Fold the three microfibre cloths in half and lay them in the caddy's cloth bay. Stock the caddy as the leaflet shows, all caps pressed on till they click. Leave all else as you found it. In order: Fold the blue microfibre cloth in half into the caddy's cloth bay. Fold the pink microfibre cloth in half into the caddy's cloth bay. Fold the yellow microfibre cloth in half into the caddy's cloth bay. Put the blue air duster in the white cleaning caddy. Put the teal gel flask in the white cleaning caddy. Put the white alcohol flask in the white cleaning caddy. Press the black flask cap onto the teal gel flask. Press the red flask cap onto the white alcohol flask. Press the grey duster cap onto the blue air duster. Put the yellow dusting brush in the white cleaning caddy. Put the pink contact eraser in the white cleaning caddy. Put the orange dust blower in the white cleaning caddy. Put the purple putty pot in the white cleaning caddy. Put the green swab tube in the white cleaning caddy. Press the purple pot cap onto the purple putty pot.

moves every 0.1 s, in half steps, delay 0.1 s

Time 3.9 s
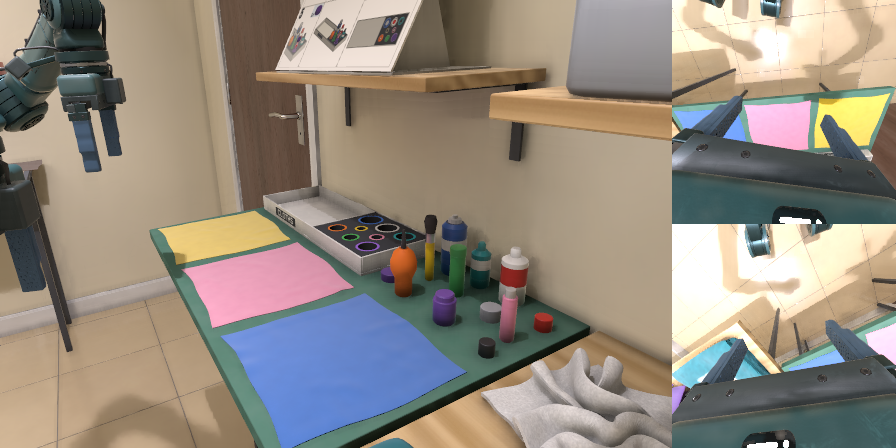C520 R418555346500600501483499598110e412532277 L404538431499600500482500598110e350516469

hold
B503501502
B511503507
B523505514
B534508521
B544512527
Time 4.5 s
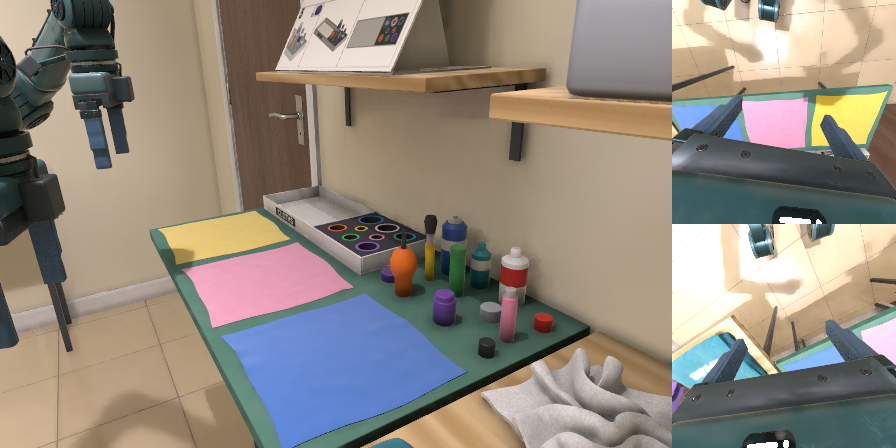C520 R425555353500600501479499598110e423532284 L409538437499600500478500598110e353516474

B552514532
B559516537
B563517540
B565518541
B565518541
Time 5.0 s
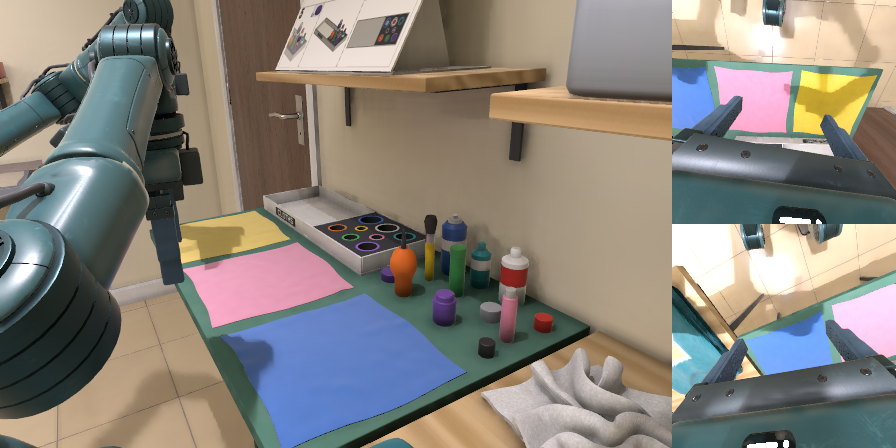C520 R452555383500600501466499594110e458532314 L424538464499600500465500594110e364516493

B564518540
B560516537
B554514534
B546512529
B537510524
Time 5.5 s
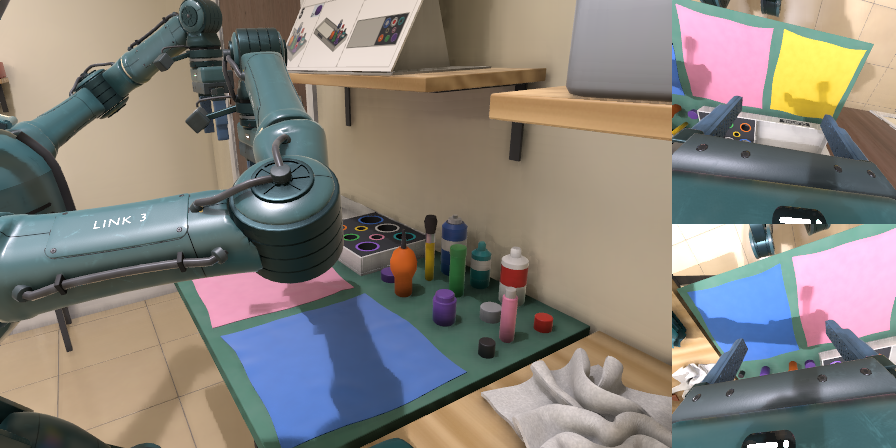C520 R474555415500600500454500589110e489532348 L435538492499600500453500588110e372516512

B527507517
B516504510
hold
hold
hold
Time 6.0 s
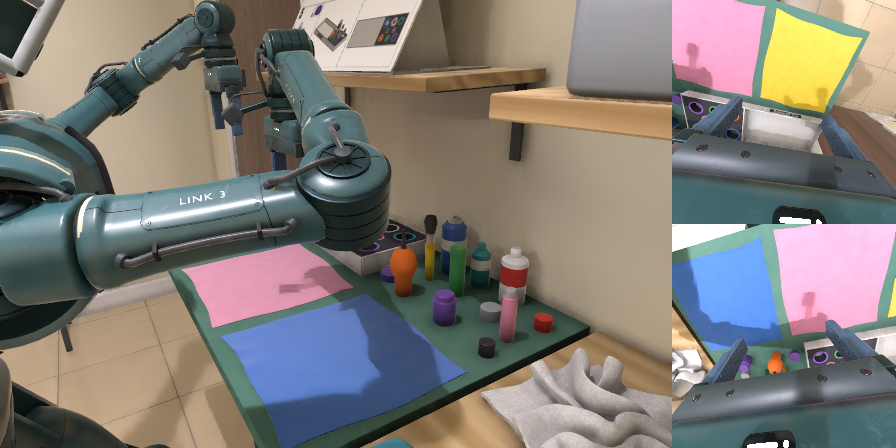C520 R478555424500600501451500587110e496532357 L437538499499600500450500587110e373516518

hold
hold
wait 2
E493512
E481532
E471550
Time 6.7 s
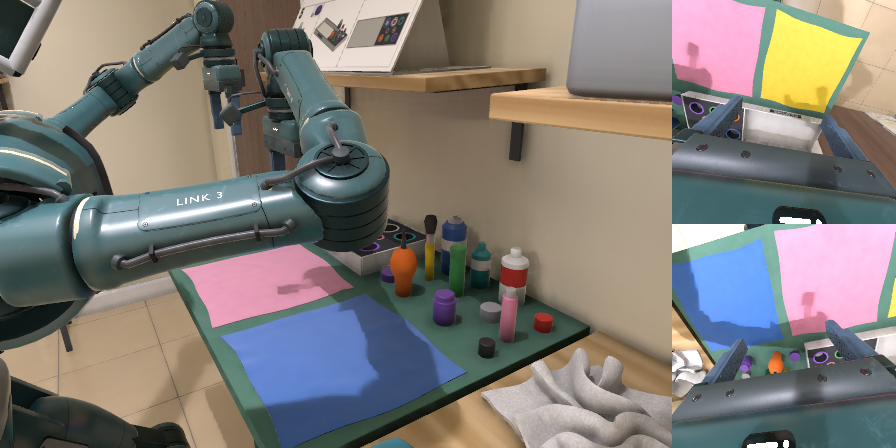C520 R478555424500600501451499587110e496532357 L437538499499600500450500587110e373516518

E470550
E480534
hold
hold
hold
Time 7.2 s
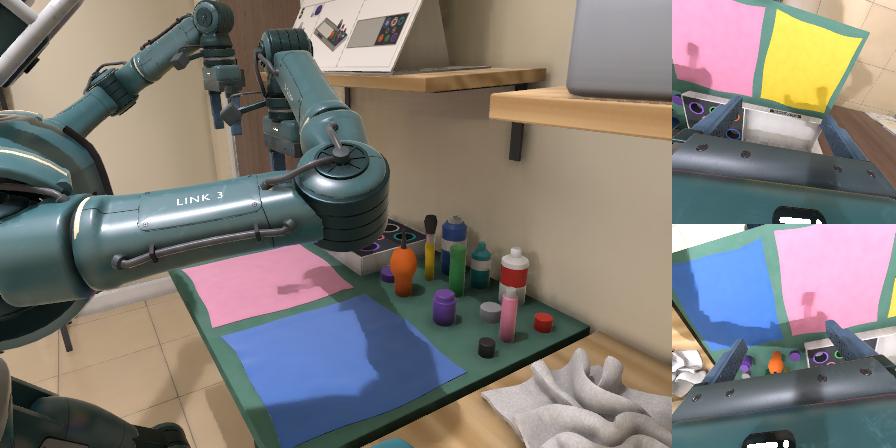C520 R478555424500600501451499587110e496532357 L437538499499600500450500587110e373516518

hold
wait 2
R503502495500504500494 L504504493500504500494
R504506489500510500489e502492480 L508510482500510500489e504492497
R507512479500516500500e503484465 L517518466500516500500e507480492
R511516472500522500493e503480454 L522524453500522500494e513474489
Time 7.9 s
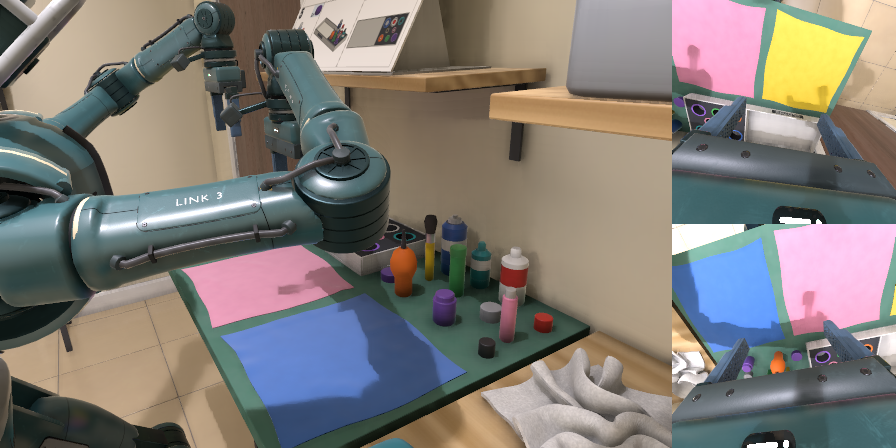C520 R479556422500600501455500589099e496531353 L439539497499600500455500589099e374514517

R516520463500530500500e501482445 L528530442500530500500e526484490
R517524457500534500495e499484440 L533536433500534500495e538494489
R518524455500536500500e497488439 L534538430500536500500
R518524455500536500494e495488440 L533538429500536500494
R517524457500536500500e493492446 L533538429500536500500
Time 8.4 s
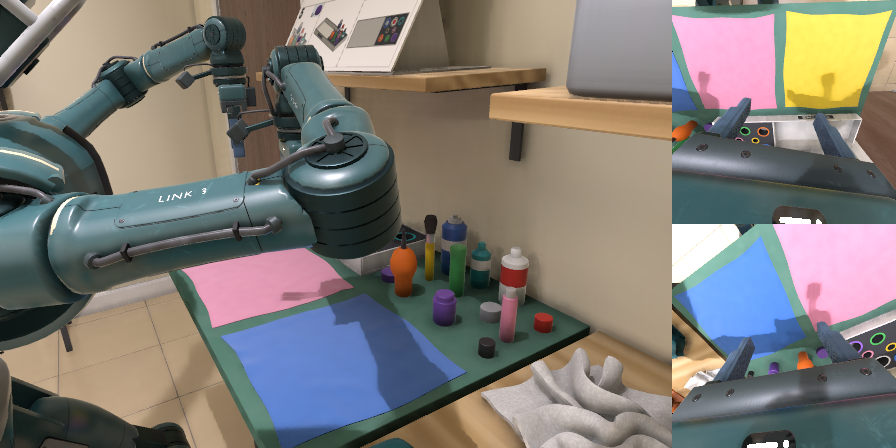C520 R483561412501600501482500598084e496527338 L447548480499600500482500598084e384511514

R517524457499536502495 L533538429500536500495
R518524455499536502500 L534538430499536497500
R518526455500536500494 L534538430499536497494
R518524455500534500500 L534538430500536500500
R518524455500534500495 L534538430500536500495
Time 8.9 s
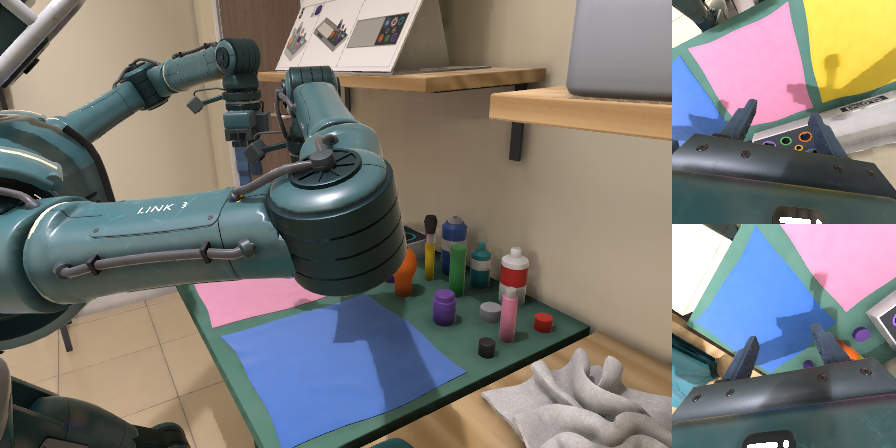C520 R488568400500600500515499599071e494530325 L455558462499600500515500599071e400514508

R518526455500536500500 L534538430500534500500
R517524457500536500494 L533538429500534500494e556508460
R517524457500536500500 L533538429500536500500e556510458
R518524455498536499495 L533538429498536499495e555514455
R518524455498534499500 L534538430498536499500
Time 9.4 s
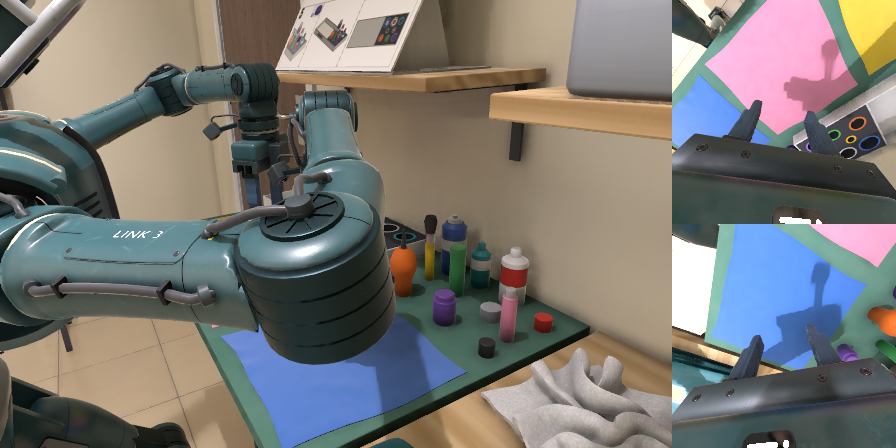C520 R493575389500600501546499589056e490533312 L464568443499600500546500589056e416517497

R518524455500534500494 L534538430501536498494
R518526455500536500500 L533538429501536498500
R518526455500536500495 L533538429500536500495
R517524457500536500500 L534538430498536499500
R517524457500534500500 L534538432498534499500e539520439
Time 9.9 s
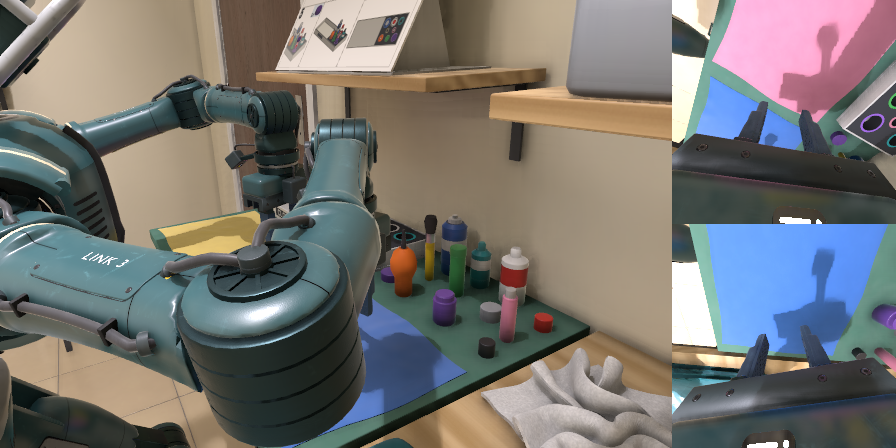C520 R498581377500600500572499569044e484537301 L473578424499600500572500569044e429523482

R515526460500532500500 L530538439501530498500
R514528467500526500500 L525540447501526498500
R510532478500520500500 L519540462500520500500
R506534485499512502500 L511540476500512500500
R502534492500506500500 L506536490498506499500
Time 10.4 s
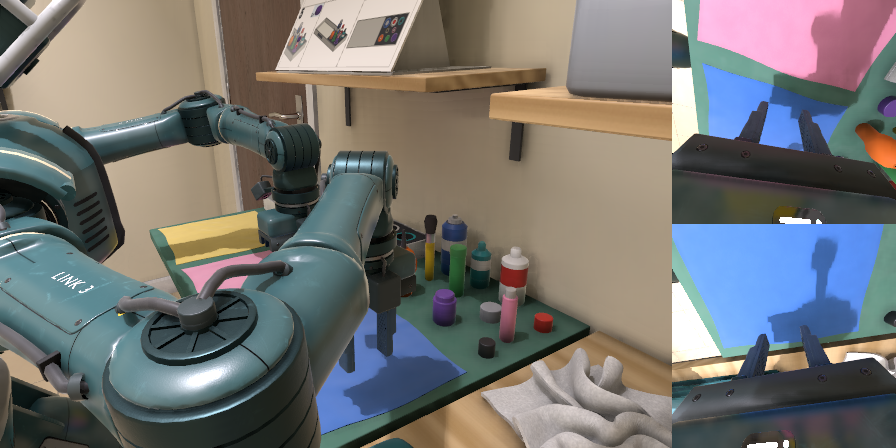C520 R502589368500600501587500550044e480539295 L480589411499600500586500550044e436529470

R502530497 L502530497
R500522500 L502522501
R500514500 L500514500
R499508502 L500508500
hold
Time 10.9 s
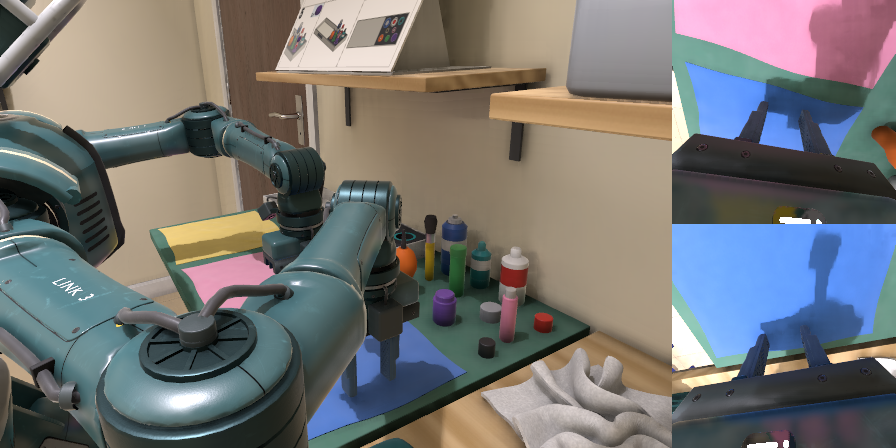C520 R502595368500600501587500549044e479540295 L480595410500600500587500549044e436532470

R500500500
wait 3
R500502500 L498502499
R503504499 L499506497
R503508499 L497510496
R503510499 L496512495
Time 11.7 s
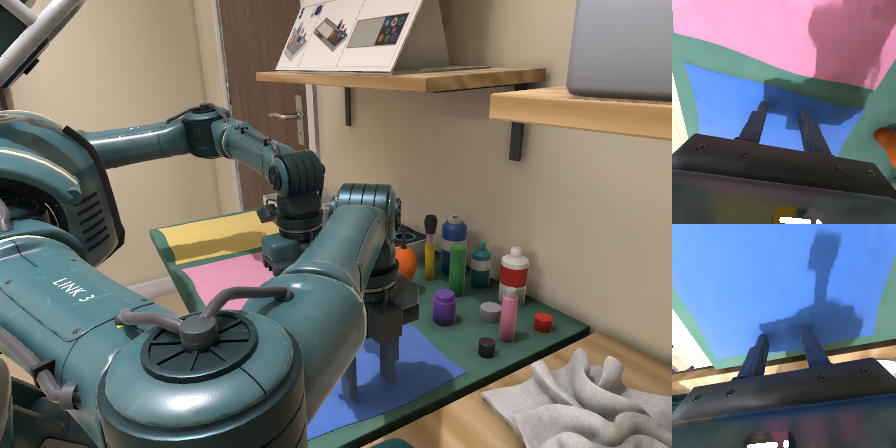C520 R502596368500600501587500549044e479541295 L480596410500600500587500549044e436533470

R503510499 L496512495
R503508499 L497512496
R502508501 L499510497
R500506500 L501508498
R500506500 L500506500
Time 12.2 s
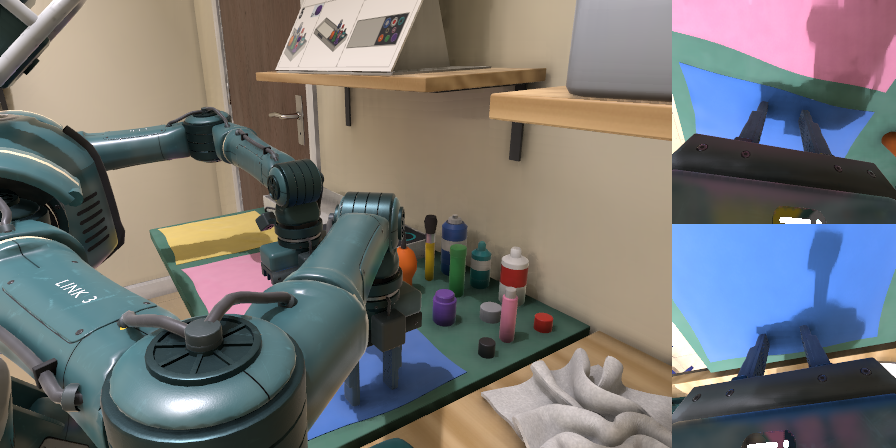C520 R503598368500600501587500549044e479541295 L479599409500600500587500549044e436534469

L500504500
hold
hold
R500502500500500500494 L500502500500500500495
hold
hold
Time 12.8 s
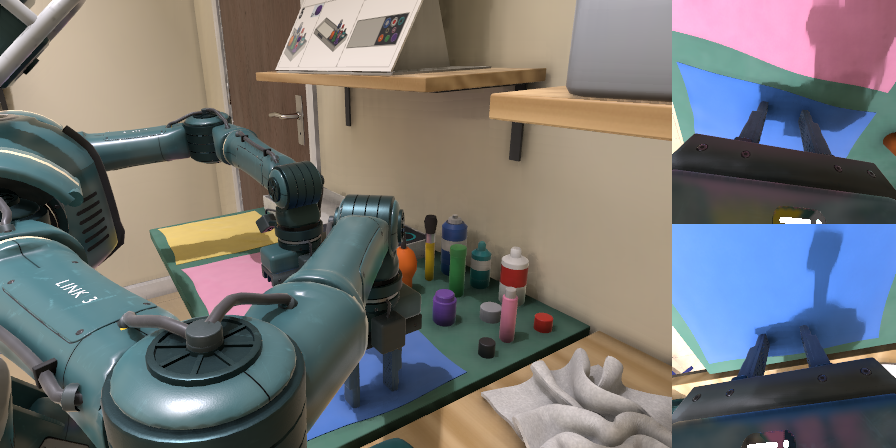C520 R503598368500600501587499549040e479541295 L479599409500600499587501549039e436535469

hold
R500502500499500502495 L502502501501500498495
hold
hold
hold
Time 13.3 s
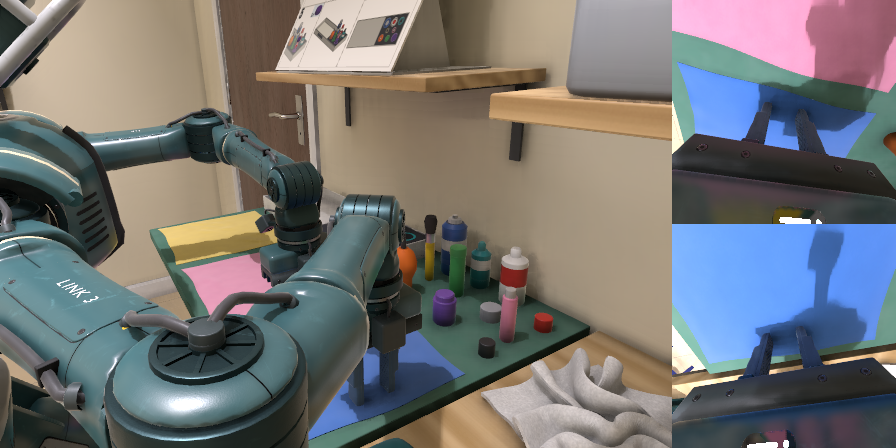C520 R503598368500600500587500549034e479541295 L479599408500600500587500549035e436535469

hold
hold
R500504500500500500495 L502502501500500500494
hold
R498502499
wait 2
R500502500500500500495 L502502501501500498495
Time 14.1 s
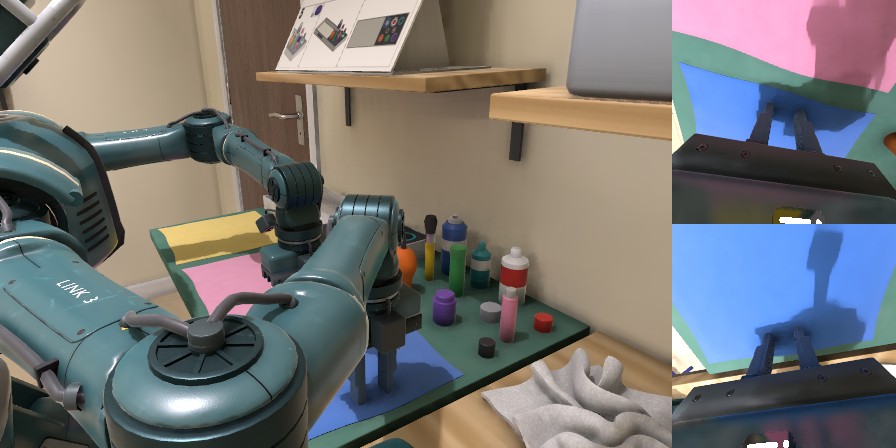C520 R503598368500600500587500549029e479541295 L479599409500600500587500549029e436535469

hold
hold
hold
R500502500499500502495 L502502501500500500495
hold
hold
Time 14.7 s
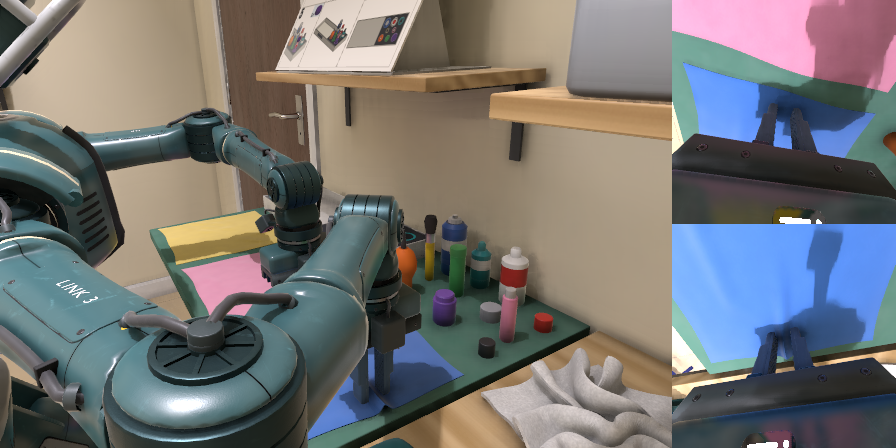C520 R503598368500600500587500549019e480541295 L479599409500600500587500549019e436535469

hold
R500502500500500500494 L500502500500500500495
hold
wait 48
R500502500500500500496 L502502501500500500495
hold
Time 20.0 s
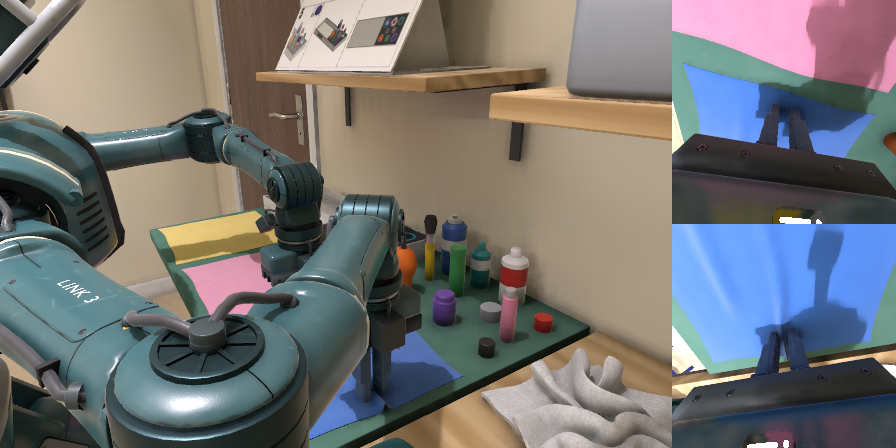C520 R503598368500600500587500549014e479541295 L479599409500600500587500549014e436535469

R500502500500500500497 L500502500500500500495
hold
R500502500500500500495 L500502500500500500495
hold
hold
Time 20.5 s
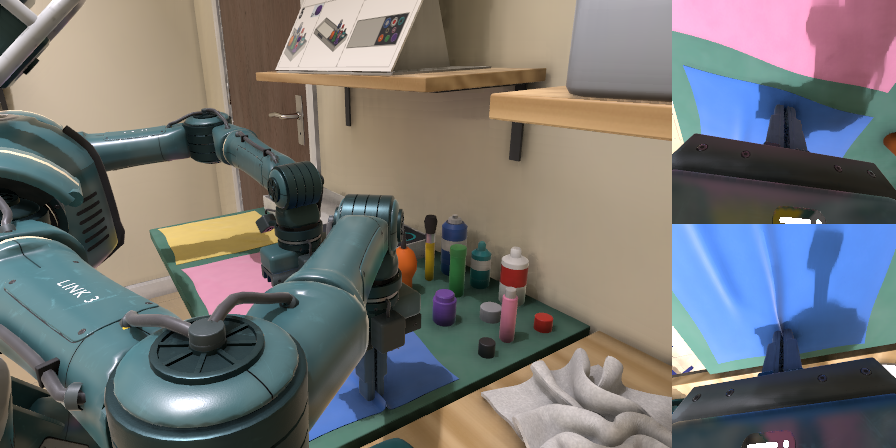C520 R503598368500600500587500549002e479541295 L479599409500600500587500549000e436535469

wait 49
L500500500
L502496501500500500540
L502494501500500500540e498486499
Re501496498 L500494500501500498540e501490498
L498496499500500500537e500494500
L500498500500500500500e500496500
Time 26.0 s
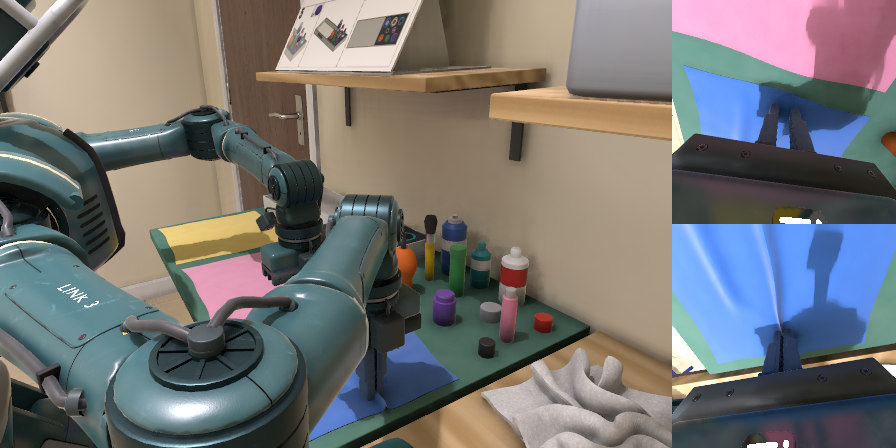C520 R503598368500600500587500549002e479541295 L479598409500600500587500549025e436533469

L502500501e501502498
Le501502498
hold
hold
L500502500
L500504500
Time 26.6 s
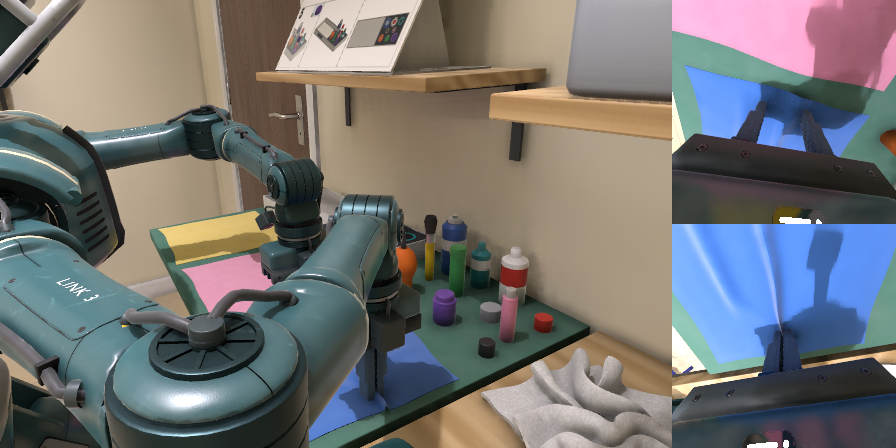C520 R503598368500600500587500549002e479541295 L479598409500600500587500549048e436533469

L500508500
L500510500
L500508500
L500508500
hold
hold
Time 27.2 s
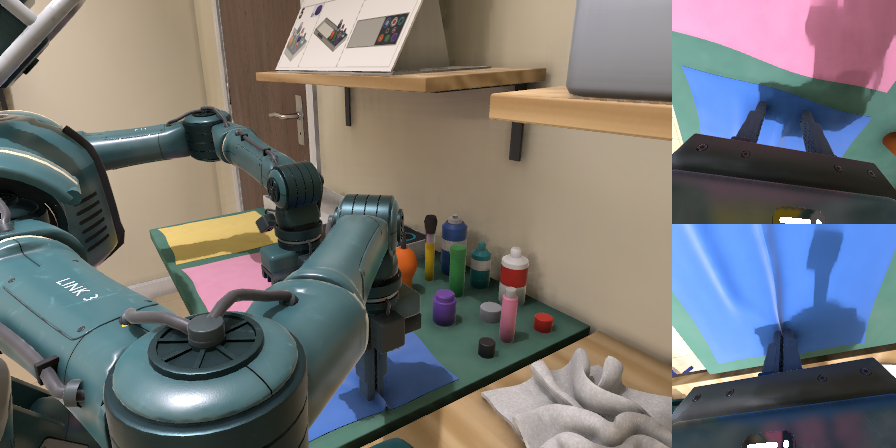C520 R503598368500600500587500549002e479541295 L479599409500600500587500549048e436534469

L500508500500500500496
hold
hold
hold
L503508502501500498495
hold
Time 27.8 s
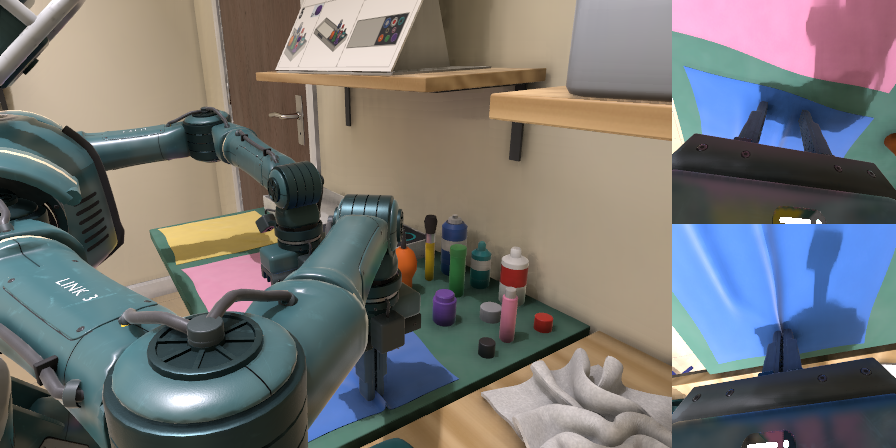C520 R503598368500600500587499549002e479541295 L479599408499600500587501549041e436534469

hold
hold
L503508502501500498495
hold
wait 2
L503508502501500498496
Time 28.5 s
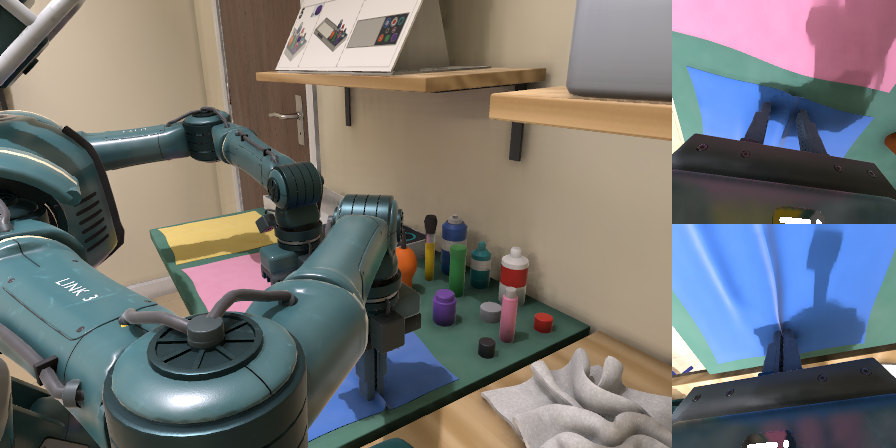C520 R503598368500600500587499549002e479541295 L479599408500600500587501548036e436534469

hold
hold
hold
L503508502501500498495
hold
hold
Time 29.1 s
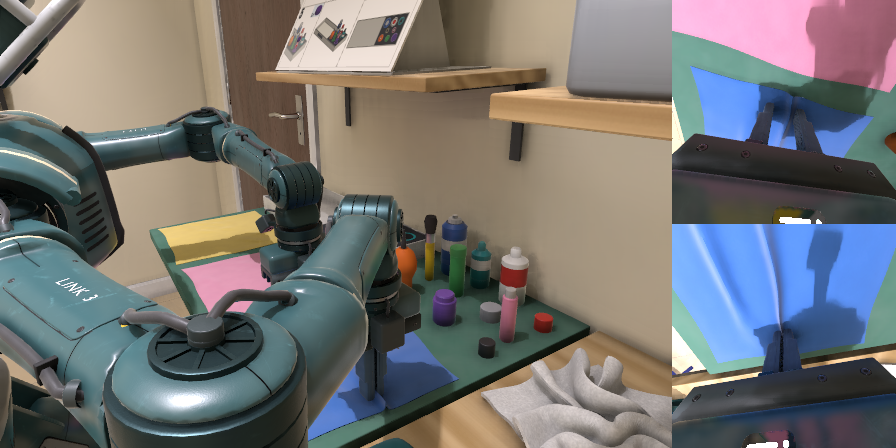C520 R503598368500600500587499549002e479541295 L479599408500600500588500548029e437534469

hold
L503508504501500498495
hold
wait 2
L503508504500498500496
hold
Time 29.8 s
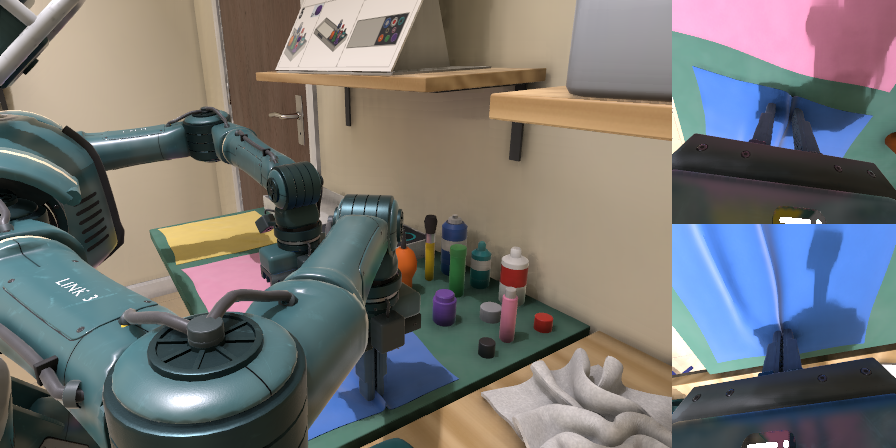C520 R503598368500600500587499549002e479541295 L479599408500600500588500548021e436534469

L503508504501500498500
L503508504501500498497
L503508504503500499495
hold
hold
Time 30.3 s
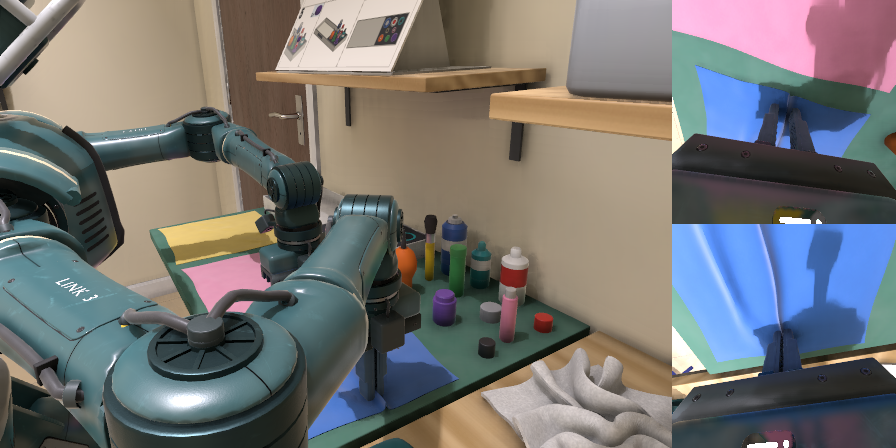C520 R503598368500600500587500549002e479541295 L479599408500600500587500549017e437534469

hold
L503508504500500500495
hold
hold
hold
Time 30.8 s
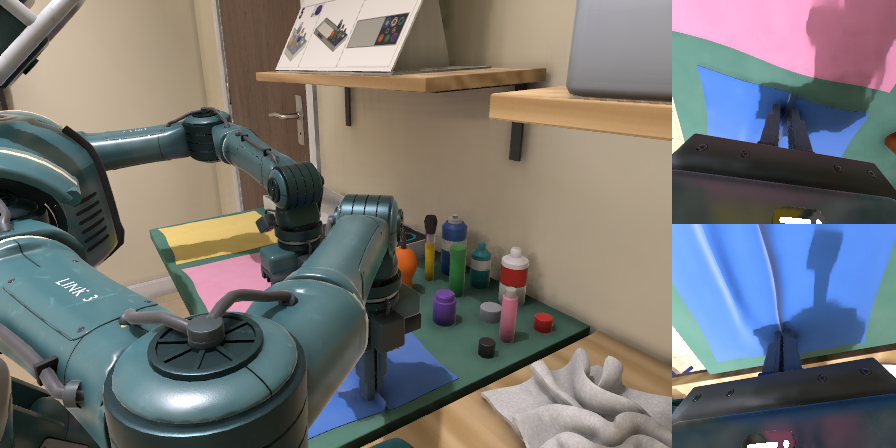C520 R503598368500600500587500549002e479541295 L479599408499600500587501549012e436534469

L503508504501500498497
L503508504501500498505
hold
L502508501500500500490
hold
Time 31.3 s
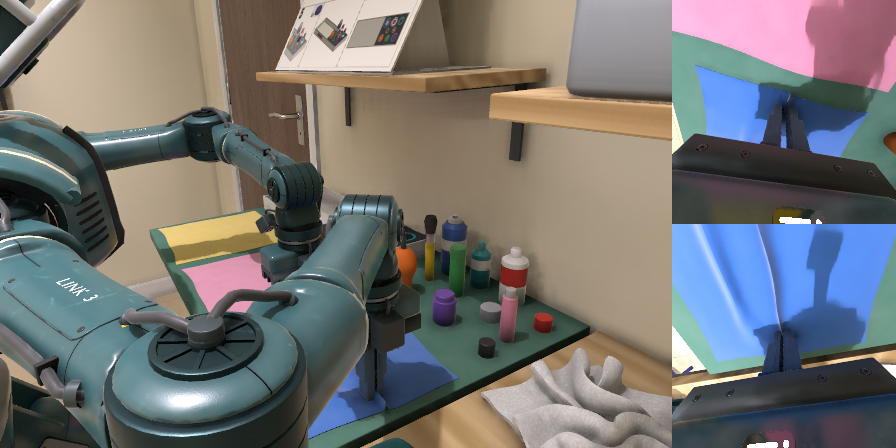C520 R503598368500600500587500549002e479541295 L480599409500600500587500549003e436534469

hold
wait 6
R500498500 L498504499
R500492500 L497498498
R500484500 L497486498
R500474500 L497474501
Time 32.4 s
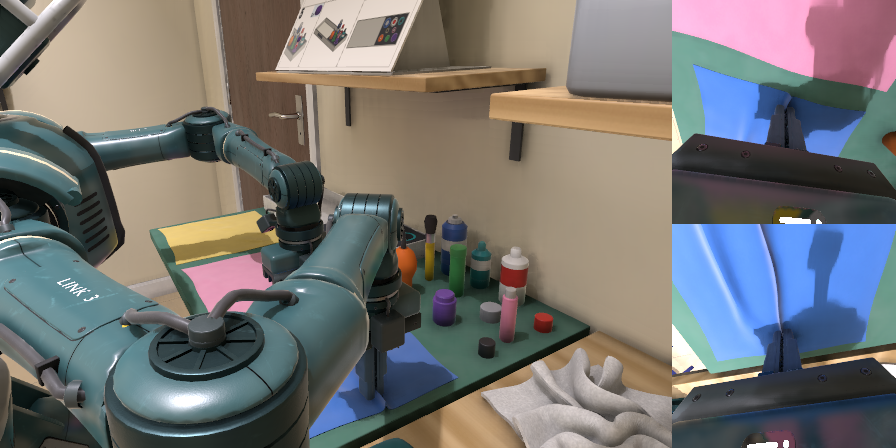C520 R503597368500600500587500549002e479541295 L479599409500600500587500548002e436534469

R501468498 L499466502
R503464499 L500462500
R502460501 L498460499
R502460501 L498460499
R502462501 L498460499e497474498
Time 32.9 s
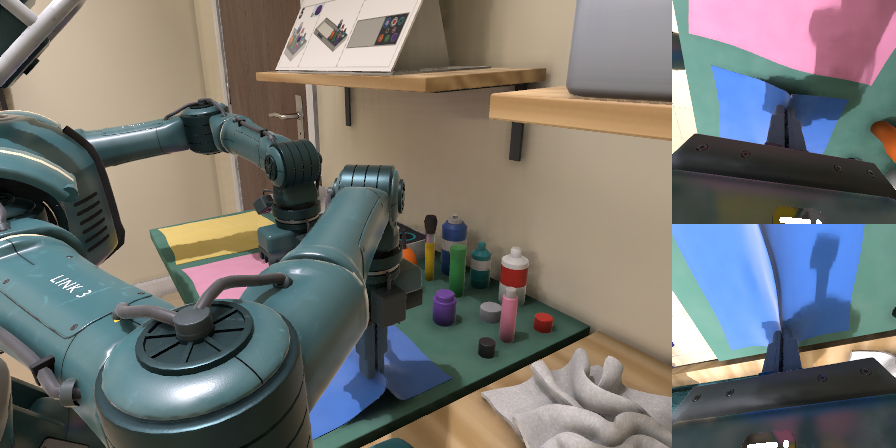C520 R503588368500600500587500549002e480538295 L479589409500600500587500548002e436529470

R502462501 L500460500e497472496
R502462501 L500460500
R500462500 L498460499
R500462500 L498462499
R502460501 L499462502
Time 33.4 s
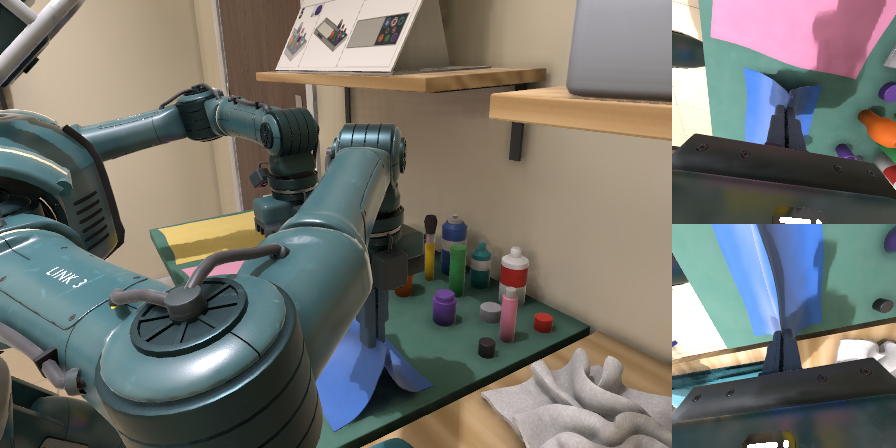C520 R503578368500600500587500549002e480536296 L479579408500600500587500548002e435523469

R502462505 L500462504501500498500
R501466510502500497500 L499464511502500497500
R501470519504500493500 L498468520504500493500
R501472528506500490500e508486514 L501470528506500490500
R503474536507500488500e511484517 L501474535509500489500
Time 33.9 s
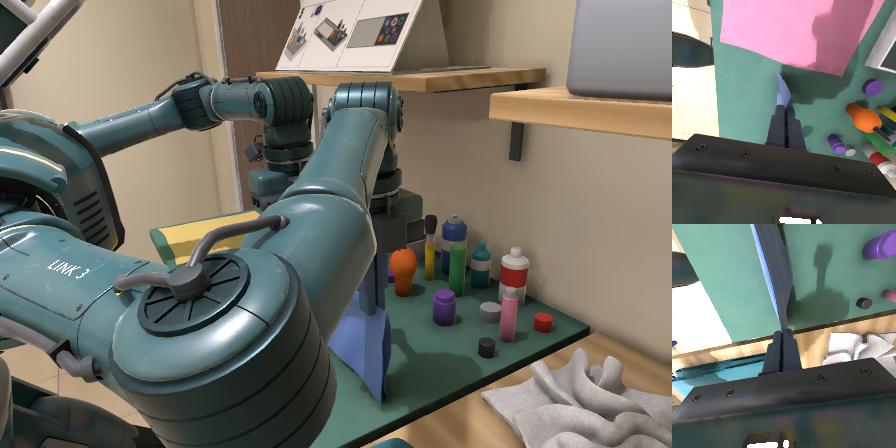C520 R503568371503600502587496549002e482533299 L479569411504600502587496548002e433518472

R503476540509500484500e511488517 L502474542510500487500
R502476542509500484500e512486520 L501476544509500484500
R501478544509500484500 L501478544509500484500
R501480539506500485500 L501480539508500486500
R503482531507500488500 L502482533507500488500e481482522
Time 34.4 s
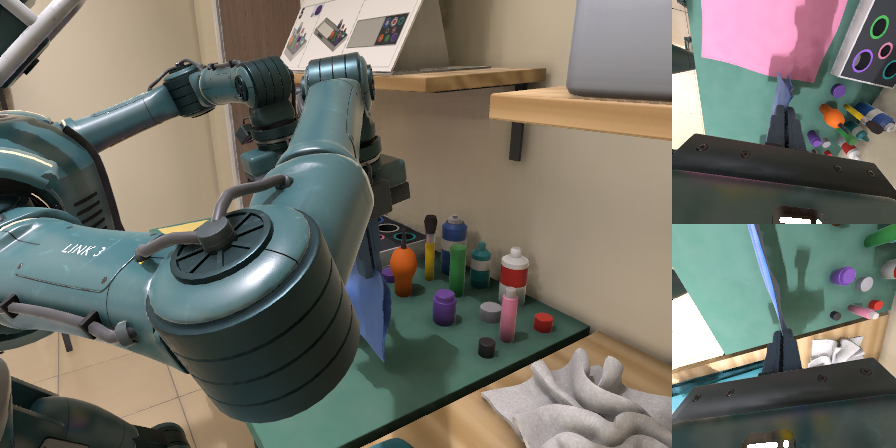C520 R504562382517598509586481548002e485530305 L479563422517598509586481547002e427513479

R503486523505500491500 L501486523505500491500e485482515
R501492514504500493500 L499492513505498496500
R501498507 L501496507504498497500
L501498503501500498500
hold
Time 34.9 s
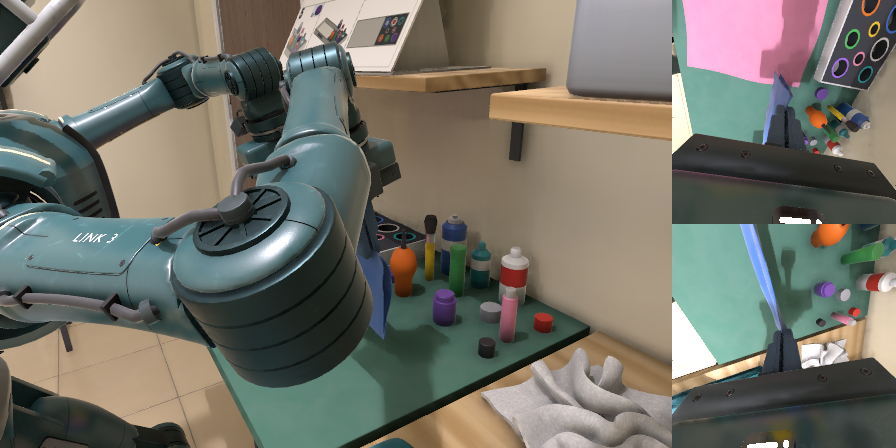C520 R504560386523597513584474547002e486529307 L479560427522597513584474547002e425510482

hold
hold
hold
hold
R499500497
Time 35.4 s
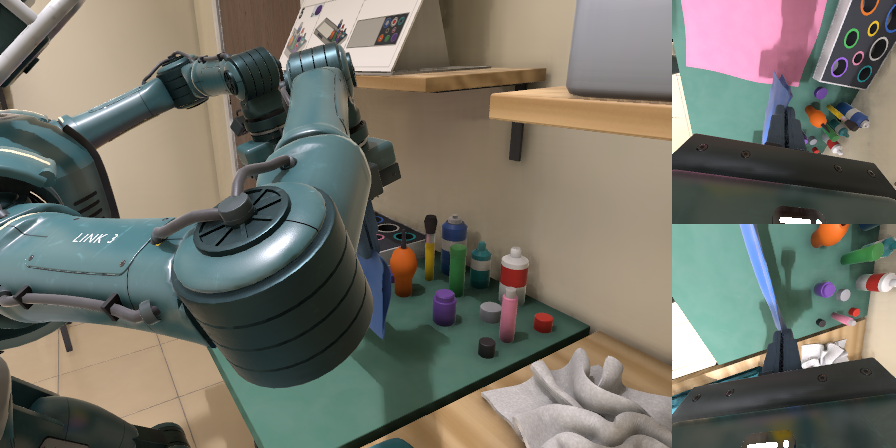C520 R504560386523597513584474547002e486529307 L479560427523597513584474547002e425510482

hold
hold
hold
hold
hold
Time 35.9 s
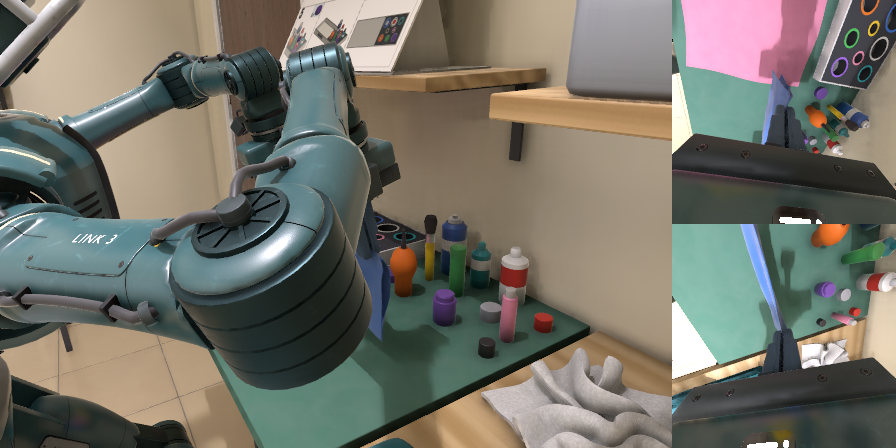C520 R504560386523597513584474547002e486529306 L479560427523597513584474547002e425510482

hold
hold
hold
B500504500
B501510499
B503517499
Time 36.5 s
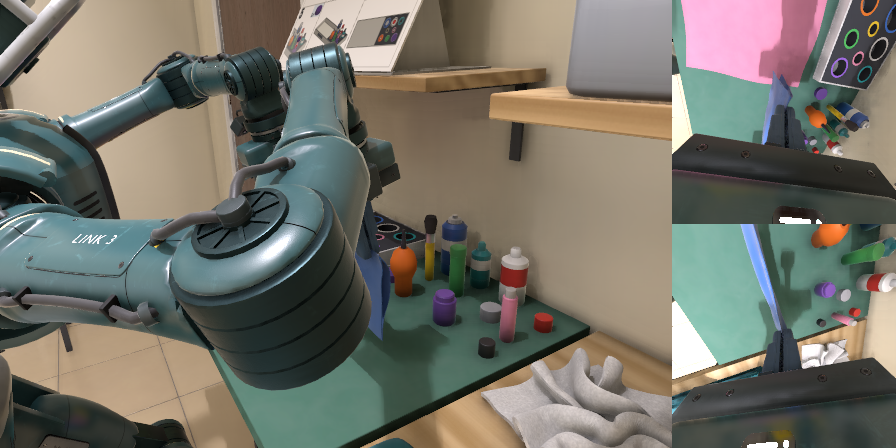C520 R503560387523597513584474547002e485529308 L479560428523597513584474547002e424510483

B505524499
B506529499
B506533498
B506534498
B506534498
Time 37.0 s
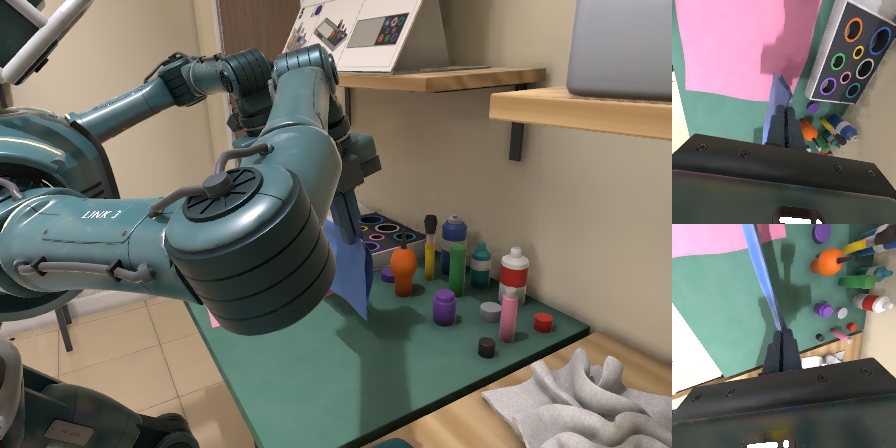C520 R498560401523597513585474547002e480529322 L474560442523597512585474546002e420510498

B506532499
B505529499
B504525499
B503519499
B502511499
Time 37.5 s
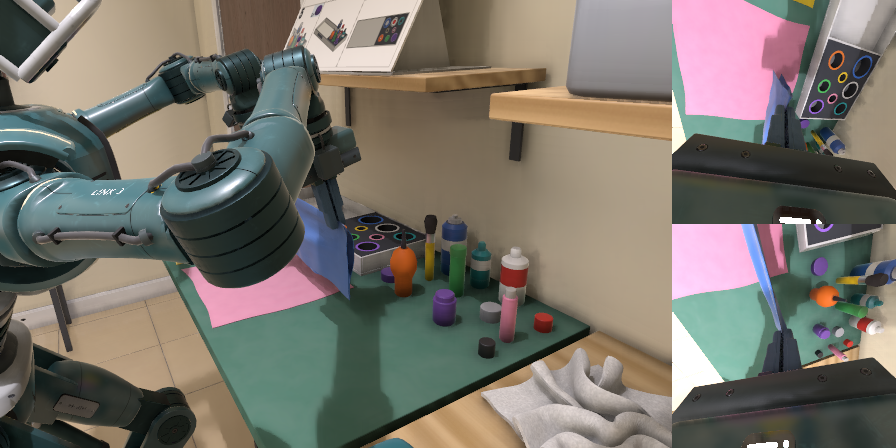C520 R493560415523597512585474546002e475529335 L469560456523597512585474546002e415510511

hold
hold
hold
hold
hold
hold
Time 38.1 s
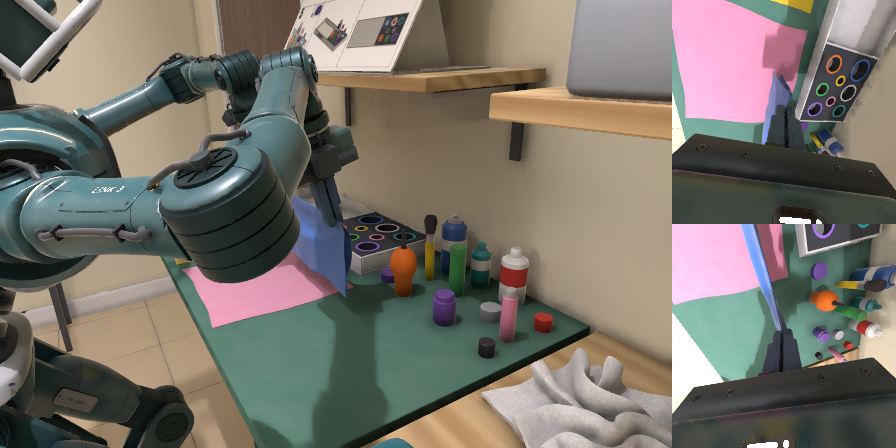C520 R493560415523597512585474546002e475529336 L469560456523597512585474546002e415510512

R500500500 L500500500
hold
R499500506 L499500506
R496500516501500498500 L496500516501500498500
R491500534503500495500 L491500534503500495500
R486498551505500491500 L485500553504500493500
R482498572506500489500 L480498571506500489500
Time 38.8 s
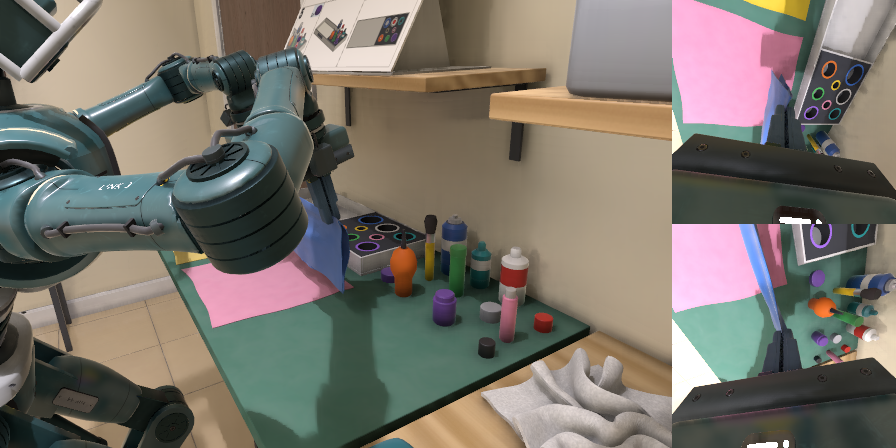C520 R491560422526596514584470546002e477528341 L467560463526596514584471546002e412511518

R478498586507500488500 L476498587507500488500
R476500594507500488500 L475498596508498489500e436500568
R474498598508500486500 L474500598508498489500e430502567
R474498598508500486500 L473500597508500489500
R474498598508500486500 L473498597509500487500
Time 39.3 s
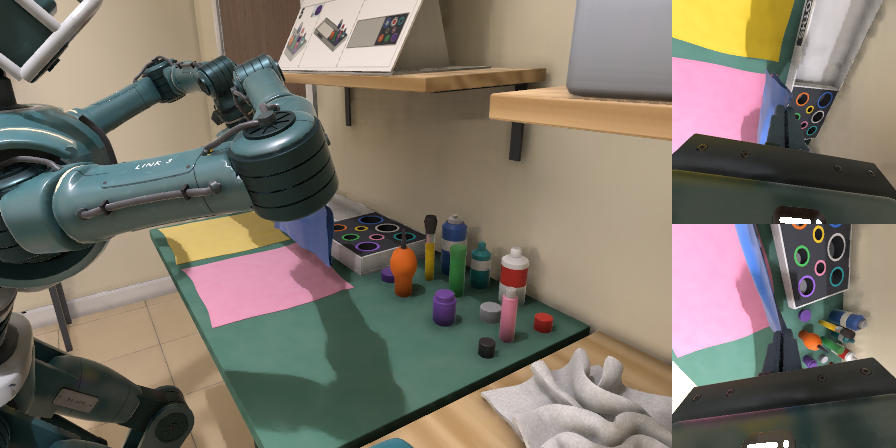C520 R484559446536591520580459543002e484524363 L460560487536591520580459544002e395512535

R474498598508500486500e503480595 L474500598508498486500
R474498598508498486500 L474500598508498486500
R474496598509498484500 L472500598508500489500
R474498598509500484500 L473498597508500489500e408524539
R477498597508500486500 L475498596508498486500e409524530
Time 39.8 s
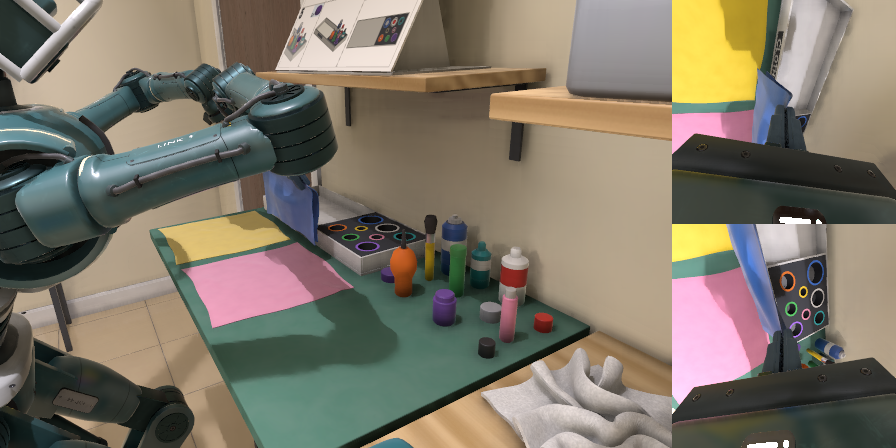C520 R477559472547584526574446541002e482520389 L453560512547585526574447540002e372519548

R481498594508500486500 L480498596508498486500e411528525
R490498590509500484500 L487500591509500484500e421528516
R503498583510500482500 L500500584510500485500e436530513
R516500579510500482500 L513500580511500483500e455528507
R529502573510500481500 L525500575510498481500e470524504
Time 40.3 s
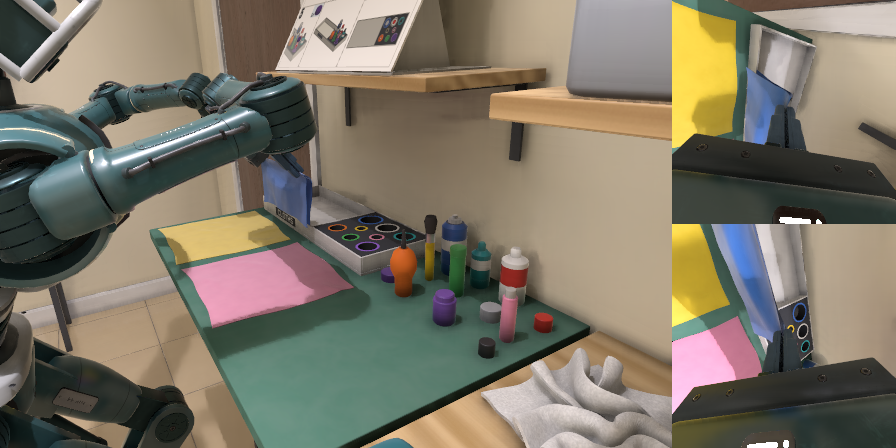C520 R475559495558575531566434536002e475519409 L452560535558575532566434536002e354526552

R538502568510498481500 L534502568510498481500e483514502
R543502560510498482500 L539502562510500482500e495512502
R549502552509500484500 L544502553509500487500
R553504545507500488500 L548504546507500488500
R558506536506500489500 L552506538506500489500
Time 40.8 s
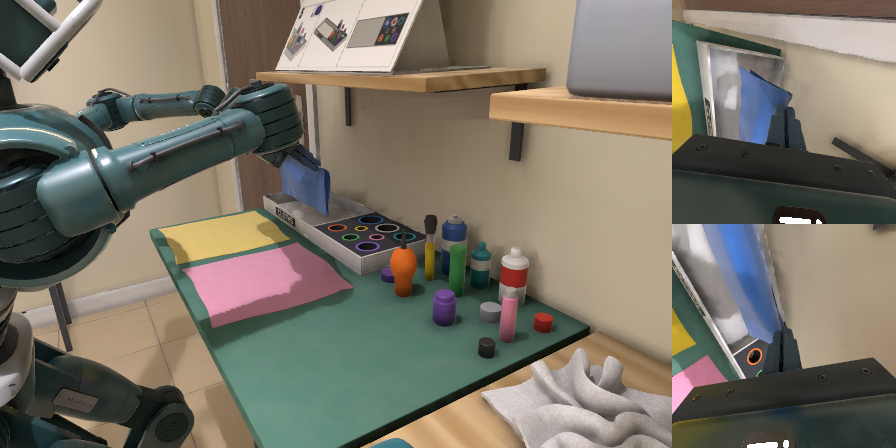C520 R485560511567564537556423531002e471522417 L462561551567564538556423531002e353529552

R559506530505500491500 L555506532505500491500
R560506528504502493500 L556504531504500493500
R562506529504500493500 L558504531504498493500
R558506527503500495500 L553504529503498495500
R552506521503500495500 L548504524503500495500
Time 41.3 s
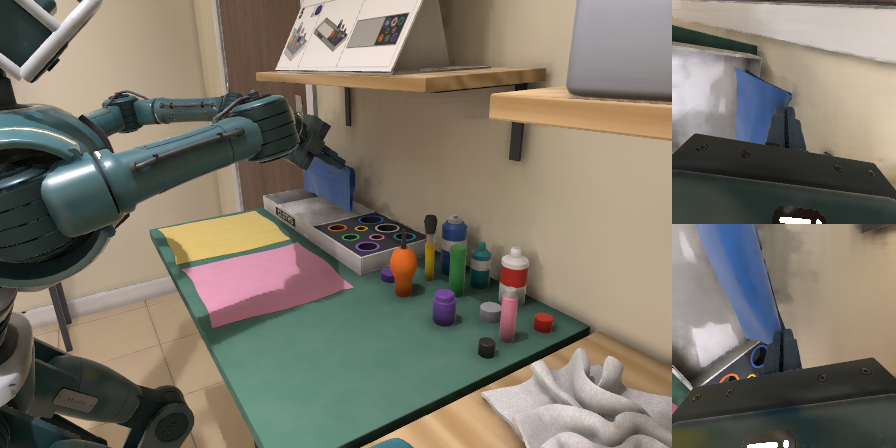C520 R499562519571558540551419528002e469526422 L476563559571558540551419528002e364531552

R542502516503500495500 L536504517503500495500
R529502509 L526502512
R520502504 L515500506
R512500499499502497500
hold
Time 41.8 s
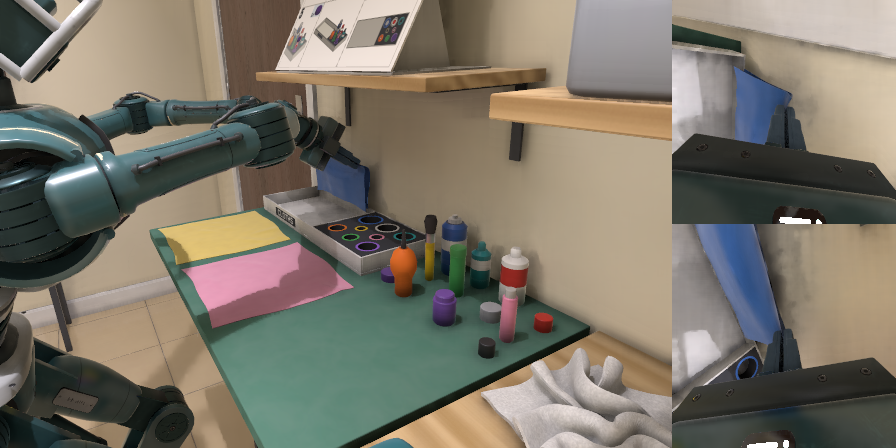C520 R506562522572556540549417527002e467528424 L482563562572556541549417527002e368531551

L499500502
Le498490499
hold
hold
hold
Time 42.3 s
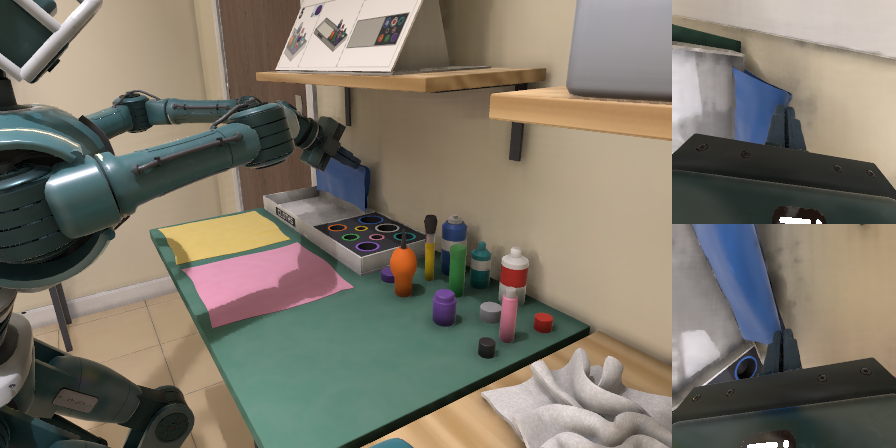C520 R505562522573556540549417527002e467528424 L482563562572556540549417527002e368530551

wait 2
R501502498
R499502497 L498502499
R497504496499500502500 L495504497
R496506495 L492506498499500502500
R494510494498500504500 L492508498498500504500
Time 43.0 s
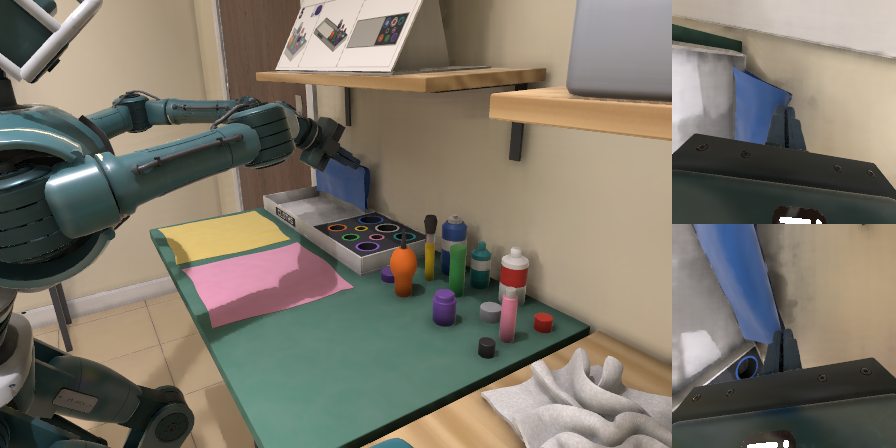C520 R505563522572556540549417528002e468528424 L481564562572556540549417527002e368530551

R494514494497502505500 L494512499497500505500
R497518496497502505500 L496518498497500505500
R497520496496500507500 L496522500496498507500
R494524494495500509500 L492524498495498509500
R490524493494500511500 L488524493494500511500
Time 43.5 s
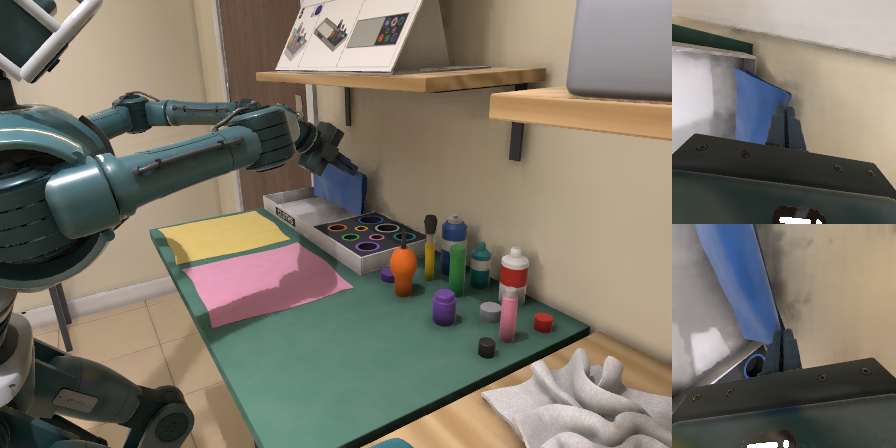C520 R503567521569561539553421530002e468530424 L480568561569561539553421530002e368531551

R483526489493500512500 L482526490493500512500
R478526486492500514500 L476526489492500514500
R475526484491500516500 L474526488491500516500
R475526484490502515500 L474526486491500516500
R475526484490502515500 L474526486491498516500
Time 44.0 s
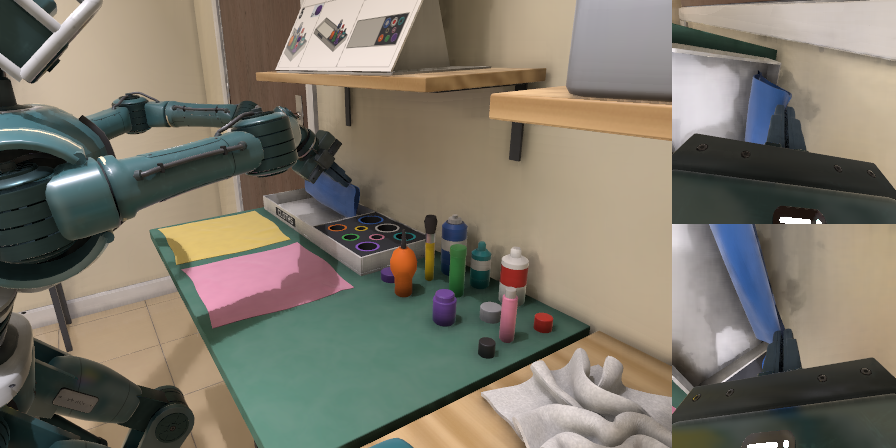C520 R498574518561571535562430535002e469531423 L475575558561571534562430535002e367531551

R474526486491500516500 L471526487491498516500
R475526484491500516500 L472528485491500516500
R475528484491500516500 L474528486493500517500
R472526485491500516500 L474528486492500519500
R472526485490500518500 L474526486490500518500
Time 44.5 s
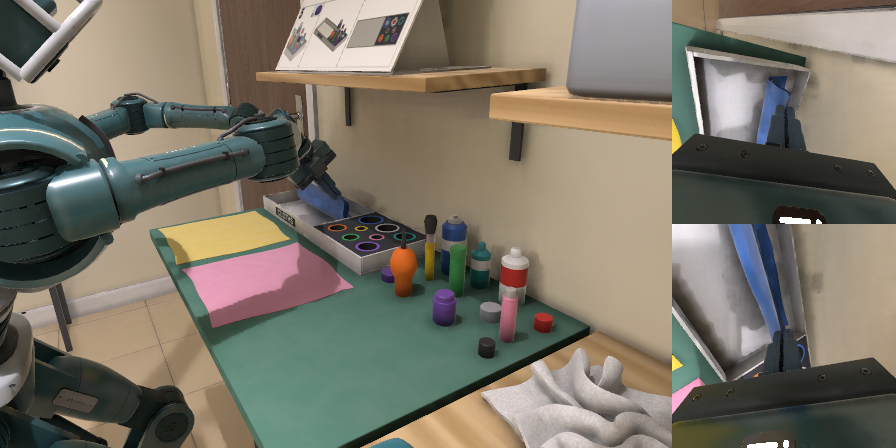C520 R491581514550582528571442540002e469534422 L468582554550581529571442540002e366532551

R472526485489500517500 L472526485491500516500
R474528486490500515500 L472528485491500516500
R474526486491500516500 L471528487490500518500
R475526484491500516500 L473526487491500516500
R476522485492500514500 L477524488492500514500e503496499
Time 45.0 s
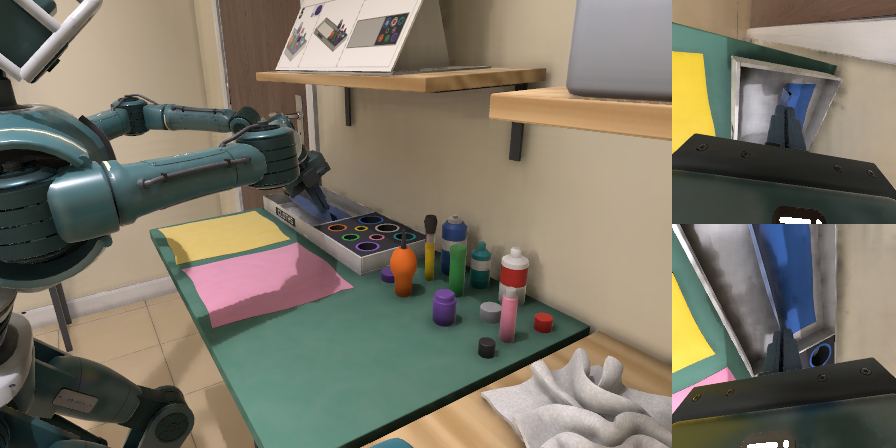C520 R484587510538590521579457544002e469537423 L460589550538590521579457544002e366533552

R479520489493502512500 L481520490493500512500
R486514492495502509500 L486512492495500509500
R491510495496500507500 L489510494496500507500
hold
hold
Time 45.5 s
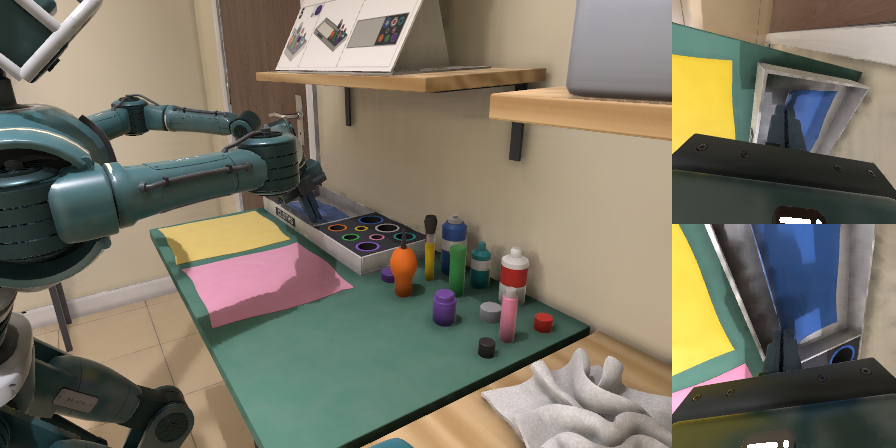C520 R480591508530594517582466546002e469539423 L456593548530594517582465546002e366532551

hold
R498500499498500499515 L499500502500500500515
R499500497500500500506 L499500502500500500506
R500500500500500500500
L501500498
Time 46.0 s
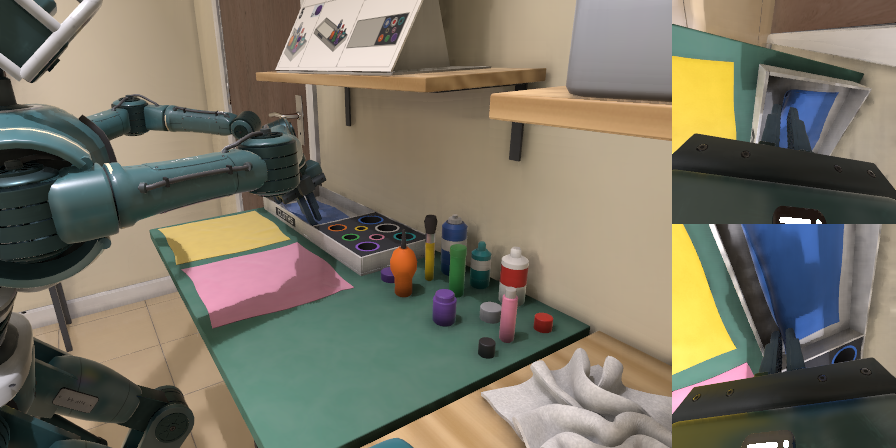C520 R480591507530594517582466546006e470538423 L456593548530594517582466546006e366532552

R499500502500500500507 L501500498500500500507
hold
hold
L500500500
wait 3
R500498500
R500498500500500500503 L500498500500500500503
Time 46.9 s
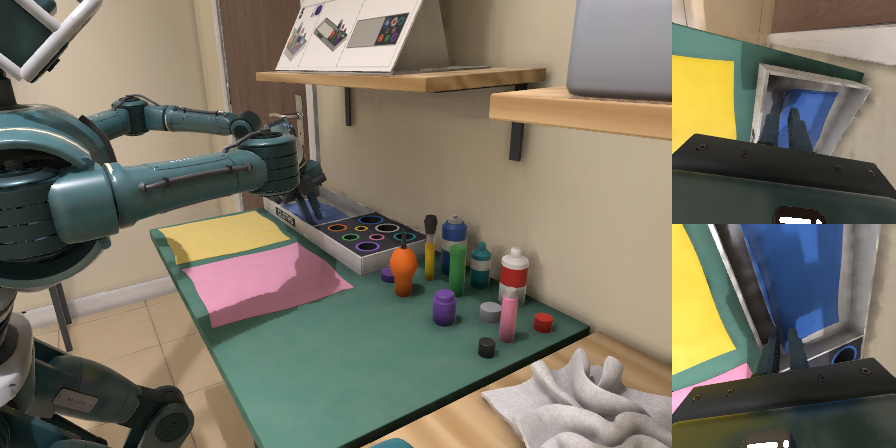C520 R480591508530594517582466546013e469538423 L456593548530594517582466546013e366532551

R498492499 L498492499
R496486498499500502505 L496484498499500502505
R496478498 L496478498
R496474498499500502500 L496476498498500504500
R495474497498500504500 L495474497
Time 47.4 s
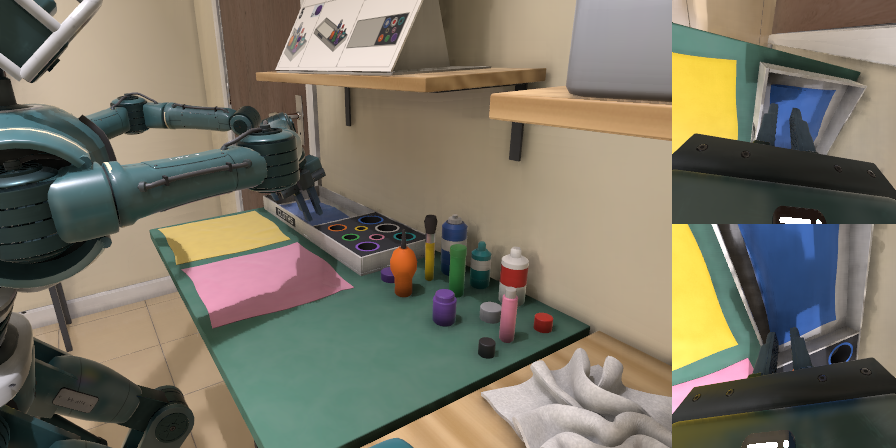C520 R479587507529594516583467546018e469536423 L456589548529594516583467546018e366531551

R495474497 L495472497499500502500
R496478498499500502500 L496478498499500502500
R498484499499500502503 L498484499499500502503
R498492499 L498492499499500502500
hold
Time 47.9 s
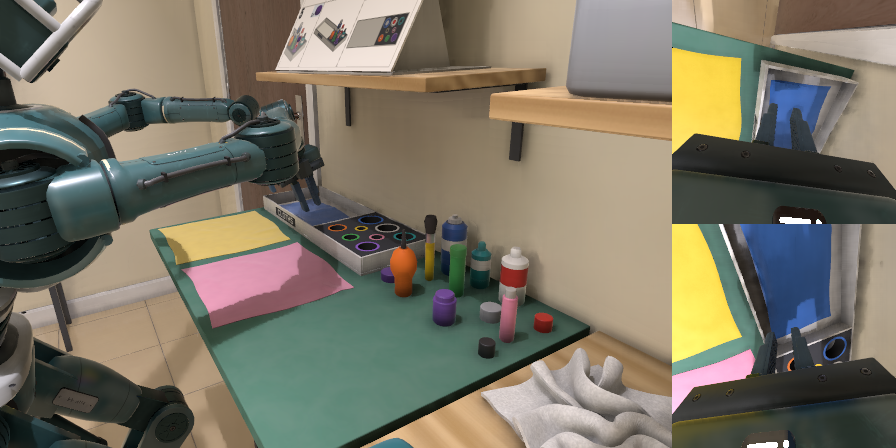C520 R478582507527595515583469546021e469534423 L455584547527595515583469546021e366529551

L500500500
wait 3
R498500492499500502505 L498500492499500502505
R494500481498500504511 L494500481498500504510
R491498466497500505500 L491498466497500505500
R487498452496500507506 L487498452496500507507
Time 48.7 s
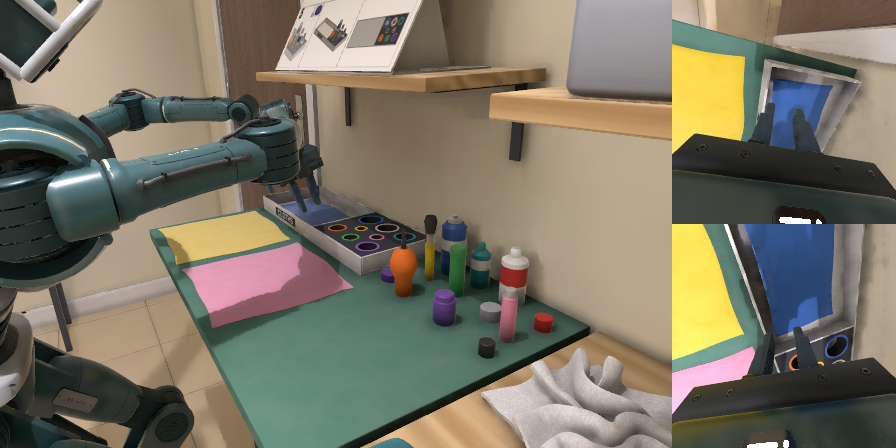C520 R477582504526596514584471546032e471534420 L454583545526596514584471547031e367529551

R483500439494500511500 L483500439495500509500
R479500430493500512505 L482500429494500511505e516488495
R477500424493500512500 L479500425493500512500e523482492
R477498424493500512500 L478500422492500514500
R480500423492500511500 L480502423493500512500
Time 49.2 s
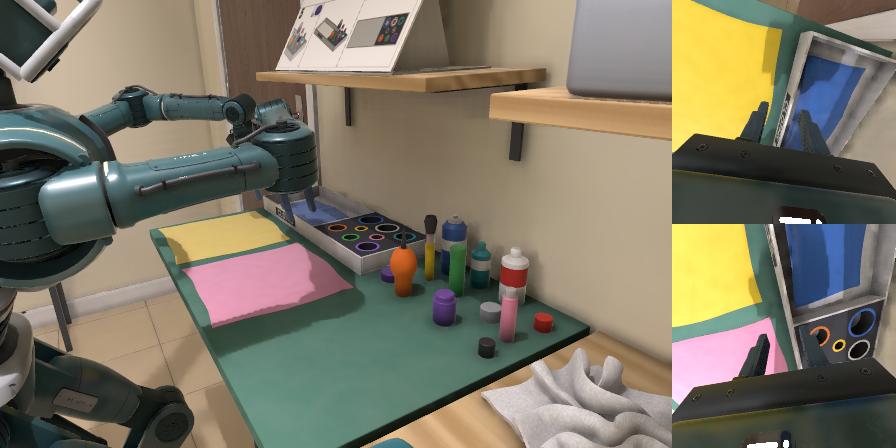C520 R473582487517598510586481548043e479535406 L449583527517598510586481548043e371526550

R482502424492500511500 L483502422494500511500
R486504422494500511500 L487506423494500511500
R489508419495500509500 L491508420493500508500
R492512418496500507500 L496512418494500506500
R494512419496500507500 L499512418497500505500
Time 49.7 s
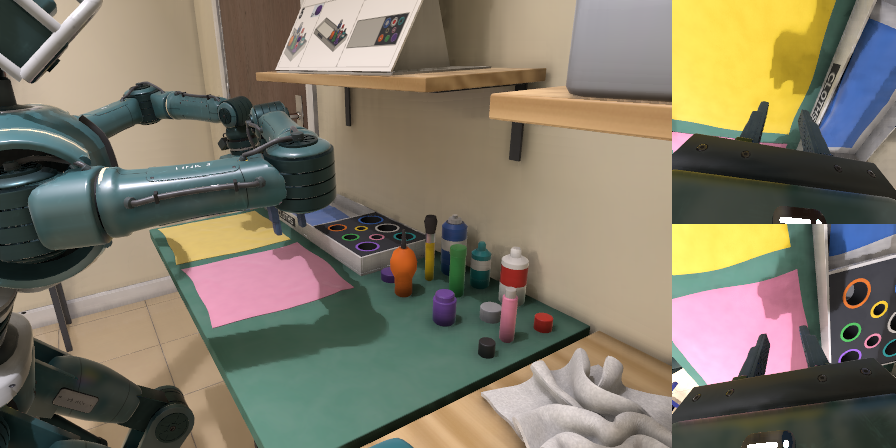C520 R469583466508600505587490549043e485537388 L446584507508600505587491549043e381525546

R496512418496500507500 L501514419497500505500e553490474
R499514418494500506500 L503514420497500505500
R499514418495500504500 L503514420497500505500
R498514419497500505500 L501516419495500504500
R498516424497500505500 L501516423495500504500
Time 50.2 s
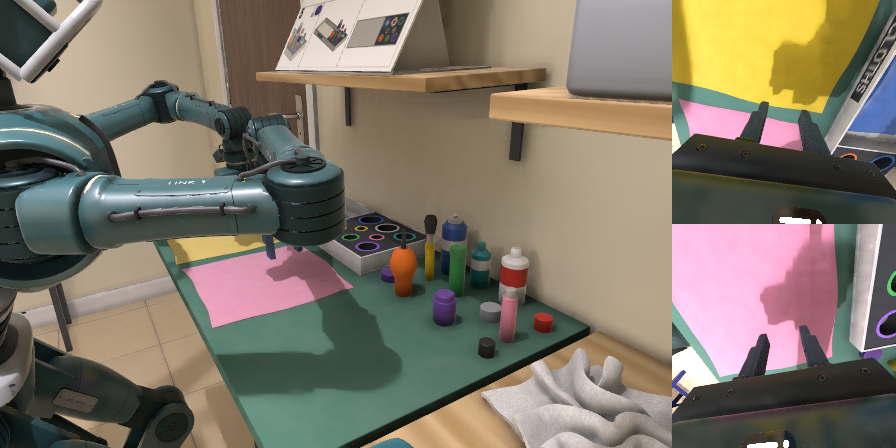C520 R469587445504600502587496549043e486540368 L446588485503600502587496549043e396525538

R498518428497500505500 L502518428
R497520442 L502520442498500504500
R499522456496500503500 L501524457
R500524475 L499524477
R499524488 L500522491
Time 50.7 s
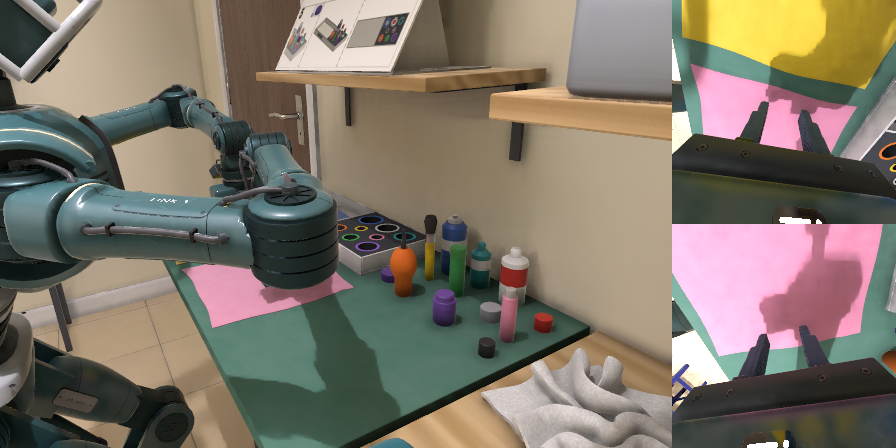C520 R469592429500600500587500549043e483543355 L446593470500600501587499549043e405527531

R499518497 L500518496
R500510500 L501512498
R500506500
hold
hold
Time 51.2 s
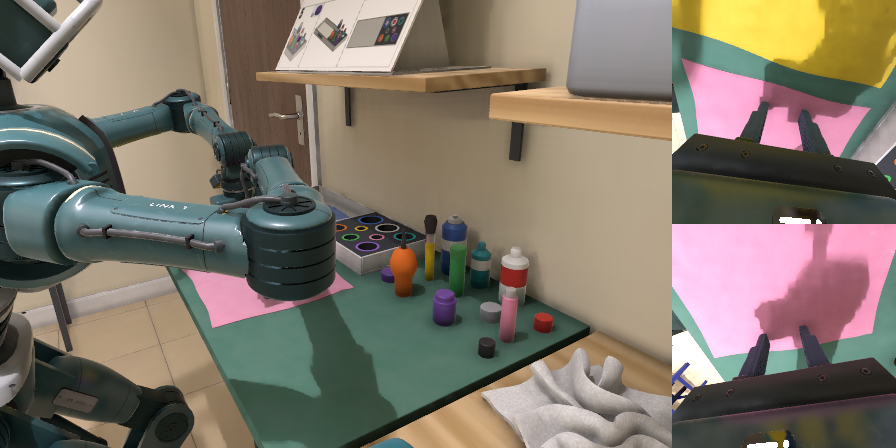C520 R469595428500600500587500549043e483544354 L446596469500600500587499549043e406529531

L500500500
hold
hold
R502498501
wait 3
R500502500500500500503 L500502500499500502503
R499504502500500500504 L497504501499500502504
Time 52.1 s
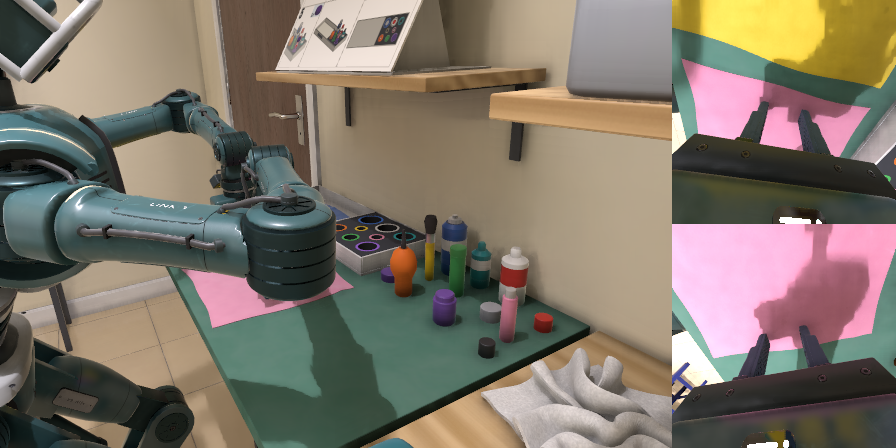C520 R469595429500600500587500549045e483544354 L446597469500600500587500549046e406529531

R499506502 L497506501
R502508501 L496508500
R502510501 L496508500
R500510500 L497508501e501498498
R500508500 L498510499e500494500
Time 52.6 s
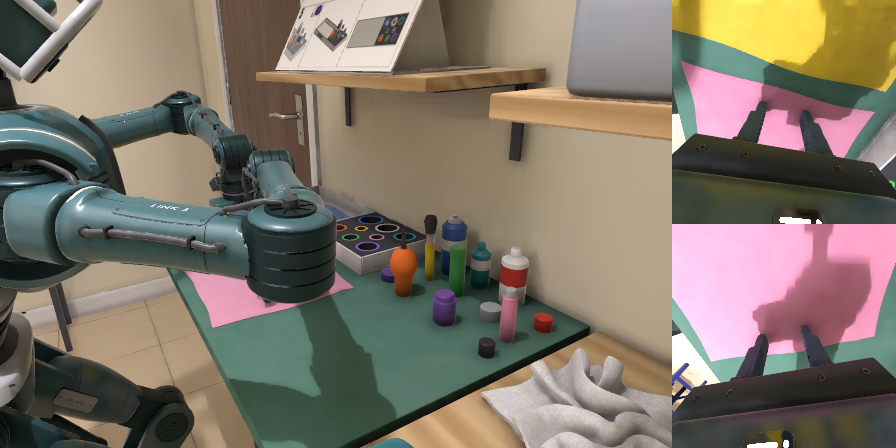C520 R469597429500600500587500549047e483545354 L445598469500600500587500549047e406530531

R500508500 L500510500e500498500
R500508500 L500508500e499502502
R500506500 L500508500e499504502
Le503508499
hold
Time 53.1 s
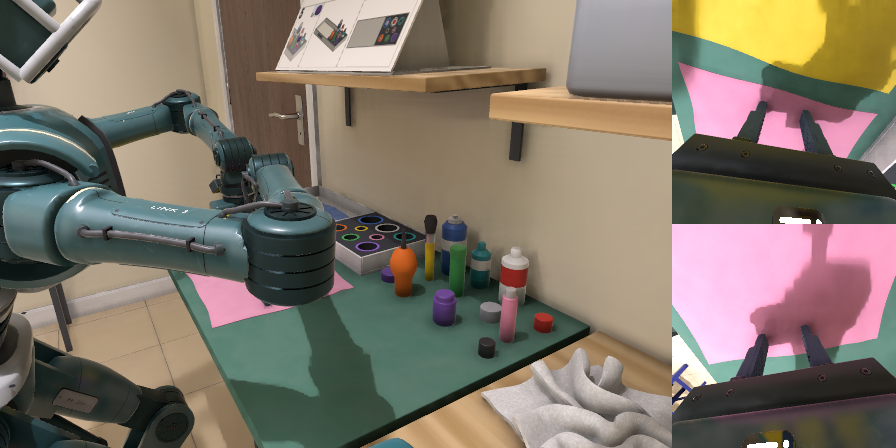C520 R469598429501600500587500549047e483545354 L445599469499600500587501549047e406530531

hold
hold
R500504500499500502496 L500508500501500498496
hold
hold
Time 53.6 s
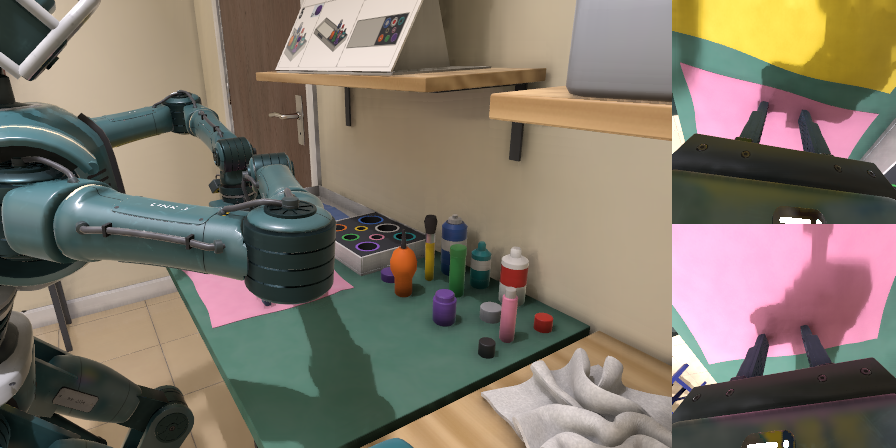C520 R469598429500600500587500549043e483545354 L445599469500600500587500549043e406530531

hold
R500504500500500500496 L504508502501500498496
hold
hold
R500504500499500502496 L504508502501500498495
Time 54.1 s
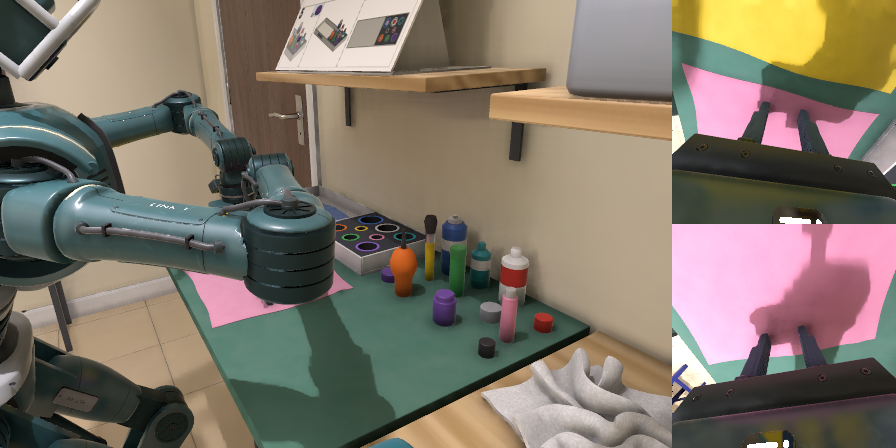C520 R469598429501600500587499549039e483545354 L445599469499600500587501549040e406530531

hold
R500504500500500500497
R500504500500500500495 L504508502501500498495
hold
R500504500499500502496 L505508503501500498495
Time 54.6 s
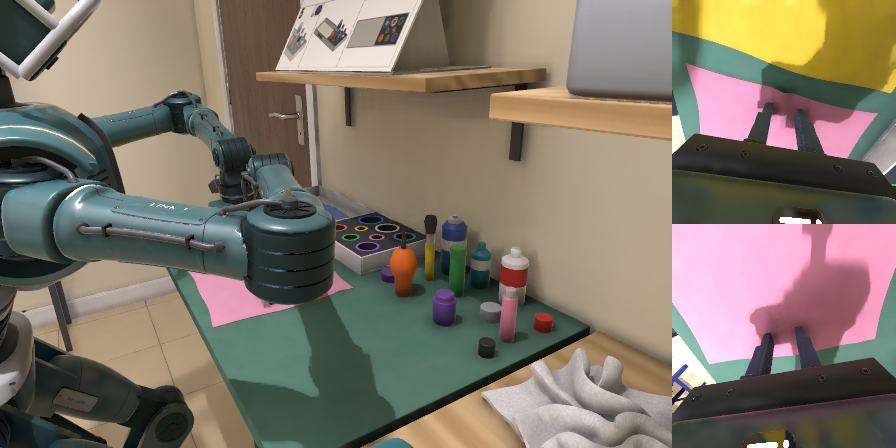C520 R469598429501600500587499549031e483545354 L445599469499600500587501549032e406530531

hold
hold
R500504500500500500496 L504508502501500498496
hold
hold
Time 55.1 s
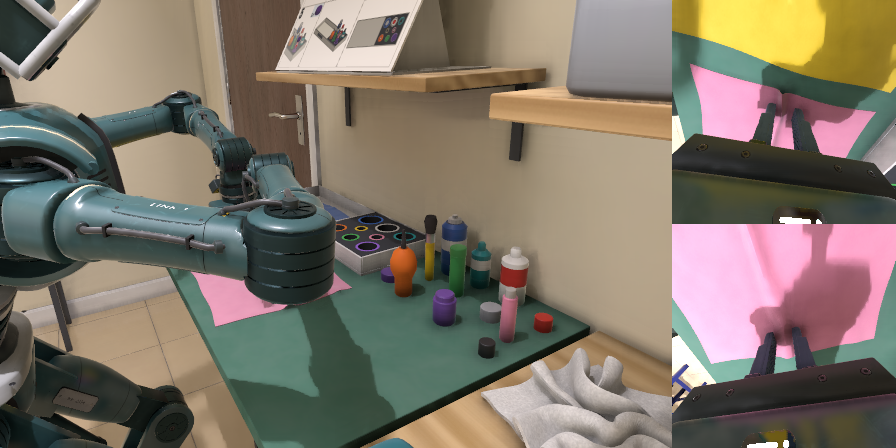C520 R469598429501600500587499549024e483545354 L445599469499600500588501548024e406530531

R500504500499500502495 L504508502501500498495
hold
hold
R500504500500500500496 L503508504499498497495
hold
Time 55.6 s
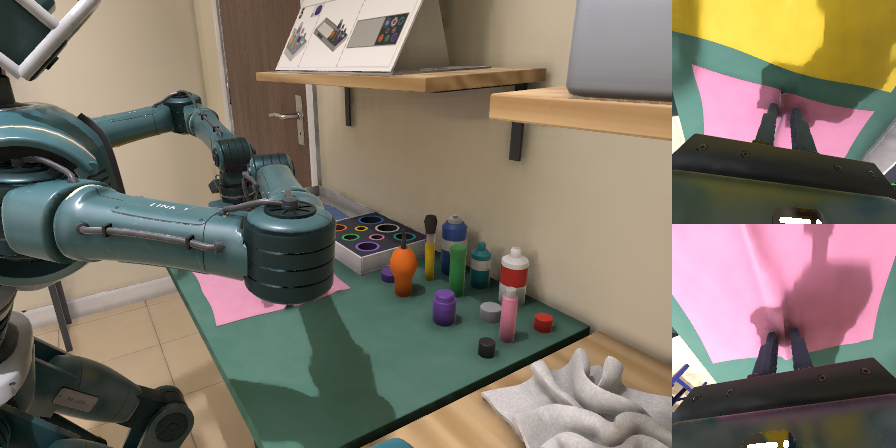C520 R469598429500600500587500549015e483545354 L445599469500600500587500549016e406530531

L503508504500500500500
R501504498499500502496 L503508504502500501495
hold
L504508502501500498500
R500504500500500500494 L504508502501500498494
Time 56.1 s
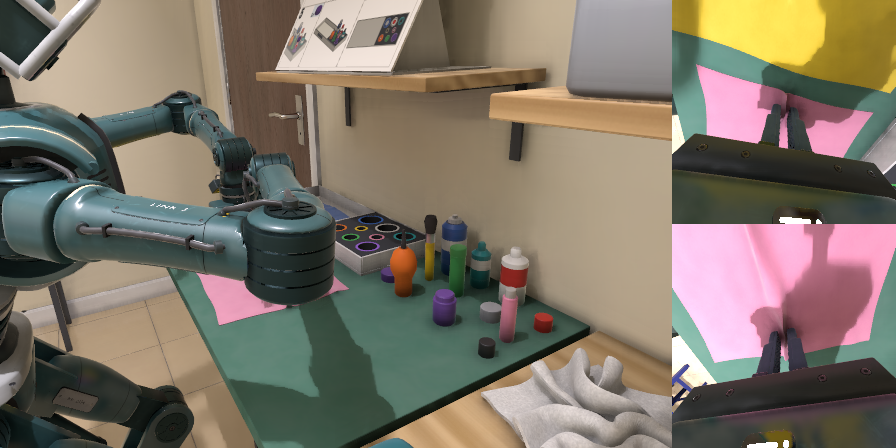C520 R469598429500600500587500549011e483545354 L445599469500600500587500549011e406530531

R500504500500500500494 L503508504500500500494
L503508504
hold
L503508504501500498500
hold
hold
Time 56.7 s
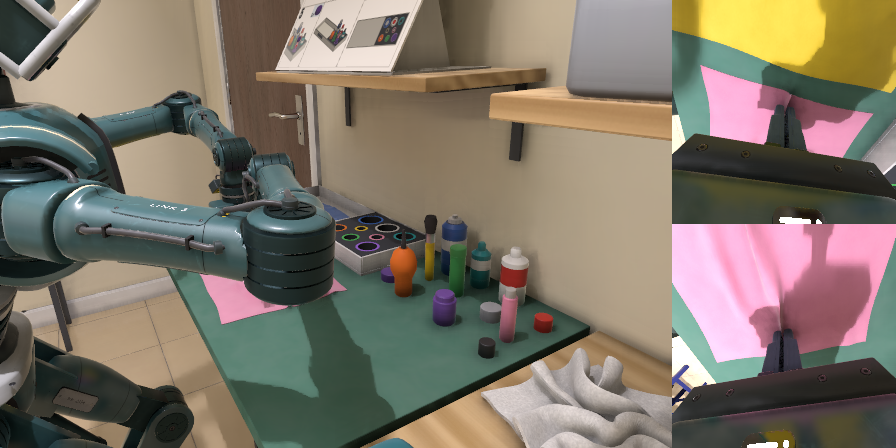C520 R469598429500600501587500548003e483545354 L445599469500600500587500549003e406530531

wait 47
R501500498 L503504504
R501494498 L503498504
R500484500 L503486504
R500474500 L500474500
R500466500 L498466499
R503460499 L498462499
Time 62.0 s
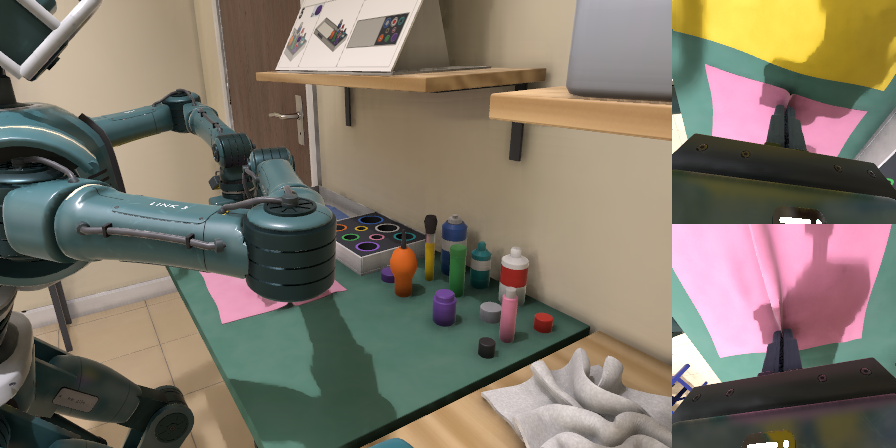C520 R469594429500600500587500549003e483543354 L445596469500600500587500549003e405528532

R502458501 L500458500
R500460500 L498458499
R500460500 L500458500
R502460501 L498460499e496476495
R502460501 L498460499e492472498
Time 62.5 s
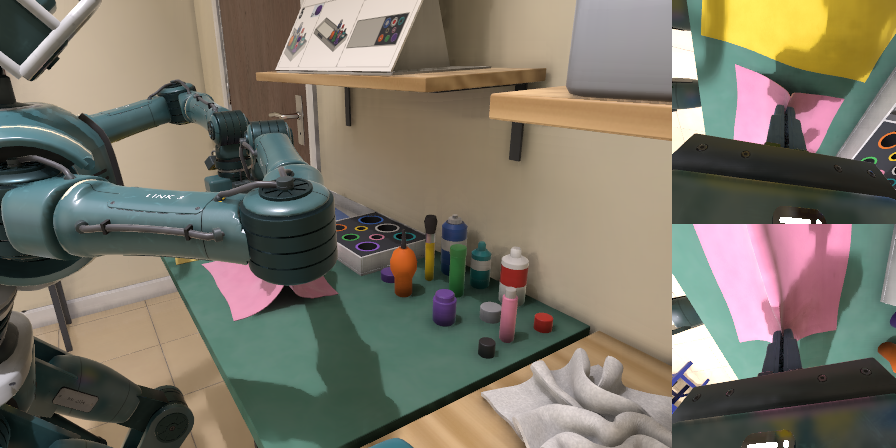C520 R469583429500600500587500549003e483538355 L445585469500600500587500549003e404522531

R500460500 L498460499
R500458500 L500458500
R501460503 L499460502
R501462510499500497500 L500462509501500498500
R503466520501500494500 L498466520503500495500
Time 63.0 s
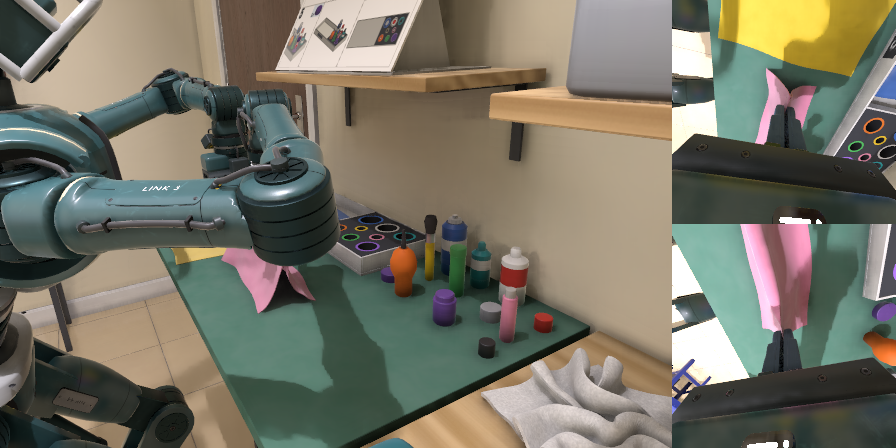C520 R469573429500600500587500548003e484534357 L445574469500600500587500549003e402517531

R502470535506500489500e504476530 L499470536506500489500
R502476551509500484500e506476540 L499476552508500486500
R500480566510500481500e506478556 L500480568510500482500
R500484575511500479500e504478564 L499482577513500480500
R500484580511500479500 L500484580514500478500
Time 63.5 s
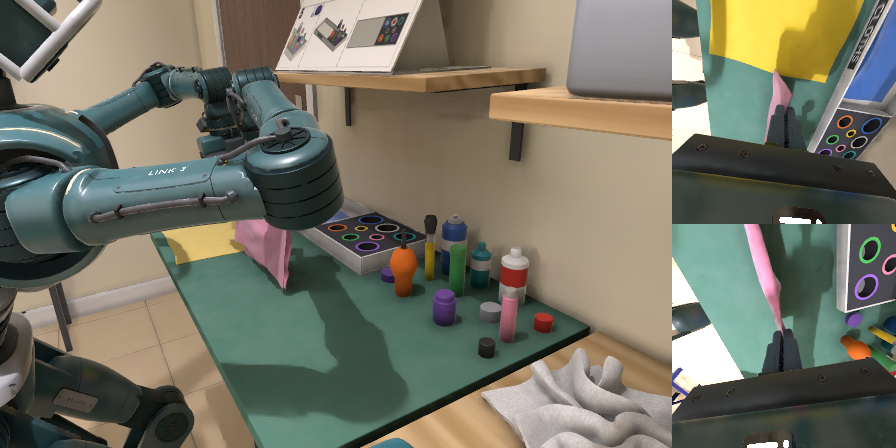C520 R469566442512599507587486548003e485528369 L445567482512599506587486548003e391514539

R502484581512500477500 L500484580514500478500
R502484581512500477500 L499484581513500480500
R503484579512500477500 L499482581513500480500
R503484579512500477500 L499482581512500477500e427508526
R503484579512500477500 L499484581512498477500
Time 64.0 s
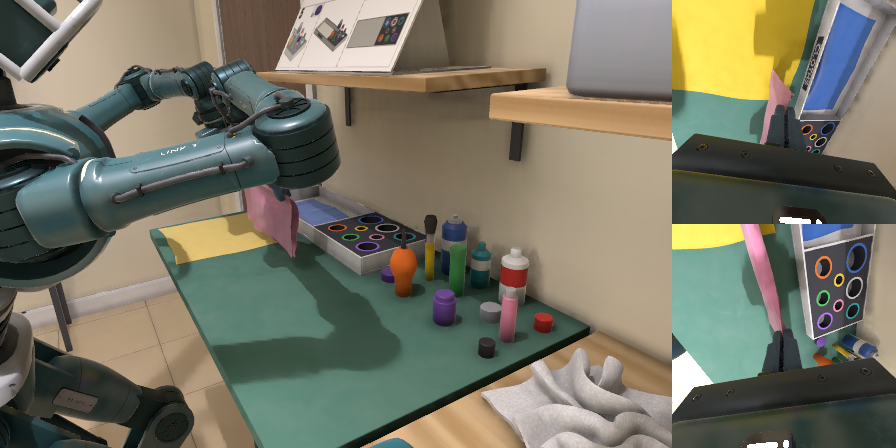C520 R469561463532593517582464545003e483523387 L445563503532593518582464545003e373516547

R505486580513500475500 L502486581512498477500
R512488579513500475500 L506488581514500478500
R519492578512500477500 L515492581514500478500
R526496578512500477500 L522494580513500480500
R531498578512500477500 L527496581511500479500
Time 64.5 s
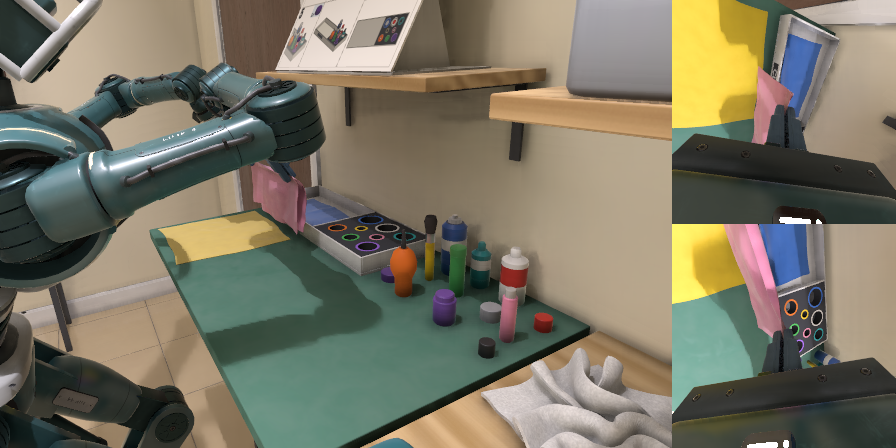C520 R471558484549583527572444540003e478520403 L447560524550582528572443540003e357523551

R535500578512500477500 L531498581512500477500
R539502576511500479500 L534502580511498479500
R541502572511500479500 L536502576512498482500
R541502563510500482500 L536502567511500483500
R544504553509500484500 L539502558509500484500e502508501
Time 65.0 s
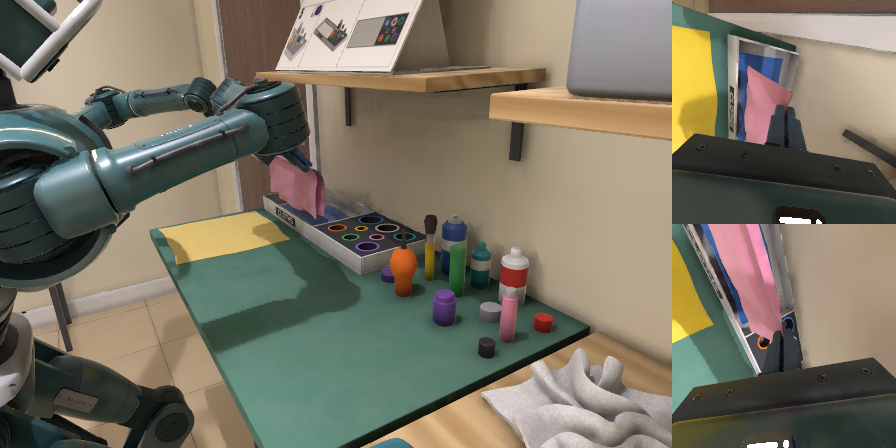C520 R480558504564569535560427533003e472521415 L455560544563569536560427533003e351529552

R548506542507500488500 L543504546507500488500e513502500
R551508532505500491500 L547506535505498491500e525498500
R552508526503502495500 L548506528503498495500
R552510521503502495500 L548504528503498495500
R552508521503500495500 L547506527503500495500
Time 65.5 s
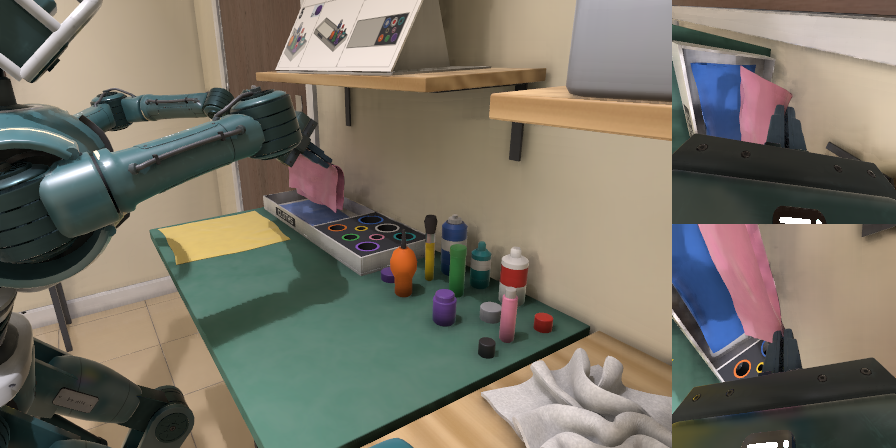C520 R491559515569562538554421530003e470524420 L467561554569561539554421530003e357529552

R552510521501500494500 L546508525503500495500
R547508519 L542506523
R542508516502502496500 L537504520502498496500
R531506510502500496500 L528502515
R522504505 L518502510
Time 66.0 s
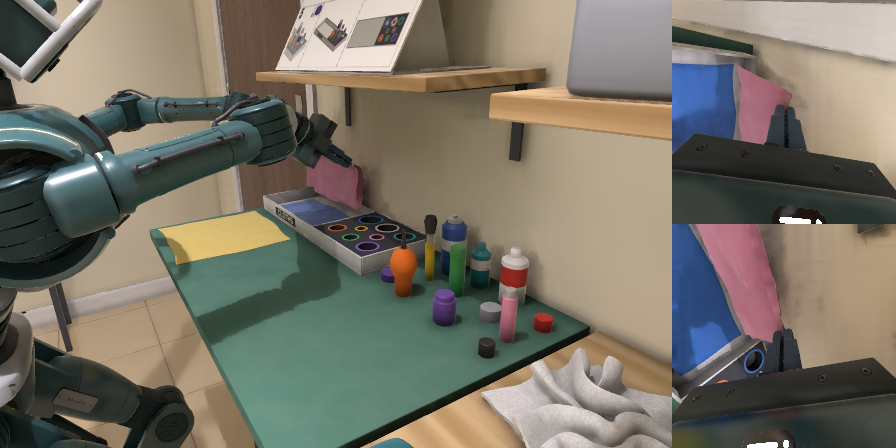C520 R502561521571558540551419528003e468527423 L477563560571558540551419528003e365530551

R513502500 L509502505501500498500
hold
hold
hold
hold
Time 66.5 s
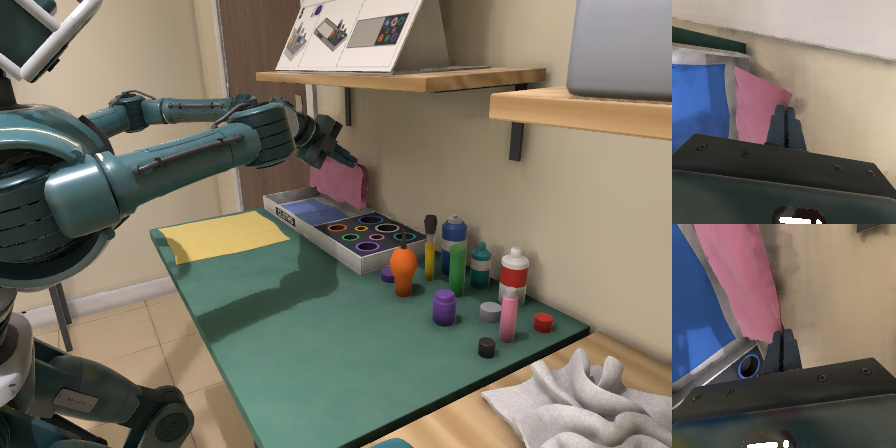C520 R503561522571557540550418528003e468528424 L479563561572557540550418527003e366530551

hold
hold
hold
hold
hold
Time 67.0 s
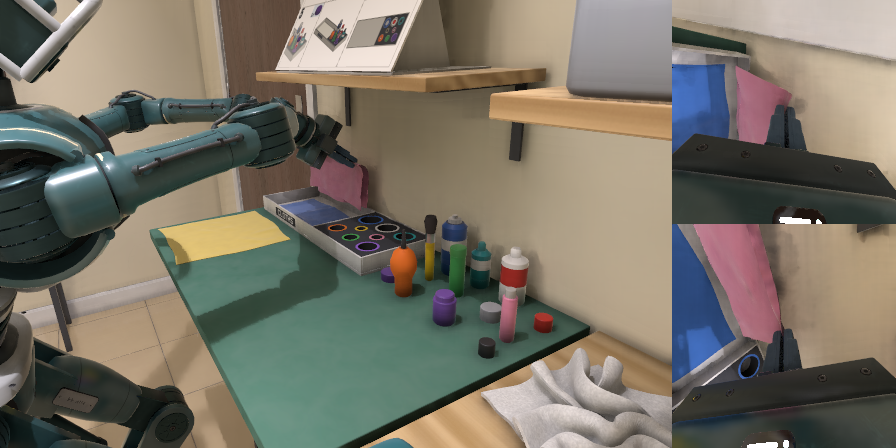C520 R503561522571557540550418528003e468528424 L479563561572557540550418527003e366530551

hold
hold
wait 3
R505504496 L500502500
R506508494 L502506501497498501500
R507512495499502502500 L503512499496498503500
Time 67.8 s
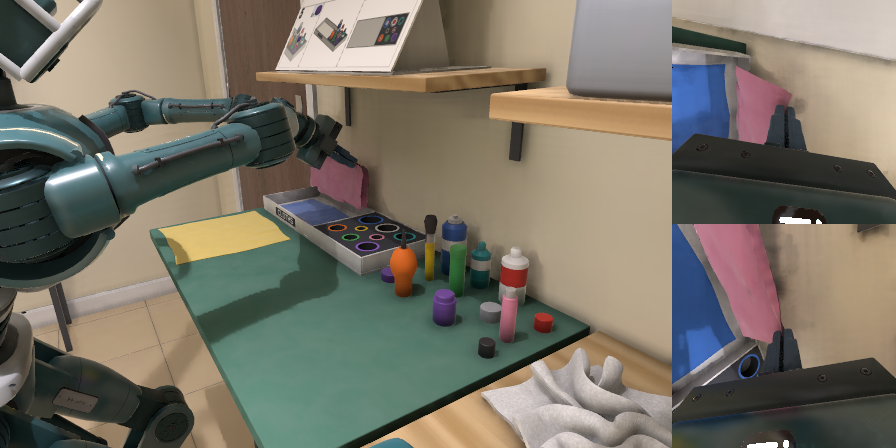C520 R503562522571557540550418528003e468528424 L479563561572557540550418527003e366530551

R507516495498502504500 L503516499
R507522495497502505500 L503520499497500505500
R506524494494502506500 L501522498496500507500
R500526491493502508500 L497524496495498509500
R493526487494500511500 L490526493494498511500
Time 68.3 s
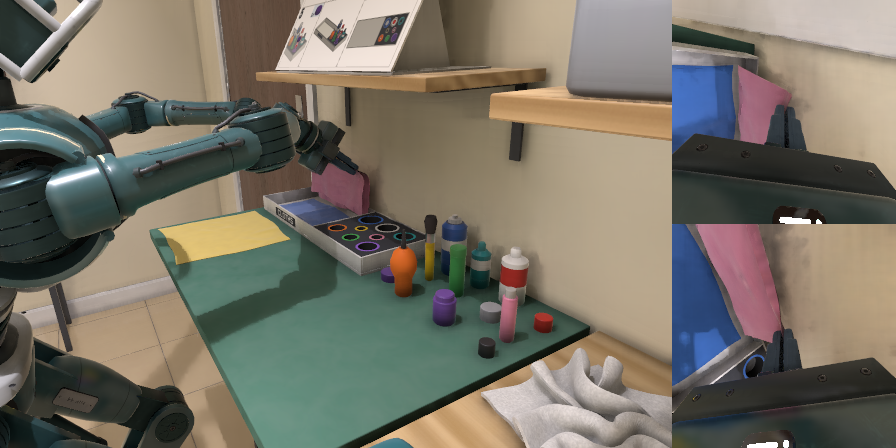C520 R504567521569562538554421530003e468530424 L479568560569562538554421530003e367531551

R488528484493500512500 L485526490493500512500
R483528482491502513500 L478526486492500514500
R478528481490502515500 L474528486491498516500
R478528481490502518500 L474528486490498518500e496490500
R479530480490502518500 L475528484489500517500
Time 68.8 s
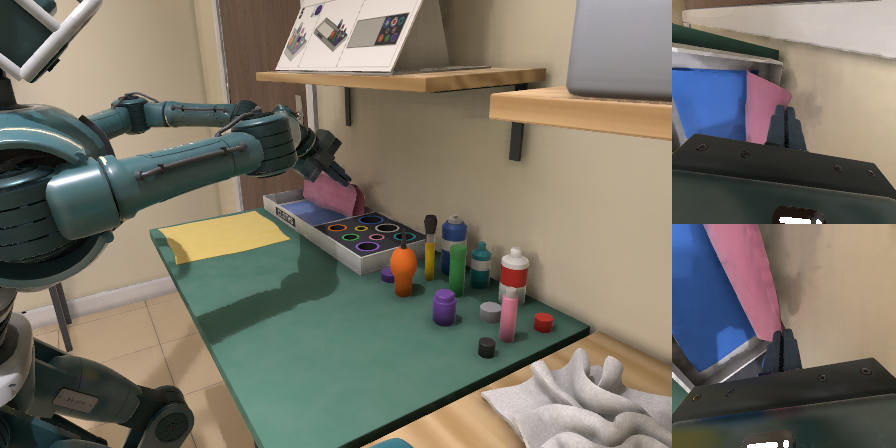C520 R498573518560572534563431535003e469532423 L474575557560572534563431535003e367531551

R476530480490500518500 L475526484489500517500
R475528479489500517500 L472528485490498518500
R476528480490502515500 L472528485491498516500
R476528480490502515500 L472528485491500516500
R476530482490500518500 L474528486490500518500
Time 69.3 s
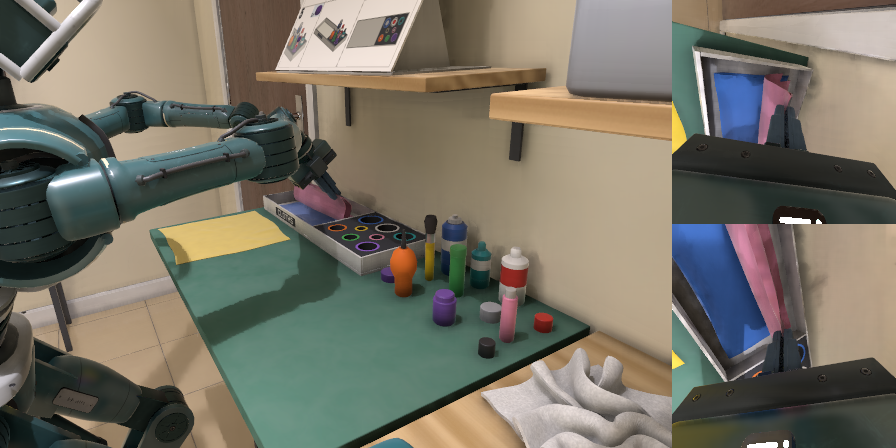C520 R491580514549582528572443540003e469534423 L467582553550582528572443539003e366531551

R476528480490500518500 L474526486490498518500
R476528480490502518500 L475526484490498518500
R476528480490502515500 L472528485490498518500
R476530482490500515500 L474528486491500516500
R477526483490500515500 L475524487491500516500
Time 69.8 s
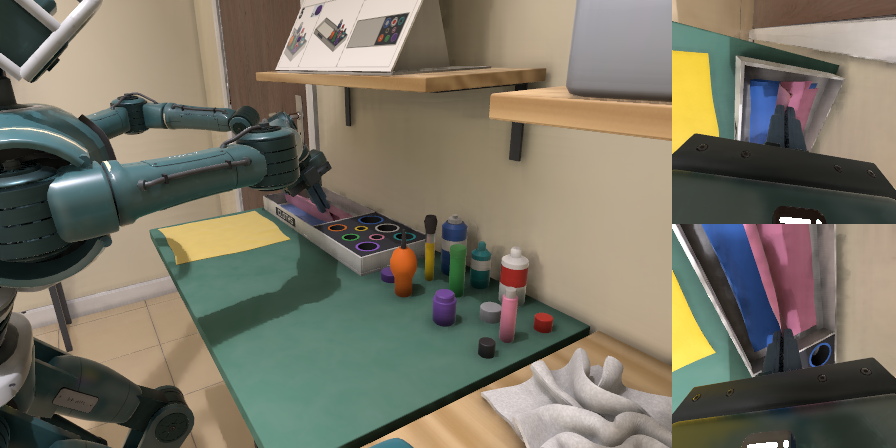C520 R484587510537590521579457544003e469537423 L460589549537590521579457544003e366532552

R481522485492500514500 L479520489492500514500
R488516489494502511500 L484516491494498511500
R494512490 L490512493
R498508492496500503500 L496506495498498504500
hold
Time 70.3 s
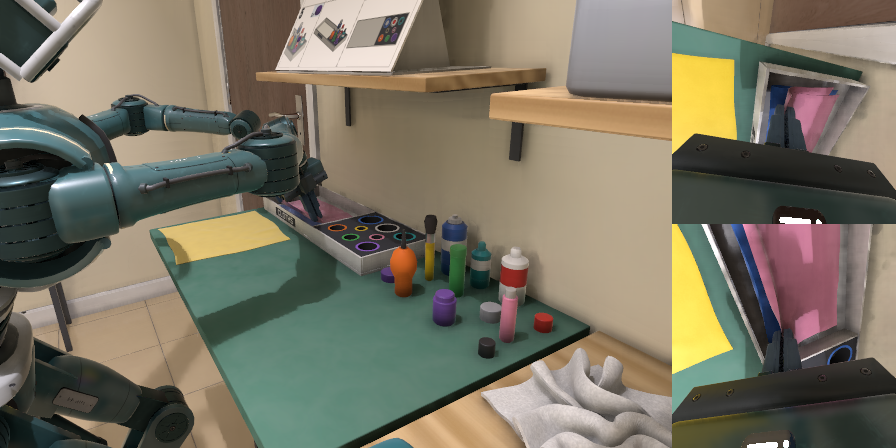C520 R481591508530594517582465546003e469539423 L456592547530594517582465546003e366532552

hold
hold
R502502496500502500506 L500500500500500500506
hold
hold
hold
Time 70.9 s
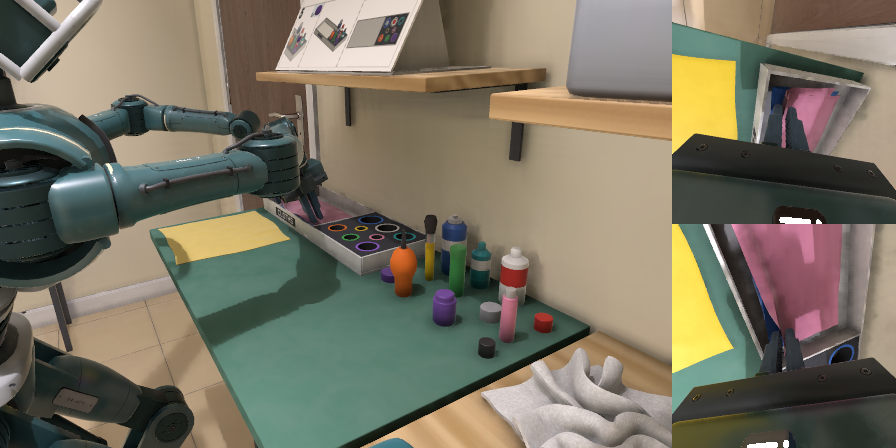C520 R481591508530594517582465545007e470539422 L456592548530594517582465546007e366532552

R501500498498500499506 L501498498499500502506
hold
hold
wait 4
R499498502
R499494502501500503504 L498494499500500500504
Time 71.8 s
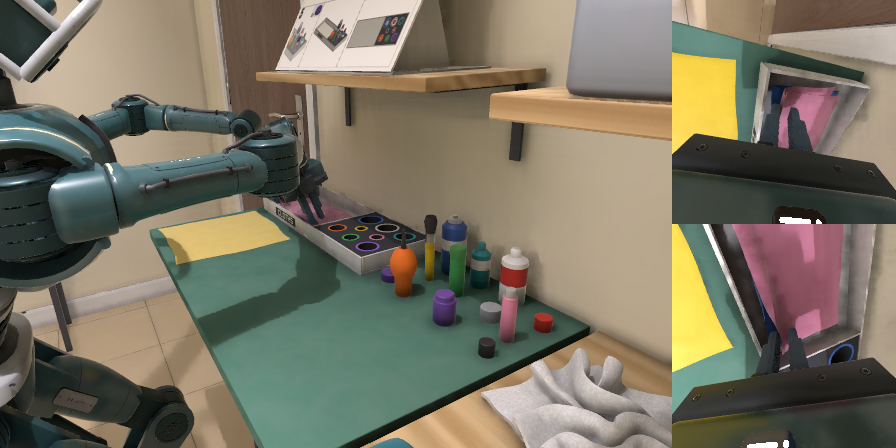C520 R481591507530594516582465545013e469539423 L456592547529594517582466546013e367532551

R498488499 L496486498
R497480496499500502500 L496480498499500502500
R495476497 L496476498
R494474499499500502503 L496474498499500502503
R496472498498500504500 L495474497498500504500e496482498
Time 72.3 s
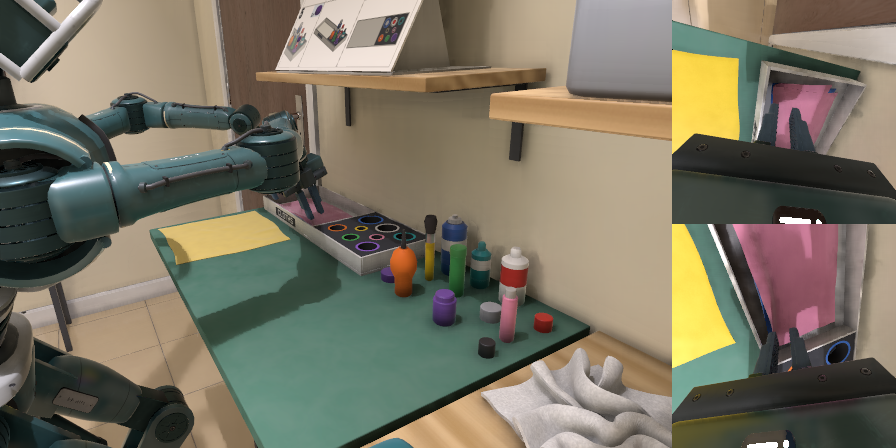C520 R480587507529594516583467546020e470536422 L455587547529594516582467546020e366531551

R496476498 L495478497
R496482498 L496482498
R498488499499500502500 L498488499
hold
hold
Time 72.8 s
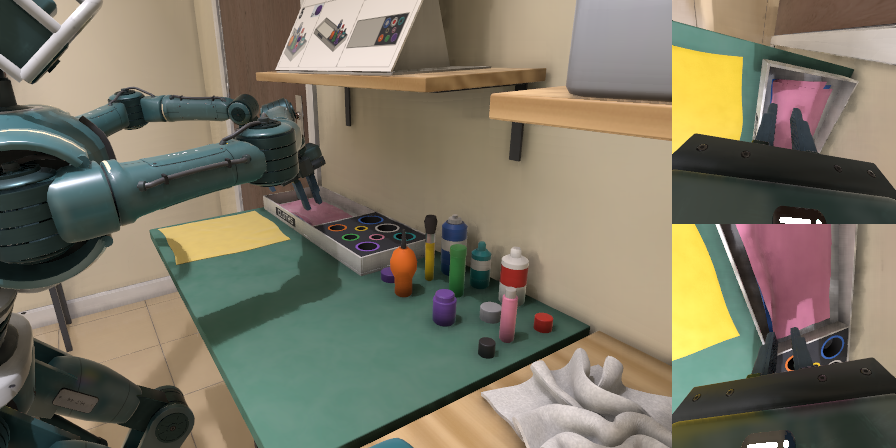C520 R479582507527595515583469546020e469534423 L454583547527595516583469546020e366528551

hold
hold
R492500498499500502509 L493500496499500502509
R482500495498500504518 L483502493497500505518
R469500490497500505500 L469500490494500506500
R458500484495500509518 L458500486493500508515
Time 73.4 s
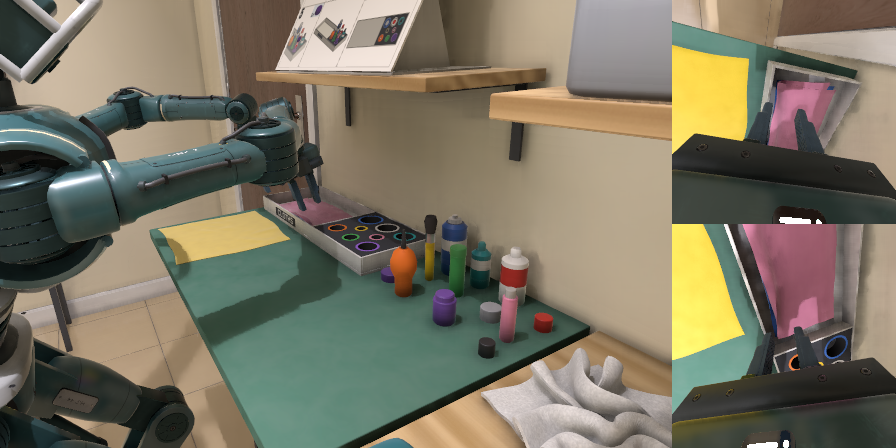C520 R476582505525596514584472546038e469534422 L451583545525596514584472547038e364528551

R445500479493500512500 L444500481494500511500
R437500477492500514500 L437502477492500514500
R435502478493500512500 L435504476492500514500
R435506478493500512500 L435506476492500514500
R435510476493500512500 L437510477493500512500
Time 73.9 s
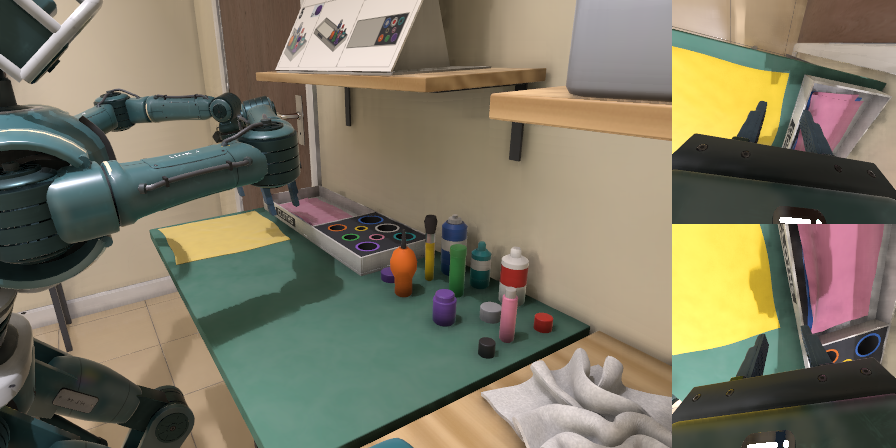C520 R460582500514599508586484548047e470535422 L435583540514599508586484548047e355530552

R436514475492500511500 L438514476493500512500e463502501
R437518473492500511500 L441518475494500511500e464500499
R439520474494500511500 L443520476494500511500
R441522475495500509500 L443524476494500511500
R444522477495500509500 L446524478494500511500
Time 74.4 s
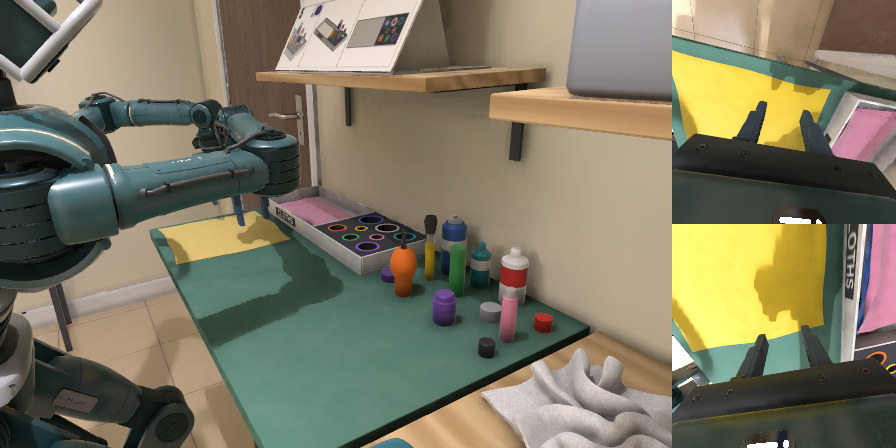C520 R444587493505600503587494548047e470539422 L420588533505600503587495549047e345531552

R453526481495500509500 L457526483495500509500
R465528485496500507500 L468528487
R480528491 L481528492498500504500
R490524497 L489524494
R496518498 L496518498
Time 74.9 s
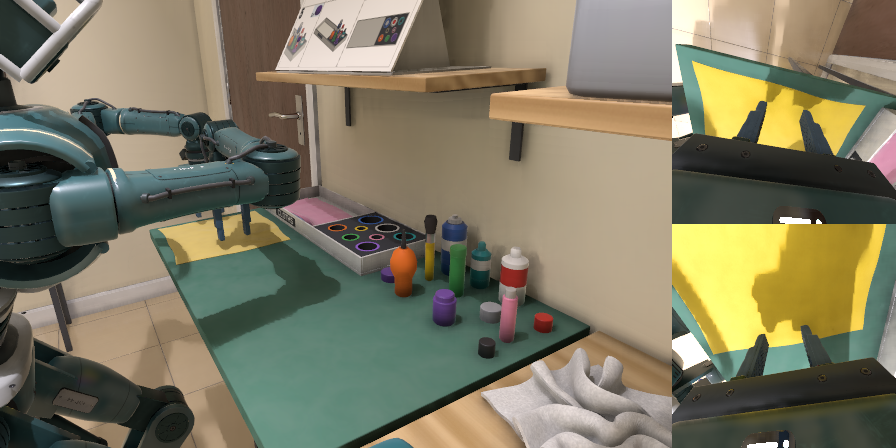C520 R436593489500600500587500549047e470544422 L412595530500600500587500549047e340534552

R498512499 L500512500
R500506500
L502502501
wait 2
R500502500 L500502500
R499504502 L500504500
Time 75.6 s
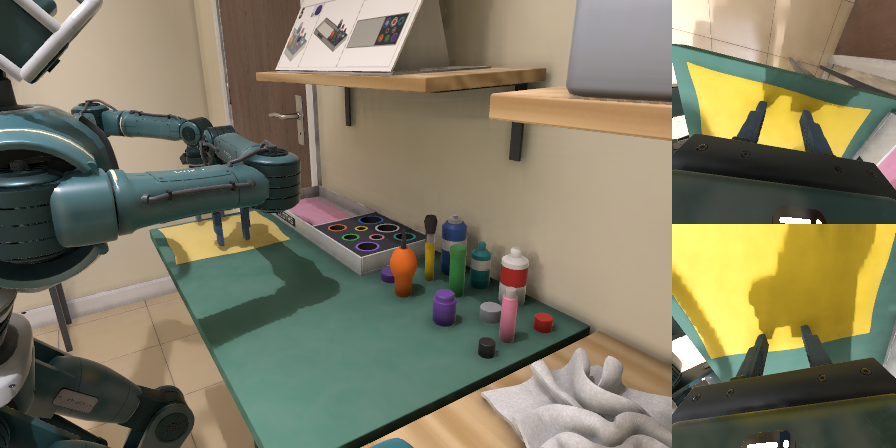C520 R435595489500600500587500549047e470544422 L412596530500600500587500549047e341535552

R497506501 L500506500
R496506500 L500508500
R496508500 L501510498
R497508501 L501510498
R497510501 L500508500
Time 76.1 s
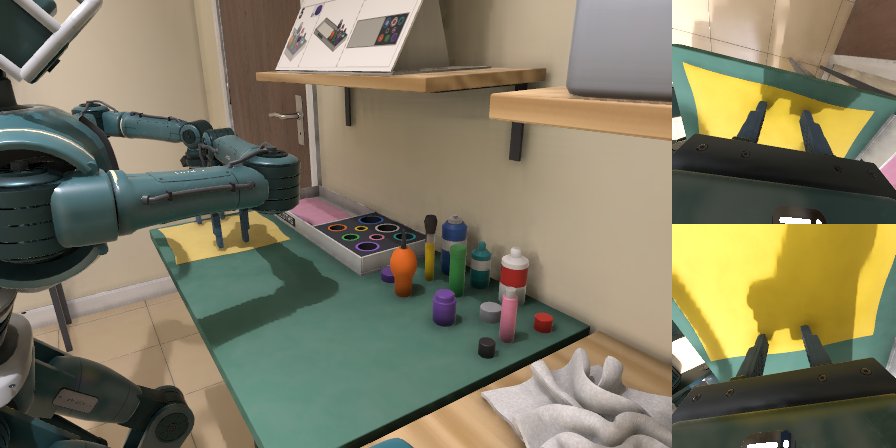C520 R435597490500600500587500549047e470545422 L412598530500600500587500549047e341535552

R498510499 L499508502
R500508500 L500508500
L500508500
R500504500
hold
hold
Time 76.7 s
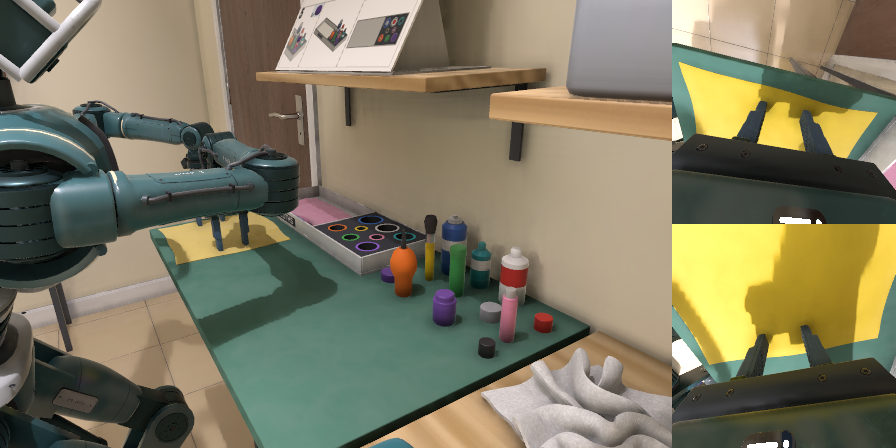C520 R434598490500600500587500549047e469546422 L412599530500600500587500549047e341535552

R500504500499500502496 L499508502500500500496
hold
L500508500501500498496
hold
R500504500500500500496 L501508503501500498495
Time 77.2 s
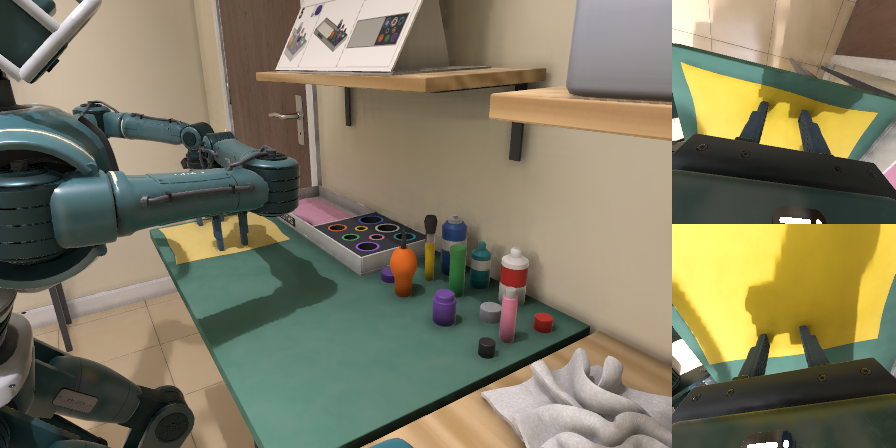C520 R434598490500600500587500549043e469546422 L412599529500600500587500549043e341535552

hold
hold
hold
R500504500499500502496 L503508504501500498496
hold
hold
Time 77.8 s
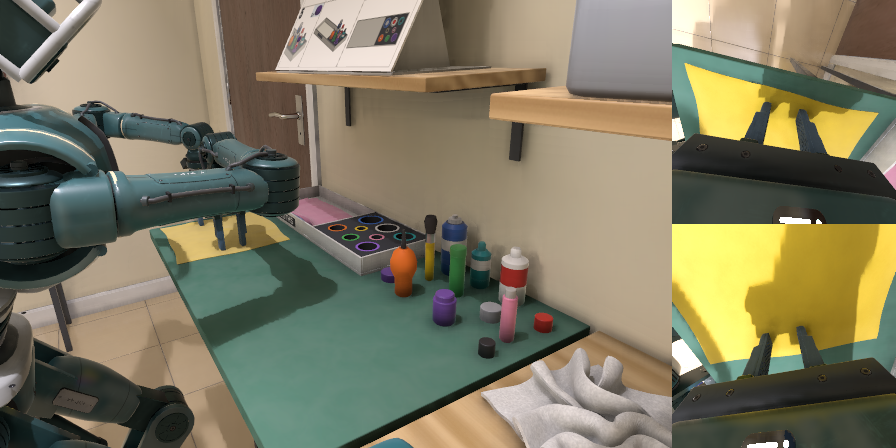C520 R434598489500600500587500549036e470546422 L412599529499600500587501548036e341535552

R500504500498500499500
R500504500498500499495 L503508504501500498495
hold
hold
hold
R502504501500500500496 L503508504501500498495
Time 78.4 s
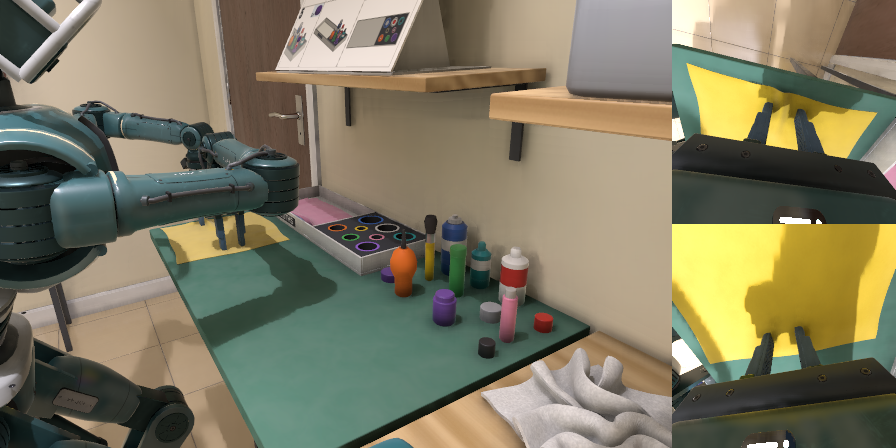C520 R434598489500600500587500548031e469546422 L412599529500600500587500548032e341535552

hold
hold
hold
R502504501499500502496 L504508502501500498495
hold
R500504500500500500500
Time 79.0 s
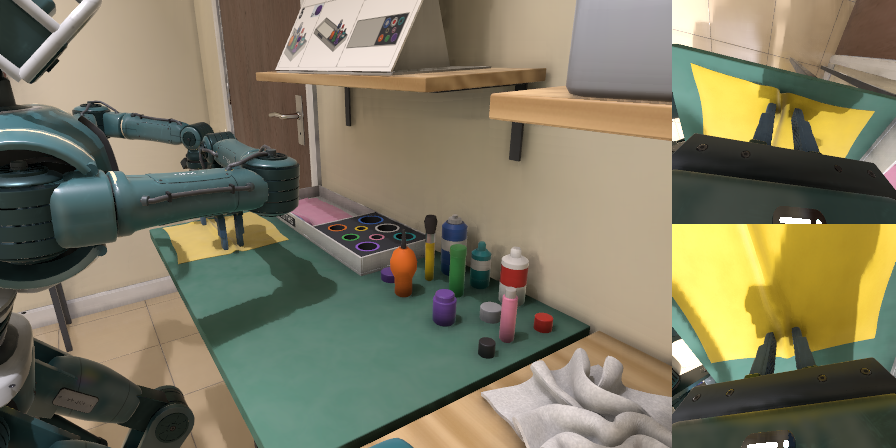C520 R434598490500600500587500549023e469546422 L412599529500600500588500548024e341535552

hold
hold
hold
R500504500500500500496 L503508504500500500495
hold
hold
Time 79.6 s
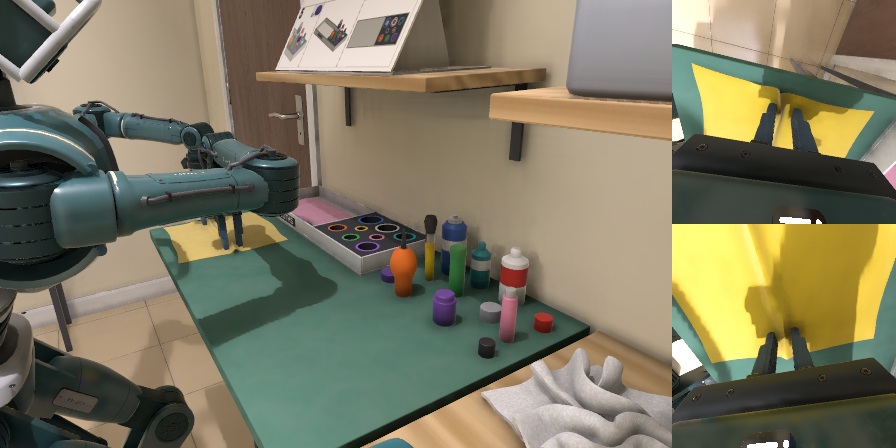C520 R434598489500600501587499548020e470546422 L412599530499600500588501548019e342535552

R502504501499500502497
hold
hold
hold
R502504501498500499497 L500508500501500498496
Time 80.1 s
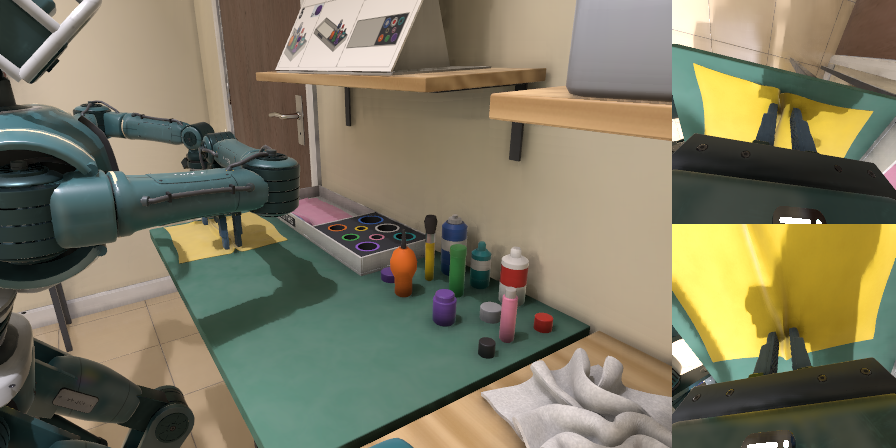C520 R434598489500600500587500549017e470546422 L412599530499600500588501548019e342535552

R502504501498500499508
L502508501500498500496
hold
R500504500500500500496 L503508504501500498495
L501508503
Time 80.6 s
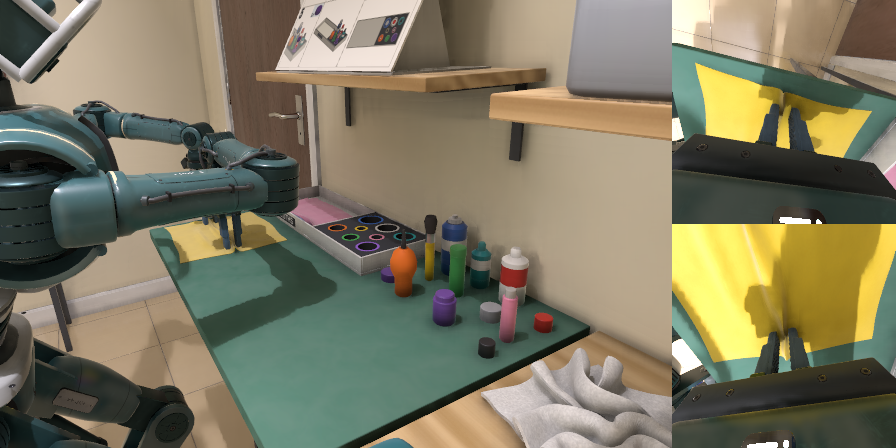C520 R434598490500600500587500549014e469546422 L412599529500600500587500549012e342535552

hold
hold
R502504501500500500495 L501508503500500500494
R502504501500500500495 L501508503500500500495
R502504501500500500495
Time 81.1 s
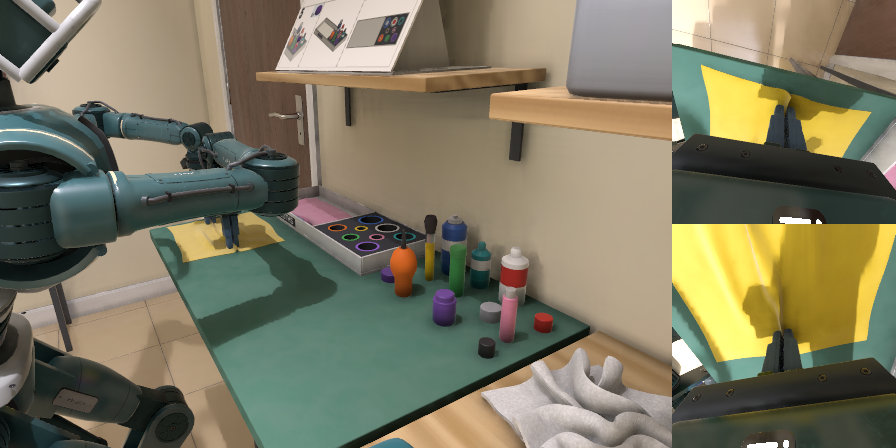C520 R434598490500600500587500548003e469546422 L412599529500600500588500548003e341535552

L503508504500500500495
hold
hold
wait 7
L503508504501500498514
L503506504501500498506
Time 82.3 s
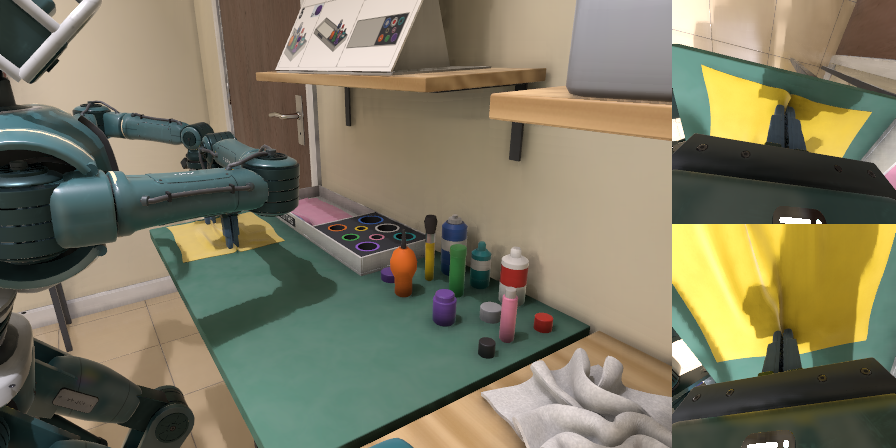C520 R434598490500600500587500548002e469546422 L412599529499600500588501548002e341535552

hold
hold
L501506503500498500508
hold
L500506500500500500500
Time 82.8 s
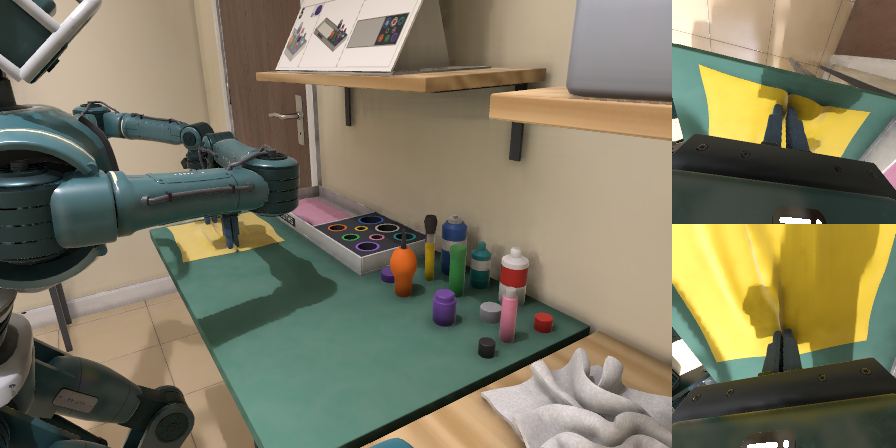C520 R434598490500600500587500548002e469546422 L413599530500600500587500549014e341535552

hold
L496506498500500500507
hold
L496506500499500502508
hold
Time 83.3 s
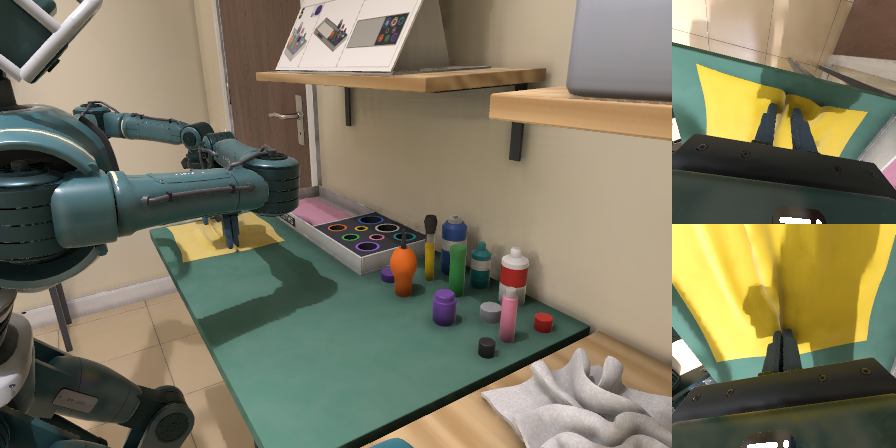C520 R434598490500600500587500548002e469546422 L413599530501600501587499549025e341535552

L496506498499500502508
hold
L496506498499500502508
hold
hold
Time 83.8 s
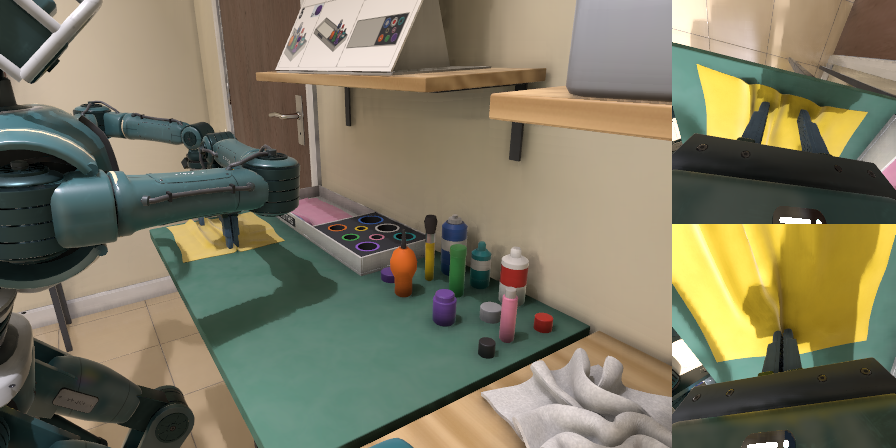C520 R434598490500600500587500548002e469546422 L413599530500600500587500549044e342535552

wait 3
L496504498500500500503
L498500499
L500498500
L501496503500500500497
L503496504
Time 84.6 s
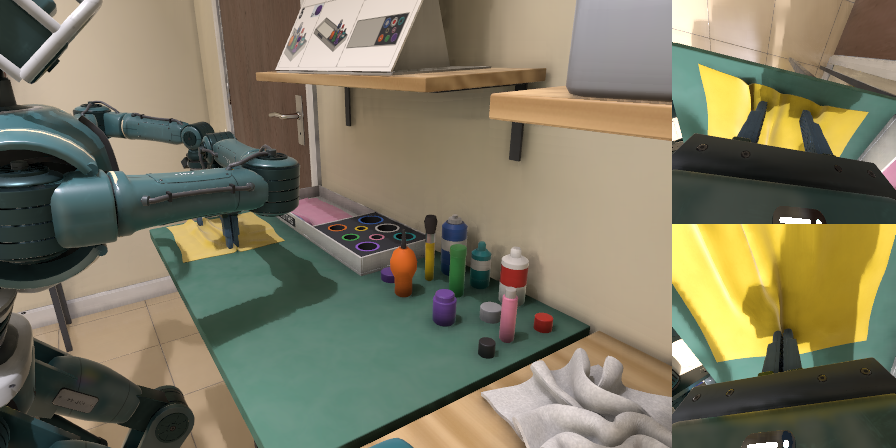C520 R434598490500600500587500548002e469546422 L412599530500600500587500549044e341535552

L504498502
hold
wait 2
L502502501
L500504500
L500506500
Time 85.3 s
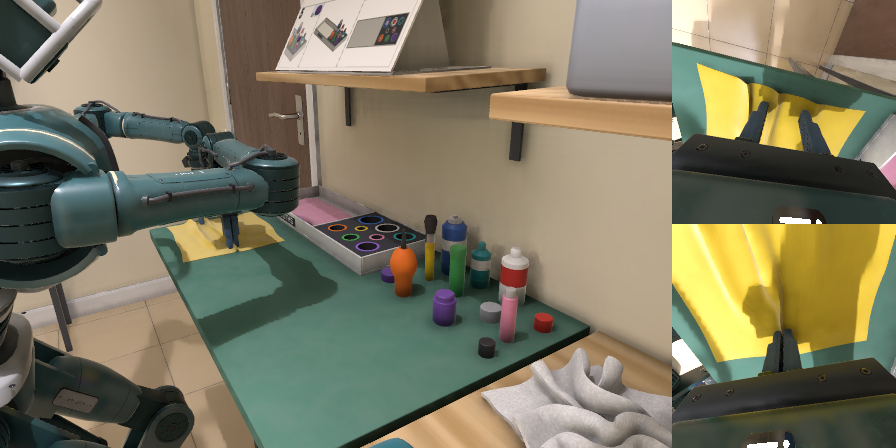C520 R434598490500600500587500548002e469546422 L413599530500600500587500549044e342535552

L500508500
L500508500500500500497
L499508502500500500509
hold
hold
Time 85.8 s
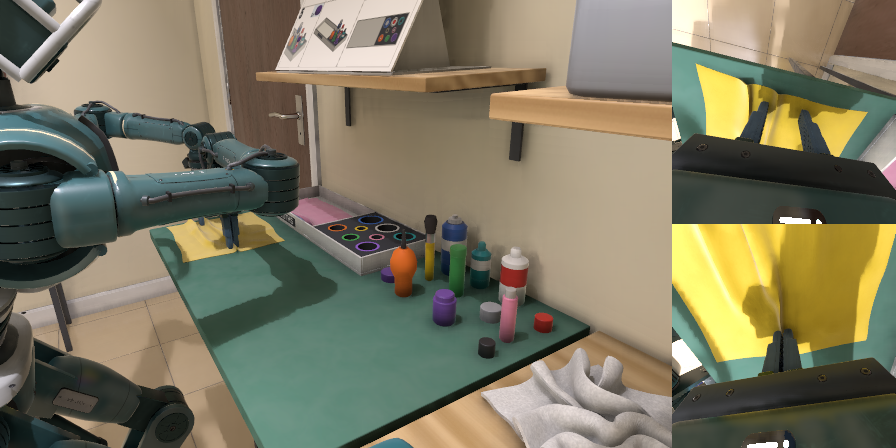C520 R434598490500600500587500548002e469546422 L413599530500600500587500549043e342535552

hold
hold
L502508501500500500496
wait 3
L501508503501500498495
hold
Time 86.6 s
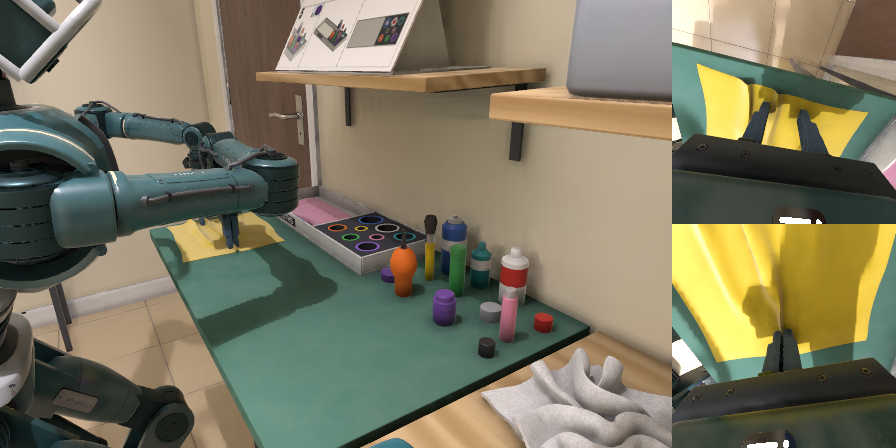C520 R434598490500600500587500548002e469546422 L413599530499600500587501549036e342535552

hold
hold
L501508503501500498496
hold
hold
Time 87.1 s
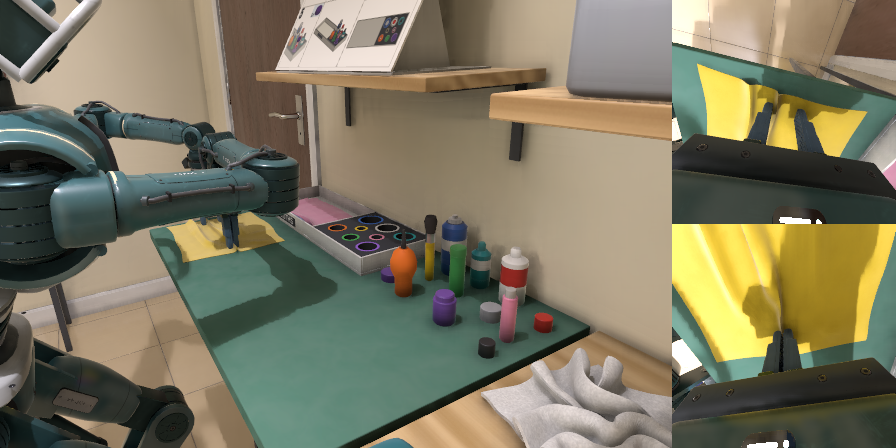C520 R434598490500600500587500548002e469546422 L413599530500600500587500549032e342535552

hold
L503508504500500500495
hold
hold
hold
L503508504501500498496
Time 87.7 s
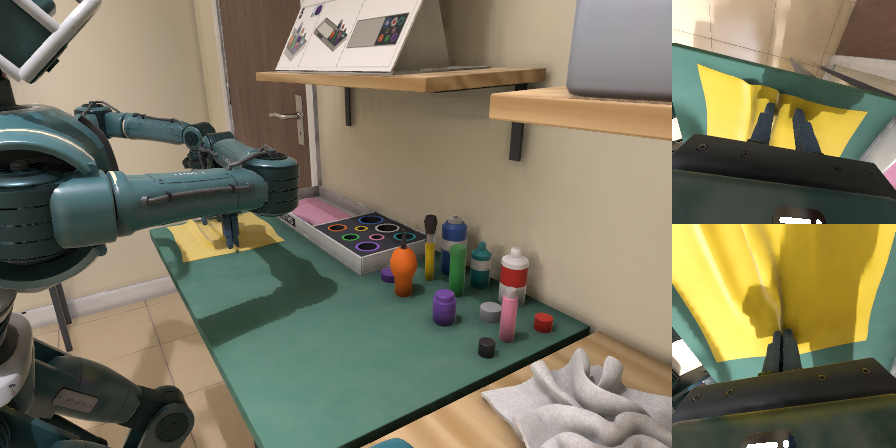C520 R434598490500600500587500548002e469546422 L413599530499600500587501549027e342535552

hold
hold
hold
L502508501501500498495
hold
hold
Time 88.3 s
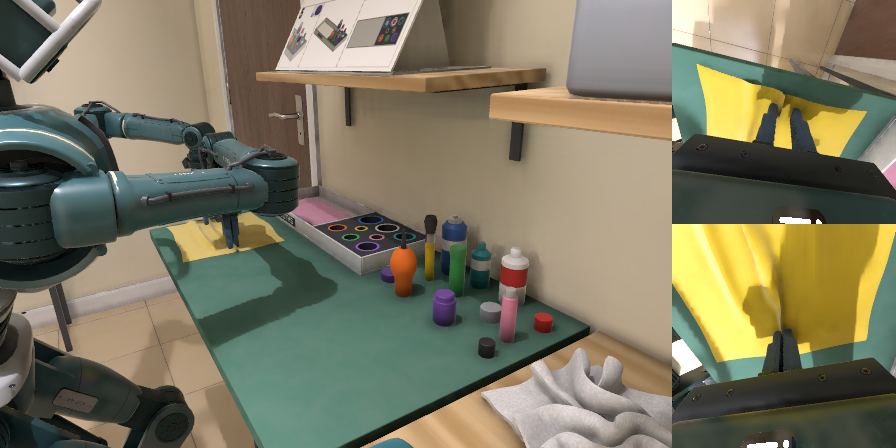C520 R434598490500600500587500548002e469546422 L413599530500600500587500549020e342535552

hold
L501508503500500500495
hold
hold
hold
L503508504501500498496
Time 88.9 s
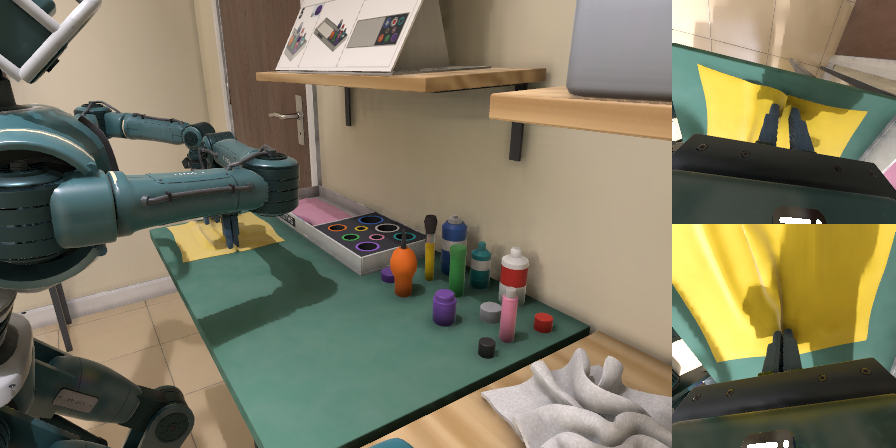C520 R434598490500600500587500548002e469546422 L413599530499600500587501549015e342535552

hold
hold
hold
L503508504500500500494
L503508504500500500494
hold
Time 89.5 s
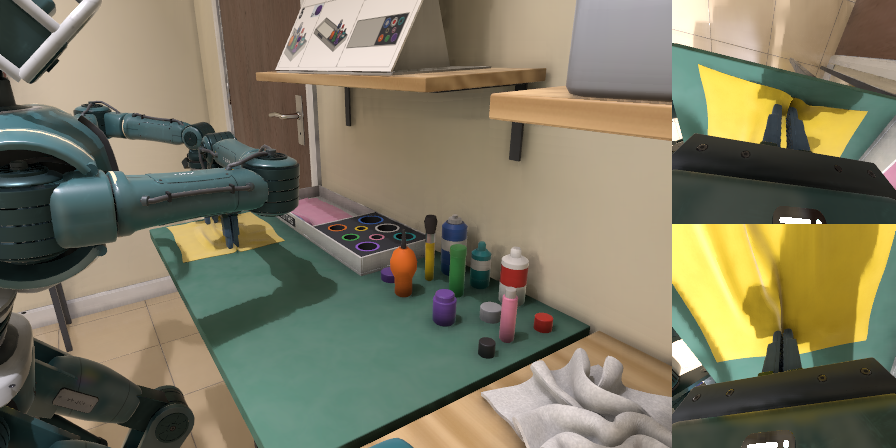C520 R434598490500600500587500548002e469546422 L412599530499600500587501548005e342535552

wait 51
R500500500 L504502505
R500494500 L504498505
R502484501 L502486501501500498495
R502474501 L498474499
R500466500 L498466499
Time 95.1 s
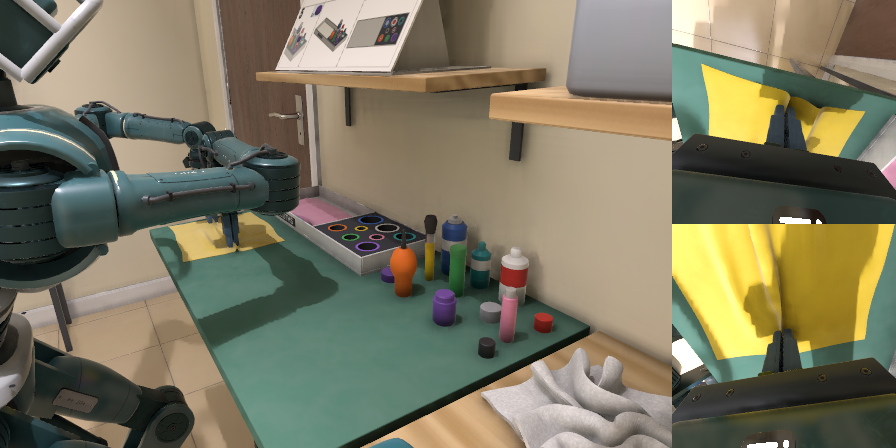C520 R435596490500600500587500548002e470544422 L413597530500600500587500548002e342535552

R500462500 L498464499
R500460500 L498460499
R502460501 L496460498e494484499
R502460501 L498460499
R500460500 L499462497
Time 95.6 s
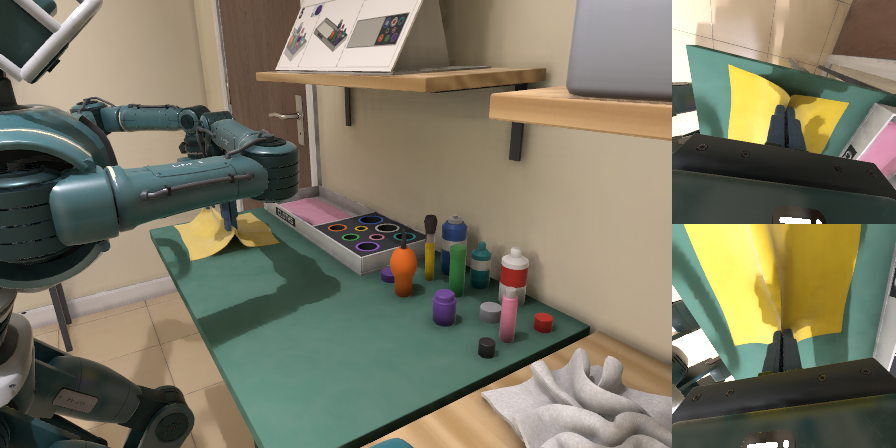C520 R435586490500600500587500548002e469539423 L412587530500600500587500549002e340532552

R500460500 L499462497
R499460502 L498460499
R501460503e497464501 L498460499
R502462501e496458498 L498462499498500499500
R505462503501500498500e496464498 L502462501499500497500
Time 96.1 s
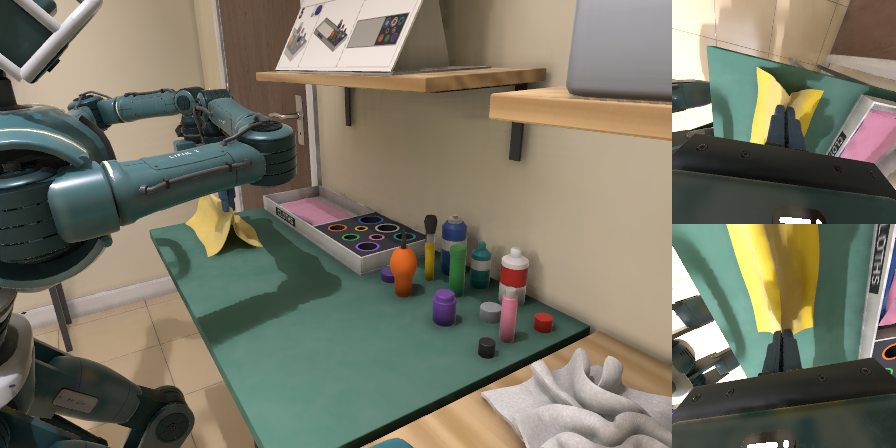C520 R435575490500600500587500549002e469531423 L412577530500600500587500548002e341529551

R510464503503500495500e498480499 L508464502503500495500
R517464507506500489500e499478497 L518464505507500490500
R527472510509500484500e498474495 L526472507509500484500
R538476514511500479500 L536476513511500479500
R544476515513500475500 L543476517513500475500
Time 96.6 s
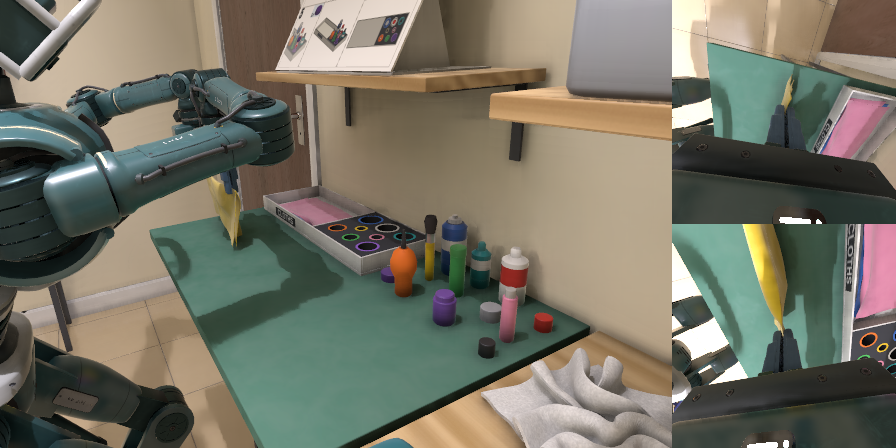C520 R439567492509599505587490548002e468524422 L416568531509599505587490548002e341527551

R546478516514500474500 L546476516514500474500
R546480516515500472500 L545478518515500472500
R548480517515500472500 L547480519515500472500
R548478517515500472500 L547478519515500472500
R550482518514500474500 L550482518514500474500
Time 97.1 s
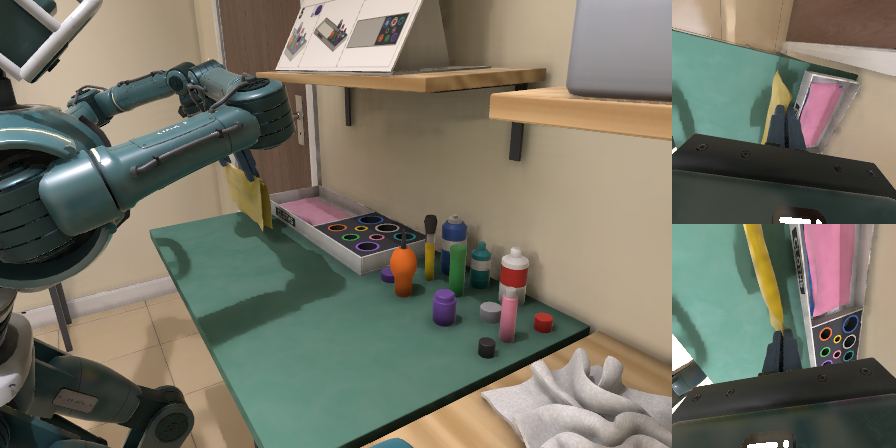C520 R452561496532593518581463545002e469518419 L428562536532593518581463545002e342527551

R550486520514500474500 L550486520514500474500
R556492523514500474500 L554490522514500474500
R557496524513500475500 L556494526514500474500e509498500
R559498525513500475500 L558498527513500475500
R561500526513500475500 L560498528513500475500
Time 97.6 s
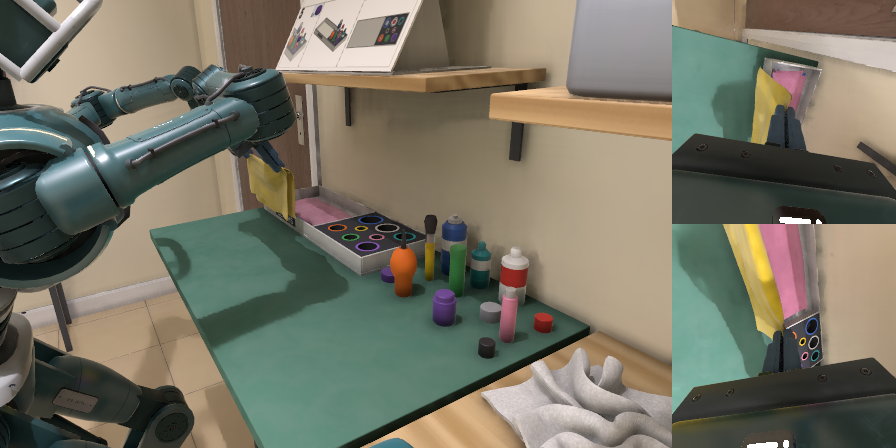C520 R466558502552580529570440539002e469517417 L442559542552580529570440539002e345527552

R560500528512500477500 L560502528512500477500
R558502527511500479500 L558502527511500479500
R554504527510500482500 L555502528511500483500
R552506526508500486500 L551502528510500485500
R550504525506500489500 L549506527506500489500
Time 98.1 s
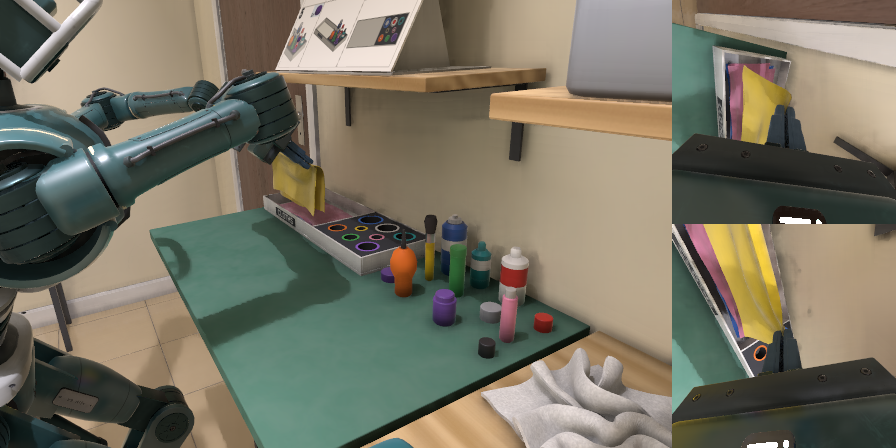C520 R481558509566566536558425532002e470519418 L458560549566566537558425532002e351529552

R548506524505500491500 L547506526505500491500
R546506525 L546504525504500493500e530494498
R546508525503498495500 L544506524503500495500e533496498
R546506525505498496500 L546504525503500495500e533500498
R546506525505500496500 L546506525503500495500
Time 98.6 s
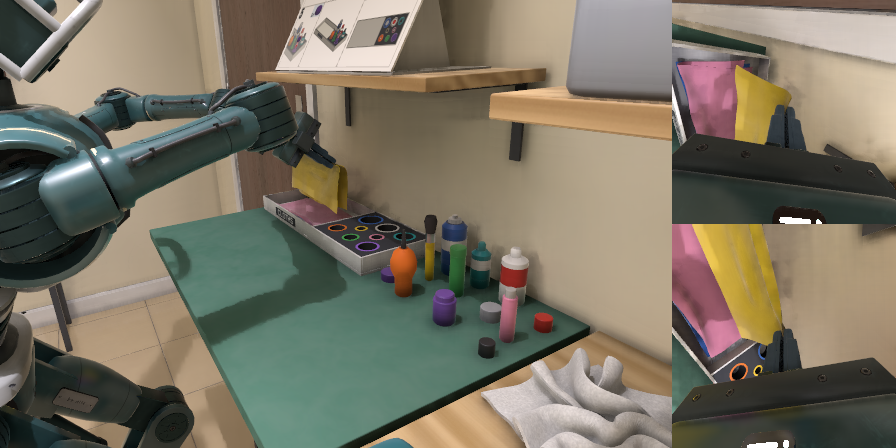C520 R493560516570561538553420530002e469522421 L470562556570560539553420529002e360529552

R540506522503500495500 L540504522
R533506518 L532504520502500496500
R523502512502500496500 L523504512
R516500509 L514502508
L507500504501500498500
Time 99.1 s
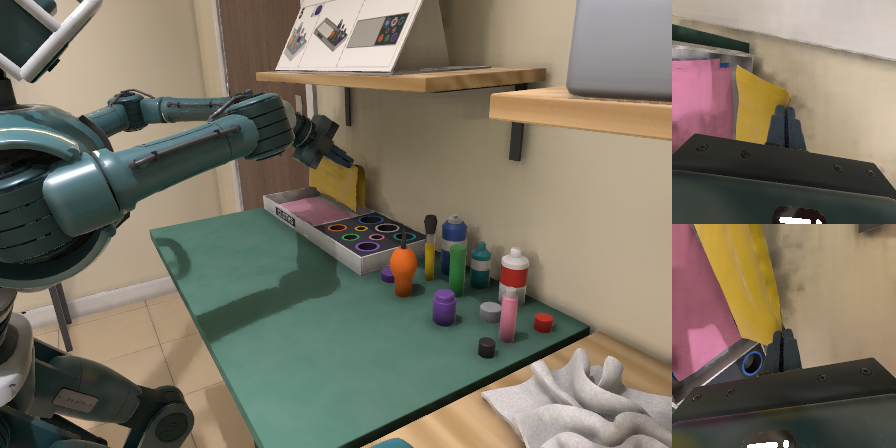C520 R502561521572558540550418528002e467525424 L479563560571558539551419528002e366530551

R502500501
hold
hold
hold
hold
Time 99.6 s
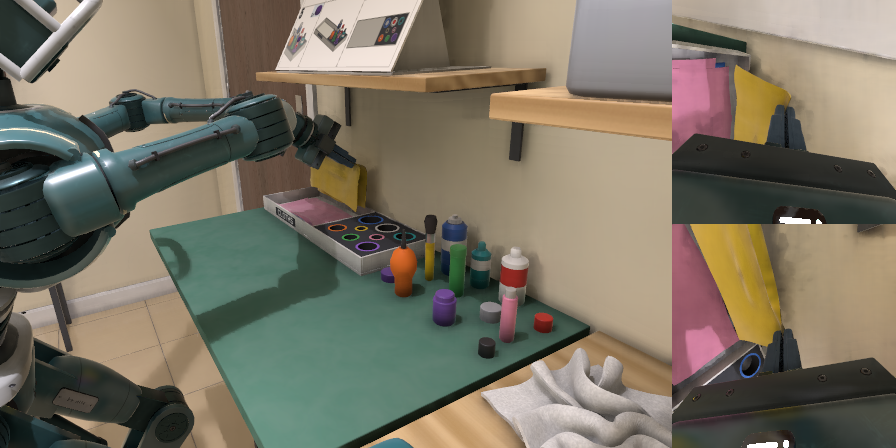C520 R503561521572557540550418528002e467525424 L480563561572557540550418528002e366530551

hold
hold
hold
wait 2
R502502501
R502506501499500502500 L502504501
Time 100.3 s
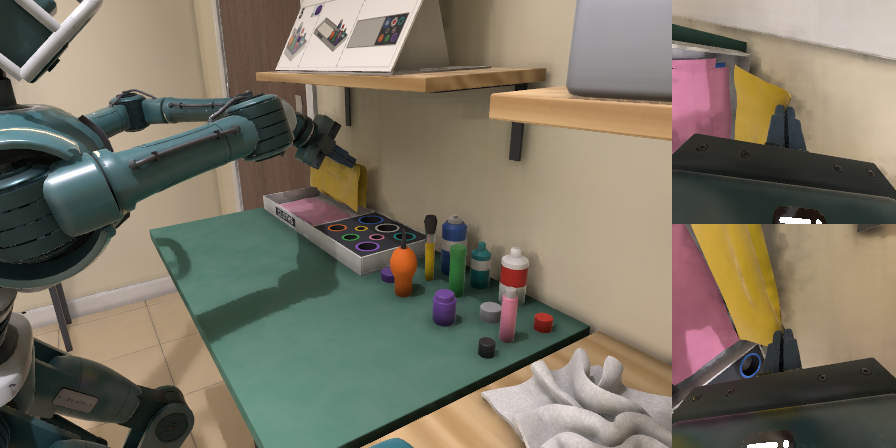C520 R503561521572557540550418528002e467525424 L479563561572557540550418528002e366530551

R502510501 L504510502499498502500
R504512502498500504500 L504514502498498504500
R504516500498500504500 L504516500497500505500
R503518499497500505500 L503518499497500505500
R497520496496500507500 L496520498496500507500
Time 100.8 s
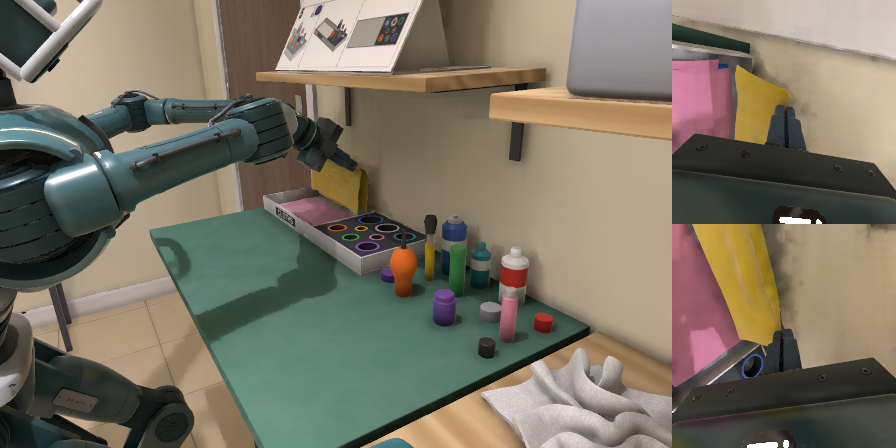C520 R503565522570560539552420529002e467527425 L480566561570560539553420529002e368530551

R491522495494500511500 L491522495495500509500
R484524491493500512500 L484524491493500512500
R477526488492500514500 L479524489492500514500
R474526486492500514500 L474524486491500516500
R474524486491500516500 L472526485491500516500
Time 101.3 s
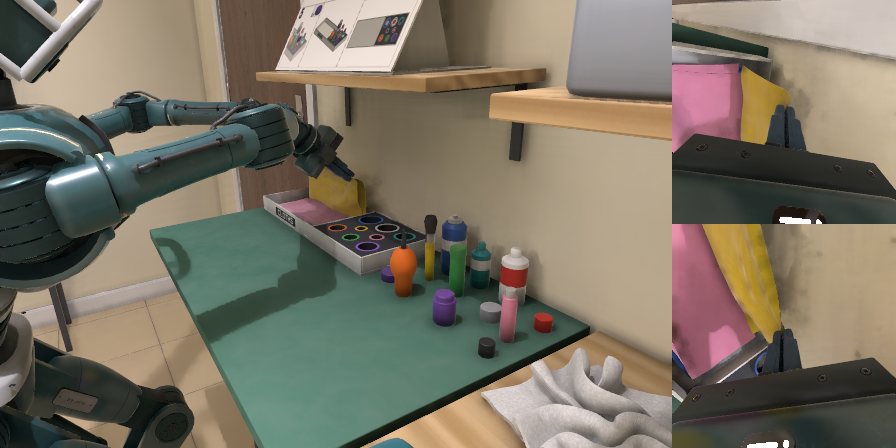C520 R500571519563569535560428534002e467529424 L477572559563569535560428533002e368531551

R472524485490500518500 L474526486491500516500
R472526485491500516500 L474528486491500516500e493494501
R474528486491500516500 L474526486490500515500
R474526486491500516500 L474526486491500516500
R474526486491500516500 L475526484490500518500
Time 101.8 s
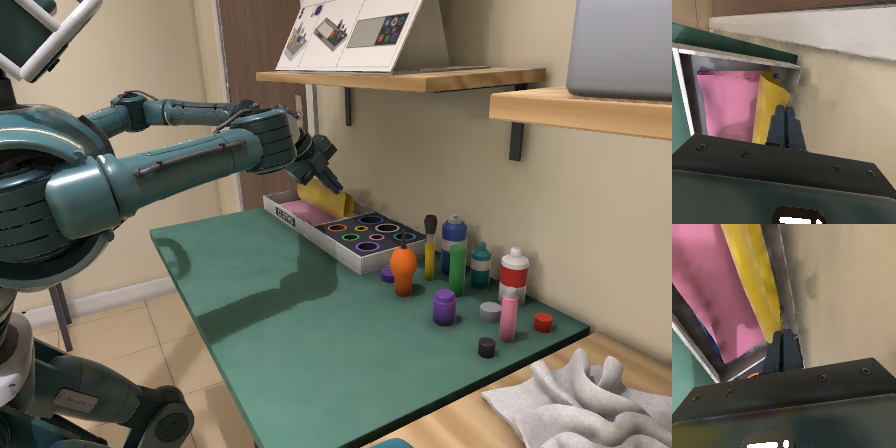C520 R493578515552580529570440539002e468531424 L469579555553580529569439539002e367530551

R472526485491500516500 L473528483490500518500
R473526483490500518500 L472526485491500516500
R472526485490500518500 L474526486491500516500
R474526486491500516500 L474528486491500516500
R474524486491500516500 L474528486491500516500
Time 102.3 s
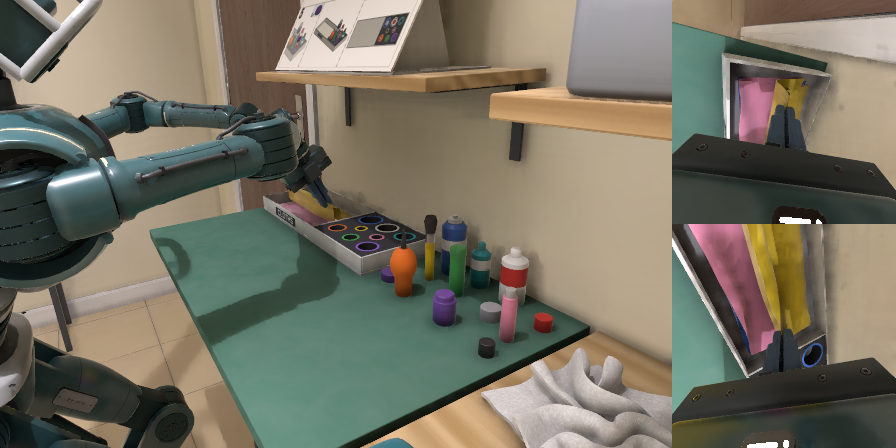C520 R485584511540589523578454543002e469534423 L462586551541589523577454543002e366531551

R475522487492500514500 L475524487491500516500
R479520489493500512500 L479518489493500512500
R486514492495500509500 L486514492495500509500
R491508495496500507500 L491510495496500507500
R495504497
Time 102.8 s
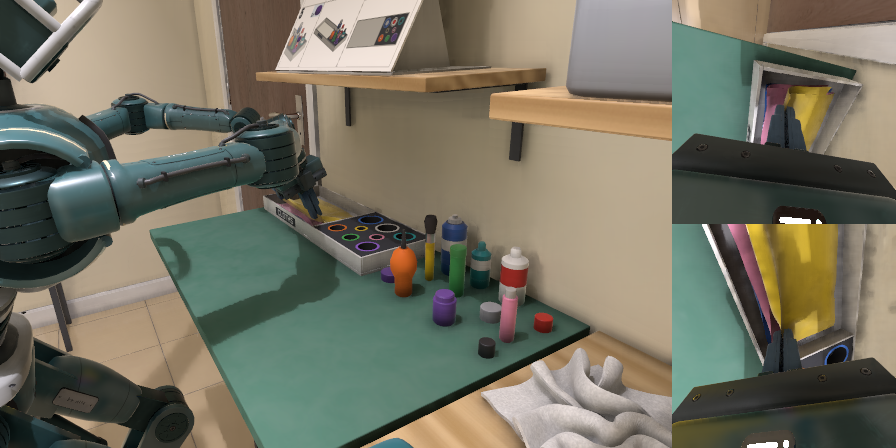C520 R480589509530594517582465546002e469536423 L457591548531594517582465545002e367532551

L498502499
hold
hold
R502500501500500500515 L500500500500500500514
R500500500500500500506 L500500500500500500506
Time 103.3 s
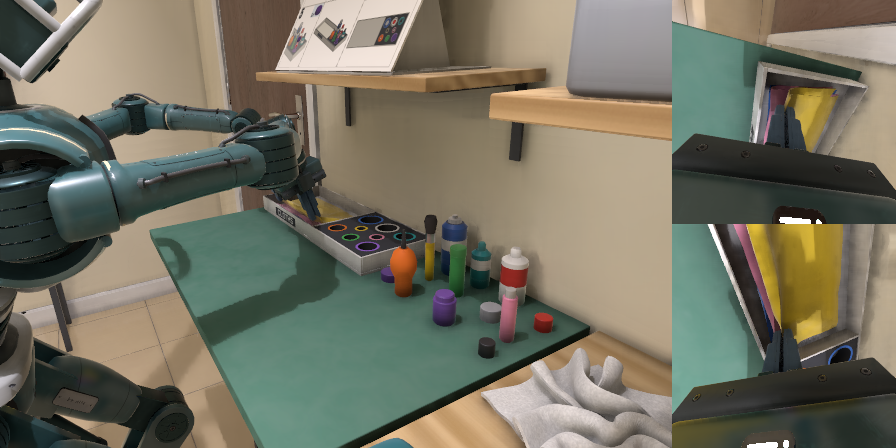C520 R480590508530594517582466546008e469536423 L457591548530594517582466546006e367532551

hold
R500500500
R502500501500502500507 L500498500500500500507
hold
hold
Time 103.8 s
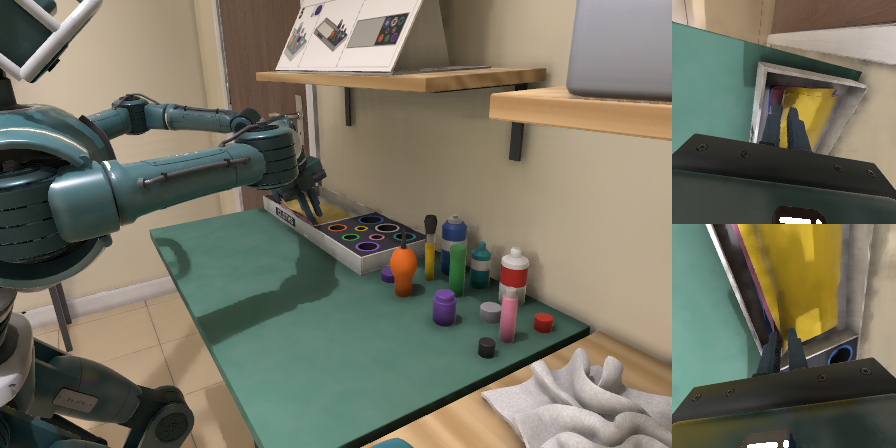C520 R480590508530594516582466545013e469536424 L457591548530594517582466546013e367532551

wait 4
R500498500
R498496499500500500503 L500498500500500500503
R498490499 L498490499
R498484499 L496482498
R496476498499500502500 L496476498499500502500
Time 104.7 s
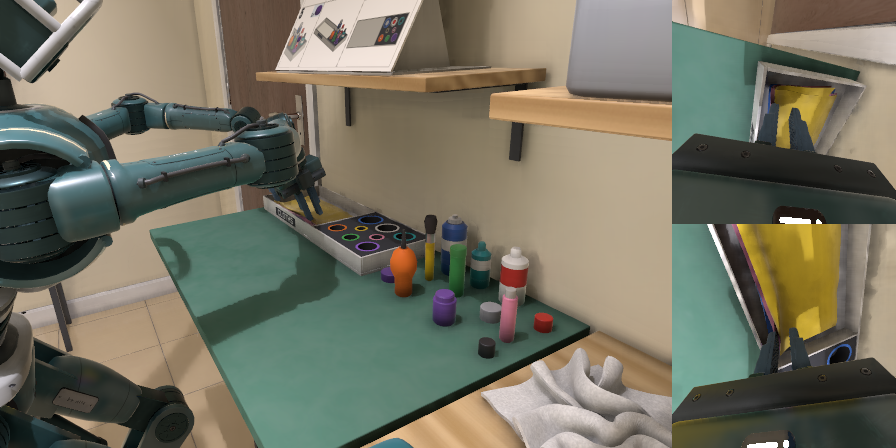C520 R480588508530594517582466545016e469535423 L456589548530594517582466546016e366531551

R495474497498498504504 L495474497498500504504e501484498
R495472497 L496472495e504482497
R496474498499500502500 L496474495498500504500
R496478498 L496478498
R498484499499500502500 L498484499
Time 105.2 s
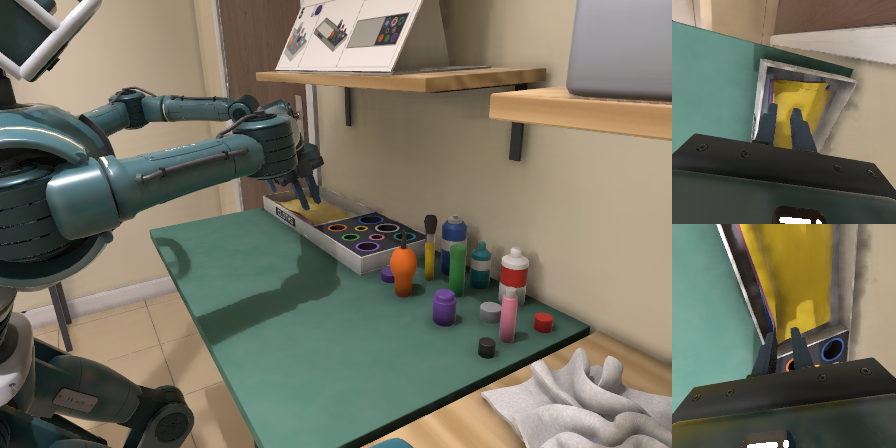C520 R478581508528595516583468546020e469531423 L455582547527595515583469546020e366528551

R498492499
L500498500
R500500500
hold
R501500498500502500503 L498500499500500500511
R501500494501502503500 L494500499
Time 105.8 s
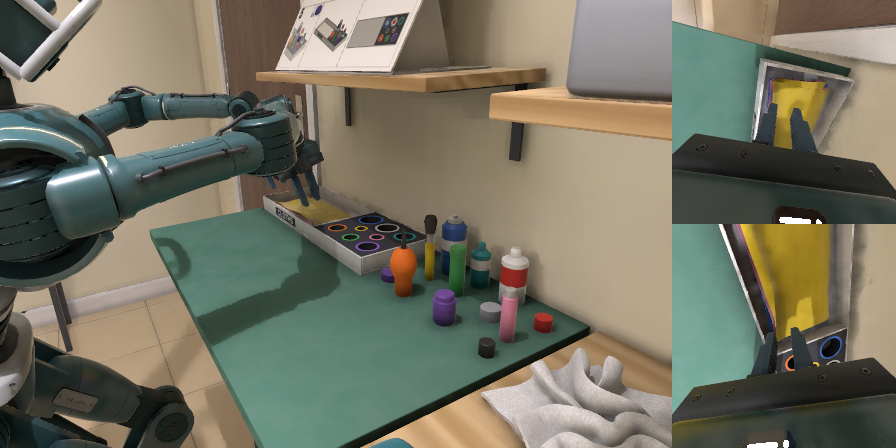C520 R478580507527595515583469546020e468531423 L455581547527595515583469546021e366528551

R501498489504504505504 L490498497499500502518
R503496479510510510500 L481498494498500504500
R505496471515514515504 L473498492498500504514
R507494463517518518500 L464498492498500504500
R505494457519520519503 L458496489497500505514
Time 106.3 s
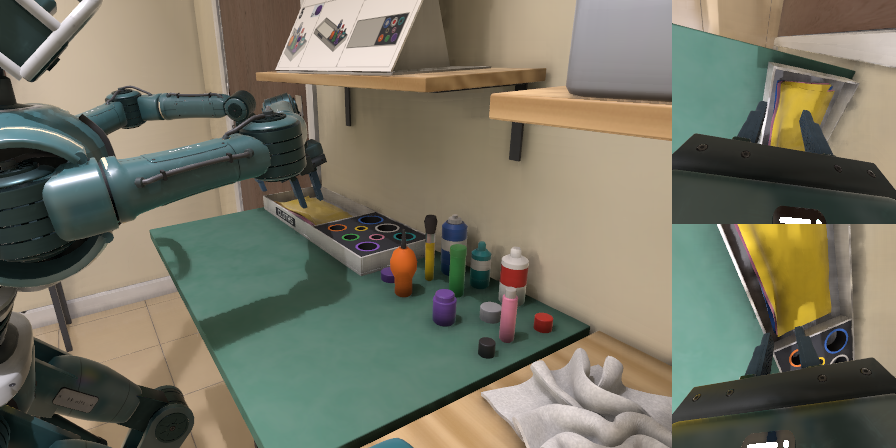C520 R479579502521596521589473537031e475532414 L450581546525596514584471546054e362528552

R506492455521522520500 L456496490497500505500
R507492454521522520504 L456496490497500505514
R507492454523520521500 L456498490496500507500
R507492454523520521503 L456498490496500507513
R509492455521522520500 L457496488497500505500
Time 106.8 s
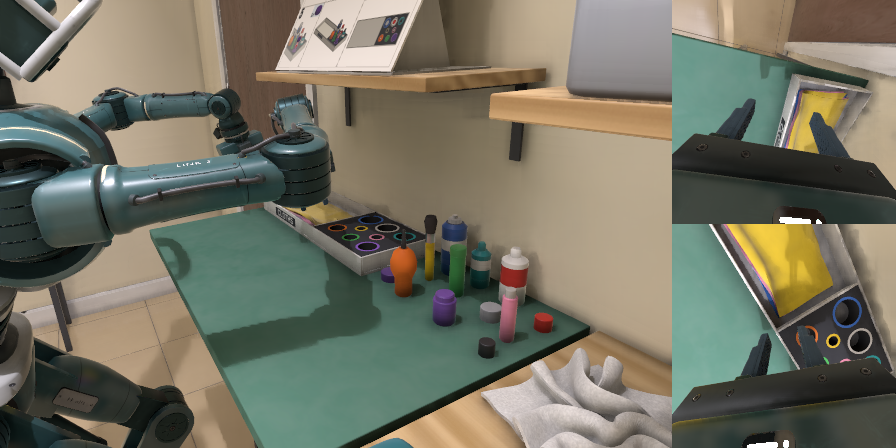C520 R481577490508593537598486515041e484538393 L439580543520597512585476547081e353529552

R508492456519522519500 L457496488497500505513
R512490457517524514500 L457496488497500505500
R521490457515526510505 L456498490496500507514
R528484456512530504500 L456498490
R533484456509534500500 L458496489497500505500e468496496
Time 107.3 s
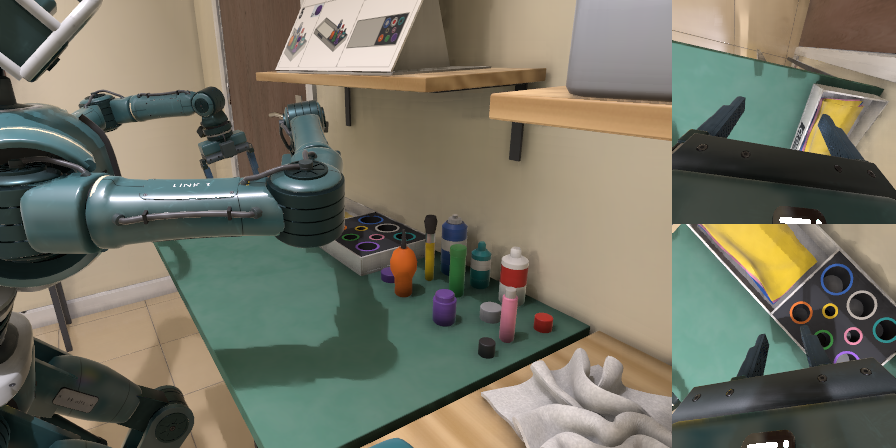C520 R485574479506586550600498491046e486541375 L427579540516598509586482548110e345530552

R537482456507534499500 L462496491497500505500e472498496
R539482457506534497505 L466498491497500505500
R539482457506536497500 L474500493
R537482456506536497500 L484500496498500504500
R539482457506536497500 L494498499
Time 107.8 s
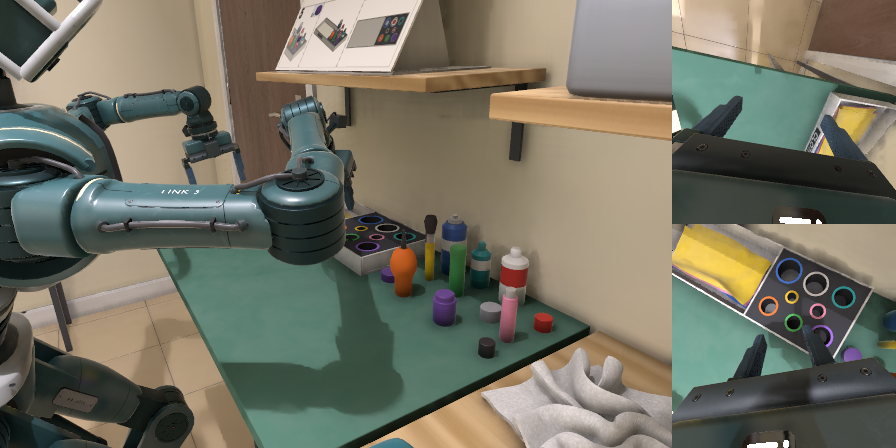C520 R495569467524582552592499460051e485540364 L418578537513599507586485548110e339531551

R539482457506536497505
R539484457505536498500
R540484456505534498500
R543486455504532497500
R546486452502530496503
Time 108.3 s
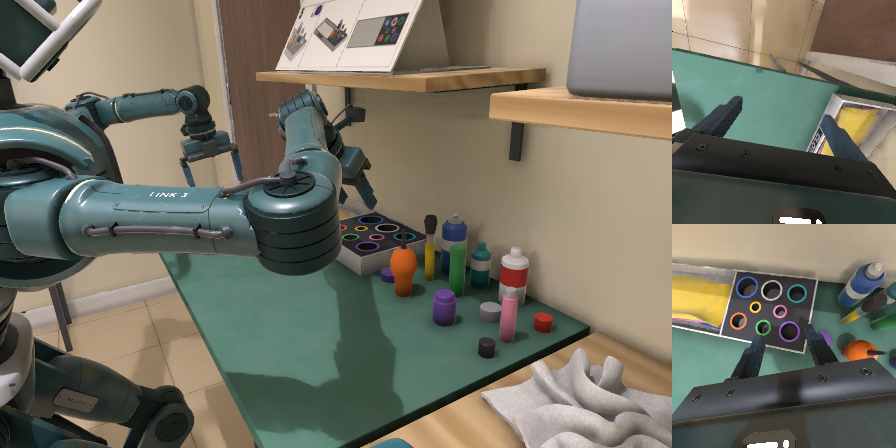C520 R506565456541579546574500433056e484539356 L418578537512599507587486548110e339531551

R552490451501528498500
R554492450501526498500
R554494450500524500500
R553496456500522500500
R554502468500518500500
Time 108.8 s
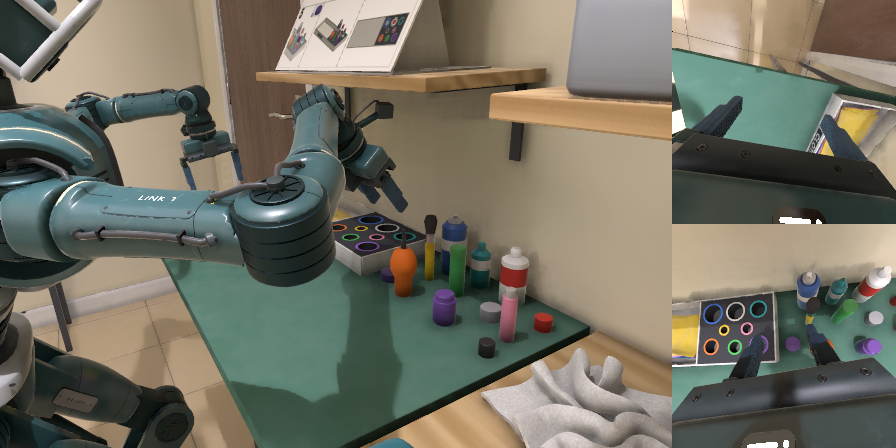C520 R520562443552578535556500417059e482538351 L418578537512599507587486548110e339531551

R551510482500512500500
R548520499500508500500
R546524511
R544528519
R542526523
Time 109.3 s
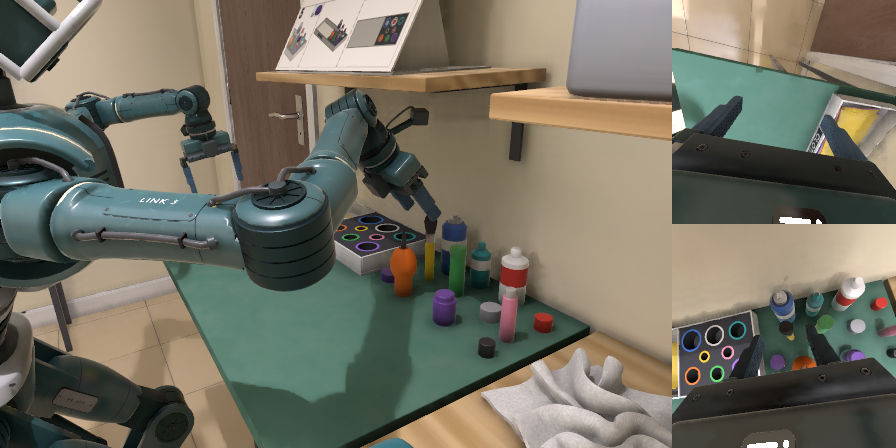C520 R533566442555578531549500413059e483540354 L418578537512599507587486548110e339531551

R539526521
R533522518
R525516513
R516510509
R507504504
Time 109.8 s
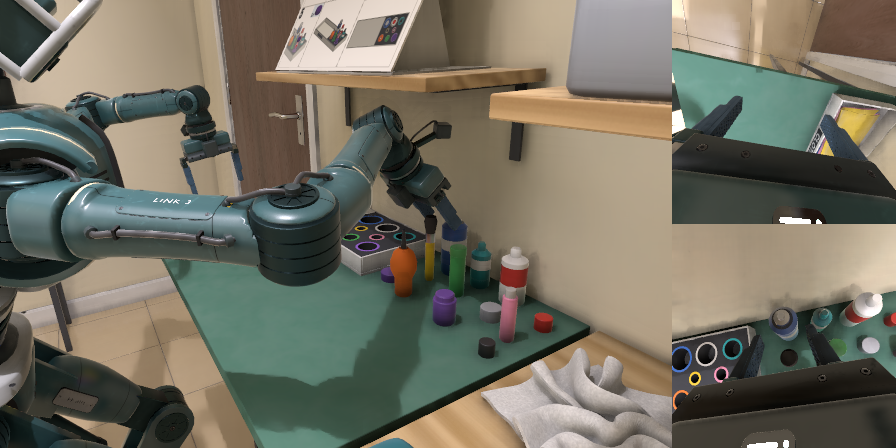C520 R541572447555578531549500413059e484543360 L418578537512599507587486548110e339531551

hold
R500500500
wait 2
R502502501
R505504503
R509510505
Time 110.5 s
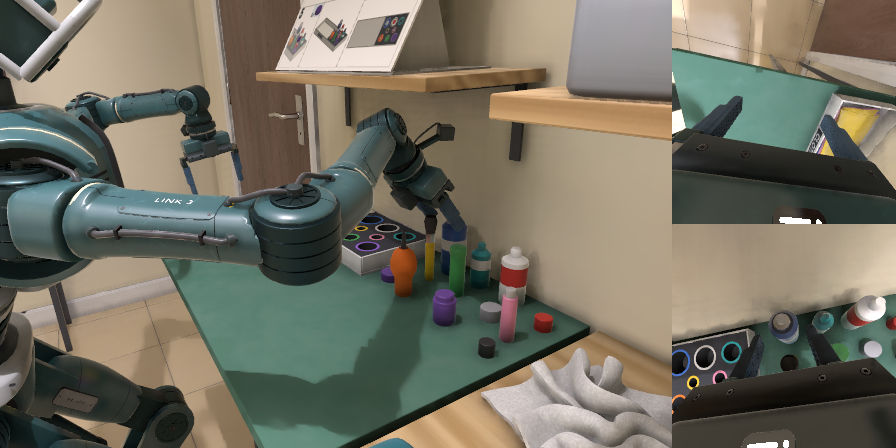C520 R542573447555578531549500413059e484543361 L418578537512599507587486548110e339531551

R512514507
R516516509
R516514509e501498510
R514514508
R514512508
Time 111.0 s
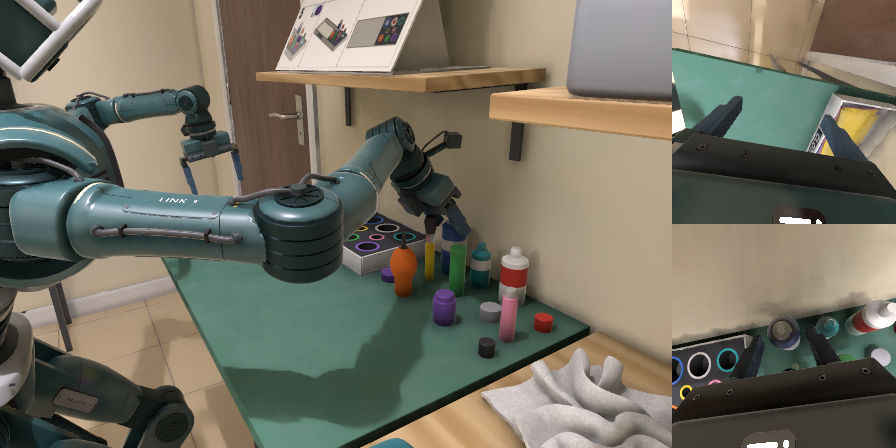C520 R546577449555578531549500413059e485543363 L418578537512599507587486548110e339530551

R511512506
R508506502
R504502500
hold
hold
hold
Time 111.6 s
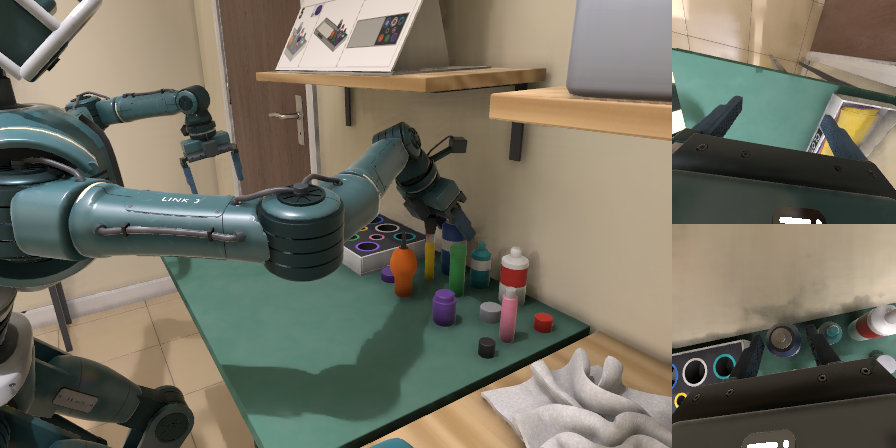C520 R548578450555578531549500413059e485544365 L418578537512599507587486548110e339530551

R499500502500500500460
R500500500500500500460
R500500500500500500460
R500500500500500500460
R500500500500500500490
R500500500500500500490
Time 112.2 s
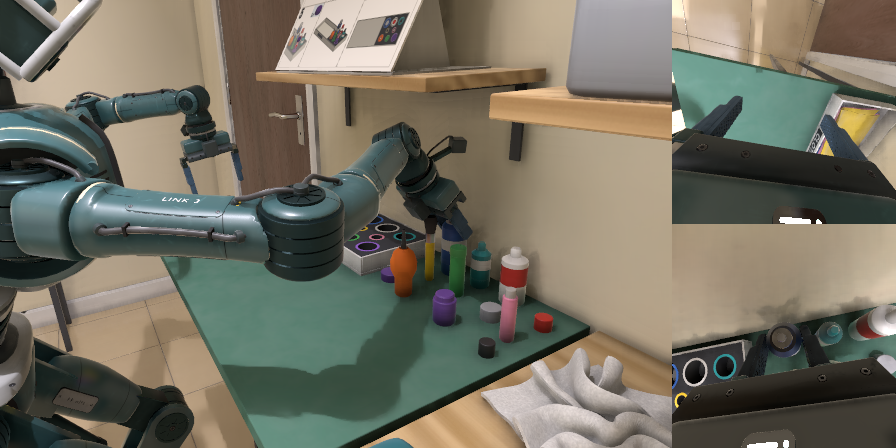C520 R548578450555578531549500413044e485544365 L418578537512599507587486548110e339530551

R500500500500500500490
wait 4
R500496500
R500492500
R500484500
R500480500
R499474502
R499472502
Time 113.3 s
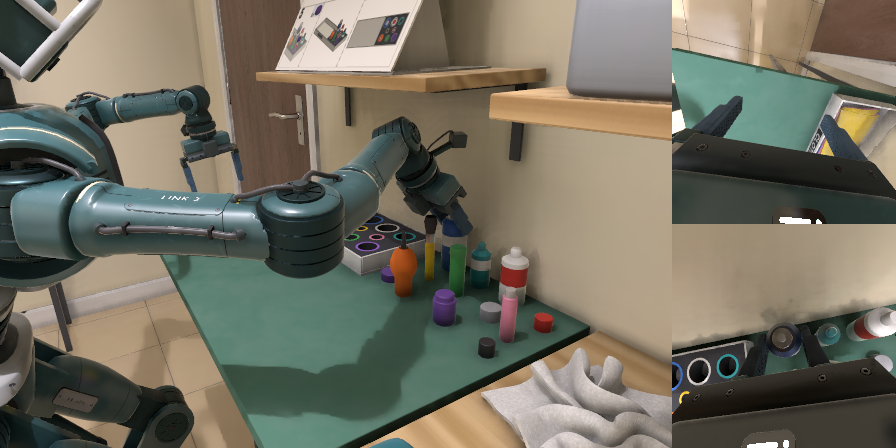C520 R548575450555578531549500413044e485542365 L418578537512599507587486548110e339530551

R499470502
R498472504
R492476511
R485482519
R478488529
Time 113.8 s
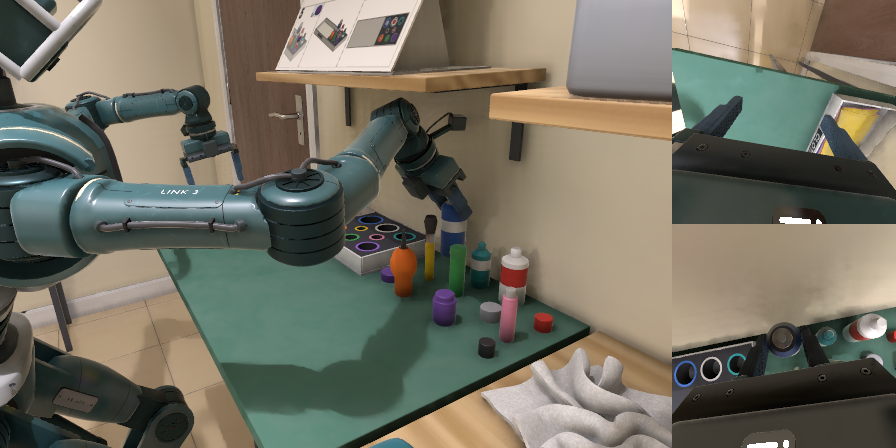C520 R546568452555578531549500413044e485540367 L418578537512599507587486548110e339530551

R473494538
R469498545
R466500545
R465500547
R466500550
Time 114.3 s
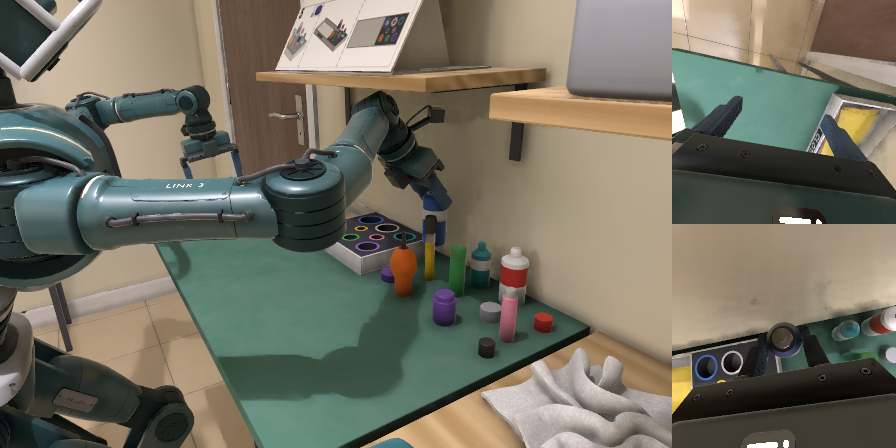C520 R539567462555578531549500413044e486539375 L418578537512599507587486548110e339530551

R468500551
R467500553
R466500554
R466500554
R466498554
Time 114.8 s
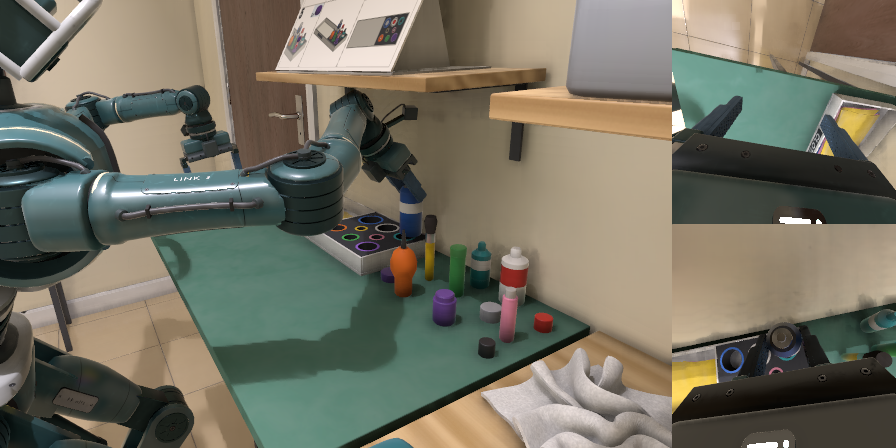C520 R530568476555578531549500413044e485539387 L418578537512599507587486548110e339530551

R466498554
R466498554
R466500554
R464500553
R464500553
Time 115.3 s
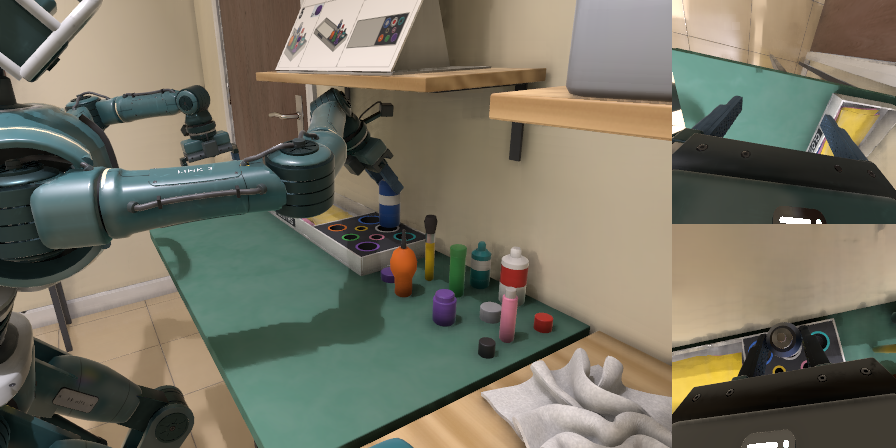C520 R520568490555578531549500413044e482538400 L418578537512599507587486548110e339530551

R469500549
R475500541
R482500529
R488498518
R493498508
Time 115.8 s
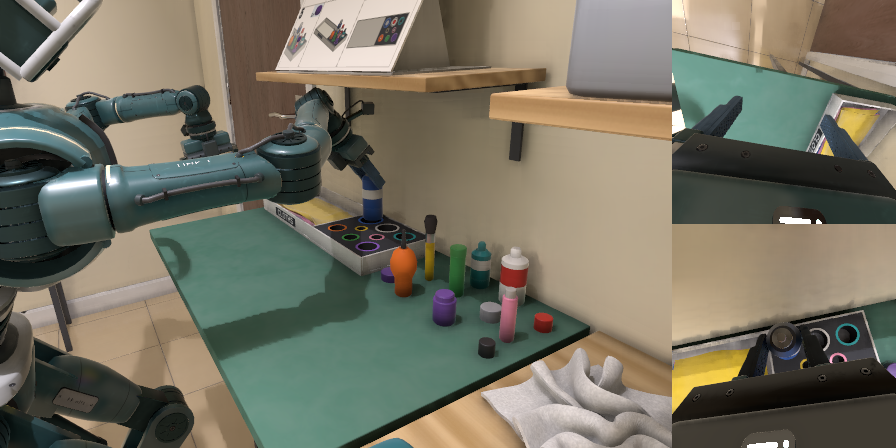C520 R513568501555578530549500413044e478537409 L418578537512599507587486548110e339530551

R498498504
hold
R500500500
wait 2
R500504500
R500506500
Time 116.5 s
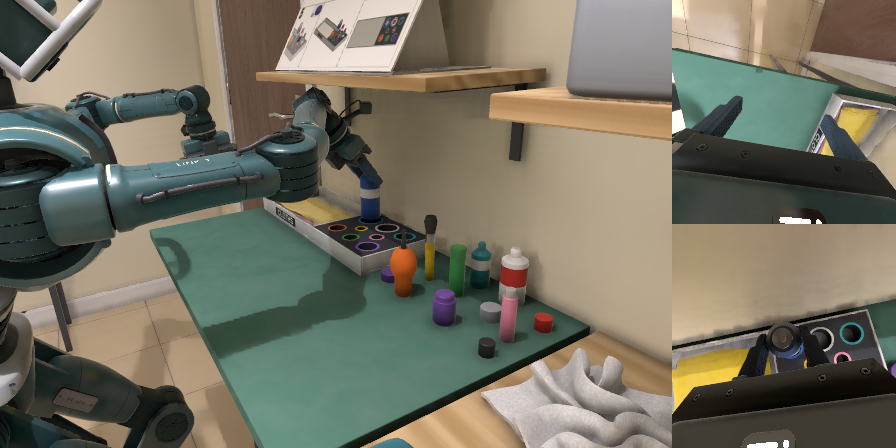C520 R513568501555578531549500413044e478537410 L418578537512599507587486548110e339530551

R500508500
R500510500
R500512500
R500512500
R498514499
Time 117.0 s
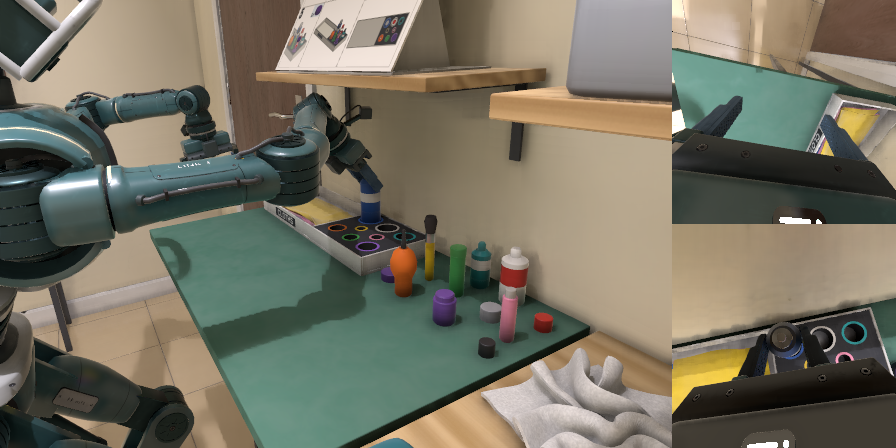C520 R513571501555578531549500413044e478538409 L418578537512599507587486548110e339530551

R498514499
R501514498
R501514498
R500516500
R500516500
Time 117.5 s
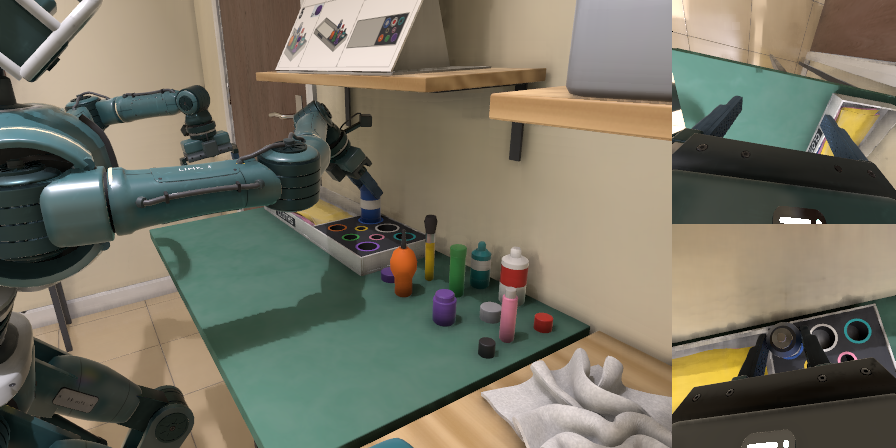C520 R513575501555578531549500413044e478541409 L418578537512599507587486548110e339530551

R500514500
R500510500
R500506500
hold
hold
R500502500500500500514
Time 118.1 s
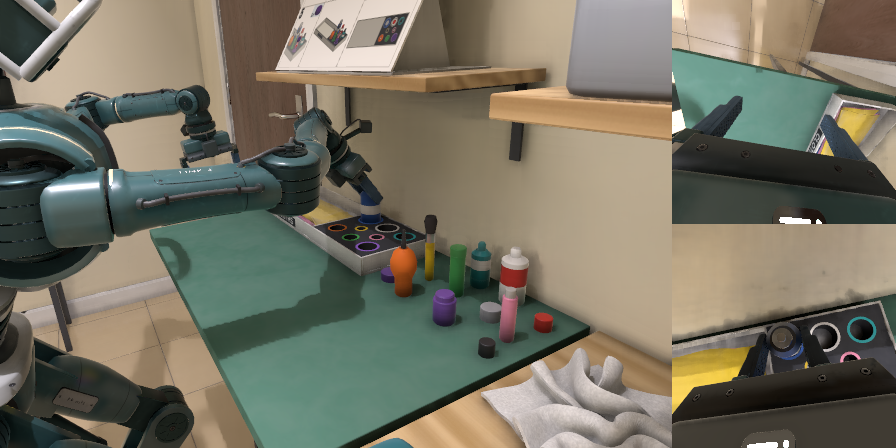C520 R513577501555578531549500413044e478542409 L418578537512599507587486548110e339530551

hold
hold
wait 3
R500498500
hold
hold
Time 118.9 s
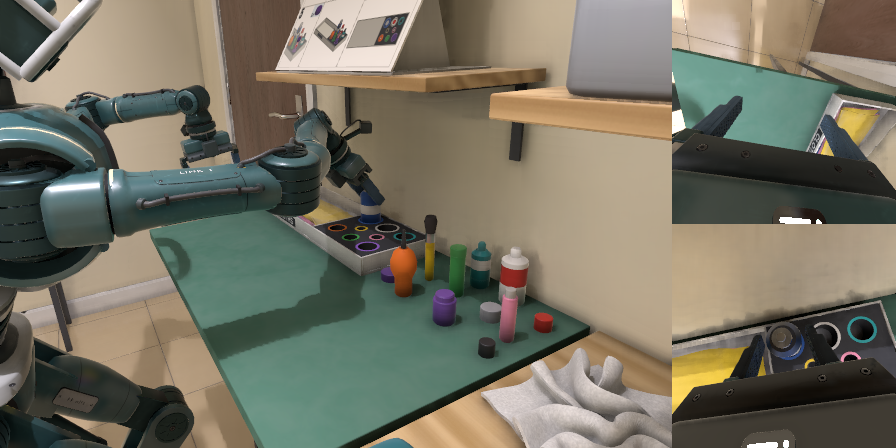C520 R513577501555578531549500413058e478542409 L418578537512599507587486548110e339530551

R498498499
R496494498
R493488496
R488482493
R481476490
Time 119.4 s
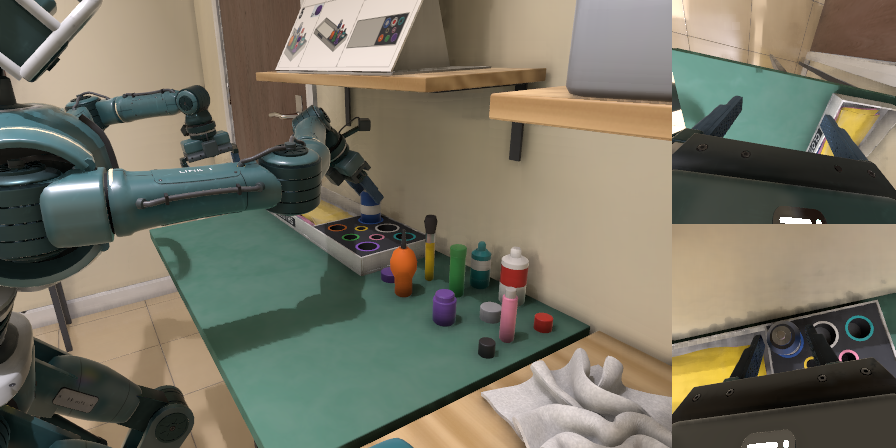C520 R511575500555578531549500413058e478541408 L418578537512599507587486548110e339530551

R483474486
R488474480
R502480471500502500496
R515486460499500502500
R528492452499500502496
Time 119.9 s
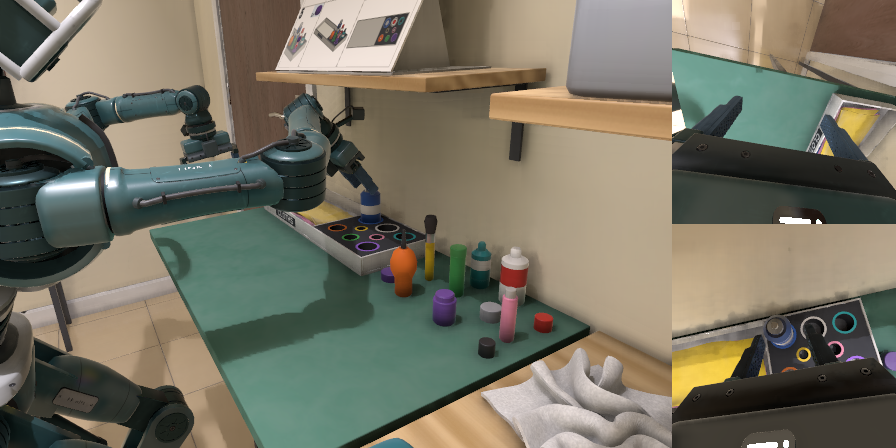C520 R510569494555578531549500413054e481538402 L418578537512599507587486548110e339530551

R539496444499500502500
R544500440e513496443
R547502439499498502500
R548502442499496502497
R547504443498494504500 L500500500
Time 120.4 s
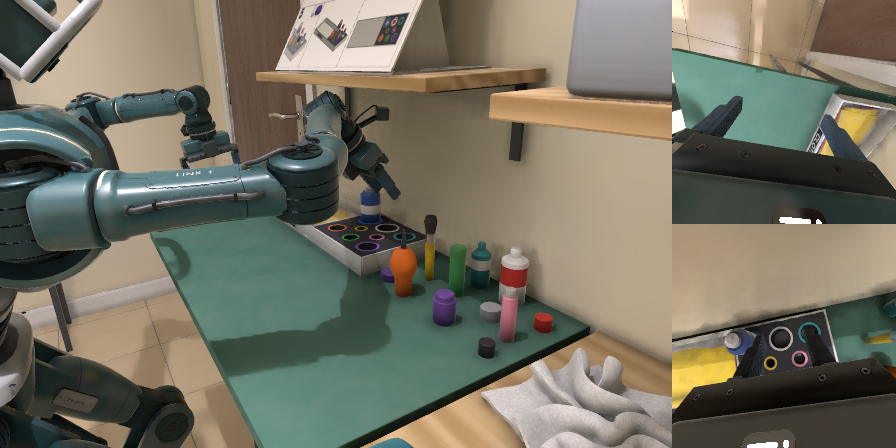C520 R522569479553579531550500413049e485538387 L418578537512599507587486548110e339531551

R547506446498494504500
R548508444498492504500
R548508444498490504497
R547508446498490504500
R547508446498492504500
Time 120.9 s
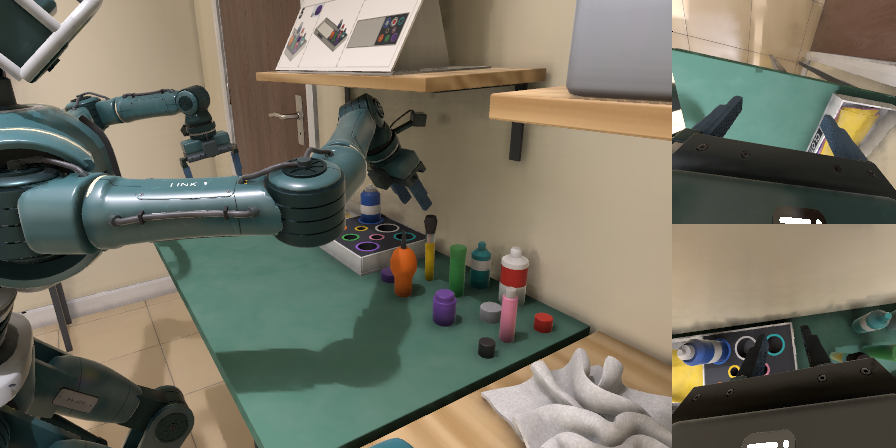C520 R535570464548581533556500417046e486540375 L418578537512599507587486548110e339531551

R546508445499492502500
R543506441497490501500
R541506438496488503500
R539508437498490504500
R535508435499490502500
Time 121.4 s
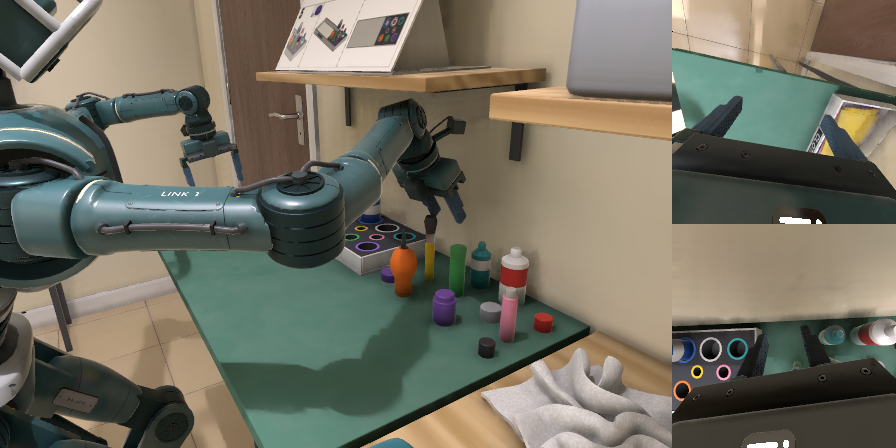C520 R546572449543583536564500423046e485541365 L418578537512599507587486548110e339531551

R532508438499490502500
R529510443499490502500
R522518455499492502500
R515522467
R508524481499498502500
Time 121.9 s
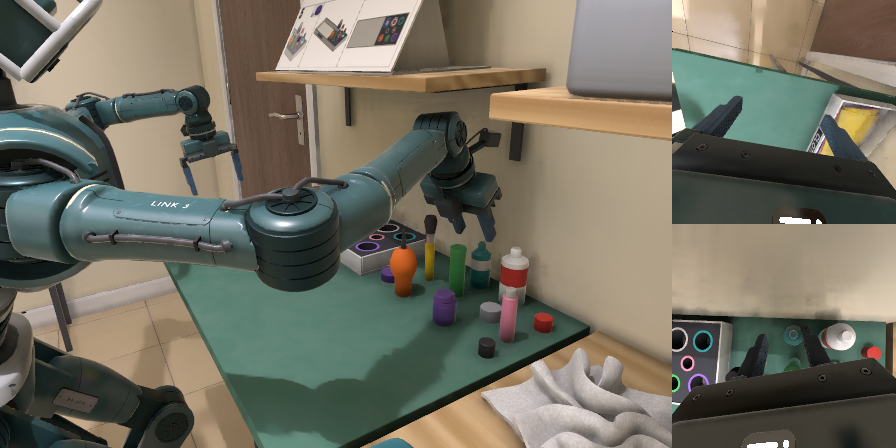C520 R553576436540584538569500428046e484544357 L418578537512599507587486548110e339531551

R504524488
R501522494
R501516498
R500508500
R500504500
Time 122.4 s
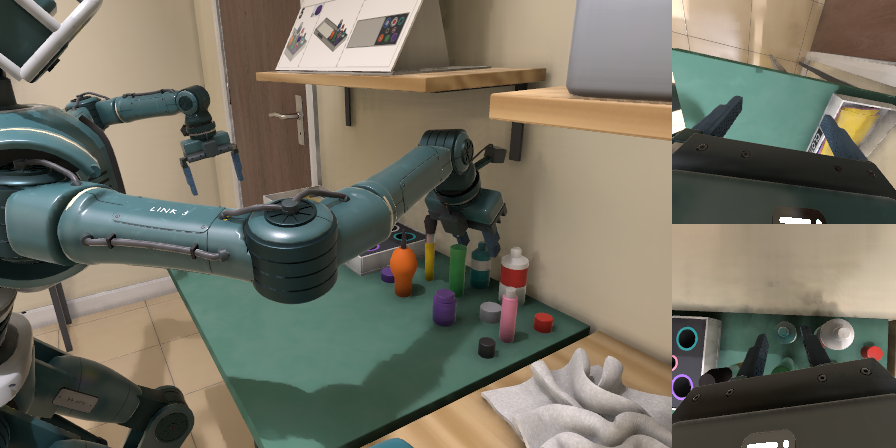C520 R554581434539584538569500428046e483545356 L418578537512599507587486548110e339531551

hold
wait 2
R500502500
R501504503
R503508504
R504510505
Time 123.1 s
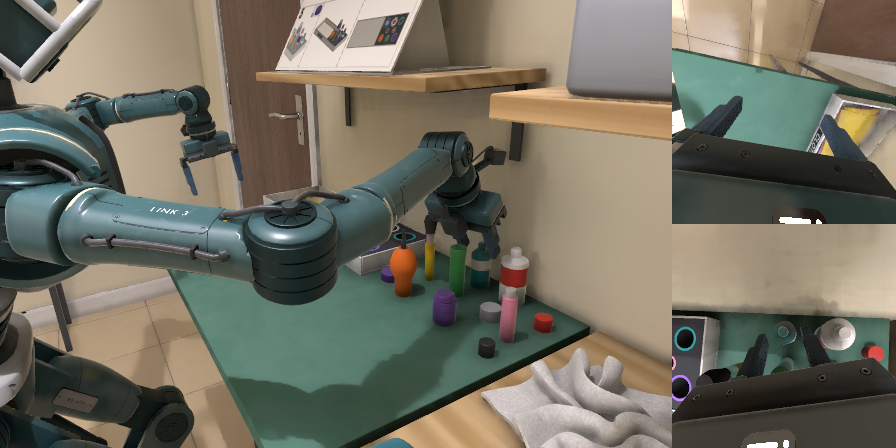C520 R554582434539584538569500428046e483546356 L418578537512599507587486548110e339531551

R507514504
R507514504
R505514503
R504512505
R503508504
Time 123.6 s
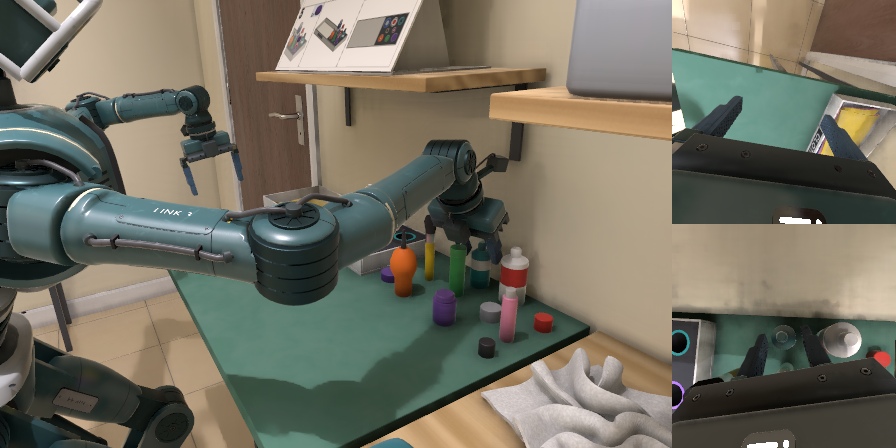C520 R555585435539584538569500428046e484547358 L418578537512599507587486548110e339531551

R503506504
hold
R500500500500500500460
R501498498500500500460
R501500498500500500460
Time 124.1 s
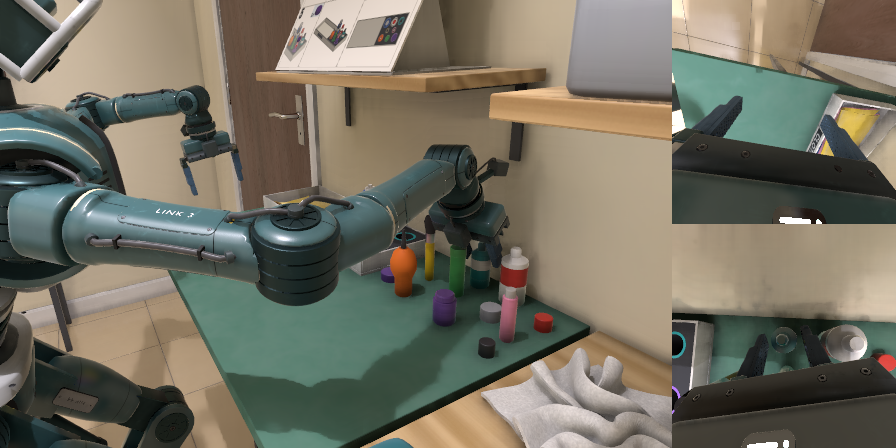C520 R556586436539584538569500428040e484547359 L418578537512599507587486548110e339531551

R500500500500500500465
hold
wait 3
R500498500
R500492500
R500484500
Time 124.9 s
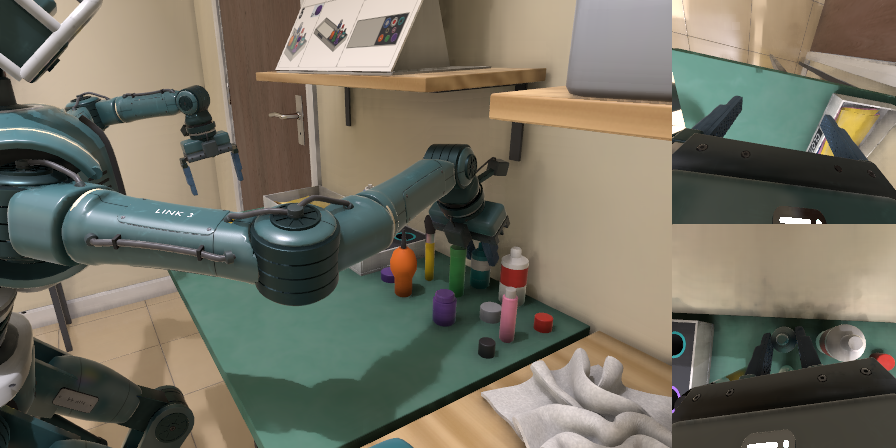C520 R556586436539584538569500428032e484547359 L418578537512599507587486548110e339531551

R500480500
R498476499
R498472499
R497468501
R496470503
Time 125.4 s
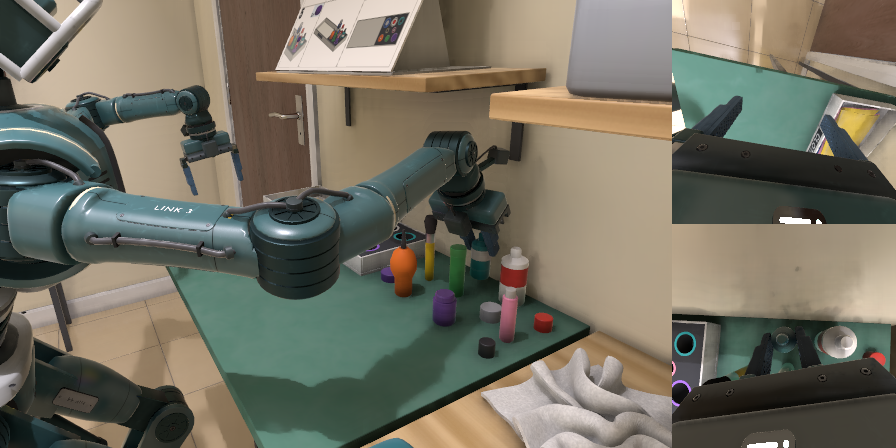C520 R555580435539584538569500428032e484545359 L418578537512599507587486548110e339531551

R492476511
R486482522
R478486536
R472492547
R469498554
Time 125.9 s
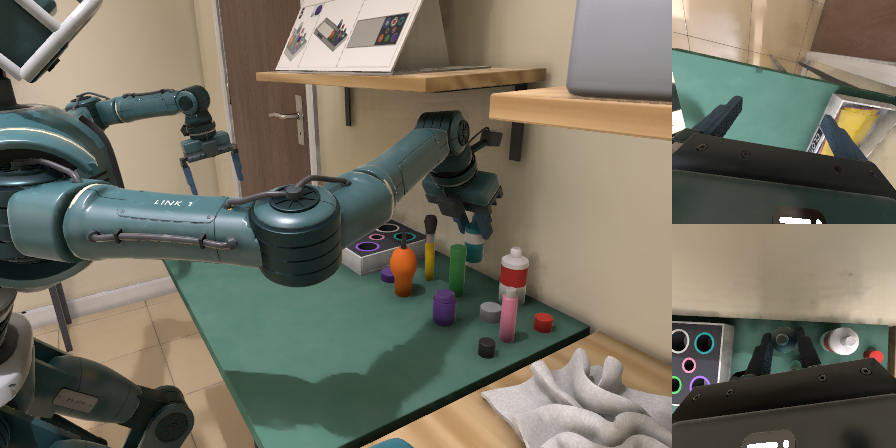C520 R552575441539584538569500428032e485543362 L418578537512599507587486548110e339531551

R465500556e505492528
R464500558
R464500558
R464502553
R466502550
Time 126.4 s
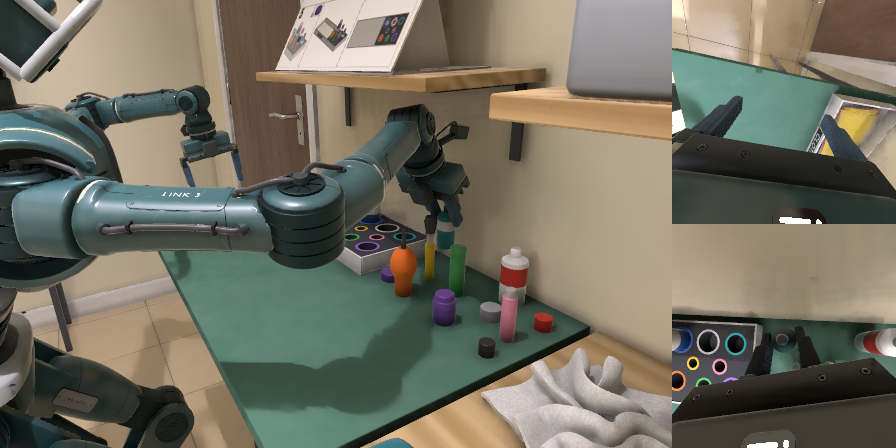C520 R542575456539584538569500428032e486542370 L418578537512599507587486548110e339531551

R466500545
R466500545
R467502544
R468502542
R471502537
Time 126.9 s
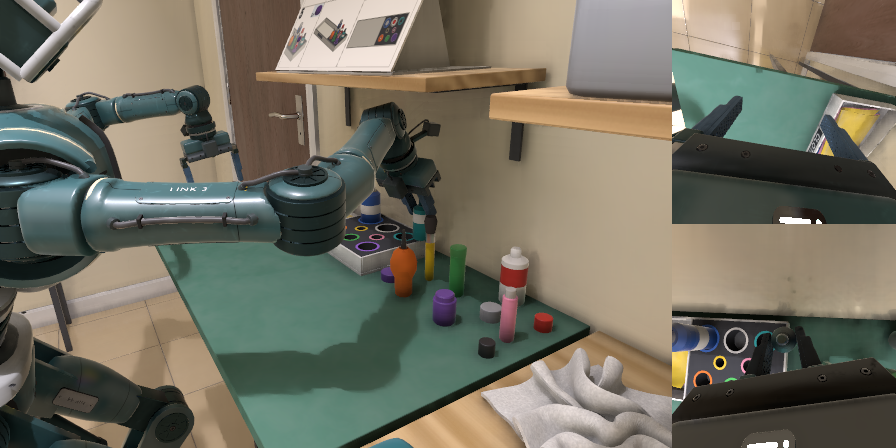C520 R533575468539584538569500428032e486542377 L418578537512599507587486548110e339531551

R474500531
R481500522
R490500515
R496500507
R499500502
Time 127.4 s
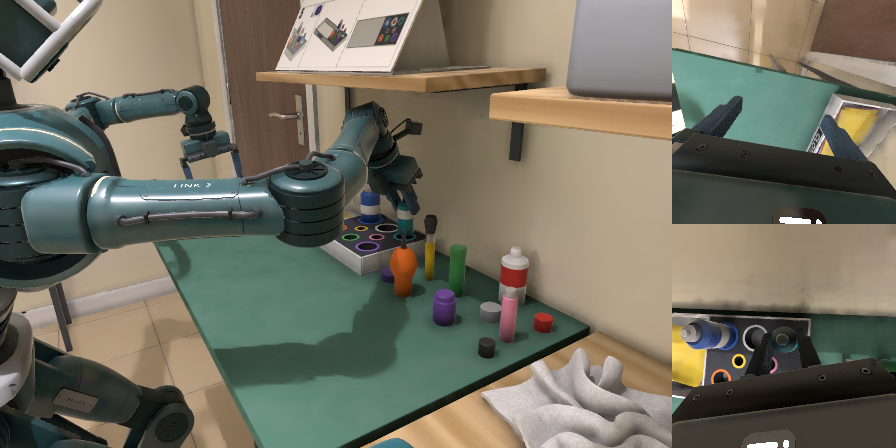C520 R528575474539584538570500428032e486541381 L418578537512599507587486548110e339531551

hold
hold
R500502500
hold
R500504500
R498506499
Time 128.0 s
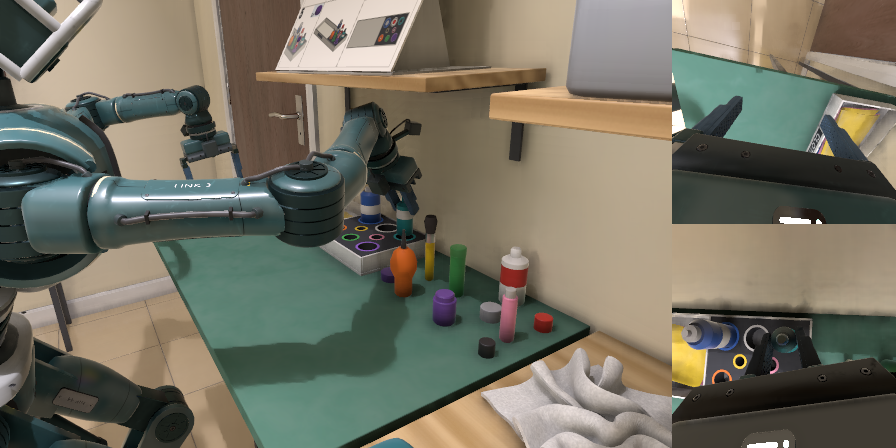C520 R528576474539584538570500428032e486542381 L418578537512599507587486548110e339531551

R498508499
R500508500
R500508500
R500510500
R500510500
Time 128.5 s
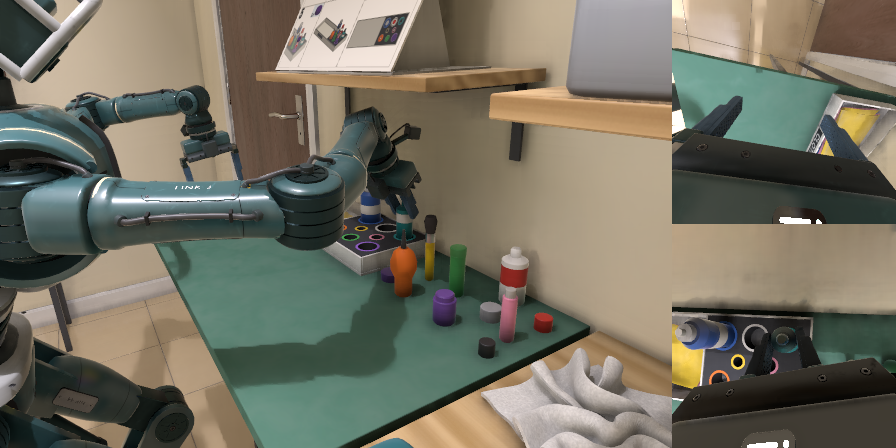C520 R528578474539584538570500428032e486543381 L418578537512599507587486548110e339531551

R501512498
R501514498
R500516500
R499516502
R500516500
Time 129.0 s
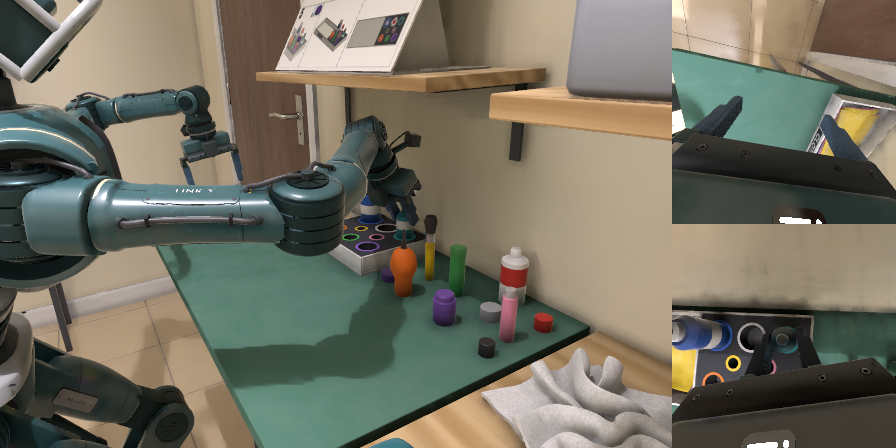C520 R528582474539584538570500428032e485545381 L418578537512599507587486548110e339531551

R500516500
R500514500
R500510500
R500506500
hold
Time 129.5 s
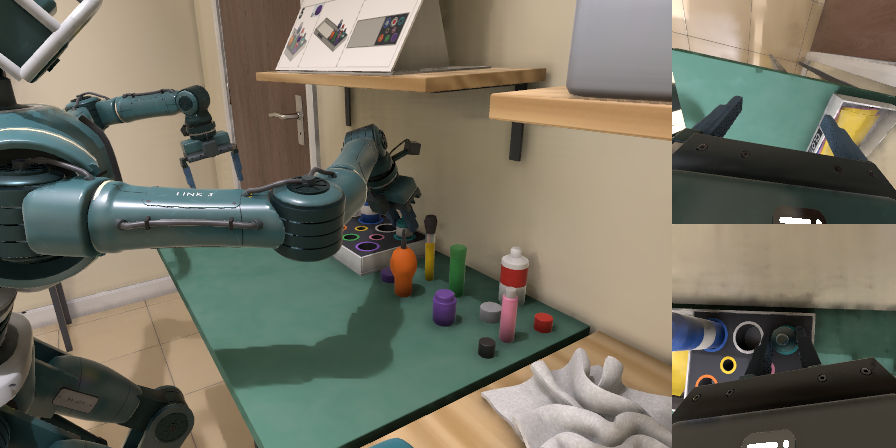C520 R528585474539584538570500428032e485546381 L418578537512599507587486548110e339531551

hold
R500504500500500500515
hold
hold
hold
hold
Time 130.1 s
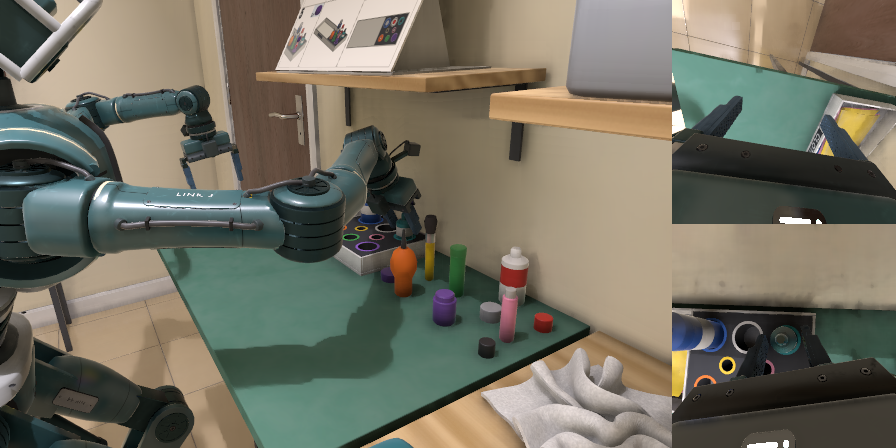C520 R528585474539584538570500428047e485546381 L418578537512599507587486548110e339531551

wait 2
R500498500
hold
R498498499
R496494498
R496490495
R492482493
R488476489
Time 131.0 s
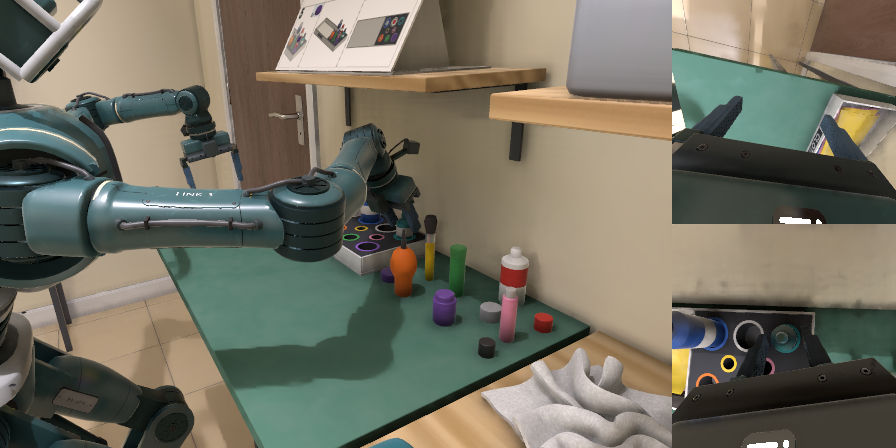C520 R527584473539584538570500428047e485545379 L418578537512599507587486548110e339531551

R488470484
R492470482
R500474479500502500500
R512478477501504498500
R523482474501504498503
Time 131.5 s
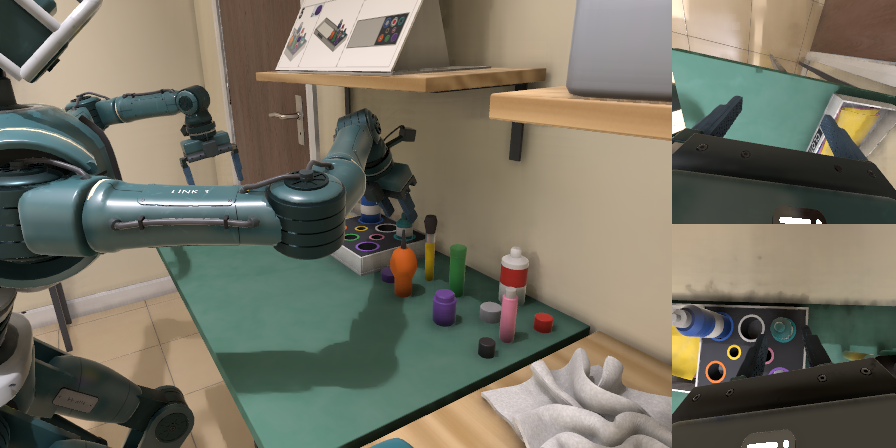C520 R526576469540584538569500427047e486542375 L418578537512599507587486548110e339531551

R534486471501504498500
R540488469502506496500
R542488468502506496500
R541488466502506496500
R542490464503506499500
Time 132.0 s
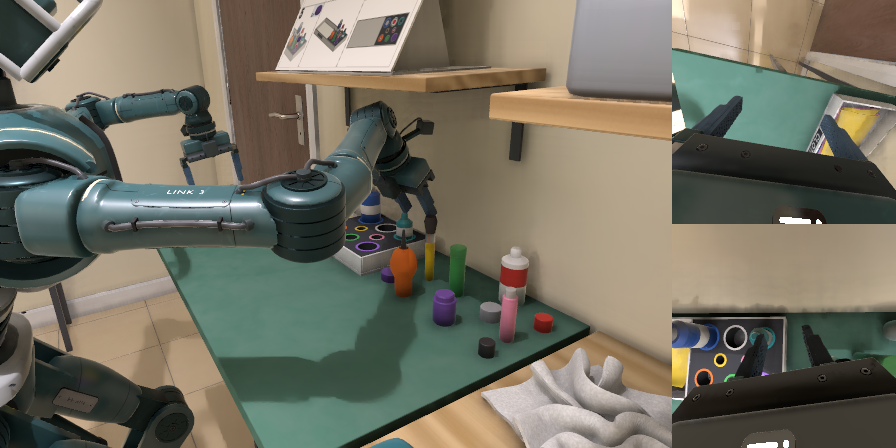C520 R535573461544582537565500424050e486541370 L418578537512599507587486548110e339531551

R541492458503506499503
R539494453501506498500
R537494445501508498500
R536496438500508500500
R536498433500508500500
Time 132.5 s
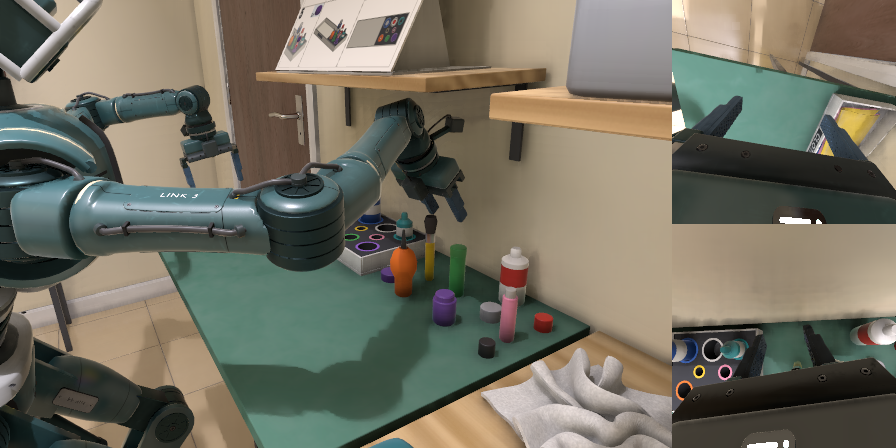C520 R546571449547581536561500420053e485541362 L418578537512599507587486548110e339531551

R536500433500508500500e494494465
R534500437500508500500
R532498438500508500500
R530500441500508500500
R529502443500508500500
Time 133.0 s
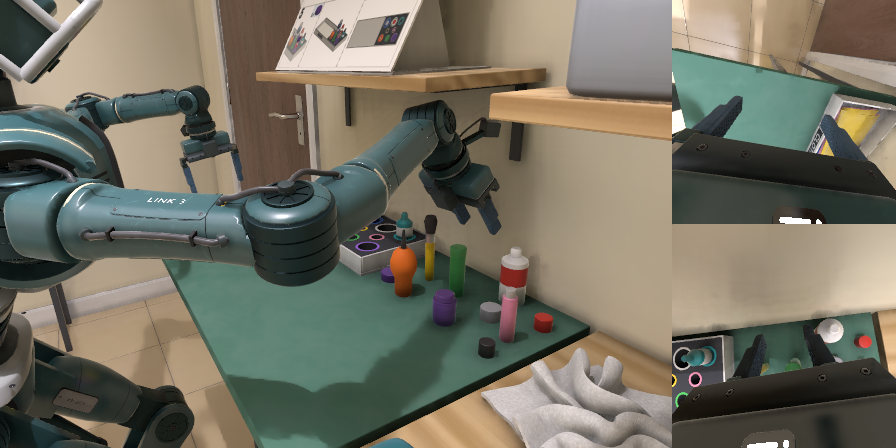C520 R555570432549581532555500416053e483541354 L418578537512599507587486548110e339531551

R526506448500508500500
R521510457500508500500
R515516467498506499500
R512522477498504499500
R508524486
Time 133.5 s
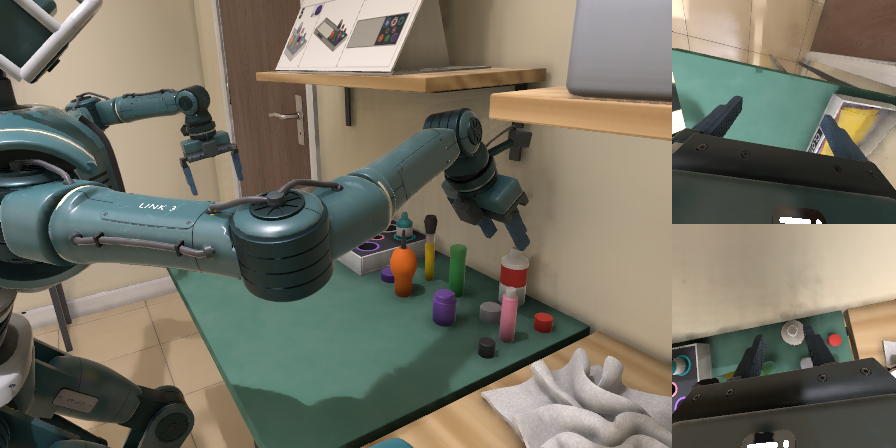C520 R561573420551581529550500413053e482542350 L418578537512599507587486548110e339531551

R503526495500502500500
R500522500
R500516500
R500508500
hold
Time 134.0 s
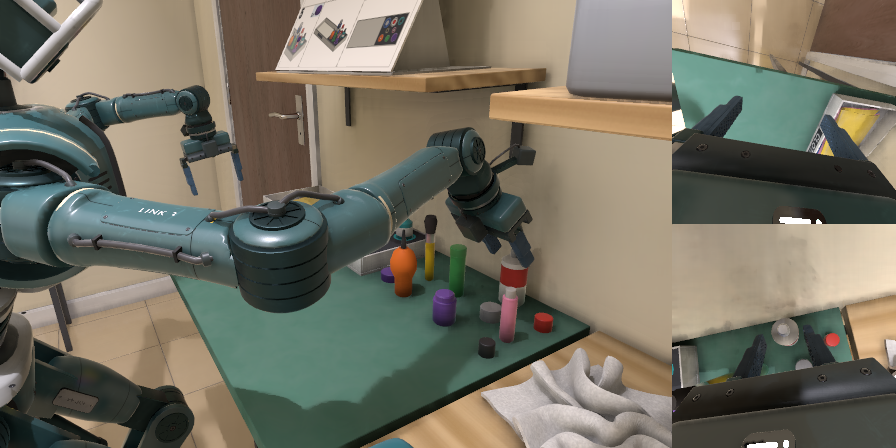C520 R562578419551581528549500413053e481544349 L418578537512599507587486548110e339531551

hold
hold
R500502500
R502504501
R505508503
R507512504
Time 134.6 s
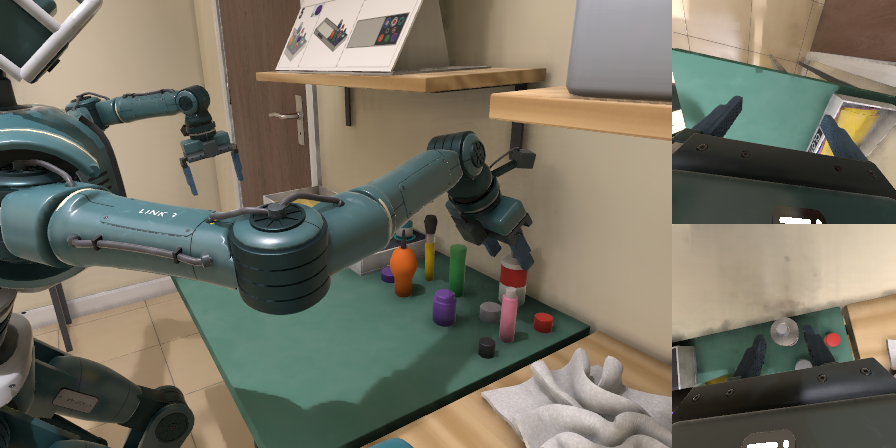C520 R562579419551581528548500413053e481544350 L418578537512599507587486548110e339531551

R507514504
R509514505
R510512503
R507512504
R505510503
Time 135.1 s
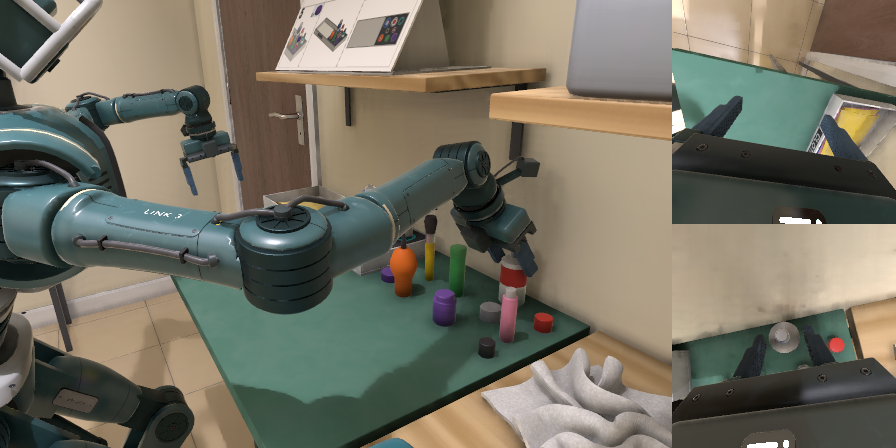C520 R564583420551581528549500413053e482546352 L418578537512599507587486548110e339531551

R504506502
R503502499
hold
R500500500500500500460
R500500500500500500460
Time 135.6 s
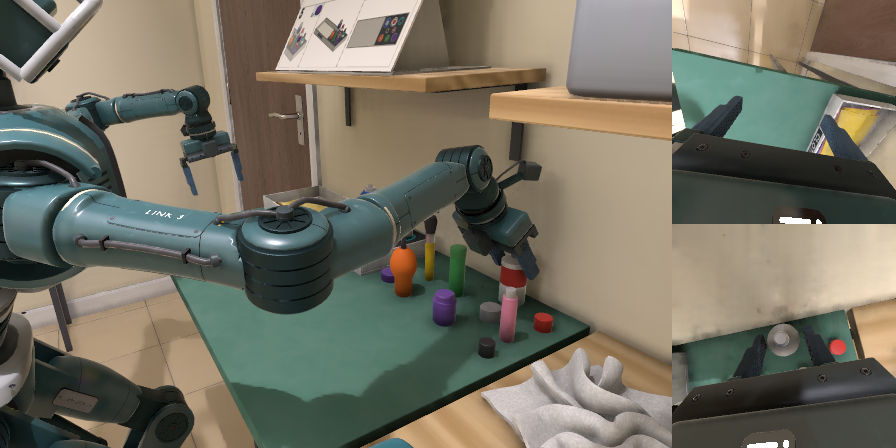C520 R565584421551581528548500413047e482546352 L418578537512599507587486548110e339531551

R500500500500500500460
R500500500500500500460
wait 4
R500498500
R500492500
R500484500
R499478502
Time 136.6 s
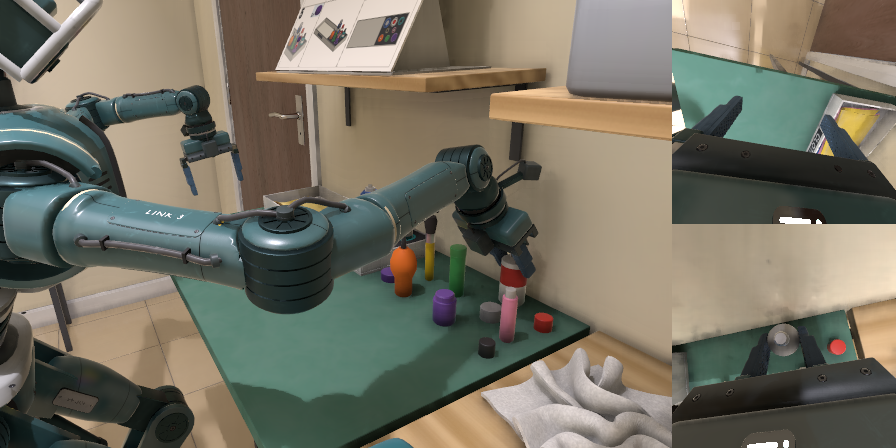C520 R565583421551581528548500413039e482545352 L418578537512599507587486548110e339531551

R497474501
R497470501
R498470499
R496472503
R492476514500498500500
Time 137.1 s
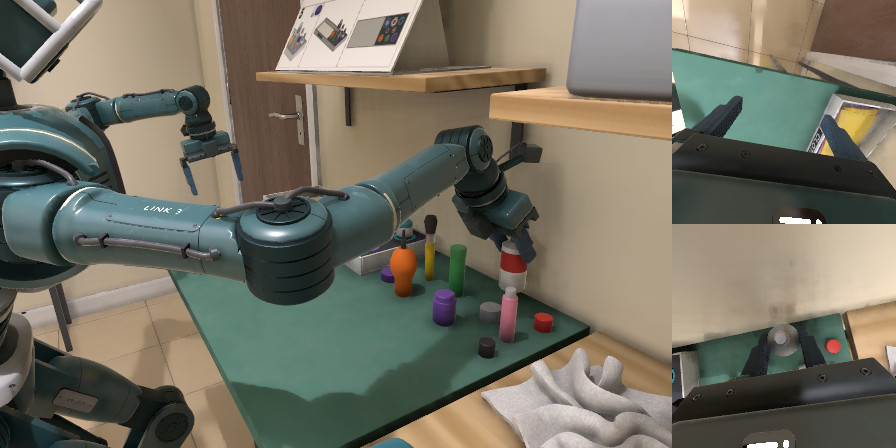C520 R564576421551581528548500413039e483543353 L418578537512599507587486548110e339531551

R485480524500496500500
R477488538500494500500
R472494547500494500500
R468498555500492500500
R467498557500492500500
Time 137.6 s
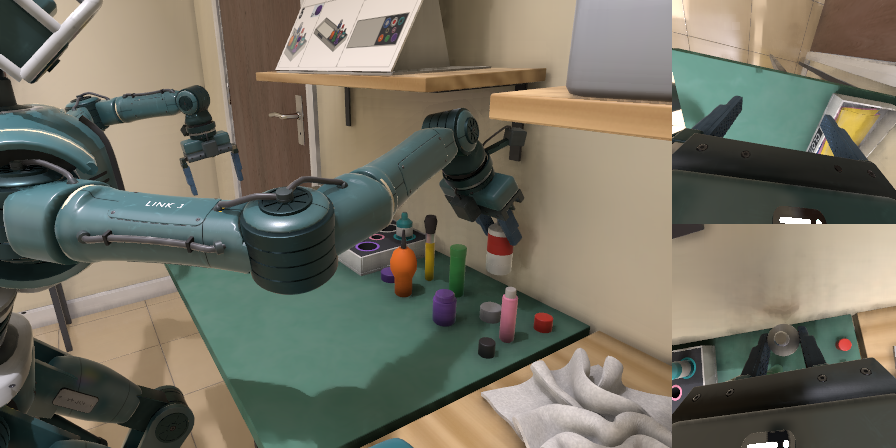C520 R559572429550581530552500415039e483542356 L418578537512599507587486548110e339531551

R465500561500492500500
R466500559500492500500e505492523
R465500561500490500500
R466498559502490501500
R462500557500490500500
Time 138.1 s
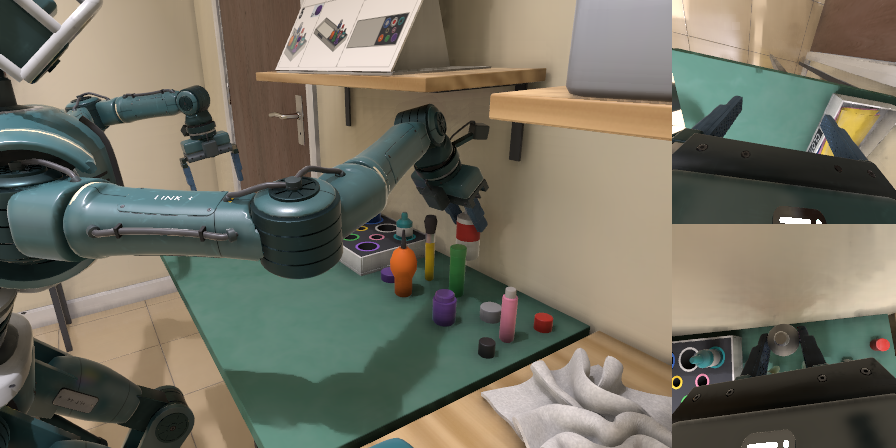C520 R550572445547581534559500419039e485541363 L418578537512599507587486548110e339531551

R461500551501492498500
R459500542501490498500
R455500533500488500500
R451500523499488502500
R448500517499488502500
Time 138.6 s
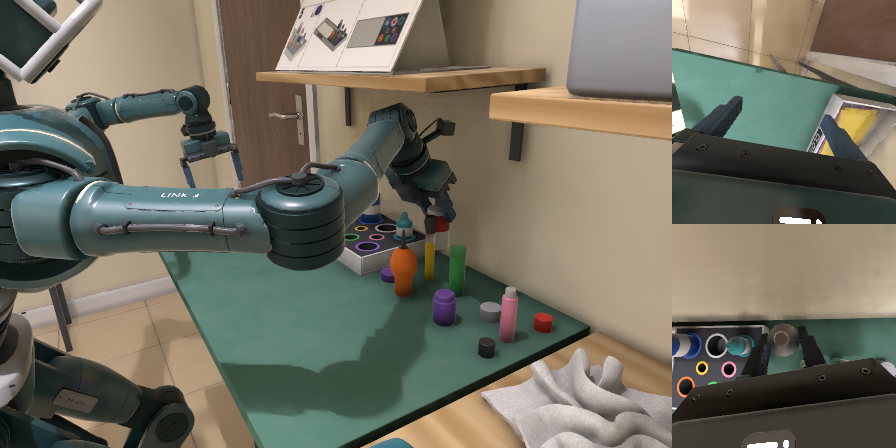C520 R538572456544581539566500425039e485541366 L418578537512599507587486548110e339531551

R448500513500486500500
R448500513502486501500
R449500518502486501500
R454500523500484500500
R459498530500480500500
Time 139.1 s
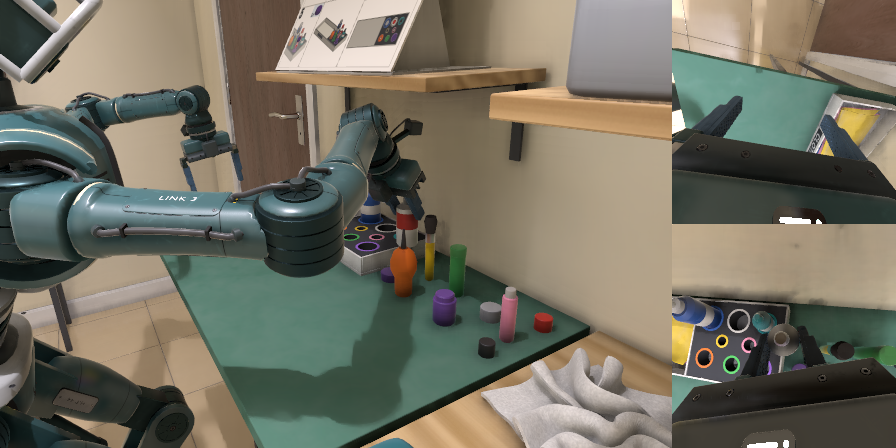C520 R525573460539581544575500434039e485542364 L418578537512599507587486548110e339531551

R462498536500478500500
R466500541500476500500
R472500544500476500500
R479500543500476500500
R482500545500476500500
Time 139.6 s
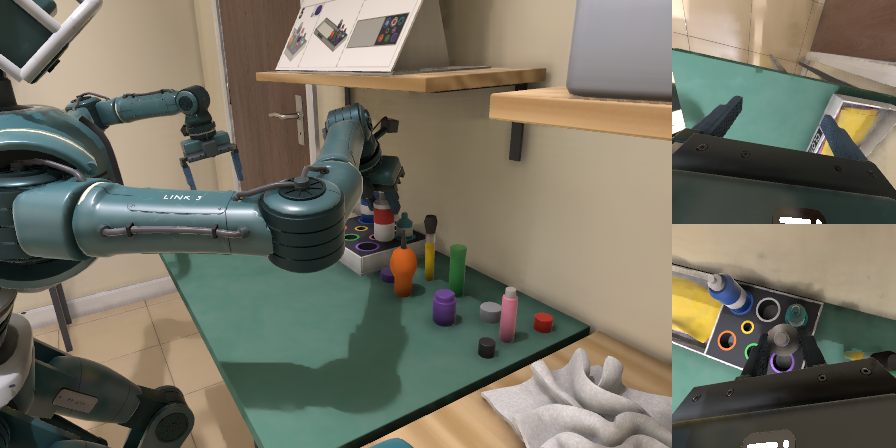C520 R516572470529581551587500451039e486543370 L418578537512599507587486548110e339531551

R491500543500476500500
R498498542500478500500
R504498539502480501500
R509498534502484501500
R516500529500490500500
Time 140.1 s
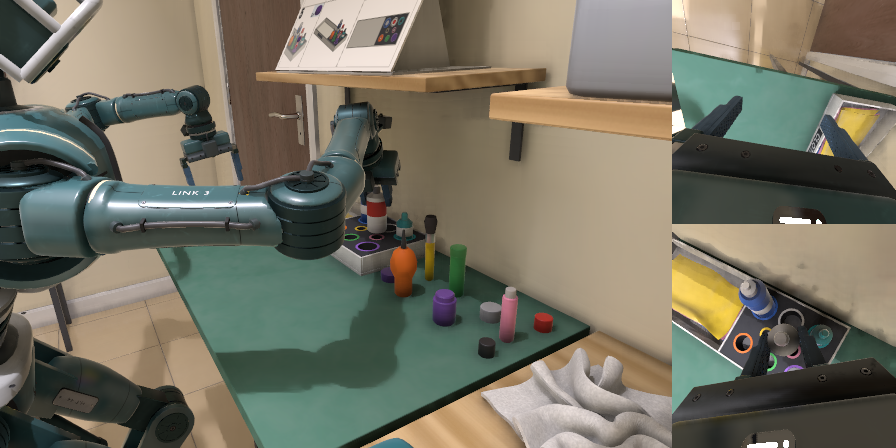C520 R515572481518581556595500469039e486544380 L418578537512599507587486548110e339531551

R520502527501494498500
R522500523
R520502518
R514500512
R510500507
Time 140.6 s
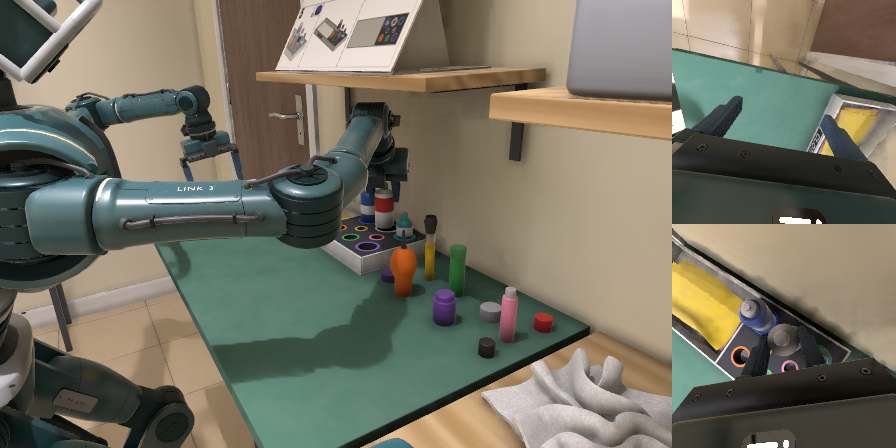C520 R519573487516581557596500473039e485543387 L418578537512599507587486548110e339531551

hold
hold
hold
hold
R500502500
R500504500
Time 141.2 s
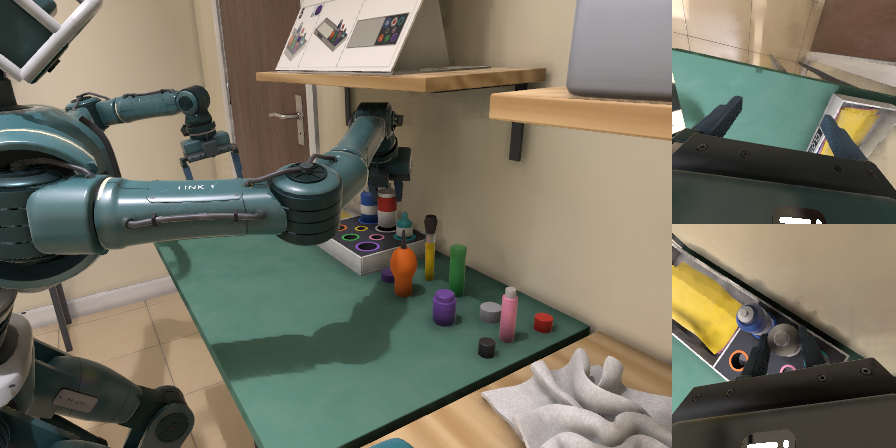C520 R520573488516581557596500473039e485543387 L418578537512599507587486548110e339531551

R498506499
R498506499
R500506500
R500508500
R500510500
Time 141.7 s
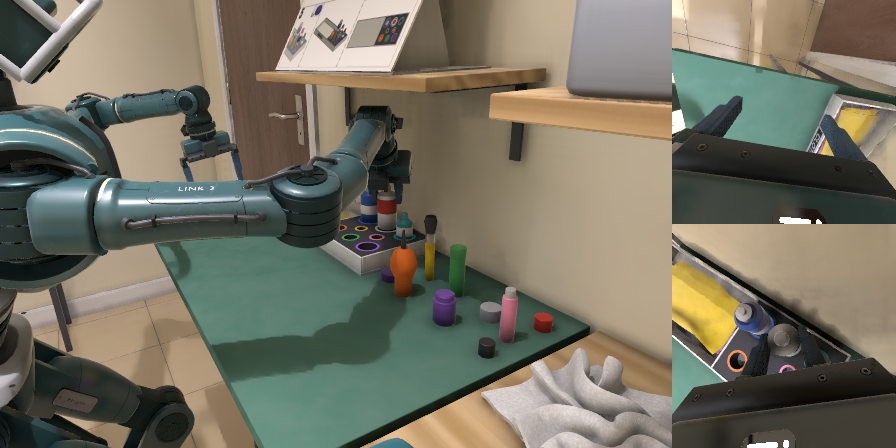C520 R520575488516581557596500473039e485544387 L418578537512599507587486548110e339531551

R500512500
R500512500
R500514500
R498514499
R498516499
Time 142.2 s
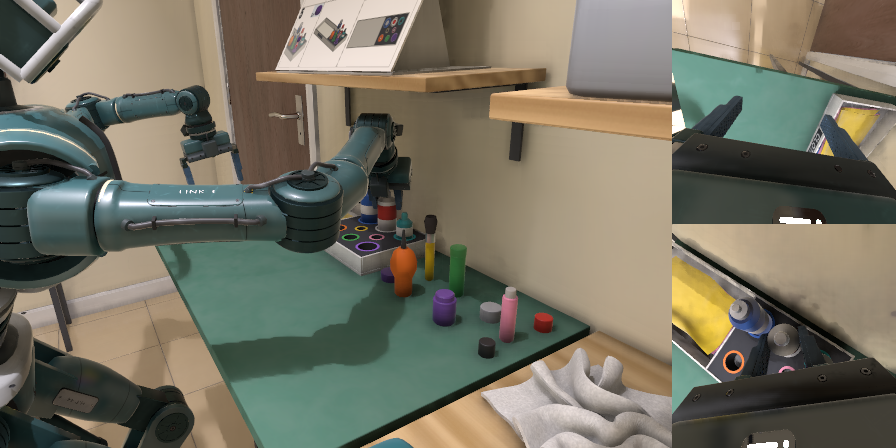C520 R520578488516581557596500473039e485546387 L418578537512599507587486548110e339531551

R500516500
R503516499
R500514500
R500510500
R500506500
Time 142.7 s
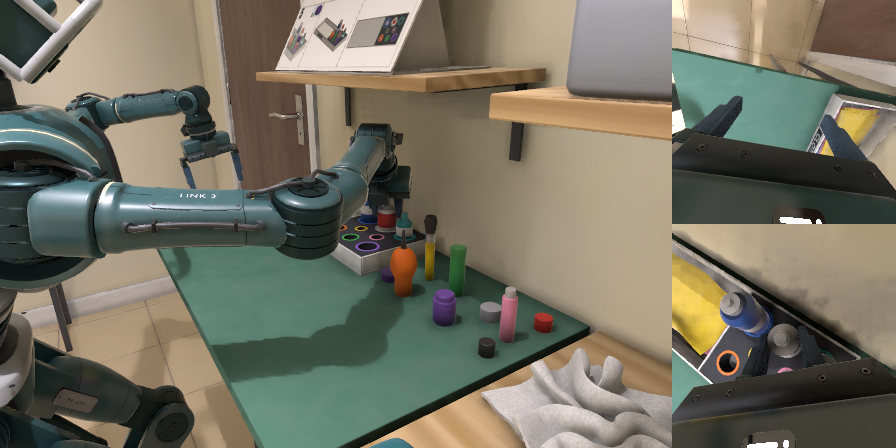C520 R520582488516581557596500473039e485548386 L418578537512599507587486548110e339531551

hold
hold
R500504500500500500514
R500504500500500500512
hold
hold
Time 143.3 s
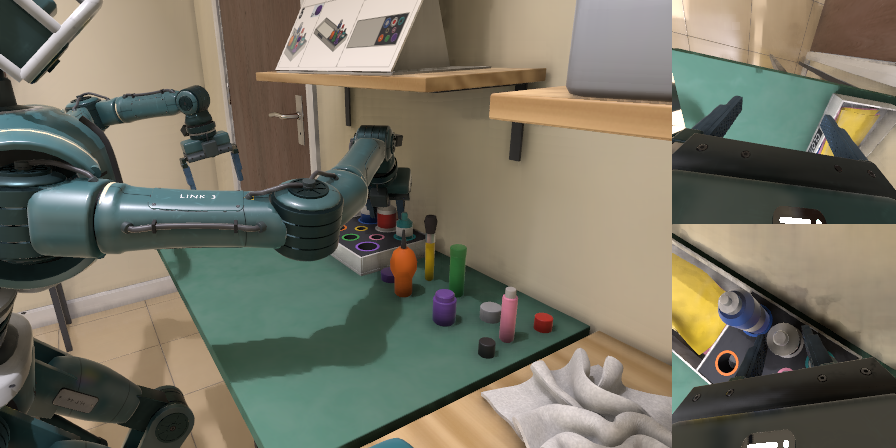C520 R520583488516581557596500473051e485548386 L418578537512599507587486548110e339531551

hold
R500498500
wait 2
R501498498
hold
R500494496
R498488492
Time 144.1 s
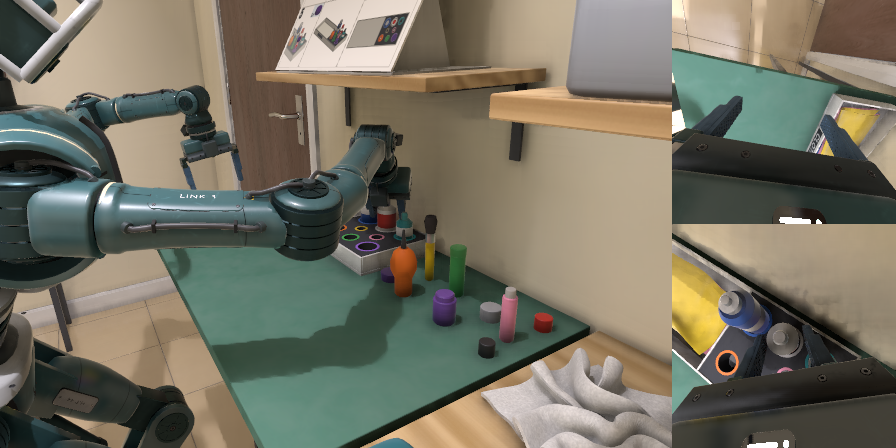C520 R520582488516581557596500473051e485548386 L418578537512599507587486548110e339531551

R496480486
R494474481
R491470475
R488472468497504501500
R483476459497506501497
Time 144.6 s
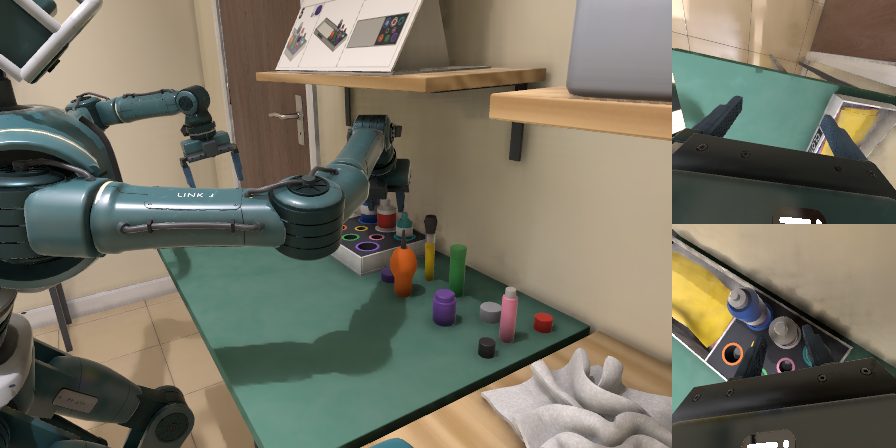C520 R519576483517581557596500472051e485545380 L418578537512599507587486548110e339531551

R481482451500510500500
R476490439500514500500
R470498429499518502500
R469502424499520502500e492492427
R467504423499520502500
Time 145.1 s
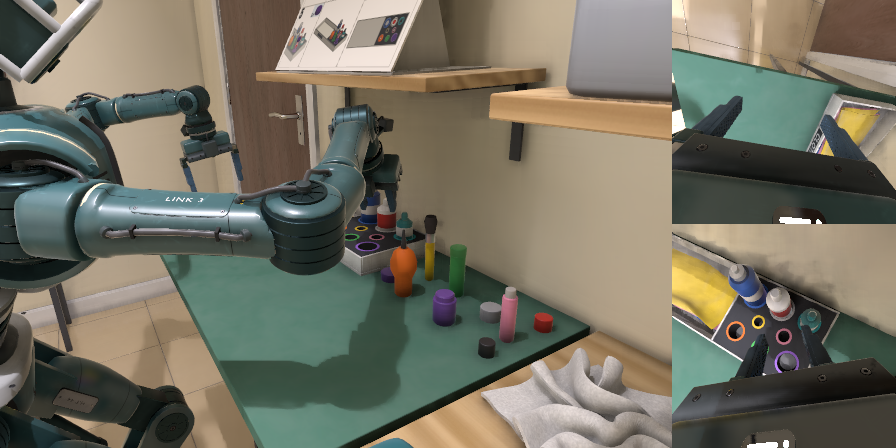C520 R512573467523581554592500461048e485544363 L418578537512599507587486548110e339531551

R467504423497520501497
R468504421497520501500
R474502422499520502500
R483504422499520502500
R495508422497518501497
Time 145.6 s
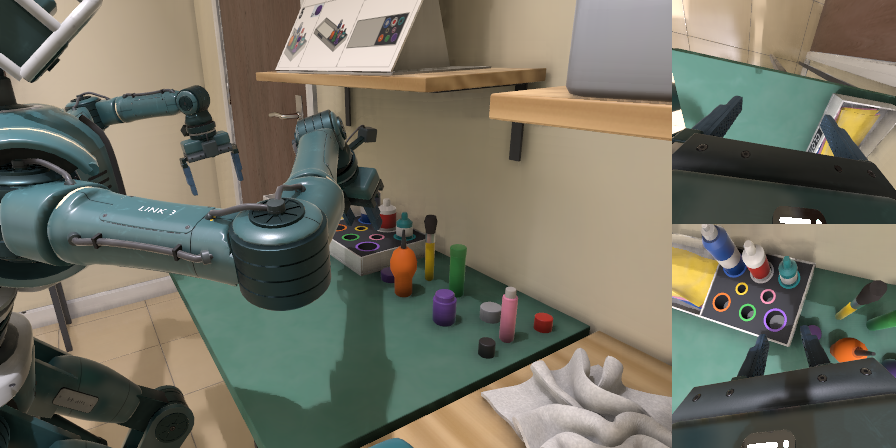C520 R505573447532581548583500444045e479543344 L418578537512599507587486548110e339531551

R506510421497518501500
R518510421499518502500
R524508422499518502500
R527510421499518502497
R529510422499518502500
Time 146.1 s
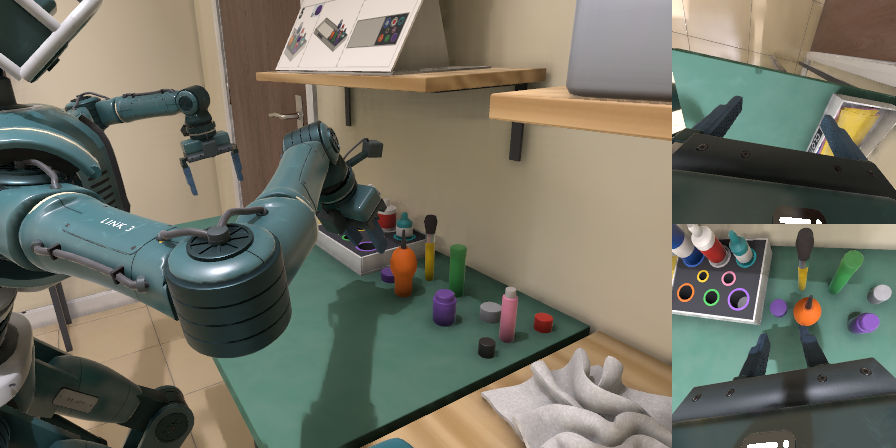C520 R509576426539582541573500431039e470543328 L418578537512599507587486548110e339531551

R529510422499518502500
R530512423497518501500
R534514425497518501500
R538514430500516500500
R543518437500516500497
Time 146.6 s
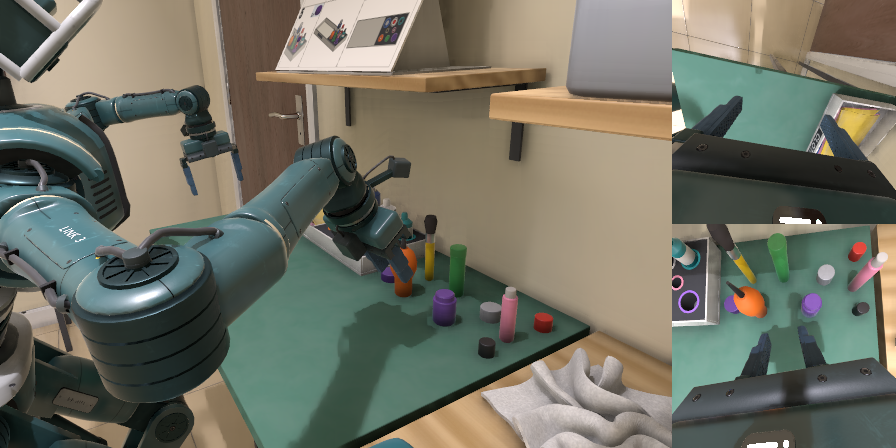C520 R517579406544583534560500420039e461541318 L418578537512599507587486548110e339531551

R548520442500518500500
R551522444500518500500
R551522444500518500500
R549522447498516499500
R544522456498514499500
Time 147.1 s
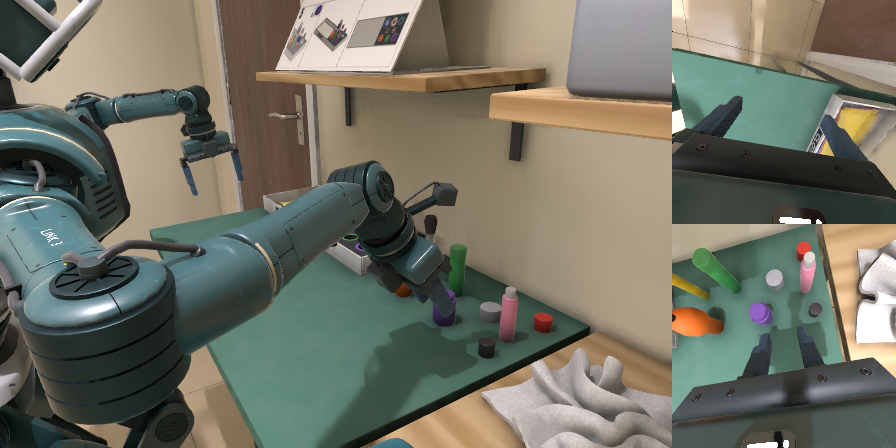C520 R530584391549583527547500412036e458542315 L418578537512599507587486548110e339531551

R538520468500510500500
R530520482500508500500
R524518493
R516514500
R510510503
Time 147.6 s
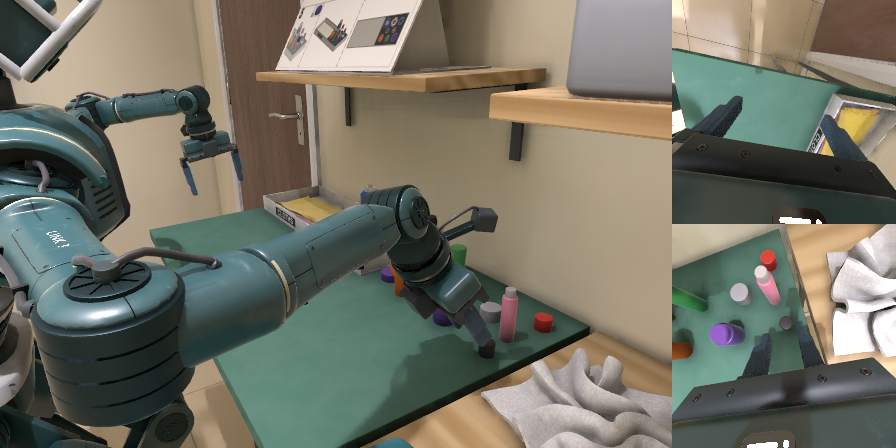C520 R539590385551583523541500409036e459543317 L418578537512599507587486548110e339531551

R506506506
R505504503
hold
hold
hold
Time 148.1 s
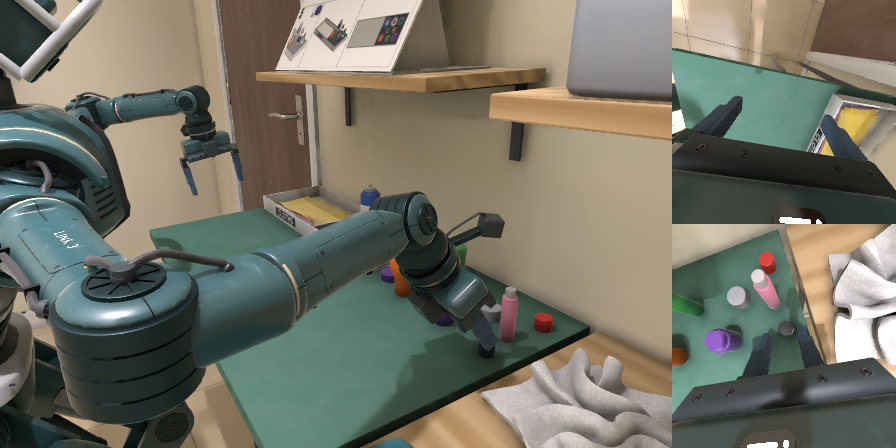C520 R540591385551583523541500409036e460543318 L418578537512599507587486548110e339531551

R500502500
R502504501
R506508501e505494503
R509512500
R511512501
R510516503
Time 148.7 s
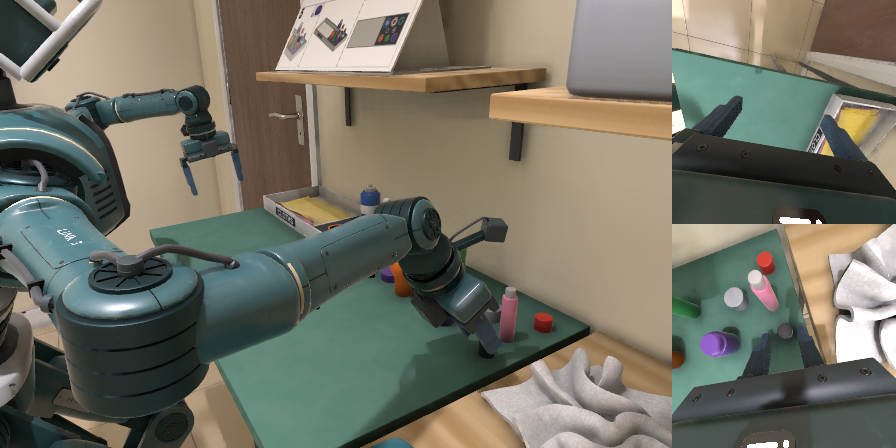C520 R542593386551583523541500409036e461543318 L418578537512599507587486548110e339531551

R511514501
R509514500
R506510501
R504506500
R502502501
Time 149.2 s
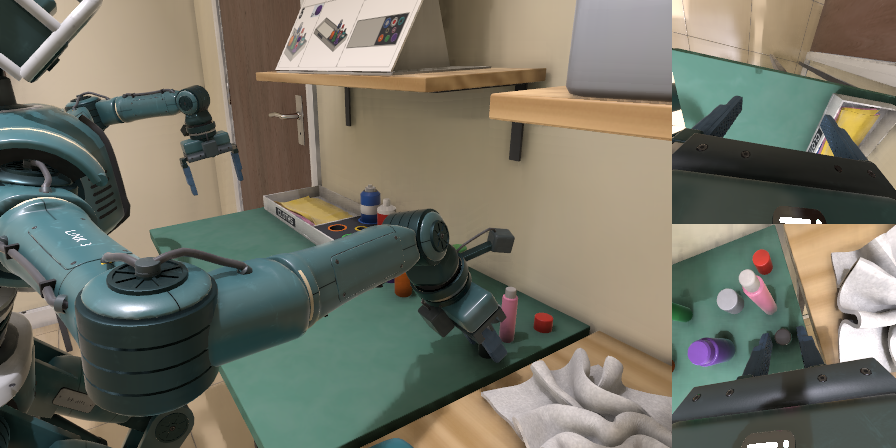C520 R544596386551583523541500409036e463544320 L418578537512599507587486548110e339531551

hold
R500500500500500500464
R500500500
hold
hold
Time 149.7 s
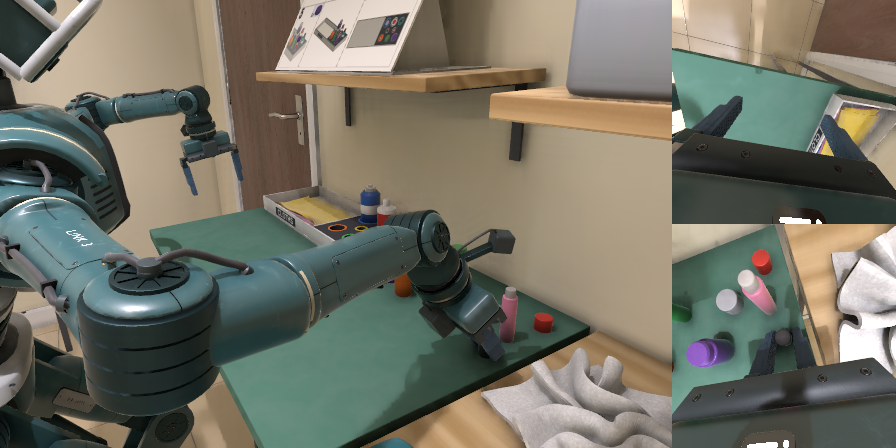C520 R544596386551583523541500409021e463544320 L418578537512599507587486548110e339531551

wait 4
R500496500
R498490499
R496480498
R493474496
R490466497
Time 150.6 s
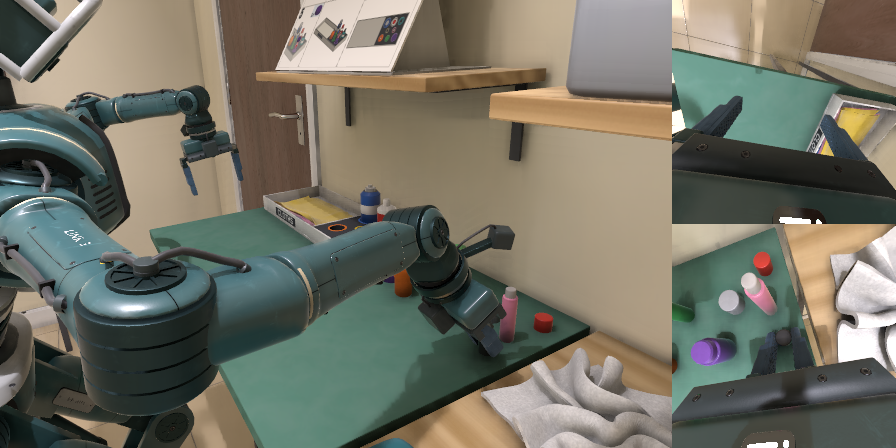C520 R543594386551583523541500409021e462543319 L418578537512599507587486548110e339531551

R487464500
R478464506
R472468514500498500500
R459474525500496500500
R450478534500494500500
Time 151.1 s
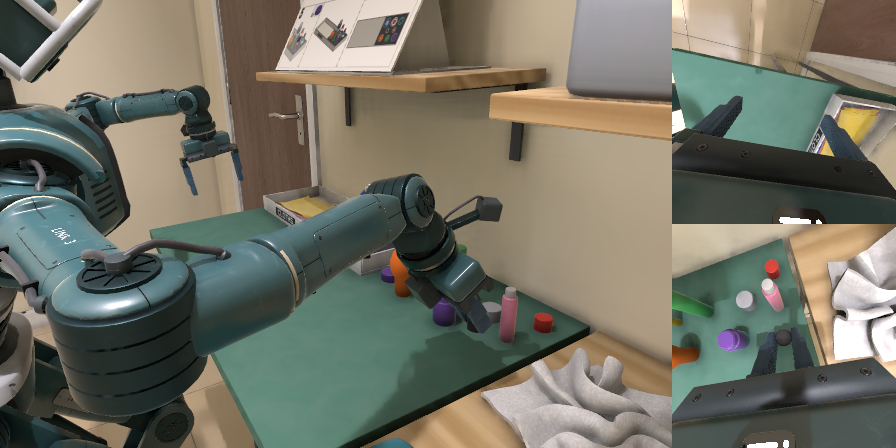C520 R538585387551583523542500409021e460541317 L418578537512599507587486548110e339531551

R444480540500494500500
R442480544500494500500
R442482548500494500500
R446484553500494500500
R451486557499494502500
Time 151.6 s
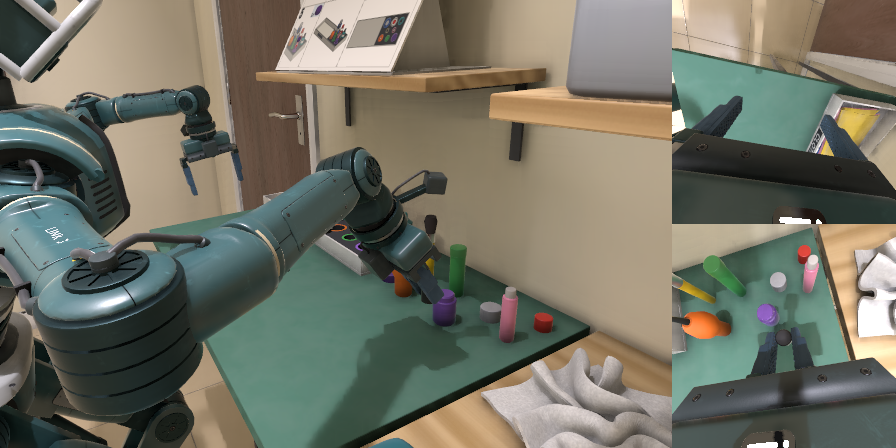C520 R523579399550583526546499411021e461541318 L418578537512599507587486548110e339531551

R458488561
R463490569e539500537
R467490573
R468490576
R468492576
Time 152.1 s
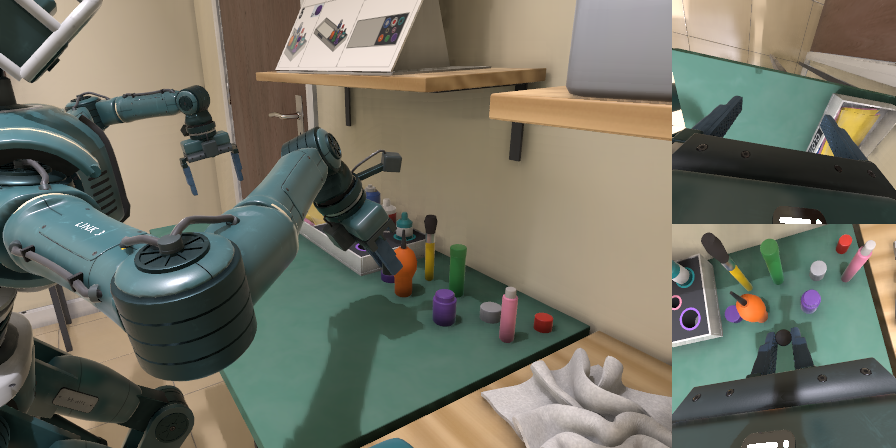C520 R512576416549583526548499412021e471542330 L418578537512599507587486548110e339531551

R468492576
R471492575
R479492573
R489492571
R504492568e526494566
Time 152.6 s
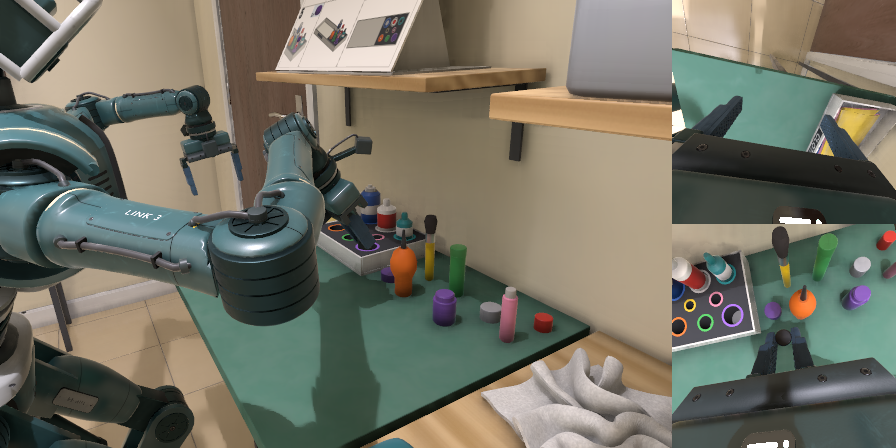C520 R505574436549583526548500412021e481543349 L418578537512599507587486548110e339531551

R516494568501498498500e520490563
R524496565
R529494564
R532496563
R533496561
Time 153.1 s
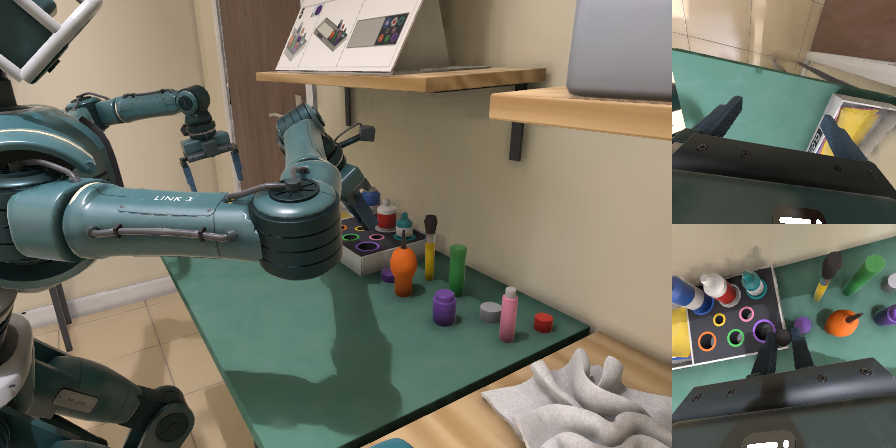C520 R510573453549583527549499413021e485541365 L418578537512599507587486548110e339531551

R533496557
R534498550
R534500541
R536502535
R537504529
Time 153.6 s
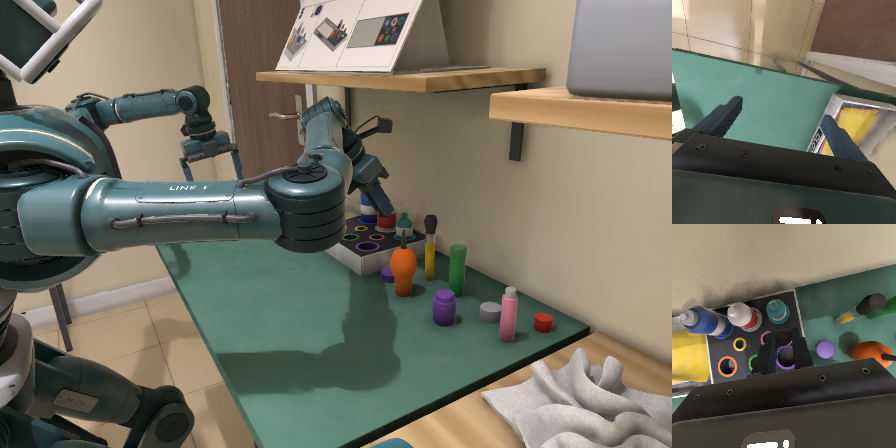C520 R518572467549583527549499413021e486541378 L418578537512599507587486548110e339531551

R536504526
R532504520
R527504517
R520502513
R514502508
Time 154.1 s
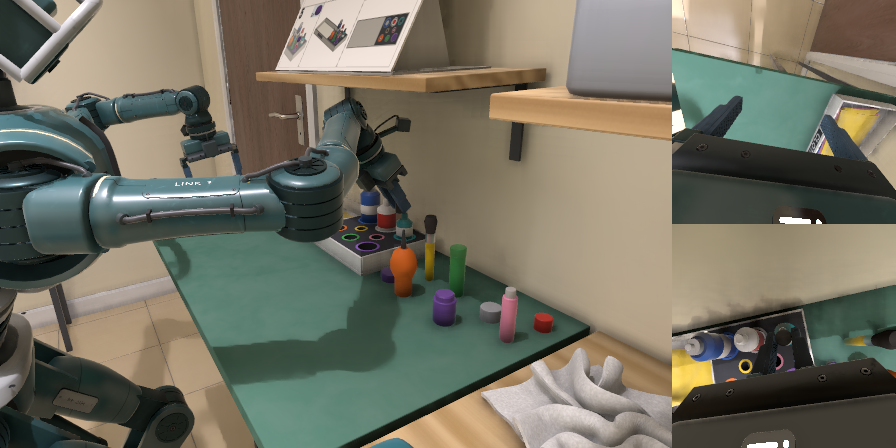C520 R527573473549583527549499413021e485541385 L418578537512599507587486548110e339531551

R507500504502500501500
hold
hold
hold
R497500501
R497502501
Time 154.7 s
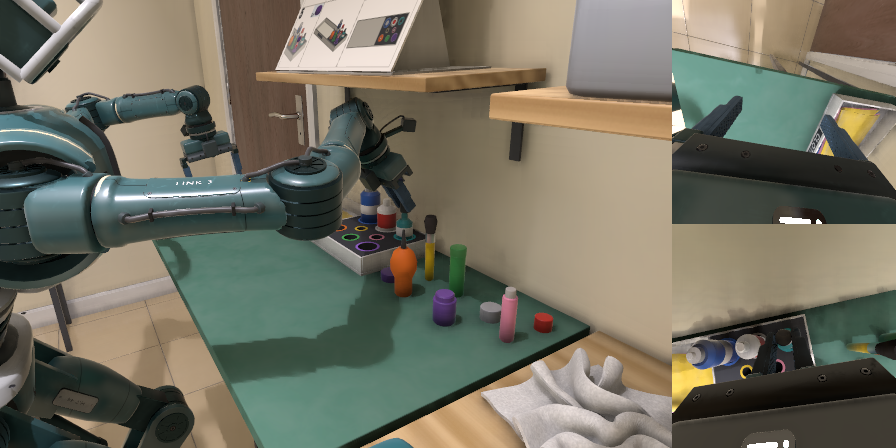C520 R528574473549583527549500413021e485541385 L418578537512599507587486548110e339531551

hold
R499502502
R499502502
hold
R500502500
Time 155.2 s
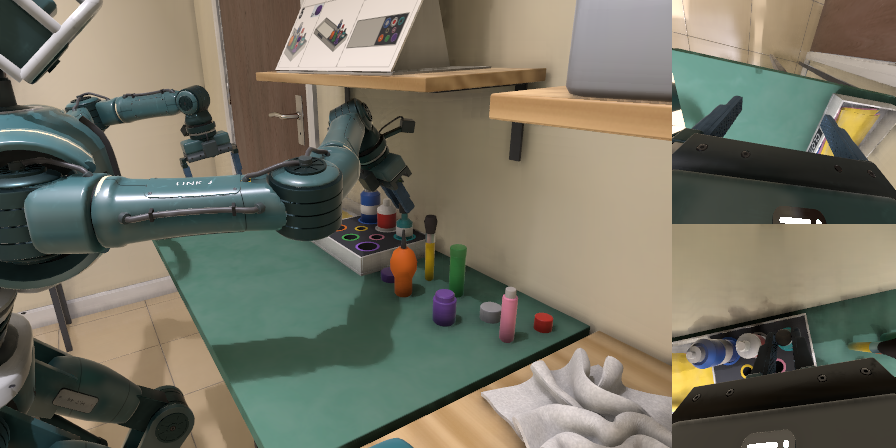C520 R528574474549583527549500413021e485541385 L418578537512599507587486548110e339531551

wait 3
R500502500
R500504500
R500506500
R498508499
R498508499
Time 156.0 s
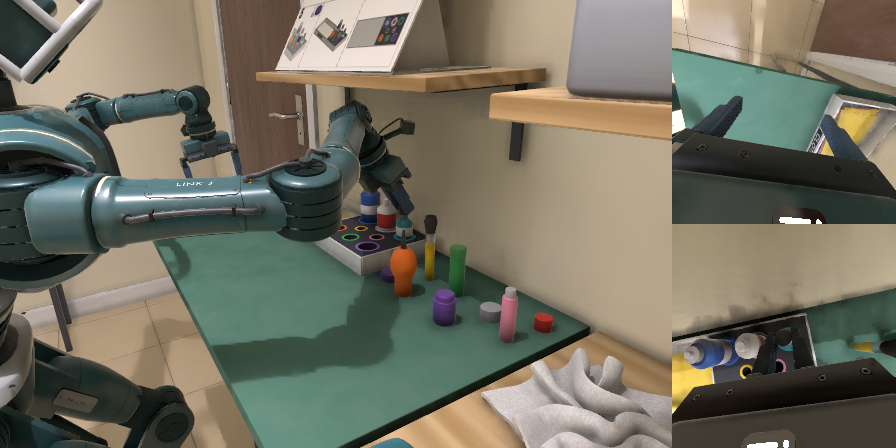C520 R527575474549583527549500413021e485542385 L418578537512599507587486548110e339531551

R500508500
R500508500
R500510500
R500508500
R502508501
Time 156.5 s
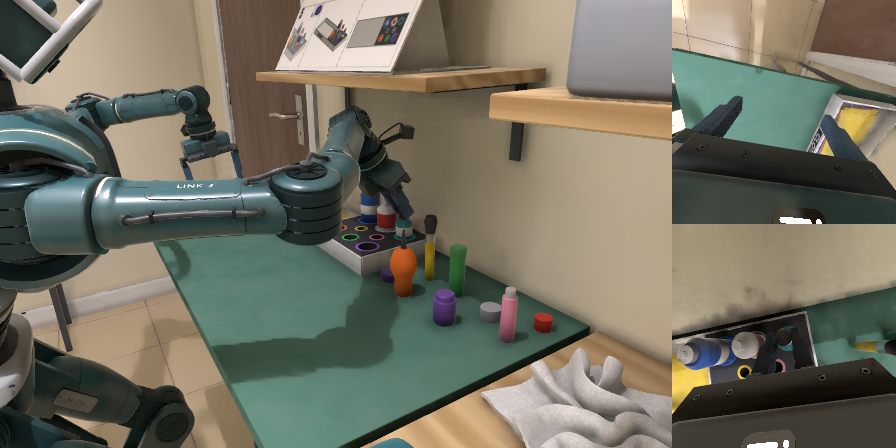C520 R527577474549583527549500413021e485543385 L418578537512599507587486548110e339531551

R500508500
R500510500
R502512501
R502514501
R502516501
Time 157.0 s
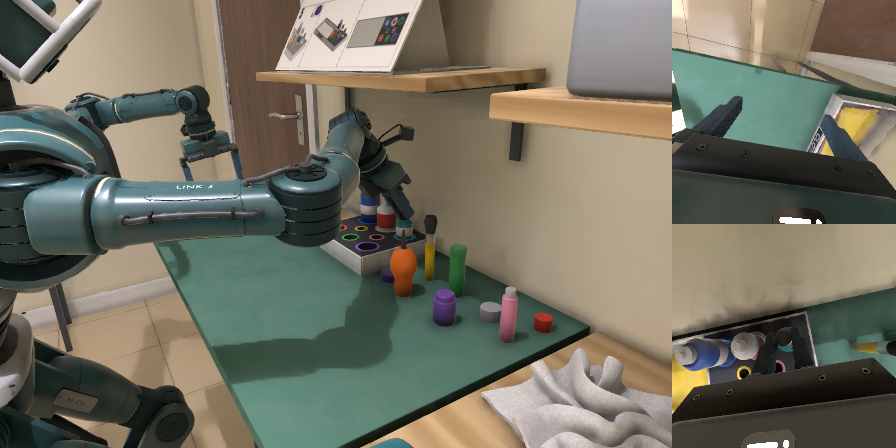C520 R528577474549582528549500413021e485543385 L418578537512599507587486548110e339531551

hold
hold
R500516500
hold
R502518501
R502520501
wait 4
R503516499
R501512498
R500506500
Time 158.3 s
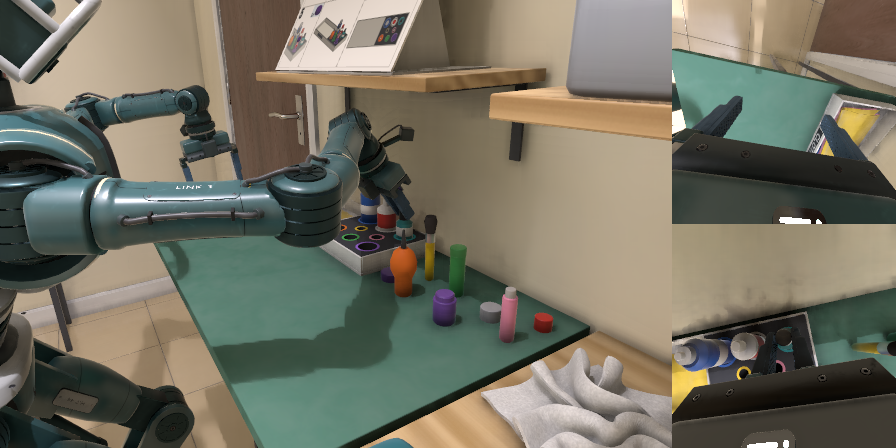C520 R528578474549582528549501413021e485543385 L418578537512599507587486548110e339531551

R500502500
R500500500
R500496500
R500494500
R500492500
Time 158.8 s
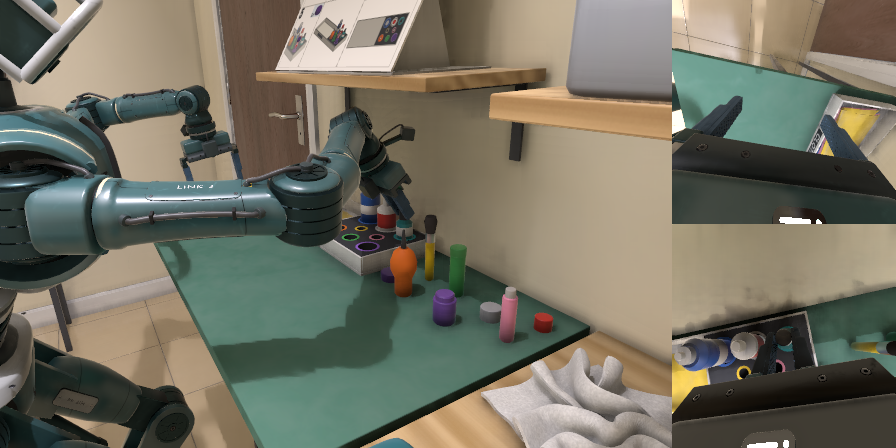C520 R528577474549583527549500413021e485543385 L418578537512599507587486548110e339531551

hold
hold
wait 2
R500502500
R500506500
R500508500
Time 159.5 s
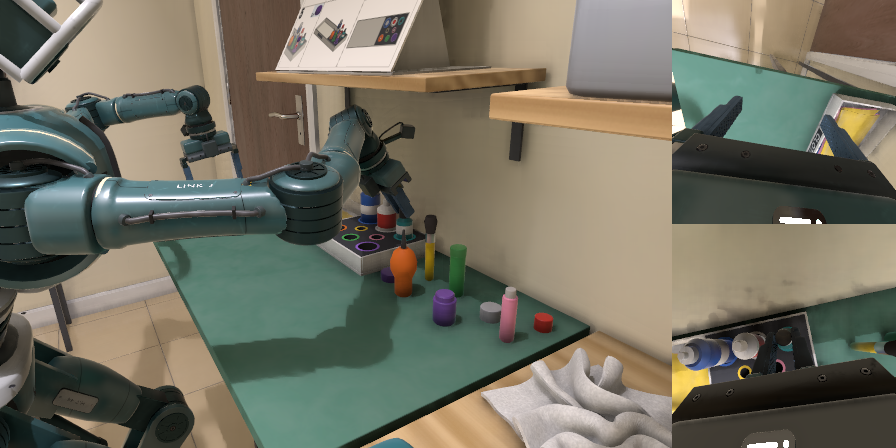C520 R528577474549583527549500413021e485543385 L418578537512599507587486548110e339531551

R500506500
hold
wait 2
R500502500500500500515
R500502500500500500513
hold
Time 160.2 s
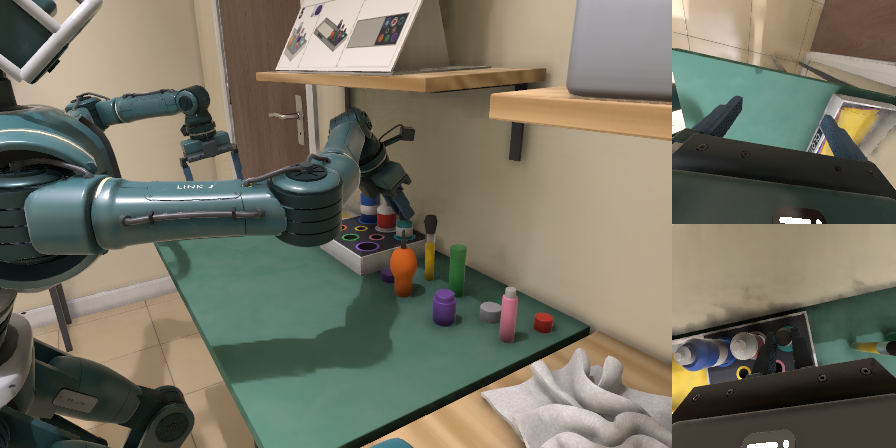C520 R527578474549583527549500413026e485543385 L418578537512599507587486548110e339531551

hold
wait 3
R500498500
hold
R498496499
R496494498
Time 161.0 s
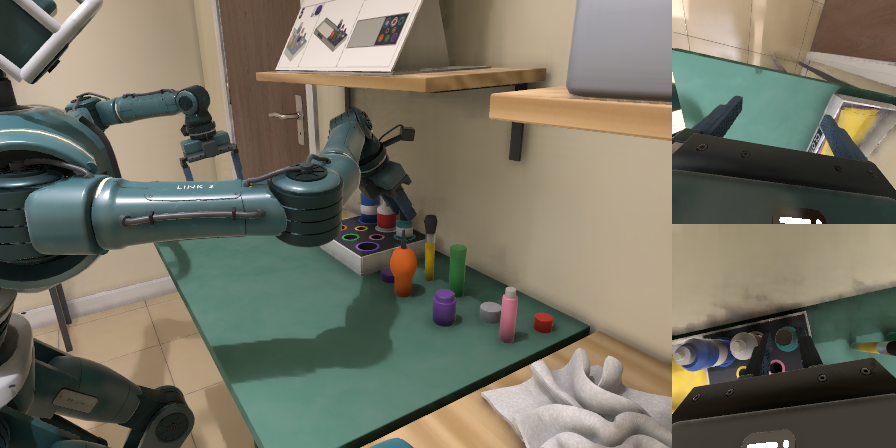C520 R528578474549583527549500413034e485543385 L418578537512599507587486548110e339531551

R493490496
R491486495
R494484490500502500500
R500484484
R509486475500502500500
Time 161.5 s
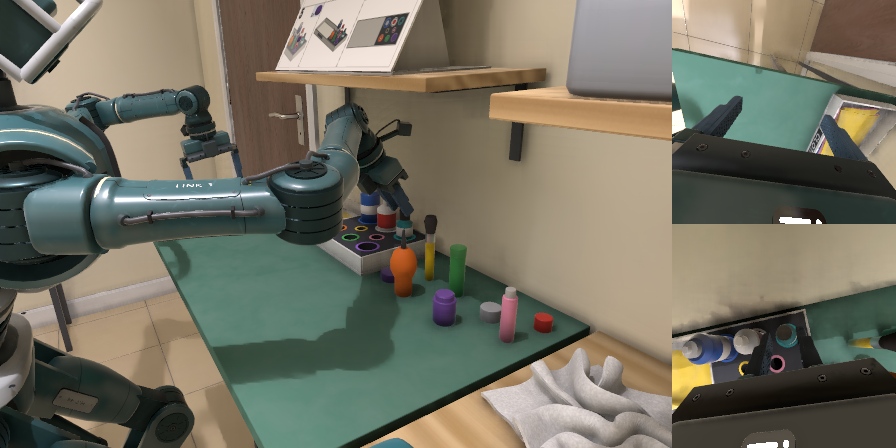C520 R526574472549583527548500412034e485542383 L418578537512599507587486548110e339531551

R519488469499504497503
R531492464499506497500
R541494458501506498500
R544496456501506498500
R544498453501508498500
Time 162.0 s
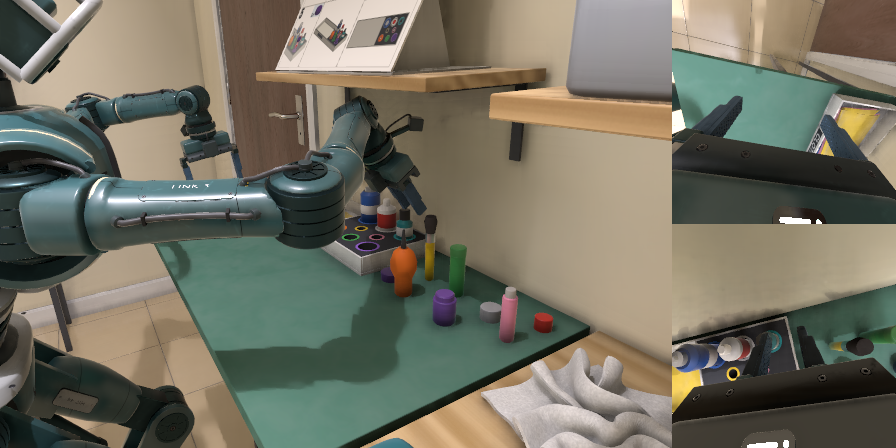C520 R533572463551582525545500410037e486541376 L418578537512599507587486548110e339531551

R542498452501510498500
R539498449501512498500
R537500445501516498500
R536502442501520498500
R535502439500522500500
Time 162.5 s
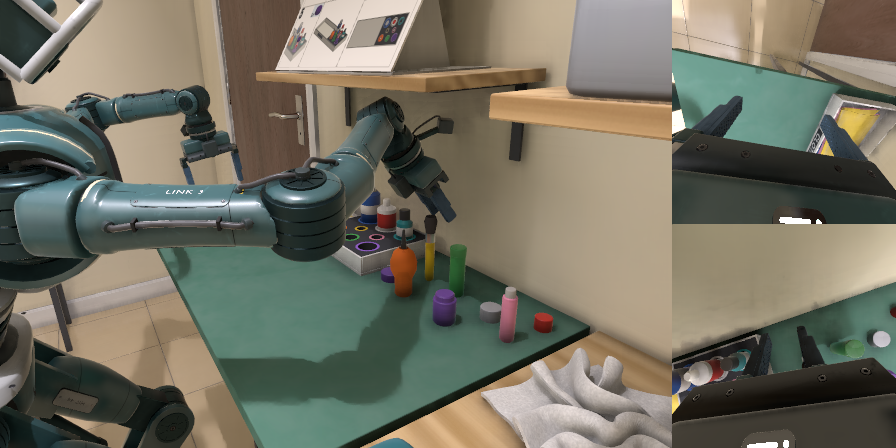C520 R544571449555581520534500406037e486541369 L418578537512599507587486548110e339531551

R533502438500524500500
R531502439500524500500e498492478
R531502439500524500500
R531502444500524500500
R528504449498526499500
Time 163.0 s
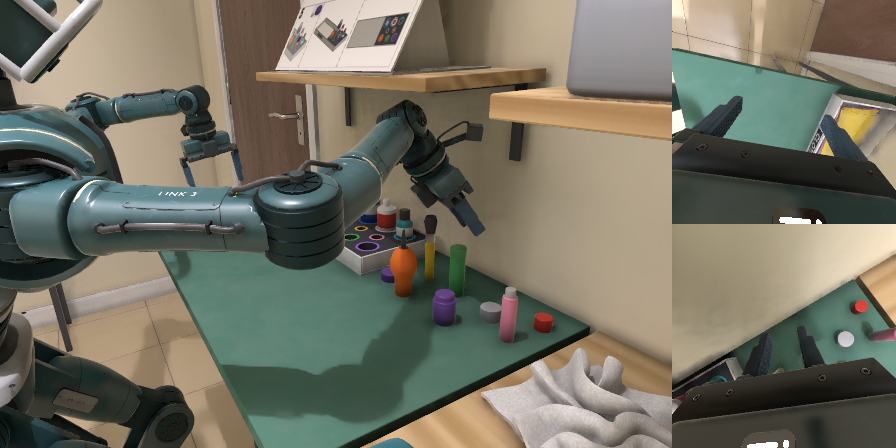C520 R553572434558581508513500401037e485540363 L418578537512599507587486548110e339531551

R521506457498528499500
R516506463500530500500
R513508468500532500500
R513508471500532500500
R513508471498532499500
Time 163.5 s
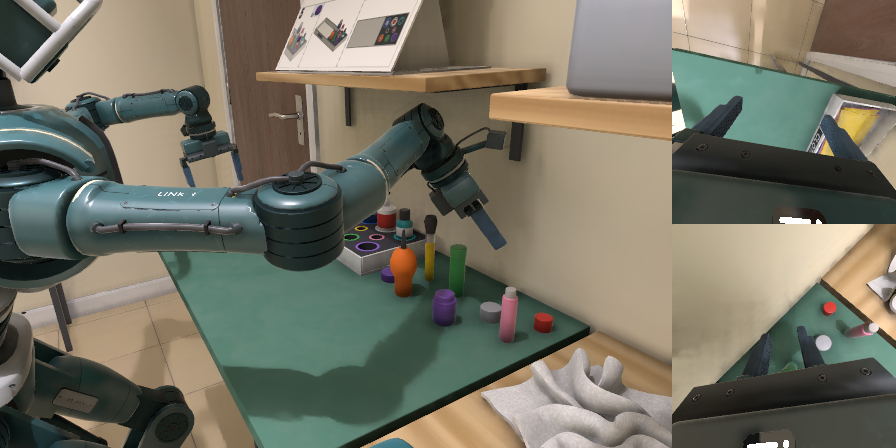C520 R558574423558581492487500401037e485541365 L418578537512599507587486548110e339531551

R511508472500532500500
R511508472500532500500
R511508472500532500500
R511508472498532499500
R511508472498532499500
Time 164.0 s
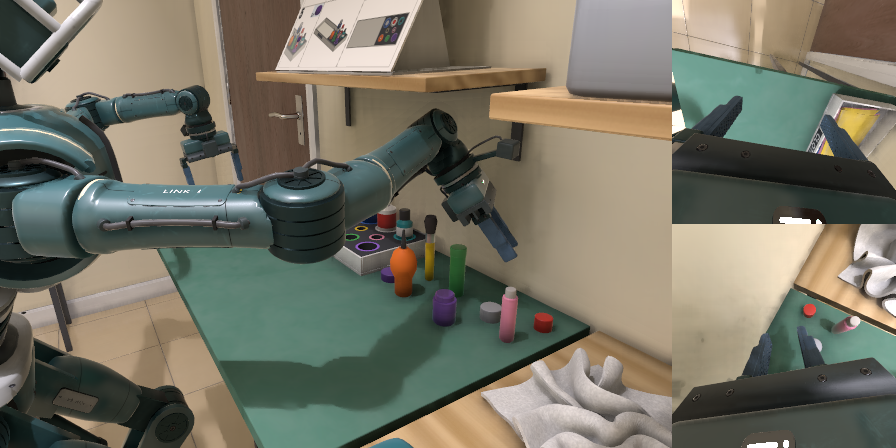C520 R561576416553581476458500409037e486541370 L418578537512599507587486548110e339531551

R511508472500532500500
R510510473500530500500
R509516475500526500500
R508522477500520500500
R506526481500514500500
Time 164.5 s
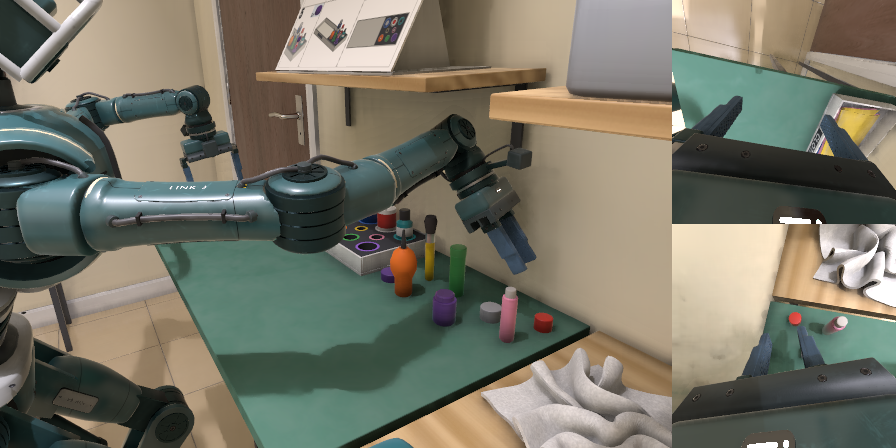C520 R564579408545581462436500423037e486541376 L418578537512599507587486548110e339531551

R505530482500512500500
R504534484500510500500
R505534487500508500500
R504528488500506500500
R503524490500504500500
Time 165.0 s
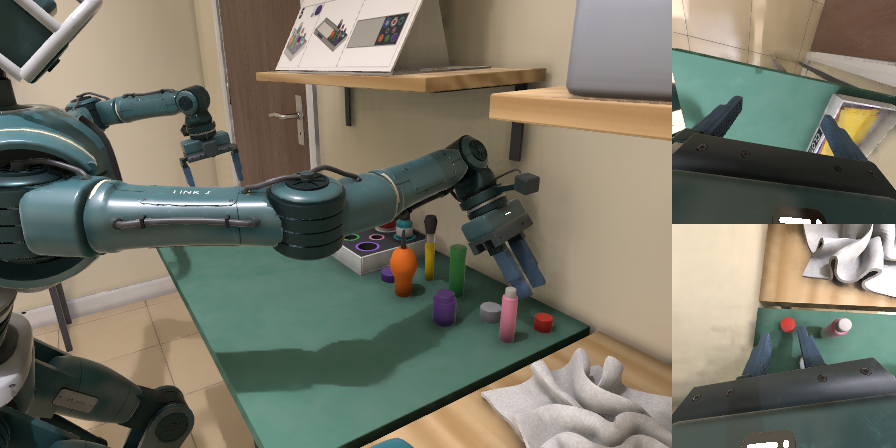C520 R565587404541581458429500430037e486545377 L418578537512599507587486548110e339531551

R502518492498504499500
R501512494
R501506498500502500500
hold
hold
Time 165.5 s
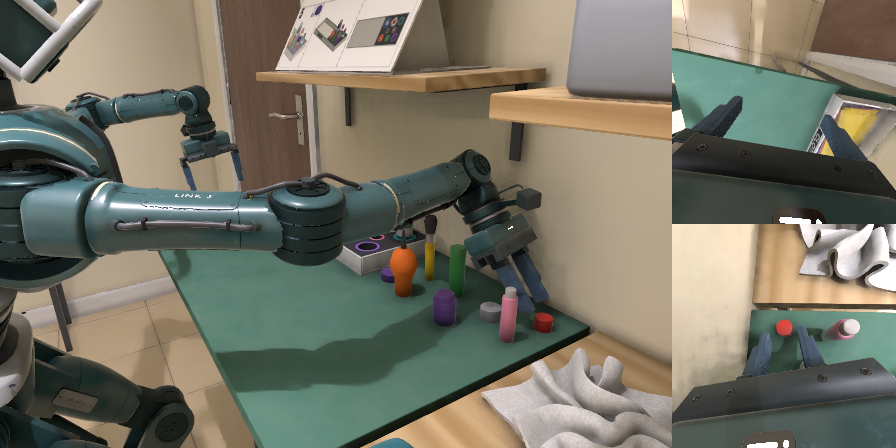C520 R566591403540581457427500432037e485546378 L418578537512599507587486548110e339531551

hold
R501500498
R502504496
R504508493
R505512491
R507514492
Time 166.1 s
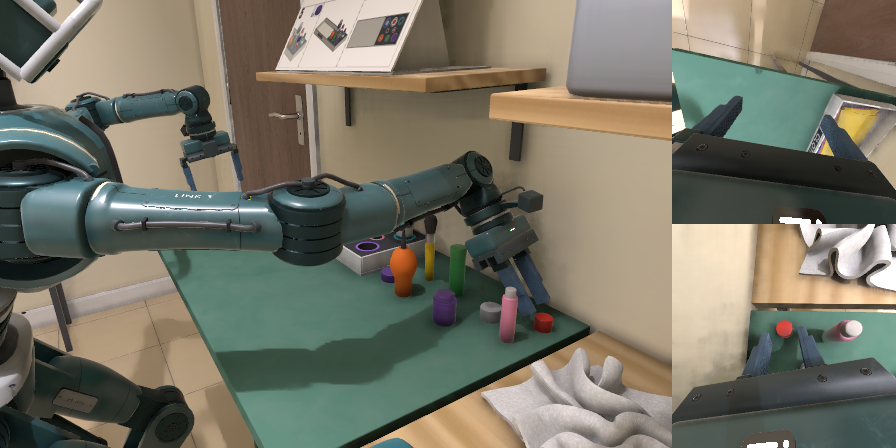C520 R566592402540581457427500432037e485547378 L418578537512599507587486548110e339531551

R507514492
R507514492
R507512492
R506510494
R502506496
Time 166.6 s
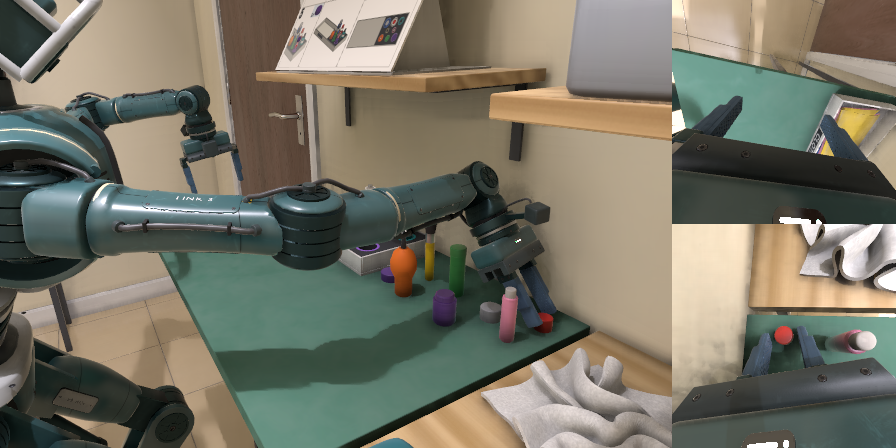C520 R568596400540581457427500432037e485548379 L418578537512599507587486548110e339531551

hold
hold
R501500498
R501500498500500500463
hold
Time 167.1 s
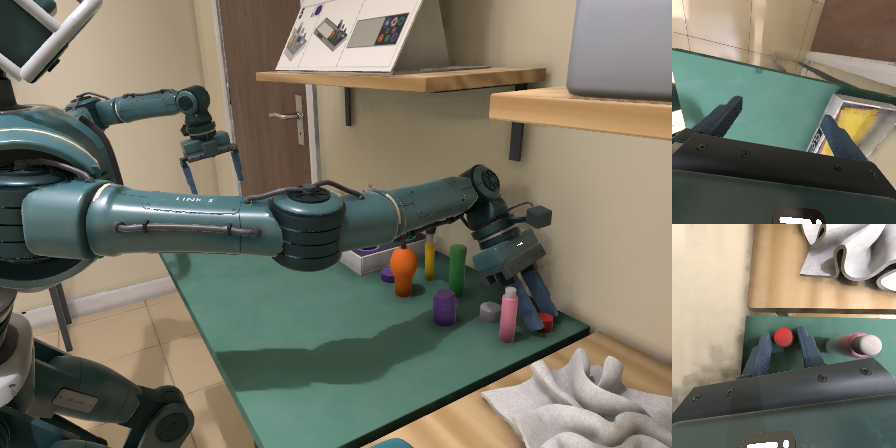C520 R568596399540581457427500432035e485548378 L418578537512599507587486548110e339531551

hold
hold
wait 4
R499496502
R497490505
R496480507
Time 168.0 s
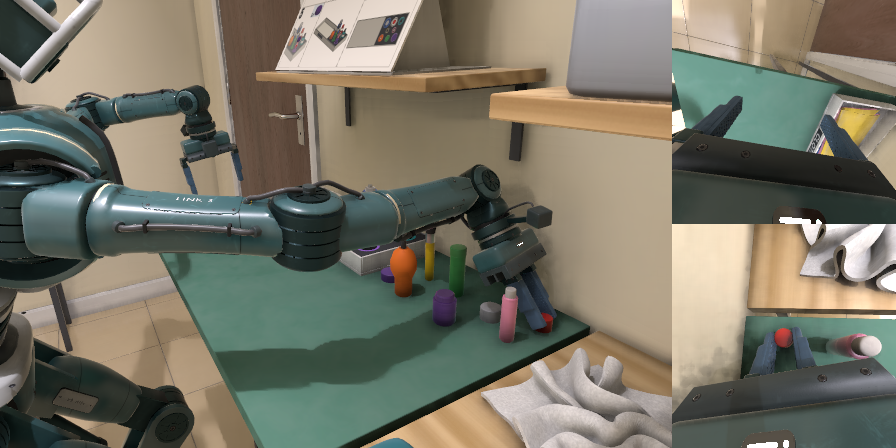C520 R568596399540581457427500432024e485548378 L418578537512599507587486548110e339531551

R495472509
R493464512
R491462516
R493460517500498500500
R492462519500494500500
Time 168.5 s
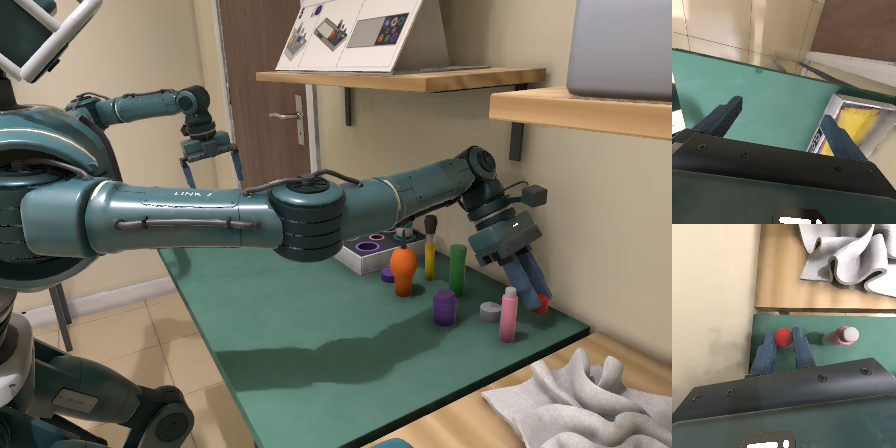C520 R566587402540581457427500432024e486544378 L418578537512599507587486548110e339531551

R491464520500490500500
R493468521500488500500
R492472523500484500500
R490474527500480500500
R492476527500478500500
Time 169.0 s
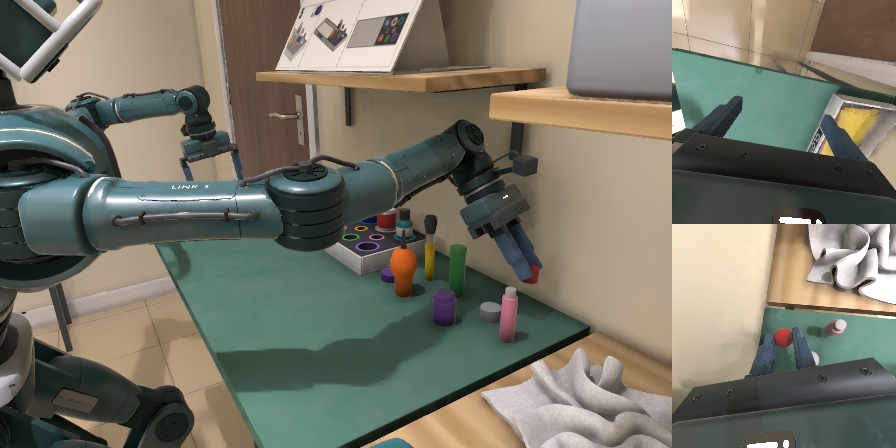C520 R564579408545581462435500424024e486541376 L418578537512599507587486548110e339531551

R491478529502476501500
R490484531502472501500
R488486530500470500500
R487490532500470500500
R486492534500468500500
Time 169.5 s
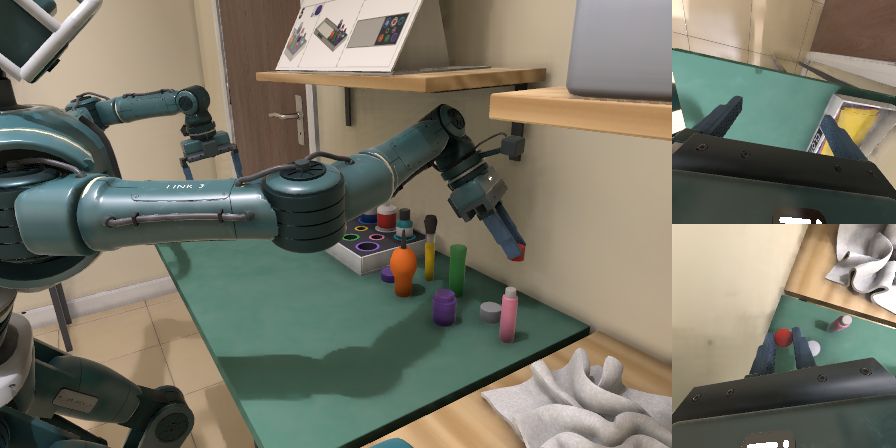C520 R561574416553581474455500410024e486539371 L418578537512599507587486548110e339531551

R485494533500466500500
R484496534500466500500
R484496534500466500500
R485494535502466501500
R486494534501466503500
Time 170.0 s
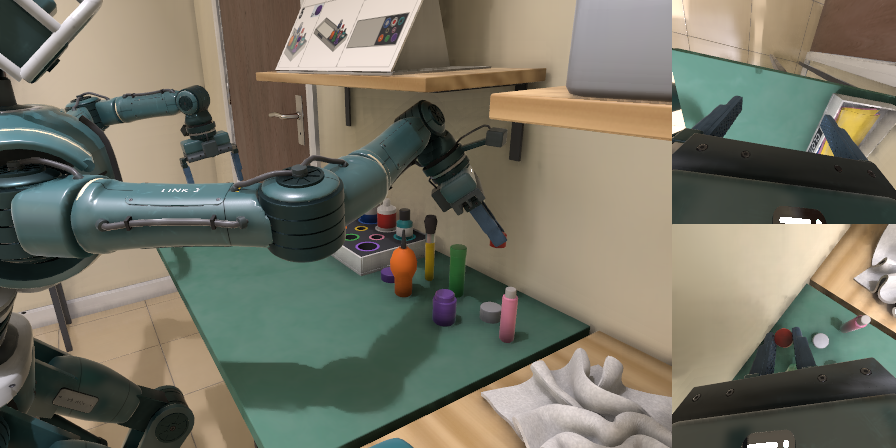C520 R557572425558581491485500401024e485540366 L418578537512599507587486548110e339531551

R486494534499466502500
R484496537500466500500
R481496540500466500500
R478496545500468500500
R474496552502470501500
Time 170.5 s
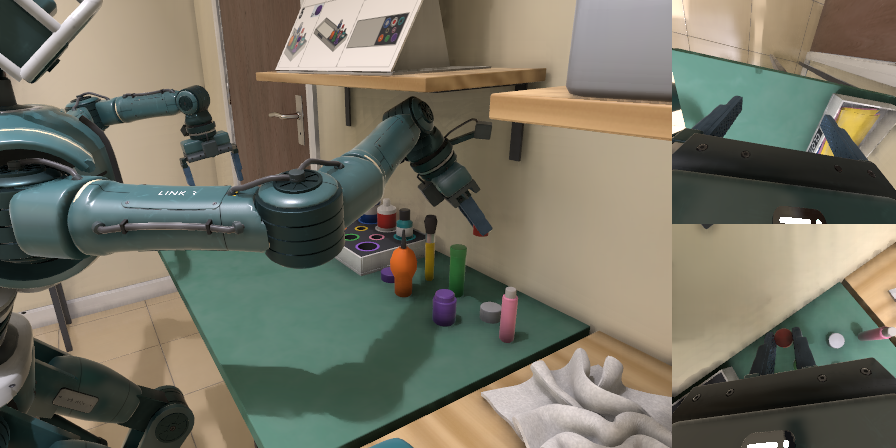C520 R553571435558581509516499401024e485540365 L418578537512599507587486548110e339531551

R468498560502470501500
R465498565500470500500
R463498569500474500500
R464500567500476500500
R461500568500480500500
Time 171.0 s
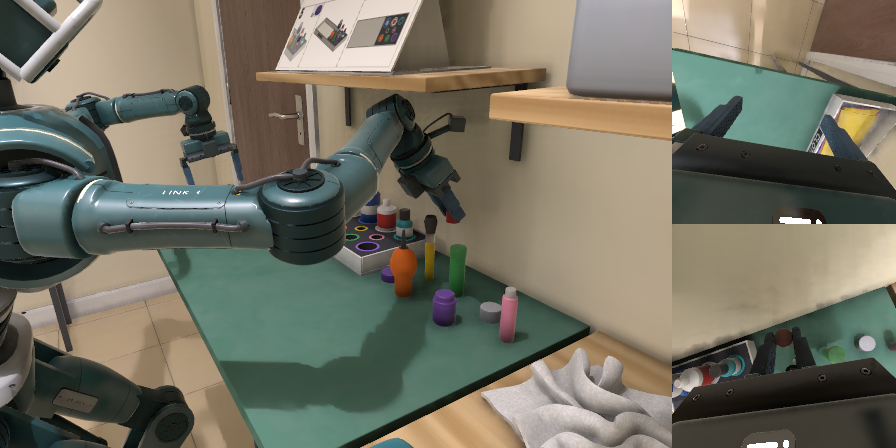C520 R544570451554581523540500408024e486541370 L418578537512599507587486548110e339531551

R462500566500486500500
R461500563500492500500e500494541
R461500563e499488543
R459500562e497492548
R459500562
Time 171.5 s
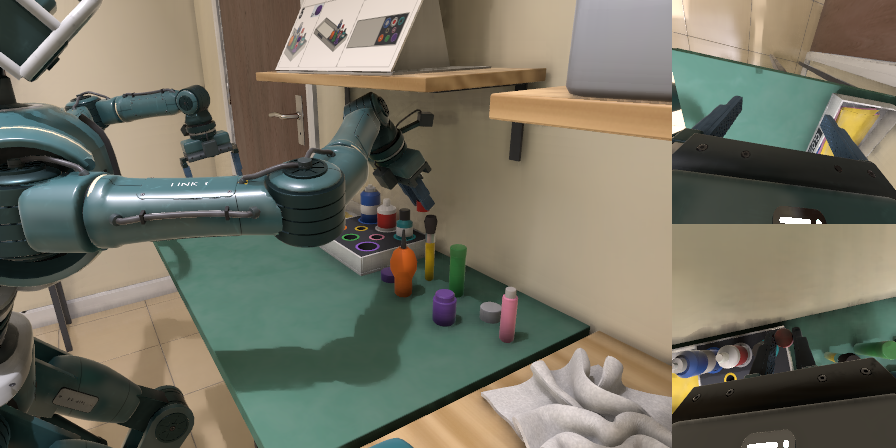C520 R533570468551581528549500413024e486539382 L418578537512599507587486548110e339531551

R459500562
R460502560
R466500554
R471500546
R477500533
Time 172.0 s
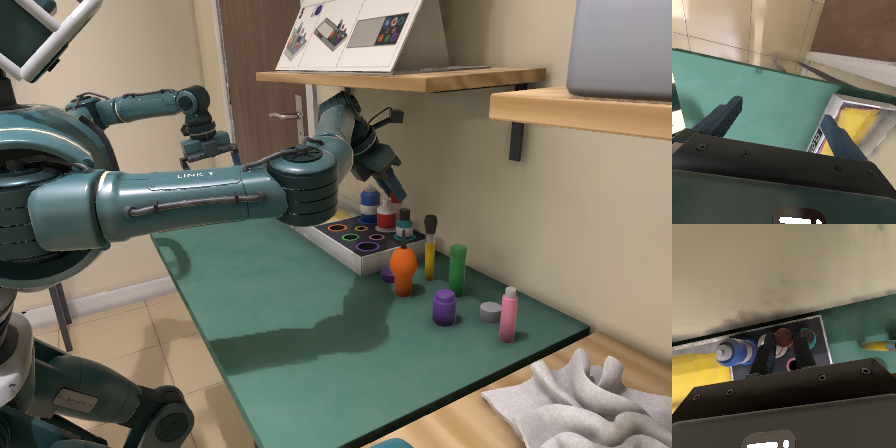C520 R523570483551581528548500412024e483539395 L418578537512599507587486548110e339531551

R486500522
R494498511
hold
hold
hold
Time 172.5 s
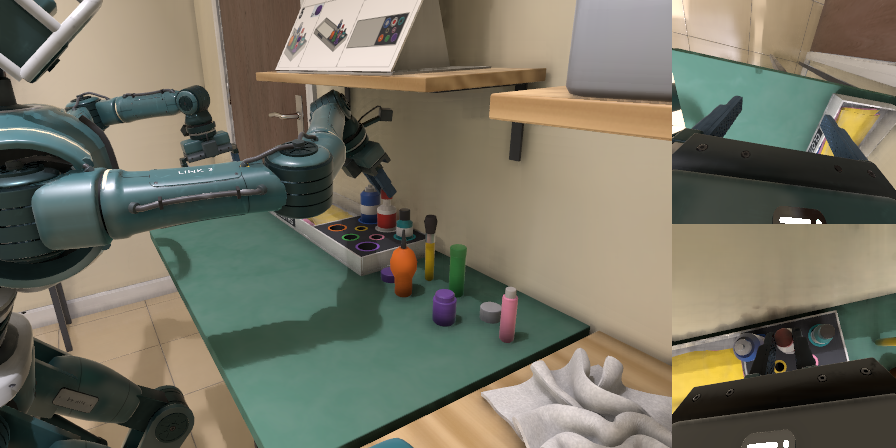C520 R520570487551581528548500412024e483539398 L418578537512599507587486548110e339531551

hold
R499502497
hold
R499504497
R500506500
R500508500
R500508500
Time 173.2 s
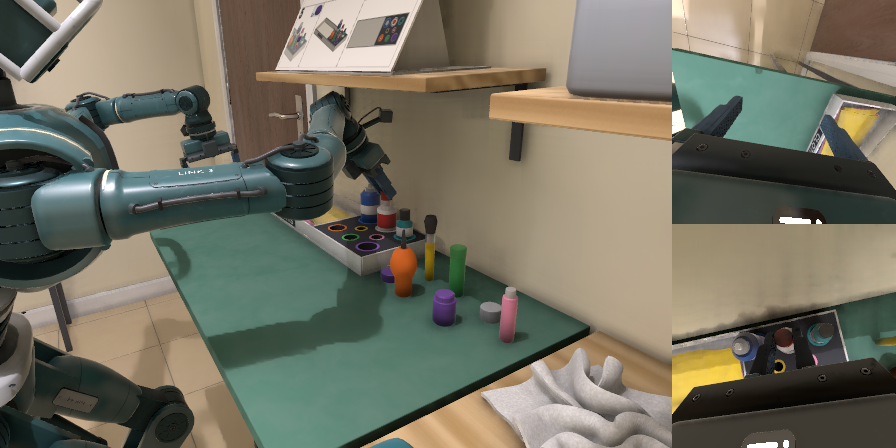C520 R520571487551581528548500412024e483539397 L418578537512599507587486548110e339531551

R500508500
R500510500
R500510500
R500510500
R500510500
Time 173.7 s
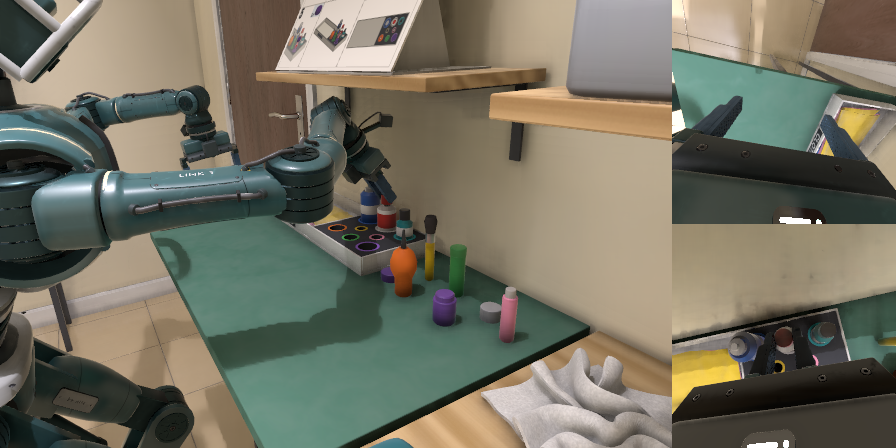C520 R520573487551581528548500412024e483540397 L418578537512599507587486548110e339531551

R500510500
R500510500
R500514500
R502516501
R502518501
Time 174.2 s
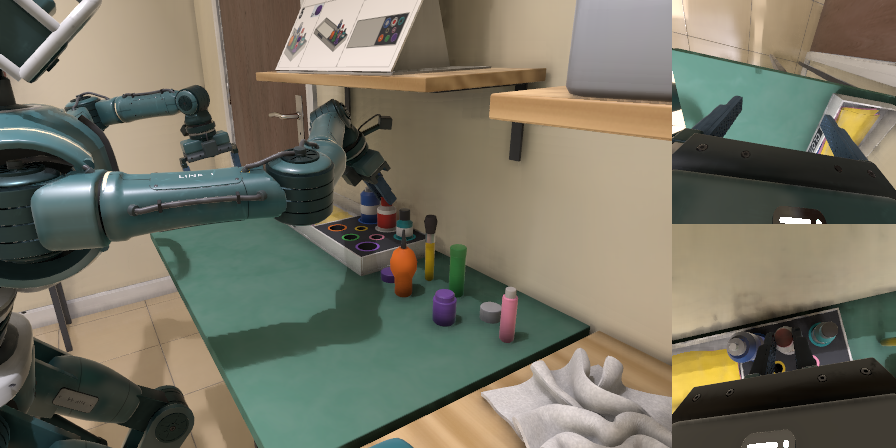C520 R520574487552580529548500412024e483541397 L418578537512599507587486548110e339531551

R503520499
hold
R503522499
R503522499497500501500
hold
hold
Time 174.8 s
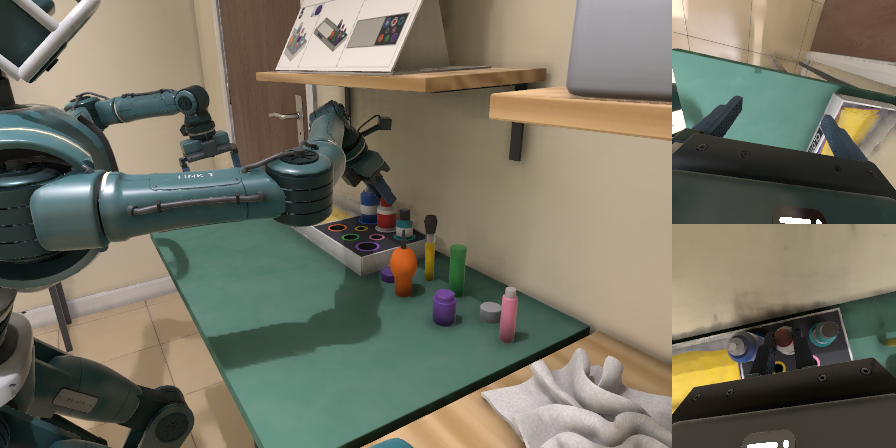C520 R520574487552580529548500413024e483541396 L418578537512599507587486548110e339531551

R503520499
R503518499
R501512498
R501508498
R501504498
R499500497
R499498497
R501496498
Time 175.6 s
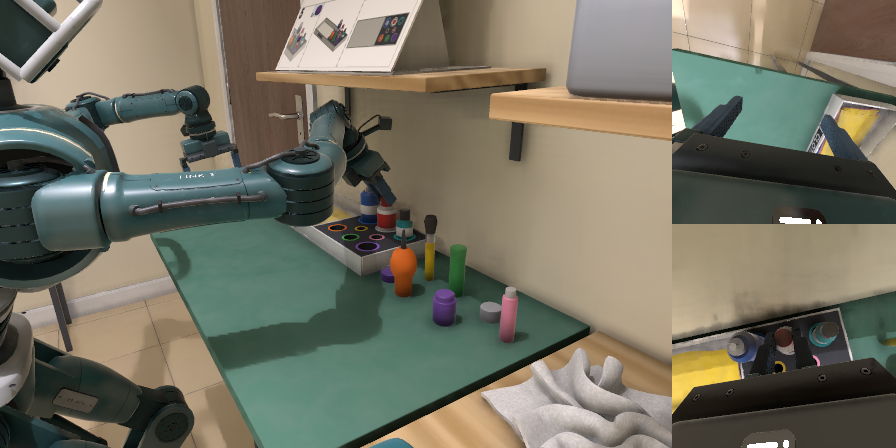C520 R520574487552581529548500413024e483541396 L418578537512599507587486548110e339531551

R500494500
hold
hold
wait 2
R500502500
R500504500
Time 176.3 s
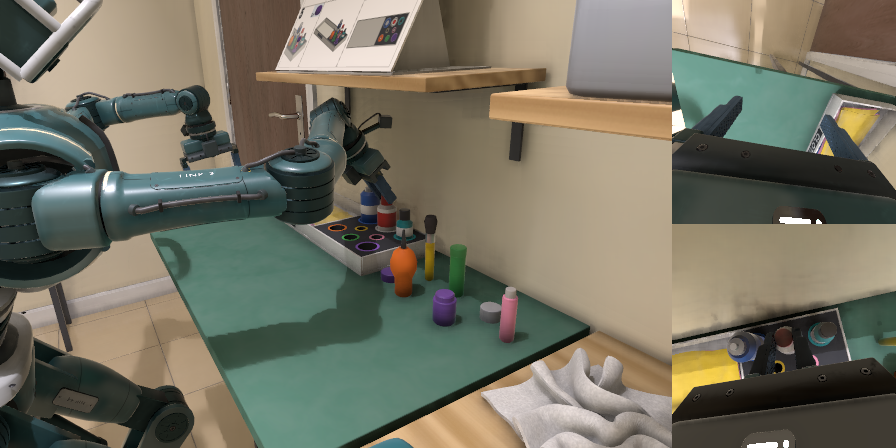C520 R520573487552581528548500412024e483540397 L418578537512599507587486548110e339531551

R500506500
R499504502
R499504502
hold
R500504500
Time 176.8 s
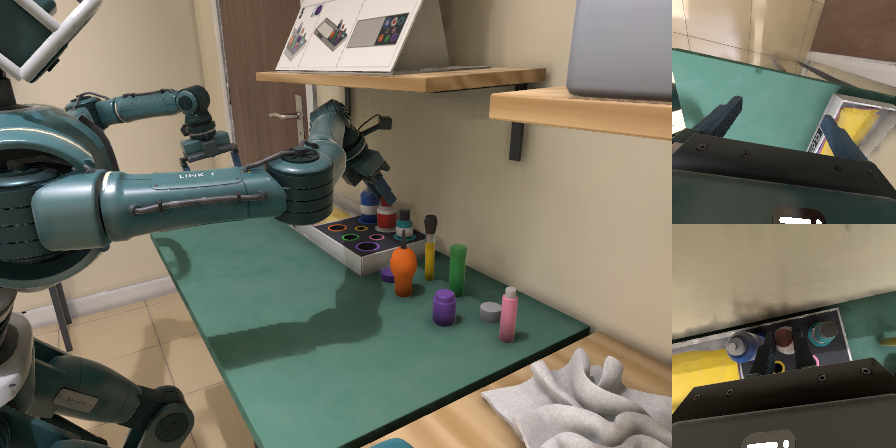C520 R520574487552581528548500412024e483541397 L418578537512599507587486548110e339531551

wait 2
R500504500500500500515
R500504500500500500513
R500502500
R500498500
hold
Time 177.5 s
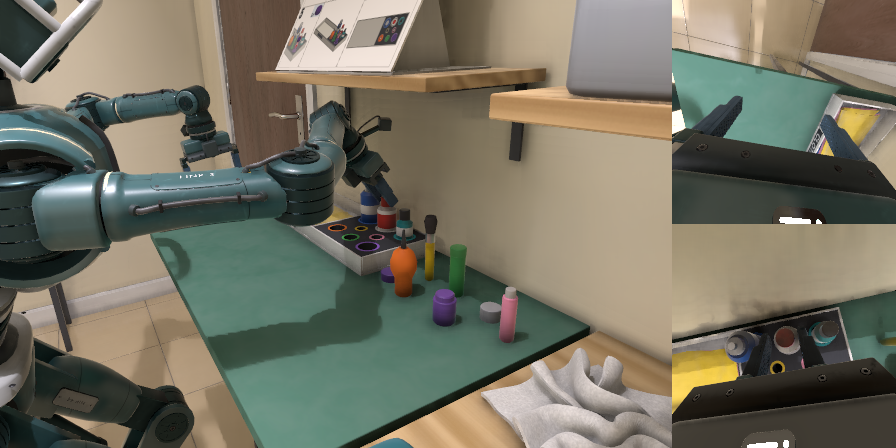C520 R520575487552581528548499412037e483541397 L418578537512599507587486548110e339531551

hold
hold
R500498500
hold
R498496499
R495494497
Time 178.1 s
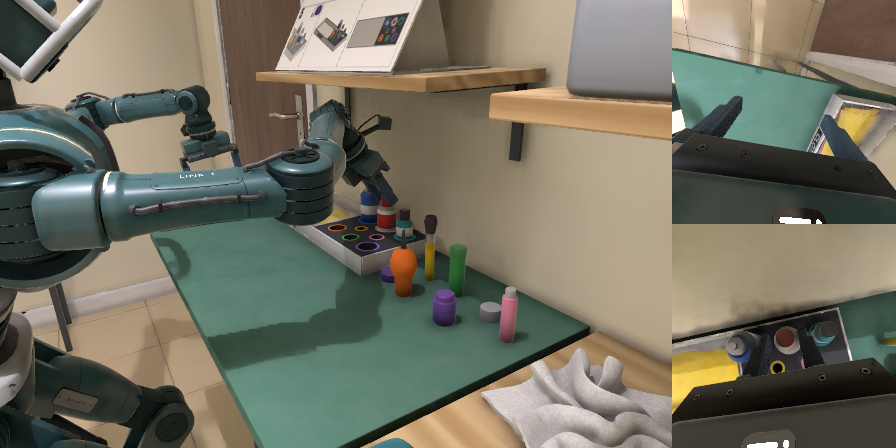C520 R520574487552581528548500413037e483541397 L418578537512599507587486548110e339531551

R493488496501500498500
R493486492502500496500
R496484486502500496500
R505486478502502496503
R518490471502502496500
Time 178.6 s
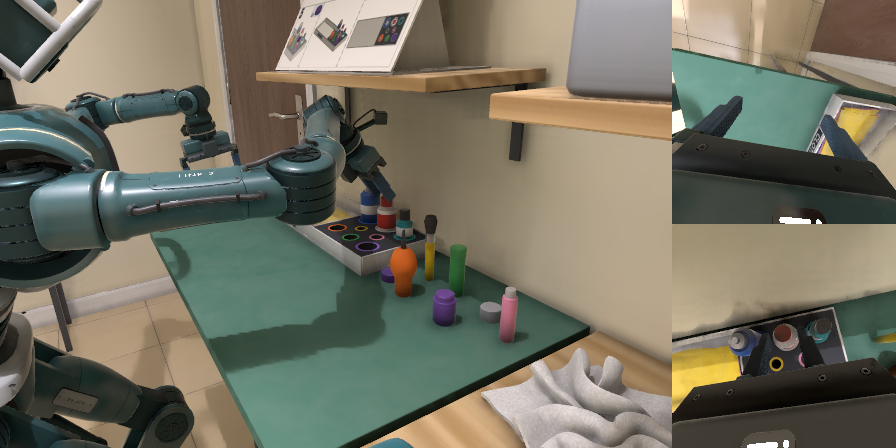C520 R519570484554579529548500412037e484539393 L418578537512599507587486548110e339531551

R530494462502504496500
R541496454502504496500
R546496448502504496500
R548498444502504496500
R547500443502506496500
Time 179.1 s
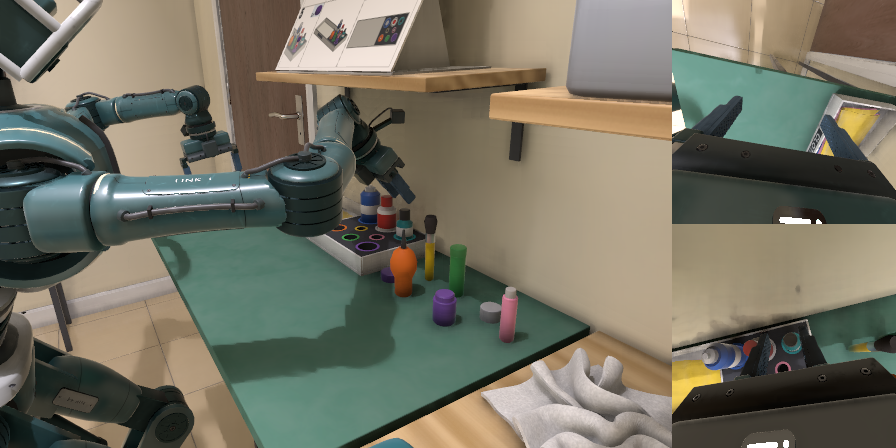C520 R530569472558576529545500411040e486540382 L418578537512599507587486548110e339531551

R543502441502506496503
R540502442501506498500
R538502439500506500500
R537502436500506500500
R537504436501508498500
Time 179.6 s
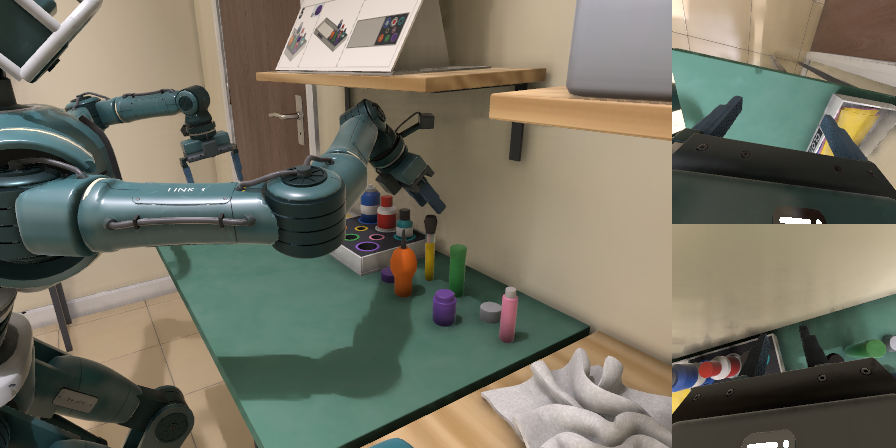C520 R540569456560575526540500408043e486541370 L418578537512599507587486548110e339531551

R536506438501508498500
R534506437500510500500
R534506434500512500500
R533506431500514500500e493496462
R531508430500514500500e491498461
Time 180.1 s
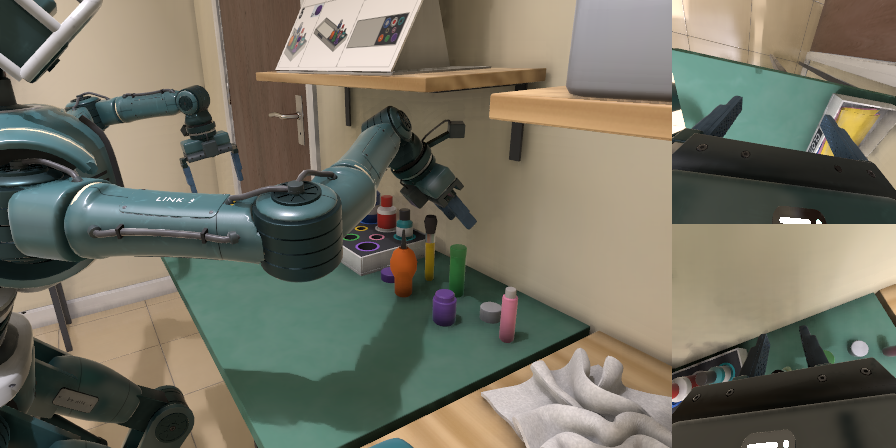C520 R550571439563575521531500405043e484542359 L418578537512599507587486548110e339531551

R529508429500516500500e490500463
R526512430500516500500e492502468
R526512432498516499500
R518514437498514499500
R507518445500512500500
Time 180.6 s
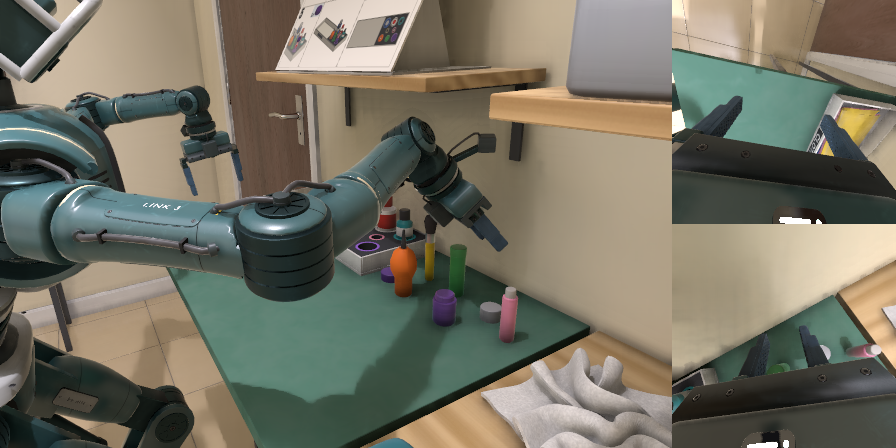C520 R557574421565575511518500402043e482543350 L418578537512599507587486548110e339531551

R495522454
R484524462500504500500
R479528468
R478532474
R483532482
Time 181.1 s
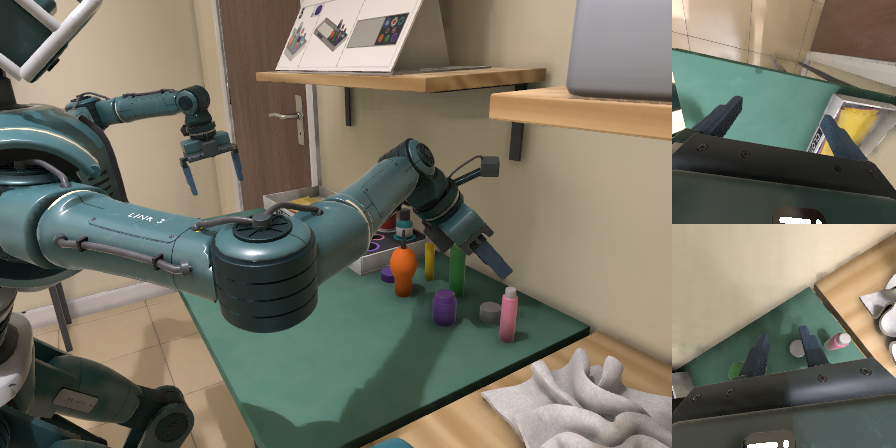C520 R553581411566575509514500401043e478545341 L418578537512599507587486548110e339531551

R487534486
R491532491
R491530495
R495522497
R498516499
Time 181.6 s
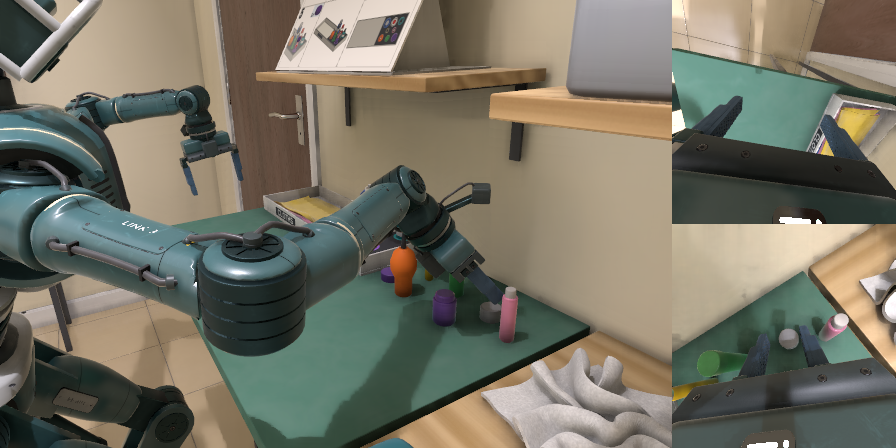C520 R551589409566575509514500401043e476547338 L418578537512599507587486548110e339531551

R501508498
R500504500
hold
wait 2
R500502500
R501504498
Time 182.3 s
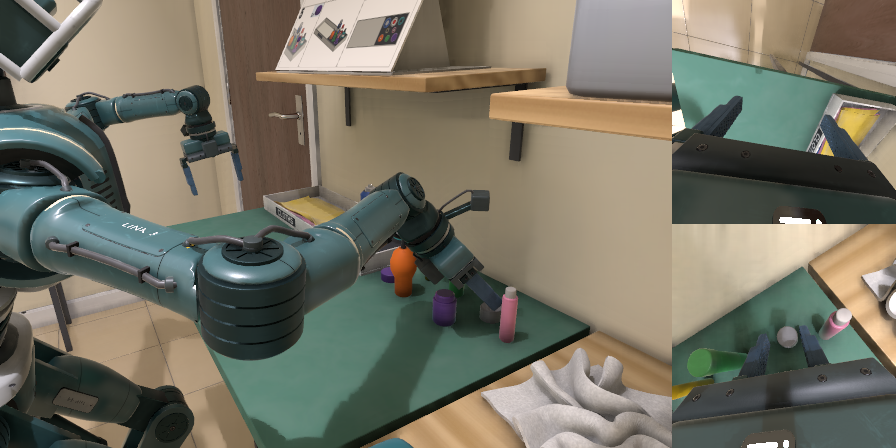C520 R551590409566575509514500401043e476548338 L418578537512599507587486548110e339531551

R503510499
R504514497
R504516500
R504516500
R504516500
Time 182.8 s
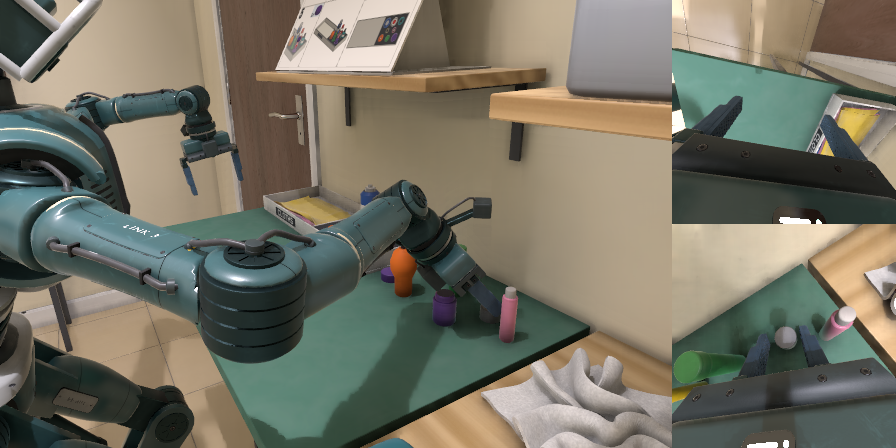C520 R552593409566575509514500401043e476549339 L418578537512599507587486548110e339531551

R504516497
R503512499
R502508501
hold
hold
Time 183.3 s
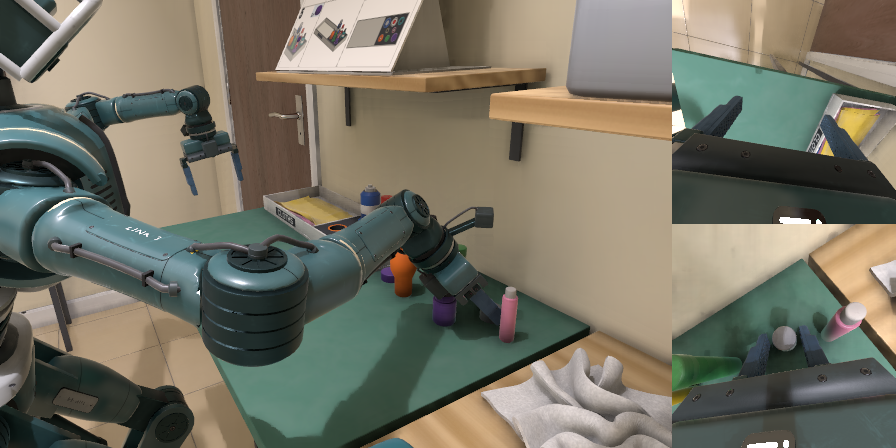C520 R552596409566575509514500401043e476550339 L418578537512599507587486548110e339531551

R500500500500500500460
R500500500500500500460
R500500500500500500460
hold
hold
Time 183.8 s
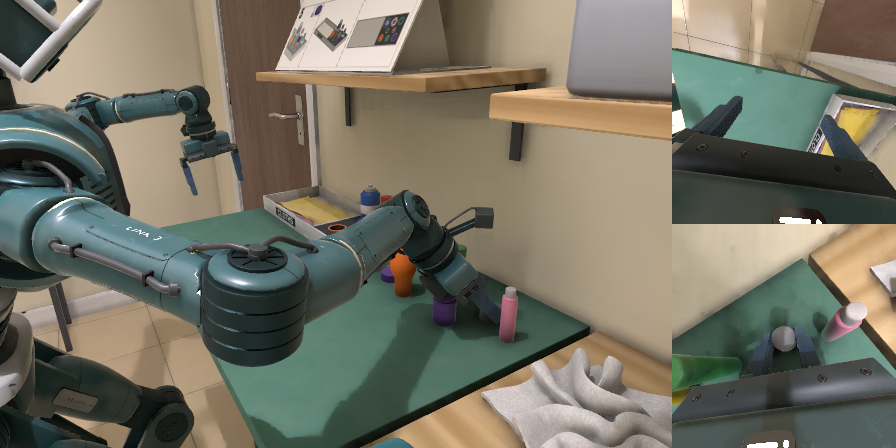C520 R552596409566575509514500401031e476550339 L418578537512599507587486548110e339531551

hold
R500496500
R500490500
R500480500
R500472500
R502466501
R504462502e504482502
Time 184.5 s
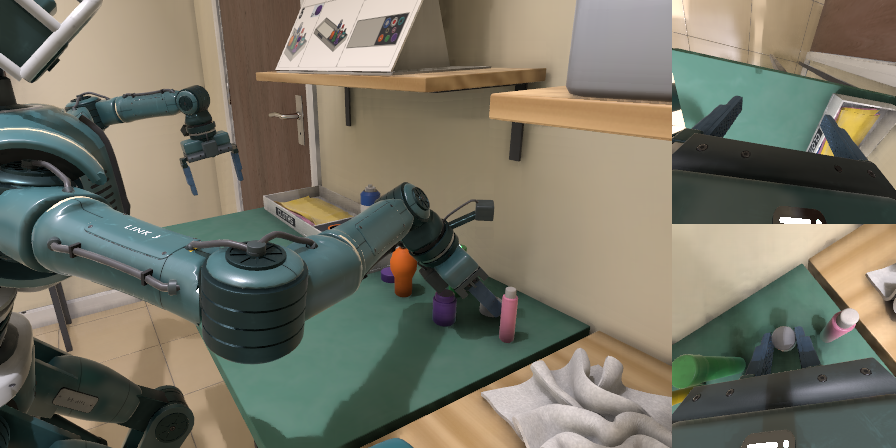C520 R552591409566575509514500401031e476548339 L418578537512599507587486548110e339531551

R505460507500498500500
R508458514500494500500
R514460521500492500500
R518462530500488500500
R521464536500486500500
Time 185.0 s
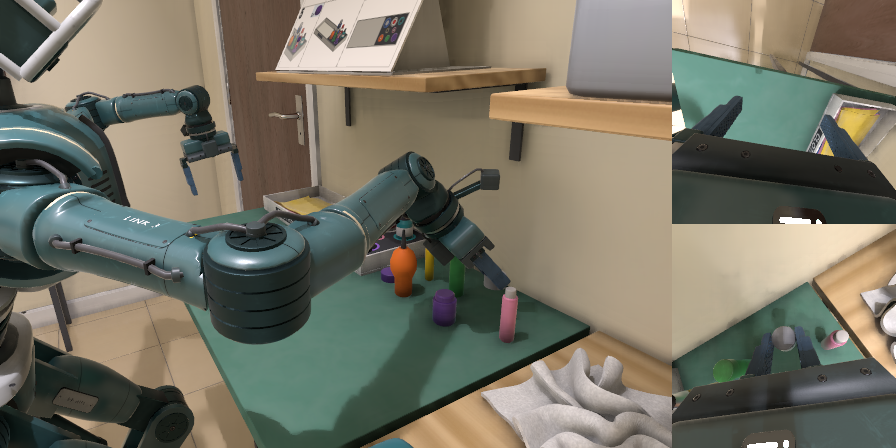C520 R555581412565575512518500402031e478545342 L418578537512599507587486548110e339531551

R517466544500484500500
R510470549500484500500
R500476555500484500500
R488484560500484500500
R479488564501484498500
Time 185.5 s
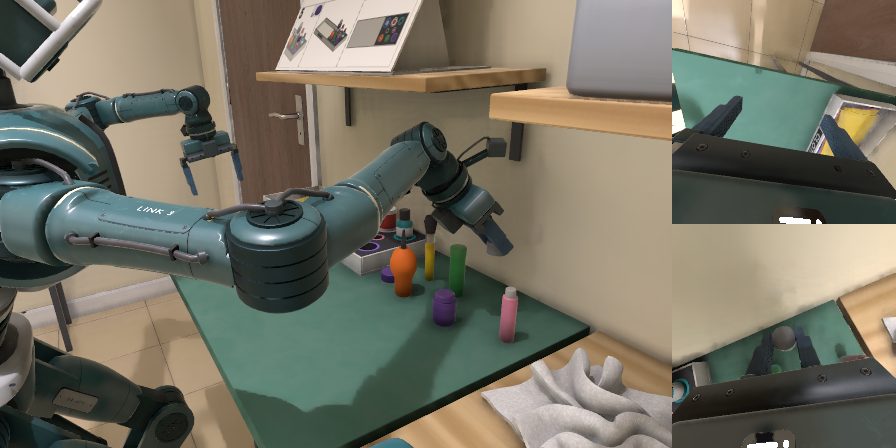C520 R557573425562575521532500405031e482543351 L418578537512599507587486548110e339531551

R471492566501484498500
R468492567500484500500
R467492569500486500500e510488535
R467492569500488500500e510490540
R466492568500490500500e509492539
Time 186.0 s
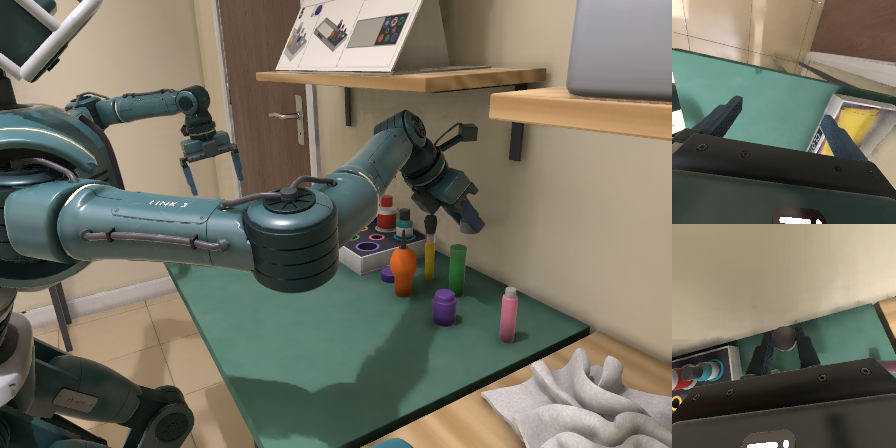C520 R549571442560575529545499411031e484541359 L418578537512599507587486548110e339531551

R465492565e508494543
R465492565502496501500e507496545 Le502506501
R463490564 Le500498500
R463490564
R464492562
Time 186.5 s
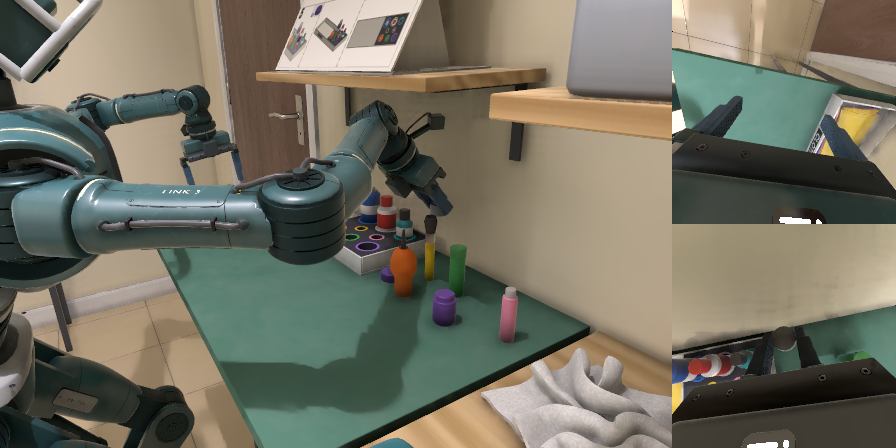C520 R539569459558575533549500413031e486540371 L418578537512599507587486548110e339531551

R466490563
R464492562
R462492561
R464494558
R465496556
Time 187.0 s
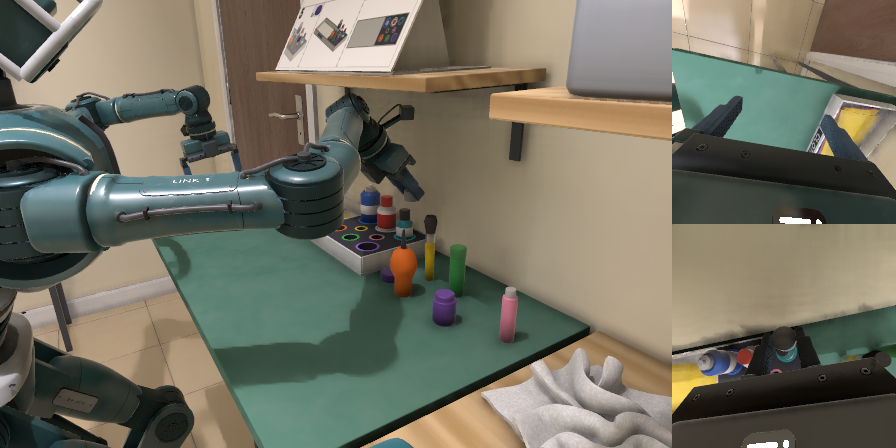C520 R529566476558575532549500413031e485539385 L418578537512599507587486548110e339531551

R466498554
R468498551
R469498549
R471498546
R473500542
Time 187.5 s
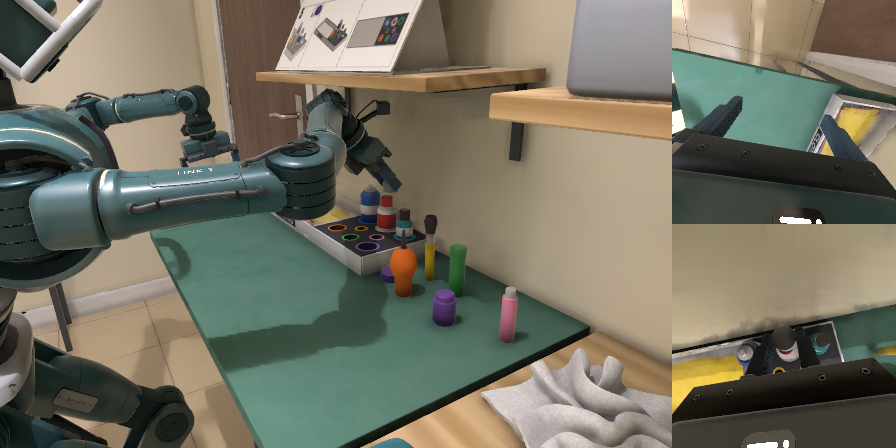C520 R521566489558575533549500413031e482538398 L418578537512599507587486548110e339531551

R475500539
R476500537
R477500533
R483500527
R488500518
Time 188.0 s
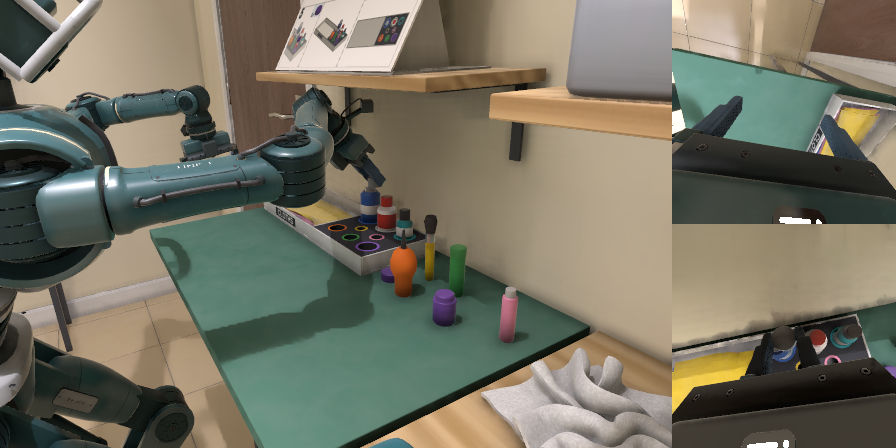C520 R514566499558575532549500413031e479537407 L418578537512599507587486548110e339531551

R491500513
hold
hold
hold
hold
hold
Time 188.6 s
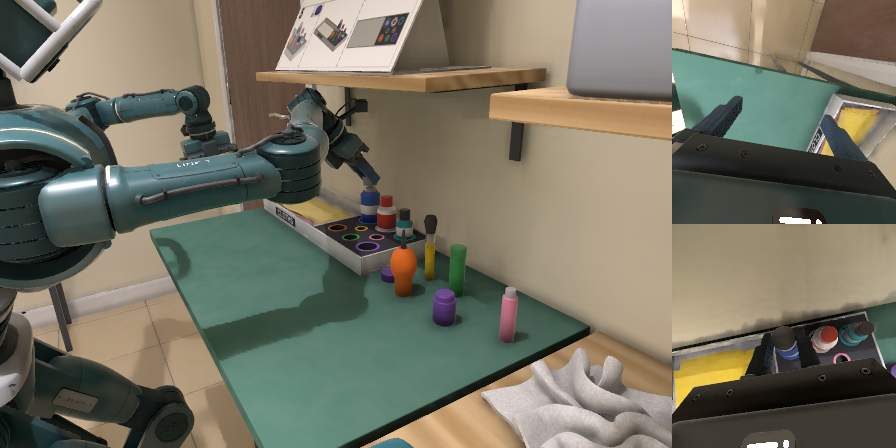C520 R513566501558575533549500413031e478537408 L418578537512599507587486548110e339531551

hold
R500502500
R500506500
R500508500
R500508500498500499500
R500506500
R498508499
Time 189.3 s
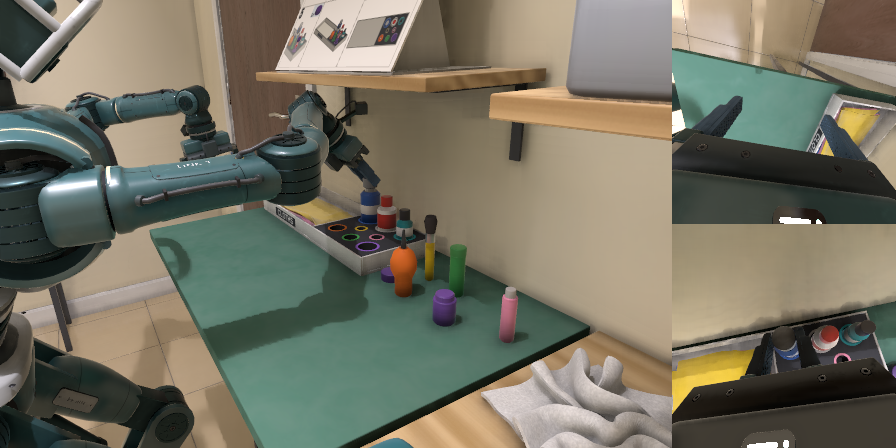C520 R513567501558575532549500413031e478538408 L418578537512599507587486548110e339531551

R500508500
R500508500
R500506500
R500506500
R500506500
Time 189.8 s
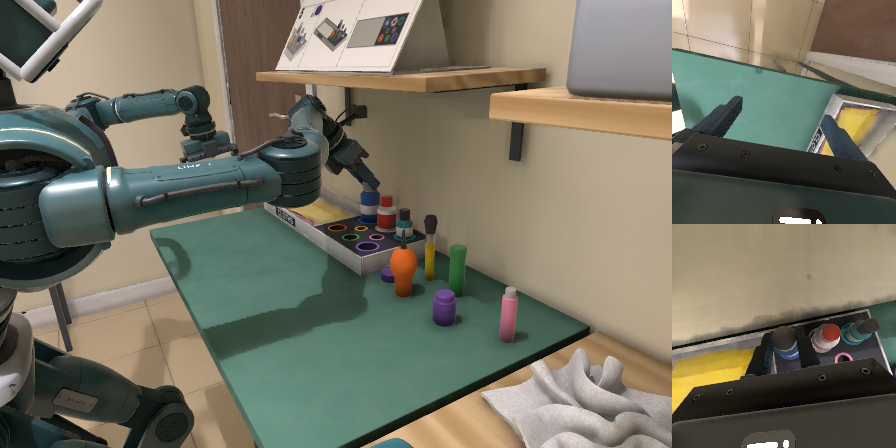C520 R513569501558575532549500413031e478539408 L418578537512599507587486548110e339531551

R500508500
R502510501
R502514501
R502516501
R502518501
R502518501
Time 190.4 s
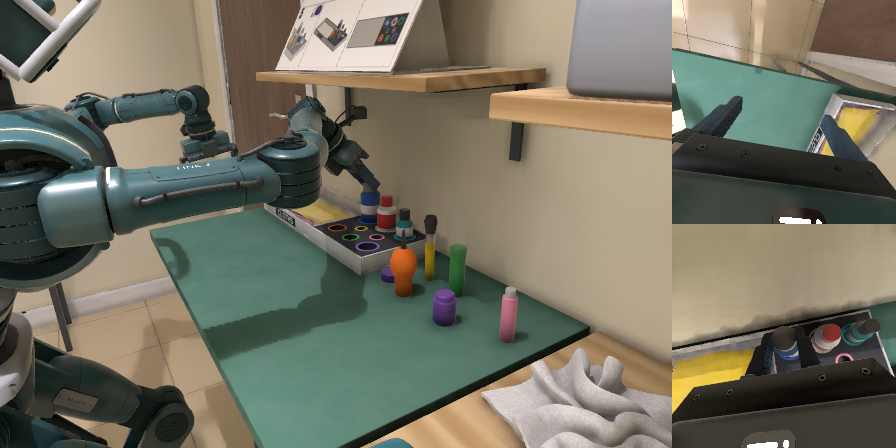C520 R513569501559574533549500413031e478539408 L418578537512599507587486548110e339531551

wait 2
R502514501
R502512501
R500506500
R500502500
R500498500
R498494499
R498490499
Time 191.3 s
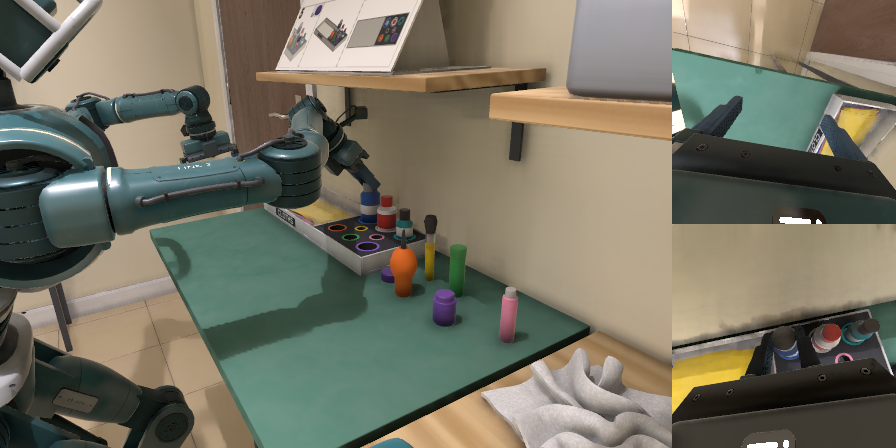C520 R512569501558575532549499413031e478539408 L418578537512599507587486548110e339531551

R500490500
R500494500
R499496502
hold
R500498500
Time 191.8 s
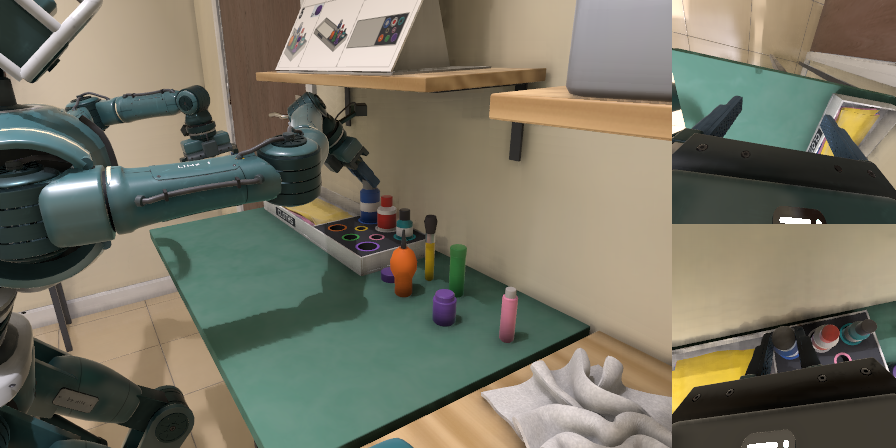C520 R512568501558575532549499413031e478538408 L418578537512599507587486548110e339531551

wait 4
R500502500
R500506500
R500508500
R500508500
R500506500
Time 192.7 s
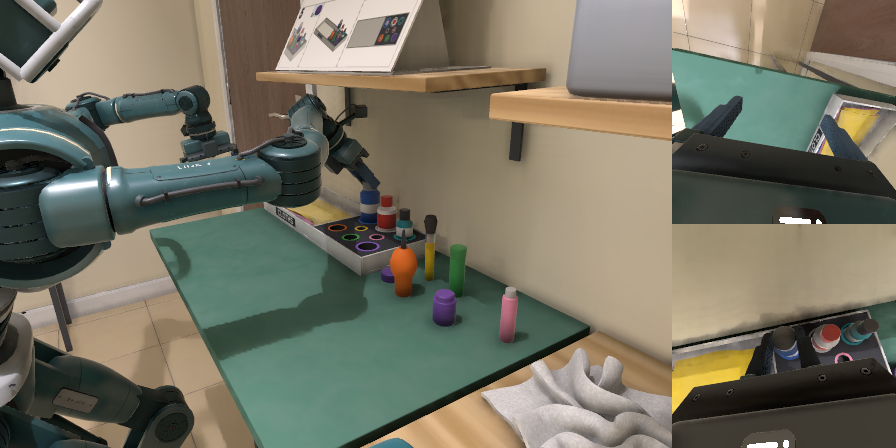C520 R512569501558575532549500413031e478538408 L418578537512599507587486548110e339531551

R500506500
hold
hold
R500504500499500502515
R500504500499500502513
hold
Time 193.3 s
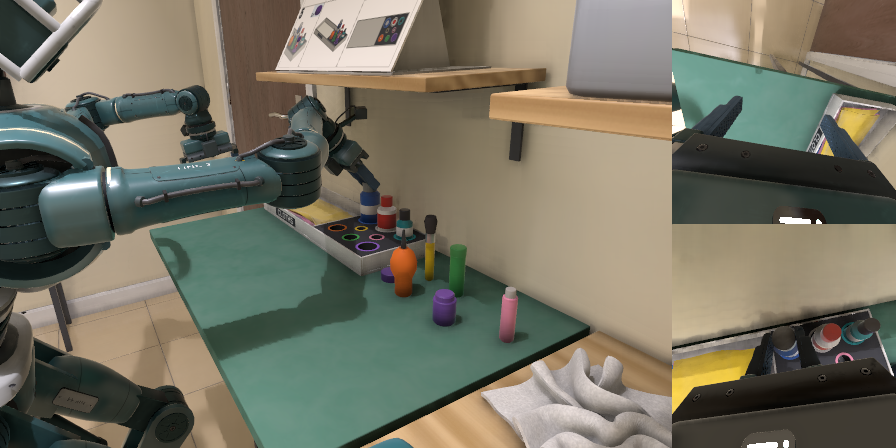C520 R512570501558575532549500413036e478539408 L418578537512599507587486548110e339531551

hold
R500498500
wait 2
R500498500
R498498499
R495498497
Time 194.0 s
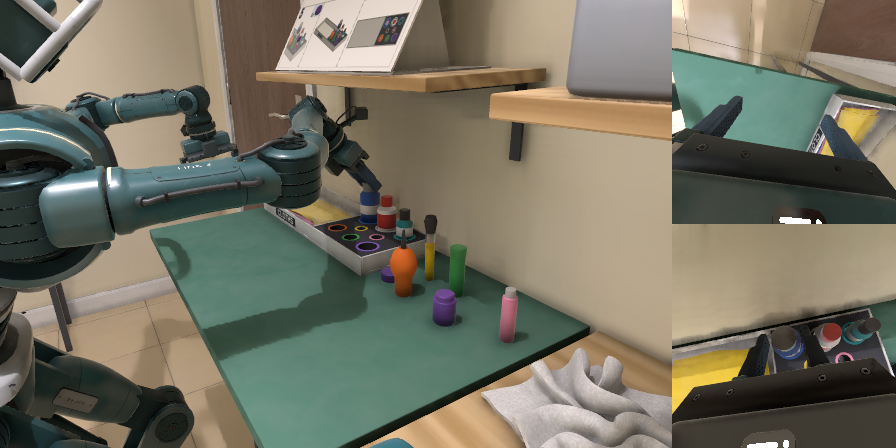C520 R512570501558575532549500413044e478539408 L418578537512599507587486548110e339531551

R491496495
R486492492501500498500
R480490487
R476490480501502498500
R480492473500506500497
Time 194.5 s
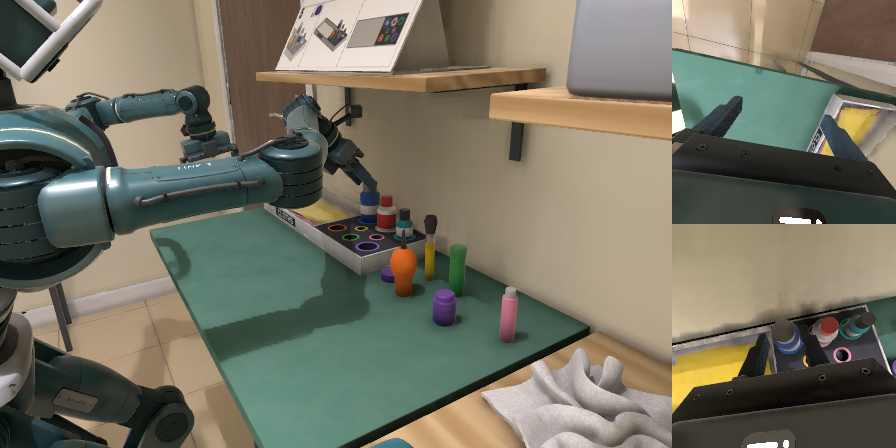C520 R509568499558575532549500413044e480538405 L418578537512599507587486548110e339531551

R486494467500510500500
R496496457500516500500
R504498447500520500500
R510500439500524500497
R512502436500526500500
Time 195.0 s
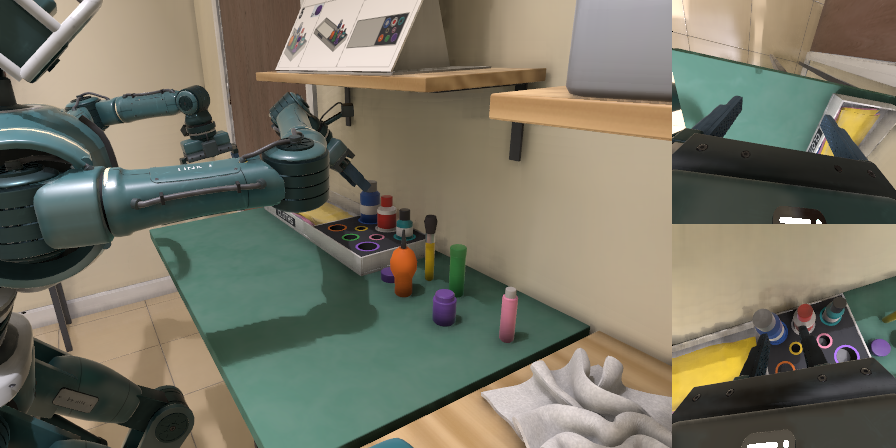C520 R507567488562574525537500407038e482538399 L418578537512599507587486548110e339531551

R515504435499528502500
R516504436499528502500
R518504437498528499500
R520506438498530499500
R523508437500532500497e504496475
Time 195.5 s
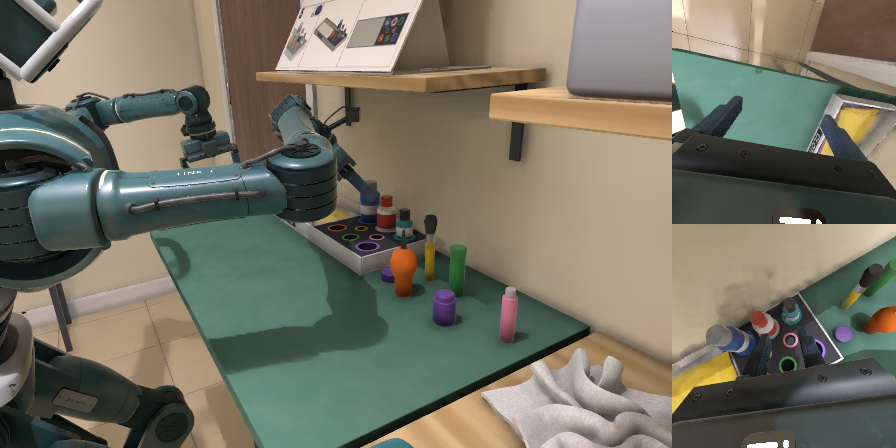C520 R512567471567574509513500401038e484539391 L418578537512599507587486548110e339531551

R524510438500532500500e504484475
R527508437500532500500e503478477
R526508439499532502500e503482479
R528510445500530500500e502482480
R529510450500524500500e502486476
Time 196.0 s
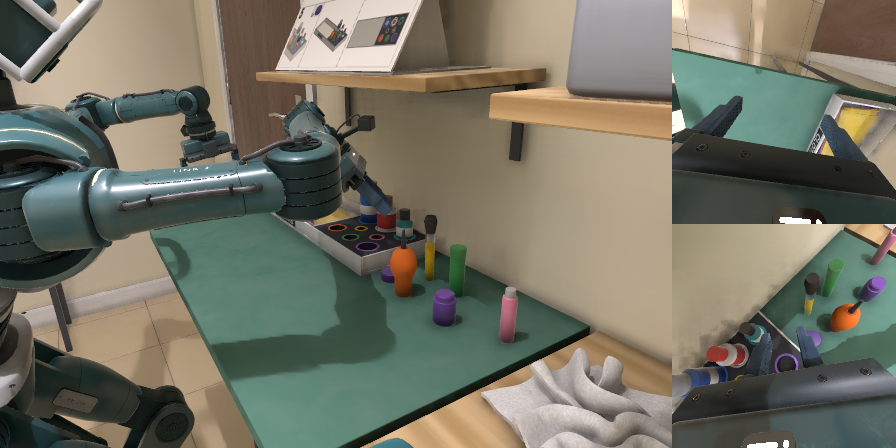C520 R518570455566574489484500401035e485534384 L418578537512599507587486548110e339531551

R530512457500516500500
R531514464500510500500
R529514475
R527512480
R519510485
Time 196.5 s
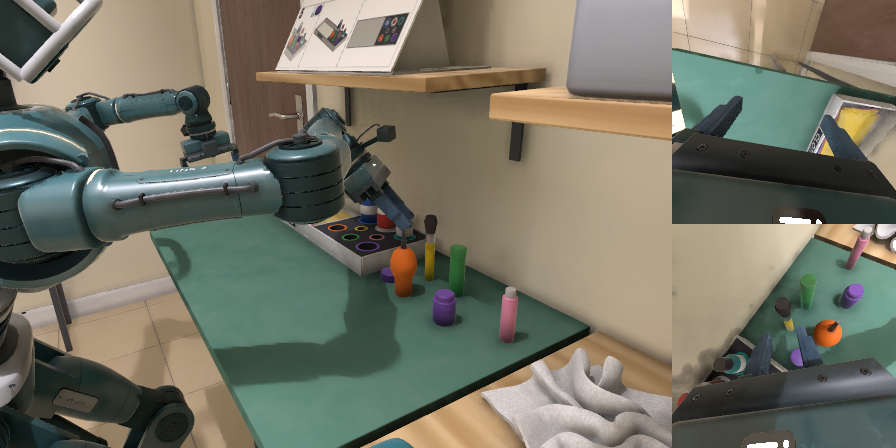C520 R527573445565574482473500404035e486535379 L418578537512599507587486548110e339531551

R514506492
R509504496
hold
R501500498
hold
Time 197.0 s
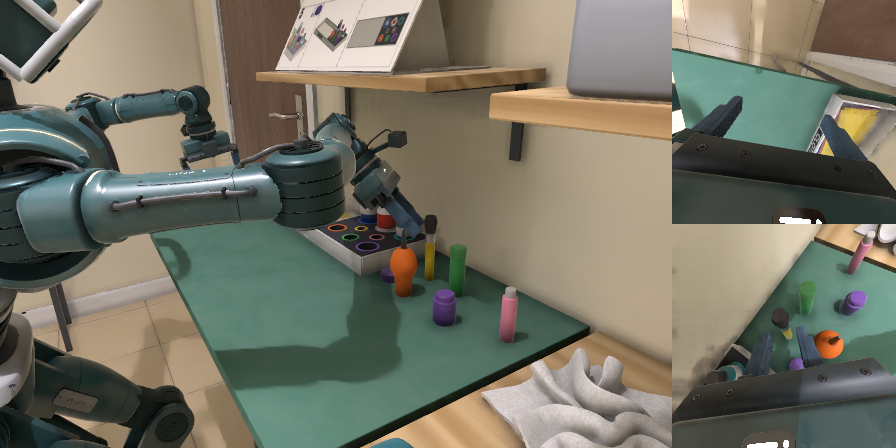C520 R529575444565574482473500404035e486535378 L418578537512599507587486548110e339531551

hold
R502502501
R504506500500502500497
R510512499
R514516496
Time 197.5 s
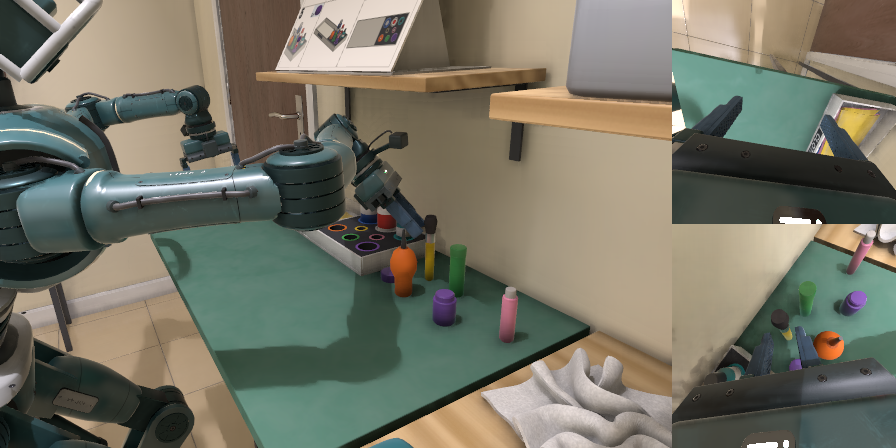C520 R530576443564574481472500404032e486536378 L418578537512599507587486548110e339531551

R517518493
R518520492
R517520493
R516518495
R513512498
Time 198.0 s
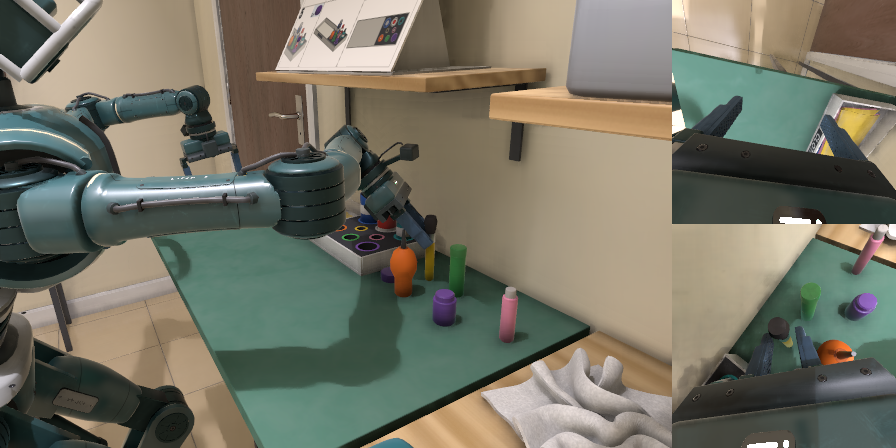C520 R535581442564574481472500404032e486538377 L418578537512599507587486548110e339531551

R507508499
R503504499
hold
R500500500500500500468
hold
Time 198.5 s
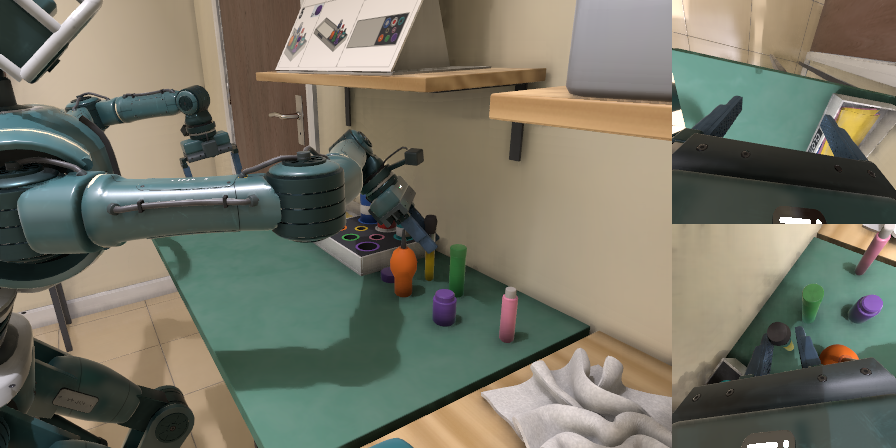C520 R536582442564574481472500404029e486539377 L418578537512599507587486548110e339531551

R500500500
hold
hold
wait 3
R500496500
R500492500
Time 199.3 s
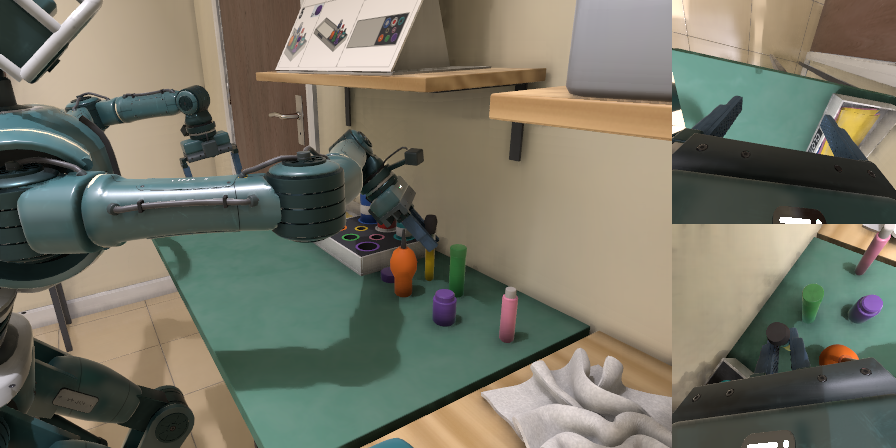C520 R536581442564574481472500404016e486539377 L418578537512599507587486548110e339531551

R499484502
R497478501
R497470501
R497466501500498500500
R495468504500496500500
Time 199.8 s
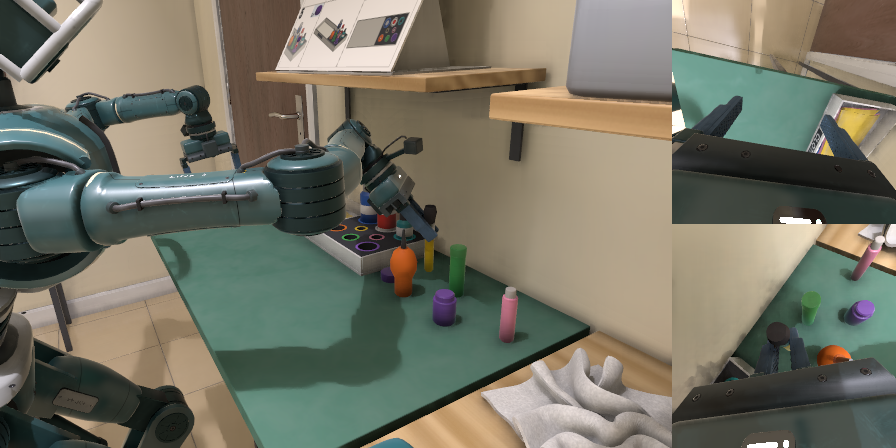C520 R535575442565574482473500404016e486536377 L418578537512599507587486548110e339531551

R491472509500494500500
R484478516500488500500
R479486525500482500500
R473494533500478500500
R467496539500474500500
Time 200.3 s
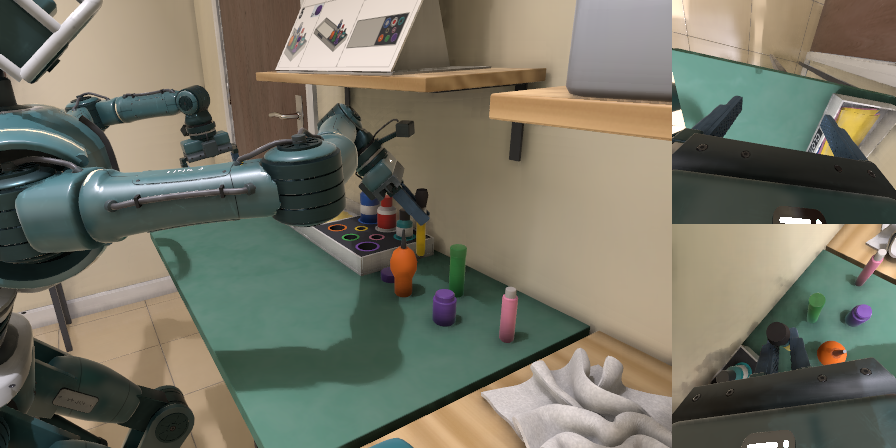C520 R531570447566574490485500401016e486534377 L418578537512599507587486548110e339531551

R464498542500470500500
R464500542500468500500
R465502543499470502500
R467502548499470502500e500496509
R467502553502470501500e500496513
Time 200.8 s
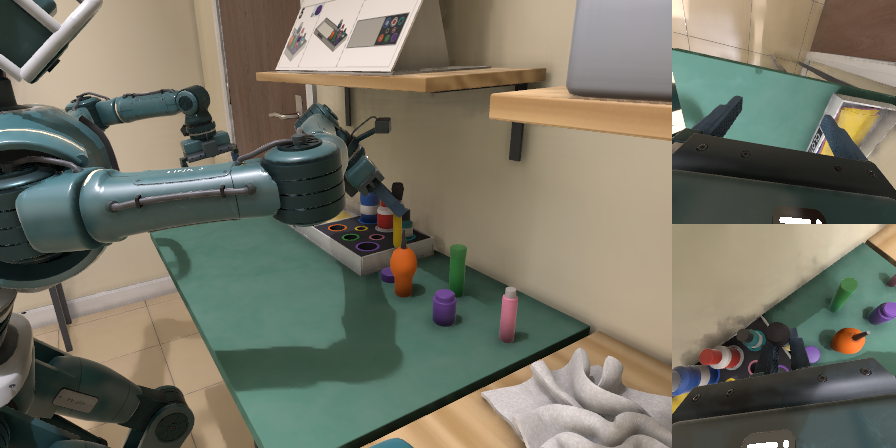C520 R521570458566574508512499401016e486534378 L418578537512599507587486548110e339531551

R466500554502470501500e499494515
R468500555500472500500e498498520
R469498558500472500500
R470500559500472500500
R472502555500474500500
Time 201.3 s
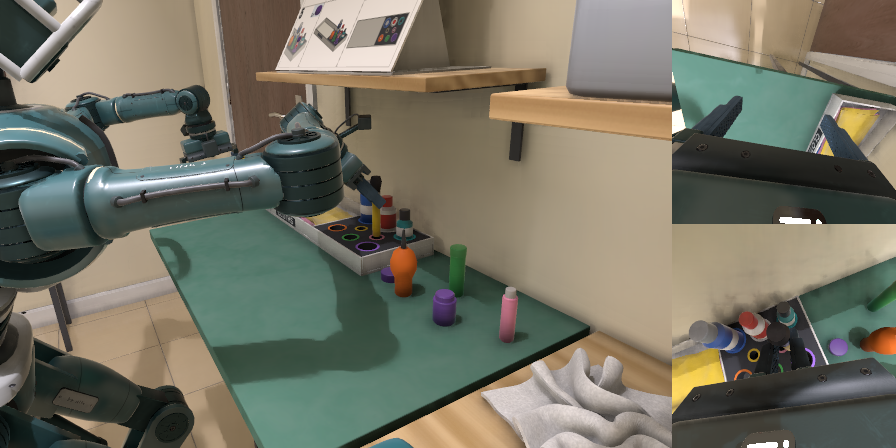C520 R513570473562574525538500407016e485533384 L418578537512599507587486548110e339531551

R477500551500480500500
R480500546502486501500
R485502540502490501500
R491502534
R494502528
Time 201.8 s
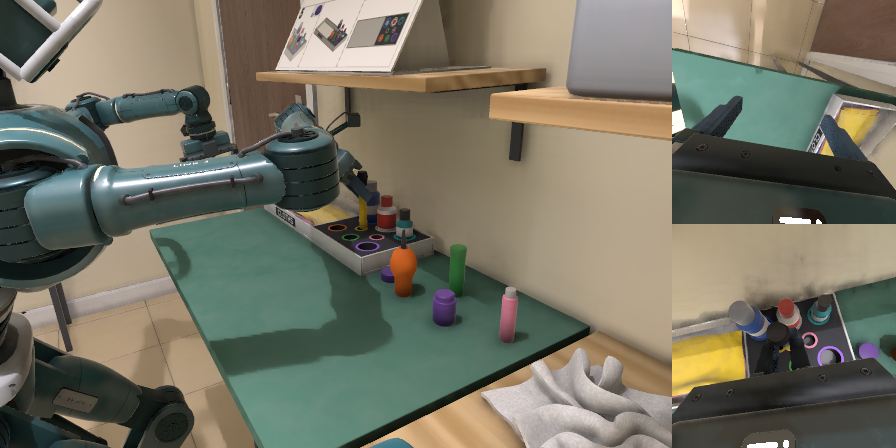C520 R508570485558575532549500413016e484534391 L418578537512599507587486548110e339531551

R495502522
R496502516
R497500510
hold
hold
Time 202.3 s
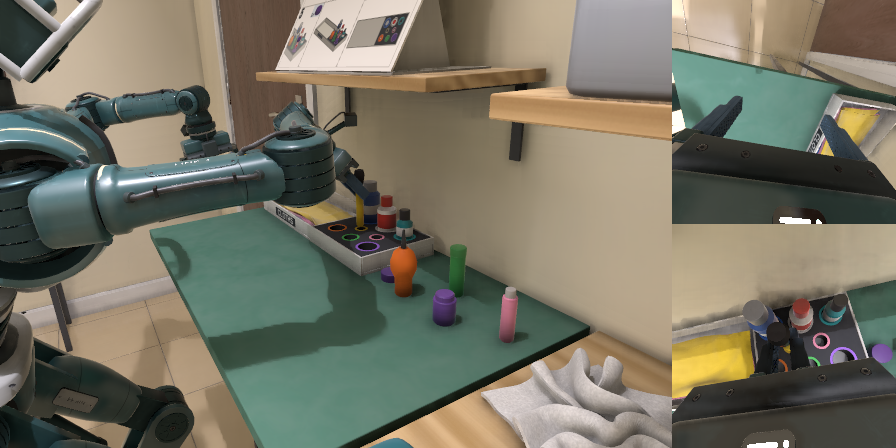C520 R507571488558575532549500413016e483534395 L418578537512599507587486548110e339531551

hold
R502500501
R502502501
R502504501
R503506499
R503508499
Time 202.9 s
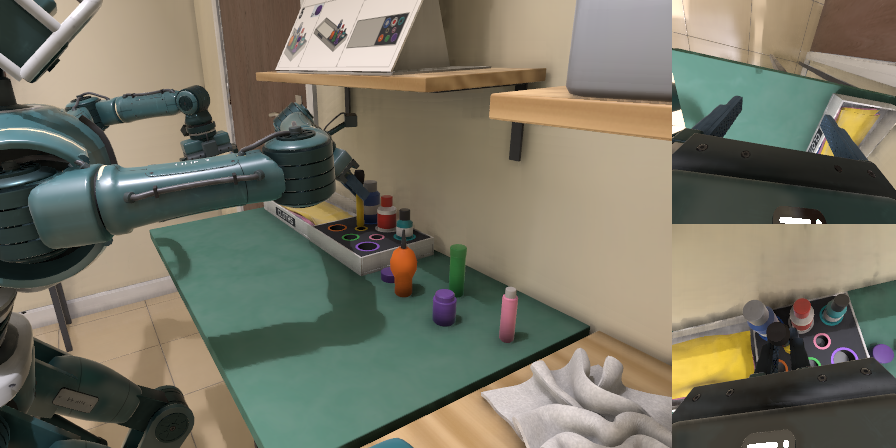C520 R507571489558575533549500413016e483534395 L418578537512599507587486548110e339531551

R503508499
R502508501
R500510500
R500512500
R500512500
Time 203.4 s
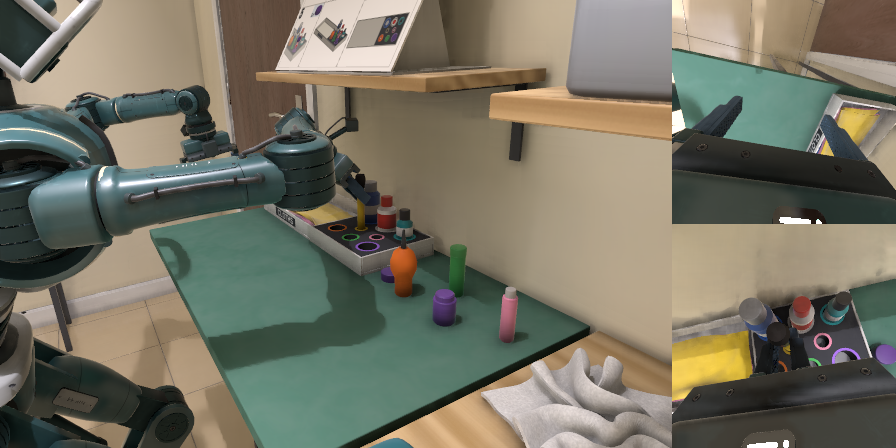C520 R507574489558574533549500413016e483536395 L418578537512599507587486548110e339531551

R500514500
R498516499
R498518499
R500516500
R500516500
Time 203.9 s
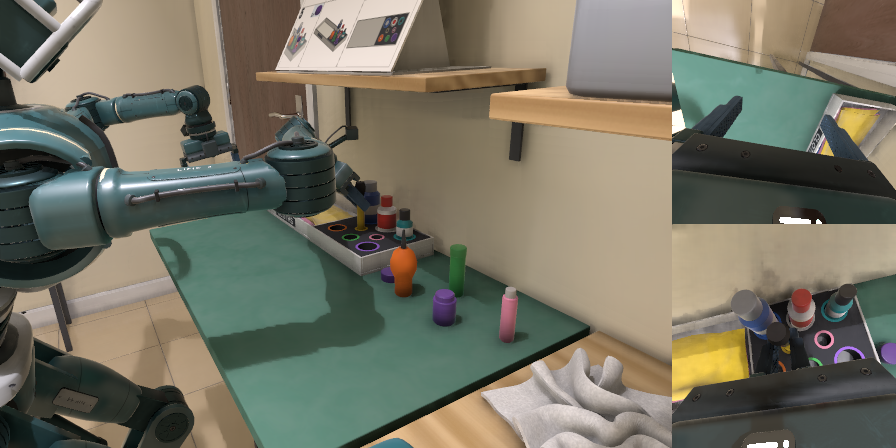C520 R507578488558574532549500413016e483538395 L418578537512599507587486548110e339531551

R500514500
R500512500
R500508500
hold
hold
R500506500498500499516
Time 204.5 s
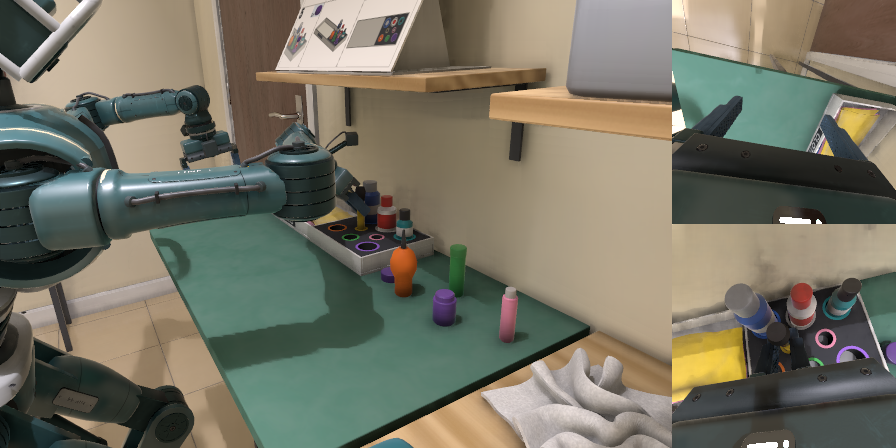C520 R507580489558574533549500413016e483539395 L418578537512599507587486548110e339531551

hold
R502504501
hold
R500498500
hold
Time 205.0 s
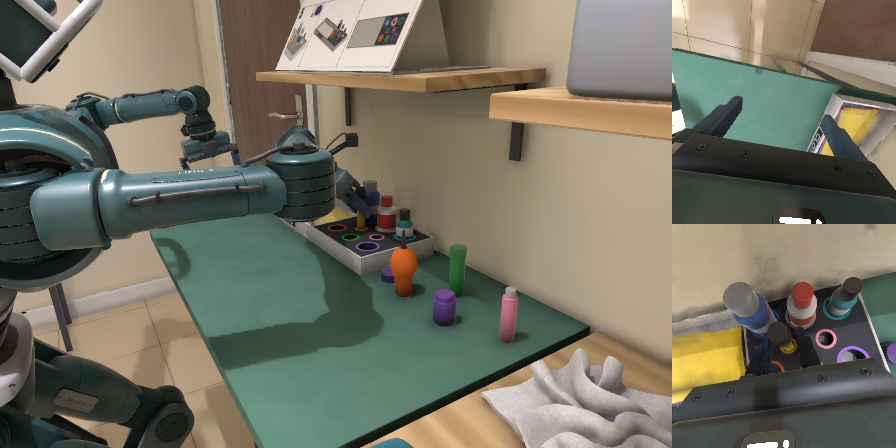C520 R507581489559574532549499413032e483539395 L418578537512599507587486548110e339531551

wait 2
R500498500
hold
R498496499
R495496497
R491490495
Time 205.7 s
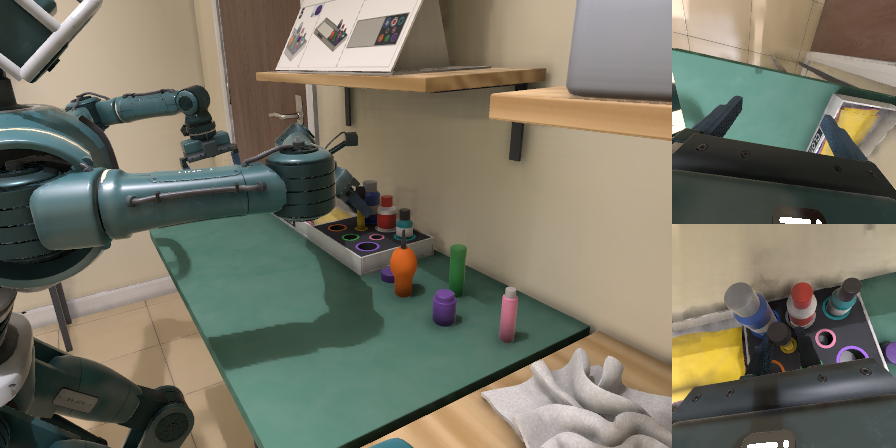C520 R507580488559574532548499413032e483539395 L418578537512599507587486548110e339531551

R484486491
R480480487
R476478480
R478478470499500502500
R483482456
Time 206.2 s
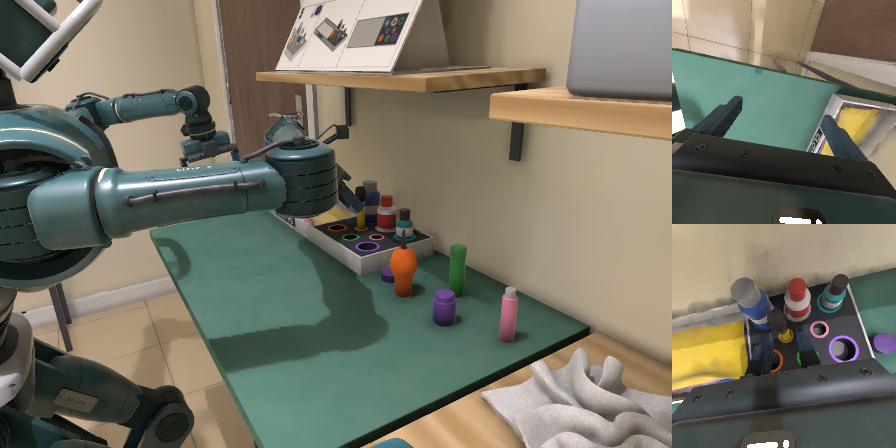C520 R502575484559574532549499413032e484536391 L418578537512599507587486548110e339531551

R489486441498500504500e508488447
R492492427497500505500e509490430
R494496419497500505500e505490423
R497498417497500505500
R501498414497500505500
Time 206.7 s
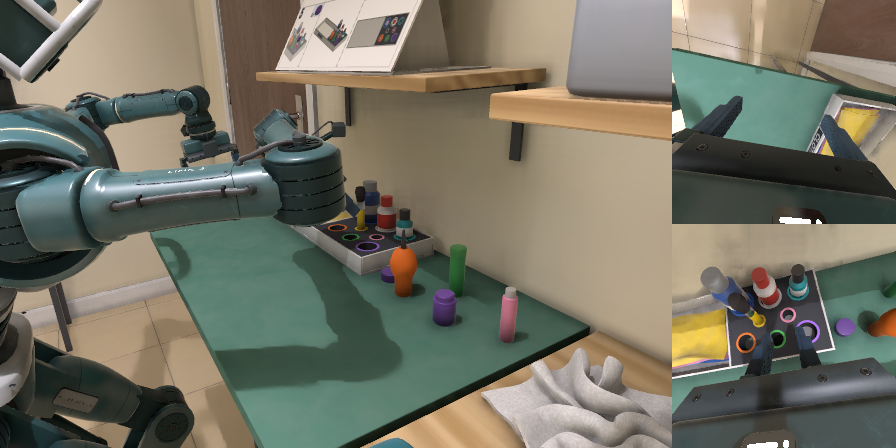C520 R500573465556577531549500413032e486534374 L418578537512599507587486548110e339531551

R504498413497500505500
R510500414497500505500
R515504417497500505500
R521506416498502504503
R523506415498502504500
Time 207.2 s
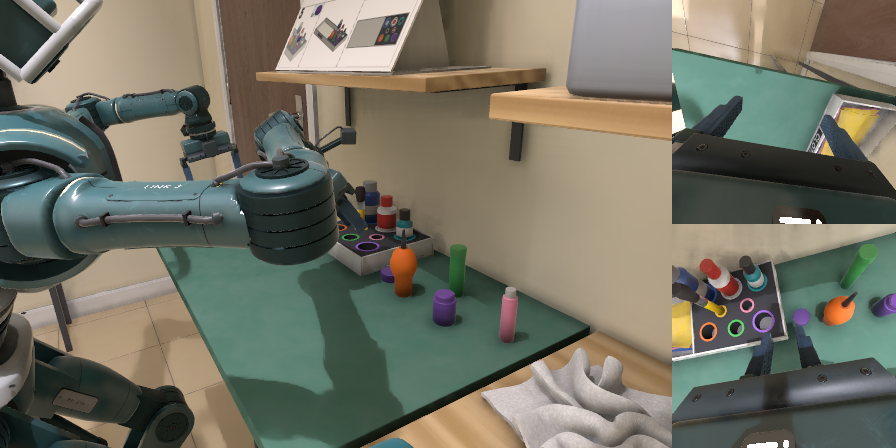C520 R503573442553580530549500413035e482536351 L418578537512599507587486548110e339531551

R527506417498500504500
R529506418498500504500e461500420
R530506419498500504500
R536506422498500504500
R545506426498500504500
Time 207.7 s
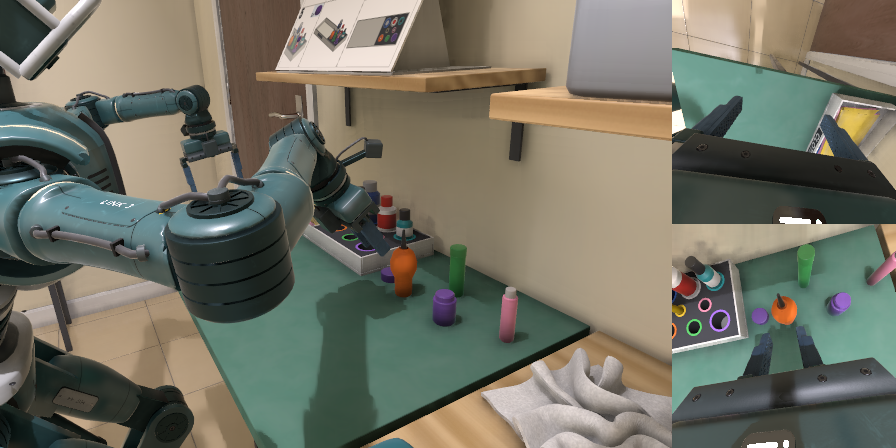C520 R512575421550582528549500413035e472537331 L418578537512599507587486548110e339530551

R552504430
R557502433499500502500
R559502437498500504500
R561502438
R561504438
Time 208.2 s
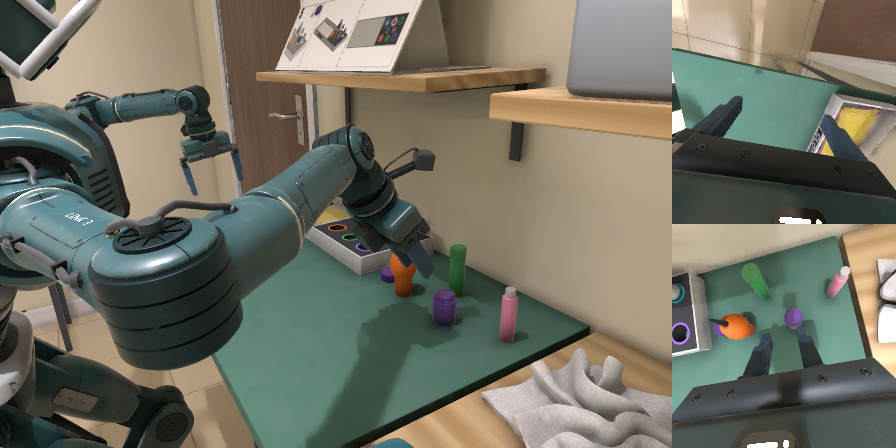C520 R527575403548583527549500413035e465538322 L418578537512599507587486548110e339530551

R561504442
R559504450499500502500
R554508463
R548510478
R541512491
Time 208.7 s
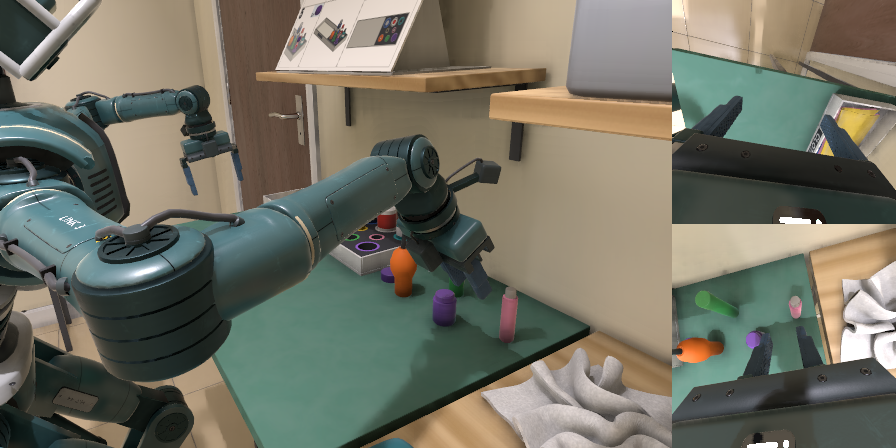C520 R542577392547584527549500413035e465538321 L418578537512599507587486548110e339530551

R536512501
R528510504
R517508502
R508504502
hold
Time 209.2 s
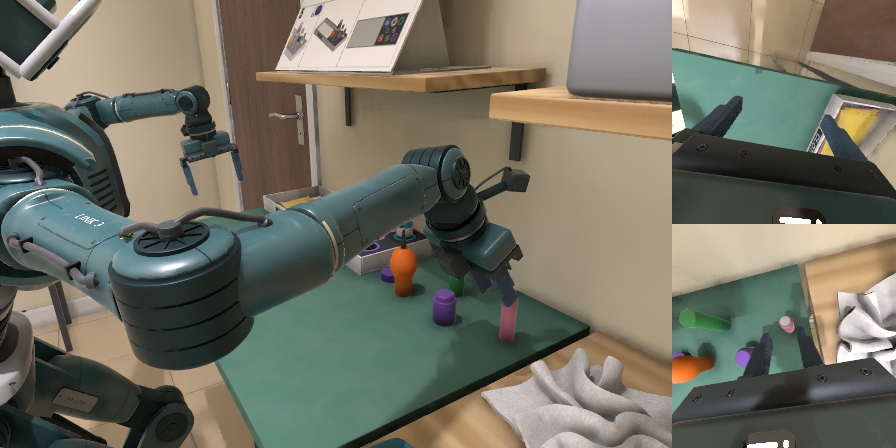C520 R548580392547584527549500413035e468539325 L418578537512599507587486548110e339530551

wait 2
R503502499
R506506501
R510510503
R512514504e509496509 Le498500499
R514516503
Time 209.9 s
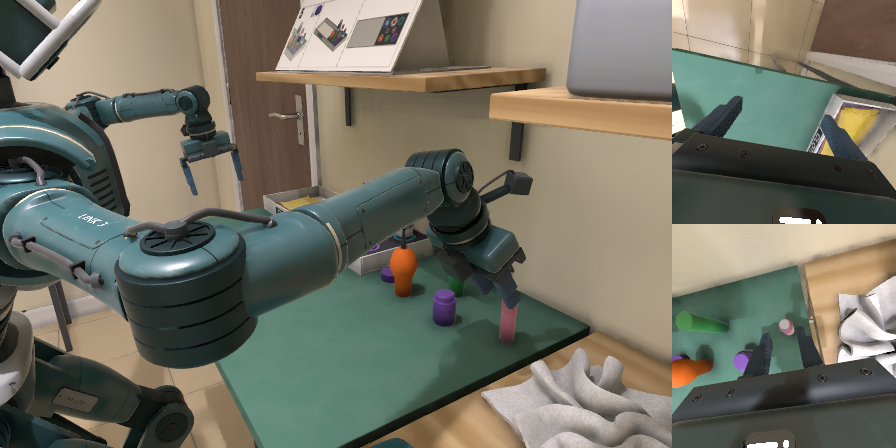C520 R550581393547584527549500413035e469539326 L418578537512599507587486548110e339530551

R516516504
R516518504
R513516505
R510512503
R506508501
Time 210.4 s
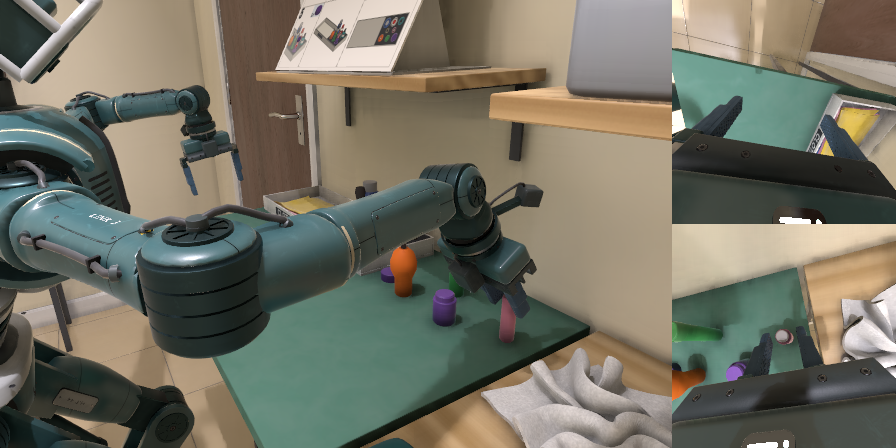C520 R553585394548584527549500413035e471540329 L418578537512599507587486548110e339530551

hold
hold
R500500500500500500466
hold
hold
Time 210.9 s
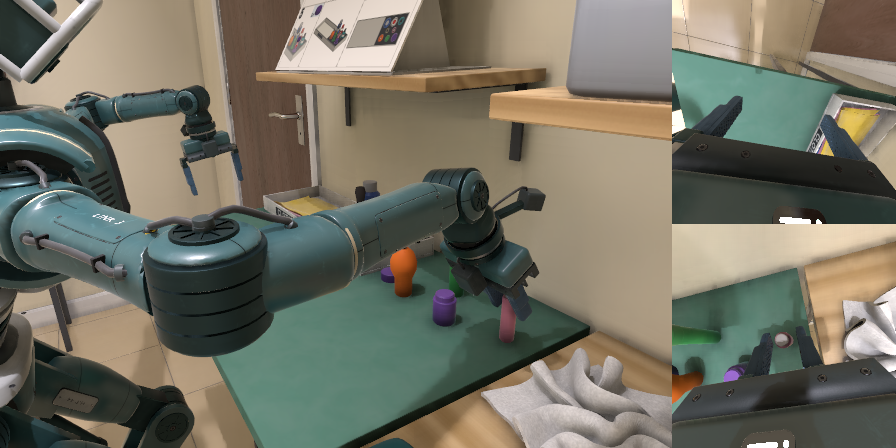C520 R554586394548584527549500413025e471540329 L418578537512599507587486548110e339530551

hold
hold
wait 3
R500496500
R500490500
R500482500
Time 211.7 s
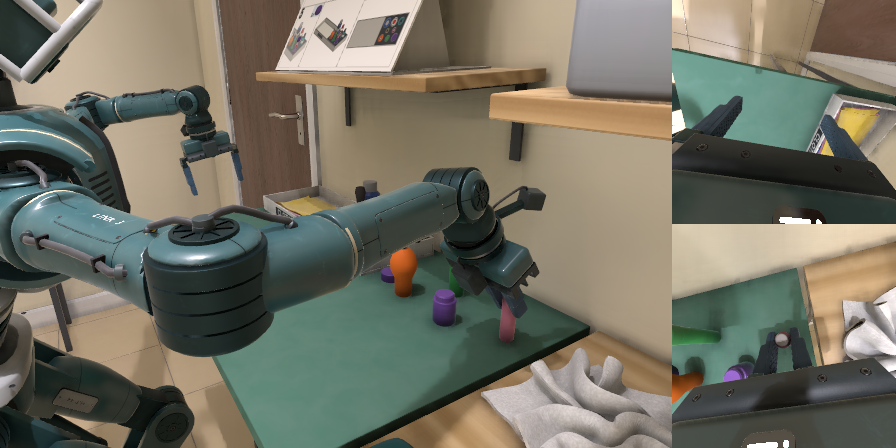C520 R554585394548584527549500413018e471540329 L418578537512599507587486548110e339530551

R497476501
R488472501
R476470498
R461472497
R447478496
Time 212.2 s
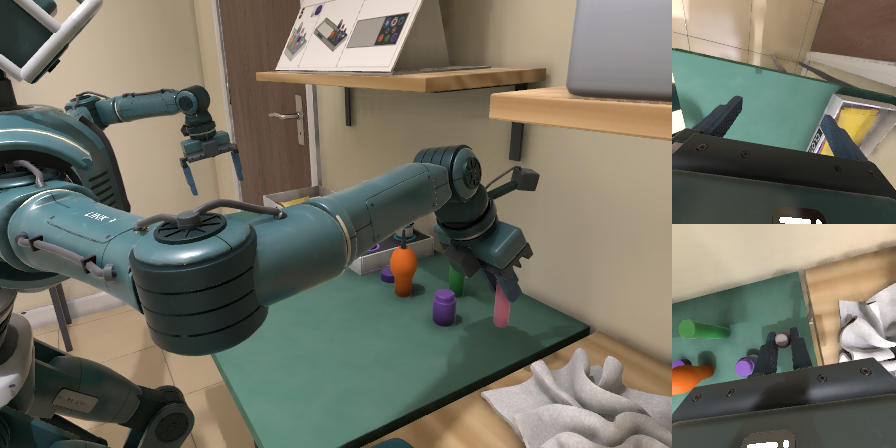C520 R549578394548584527549500413018e469538326 L418578537512599507587486548110e339530551

R436480497
R429482500
R427486513
R430490528499500502500
R435494549
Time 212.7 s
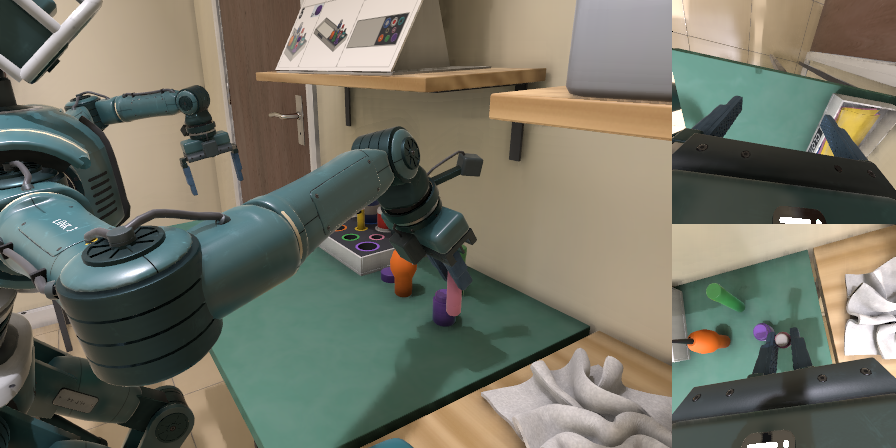C520 R531574396548584527549500413018e462538319 L418578537512599507587486548110e339530551

R438496564
R439500579e531490535
R443500588
R451500590500500500500
R458502591
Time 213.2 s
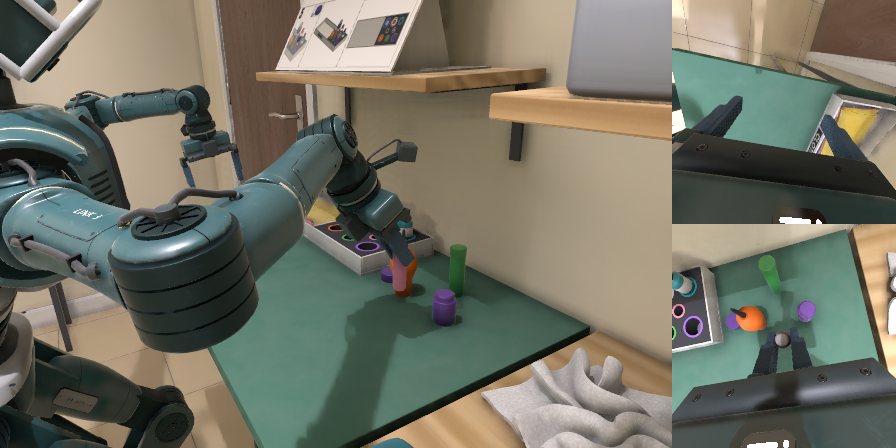C520 R516573416548584526549500413018e470536329 L418578537512599507587486548110e339530551

R467500591
R475500591
R486500593e541488588
R491500593
R493498592
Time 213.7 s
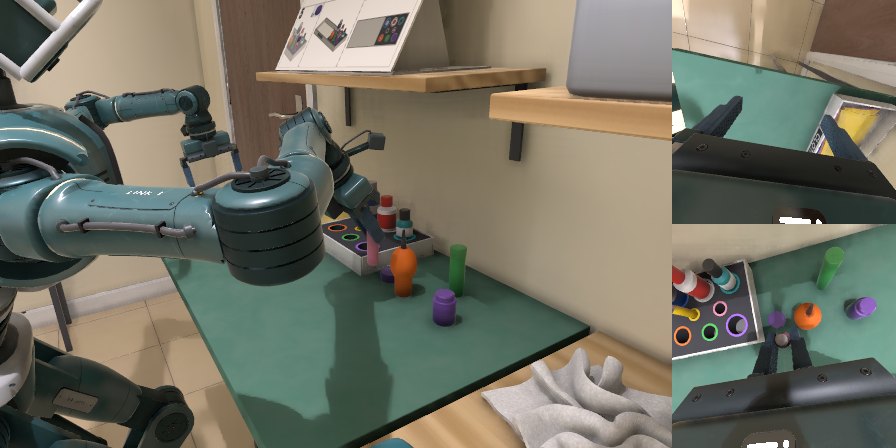C520 R509574441547584526549500413018e482534350 L418578537512599507587486548110e339530551

R496502587
R503502579
R506502569
R511502560
R513502555
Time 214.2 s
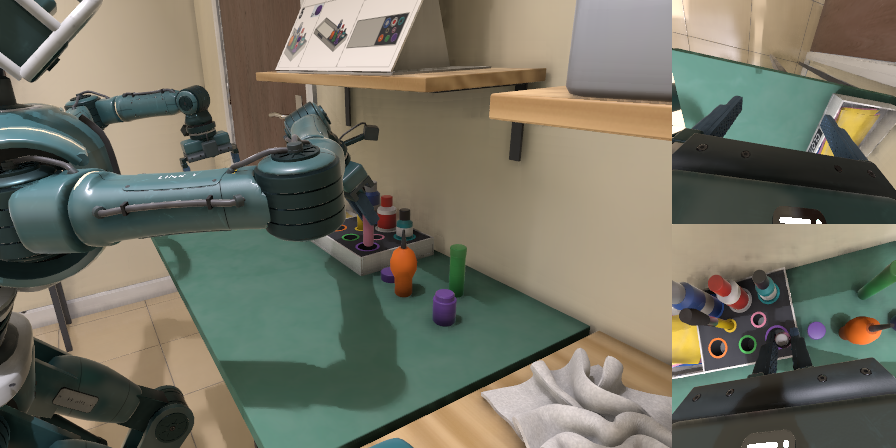C520 R510574460547584526548500413018e486534370 L418578537512599507587486548110e339530551

R518504551
R518504546
R517502541
R512502536
R509502525
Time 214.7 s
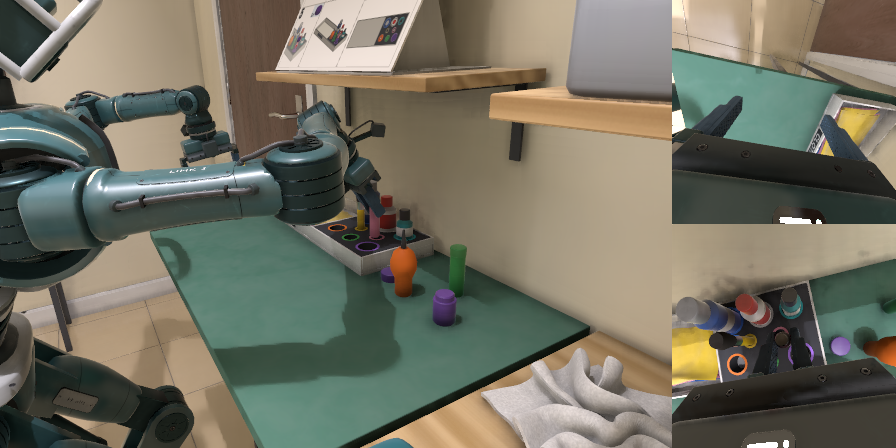C520 R514575472547584526549500413018e485535382 L418578537512599507587486548110e339530551

R507500517
hold
R501500503
hold
hold
hold
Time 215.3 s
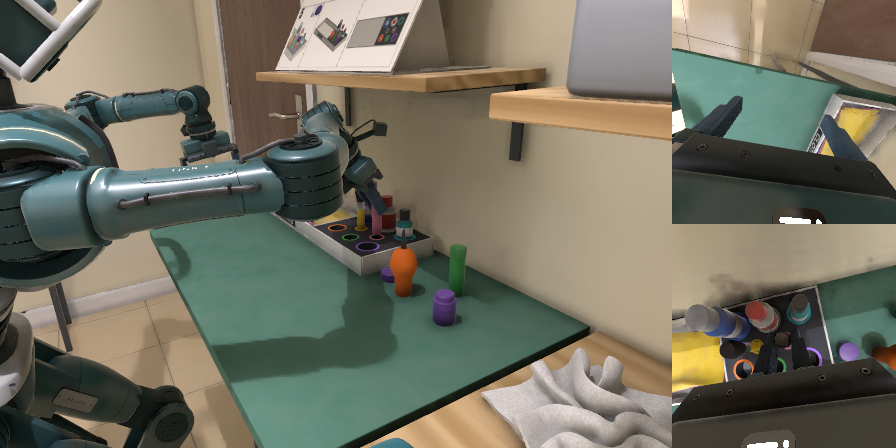C520 R514575475547584527549500413018e485535384 L418578537512599507587486548110e339530551

R500502500
R500504500
R500506500
R500508500
R498510499
R498510499
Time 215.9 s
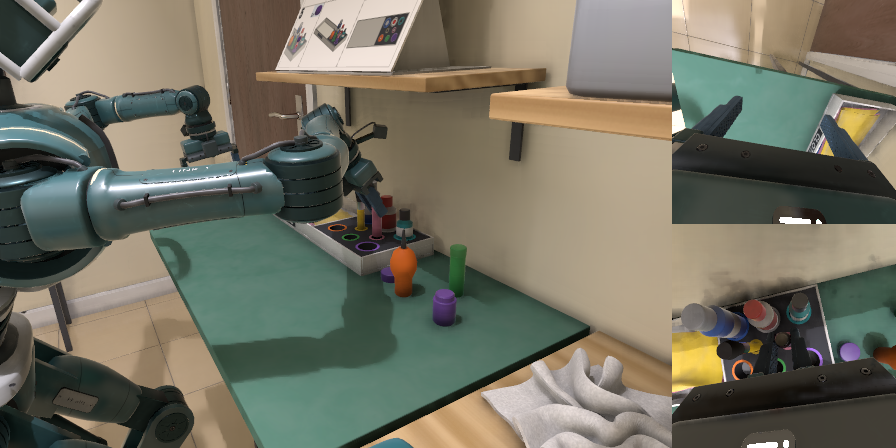C520 R514577475547584527549500413018e485536384 L418578537512599507587486548110e339530551

R500510500
R500512500
R500514500
R500514500
R500514500
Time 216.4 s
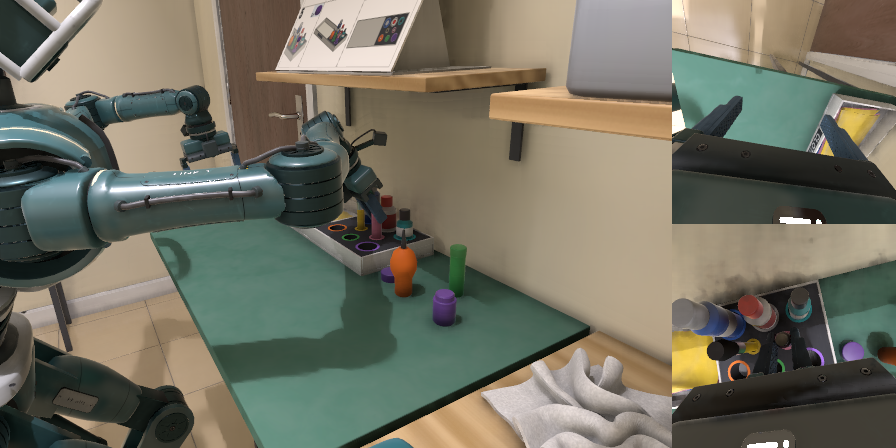C520 R514580475547584527549500413018e485537384 L418578537512599507587486548110e339530551

R500516500
R500518500
R500518500e501502503
R500516500e501500503
R500510500
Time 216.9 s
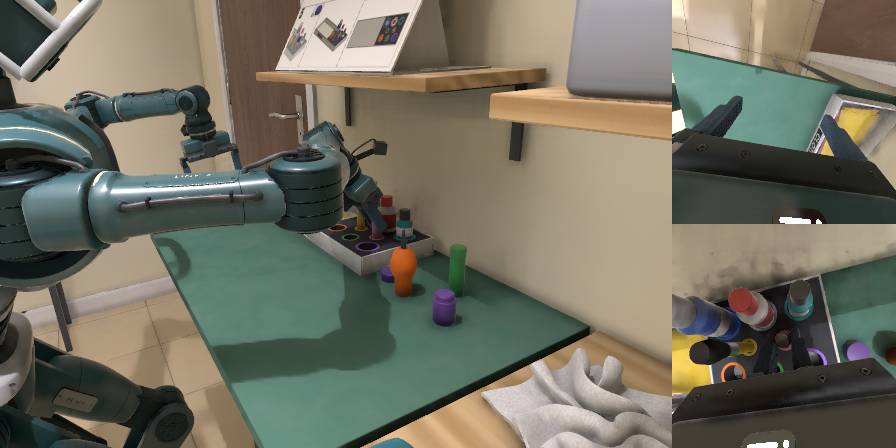C520 R514585475547584527549500413018e485539384 L418578537512599507587486548110e339530551

R500506500
hold
hold
R500506500498500499515
R500506500498500499514
hold
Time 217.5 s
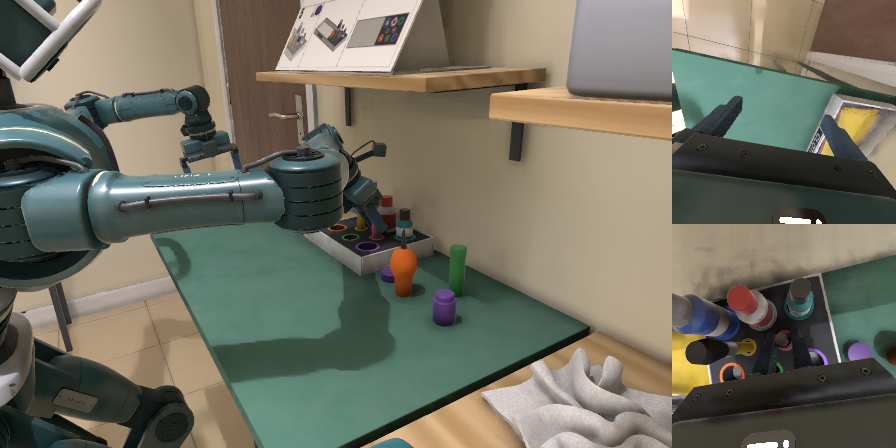C520 R514585475548584526549499413029e485539384 L418578537512599507587486548110e339530551

hold
hold
R500498500
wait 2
R500498500
R496494498
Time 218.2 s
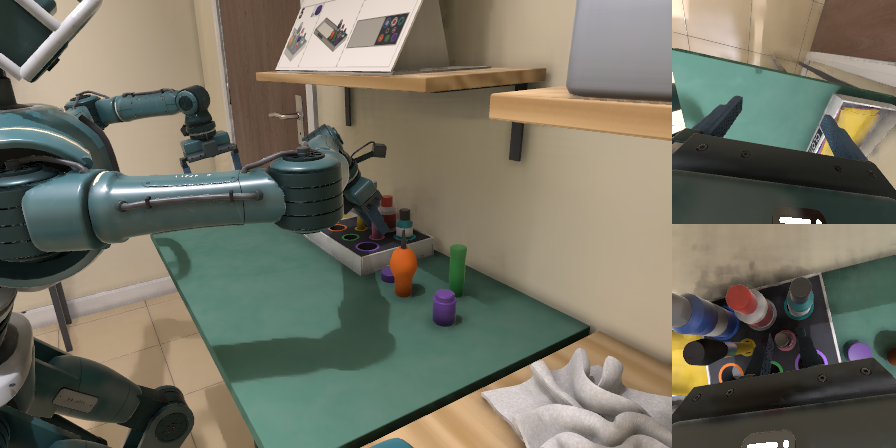C520 R514585475548584526549499413032e485539384 L418578537512599507587486548110e339530551

R493488496
R489482494
R485476490500500500503
R483470486500502500500
R483468477500504500506
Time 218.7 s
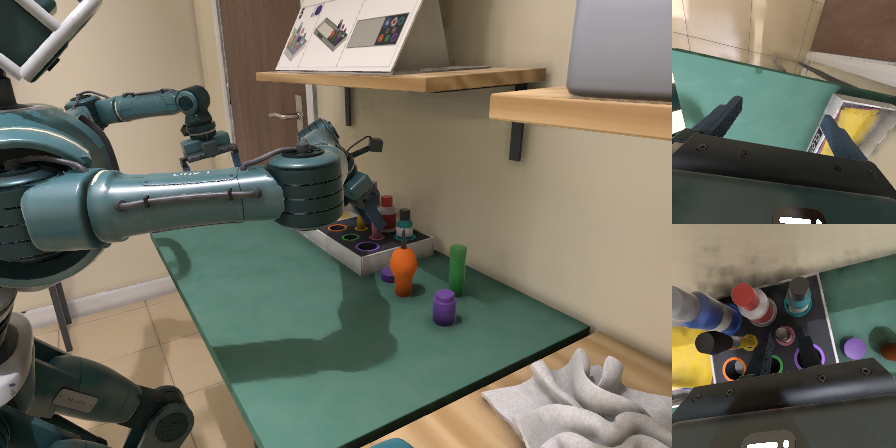C520 R512581473548584526549499413035e486536382 L418578537512599507587486548110e339530551

R482472465500506500500
R486478451501508498506
R488480439501510498500
R492484432501512498505
R492488430501512498500
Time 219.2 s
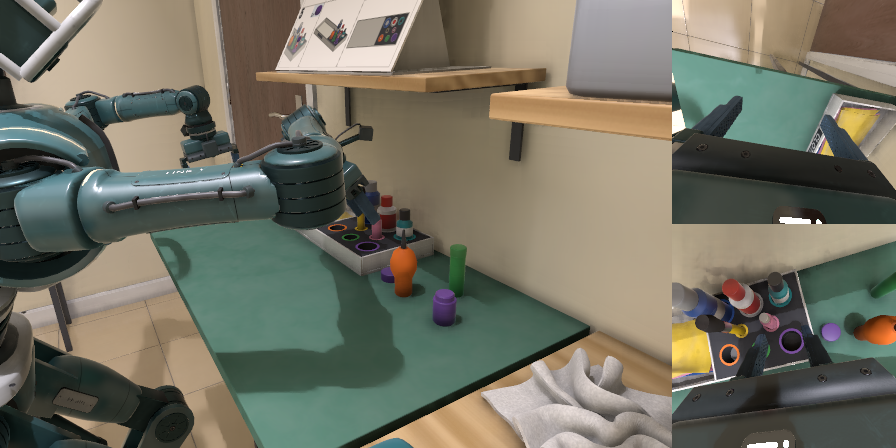C520 R508574461551583524542500409052e486534371 L418578537512599507587486548110e339530551

R496492427501510498505
R501496428501506498500
R507500429500504500500
R510506431e482500436
R515508435e480498437
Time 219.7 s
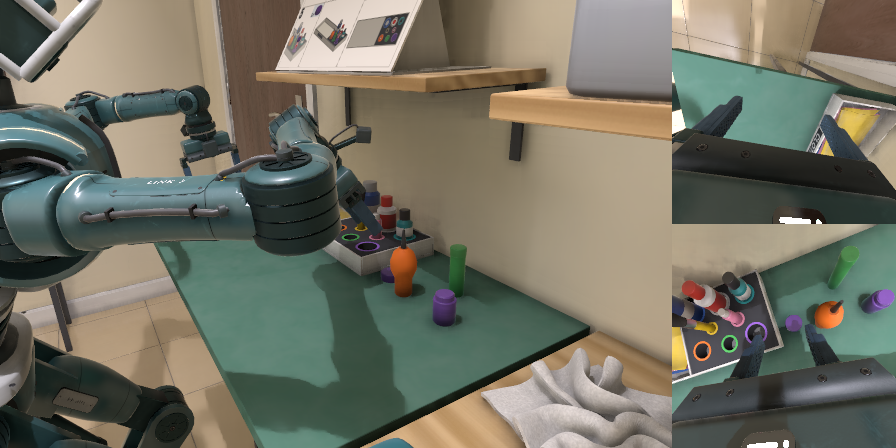C520 R508573442553582521536500407058e483534353 L418578537512599507587486548110e339530551

R517508443
R520506454500500500503
R518506467
R515504476
R512502486
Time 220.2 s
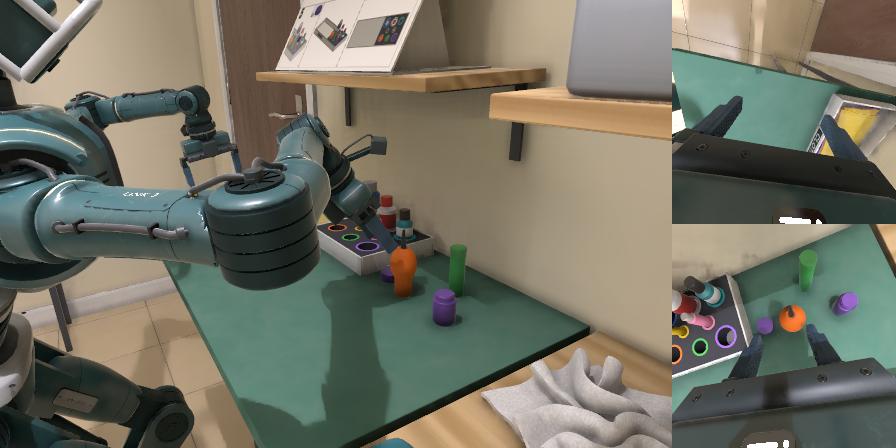C520 R513575429553582521536500407061e478535342 L418578537512599507587486548110e339530551

R508500493
hold
hold
hold
R502504501
R506510501
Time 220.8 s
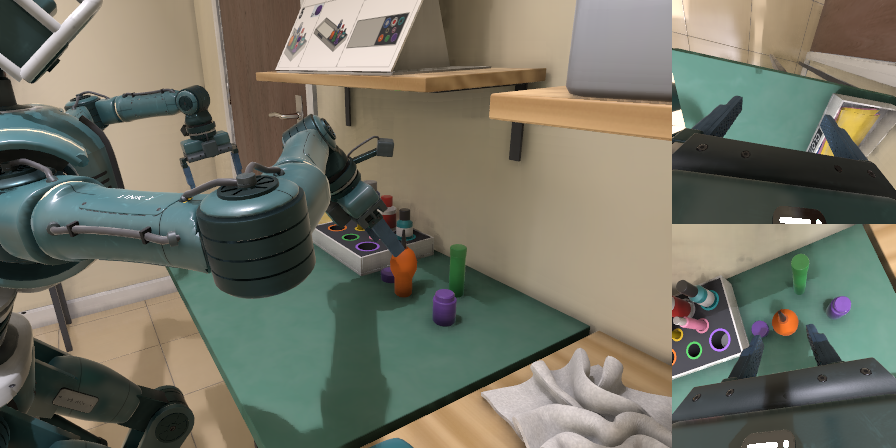C520 R515575428553582521536500407061e478536341 L418578537512599507587486548110e339530551

R512520502
R518526505
R519530506
R519530506
R519530506
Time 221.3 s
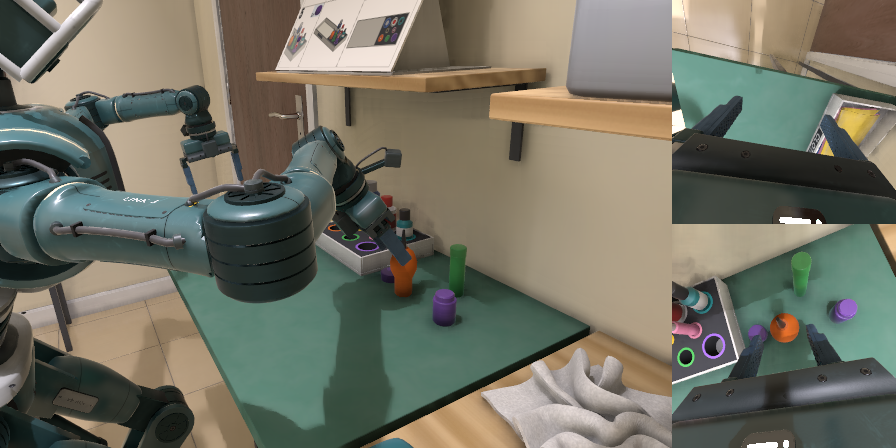C520 R518581429553582521536500407061e479538343 L418578537512599507587486548110e339530551

R519526506
R516520504
R510512503
R504506502
hold
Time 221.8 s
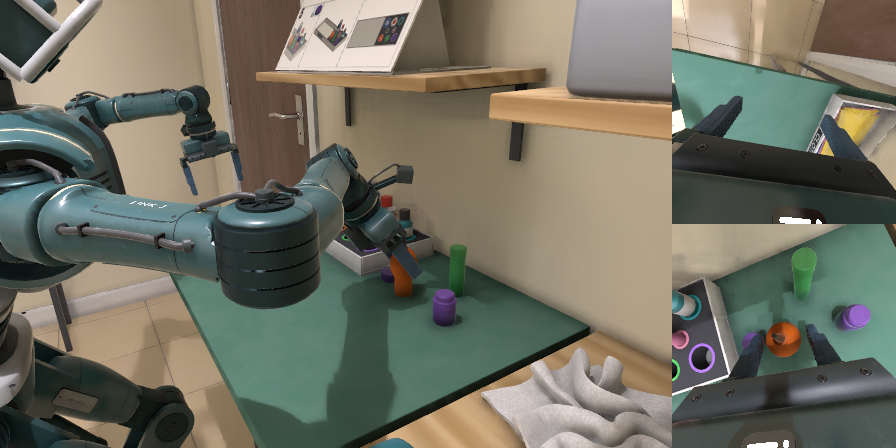C520 R522586430553582521536500407061e479540344 L418578537512599507587486548110e339530551

hold
R500500500500500500460
R500500500500500500460
R500500500500500500460
R500500500500500500460
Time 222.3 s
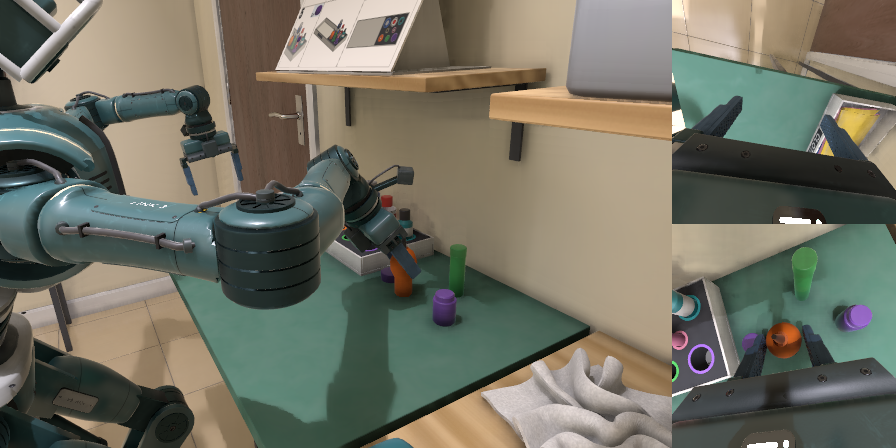C520 R522586430553582521536500407044e479540344 L418578537512599507587486548110e339530551

R500500500500500500490
R500500500500500500490
R500500500500500500490
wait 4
R500496500
R500490500
R500482500
R500476500
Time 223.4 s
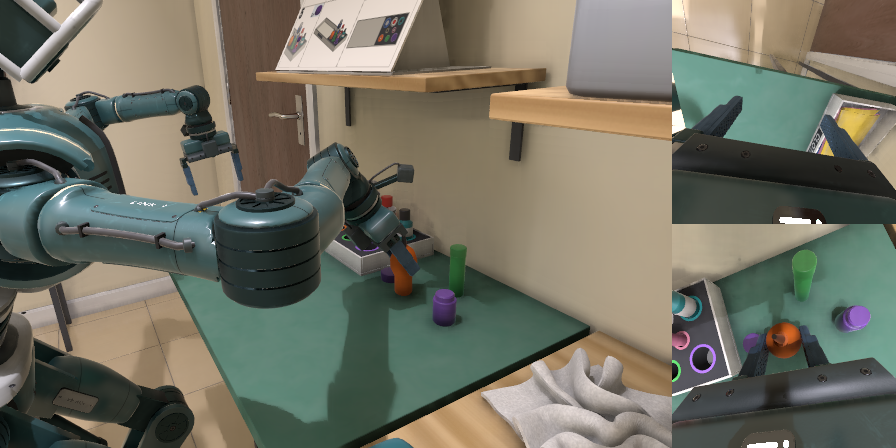C520 R522584430553582521536500407043e479540344 L418578537512599507587486548110e339530551

R499468502
R498464504
R492468511
R485472519e507484517
R472478530e510482528
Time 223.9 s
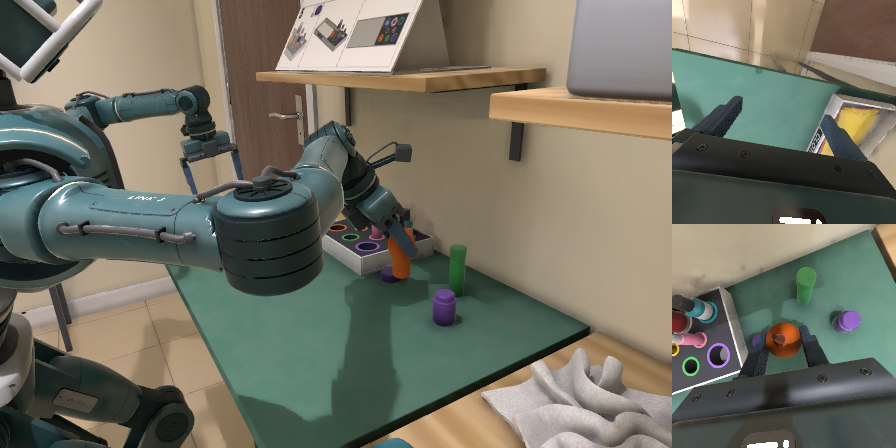C520 R521576433553582521536500407043e480536346 L418578537512599507587486548110e339530551

R466482538
R460488549
R458490557
R457492563
R457494567
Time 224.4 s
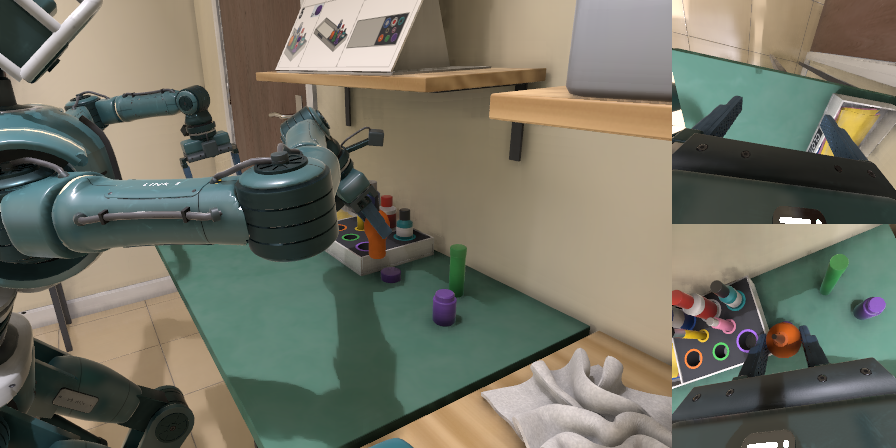C520 R510573446553582521536500407043e484534359 L418578537512599507587486548110e339530551

R457498575
R458500577
R460500578e504490582
R463500576e497486585
R468502571e494490579
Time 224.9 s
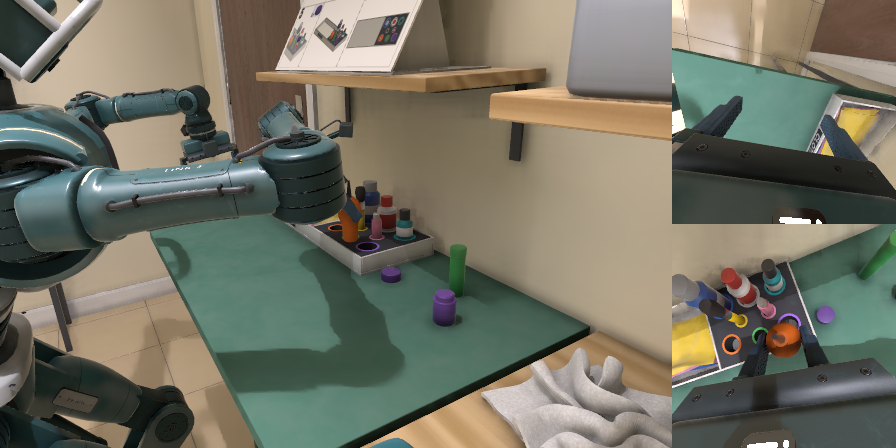C520 R499573466553582521536500407043e485532380 L418578537512599507587486548110e339530551

R475504566e492502569
R485504560
R490506556
R496506554
R497506551
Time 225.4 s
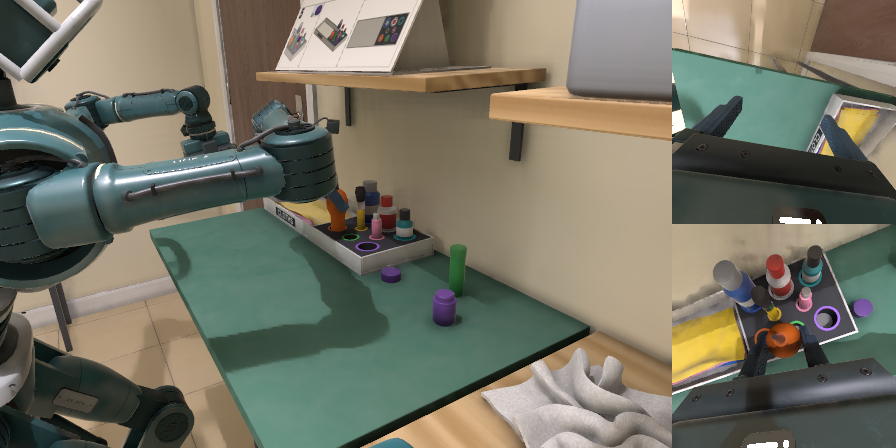C520 R495574482553582521536500407043e483532396 L418578537512599507587486548110e339530551

R499506545
R498504538
R499502527
R499502518
hold
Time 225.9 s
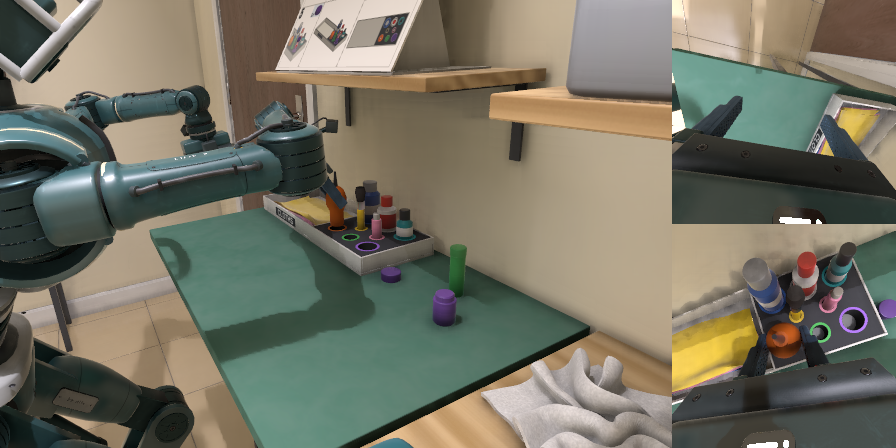C520 R494575490553582521536500407043e480533404 L418578537512599507587486548110e339530551

R501500503
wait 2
R500500500
R500502500
R501504498
R501506498
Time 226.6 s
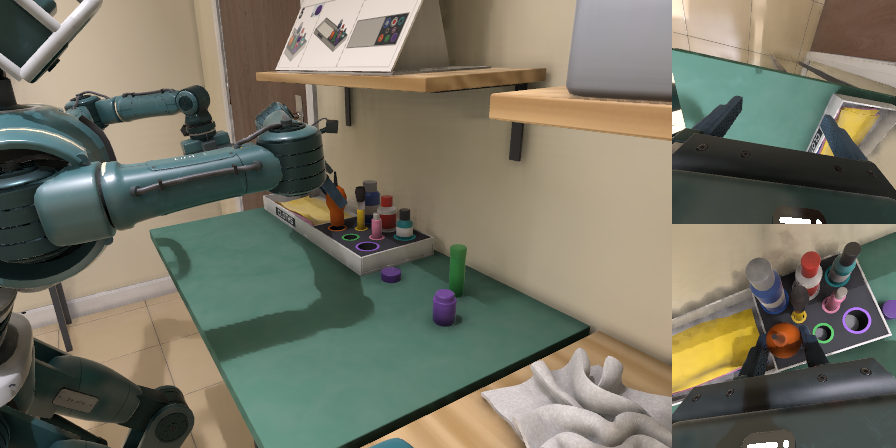C520 R494576491553582521536500407043e480533405 L418578537512599507587486548110e339530551

R501508498
R498510499
R498510499
R500510500
R502510501
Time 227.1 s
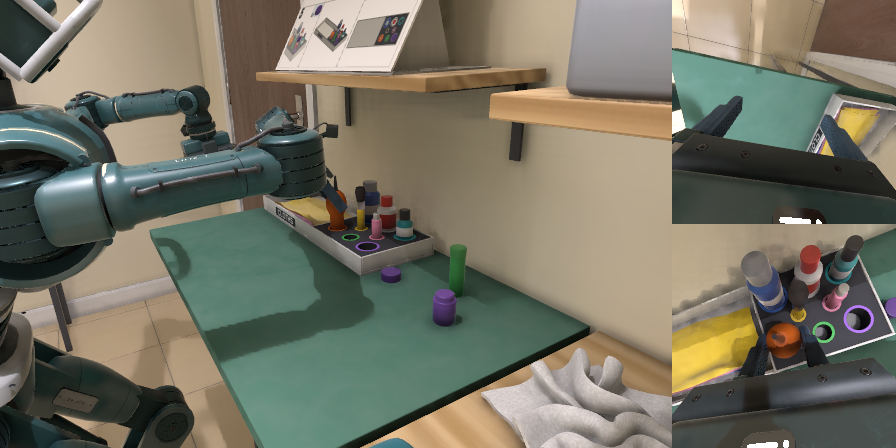C520 R494578490553582521536500407043e480535404 L418578537512599507587486548110e339530551

R500512500
R500514500
R500516500
R500518500
R500518500498500499500
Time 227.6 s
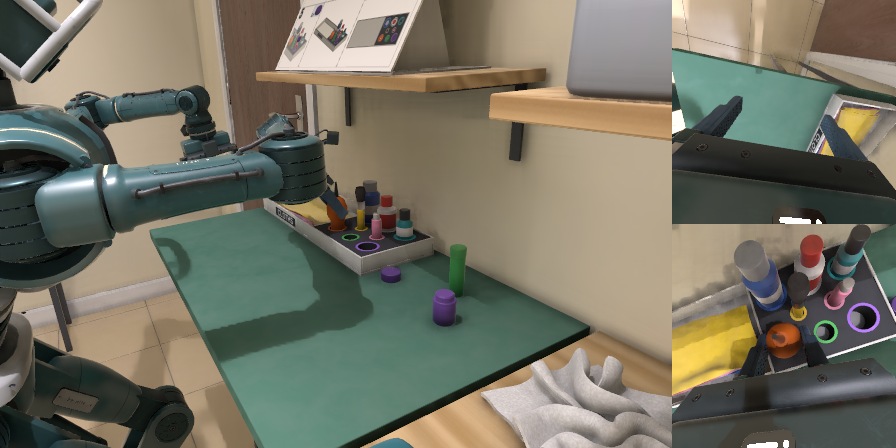C520 R494582490553582521536500407043e480537404 L418578537512599507587486548110e339530551

R500516500
R500514500
R500510500
R500506500
hold
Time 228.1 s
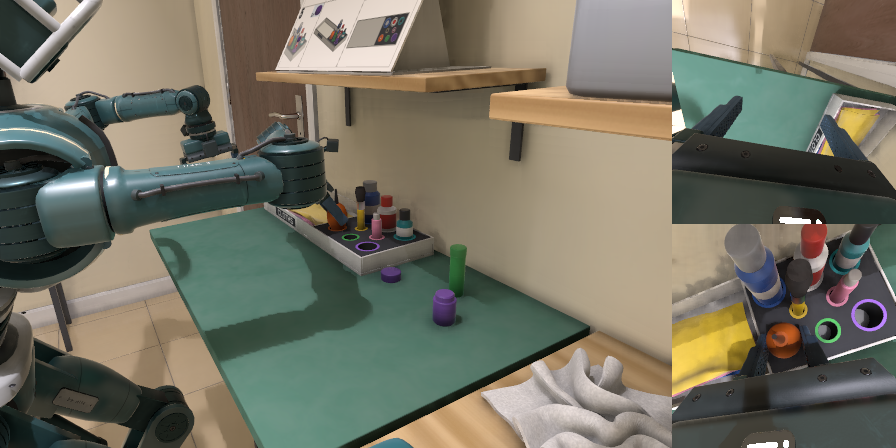C520 R494585490554582520536500407043e480538405 L418578537512599507587486548110e339530551

R500506500
hold
hold
R500506500500500500514
hold
R500504500
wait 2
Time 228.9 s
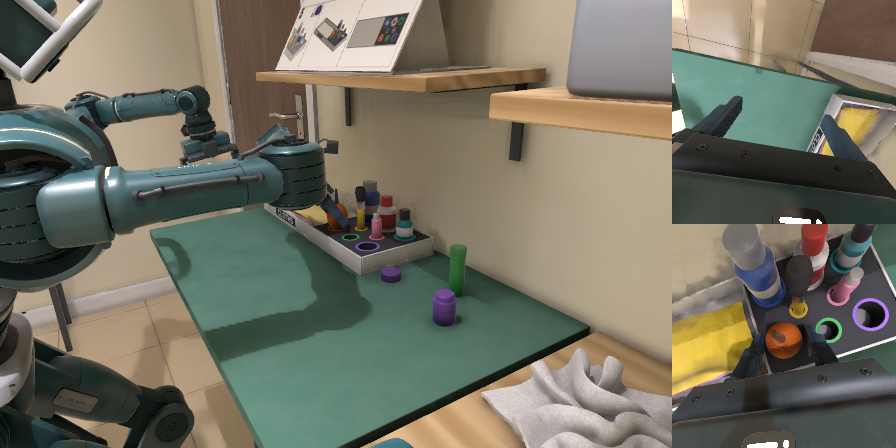C520 R494585490554582520536500407057e480538405 L418578537512599507587486548110e339530551

hold
R500498500
hold
R500496500
R496494498
R492488498
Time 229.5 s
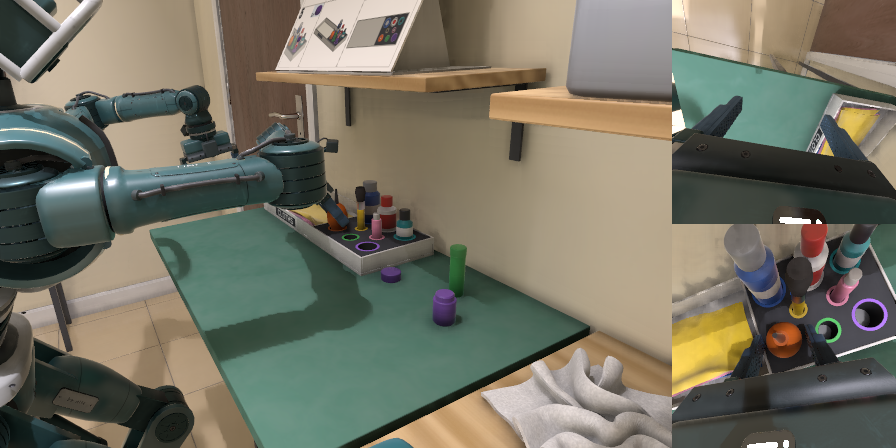C520 R494585490554582520536500407057e480538405 L418578537512599507587486548110e339530551

R487482495
R483474493
R480468491
R478468486
R484470475499500502500
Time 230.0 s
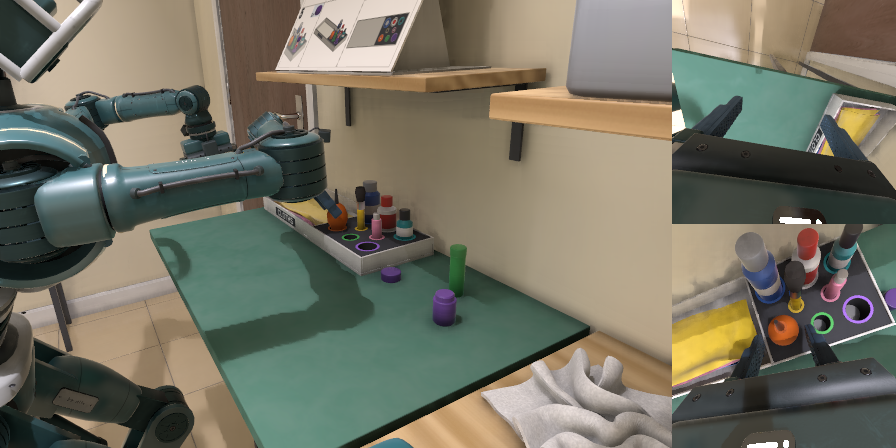C520 R489578488554582521536500407057e480534403 L418578537512599507587486548110e339530551

R494478460498500504497
R504486446499498506500
R515494431499496506500
R523500419497496505500
R528504415496496507500e514500412
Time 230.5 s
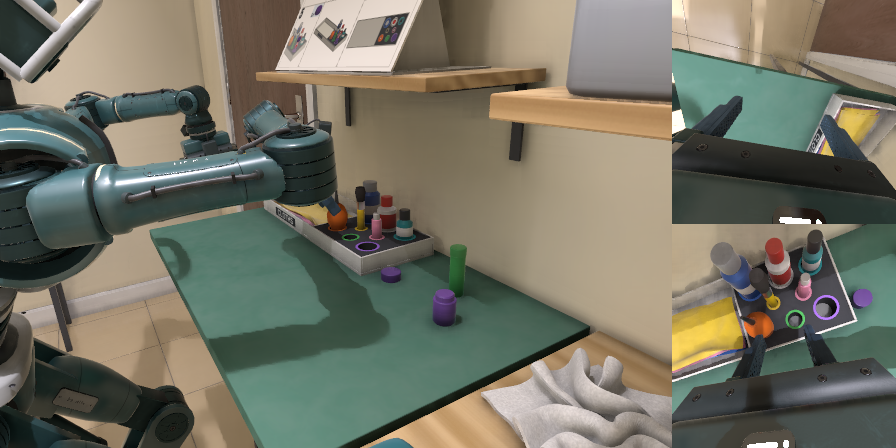C520 R491574473550584521538500408054e485533388 L418578537512599507587486548110e339530551

R533506413495496509500e508500409
R538506414495496509500e503502406
R541508415494496511500
R545508417494496511497
R547508418496496512500
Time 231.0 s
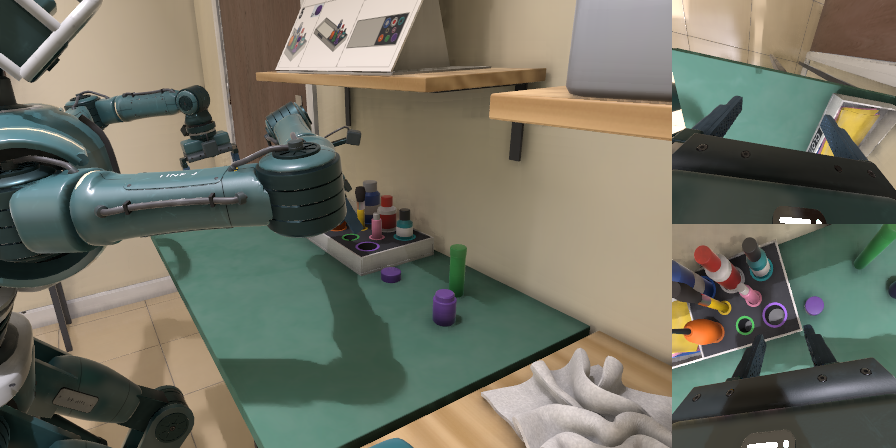C520 R502576450542589519542499409051e485534365 L418578537512599507587486548110e339530551

R548506417497496510500
R549506418495496509500
R549506418494494511500
R548506417494494511500
R547506418495496509500
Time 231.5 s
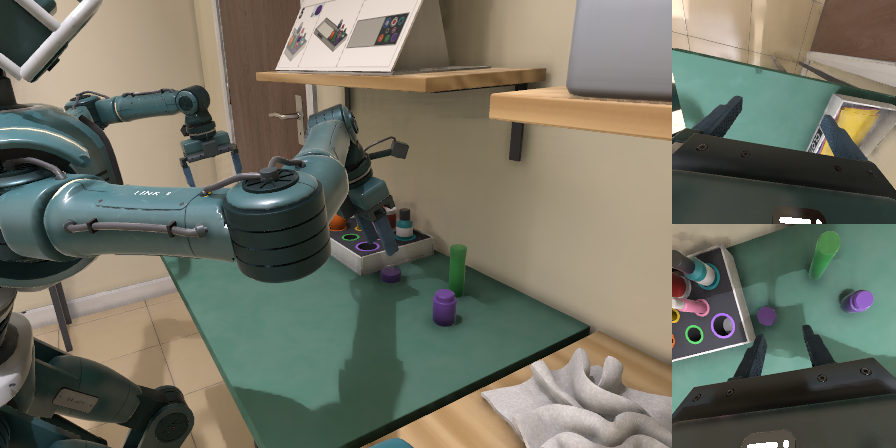C520 R515578429533593517546500411051e480537346 L418578537512599507587486548110e339530551

R546508423495496509500
R544508431496496507500
R541508438497498505500e484498471
R535508448e487498477
R531508460e492498486
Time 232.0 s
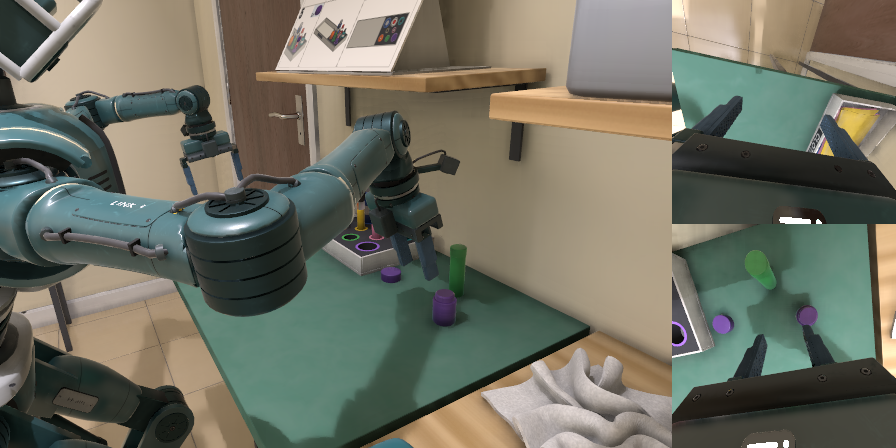C520 R527580411527595515548500413051e476537336 L418578537512599507587486548110e339530551

R522508471500500500500
R517504482
R509502491
hold
R501500498
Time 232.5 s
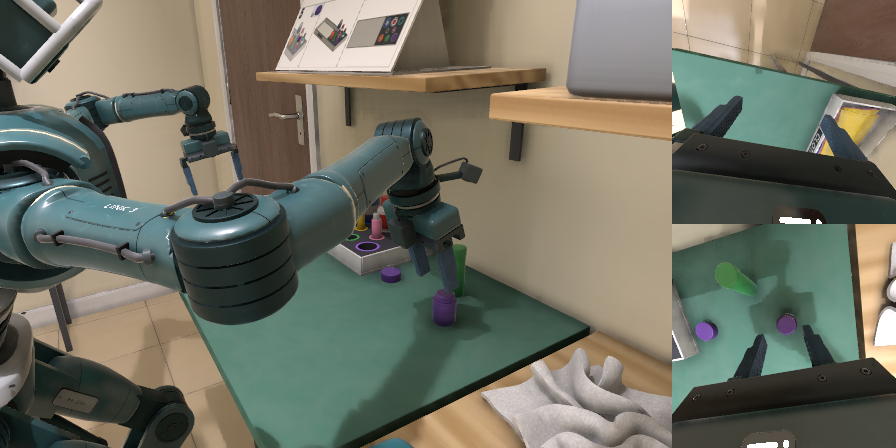C520 R530581407527595515549500413051e475537335 L418578537512599507587486548110e339530551

hold
hold
R500504500
R502508501
R506514501
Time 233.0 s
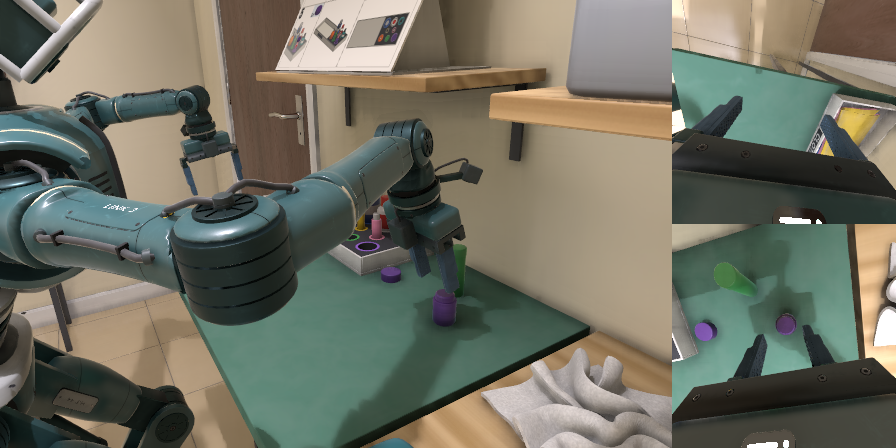C520 R531582407527595515548500413051e475538335 L418578537512599507587486548110e339530551

R508520502
R510524503
R510524503
R510524503
R509522500
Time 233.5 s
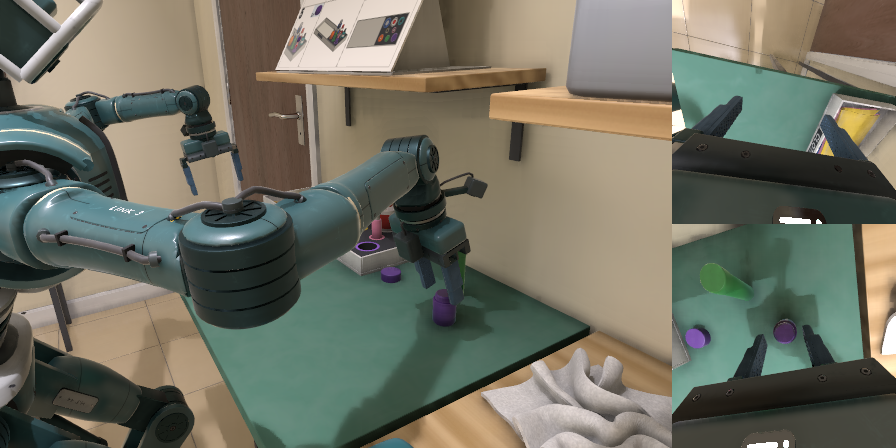C520 R533588407527595515548500413051e475539336 L418578537512599507587486548110e339530551

R507516499
R504510500
hold
hold
R500500500500500500460
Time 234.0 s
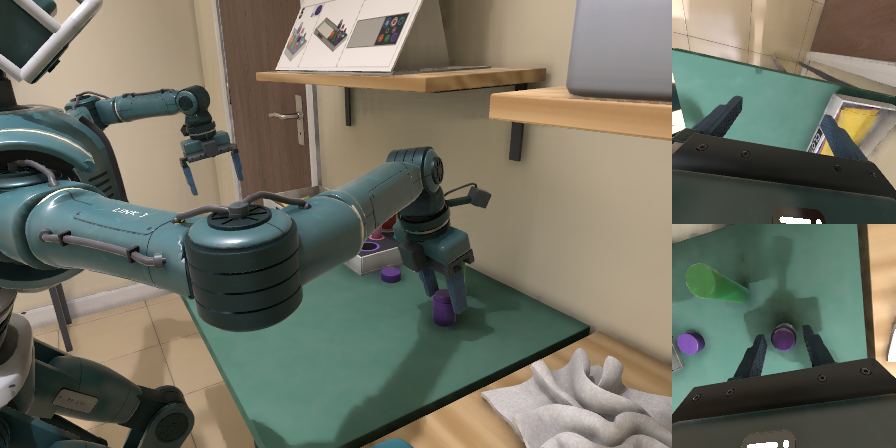C520 R534590407527595515549500413051e476540337 L418578537512599507587486548110e339530551

R500500500500500500460
R500500500500500500460
R500500500500500500463
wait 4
R500496500
R500492500
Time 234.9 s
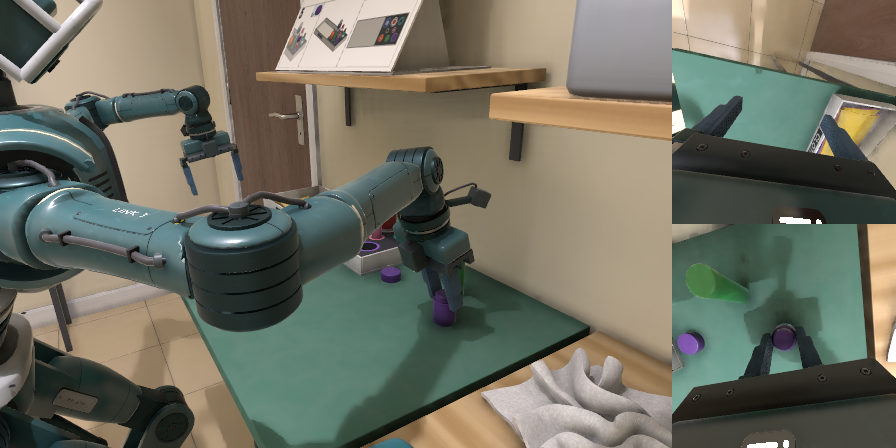C520 R534590407527595515549500413033e476540337 L418578537512599507587486548110e339530551

R500484500
R499478502
R494474511
R490472522
R484474534
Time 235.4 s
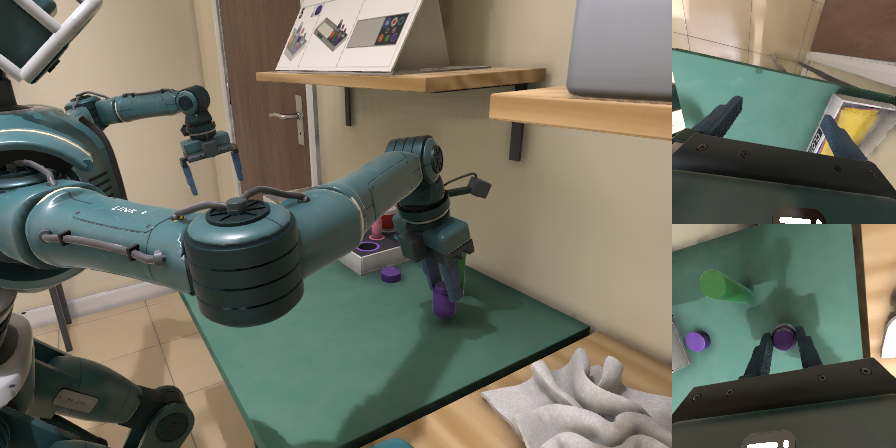C520 R533585409527595515548500413033e476539338 L418578537512599507587486548110e339530551

R477476547
R471480557
R467482564
R466486568
R465490572
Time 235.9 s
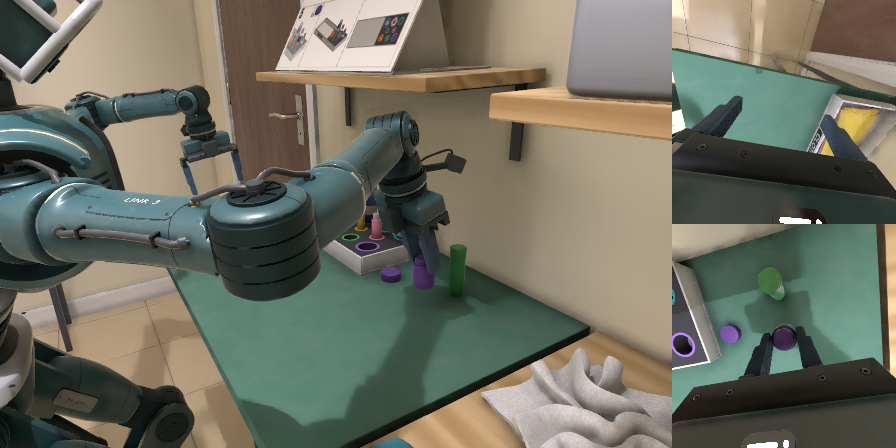C520 R526579422527595515549500413033e481537347 L418578537512599507587486548110e339530551

R465494577e518488555
R465496581
R466498579
R468500576
R470502568
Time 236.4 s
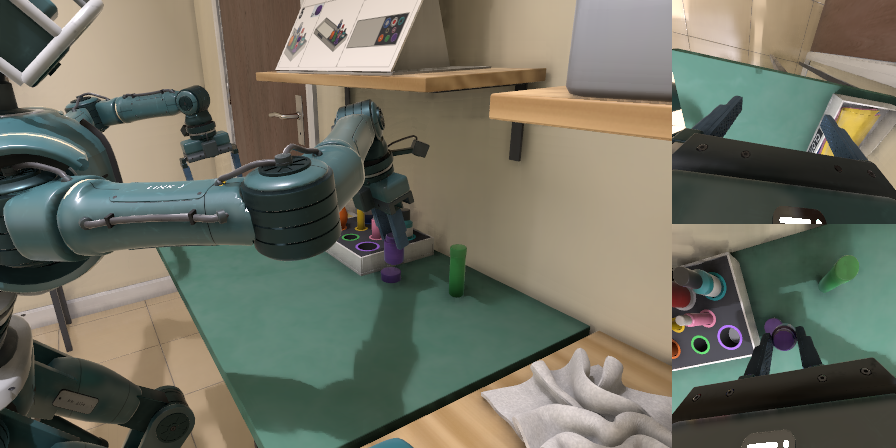C520 R517578443527595515548500413033e485535363 L418578537512599507587486548110e339531551

R474502561
R478502554
R480502550
R482502542
R484502534
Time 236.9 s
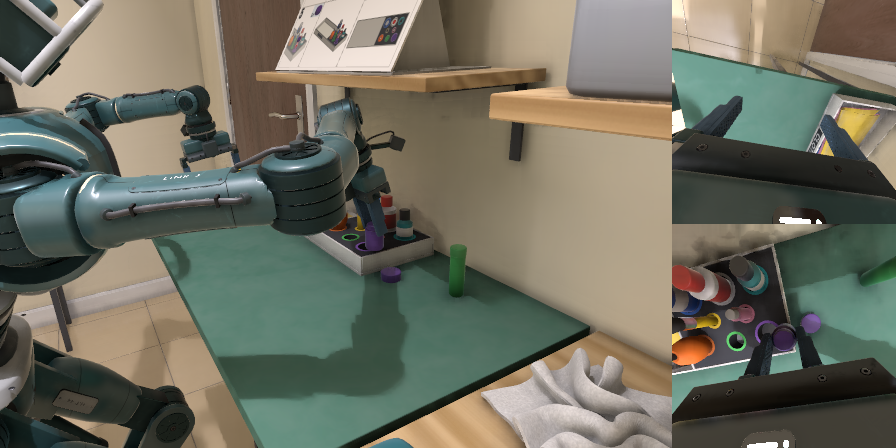C520 R510579458527595515549500413033e486535375 L418578537512599507587486548110e339531551

R488500526
R493500517
R498500508
hold
R500500500
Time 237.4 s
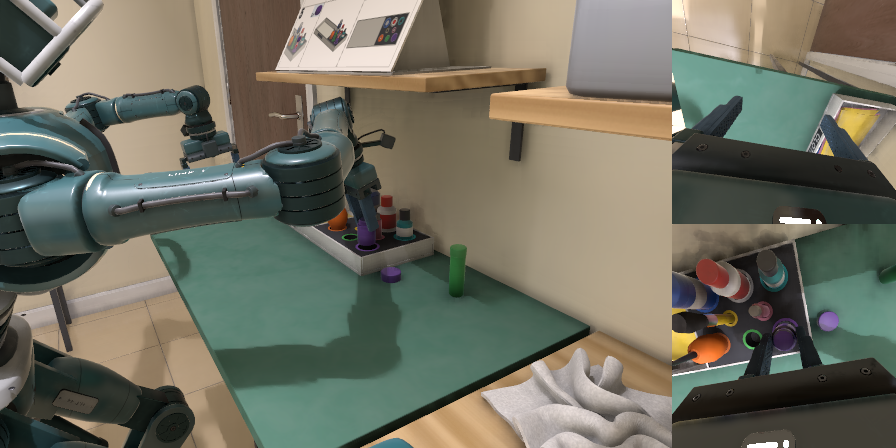C520 R508579463527595515549500413033e486535379 L418578537512599507587486548110e339531551

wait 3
R500502500
R502504501
R503506499
R501508498
R501508498
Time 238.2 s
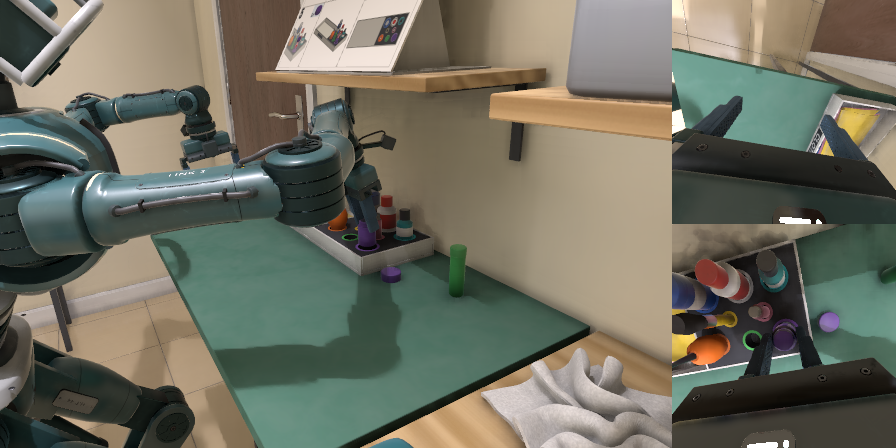C520 R508580463527595515549500413033e486535379 L418578537512599507587486548110e339531551

R500510500
R500510500
R500512500
R500512500
R500514500
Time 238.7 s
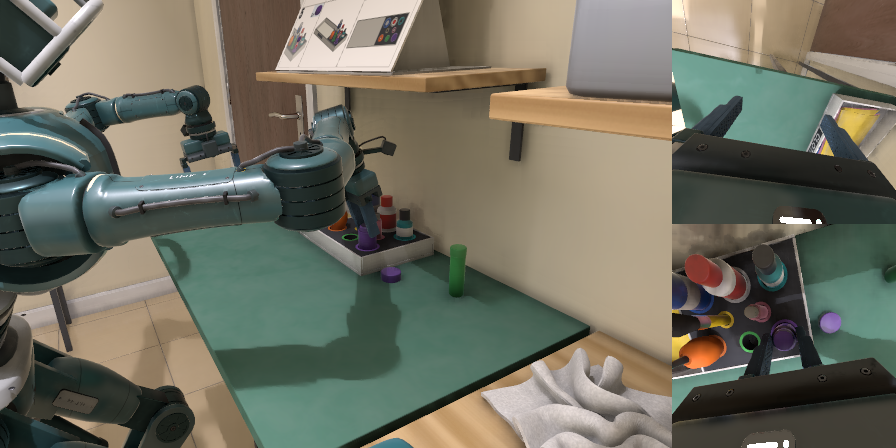C520 R508583462527595515549500413033e486537379 L418578537512599507587486548110e339531551

R500514500
R500516500
R500516500
R500516500
R500514500
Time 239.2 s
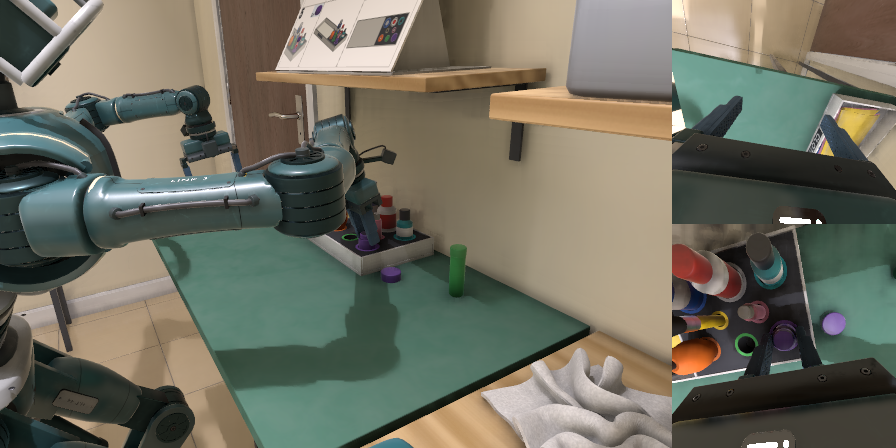C520 R508587463527595515549500413033e486539379 L418578537512599507587486548110e339531551

R500510500
R500506500
hold
hold
R500504500500500500514
R500504500500500500513
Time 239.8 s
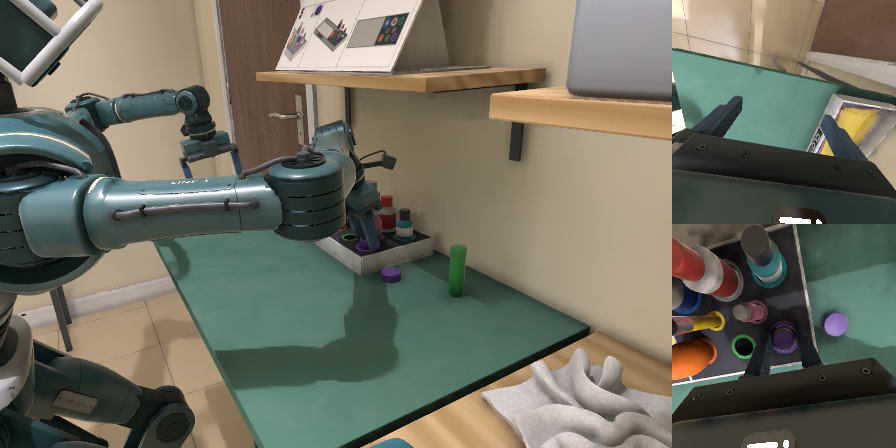C520 R508588463527595515549500413033e486539379 L418578537512599507587486548110e339531551

R500502500
hold
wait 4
R500498500
R498494499
R496488498
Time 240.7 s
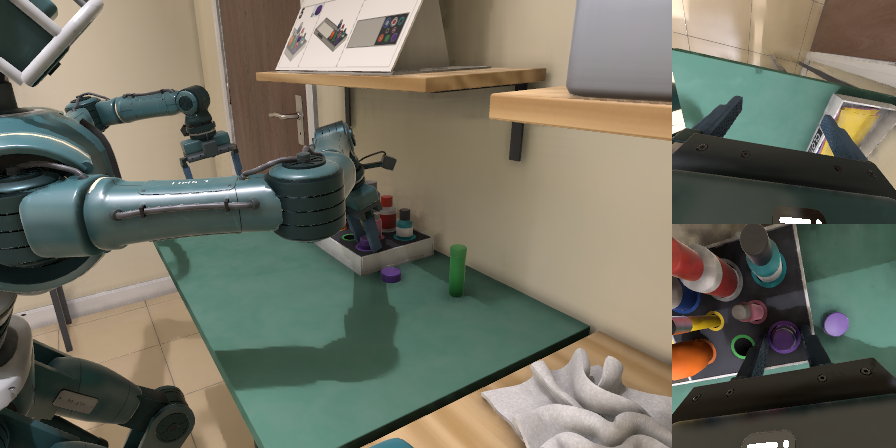C520 R508588462527595515549500413046e486539378 L418578537512599507587486548110e339531551

R495482497
R496476495
R498470492
R503468481501500498500
R513470471503500495500
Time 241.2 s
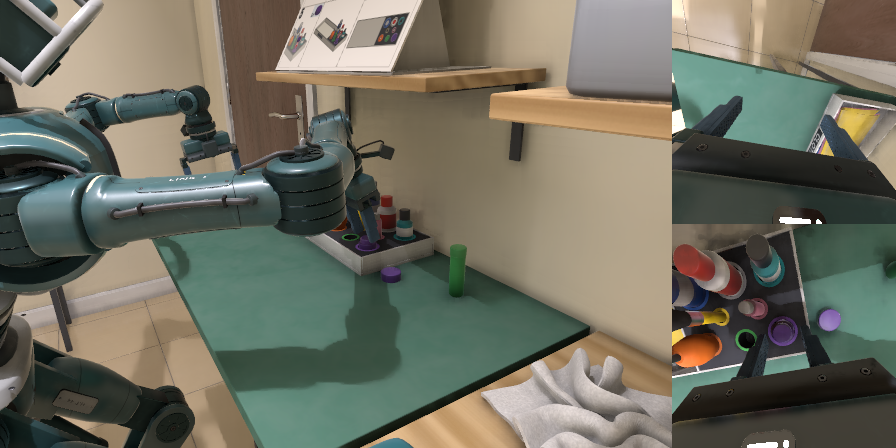C520 R508582460528595516549500413046e486536376 L418578537512599507587486548110e339531551

R527474458505500491497
R538478448506500489500
R546480441506500489500
R551482439506500489500
R553484440507500488500
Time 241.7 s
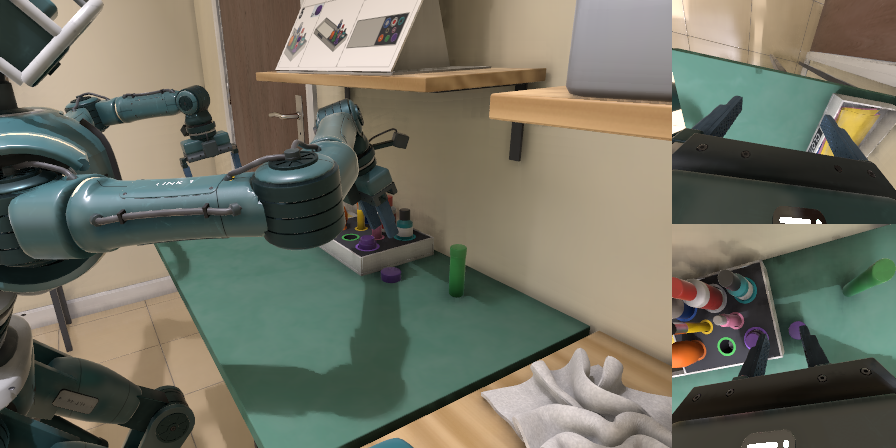C520 R518576447536591520549500413043e485535361 L418578537512599507587486548110e339531551

R555486441507500488500
R556488444506500489500
R555488448503500490500
R551490452505500491500e489496467
R545492459504500493500
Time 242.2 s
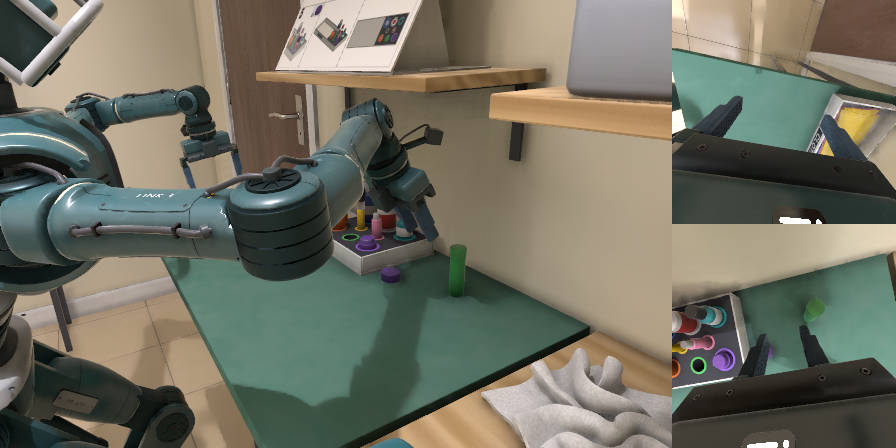C520 R532572433544586525549500413043e481536349 L418578537512599507587486548110e339531551

R535496464
R524500472501500498500
R517500482
R510500490
R506500494
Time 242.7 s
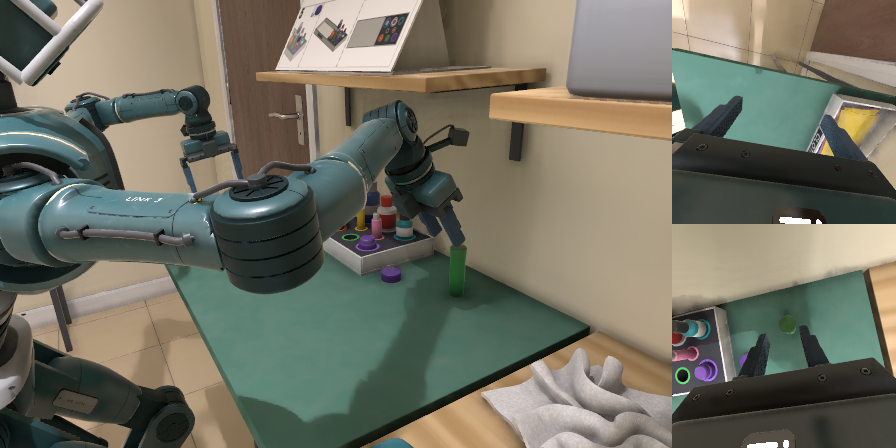C520 R539572426546585526549500413043e480536345 L418578537512599507587486548110e339531551

hold
hold
hold
R502504501
R504508502
R507516504
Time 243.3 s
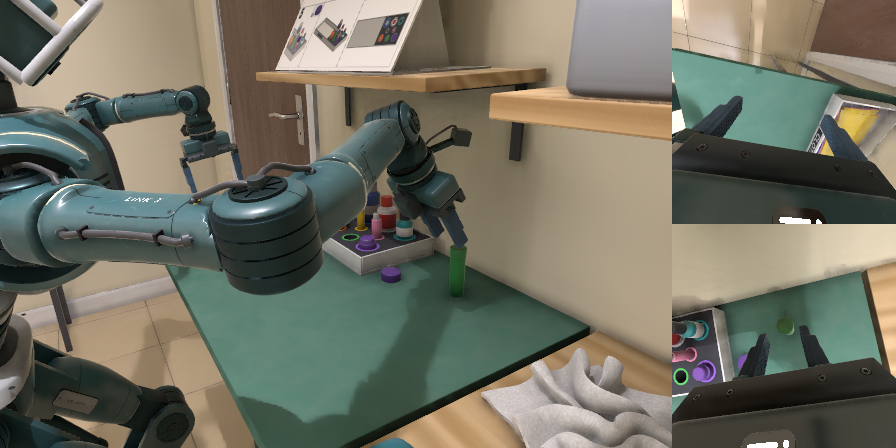C520 R539572426546585526549500413043e480537345 L418578537512599507587486548110e339531551

R512520504
R515524506
R515526506
R513526505
R512522504
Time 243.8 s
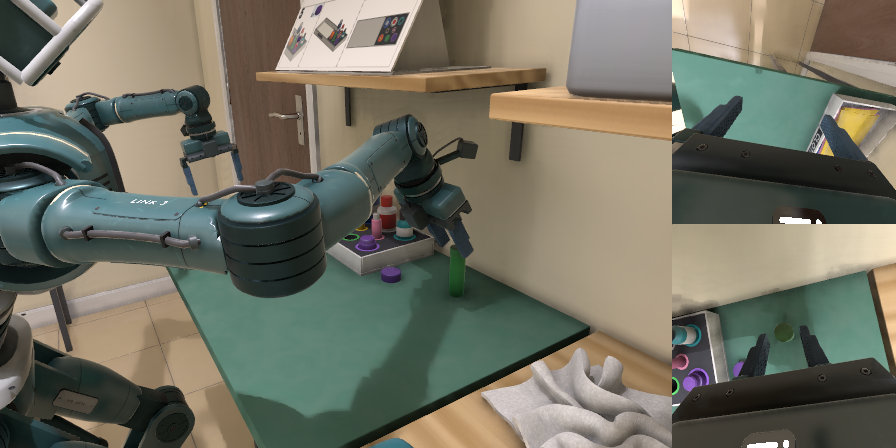C520 R542578427546585526549500413043e481539347 L418578537512599507587486548110e339531551

R510516503
R508510502
R504504502
hold
R500500500
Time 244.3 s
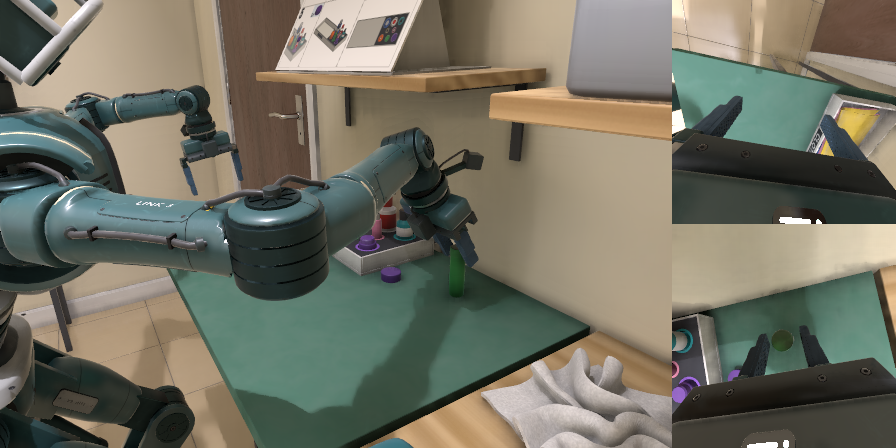C520 R544581428546585526549500413043e481540348 L418578537512599507587486548110e339531551

R501500498500500500460
R501500498500500500460
R500500500500500500460
hold
hold
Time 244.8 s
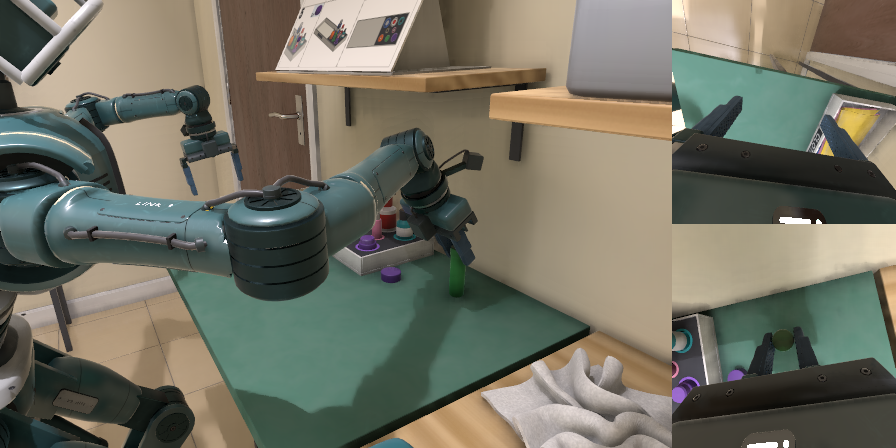C520 R544581428546585526549500413026e481540348 L418578537512599507587486548110e339531551

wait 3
R498496499
R497492501
R496484500
R490480501
R479476505
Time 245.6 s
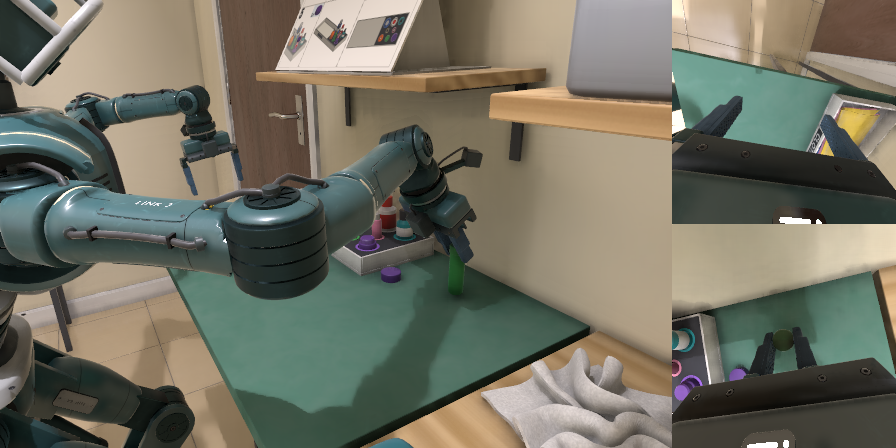C520 R544579428546585526549500413025e481539348 L418578537512599507587486548110e339531551

R467474510
R454474518
R440478527
R428480532
R420482534500500500500
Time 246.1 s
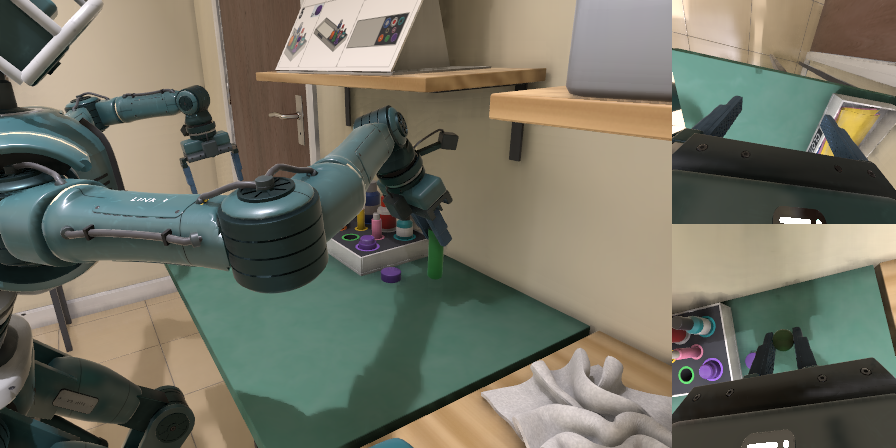C520 R532573432546585526549500413025e481537347 L418578537512599507587486548110e339531551

R421484537e505484516
R423486540e507482524
R428488545e510486535
R432490550e513488548
R440490556e513486555
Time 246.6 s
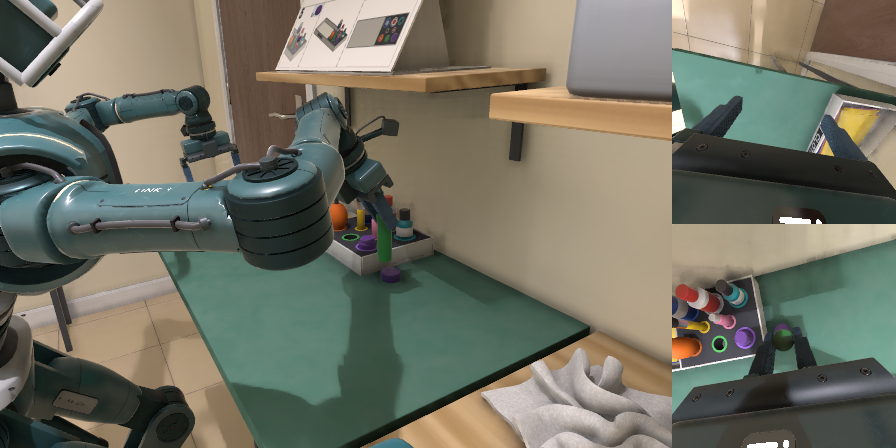C520 R512569443546585526549500413025e483533355 L418578537512599507587486548110e339531551

R444494561
R451496565
R458498566
R468500567
R476504565
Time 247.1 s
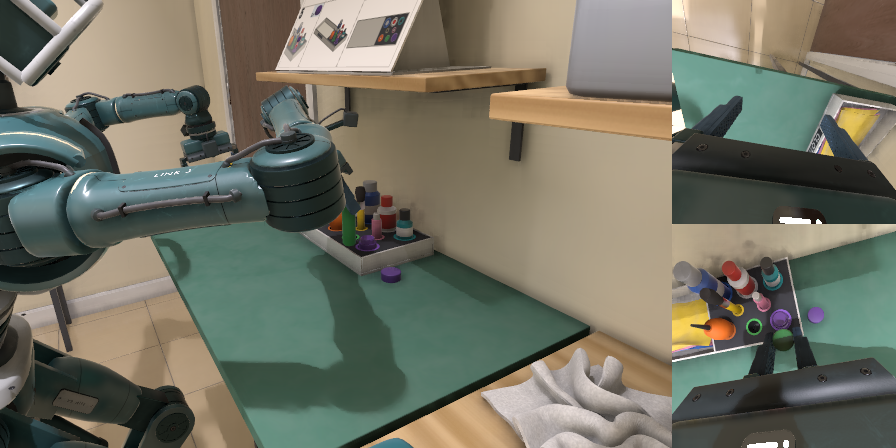C520 R498568459546585526549500413025e485531372 L418578537512599507587486548110e339531551

R489506558
R500506550
R510506540
R518506530
R522506523
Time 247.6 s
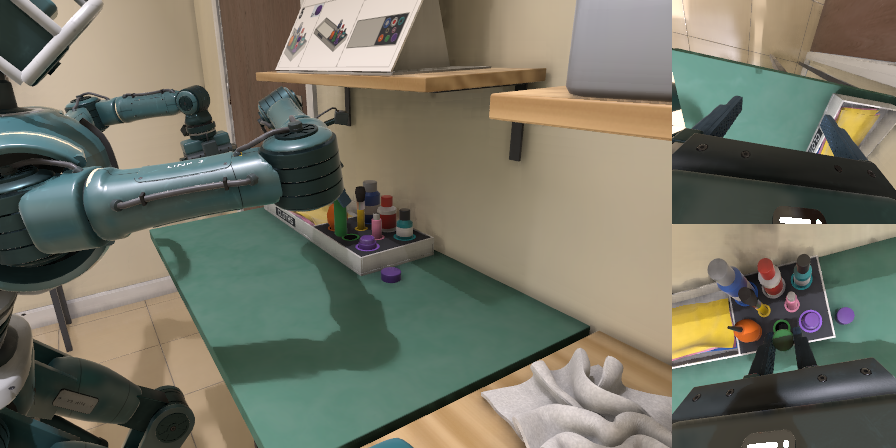C520 R497569472546585526549500413025e485531384 L418578537512599507587486548110e339531551

R519506519
R513504514
R509502509
hold
R502500501
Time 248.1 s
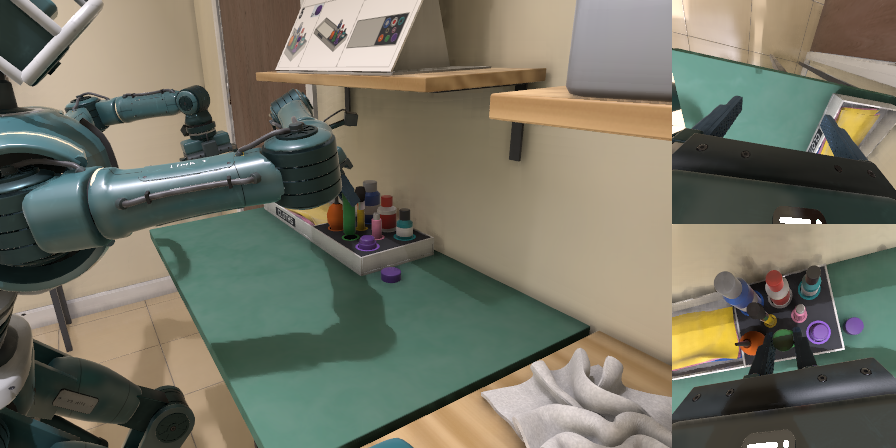C520 R501570476546585526549500413025e485532387 L418578537512599507587486548110e339531551

hold
hold
R500502500
hold
R501504498
R501506498
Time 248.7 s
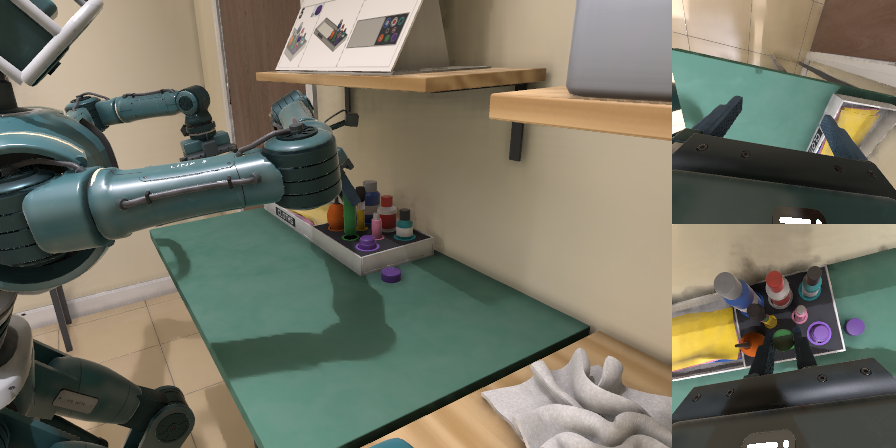C520 R501571476546585526549500413025e485532387 L418578537512599507587486548110e339531551

R501508498
R500510500
R500510500
R500510500
R500512500
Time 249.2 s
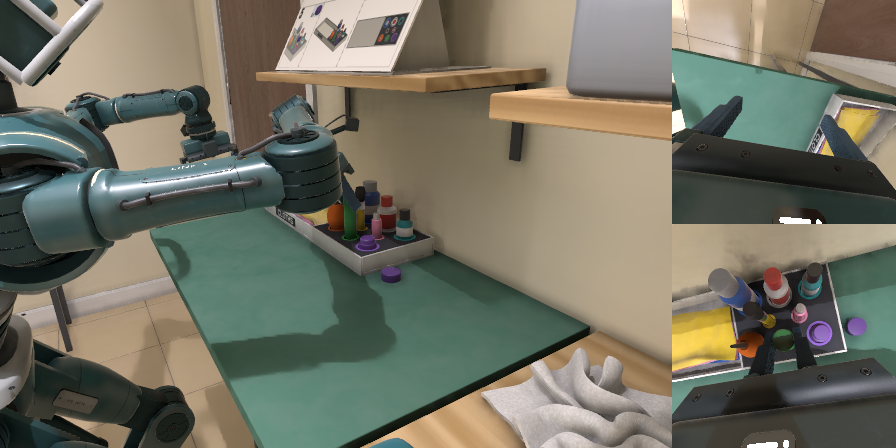C520 R501573476546585526549500413025e485534386 L418578537512599507587486548110e339531551

R500514500
R500516500
R501516498
R501516498
R500516500
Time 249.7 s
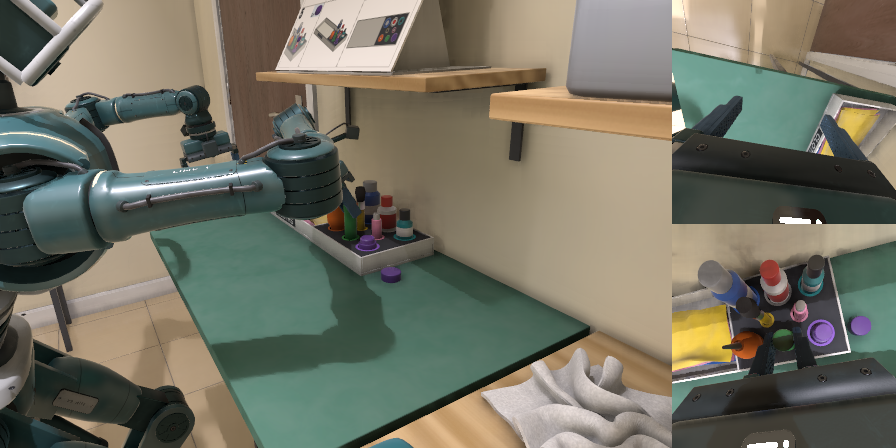C520 R501577476546585526549500413025e485536386 L418578537512599507587486548110e339531551

R497516501
R497514501
R500510500
R500508500
hold
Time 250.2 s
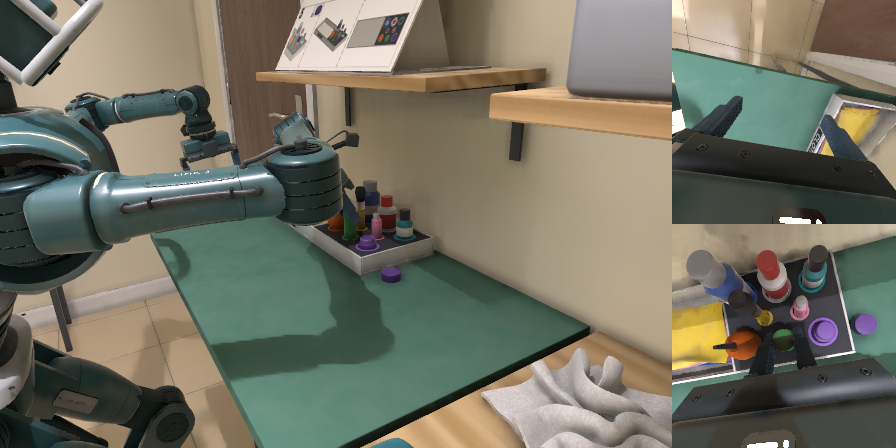C520 R501580476546585526549500413025e485537386 L418578537512599507587486548110e339531551

hold
R503506499500500500515
R503506499500500500514
hold
R500500500
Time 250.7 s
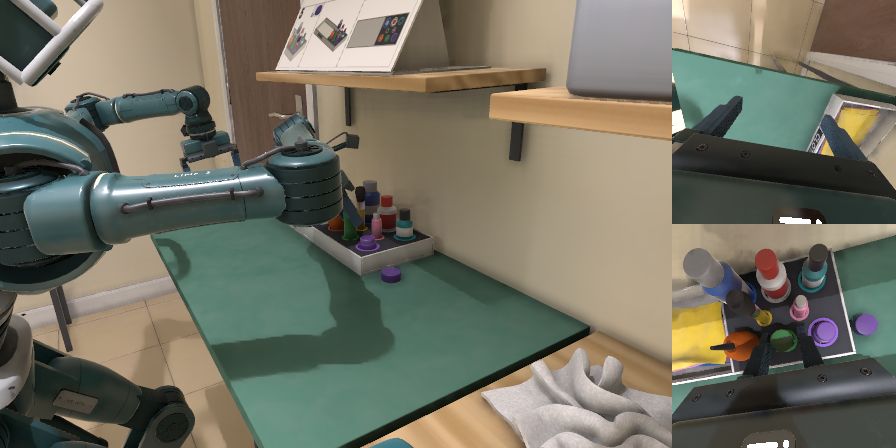C520 R501581476546585526549500413039e485537386 L418578537512599507587486548110e339531551

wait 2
R500498500
Re499488502
R498498499
R498496499
R495490497
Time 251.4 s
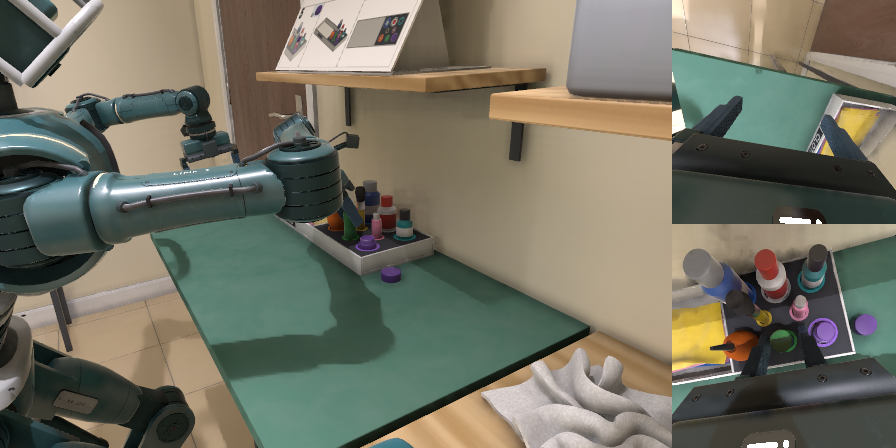C520 R501580476547585526549500413039e485536386 L418578537512599507587486548110e339531551

R491486495
R488480493
R486474492
R488474489499498502503
R492480482497494501500
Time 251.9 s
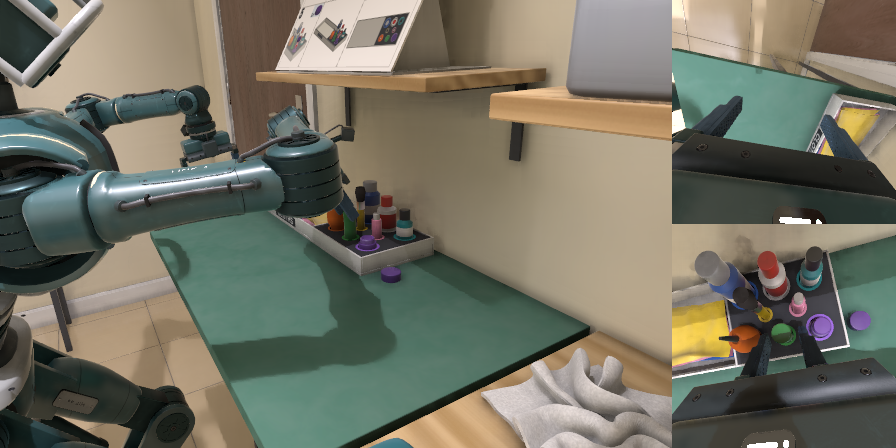C520 R498575474546585526549500413039e485533384 L418578537512599507587486548110e339531551

R498490474496488503500
R506496469497482505500
R511502463497478505500
R514506458497474505500
R517510457494472506503
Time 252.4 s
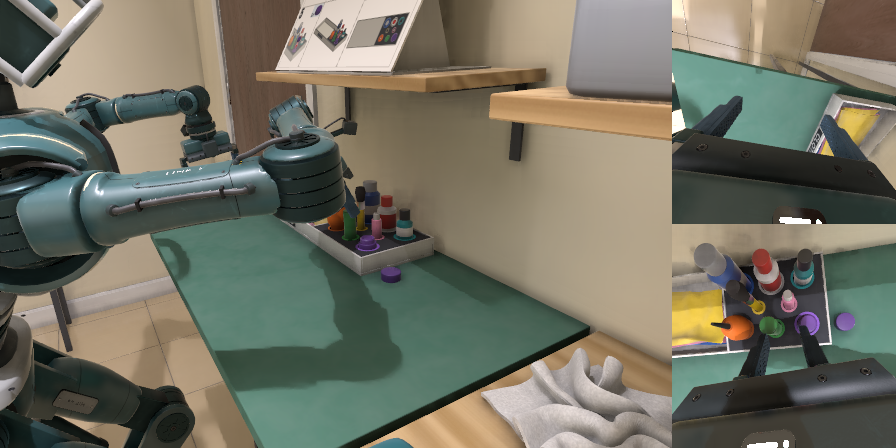C520 R499574466540587530561499421042e486534373 L418578537512599507587486548110e339531551

R518510458494472506500
R518510462494472506503
R519510465494470506500
R520512468493468505500
R521514470493468505500
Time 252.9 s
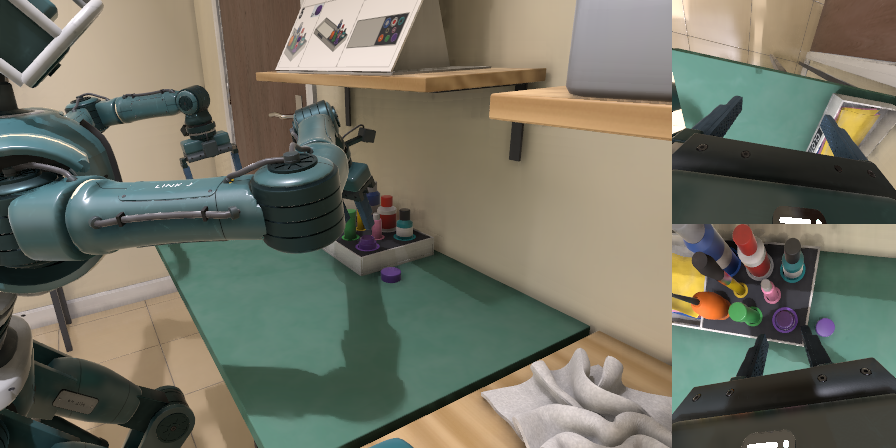C520 R504576456527590534580499440047e485537361 L418578537512599507587486548110e339531551

R522514471493468505500
R522512471494468503500
R522512471494468503503
R520512472494468503500
R519514474492468502500
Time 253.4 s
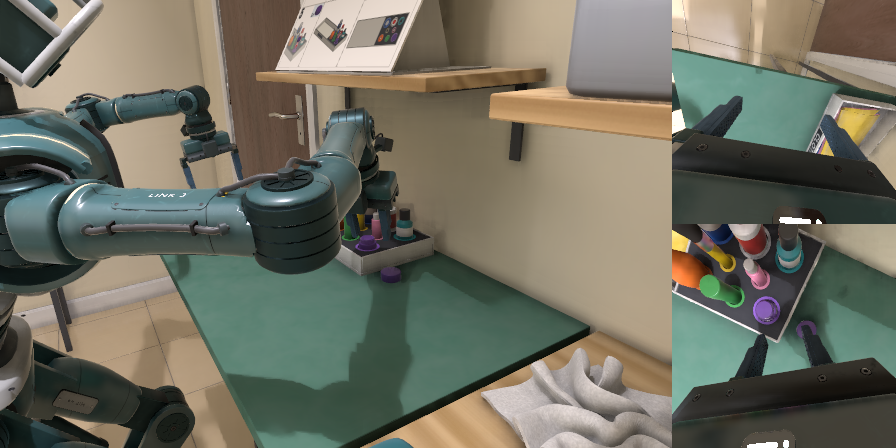C520 R510580448513593534594499466050e484539356 L418578537512599507587486548110e339531551

R519516478492468502500
R518518484492470502500
R516518488492472502500
R513518489492476502500
R511516492493478501500
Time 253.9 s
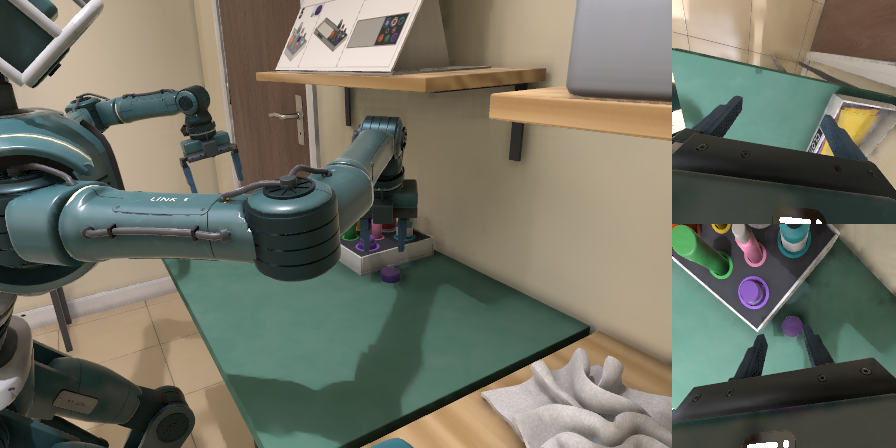C520 R515584444502596529600500492050e484541358 L418578537512599507587486548110e339531551

R509514496494484499500
R505510498496488500500
R504506497
R501502498500498500500
hold
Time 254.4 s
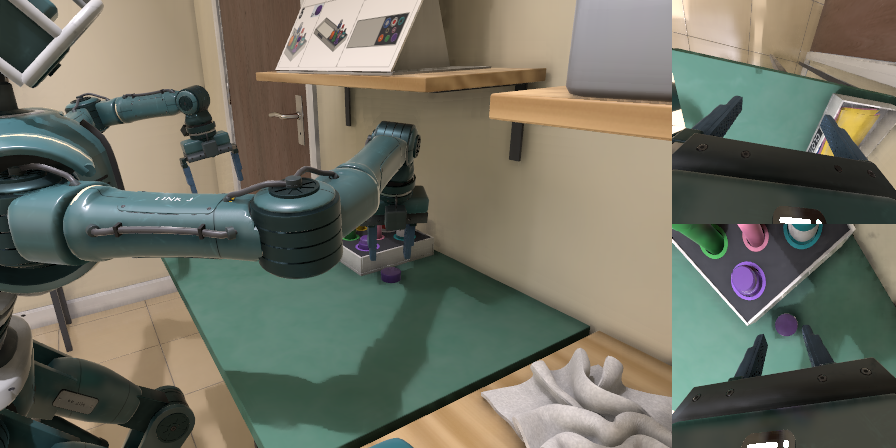C520 R516587443499597526600500503050e484541360 L418578537512599507587486548110e339531551

hold
R501504503
R501510503
R503516504
R502522505
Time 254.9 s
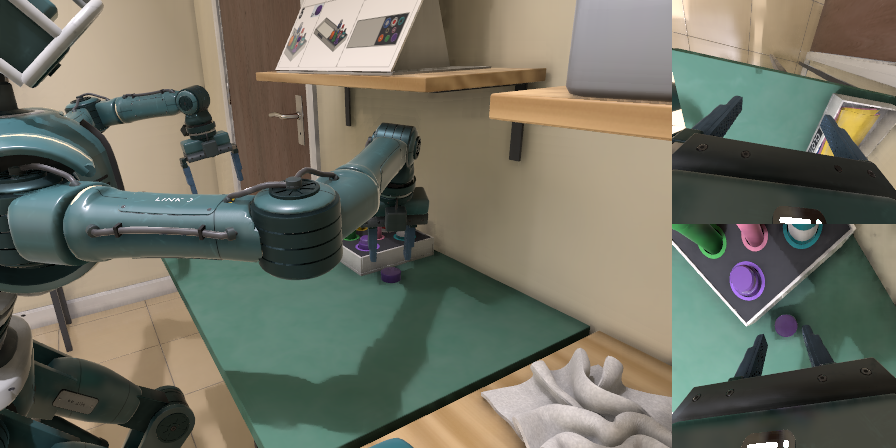C520 R517588443499597526600500503050e484542360 L418578537512599507587486548110e339531551

R502526508
R502528508
R503528506
R502526505
R503518504
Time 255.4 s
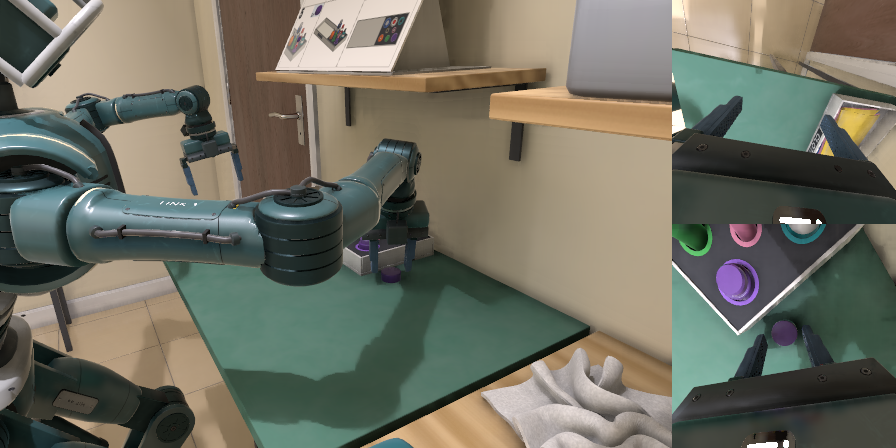C520 R517595445499597526600500503050e485545362 L418578537512599507587486548110e339531551

R501512503
hold
hold
hold
R500500500500500500460
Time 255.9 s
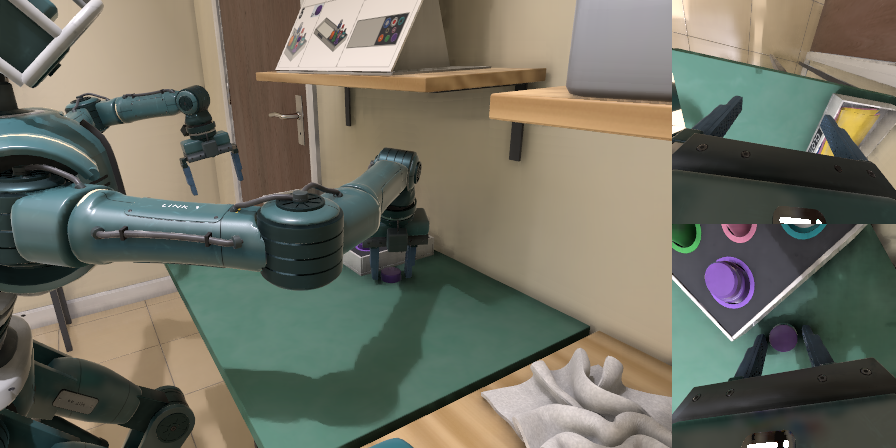C520 R517597445499597526600500503050e485546363 L418578537512599507587486548110e339531551

R500500500500500500460
R500500500500500500460
R502500501500500500463
hold
R500500500
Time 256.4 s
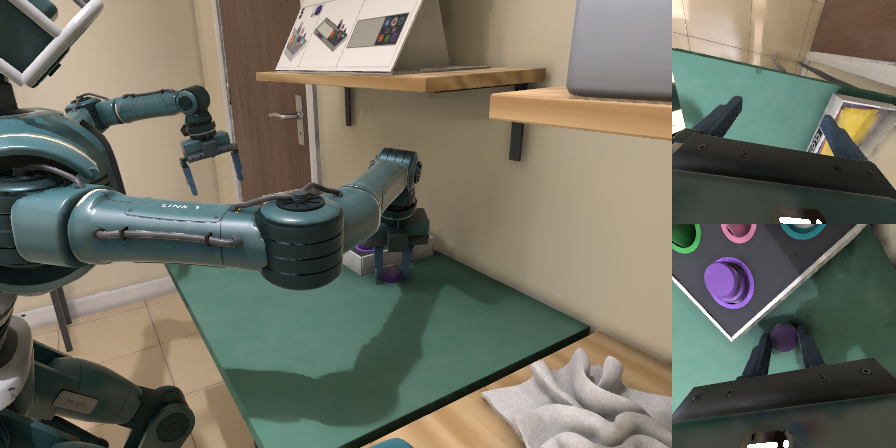C520 R517597445499597526600500503036e485546363 L418578537512599507587486548110e339531551

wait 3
R500496500
R500490500e499488497
R500482500
R500476500
R500470500
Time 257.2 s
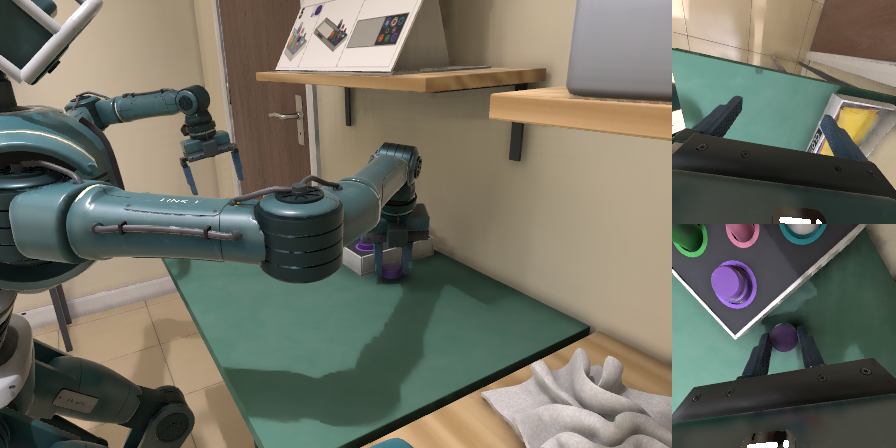C520 R517594445499597526600500503036e485543363 L418578537512599507587486548110e339531551

R502462501
R498458504
R496458507
R492462514
R490470519
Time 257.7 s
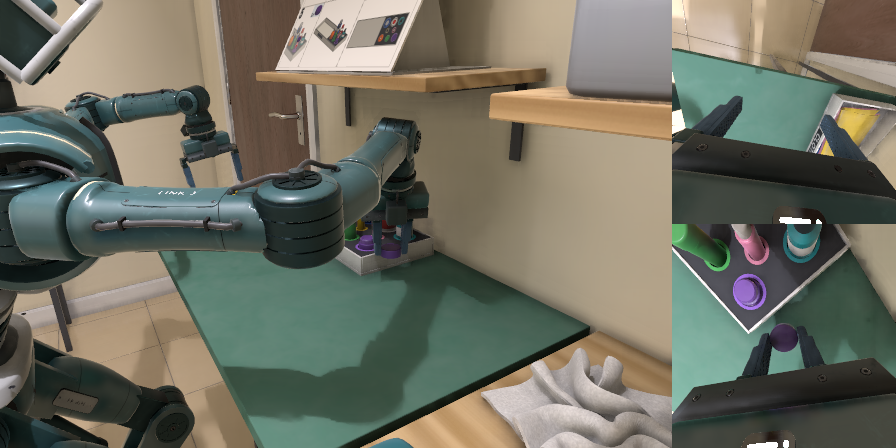C520 R517584447499597526600500503036e485539364 L418578537512599507587486548110e339531551

R484480530
R479490539
R476496544
R477500542
R480502537
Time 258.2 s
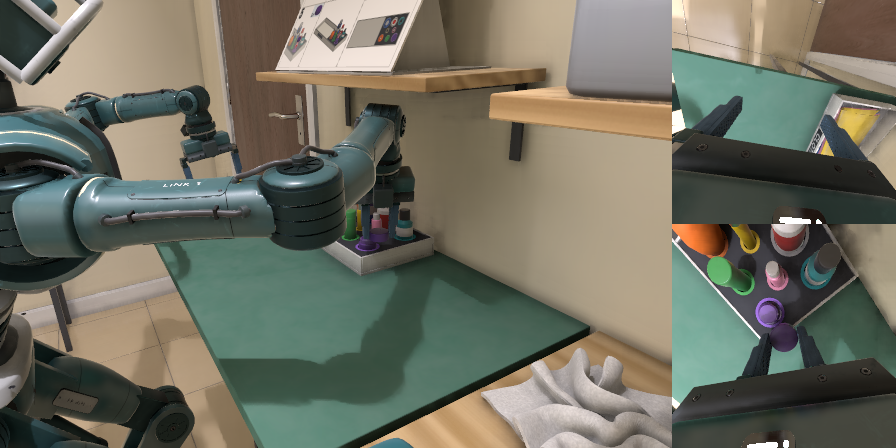C520 R511581456499597526600500503036e486538371 L418578537512599507587486548110e339531551

R483504532
R487504525
R490504518
R493504512
R495504509
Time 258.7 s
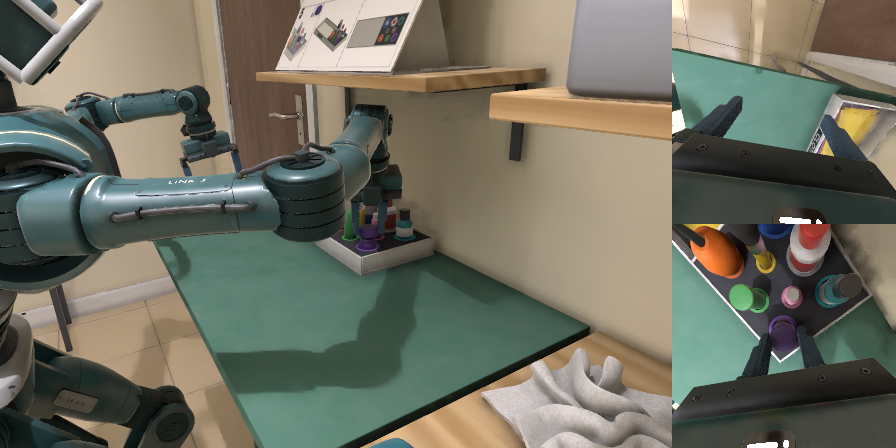C520 R508582462499597526600500503036e486538376 L418578537512599507587486548110e339531551

hold
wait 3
R498500499
R499502497
hold
R500506500
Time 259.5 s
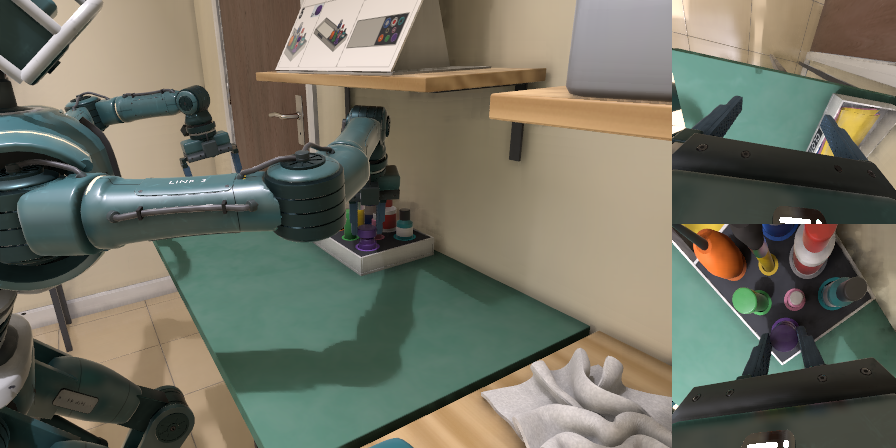C520 R508582462499597526600500503036e486538376 L418578537512599507587486548110e339531551

R500508500
R500510500
R500510500
R500508500
R500506500
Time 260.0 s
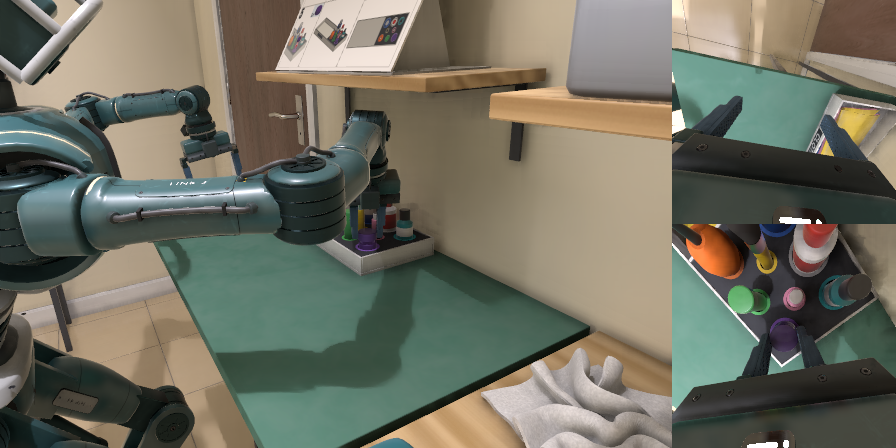C520 R507585463499597526600500503036e486539376 L418578537512599507587486548110e339531551

R500506500
R500506500
R500506500
R500508500
R500510500
R500512500
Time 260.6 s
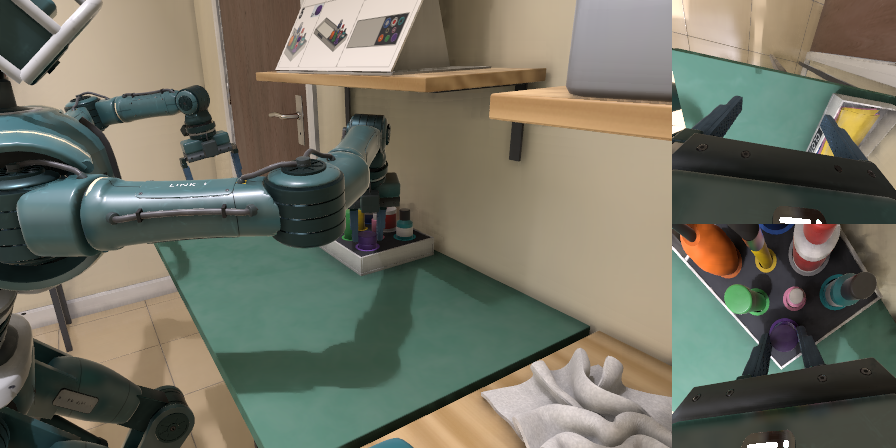C520 R508586463499596526600500503036e486540376 L418578537512599507587486548110e339531551

R499516502
R499518502
R499518502
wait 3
R499514502
R500510500
R498504499
R498500499
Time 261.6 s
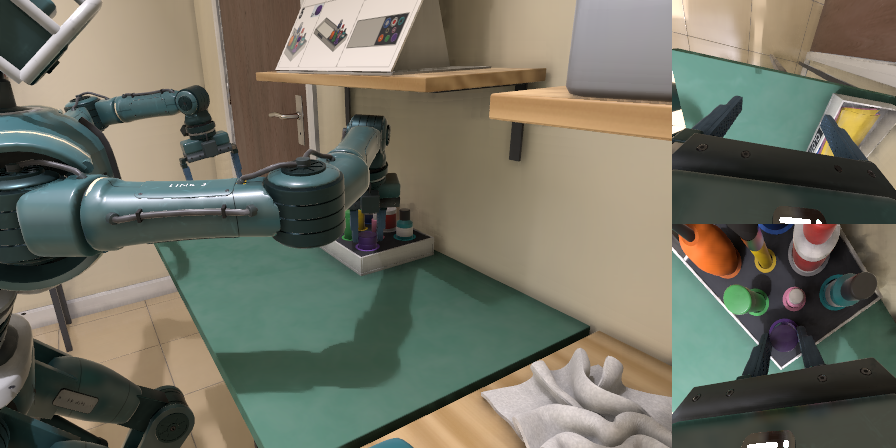C520 R508586463499597526600500503036e486540376 L418578537512599507587486548110e339531551

R498498499
R498494499
R500492500
hold
R500496500
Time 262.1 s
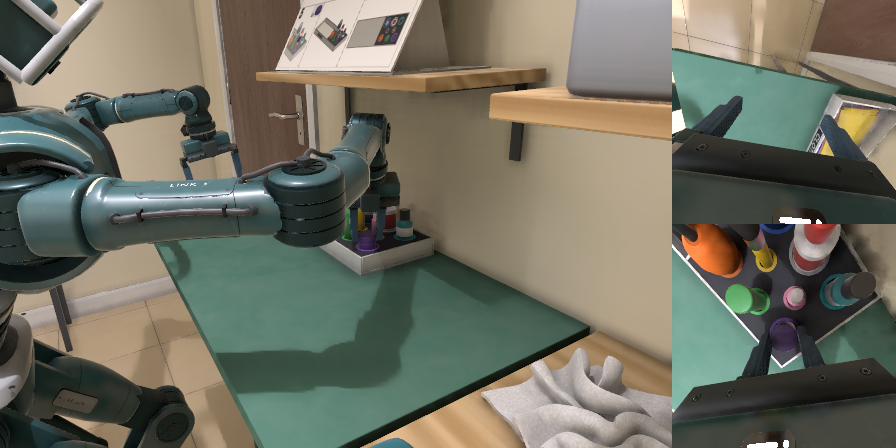C520 R507585462499597526600500503036e486539376 L418578537512599507587486548110e339531551

hold
hold
hold
R502502501
R502504501
R500506500
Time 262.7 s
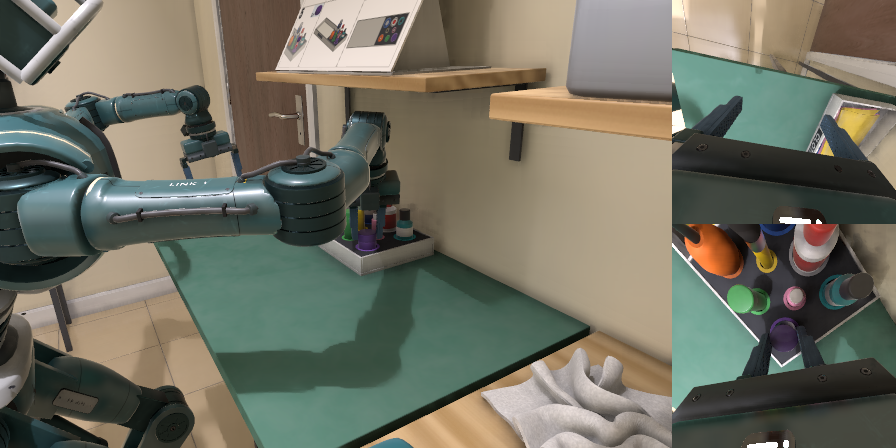C520 R508585462499597526600500503036e486539376 L418578537512599507587486548110e339531551

R500508500
R500508500
R500506500
hold
hold
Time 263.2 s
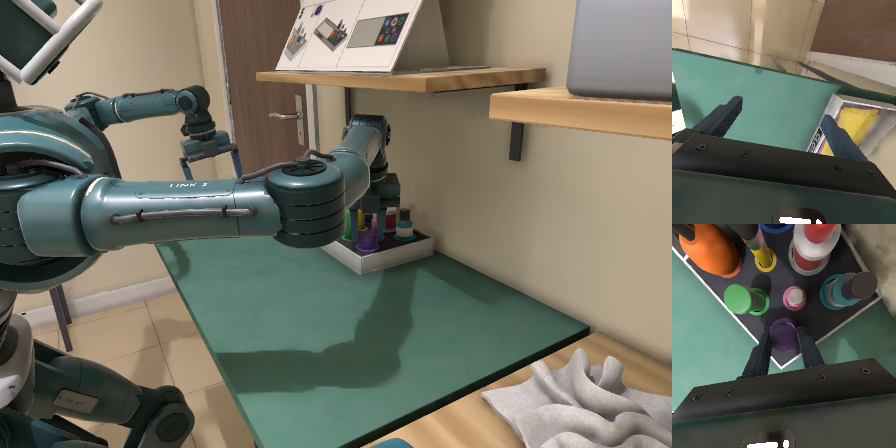C520 R508586462499597526600500503036e486540376 L418578537512599507587486548110e339531551

R500504500500500500514
hold
hold
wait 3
R500498500
hold
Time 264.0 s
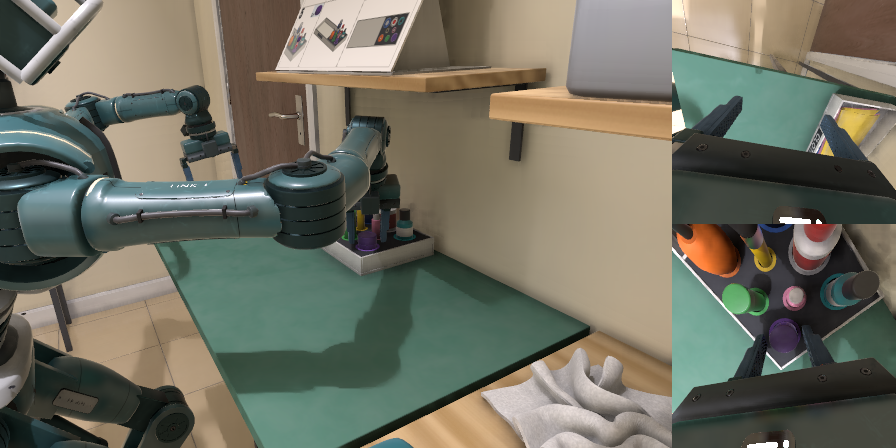C520 R508586462499597526600500503050e486540376 L418578537512599507587486548110e339531551

hold
R500496500
R501492498
R500486496
R501482489500500500507
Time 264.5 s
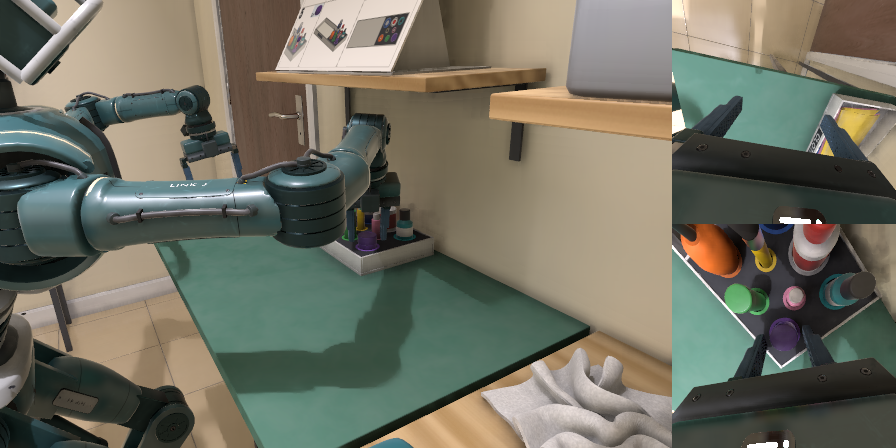C520 R508585462499597526600500503050e486539375 L418578537512599507587486548110e339531551

R500480484
R496480473500500500514
R494482460
R491486450500500500508
R489488441
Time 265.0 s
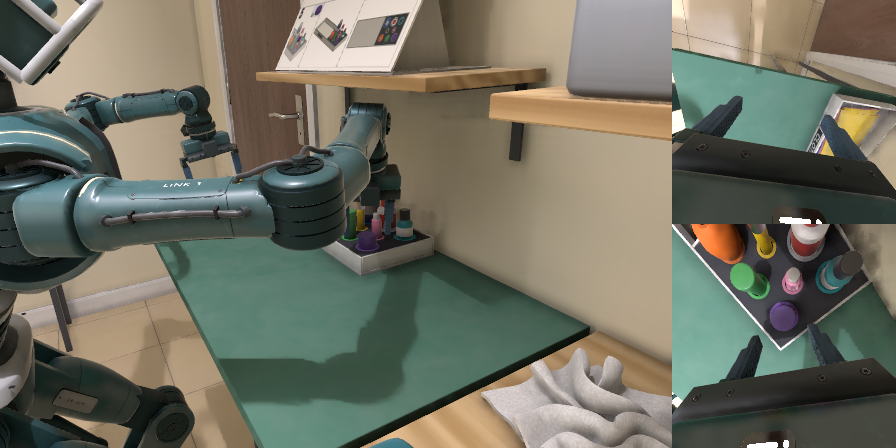C520 R507580454500597526600500503073e485538367 L418578537512599507587486548110e339531551

R487488436499500502510
R487488432
R486488429500500500510
R486486424e477490429
R486484422499500502510
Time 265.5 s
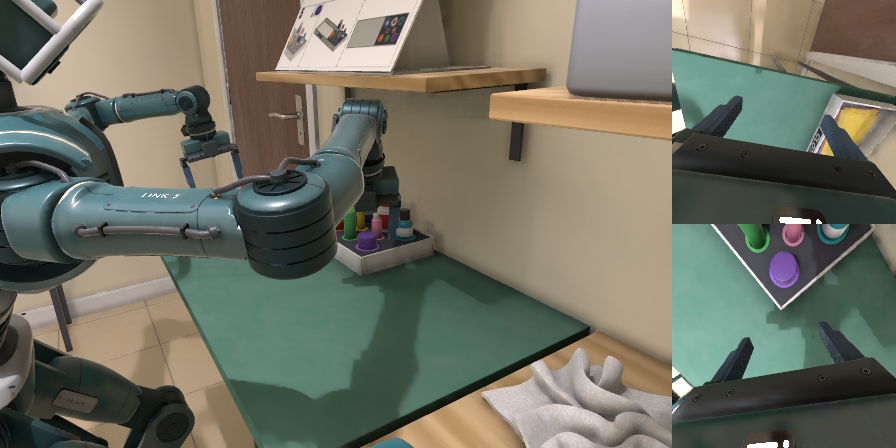C520 R504576435500596526600499503092e481537349 L418578537512599507587486548110e339531551

R484484421
R487484420500498500509
R487484420
R487484427
R487486436
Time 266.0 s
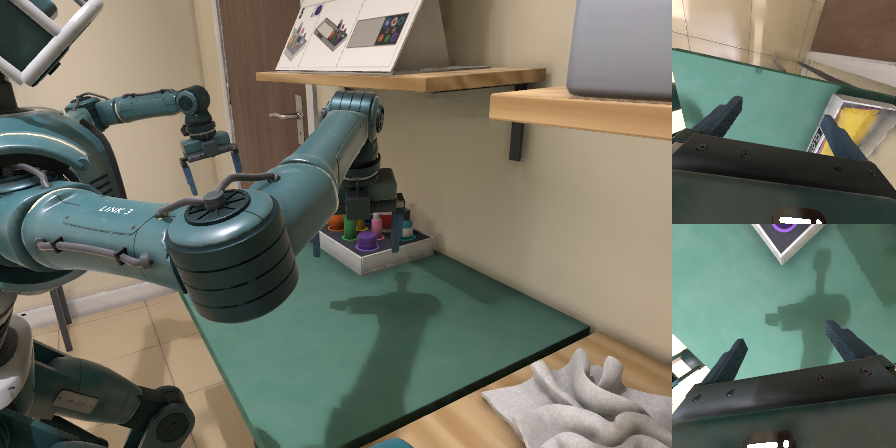C520 R500572415500596527600499504110e473537332 L418578537512599507587486548110e339531551

R491490450
R494494465
R496496482
R499498493
hold
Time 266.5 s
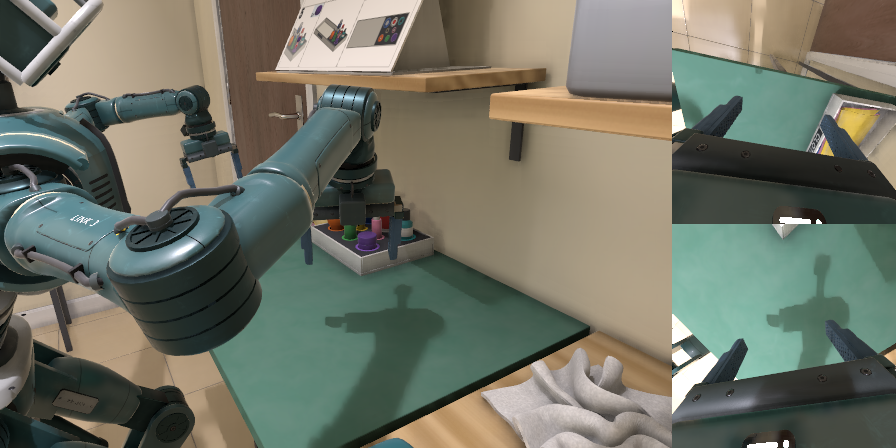C520 R499570406499596526600500504110e468537325 L418578537512599507587486548110e339531551

hold
hold
hold
hold
hold
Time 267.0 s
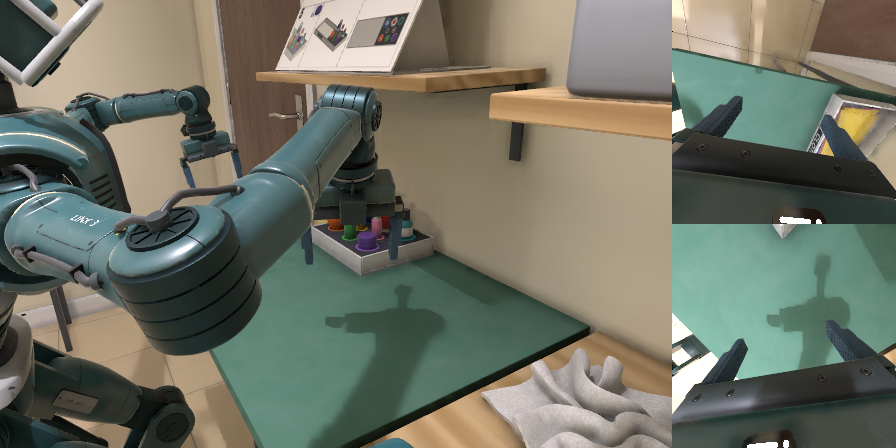C520 R499570406499597526600500504110e468537325 L418578537512599507587486548110e339531551

hold
hold
hold
hold
hold
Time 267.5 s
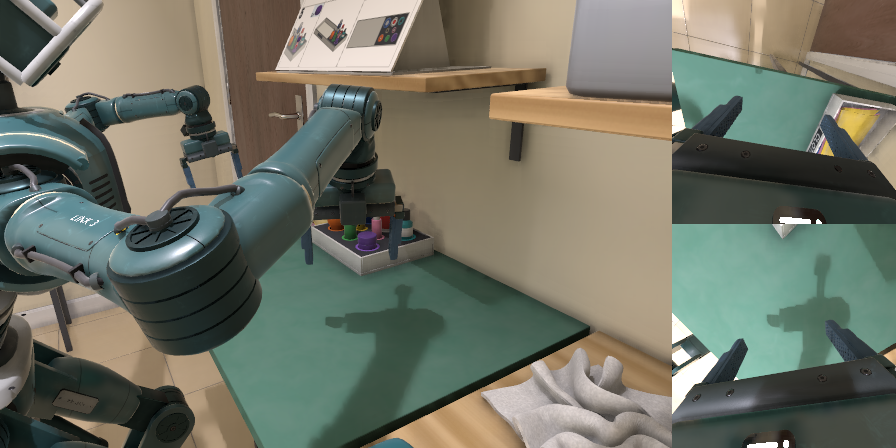C520 R499570406499597526600500504110e468537326 L418578537512599507587486548110e339531551

done
